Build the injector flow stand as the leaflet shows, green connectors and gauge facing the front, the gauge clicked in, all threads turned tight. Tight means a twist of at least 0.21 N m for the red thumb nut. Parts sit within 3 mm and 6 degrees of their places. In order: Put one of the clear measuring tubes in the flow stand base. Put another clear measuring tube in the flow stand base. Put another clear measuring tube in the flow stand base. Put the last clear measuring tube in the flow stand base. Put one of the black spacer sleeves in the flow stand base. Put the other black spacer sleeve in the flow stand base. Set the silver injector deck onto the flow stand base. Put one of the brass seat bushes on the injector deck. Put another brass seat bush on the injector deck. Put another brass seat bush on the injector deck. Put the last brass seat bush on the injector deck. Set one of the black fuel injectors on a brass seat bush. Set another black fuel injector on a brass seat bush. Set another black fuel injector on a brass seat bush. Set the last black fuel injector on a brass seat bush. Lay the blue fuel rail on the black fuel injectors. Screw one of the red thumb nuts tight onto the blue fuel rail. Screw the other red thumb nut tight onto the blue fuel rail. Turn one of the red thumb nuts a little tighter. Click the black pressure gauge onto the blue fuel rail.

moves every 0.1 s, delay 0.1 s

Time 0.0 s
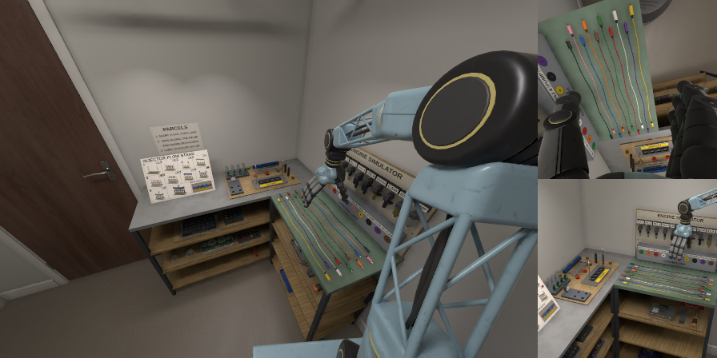C533 R564627404500600499400500495152t500408676i530590678m500590678r470590678e563509300 E497534

hold
E507502
E524508
E551517
E580527
E608536
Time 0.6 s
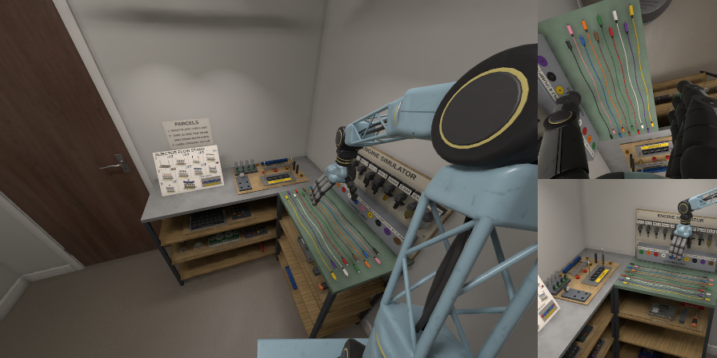C535 R579627398500600499400500504152t500408676i530590678m500590678r470590678e569508294 E502536

E632544
E651550
E663554
E668556
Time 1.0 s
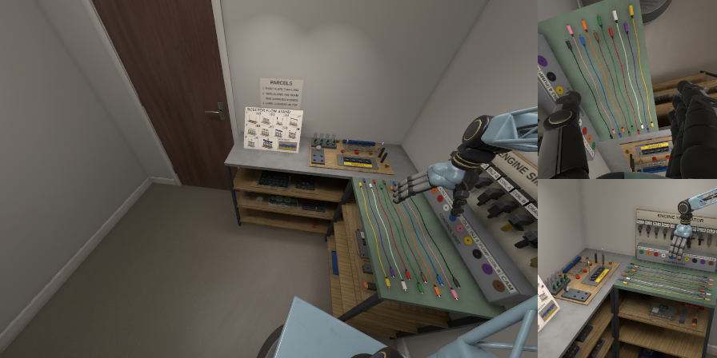C545 R653623340500600500415500553152t500408676i530590678m500590678r470590678e593505254 E531546

E666555
E657552
E640546
E618539
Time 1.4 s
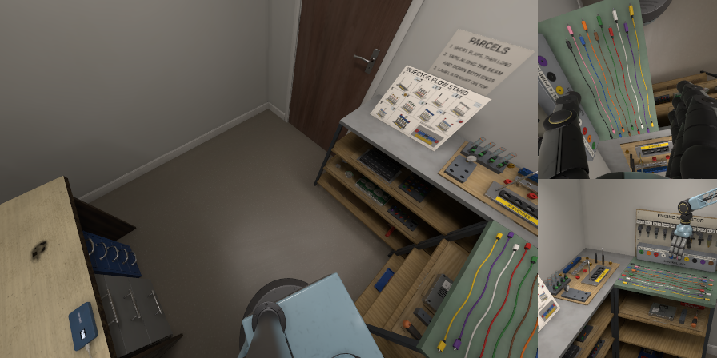C559 R687619217499600500470500596152t500408676i530590678m500590678r470590678e585501192 E572560

E591530
E560520
hold
hold
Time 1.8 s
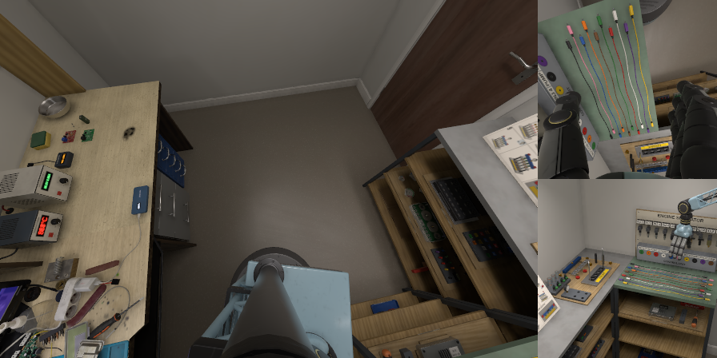C567 R661617141499600500515500599152t500408676i530590678m500590678r470590678e558499163 E598568

hold
hold
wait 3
E495499
E480496
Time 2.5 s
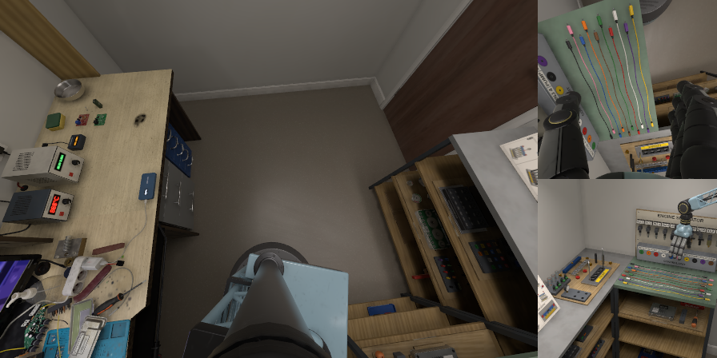C568 R656617135499600500519500598152t500408676i530590678m500590678r470590678e555498160 E600569

E456491
E428486
E401482
E377477
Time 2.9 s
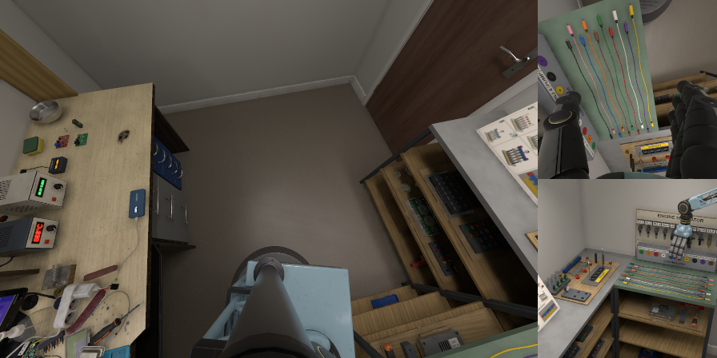C566 R670617158499600500504500600152t500408676i530590678m500590678r470590678e566499169 E592567

E357473
E341470
E330468
E325467
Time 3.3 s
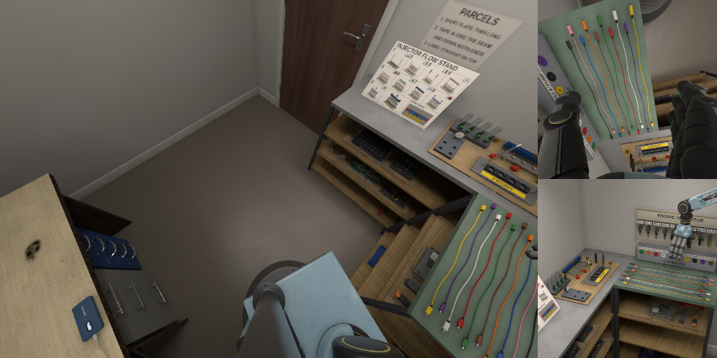C560 R686619261500600500449500586152t500408676i530590678m500590678r470590678e593500213 E559561

E325468
E332469
E344471
E361474
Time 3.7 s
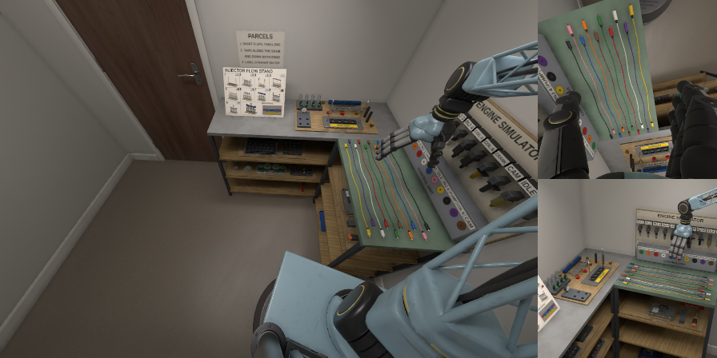C552 R618621379500600500404500528152t500408676i530590678m500590678r470590678e583502280 E516553

E382478
E408483
E436488
hold
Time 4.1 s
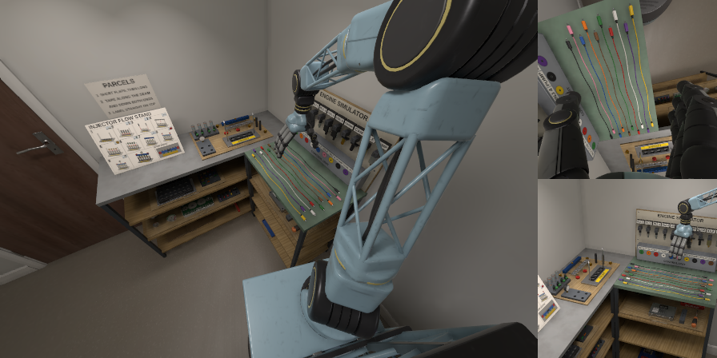C546 R525623417500600499404500474152t500408676i530590678m500590678r470590678e546504315 E484547

hold
hold
hold
hold
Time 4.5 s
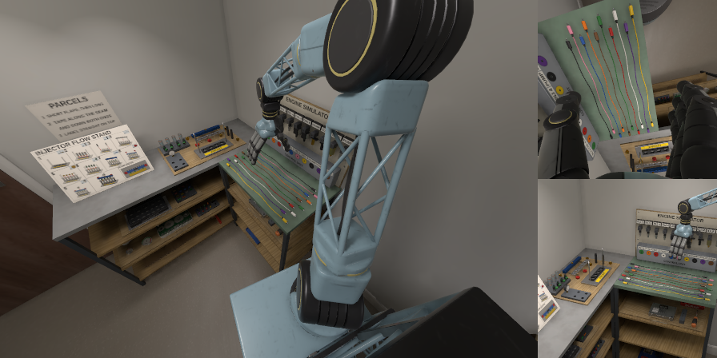C545 R502623418500600499407500462152t500408676i530590678m500590678r470590678e536505319 E477546

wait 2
B500500501
B500500505
B500500512
B500500519
B500500527
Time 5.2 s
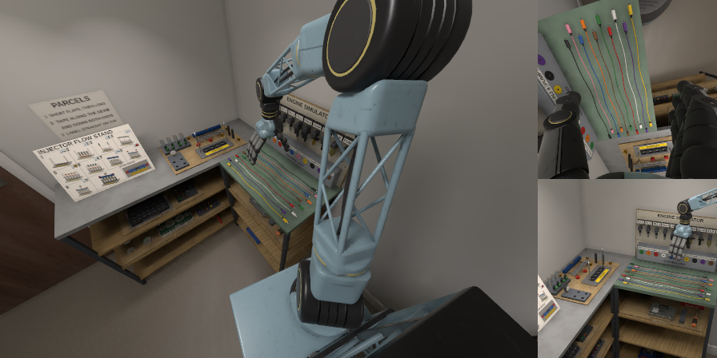C545 R502623418500600499407500462152t500408676i530590678m500590678r470590678e536505319 E477546

R499500500 B500500534
B500500541
B500500547
B500500553
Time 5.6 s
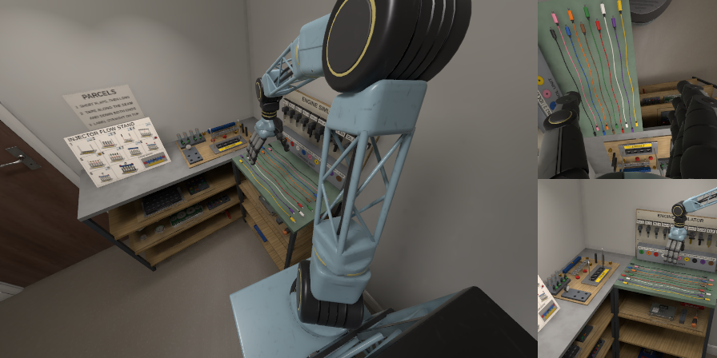C545 R501623418500600499407500462152t500408676i530590678m500590678r470590678e536505320 E477546

R499500499 B500500558
B500500563
B500500567
B500500571
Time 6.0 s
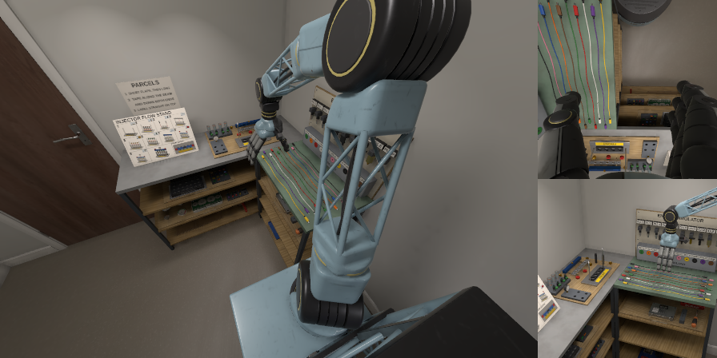C545 R501623418500600499407500462152t500408676i530590678m500590678r470590678e535505320 E477546

B500500574
B500500577
B500500578
B500500579
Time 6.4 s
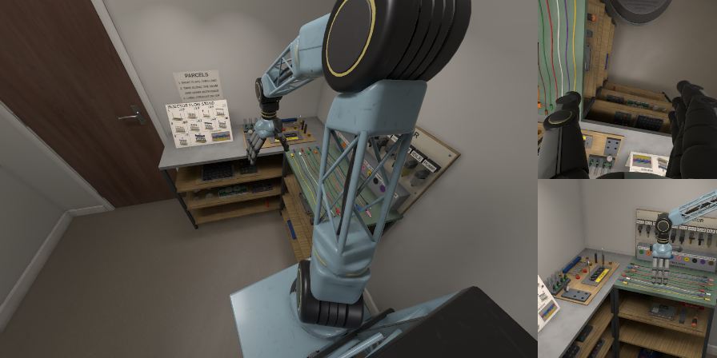C545 R501623418500600499407500462152t500408676i530590678m500590678r470590678e535505320 E477546

B500500579
B500500579
B500500578
B500500576
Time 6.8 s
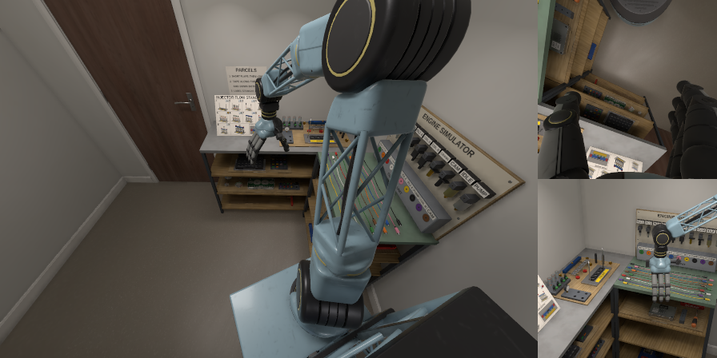C545 R501623418500600499407500462152t500408676i530590678m500590678r470590678e535505320 E477546

B500500574
B500500570
B500500566
B500500562
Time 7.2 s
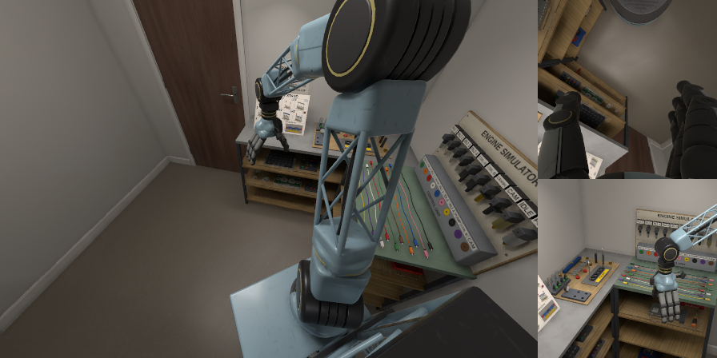C545 R501623418500600499407500462152t500408676i530590678m500590678r470590678e535505320 E477546

B500500557
B500500551
B500500545
B500500538
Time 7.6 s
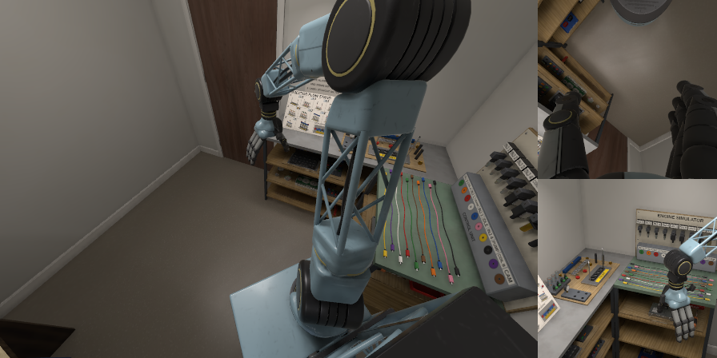C545 R501623418500600499407500462152t500408676i530590678m500590678r470590678e536505320 E477546

R501500500 B500500532
B500500525
B500500517
R501499501 B500500510
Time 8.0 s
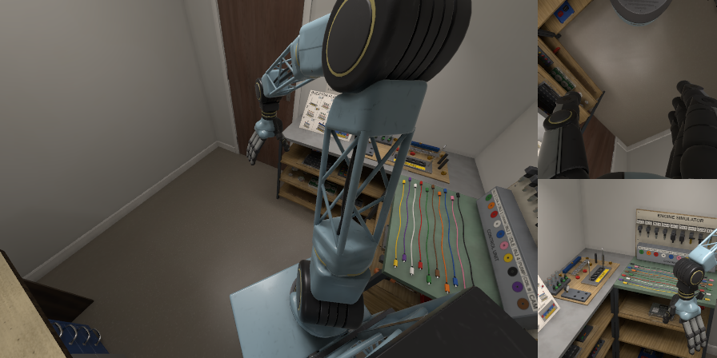C545 R501623418500600499407500462152t500408676i530590678m500590678r470590678e535505320 E477546

B501500503
R501500500 B505500495
B510500488
B517500481
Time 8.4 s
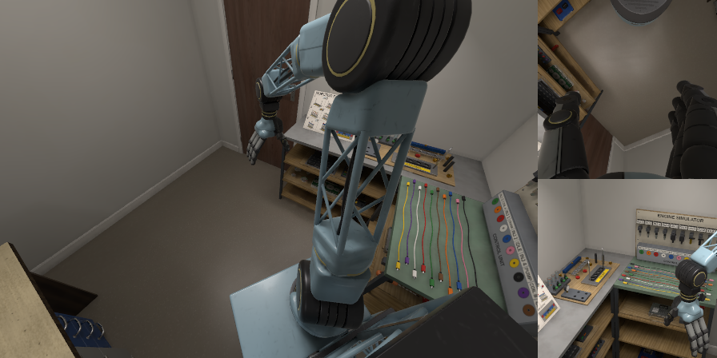C545 R501623419500600500407500462152t500408676i530590678m500590678r470590678e535505320 E477546

B524499474
B530499467
R501501501 B535499463
R501500500 B541498457
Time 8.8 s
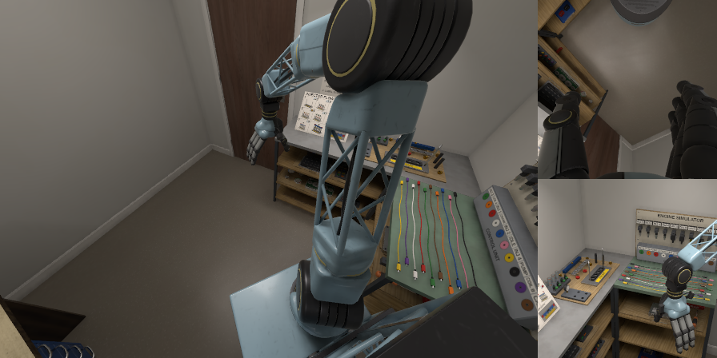C545 R502623418500600500407500462152t500408676i530590678m500590678r470590678e536505319 E477546

R501500501 B546498450
B551498446
B556497442
B560496436
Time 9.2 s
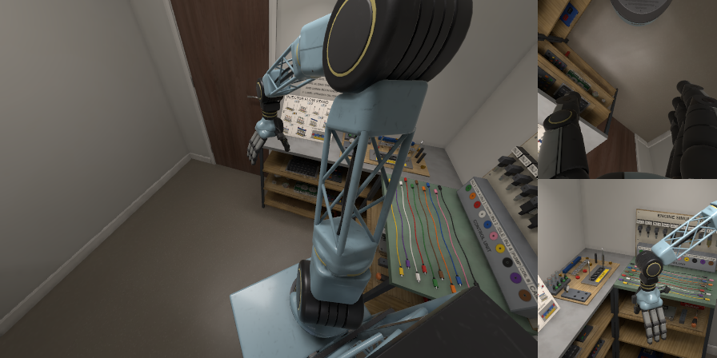C545 R502623419500600500407500462152t500408676i530590678m500590678r470590678e536505320 E477546

B563496433
B566496431
B569495428
R501500501 B571495425
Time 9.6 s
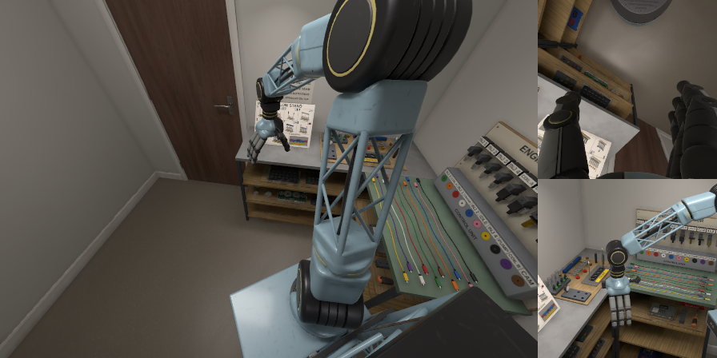C545 R502623419500600500407500462152t500408676i530590678m500590678r470590678e536505320 E477546

B573495424
B574495423
B574494422
B573494422
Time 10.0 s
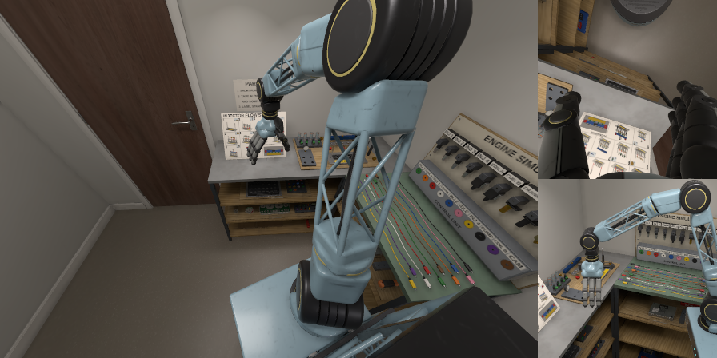C545 R502623419500600499407500462152t500408676i530590678m500590678r470590678e536505320 E477546

B573494424
B571495426
B569495428
B567495429
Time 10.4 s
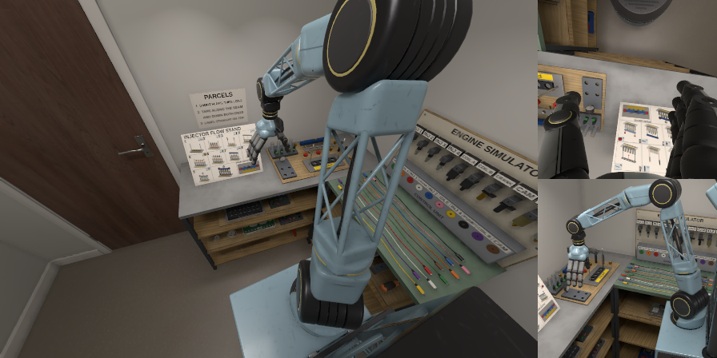C545 R502623419500600499407500462152t500408676i530590678m500590678r470590678e536505319 E477546

B565495432
B561496437
B557496442
B552496445
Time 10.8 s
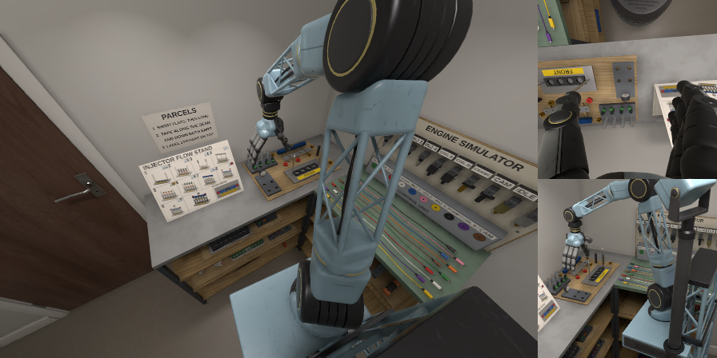C545 R502623419500600499407500462152t500408676i530590678m500590678r470590678e536505319 E477546

B547497451
R500500499 B542497458
B537498464
B532498470
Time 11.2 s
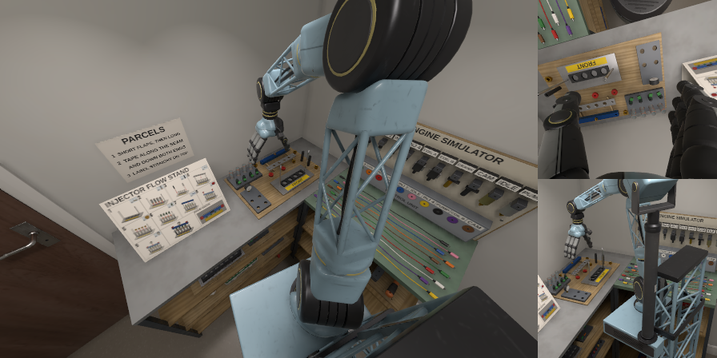C545 R502623419500600499407500462152t500408676i530590678m500590678r470590678e536505320 E477546

B526499477
R499499499 B519499484
B512499490
B506499494
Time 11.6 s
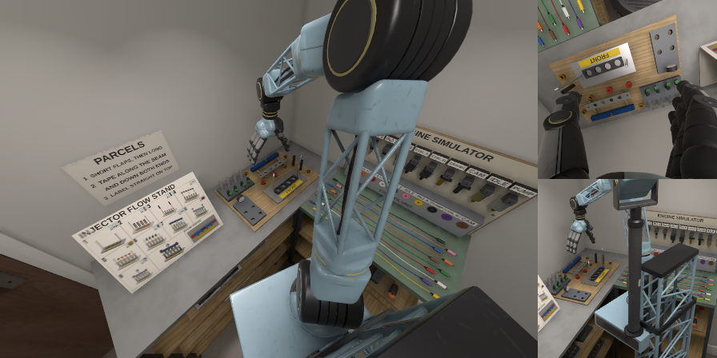C545 R502623418500600499407500462152t500408676i530590678m500590678r470590678e536505319 E477546

hold
hold
hold
hold
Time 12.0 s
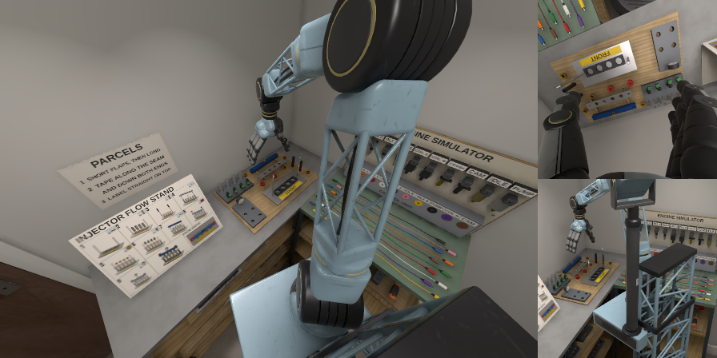C545 R502623418500600499407500462152t500408676i530590678m500590678r470590678e536505320 E477546

hold
hold
hold
B500500500
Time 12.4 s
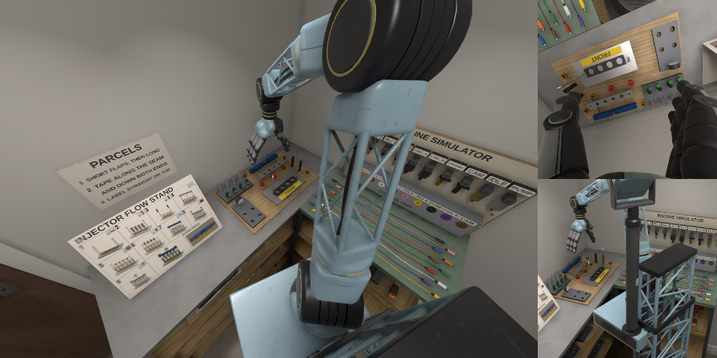C545 R502623418500600499407500462152t500408676i530590678m500590678r470590678e536505319 E477546

Ri500503499r500503499
Ri500513494r500513494
Ri500520490r500520490
Ri500527483r500527483
Ri500521485r500521485
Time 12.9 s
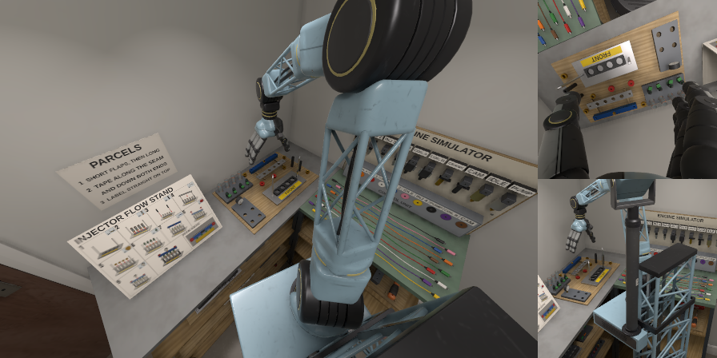C545 R502623418500600499407500462152t500408676i530602673m500590678r470602673e536505319 E477546

Ri500514489r500514489
Ri500507494r500507494
hold
hold
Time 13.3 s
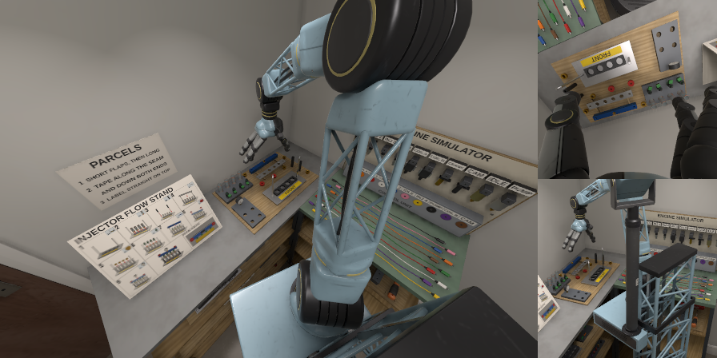C545 R502623418500600499407500462152t500407676i530623658m500590678r470623658e536505319 E477546

R498502501500498500500t500504500m500496500
R494506503500495500500t500507500m500493500
R490509505500493501500t500510500m500491500
R488511506499491501500t500510500m500490500
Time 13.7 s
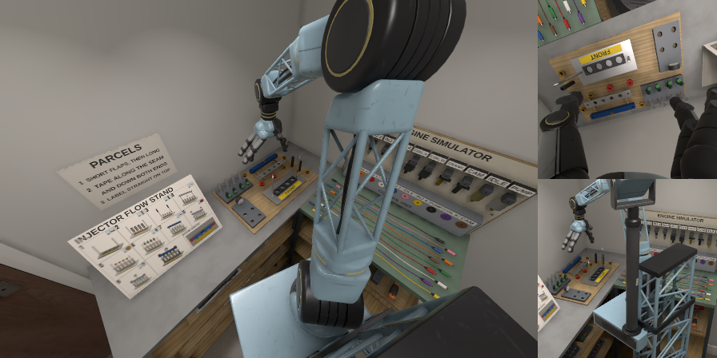C545 R500625419500600499409500458148t500413676i530624657m500584679r470624657e536505321 E477546

R488511505500490501500t500510499m500490499
R488512506500491501500t500508499m500490499
R488512506500491501500t500507500m500490500
R488512507500490501500t500506500m500490500
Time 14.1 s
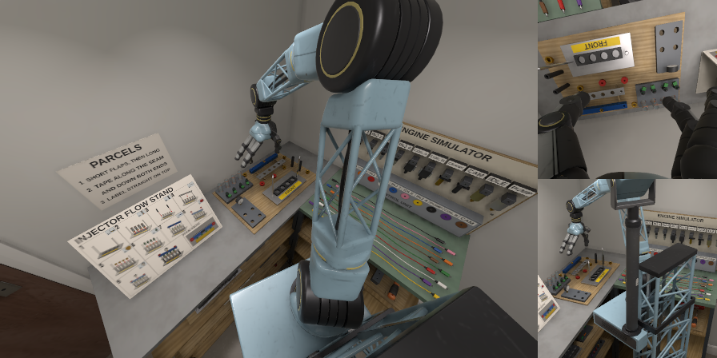C545 R495630422499600499416498445123t500424676i530624657m500571678r470624657e535507327 E477546

R488511506500490501500t500507500m500489500
R488511505500491502500t500507500m500489500
R488512505500491502500t500508499m500489500
R488512506500491501500t500508499m500488500
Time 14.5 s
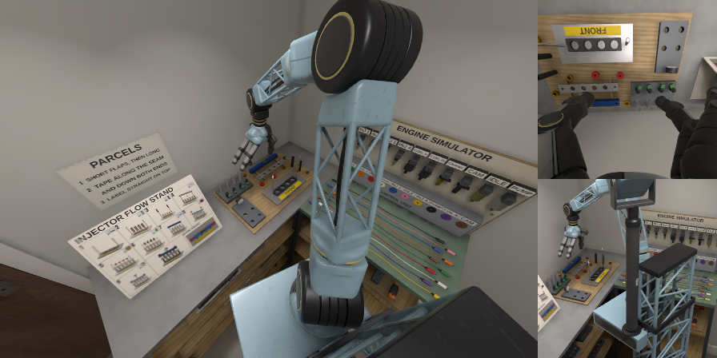C545 R489635424497600498425496434103t500432676i530624657m500558678r470624657e535510333 E477546

R487511506500491501500t500509500m500488500
R487511506501490501500t500509500m500488500
R488511506501490501500t500509500m500489500
R488512506500491501500t500509500m500495500
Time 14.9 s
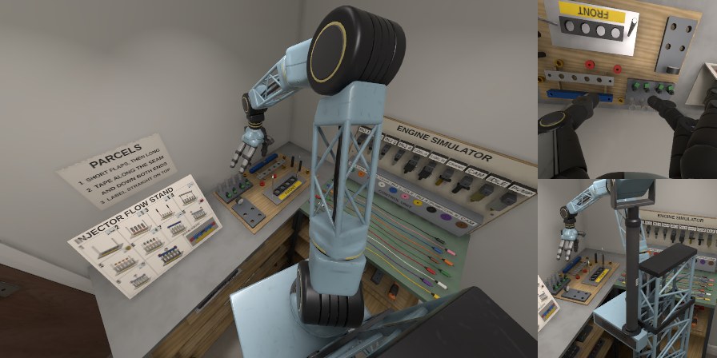C545 R484640427496600498436496423079t500441676i530624657m500544678r470624657e535514339 E477546

R488512506500491502500t500509500m500495500
R488512506500490502500t500510500m500496500
R489510506501490501500t500511500
R488511506501491501500t500512500
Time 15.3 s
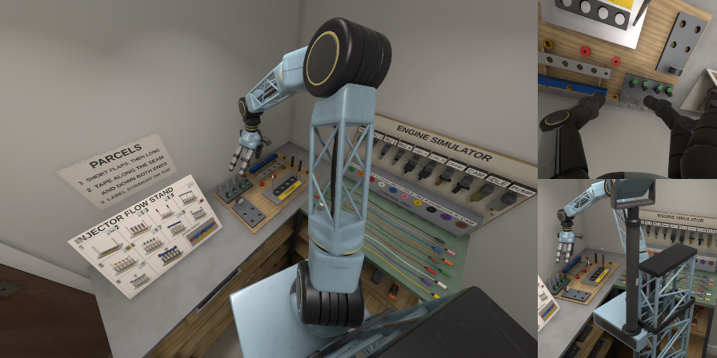C545 R479645430495600497448494415063t500452676i530624657m500538678r470624657e534517346 E477546

R488512506501491502500t500505499i500499501m500490498r500499501
R488512506500491502500t500518496i500494505m500470491r500494505
R488511506500491501500t500502500i500501500m500501500r500501500
R488511506501490501500t500500501
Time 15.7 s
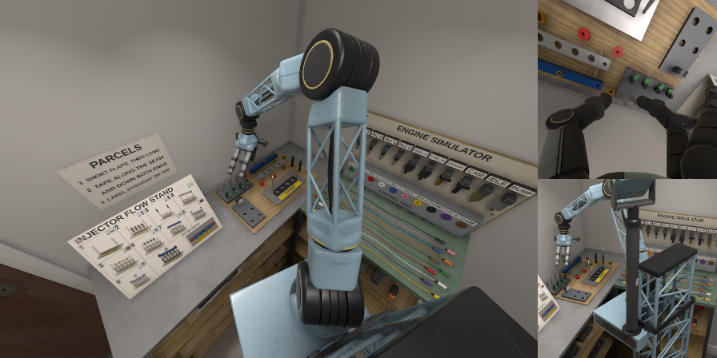C545 R473650432493600496460494409031t500465674i530622659m500520674r470622659e534521351 E477546

R488511506501490501500
R488512506501491501500
R487512506500491502500
R487512505500491502500
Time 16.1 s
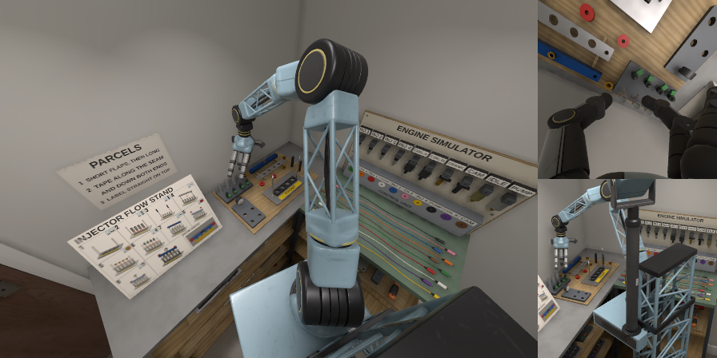C545 R468655435492600496474494404049t500462676i530625657m500535678r470625657e533526357 E477546

R489511506501491501500
R488511506501490501500
R487511506501490502500
R488512506501491502500
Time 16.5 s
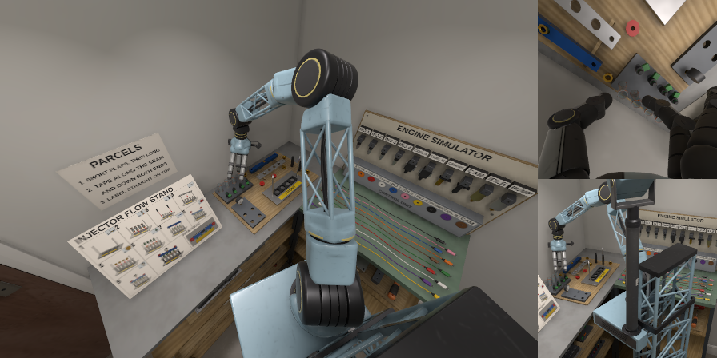C545 R463660438491599495488494401050t500462676i530625657m500535678r470625657e532531363 E477546

R490512505501492501500
R492513504501494501500
R495511503501496501500
R498508501
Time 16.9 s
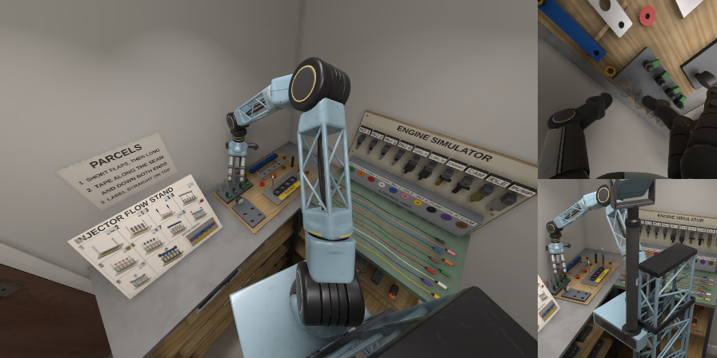C545 R459666440490599495499495400050t500462676i530625657m500535678r470625657e531536368 E477546

R500504499
R500502499
hold
R500500500
hold
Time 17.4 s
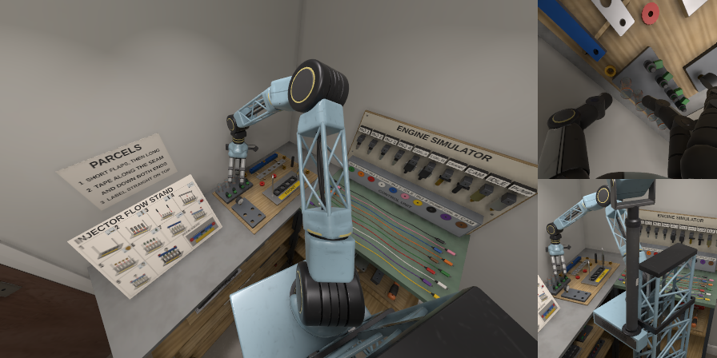C545 R458668440490599495500495400050t500462676i530625657m500535678r470625657e531537369 E477546

hold
R500504500t500502500m500499500
R500509500t500505500m500496500
R500514500
R500515500t500505500m500496500
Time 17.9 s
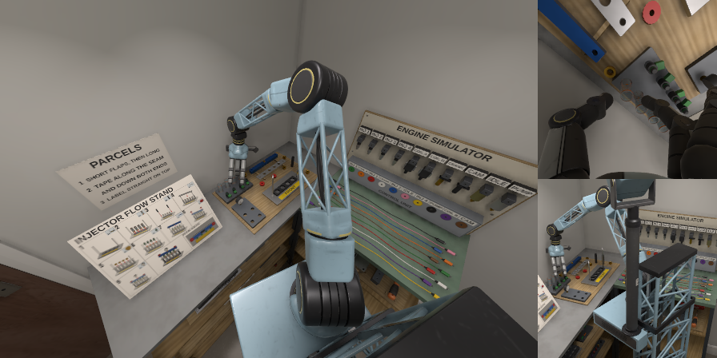C545 R458670440490599495500495400045t500465676i530625657m500533678r470625657e531538370 E477546

R500512499t500505500m500496500
R500509499t500505500m500496500
R500505500t500505500m500496500
R500502500t500505500m500496500
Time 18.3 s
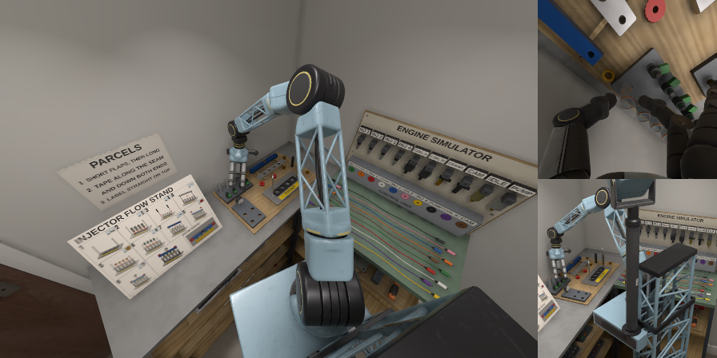C545 R458675439490599495500495400035t500470676i530625657m500529678r470625657e530541372 E477546

Rt500505500m500496500
Rt500505500m500496500
Rt500505500m500496500
Rt500505500m500496500
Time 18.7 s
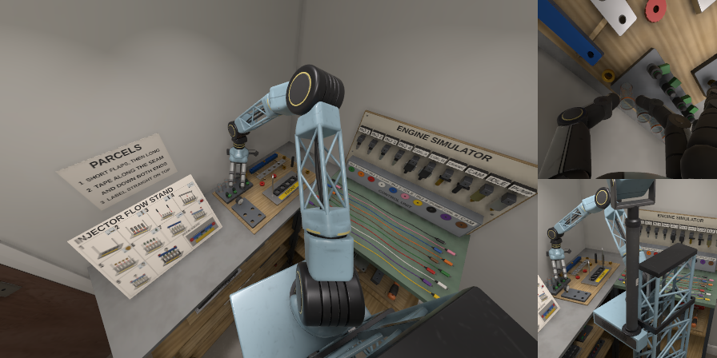C545 R458675440490599495500495400025t500476676i530625657m500524678r470625657e530541372 E477546

Rt500505500m500496500
Rt500501500m500498500
Rt500504498i500496503m500493497r500496503
Rt500507497i500493506m500487495r500493506
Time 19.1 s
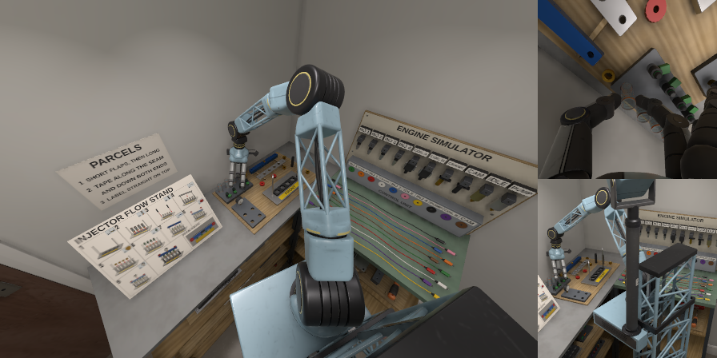C545 R458675440490599495500495400021t500478676i530624657m500523678r470624657e530541372 E477546

Rt500509496i500493506m500486495r500493506
R500498500t500509497i500492506r500492506
R500489500i500492506r500492506
R501479499i500492506r500492506
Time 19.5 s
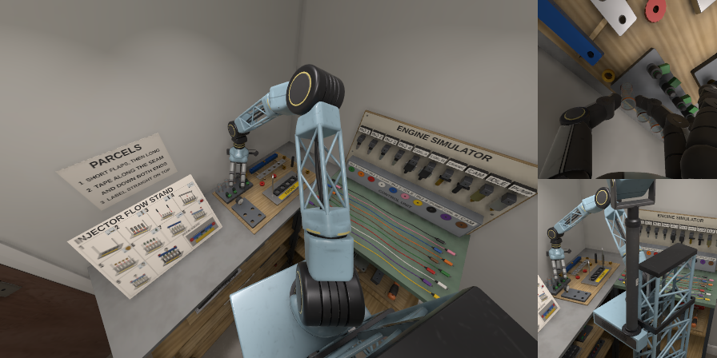C545 R458675439490599495500495400019t500479675i530615664m500521677r470615664e530541372 E477546

R504466497i500492505r500492505
R511459495500498500500i500492505r500492505
R525463489500496500500i500492505r500492505
R537473483499495500500i500492505r500492505
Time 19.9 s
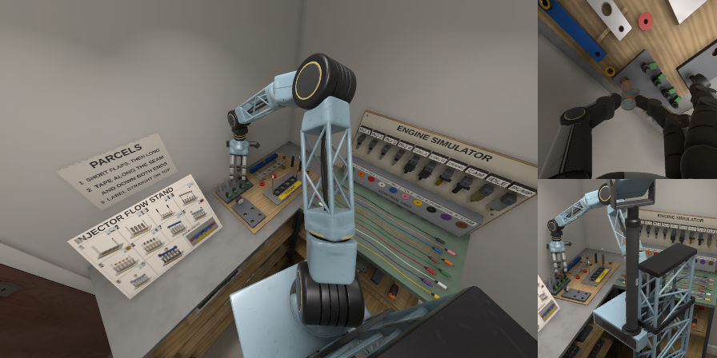C545 R462660438490599496502496400019t500479675i530606671m500521677r470606671e533534366 E477546

R544479480499495500500
R546482479499494500500
R547483478500493499500
R547483479500494499500
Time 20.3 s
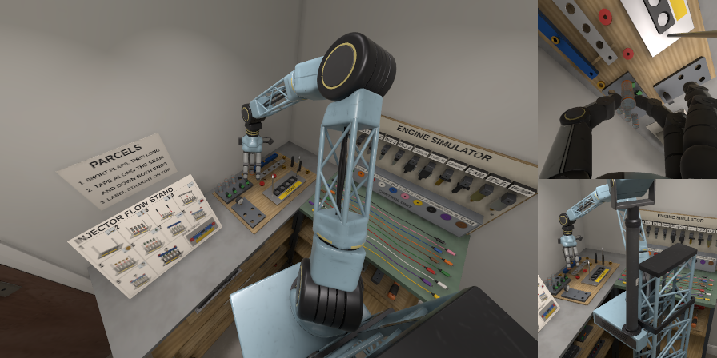C545 R480651429490599495511496401019t500479675i530599675m500521677r470599675e545524354 E477546

R546483478499494500500
R547484479499494500500
R544486480499494500500
R539491482499494499500
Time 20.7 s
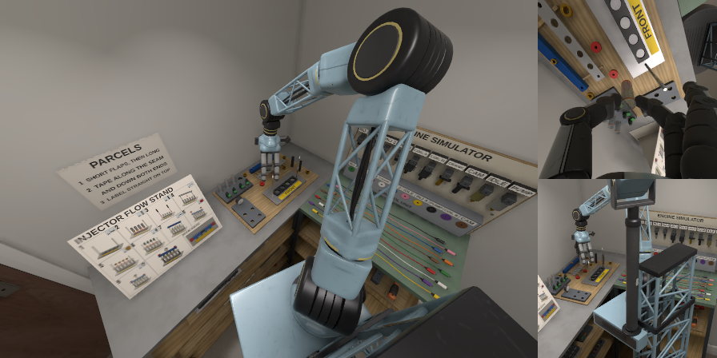C545 R500644420490599494520496402019t500479675i530599675m500521677r470599675e554515339 E477546

R531507486499495499500e518498490
R523525490e528510507
R515542494499499500500e536522523
R508548497499499500500e538530532
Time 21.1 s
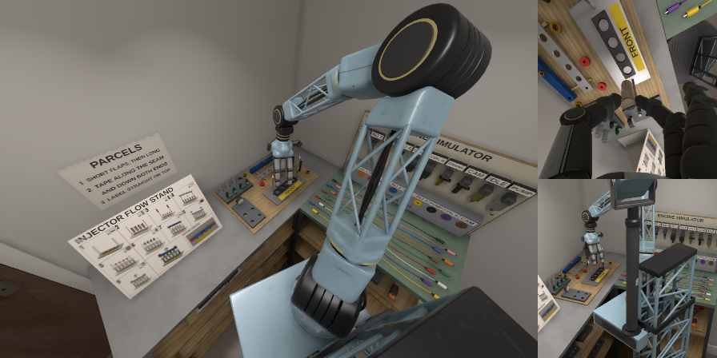C545 R513649414491599493525496403019t500479675i530599675m500521677r470599675e562514334 E477546

R502542499e529528530
R501532500e514519521
R499518500501500500500e504509511
R499509500
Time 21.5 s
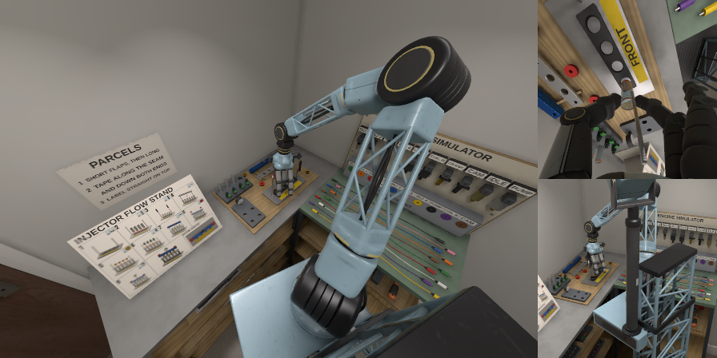C545 R514666413491599492526495404019t500479675i530599675m500521677r470599675e574525346 E477546

hold
R500501500
hold
hold
hold
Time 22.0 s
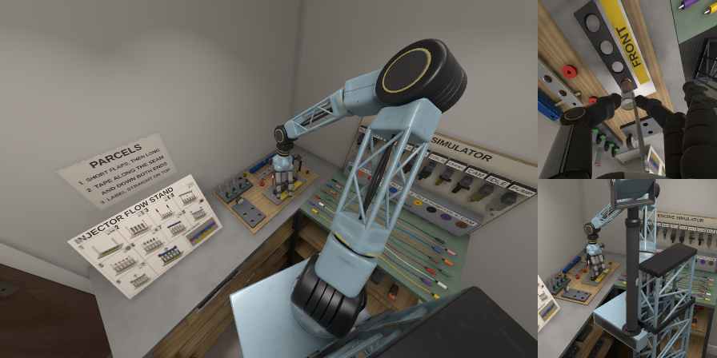C545 R514667413491599493526495404019t500479675i530599675m500521677r470599675e575526347 E477546

R500504500499500500500
R500508501498500500500
R500509501
R499508501
R499504500
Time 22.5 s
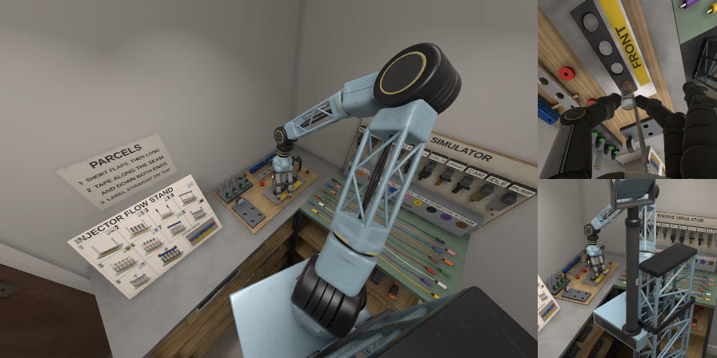C545 R514670414491599491526493404019t500479675i530599675m500521677r470599675e575528349 E477546

hold
hold
hold
R500501500t500506498m500490497
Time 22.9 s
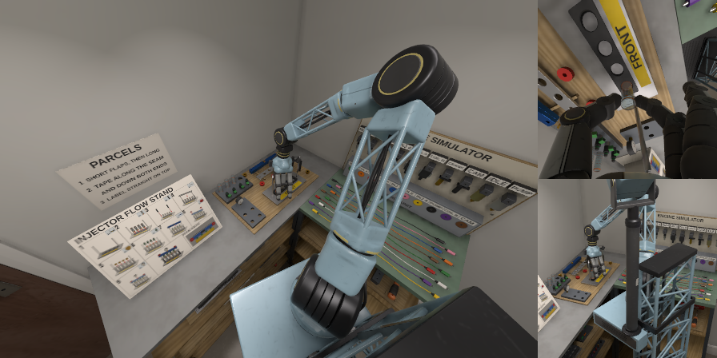C545 R513671414491599491526494404019t500479675i530599675m500521677r470599675e575529350 E477546

R500502500t500502499m500496499
Rt500499500m500501500
hold
R500499500t500499500m500501500
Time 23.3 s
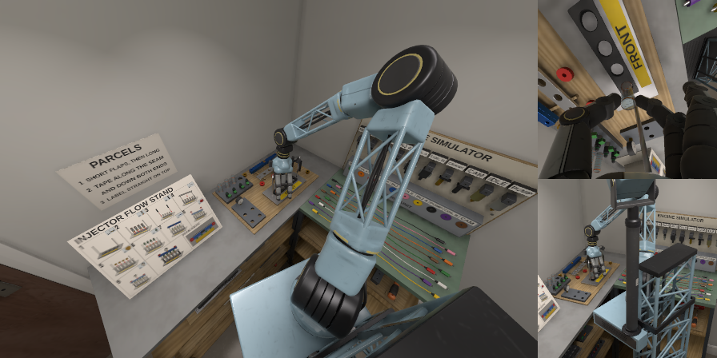C545 R513672414491599491526494404022t500478675i530599675m500523678r470599675e575529350 E477546

R500497500t500499500
R500489500t500497500m500503500
R500478499t500491500i500509495m500507500r500509495
R499463500t500488500i500515491m500510500r500515491
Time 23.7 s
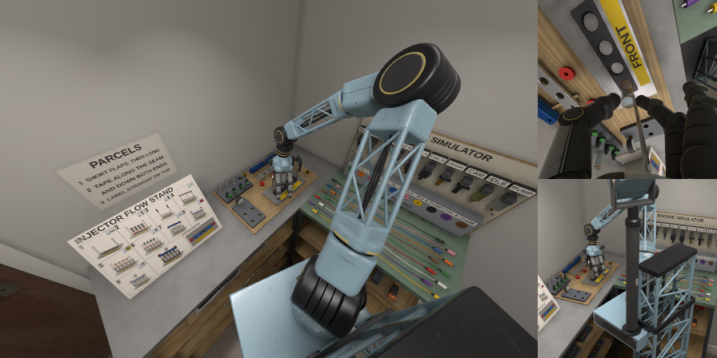C545 R513669414491599491526494404026t500476676i530599675m500525678r470599675e575528349 E477546

R498453500t500487500i500518488m500511500r500518488e505486476
R494448501500501501500i500515489m500507500r500515488e508489478
R490450502500502501500t500495500m500503500r500509493e502489481
R483464505500503500500i500507494r500507494
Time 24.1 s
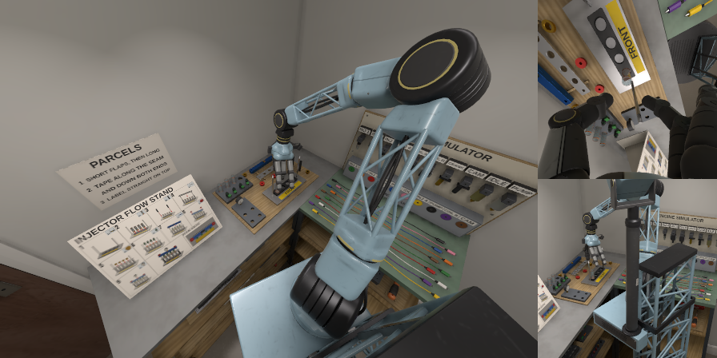C545 R512648414490599492525494403049t500463676i530619662m500536678r470618662e576522340 E477546

R474481506499504500500i500504496r500505496
R464499510499506500500i500503497
R457511512500508500500i500504497r500503497
R451517513500508500500r500501499
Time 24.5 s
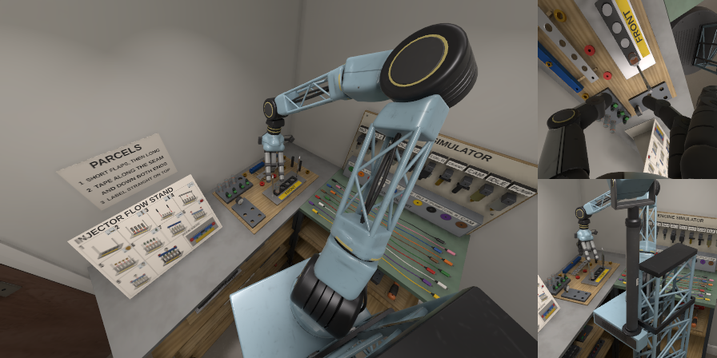C545 R499642418490599492517494402051t500462676i530621660m500536678r470624658e571520341 E477546

R450518513501508500500i500503497r500501499
R450518513501509500500
R450518512501509500500
R450518513501509500500
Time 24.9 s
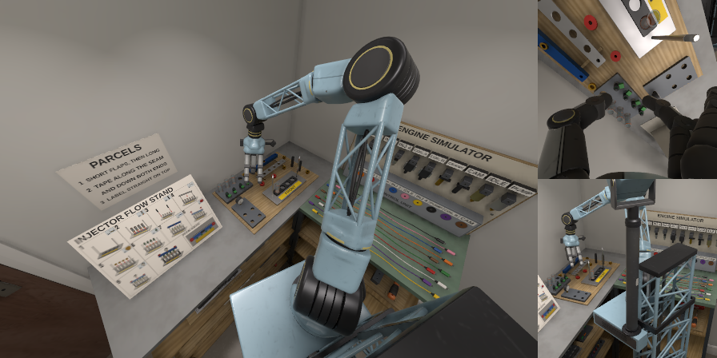C545 R478650423490599493504494400051t500462676i530625657m500536678r470623659e559526354 E477546

R451518513501509500500
R451519512501508501500
R454520512501508501500
R467523509501506500500e471514515
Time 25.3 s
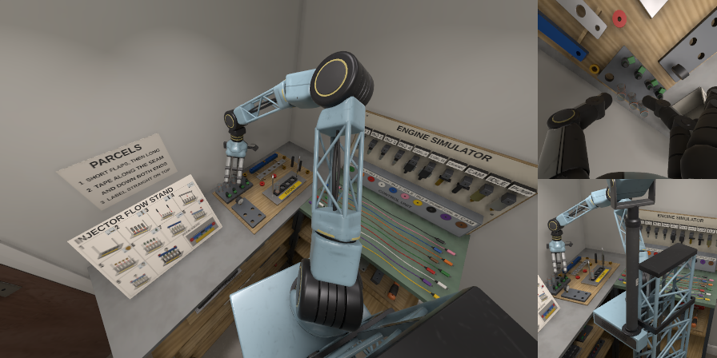C545 R457659429489599495492494401051t500462676i530625657m500536678r470623659e544534366 E477546

R482523505501503500500e480510510
R494516502
R500509501
hold
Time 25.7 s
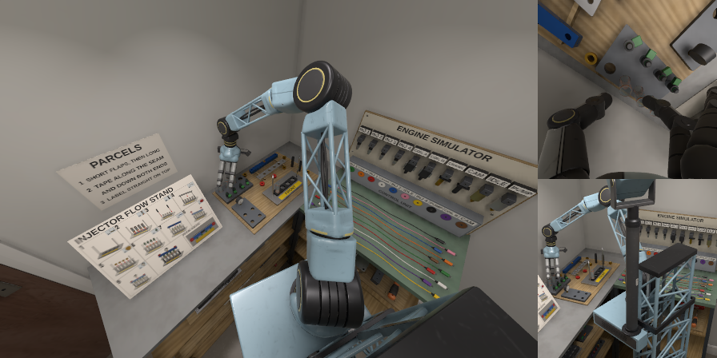C545 R449667431490599496487495401051t500462676i530625657m500536678r470623659e535539371 E477546

R500501499
hold
hold
hold
R500504500t500503500m500497500
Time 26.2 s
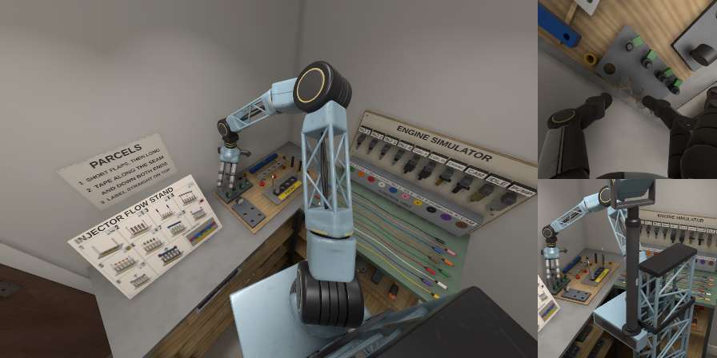C545 R449668431489599496488495401051t500462676i530625657m500536678r470623659e535539371 E477546

R501509501t500505500m500496500
R501514501m500496500
R501515501t500505500m500496500
R501513500t500505500m500496500
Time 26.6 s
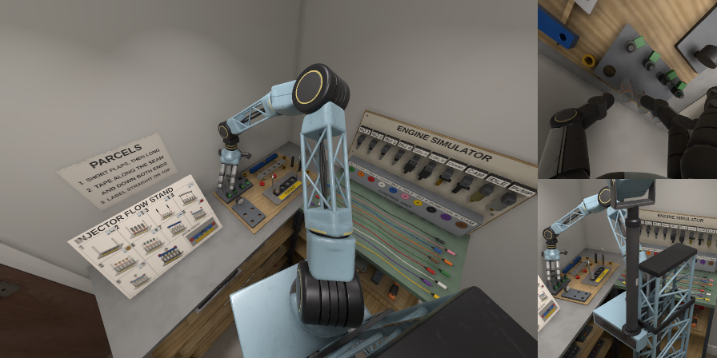C545 R450672431489599496488495401043t500466676i530625657m500532678r470623659e534541373 E477546

R501509500t500505500m500496500
R500505500t500505500m500496500
Rt500505500m500496500
Rt500504500m500496500
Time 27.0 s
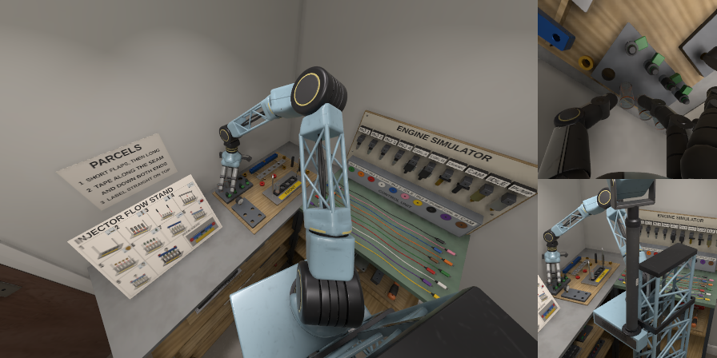C545 R450675431489599496488495401032t500472676i530625657m500527678r470623659e534543374 E477546

Rt500504500m500496500
Rt500504500m500496500
Rt500504500m500496500
Rt500504500m500496500
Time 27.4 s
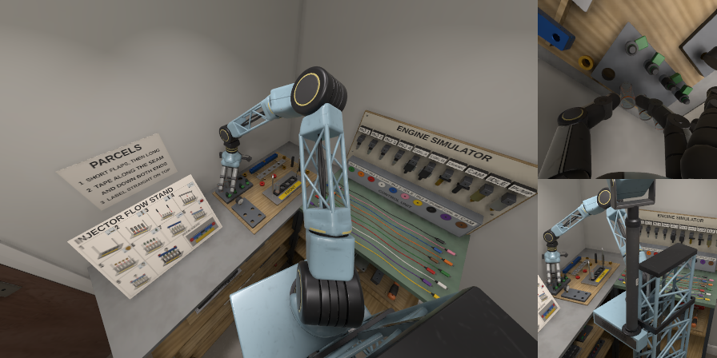C545 R450675431489599496488495401023t500476676i530625657m500523678r470623659e534543374 E477546

Rt500501500m500499500
Rt500503499i500497502m500494498r500500499
Rt500507498i500493506m500489496r500496503
Rt500509497i500493506m500486495r500493506
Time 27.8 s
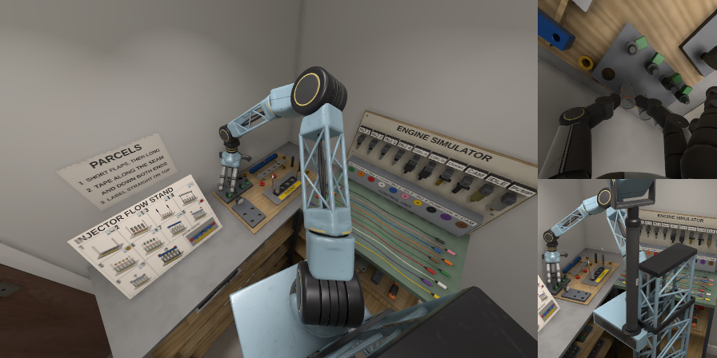C545 R450675431489599496488495401021t500477676i530623658m500522678r470621660e534543374 E477546

R500498500i500492506r500493505
R500489500t500510497i500492506m500486496r500495504
R501477499i500492506r500495503
R504462499i500492505r500494504
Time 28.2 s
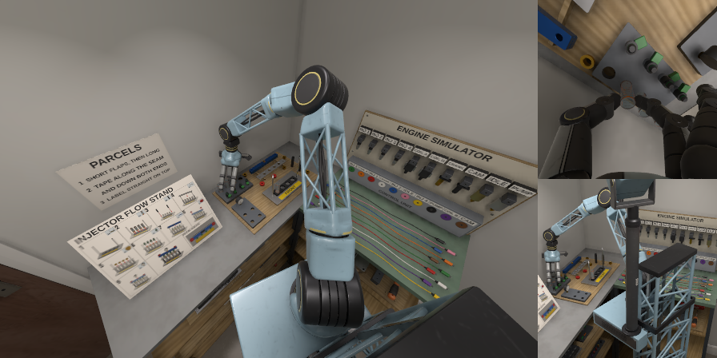C545 R450672431489599496488495401019t500478676i530613666m500521678r470612668e534542373 E477546

R509453499t500509497i500492505m500486495
R522458497500499500500i500492505r500494503
R537471495500498500500i500492505
R548483493500497500500i500492504r500496502
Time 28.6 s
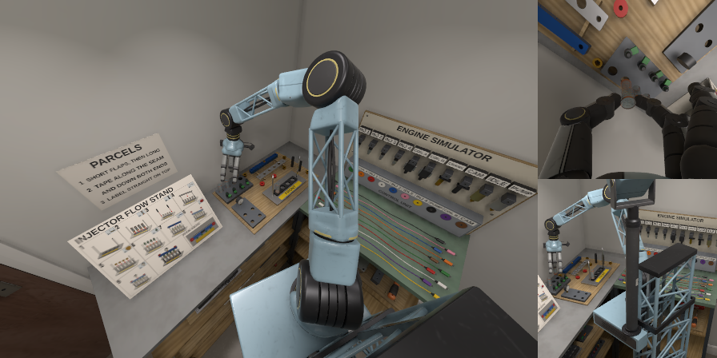C545 R457655430489599497488496401019t500479676i530604672m500521678r470604672e539533366 E477546

R553490493i500495502r500494503
R555493492499497499500
R556494492499497499500i500497501r500495502
R556494492499497500500r500496501
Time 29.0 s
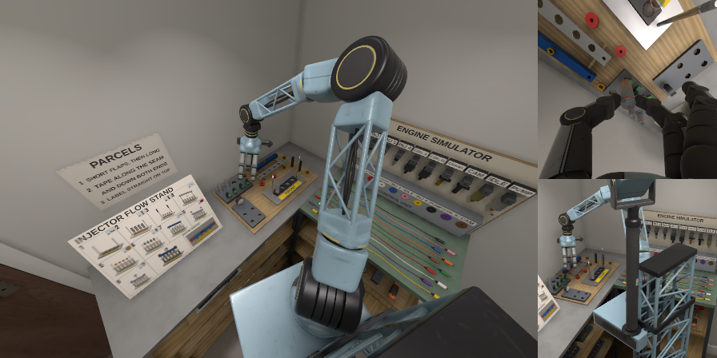C545 R479650427490599496493496400019t500479676i530597675m500521678r470598675e552526355 E477546

R556493492499497500500
R556492493500497499500
R555494493500497499500
R550498493
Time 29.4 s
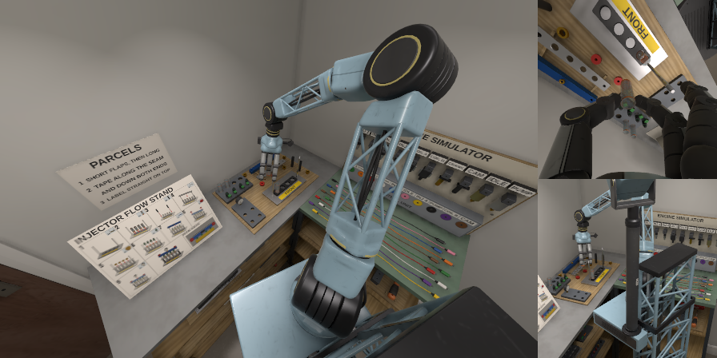C545 R504647423490599496497496400019t500479676i530595676m500521678r470595676e565521344 E477546

R543507494499498500500
R531525496
R519541498
R509543500500499499500
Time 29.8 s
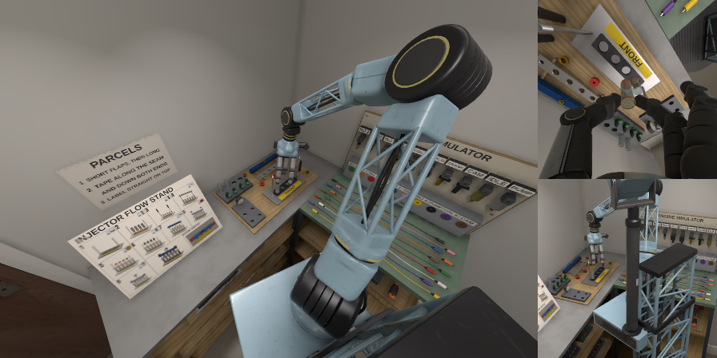C545 R520654421489599495500495400019t500479676i530595676m500521678r470595676e573520339 E477546

R503535500
R500521499
R500511499
hold
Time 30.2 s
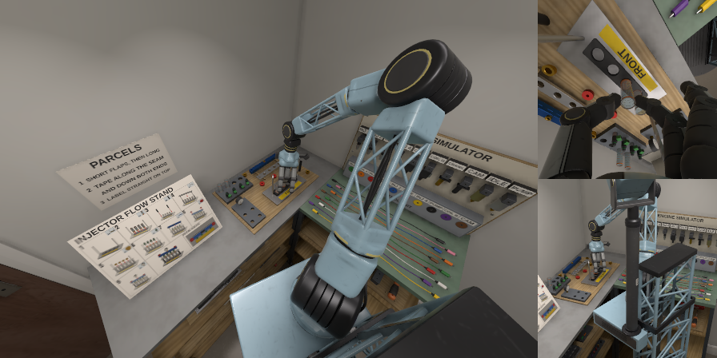C545 R521667421490599495500495400019t500479676i530595676m500521678r470595676e576526346 E477546

R500500500
hold
R500500500
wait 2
R499502501499500501500
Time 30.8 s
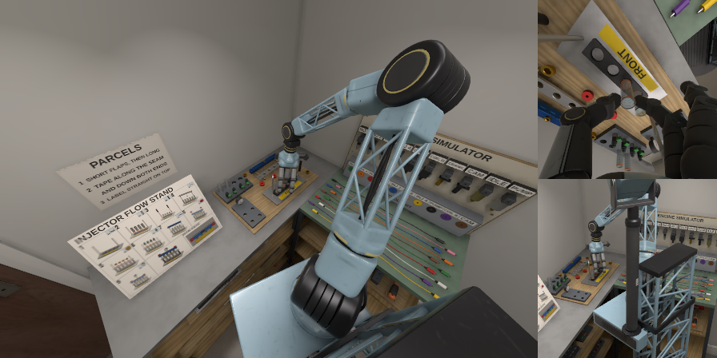C545 R521667421490599495500495400019t500479676i530595676m500521678r470595676e576526347 E477546

R498504501498500502500
R499506501
R499507500499500501500
R499506500
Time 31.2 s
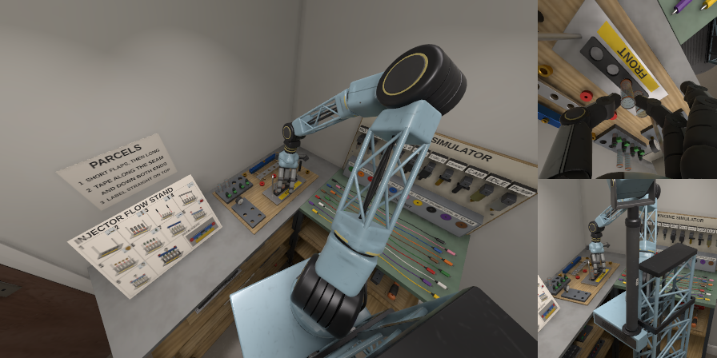C545 R521669421488599493501493400019t500479676i530595676m500521678r470595676e577528349 E477546

R500506500
hold
hold
hold
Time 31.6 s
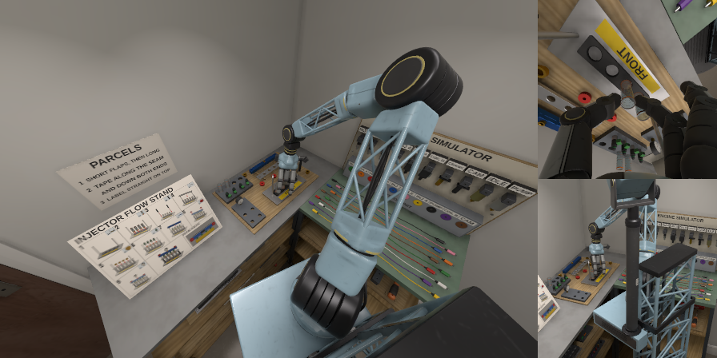C545 R521671421488599493501493400019t500479676i530595676m500521678r470595676e577530350 E477546

R500501500t500504499m500492498
R500502500t500499500m500499500
Rm500501500
hold
Rt500499500m500501500
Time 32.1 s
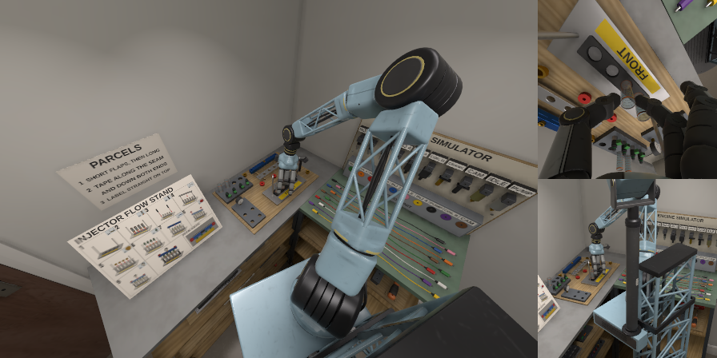C545 R521672421488599493501493400022t500477676i530595676m500522678r470595676e577530350 E477546

R500497500i500502499m500501500r500502499
R500489500t500494500i500504498m500505500r500504498
R499478499t500491500i500515492m500508500r500516492
R498464499t500489500i500520488m500510500r500520489
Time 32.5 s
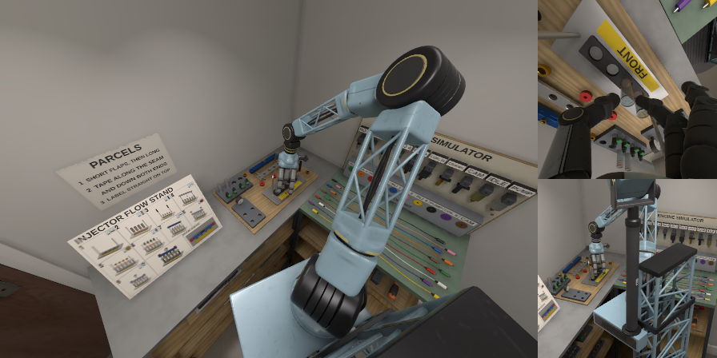C545 R521669421488599493501493400028t500474676i530598675m500526678r470598674e577529349 E477546

R495453500t500489500i500519488m500509500r500516490
R489451500i500515489r500514490
R481457500i500509493r500510492
R470474501i500506495
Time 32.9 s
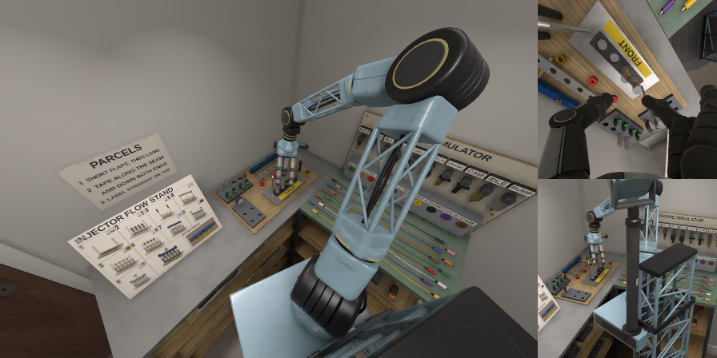C545 R517649421488599494500494400049t500463676i530620661m500535678r470620661e574521340 E477546

R460491501r500502498
R452502501r500503497
R447505501500500499500r500504496
R445505501
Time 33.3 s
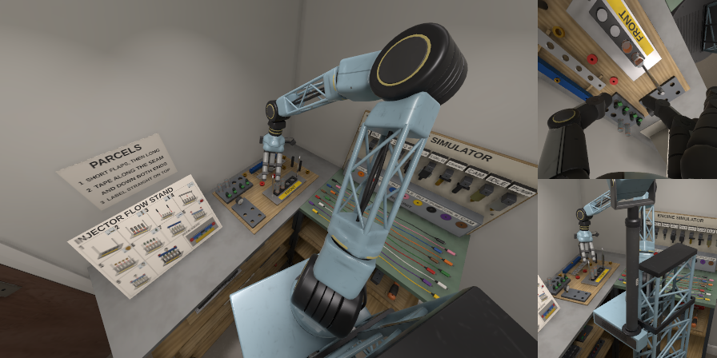C545 R500646422488599493500493400051t500462676i530624657m500536678r470622660e567520342 E477546

R445506500501500500500r500504496
R446506500r500503497
R446505500
R446505501
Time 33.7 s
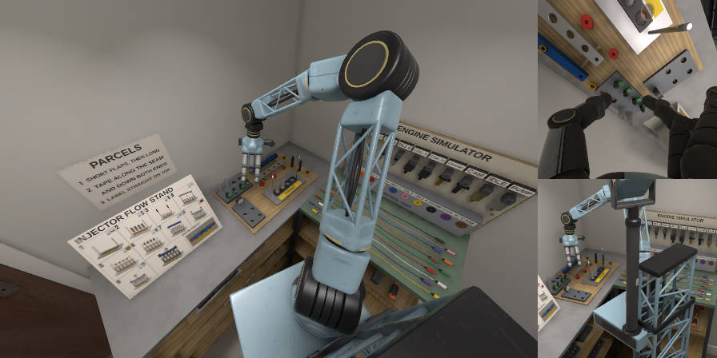C545 R476648422489599494500494400051t500462676i530624657m500536678r470621660e555524352 E477546

R446506501501500500500
R446505501r500503497
R448508500
R458519500
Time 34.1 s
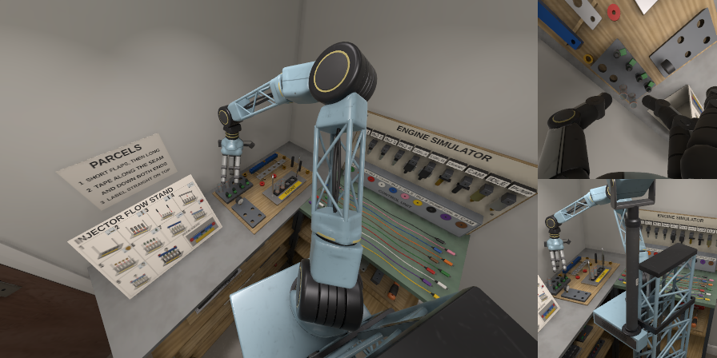C545 R453651422490599494500494400051t500462676i530624657m500536678r470620661e542529360 E477546

R469531501r500503497
R484534501
R494530500r500503497
R500519500r500503497
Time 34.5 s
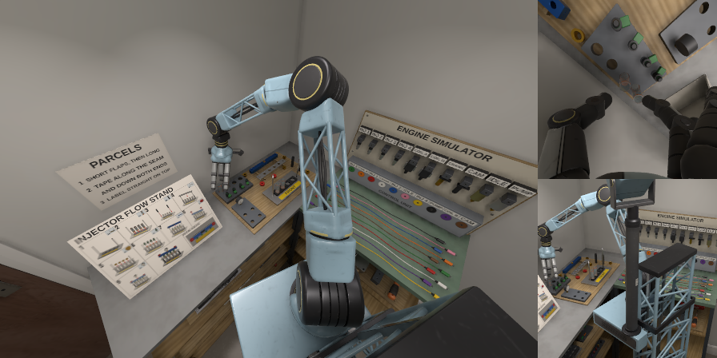C545 R441663423490599494500494400051t500462676i530624657m500536678r470619662e532536368 E477546

R500509500r500503497
R501503499r500503497
hold
hold
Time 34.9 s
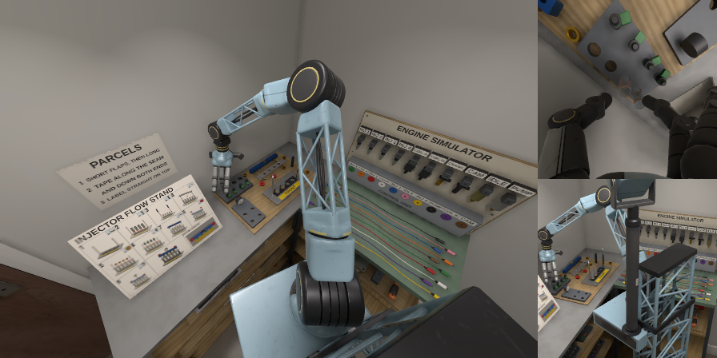C545 R441667422490599495500495400051t500462676i530624657m500536678r470616664e530539371 E477546

R500500501
Rr500506495
hold
R500501500t500502500m500498500r500509492
R501505500t500506500m500494500
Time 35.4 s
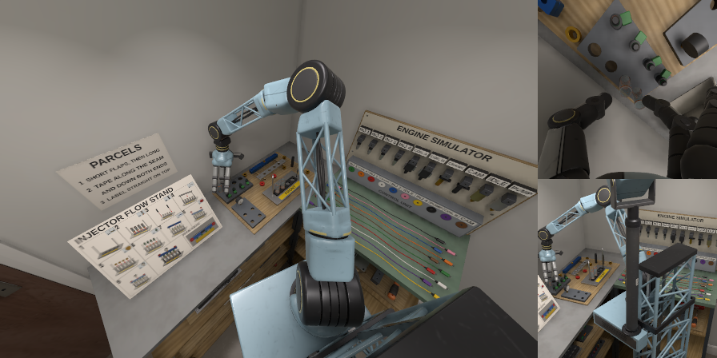C545 R441667423490599495500495400051t500462676i530624657m500536678r470617663e531539371 E477546

R502509501
R502513502t500506500m500494500
R502515502t500506500m500494500
R501513501t500506500m500494500r500504496
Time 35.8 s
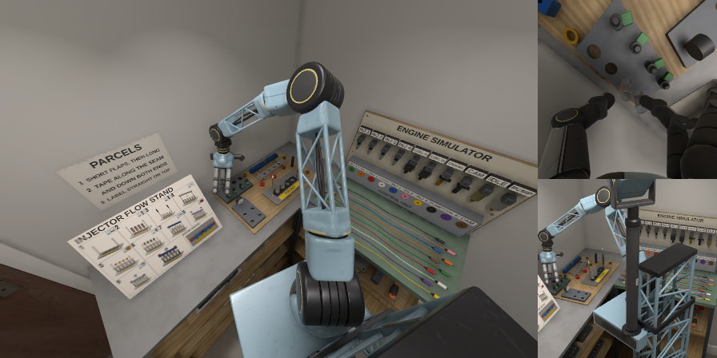C545 R442671423490599495500495400040t500467676i530624657m500530678r470620661e530540372 E477546

R500509500501500500500t500506500m500494500
R500505499t500506500m500494500
R500502499t500506500m500494500
Rt500506500m500494500
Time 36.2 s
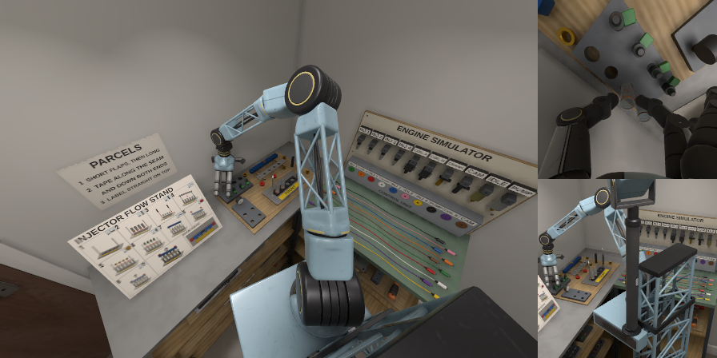C545 R442675423490599495500495400026t500474676i530624657m500523678r470620661e529542373 E477546

R500500500t500502500m500498500
Rt500503498i500499501m500493497r500504496
Rt500507497i500493506m500488495r500501499
Rt500510496m500484493r500496503
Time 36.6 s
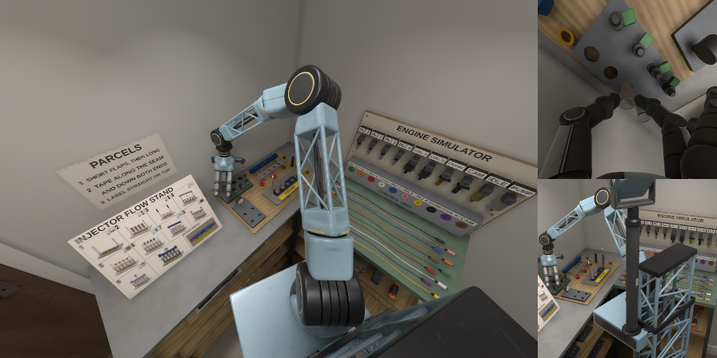C545 R442675423490599495500495400021t500476676i530624657m500521679r470620661e529542373 E477546

Ri500492506m500486495r500494505
Ri500492506m500486495r500494504
Ri500492506r500496503
Ri500492505r500497502
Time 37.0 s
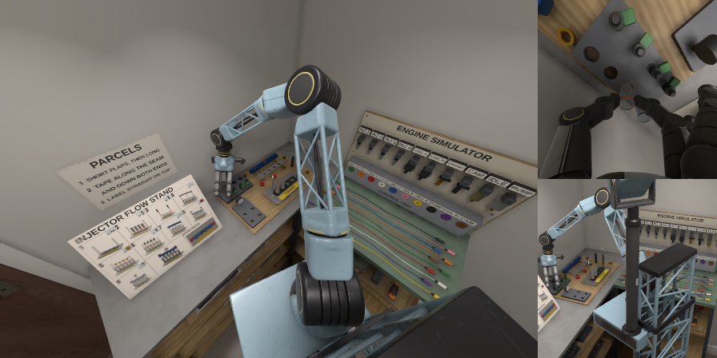C545 R442675423490599495500495400019t500477676i530615665m500519678r470612668e529542373 E477546

R500498500i500492505r500495503
R500490500i500492505r500498502
R501480500i500492505r500497502
R504468501i500492504r500496502
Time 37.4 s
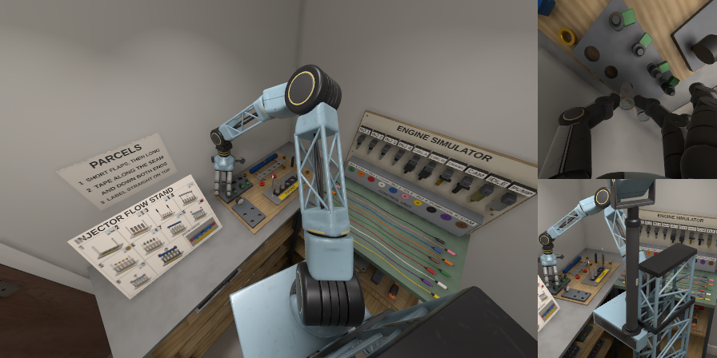C545 R442674423490599495500495400019t500477676i530605671m500519678r470607671e530541373 E477546

R510463505
R524472511
R537486517i500497501r500497501
R545497521r500496502e529502500
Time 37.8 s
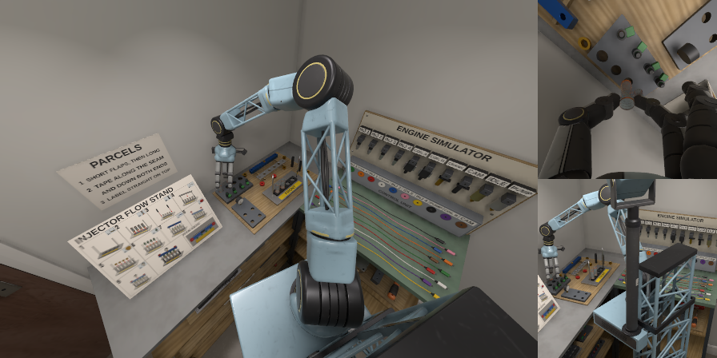C545 R447661426490599496500496400019t500477676i530597675m500519678r470603673e535535368 E477546

R548501522e530504502
R549502522r500496502
R549502522
R549502522500500499500
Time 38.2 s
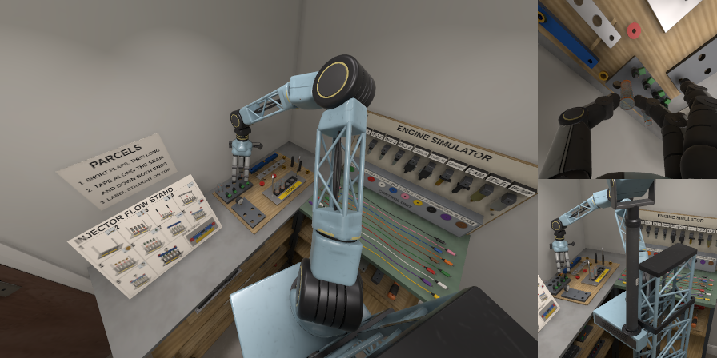C545 R467660435489599495500495400019t500477676i530595676m500519678r470599675e548536367 E477546

R548502523r500498501
R548501523
R549501522
R550502516
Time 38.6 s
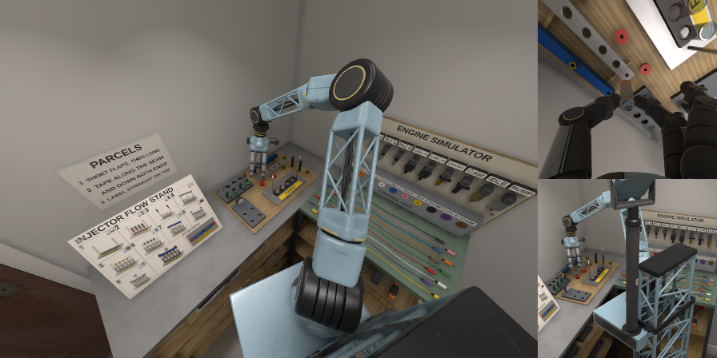C545 R488661444490599495500495400019t500477676i530595676m500519678r470596676e559538367 E477546

R551502508
R549502493
R545501478
R540501466
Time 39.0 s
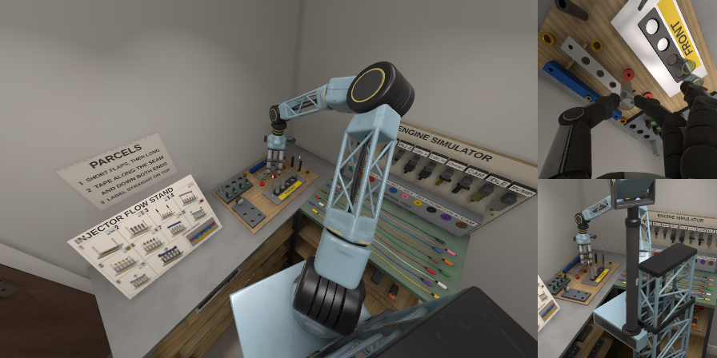C545 R510662447490599495500495400019t500477676i530595676m500519678r470596676e570538363 E477546

R536501462
R530502466
R523504474
R513508485
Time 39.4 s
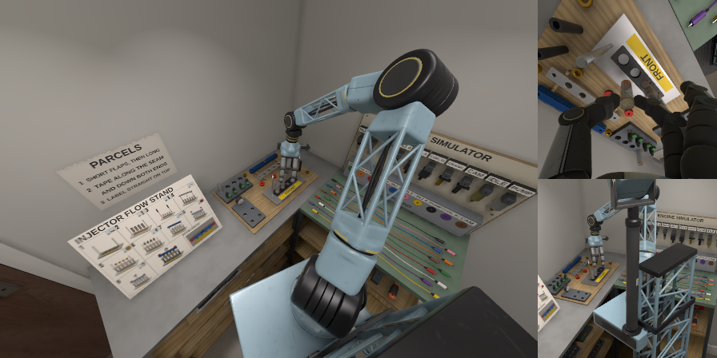C545 R525662433490599496500496400019t500477676i530595676m500519678r470596676e578530350 E477546

R505512494
R501511499
R500507500
R500503500
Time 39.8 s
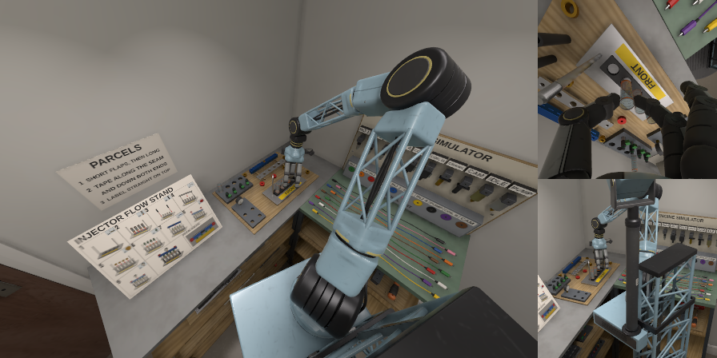C545 R529666428490599495500495400019t500477676i530595676m500519678r470596676e580530349 E477546

hold
hold
R500500500
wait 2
R499503500500500501500
R499506499
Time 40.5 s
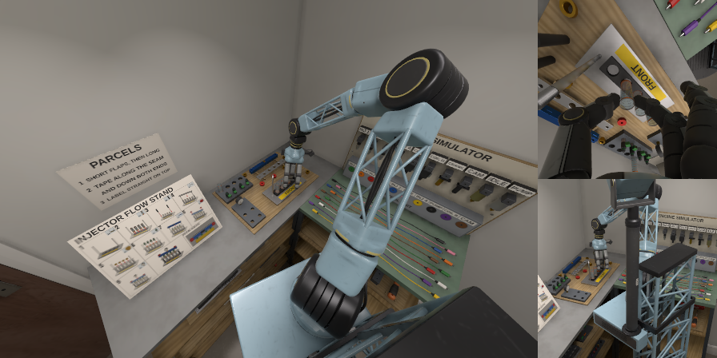C545 R529667429490599495500495400019t500477676i530595676m500519678r470596676e580530349 E477546

R499507499501500501500
R499506500
R500505500
R500505500
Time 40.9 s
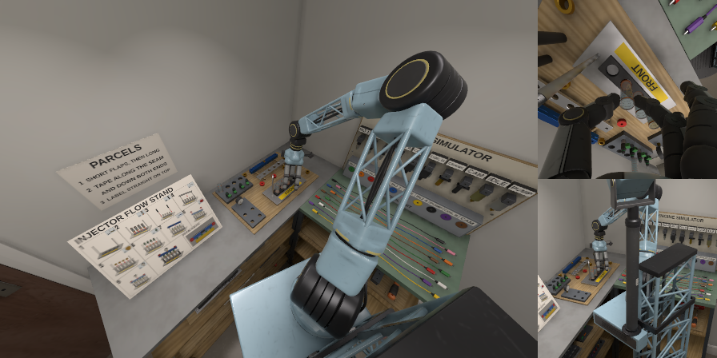C545 R529670429489599496500496400019t500477676i530595676m500519678r470596676e581531350 E477546

hold
R500501500
hold
hold
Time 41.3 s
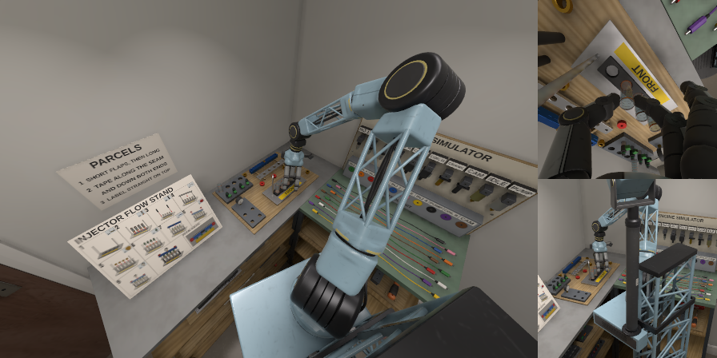C545 R529672429489599496500496400019t500477676i530595676m500519678r470596676e581532351 E477546

R500501500t500507498m500489497
Rt500502499m500496499
R500501500t500499500m500500499
Rm500500499
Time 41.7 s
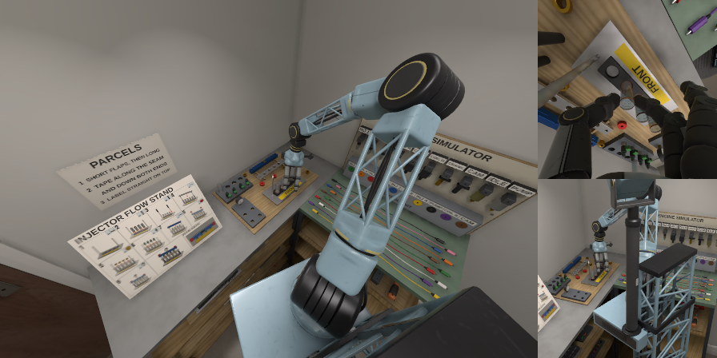C545 R529672429489599496500496400019t500477676i530595676m500520678r470596676e581532351 E477546

Rt500499500m500501500
R500497500t500499500
R500489500t500497500m500503500
R498482501t500493500i500510495m500508500r500510495
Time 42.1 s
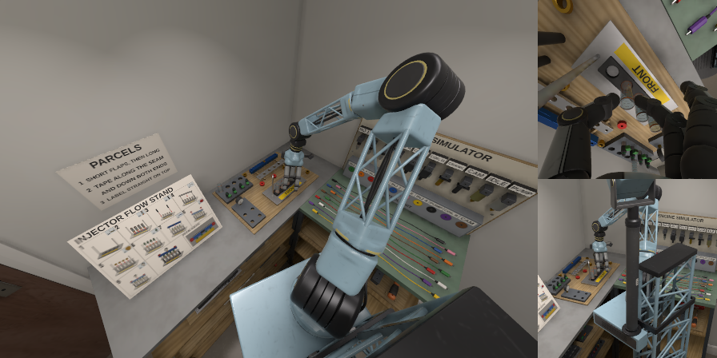C545 R529671429489599496500496400023t500475676i530595676m500522678r470596676e581532351 E477546

R490481510t500490500i500519489m500510500r500517490
R481485521t500488500i500520488m500512500r500517490
R472493532499500500500t500492500i500518488r500515490
R466498536i500511492r500513490
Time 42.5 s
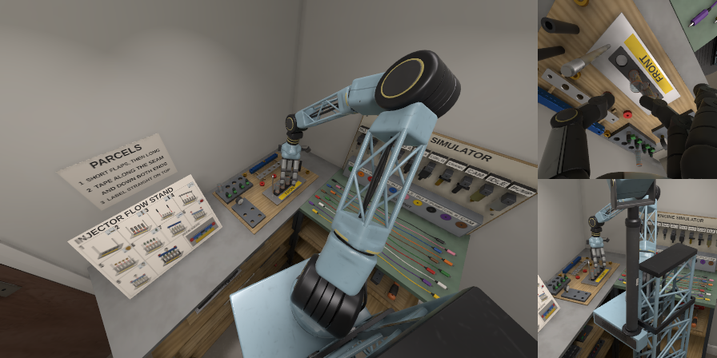C545 R523664435489599496500496400045t500465676i530614665m500533678r470613667e578531351 E477546

R461500535i500507494
R457500529i500504497r500505495
R453500513r500505496
R451501497
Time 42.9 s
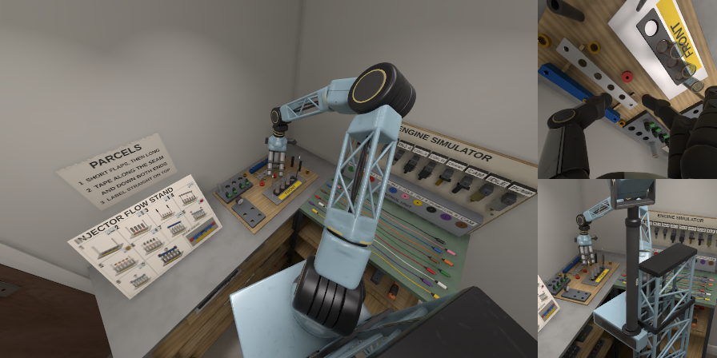C545 R506664448489599495500495400051t500462676i530624658m500536678r470620661e569539365 E477546

R451499484
R452499477r500504496
R452500475e478494500
R452500475500500500500
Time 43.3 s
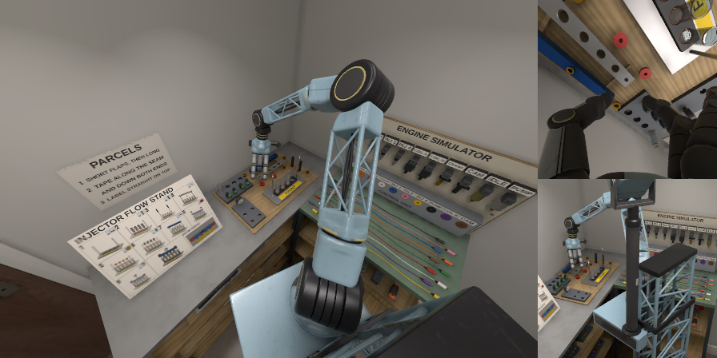C545 R485664442489599495500495400051t500462676i530624657m500536678r470622659e558538367 E477546

R453501475r500504496
R453500475r500503497
R453500475
R453500475
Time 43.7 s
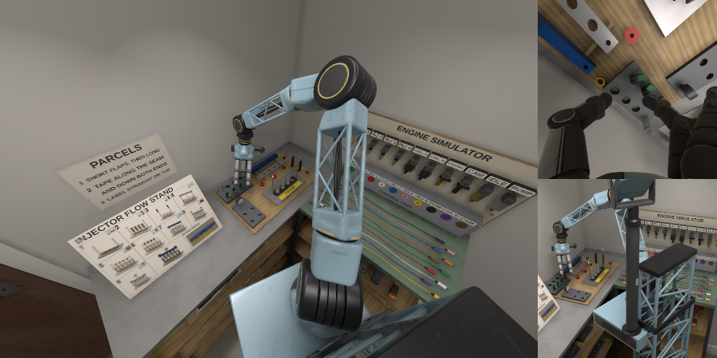C545 R464664431490599495500495400051t500462676i530624657m500536678r470621660e547536368 E477546

R453500475
R453500475r500503497
R456500477
R460501479
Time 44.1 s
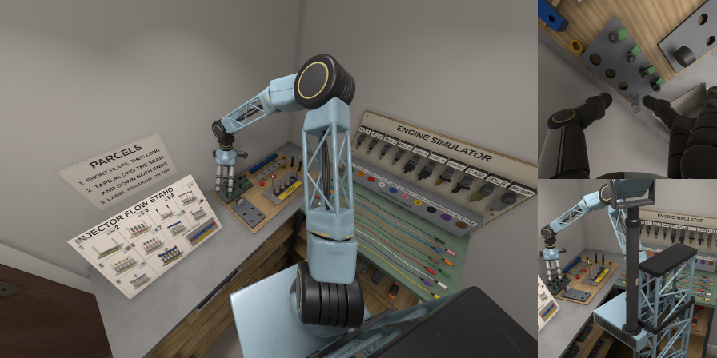C545 R444664420490599495500496400051t500462676i530624657m500536678r470620661e534535367 E477546

R472504485499499500500r500503497
R484506492
R494506498r500503497
R499505499r500503497
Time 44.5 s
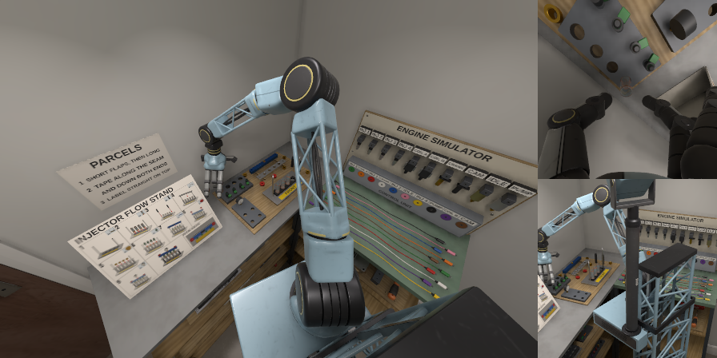C545 R433666415490599495501495400051t500462676i530624657m500536678r470619662e526537368 E477546

Rr500506494
R501501500
Rr500507494
hold
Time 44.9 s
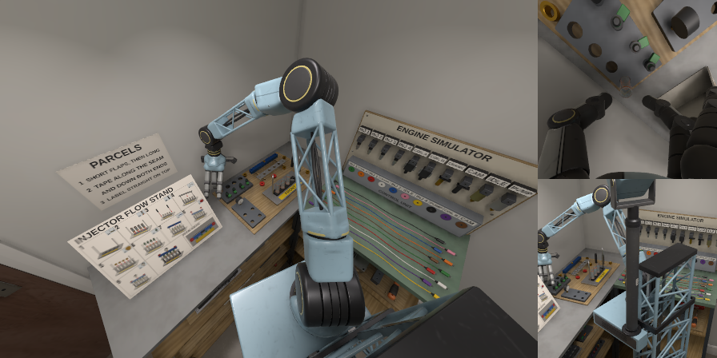C545 R433667415490599495501495400051t500462676i530624657m500536678r470619662e525537369 E477546

Rr500503497
Rr500503497
R500501500t500502500m500498500
R501505500t500505500m500495500
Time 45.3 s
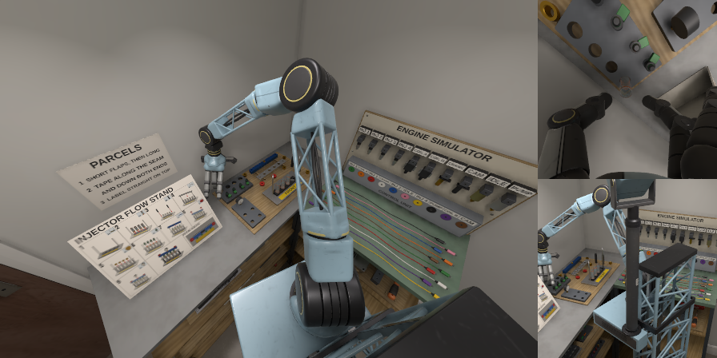C545 R433667415490599495501495400051t500462676i530624657m500536678r470621661e525537369 E477546

R501509500
R501513501501501500500t500505500m500495500
R501515501t500505500m500495500
R500513500500500500500t500505500m500495500
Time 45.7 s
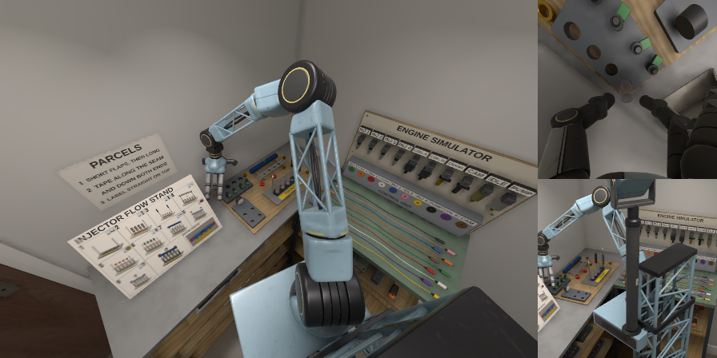C545 R434672415490599495500495400040t500467676i530624657m500530678r470621660e525538370 E477546

R500509500t500505500m500495500
R500505500t500505500m500495500
R500502500t500505500m500495500
Rt500505500m500495500
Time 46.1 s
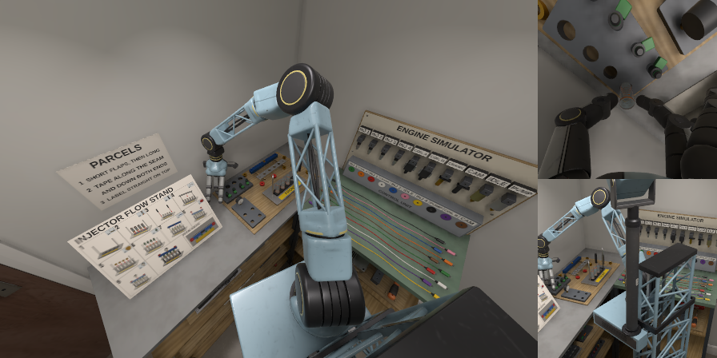C545 R434675415490599495501495400028t500473676i530624657m500524678r470621660e524540372 E477546

Rt500505500m500495500
Rt500505500m500495500
Rt500501499m500498499
Rt500504498i500497503m500492497r500501499
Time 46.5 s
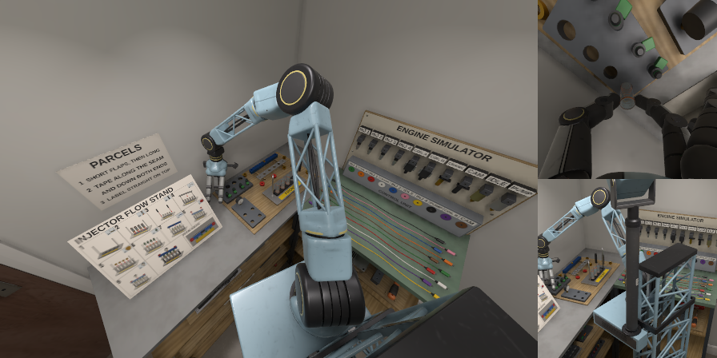C545 R434676415490599495501495400021t500477676i530624657m500521679r470621660e524541372 E477546

Rt500507497i500493506m500487495r500497502
Rt500509497i500493506m500486495r500493505
Rt500509497i500492506m500486495r500493505
Ri500492506r500496503
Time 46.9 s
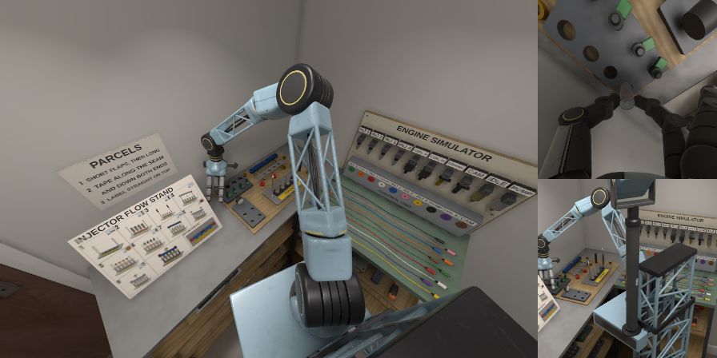C545 R434676415490599495501495400019t500477675i530618663m500519678r470612667e524541372 E477546

Rt500509497i500492506r500499501
Ri500492505
Ri500493505r500501499
hold
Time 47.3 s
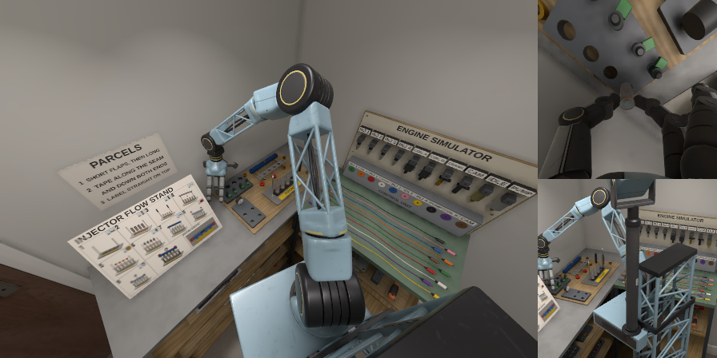C545 R434676415490599495501495400019t500477675i530608670m500519678r470608670e524541372 E477546

Ri500495503
R500498500i500501499r500497502
R500490500r500495503
R501479500i500499500
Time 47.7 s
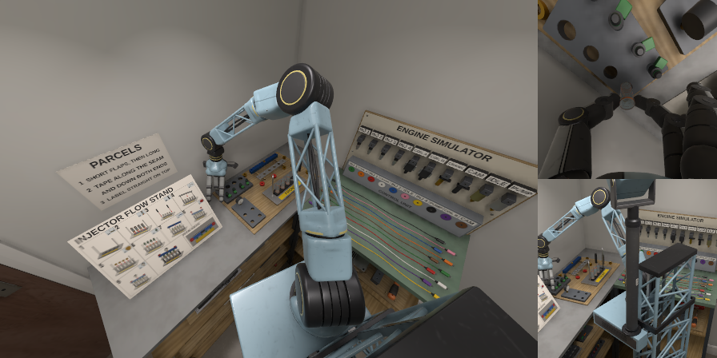C545 R434675415490599495501495400019t500477675i530605672m500519678r470607671e524540371 E477546

R505467500500502500500
R510462501500504499500i500496502r500498501
R521470505500509499500i500495502r500498501
R531483507500514499500
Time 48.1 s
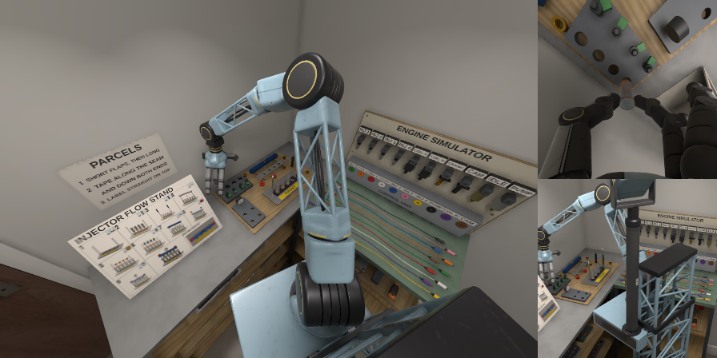C545 R437661416490599496496496400019t500477675i530602673m500519678r470603673e527534366 E477546

R539492509500517499500i500495502r500498501
R541495508499518499500i500495502
R541496508499518499500
R541496509500518498500
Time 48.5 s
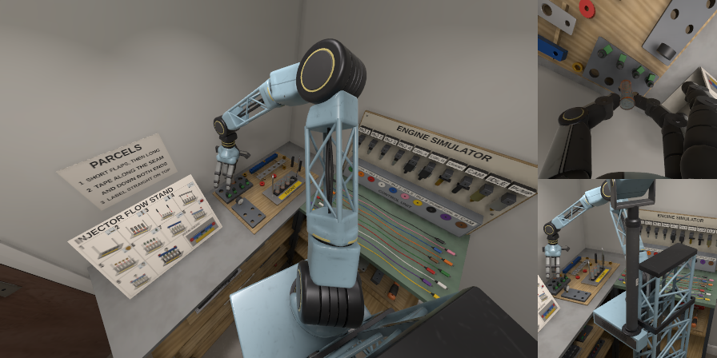C545 R453657419491600498471495405019t500477675i530596676m500519678r470601674e534527358 E477546

R542496509500518498500
R541496509500518499500
R542496510500518499500
R541496509500518499500
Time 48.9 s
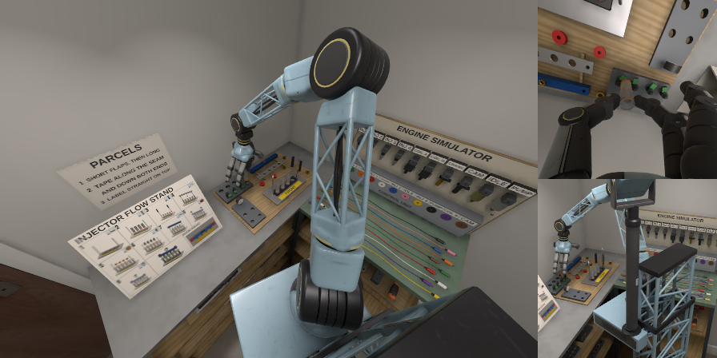C545 R471656423492600501446496416019t500477675i530595676m500519678r470601674e540522352 E477546

R541496508500518499500
R541496509501518499500
R542496509501518499500
R541496509500518500500
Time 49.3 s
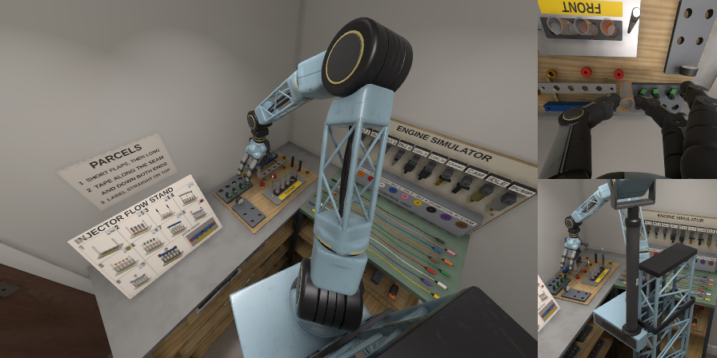C545 R489654427494600504425498434019t500477675i530595676m500519678r470601674e544518346 E477546

R541496509500518500500
R542496509501518500500
R541496508501518500500
R542495508501518500500
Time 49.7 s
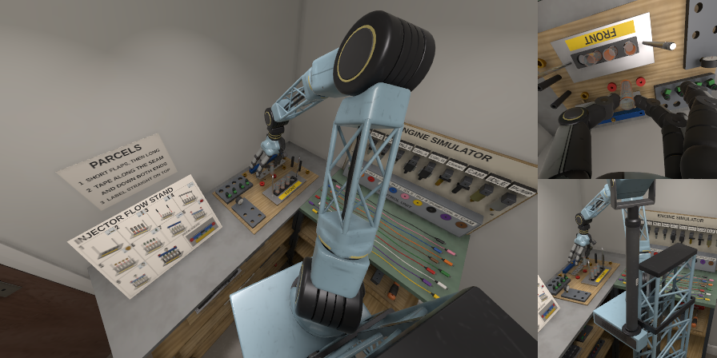C545 R507652431494600506410497457019t500477675i530595676m500519678r470601674e548515341 E477546

R541496509501518500500
R541497509501518500500
R539498509501517500500
R537502508501516500500e511502499
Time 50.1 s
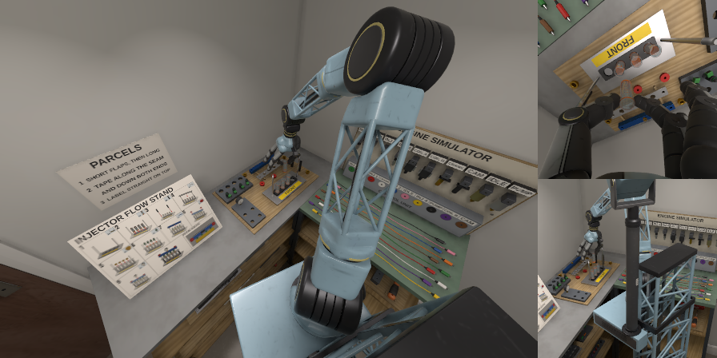C545 R525651434496600509402497483019t500477675i530595676m500519678r470601674e551514338 E477546

R529517506501512500500e512507508
R519532504500508500500e508511517
R509535503500504500500e504512519
R503529501e502510515
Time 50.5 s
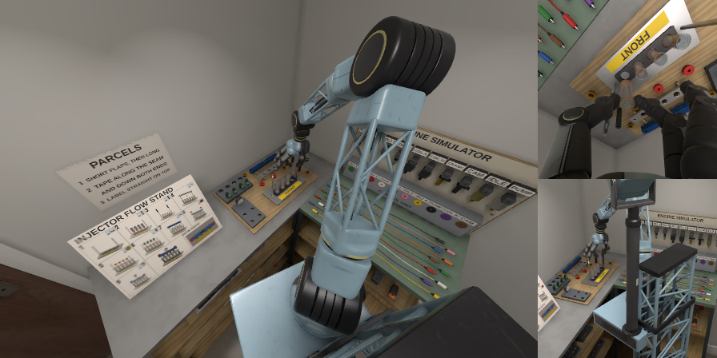C545 R536660437497599509400497499019t500477675i530595676m500519678r470601674e555517341 E477546

R501518499e501506510
R500509499e500503505
R499504500500500501500e499501501
Re499500500
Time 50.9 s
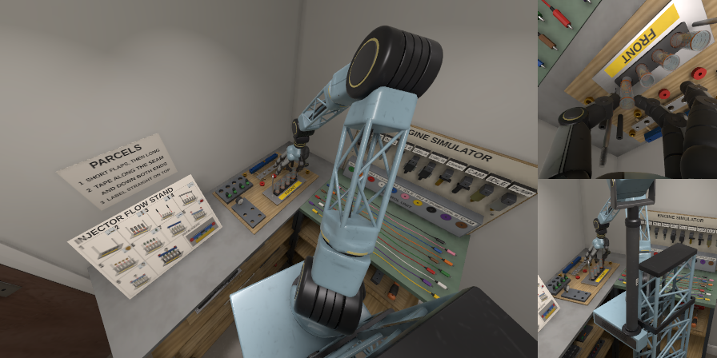C545 R537667437497599510400497499019t500477675i530595676m500519678r470601674e556520346 E477546

R500500500
hold
hold
hold
R499503499501500500500
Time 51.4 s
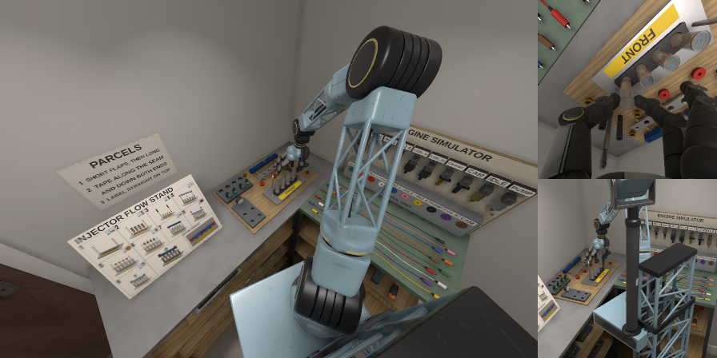C545 R537667437496599510400496499019t500477675i530595676m500519678r470601674e556520346 E477546

R499506498501500501500
R500507498501500501500
R501507499
R500506499
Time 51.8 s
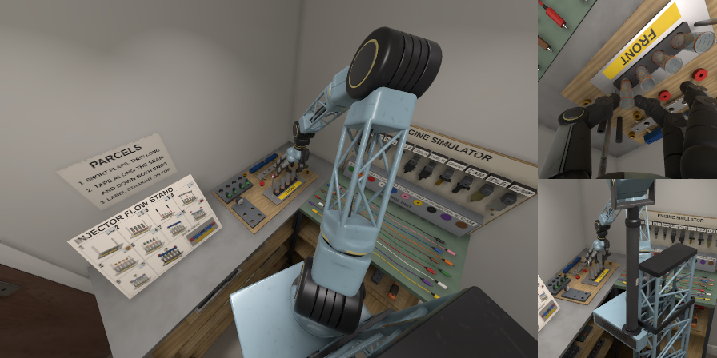C545 R536669436495599511400495499019t500477675i530595676m500519678r470601674e557520347 E477546

R499506499
hold
R500501500
hold
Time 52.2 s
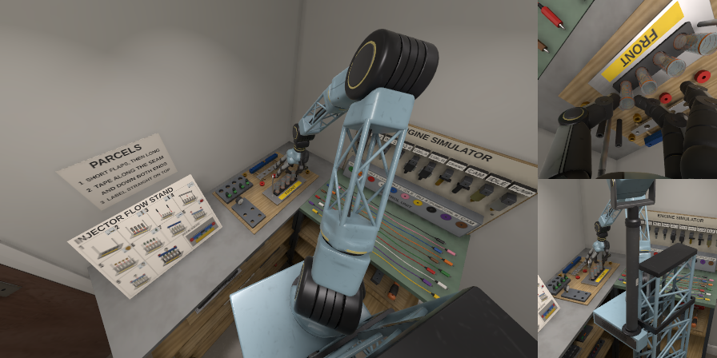C545 R536671436495599511400495499019t500477675i530595676m500519678r470601674e557521348 E477546

hold
R500501500t500505499m500493498r500499500
R500502500t500501500m500499500r500501500
Rt500499500m500501500r500501500
hold
R500499500t500499500m500500499r500499500
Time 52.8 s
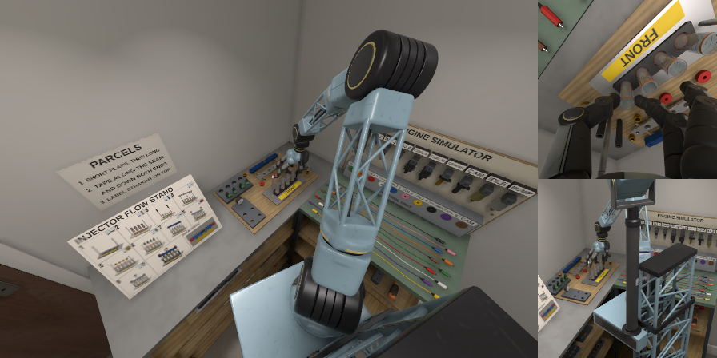C545 R536672436495599511400495499021t500476676i530595676m500521678r470602674e557521348 E477546

R500497500t500498500m500501500
R500488500t500495500i500502499m500505500r500501499
R500477500t500490500i500515492m500510500r500513492
R500462500t500491500i500520489m500510500r500515490
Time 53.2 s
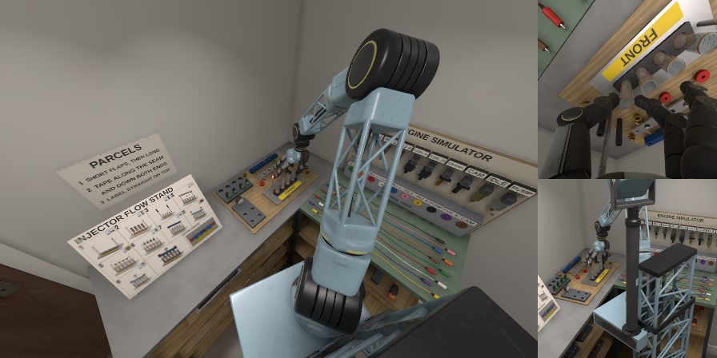C545 R536670436495599511400495499025t500474676i530595676m500523678r470601674e557520347 E477546

R501451502i500520488r500514490
R504447505499500500500i500516489r500512490
R505452510498500500500i500510492r500510492
R509471517497501500500i500506495
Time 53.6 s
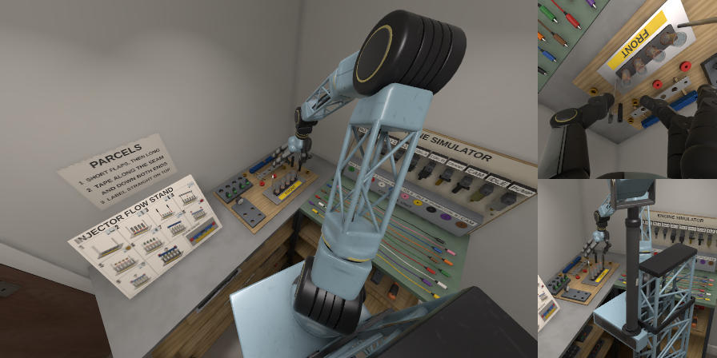C545 R537650437495599511400495499043t500466676i530618663m500532678r470617663e555514337 E477546

R513491523496500500500i500503497
R517512532495500500500r500501499
R520525539495500500500i500501499
R521534540495500500500
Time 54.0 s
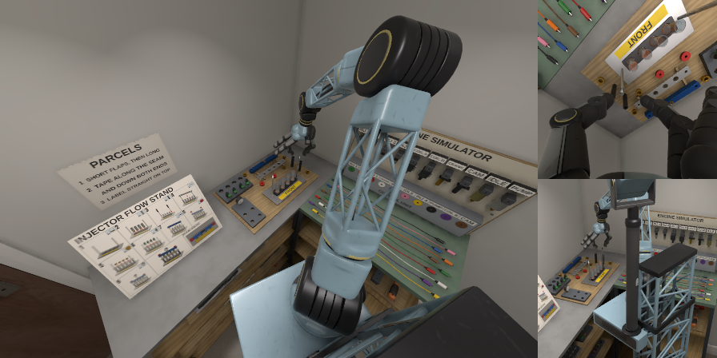C545 R542644447495600506400495500044t500465676i530624658m500533678r470624657e558518343 E477546

R519537536496500500500
R512535523498500499500
R506531510
R501520502
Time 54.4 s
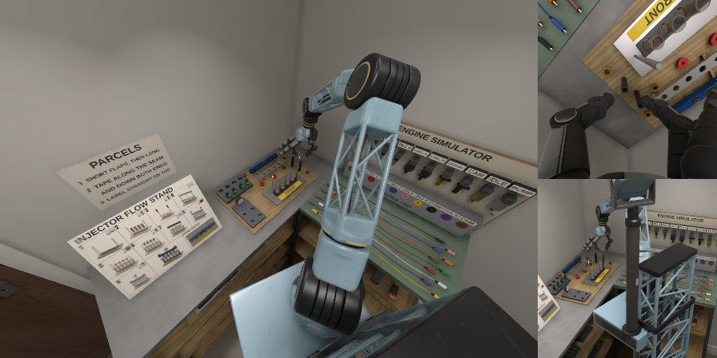C545 R550660461495600499400495500044t500465676i530625657m500533678r470624657e563533361 E477546

R500511500
R500504500
hold
hold
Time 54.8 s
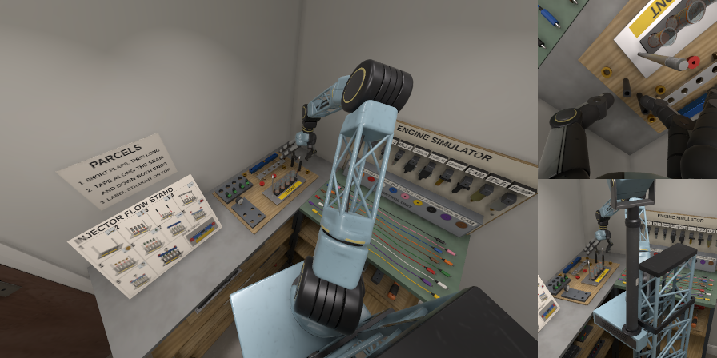C545 R550666462495600499400495500044t500465676i530625657m500533678r470624657e564536364 E477546

R500505500t500502500m500499500
R499510499t500505500m500495500
R499514499e505506505
R499515499500501500500t500505500m500495500e505507506
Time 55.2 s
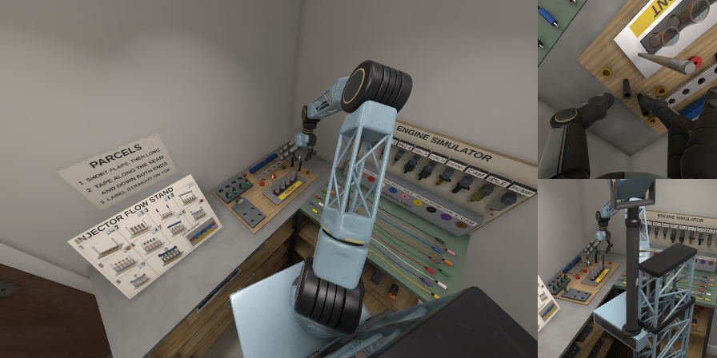C545 R550668462495600499400495500041t500467676i530625657m500531678r470624657e564537364 E477546

R500513499t500505500m500495500e502506505
R500509500t500505500m500495500
R500505500t500505500m500495500
Rt500505500m500495500
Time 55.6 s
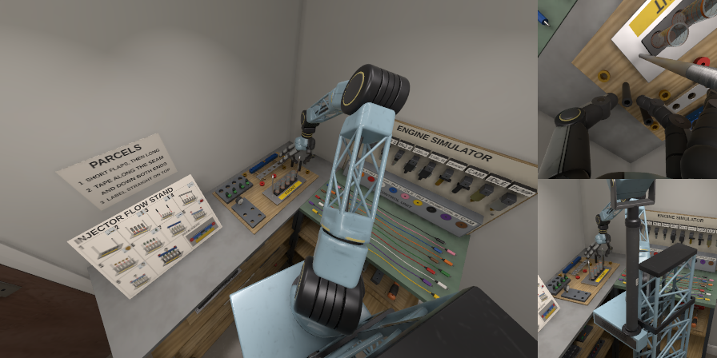C545 R550673461495600499400495501029t500473676i530625657m500525678r470624657e565539366 E477546

Rt500505500m500495500
Rt500505500m500495500
R500500500t500505500m500495500
Rt500505500m500495500
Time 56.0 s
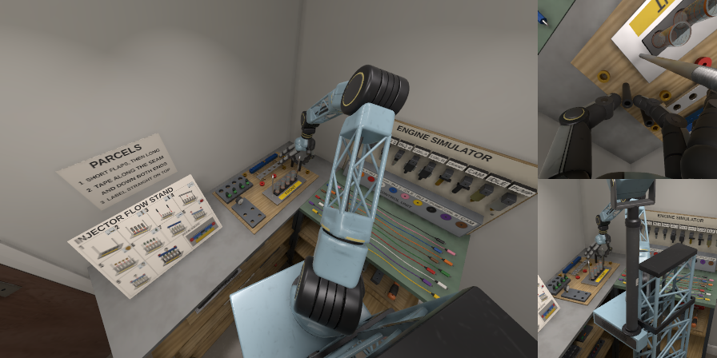C545 R550674461495600500400495501018t500478676i530625657m500519678r470624657e565539367 E477546

Rt500501499m500497499
Rt500506498i500495504m500490496r500496504
Rt500510495i500493506m500482492r500493506
Rt500513495i500493506m500481492r500493506
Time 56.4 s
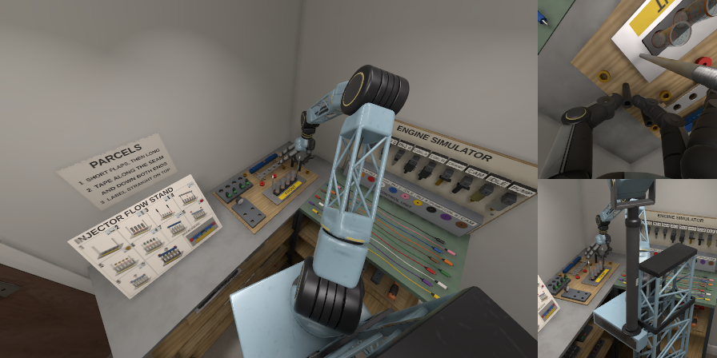C545 R550674461495600500400495501014t500480676i530624658m500517678r470624657e565539367 E477546

Rt500513495i500492506m500481492r500492506
R500497500i500492506r500492506
R500490500i500492506r500492506
R500480500i500492505r500492505
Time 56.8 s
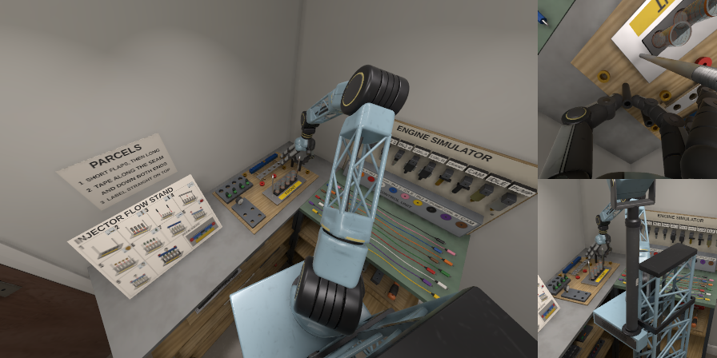C545 R550674461495600499400495501011t500481675i530614666m500516677r470614665e565539366 E477546

R499466499i500492505r500492505
R499454498i500492504r500493504
R498449495i500492504r500493504
R497449491
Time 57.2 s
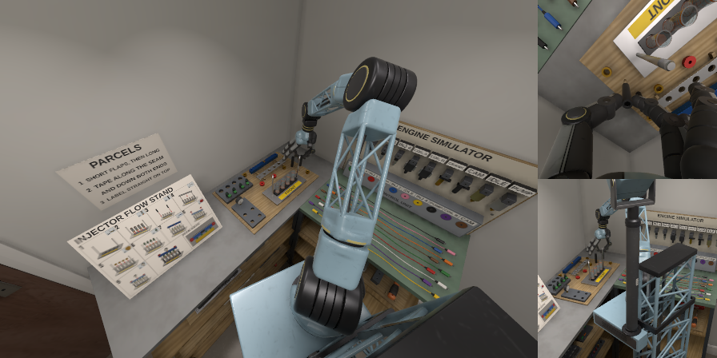C545 R550660461496600500400496501011t500481675i530604672m500516677r470605672e564533361 E477546

R494452484i500493503r500495502
R492454478
R490456473r500496501
R490458473r500496502
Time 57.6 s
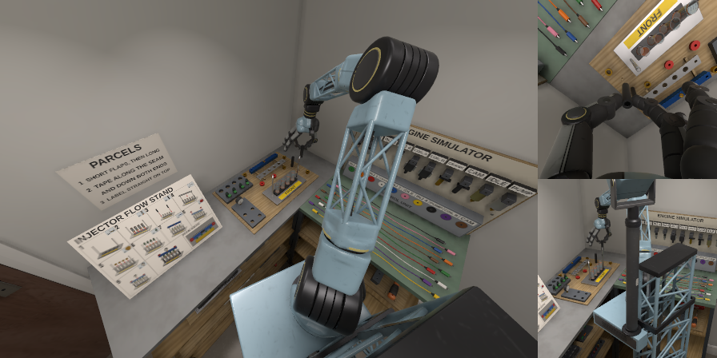C545 R548639455495600500400495501011t500481675i530596675m500516677r470598675e561523349 E477546

R492465476
R493474481
R496492489
R499506496
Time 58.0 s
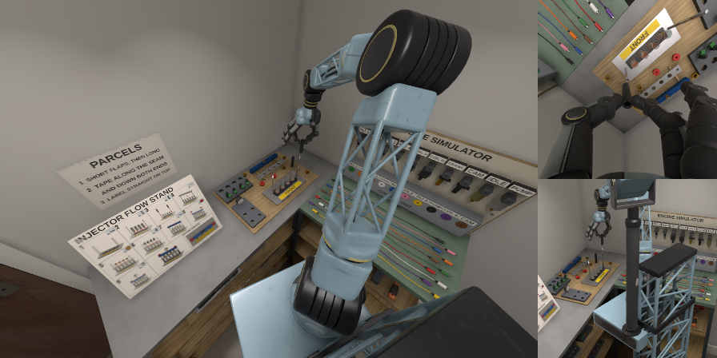C545 R544624445495600500400495501011t500481675i530595676m500516677r470595677e556514336 E477546

R500511500
R500507501
R500503500
R500501500
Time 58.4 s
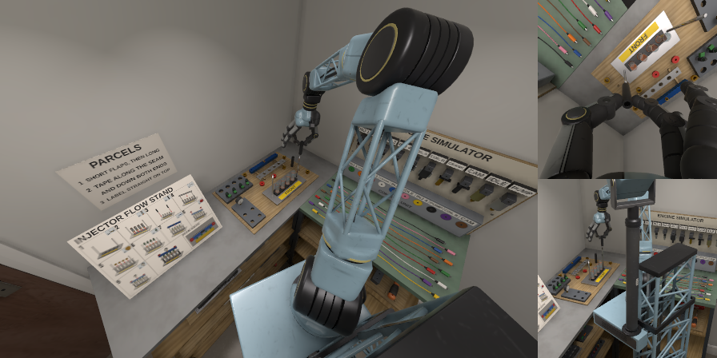C545 R543626444495600500400495501011t500481675i530595676m500516677r470594677e556514337 E477546

hold
hold
R500503499
R500506499
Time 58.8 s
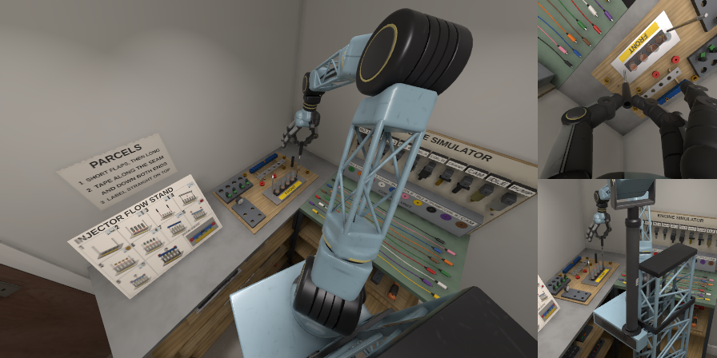C545 R543627444495600500400495501011t500481675i530595676m500516677r470594677e557514337 E477546

R500506500
R500505500
R500505500
R500505500
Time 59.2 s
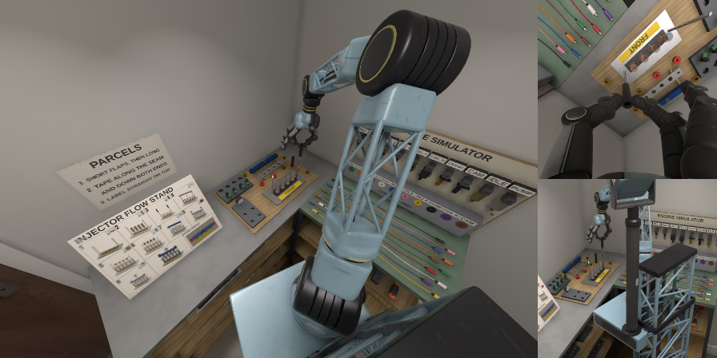C545 R544629443495600500400495501011t500481675i530595676m500516677r470594677e557515337 E477546

hold
hold
hold
R500509499
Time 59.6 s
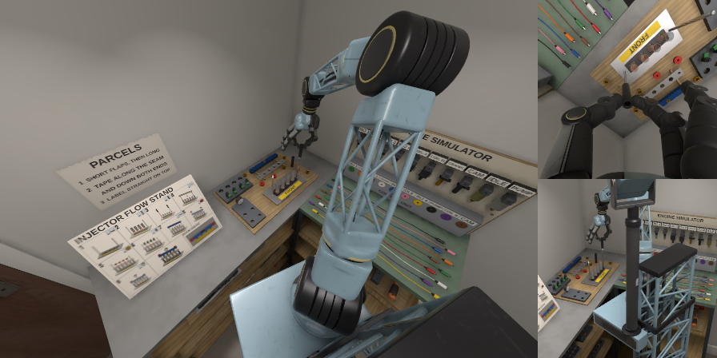C545 R544630443495600500400495501011t500481675i530595676m500516677r470594677e557515338 E477546

R500518500
R500526500500499501500
R500528500
R500529500
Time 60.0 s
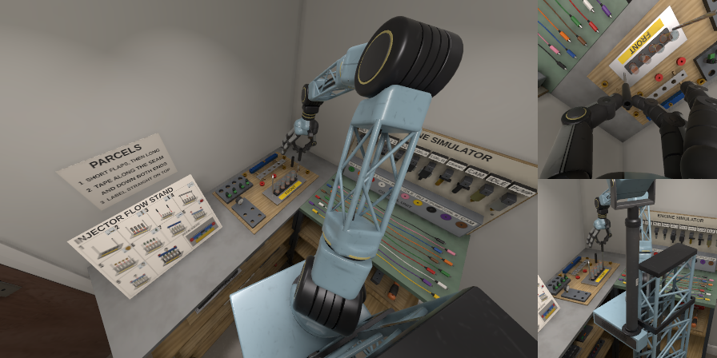C545 R544639443495600499400495500011t500481675i530595676m500516677r470594677e558517340 E477546

R499530500
R500530500
R501530499
R500530500
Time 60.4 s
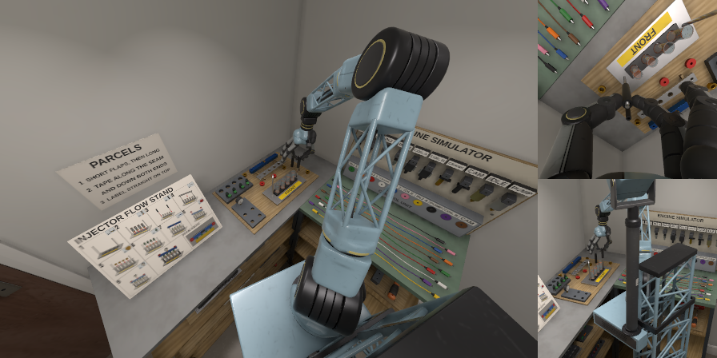C545 R543652443495600499400495500011t500481675i530595676m500516677r470594677e559520346 E477546

R500530500
R500529500
R500527500
R500521499
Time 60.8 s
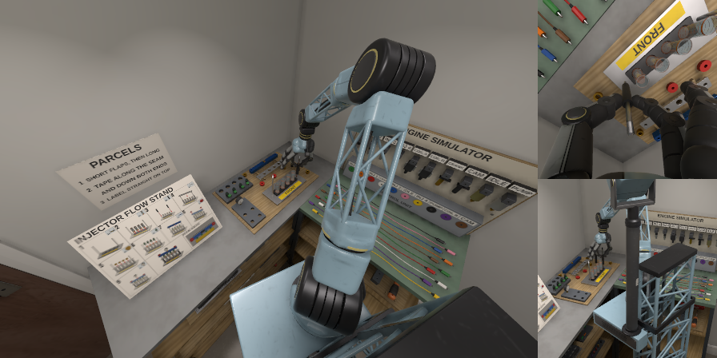C545 R543665443495600499400495500011t500481675i530595676m500516677r470594677e561525352 E477546

R500513500
R500505500
hold
hold
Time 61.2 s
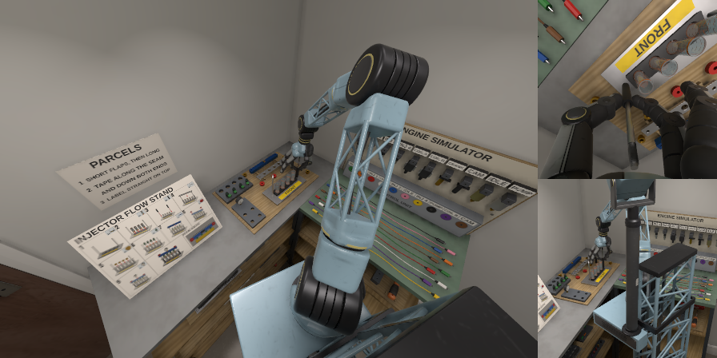C545 R543670443495600499400495500011t500481675i530595676m500516677r470594677e561527355 E477546

hold
R500500500
R500501500t500506498m500490497
R500502500t500499500m500499500
Rm500501500
hold
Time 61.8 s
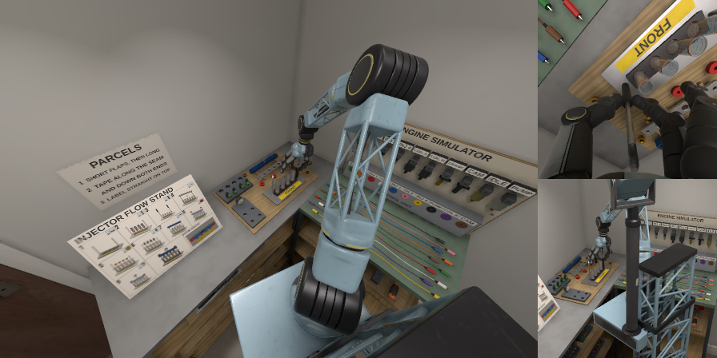C545 R543670443495600500400495500014t500480675i530595676m500517678r470594677e561528355 E477546

Rt500499500
R500499500m500501500
R500495500t500495500i500502499m500505500r500502499
R500488500t500490500i500514493m500510500r500516491
R499486504500503500500t500488500i500520489m500512500r500523487
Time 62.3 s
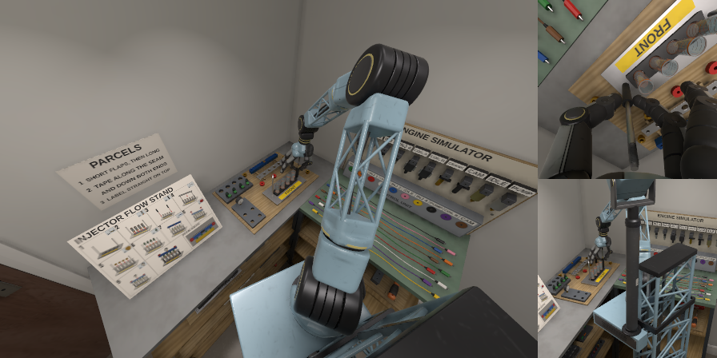C545 R543670443495600500400495500018t500478676i530595676m500519678r470594677e561527355 E477546

R497491512500507500500t500490500i500519488m500510500r500522486
R496496521500511500500i500515489r500514489
R495497529500515500500i500511492m500503500r500506495e494512516
R494496534500518500500t500498500i500507494r500507494e492515519
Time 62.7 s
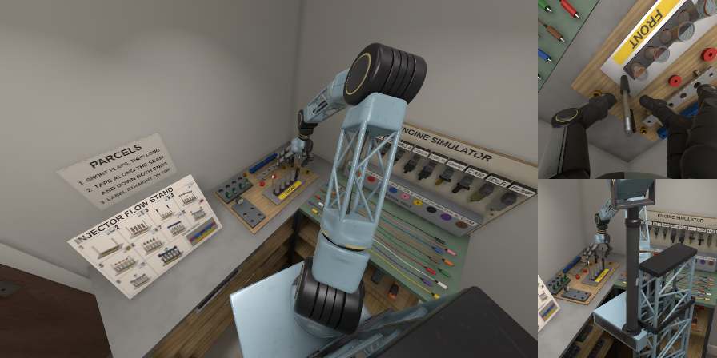C545 R543665448495600500401495509042t500467676i530617663m500532678r470617663e559528356 E477546

R494496535500519500500e490516521
R494496534500519500500i500502498
R494497533500517500500r500502498
R496499527500514500500
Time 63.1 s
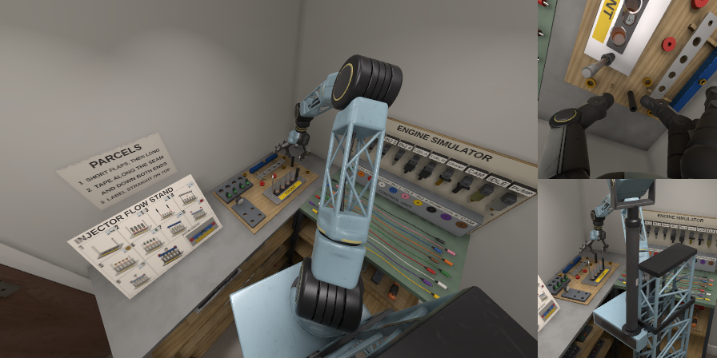C545 R540664463495600501407495537044t500465676i530624657m500533678r470624658e555534364 E477546

R497503517500509500500
R499505508501505500500r500502498
R500506503r500503497
R500504501
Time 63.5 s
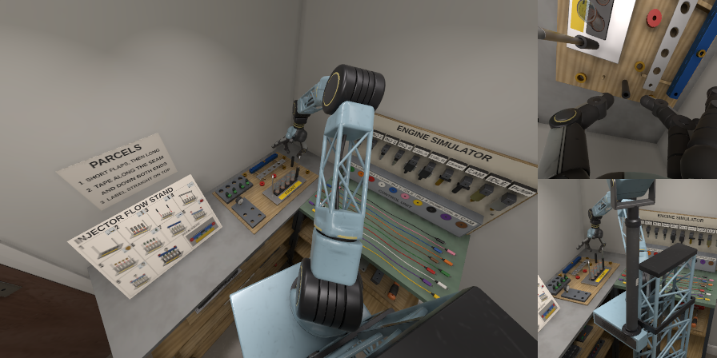C545 R539665471495600501414495550044t500465676i530625657m500533678r470622659e553539370 E477546

R500502500
hold
hold
R501505500t500503500m500497500r500502498
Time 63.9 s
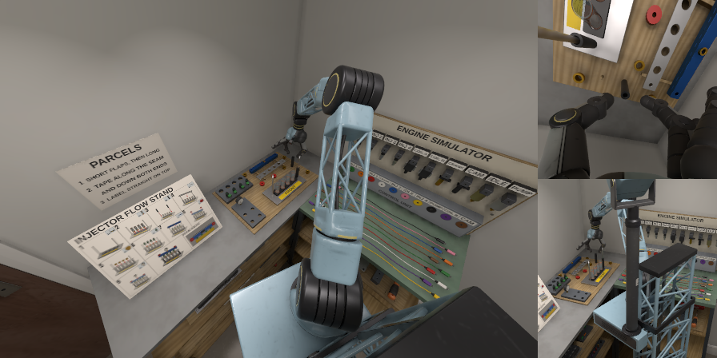C545 R539666472495600502414495551044t500465676i530625657m500533678r470622659e553540370 E477546

R501510500t500505500m500495500
R501514500500500499500m500495500
R501515500t500504500m500495500r500503497
R501513500t500504500m500495500
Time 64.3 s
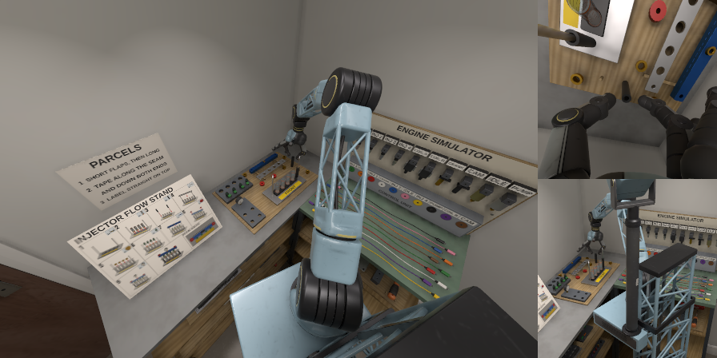C545 R539670472496600502414495551036t500469676i530625657m500528678r470621660e552541371 E477546

R501509500t500504500m500495500
R500505500t500504500m500495500
Rt500504500m500495500
Rt500504500m500495500
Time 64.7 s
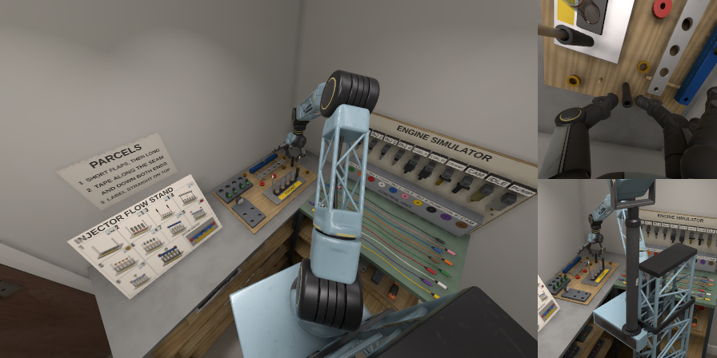C545 R539674472496600502414495551026t500473676i530625657m500522678r470621661e553543373 E477546

R500500500t500504500m500495500
Rt500504500m500495500
Rt500504500m500495500
Rt500504500m500495500
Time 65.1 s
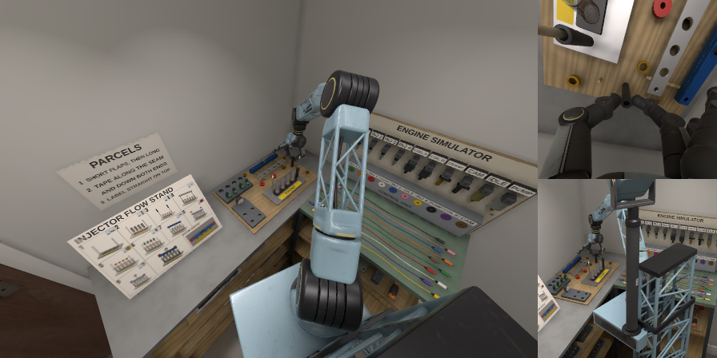C545 R539674472496600502414495551016t500478675i530625657m500517678r470621661e553543373 E477546

Rt500501500i500500501m500496499
Rt500506498i500495504m500489495r500501499
Rt500511495i500493506m500482491r500497502
Rt500513495i500490508m500481491r500494505
R500497500t500513495i500493505m500481492r500493505
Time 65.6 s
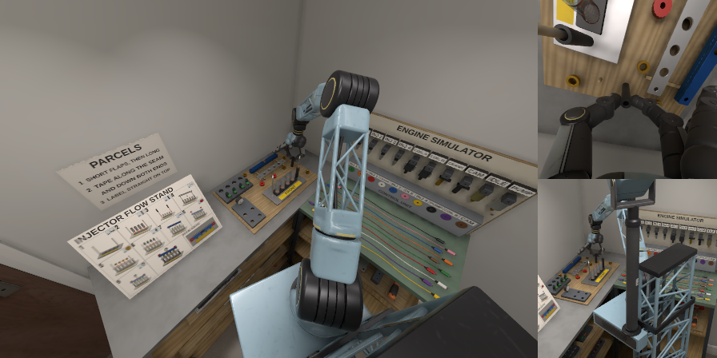C545 R539674472496600502414495551012t500479676i530618663m500514678r470618663e552543373 E477546

R500489500i500496503r500495503
R499479499i500499501r500496503
R497466493i500501499r500493504
R494457486
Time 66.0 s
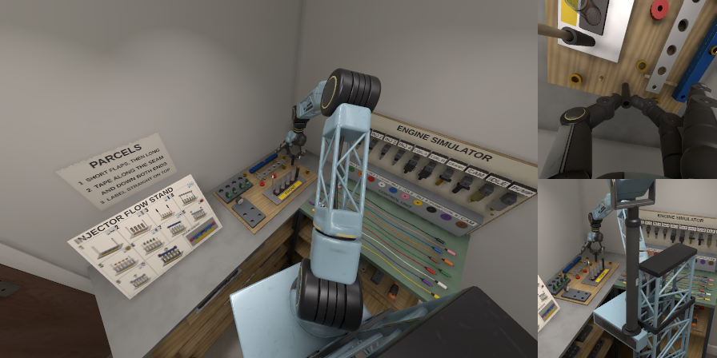C545 R539670472496600502414495551011t500479675i530608670m500514678r470610668e552541371 E477546

R487459474i500499500r500496502
R481467464i500496502r500495502
R478474458499499500500i500494503r500495503
R478475456i500493504r500494503
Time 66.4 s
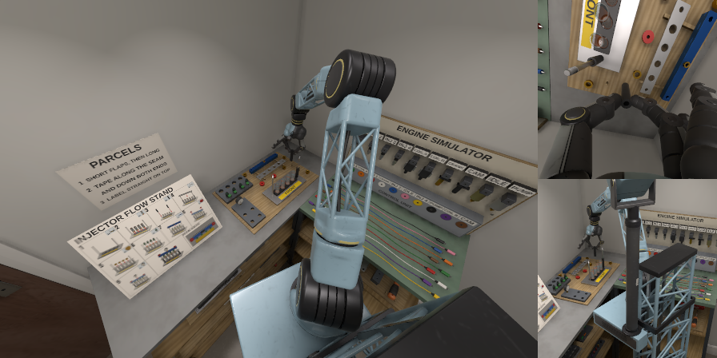C545 R534653462496600503414495551011t500479675i530607671m500514678r470603672e549528359 E477546

R478476456i500494503r500495502
R478475456i500495503r500497501
R477475456i500496502r500497501
R477476456
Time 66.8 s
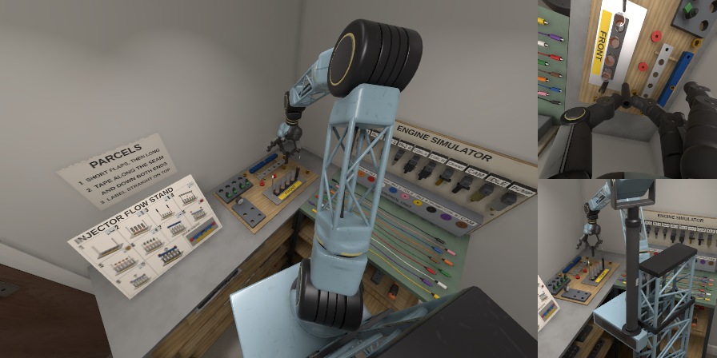C545 R525643443496600503414495550011t500479675i530599675m500514678r470596676e545516342 E477546

R478476457
R479476457
R478475456
R478476457
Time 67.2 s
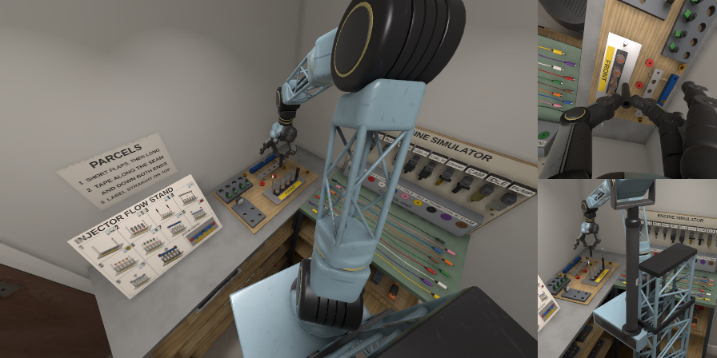C545 R515632424496600503414495550011t500480675i530597676m500514678r470595676e540506323 E477546

R480479462
R484485470
R491497482
R496508493
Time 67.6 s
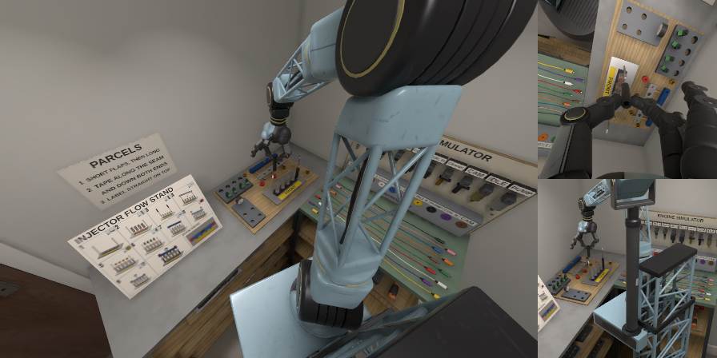C545 R507623408496600503414495550011t500480675i530597676m500514678r470595676e536501307 E477546

R499511499
R500508501
R500503500
R500501500
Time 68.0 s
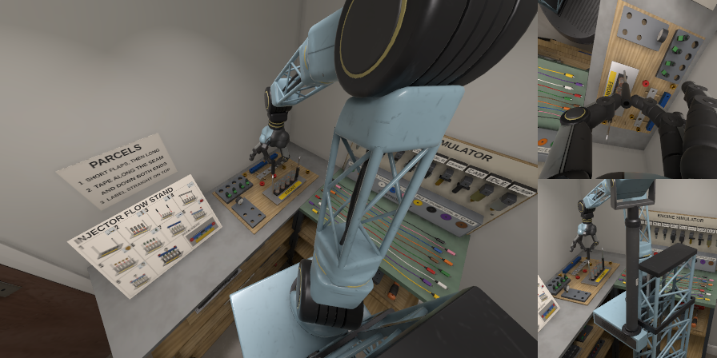C545 R506626406496600502414495550011t500480675i530597676m500514678r470595676e536501307 E477546

hold
hold
R499503501500500499500
R498507501
R498509501500500499500
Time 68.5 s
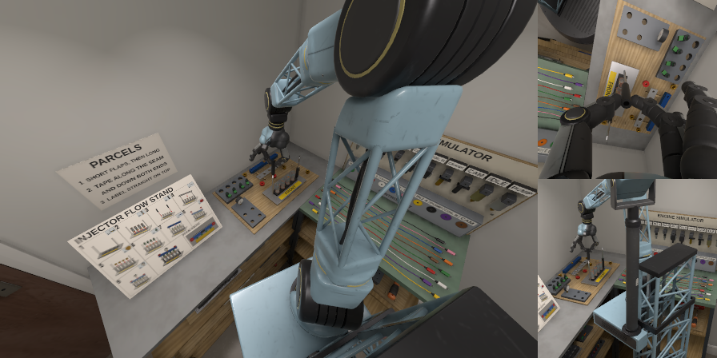C545 R506627406496600502414496550011t500480675i530597676m500514678r470595676e535501308 E477546

R500507500
R501504500
hold
hold
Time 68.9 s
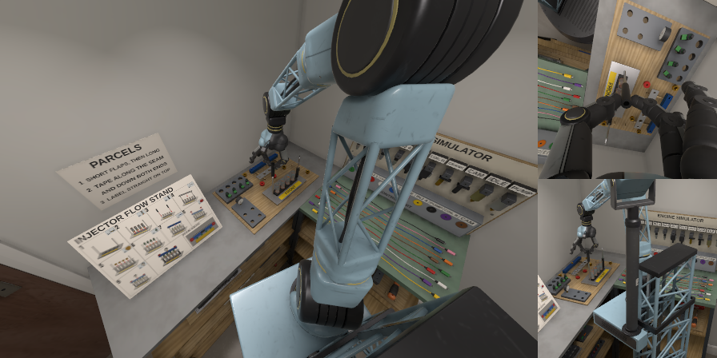C545 R505630406497600502413497550011t500480675i530597676m500514678r470595676e535502310 E477546

hold
R500510500
R500520500
R500527500
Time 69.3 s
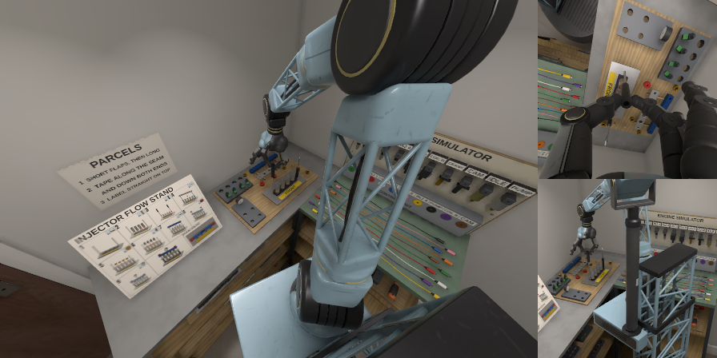C545 R506633407497600502413497550011t500480675i530597676m500514678r470595676e535502311 E477546

R500530500
R500532500
R500532500
R500531500
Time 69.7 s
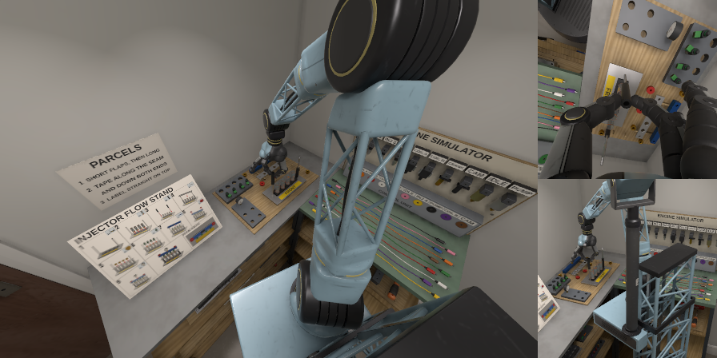C545 R506647406497600501413497550011t500480675i530597676m500514678r470595676e536504318 E477546

R500531500
R500532500e503509522
R500532500e503510522
R500529499e501509520
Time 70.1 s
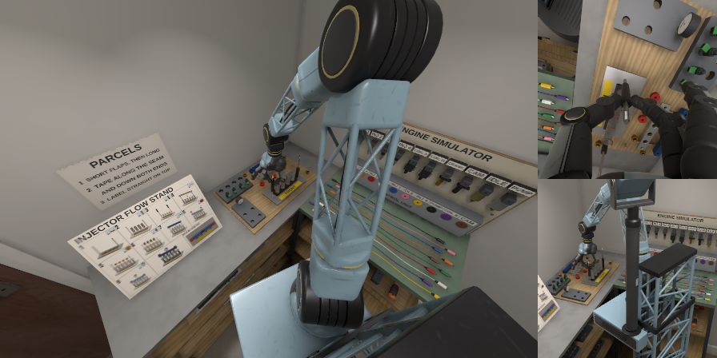C545 R506660406497600501413497550011t500479675i530597676m500514678r470595676e536508328 E477546

R499525499
R500518500
R500511500
hold
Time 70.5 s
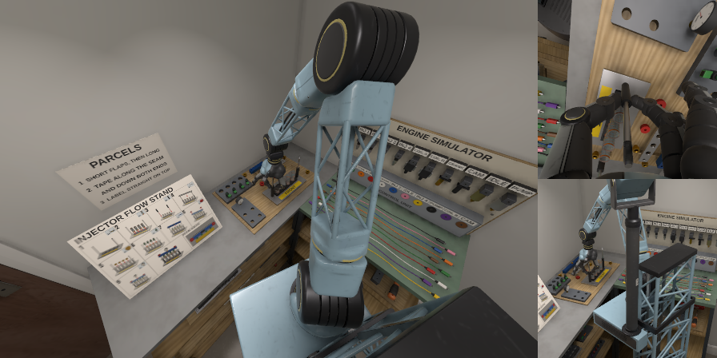C545 R506670406497600501413497550011t500479675i530597676m500514678r470595676e536512336 E477546

hold
Ri500499500m500487495
Rt500501502i500498501m500494499r500499501
Rt500475508i500497501m500520506r500498501
Rt500446507i500496502m500557506r500496502
Rt500440501i500495502m500563503
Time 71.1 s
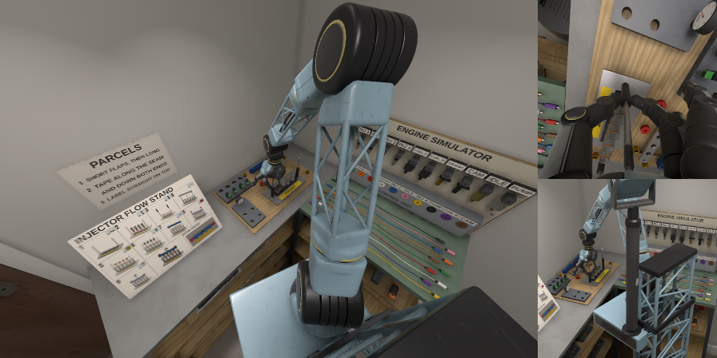C545 R506670406497600502413497550018t500475678i530595676m500517679r470594677e536512337 E477546

R500500500t500451494m500552494
Rm500529492
Rt500484494
Rt500491496
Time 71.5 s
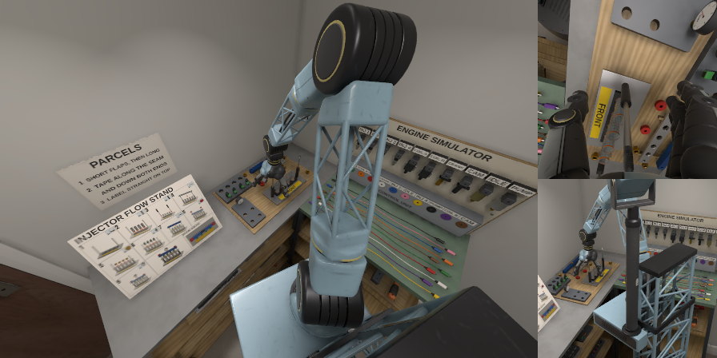C545 R506671406497600502413497550145t500415679i530591678m500584680r470591678e536512337 E477546

R500499500t500497498i500498500m500500499r500498500
R500493500t500503499i500495500m500495500r500494500
R500486500t500507500i500492500m500492500r500491500
R500482501t500509500i500491500m500490500r500490500
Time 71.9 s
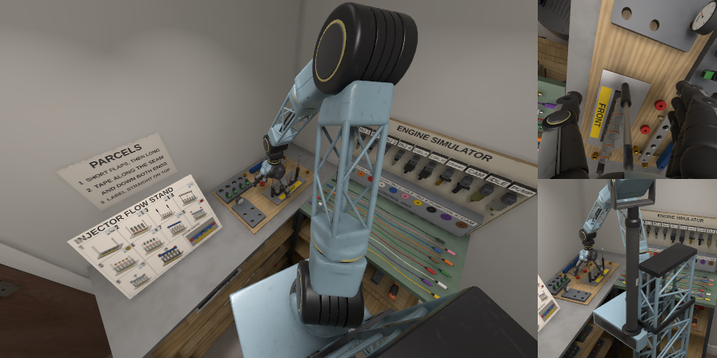C545 R506670406497600502413497550152t500410676i530588679m500587678r470588678e536512336 E477546

R500483504500501500500t500510500i500490500m500490500r500490500
R500485509t500509499i500490499m500490499r500490499
R500487512500502500500t500507499i500490499m500490499r500490499
R500492516500503500500t500506500i500490500m500489500r500490500
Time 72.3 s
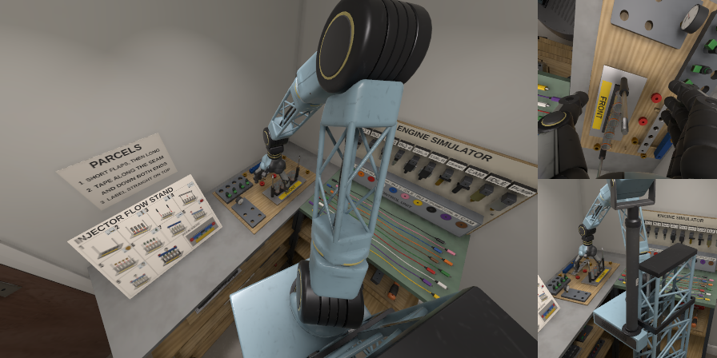C545 R506662408497600502414497551129t500422677i530575679m500574678r470574678e537510332 E477546

R501496518t500506500i500490500m500489500r500490500
R501500519500502500500t500507499i500489500m500489500r500489500
R500501519500503500500t500509499i500489500m500489500r500489500
R500502519500503500500t500509499i500489500m500489500r500489500
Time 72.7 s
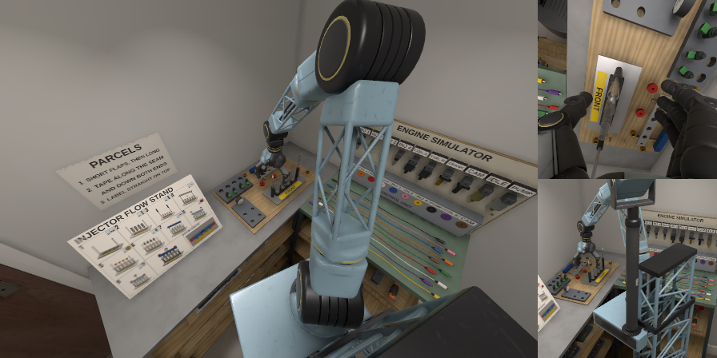C545 R506660416497600502416497554108t500429676i530562678m500560678r470562678e537511335 E477546

R500502519500503500500t500509500i500489500m500489500r500489500
R500502518t500510500i500488500m500488500r500488500
R500502519500502500500t500510500i500488500m500488500r500488500
R500502519500503500500t500511500i500488500m500488500r500488500
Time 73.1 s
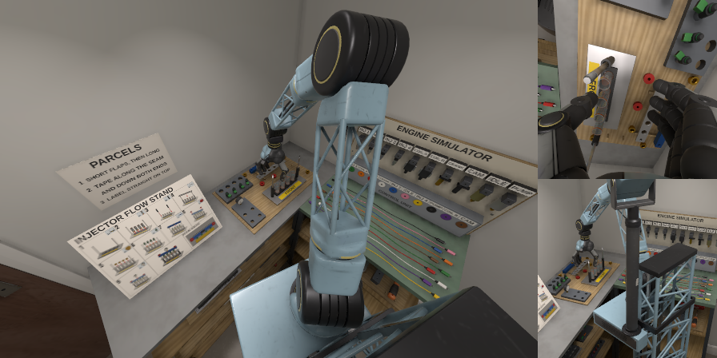C545 R506661424497600502418497557085t500439676i530548678m500547678r470548678e536515341 E477546

R500502519501503500500t500510500i500488500m500489500r500489500
R501501519501503500500t500511500i500495500m500495500r500495500
R501501518t500511500i500495500m500495500r500495500
R501502519500502500500t500512500i500496500r500496500
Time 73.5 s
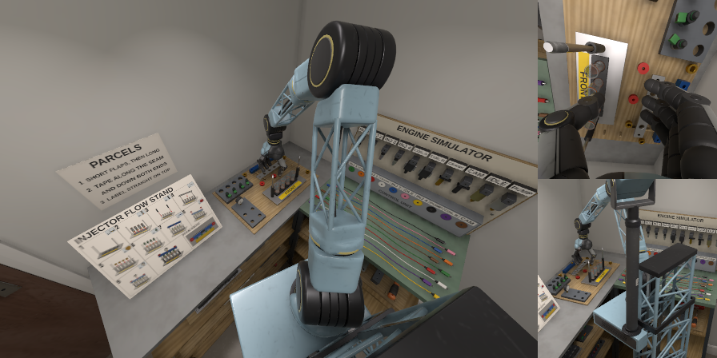C545 R506662432498600502421497561060t500451676i530535678m500534678r470535678e536518347 E477546

R500502519500503500500t500512500m500498500
R500502519500503500500t500502500m500498500
R500502519500503500500t500501500m500500501
R500502519t500502500m500500501
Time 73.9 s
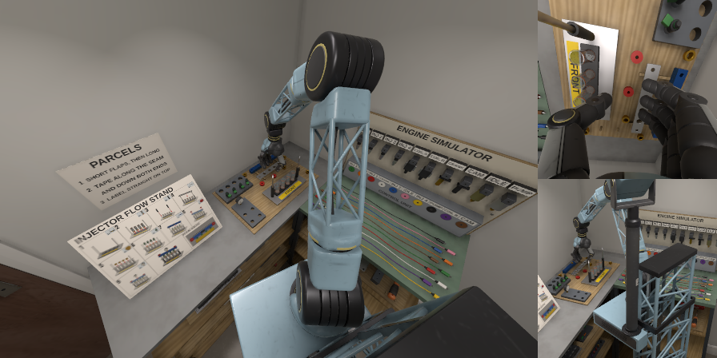C545 R506662440498600501423497564046t500462676i530532678m500532678r470532678e536522352 E477546

R500502519501502501500i500499500m500499500r500499500
R500501518501503501500t500508498i500496499m500496498r500496499
R501501518500503500500t500502500i500501500m500500499r500501500
R500502519500503500500t500501500i500501500m500501500r500501500
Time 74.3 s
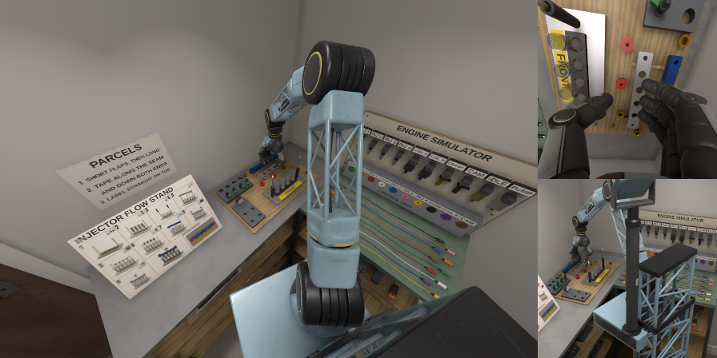C545 R506663448497600502425497567043t500465676i530530678m500531678r470531678e536526357 E477546

R500505519
R500507517501502500500
R500511514501502500500
R500514512500502500500
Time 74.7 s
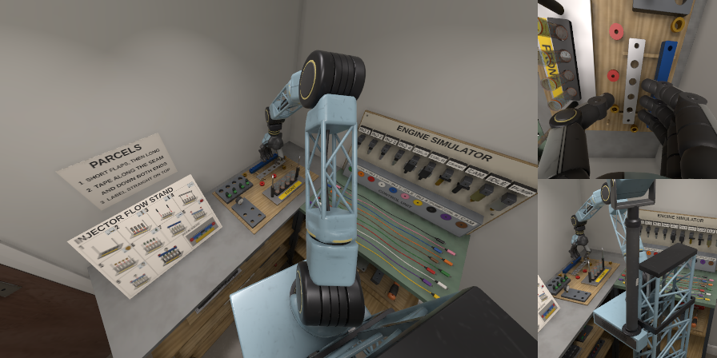C545 R506665456497600502428497569042t500466675i530531678m500531678r470531678e535531363 E477546

R500516509
R500517507501501500500
R500518503
R500518501
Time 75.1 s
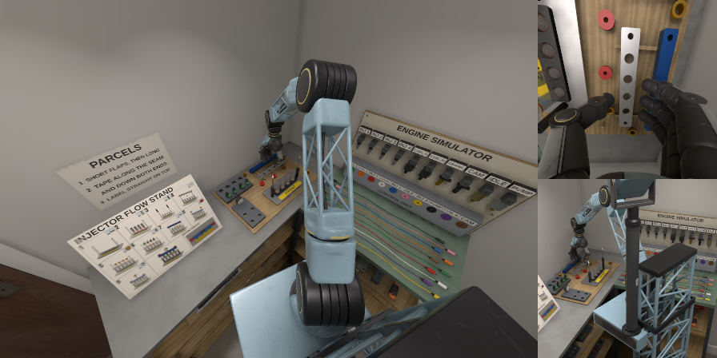C545 R506672461497600502429497571042t500466675i530531678m500531678r470531678e534536368 E477546

R500518501500500500500
R500513500
R500507500
R500503500
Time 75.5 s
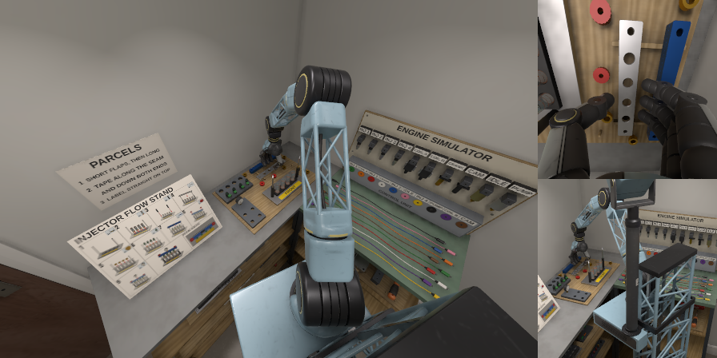C545 R506679461497600502429497571042t500466675i530531678m500531678r470531678e534539371 E477546

hold
hold
hold
R500504499
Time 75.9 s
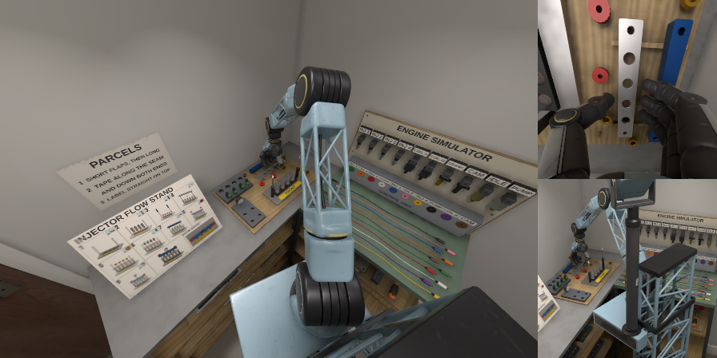C545 R506680461497600502429497571042t500466675i530531678m500531678r470531678e533540372 E477546

R500508499
R500512500
R500513500
R500511500
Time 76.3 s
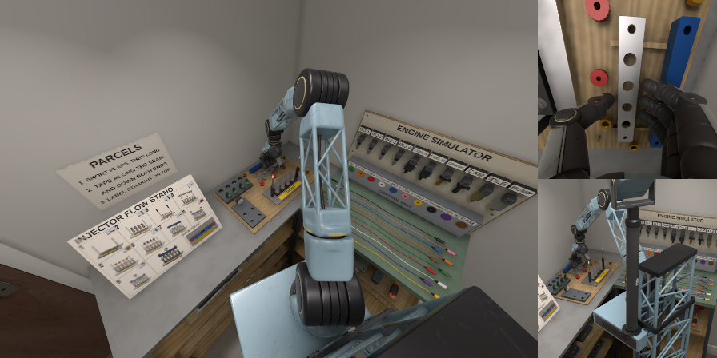C545 R506684461497600502429497571042t500466675i530531678m500531678r470531678e533541373 E477546

R500506500
R500503500i500501500m500501500
hold
hold
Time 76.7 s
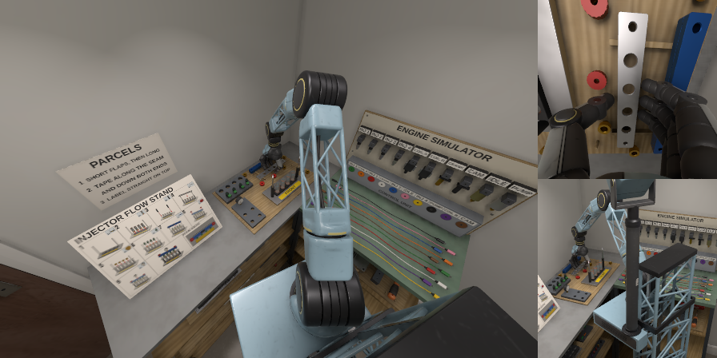C545 R506687461497600502429497571042t500466675i530531678m500531678r470531678e533543374 E477546

hold
R500501500t500503500i500497500m500497500r500497500
R500502500t500504500i500495500m500495500r500496500
Rt500504500r500496500
Rt500504500i500495500m500496500r500496500
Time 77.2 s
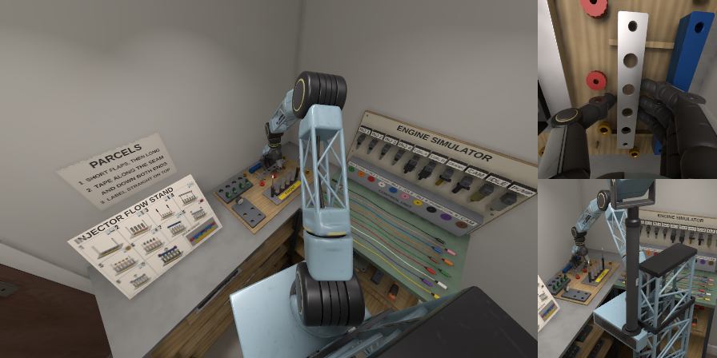C545 R506687461497600502429497571037t500468675i530529678m500529678r470529678e533543375 E477546

Rt500504500i500495500m500495500r500496500
Rt500499500i500495500r500496500
Rt500503500i500499500m500499500r500499500
Rt500510497i500496499m500496499r500496499
Rt500518494i500493497m500493497r500493497
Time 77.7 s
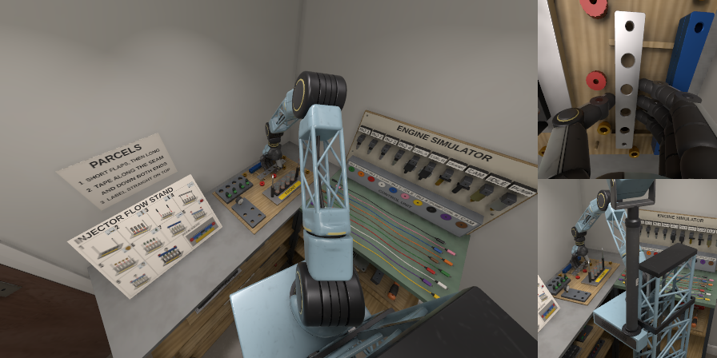C545 R506687461497600502429497571032t500470676i530525678m500525678r470526678e533543375 E477546

Rt500520493i500491497m500491497r500491497
Ri500490497m500490497r500490497
R500498500
R500490500
R500479499
R501465497
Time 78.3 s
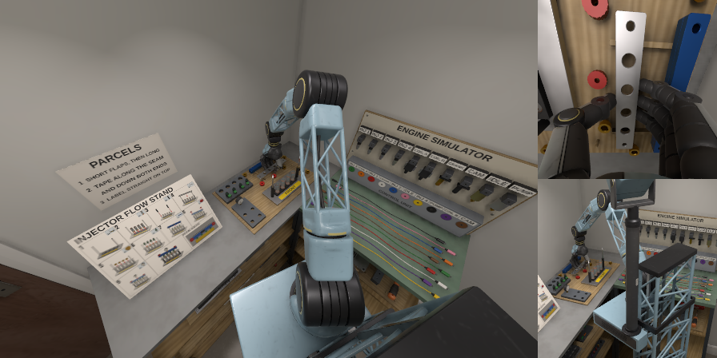C545 R506685461497600502429497571030t500471675i530525678m500525678r470525678e533542374 E477546

R504456492
R509455483
R513458475
R516463469
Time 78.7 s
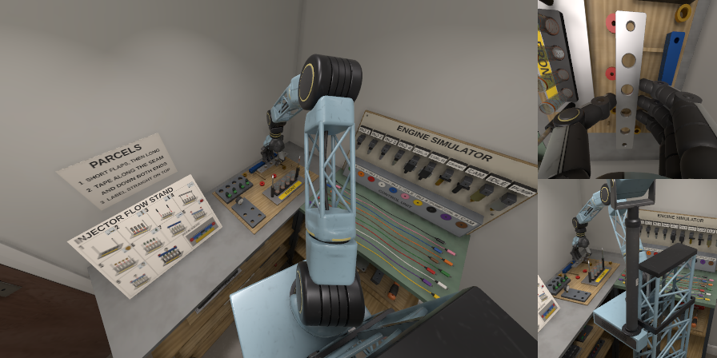C545 R509667456497600502429496571030t500471675i530525678m500525678r470525678e535532365 E477546

R518466465
R519468463
R519467464
R519468464
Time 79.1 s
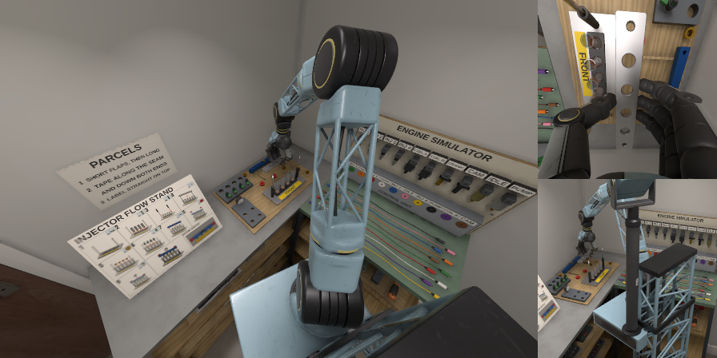C545 R517652441497600503430496571030t500471675i530525678m500525678r470525678e539519348 E477546

R518469464
R516474469499500499500
R512481477
R507496488
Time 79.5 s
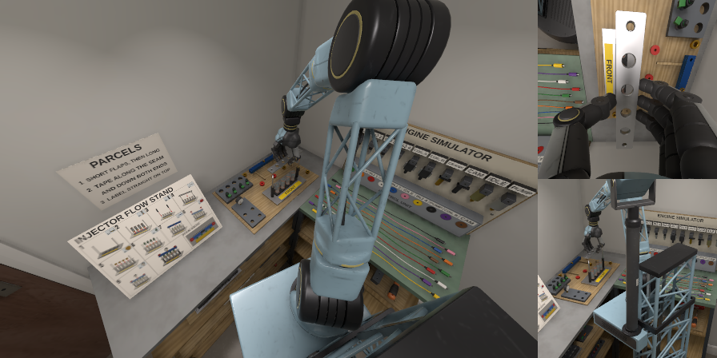C545 R523640427497600503429496571030t500471675i530525678m500525678r470525678e540509330 E477546

R503508496
R501511499
R500507500
hold
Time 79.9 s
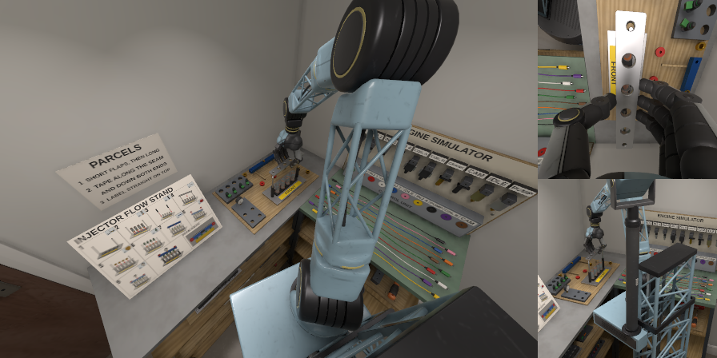C545 R525643425498600502430497571030t500471675i530525678m500525678r470525678e541508328 E477546

hold
R500500500
hold
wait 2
R500502501500501501500
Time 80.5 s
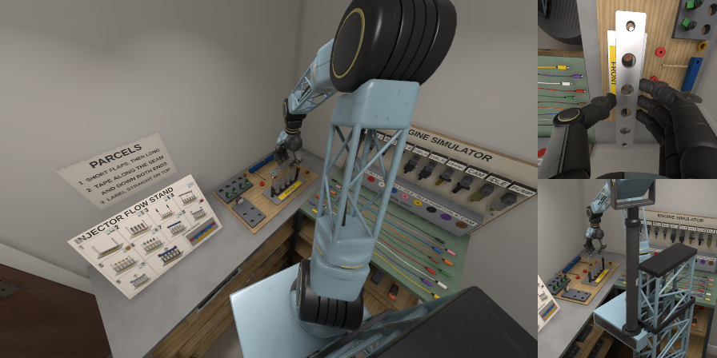C545 R525643425498600502430497571030t500471675i530525678m500525678r470525678e541508329 E477546

R499505501499501502500
R500507501
R500507501e505502505
R500506500
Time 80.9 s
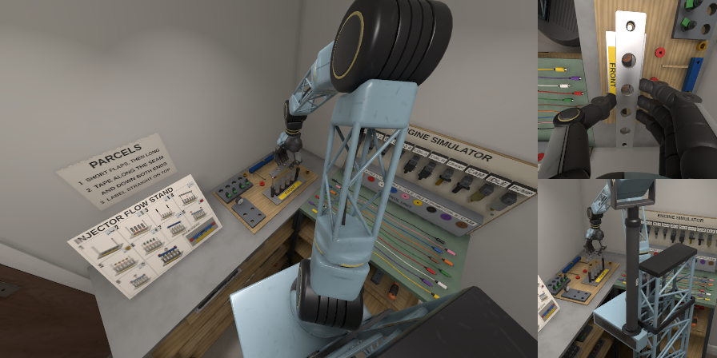C545 R525646425496600501430496572030t500471675i530525678m500525678r470525678e541509330 E477546

R500504500
R500502499
hold
R500500500
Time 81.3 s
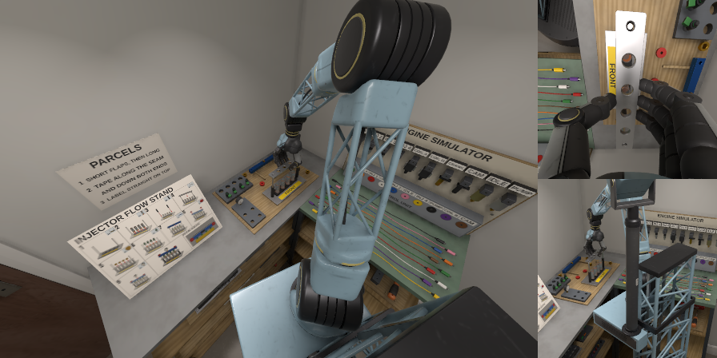C545 R525647425496600501430496572030t500471675i530525678m500525678r470525678e542510332 E477546

hold
hold
hold
R500506500
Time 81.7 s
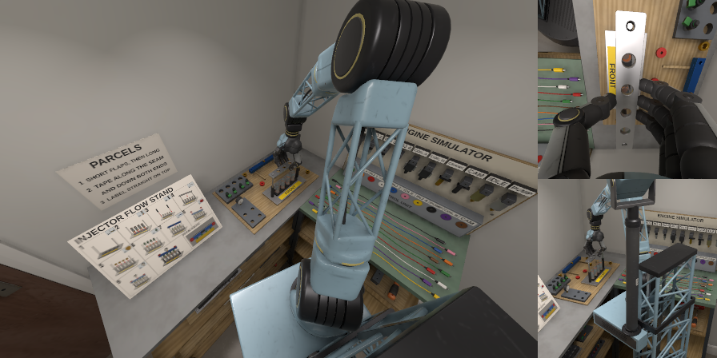C545 R525648425496600501430496572030t500471675i530525678m500525678r470525678e542510332 E477546

R500514500
R500521500
R500524499
R500525499
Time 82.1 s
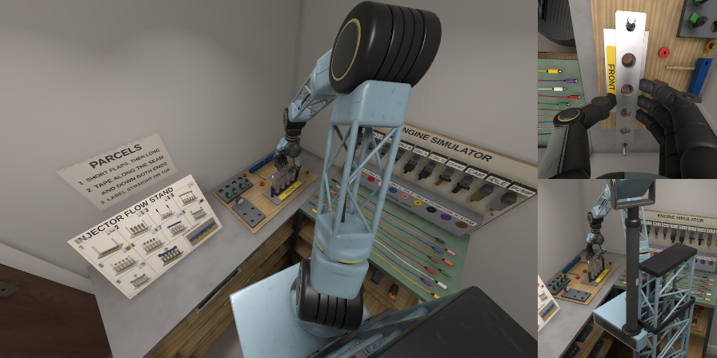C545 R525654425496600501430496572030t500471675i530525678m500525678r470525678e543512335 E477546

R500524500
R500521500
R500517500
R500511500500500501500
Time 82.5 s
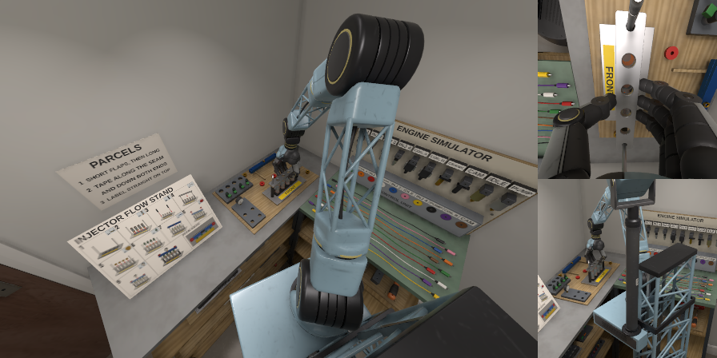C545 R525665425496600501430497571030t500471675i530525678m500525678r470525678e543515341 E477546

R500507500
hold
hold
hold
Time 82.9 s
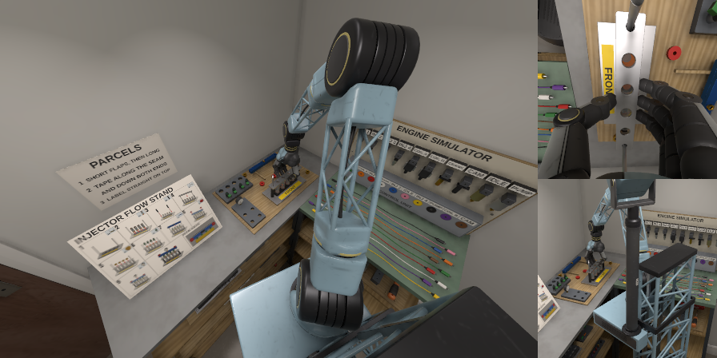C545 R525667425495600501430496571030t500471675i530525678m500525678r470525677e544516344 E477546

hold
R500500500t500515495i500494498m500491497r500494498
Rt500507500i500506503m500501501r500503501
Rt500481508i500543505m500519505r500535507
Rt500453506i500577493m500543506r500580493
Rt500441500i500584478m500551501r500588478
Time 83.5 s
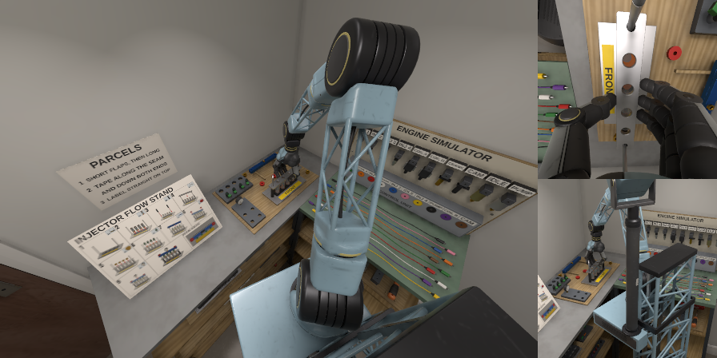C545 R525667425495600501430496571037t500469677i530537682m500530680r470534681e543516344 E477546

Rt500453494i500558475m500540496r500560475
Rt500475494m500527494
Rt500489496i500511491m500515496r500511491
Rt500493497
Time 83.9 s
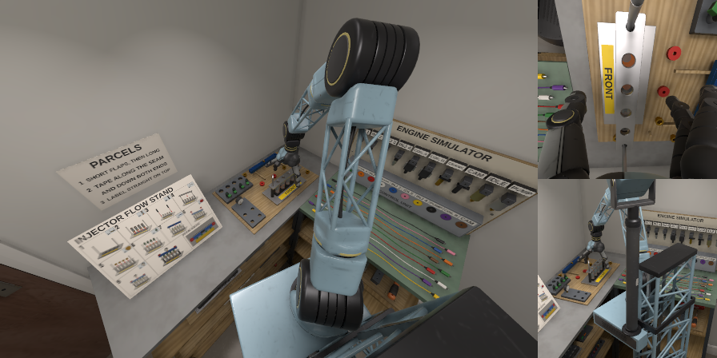C545 R525667425495600501430496571147t500413678i530621661m500583680r470619661e544516344 E477546

R500498500t500498498m500500499
R500490500t500503499m500495500r500501499
R500479499t500507500m500491500
R500464499t500509500m500490500
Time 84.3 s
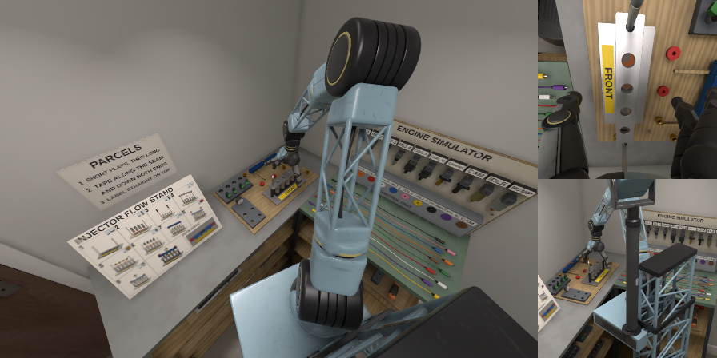C545 R525666425495600501430496572152t500410676i530625657m500587678r470625657e544516342 E477546

R499453500500501500500t500510499m500490499
R499448501500503500500t500509499m500490499
R498450501499504500500t500507499m500497499
R498461501499506499500t500504500
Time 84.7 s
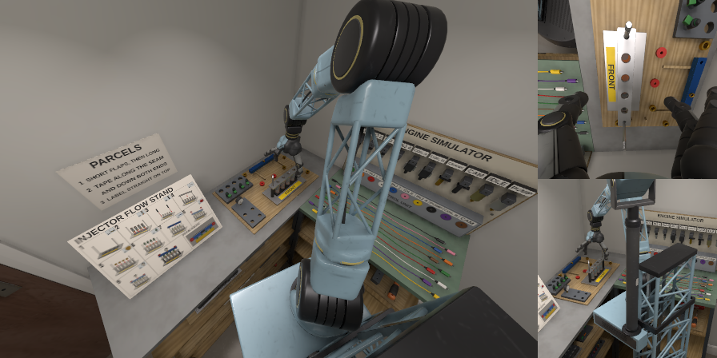C545 R524647425495600502432495573128t500422676i530625657m500574678r470624657e542510332 E477546

R496475502499509499500t500501501i500498502m500491501r500498502
R494490502499512500500t500497500i500500501m500498500r500501500
R493500503499516500500t500500499
R493504503499518500500t500502500m500499500
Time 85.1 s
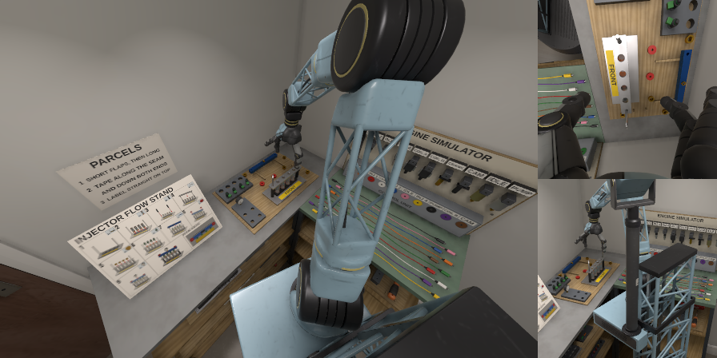C545 R523635426496600501442497581121t500424676i530624657m500568678r470624657e540507326 E477546

R492505503499518500500t500504500m500501500
R493505503499518499500t500503500i500501499m500501500
R492504503499518499500
R492504504499518500500
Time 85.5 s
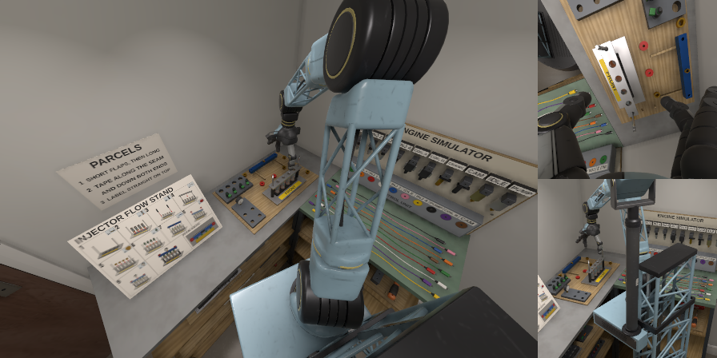C545 R519637427497600501466498594120t500426676i530624658m500569678r470625656e537508329 E477546

R493504503499519500500
R493504503499519499500
R492504503500518499500
R491504503500518500500
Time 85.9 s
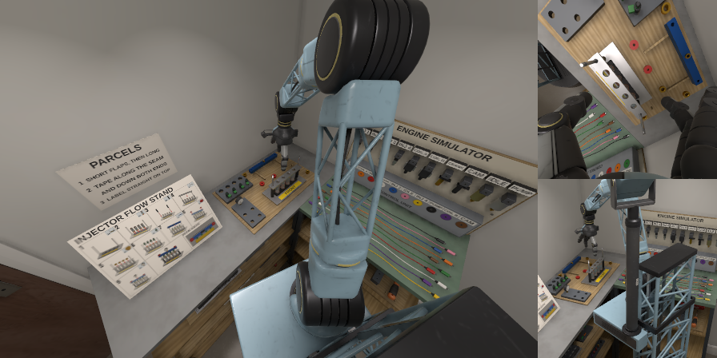C545 R516639429498600500494500600119t500427676i530623658m500570678r470625656e534509331 E477546

R493505503500518500500
R492505503499518499500
R492504503499518499500
R492504504500518499500
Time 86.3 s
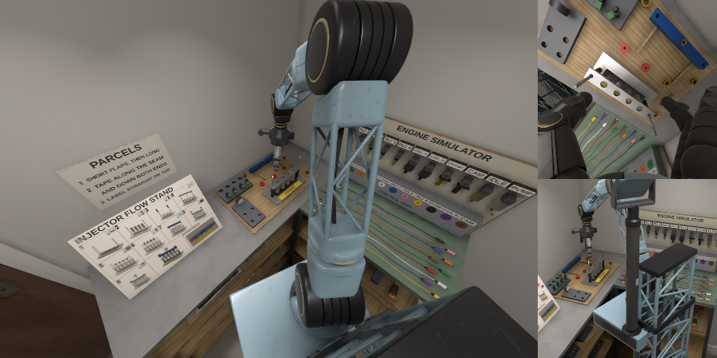C545 R513641430499600499522501598119t500427676i530623658m500570678r470625656e531511333 E477546

R493504503500518500500
R492504503500518500500
R492504503500519499500
R492504503500519499500
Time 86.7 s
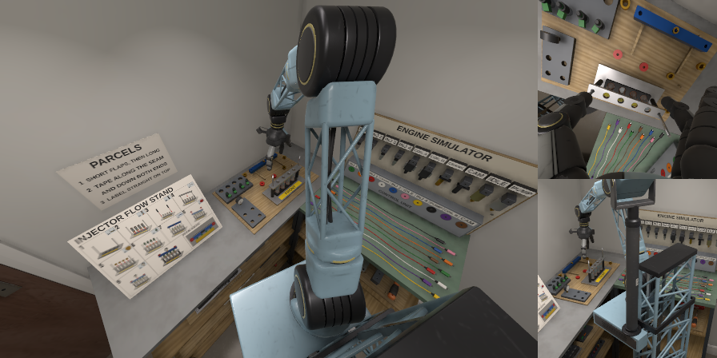C545 R510643431500600499548501588119t500427676i530623658m500570678r470625656e527512335 E477546

R492504503500518499500
R493504503500518499500
R492504503500518499500e495503505
R492504503500518499500e495504505
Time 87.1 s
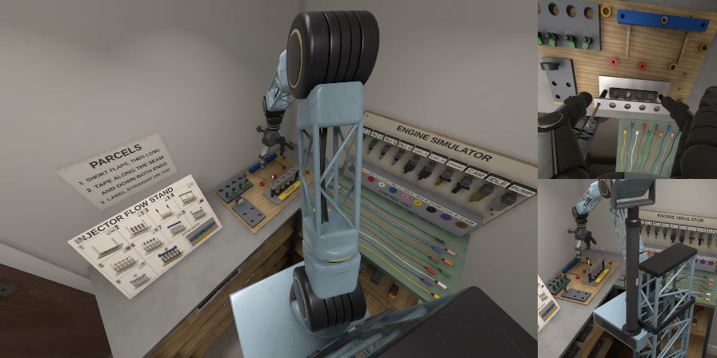C545 R506644433501600499571500571119t500427676i530623658m500570678r470625656e523513337 E477546

R493504504500518500500e492504505
R492504503500518500500e490504504
R492504503500518499500e490503504
R493504503500518499500
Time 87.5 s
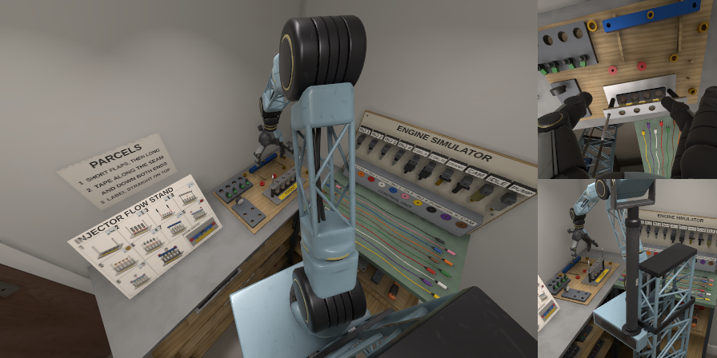C545 R503646434502600498587500549119t500427676i530623658m500570678r470625656e520515339 E477546

R492504503500518499500
R492505503500519499500
R492505503501519499500
R493504503501518499500
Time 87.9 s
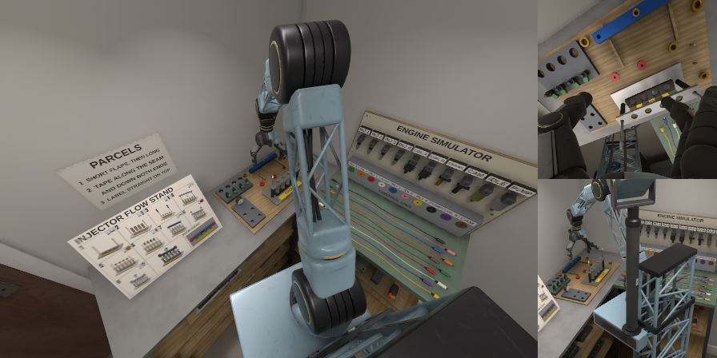C545 R499648436503600498597498522119t500427676i530623658m500570678r470625656e515517341 E477546

R492504503500518499500
R489506505500518499500
R485509507501518499500
R475513510501518499500
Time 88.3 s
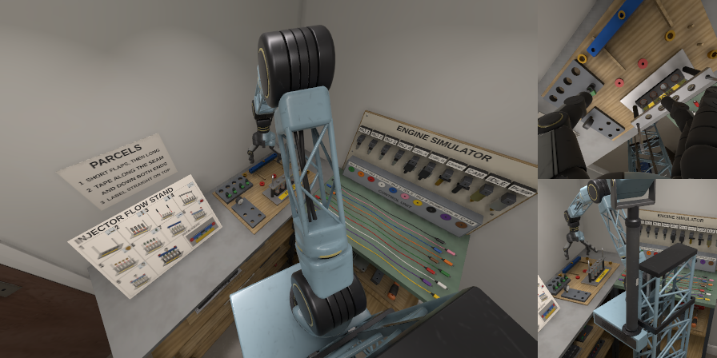C545 R496650437504600497600496494119t500427676i530623658m500570678r470625656e510519343 E477546

R466519513500517499500
R461526516500514499500
R464532515501512499500
R474541511501508500500
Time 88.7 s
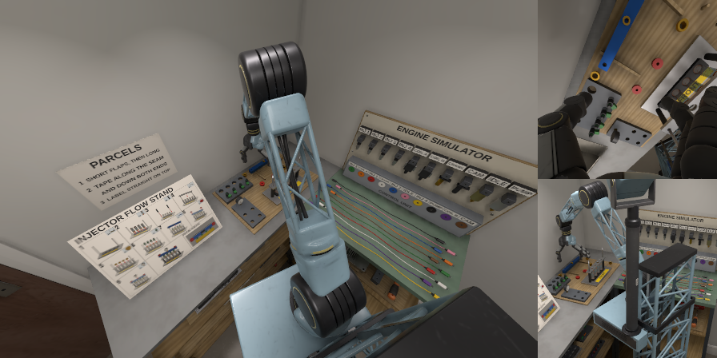C545 R483658443505600497595494470119t500427676i530623658m500570678r470625656e500526350 E477546

R485545506501504500500
R494530503501502500500
R498510500
hold
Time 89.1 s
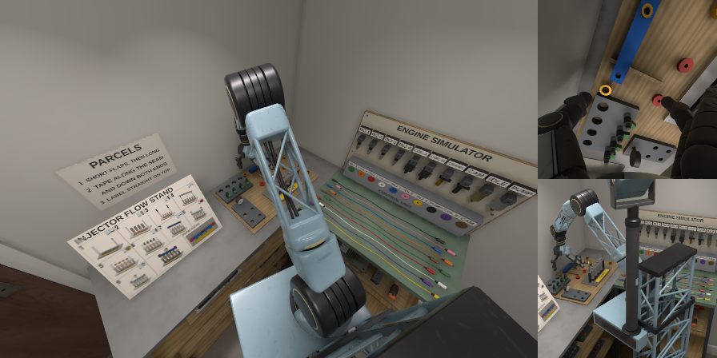C545 R475675446506600497592493461119t500427676i530623658m500570678r470625656e492536357 E477546

hold
R500512500
R500523500
R500521500e501509509
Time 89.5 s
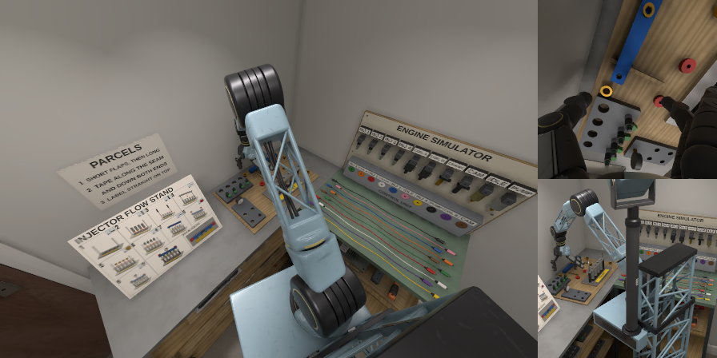C545 R475676446505600497592494461119t500427676i530623658m500570678r470625656e491537358 E477546

R500510500e503504505
R501502500e501501502
hold
hold
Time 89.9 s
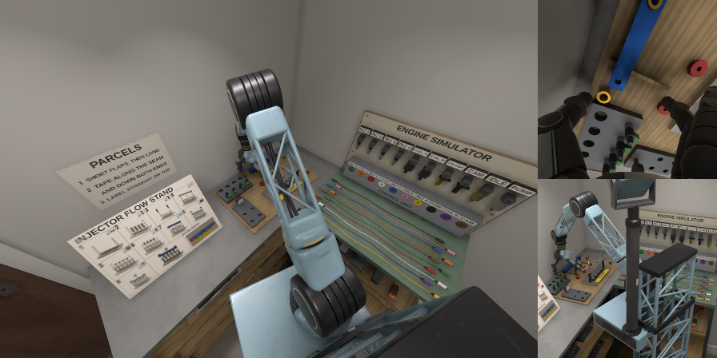C545 R475682446505600497592494461119t500427676i530623658m500570678r470625656e491540361 E477546

hold
R500506499
R501513499
R503513498
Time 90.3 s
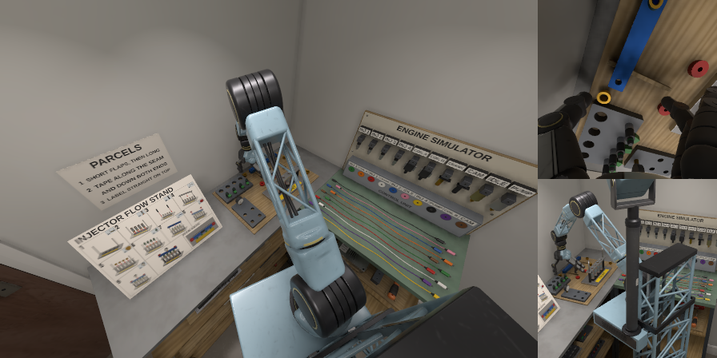C545 R475683446505600497592494461119t500427676i530623658m500570678r470625656e491540361 E477546

R506509496
R508504495
R510502493
R511501492
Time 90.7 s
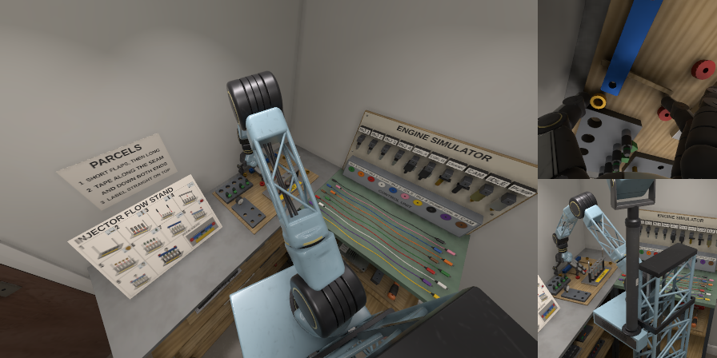C545 R477687445505600498592495461122t500425676i530623658m500570678r470625656e492541362 E477546

R511501492t500504501
R510501493t500505501
R510501493
R510500493t500506501
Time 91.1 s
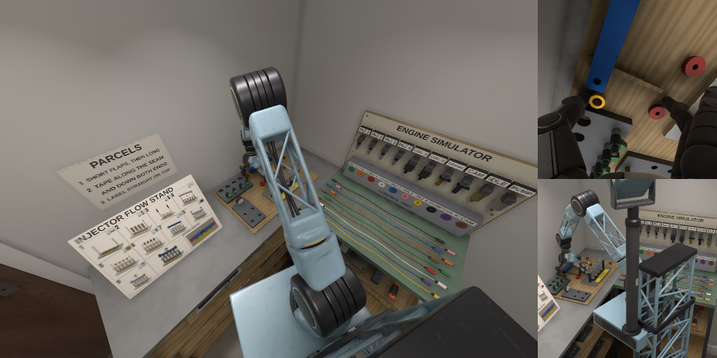C545 R481687442504600498592495461122t500424675i530623658m500570678r470625656e494538361 E477546

R508498494t500506501
R503494498t500506501
R499491501t500503500
R498493501t500499500
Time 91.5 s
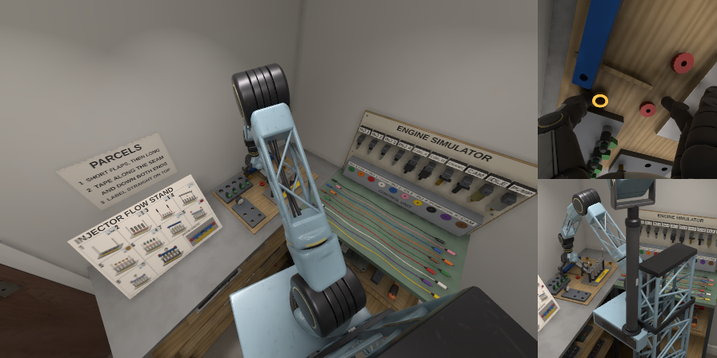C545 R484686440505600498592495461118t500429676i530623658m500570678r470625656e495536359 E477546

Rt500498500
Rt500497500
hold
R500499501t500502499m500498500
R500496501t500506499m500495500
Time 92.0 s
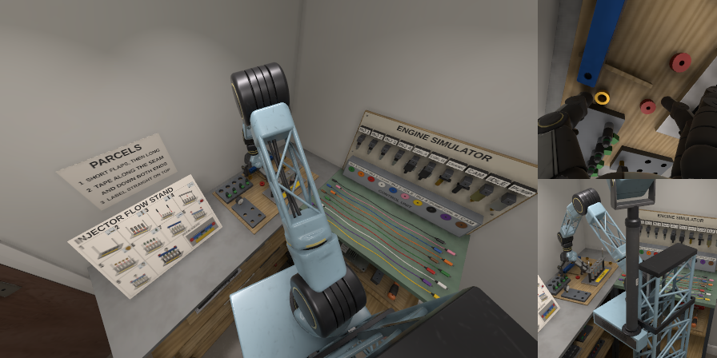C545 R483684440505600497592494461119t500428676i530623658m500570678r470625656e495536359 E477546

R499493500500501500500t500509500m500491500
R498493500t500510500m500489500
R497496501500502500500t500508500m500489500
R497498502500502501500t500506500m500489500
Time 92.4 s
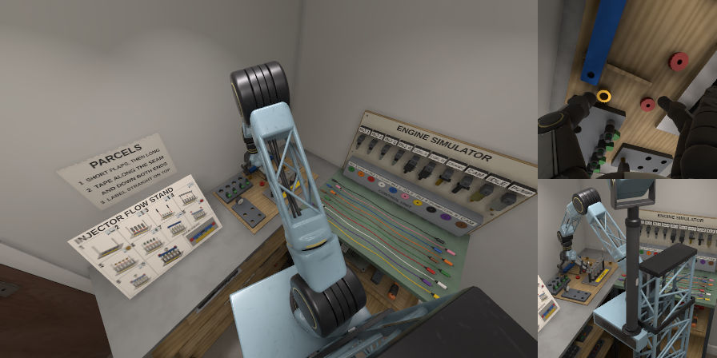C545 R483682440505600497592494460103t500436676i530623658m500562678r470625656e495535358 E477546

R496499501501503501500t500505500m500489500
R496500501501503501500t500506500m500488496
R495500501500503500500t500508500m500488491
R494501502500503500500t500509500m500489486
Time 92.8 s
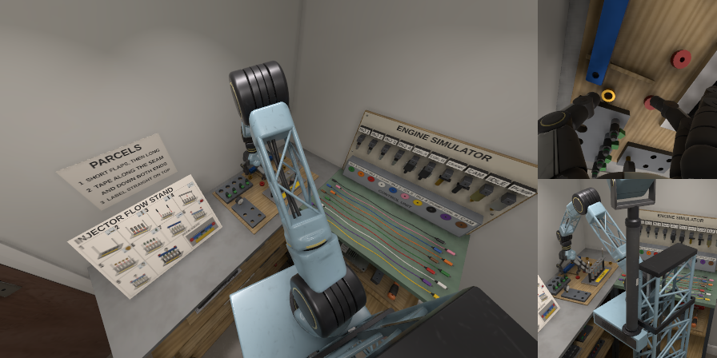C545 R481681441504600498590496457082t500442676i530623658m500548677r470625656e495535357 E477546

R494501502500504501500t500509497m500490486
R494502502501504501500t500510492m500497492
R494502502501504501500t500511487m500496496
R493502502500504501500t500511485m500497499
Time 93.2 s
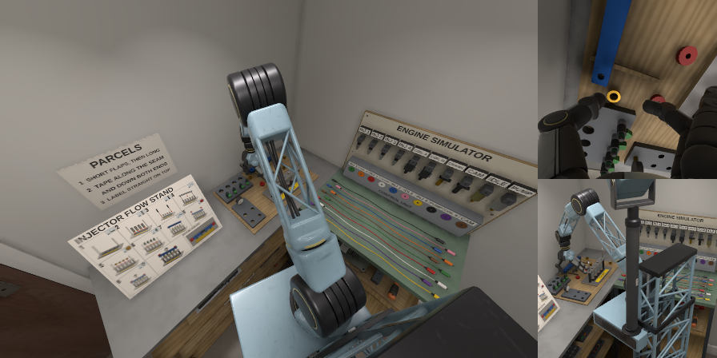C545 R479682442503600498587496452058t500453673i530623658m500534661r470625656e493536358 E477546

R493502502500504501500t500510489
R494502502501503501500t500504500i500501499m500495498r500498502
R494503501501503501500t500495504m500499500r500499500
R495503502500503501500t500497499i500502498
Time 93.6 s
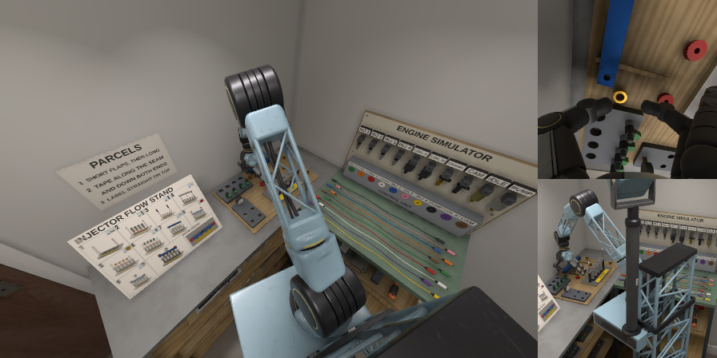C545 R476683442502600499585498447042t500466659i530623659m500531660r470625657e492537358 E477546

R496503502500503501500t500501497i500502498
R497503501t500502498m500499500
R497502500501502500500t500505499i500500499m500492497r500502498
R497502501t500500499i500503497m500501500r500505495
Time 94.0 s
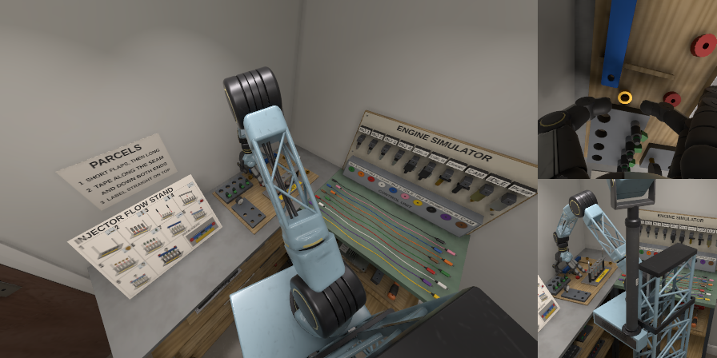C545 R474684443501600499583499444043t500464659i530622659m500530660r470619662e491538359 E477546

R499502501500501500500m500501500
Rt500501499i500505496m500505501r500505496
R500500500i500505496
Rr500505496
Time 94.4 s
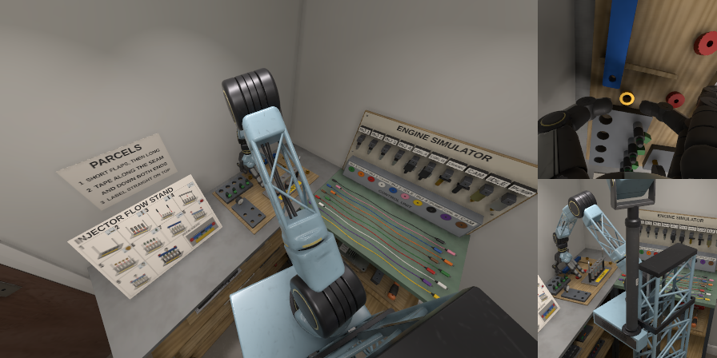C545 R473685443501600499582499442041t500465658i530621660m500530659r470619662e490539359 E477546

Rt500501500i500501499r500504496
Ri500501499r500502498
hold
R500501500t500502500m500499500
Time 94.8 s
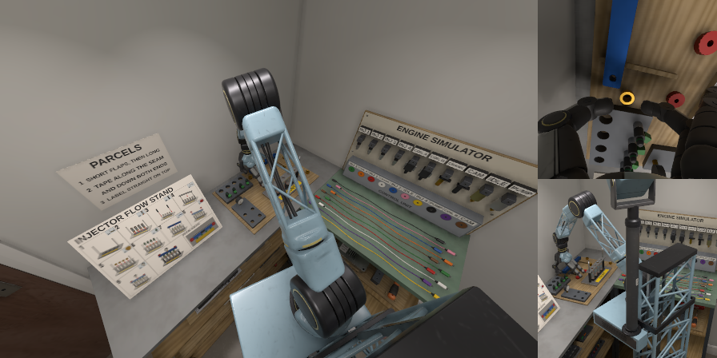C545 R473685443501600499582499442041t500467658i530623658m500531660r470624657e490539359 E477546

R501503500t500506500m500496500
R501505500
R501507500m500496500
R500508500t500503500m500496500
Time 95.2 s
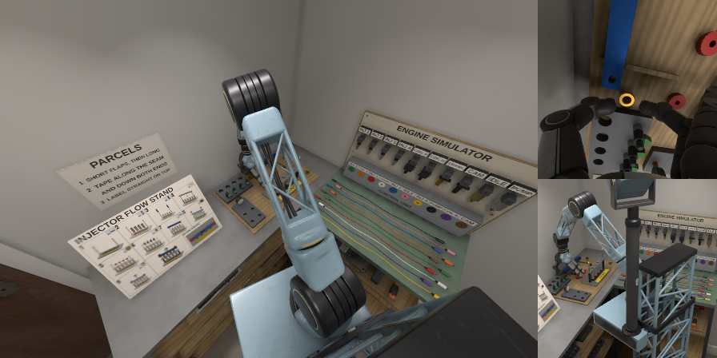C545 R473687443501600499582499442033t500471658i530623659m500528659r470624657e490539359 E477546

R500507500m500496500
R500505500t500503500m500496501
Rt500503500m500496501
R500501500t500503500m500495500
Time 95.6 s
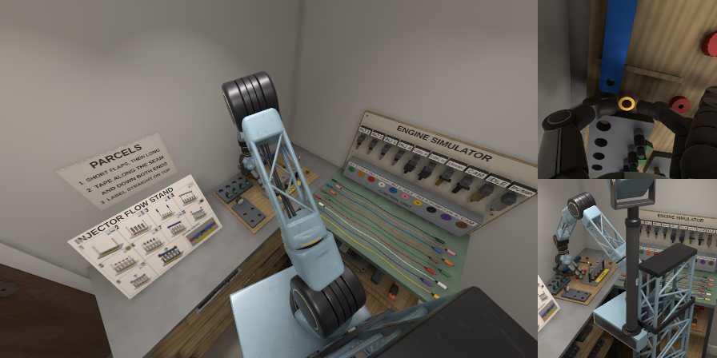C545 R473689443501600499582499442026t500474658i530623659m500523660r470624657e489541361 E477546

Rt500503500m500495500
Rt500504500m500495500
Rt500504500m500499500
Rt500501499i500501499m500496498r500499501
Rt500501498i500499500m500495497r500496503
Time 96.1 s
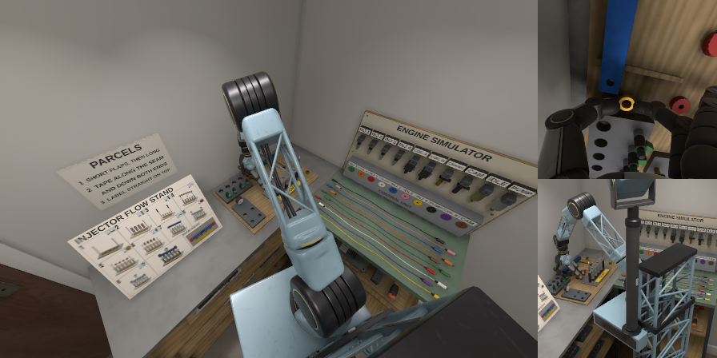C545 R473689444501600499582499442019t500477659i530623659m500519661r470624657e489541361 E477546

Rt500502498i500498501m500493497r500495504
Ri500499501r500494505
Rm500496499
Ri500503498r500497503
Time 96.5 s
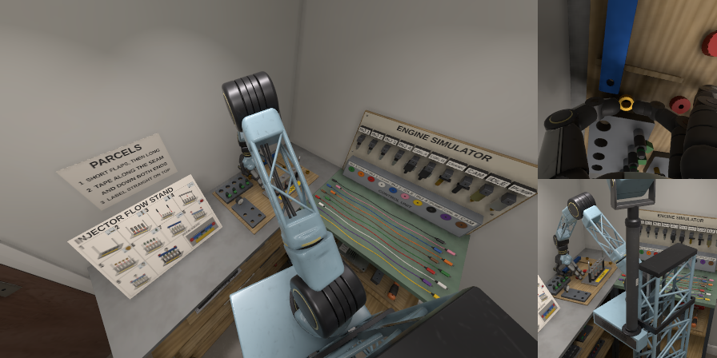C545 R473689444501600499582499442017t500477658i530617663m500518659r470620661e489541361 E477546

R500498500
R501491500
R501480500t500504498m500495498r500502498
R502466499i500499501m500494497r500502498
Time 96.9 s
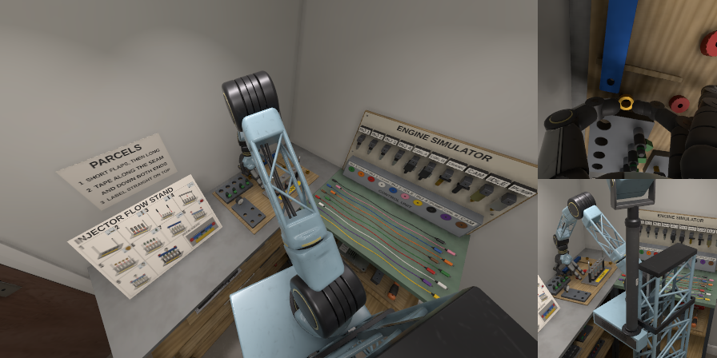C545 R473688443501600499582499442017t500477658i530620661m500517660r470617664e490540360 E477546

R504455498e513477481
R510451496t500505498i500498502m500492497r500497502
R517455494t500506498r500495504
R526469490t500506497i500498501m500491496r500494504
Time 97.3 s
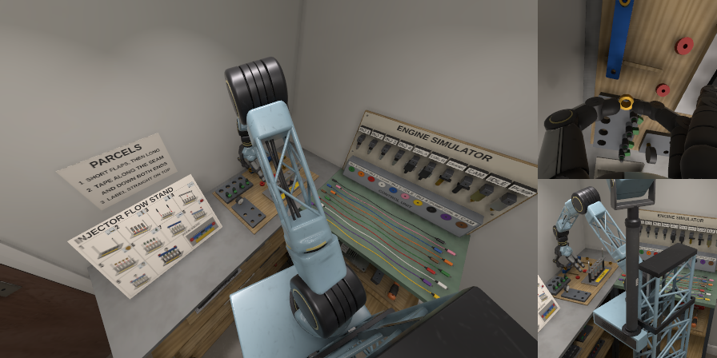C545 R475670443501600500582499442017t500477658i530619662m500517660r470618662e494531352 E477546

R535483486t500507497i500498501m500489495r500495504
R543492484500501500500t500508496i500497502m500488494r500496503
R546494482i500494504r500496503
R548494479t500509496i500493505m500487493r500498501
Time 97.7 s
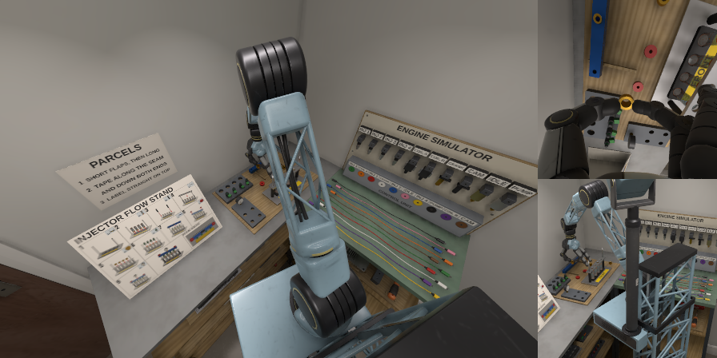C545 R489661437500600500581500442017t500477658i530616664m500517660r470612667e502522345 E477546

R546494477
R539495469499501500500t500510495i500494503m500485492r500498501
R529495463i500496502r500496502
R518496463499501499500i500495503m500484491r500495503
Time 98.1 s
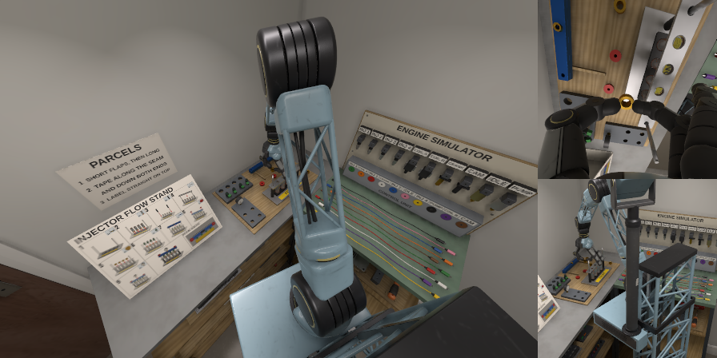C545 R509659426500600500581500441016t500477658i530608669m500517660r470609669e512515337 E477546

R509498469t500511494m500483491r500495503
R502506481i500496502r500496502
R500511493t500512494i500496502m500482490r500496502
R500511500
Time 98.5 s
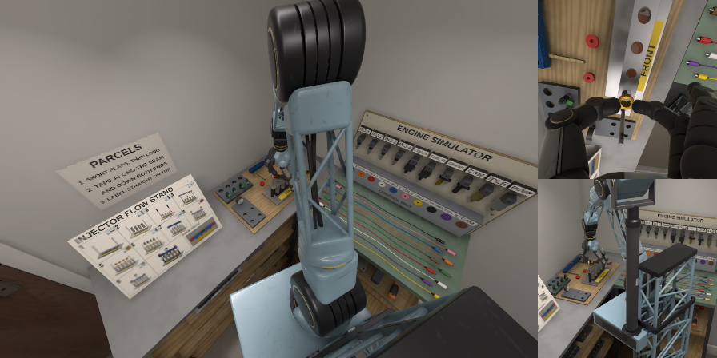C545 R514659413500600500580500440016t500477658i530603672m500517660r470603672e515510329 E477546

R500507500t500513493i500497501m500480489r500497502
R500503499
Rt500514492i500497502m500479488r500496502
hold
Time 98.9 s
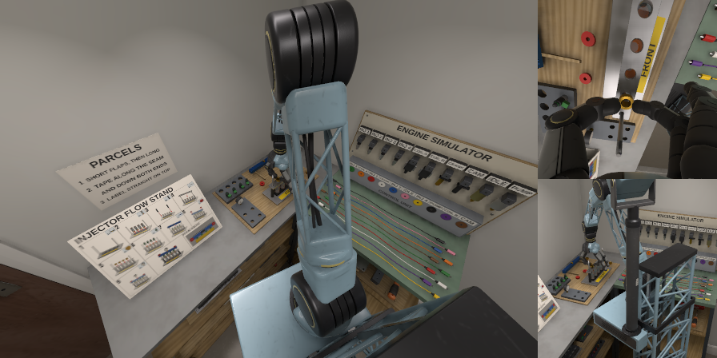C545 R514662413500600499580499440016t500477659i530599674m500517661r470600674e514511331 E477546

R500500500i500497502m500479487r500497501
hold
Ri500497501r500498501
hold
R499502501t500515491m500477486
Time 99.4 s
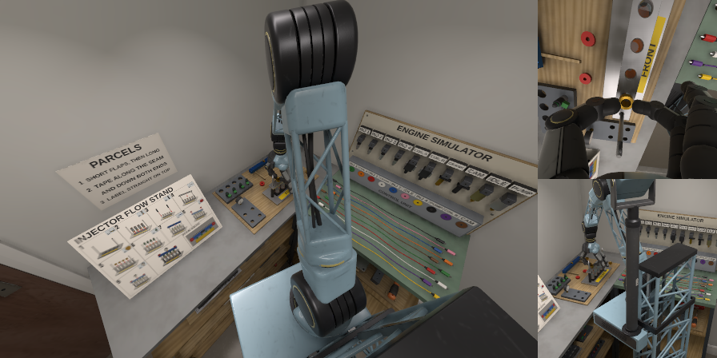C545 R514662413500600499580499440016t500477659i530595676m500517660r470596676e514511331 E477546

R499504501
R499506500
R500506500
R500506500501498500500
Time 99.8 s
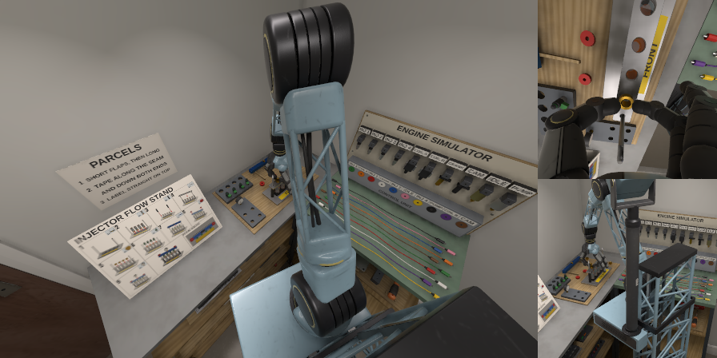C545 R513664413500600499580499440016t500477659i530594676m500517660r470595676e514512332 E477546

R500505500501495500500
R501504501500489500500
R501503501500484500500
R500503501500481500500
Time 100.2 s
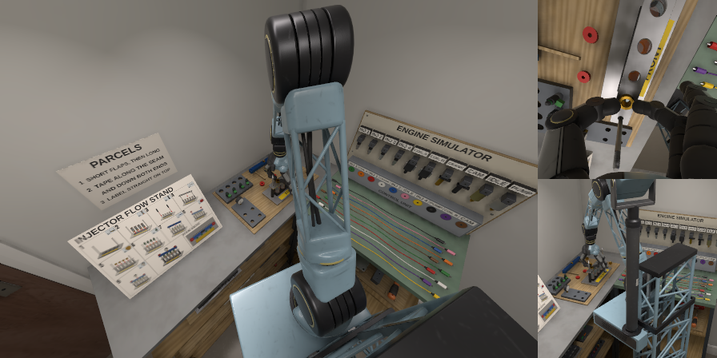C545 R514666413500600500587499450016t500478658i530594676m500518660r470595676e514513334 E477546

R500503501500480500500
R500503502500480500500
R501503502500482500500
R500503502500489500500
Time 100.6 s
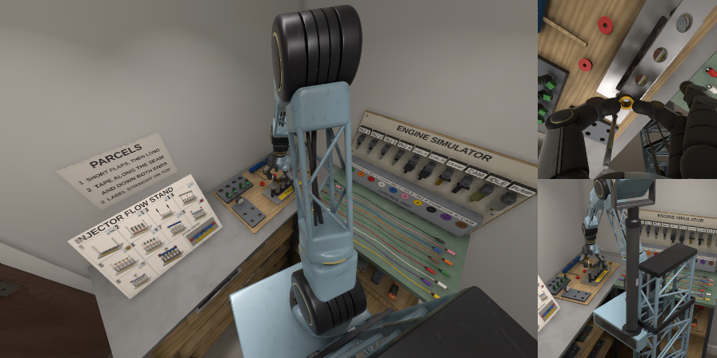C545 R514666414500600500597500476016t500478658i530594676m500517660r470595676e517512334 E477546

hold
R500503502500499500500
hold
hold
R500502502t500512494m500482490
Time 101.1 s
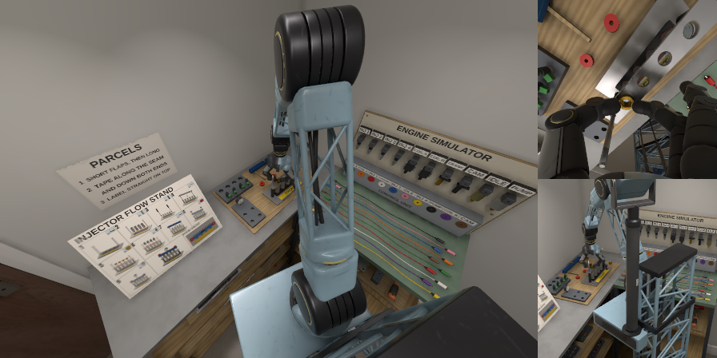C545 R514665414500600500599500483016t500478659i530594676m500517661r470595676e518512334 E477546

R500500502t500504498m500493497
Rt500499500m500500501
Rm500501500
R500500501t500498500
R500497500m500502500
R500489500t500496500m500504500e505496494
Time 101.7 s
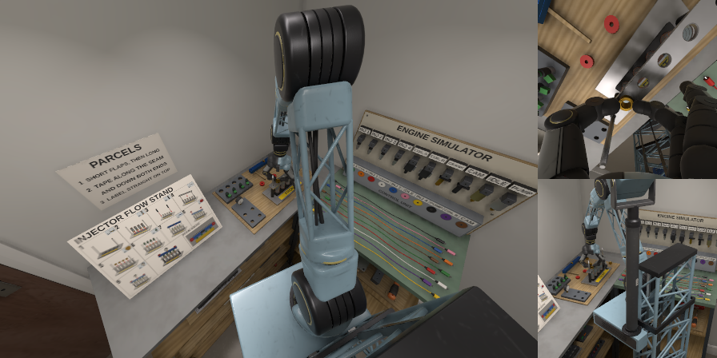C545 R514665414500600500599500483018t500476658i530594676m500518661r470595676e518512334 E477546

R498481503500499500500t500494500i500513494m500508500r500512494
R492476514500497500500t500492500i500520489m500510500r500517491
R485476527500495500500t500492500i500523486m500510500r500520487
R479482537500493500500m500506499r500515490
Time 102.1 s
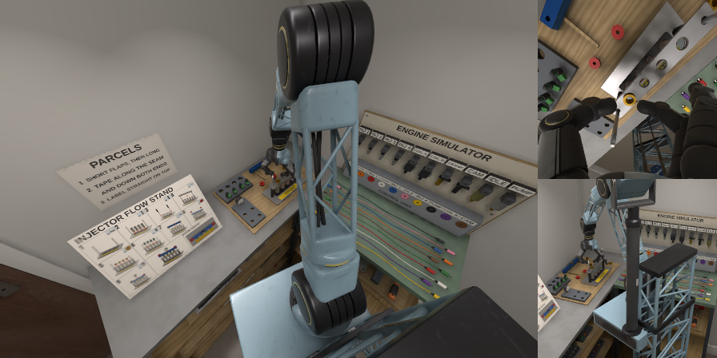C545 R511657418500600500599500486033t500470658i530609669m500527661r470608670e519511332 E477546

R476489543500491500500t500497499i500510491r500513490
R478492546500490500500t500499500i500505495
R486491548500490500500i500505496r500504496
R504490546500490500500i500503497r500503497
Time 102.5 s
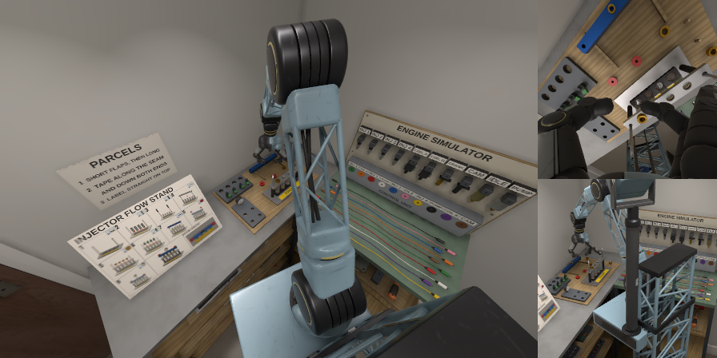C545 R502652437501600499600499499041t500466658i530619662m500531660r470622660e515516340 E477546

R521491543501490501500r500504496
R533492538501491501500i500505496
R538492534501491501500i500503497
R535495529501492500500e520511518
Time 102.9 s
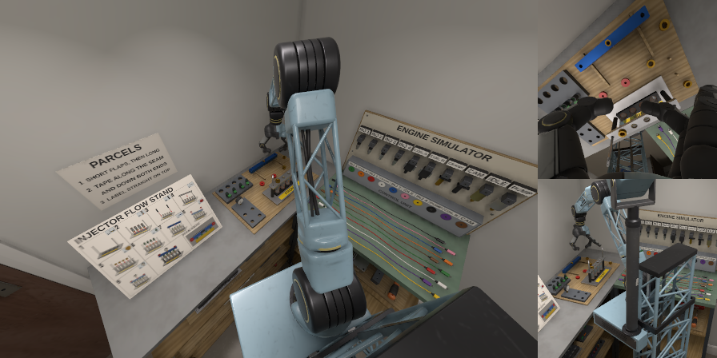C545 R512648455500600499599500514041t500466658i530619662m500531660r470621660e518523352 E477546

R530500523500494500500i500505496
R524516518500495500500i500503497
R517534513501496500500
R511546509i500505496
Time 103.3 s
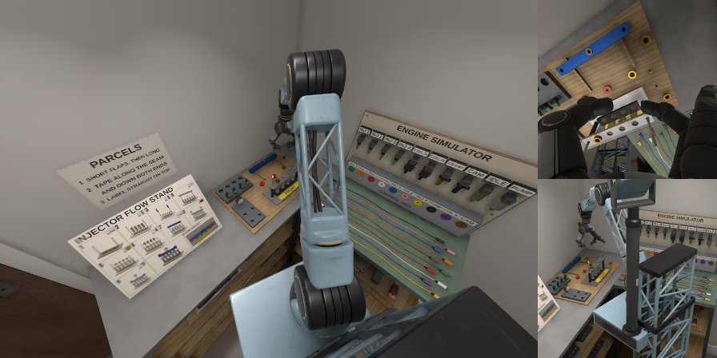C545 R524651464500600499597500524041t500466658i530618663m500531660r470622660e525529360 E477546

R507550505501499500500i500504497
R504552503
R502551502i500505496
R500542500i500504496
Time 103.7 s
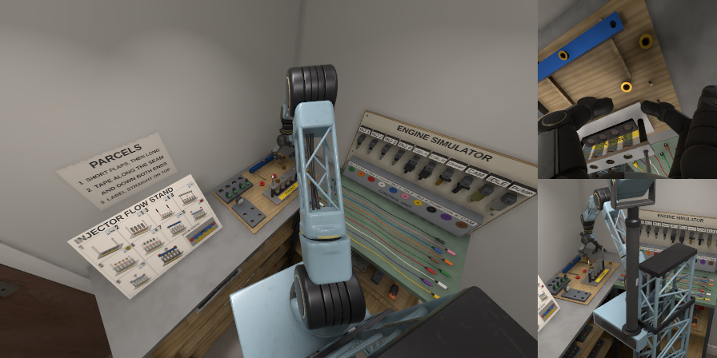C545 R527673466500600499597500525041t500466658i530621661m500531660r470622660e526538369 E477546

R499530499
R499517500i500503497
R500508500i500503497
R500503500
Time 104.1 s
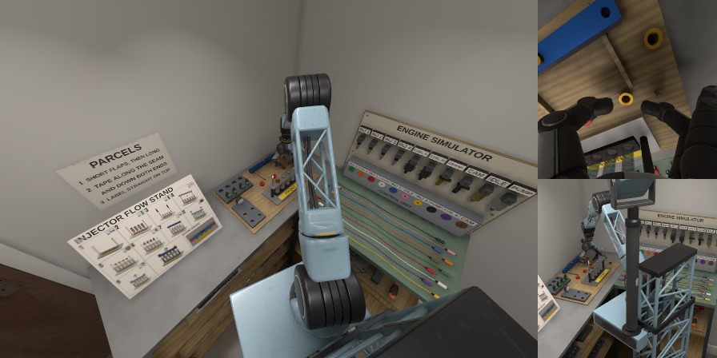C545 R526685467500600500597500525041t500466658i530621660m500531660r470622660e525544375 E477546

hold
Ri500503497
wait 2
R500503499t500505500i500505495m500497500r500503497
R500505498t500506500m500495500
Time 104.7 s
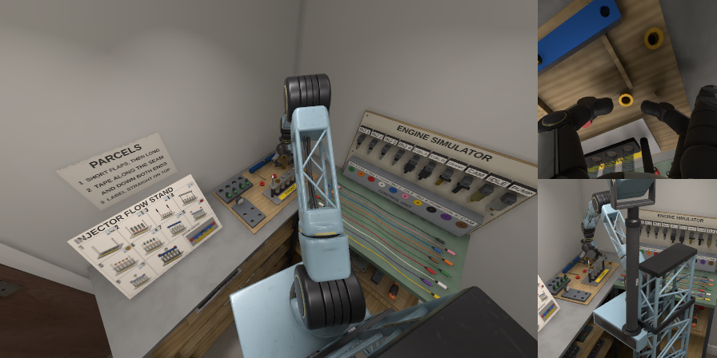C545 R526685466500600500597500525041t500466658i530619662m500531660r470622660e525544375 E477546

R500507498499500500500
R500507499t500504500m500495500
R500507500m500495500
R500505500t500503500
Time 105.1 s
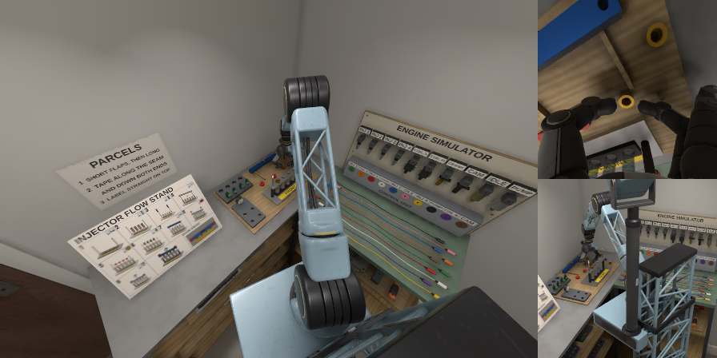C545 R526688466500600499597500525031t500472658i530619662m500526660r470621661e525546376 E477546

Rm500495500
R500501500t500504499m500495500
Rm500495500
Rt500504499m500495500
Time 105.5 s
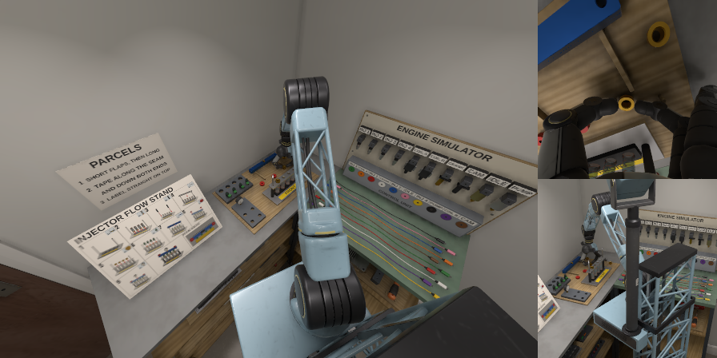C545 R526689466500600499597500525022t500475658i530619662m500520660r470621661e525547377 E477546

Rt500499500m500500501
Rt500502499i500504496m500496498r500503498
Ri500503498r500501499
Rt500503499i500502498m500494498
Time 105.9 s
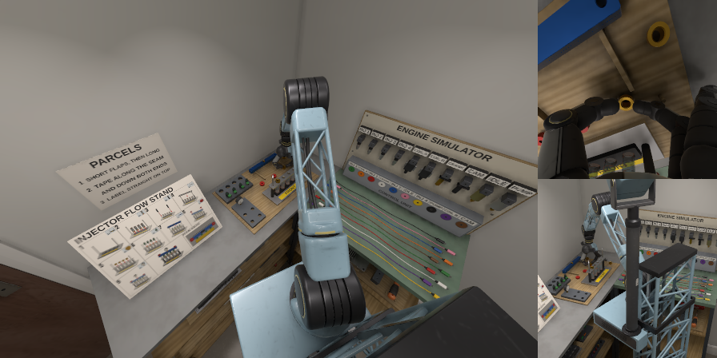C545 R526689466500600499597500525019t500476658i530619662m500518660r470621660e525547377 E477546

Rt500503499i500501499m500495498r500498502
Rr500496503
Ri500497503r500497502
R500499500
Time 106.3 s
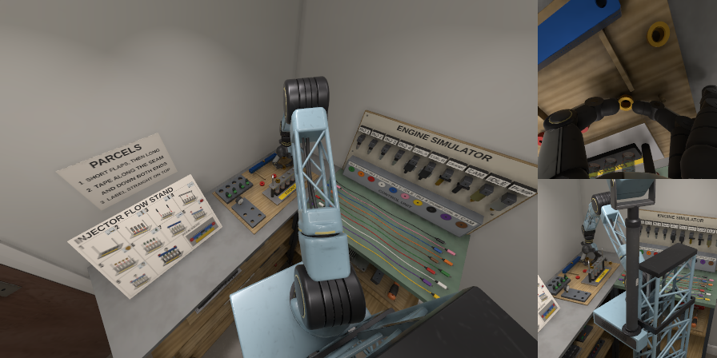C545 R526689466500600499597500525018t500476658i530620661m500517660r470620661e525546377 E477546

R500490500i500498501r500498501
R500479499t500504499i500501499m500495498r500498502
R501464497t500505498i500500499m500494498r500497502
R502453495500502500500i500496502m500493497r500497502e504475479
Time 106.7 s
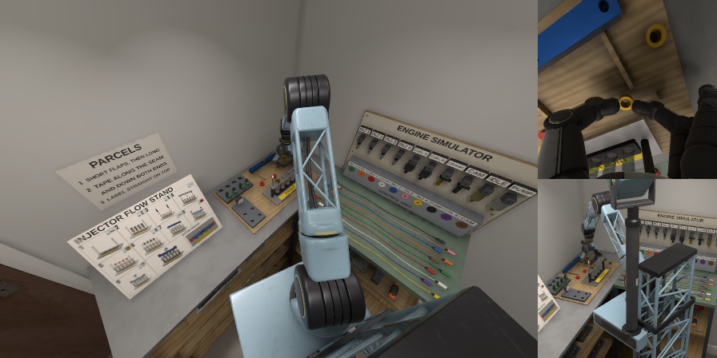C545 R526685466500600499597500525017t500476658i530617663m500517660r470617663e525544375 E477546

R504449489500506500500t500506498i500495504m500492497r500497502e504471474
R507450481500509500500t500506497i500496503m500491496r500497502
R508454473499512500500t500507497i500496503m500490495r500497502
R510458469499515500500
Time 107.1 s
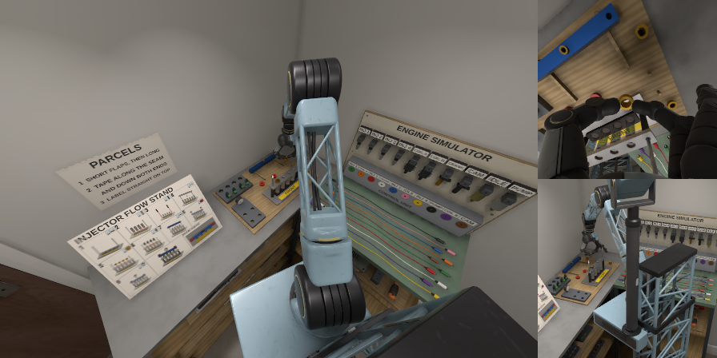C545 R528665461500600500598500517017t500477658i530614666m500517660r470613666e526532364 E477546

R512460466499516500500t500508496i500497502m500488494r500497502
R511461466499516500500i500497502m500487494r500497502
R511464468499514500500t500509496i500496502m500487493r500496503
R510473473499513500500
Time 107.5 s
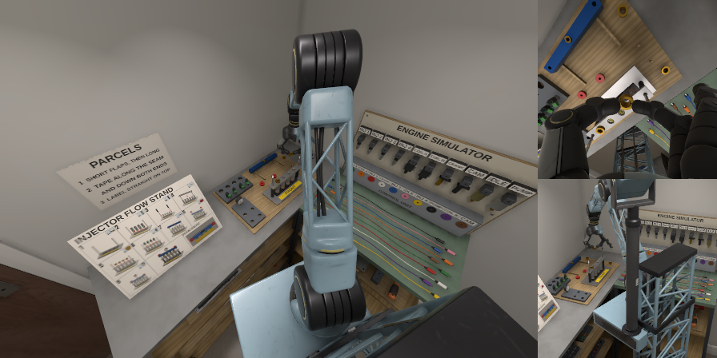C545 R533647447500600500600500494017t500477658i530610668m500517660r470610668e526519347 E477546

R507493479499510500500t500510495i500497502m500485492r500497502
R504514485499507500500i500497502r500497502
R503534491499505500500t500511494i500497502m500484491r500496502
R502545495
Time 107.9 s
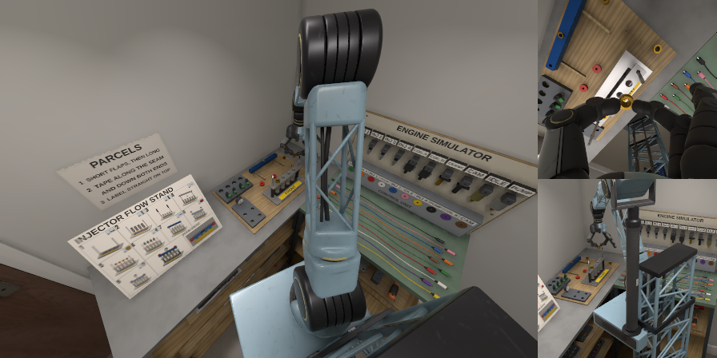C545 R536643437500600500598500479016t500477659i530606670m500517661r470607670e527514339 E477546

R501543498499501499500i500497502m500482490r500497502
R500533499t500512493i500496502r500497501
R500519499i500496502m500481489r500497502
R500508500t500513493i500497502m500480489r500497502
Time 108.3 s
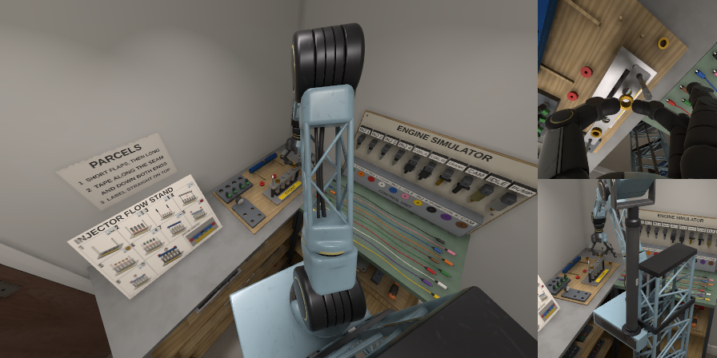C545 R536660436500600498597499476016t500477659i530603672m500517660r470602673e525519347 E477546

R500502500t500513492i500497502m500480488r500497502
R500501500
Rt500514492i500496501m500478487r500498501
hold
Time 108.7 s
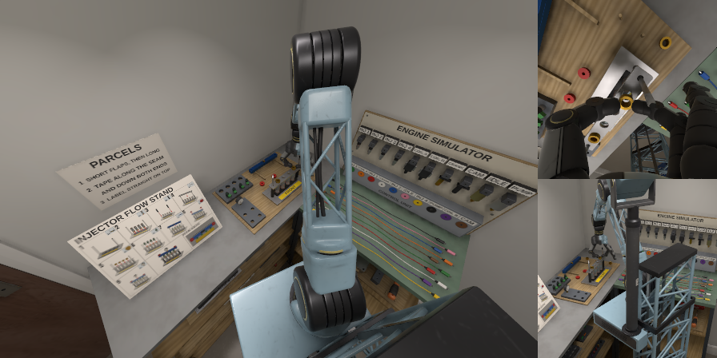C545 R536662436500600499597499476016t500477659i530599675m500517660r470599675e525519348 E477546

Ri500497501r500498501
hold
R500500500t500515491
R501502501
R501504502501500500500t500516491m500477486r500499500
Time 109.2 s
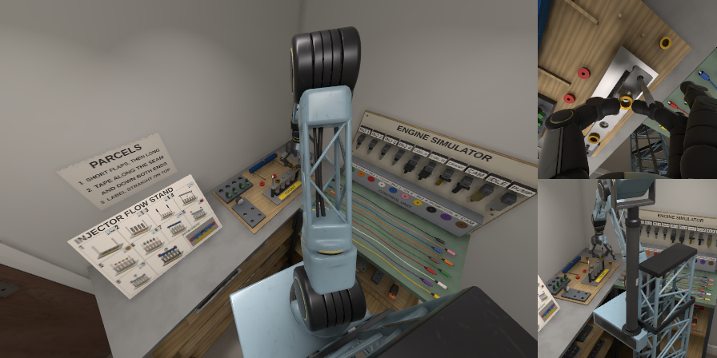C545 R536662436500600499597499476016t500477659i530595676m500517660r470597676e525519348 E477546

R501505502
R500506500r500498500
R500506500500498500500
R500506500500495500500
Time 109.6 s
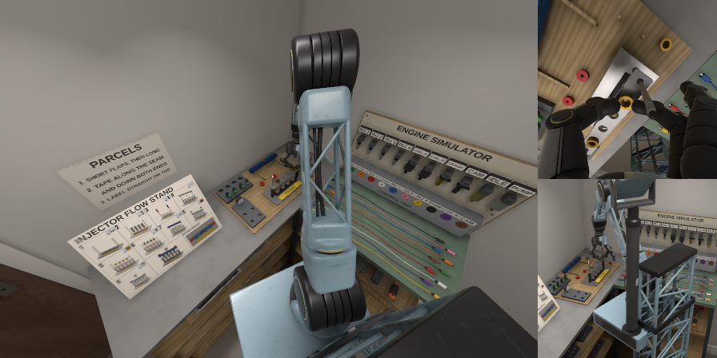C545 R537664437500600500597500476016t500477659i530595676m500517660r470595676e525520349 E477546

R501504500500489500500
R501504500500484500500
R501504501500481500500e511501502
R500504501500480500500e512501502
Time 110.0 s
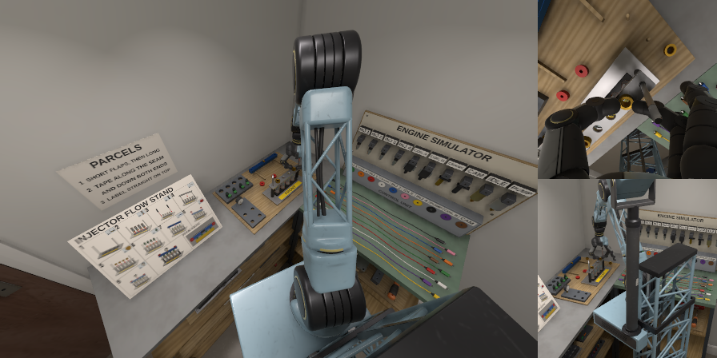C545 R537666437500600500600500491016t500477659i530595676m500517660r470594676e527521350 E477546

R500503501500480500500
R500503501500482500500
R500503501500489500500
R500503501500495500500
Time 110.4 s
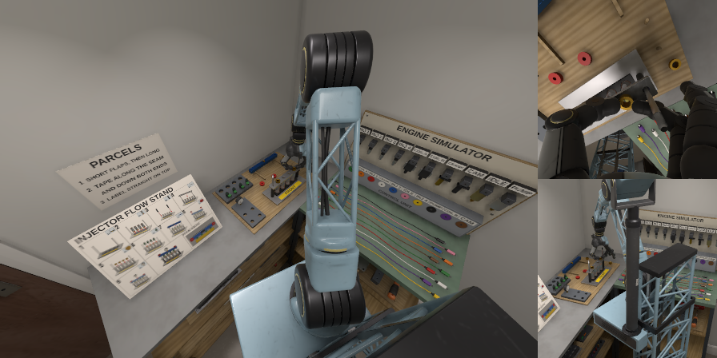C545 R537666437500600500598500519016t500477659i530595676m500517660r470594676e531520350 E477546

hold
hold
R500502500t500512493m500482490
R500501500t500504498m500493497
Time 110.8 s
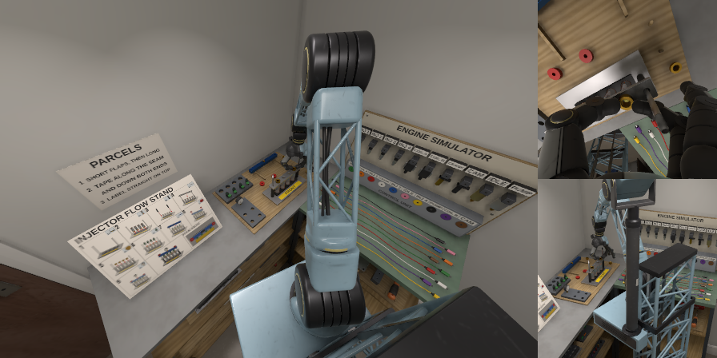C545 R537666437500600500597500522016t500477659i530595676m500517660r470594676e531520350 E477546

Rt500499500m500500501
Rm500501500
R500500501t500499500
R500497500t500498500m500502500
R500489500t500496500i500502499m500504500r500502499
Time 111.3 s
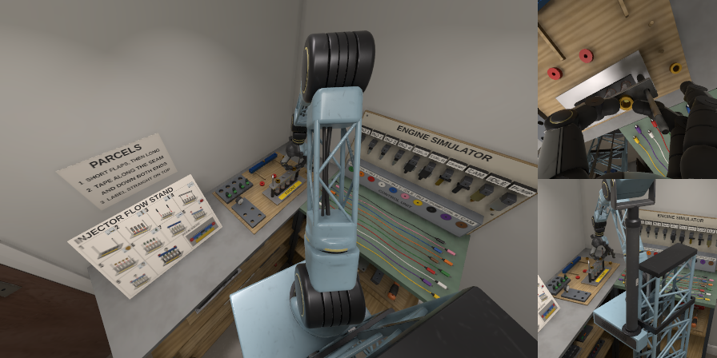C545 R537665437500600500597500523018t500476659i530595676m500518661r470594676e531520350 E477546

R501479500t500494500i500514493m500508500r500514493
R501465500t500492499i500517491m500510499r500520489
R502454501500501500500t500492500i500516490m500510500r500517490
R504450503499503500500t500495500i500516489m500507500r500514490
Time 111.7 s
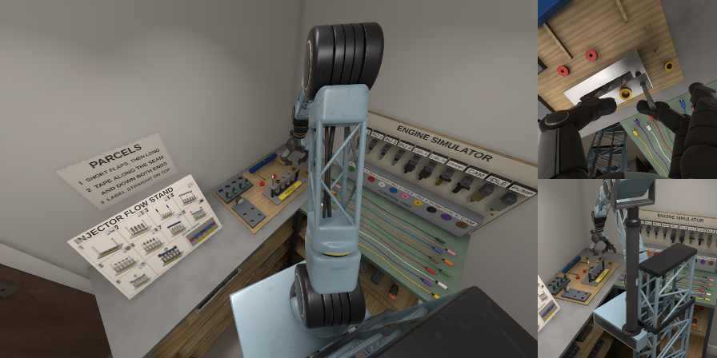C545 R537654437500600500597500523033t500470658i530608669m500526660r470610668e531517345 E477546

R507455505499504500500t500498500i500513490r500511491
R512471509499507500500i500509493r500509493
R517489512500509500500i500503497
R523508517500513500500i500505496
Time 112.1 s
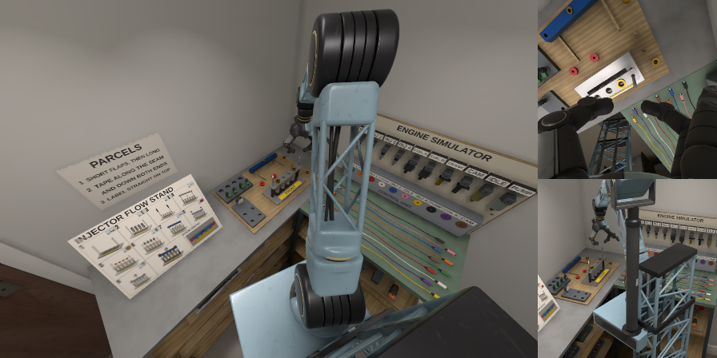C545 R541638440500600500599500514041t500467658i530621660m500531660r470623658e532513339 E477546

R527519520499516500500
R530523522499517500500i500503497
R530525522500517500500
R526528518501515500500
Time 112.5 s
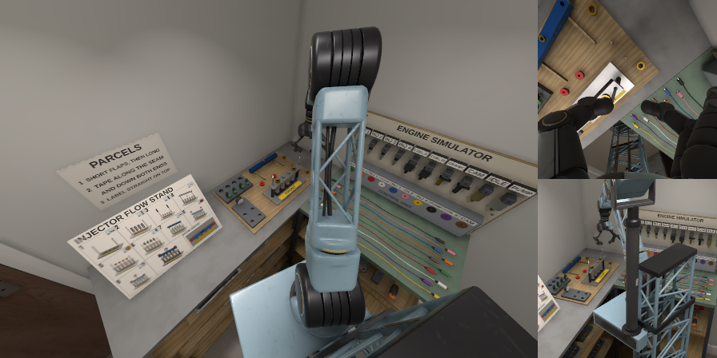C545 R553646448500600498600500491041t500467658i530625657m500531660r470624657e534519348 E477546

R519533514501511500500
R513542509501508500500e507519523
R509549506501505500500e507520524
R505552503e504521524
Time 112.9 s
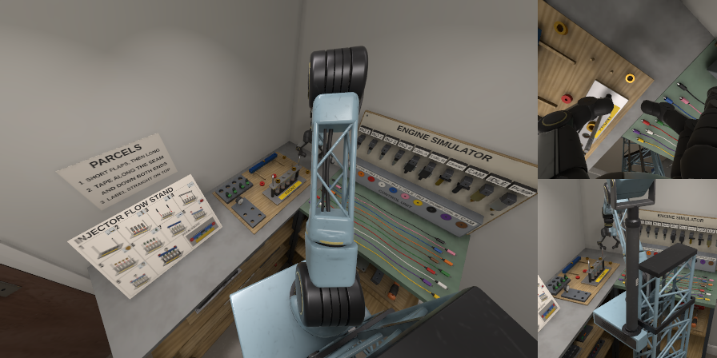C545 R561662454499600499597501475041t500467658i530625656m500531660r470624657e537528360 E477546

R502551502500501499500e503522522
R500542500e502519518
R500531500501501500500
R500517499
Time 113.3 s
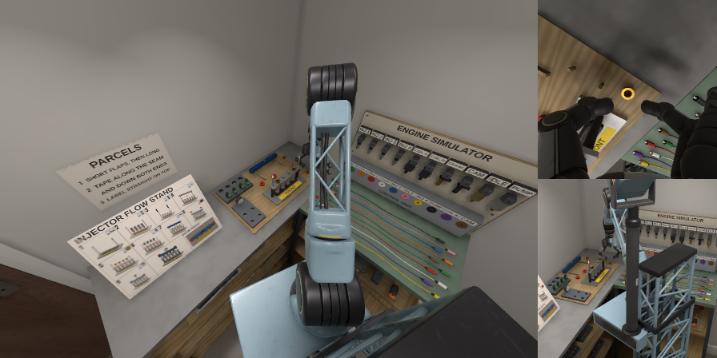C545 R562682455500600498597500474041t500467658i530625656m500531660r470624657e538537369 E477546

R500509499
R500503500
hold
hold
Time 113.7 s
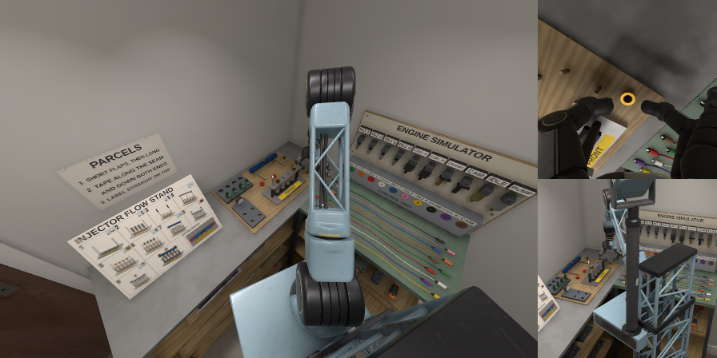C545 R562685455500600499596500473041t500467658i530625656m500531660r470624657e539540371 E477546

hold
R500502499t500504500m500496500
R501505499t500506500m500495500
R501507500500500499500m500495500
R501508500t500504500m500495500
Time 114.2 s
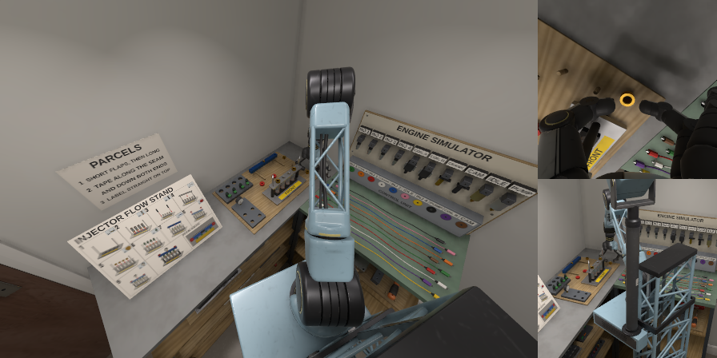C545 R562687455500600499596500473034t500470658i530625656m500528660r470624657e539540372 E477546

R500507500t500503500m500495500
R501505500m500495500
R500502500t500503500m500495500
Rt500503500m500495500
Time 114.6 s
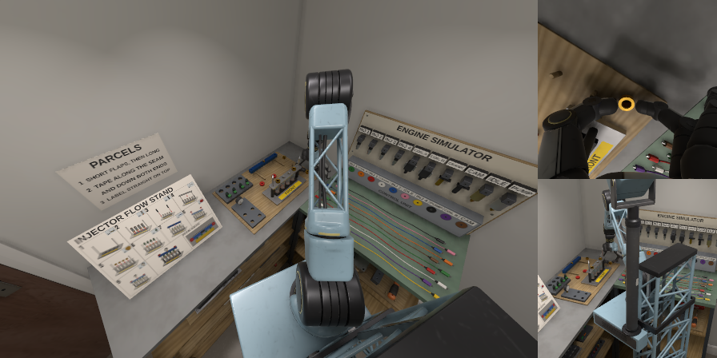C545 R563690455500600499596499473025t500474658i530625656m500522660r470624657e538542373 E477546

Rt500504500m500495500
Rt500504500m500495500
Rt500501498i500499501m500496498
Rt500502498i500496504m500495497r500497503
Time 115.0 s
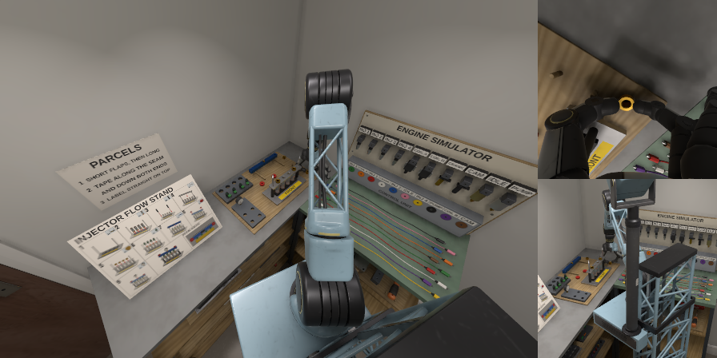C545 R562689455500600499596499473019t500476659i530625656m500518661r470624657e538542373 E477546

Rt500503498i500494505m500493497r500495504
Rm500495498r500495504
hold
Ri500497502r500497502
Rr500497502
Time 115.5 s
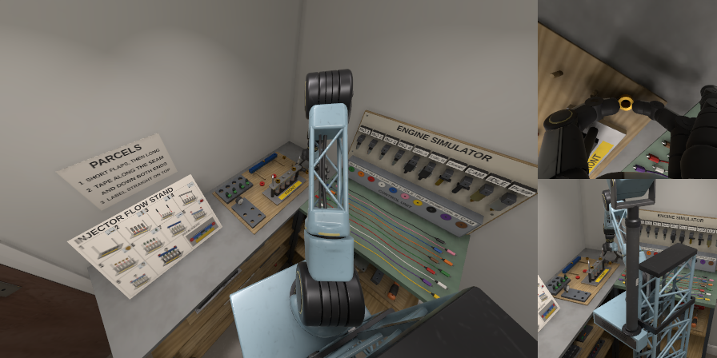C545 R562689455500600499596499473017t500476658i530618662m500517660r470618662e538542373 E477546

R500499500
R500490500
R500478500
R500462499t500505498i500498502m500494498r500499501
R499451499
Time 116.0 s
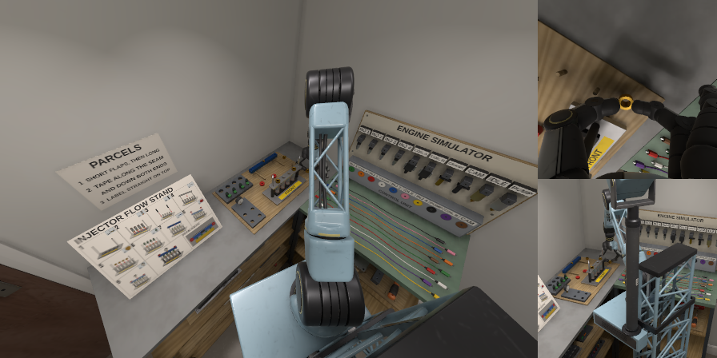C545 R562685455500600499596499473017t500476658i530617663m500517660r470616664e538539371 E477546

R498445498t500506498i500497503m500492497r500497502
R497444497t500506497i500496502m500491495r500496503
R495444496t500507497i500498501m500490495
R493446494499501500500m500489495r500497502
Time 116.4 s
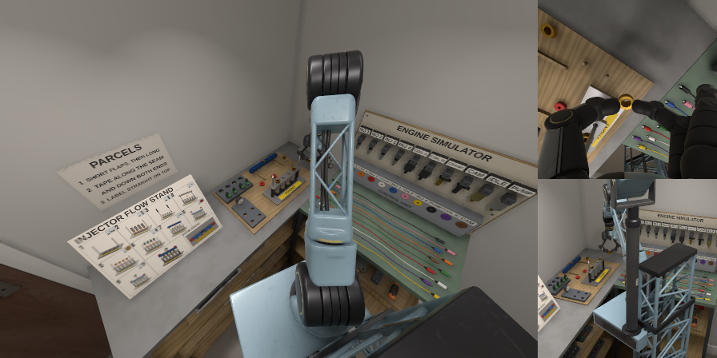C545 R562662454500600500596500473017t500477658i530614666m500517661r470613666e536529361 E477546

R488455490499503500500t500508496i500497502m500488494r500497502
R482466486500504500500
R473480480500505500500i500495503m500486493r500497502
R465492473499507500500t500509495i500496502m500486492r500496502e489484475
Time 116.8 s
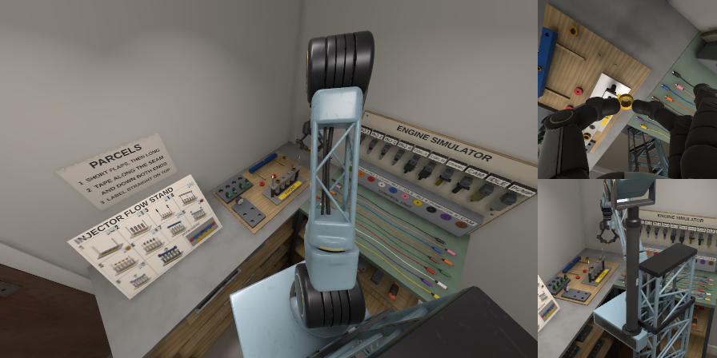C545 R556643450501600500595499470016t500477658i530611668m500517661r470610668e533520350 E477546

R460498469499508500500i500496502m500485492r500496502
R458499467499508500500
R461503468499507500500t500510495i500497502m500484491r500497502
R466511473500506500500t500511494i500497502m500483490r500497502
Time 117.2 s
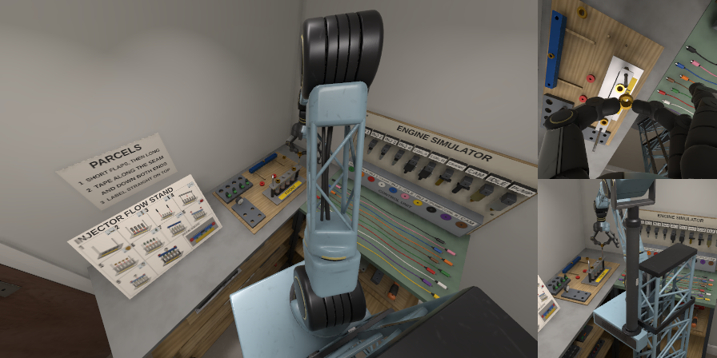C545 R540641437501600500591499459016t500477658i530606670m500517661r470606670e527513338 E477546

R476528482500505501500
R485543489499503501500t500512494i500497502m500481490r500497502
R493544495
R498534499t500513493i500496502m500480488r500496502
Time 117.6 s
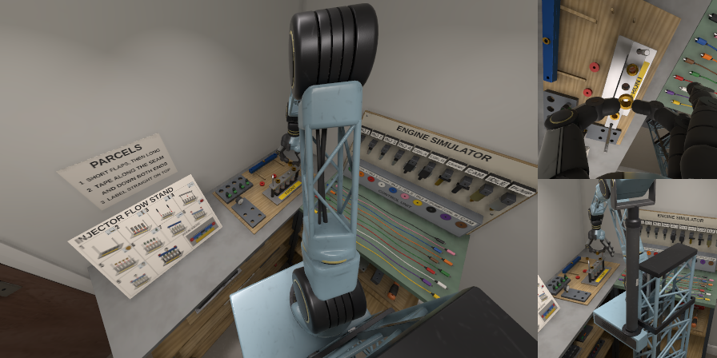C545 R529652429500600499588499452016t500477659i530603672m500517661r470603672e522513337 E477546

R500520499
R500510500t500514492i500496502m500479487r500496502
R500504500
Ri500497502r500497502
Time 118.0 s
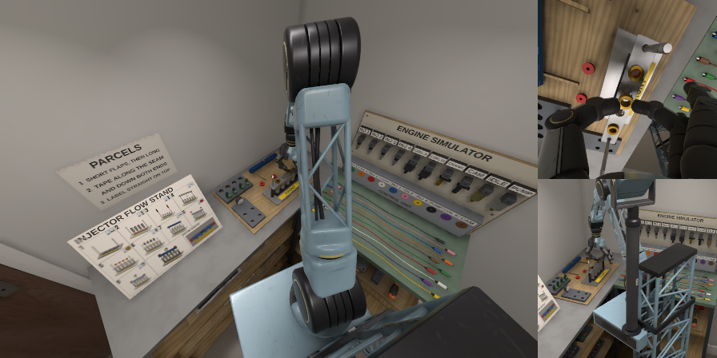C545 R528662428500600499588499452016t500477659i530599674m500516661r470599674e521516342 E477546

hold
hold
R502501501t500515491i500498500m500477485r500498500
R503503501501500500500
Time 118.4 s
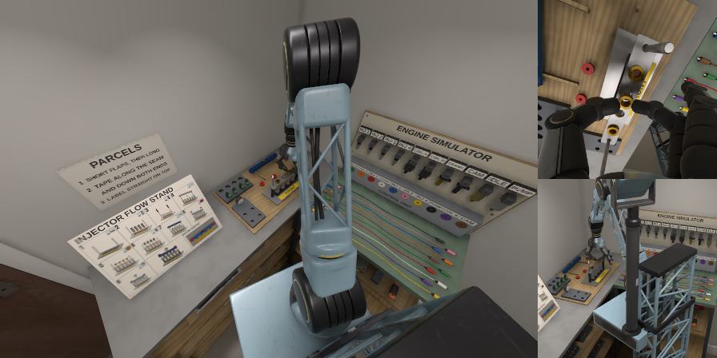C545 R529662428500600499588499452016t500477659i530596676m500516661r470596676e521516342 E477546

R502505501
R501506500
R500506500500499500500
R500506500500496500500
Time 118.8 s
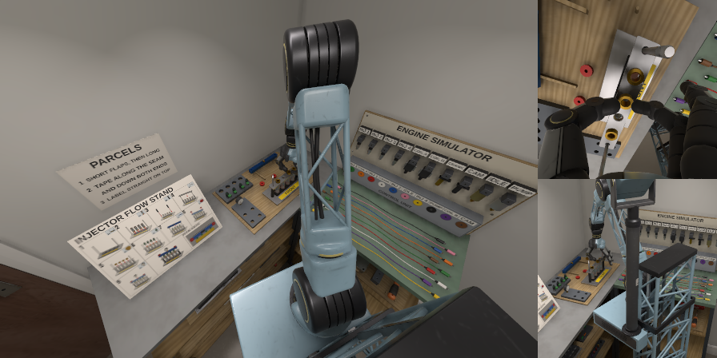C545 R529665428500600500588500453016t500477659i530595676m500516661r470594676e521517343 E477546

R500504500500489500500
R501503500500483500500
R501503501500481500500
R501503501500481499500
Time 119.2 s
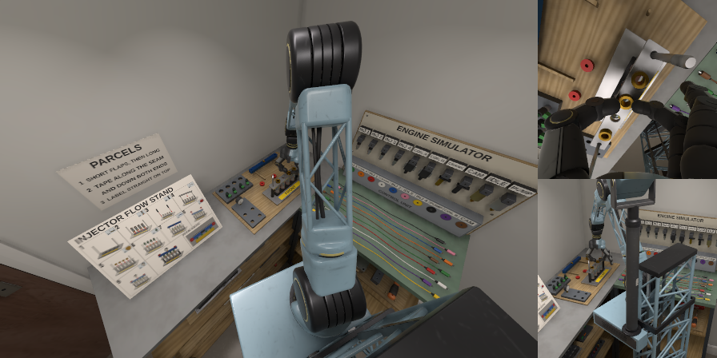C545 R529666429500600500595500469016t500477659i530595676m500517661r470595676e523517344 E477546

R500503501500480499500
R500503502500481500500
R500503501500489500500
R500503501500496500500
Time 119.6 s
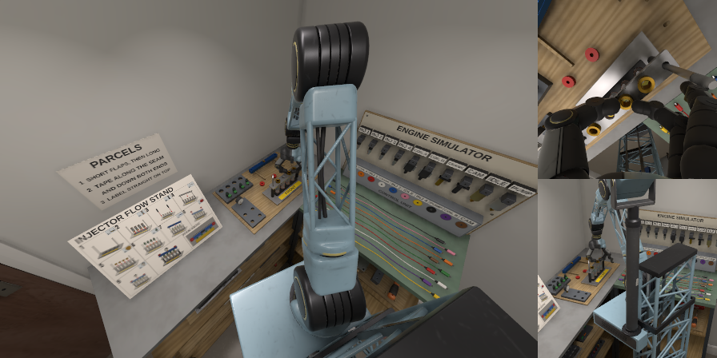C545 R529666429500600500600500496016t500477659i530595676m500517661r470595676e525517345 E477546

hold
hold
R500501501t500512494m500482490
R500500501t500504498m500493497
Rt500499500m500500501
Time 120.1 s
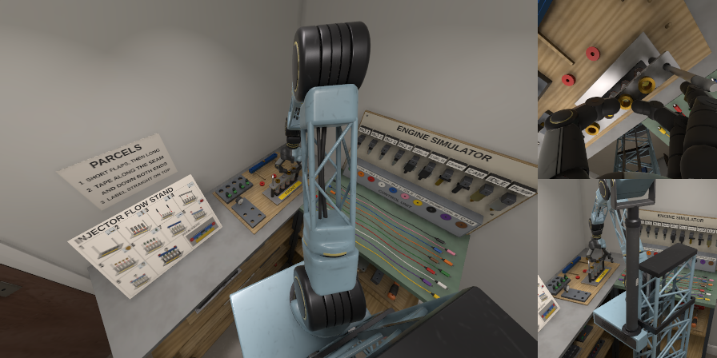C545 R530665429500600500600500497016t500477659i530595676m500516661r470595676e526517344 E477546

Rm500501500
R500499501t500499500m500502500
R500497500t500498500
R500489500t500497500i500510495m500505500r500510495
R500479501t500495499i500520489m500508499r500520489
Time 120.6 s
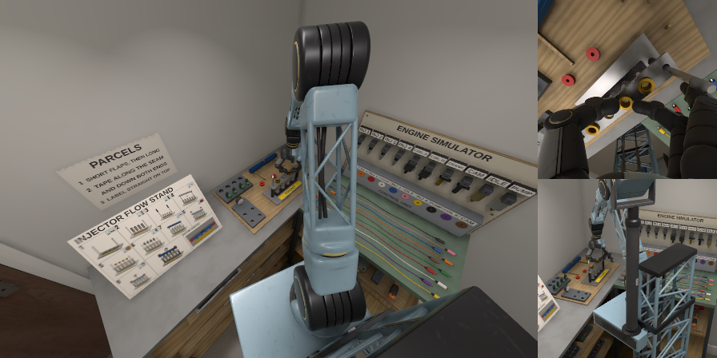C545 R530665429500600500600500497019t500476659i530595676m500518661r470595676e526517344 E477546

R500465505500502500500t500492499m500510499e504490484
R500457510500504500500t500491500i500515490m500510500r500515490e504491484
R500462521500507500500t500494500i500512491m500507500r500512491
R499474532499511500500t500498500i500510493r500510493
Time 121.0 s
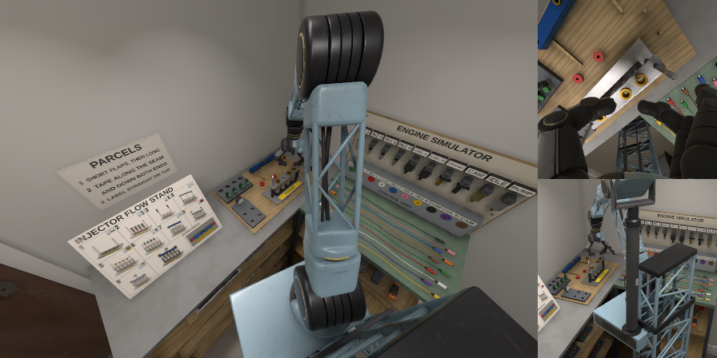C545 R530651432500600501600500494036t500469658i530614665m500528660r470614665e527513338 E477546

R498486544499515500500i500506495r500506495
R498492550500518500500
R498494552500518500500i500501499r500501499
R499494553500518500500i500503497
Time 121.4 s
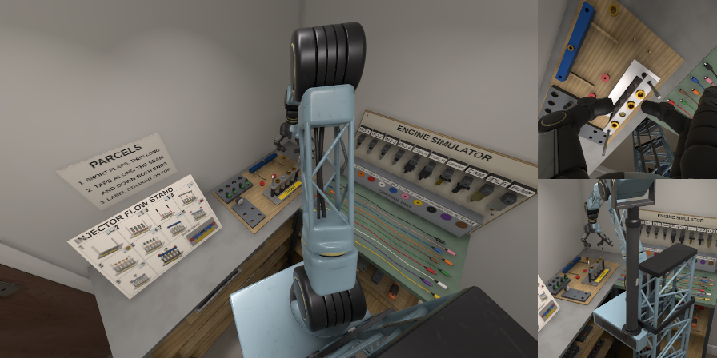C545 R529643449501600500596499473041t500466658i530622660m500531660r470621660e524519347 E477546

R499494553500518501500i500505496r500503497
R499494552501518500500r500504496
R499495549501517500500i500503497
R498497544501515500500
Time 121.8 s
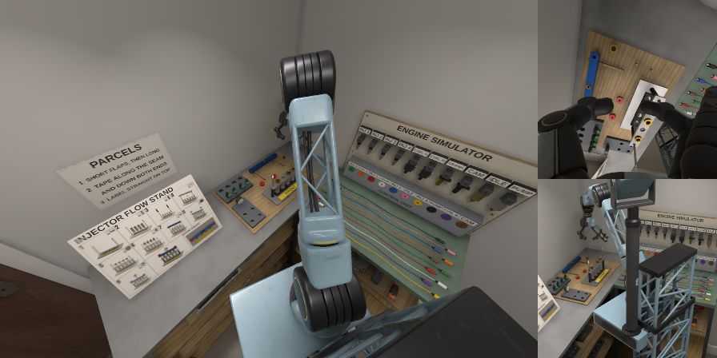C545 R529640471500600499586499448041t500467658i530624658m500531660r470621660e521532363 E477546

R499508535501512500500
R500521526501509500500
R500536518501506501500
R500547512501504501500
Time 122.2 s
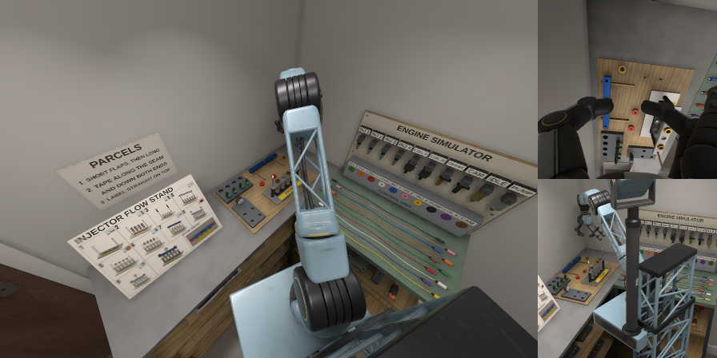C545 R528643487501600499574499433041t500467658i530625657m500531660r470622660e520546376 E477546

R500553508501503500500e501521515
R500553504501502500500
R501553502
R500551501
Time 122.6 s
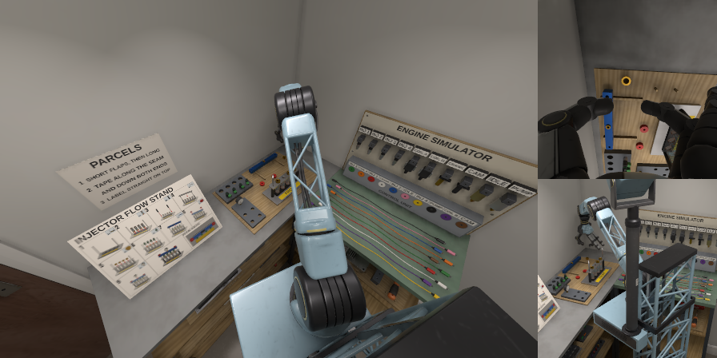C545 R528665491500600499571499429041t500467658i530625656m500531660r470622660e520556383 E477546

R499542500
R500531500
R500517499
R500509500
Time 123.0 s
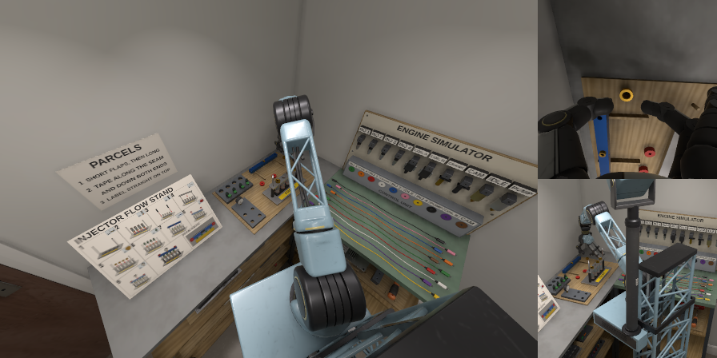C545 R528683491500600499571500429041t500467658i530625656m500531660r470622660e519564388 E477546

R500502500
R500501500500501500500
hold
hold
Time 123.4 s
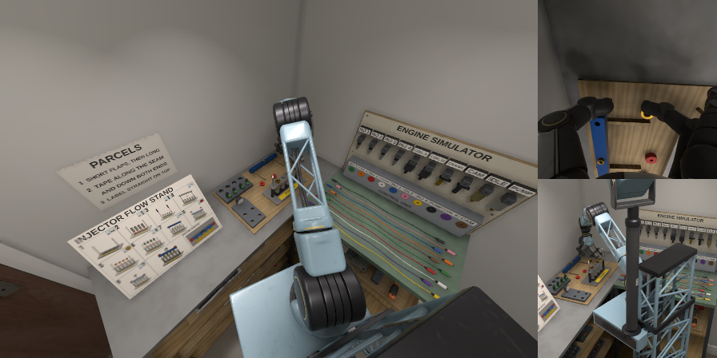C545 R528686491500600500570500429041t500467658i530625656m500531660r470622660e519565388 E477546

hold
R501490500
R502480501
R506466505
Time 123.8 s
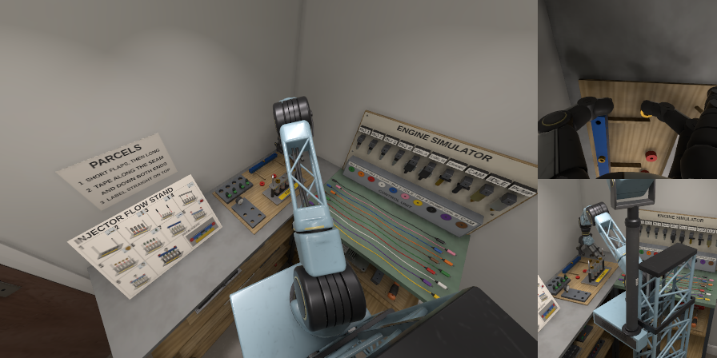C545 R528683491500600500570500429041t500467658i530625656m500531660r470622660e519565388 E477546

R510459510
R514457513
R515462514
R511476511
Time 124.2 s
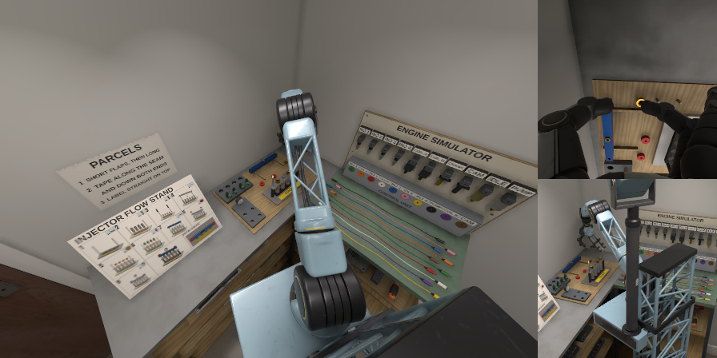C545 R533666496500600500570500429041t500467658i530625656m500531660r470622660e522561386 E477546

R506492506
R502501503
R501504501
hold
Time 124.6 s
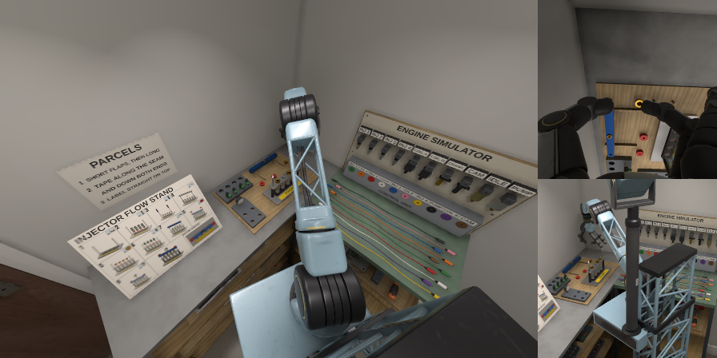C545 R535662498500600499570500429041t500467658i530625656m500531660r470622660e524563387 E477546

hold
R500500500
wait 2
R498505492500497500500
R496510483500493499500
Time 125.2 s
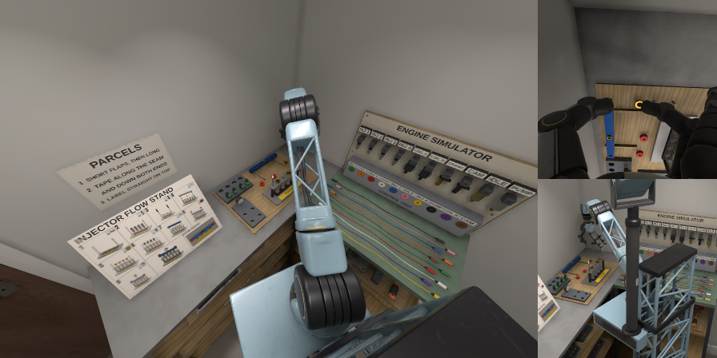C545 R535663498500600500570500429041t500467658i530625656m500531660r470622660e524563387 E477546

R493516472500489499500
R490521465500486500500
R490529465500486500500
R493534471500489500500e500489492
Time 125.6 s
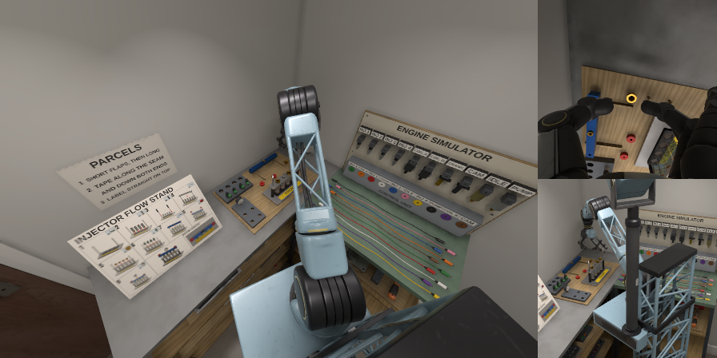C545 R532672486500600500582500443041t500467658i530625656m500531660r470622660e522555382 E477546

R496532482500493500500e501499500
R498525493e500506504
R499516498e500507505
R500509500e500505503
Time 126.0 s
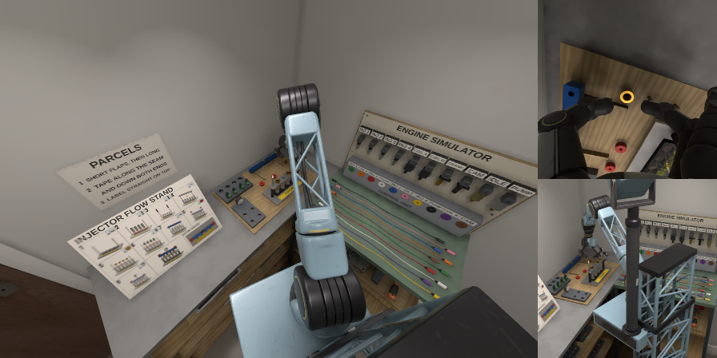C545 R530684479500600500587500450041t500467658i530625656m500531660r470622660e522553381 E477546

Re500502501
R500500500
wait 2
R500502500t500504500m500496500r500503497
R500505500t500506500m500495500
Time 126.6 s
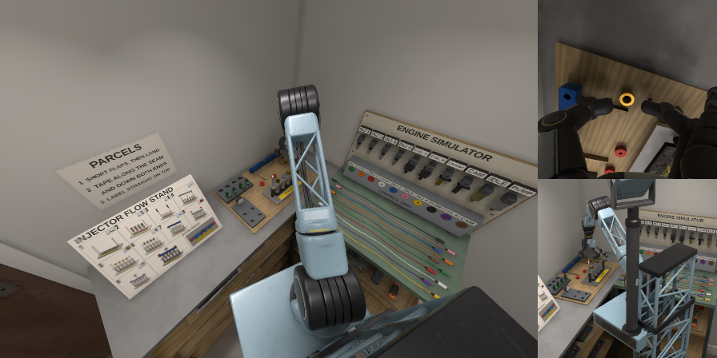C545 R530685479500600500586500450041t500467658i530625656m500531660r470622660e521554382 E477546

R500507499m500495500
R500507499t500504500m500495500
R500506499m500495500
R500505500t500502500m500495500
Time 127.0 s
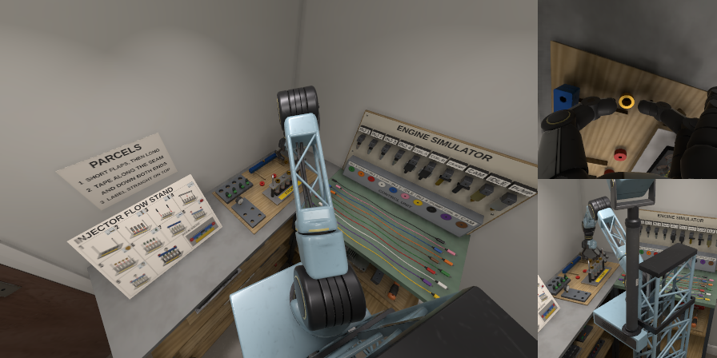C545 R530688479500600500586500450031t500472658i530625656m500526660r470621661e521555382 E477546

Rt500503500m500495500
R500501500t500504500m500495500
Rt500504500m500495500
Rt500504500m500495500
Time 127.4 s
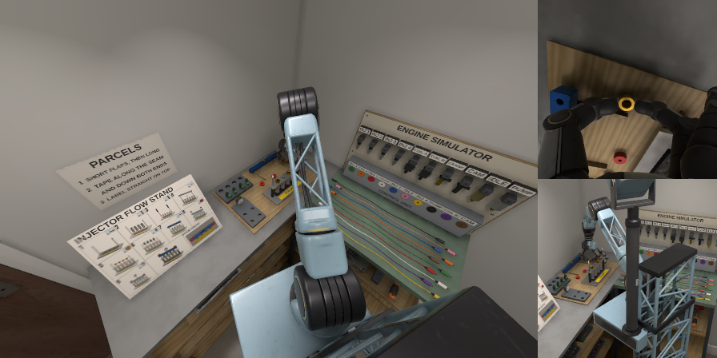C545 R530689479500600500586500450022t500475658i530625656m500520660r470621661e521556383 E477546

Rt500499500m500499500
Rt500502498i500497503m500495497r500503498
Ri500495505r500501499
Rt500504498i500494505m500495498
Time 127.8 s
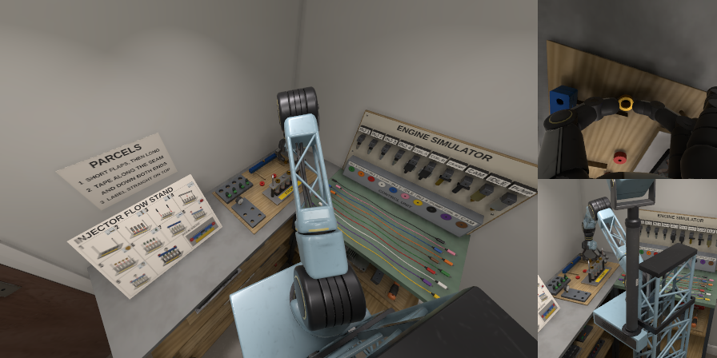C545 R530689479500600500586500450018t500476658i530624657m500517660r470622660e521556383 E477546

Ri500497502r500498502
Rr500496503
Ri500503497r500497503
R500499500
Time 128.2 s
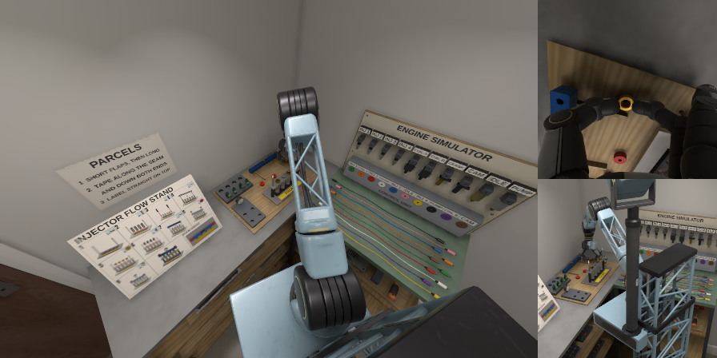C545 R530689479500600500586500450017t500476658i530615665m500517659r470619662e521556383 E477546

R500491500i500505496r500498501
R500480500m500495498r500499500
R500464499t500504498i500504496m500494497r500499501
R500453499t500505498i500502498m500493497r500497502
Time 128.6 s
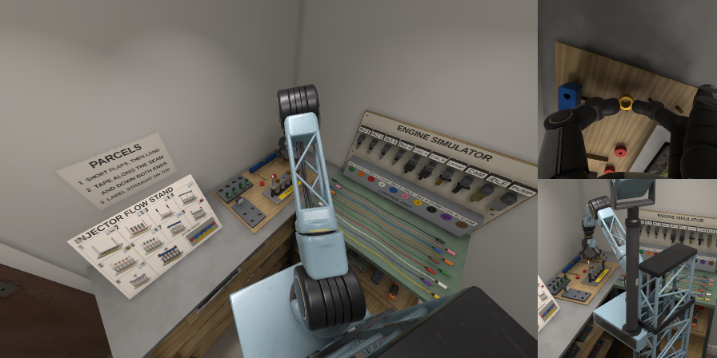C545 R530683479500600500586500450017t500477658i530617664m500517660r470617663e521554381 E477546

R500448498
R500447497499500500500t500506497i500503498m500491496r500498502
R500447495i500503498r500497502
R499448492499501500500t500507497m500489495e503477481
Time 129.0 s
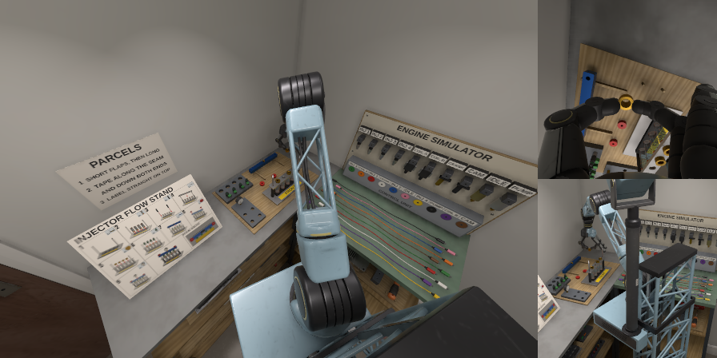C545 R530661478500600500586500450017t500477658i530614666m500517660r470615665e521544374 E477546

R497453487499502500500i500501499r500501499e502476479
R497460481500502500500t500508496i500499500m500488494r500506496e500475476
R495475473500503500500
R494489465499504500500t500509496i500496503m500486493r500503497
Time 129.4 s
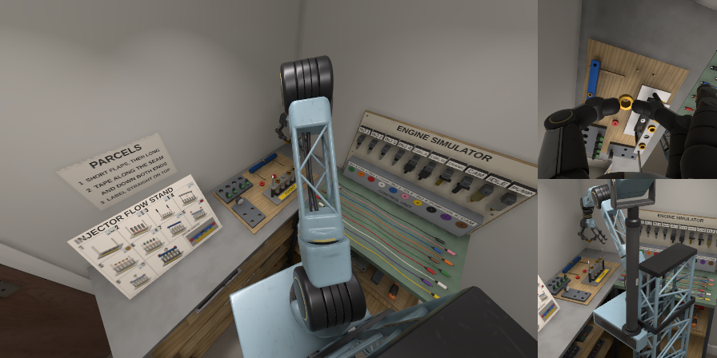C545 R529642471500600500585500447017t500477658i530615665m500517660r470613667e522533364 E477546

R494497457499505500500t500510495i500492505m500485492
R493499451499506499500r500498501
R492497447499506499500t500511494i500495503m500484491r500493504
R491498448499505500500i500495503m500483491r500492505
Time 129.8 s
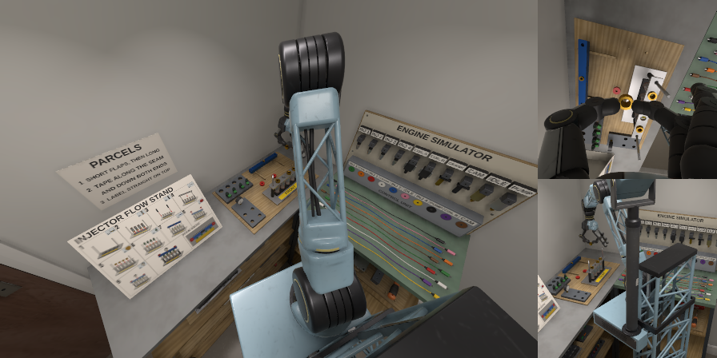C545 R526641452501600500580499440016t500477658i530607670m500517660r470613666e520522351 E477546

R492498448499506500500t500512494i500495503r500492505
R492499449499506500500i500495503m500482490r500493504
R492506455499505500500t500513493i500496502m500481489r500494503
R494517464499504500500i500496502r500495502
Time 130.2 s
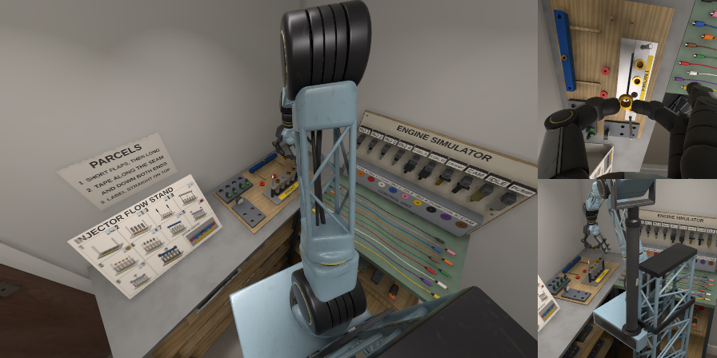C545 R523640430500600500575500434016t500477659i530602673m500517660r470603672e520511333 E477546

R497533477499503500500t500514493i500496502m500480488r500496502
R497543487
R498541494t500514492i500497502m500478487r500497502
R500530498
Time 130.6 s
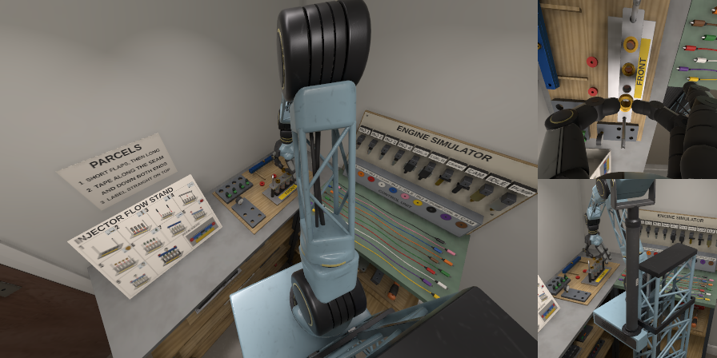C545 R521655421500600499573499431016t500477659i530598675m500517660r470598674e518511331 E477546

R501517499i500497501r500497501e501505511
R500508500
R500503500
R500501500
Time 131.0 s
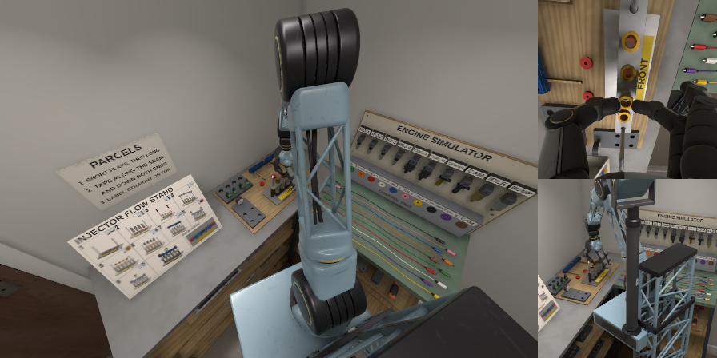C545 R521662420500600499573499431016t500477659i530595676m500517660r470595676e518513336 E477546

hold
hold
R501502500t500515491m500477486
R501504500
R501505500
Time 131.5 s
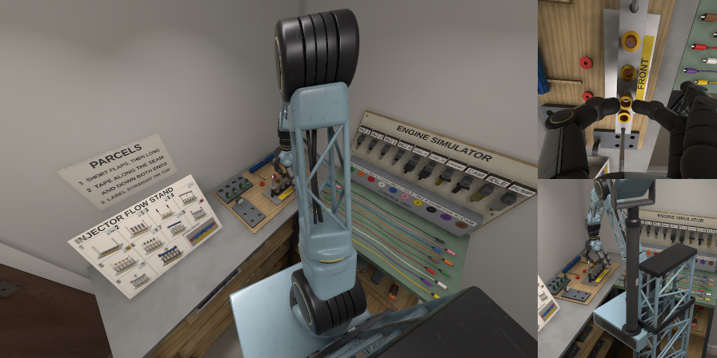C545 R521663420500600499573499431016t500477659i530595676m500517660r470595676e518514337 E477546

R500505500501500500500
R500506500501498500500
R500506500500495500500
R500504501500490500500
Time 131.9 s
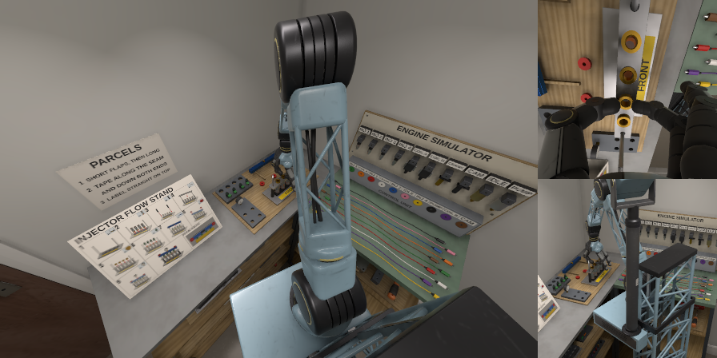C545 R521665421500600500573500432016t500477659i530595676m500517660r470595676e517514338 E477546

R500503501500484500500
R500503500500481500500
R501503500500480499500
R500503501500480499500
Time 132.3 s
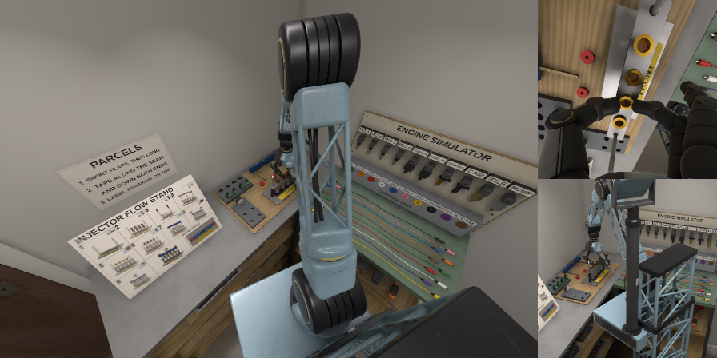C545 R522666421500600500586500449016t500477659i530595676m500517660r470595676e520515339 E477546

R500503501500482500500
R500503501500489500500
hold
hold
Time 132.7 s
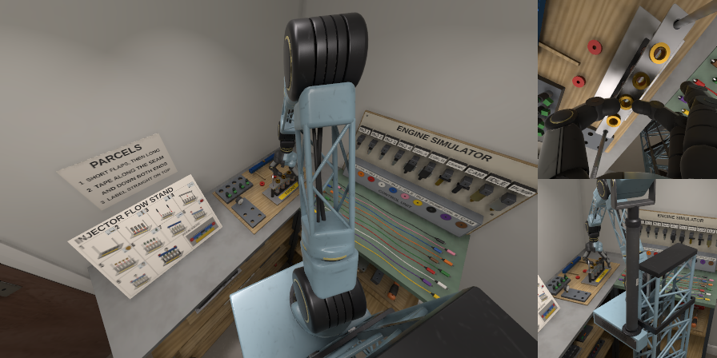C545 R521666421500600501595500470016t500477659i530595676m500517661r470595676e521514339 E477546

R500503500499499500500
hold
hold
Rt500512493m500481489
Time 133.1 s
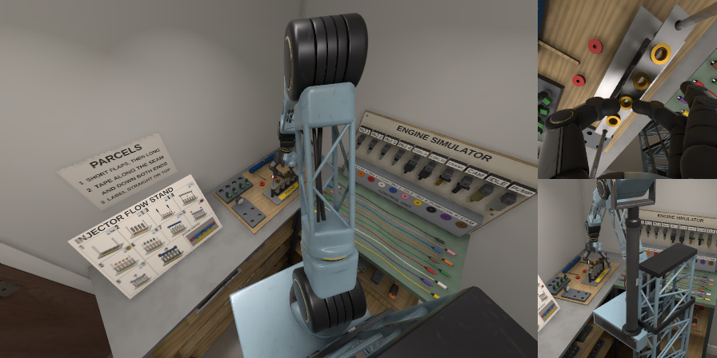C545 R521666421500600500596500471016t500477659i530595676m500517661r470595676e522514339 E477546

Rt500505503i500504498m500485498r500505498
Rt500483518i500514493m500514517r500515493
Rt500453522i500517491m500552522r500518490
Rt500435513i500520487m500570515r500519487
Rt500441507i500516489m500565507r500515489
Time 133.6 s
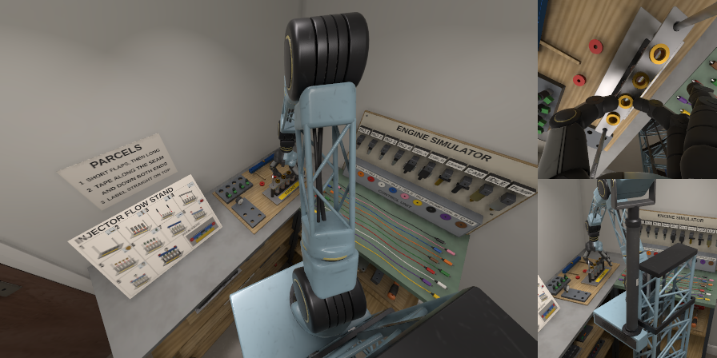C545 R521664422500600500596500471028t500471671i530607670m500522673r470608670e522514339 E477546

Rt500466495i500512490m500532495r500512491
Rt500485496i500507494m500513496
Rt500494498
R500499501m500501499
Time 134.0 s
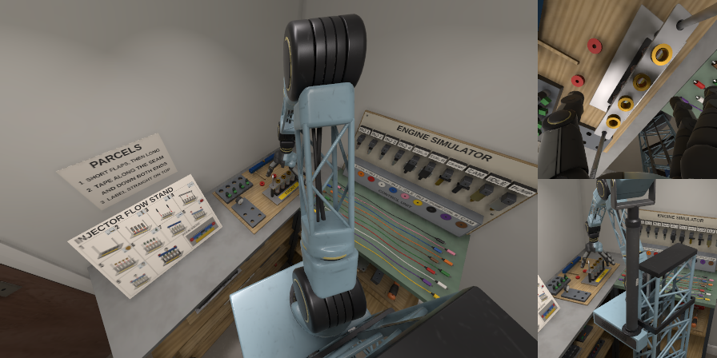C545 R521666421501600500596499471152t500411677i530623658m500588679r470624658e522515340 E477546

R500492500t500504499m500495499
R500483500t500507499m500492499
R497478502t500509499m500491499
R493477505500501500500t500510499m500491500
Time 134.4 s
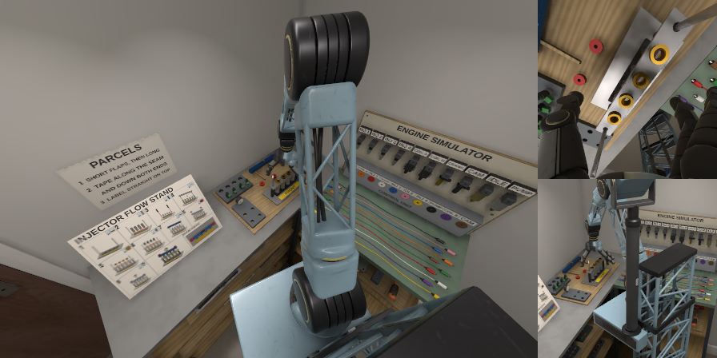C545 R521663421501600500596499471147t500413677i530624657m500584678r470624658e522513338 E477546

R486481509500503499500t500509500m500490500
R481486511500504499500t500508500m500489500
R478492510499504500500t500506500m500489500
R476494508499504500500t500506500m500489500
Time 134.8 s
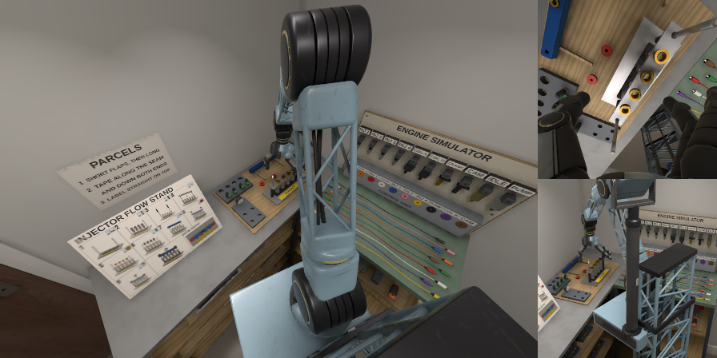C545 R516655425501600500595499468124t500424676i530624657m500572678r470624658e520512335 E477546

R475494504500504500500t500507499m500489500
R473494500500504500500t500507499m500489500
R474494498500504500500t500508499m500489500
R474495497500504500500t500508500m500489500
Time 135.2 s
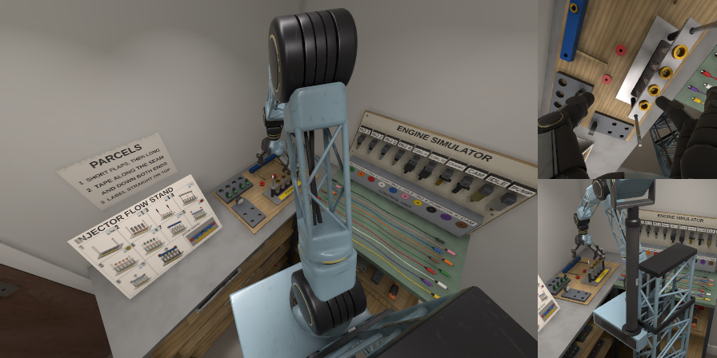C545 R505652427502600499593498462103t500432676i530624657m500558678r470624658e515513335 E477546

R474495495500503500500t500509500m500488500e494499496
R475494495500503500500t500509500m500488500e495499496
R475494495499504500500t500510500m500495500
R474495495499504500500t500509500m500495500
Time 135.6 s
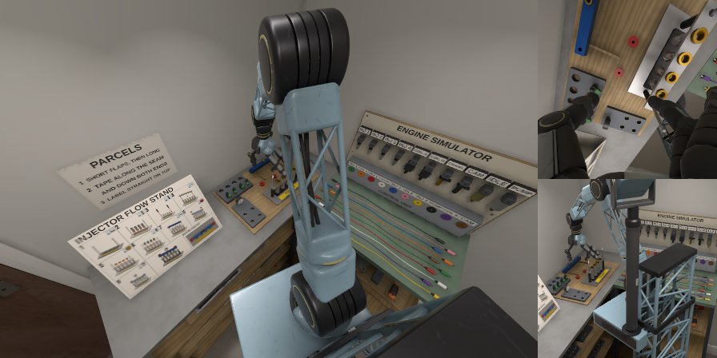C545 R494650425502600499590498457080t500441676i530624657m500544678r470624658e512513333 E477546

R474495495500504500500t500509500m500496500
R475494494500504500500t500510500
R475494494500504500500t500511500
R475495495500503500500t500505500i500498501m500491499r500500499
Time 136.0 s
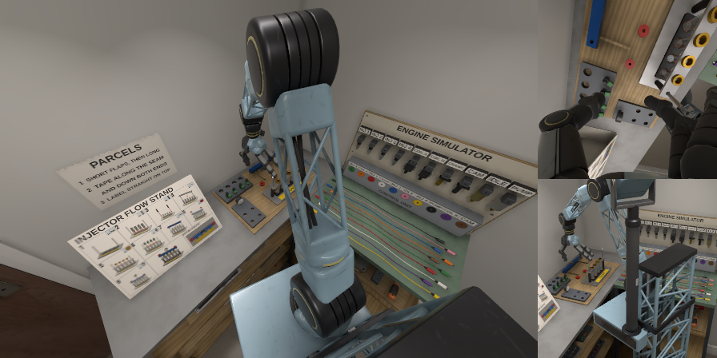C545 R483647423502600498587497451065t500451676i530624657m500539678r470624658e507513331 E477546

R475495495499503500500t500501500i500501500m500499500r500501499
R474495495499504500500t500502500m500501500
R476501495500504499500t500503500
R477507495500503500500r500504496
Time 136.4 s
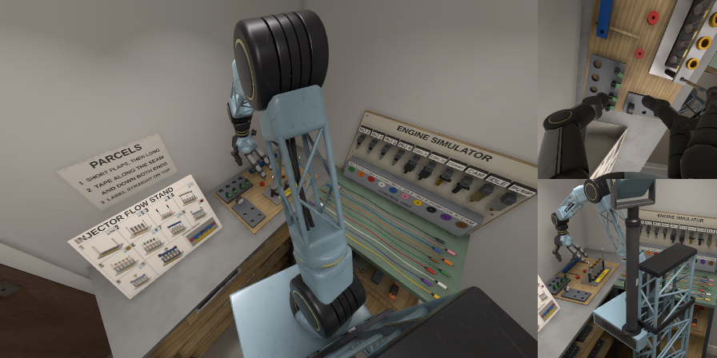C545 R472645421503600498584496447056t500456676i530625657m500536678r470622660e503514330 E477546

R482515496500503500500r500503497
R488521497r500503497
R493525498500501500500
R495526499
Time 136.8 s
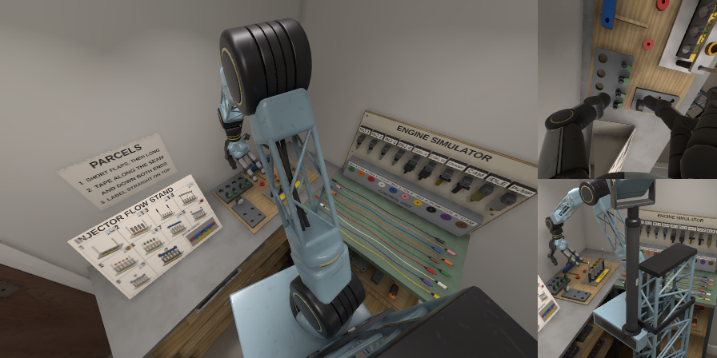C545 R464651419504600498582496443055t500459676i530625656m500538678r470622659e498516332 E477546

R497526500
R498526500
R499525500
R500523499
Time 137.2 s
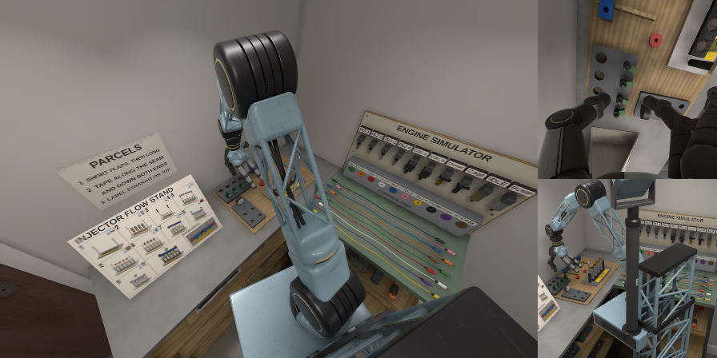C545 R463662419504600498582496443055t500459676i530625657m500538678r470622659e494520337 E477546

R500515500
R500508500
hold
hold
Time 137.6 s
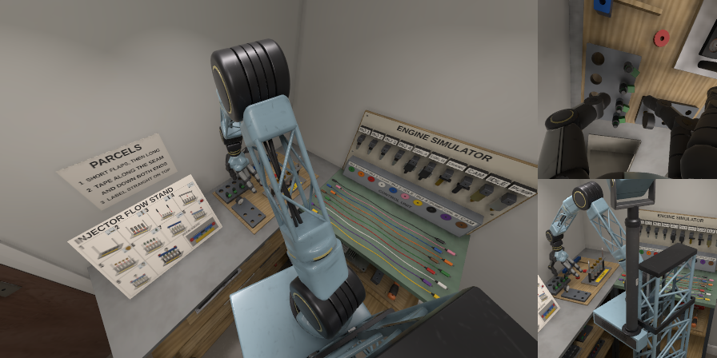C545 R462669419504600498582496443055t500459676i530625657m500538678r470622659e492523340 E477546

R500500500
hold
hold
hold
R501506500t500503500m500497500r500503497e502503505
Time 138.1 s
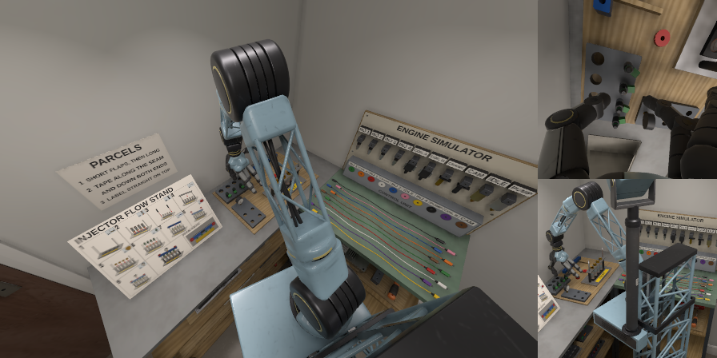C545 R462670419504600498582496443055t500459676i530625657m500538678r470622659e492523340 E477546

R501513501t500505500m500496500
R502520502t500505500m500496500
R501521501t500505500m500496500r500503497
R500518500t500505500m500496500
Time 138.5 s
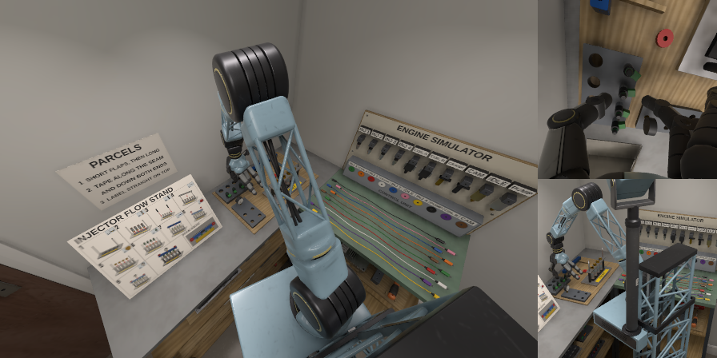C545 R463674419504600498582496443049t500462676i530625657m500534678r470622660e491525343 E477546

R500513500t500505500m500496500
R500508500t500505500m500496500
Rt500505500m500496500
R500500500t500505500m500496500
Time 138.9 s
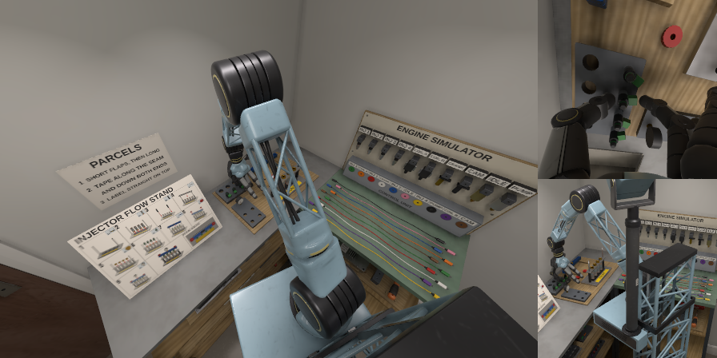C545 R463681419504600498582496443038t500468676i530625657m500530678r470621660e490528346 E477546

Rt500505500m500496500
Rt500505500m500496500
Rt500502499m500498499
Rt500506498i500495504m500490497r500501499
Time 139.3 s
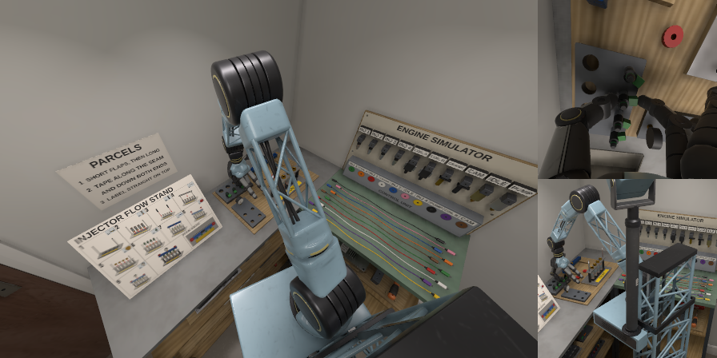C545 R463681419504600498582496443031t500473676i530625657m500527678r470621660e489528346 E477546

Rt500511496i500493506m500482494r500497502
Rt500513496i500493506m500480493r500494505
R500498500i500492506m500480493r500493505
R500490500t500513496i500492506r500495503
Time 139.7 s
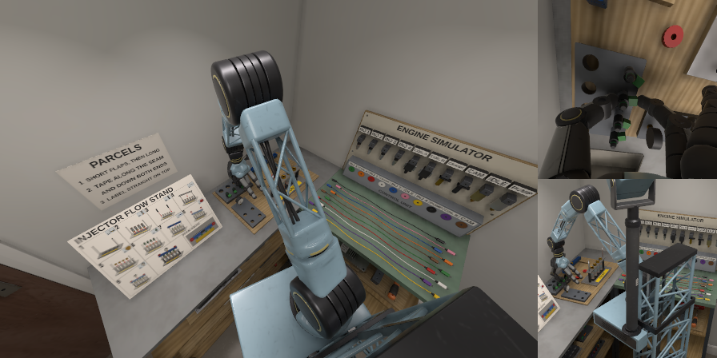C545 R463681419504600498582496443028t500473676i530619662m500525677r470615665e489528346 E477546

R501480500i500492506r500496503
R501466499i500492505r500493504
R501456500i500492505r500493504
R503449500i500492505r500496502
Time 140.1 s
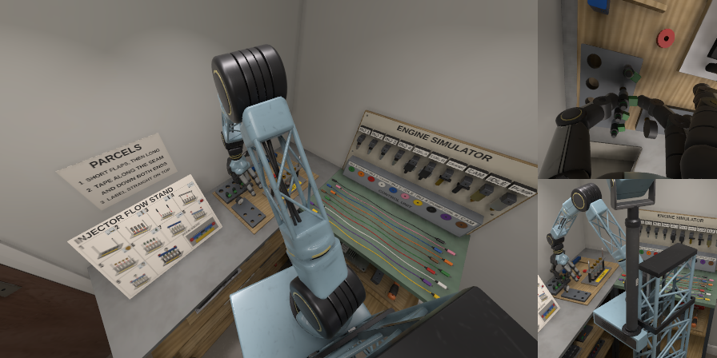C545 R463672419503600498582496443028t500474676i530610669m500525677r470609669e492524341 E477546

R506449500i500492505r500495502
R510451499i500493504r500495503
R516455497499501499500r500494503e520483481
R525468496499503499500r500495502
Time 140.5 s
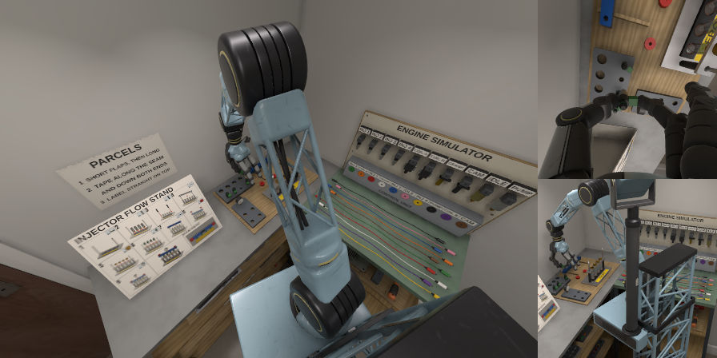C545 R465651419503600498582496443028t500474676i530600674m500525677r470601673e498516331 E477546

R533483496500504500500
R541493495500504500500i500498500r500497501
R548496494500505500500
R552497494500505500500i500498501
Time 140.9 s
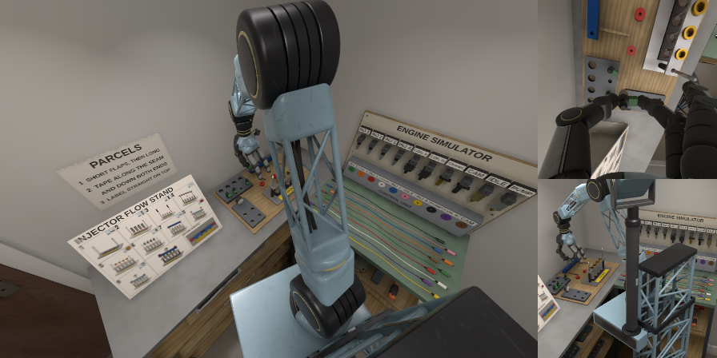C545 R479642417503600498579496439028t500474676i530597675m500525677r470596676e507510325 E477546

R552497493499505500500
R551497493499505499500
R549499494500505499500
R541509495500505499500
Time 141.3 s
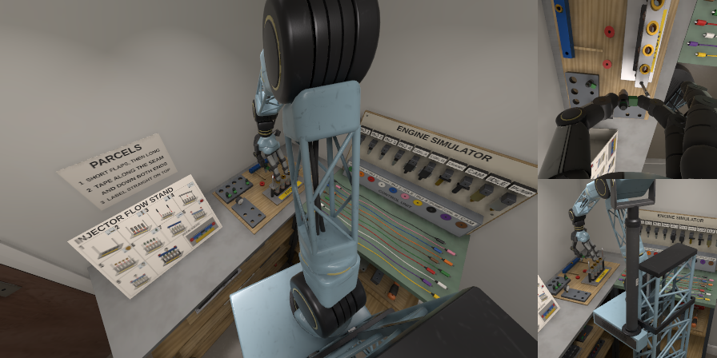C545 R501640414503600497574496433028t500474676i530596676m500525677r470595676e515507321 E477546

R530519496
R516525498500502499500
R506524499500501500500
R500516500
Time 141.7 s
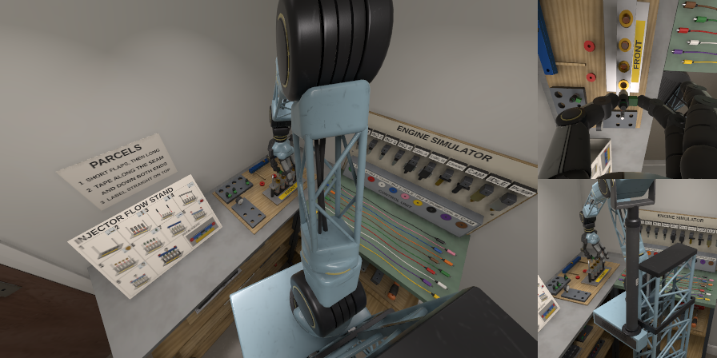C545 R515647412503600497570496429028t500474676i530595676m500525677r470595676e518507322 E477546

R500508501
R500503500
hold
hold
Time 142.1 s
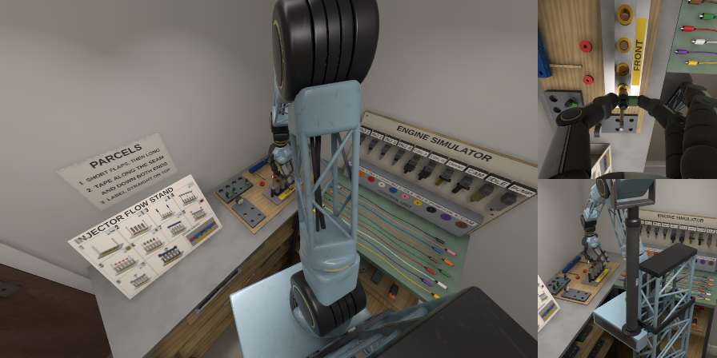C545 R515652412503600497570496429028t500474676i530595676m500525677r470595676e517508325 E477546

hold
R500501500500501500500
R499503500500502500500
R499505500499503500500
R499506500
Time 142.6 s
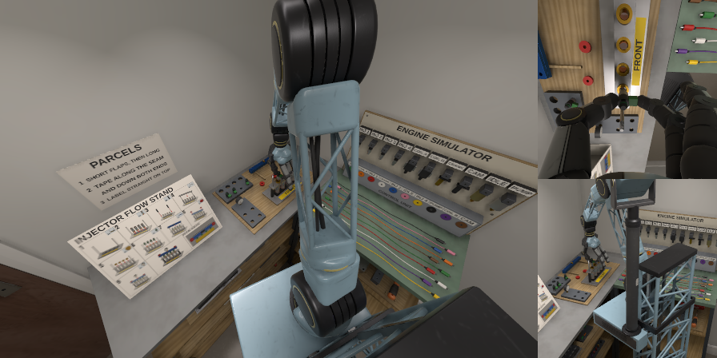C545 R515653412503600497569496428028t500474676i530595676m500525677r470595676e516509326 E477546

R500507501500501500500
R500507500
R500507500
R500507500
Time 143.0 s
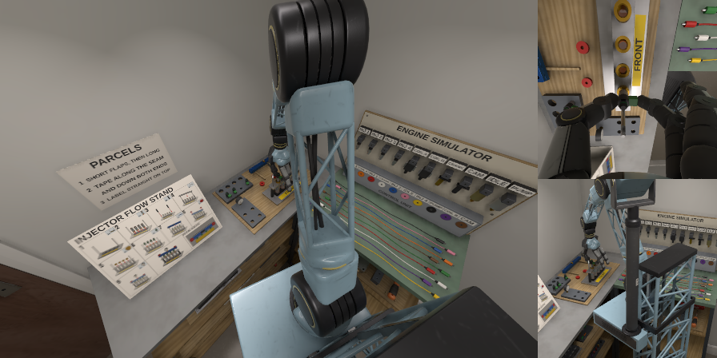C545 R514655412503600496568495427028t500474676i530595676m500525677r470595676e515510328 E477546

R500507500
R500506500
R500503500
hold
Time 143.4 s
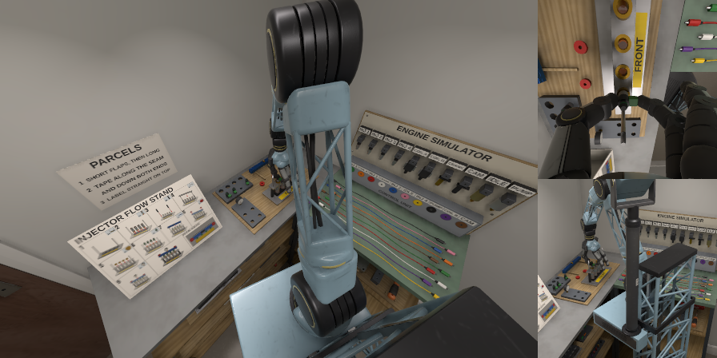C545 R514658412503600496568495427027t500474675i530595676m500525677r470595676e515511330 E477546

hold
R500500500t500506498m500490497
Rt500499500m500499500
R500500500m500501500
R500499500
Rt500499500
R500497500m500501500
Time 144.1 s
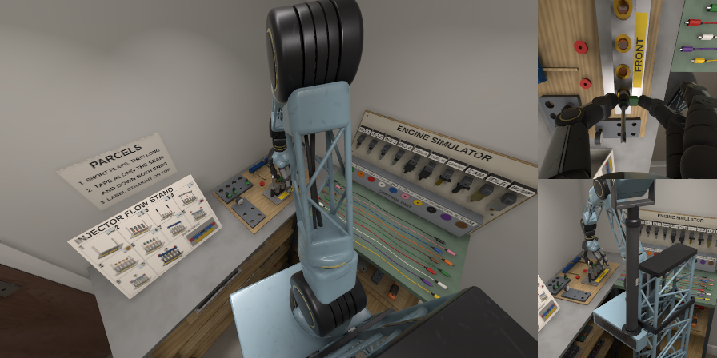C545 R514658412503600496568495427031t500472675i530595676m500527678r470595676e515510329 E477546

R500489500t500494500i500502499m500504500r500502499
R500480500t500489500i500515491m500510500r500515492
R497468501500501500500t500488500i500520488m500511500r500520489
R491461502500502500500t500492500i500522486m500507500r500520488
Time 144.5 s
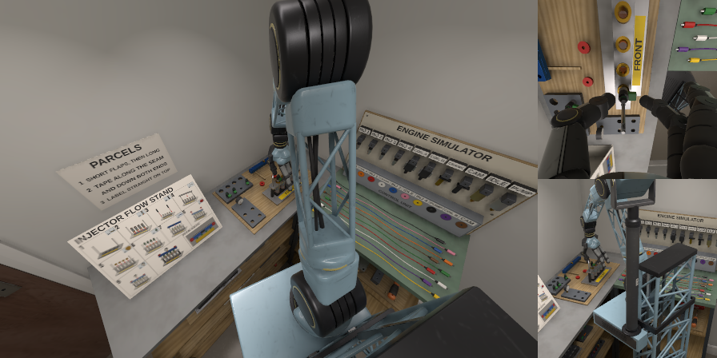C545 R514652412503600496568495426045t500465676i530603672m500534678r470603672e516509327 E477546

R480467506500505500500i500515489r500515489
R470480509500508500500i500509493r500510492
R459494513499510500500i500504496
R454501514499512500500r500505496e482510515
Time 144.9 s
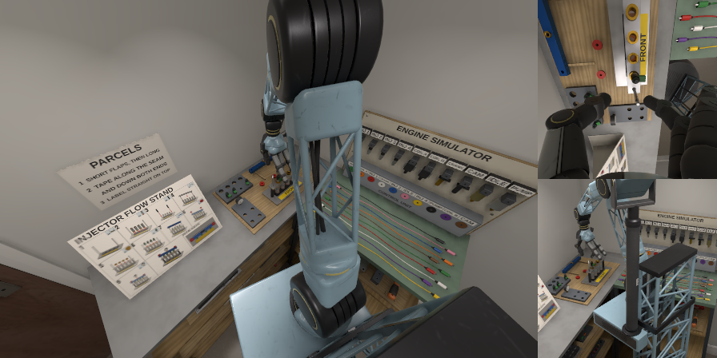C545 R504640415503600497561496421055t500460676i530621661m500538678r470621660e515507321 E477546

R451504515500513500500i500504496
R451505515501512500500i500503497
R455506513500511500500r500502498
R460510512500510501500e473514513
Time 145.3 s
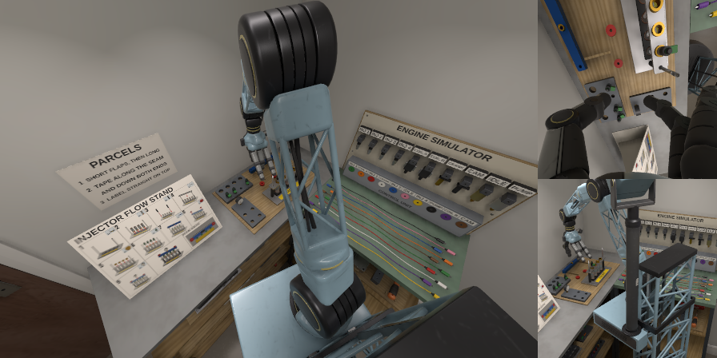C545 R483641422503600496545495411055t500460676i530620661m500538678r470623659e506512327 E477546

R469522511501508501500i500503497e465517511
R476536507501506501500e457522510
R485546504i500503497e455525510
R493547502500502500500i500503497e463524511
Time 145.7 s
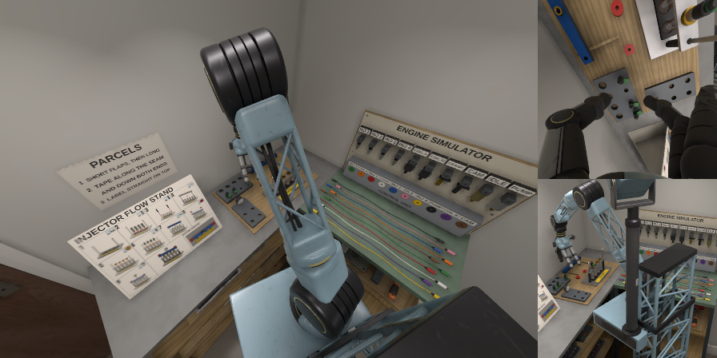C545 R471653426502600495534495406055t500460676i530619662m500538678r470623659e491519333 E477546

R499539501i500503497e478518512
R501528500i500503497e490512510
R501516500
R500508500
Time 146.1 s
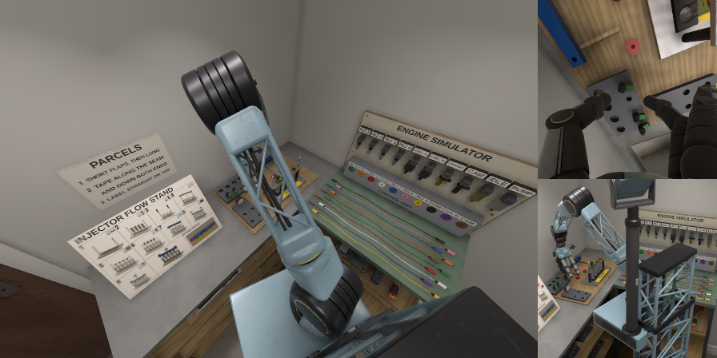C545 R470668426502600495533495406055t500460676i530616664m500538678r470623659e479528338 E477546

hold
Re495501498
hold
hold
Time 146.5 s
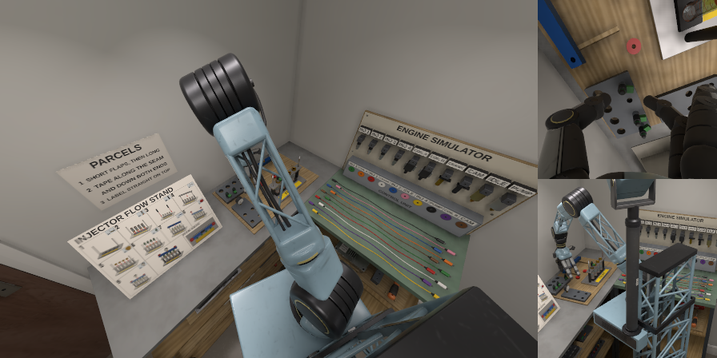C545 R470669426502600496533495406055t500460676i530616665m500538678r470623659e478529338 E477546

hold
R500500500
R500501500t500501500i500509492m500499500r500502498
R500507500t500505500m500495500
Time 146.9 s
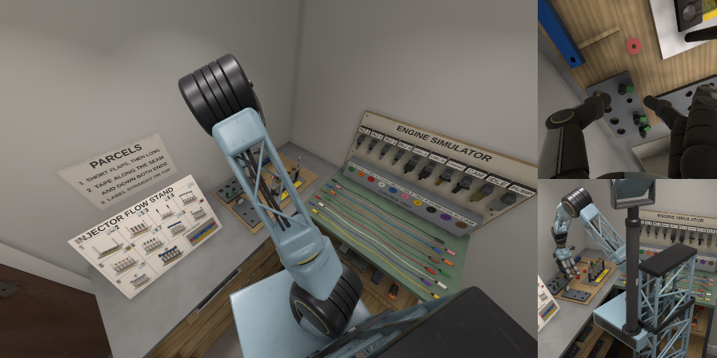C545 R470670426502600496533495406055t500460676i530616665m500538678r470623659e478529338 E477546

R501513501
R501519501t500505500m500495500
R501521501501500500500t500505500m500495500
R501518500t500505500m500495500
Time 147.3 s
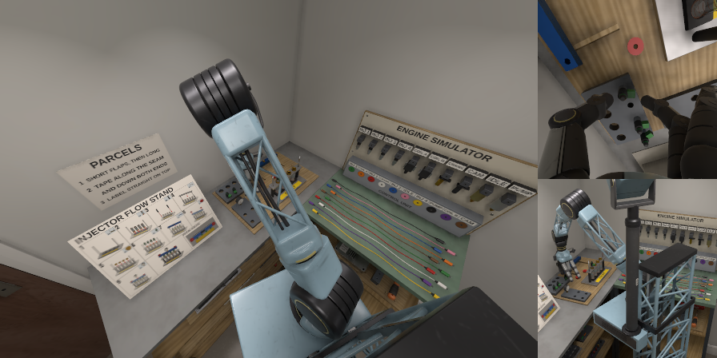C545 R470676426502600496533495406045t500465676i530620661m500533678r470622660e476532340 E477546

R501512501t500505500m500495500
R500506500t500505500m500495500
R500503500t500504500m500495500
Rt500504500m500496500
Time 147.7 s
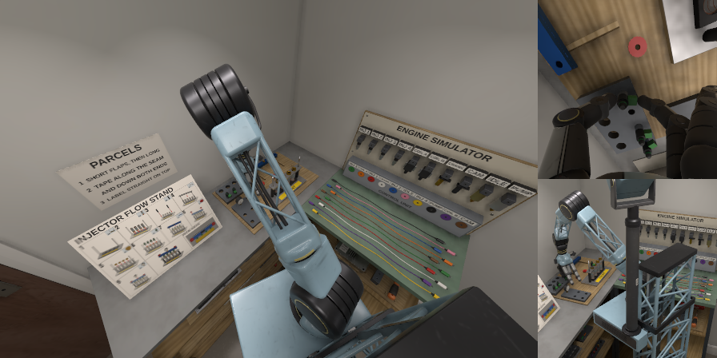C545 R470681426502600496533496406033t500470676i530620661m500527678r470622660e475534343 E477546

Rt500501500m500495500
Rt500504499i500504497m500494498r500502498
Rt500509497i500499500m500486495r500498501
Rt500513495i500495504m500480492r500494505
Rt500513496i500492506m500482493r500493506
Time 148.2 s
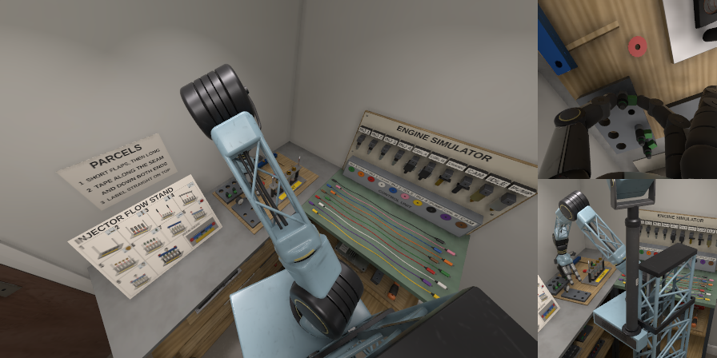C545 R470681426502600496533496406029t500472676i530621660m500524678r470620661e475534343 E477546

Rt500513496i500492506m500481493r500494504
R500498500i500492506r500495503
R500490500i500492505r500495503
R500480500i500492505r500493505
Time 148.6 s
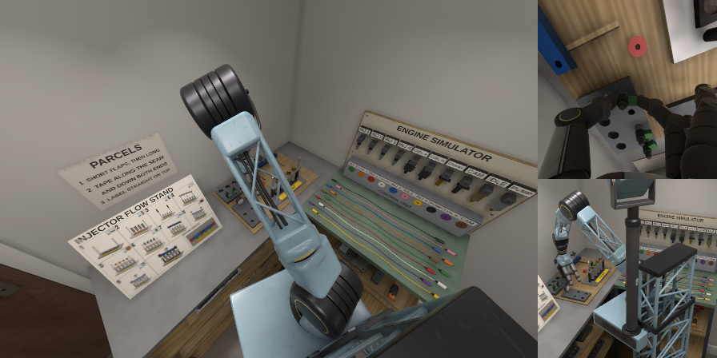C545 R470681426502600496533496406028t500473675i530612667m500524677r470610668e475534343 E477546

R501466500i500493504r500492505
R501455500i500493504r500495503
R503449499500499500500i500494503r500501499
R505449499500498500500i500495502r500500499
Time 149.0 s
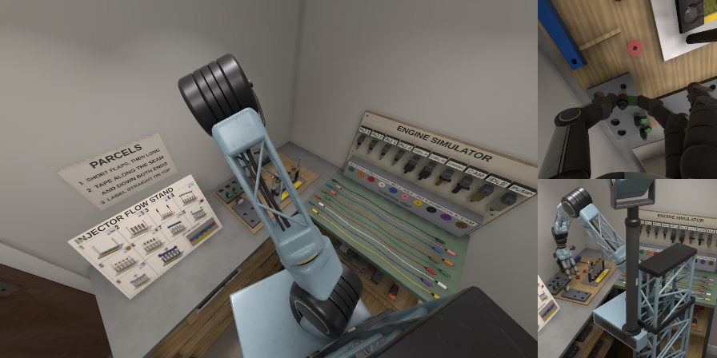C545 R470667426502600497534496406028t500473675i530603673m500524677r470602673e478528337 E477546

R511451499499497500500t500513496i500496502r500498501
R517455499499496500500i500496502r500496502
R525469497500494500500r500495502
R533483496500492499500
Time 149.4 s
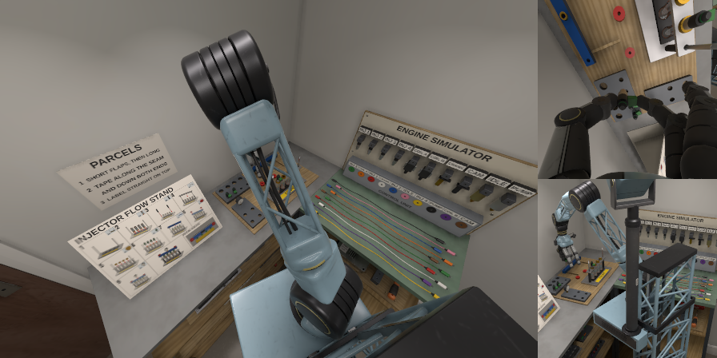C545 R475646426501600497538496407028t500473675i530597675m500524677r470602673e486519329 E477546

R542493496500490499500r500496501
R549496495500489500500i500499500r500497501
R552496494499488500500
R552497494499488499500
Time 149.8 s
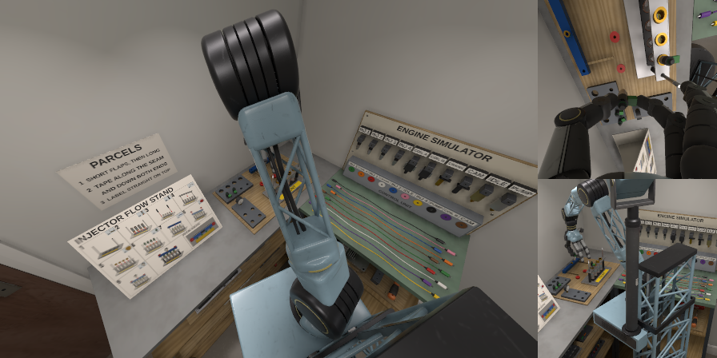C545 R492641424502600497550497414028t500473675i530595676m500524677r470596675e496514326 E477546

R550498495500488499500
R549499495500488500500
R542507495500490500500
R531519497500493499500
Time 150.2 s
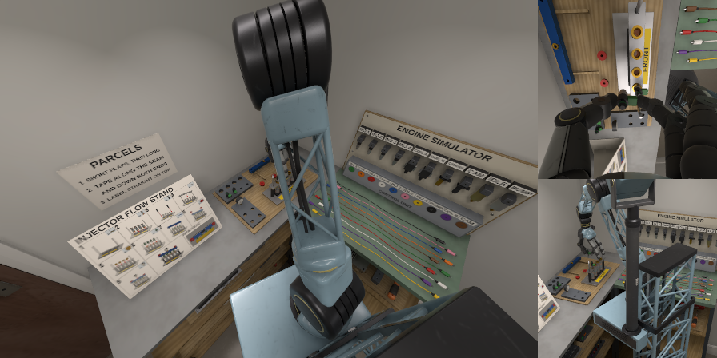C545 R514640421503600497566496425028t500473675i530594676m500524677r470595676e506510325 E477546

R516525498
R505524500
R500517500500500500500
R500508500
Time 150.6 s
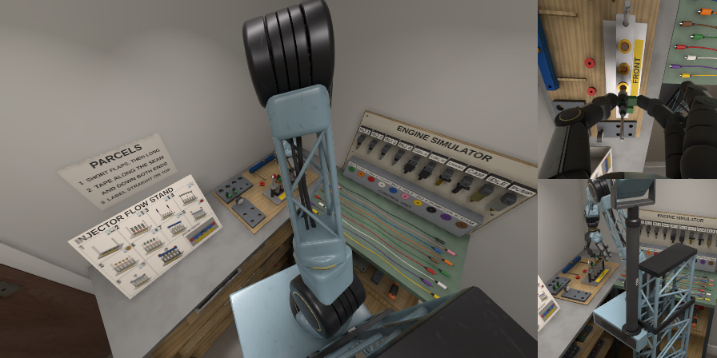C545 R522649420503600497570496429028t500473675i530594676m500524677r470595676e507512330 E477546

R500502500
R500501500
hold
hold
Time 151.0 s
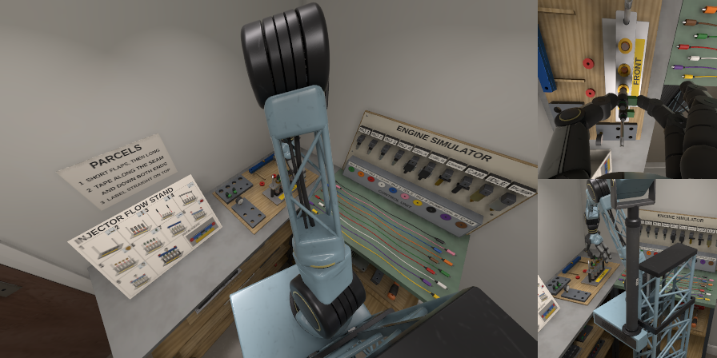C545 R522652420503600497570496429028t500473675i530594676m500524677r470595676e507513331 E477546

hold
R500503499
R499506497
R499508498
R500508499
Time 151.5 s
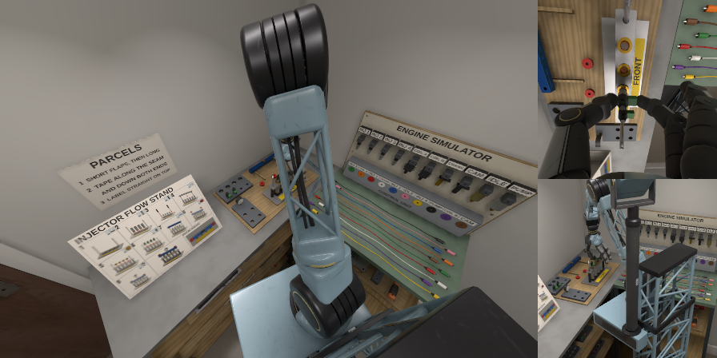C545 R522653420503600497570496429028t500473675i530594676m500524677r470595676e506513331 E477546

R500508499
R500508500
R500507500
R500506500
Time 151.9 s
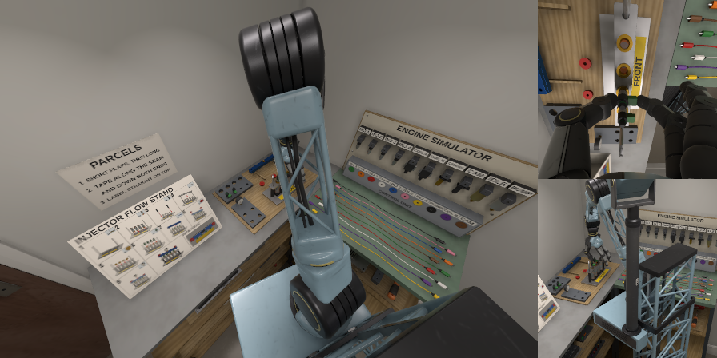C545 R522657420503600497570496429028t500473675i530594676m500524677r470595676e505514333 E477546

R500504499
hold
hold
hold
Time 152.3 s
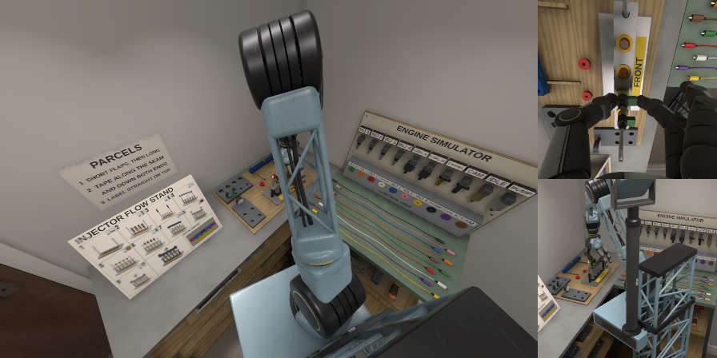C545 R522658420503600497570496429027t500473675i530594676m500524677r470595676e505515334 E477546

R500500500t500507498m500490497
R500499500t500499500m500499500
Rm500501500
Rt500499500
R500499500
R500496500t500499500m500501500
R500488500t500495500i500502499m500505500r500502499
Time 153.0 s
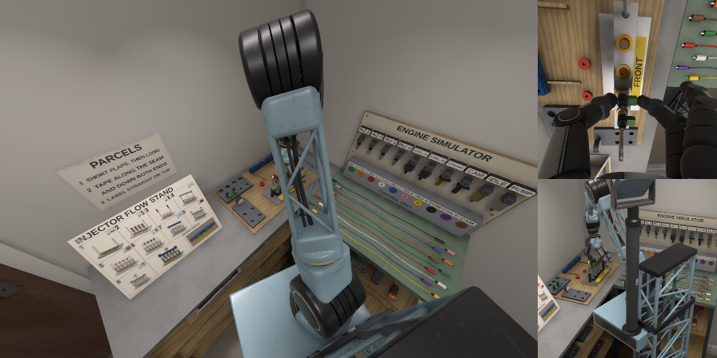C545 R522658420503600497570496429032t500471675i530594676m500526678r470595676e505515334 E477546

R499479500500499500500t500490500i500515492m500511500r500514493
R498471499500497500500t500489500i500520489m500511500r500520489
R496470499500494500500t500493500i500520488r500519488
R491480499500489500500i500515489r500515489
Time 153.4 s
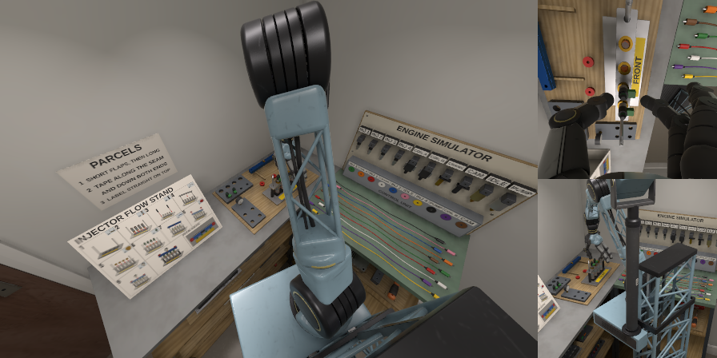C545 R522650419503600497572496430048t500463675i530607670m500535678r470607670e507512329 E477546

R486492499499485501500i500510492r500510492
R485500498499482501500i500507494r500507494
R485502498500481501500
R484502497500481501500
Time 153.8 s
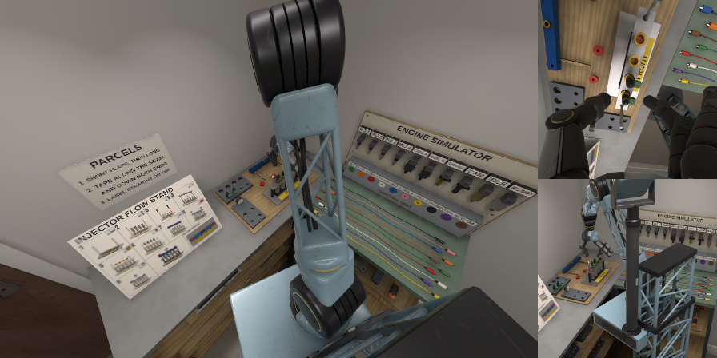C545 R517645419503600497585496447054t500460675i530623659m500538678r470622659e509510325 E477546

R483502497500481501500
R484503498500481501500
R485502498500481501500
R485502498500481501500
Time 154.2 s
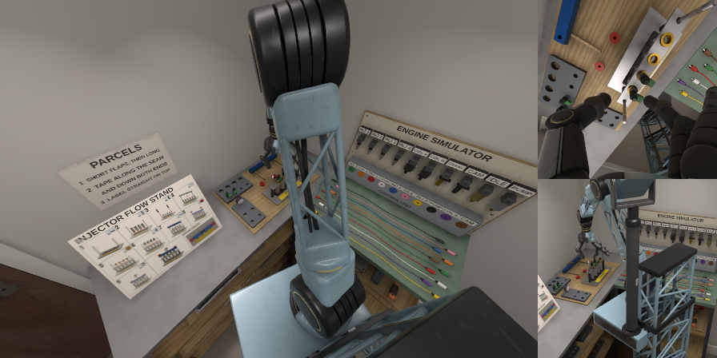C545 R510646418502600498596497474055t500460675i530624657m500538678r470624657e509510325 E477546

R484502497500481501500
R484503497500481500500
R484503498500482500500
R484502498500482501500
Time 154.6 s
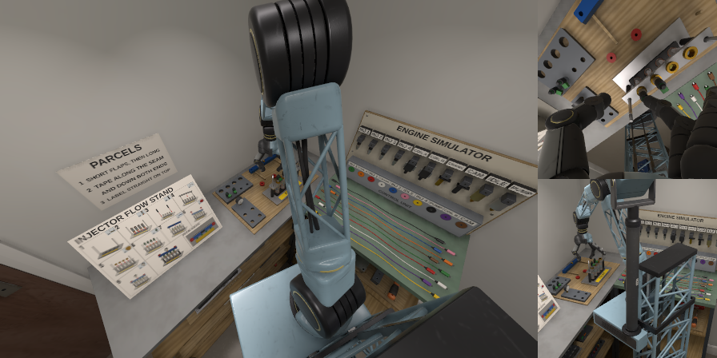C545 R503647417502600499600498502055t500460675i530624657m500538678r470624657e509509324 E477546

R485502498500481501500
R485502498500481501500
R484502498501481501500
R484502498501481501500
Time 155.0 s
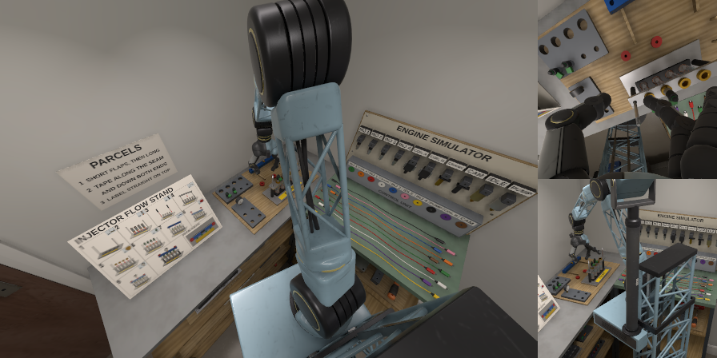C545 R496648416502600499595499531055t500460675i530624657m500538678r470624657e509510325 E477546

R484502497500481500500
R484503498500481500500
R484503497500481501500
R485502497500482501500
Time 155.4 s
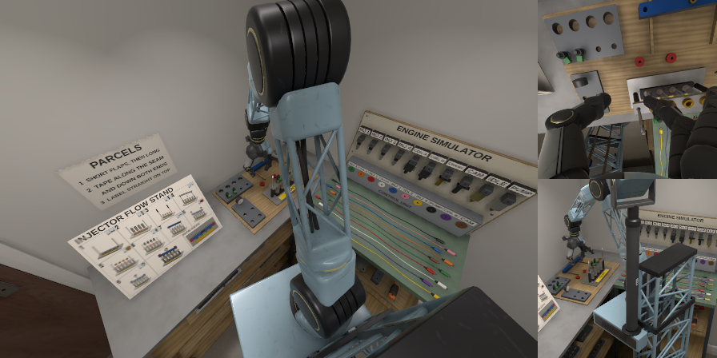C545 R489649415501600500582499557055t500460675i530624657m500538678r470624657e509510325 E477546

R485502498500482500500
R484502498501481500500
R484502497501481501500
R485502497500481501500
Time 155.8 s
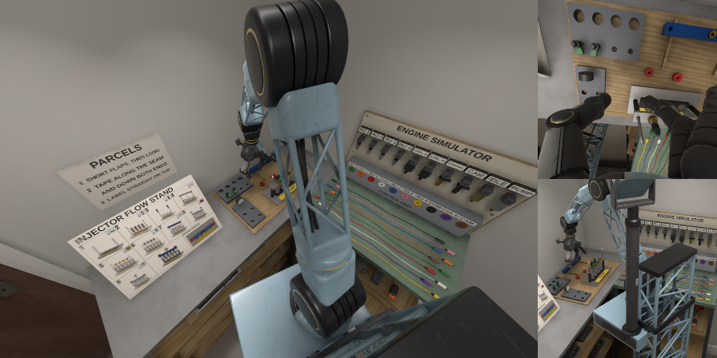C545 R482650414501600501563499578055t500460675i530624657m500538678r470624657e508510326 E477546

R484502498500481500500
R484503498500481500500
R485502497501481500500
R484502498501481501500
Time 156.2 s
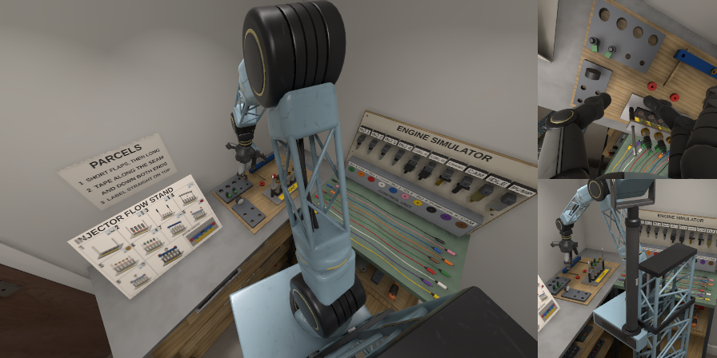C545 R475651413500600501538499593055t500460675i530624657m500538678r470624657e508511327 E477546

R484502498500482501500
R484502498500482500500
R485502498501481500500
R484502497501481500500
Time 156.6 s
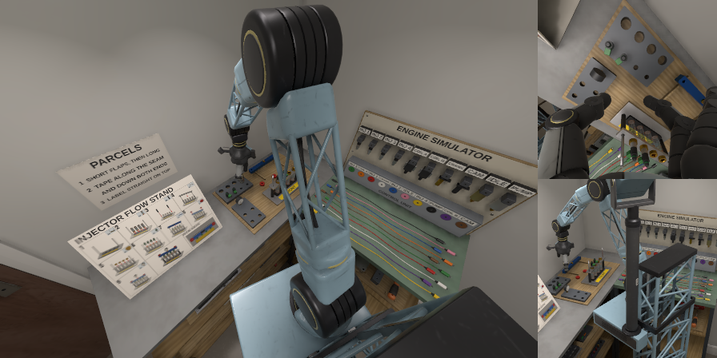C545 R468652412500600501511499599055t500460675i530624657m500538678r470624657e507512328 E477546

R484503497500481500500
R484503498500481500500
R484502498501481500500
R485502498501482500500
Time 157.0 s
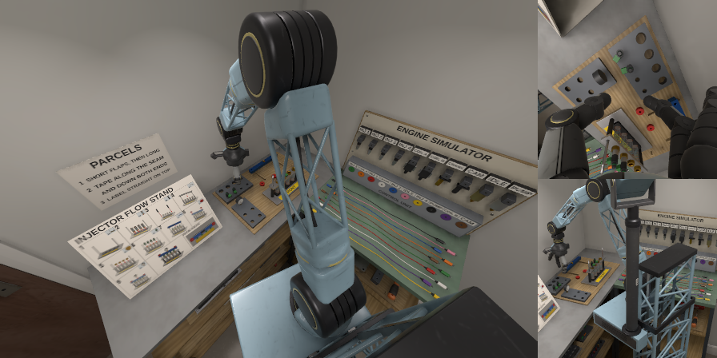C545 R461653411500600502481498598055t500460675i530624657m500538678r470624657e506513330 E477546

R486503498501483500500
R492502499500490500500
R497500499500497501500
hold
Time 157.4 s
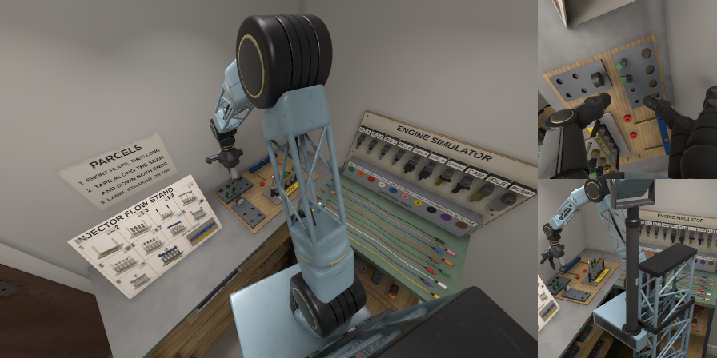C545 R456654411499600503459497591055t500460675i530624657m500538678r470624657e505514331 E477546

R501500500500500500500
hold
R500502500
R497514500500496500500
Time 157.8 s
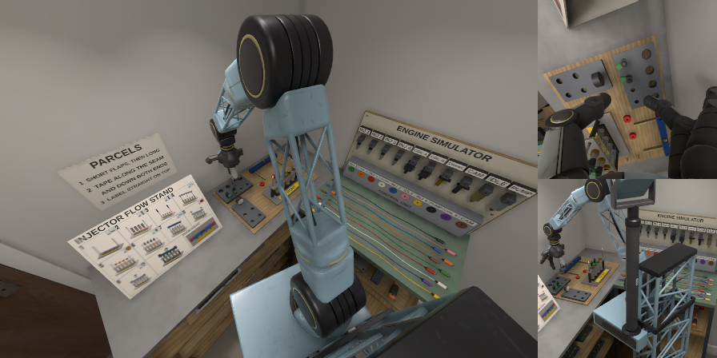C545 R456654411499600503459497591055t500460675i530624657m500538678r470624657e506514331 E477546

R494527499500493500500
R495533499500495500500
R498530499500497500500
R500520500
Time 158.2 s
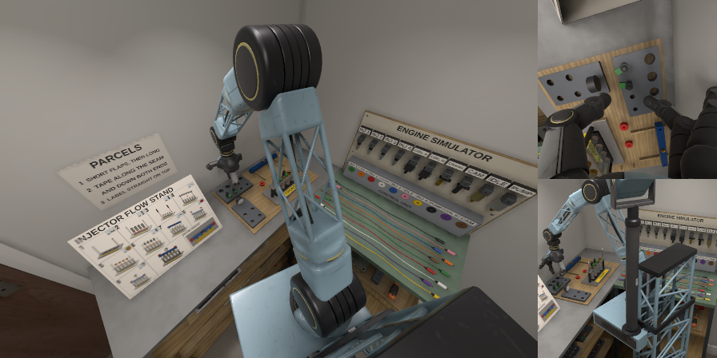C545 R454664410499600502453497588055t500460675i530624657m500538678r470624657e503517336 E477546

R500511500
hold
hold
R500500500
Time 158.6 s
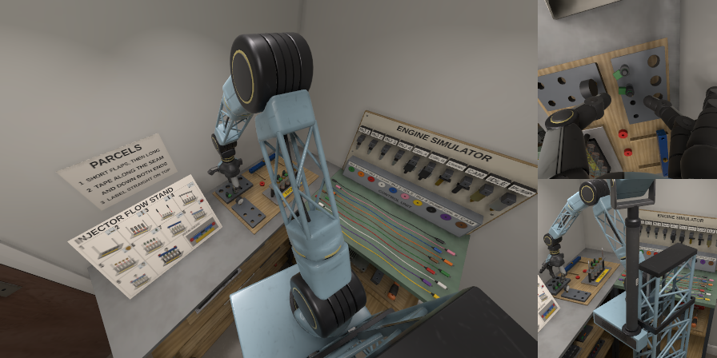C545 R454670410499600502452497587055t500460675i530624657m500538678r470624657e501519340 E477546

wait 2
R501507500t500503500m500497500
R501514500501499500500t500504500m500495500
R501520501
R501520500500499500500t500504500m500495500
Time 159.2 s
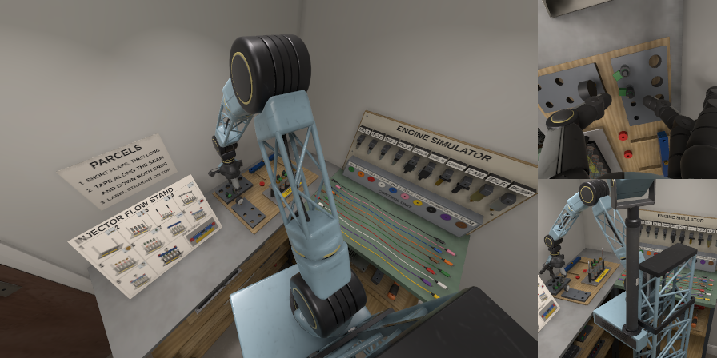C545 R454673410499600503451497587051t500462675i530624657m500536678r470624657e500521341 E477546

R501517500t500504500m500495500
R500513500t500504500
R500507500t500504500m500496500
R500503500t500504500m500496500
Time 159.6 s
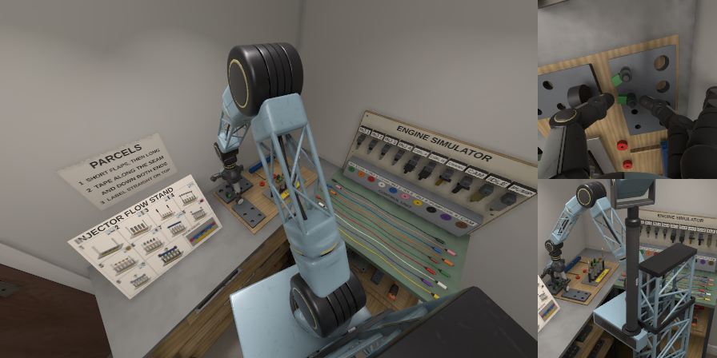C545 R454680410499600503450497587041t500466675i530624657m500530678r470624657e498524345 E477546

Rt500504500m500496500
Rt500504500m500496500
Rt500504500m500496500
Rt500504500m500499500
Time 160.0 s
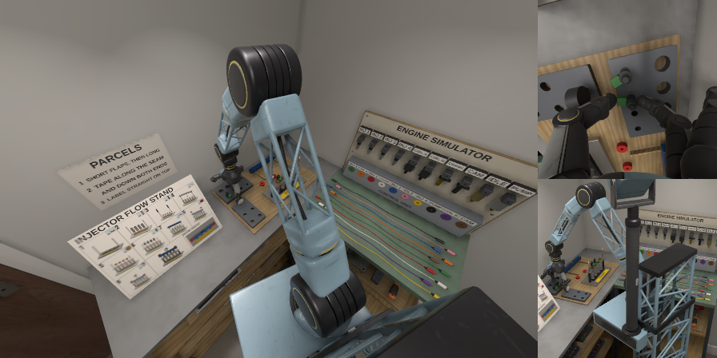C545 R454681410499600503450497587032t500470675i530624657m500526678r470624657e498524345 E477546

Rt500503499i500499501m500494498r500499501
Rt500508497i500494505m500486495r500494505
Rt500512496i500493506m500479492r500493506
R500498500i500492506r500492506
R500489500t500512496i500492506m500480493r500492506
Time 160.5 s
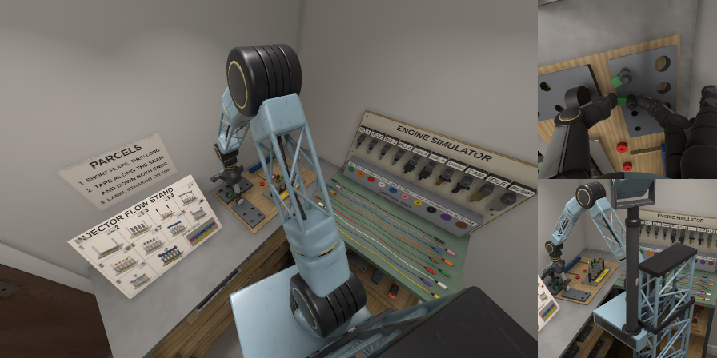C545 R454681410499600503450497587028t500472675i530619662m500524677r470619662e498524345 E477546

R501479500i500492506r500492506
R506467502500499500500i500492505r500492505
R513460504i500492505r500492505
R527464508500498500500i500492505r500492505
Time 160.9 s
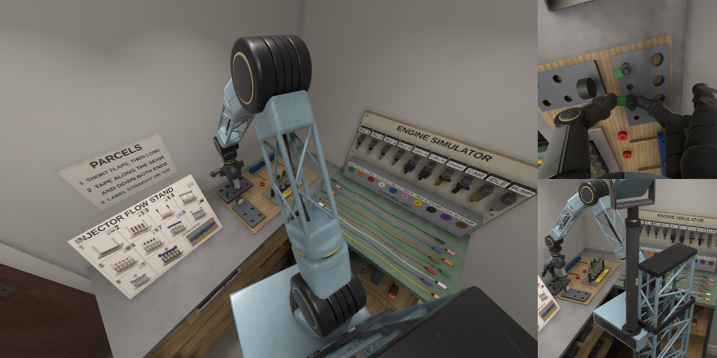C545 R456670411499600503450497586028t500472675i530609669m500523677r470609669e501520341 E477546

R540474512500496500500i500492505r500492505
R548481515500496500500i500493504r500492504
R549484516500496500500r500493504
R550485515500495499500r500494503
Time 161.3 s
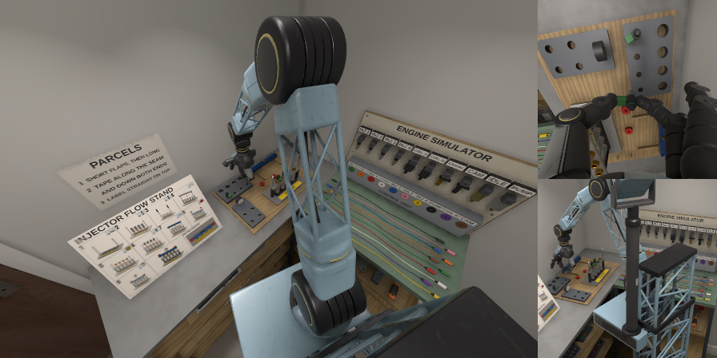C545 R473659416498600503445496584028t500472675i530600674m500523677r470599674e512514336 E477546

R550485516499495499500
R550485516499496500500i500498501
R550485515500496500500
R550485515500496499500
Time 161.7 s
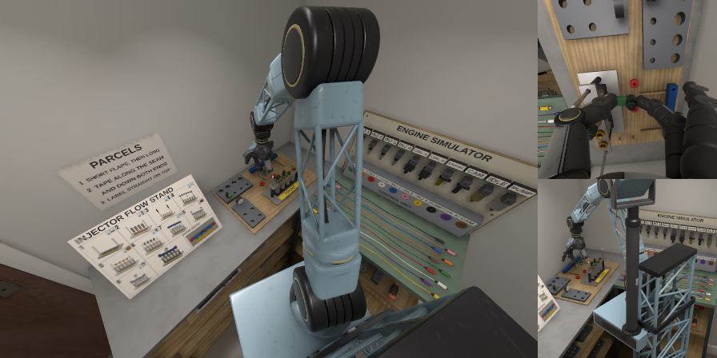C545 R495653423498600502440497580028t500472675i530598675m500523677r470595676e522512334 E477546

R549484515500496499500
R549484516500496499500
R550485515500496500500
R550485516500496500500
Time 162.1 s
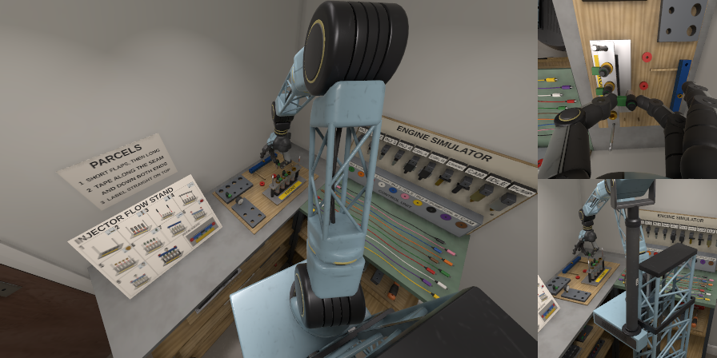C545 R516646429498600502434497575028t500472675i530597676m500523677r470595676e530511333 E477546

R548487515500496499500
R540497513501496499500
R530509509
R517520506500499500500
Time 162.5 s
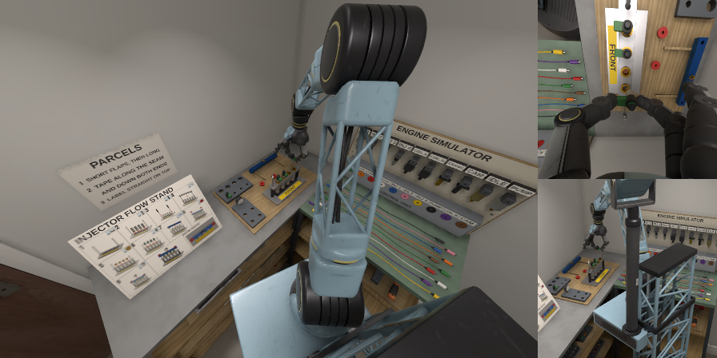C545 R535643435498600503430497571028t500472675i530597676m500523677r470595676e537511335 E477546

R507524502
R501518500
R499509499
R499503500
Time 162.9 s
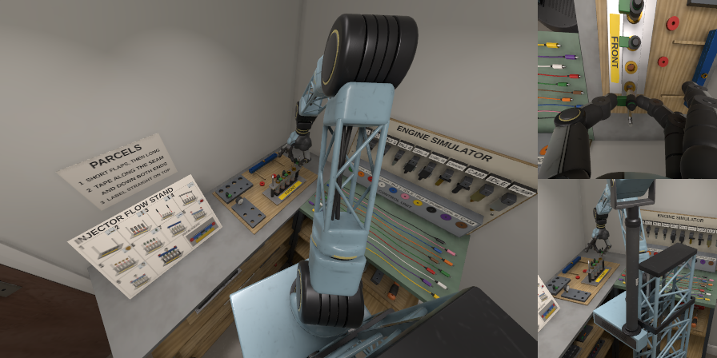C545 R538651436498600502430497571028t500472675i530597676m500523677r470595676e540514340 E477546

hold
R500500500
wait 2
R499503499500499500500
R498507497
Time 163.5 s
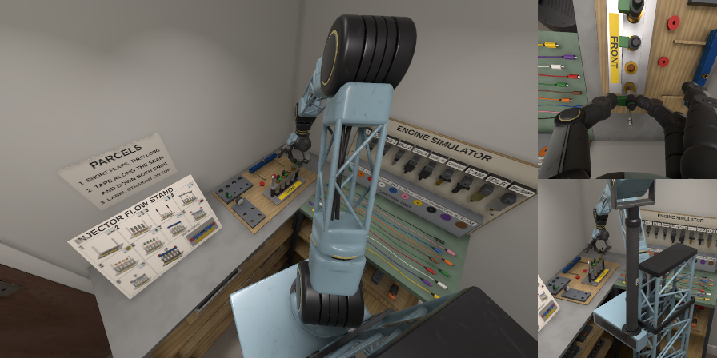C545 R538652436498600503430497571028t500472675i530597676m500523677r470595676e539514341 E477546

R498509498500499500500
R499508499
R500508500
R500508500
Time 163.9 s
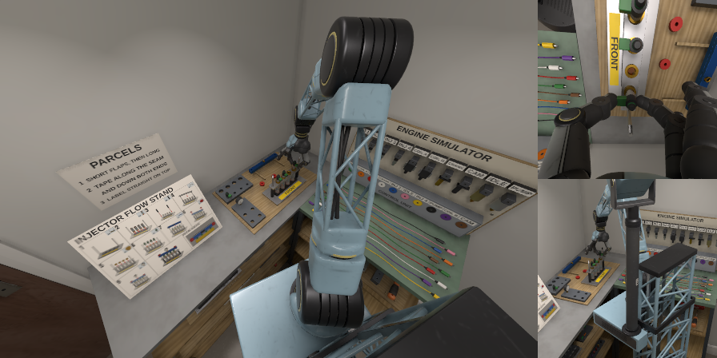C545 R538655435498600502429497570028t500472675i530597676m500523677r470595676e539515342 E477546

R500508500
R500506500
R500503500
hold
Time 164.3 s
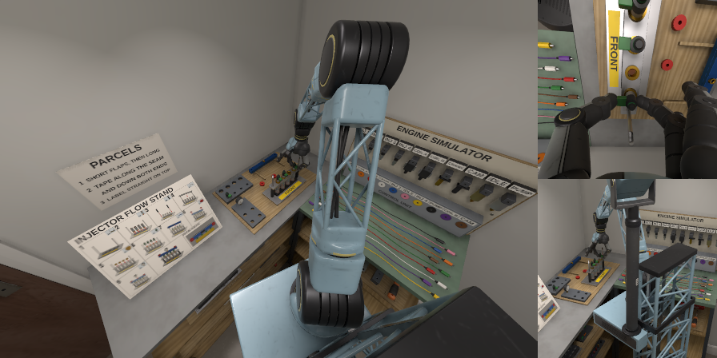C545 R538659435498600502429497570028t500473675i530597676m500523677r470595676e540516344 E477546

hold
Rt500506498m500490497
R500499500t500499500m500499500
Rm500501500
hold
R500499500t500499500m500501500
R500496500
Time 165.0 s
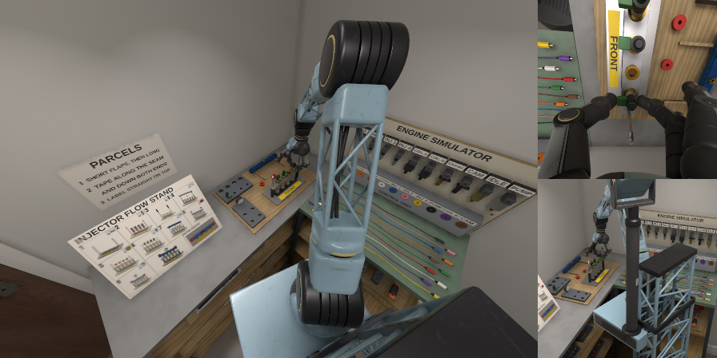C545 R538658435498600502429497570031t500471675i530597676m500526678r470595676e540516343 E477546

R500488499t500495500i500502499m500505500r500502499
R498480500t500490500i500514492m500510500r500515492
R490479502500499500500t500489500i500517490m500511500r500520488
R480482504500498500500t500493500i500516490r500520487
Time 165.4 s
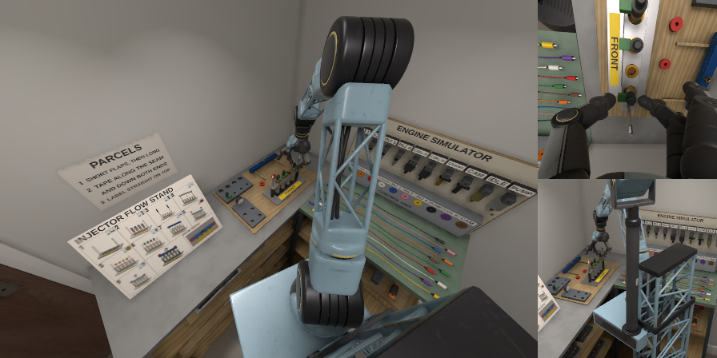C545 R537654435498600503429497570040t500467675i530601674m500530678r470599675e539515341 E477546

R465492504499496500500i500512491r500515489
R453501502499495500500i500508493r500511492
R447506495500495500500i500505496
R447506486500495500500i500505496r500503497
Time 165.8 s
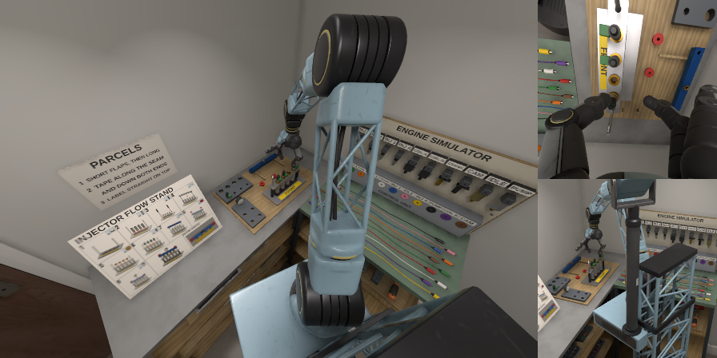C545 R523650437498600502425497566054t500460675i530618663m500538678r470621660e535514341 E477546

R449505479500494500500i500504497r500501499
R450506477500494500500i500505496
R451507476500495500500r500501499
R451506476500495501500i500503497
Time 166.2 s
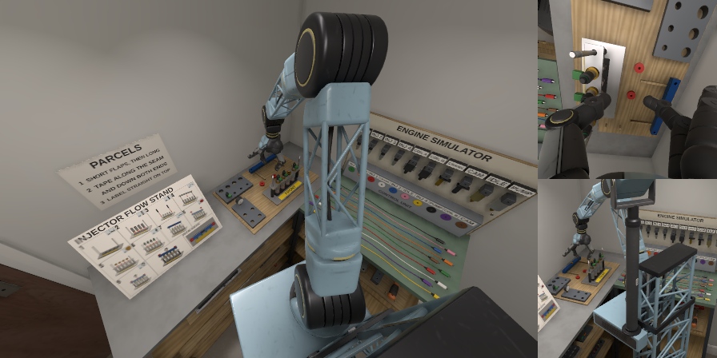C545 R501652429498600502420497560054t500460675i530622660m500538678r470624657e527513338 E477546

R451507476500494501500
R451506476500494500500
R451506475500495500500
R451506476500495501500
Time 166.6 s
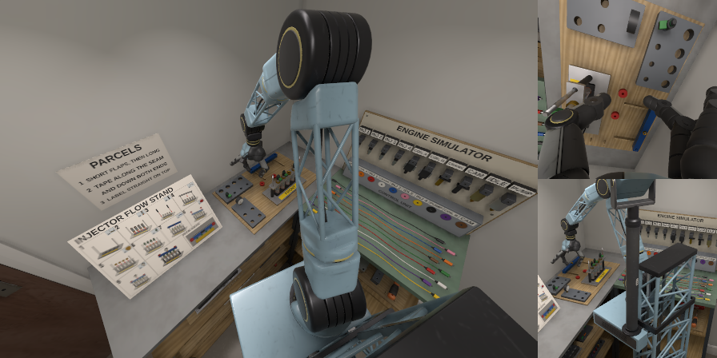C545 R480655419498600502415497553055t500460675i530624657m500538678r470625657e519513336 E477546

R451506476499494501500
R452507477499494500500
R455512478500495500500
R461517481500496501500
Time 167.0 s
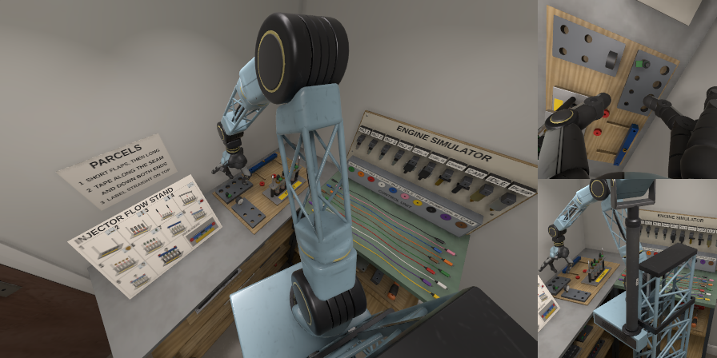C545 R459658409498600501411498546055t500460675i530624657m500538678r470625657e511514335 E477546

R475522487
R488525495500499501500
R497519499
R500510500
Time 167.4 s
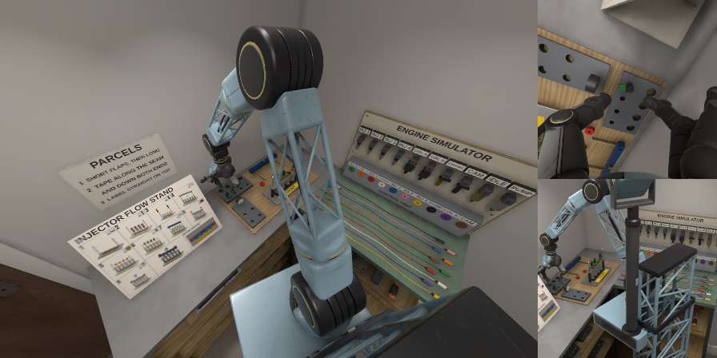C545 R447667403498600501409497542055t500460675i530624657m500538678r470625657e504518339 E477546

R501503500
hold
R500500500
hold
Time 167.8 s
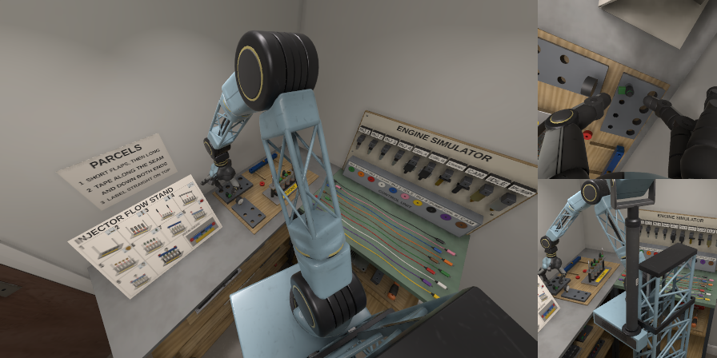C545 R447670403497600501409497542055t500460675i530624657m500538678r470625657e503519340 E477546

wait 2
R501507500t500503500m500497500
R501514500500499500500t500504500m500496500
R501519500m500496500
R501521500t500504500m500496500
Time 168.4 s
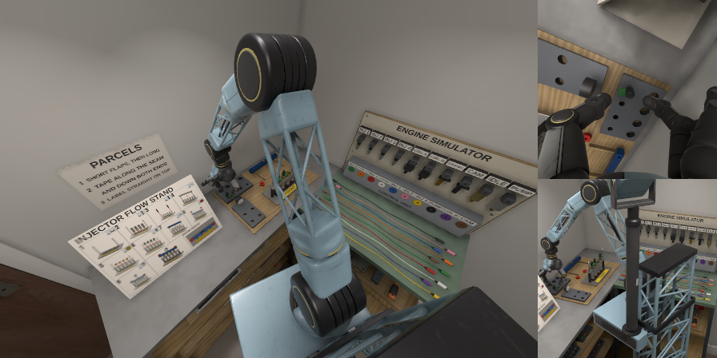C545 R447673403497600501409497542051t500462675i530624657m500536678r470625657e502520342 E477546

R500518500t500504500m500496500
R500513500t500504500m500496500
R500506500t500504500m500496500
R500503500t500504500m500496500
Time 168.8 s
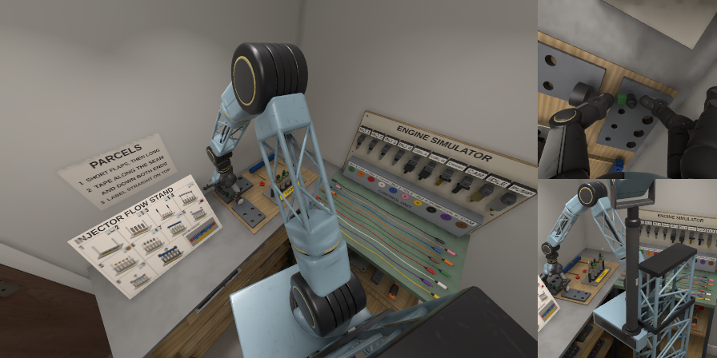C545 R447680403497600501409497542042t500466675i530624657m500531678r470625657e500524346 E477546

Rt500504500m500496500
Rt500504500m500496500
Rt500504500m500496500
Rt500504500m500496500
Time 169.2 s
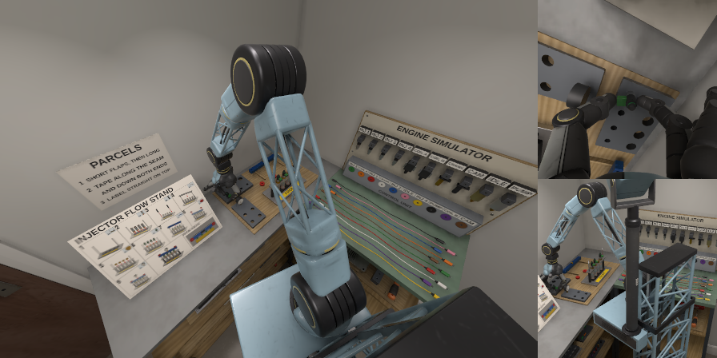C545 R447681403497600501409497542033t500470675i530624657m500527678r470625657e500524346 E477546

Rt500501500m500497499
Rt500505499i500495504m500490497r500495504
Rt500510497i500493506m500482494r500493506
R500498500t500512496i500492506m500481493r500492506
R501489500t500514495i500492506m500481493r500492506
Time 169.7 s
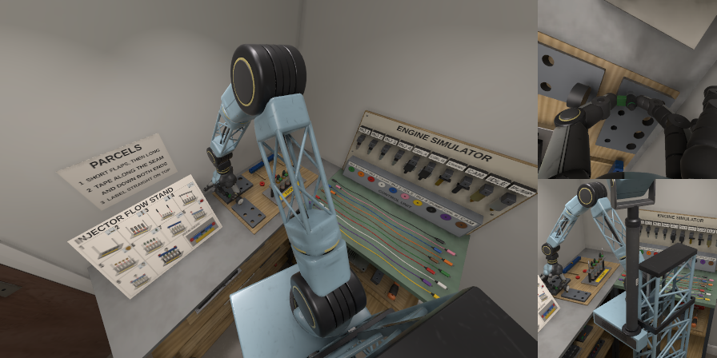C545 R447681403497600501409497542029t500472676i530621660m500524677r470621660e500524346 E477546

R501479500t500514496i500492506r500492506
R505468501i500492505r500492505
R511461504500501499500i500492505r500492505
R525465510500503499500i500492505m500481493r500492505
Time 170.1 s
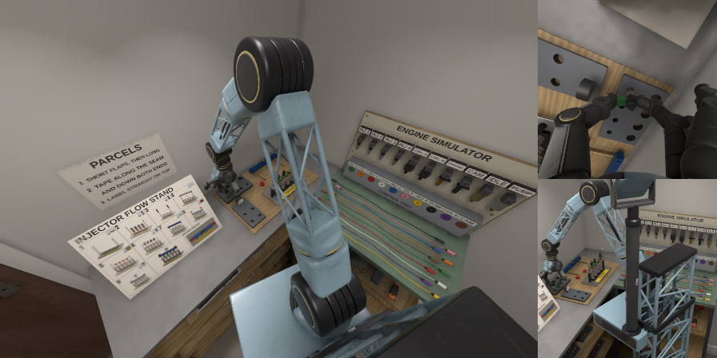C545 R448673403497600501409497541028t500473675i530611667m500523677r470611667e503520342 E477546

R538476516500505500500i500492505r500492505
R546484519500506500500i500492505r500492504
R548486519500506500500i500492504r500491504
R547487519500506500500
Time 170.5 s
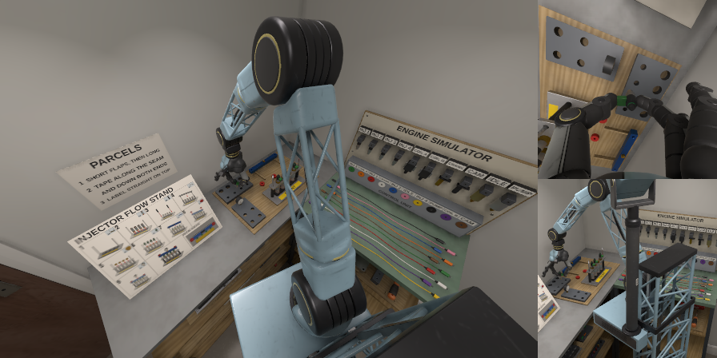C545 R462661409497600502412497547028t500473675i530601673m500523677r470601673e512514336 E477546

R548487519499506500500
R548487520499506499500i500498501r500498501
R548487520500506499500
R547487519500506500500
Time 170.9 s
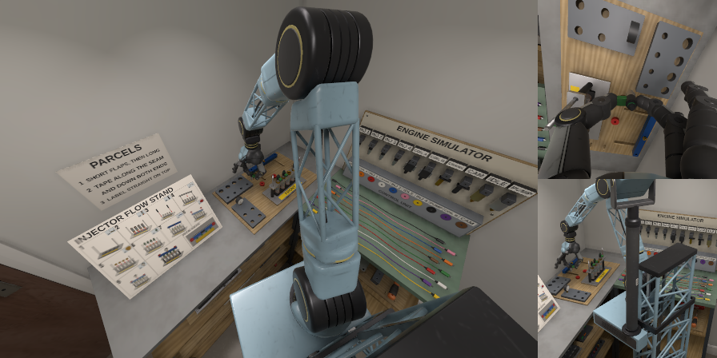C545 R483656417497600501416497555027t500473675i530596676m500523677r470595675e521512335 E477546

R548487518500506500500
R549487517500506499500
R549487515500506499500
R550487510500506500500
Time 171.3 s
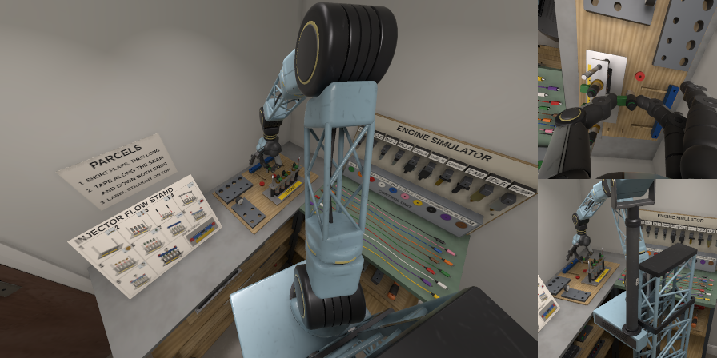C545 R504650425497600502422497562027t500473675i530595676m500523677r470595676e528511334 E477546

R550488505500506500500
R544493501501506499500
R536501499500505499500
R522511499
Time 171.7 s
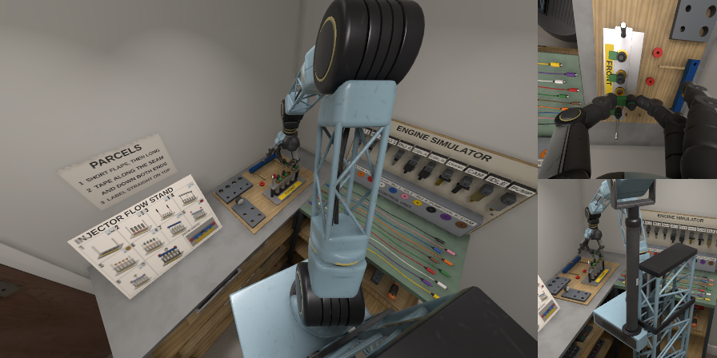C545 R524645428498600502428497569027t500473675i530595676m500523677r470595676e534510332 E477546

R509518499
R501516500
R499508500
R500503500
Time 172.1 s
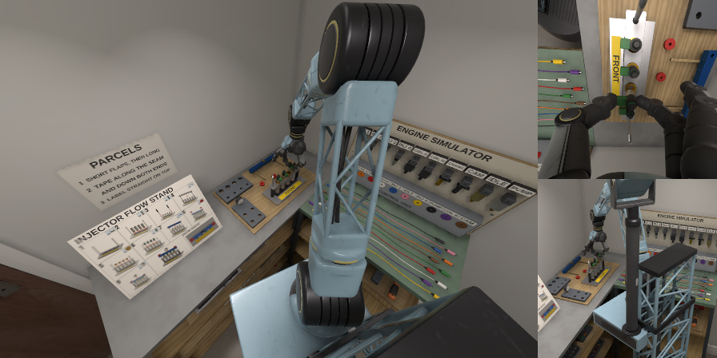C545 R531651427498600501429497571027t500473675i530595676m500523677r470595676e537511334 E477546

hold
hold
hold
R498503500501499500500
R497506501501498500500
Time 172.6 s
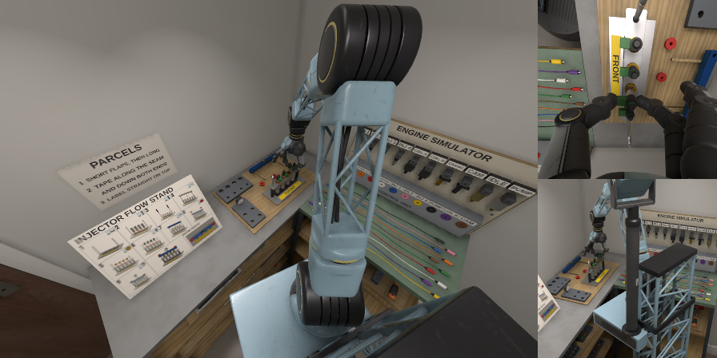C545 R530652427498600502429497571027t500473675i530595676m500523677r470595676e536511335 E477546

R498508500
R500508500
R500508500
R500507500
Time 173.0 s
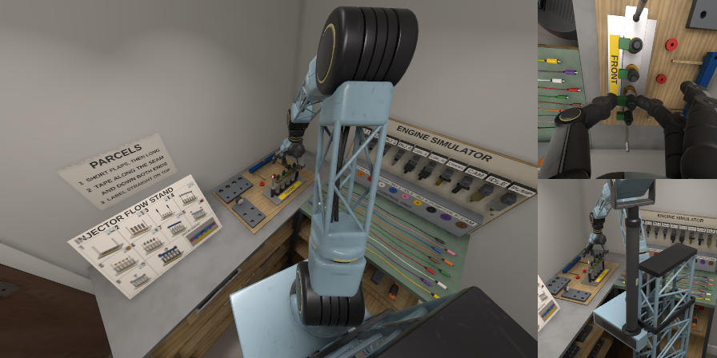C545 R530655428498600502428497569027t500473675i530595676m500523677r470595676e536512337 E477546

R500507500
R500506500
R500504500
hold
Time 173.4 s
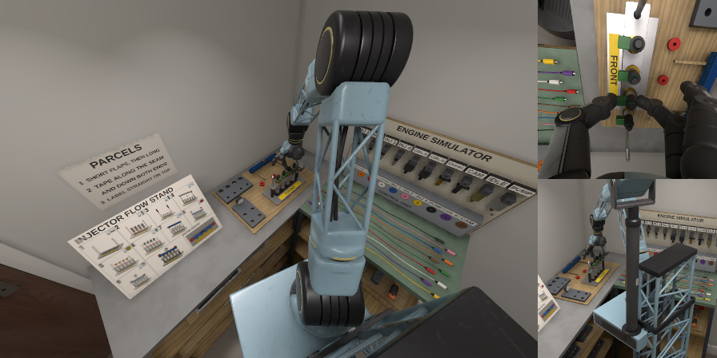C545 R530658428498600502428497569027t500473675i530595676m500523677r470595676e536513339 E477546

hold
Rt500510498i500499500m500485496r500500501
Rt500495504i500498501m500502502r500499501
Rt500464507i500497501m500533507r500497501
Rt500447504i500497502m500554504r500496502
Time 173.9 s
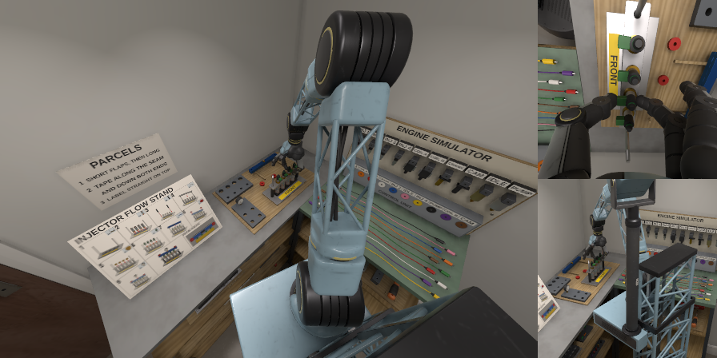C545 R530658428498600503428497569029t500472676i530594677m500524678r470595676e536513339 E477546

Rt500444496i500497501m500556498
Rt500462493m500533496
Rm500519495
Rt500494498
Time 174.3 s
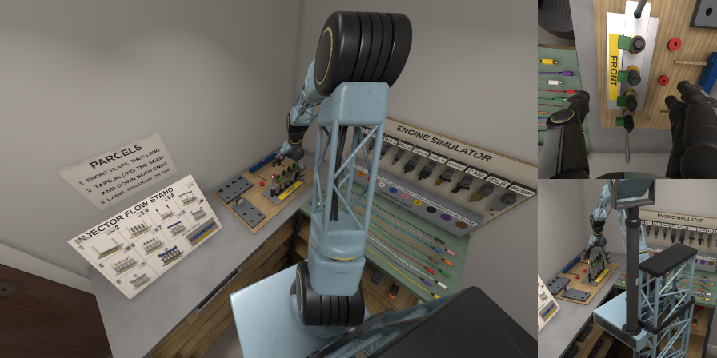C545 R530659428498600503428497569143t500416679i530590678m500582681r470591678e536513339 E477546

Rt500496498
R500495500t500501499i500496500m500498499r500496500
R500487500t500504499i500493500m500494499r500493500
R500480499t500508500i500491500m500491500r500490500
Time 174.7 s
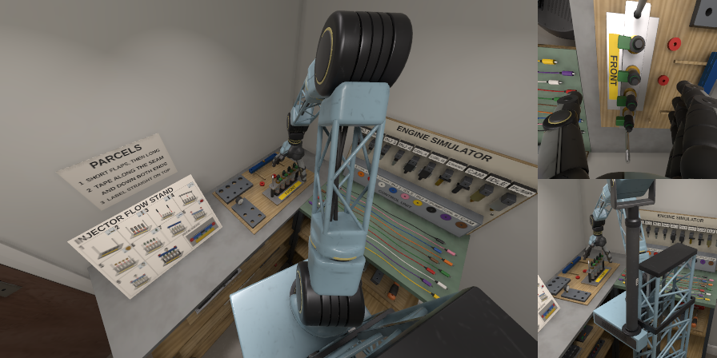C545 R530658428498600502428497569152t500410677i530589678m500589679r470590678e536513338 E477546

R500477499t500510499i500490499m500490499r500490499
R498477504t500509499i500490499m500490499r500490499
R496479510t500508500i500490500m500490500r500490500
R493485516t500507500i500490500m500490500r500490500
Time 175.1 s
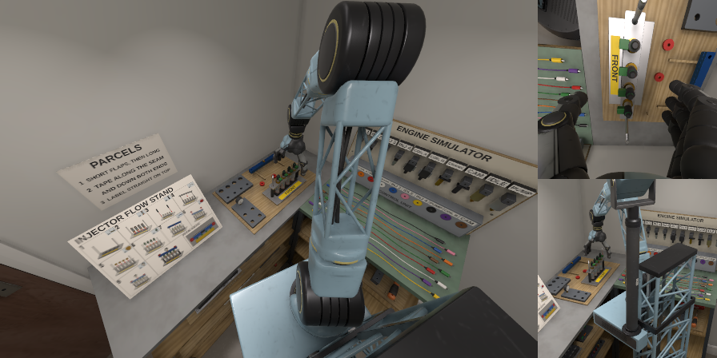C545 R529649428498600503428497569132t500421676i530576678m500576678r470576678e536511334 E477546

R491493520t500507500i500489500m500489500r500489500
R490499522500500501500t500507499i500489500m500489500r500489500
R490502523t500507499i500489500m500489500r500489500
R491503523t500508499i500489500m500489500r500489500
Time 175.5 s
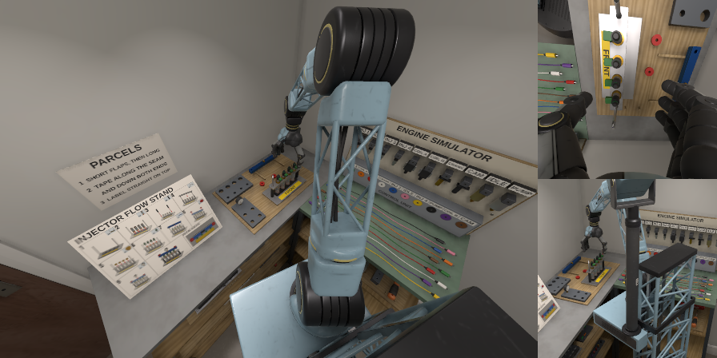C545 R526645436498600502428497569111t500429676i530563678m500563678r470563678e535513337 E477546

R491503523t500509500i500489500m500489500r500489500
R491502523t500510500i500488500m500488500r500489500
R490502523t500510500i500488500m500488500r500488500
R490502523t500510500i500488500m500488500r500488500
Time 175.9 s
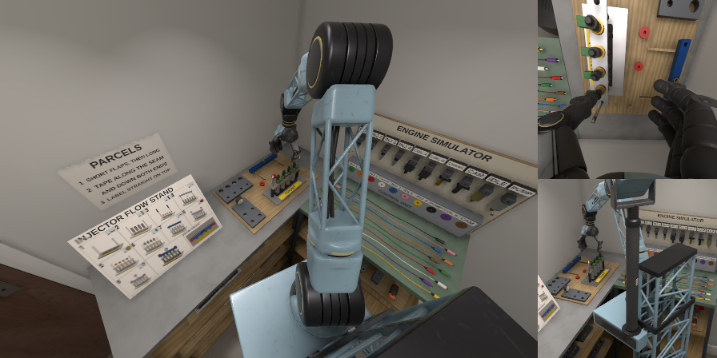C545 R522646446497600502428497569089t500438676i530549678m500550678r470550678e534517345 E477546

R490503523t500510500i500489500m500489500r500488500
R491503523t500510500i500495500m500495500r500495500
R491502523501501501500t500511500i500496500m500495500r500496500
R491504522t500512500
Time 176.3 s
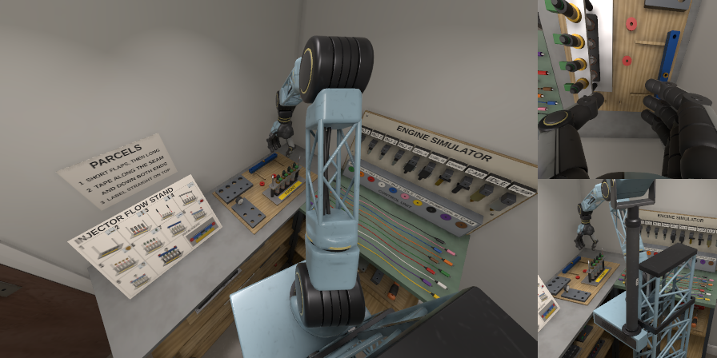C545 R518647456497600502428497569065t500449676i530537678m500537678r470537678e532523353 E477546

R491507521t500507500i500500501m500499500r500499500
R492513519t500503500i500497500m500497500r500497500
R493518515t500501500i500499500m500499500r500499500
R496521510t500504500
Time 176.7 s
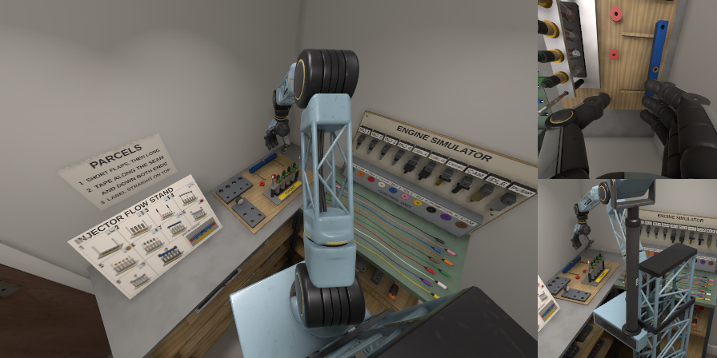C545 R514650465497600503429496570053t500458676i530536678m500535678r470535678e530529361 E477546

R498523505i500498500m500499500r500498500
R499524502t500509498i500496499m500496499r500496499
R499525501t500502500i500501500m500501500r500501500
R499525500t500501500i500502500r500502500
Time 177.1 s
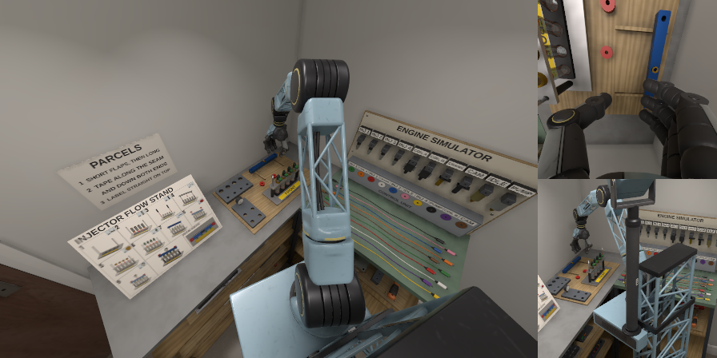C545 R513660468497600503429496570047t500462676i530533678m500533678r470533678e529534366 E477546

R498525500
R492520502i500501500
R484513504
R478506505
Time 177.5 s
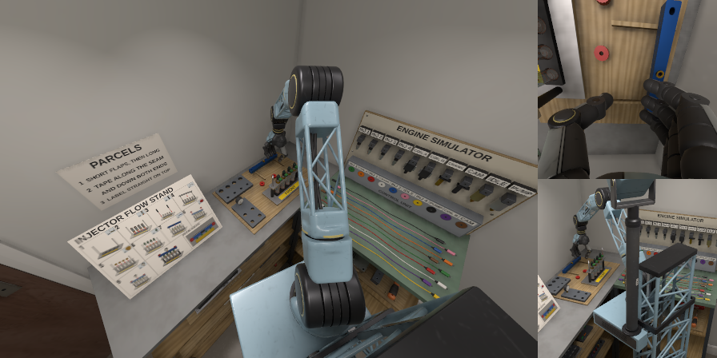C545 R511671469497600503429496570047t500464676i530534678m500534678r470534678e528539370 E477546

R475501506
R475500506
R476501506
R478501506
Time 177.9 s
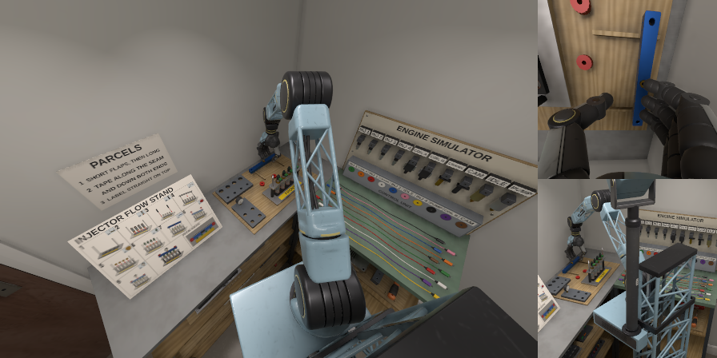C545 R501672471497600503429496570047t500464676i530534678m500534678r470535678e523542373 E477546

R483504505
R489506503
R495507501
R499504500
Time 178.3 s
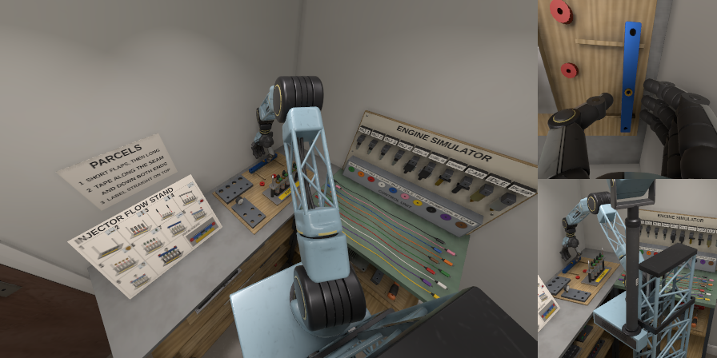C545 R494674474497600503429496570047t500464676i530534678m500534678r470535678e519545375 E477546

hold
hold
R500500500
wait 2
R501506500500501500500t500503500i500497500m500496500r500497500
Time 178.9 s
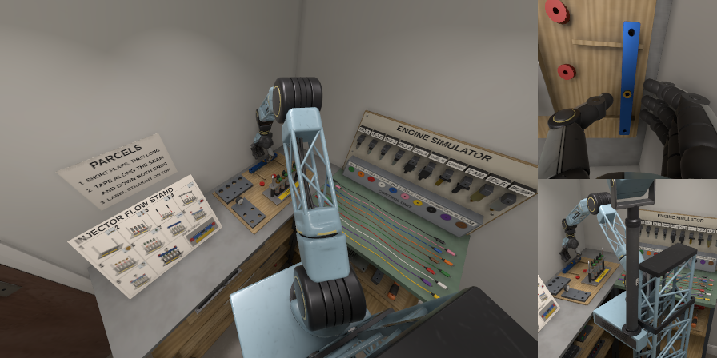C545 R493675474497600503429495570047t500464676i530534678m500534678r470535678e519546375 E477546

R501513500t500504500i500495500m500495500r500495500
R500519501t500504500m500495500
R500520501t500504500i500495500m500495500r500495500
R500517500500501500500t500504500i500495500m500495500r500495500
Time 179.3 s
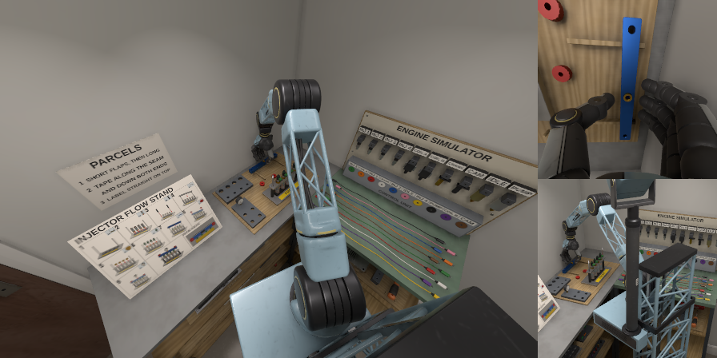C545 R493680474497600503429496570040t500467675i530531678m500530678r470531678e518548377 E477546

R500512500t500504500i500495500m500495500
R500507499t500504500i500495500m500495500r500495500
Rt500504500i500495500m500495500r500496500
R500500500t500504500i500495500m500495500r500496500
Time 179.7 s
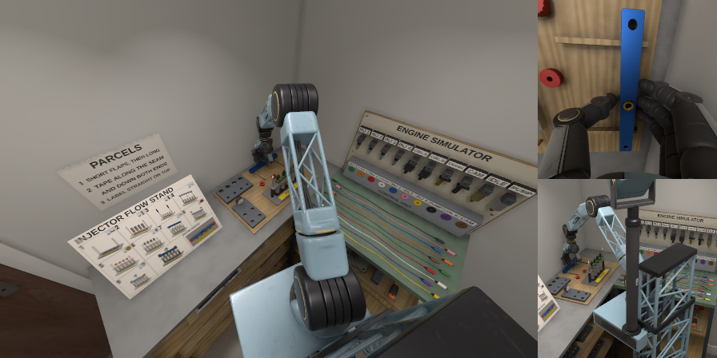C545 R493686474497600503430496571030t500471675i530525678m500524678r470525678e518551379 E477546

Rt500504500i500495500m500500499r500495500
Rt500504500i500495500m500501500
Rt500499500i500501500m500502500r500495500
Rt500511496i500494498m500493498r500494498
Rt500524490i500487495m500486496r500488495
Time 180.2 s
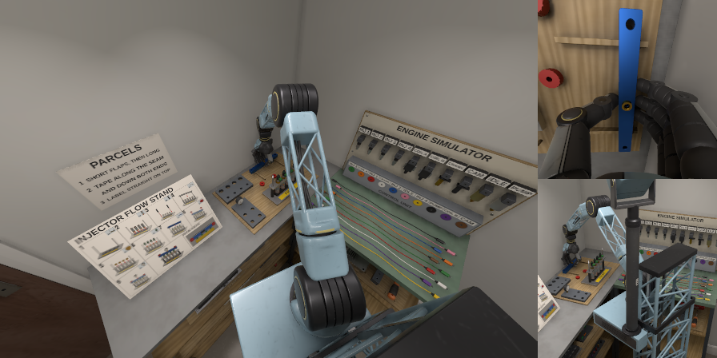C545 R493686474497600503430496571025t500474676i530521678m500523678r470521678e518551379 E477546

Rt500534483i500481493m500481493r500483493
Ri500482493
Rt500533484i500482493m500483494r500483493
R500497500
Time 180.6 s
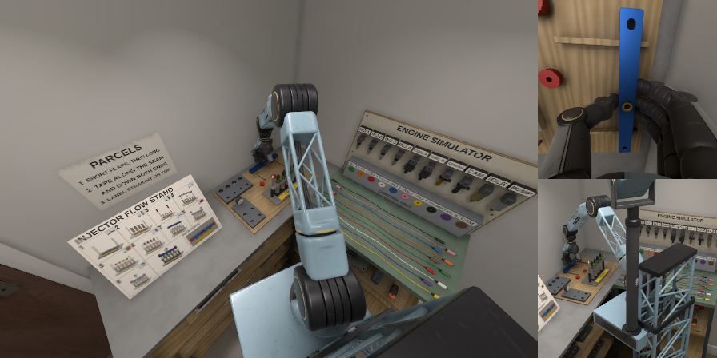C545 R493686474497600503430496571019t500477675i530519678m500519677r470520678e518551379 E477546

R500489500
R501479498
R505467492
R510459484
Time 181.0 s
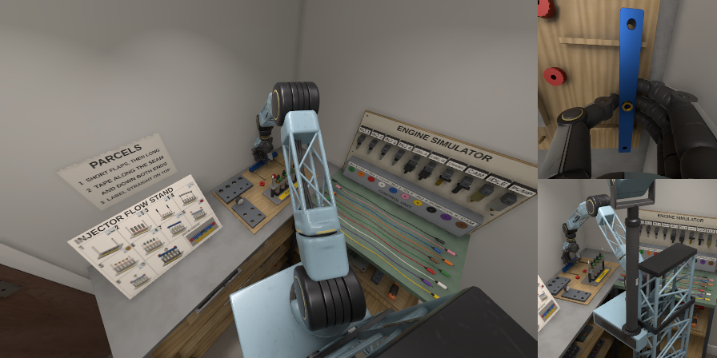C545 R493682474497600503430496571019t500477675i530519678m500520677r470520678e518549377 E477546

R517460475
R522466467
R524470464
R524471463
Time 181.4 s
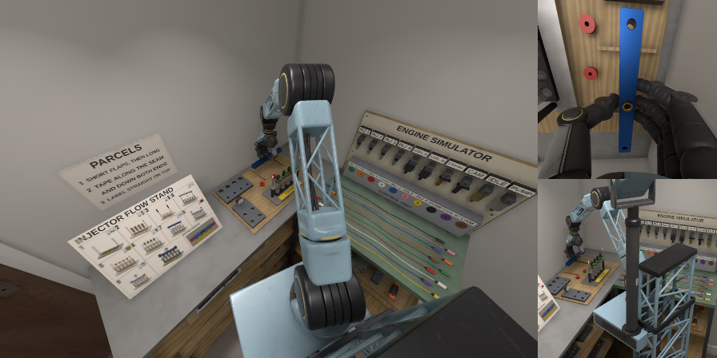C545 R500666464497600504430495571019t500477675i530519678m500520677r470520678e523534366 E477546

R524471462499499499500
R524471462
R524471463
R525471463
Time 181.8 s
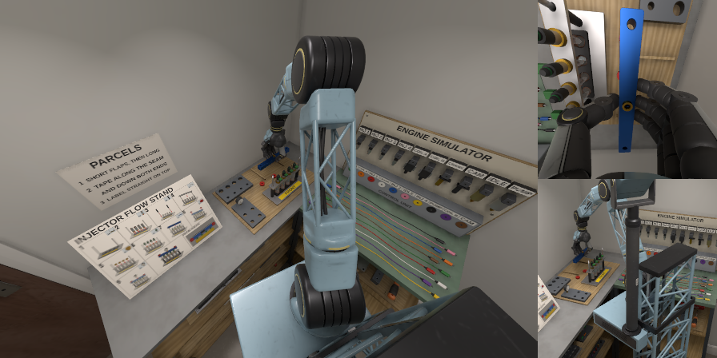C545 R510654448497600504429495571019t500477675i530519678m500520677r470520678e529520350 E477546

R525471463
R524472464
R520476469
R516483476
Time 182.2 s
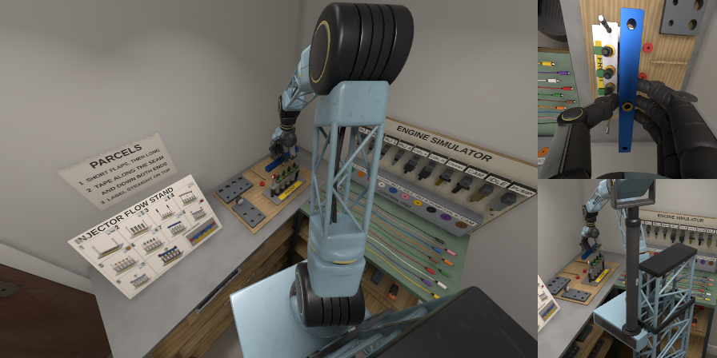C545 R521642432497600504429495571019t500477675i530519678m500520677r470520678e533510332 E477546

R509497486
R504508495
R501510500
R500506501
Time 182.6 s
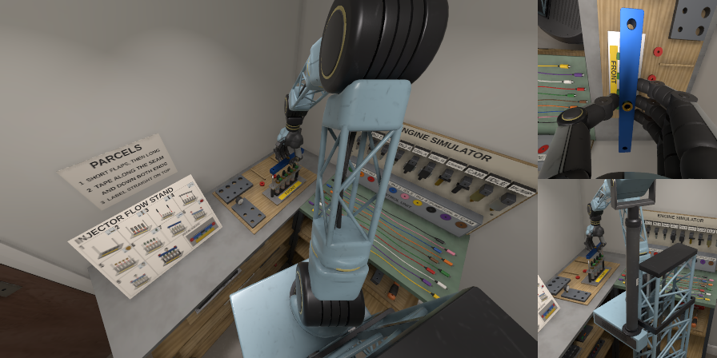C545 R525640425497600503429496571019t500477675i530519678m500520677r470520678e535507326 E477546

hold
R500500500
hold
hold
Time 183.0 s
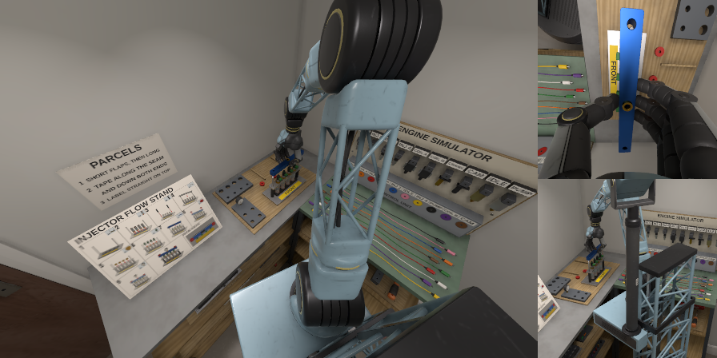C545 R525642425497600503429496571019t500477675i530519678m500520677r470520678e535508327 E477546

R499503500500501500500
R499506501
R499508501
R500507500
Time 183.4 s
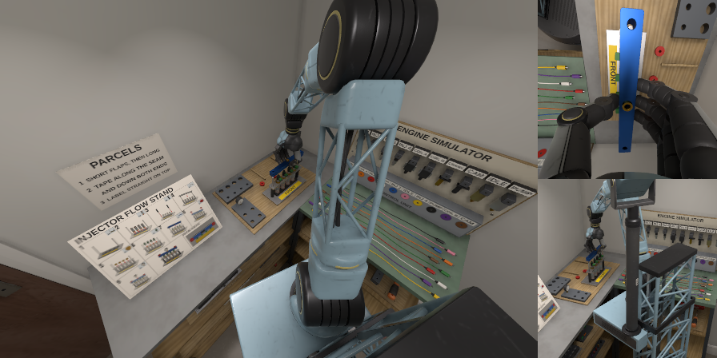C545 R525644425497600503430496571019t500477675i530519678m500520677r470520678e535508328 E477546

R500506499t500531485i500481493m500482493r500482493
R500504500
hold
hold
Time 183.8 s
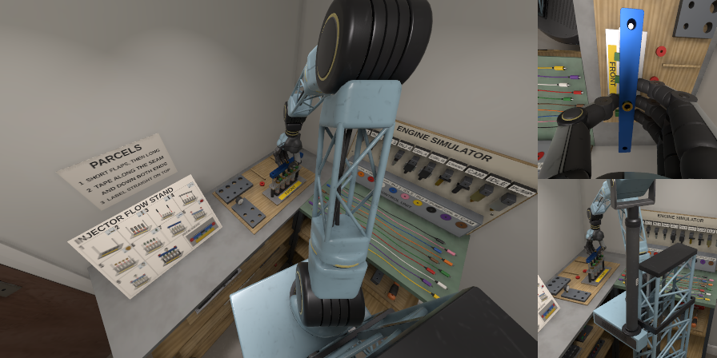C545 R525646425497600503430496571019t500477675i530519678m500520677r470520678e534509330 E477546

R500499499
hold
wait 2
R500505500
R500512500
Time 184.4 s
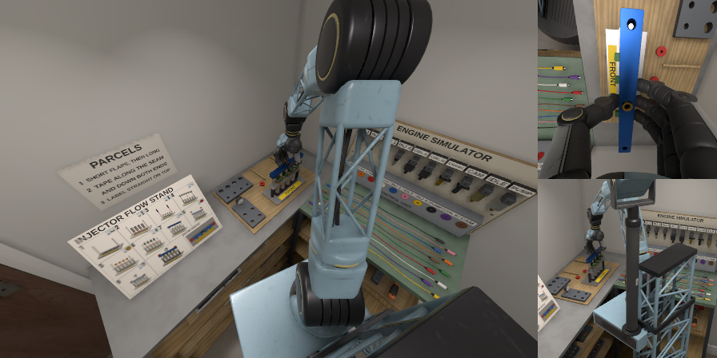C545 R525647425497600503430496571019t500477675i530519678m500520677r470520678e534509330 E477546

R500515500
R500513500
R500509499
R500506500
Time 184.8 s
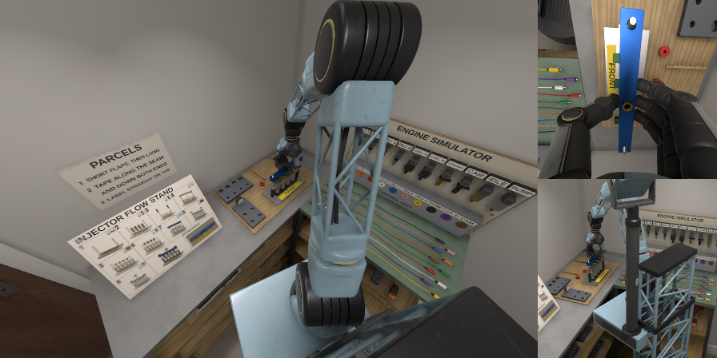C545 R525653425497600503430496571019t500477675i530519678m500520677r470520678e534510333 E477546

hold
R500502500
hold
hold
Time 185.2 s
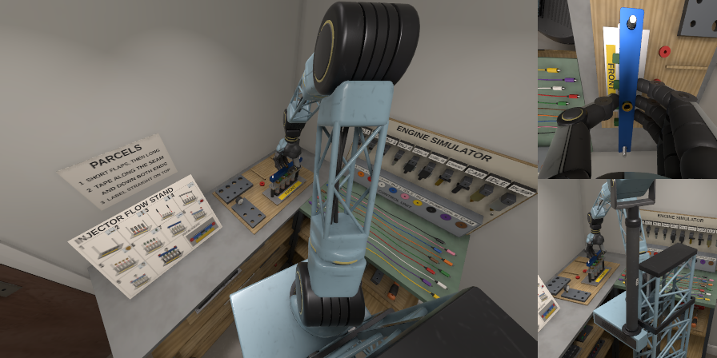C545 R525654425497600503430496571019t500477675i530519678m500519677r470520678e534511334 E477546

hold
Rt500527488i500488496m500483494r500488496
Rt500514497i500498501m500494500r500499501
Rt500489507i500531508m500522507r500531508
R500503500t500454508i500576497m500553505r500579496
Rt500441504i500589483m500555502r500586485
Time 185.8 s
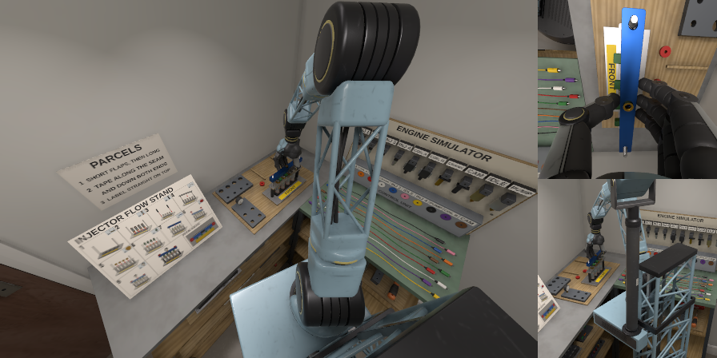C545 R525654425497600503430496571034t500473678i530536684m500531682r470537684e534511334 E477546

R500500500t500448497i500573471m500542496r500569474
Rt500467493m500527494
Rt500482494r500516489
Rt500489496m500508497r500507494
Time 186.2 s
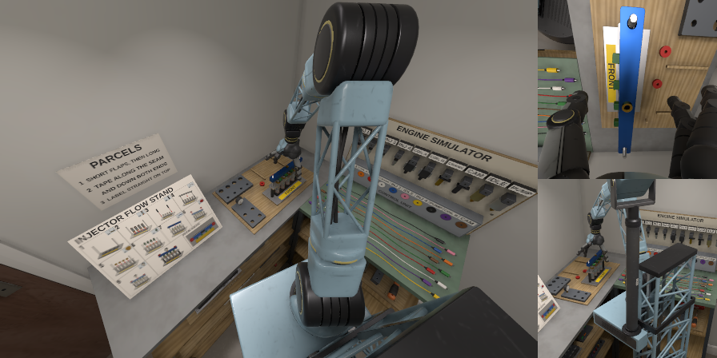C545 R525654425497600503430496571147t500416679i530622659m500586680r470620661e534511334 E477546

R500499499t500495497m500501498
R500492499t500501498m500496499
R500485500t500506499m500493500
R500479501t500509500m500491500
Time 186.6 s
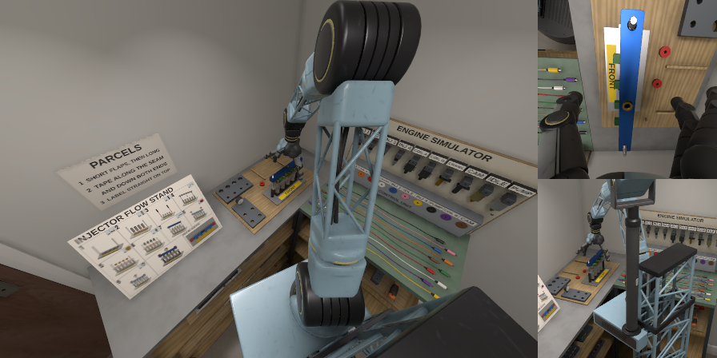C545 R525652425497600503430496571151t500412676i530624657m500586678r470624658e534511333 E477546

R499479502t500510500m500490500
R496480506499498500500t500510500m500489500
R493483510499495500500t500508500m500489500
R491490514500494500500t500506500m500489500
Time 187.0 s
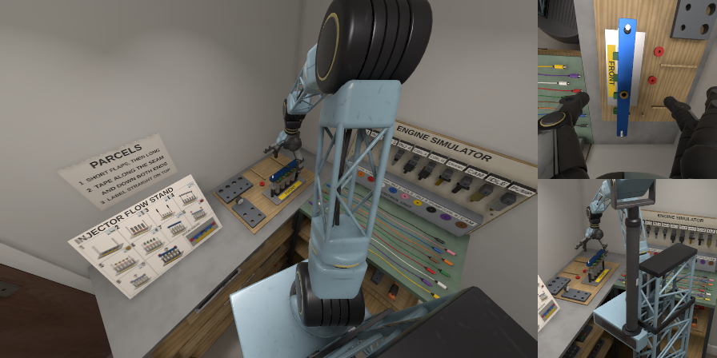C545 R524643427497600502428496570126t500423676i530624657m500573678r470624657e534509330 E477546

R490496516500493499500t500506500m500489500
R490500517500492499500t500506499m500489499
R489502518500492499500t500507499m500489500
R489503517500493499500t500508499m500489500
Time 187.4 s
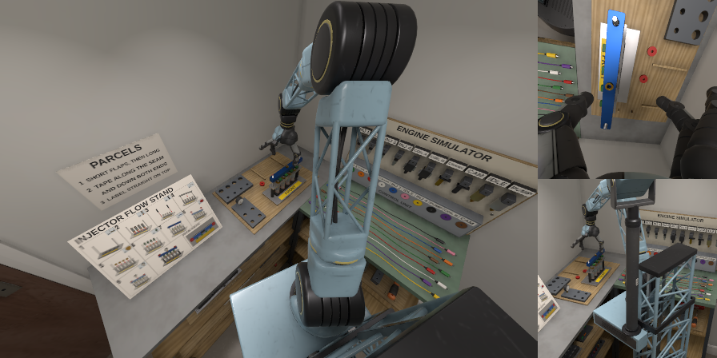C545 R520642434498600502421497561106t500430676i530624657m500559678r470624657e534511334 E477546

R489503517500493500500t500509500m500489500
R489502517500492500500t500509500m500489495
R490502517500492499500t500509500m500489490
R489503517500493499500t500509500m500489486
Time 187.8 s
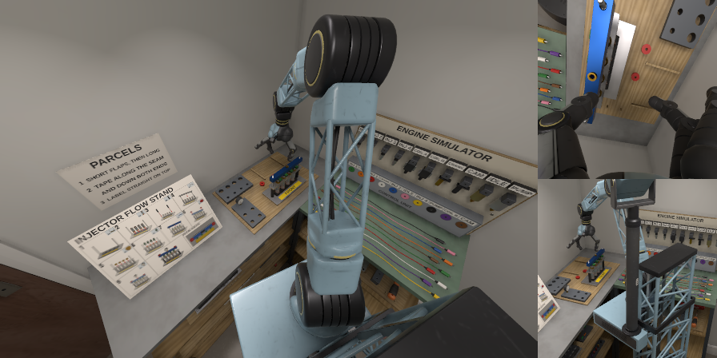C545 R515643441499600501414498552082t500440676i530624657m500545675r470624657e532515341 E477546

R489503517500493500500t500509500m500490487
R490502516500492500500t500509498m500496493
R491502513500492499500t500510493m500497496
R492503510500493499500t500511488
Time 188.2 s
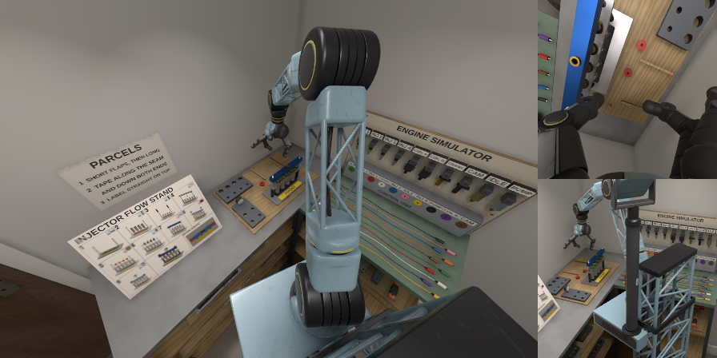C545 R510644448499600500409499542061t500450675i530624657m500534661r470624657e531519348 E477546

R494503507500493500500t500511484
R497504501500493500500t500505491
R500506495500494500500t500502495
R501512493500495500500t500501497
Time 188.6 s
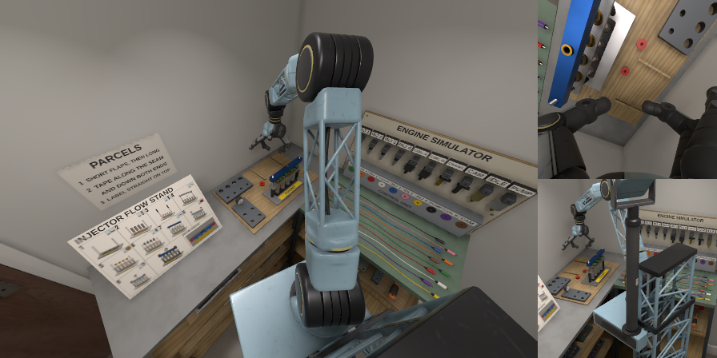C545 R508646450500600500405500532047t500463660i530624657m500533660r470624657e530521351 E477546

R502518495500497500500t500502498
R501522496t500501502m500497499
R501522497500499500500t500504502i500496504m500490497r500497502
R501522498t500502500i500501500m500500501r500500499
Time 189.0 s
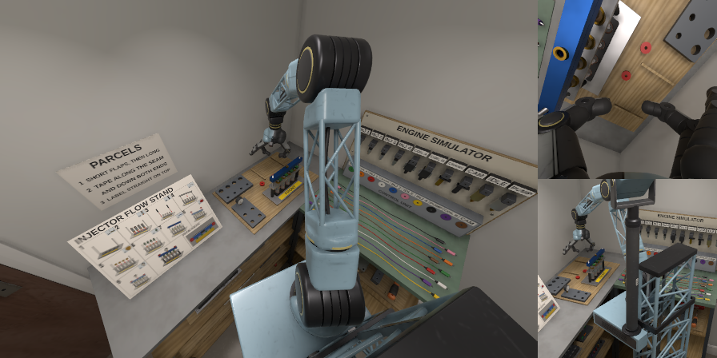C545 R509653448500600499404500528044t500464659i530624657m500531659r470624657e531522352 E477546

R501522499m500503501r500502498
R500522499t500500499r500503497
R500522498
R500523499500499500500r500505496
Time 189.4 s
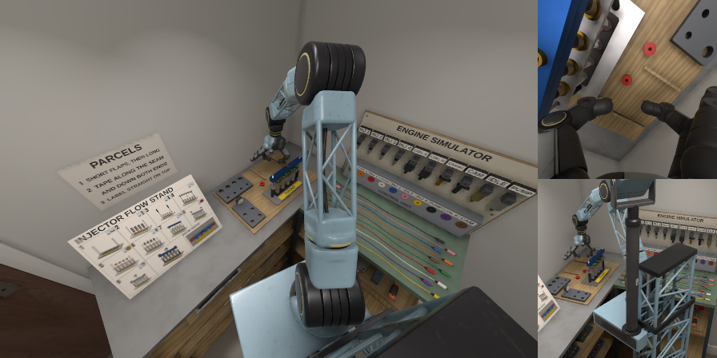C545 R509663447500600499404501527043t500466658i530623658m500532660r470620661e531525356 E477546

R500522499r500503497
R500522500
R500522500r500505496
R500522500r500505496
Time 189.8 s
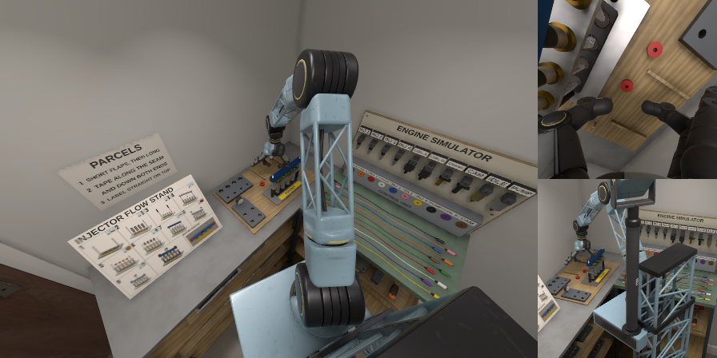C545 R509673447500600499404501526043t500466658i530623658m500532660r470619662e530529361 E477546

R500522499
R500521500r500503497
R500521500r500502498
R500515500
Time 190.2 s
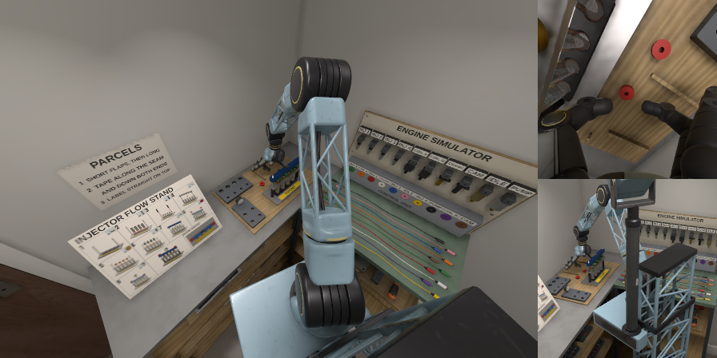C545 R509682447500600499404501527043t500466658i530623658m500532660r470623658e530533365 E477546

R501508499
R501503499
hold
hold
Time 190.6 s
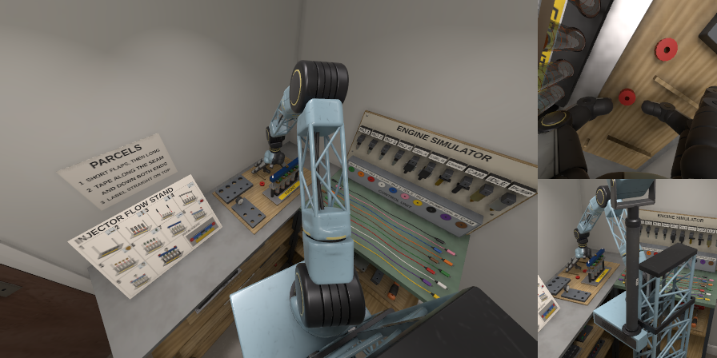C545 R509686447500600499404501526043t500466658i530623658m500532660r470625657e529535367 E477546

hold
R500502500t500505500m500497500
R499505499t500506500m500495500
R499508499t500506500
R500508500t500504500m500495500
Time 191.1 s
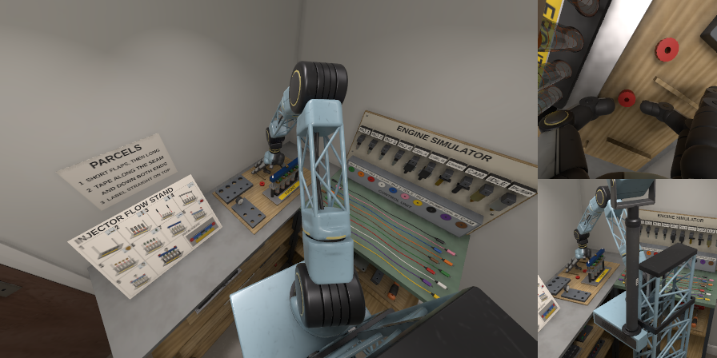C545 R509687447500600499404501526036t500470658i530623658m500529660r470625657e529536368 E477546

R500506500t500503500m500495500
R500504500
Rt500503499m500495500
R500501500m500495500
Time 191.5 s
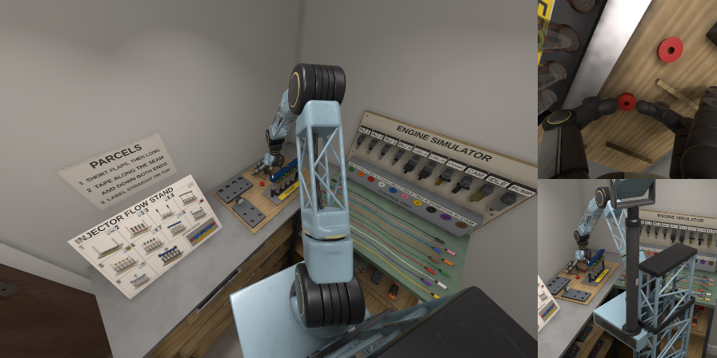C545 R509690447500600499404501526027t500473658i530623658m500524660r470625657e529537369 E477546

Rt500503500
Rt500503500m500499500
Rt500501499i500500499m500496498r500498501
Ri500498501m500495498r500495504
Rt500502499i500498502m500494498r500493506
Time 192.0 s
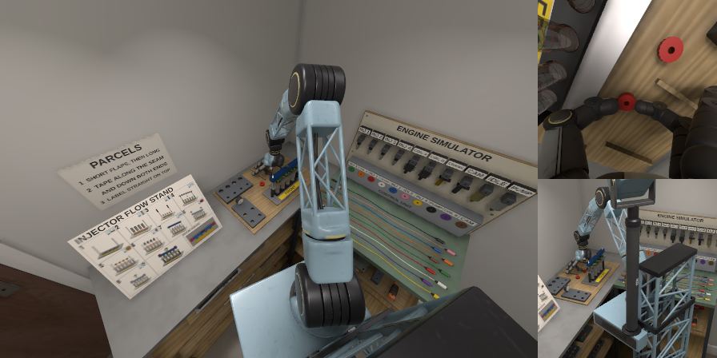C545 R509690447500600499404501526023t500475658i530621660m500521660r470623658e529537369 E477546

Rt500503499i500499500r500495504
Rr500494505
R500499500i500501499
R500490500
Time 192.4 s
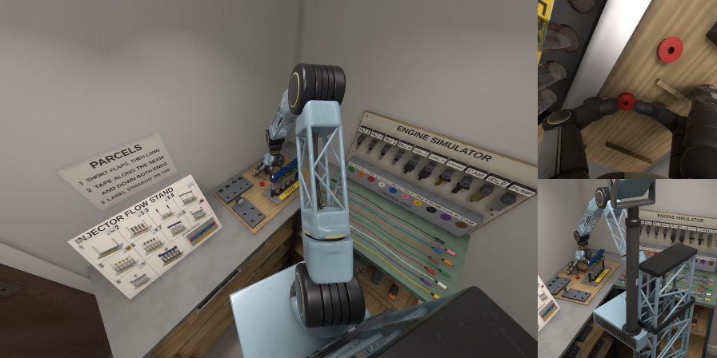C545 R509690447500600499404501526022t500474658i530615665m500520660r470616664e529537369 E477546

R501479499
R502464499t500505498i500503498m500494498r500497502
R502453500500499500500i500501499m500493497r500497502
R504447500500498500500t500506498m500492497r500496503
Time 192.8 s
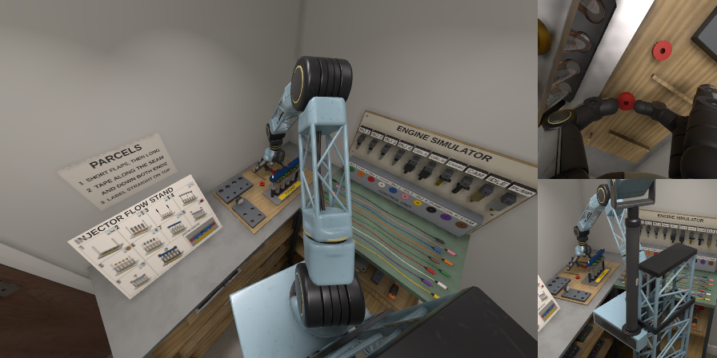C545 R509679447500600500404500526022t500475658i530616664m500520660r470613666e530533365 E477546

R508447499500498500500t500506497i500499501m500491496r500495503
R516451499500496500500t500507497i500495503m500490496
R523457499499494500500m500489495r500496502
R533465498499492499500t500508496i500496503m500488494r500495503
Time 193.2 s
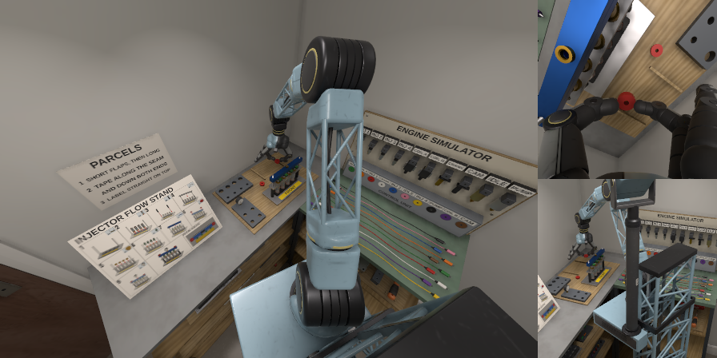C545 R514657446500600500402500521022t500475658i530613667m500520660r470608669e534523354 E477546

R540471497500490499500i500493504m500487494r500494503
R545474496500489500500t500509496i500493505r500494503
R546475496499488500500m500486493r500494503
R541478497499490500500i500495503m500485492r500495503
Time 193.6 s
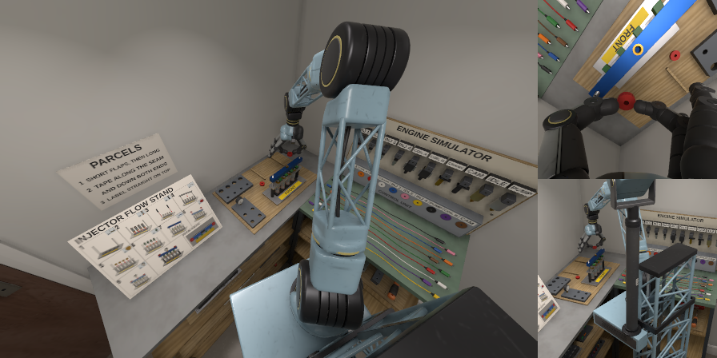C545 R532644445501600500400501506022t500475658i530606671m500520661r470601673e541517345 E477546

R532483498500492500500t500509495i500498501r500495502
R519496499500495499500
R507508499i500498501r500497501
R501512500
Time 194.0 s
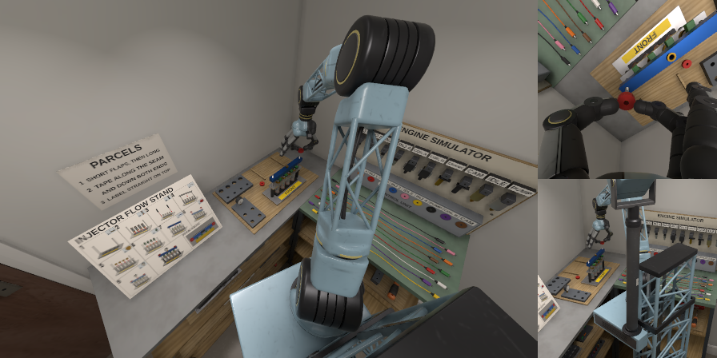C545 R543639444501600500400501495022t500475658i530603673m500520660r470596675e547515342 E477546

R500507500500500500500
R500503500
hold
Ri500498501
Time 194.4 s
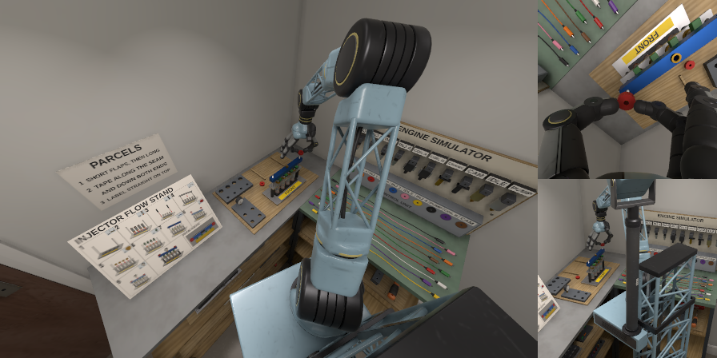C545 R543642444501600500400501495022t500475658i530601674m500520660r470595676e547516343 E477546

hold
hold
R499503500
R499506500
R499507500
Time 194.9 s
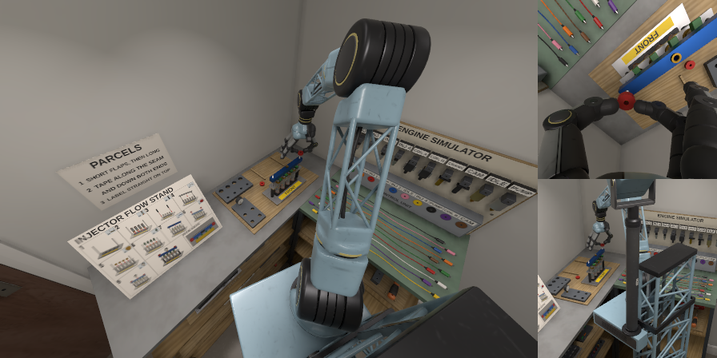C545 R543643444501600500400501495022t500475658i530599675m500520660r470595676e547516343 E477546

R499506500
R499506500
R500505500
hold
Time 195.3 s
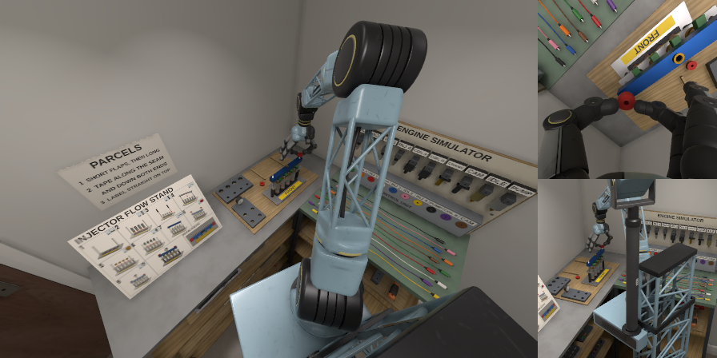C545 R543646444501600500400501495022t500475658i530599675m500520660r470595676e547517344 E477546

R500501500500500501500
hold
hold
R500502499
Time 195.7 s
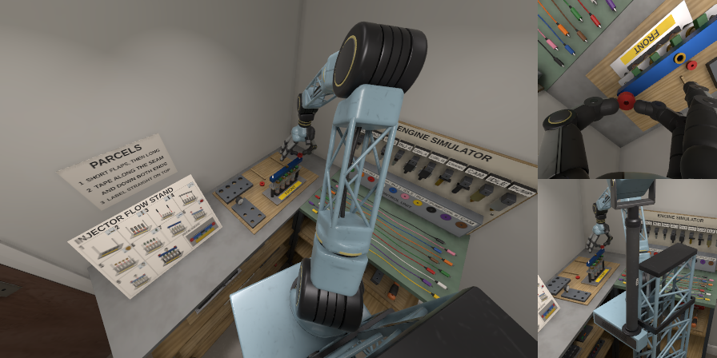C545 R543646444500600500400500495022t500475658i530599675m500520660r470595676e548518345 E477546

R500504499
R500505500
R500504500500502500500
R500502500500512500500
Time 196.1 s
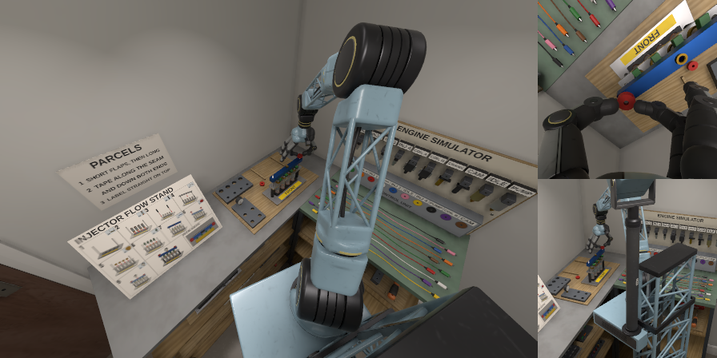C545 R543648444500600500400500495022t500475658i530599675m500520660r470595676e548518345 E477546

R500503500500524500500
R500503500500536500500
R500503500500543500500
R500503500500546500500
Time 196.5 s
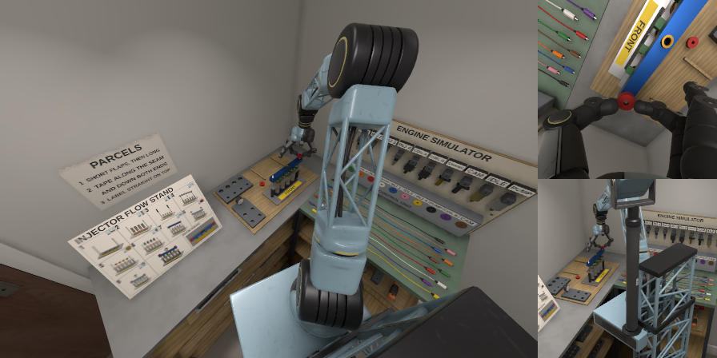C545 R543648444500600500406500535022t500475658i530599675m500520660r470595676e545518345 E477546

R500503500500547500500
R500503500499547500500
R500503500499547501500
R499503500500547500500
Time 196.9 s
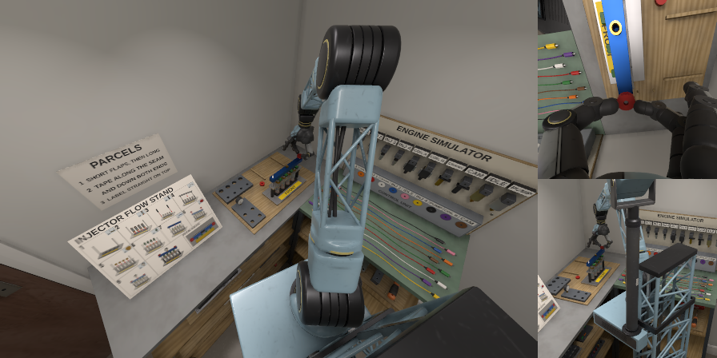C545 R543648444500600499451501587022t500474658i530599675m500520660r470595676e539518346 E477546

R499503499500547500500
R499503499500546500500
R499503500500546500500
R499503500500547500500
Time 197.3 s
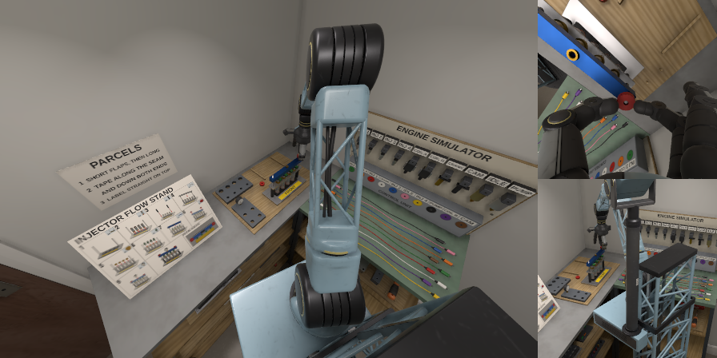C545 R544648444500600500518500598022t500474658i530599675m500520660r470595676e532518346 E477546

R498503500500547500500
R498503500500546500500
R498503500500546500500
R498503500500547500500
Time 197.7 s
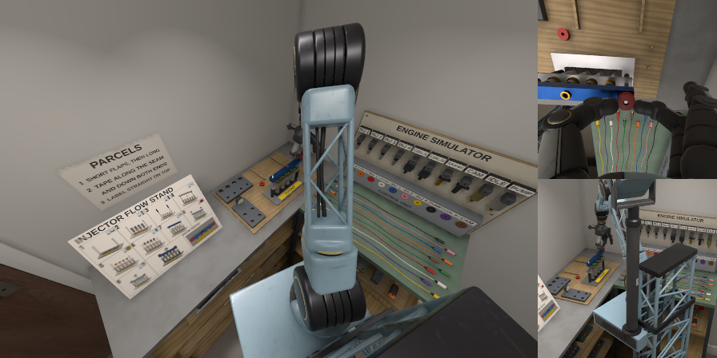C545 R544648444500600500576500565022t500474658i530599675m500520660r470595676e526518347 E477546

R498503501499547500500
R498503501499547500500
R498503501500547500500
R498503501500547500500
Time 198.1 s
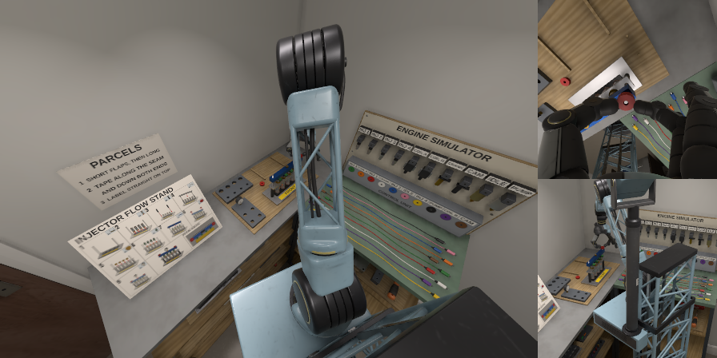C545 R544648443500600500600500500022t500474658i530599675m500520660r470595676e519520347 E477546

R498503502500546500500
R498503502500546500500
R498504502500547500500
R498504502499547500500
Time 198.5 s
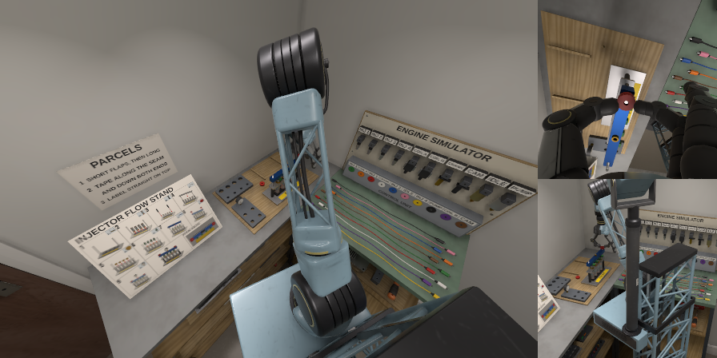C545 R544648443500600501577501436022t500475658i530599675m500520659r470595676e512521348 E477546

R499504502499547500500
R499504502500546500500
R499504502500540500500
R500504502500533500500
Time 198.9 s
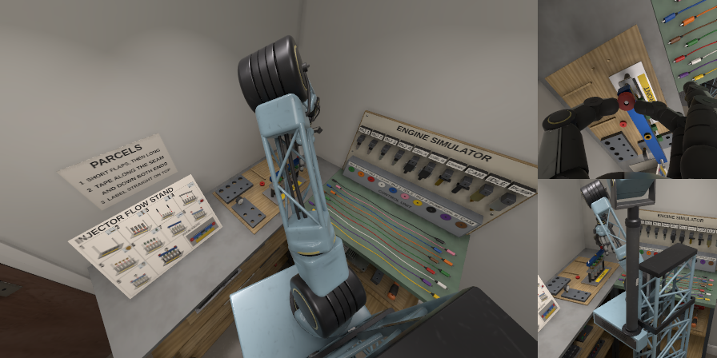C545 R543648443500600501520501402022t500475658i530599675m500520659r470595676e503525349 E477546

R500503501500521500500
R500503501
hold
hold
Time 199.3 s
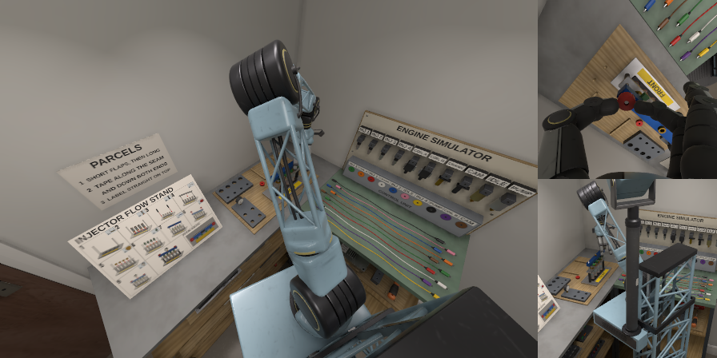C545 R543648443500600501495501400022t500475658i530599675m500520659r470595676e499526349 E477546

R502504501500502500500t500507497m500490496
R503505500500504500500t500502499m500497499
Rt500499500m500500501
R503504500499500500500m500501500
R503504500499489500500t500498501m500501501
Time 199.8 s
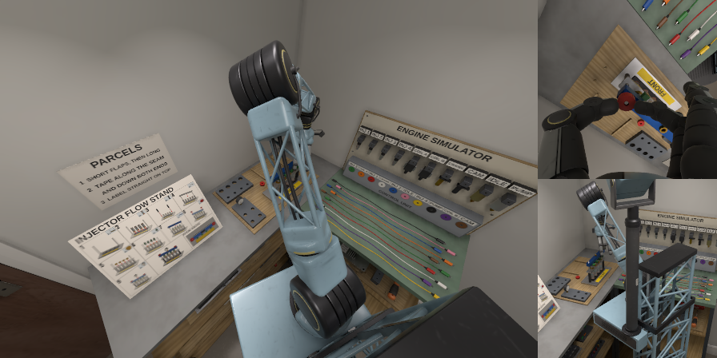C545 R544648443500600501492501400023t500475657i530599675m500520659r470595676e499527350 E477546

R502503501500476500500t500498500m500502500
R501501500501464500500t500495500i500502499m500504500r500502499
R500500500500457500500m500505500
R501500501500454500500t500497500i500504498r500505498
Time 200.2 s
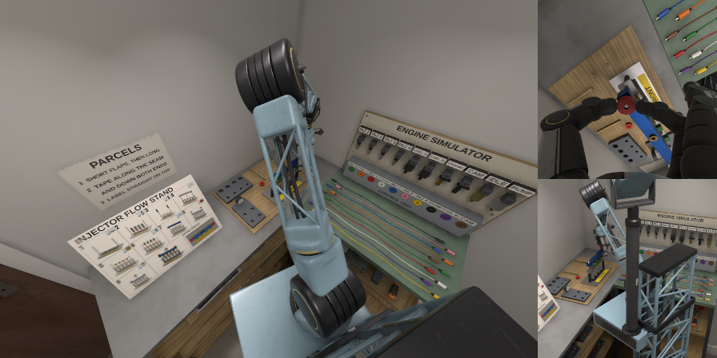C545 R544649443500600500524500403028t500472658i530600675m500523659r470595676e503525349 E477546

R501500502500454500500t500500501i500513491r500514493
R501499501500454500500i500518488m500500501r500517490
R500499500500454500500t500502500i500517488r500516490
R500500501500453501500i500511491r500514490
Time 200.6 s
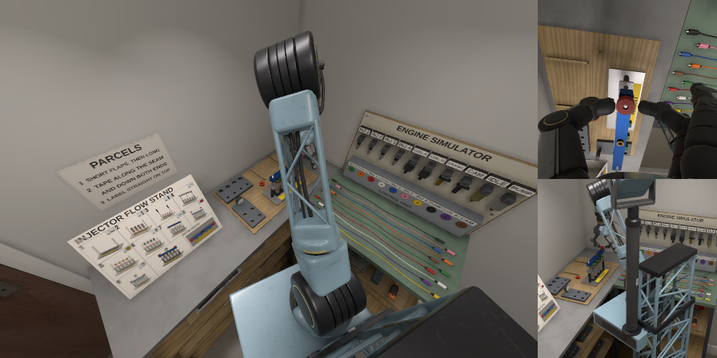C545 R544649444500600500580500441034t500470658i530612667m500527660r470607670e511522349 E477546

R500500501500453501500i500506495r500510492
R500500501501454500500i500504496r500507494
R500499501501454500500r500504497
R500499501500454500500
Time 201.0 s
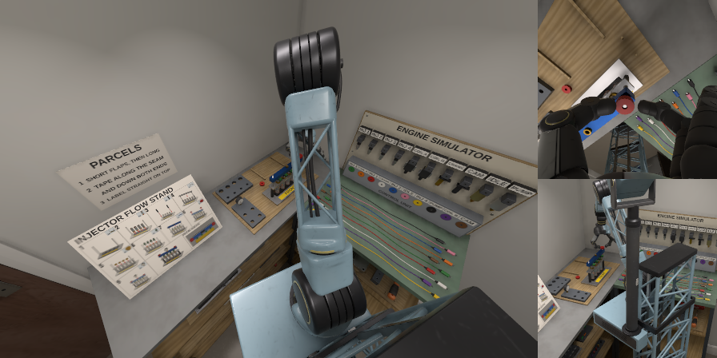C545 R544649444500600500600500507032t500471658i530621660m500526660r470621659e519520348 E477546

R500500501500454500500i500504496
R500500500500454500500t500501500
R500500500500454500500
R499500501500454500500
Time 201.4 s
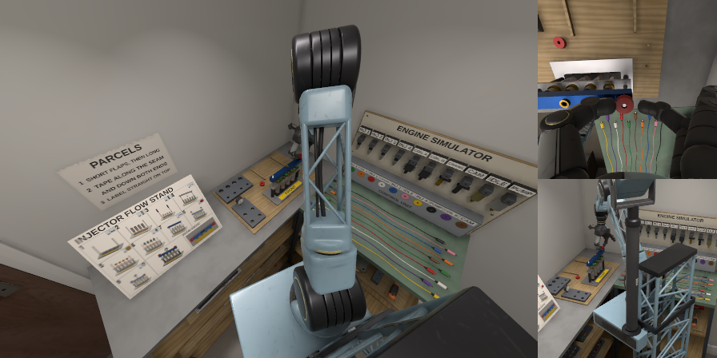C545 R544649445500600500572500570032t500471658i530621661m500526660r470624658e526519347 E477546

R499500501500454500500
R500500500500454500500
R500500500500454500500
R499500500500454500500
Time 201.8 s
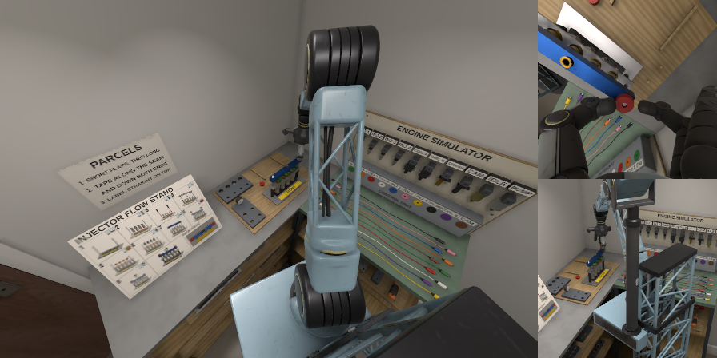C545 R544649445500600499510500600032t500471658i530621661m500526660r470624658e533518347 E477546

R499500500500454500500
R499500499500454500500t500501500
R499500499500454500500
R499500499500453500500t500501500
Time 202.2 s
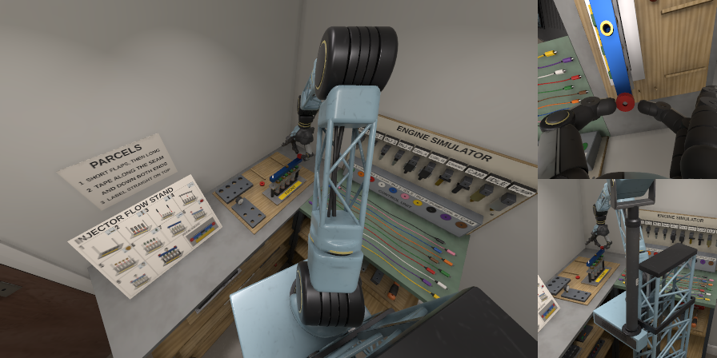C545 R543649445501600500444501583032t500471658i530621661m500526660r470624658e539518347 E477546

R500500499500453500500
R500500499500454500500t500499500
R500500499500460500500t500499500
R500500499500468500500
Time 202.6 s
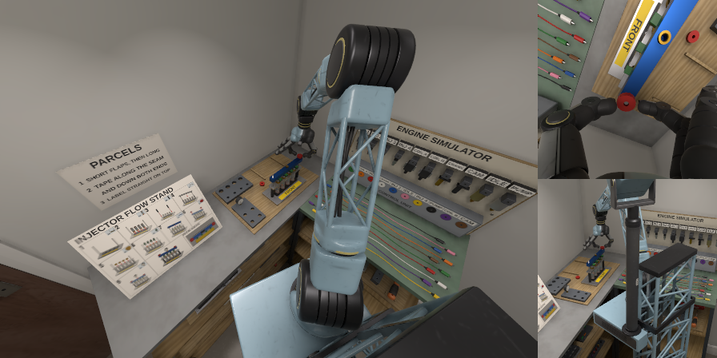C545 R543649444501600500403501526031t500472658i530621661m500526660r470624658e545518346 E477546

R500500499500481500500r500501499
R500500500500493500500
R500500500
hold
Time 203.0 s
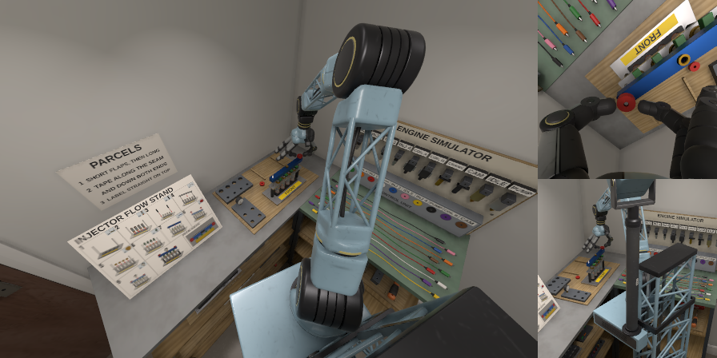C545 R543649444501600500400501494032t500471658i530621661m500526660r470624657e548518346 E477546

Rt500501500i500504496m500499500
R500500500500502500500t500504500m500496500
R500500499500503500500t500505500m500495500
R500500499500504500500t500505500m500495500
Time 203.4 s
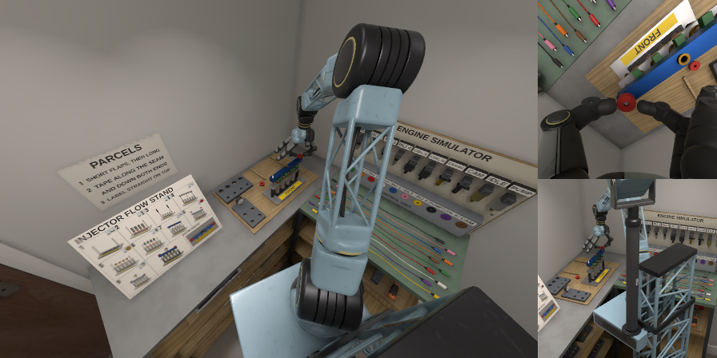C545 R543649444501600500400501496028t500473658i530620661m500524660r470625657e548518346 E477546

R500500499500503500500t500499500m500495500
R500500500500504500500t500499499m500498499
R500500500500506500500t500503498i500502498m500493496r500496504
R500500500500513500500t500507497i500499501m500489494r500493506
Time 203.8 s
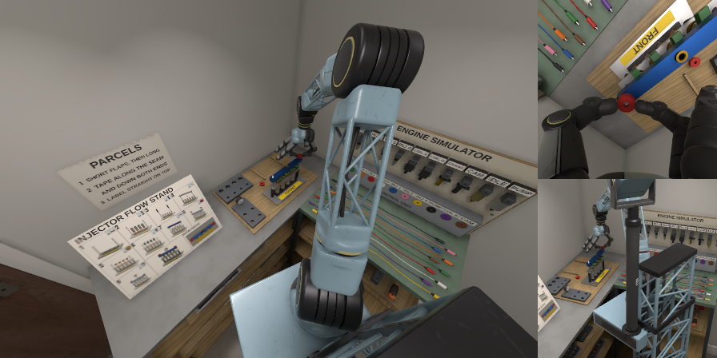C545 R543649444501600500400501502024t500473658i530620661m500521660r470625657e547518345 E477546

R500500501500522501500t500508496i500495504m500487493r500493506
R500500501500532501500t500507498i500494504m500490496r500492506
R500501501500540500500t500505498m500493497r500492506
R500501501500544500500i500496502m500492497r500492506
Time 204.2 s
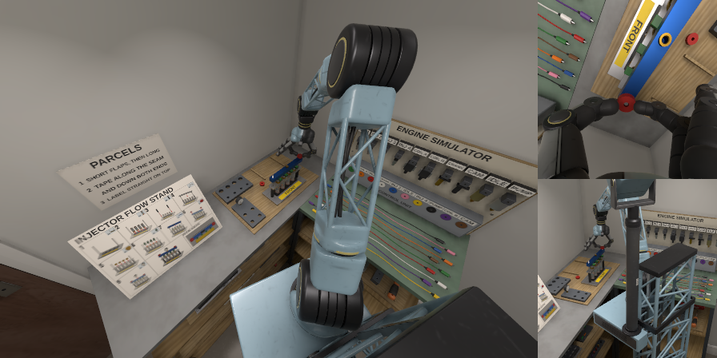C545 R543649444500600500408500540021t500475657i530613666m500520659r470616664e545518346 E477546

R500501501500545500500i500495503m500493497r500493504
R500501502500545500500t500503499i500495503m500496499r500498501
R500501502500545500500i500499500
R500501501500545501500i500503498m500497499r500503498
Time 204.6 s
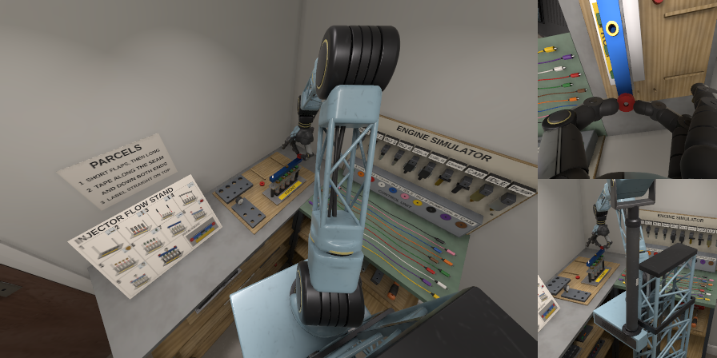C545 R543649444500600500454500589021t500475657i530608669m500519659r470609669e538518346 E477546

R501502501500545501500
R501502501500545500500i500504498r500503498
R501502501499545500500i500503498
R501502501499546500500
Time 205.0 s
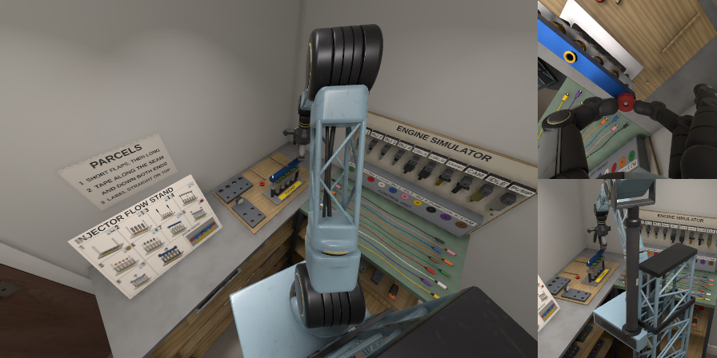C545 R544648444500600500520500598021t500474658i530612667m500519659r470612667e533518347 E477546

R501502501500547500500r500501499
R501502501500547500500
R501502501500547500500
R501502501500547500500
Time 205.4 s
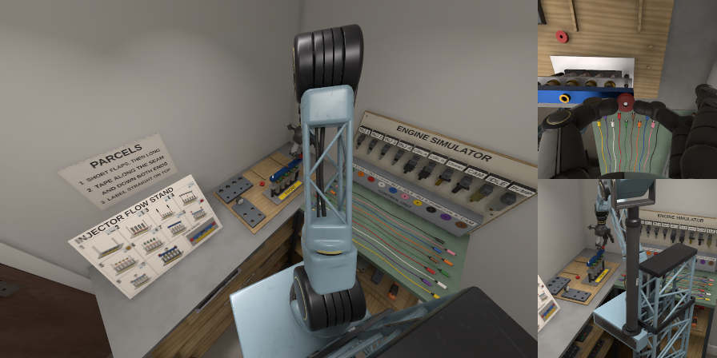C545 R544648444499600500579501562021t500474658i530613666m500519659r470613666e526519347 E477546

R501502501500547500500
R501502501499547500500
R501502500499547500500
R501503500500547500500
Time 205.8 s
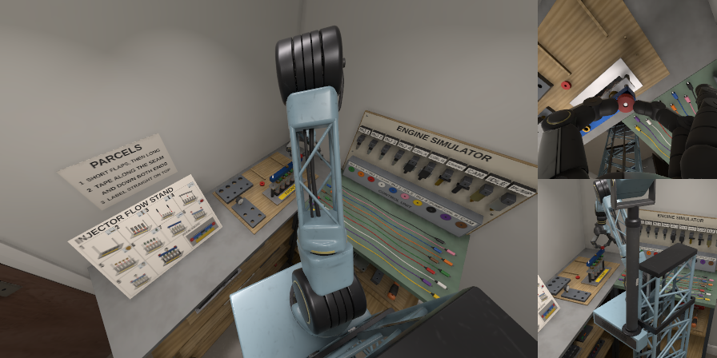C545 R544648444499600500600501495021t500474657i530613666m500519659r470613666e519520348 E477546

R501503500500547500500
R501503500499547500500
R501503500499547500500
R500503500499547500500
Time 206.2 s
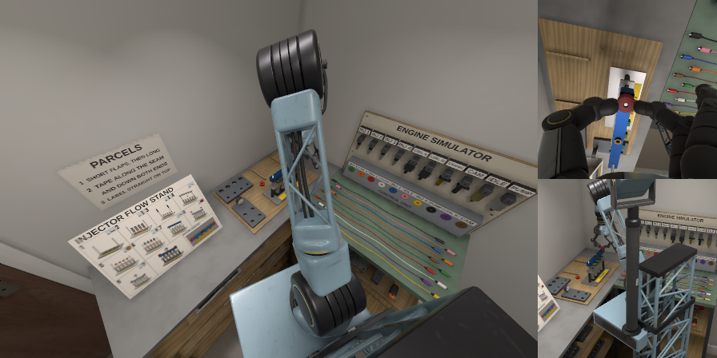C545 R544648444499600500573501431021t500475657i530613666m500519659r470613666e512522348 E477546

R500503499499547500500e482508503
R500503500499545499500
R500503500500537499500
R500503500500527500500
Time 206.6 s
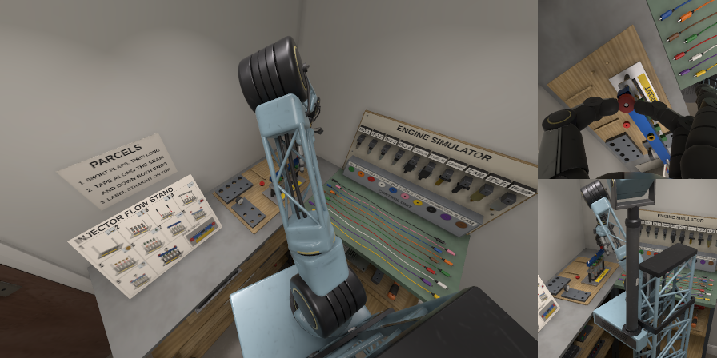C545 R544648444500600500513500401021t500475657i530613666m500520659r470613666e503525349 E477546

R501503499499514500500
R501503500499504500500
hold
hold
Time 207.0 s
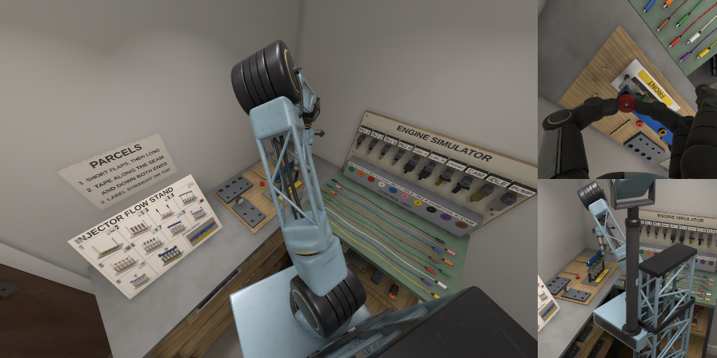C545 R544648443500600500494500400021t500475657i530613666m500520659r470613666e500527350 E477546

R500503500500502500500t500502500m500497500
R500503500500503500500t500501500m500499500
R500503500500502500500t500499500m500501500
R500503500500499500500
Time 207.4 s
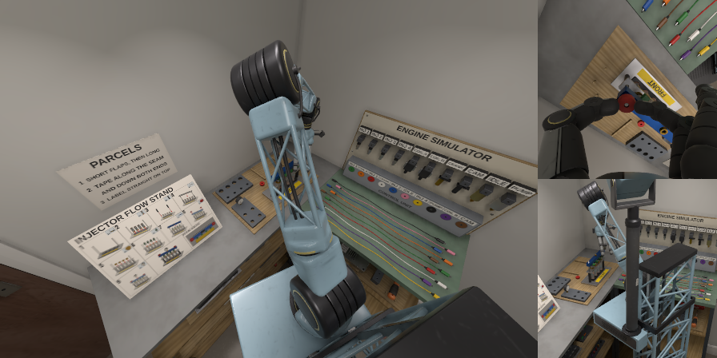C545 R544648443500600500491500400022t500475657i530613666m500520659r470613666e500527350 E477546

R501503500500488500500t500498500m500501500
R501502500500475500500t500498500m500502500
R501501500500464500500t500496500m500503500
R501500500500457500500t500496500m500503500
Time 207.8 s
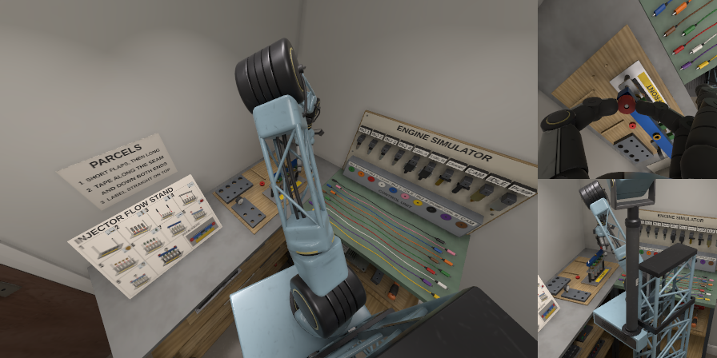C545 R544649443500600501516500401026t500473657i530613666m500523659r470613666e502526349 E477546

R501500501500454500500t500496500
R501499501500453500500t500498500
R500499501500453500500t500500501i500505497m500501501r500505497
R500500500500454500500t500501501i500508494m500501501r500508494
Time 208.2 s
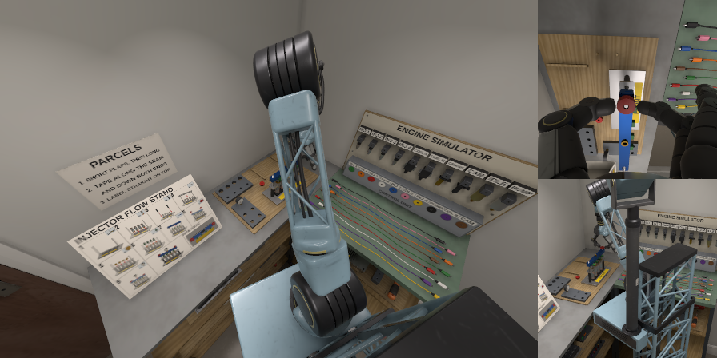C545 R544649444500600500575500434032t500470657i530614666m500525659r470613666e510523349 E477546

R500500500500454500500i500508494r500508494
R500500501501454500500i500505496r500506495
R500500501501454500500r500504496
R499499500500454500500i500503497r500502498
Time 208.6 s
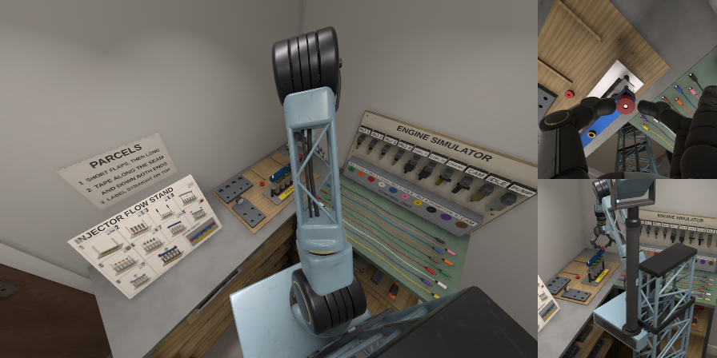C545 R544649444500600500600500498032t500471658i530622659m500526660r470623659e518520348 E477546

R499499500500454500500
R500500501500454500500
R500500501500454500500i500501499
R499500501500454500500
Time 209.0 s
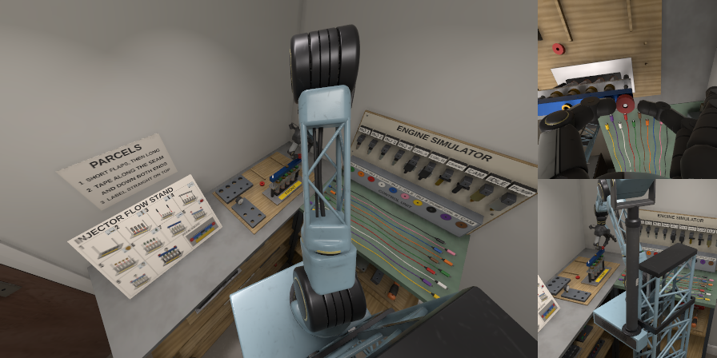C545 R544649444500600500578500563032t500471658i530624657m500526660r470624657e525519347 E477546

R499500500500454500500
R499500500500454500500
R500499500500454500500
R500499500500453500500
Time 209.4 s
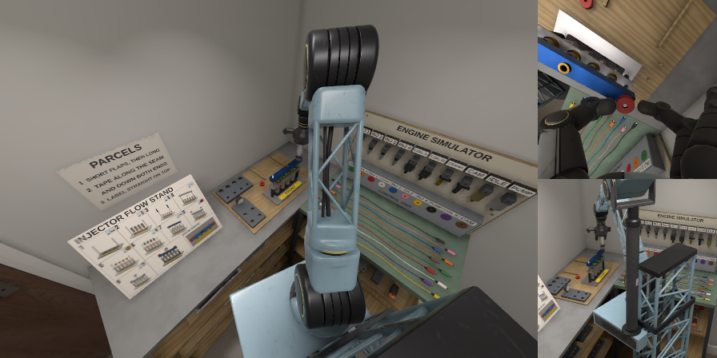C545 R543649444500600500519500598032t500471658i530624657m500526660r470624657e531518347 E477546

R499500499500453500500
R499500499500454500500
R499500499500454500500
R500500499500454500500
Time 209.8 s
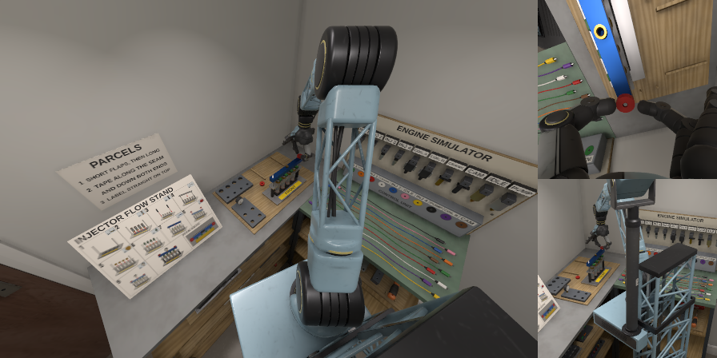C545 R543649444500600500450500587032t500471658i530624657m500526660r470624657e538518346 E477546

R500500499500454500500
R500500499500454500500
R500500499500454500500
R500500499500460500500
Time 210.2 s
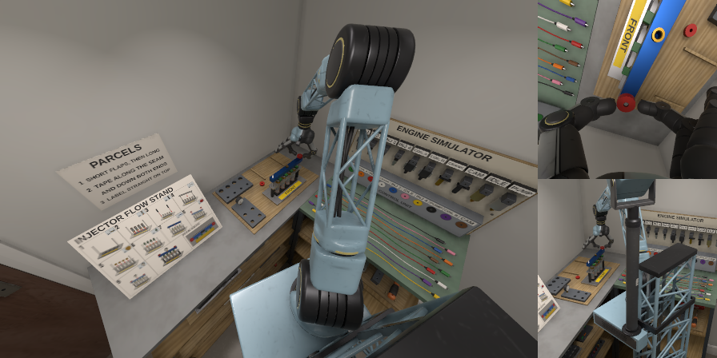C545 R543649444500600500406500534032t500471658i530624657m500526660r470624657e544518346 E477546

R500500499500468500500
R500500500500481500500
R500500500500493500500
hold
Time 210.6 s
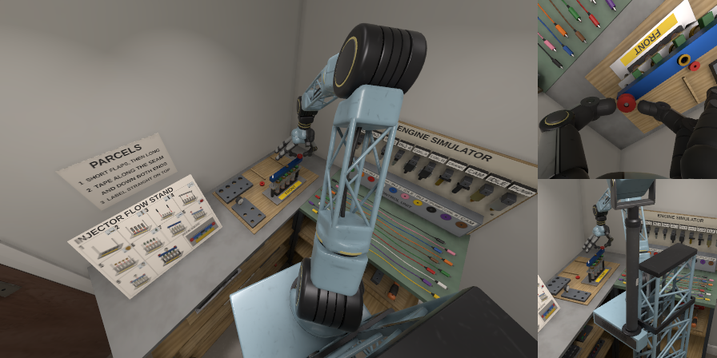C545 R543649444500600500400500495032t500471658i530624657m500526660r470624657e548518345 E477546

hold
R500499500500502500500t500501500
R500500500500504500500t500504500m500496500
R500500500500504500500t500505500m500495500
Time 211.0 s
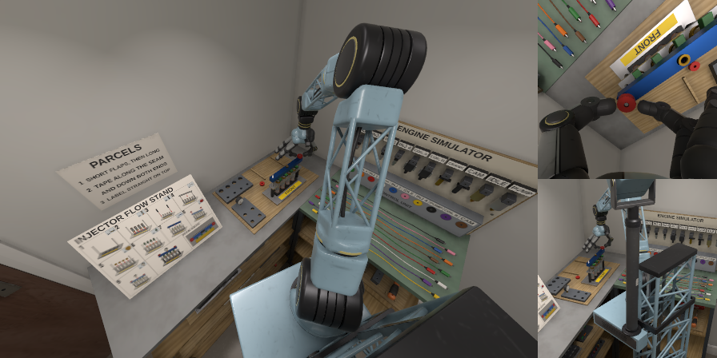C545 R543649444500600500400500496031t500471658i530624657m500526660r470624657e548518345 E477546

R501500500500503500500
R501500500500504500500t500499500m500495500
R500500500500508500500t500500499i500499501m500497498
R500500500500516500500t500501499i500496504m500495498r500496504
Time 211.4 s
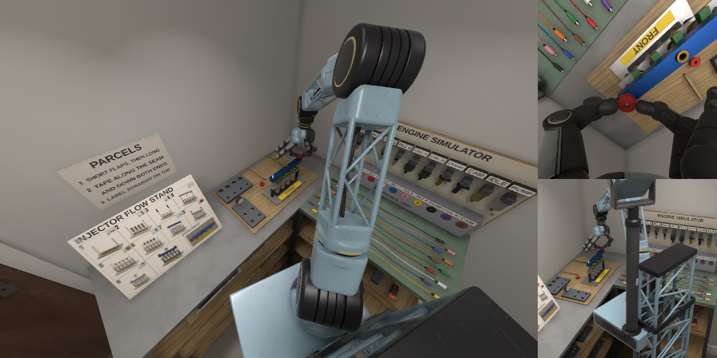C545 R543649444500600500400500503025t500474658i530624657m500522660r470624657e548518346 E477546

R500500500500525500500t500503499i500493506m500495498r500493506
R500500500500535500500i500494505r500494505
R500501501500542500500i500497502r500497502
R500501501500544501500t500503500i500497502m500496499r500497502
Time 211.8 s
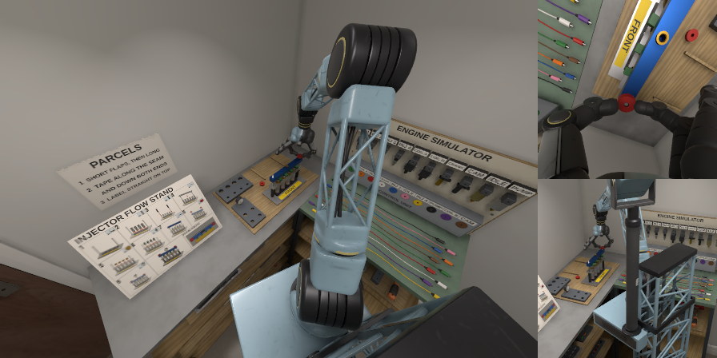C545 R543649444500600500411500545022t500475657i530618663m500520659r470618663e544518346 E477546

R501501501500545501500i500496503r500496503
R501502501500545500500t500503499
R500502501499545500500
R500502501499545500500
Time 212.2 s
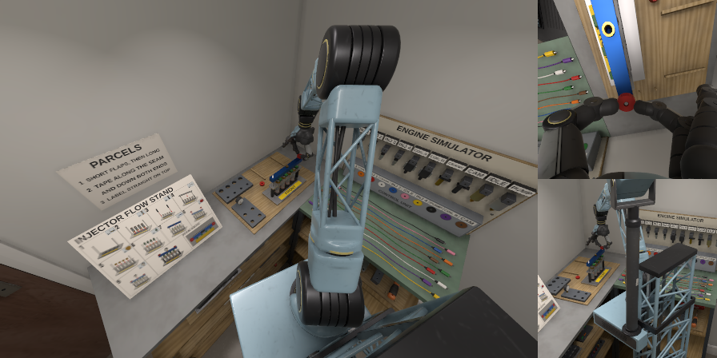C545 R543648444500600500458500591022t500475658i530614665m500520659r470614665e539518346 E477546

R500502501500545500500
R500502500500545500500
R500502500500545500500
R500502501500544500500
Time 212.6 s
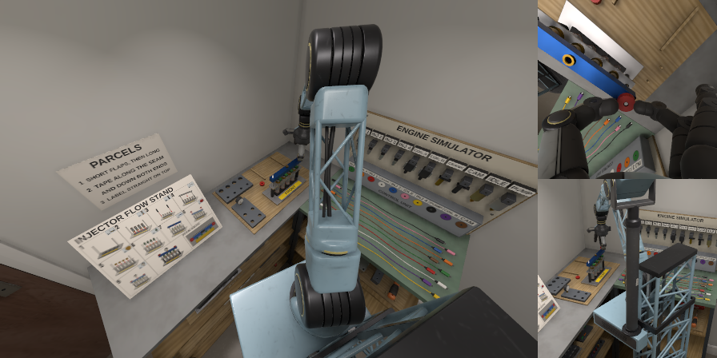C545 R544648444500600500525500597022t500475657i530614666m500520659r470614666e532518347 E477546

R500502501500545500500
R501502500500546500500
R500502500500547500500
R500503501500547500500
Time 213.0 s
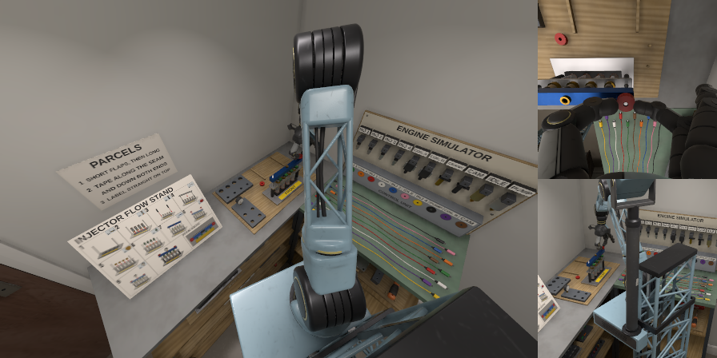C545 R544648444500600500581500559022t500474657i530614666m500519659r470614666e526519347 E477546

R500503501500547500500
R500503500500547500500
R500503500499547500500
R500503500499547500500
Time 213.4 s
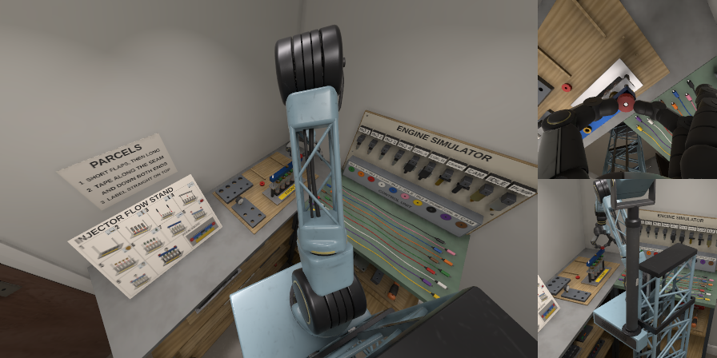C545 R544648444500600501600500492022t500474657i530614666m500520659r470614666e519520347 E477546

R500503500500547500500
R500503500500547500500
R500503500499547500500
R500503500499547500500
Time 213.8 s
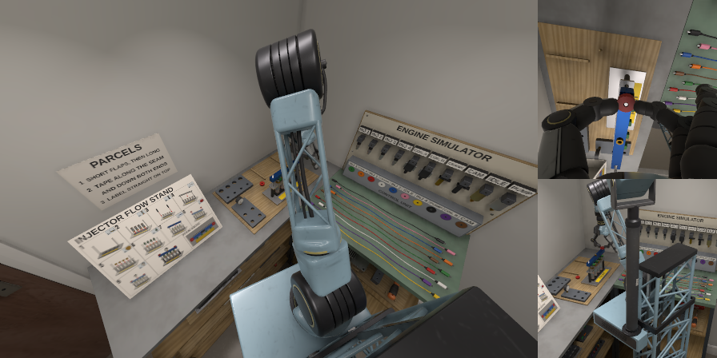C545 R544648444500600501570500429022t500475657i530614666m500520659r470614666e511522348 E477546

R501503500500547500500
R501503500500543500500
R501503500499535500500
R501503500499525500500
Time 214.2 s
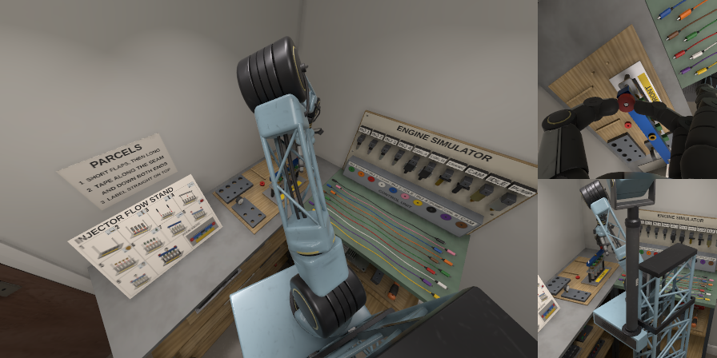C545 R544648443500600501511501401022t500475657i530614666m500520659r470614666e503525349 E477546

R501503500500512500500
R501503500500503500500
hold
hold
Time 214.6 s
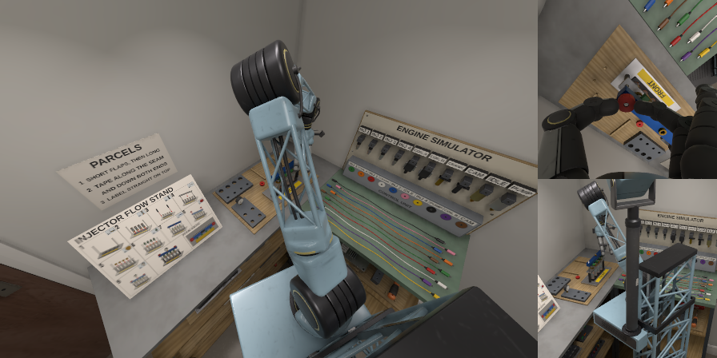C545 R544648443500600501494501400022t500475657i530614666m500520659r470614666e500527350 E477546

R501503500500501500500t500502500m500498500
R501503500500503500500t500501500m500499500
R501503500500503500500t500499500m500501500
R501503500499499500500
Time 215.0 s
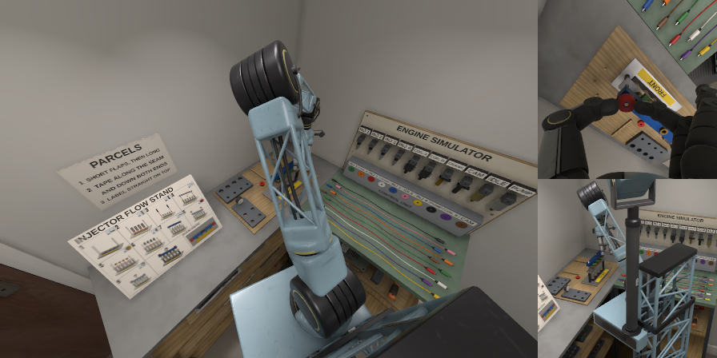C545 R544648443500600501491501400022t500475657i530614666m500520659r470614666e499527350 E477546

R501503500499488500500t500498500m500501500
R501502500500475500500t500498500m500502500
R501501500500464500500t500496500m500504500
R500500501500457500500t500496500
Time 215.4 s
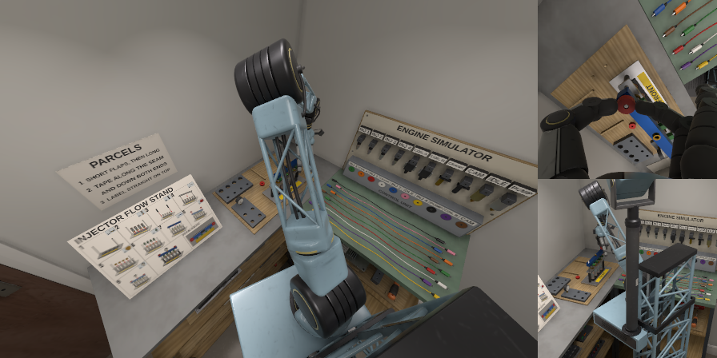C545 R544649443500600500516500401026t500473657i530614666m500522659r470614666e501526350 E477546

R500500501500454500500t500496500
R501500500501453500500t500499501i500503497m500501501r500503497
R501499500501453500500t500501501i500507495m500501501r500507495
R500500500500454500500i500508493m500501501r500508493
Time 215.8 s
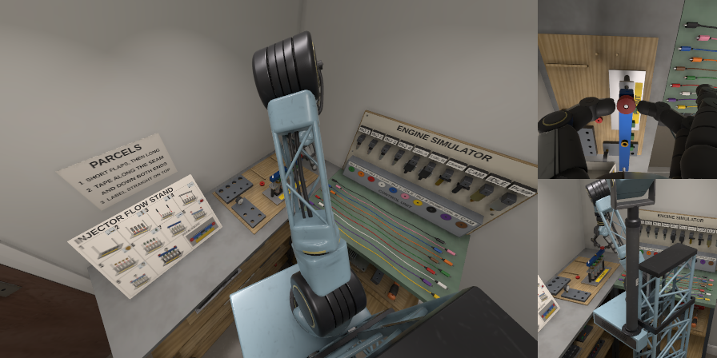C545 R544649444500600500575500434032t500470657i530615664m500525659r470615664e510523349 E477546

R500499501500454500500i500507495r500507495
R500500501500454500500i500503497r500503497
R500500501500454500500i500505496r500505496
R499500501500454500500
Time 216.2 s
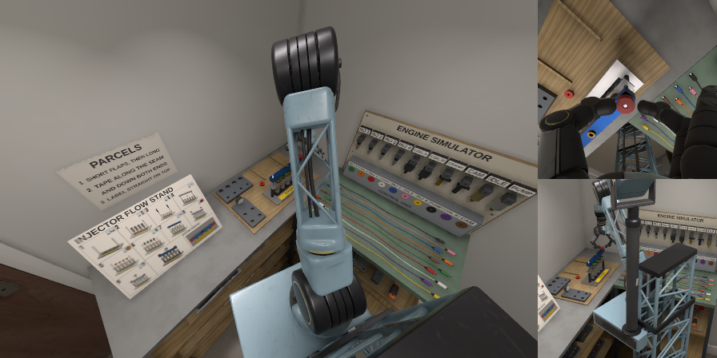C545 R544649444500600500600500498031t500471658i530621661m500526660r470621661e517520348 E477546

R499499500500454500500
R500499500500454500500r500501499
R500500500500454500500
R499500500500454500500
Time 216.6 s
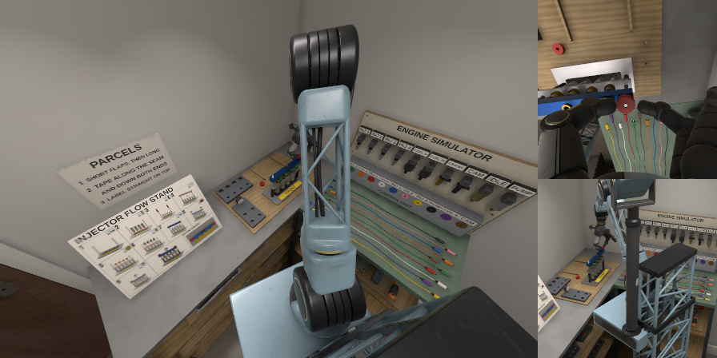C545 R544649444500600500578500563031t500471658i530625657m500526660r470625657e525519347 E477546

R499500500500454500500
R499500500500454500500
R500500500500453500500
R500499500500453500500
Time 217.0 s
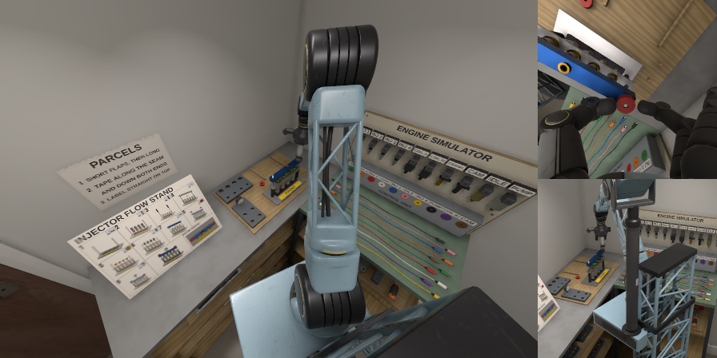C545 R543649444500600500519500598031t500471658i530625657m500526660r470624657e531518347 E477546

R499499499500454500500
R499500499500454500500
R500500499500454500500
R500500499500454500500
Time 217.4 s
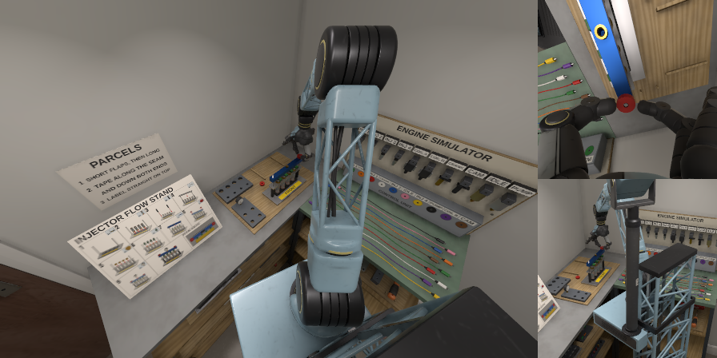C545 R543649444500600500450500587031t500471658i530625657m500526660r470624657e538518346 E477546

R500500499500454500500
R500500499500454500500
R500500500500454500500
R500500500500460500500
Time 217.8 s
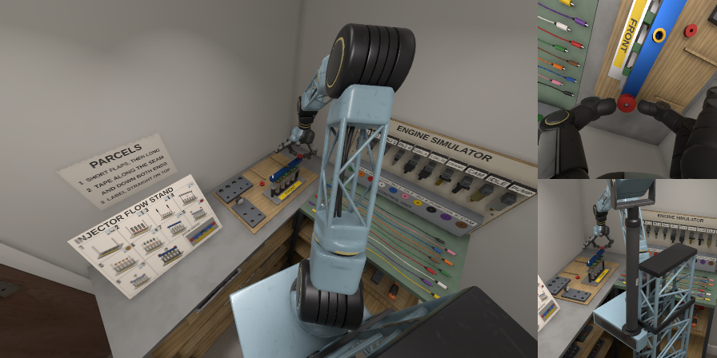C545 R543649444500600500406500534031t500471658i530625657m500526660r470624657e544518346 E477546

R500500499500468500500
R500500499500481500500
R500500500500493500500
hold
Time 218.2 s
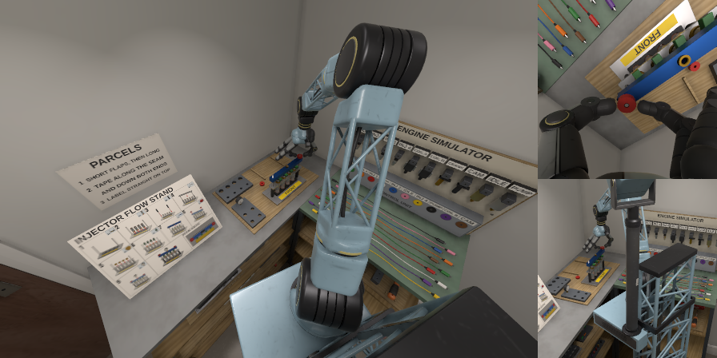C545 R543649443500600500400500495031t500471658i530625657m500526660r470624657e548518345 E477546

hold
R500499500500502500500t500501500
R500500500500504500500t500504500m500496500
R500500500500504500500t500505500m500495500
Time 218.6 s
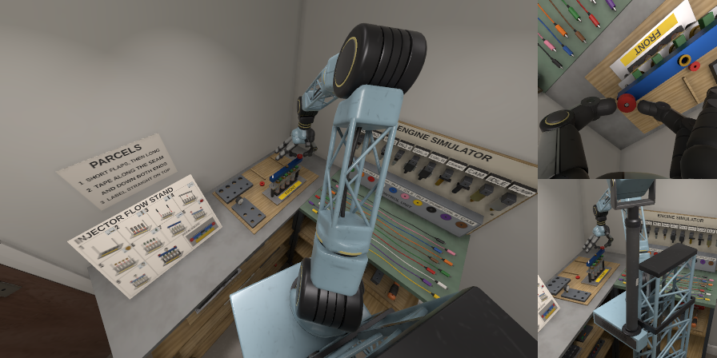C545 R543649444500600500400500496031t500471658i530625657m500526660r470624657e548518345 E477546

R500500500500503500500
R500500500500504500500t500499500m500499500
R500500500500508500500t500501499i500498502m500495498r500498501
R500500500500516500500t500505497i500494505m500490495r500494505
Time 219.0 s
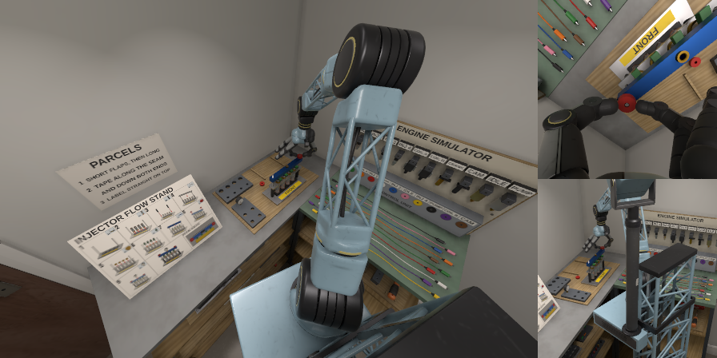C545 R543649444500600500400500503026t500474658i530625657m500523660r470624657e548518346 E477546

R500500500500525500500t500508496i500493506m500486493r500493506
R500500501500535500500t500506497i500493506m500490495r500492506
R500501501500542500500t500506498i500492506m500490497r500492506
R500501501500544500500t500507498i500492506m500490496r500492506
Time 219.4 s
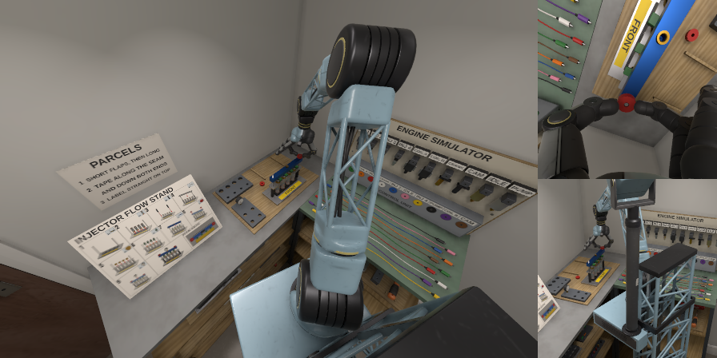C545 R543649444500600500411500545022t500475657i530618663m500520659r470616664e544518346 E477546

R500501501500545501500t500508497m500489495r500492505
R500501501500545501500t500509497i500493504m500487495r500492505
R500502501500545500500t500509496i500494504m500487494r500492505
R500502501499545500500i500494504r500492505
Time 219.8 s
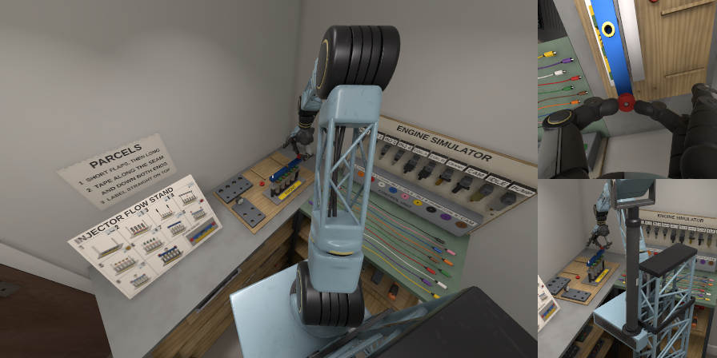C545 R543649444500600500458500591021t500475658i530608670m500520659r470606671e538518346 E477546

R501502501499545500500t500510496i500494504r500493504
R501502501500545500500i500496502m500487494r500496502
R501502501500545500500
R501502501500545500500r500498501
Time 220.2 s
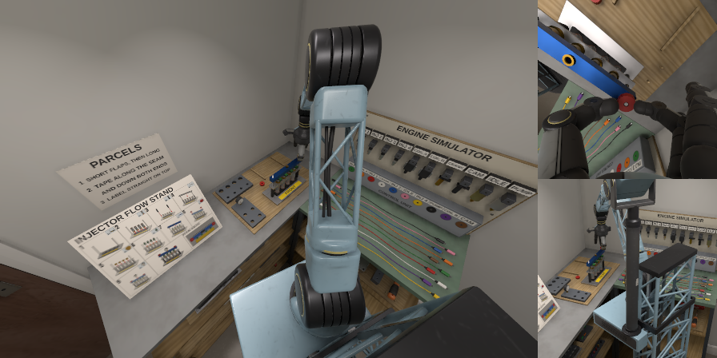C545 R544649444500600500525500597021t500475658i530602674m500520659r470599675e532518347 E477546

R501502501500545500500i500498501r500498501
R500502501500546500500i500497502
R500502501500547500500
R500503501500547500500
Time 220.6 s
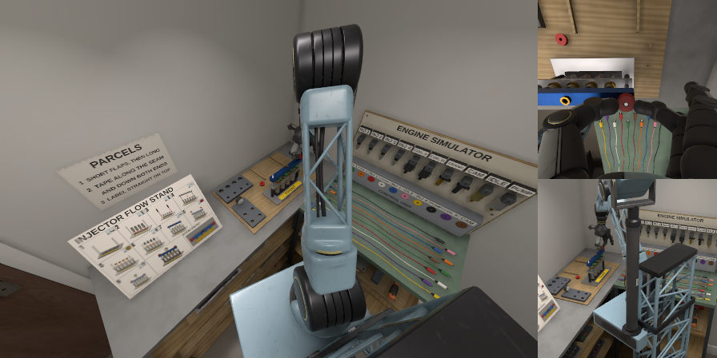C545 R544649444499600500581500559021t500475658i530600674m500520659r470597676e526519347 E477546

R501503500500547500500i500500499r500499500
R501503501500547500500
R501503501499547500500i500500499r500498500
R501503501499547500500i500496501
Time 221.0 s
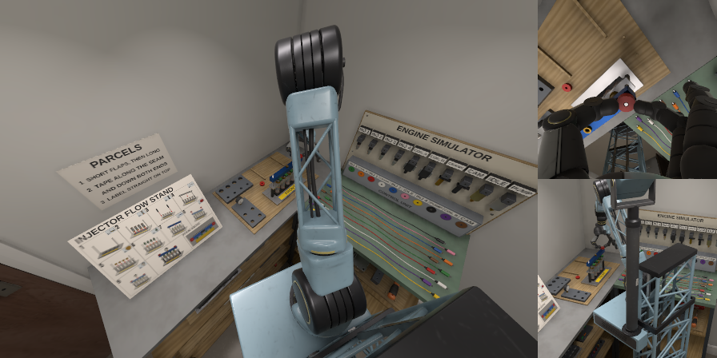C545 R544649444499600501600501492021t500475658i530599674m500520659r470596676e519520348 E477546

R501503500499547500500
R501503500500547500500
R500503500500547499500
R500503500499547500500
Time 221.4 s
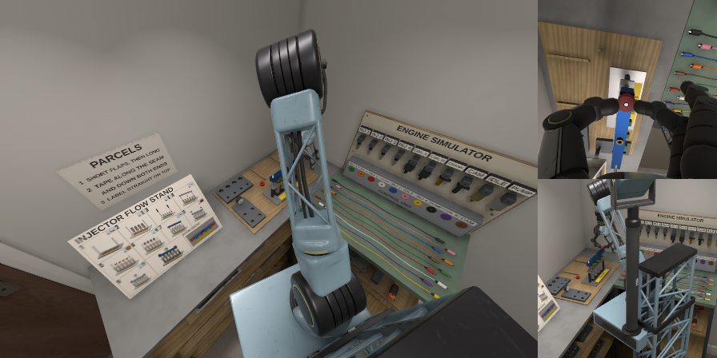C545 R544648444499600501570501429021t500475658i530595676m500520659r470594676e511522348 E477546

R500503500499547500500
R501504500499544500500
R501504500499536500500
R501504500499525500500
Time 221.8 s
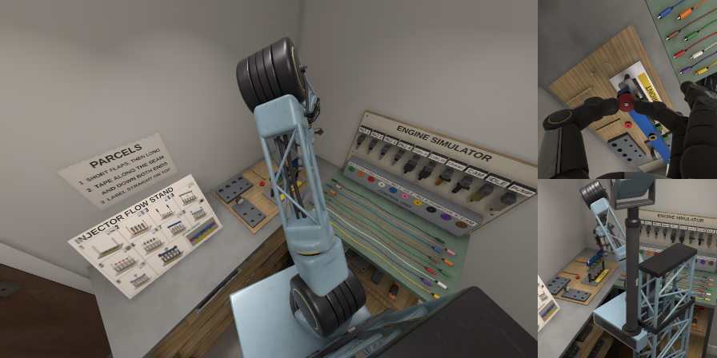C545 R544648444500600501511501401021t500475658i530595676m500520659r470594676e503525349 E477546

R501503500500512500500
hold
hold
R501504500499501500500t500506498m500492497e502500502
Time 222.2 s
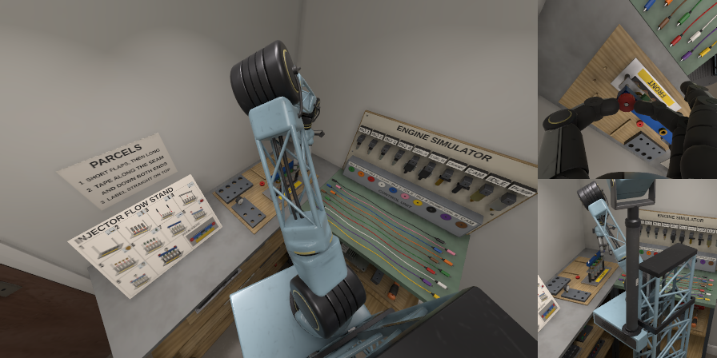C545 R544648443500600501494501400021t500475658i530595676m500520659r470594676e499527350 E477546

R501504500499503500500t500501500m500498500
Rt500499500m500501500
R501503500500499500500
R501503500500488500500t500498500m500501500
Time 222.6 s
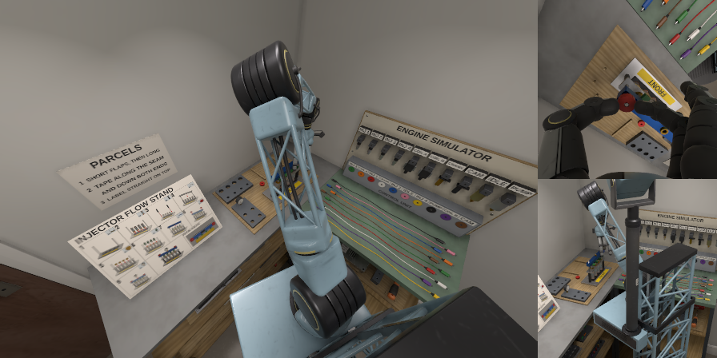C545 R544649443500600500491500400022t500475657i530595676m500521659r470594676e500527350 E477546

R501503500500475500500t500498500m500502500
R501502500500464500500t500495500i500502499m500505500r500502499
R501501500500457500500t500495500
R500500500500453500500t500495500
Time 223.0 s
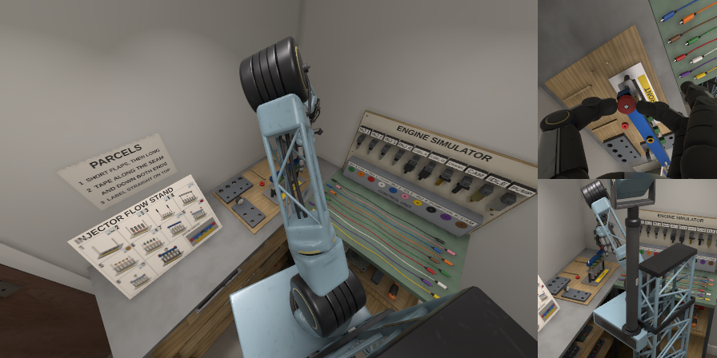C545 R544649443500600500531500405029t500472657i530596675m500524659r470595676e504525350 E477546

R500499501501453500500t500499501i500510495m500501501r500510495
R501499500501454500500t500501501i500515492r500515492
R501500500500454500500i500520488r500521487
R500500501500454500500i500517489r500518488
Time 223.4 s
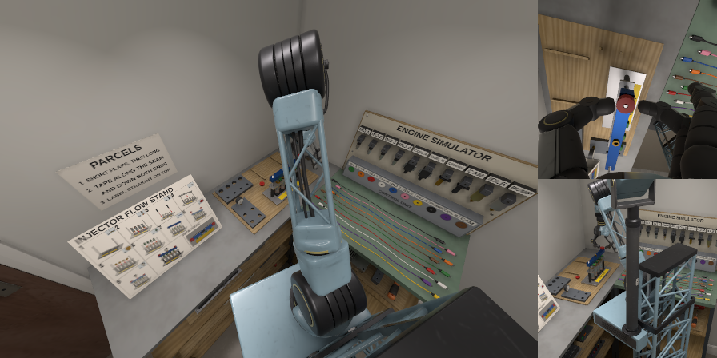C545 R544650443500600500585500448033t500470658i530608669m500526660r470607670e512522348 E477546

R500500501500454500500t500501500i500511492r500513491
R500499500500453500500i500507494r500507494
R499499500500453500500
R499500501500454500500r500502498
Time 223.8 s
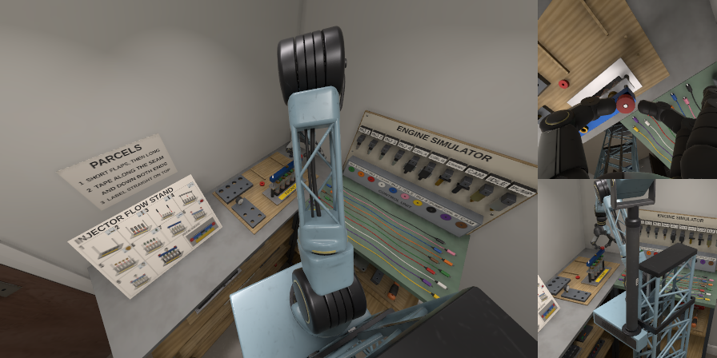C545 R544649444500600500599500516032t500471658i530622659m500526660r470623659e520520348 E477546

R500500501500454500500
R500500500500454500500i500501499
R499500500500454501500
R499500500500454501500
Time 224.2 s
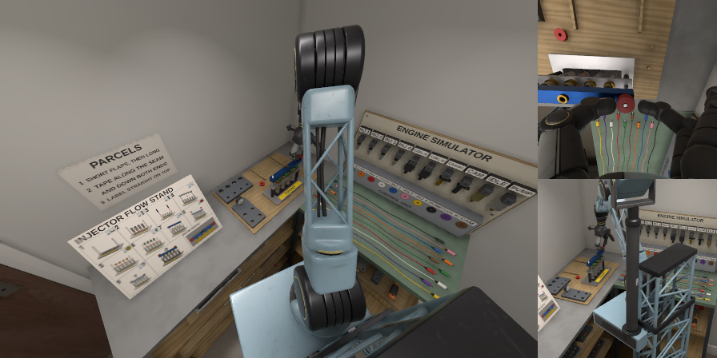C545 R544650444500600500565500576032t500471658i530624657m500526660r470625657e527519347 E477546

R500499500501454500500
R500499500501454500500
R499499499500454500500
R499501500500454500500
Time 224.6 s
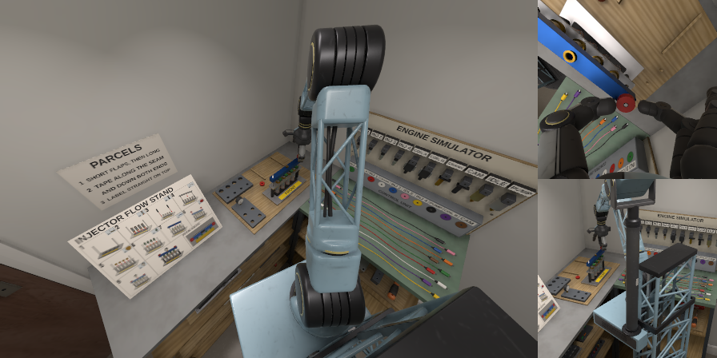C545 R544649444500600500501500600032t500471658i530625657m500526660r470625657e534518347 E477546

R499500500500454500500
R500500499500454500500
R500500499500454500500
R500500499500454500500
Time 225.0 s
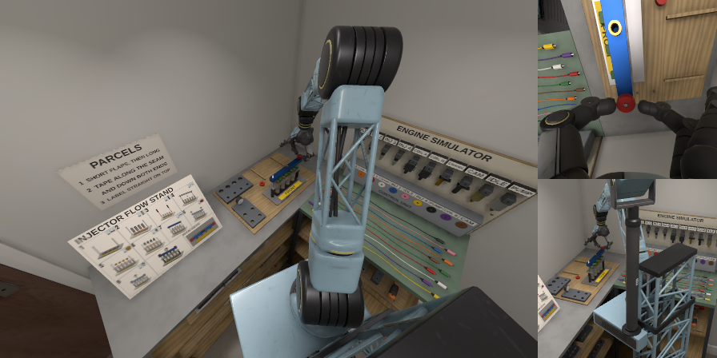C545 R543650444500600500436500577032t500471658i530625657m500526660r470625657e540518346 E477546

R500500499500454500500
R500500499500454500500
R500500499500460500500
R500499500501468500500
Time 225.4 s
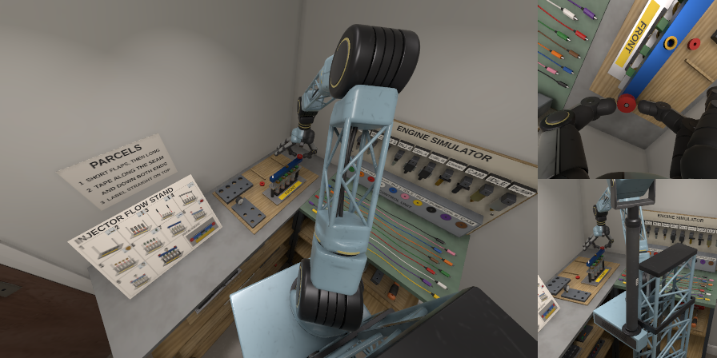C545 R543650444500600499402500519032t500471658i530625657m500526660r470625657e546518346 E477546

R500499500501480500500
hold
hold
R500500500500503500500t500501500m500499500
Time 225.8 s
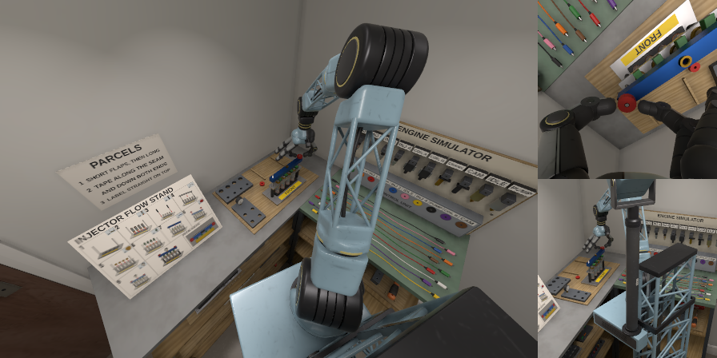C545 R543649444500600500400500494032t500471658i530625657m500526660r470625657e549518345 E477546

R500500500500504500500t500504500m500496500
R500500500500504500500t500505500m500495500
R500500500500503500500m500495500
R500500500500504500500t500504500m500495500
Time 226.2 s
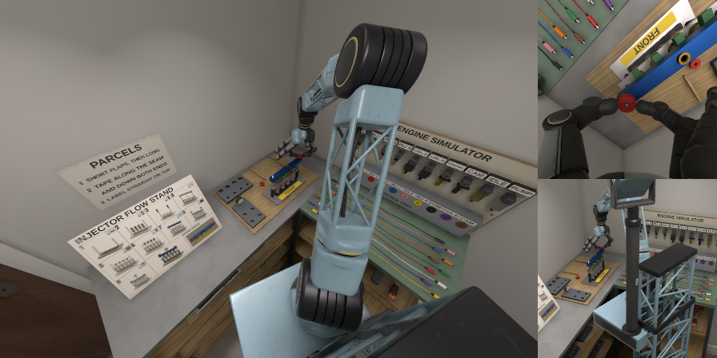C545 R543649444500600500400500499025t500474658i530625657m500523660r470625657e549518345 E477546

R500500500500507500500t500500499i500499501m500497499r500499501
R500500500499516500500t500503497i500495504m500492496r500494505
R500501500499526500500t500507496i500493506m500487493r500493506
R500501501500535500500t500506497i500492506m500488494r500492506
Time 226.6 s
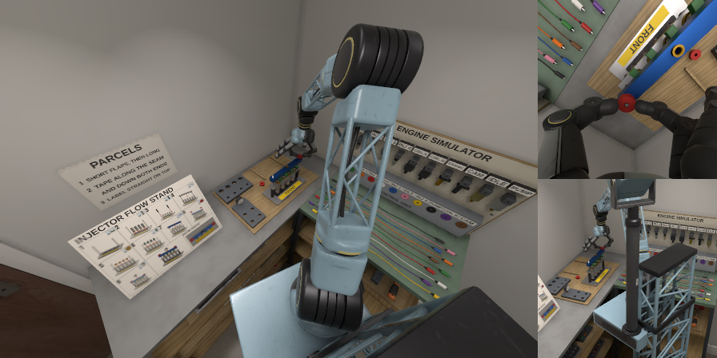C545 R543649444500600499402500517023t500475657i530622659m500521660r470622659e547518346 E477546

R500500501500541500500t500503499i500492506m500493497r500492506
R500500501500544500500t500502499i500492506m500495498r500492506
R501501501500545500500t500501499m500497498r500493505
R501501501500545500500r500497502
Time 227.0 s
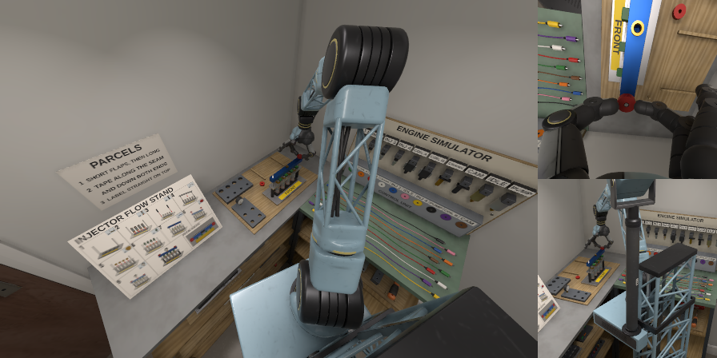C545 R543649444500600500430500571022t500475657i530612666m500520659r470612667e542518346 E477546

R501501500500545500500i500501500m500498499r500501500
R501501500500545500500t500503499i500502499m500496499r500503498
R501501500500545500500
R501501500500545500500i500501499r500502498
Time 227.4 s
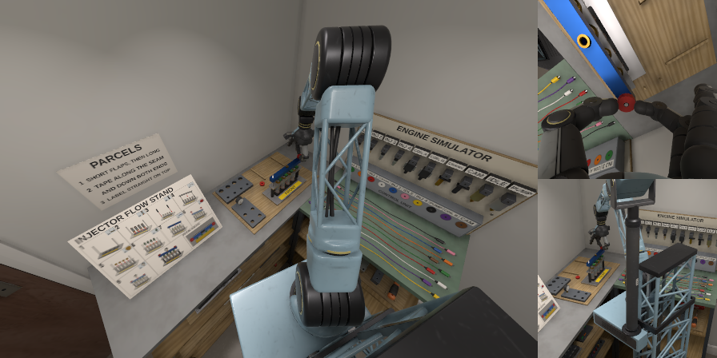C545 R544649444500600500491500600023t500474657i530613667m500520659r470612667e536518347 E477546

R501501500500545501500r500501499
R501501500500545501500
R501501500500545500500
R500502500500546500500
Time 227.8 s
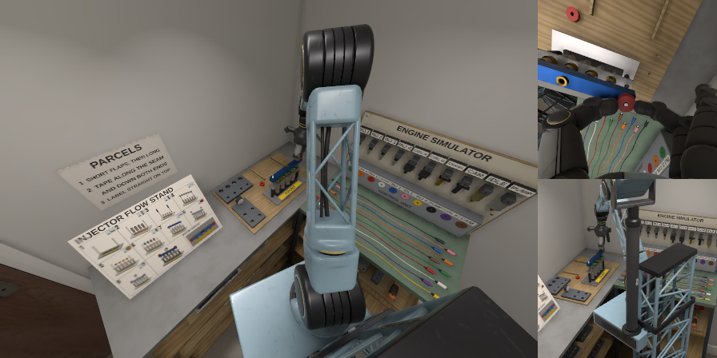C545 R544649444499600500556500583022t500474657i530613666m500520659r470613666e530518347 E477546

R500502500500547500500
R501502500499547500500
R501502500499547500500
R500502500500547500500
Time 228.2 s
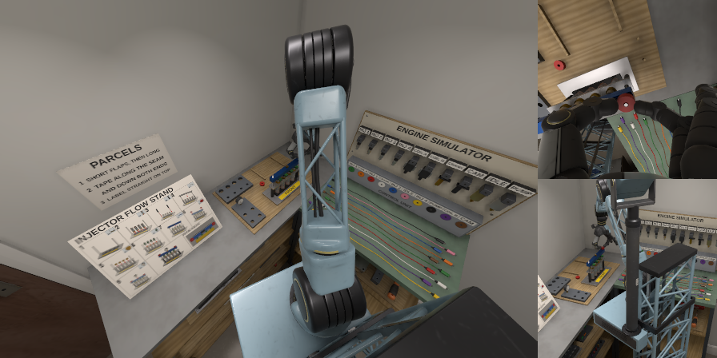C545 R544649444500600500596500527022t500474657i530613666m500520659r470613666e523519348 E477546

R500502500500547500500
R500502500499547500500
R500502500499547500500
R500502500500547500500
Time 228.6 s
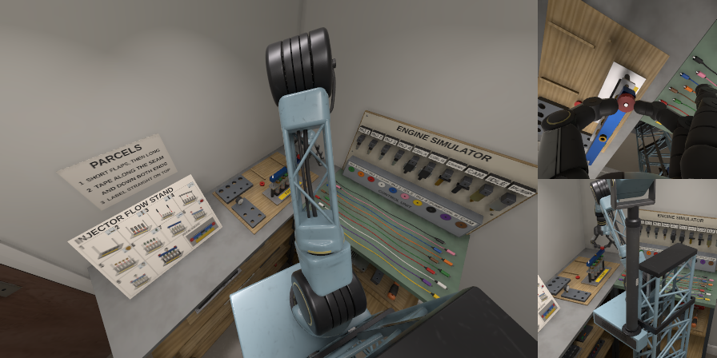C545 R544649444500600500590500457022t500474657i530613666m500520659r470613666e515521348 E477546

R500502500500547500500
R500502500499547500500
R501502500499547500500
R501503500500543500500
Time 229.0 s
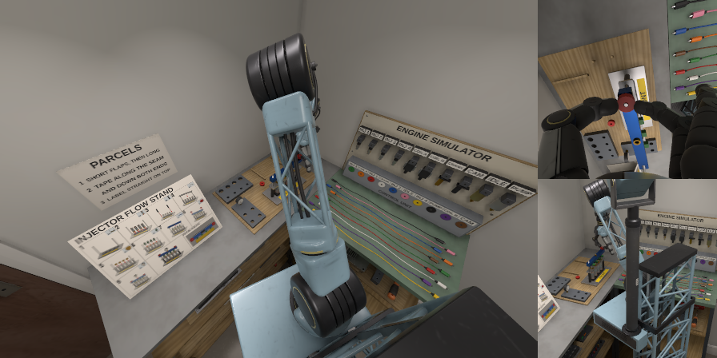C545 R544649443500600500541500409022t500474657i530613666m500520659r470613666e507524349 E477546

R501503500500535500500
R501502500499525500500
R501502500499512500500
hold
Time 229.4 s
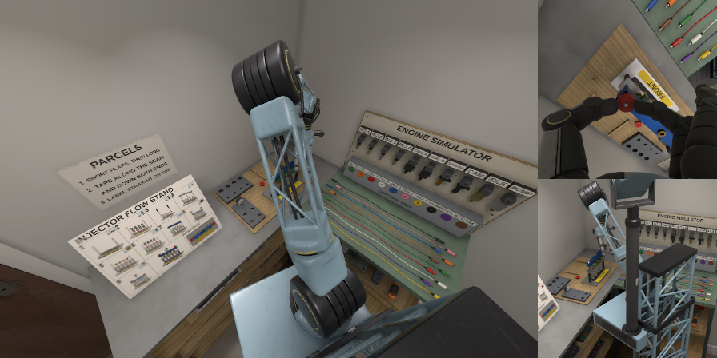C545 R544649443500600500495500400022t500474657i530613666m500520659r470613666e500526350 E477546

hold
R501503500500501500500t500502500m500498500
R501502500500503500500t500501500m500499500
R501502500500503500500t500499500m500501500
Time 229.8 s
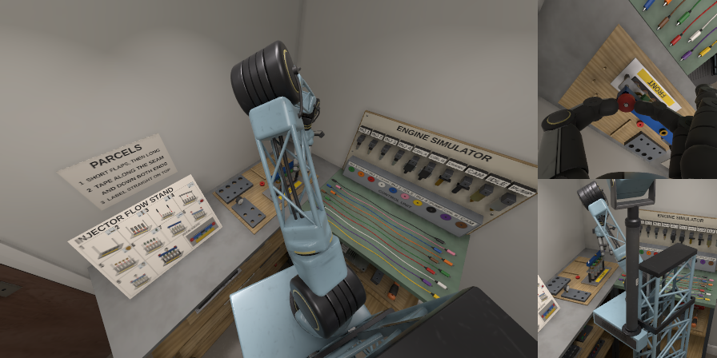C545 R544649443500600501493501400023t500474657i530613666m500520659r470613666e500527350 E477546

R501503500500500500500
R501502500500491500500t500498500m500501500
R501502500500481500500t500498500m500502500
R501501500500471500500t500496500m500503500
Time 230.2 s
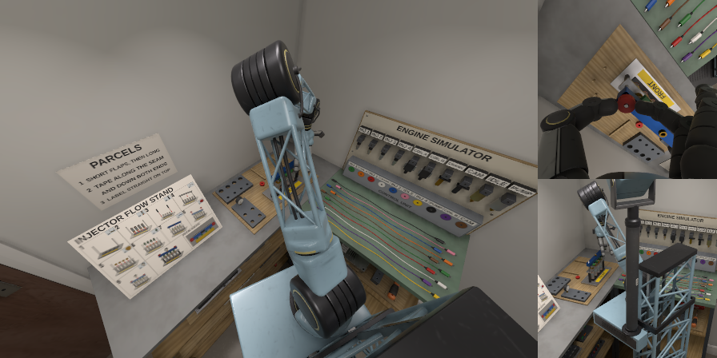C545 R544649443500600501499501400025t500473657i530613666m500522659r470613666e500527350 E477546

R500500500500463500500t500497500m500503500
R500499501500460500500i500501499r500501499
R500500501500461500500t500500501i500506495m500502501r500506495
R500500500500469500500i500508493r500509494
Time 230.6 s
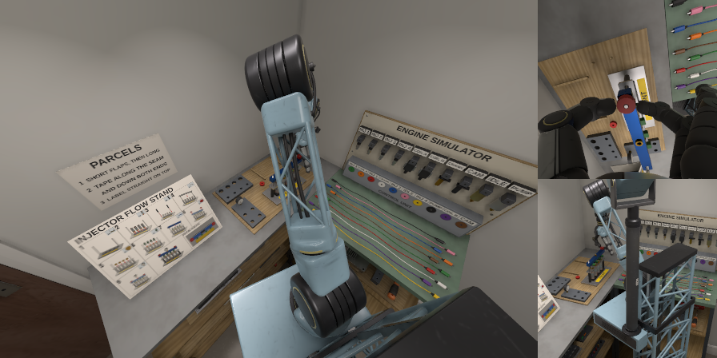C545 R544650444500600500551500414031t500470657i530614665m500525659r470614665e506524349 E477546

R500499499500478500500i500508494r500508494
R500500500500488500500i500506495r500506496
Rm500501500
R500500500
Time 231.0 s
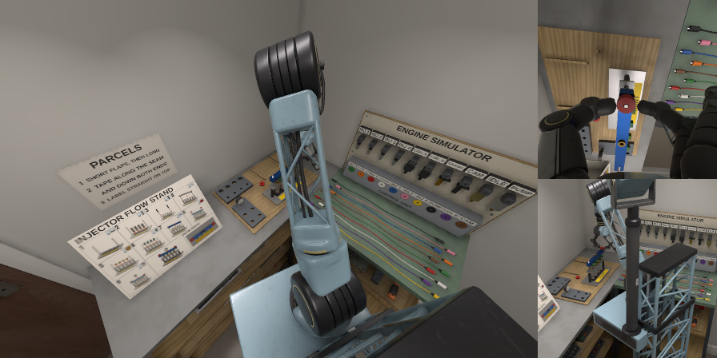C545 R544650444500600500574500432032t500471658i530623658m500526660r470624658e510523349 E477546

Ri500501499r500501499
hold
hold
R499500499500502500500t500504500m500497500
R499500499500504500500t500505500m500495500
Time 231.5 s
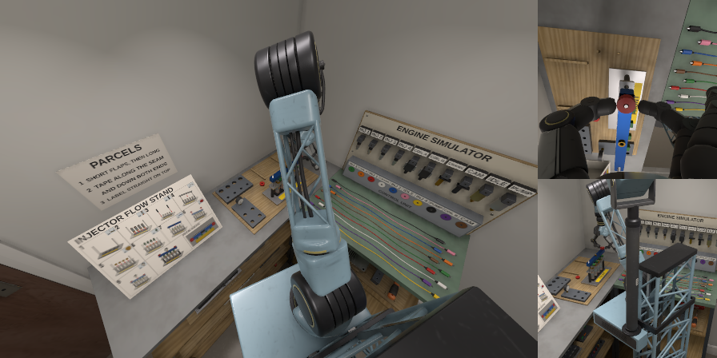C545 R544650443500600500573500432032t500471658i530624657m500527660r470623659e511523349 E477546

R499500499500504500500t500505500
R500500499500503500500t500499500m500495500
R500500499500504500500m500499500
R500500500500507500500t500502499i500499502m500496498r500501499
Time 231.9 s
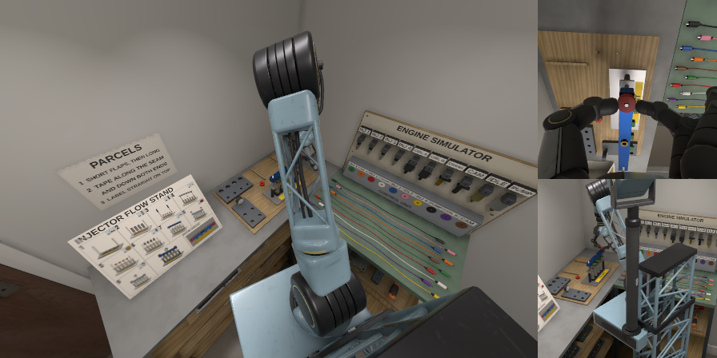C545 R544650443500600500570500428025t500474658i530624657m500522660r470623659e510523348 E477546

R500500500500515500500t500507497i500495505m500491495r500497503
R500500500500525500500t500509496i500493506m500487494r500493506
R499501500500535500500i500492506r500491507
R500501500500542500500t500508497i500492506r500491507
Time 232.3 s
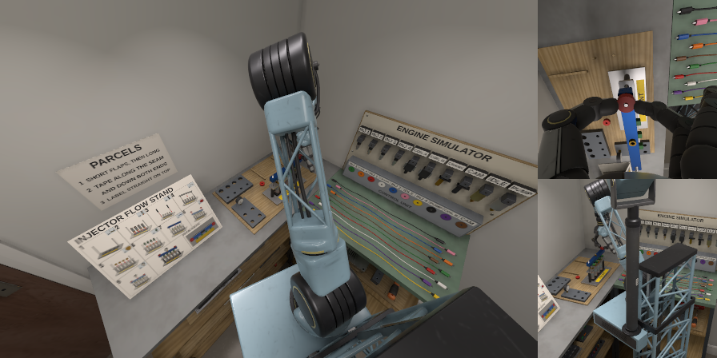C545 R544650443500600500551500414022t500474657i530620661m500520659r470620661e507523349 E477546

R500501500500538500500i500492506
R500501500500529500500i500492505r500494504
R500501500499517500500i500492505r500497502
Ri500493504r500498501
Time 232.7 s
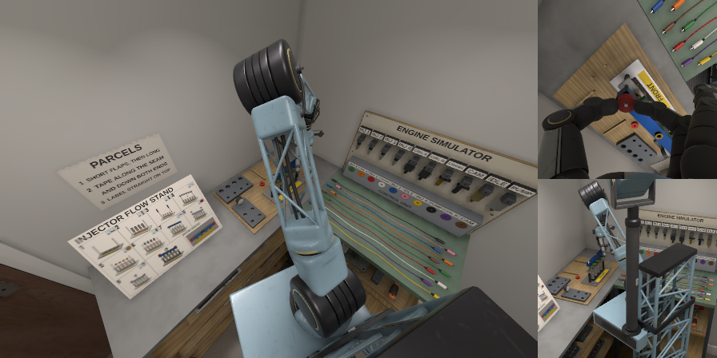C545 R543649443500600501500501400022t500475658i530610668m500520659r470611668e500526350 E477546

Ri500492504r500497501
hold
Rt500507497m500491496r500497502
R501501500500501500500t500502499i500502499m500496499r500501500
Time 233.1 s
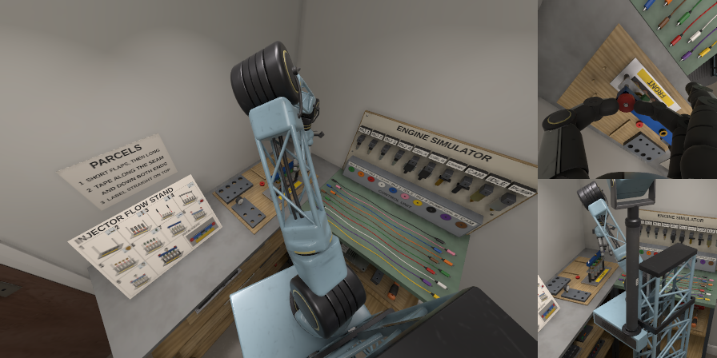C545 R543649443500600500494500400021t500475658i530601673m500520659r470606671e499527350 E477546

R501501500500503500500t500499500i500504498m500500501r500502499
Rm500501500
Rt500499500
R501500500t500499500m500501500
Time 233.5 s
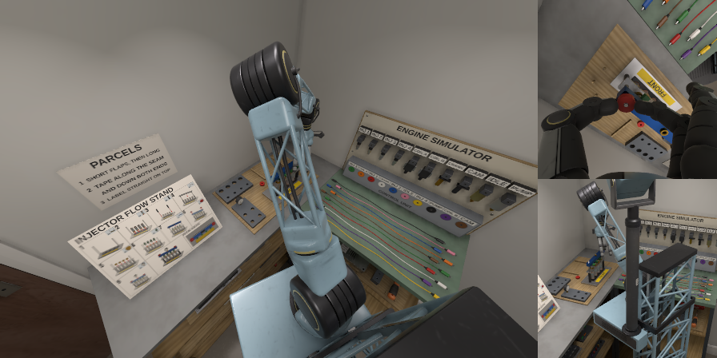C545 R543649443500600500492500400024t500474658i530603672m500521660r470607670e499527350 E477546

R500498500t500497500m500503500
R500490499500499500500t500493500i500506496m500508500r500505497
R499481499500497500500t500490500i500512492m500511500r500511492
R497477499500493500500t500494500i500514491r500512491
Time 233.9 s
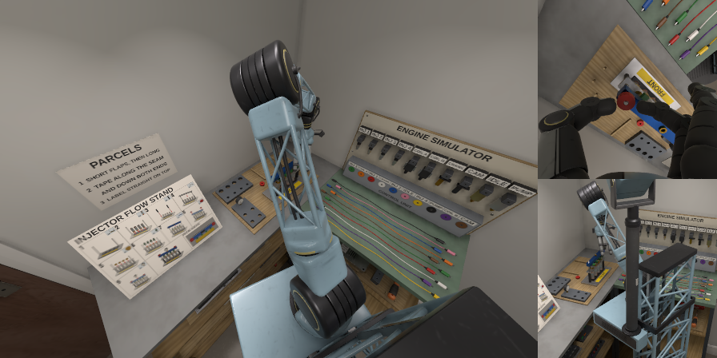C545 R543647443500600500493500400033t500470657i530607670m500526659r470611668e499527349 E477546

R493479498500489500500i500511492r500510492
R489488498500485500500i500509493r500507494
R487496497500482500500i500507495
R486501497500481500500r500503498
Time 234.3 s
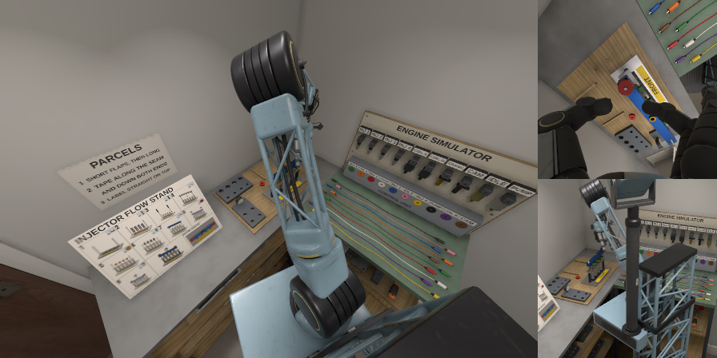C545 R540640442500600500511500401045t500465657i530621660m500533660r470622659e501523345 E477546

R485502496500481500500i500502498
R485501496500482500500
R485501496500482500500
R486501497500481500500r500501499
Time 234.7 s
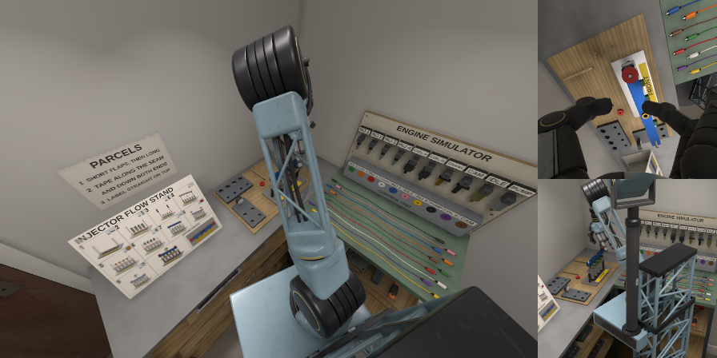C545 R534640441500600500539500408045t500465657i530624657m500533660r470623658e502520342 E477546

R486501497500481500500
R487501496500482500500r500502498
R486502496500482500500
R486502496500482500500
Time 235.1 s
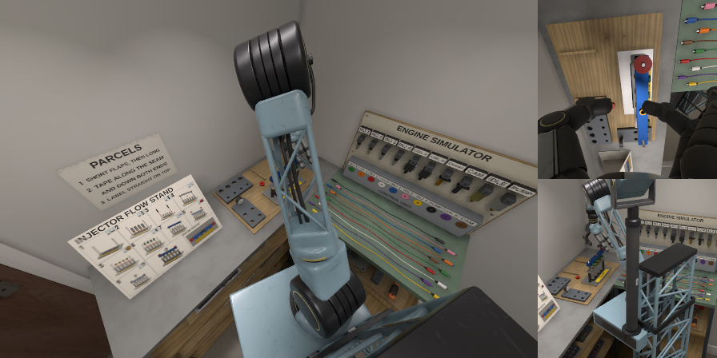C545 R528641439500600500563500422045t500465657i530624657m500533660r470623659e503519339 E477546

R485502496500481500500
R486501497500481500500
R486501497500482500500
R486501497500482500500
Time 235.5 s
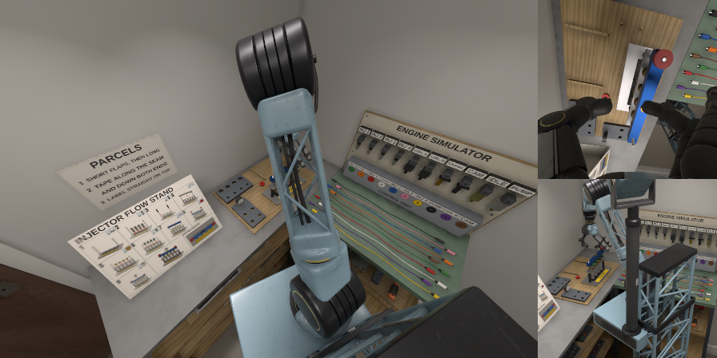C545 R522642438501600500582499443045t500465657i530624657m500533660r470623659e504517338 E477546

R486501496500481500500
R486501496500481501500
R486502497500482501500
R485502497500482500500
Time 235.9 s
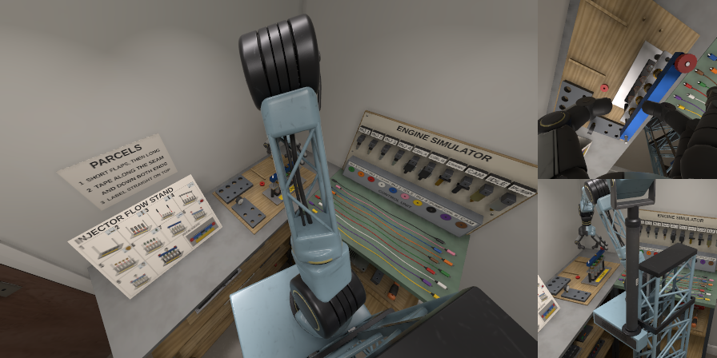C545 R515642436500600500595500469045t500465657i530624657m500533660r470623659e505516336 E477546

R486501496500482500500
R486501496500482500500
R487501496500482500500
R486502496499481500500
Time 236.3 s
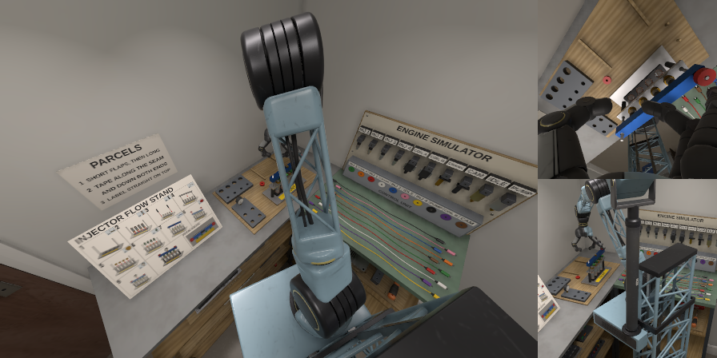C545 R509643435500600500600500496045t500465657i530624657m500533660r470623659e505515335 E477546

R486502496499481500500
R486502497500482500500
R485501497500482500500
R486501496500481500500
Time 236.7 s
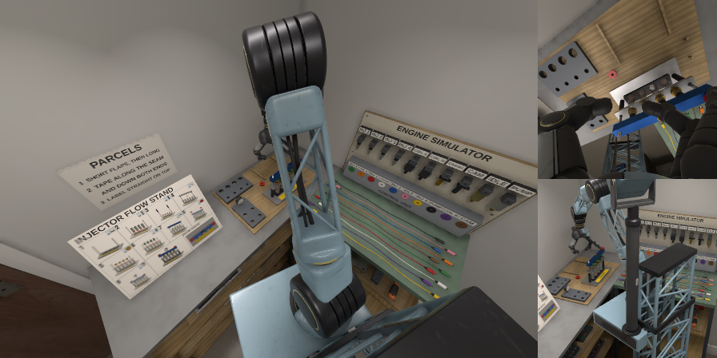C545 R503644433501600500597499524045t500465657i530624657m500533660r470623659e506515334 E477546

R486502496500481501500
R486502496500482501500
R486501497500482500500
R487502497500483500500
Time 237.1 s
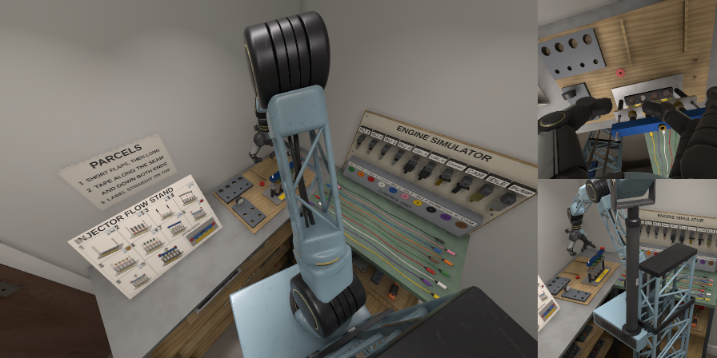C545 R497645432500600500586500550045t500465657i530624657m500533660r470623659e506515334 E477546

R489505497500486500500
R492517498500490500500
R494531499500492500500
R496545499500494500500
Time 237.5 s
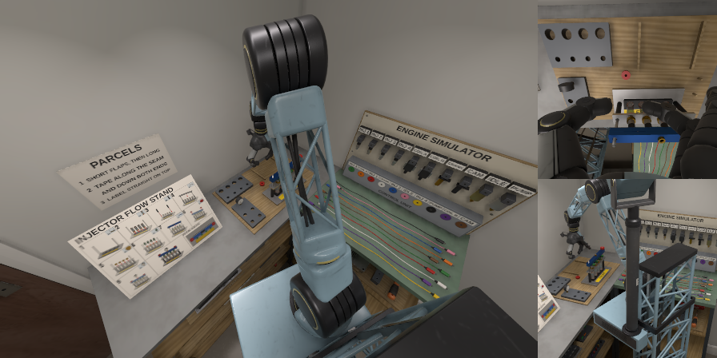C545 R492650431501600500575500566045t500465657i530624657m500533660r470623659e506515335 E477546

R498551499
R499554499500499501500
R499552500500499501500
R500534500
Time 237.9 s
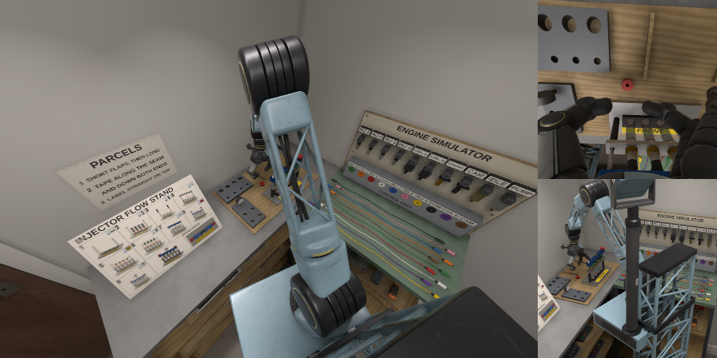C545 R492672431501600499571500570045t500465657i530624657m500533660r470623659e502523345 E477546

R500512499501500500500
hold
hold
R500513501
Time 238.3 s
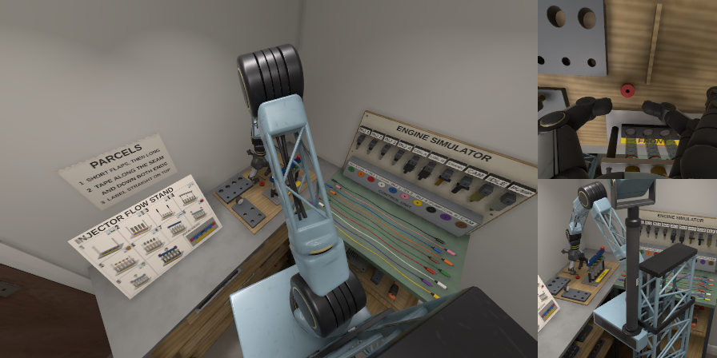C545 R491678430500600500571500570045t500465657i530624657m500533660r470623659e501526350 E477546

R500524500
R500521500
R500510500
hold
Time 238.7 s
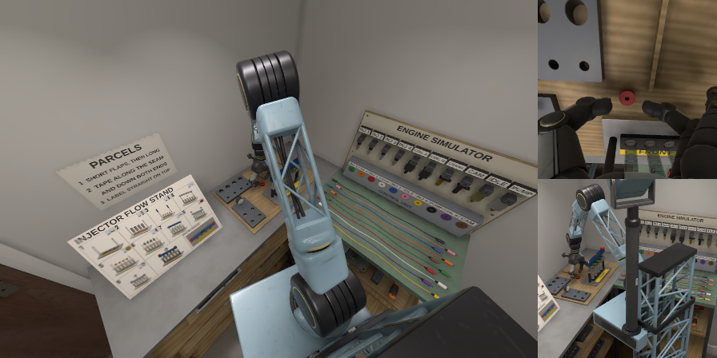C545 R491685430501600499571500570045t500465657i530624657m500533660r470623659e500530353 E477546

R500501500
hold
hold
R500502500t500505501m500497501r500502498
R500505500t500507501m500496501
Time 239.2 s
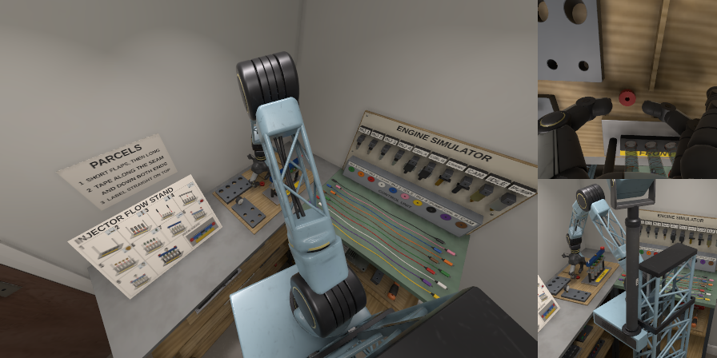C545 R491686430500600500571500570045t500465657i530624657m500533660r470623659e499530354 E477546

R501507501t500506500m500495500
R501507501t500505500m500495500
R500506500m500495500
R500505500m500495500
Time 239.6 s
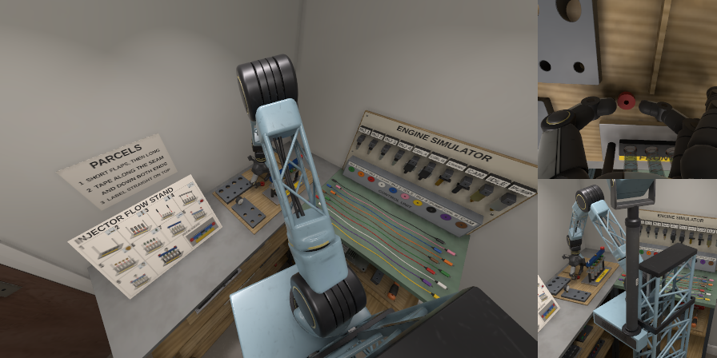C545 R492689431500600500571500570032t500472658i530624657m500527660r470622660e499531355 E477546

R500503500t500503500m500495500
Rm500495500
Rt500503500m500495500
Rt500504500m500495500
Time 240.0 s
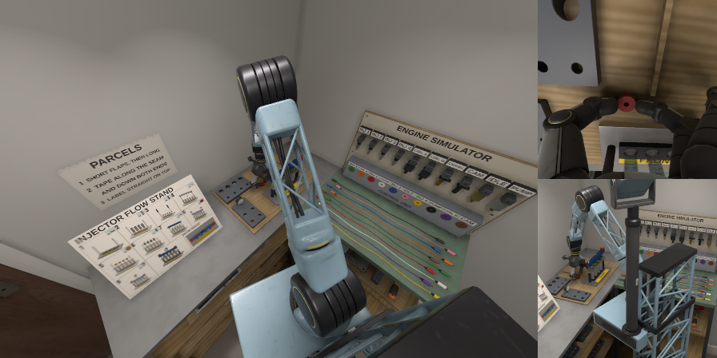C545 R492690431500600500571500570024t500474658i530624657m500521660r470622660e499532356 E477546

Rt500499499m500499499
Rt500502498i500498502m500495497r500501499
Ri500496504r500499500
Rt500503498i500495504m500495498r500498501
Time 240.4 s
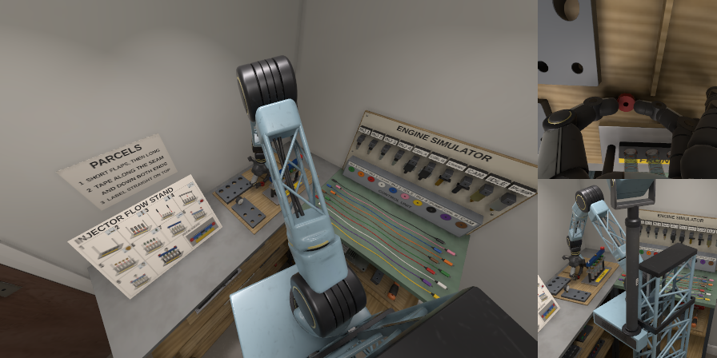C545 R492690431500600500571500570021t500475658i530623658m500519659r470621660e499532356 E477546

Rt500503499i500493506r500499501
Ri500492506m500494498r500501499
Rt500504498i500493505r500501499
R500498500t500505498i500493505m500493497r500499501
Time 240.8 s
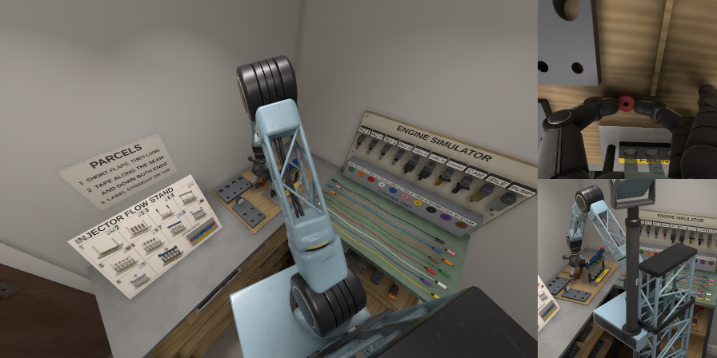C545 R492690431500600500571500570021t500475658i530615665m500519659r470617664e499532356 E477546

R500490499500499500500t500506498i500494504m500492497r500495503
R501480498500497500500i500494504m500491496r500495504
R503471495500492500500t500507497i500494503m500490496r500495503
R506467491500486500500i500494503m500489495r500495503
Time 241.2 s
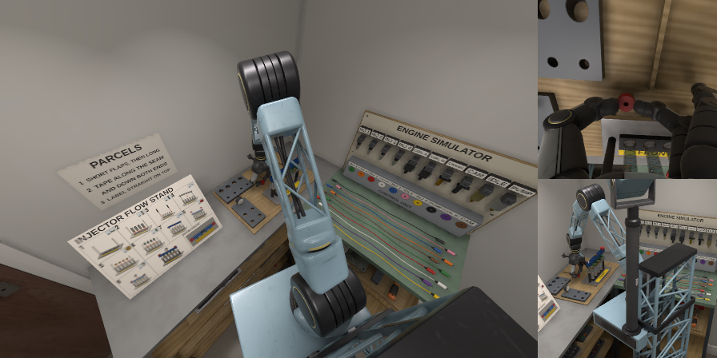C545 R492684430500600500569500573021t500475658i530608669m500519660r470613666e500530354 E477546

R507467488500483500500t500508496i500495503m500488495
R508469488500482500500i500496503m500487494r500494504
R507470489499481499500t500509496i500495503m500486494r500493504
R507470488499481499500i500495503m500486493r500493504
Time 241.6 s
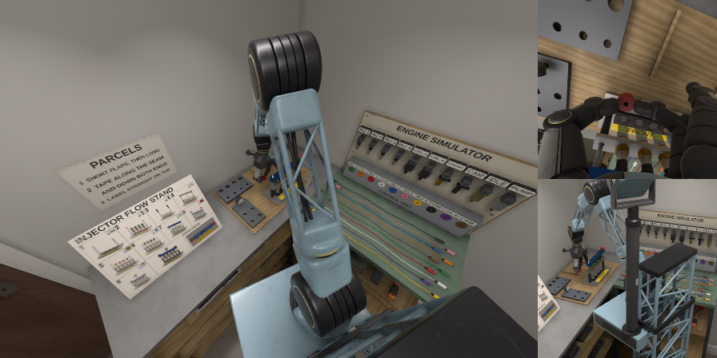C545 R495670425500600500548500588020t500475658i530602673m500519660r470607671e507521344 E477546

R507470488499481500500
R508470488499481500500i500497501r500495502
R508471488499481500500
R507471488500482500500i500498501r500495502
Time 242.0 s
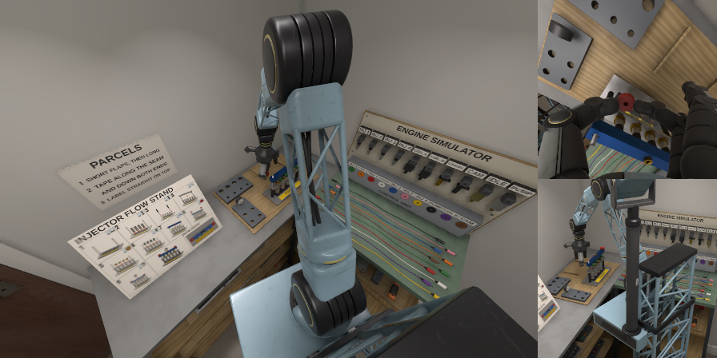C545 R498657420501600500521500598020t500475658i530597676m500519660r470599674e514513335 E477546

R507470488500482500500
R507470488499481500500
R507471488499481499500
R508471488500482499500
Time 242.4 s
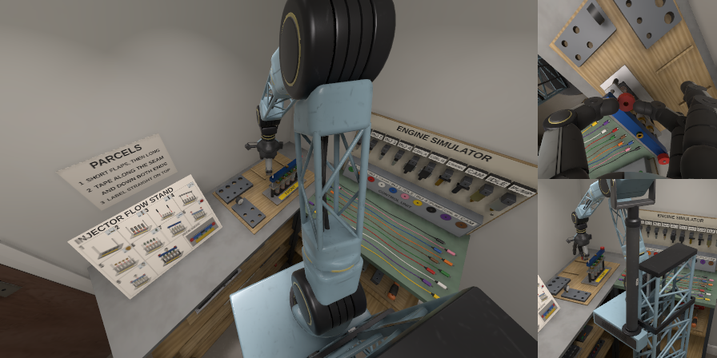C545 R501644415500600500492500600020t500475658i530596676m500519660r470596676e520507324 E477546

R507471488499482500500
R507471488499481500500
R507475490499482500500
R507482490500484500500
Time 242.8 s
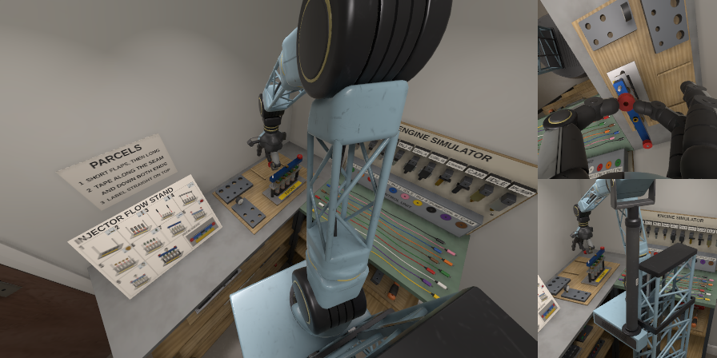C545 R504632410501600500465500594020t500475658i530595676m500519660r470596676e525503314 E477546

R505500493500489500500
R503518495499493500500
R501530498
R500530500500499499500
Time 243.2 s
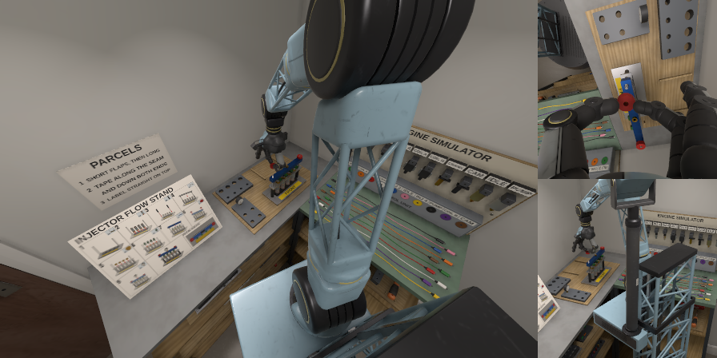C545 R506634407500600499451501587020t500475658i530595676m500519660r470596676e527502311 E477546

R500520499
R500510499
hold
R500501500500500501500
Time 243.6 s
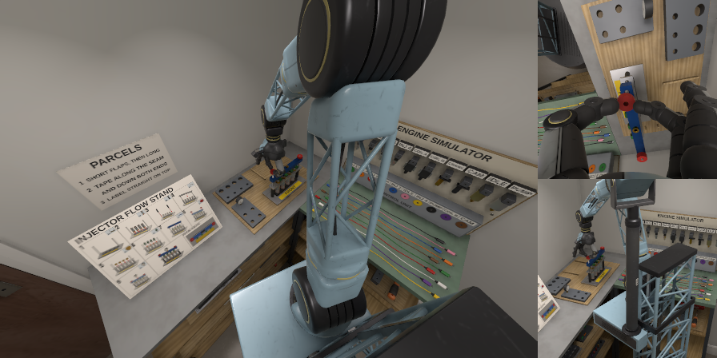C545 R506642407501600500450501587020t500475658i530595676m500519660r470596676e525504315 E477546

R500500500
hold
hold
hold
R500504500
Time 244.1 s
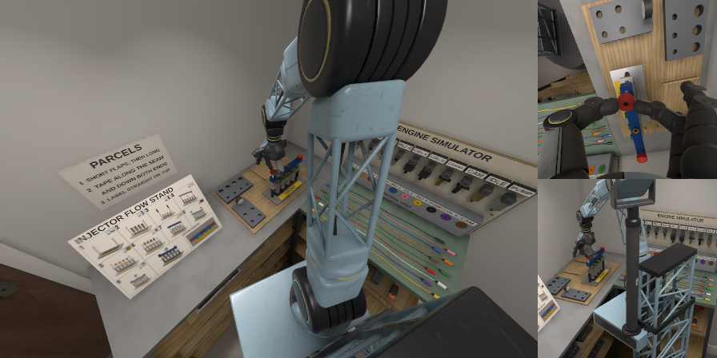C545 R506642407500600500450501587020t500475658i530595676m500519660r470596676e526504316 E477546

R499507499
R499508499
R499507500
R500507500
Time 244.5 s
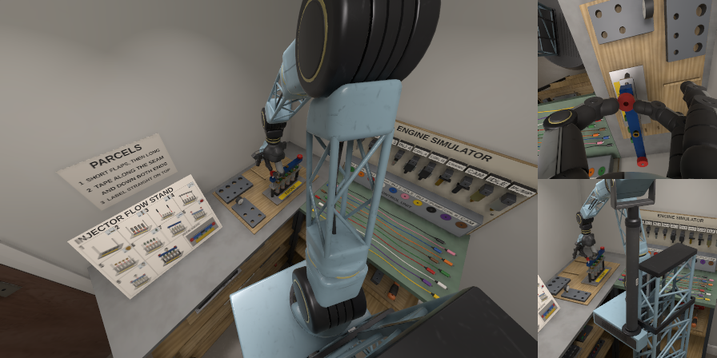C545 R506644406500600500450501587020t500475658i530595676m500519660r470596676e525504317 E477546

R500506500
hold
hold
hold
R500502500t500510495i500499500m500485492r500499501
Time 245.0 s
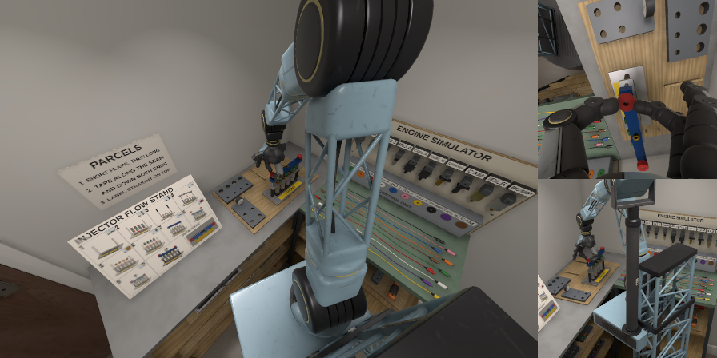C545 R506646406500600500450501587020t500475658i530595676m500519660r470596676e525505318 E477546

R500504499
R500505499
R500504500500501500500
R500504499500508500500
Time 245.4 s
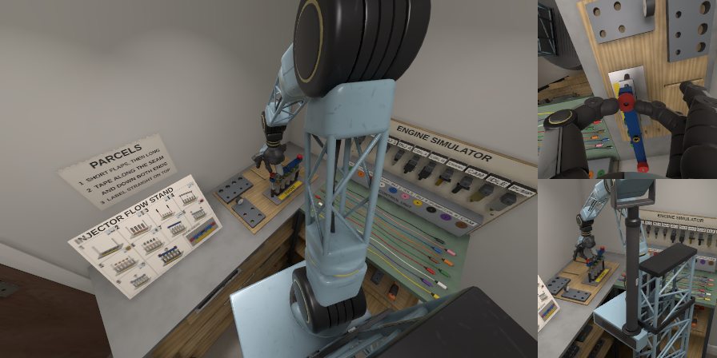C545 R506647407500600500450500587020t500476658i530594677m500519660r470595676e525505319 E477546

R500504499500518500500
R500504499500527500500
R500504499499533500500
R500504499499529500500
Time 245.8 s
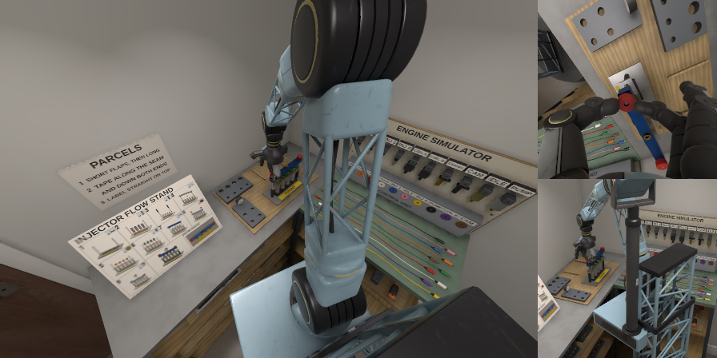C545 R506647407500600500478500598020t500476658i530594676m500520660r470595677e524505319 E477546

R500504499500522500500
R500504499500512500500
hold
hold
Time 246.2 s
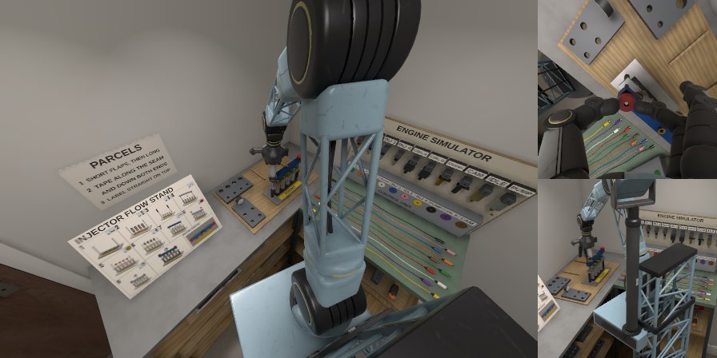C545 R506648407500600499505501600020t500476658i530594676m500520660r470595677e522505319 E477546

R500504499500502500500t500507497m500488495
R500505499500504500500t500502499m500495498
Rt500499500m500500501
Rm500501500
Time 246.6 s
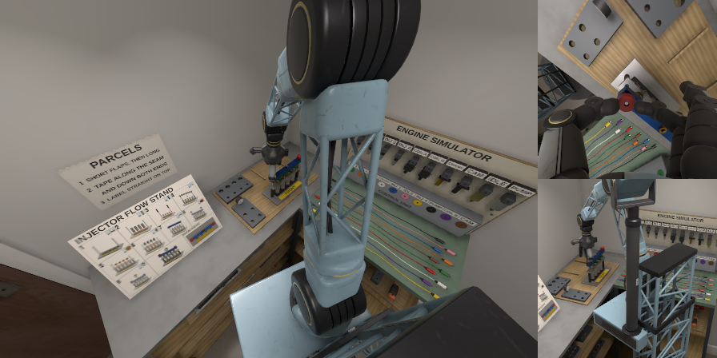C545 R506648407500600500508500600021t500476658i530594676m500520659r470595677e522505319 E477546

R500504499499490499500t500498501
R499504499500477499500t500498500m500502501
R499503500500465500500t500496500m500503501
R500501499500458500500t500494500i500510495m500506501r500510495
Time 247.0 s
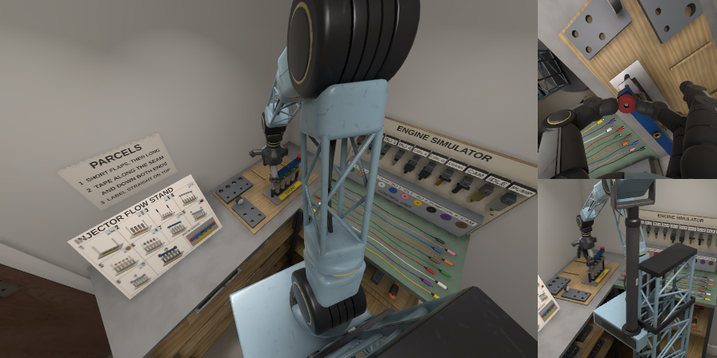C545 R506649406501600500486500599025t500474658i530594676m500522660r470595677e522505319 E477546

R500500500500456500500i500517491m500506500r500517491
R500500500500456500500t500498500i500520488m500503500r500522486
R500500500500456500500t500501500i500516489r500518487
R500500500500456500500i500514490m500499500
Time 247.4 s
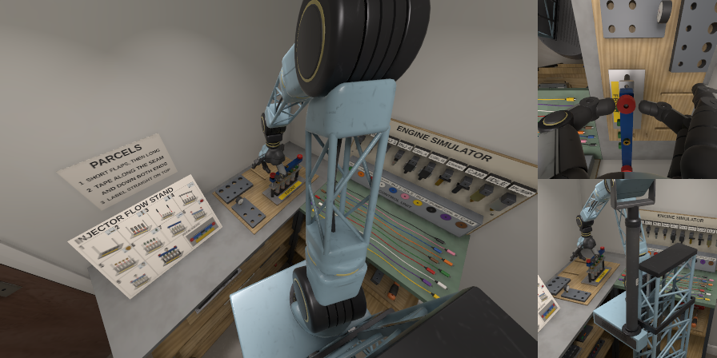C545 R506649406501600500428501569035t500469658i530612667m500527660r470614666e525505320 E477546

R500500500500457500500r500507494
R500500500500458500500i500506495r500505496
R500500499500458500500
R500500499500457499500
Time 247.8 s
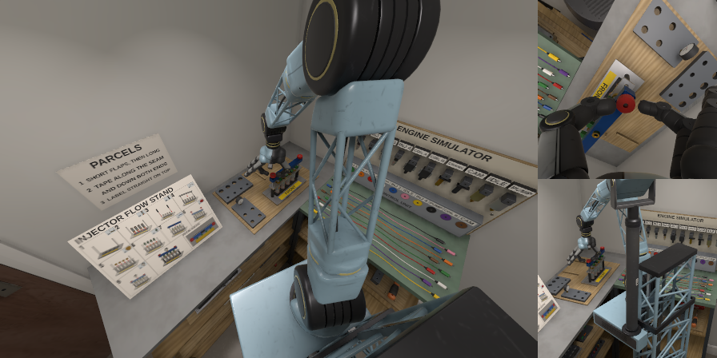C545 R505649406500600500401500511032t500471658i530623658m500527660r470624657e528505320 E477546

R500500500500457499500
R500500500500458500500
R500500500500458500500
R500500499500458500500
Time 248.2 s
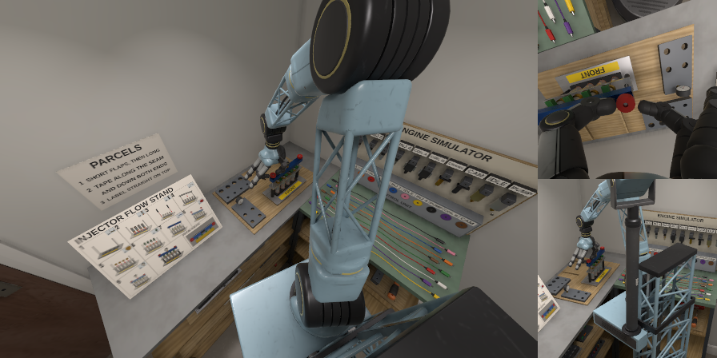C545 R505649406501600500414501449032t500471658i530624657m500527660r470625657e531505321 E477546

R500500499500458500500
R501500500500458500500
R501500500500457500500
R500500500500457500500
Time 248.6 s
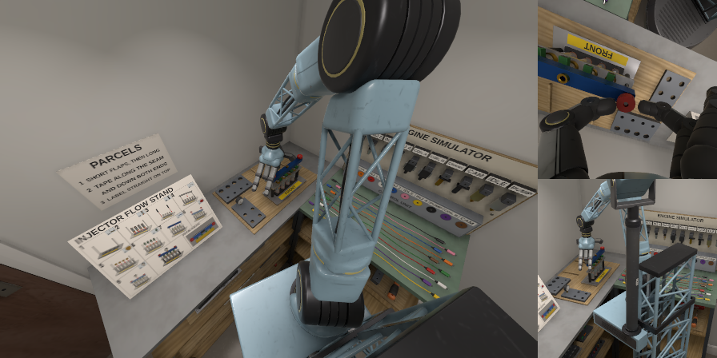C545 R505649406500600501462501408032t500471658i530624657m500527660r470625657e534505321 E477546

R500500500500459500500
R500500499500465500500
R500500500500473500500
R500500500500485500500
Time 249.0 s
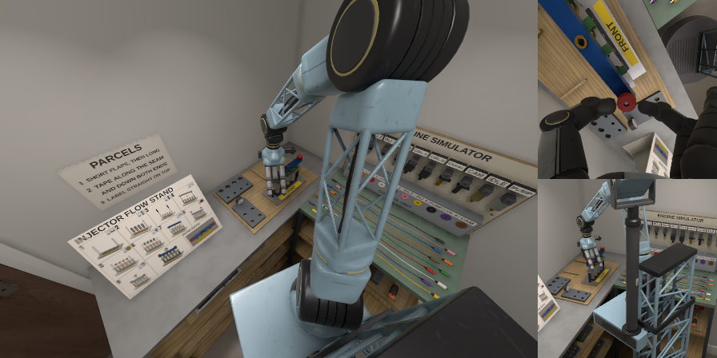C545 R506649406500600500518500402032t500471658i530624657m500527660r470625657e538506322 E477546

hold
hold
R501499500500502500500t500501500m500498500
R501499500500504500500t500505500m500495500
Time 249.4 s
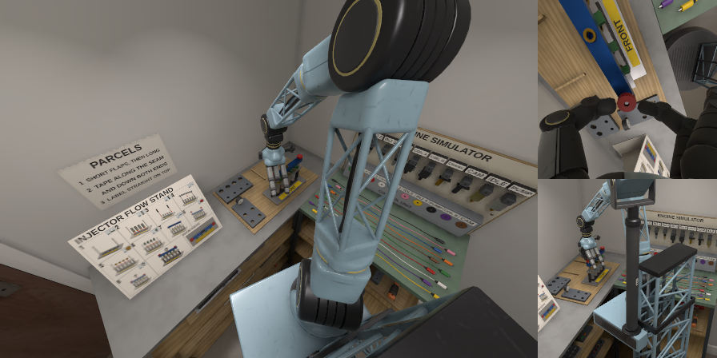C545 R506649406500600500526500403032t500471658i530624657m500527660r470625657e539506322 E477546

R501500500500504500500
R500500500500503500500m500495500
R500500500500504500500t500498500m500499500
R501500500500508500500t500501499i500498502m500495498r500499501
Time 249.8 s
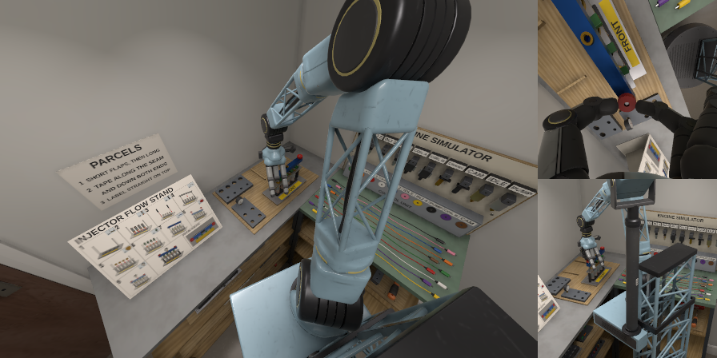C545 R506649406500600500520500402025t500474658i530624657m500523660r470625657e538506322 E477546

R500501500500515500500t500505497i500493506m500490495r500495504
R500500500500524500500t500509496m500486493r500491508
R500500500500533500500i500492506m500488494
R500500500500539500500t500509497i500492506m500487494r500492506
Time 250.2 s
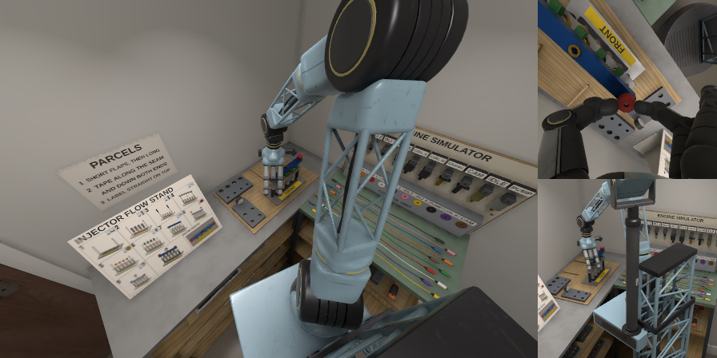C545 R506649406500600501492501400022t500475657i530618662m500520659r470619662e537506322 E477546

R499501500500542500500i500492506r500492506
R499501500500543500500i500492505r500492506
R499501500500543501500i500492505r500492505
R500501500500543501500i500492505r500496502
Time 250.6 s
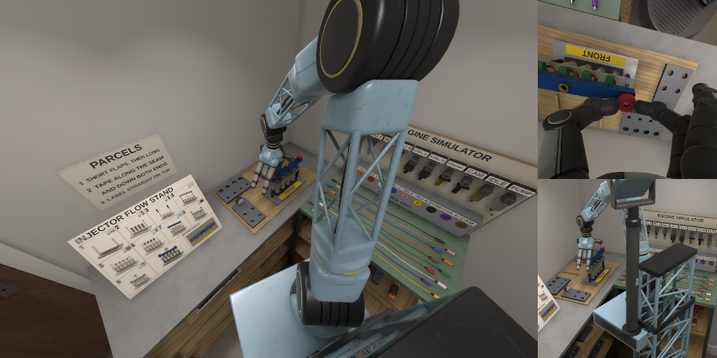C545 R506648406501600501435501424021t500475657i530608669m500520659r470610669e534505321 E477546

R500501500500542500500i500492505
R499501500499542500500i500493504m500486494r500496502
R499501500499543500500i500496502r500494503
R499502500500543500500r500493504
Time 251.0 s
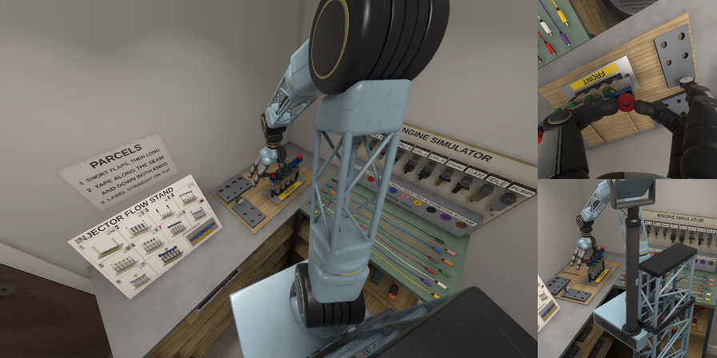C545 R506648406501600500402501479021t500475657i530600675m500520660r470604672e531505320 E477546

R499502499500542500500
R500502499500542501500i500498500r500496502
R499502499500543501500
R499502499500543500500i500497501
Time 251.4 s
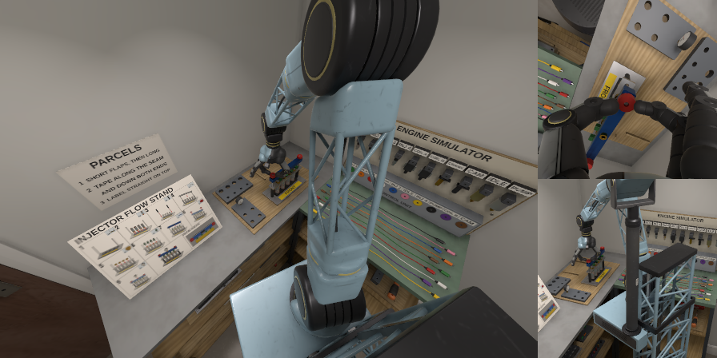C545 R506648406501600500409500541021t500475657i530597675m500520660r470598675e528505320 E477546

R499502499499543500500
R499502499500544500500i500498501r500498500
R499502499500545500500
R499502499500544500500
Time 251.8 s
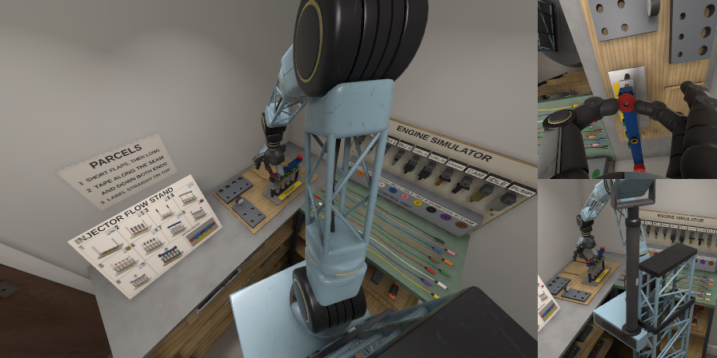C545 R506648407501600500454501589021t500475657i530595676m500520660r470595676e525505320 E477546

R499502500500537500500
R499502499500529500500
R499502499500517501500
R499502499500506500500
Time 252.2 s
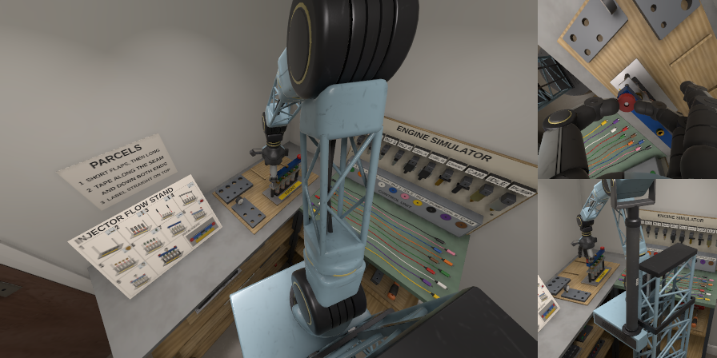C545 R506648407500600499503501600021t500476657i530595676m500520660r470595676e522505319 E477546

R499502500500501500500
hold
Rt500507497m500488494
R499502500500501500500t500503499m500495498
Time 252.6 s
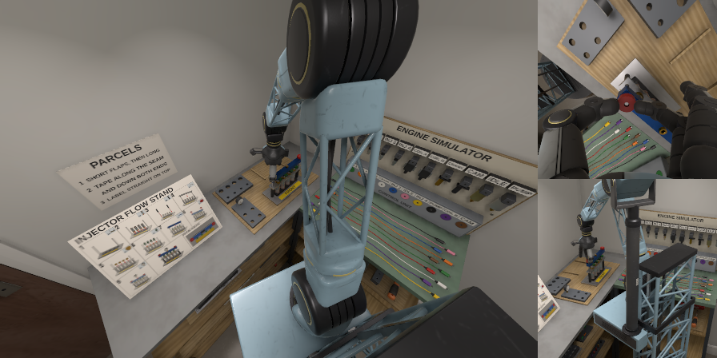C545 R506648407500600499506501600021t500476657i530595676m500520660r470595676e522505319 E477546

R499502500500503500500t500499500m500500501
Rm500501500
Rt500499500
R499502500500491500500t500498500m500501500
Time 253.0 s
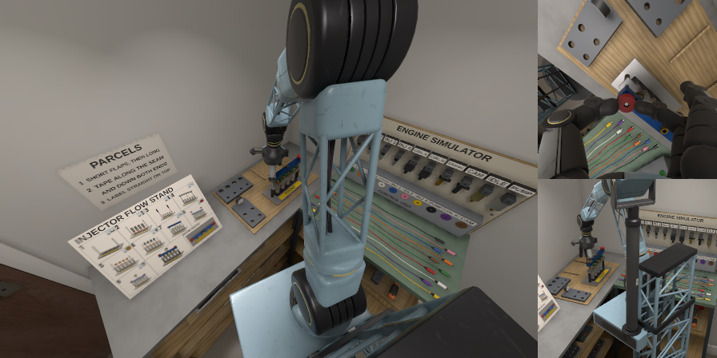C545 R506648407500600499509501600023t500475657i530595676m500521660r470595676e522505319 E477546

R499502500500479500500t500497500i500502499m500503500r500502499
R500501500500467500500t500495500m500505500
R500500499500459500500t500495500m500505500
R500500499501456500500m500503500
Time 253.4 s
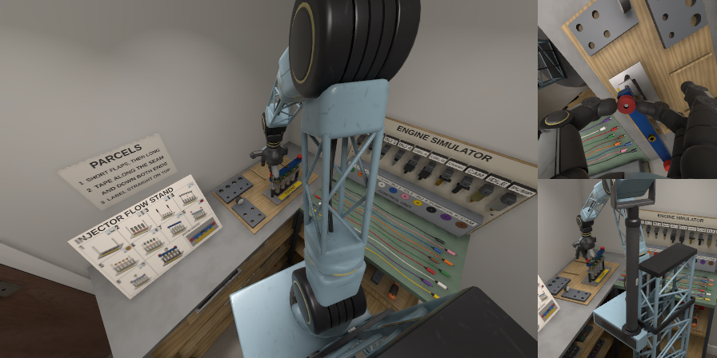C545 R506649406500600499473501596030t500471657i530596675m500525660r470596675e523505320 E477546

R500500500501456500500t500500501i500513493m500501500r500512494
R500500500500456499500i500517491r500516491
R500500500500456499500i500516490r500520488
R500500500500457500500t500501500i500515489r500516489
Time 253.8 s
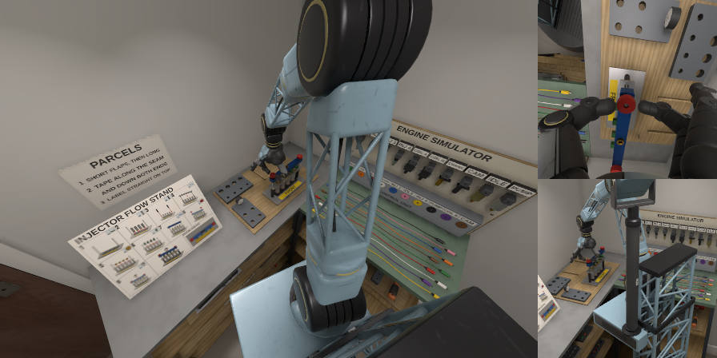C545 R505649406501600500419501559033t500470658i530610669m500527660r470609669e526505320 E477546

R500499499500458500500t500501500i500512491r500511491
R500500500500457500500i500509493r500506495
R500500500500457500500r500504497
R500500500500458500500i500501499
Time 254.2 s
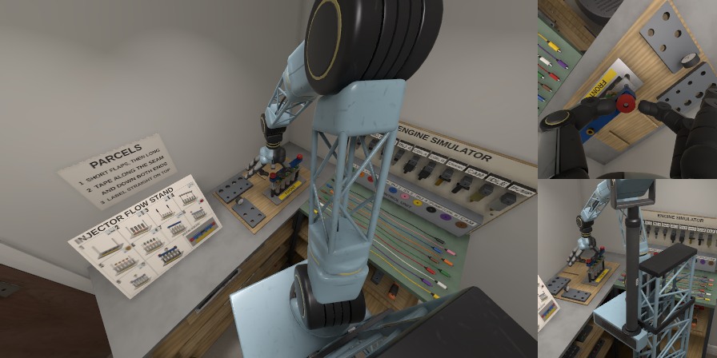C545 R506649406501600500400501498033t500471658i530624658m500527660r470623658e529505320 E477546

R500500499500458500500i500503497
R500500499500458500500
R501500500500458500500
R501500500500457500500
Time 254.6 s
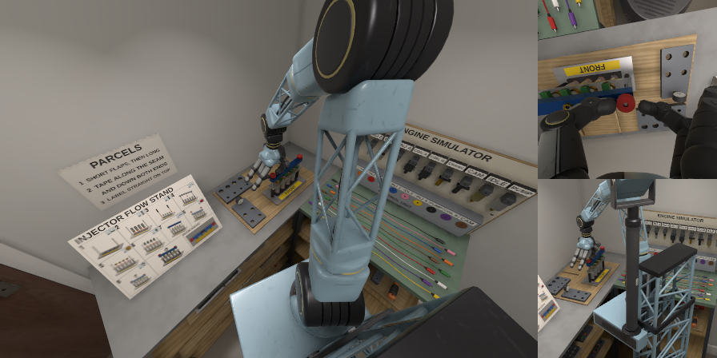C545 R506649406500600500421500439032t500471658i530622659m500527660r470625657e532505321 E477546

R501500500500457499500
R500500500501458499500
R500500500500458500500
R501500499500458500500
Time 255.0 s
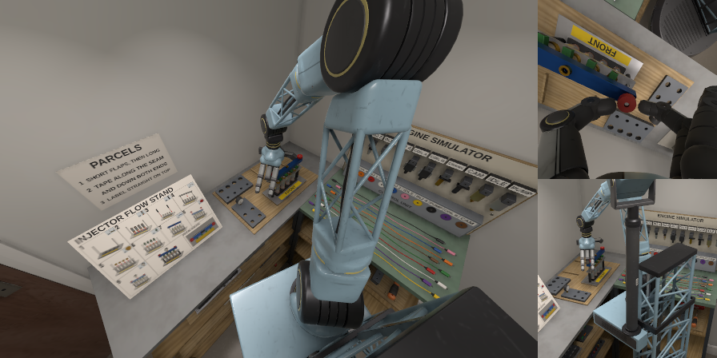C545 R506649406500600501474501403032t500471658i530622659m500527660r470624657e535505322 E477546

R501500500500463500500
R500500500500471500500
R500500500500483500500
R500500500500494500500
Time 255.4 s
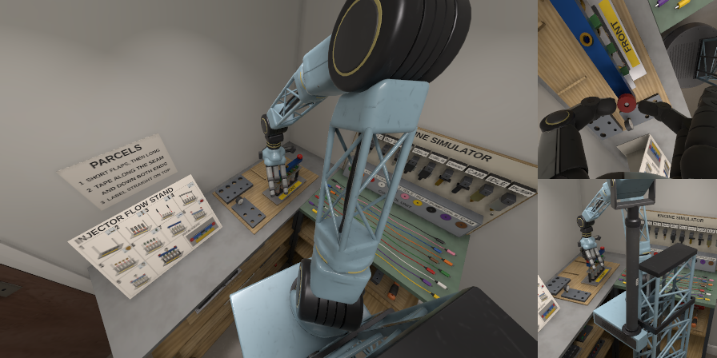C545 R506649406500600501524501403032t500471658i530622659m500527660r470624657e539506322 E477546

hold
hold
R500500500500502500500t500501500i500502498m500499500
R500500500500504500500t500504500m500495500
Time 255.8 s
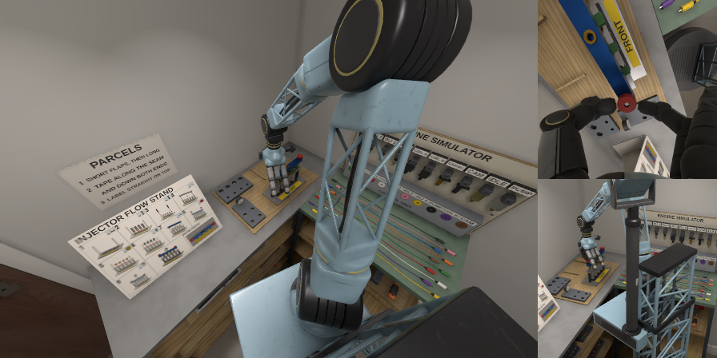C545 R506649406500600501526501403032t500471658i530622659m500527660r470624657e539506322 E477546

R500500500500504500500t500505500
R500500500500503500500m500495500
R500500499500504500500t500499500m500499500
R500500499500507500500t500502498i500502498m500494497r500499501
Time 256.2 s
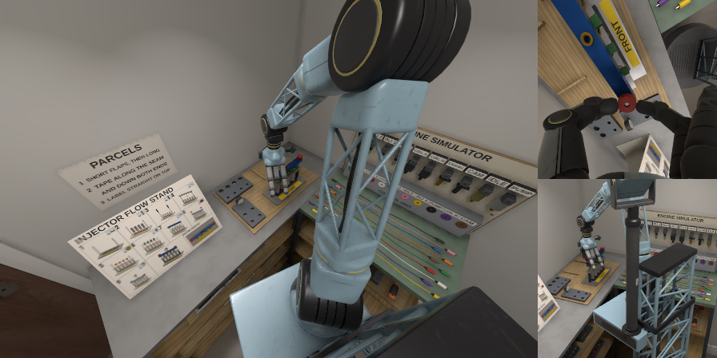C545 R506649406500600501520501402026t500474658i530621660m500523660r470624657e539506322 E477546

R500500500500515500500t500505497i500498502m500489495r500495504
R500500500500524501500t500508495i500494505m500487493r500491507
R500500500500533501500t500508496i500492506r500492506
R500500500500540500500t500509497i500492506m500487495r500492506
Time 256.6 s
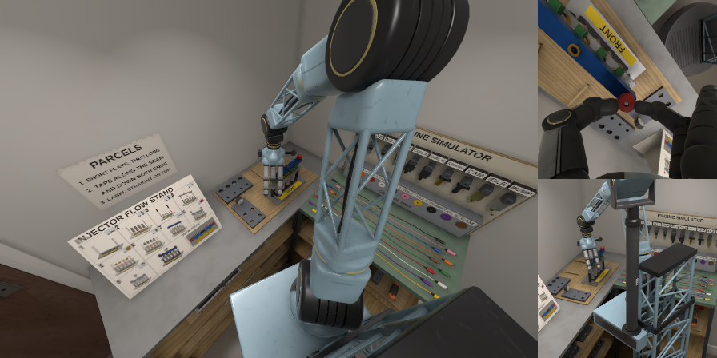C545 R506649406500600501493501400022t500475657i530618663m500520659r470618663e537506322 E477546

R500500500500542500500i500493505r500492505
R500500500500542500500i500493505m500487494r500492505
R500501500499543500500r500492505
R499501500499543500500i500497502r500492505
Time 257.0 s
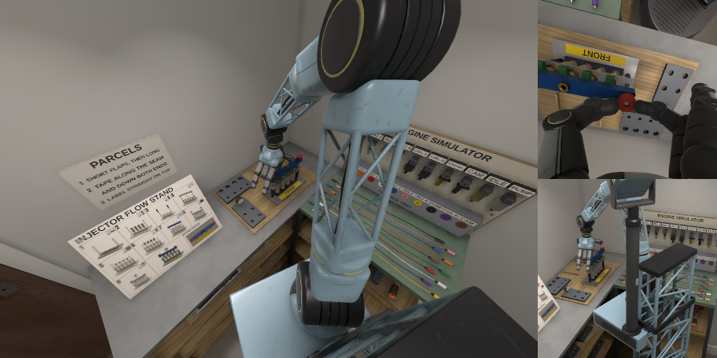C545 R506649406500600501435501424022t500475657i530609670m500520660r470608669e534505321 E477546

R499501499500543500500i500500499r500492505
R499501499500542500500i500501499r500491504
R499501499500542501500i500499501r500494503
R500502499500543501500i500494503r500495502
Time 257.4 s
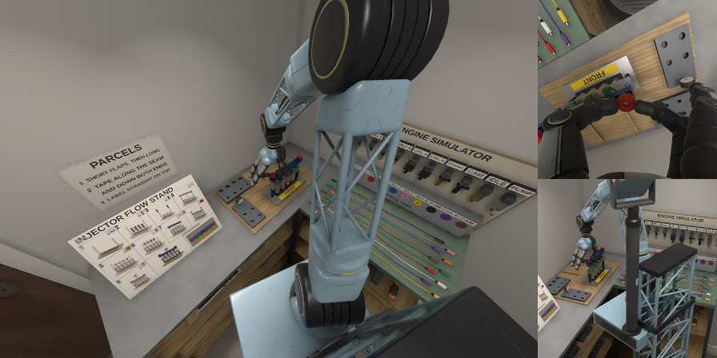C545 R506649406501600501402501478022t500475657i530607670m500520660r470598675e531505320 E477546

R499502499499543500500i500496502
R499502499499543500500
R499502499500543501500i500497501
R499502499500544501500
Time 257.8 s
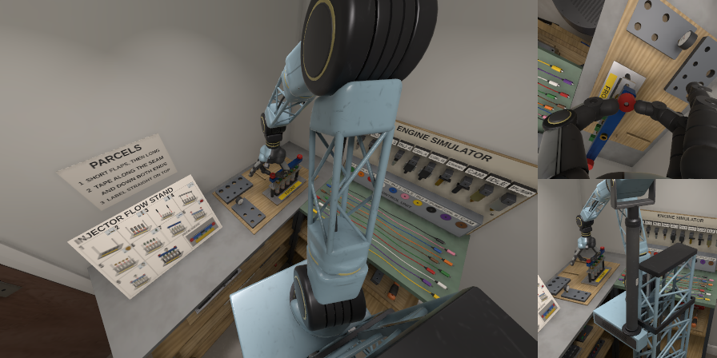C545 R506649406501600500409501542022t500475657i530603673m500520660r470595676e528505320 E477546

R499502499500545500500i500495502
R499502499500545500500i500495502
R499502499500544500500
R499502500500543501500
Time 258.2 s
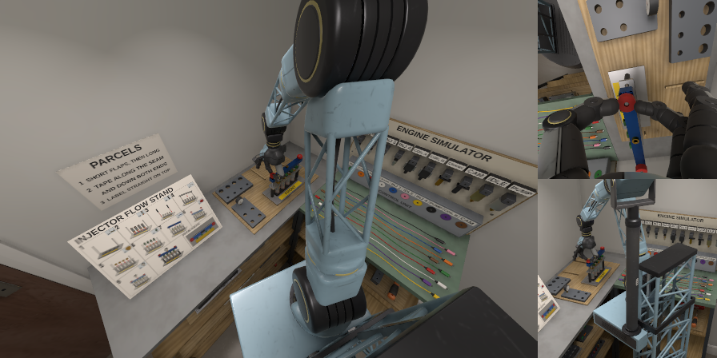C545 R506649407501600500455501589022t500475657i530597675m500520660r470595676e525505320 E477546

R499502500500537500500
R498502500500528500500
R498502500500516500500
hold
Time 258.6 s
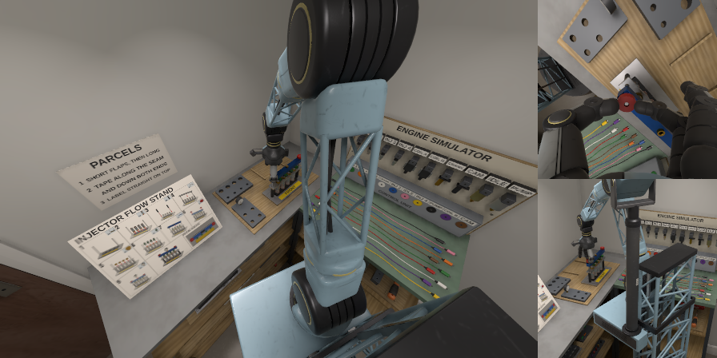C545 R506649407500600499504501600022t500475657i530595676m500520660r470595676e522505320 E477546

hold
R498502500500501500500t500506498m500489495
R499502500500503500500t500502499m500496498
Rt500499500m500500501
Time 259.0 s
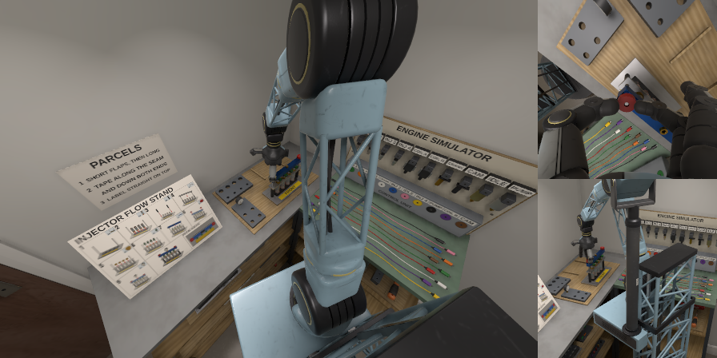C545 R506649407500600499508501600022t500475657i530595676m500520660r470595676e522505320 E477546

R498502500500499500500m500501500
R499501500500489500500t500499500m500501500
R499501500500476500500t500498500m500501500
R499501500500465500500t500497500m500502500
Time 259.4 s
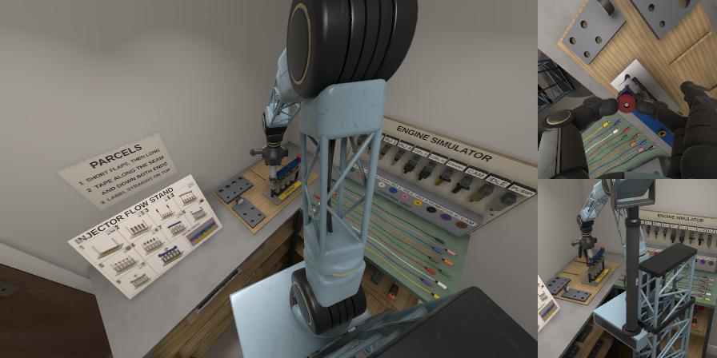C545 R506649407500600499498501600025t500474657i530595676m500522660r470595676e522505320 E477546

R500501500500458500500t500495500m500503499
R500500500501455500500
R500500500501455500500t500498501i500507497m500503500r500507497
R499500499500456500500t500501501i500516491r500518490
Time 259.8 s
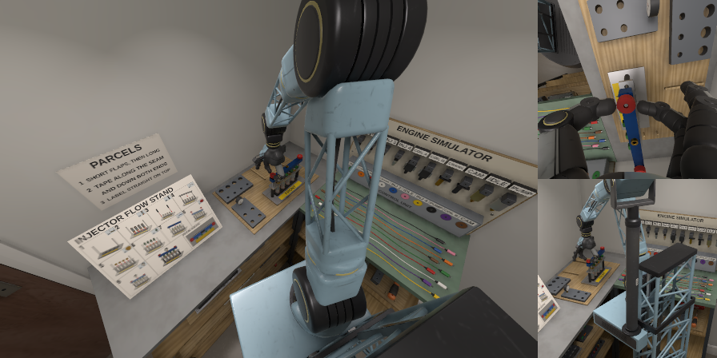C545 R506649406500600500440500580032t500470657i530595676m500525659r470595676e525505320 E477546

R500500499500456500500i500517490r500520488
R500500500500456499500i500516489r500518488
R500499500500457499500i500513490r500513491
R500500500500457500500i500510492r500509493
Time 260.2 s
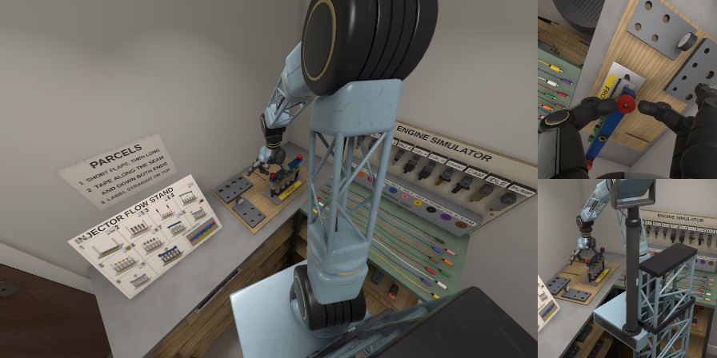C545 R505649406501600500403501526032t500471658i530615665m500527660r470617663e528505321 E477546

R501500499500457500500
R501500499500458500500i500503498
R500500500500458500500i500502499r500501499
R500500500500457500500i500502499r500501499
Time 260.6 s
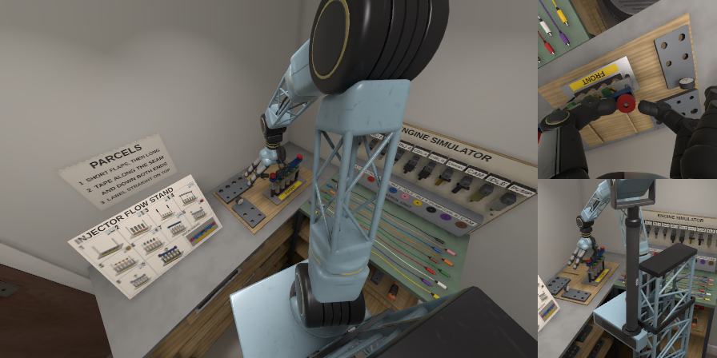C545 R506649406501600500407501462032t500471658i530623658m500527660r470624658e531505321 E477546

R500500499500457500500
R500500499500458500500
R501500500500458500500
R501500500500458500500
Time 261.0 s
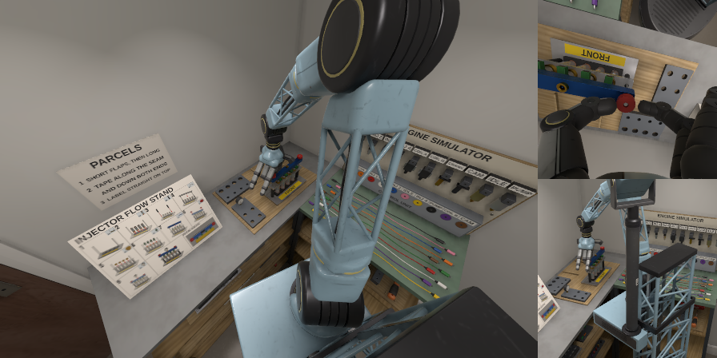C545 R506649406500600501449501414032t500471658i530625657m500527660r470624657e534505321 E477546

R501500500500457500500
R500500500500459500500
R500500500501466500500
R501500500501474500500
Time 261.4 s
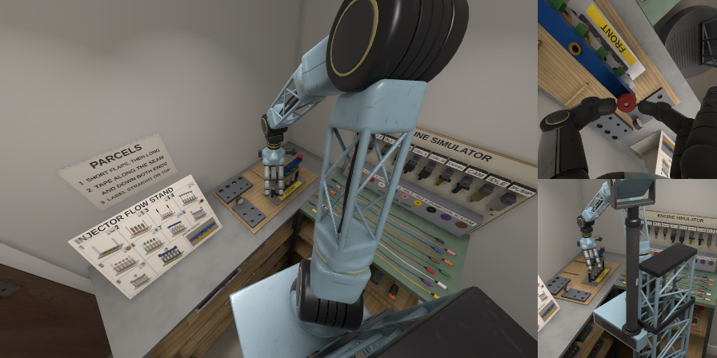C545 R506649406500600500508500400032t500471658i530625657m500527660r470624657e538506322 E477546

R500500500500486500500
R500500500
hold
hold
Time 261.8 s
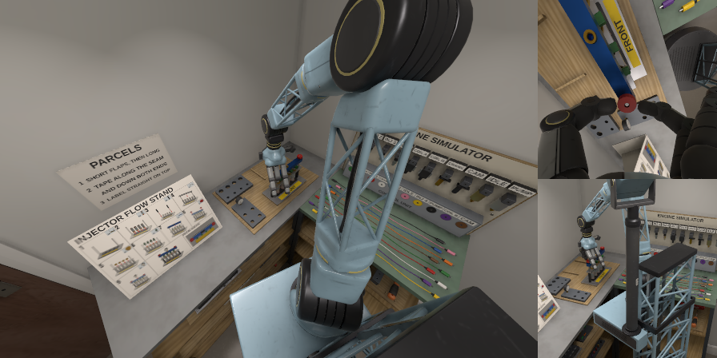C545 R506649406500600501526501403032t500471658i530625657m500527660r470624657e539506322 E477546

R500500500500502500500t500502500m500498500
R500500501500504500500t500505500m500495500
R500500500500504500500
R500500500500503500500t500504500m500495500
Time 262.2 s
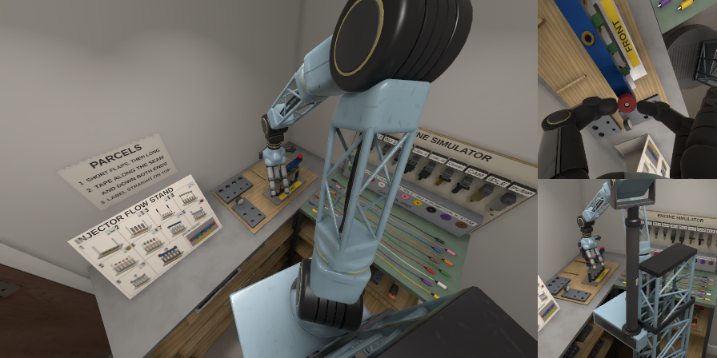C545 R506649406500600501522501403027t500474658i530625657m500524660r470624657e539506323 E477546

R500500500500504500500t500500499m500498499
R500500500500507500500t500503498i500497502m500493497r500495504
R500500500500515500500t500506496i500493506m500488494r500493506
R500500500500524500500t500508496i500493506m500487493r500493506
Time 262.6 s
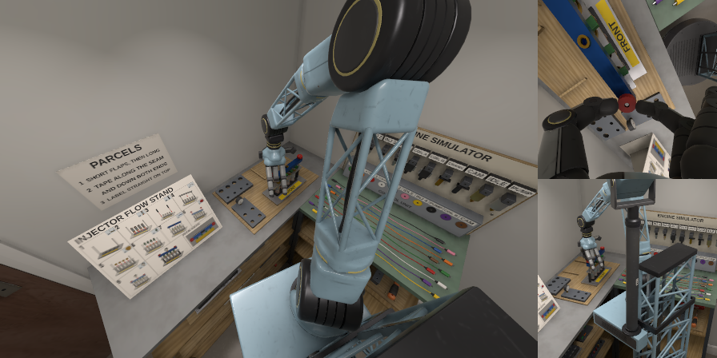C545 R506649406500600501514501401024t500475658i530622659m500522660r470622659e539506322 E477546

R499500500500533500500t500509497i500492506m500486494r500492506
R499500500500540500500i500492506r500492506
R499500500500542500500i500492506r500492506
R499500500500543500500t500508496i500492505r500492505
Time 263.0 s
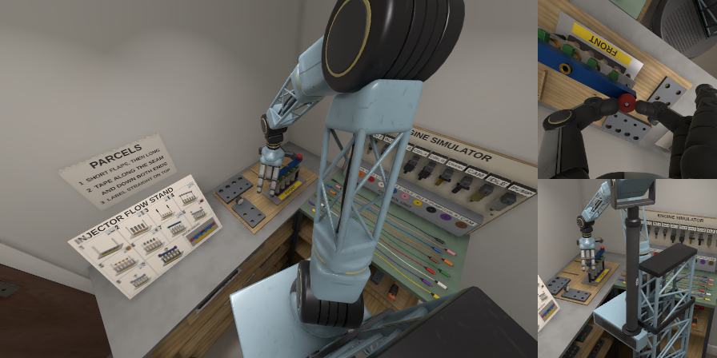C545 R506649406500600501462501407022t500475658i530613666m500521659r470613667e536505322 E477546

R499501500500543500500i500492505r500492505
R499501500499542501500r500493504
R499501500499542501500i500494503r500493504
R500501500500543500500
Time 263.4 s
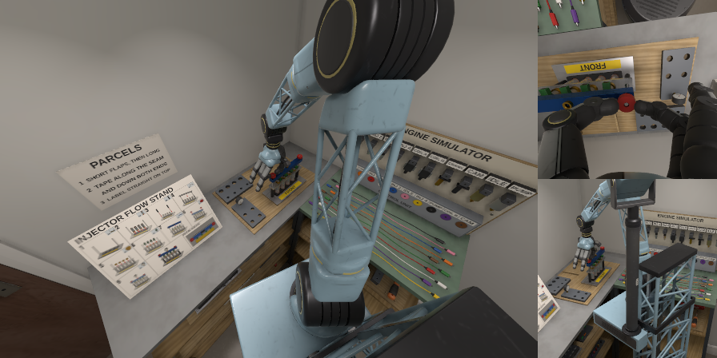C545 R506649406500600500414500448022t500475657i530605672m500521659r470604672e532505321 E477546

R499501500500543500500t500509496i500495502r500496502
R499501500500542500500i500495502r500497501
R499501500500542500500i500495502
R499501500500543500500i500496502r500497501
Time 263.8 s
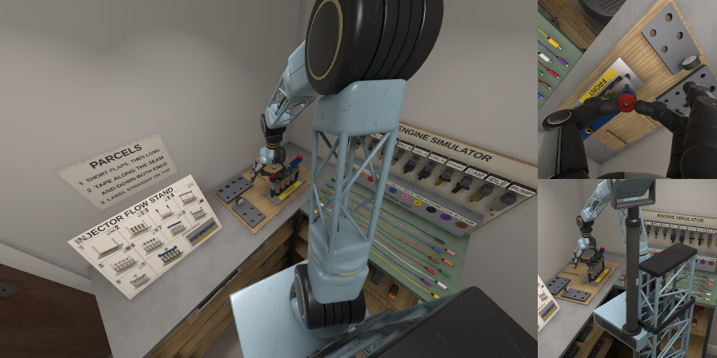C545 R506649406501600500401501510022t500475657i530598675m500521659r470598675e529505321 E477546

R500501500499544501500
R500501500500544501500
R499501500500545500500
R499501500500545500500
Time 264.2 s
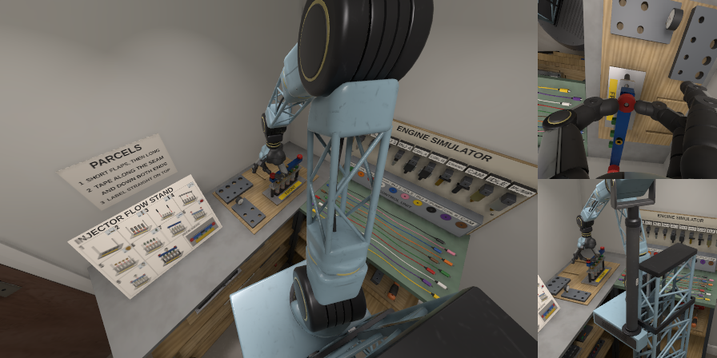C545 R506649406500600500428500569022t500475657i530595676m500521659r470596676e526505320 E477546

R499501500500544500500
R499501500500543500500
R499501500500537500500
R499501500500528500500
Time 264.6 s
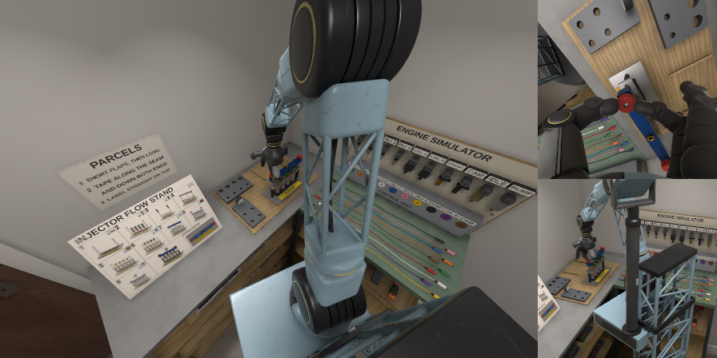C545 R506649407500600499485501599022t500475658i530595676m500521659r470596676e523505320 E477546

R499501500500516500500
hold
R499501500
hold
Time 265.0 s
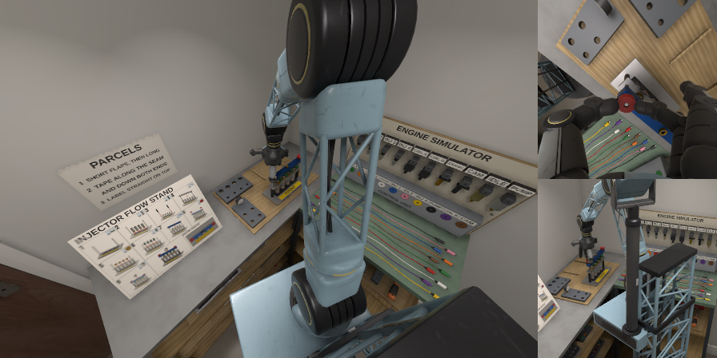C545 R506649407500600499505501600022t500475657i530595676m500521659r470596676e522505320 E477546

R499501500500500500500t500507497m500490495r500499501
R499501500500501500500t500503499m500496498r500499500
R499501500500503500500t500499500m500500501r500500499
Rm500501500r500501500
Rt500499500r500501500
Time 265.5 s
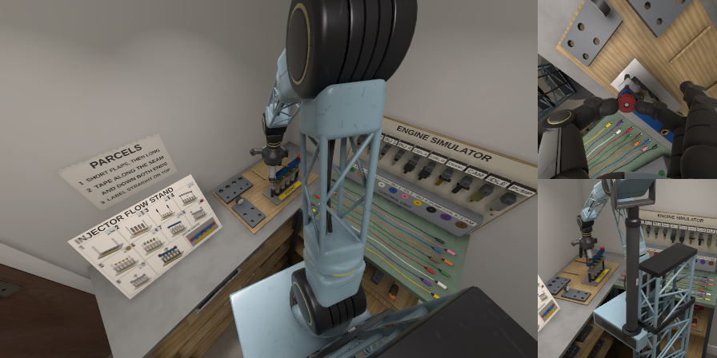C545 R506649407500600499509501600024t500474658i530595676m500522660r470595676e522505320 E477546

R500501500500490500500t500499500m500501500
R500501500500477500500t500497500m500502500
R500500500500466500500t500495500m500503500
R500500500500459500500
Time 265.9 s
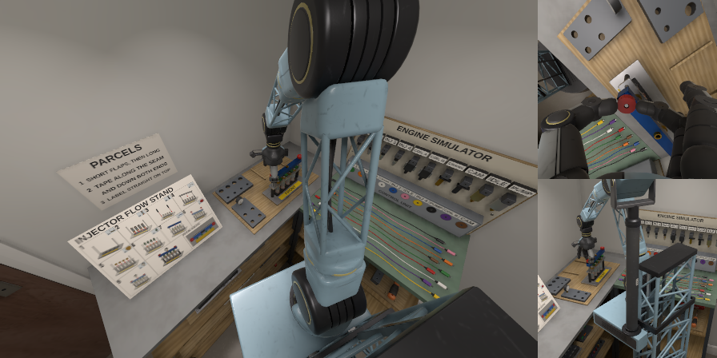C545 R506649406500600499486501599027t500473657i530595676m500523660r470596676e523505320 E477546

R500500500500456500500t500499500i500512494m500502500r500512494
R500500500500456500500i500517491r500517490
R500500500500456500500i500520487m500501500r500522486
R500500499500455500500t500501501i500516489
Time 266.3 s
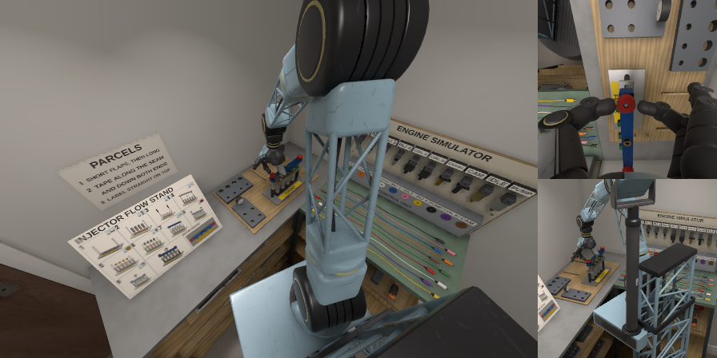C545 R506649406500600499429501570032t500470657i530608670m500526660r470609669e526505320 E477546

R500500499500455499500i500513490r500511491
R500500500500457499500i500509493r500506495
R500500500500458500500r500504496
R500500500500458500500
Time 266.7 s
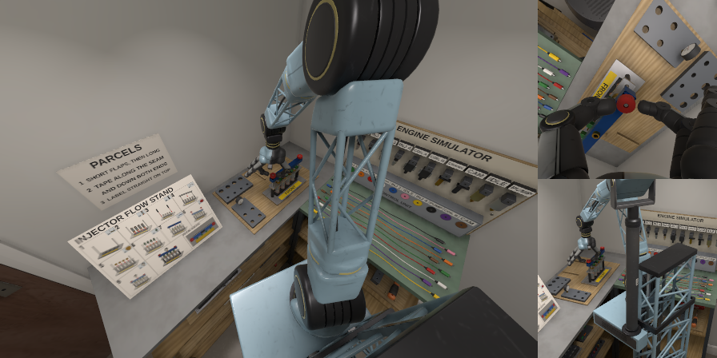C545 R506649406501600500401501511032t500471658i530623658m500526660r470623658e529505321 E477546

R500499499500457500500
R500500499500457500500r500505496
R501500500500458500500r500505496
R501500500500458500500
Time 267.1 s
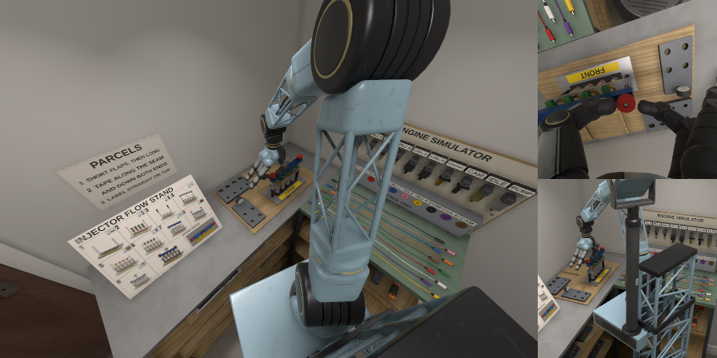C545 R506649406501600500414501449032t500471658i530624657m500526660r470621660e532505321 E477546

R500500500500457500500
R500500499500457500500
R500500500500458500500
R501500500500458500500
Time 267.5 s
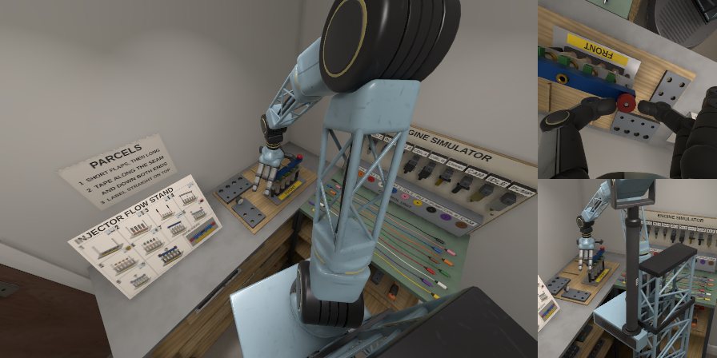C545 R506649406500600500462501407032t500471658i530624657m500526660r470625657e535506322 E477546

R501500500500459500500
R501500500500465500500
R500500500500473500500
R500500500500485500500
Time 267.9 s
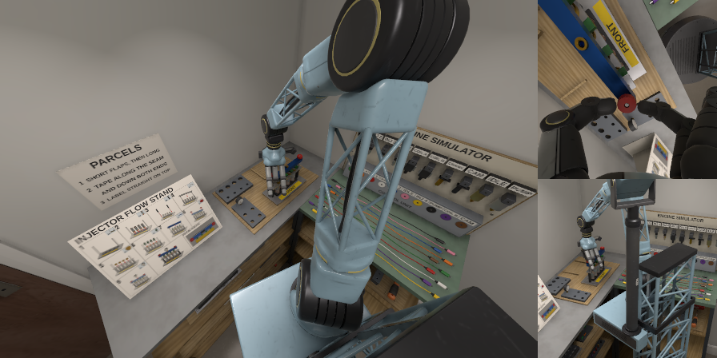C545 R506649406500600500518500402032t500471658i530624657m500526660r470625657e539506323 E477546

hold
hold
hold
R500500500500502500500t500504500m500497500
R500500499500504500500t500505500m500495500
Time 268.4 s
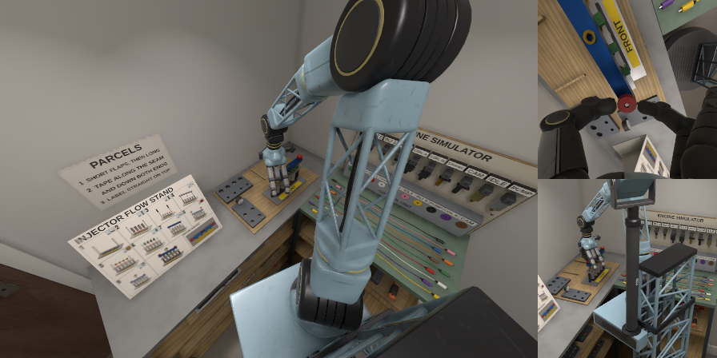C545 R506649406500600500526500403032t500471658i530624657m500526660r470625657e539506323 E477546

R500500499500504500500t500505500
R500499500500503500500t500499500m500495500
R500500500500504500500t500499499m500499499
R500500500500507500500t500503498i500498501m500494497r500498502
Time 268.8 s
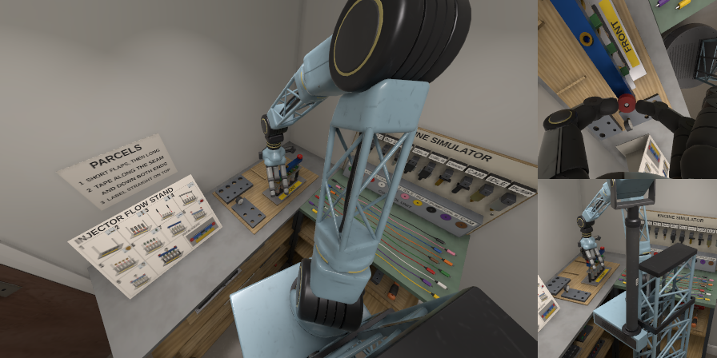C545 R506649406500600500521500402025t500474659i530624657m500522660r470625657e539506323 E477546

R499500500500515500500t500507497i500495505m500490495r500494505
R499500500500524500500t500509496i500493506m500487494r500492506
R499500500500533500500i500492506r500493506
R499500500500539500500t500509496i500492506m500487494r500492506
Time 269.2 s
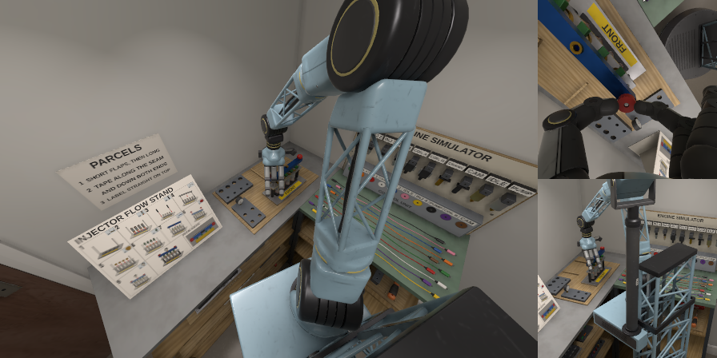C545 R506649406500600500499500400022t500475657i530620661m500520659r470619662e538506322 E477546

R499500500500542500500i500492506r500492506
R500500500500543500500i500492505r500492506
R500500500500543500500i500492505m500487494r500492505
R500500500500543500500i500492505
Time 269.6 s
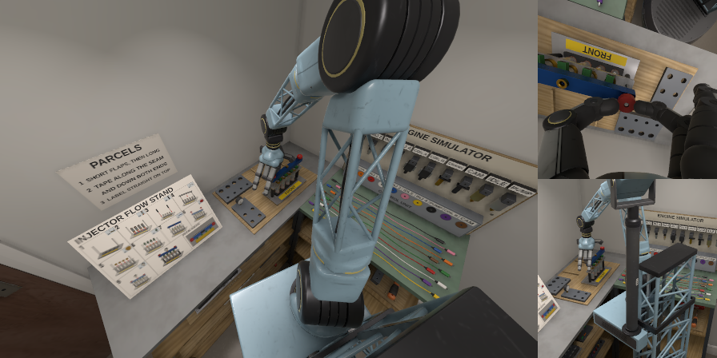C545 R506649406500600501441501419021t500475657i530610668m500520659r470611668e534505322 E477546

R499501500500542500500i500492505r500497501
R499501500500542500500i500493504r500496502
R500500500500543500500i500496502r500495503
R500501500500543501500r500494503
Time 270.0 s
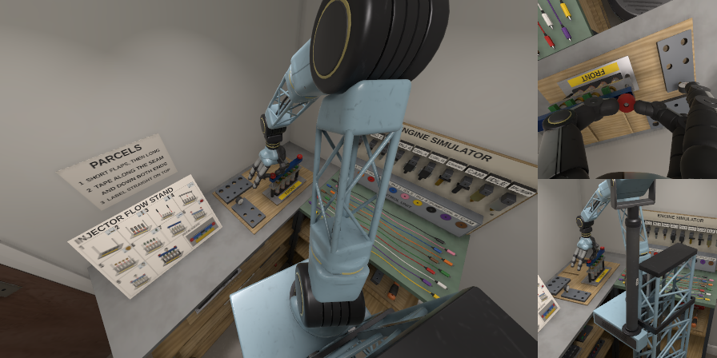C545 R506649406501600500404501470021t500475657i530600674m500520659r470604672e531505321 E477546

R500501500500542501500i500498500
R500501500500543500500
R499501500500544500500i500497501m500486494r500497501
R499501500500544500500
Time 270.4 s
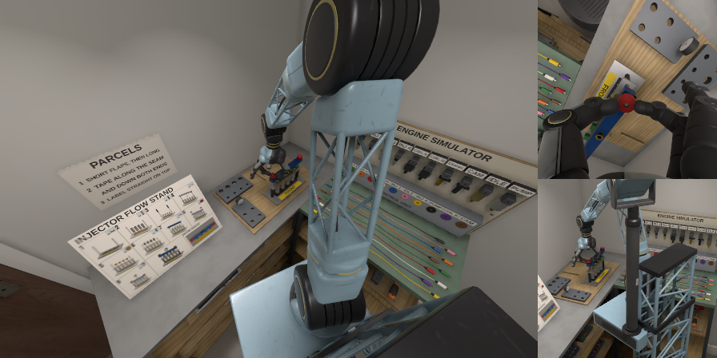C545 R506649406501600500406501534021t500476657i530597675m500520659r470598675e528505321 E477546

R500501500500544500500
R500501500500545500500
R500501500500545501500
R500501500500544501500
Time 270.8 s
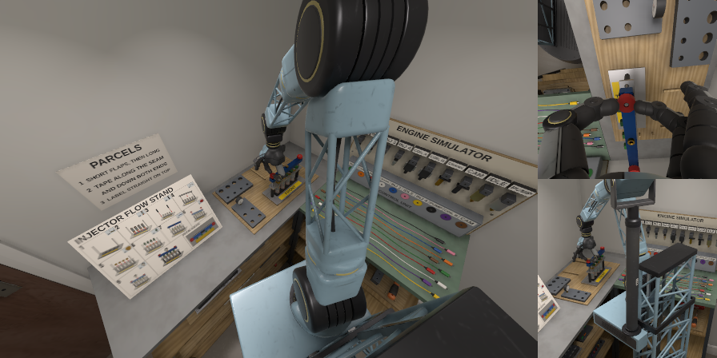C545 R506649407501600500448501585021t500475657i530595676m500520659r470596676e525505320 E477546

R500501500500537500500
R499501500499528500500
R499501500500515500500
R499501500500505500500
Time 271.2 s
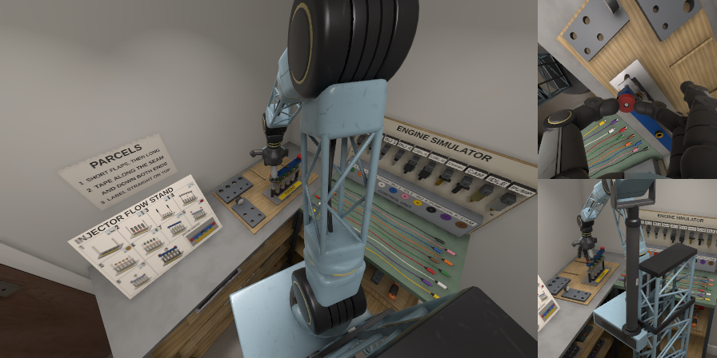C545 R506649407500600499501501600021t500475657i530595676m500520660r470596676e522506320 E477546

hold
hold
R499501500500501500500t500505498m500492496r500499500
R499501500500503500500t500501500m500499500r500499500
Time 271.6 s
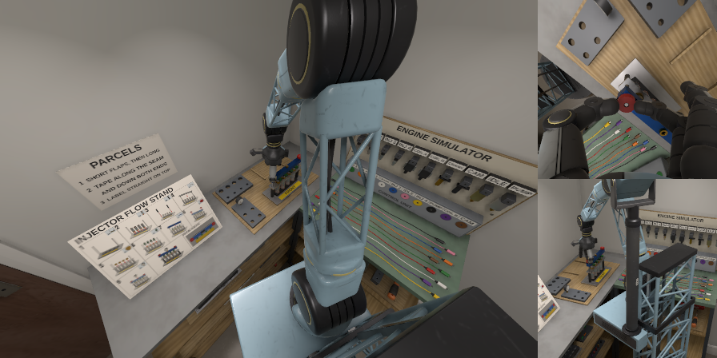C545 R506649407500600499506501600021t500476657i530595676m500520660r470596676e522506320 E477546

Rt500499500m500501500r500501500
R500501500500499500500r500501500
R500501500500489500500t500498500
R499501500500476500500m500501500
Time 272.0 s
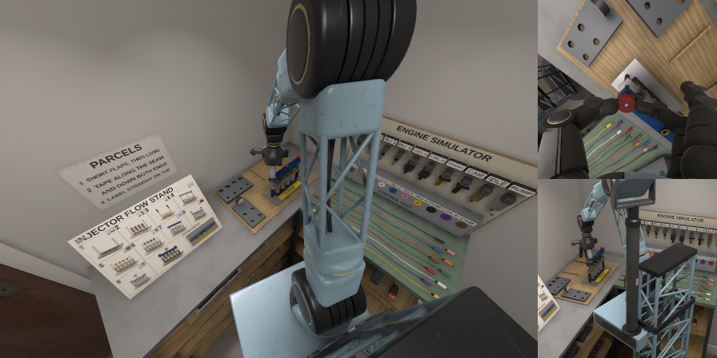C545 R506649407500600499508501600024t500475657i530595676m500522660r470596676e522506320 E477546

R499501500501465500500t500495500m500504500
R500500500501459500500t500495500m500504500
R500500500500456499500t500495500
R500500500500455499500t500499500i500510495m500502500r500509495
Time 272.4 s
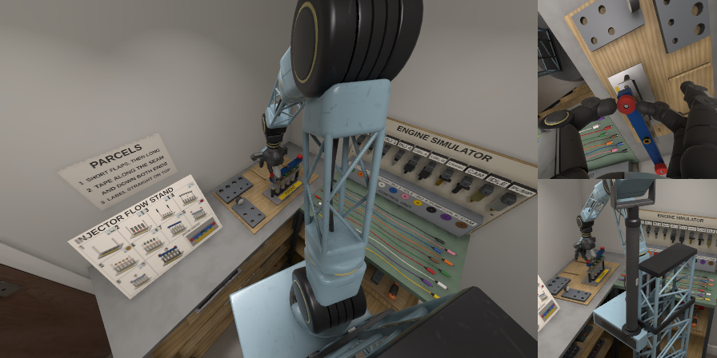C545 R506649407500600500462500593030t500471657i530595676m500525660r470596676e524505320 E477546

R500500500500455500500t500501501i500517491r500517491
R500499499500456500500t500502501i500517490r500520488
R500500499500456500500i500516489r500516489
R499500500500456500500i500513490r500511491
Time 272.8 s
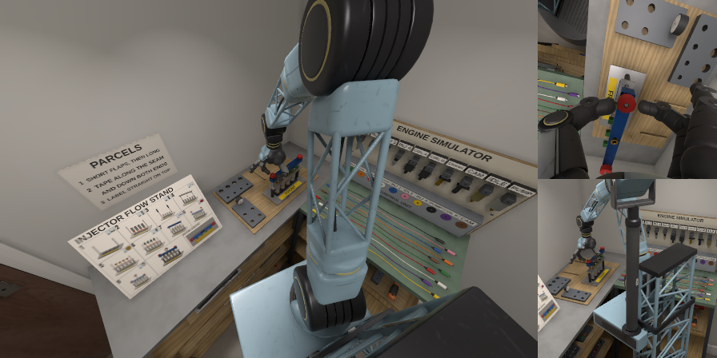C545 R506649406501600500413501549033t500470658i530610668m500527660r470611668e527505321 E477546

R500500500500457500500i500510492r500508493
R501500500500458500500i500506495r500505495
R500500499500458500500r500503497
R500500499500458500500
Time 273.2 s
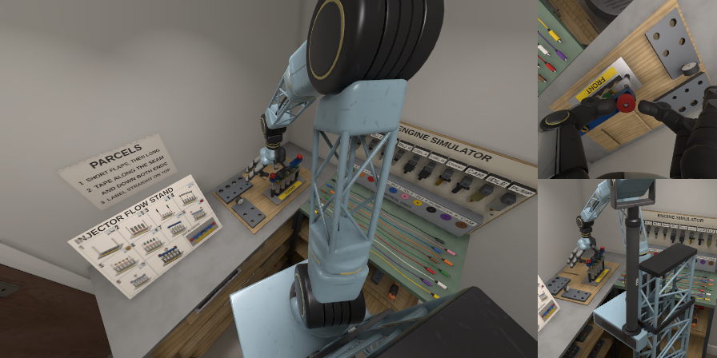C545 R506649406501600500401501485032t500471658i530623658m500527660r470623658e530505321 E477546

R500500499500458500500
R501500500500457500500r500501500
R501500500501457500500
R500500500501458500500
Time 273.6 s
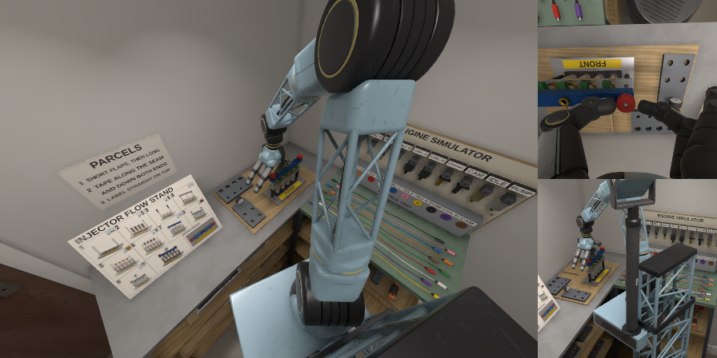C545 R506649406500600500430500429032t500471658i530624657m500527660r470625657e534505322 E477546

R500500500500458500500
R500500500500458499500
R501500500500459500500
R500499499500465500500
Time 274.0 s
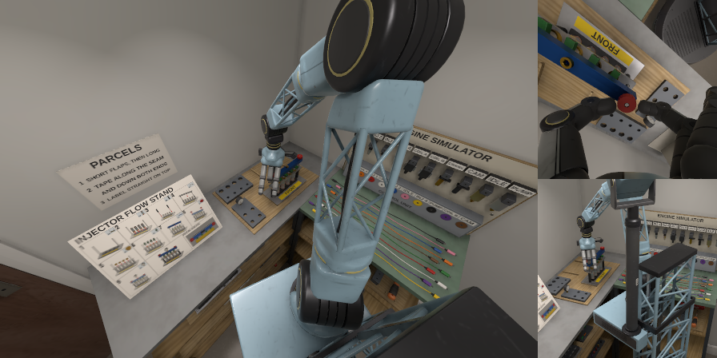C545 R506650406500600501486501401032t500471658i530624657m500527660r470625657e537506322 E477546

R501500500500474500500
R500500500500486500500
hold
hold
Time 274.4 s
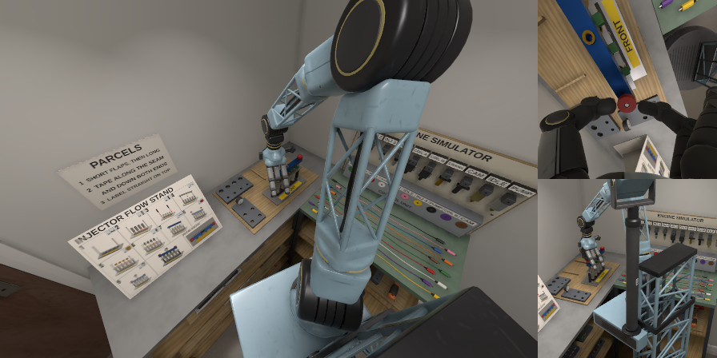C545 R506649406500600501526501403032t500471658i530624657m500527660r470625657e540506323 E477546

hold
R500500500500502500500t500504500m500496500
R500500500500504500500t500505500m500495500
R500500500500504500500m500495500
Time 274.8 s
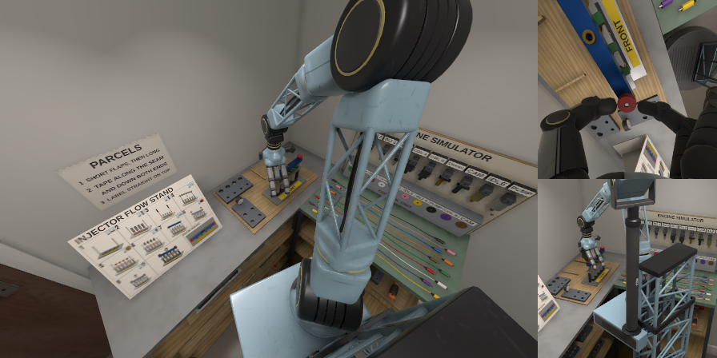C545 R506649406500600501525501403029t500472658i530624657m500525660r470625657e540506323 E477546

R500500500500503500500t500499500m500495500
R500500500500505500500t500501499i500499501m500495498r500499501
R500500500500508500500t500505497i500493506m500490495r500495504
R500500500500515500500t500509496m500487493r500491507
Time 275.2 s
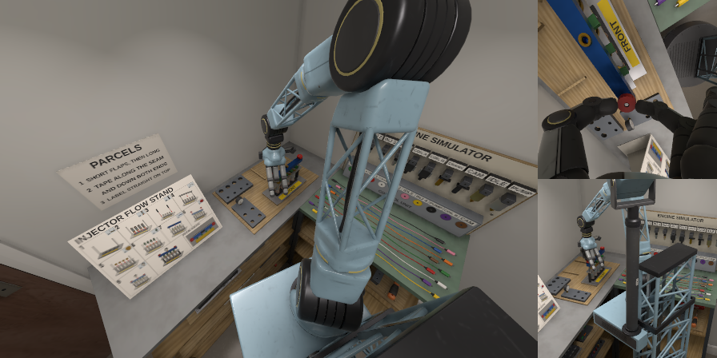C545 R506649406500600501517501402025t500474658i530624658m500522660r470624658e539506323 E477546

R500500500500524500500t500508496i500492506r500492506
R500500500500533500500t500509496i500492506m500487494r500492506
R500501500500539500500i500492506r500492505
R500501500500542500500i500492505r500492505
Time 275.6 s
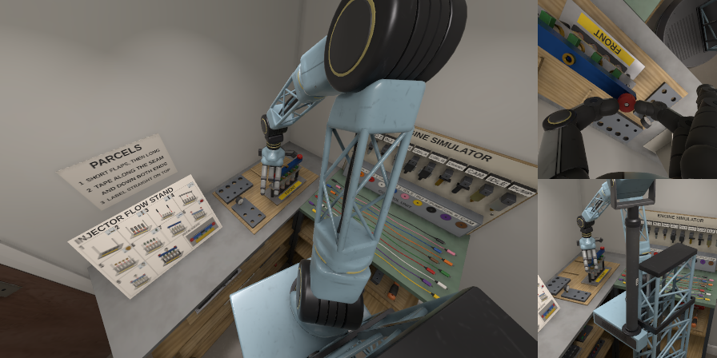C545 R506649406500600501477501403022t500475657i530614666m500521659r470614666e537506322 E477546

R500501500500543500500i500492505r500492505
R500501500500543500500i500492505r500492505
R500501500500542501500t500508497i500492505r500492505
R500501500500542501500r500491504
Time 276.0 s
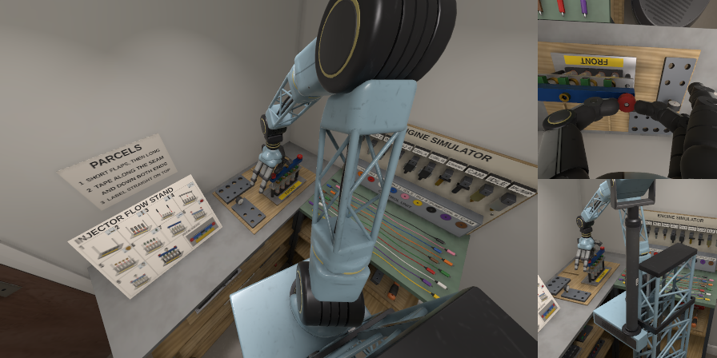C545 R506649406501600501423501436022t500475657i530604672m500521659r470604672e533505321 E477546

R499501500499543500500
R499501500499543500500i500499500m500486494r500495502
R499501500500542500500
R500501500500542500500i500499500
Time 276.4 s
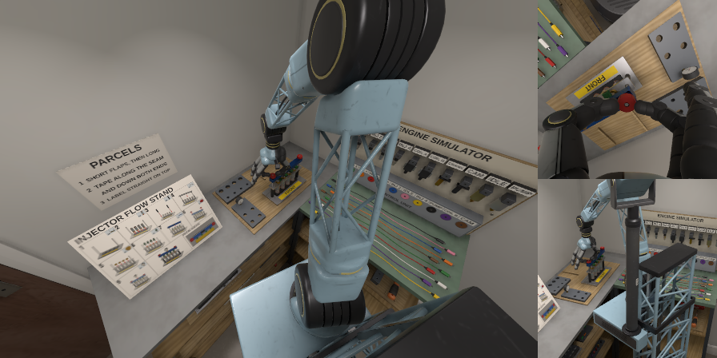C545 R506649406501600500400501495022t500475657i530599675m500521660r470596675e530505321 E477546

R500501500500543501500i500497501r500499501
R500501500500544501500
R500501500500544500500i500497501
R499502500500545500500
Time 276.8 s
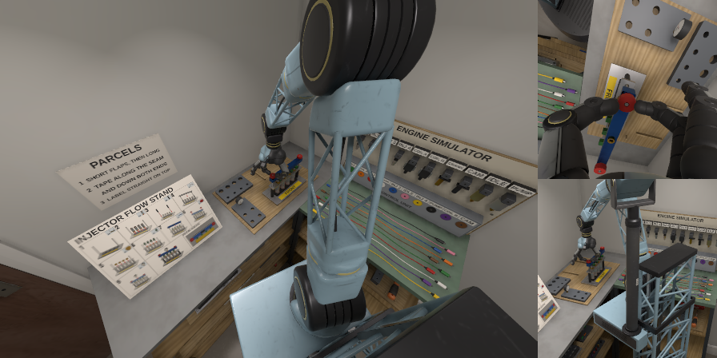C545 R506649407501600500417501556022t500475657i530596676m500521660r470595676e527505321 E477546

R499502500500545500500
R500501500500544501500
R500502500500543501500
R499502500500537500500
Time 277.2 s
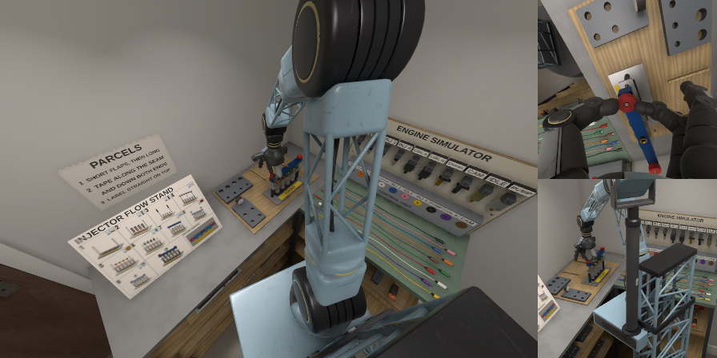C545 R506649407500600500470500595022t500475657i530595676m500521660r470595676e524505320 E477546

R499502500500528500500
R499502500500516500500
hold
hold
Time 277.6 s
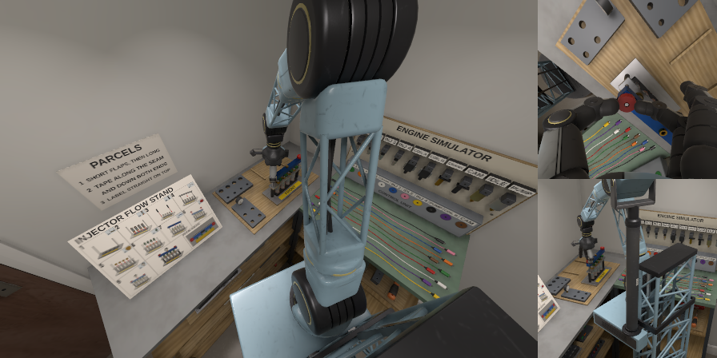C545 R506649407500600499506501600022t500475657i530595676m500521660r470595676e522505320 E477546

R499501500500501500500t500507497m500489494
R499502500500503500500t500503499m500495498
R499502500500503500500t500499500m500500501
R499501500500499500500m500501500
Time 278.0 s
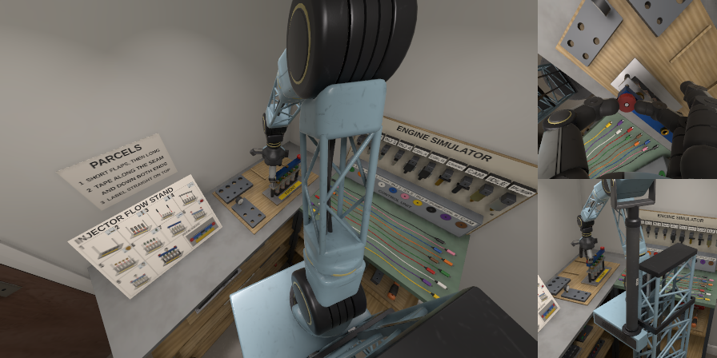C545 R506649407500600499509501600022t500475657i530595676m500521660r470595676e522505320 E477546

R499501500500488500500t500498500
R499501500500476500500m500501500
R500501500500465500500t500497500m500503500
R500501500500458500500t500496500m500504500
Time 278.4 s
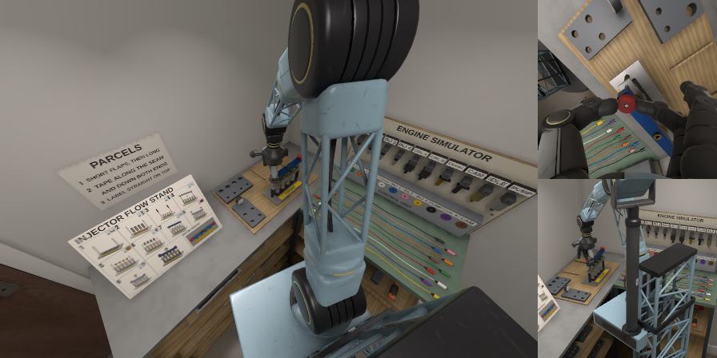C545 R506649407500600499486501599026t500473657i530595676m500523660r470595676e523505320 E477546

R500500500500456500500t500496500
R500500500500456500500t500498501i500511494r500511494
R499500500500455500500t500500501i500517491r500517491
R499500500500455500500i500517490r500517490
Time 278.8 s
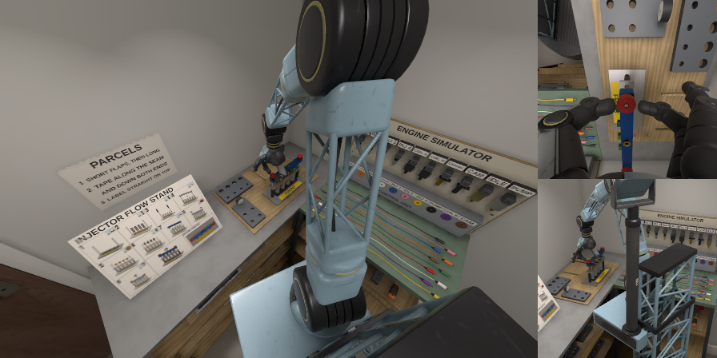C545 R506650406500600499428501569033t500470657i530600673m500526660r470600674e526506321 E477546

R500500499501456500500t500501500i500515490r500516489
R500500499501457500500i500513490r500514490
R500499499500457499500i500510492r500511492
R500500500500457499500i500507495r500506495
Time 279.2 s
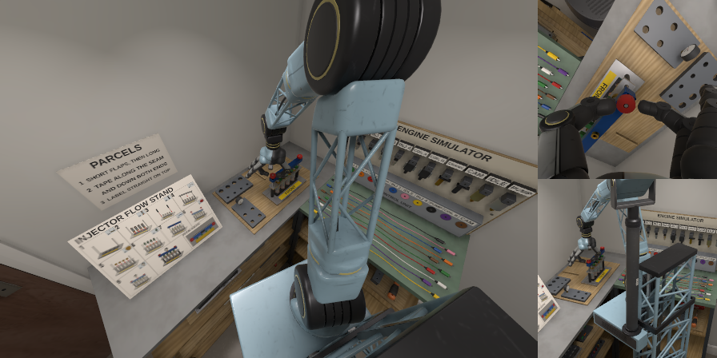C545 R506650406501600500400501510032t500471658i530620661m500527660r470621660e529505321 E477546

R500500500500458500500
R501500500500458500500r500502498
R501500500500458500500
R500500500500457500500
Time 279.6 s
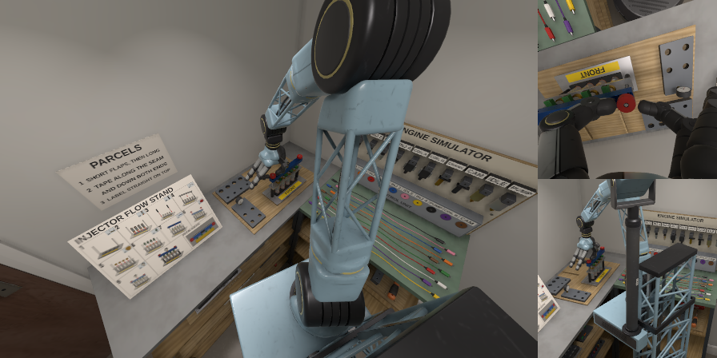C545 R506650406501600501415501448032t500471658i530625657m500527660r470622659e532505321 E477546

R500500499500457500500
R501500499500458500500
R501500500500458500500
R500500500500458500500
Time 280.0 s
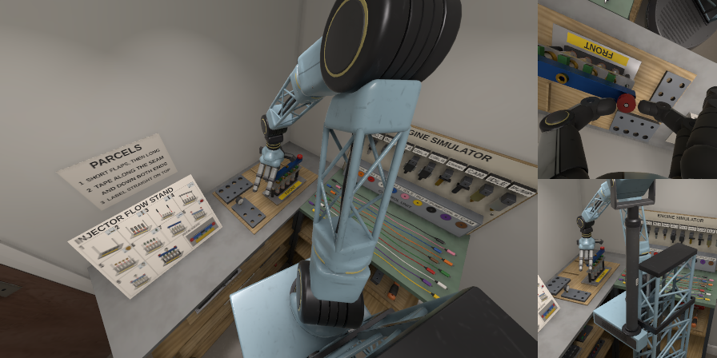C545 R506650406500600501463501407032t500471658i530625657m500527660r470623659e535506322 E477546

R500500500500459500500
R500500500500465500500
R501500500500474500500
R500500500500486500500
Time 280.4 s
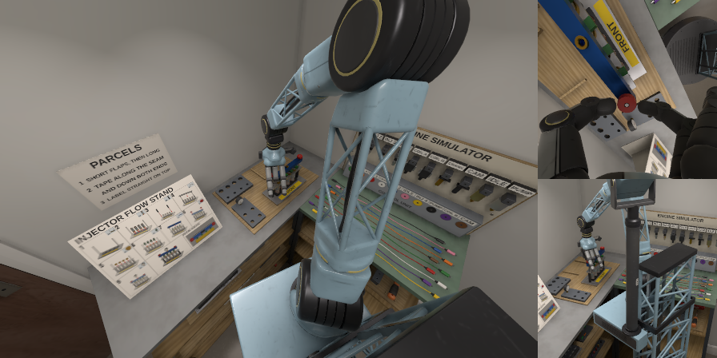C545 R506650406500600500519500402032t500471658i530625657m500527660r470623659e539506323 E477546

hold
hold
Rr500502498
R500500500500502500500t500504500m500496500
R500500499500504500500t500505500m500495500
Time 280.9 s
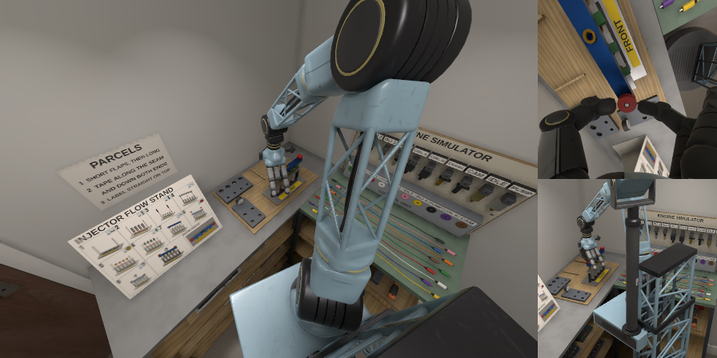C545 R506650406500600500526500404032t500471658i530625657m500527660r470623659e540506323 E477546

R500500499500504500500m500495500
R500500500500503500500t500500501m500495500
R500500500500505500500t500500499m500498499
R500500500500508500500t500503498i500496503m500493496r500499500
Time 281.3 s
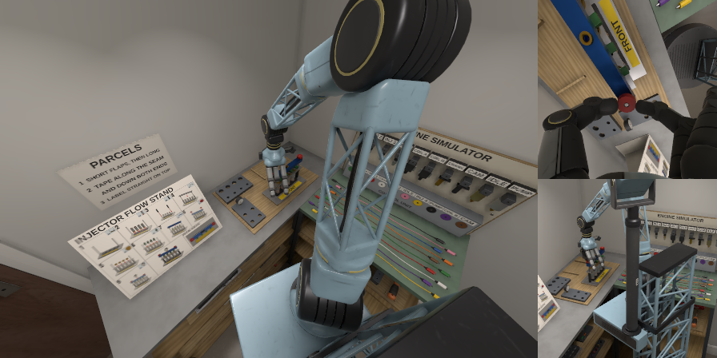C545 R506650406500600500521500402025t500474658i530625657m500522661r470622659e539506323 E477546

R500500500500515500500t500507496i500493506m500488493r500496503
R499500500500524500500t500508496i500493506m500487493r500493506
R499500500500533500500t500509496i500492506m500486494r500494504
R499500500500539500500i500492506r500495503
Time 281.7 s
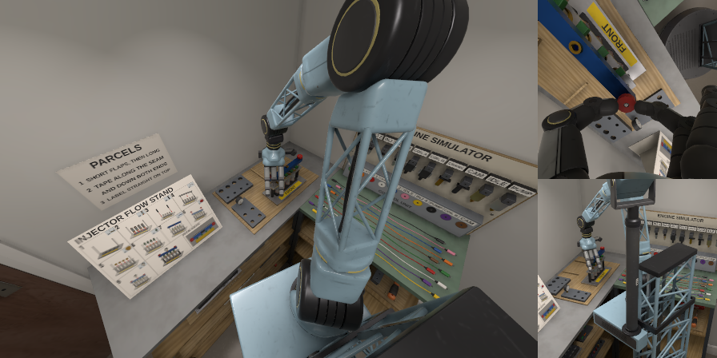C545 R506650406500600501498501400023t500475657i530619662m500521659r470615666e538506323 E477546

R500500500500542500500i500492506r500496503
R500500500500543500500i500492505r500492505
R500500501500543500500i500492505
R500500501500542500500i500493504r500497502
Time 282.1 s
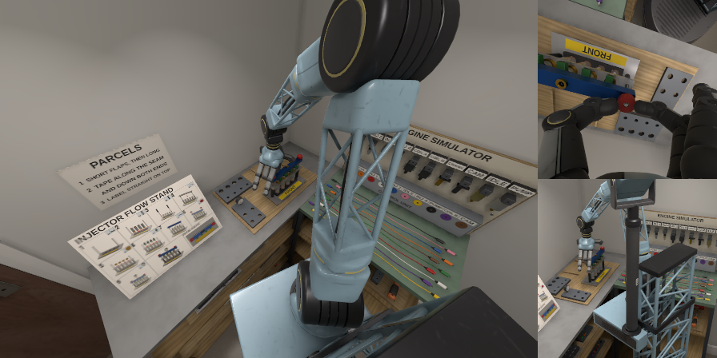C545 R506650406500600501441501419022t500475657i530609669m500520659r470609670e534506322 E477546

R500500500500542500500i500493504r500497501
R500500500500543501500
R500500500500543501500
R500500500500543500500i500497501r500496502
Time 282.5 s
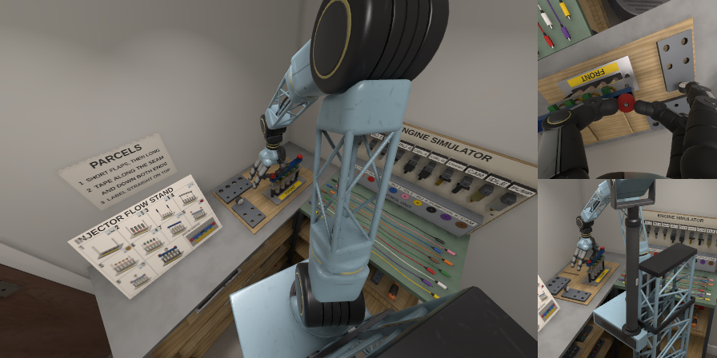C545 R506650406501600501404501471022t500475657i530601674m500520659r470602673e531505321 E477546

R500500500500542500500r500494503
R500500500500543500500i500497501
R500501500500544500500i500496501
R500501500500544500500
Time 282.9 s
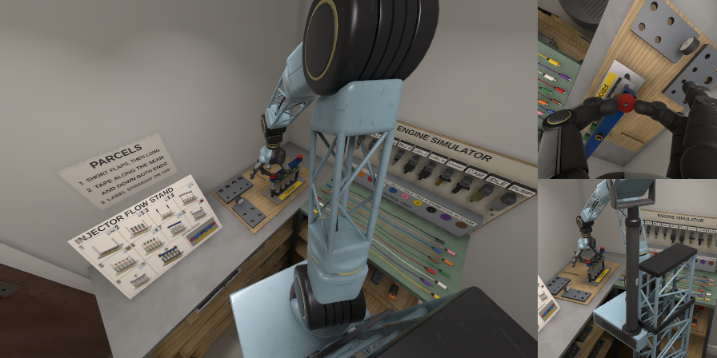C545 R506650407501600500406501534022t500475657i530597675m500520659r470597676e528505321 E477546

R500500500500544501500
R500501500500545501500
R500501499500545500500
R500501499499543500500
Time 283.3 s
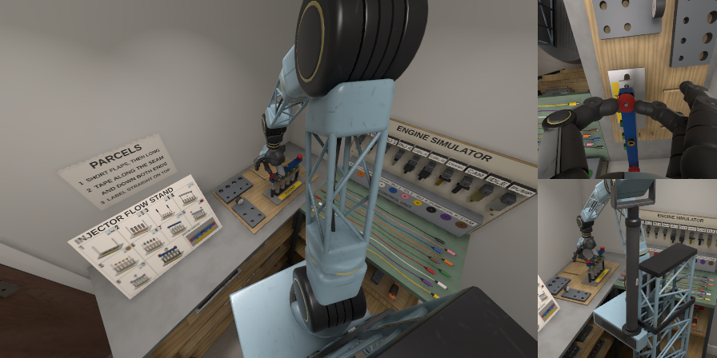C545 R506650407500600500448500585022t500475657i530594676m500520659r470596676e525506321 E477546

R499501499499536500500
R499501499500528500500
R499501499500516500500
hold
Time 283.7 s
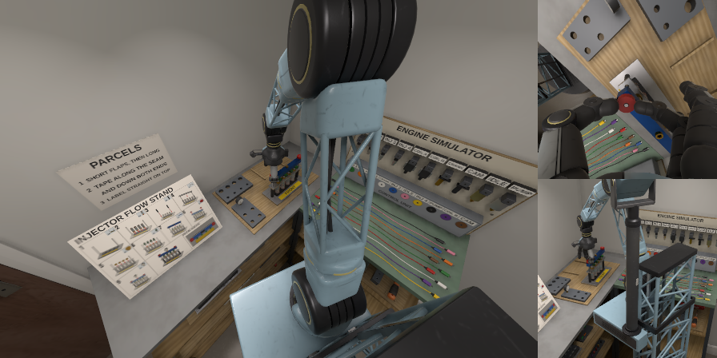C545 R506650407500600499500501600022t500475657i530594676m500520659r470596676e522506320 E477546

R499500500500500500500
hold
Rt500507497m500489495r500499500
R499501499500501500500t500503499m500496499
R499501499500503500500t500499500m500500501r500501500
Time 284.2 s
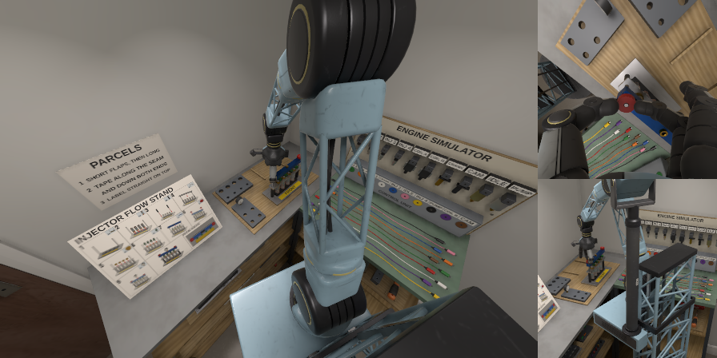C545 R506650407500600499506501600022t500475657i530594676m500520659r470595676e522506320 E477546

R499501500500503500500m500501500r500501500
R500501500500500500500t500499500
R500501500500489500500t500499500m500500499
R499500500500477500500t500497500i500504498m500503500r500503498
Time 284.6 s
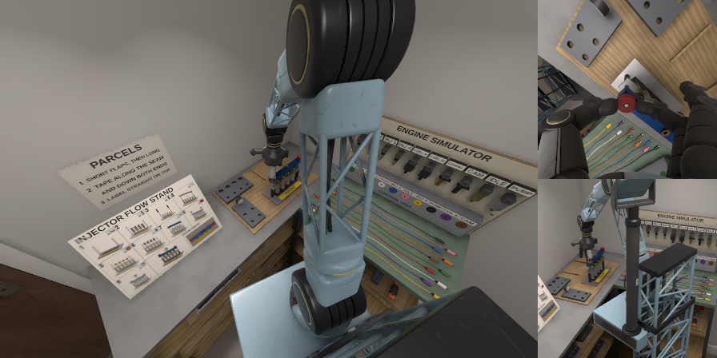C545 R506650407500600499509501600025t500474657i530594676m500522660r470596676e522506320 E477546

R499500500500466500500t500495500m500504500
R500500500500459499500m500504500
R500500500501456500500t500499500i500512494m500502500r500513493
R500500500500456500500t500501501i500515492r500519489
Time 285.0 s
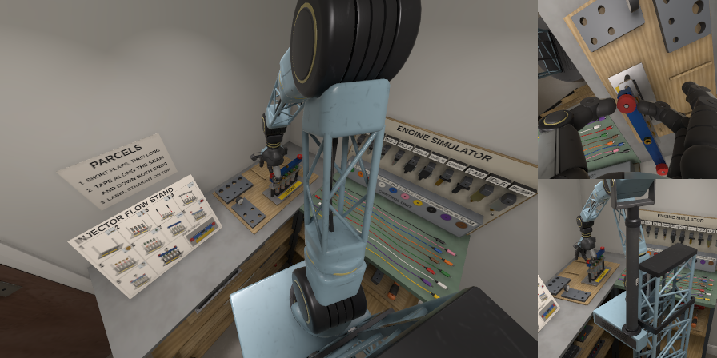C545 R506650407501600499463501593032t500470657i530597674m500526660r470599674e524506321 E477546

R500499500500456500500i500519488r500518488
R499500500500455500500i500514491r500512491
R500500499500455500500i500511492
R500500499500457500500i500507494
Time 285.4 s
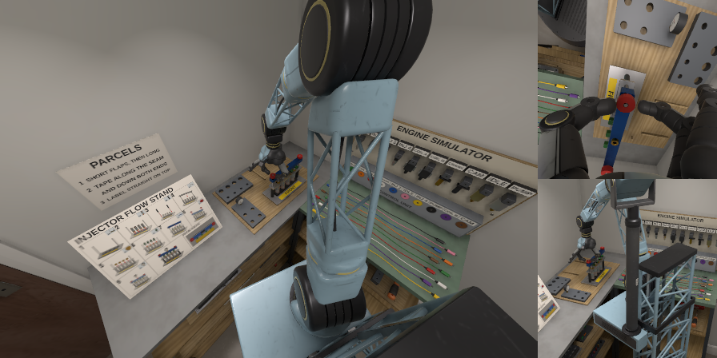C545 R506650407501600500413501550032t500471658i530617663m500526660r470617664e527506321 E477546

R500500500500458500500r500505496
R500500500500458500500r500505496
R500500500501457500500
R500500499501457500500
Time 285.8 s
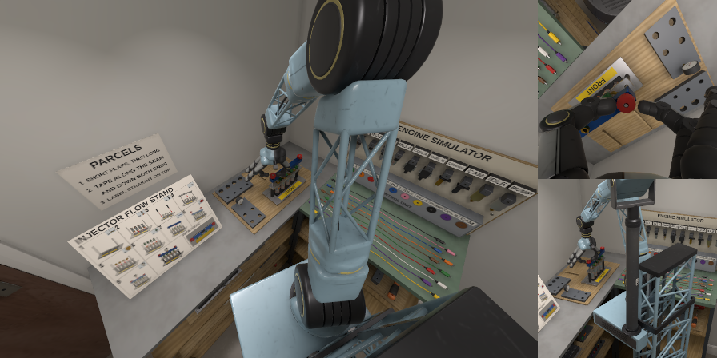C545 R506650406501600500401501487032t500471658i530624658m500526660r470623659e530506322 E477546

R500500499500458500500r500502498
R500500500500458499500i500501500
R501500500500458499500
R500500499500458500500
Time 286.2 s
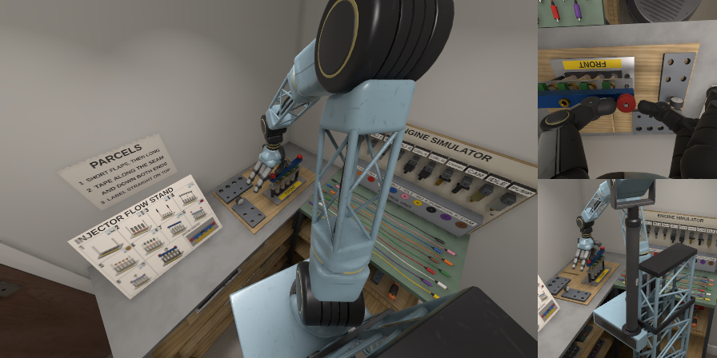C545 R506650406501600501429501430032t500471658i530625657m500526660r470623659e534506322 E477546

R500500499500457500500r500503497
R501500500500457500500
R501499500500459500500
R500500500500465500500
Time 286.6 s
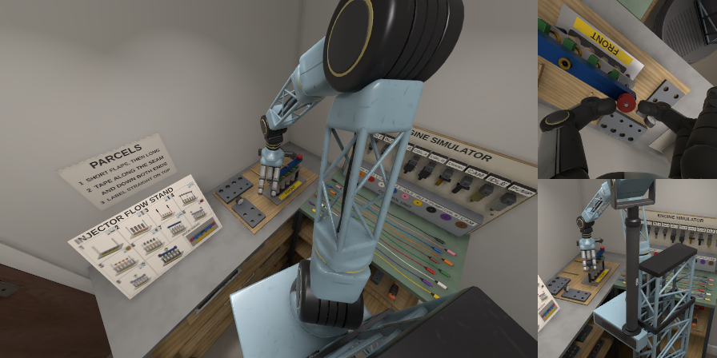C545 R506650406500600501485501401032t500471658i530625657m500526660r470623659e537506323 E477546

R500500500500473500500
R500500500500485500500
hold
hold
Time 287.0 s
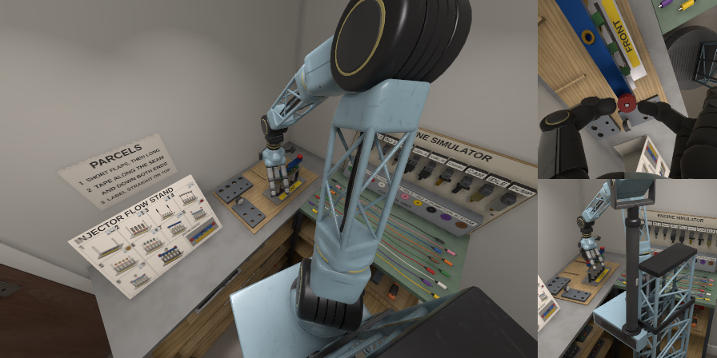C545 R506650406500600501526501403032t500471658i530625657m500526660r470622659e540506323 E477546

R500500500500502500500t500502500m500499500r500502498
R500500500500504500500t500505500m500495500
R500500500500504500500
R500500500500503500500t500504500m500495500
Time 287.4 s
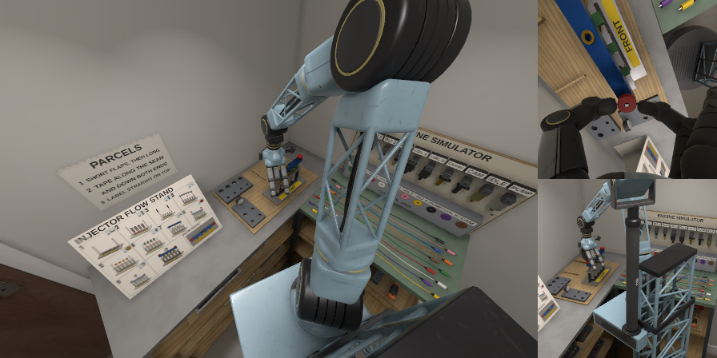C545 R506650406500600501523501403029t500473658i530625657m500525660r470622660e540506323 E477546

R500500500500504500500t500499500m500499500
R500500499500508500500t500502498i500497502m500495497r500502498
R500500500500516500500t500505497i500494505m500490495r500498502
R500500500500524500500t500508496i500493506m500487494r500494505
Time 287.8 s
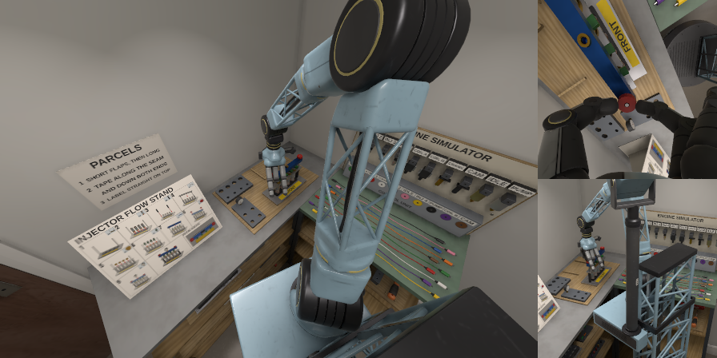C545 R506650406500600501516501401025t500474658i530624658m500522660r470621660e539506323 E477546

R500500500500533500500i500492506r500492506
R499500500500539500500i500492506m500490496r500492506
R499500500500542500500t500504499i500492506m500494499r500496503
R500500500500543501500t500502499i500492505m500497499
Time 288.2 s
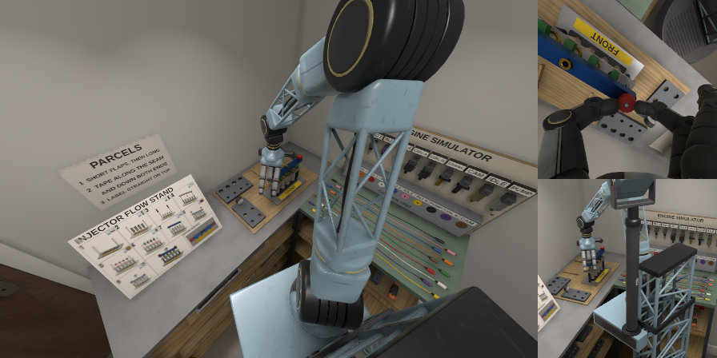C545 R506650406500600501470501405021t500475657i530615665m500520659r470613667e536506322 E477546

R500501500500543501500i500496502m500497499r500502498
R500501500500542500500i500501499r500504497
R500501501500542500500
R500501501500542500500i500504498r500501499
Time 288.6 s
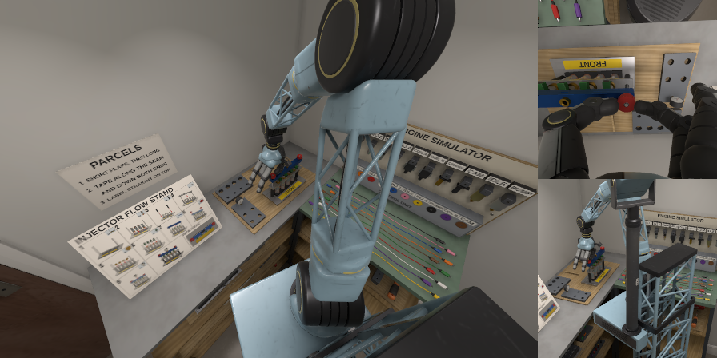C545 R506650406500600501419501442022t500475657i530609669m500521659r470613666e533505322 E477546

R500501500499543500500i500503498r500501499
R500501500499543500500
R500501500500542500500i500501499r500499500
R500500500500543500500
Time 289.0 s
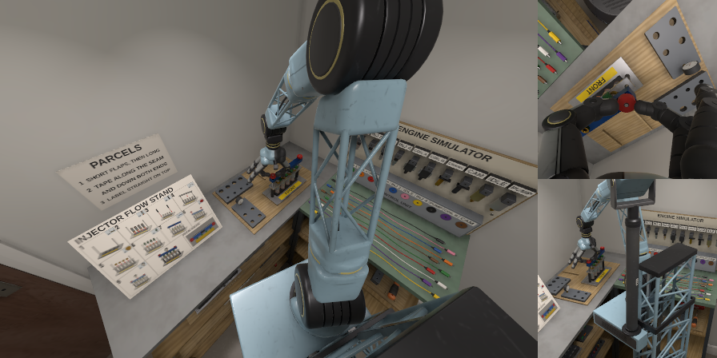C545 R506650406501600500400501503022t500475657i530613666m500521659r470616664e530506321 E477546

R500501500500544500500
R500501500500544500500
R500501500500544500500
R500501500500545500500
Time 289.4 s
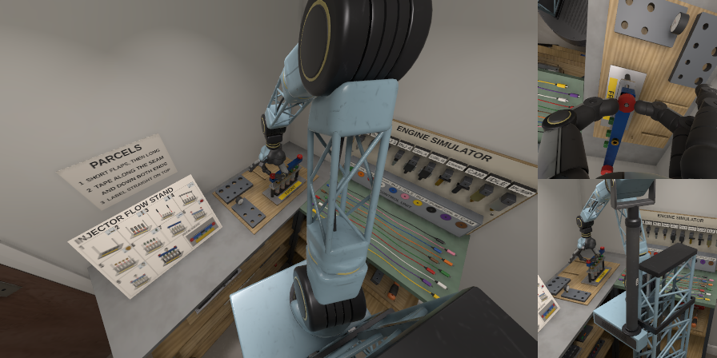C545 R506650406501600500422501563022t500475657i530613666m500521659r470614665e526506321 E477546

R500501500500545500500
R500501500500543501500
R500501500500536501500
R500501500500528500500
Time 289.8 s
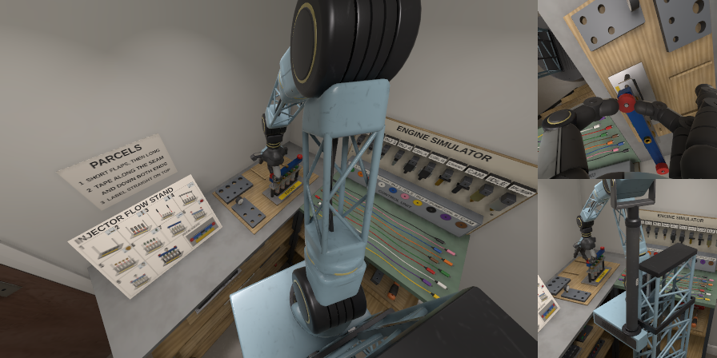C545 R506650407500600499478501598022t500475657i530613666m500521659r470614665e523506321 E477546

R500501500500516500500
hold
hold
R500501500500501499500t500502500
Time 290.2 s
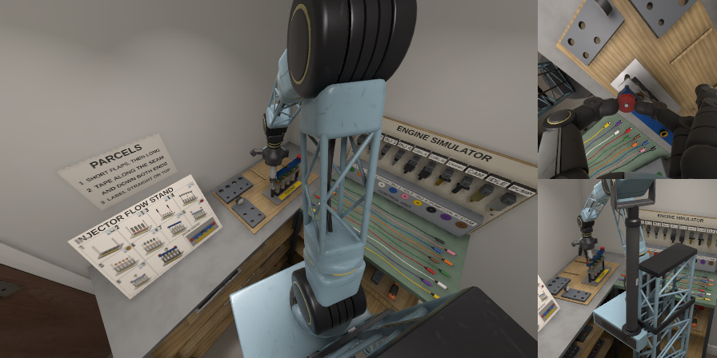C545 R506650407500600499506501600022t500475657i530613666m500521659r470614665e522506320 E477546

R500501500500503499500t500501500m500499500
R500501500500503500500t500499500m500501500
R500501500500499500500
R500501500500488500500t500499500m500501500
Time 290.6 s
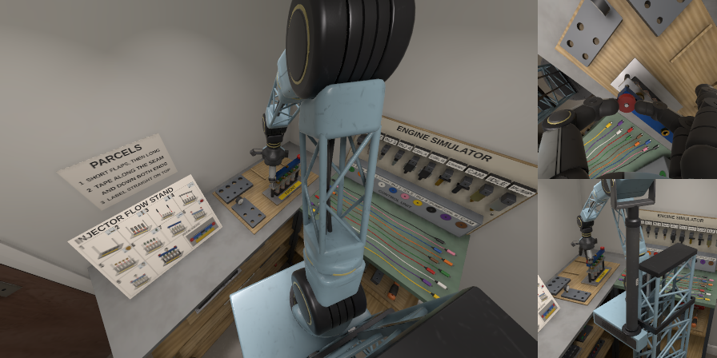C545 R506650407500600499509501600023t500475657i530613666m500521659r470614665e522506320 E477546

R499501500500476500500t500498500m500501500
R499500500500465500500t500496500m500503500
R500500500500459500500m500503500
R500500500500456500500t500497500
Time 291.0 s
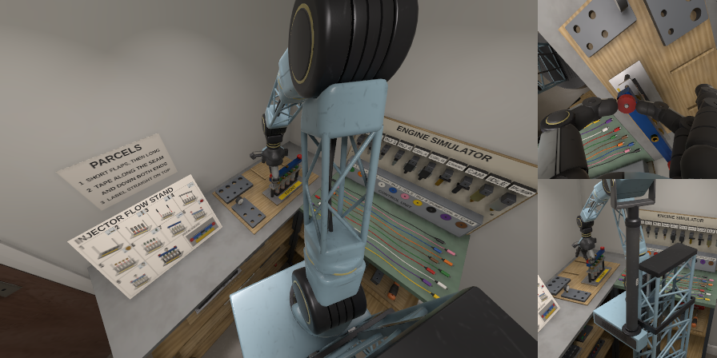C545 R506650407500600499477501597027t500473657i530613666m500523659r470614665e523506321 E477546

R500500500500455500500t500499500i500504497m500502500r500504497
R499499500500456500500t500500501i500508494r500507495
R500499500500456500500t500501501i500509493r500508494
R500500500500456500500i500507495r500506495
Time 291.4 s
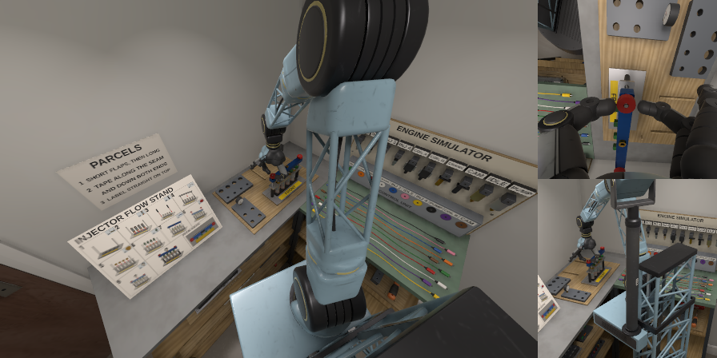C545 R506650406501600499422501563032t500470657i530617663m500526660r470617663e526506321 E477546

R500500499500456500500i500504497r500504497
R500500499500457500500i500502498r500503498
R500500500500458500500
R500500500500458500500i500501499
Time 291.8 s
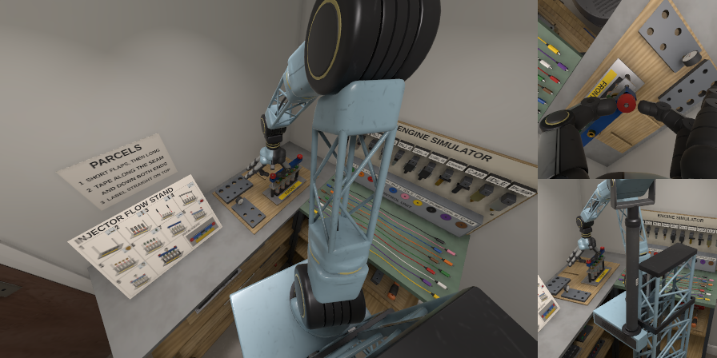C545 R506650406501600500400501501032t500471658i530624657m500526660r470625657e530506321 E477546

R500500500501457500500i500503497
R500500499501457500500
R500500499500458500500i500504496r500501499
R500500500500458500500
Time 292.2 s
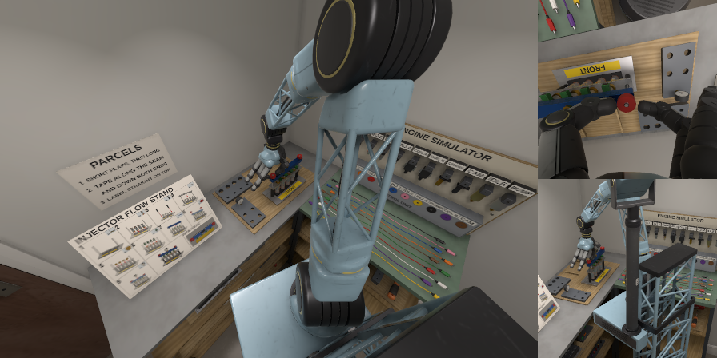C545 R506650406501600501420501441032t500471658i530622660m500526660r470624658e533505322 E477546

R501500500500458500500
R501500499500458500500
R500500500500458500500r500502498
R500500500500459500500
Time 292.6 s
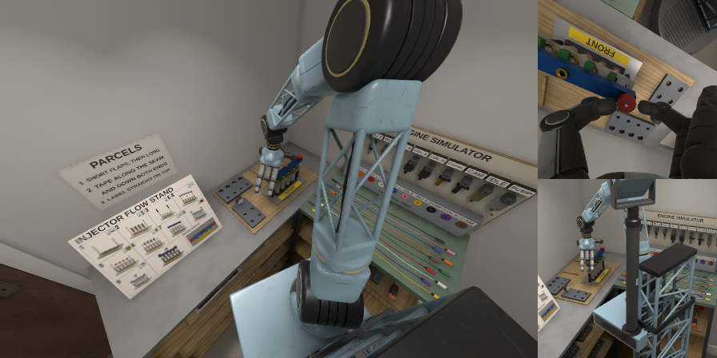C545 R506650406500600501471501404032t500471658i530621660m500526660r470623658e537506323 E477546

R501500500500465500500e504501500
R501500500500474500500
R500500500500486500500
R500500500
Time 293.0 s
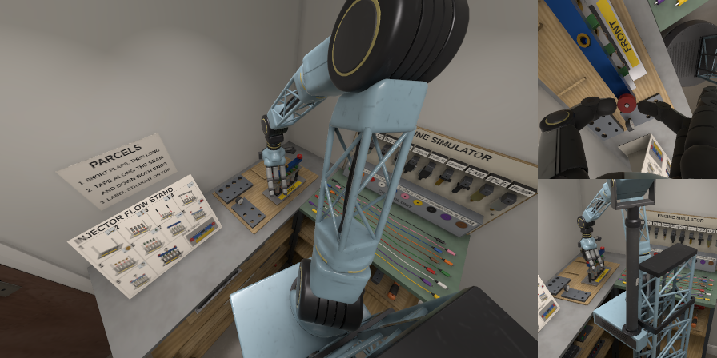C545 R506650406499600500522501403032t500471658i530621660m500526660r470623659e539506323 E477546

hold
hold
R500500500500502500500t500502500i500503497m500499500r500502498
R501500500500504500500t500505500m500496500
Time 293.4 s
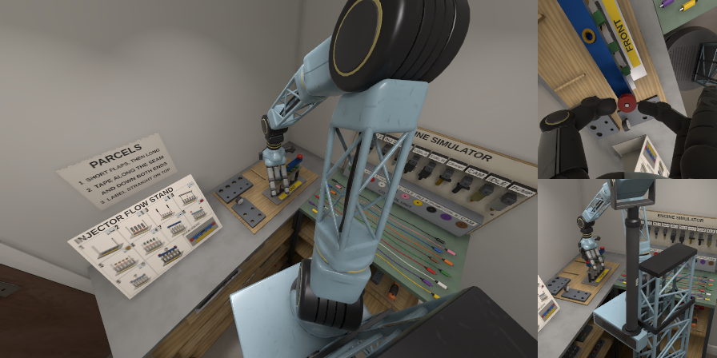C545 R506650406499600500526500403032t500471658i530621660m500526660r470623659e539506323 E477546

R500500500500504500500
R500500499500503500500t500504500m500496500
R500500499500504500500t500499500m500500501
R500500499500508500500t500503498i500502498m500493497r500501499
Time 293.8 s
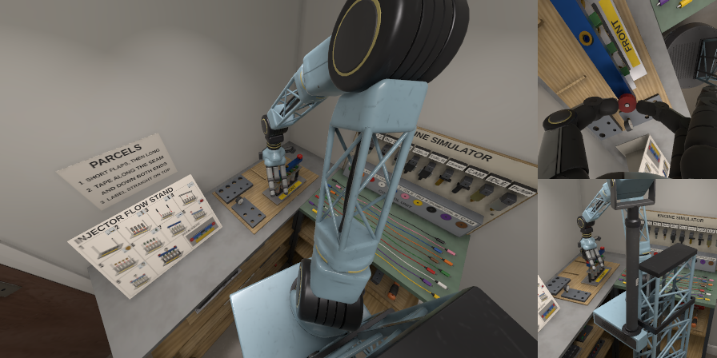C545 R506650406499600500521501402026t500474658i530621661m500523660r470622659e539506323 E477546

R500500500500515500500t500508496i500499501m500485493r500497502
R500500500500524500500t500512494i500495504m500481490r500494505
R500500500500533500500i500493505r500493506
R500500500500539500500t500513495i500492506m500481491r500494504
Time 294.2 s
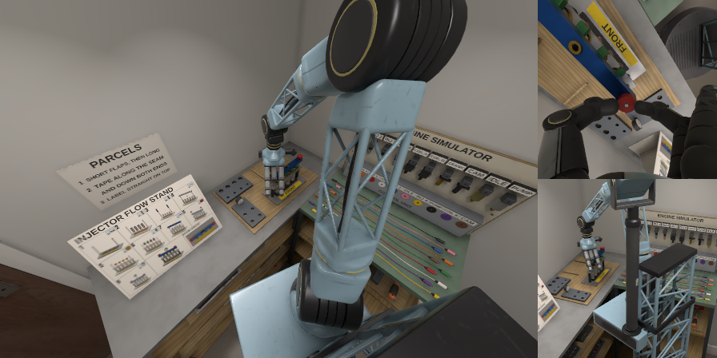C545 R506650406500600501499501400022t500475657i530618663m500521659r470616664e537506322 E477546

R500500500500542500500i500492505r500495503
R500500500500543500500t500513494i500492505r500495503
R500501500500543500500r500493504
R500501500500542500500i500493504m500480490r500492505
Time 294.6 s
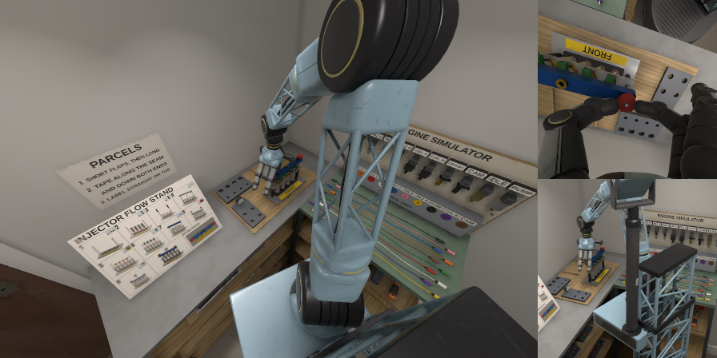C545 R506649406500600501441501419022t500476658i530607670m500521660r470609669e534505321 E477546

R500501500500542500500
R500501500500543500500i500495503r500495503
R500501500500543501500
R500501500500543501500
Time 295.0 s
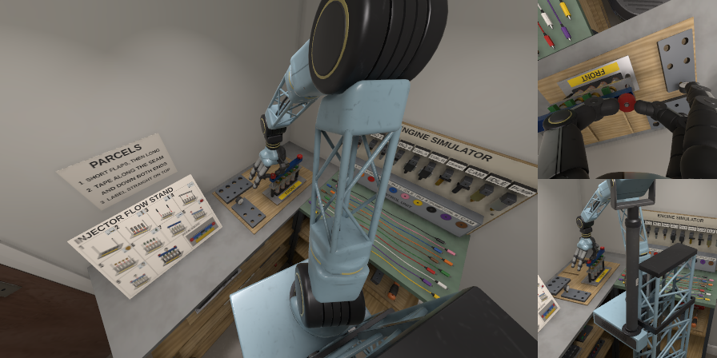C545 R506649406501600501404501471022t500476658i530601674m500521660r470601674e530505321 E477546

R500501500499544500500
R500501500499545500500
R500501500500545500500
R500501500500544500500
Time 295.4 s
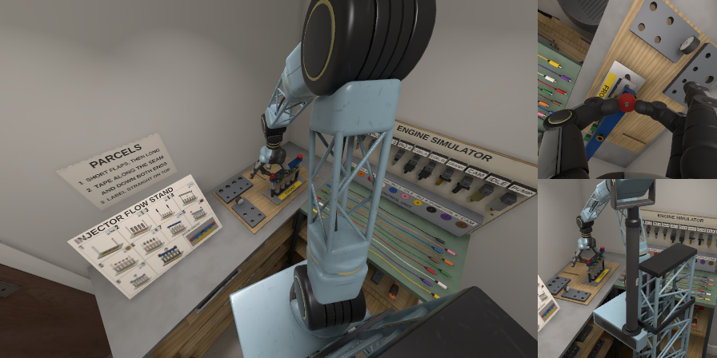C545 R506649406501600499407501536021t500476658i530600675m500521660r470600675e527505321 E477546

R500501500500544500500
R500501500500545500500
R500501500500545500500
R500502500500543500500
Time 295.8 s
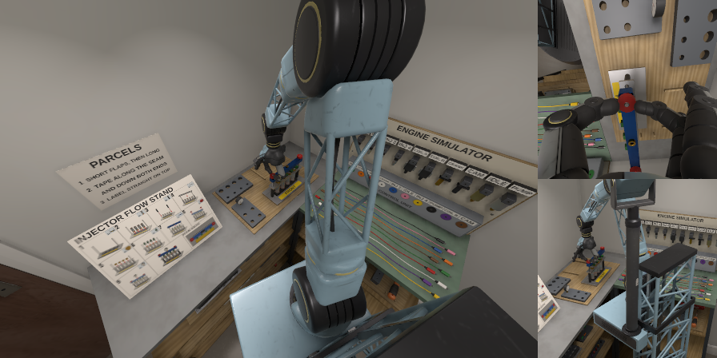C545 R506649407501600499449501586021t500476658i530600675m500521660r470600675e524506320 E477546

R500502500500536500500
R500502500500527500500
R500502500500515500500
hold
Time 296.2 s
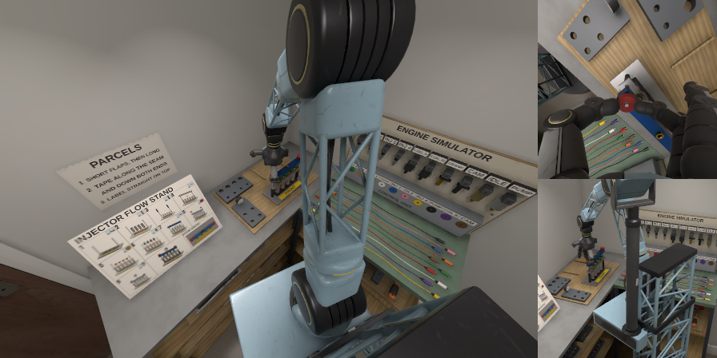C545 R506649407500600499500501600021t500476657i530600675m500520660r470600675e522506320 E477546

R500502500500501500500
hold
Rt500509496m500485493
R500502500500502500500t500503499m500494498
R499502500500503500500t500499500m500500501
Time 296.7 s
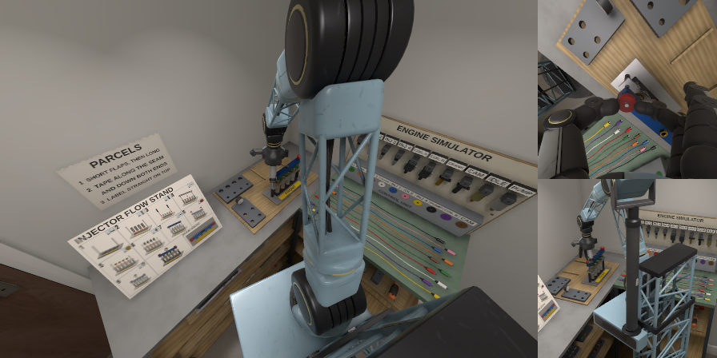C545 R506649407500600499505501600021t500476657i530600675m500520660r470600675e522506320 E477546

R499502500500503500500m500501500
R500502500500500500500t500499500m500501500
R500501500500489500500t500498500m500501500
R500501500500476500500t500496500m500503500
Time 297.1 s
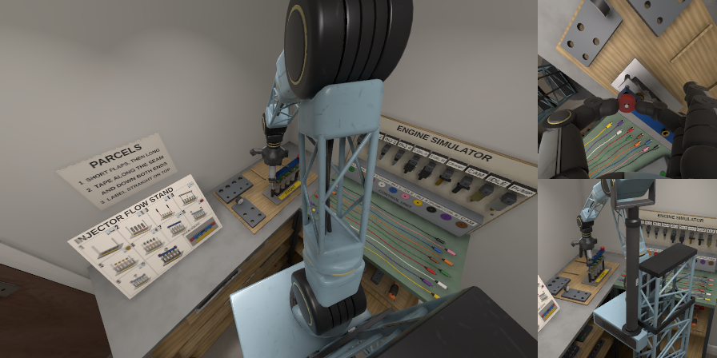C545 R506649407500600499509501600023t500475657i530600675m500522660r470600675e521506320 E477546

R500501500501465500500t500495500m500504500
R499500500501458500500t500495501m500504500
R500499500500455500500t500498501i500503498r500503498
R500500500500455500500t500500501i500514491m500501500r500513492
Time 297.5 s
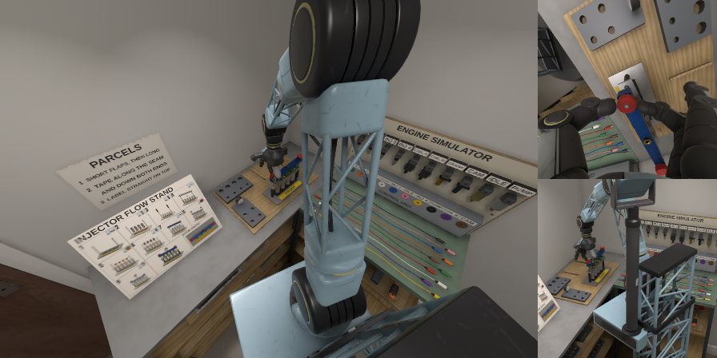C545 R506650406501600500462500592031t500471657i530600675m500526660r470600675e524505320 E477546

R500501500500455500500t500501500i500515490r500515491
R499500500500456500500i500515489r500515490
R500500500500457500500t500501500i500513490r500511492
R500500500500457500500i500510492r500507494
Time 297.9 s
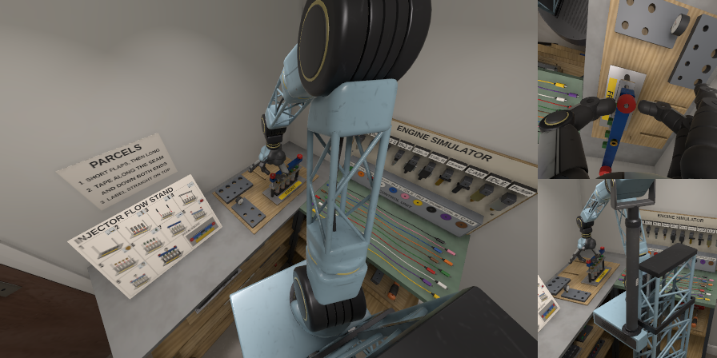C545 R506650406501600500412501548033t500471658i530614665m500527660r470614666e527505321 E477546

R500500499500457499500r500505495
R500500499500458499500r500505496
R500500500500458500500
R501500500500457500500i500501499
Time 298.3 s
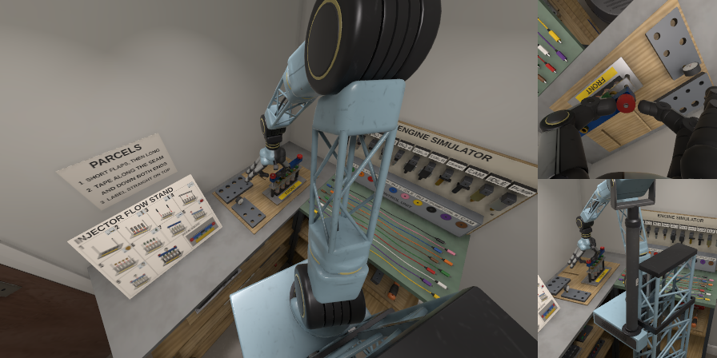C545 R506650406501600500401501486032t500471658i530623658m500527660r470619662e530505321 E477546

R500500500500457500500r500505496
R500500499500457500500
R500500499500457500500
R500500500500457500500r500501499
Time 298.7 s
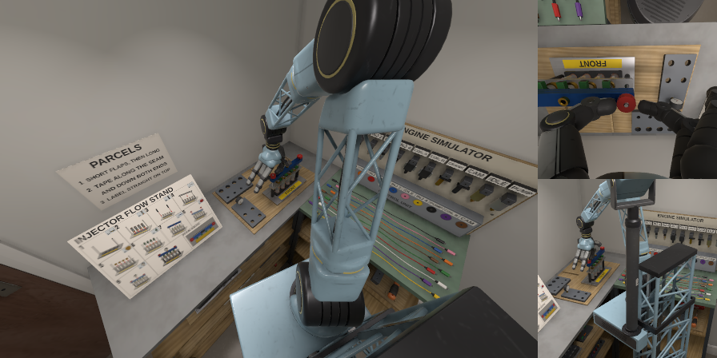C545 R506650406501600501430501428032t500471658i530624657m500527660r470624658e533506322 E477546

R500500500500461500500
R501500500500468500500
R501499500500478500500
R500499500500489500500
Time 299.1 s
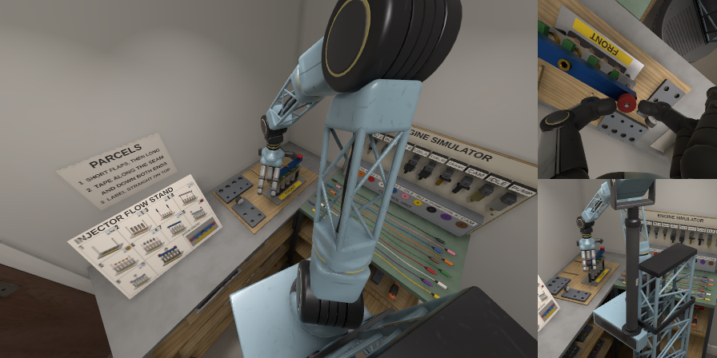C545 R506650406500600501481501402032t500471658i530624657m500527660r470625657e536506323 E477546

R500500500
hold
hold
R500500500500502500500t500503500m500497500
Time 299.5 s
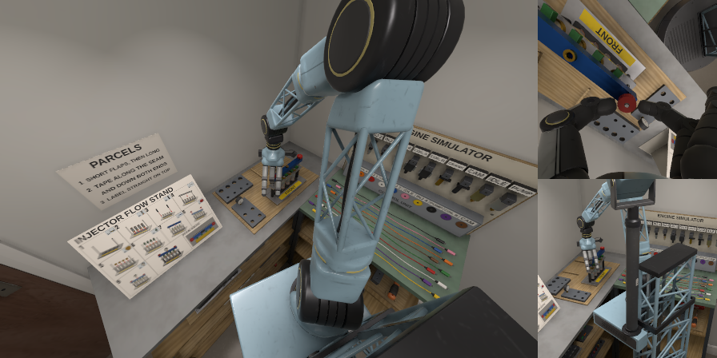C545 R506650406500600501490501400032t500471658i530624657m500527660r470625657e537506323 E477546

Rt500505500m500495500
R500500500500502500500m500495500
R500500500500503500500t500504500m500495500
Rt500501499i500500501m500496498r500499500
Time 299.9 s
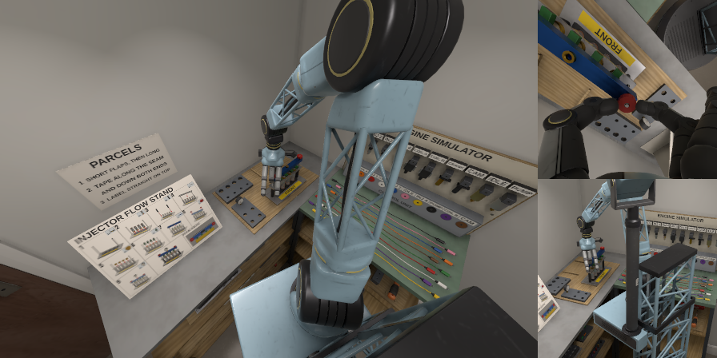C545 R506650406500600501488501401025t500475658i530624657m500523660r470625657e537506323 E477546

R500500499500501500500t500507496i500495504m500485492r500495504
R500500500500501500500t500513492i500493506m500476486r500493506
R500500500500502500500t500516491i500492506m500475484r500492506
R500500500500503500500t500517491i500492506m500474485r500492506
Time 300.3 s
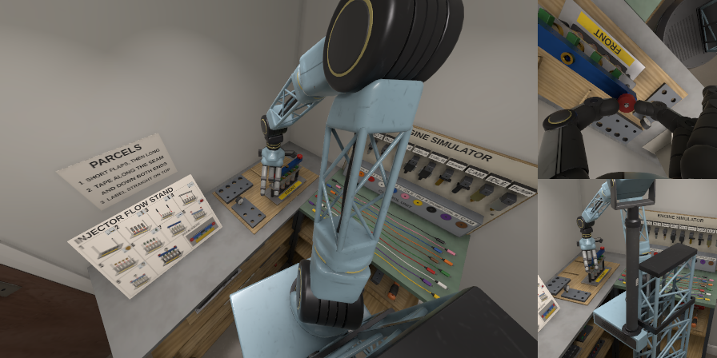C545 R506650406500600501485501401022t500475657i530619661m500520659r470619661e537506323 E477546

R500500500500504500500t500517491i500492506m500473485r500492506
R500500500500507500500i500492505r500492505
R500500500500510500500i500492505r500492505
R500500500500516500500i500492505r500492505
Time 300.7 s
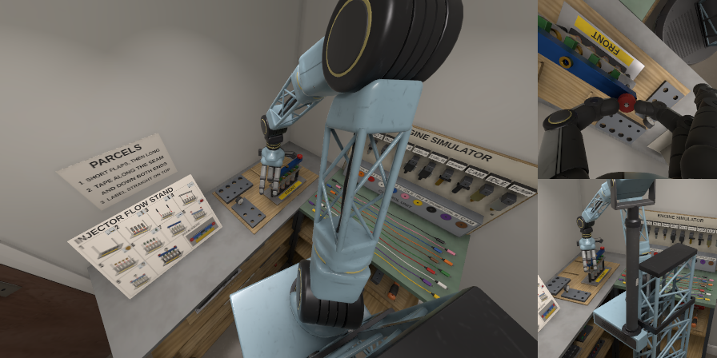C545 R506650406500600501478501403021t500476658i530610668m500520660r470609668e536506322 E477546

R500500500500524500500i500492505r500492505
R500500500500533500500i500492505r500492504
R500500500500540501500i500491504r500492504
R500501500500543501500
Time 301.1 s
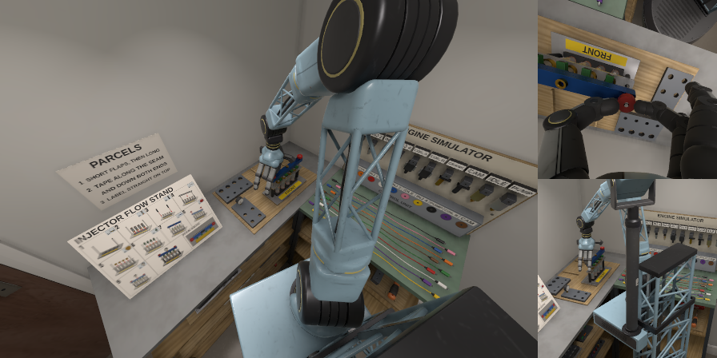C545 R506650406501600501441501419021t500476658i530600674m500520660r470599674e534506322 E477546

R500501500500543500500
R500501500500543500500
R500501500500543500500
R500501500499544500500
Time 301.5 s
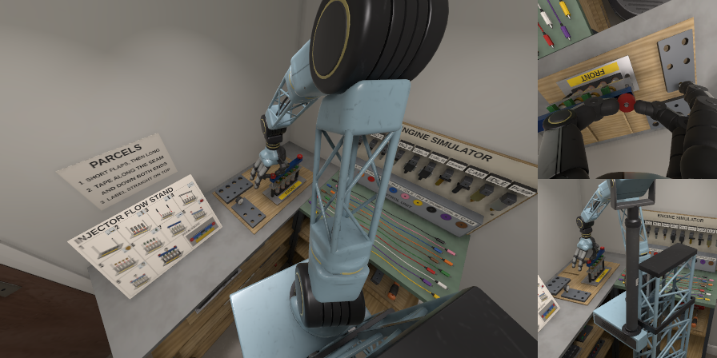C545 R506650406501600501405501470021t500476658i530595676m500520660r470596676e531505321 E477546

R500501500499545501500
R500501500500542501500
R500501500500534500500
R500501500500527500500
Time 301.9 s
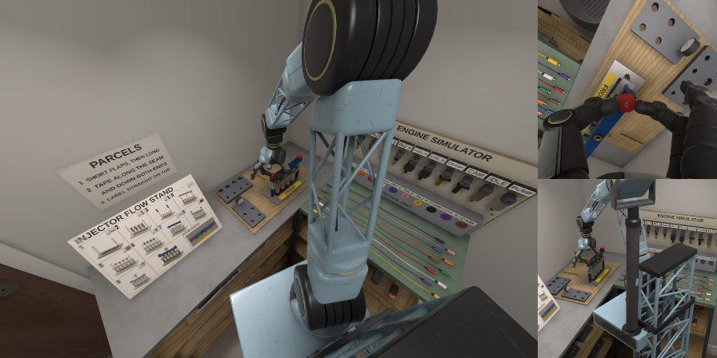C545 R506650407501600500405501531022t500475658i530595676m500521660r470596676e528505321 E477546

R500502499500524500500
R499502498500521500500
R499502499500518500500
R499502500500514500500
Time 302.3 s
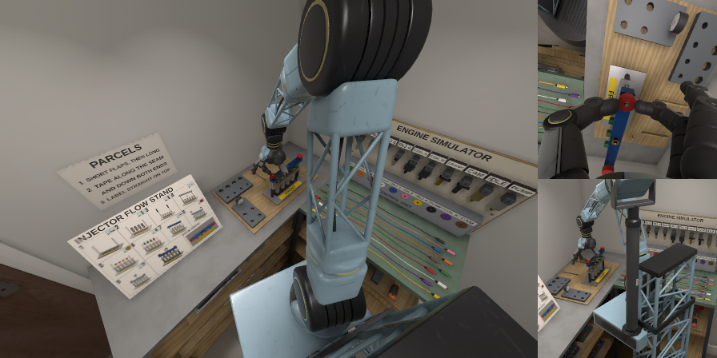C545 R506649407501600500420501560021t500476657i530595676m500520660r470596676e526505321 E477546

R499502500500510500500
R499503500500507500500
hold
hold
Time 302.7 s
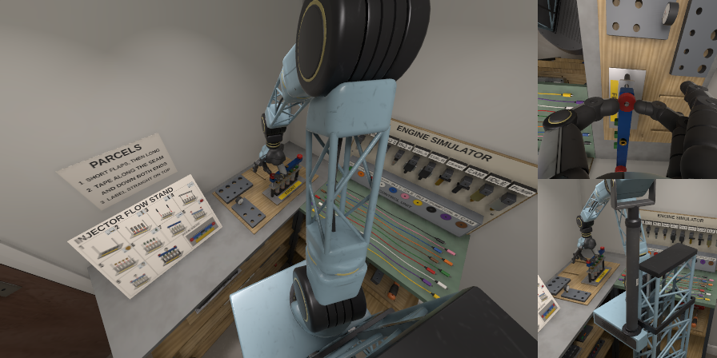C545 R506649407501600500428501570021t500476657i530595676m500520660r470596676e526505320 E477546

R499503500500503500500t500514493m500477486r500499500
R499503500500505500500t500506497m500489495
Rt500499500m500499500r500501500
Rm500501500r500501500
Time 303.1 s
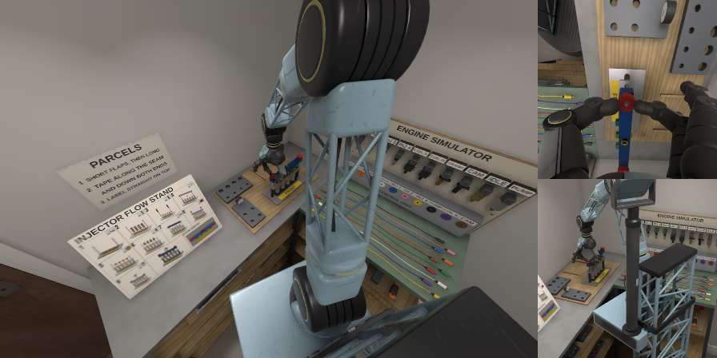C545 R506649407501600500431501572021t500475657i530595676m500520660r470595676e525505320 E477546

R500502500t500499500
R500500500t500499500m500502500
R501496501500498500500t500497500i500502499m500503500r500502499
R504492504500497500500t500493500i500509496m500508500r500508496
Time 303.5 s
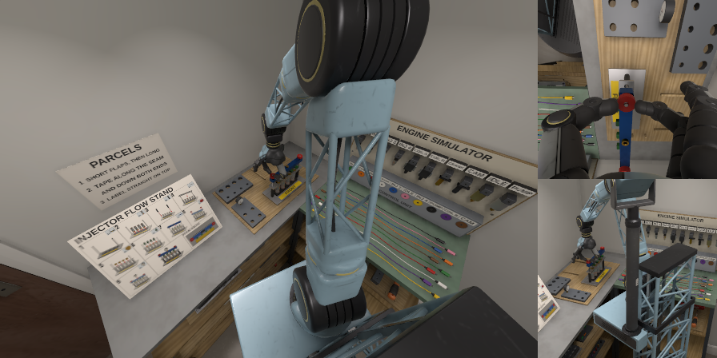C545 R506649407501600500431501573024t500474657i530595676m500522660r470596676e525505320 E477546

R513493513t500491501i500515492m500510500r500517490
R523497523500501500500t500494501i500517490m500507500r500518489
R531499531499502500500t500497501i500516490r500516489
R536498536500503500500i500512491r500513490
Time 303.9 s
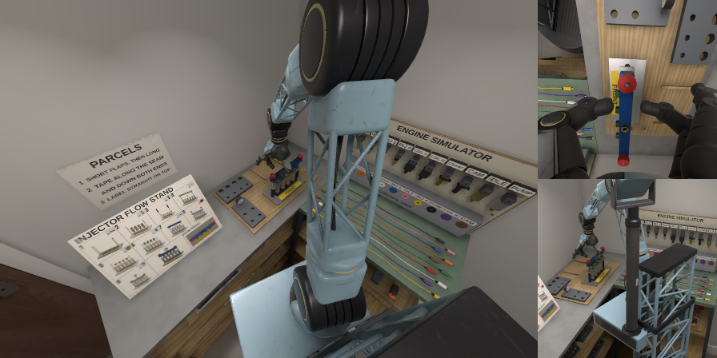C545 R513647413501600500431501572040t500467658i530611667m500531660r470613666e527506322 E477546

R537499538500503500500i500510492r500509493
R537499537500503500500i500507494
R538499538501503500500t500501500r500502498
R538499537501503500500
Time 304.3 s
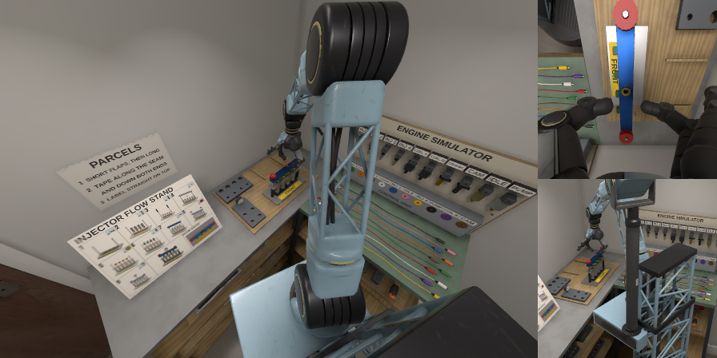C545 R529646429500600499434501575041t500466658i530623658m500531660r470624658e531511333 E477546

R534500533501503500500r500501499
R527501528501503500500
R517504517
R508509508
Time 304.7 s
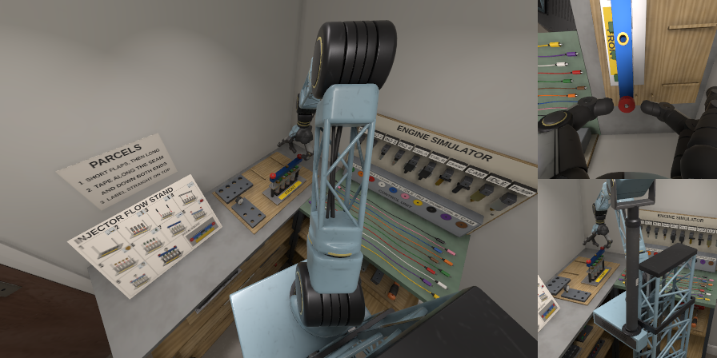C545 R542646443500600499437500578041t500467658i530624657m500531660r470625657e535516344 E477546

R502509502
R500506500
hold
R500501499
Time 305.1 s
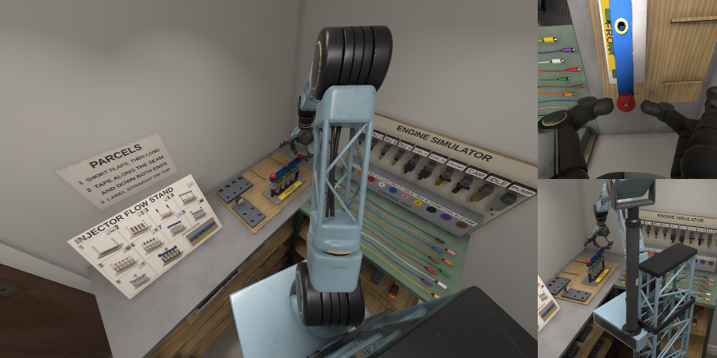C545 R543649444500600500437500578041t500467658i530624657m500531660r470625657e536518347 E477546

hold
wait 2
R500500500500502500500t500504500m500496500
R500500499500504500500t500506500m500495500
R500500499499503500500t500505500m500495500
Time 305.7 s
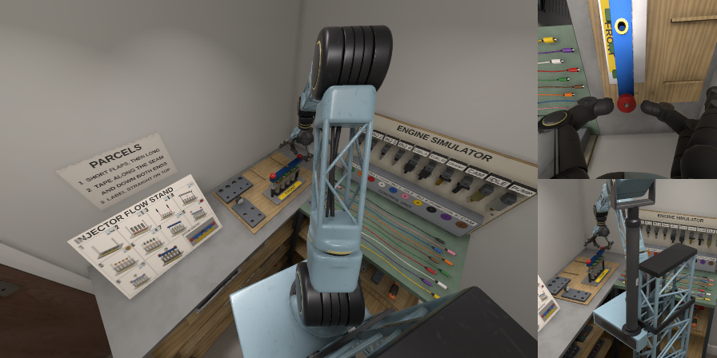C545 R543650444500600500438500579039t500468658i530624657m500530660r470625657e536518346 E477546

R500500500500502500500t500504500m500495500
Rm500495500
R500500499500501500500t500503500m500495500
R500500499500502500500t500503500m500495500
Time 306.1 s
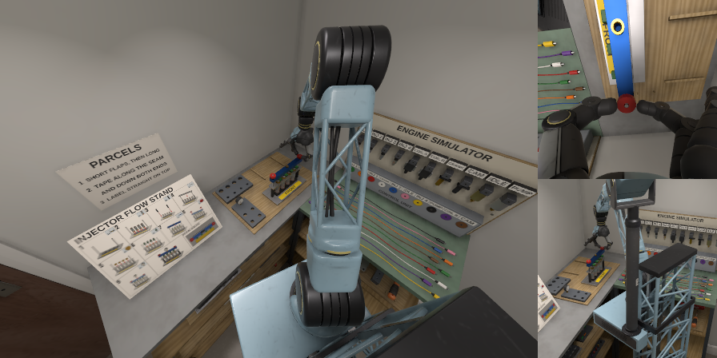C545 R543650444500600500441500581028t500473658i530624657m500524660r470625657e536518346 E477546

R500500500500503500500t500504500m500500499
R500500500500504500500t500502499m500495498r500499501
R500500500500507500500t500508495i500495504m500484492r500495504
R500500500500515500500t500514492i500493506m500475486r500493506
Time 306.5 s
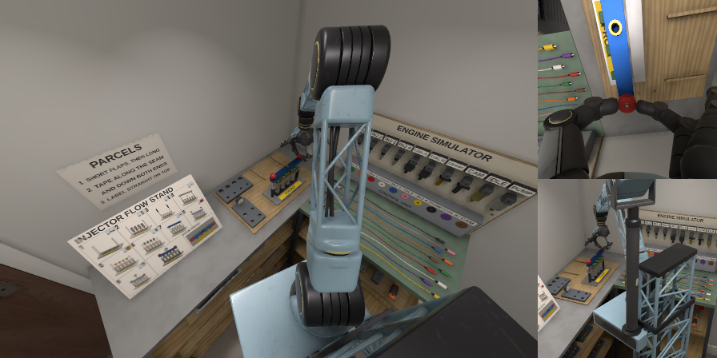C545 R543650444500600500445500583024t500475659i530624657m500523660r470625657e535518347 E477546

R500500500500524500500t500515491i500492506m500473484r500493506
R500500500499535500500t500517491i500492506m500473484r500492506
R500500499499543500500i500492506m500472484r500492506
R500500499500546500500i500492505r500492506
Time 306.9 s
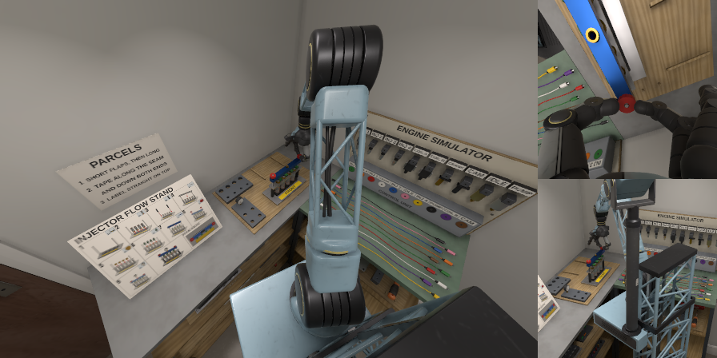C545 R543650444500600499476501597021t500476658i530616664m500521659r470617664e532518347 E477546

R500501499500546500500i500492505r500492505
R500501499500547500500i500492505r500492505
R500501499500547500500i500492505r500493504
R500501499500547500500i500492504r500493504
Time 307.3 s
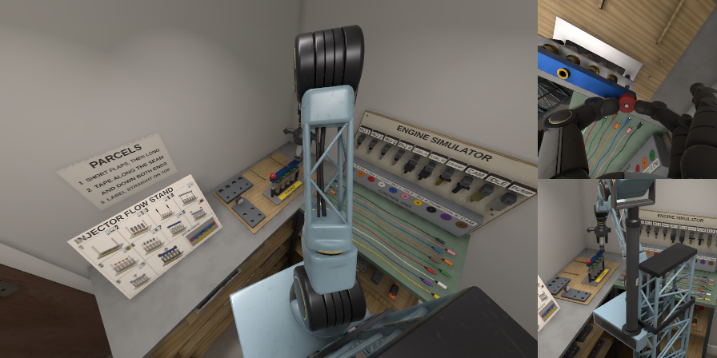C545 R544650444500600499544501590021t500476658i530606670m500520660r470606671e526519347 E477546

R500501499500547500500i500491504r500494503
R500501499500547500500e480504502
R500501499499547500500i500496502r500496501
R500501499499547500500r500496501
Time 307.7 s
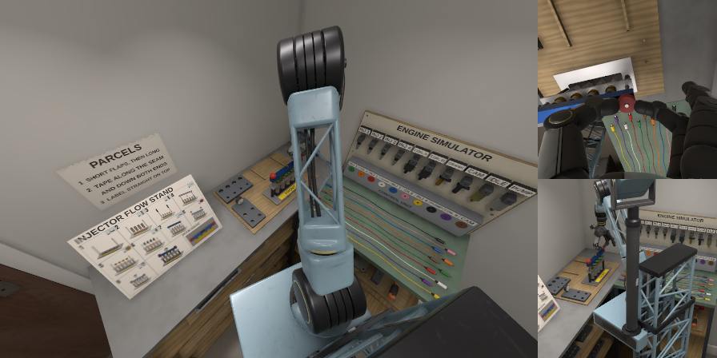C545 R544650444499600500592501540021t500476658i530596675m500520660r470599674e518520348 E477546

R500502498500547500500
R499502498500543500500
R499502499500534500500
R500502499500527500500
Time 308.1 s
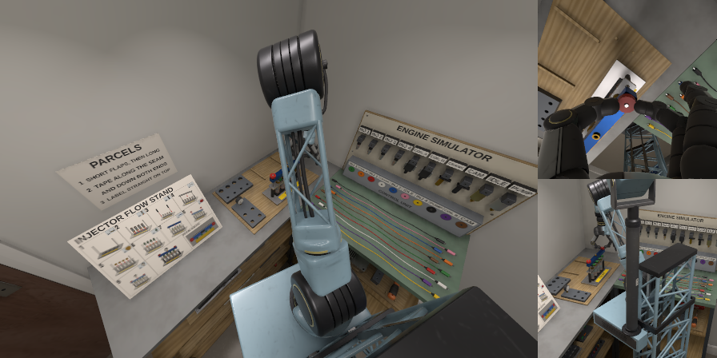C545 R544650443499600500597501474021t500476658i530594676m500521660r470595676e511522349 E477546

R500502499500523500500
R499502499499521500500
R499502499499518500500
R500502499500514500500
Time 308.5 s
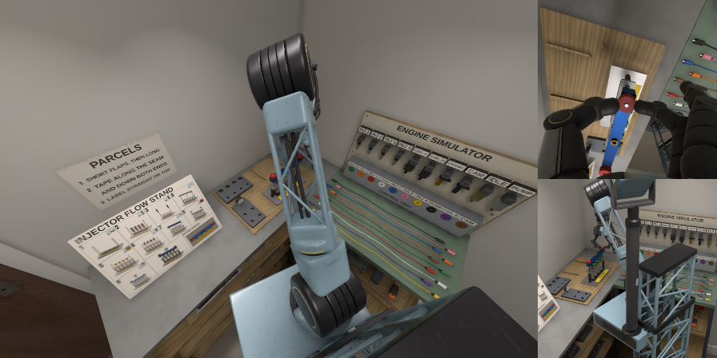C545 R544649443499600501582501442021t500476658i530594676m500521660r470595676e507524349 E477546

R500502499500510500500
R500502499500507500500
R500502500
R500502500500502500500
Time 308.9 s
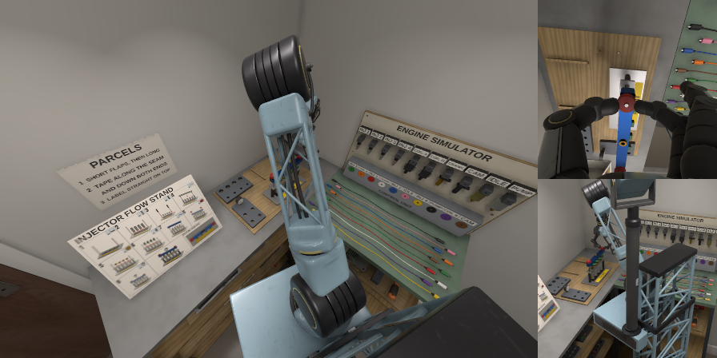C545 R544649443499600501572501431021t500476658i530594676m500520660r470595676e505524349 E477546

hold
hold
R500502500500509500500
R500502500500516500500
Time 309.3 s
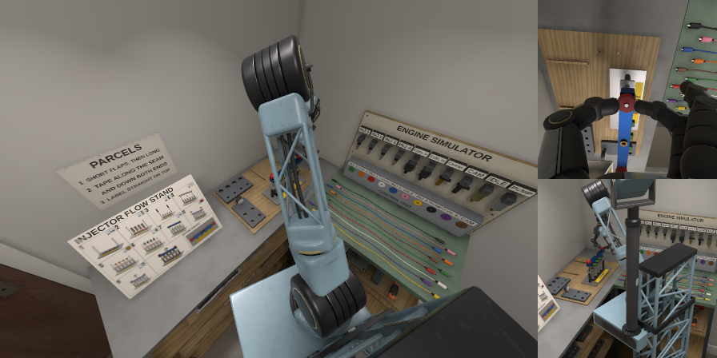C545 R544649443499600501571501429021t500476658i530594676m500521660r470595676e505524349 E477546

R500502500499518500500
R500502500499518500500
R501503501500517500500
R502503501500515500500
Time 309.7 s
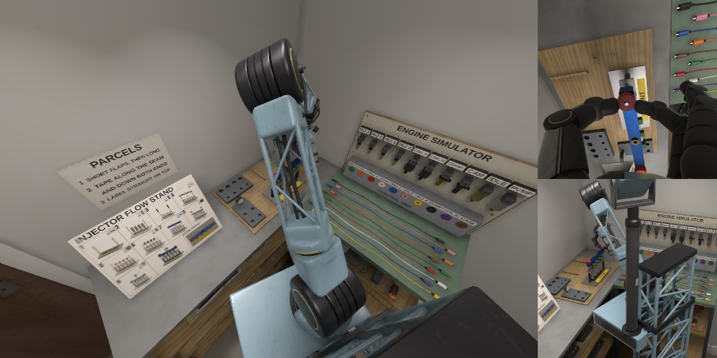C545 R543649443500600500551501414022t500476658i530594676m500521660r470595676e502526350 E477546

R502503501500512500500
R501503500500509500500
R501503500500505500500
hold
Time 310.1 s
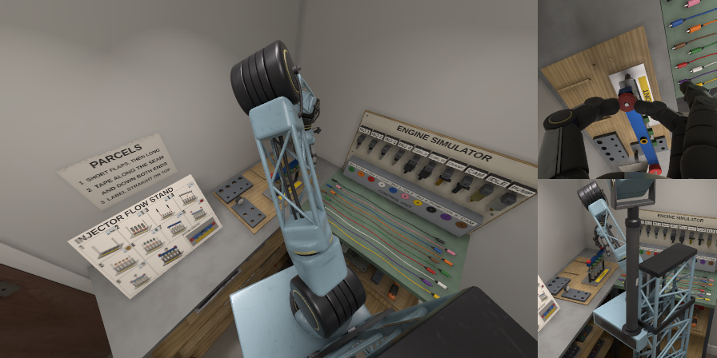C545 R543649443500600501537501407021t500476658i530594676m500520660r470595676e500527350 E477546

R501503500
hold
Rt500513493m500478488r500499501
R501503500499502500500t500504498m500492497r500500501
R501503500499503500500t500499500m500500501r500500499
Rm500501500r500500499
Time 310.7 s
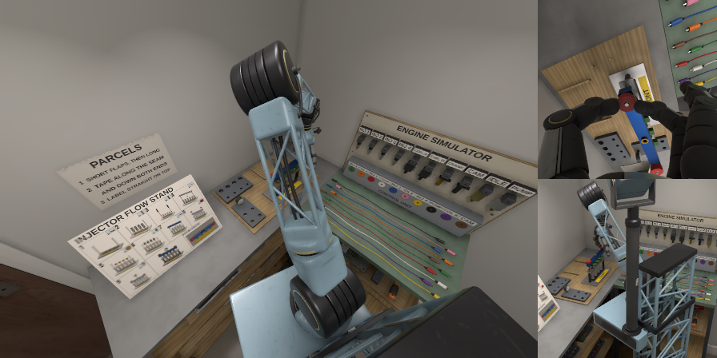C545 R543649443500600501535501406021t500476657i530594676m500520660r470595676e499527350 E477546

R501503500500501500500t500499500m500501500
R501502500t500499501m500501500r500501500
R500499500t500496501i500502499m500503500r500502499
R499492499500498500500t500492501i500511494m500508500r500510495
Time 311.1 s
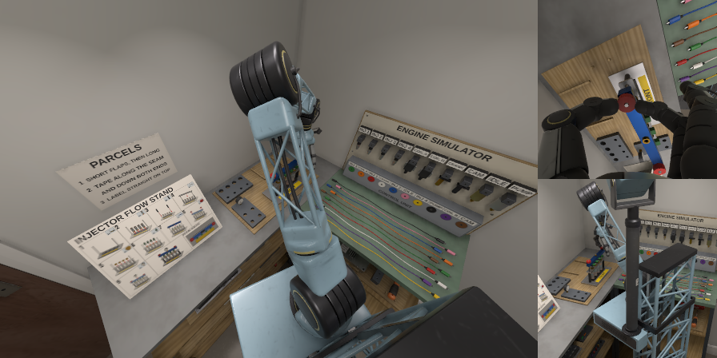C545 R543649443500600501532501405024t500475657i530594676m500522660r470595675e499527350 E477546

R496486497500496500500t500487502i500520489m500511500r500515492
R484485490500495499500t500492500i500520488r500521488
R470490482499494499500t500496500i500514491r500514491
R460496475499494499500t500500499i500511492r500512491
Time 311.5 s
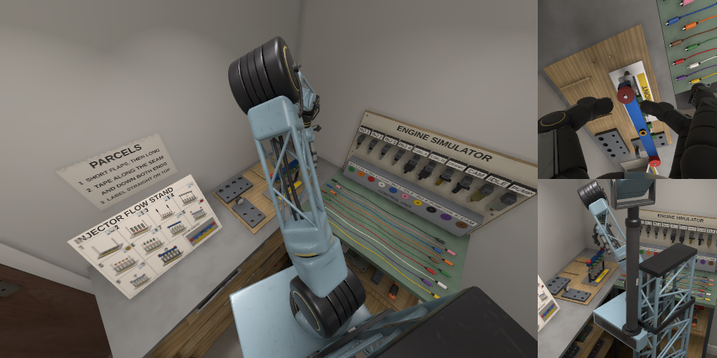C545 R540645441500600501537501407044t500465658i530612667m500532661r470611667e498524346 E477546

R457500473499494499500i500508493r500508494
R456501471499493500500i500505495r500506495
R455502471499493500500i500503497
R456501472499494499500r500501499e487492473
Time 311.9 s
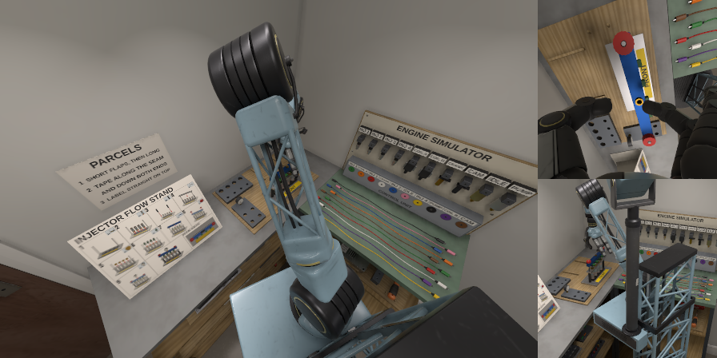C545 R522644430501600500545499411046t500465657i530622658m500533661r470623658e494518333 E477546

R455502472498494499500r500501499e487494474
R455502472498493500500e491493475
R456502472499493500500
R455501472499494500500
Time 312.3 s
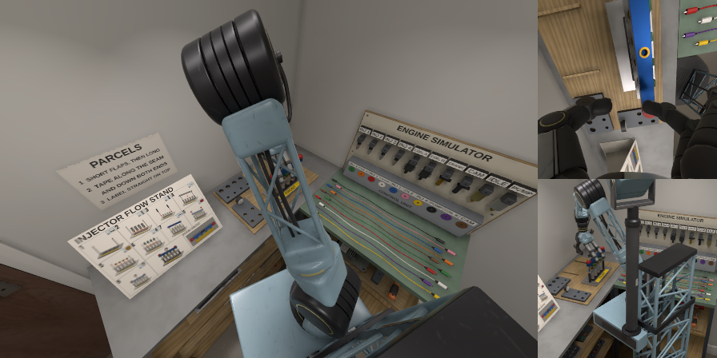C545 R503645418502600499554498416045t500465657i530625657m500534661r470624657e489515321 E477546

R455501472498494500500
R456502472498493500500
R456502472499493500500
R458502473499494499500
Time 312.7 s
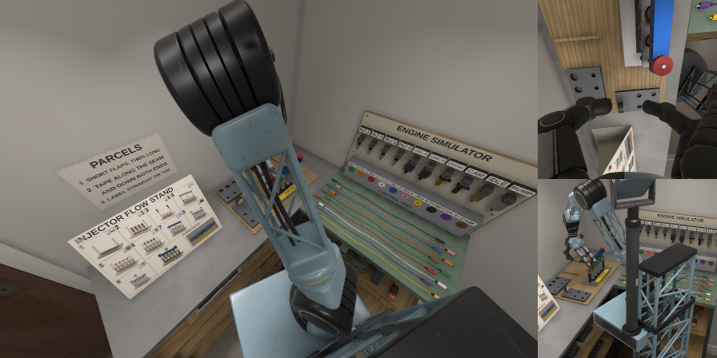C545 R484646406503600497562496421045t500465657i530625657m500534661r470625657e486512311 E477546

R461505476499495499500
R469519481499496500500
R477533485499496501500
R486544491
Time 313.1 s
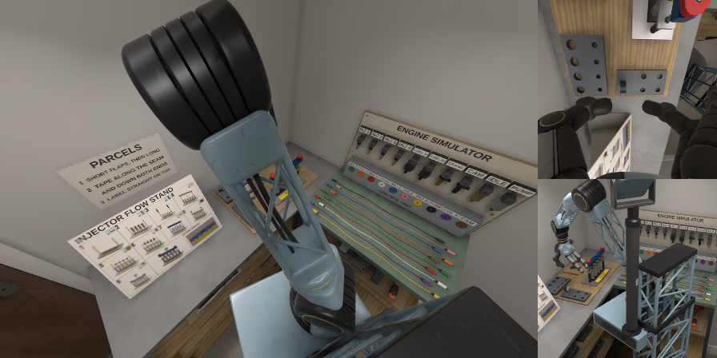C545 R467649396505600497568495427045t500465657i530625657m500534661r470625657e482513305 E477546

R492547496
R498541498
R500530499
R501517500
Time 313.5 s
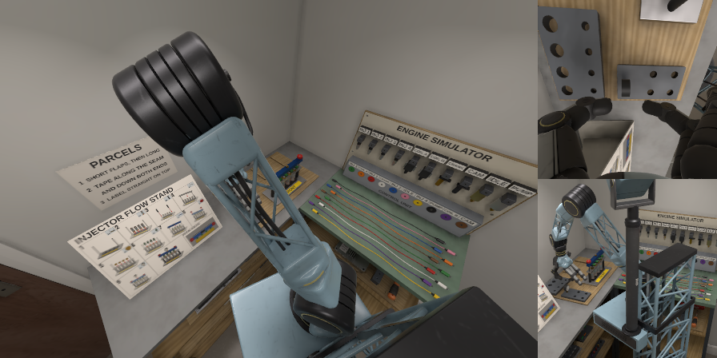C545 R463668393504600496569494428045t500465657i530625657m500534661r470625657e473520311 E477546

R500508500
R500503500500500500500
hold
hold
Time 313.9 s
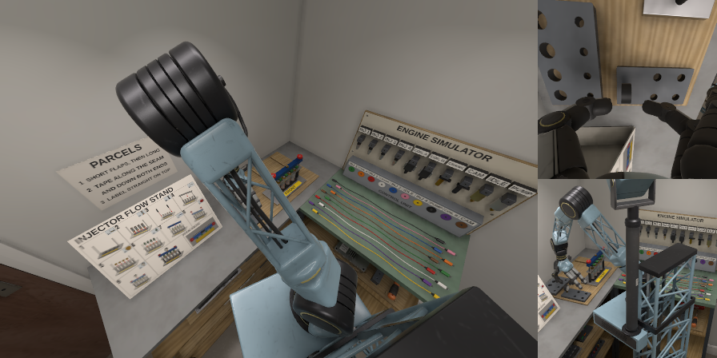C545 R463673393504600496569495428045t500465657i530625657m500534661r470625657e470522314 E477546

hold
R501505500500499500500m500498499
R501512500500498500500t500503500m500494499
R501518501m500495500
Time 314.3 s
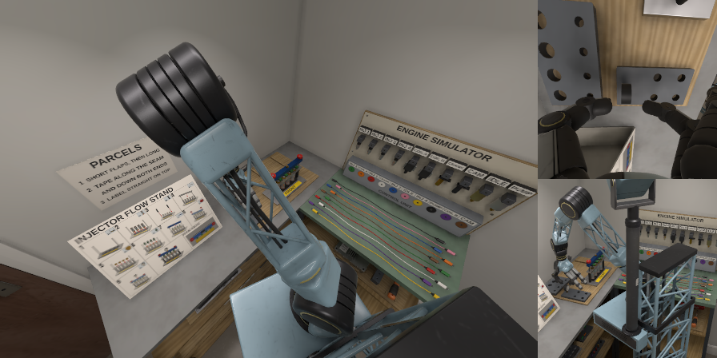C545 R463674393504600496570495429045t500465657i530625657m500533660r470625657e470522315 E477546

R500520501500499500500t500504500m500495500
R500517500t500506500m500495500
R500512500m500495500
R501506500m500495500
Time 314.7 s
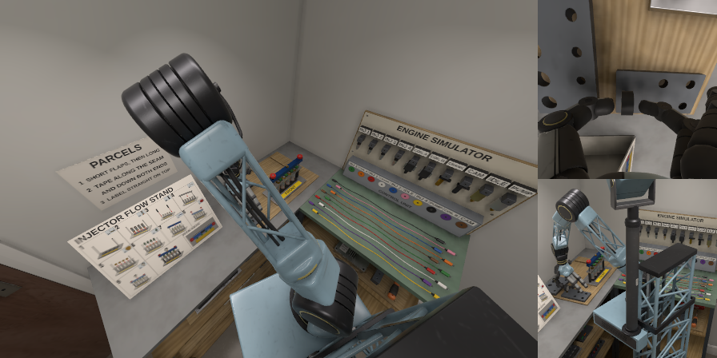C545 R463682393504600496571494430035t500469657i530625657m500527660r470625657e467526319 E477546

R501503500t500503500m500495500
Rt500503500m500495500
Rt500504500m500495500
Rt500504500m500495500
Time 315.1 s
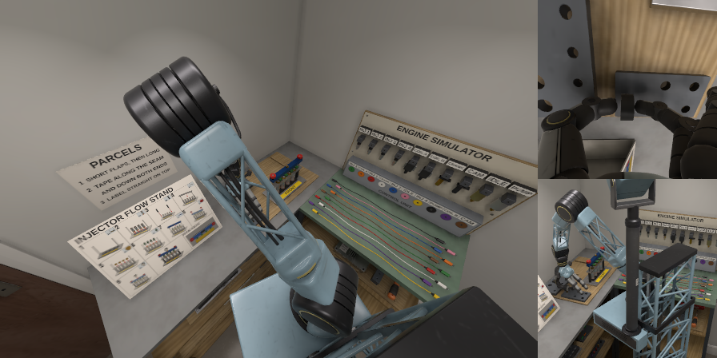C545 R463684393504600496571494430025t500473658i530625657m500521660r470625657e466527320 E477546

Rt500504500m500495500
Rt500504500m500495500
Rt500504500m500495500
Rt500504498i500499501m500493497r500499501
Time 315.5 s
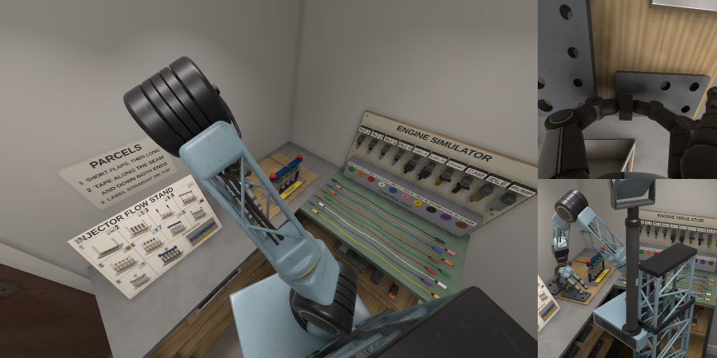C545 R463684393504600496571494430015t500477658i530625657m500515660r470625657e467527320 E477546

Rt500512492i500496504m500480486r500494505
Rt500521486i500493506m500468475r500493506
Rt500522485i500492506m500466472r500492506
R500499500t500523486i500492506m500464473r500492506
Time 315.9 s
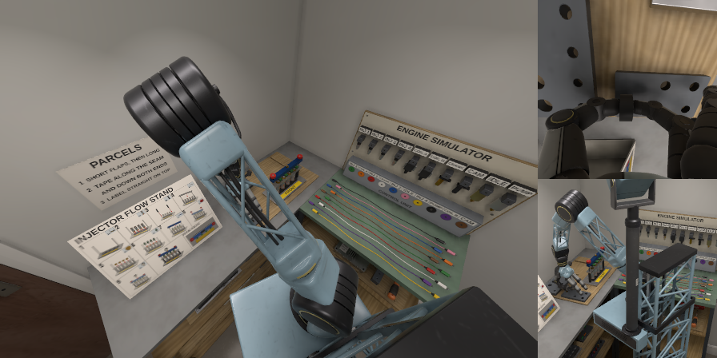C545 R463684393504600496571494430011t500479657i530620661m500514659r470619661e467527320 E477546

R500497500i500492506r500492506
R500489500i500492505r500492505
R500479500i500492505m500464472r500492505
R502465501i500492505r500492505
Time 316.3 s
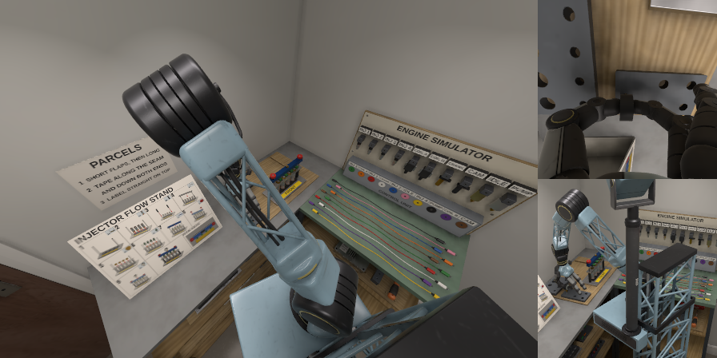C545 R463681393504600496571494430011t500480657i530610668m500514660r470609668e467526319 E477546

R507455503i500492505r500492505
R518454509i500492505r500492504
R529461515i500492504r500493504
R537469521i500494503r500494503
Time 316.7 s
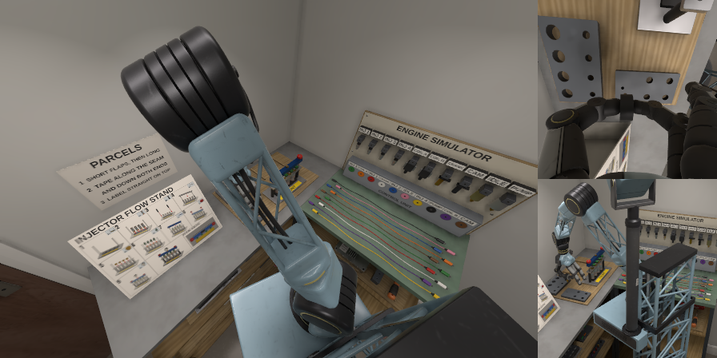C545 R468662396504600497571495430011t500480657i530600674m500514660r470600674e476518312 E477546

R542475522
R544477522
R543477523
R543477523
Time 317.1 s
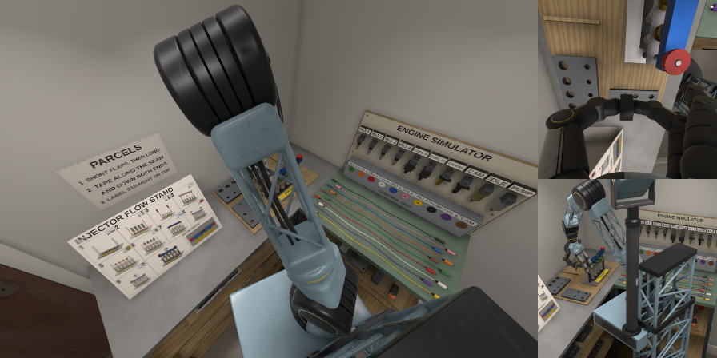C545 R486651405504600496571495430011t500480657i530596676m500514660r470595676e485514314 E477546

R543478523
R544477522
R544477522
R543477522
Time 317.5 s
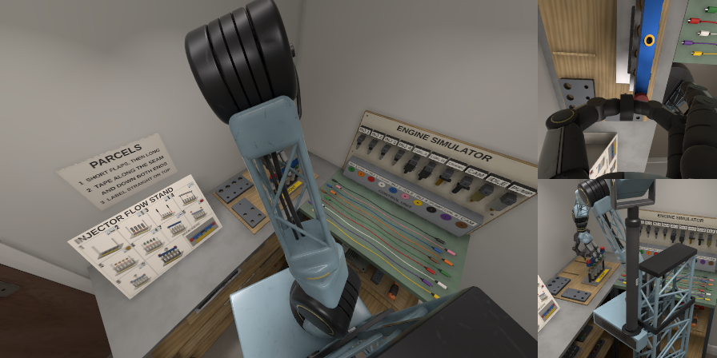C545 R505641414504600496571495430011t500480657i530596676m500514660r470595676e493512318 E477546

R542479522500501499500
R537485520
R530494516
R518506509
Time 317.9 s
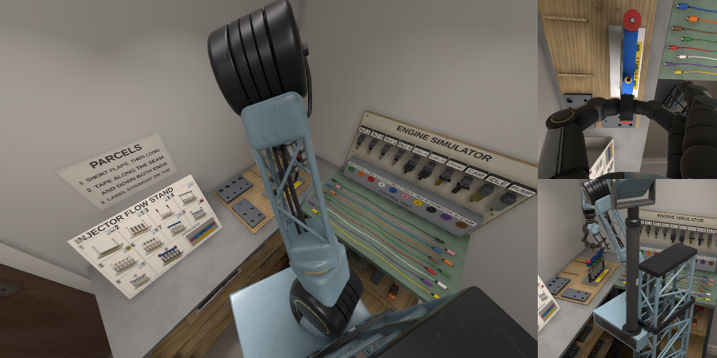C545 R522634423504600496570494429011t500480657i530596676m500514660r470595676e498513324 E477546

R507516504
R501515501
R500509500
hold
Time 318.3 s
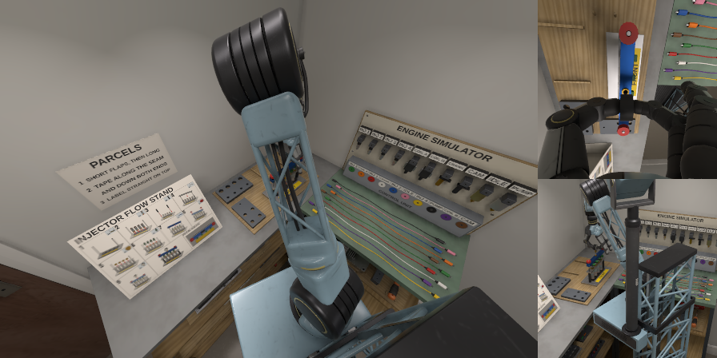C545 R526639425504600496570494429011t500480657i530596676m500514660r470595676e498515329 E477546

hold
R499500500
hold
R500500500
hold
R500500500
R500503499
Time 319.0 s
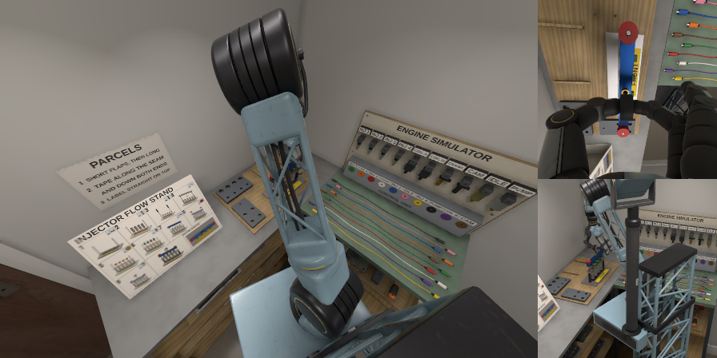C545 R525640425505600496570494429011t500480657i530596676m500514660r470595676e497515329 E477546

R500506499500500501500i500499500m500464470
R500507499
R501506499
R500506499
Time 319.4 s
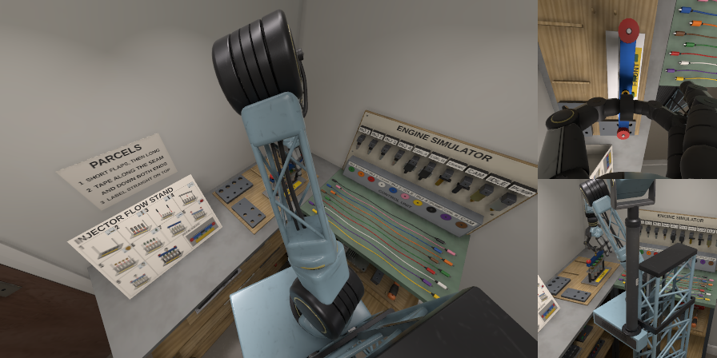C545 R525642425504600496570495429011t500480657i530594676m500514660r470595676e497515330 E477546

R500505500
R501503500
hold
hold
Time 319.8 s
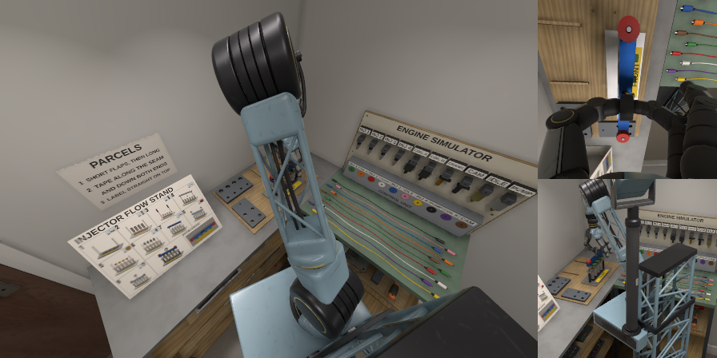C545 R525644424504600496570494429011t500480657i530595676m500514660r470595676e497516331 E477546

hold
R500503500
R500506500
R500507500
R500507500
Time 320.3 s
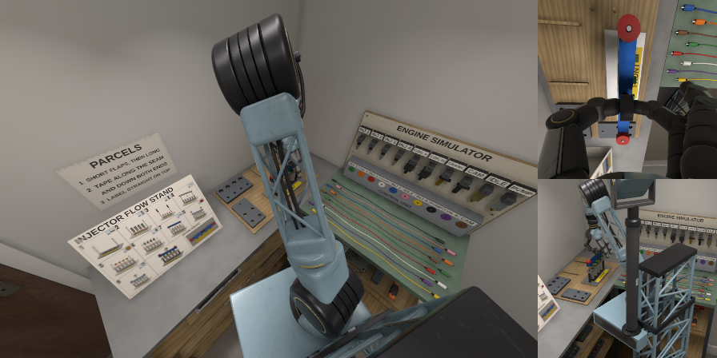C545 R526645425504600496570495429011t500480657i530595676m500514659r470595676e497516332 E477546

R500510500
R500513500m500464473
R500515500
R501516500
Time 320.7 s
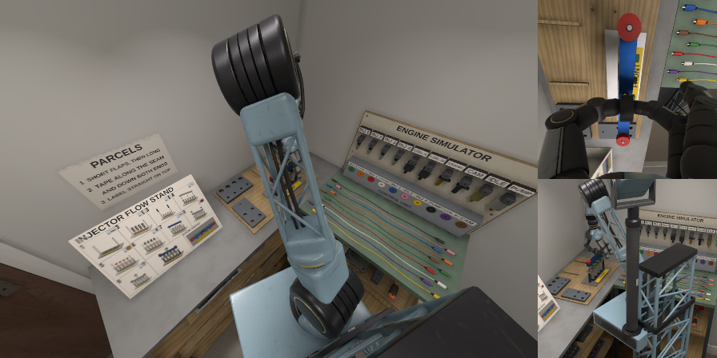C545 R525646425504600497570495429011t500480656i530595676m500515658r470595676e497517333 E477546

R501516500
R500516500
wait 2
R501512500
R501508500
R501505500
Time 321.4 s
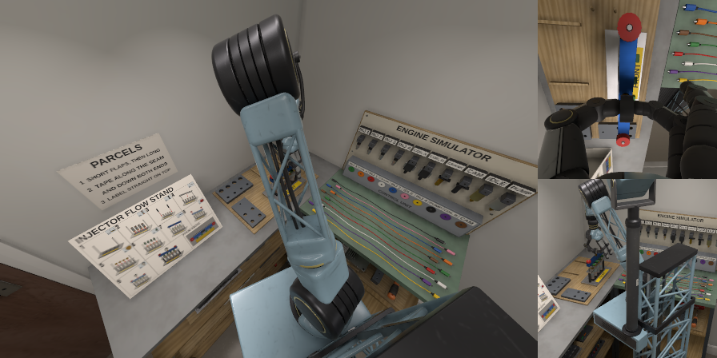C545 R525646425503600497570495429012t500479655i530595676m500515657r470595676e497517333 E477546

R501502500
R501499500
R501498501
R500498501
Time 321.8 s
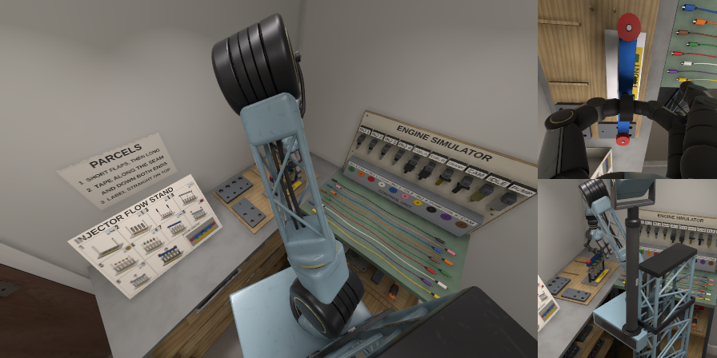C545 R525645424504600496570495429011t500479656i530595676m500514659r470595676e497516331 E477546

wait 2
Rt500512494m500479488
R501500500t500499500m500499500
hold
Rm500501500
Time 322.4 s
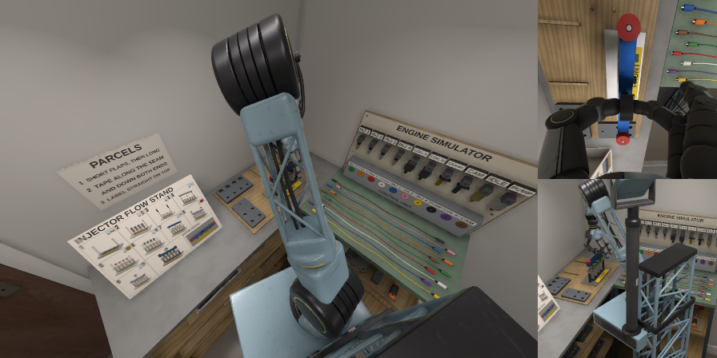C545 R525645424504600496570494429012t500479657i530595676m500514660r470595676e497516332 E477546

R500499501t500500499
R500497501t500499499
R500489500t500495499i500502499m500504499r500502499
R501478499t500491501i500515492m500510499r500515492
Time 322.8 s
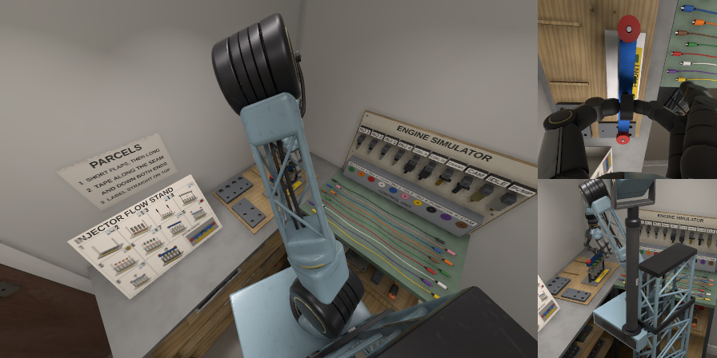C545 R525644425504600496570494429016t500477657i530595676m500516661r470595676e497516331 E477546

R503463497t500490501i500517491m500515499r500517491
R505453495t500489502i500516490m500513500r500516490
R509450491i500515490m500509500r500513490
R512455488t500496501i500512491r500511491
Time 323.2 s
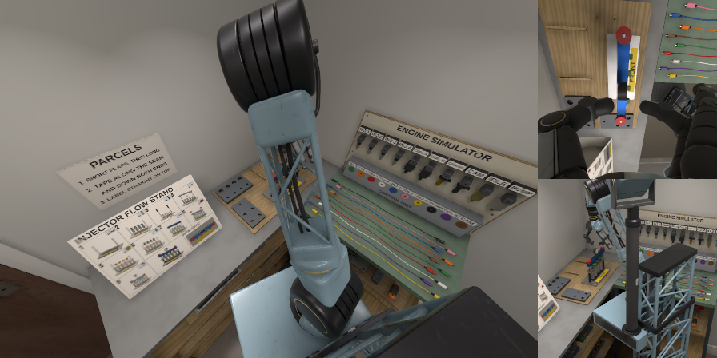C545 R527627423504600496570495429041t500466658i530612666m500531660r470613667e501512324 E477546

R510470489t500499500i500509493r500510492
R506485493
R502498498i500505496
R501504500
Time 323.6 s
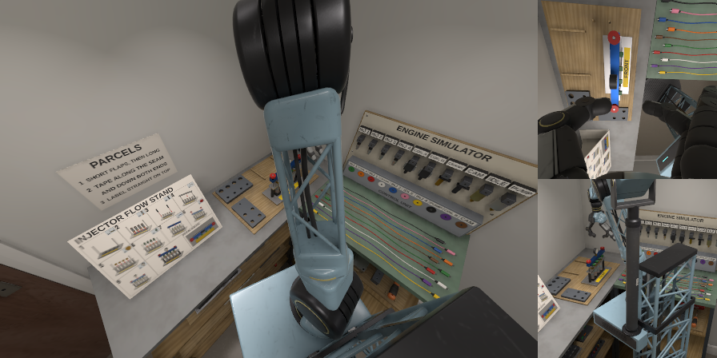C545 R531616419503600496570495429047t500464658i530621660m500534660r470624657e507507315 E477546

R500504500i500502498
Ri500501499
hold
hold
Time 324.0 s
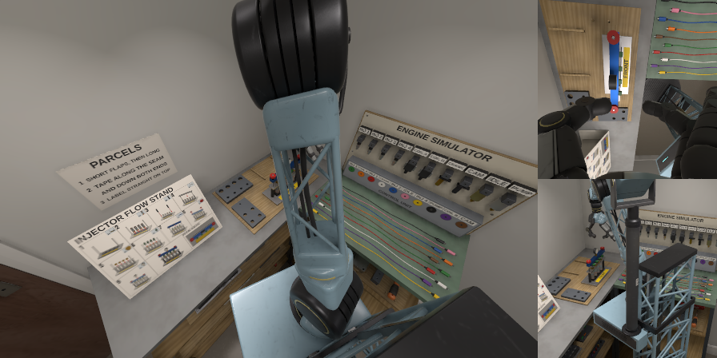C545 R531617419504600496570495429047t500464658i530624657m500534660r470625657e507507316 E477546

hold
hold
hold
hold
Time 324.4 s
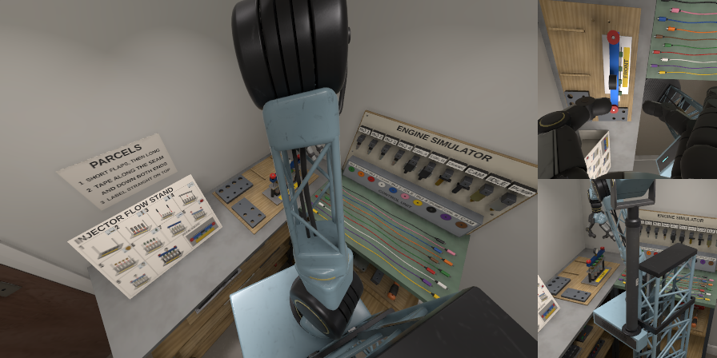C545 R531617419504600496570495429047t500464658i530625657m500534660r470625657e507507316 E477546

hold
hold
hold
hold
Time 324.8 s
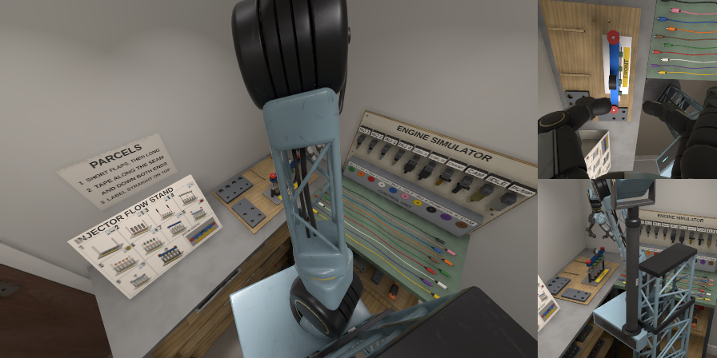C545 R531617419504600496570495429047t500464658i530625657m500534660r470625657e507507316 E477546

done
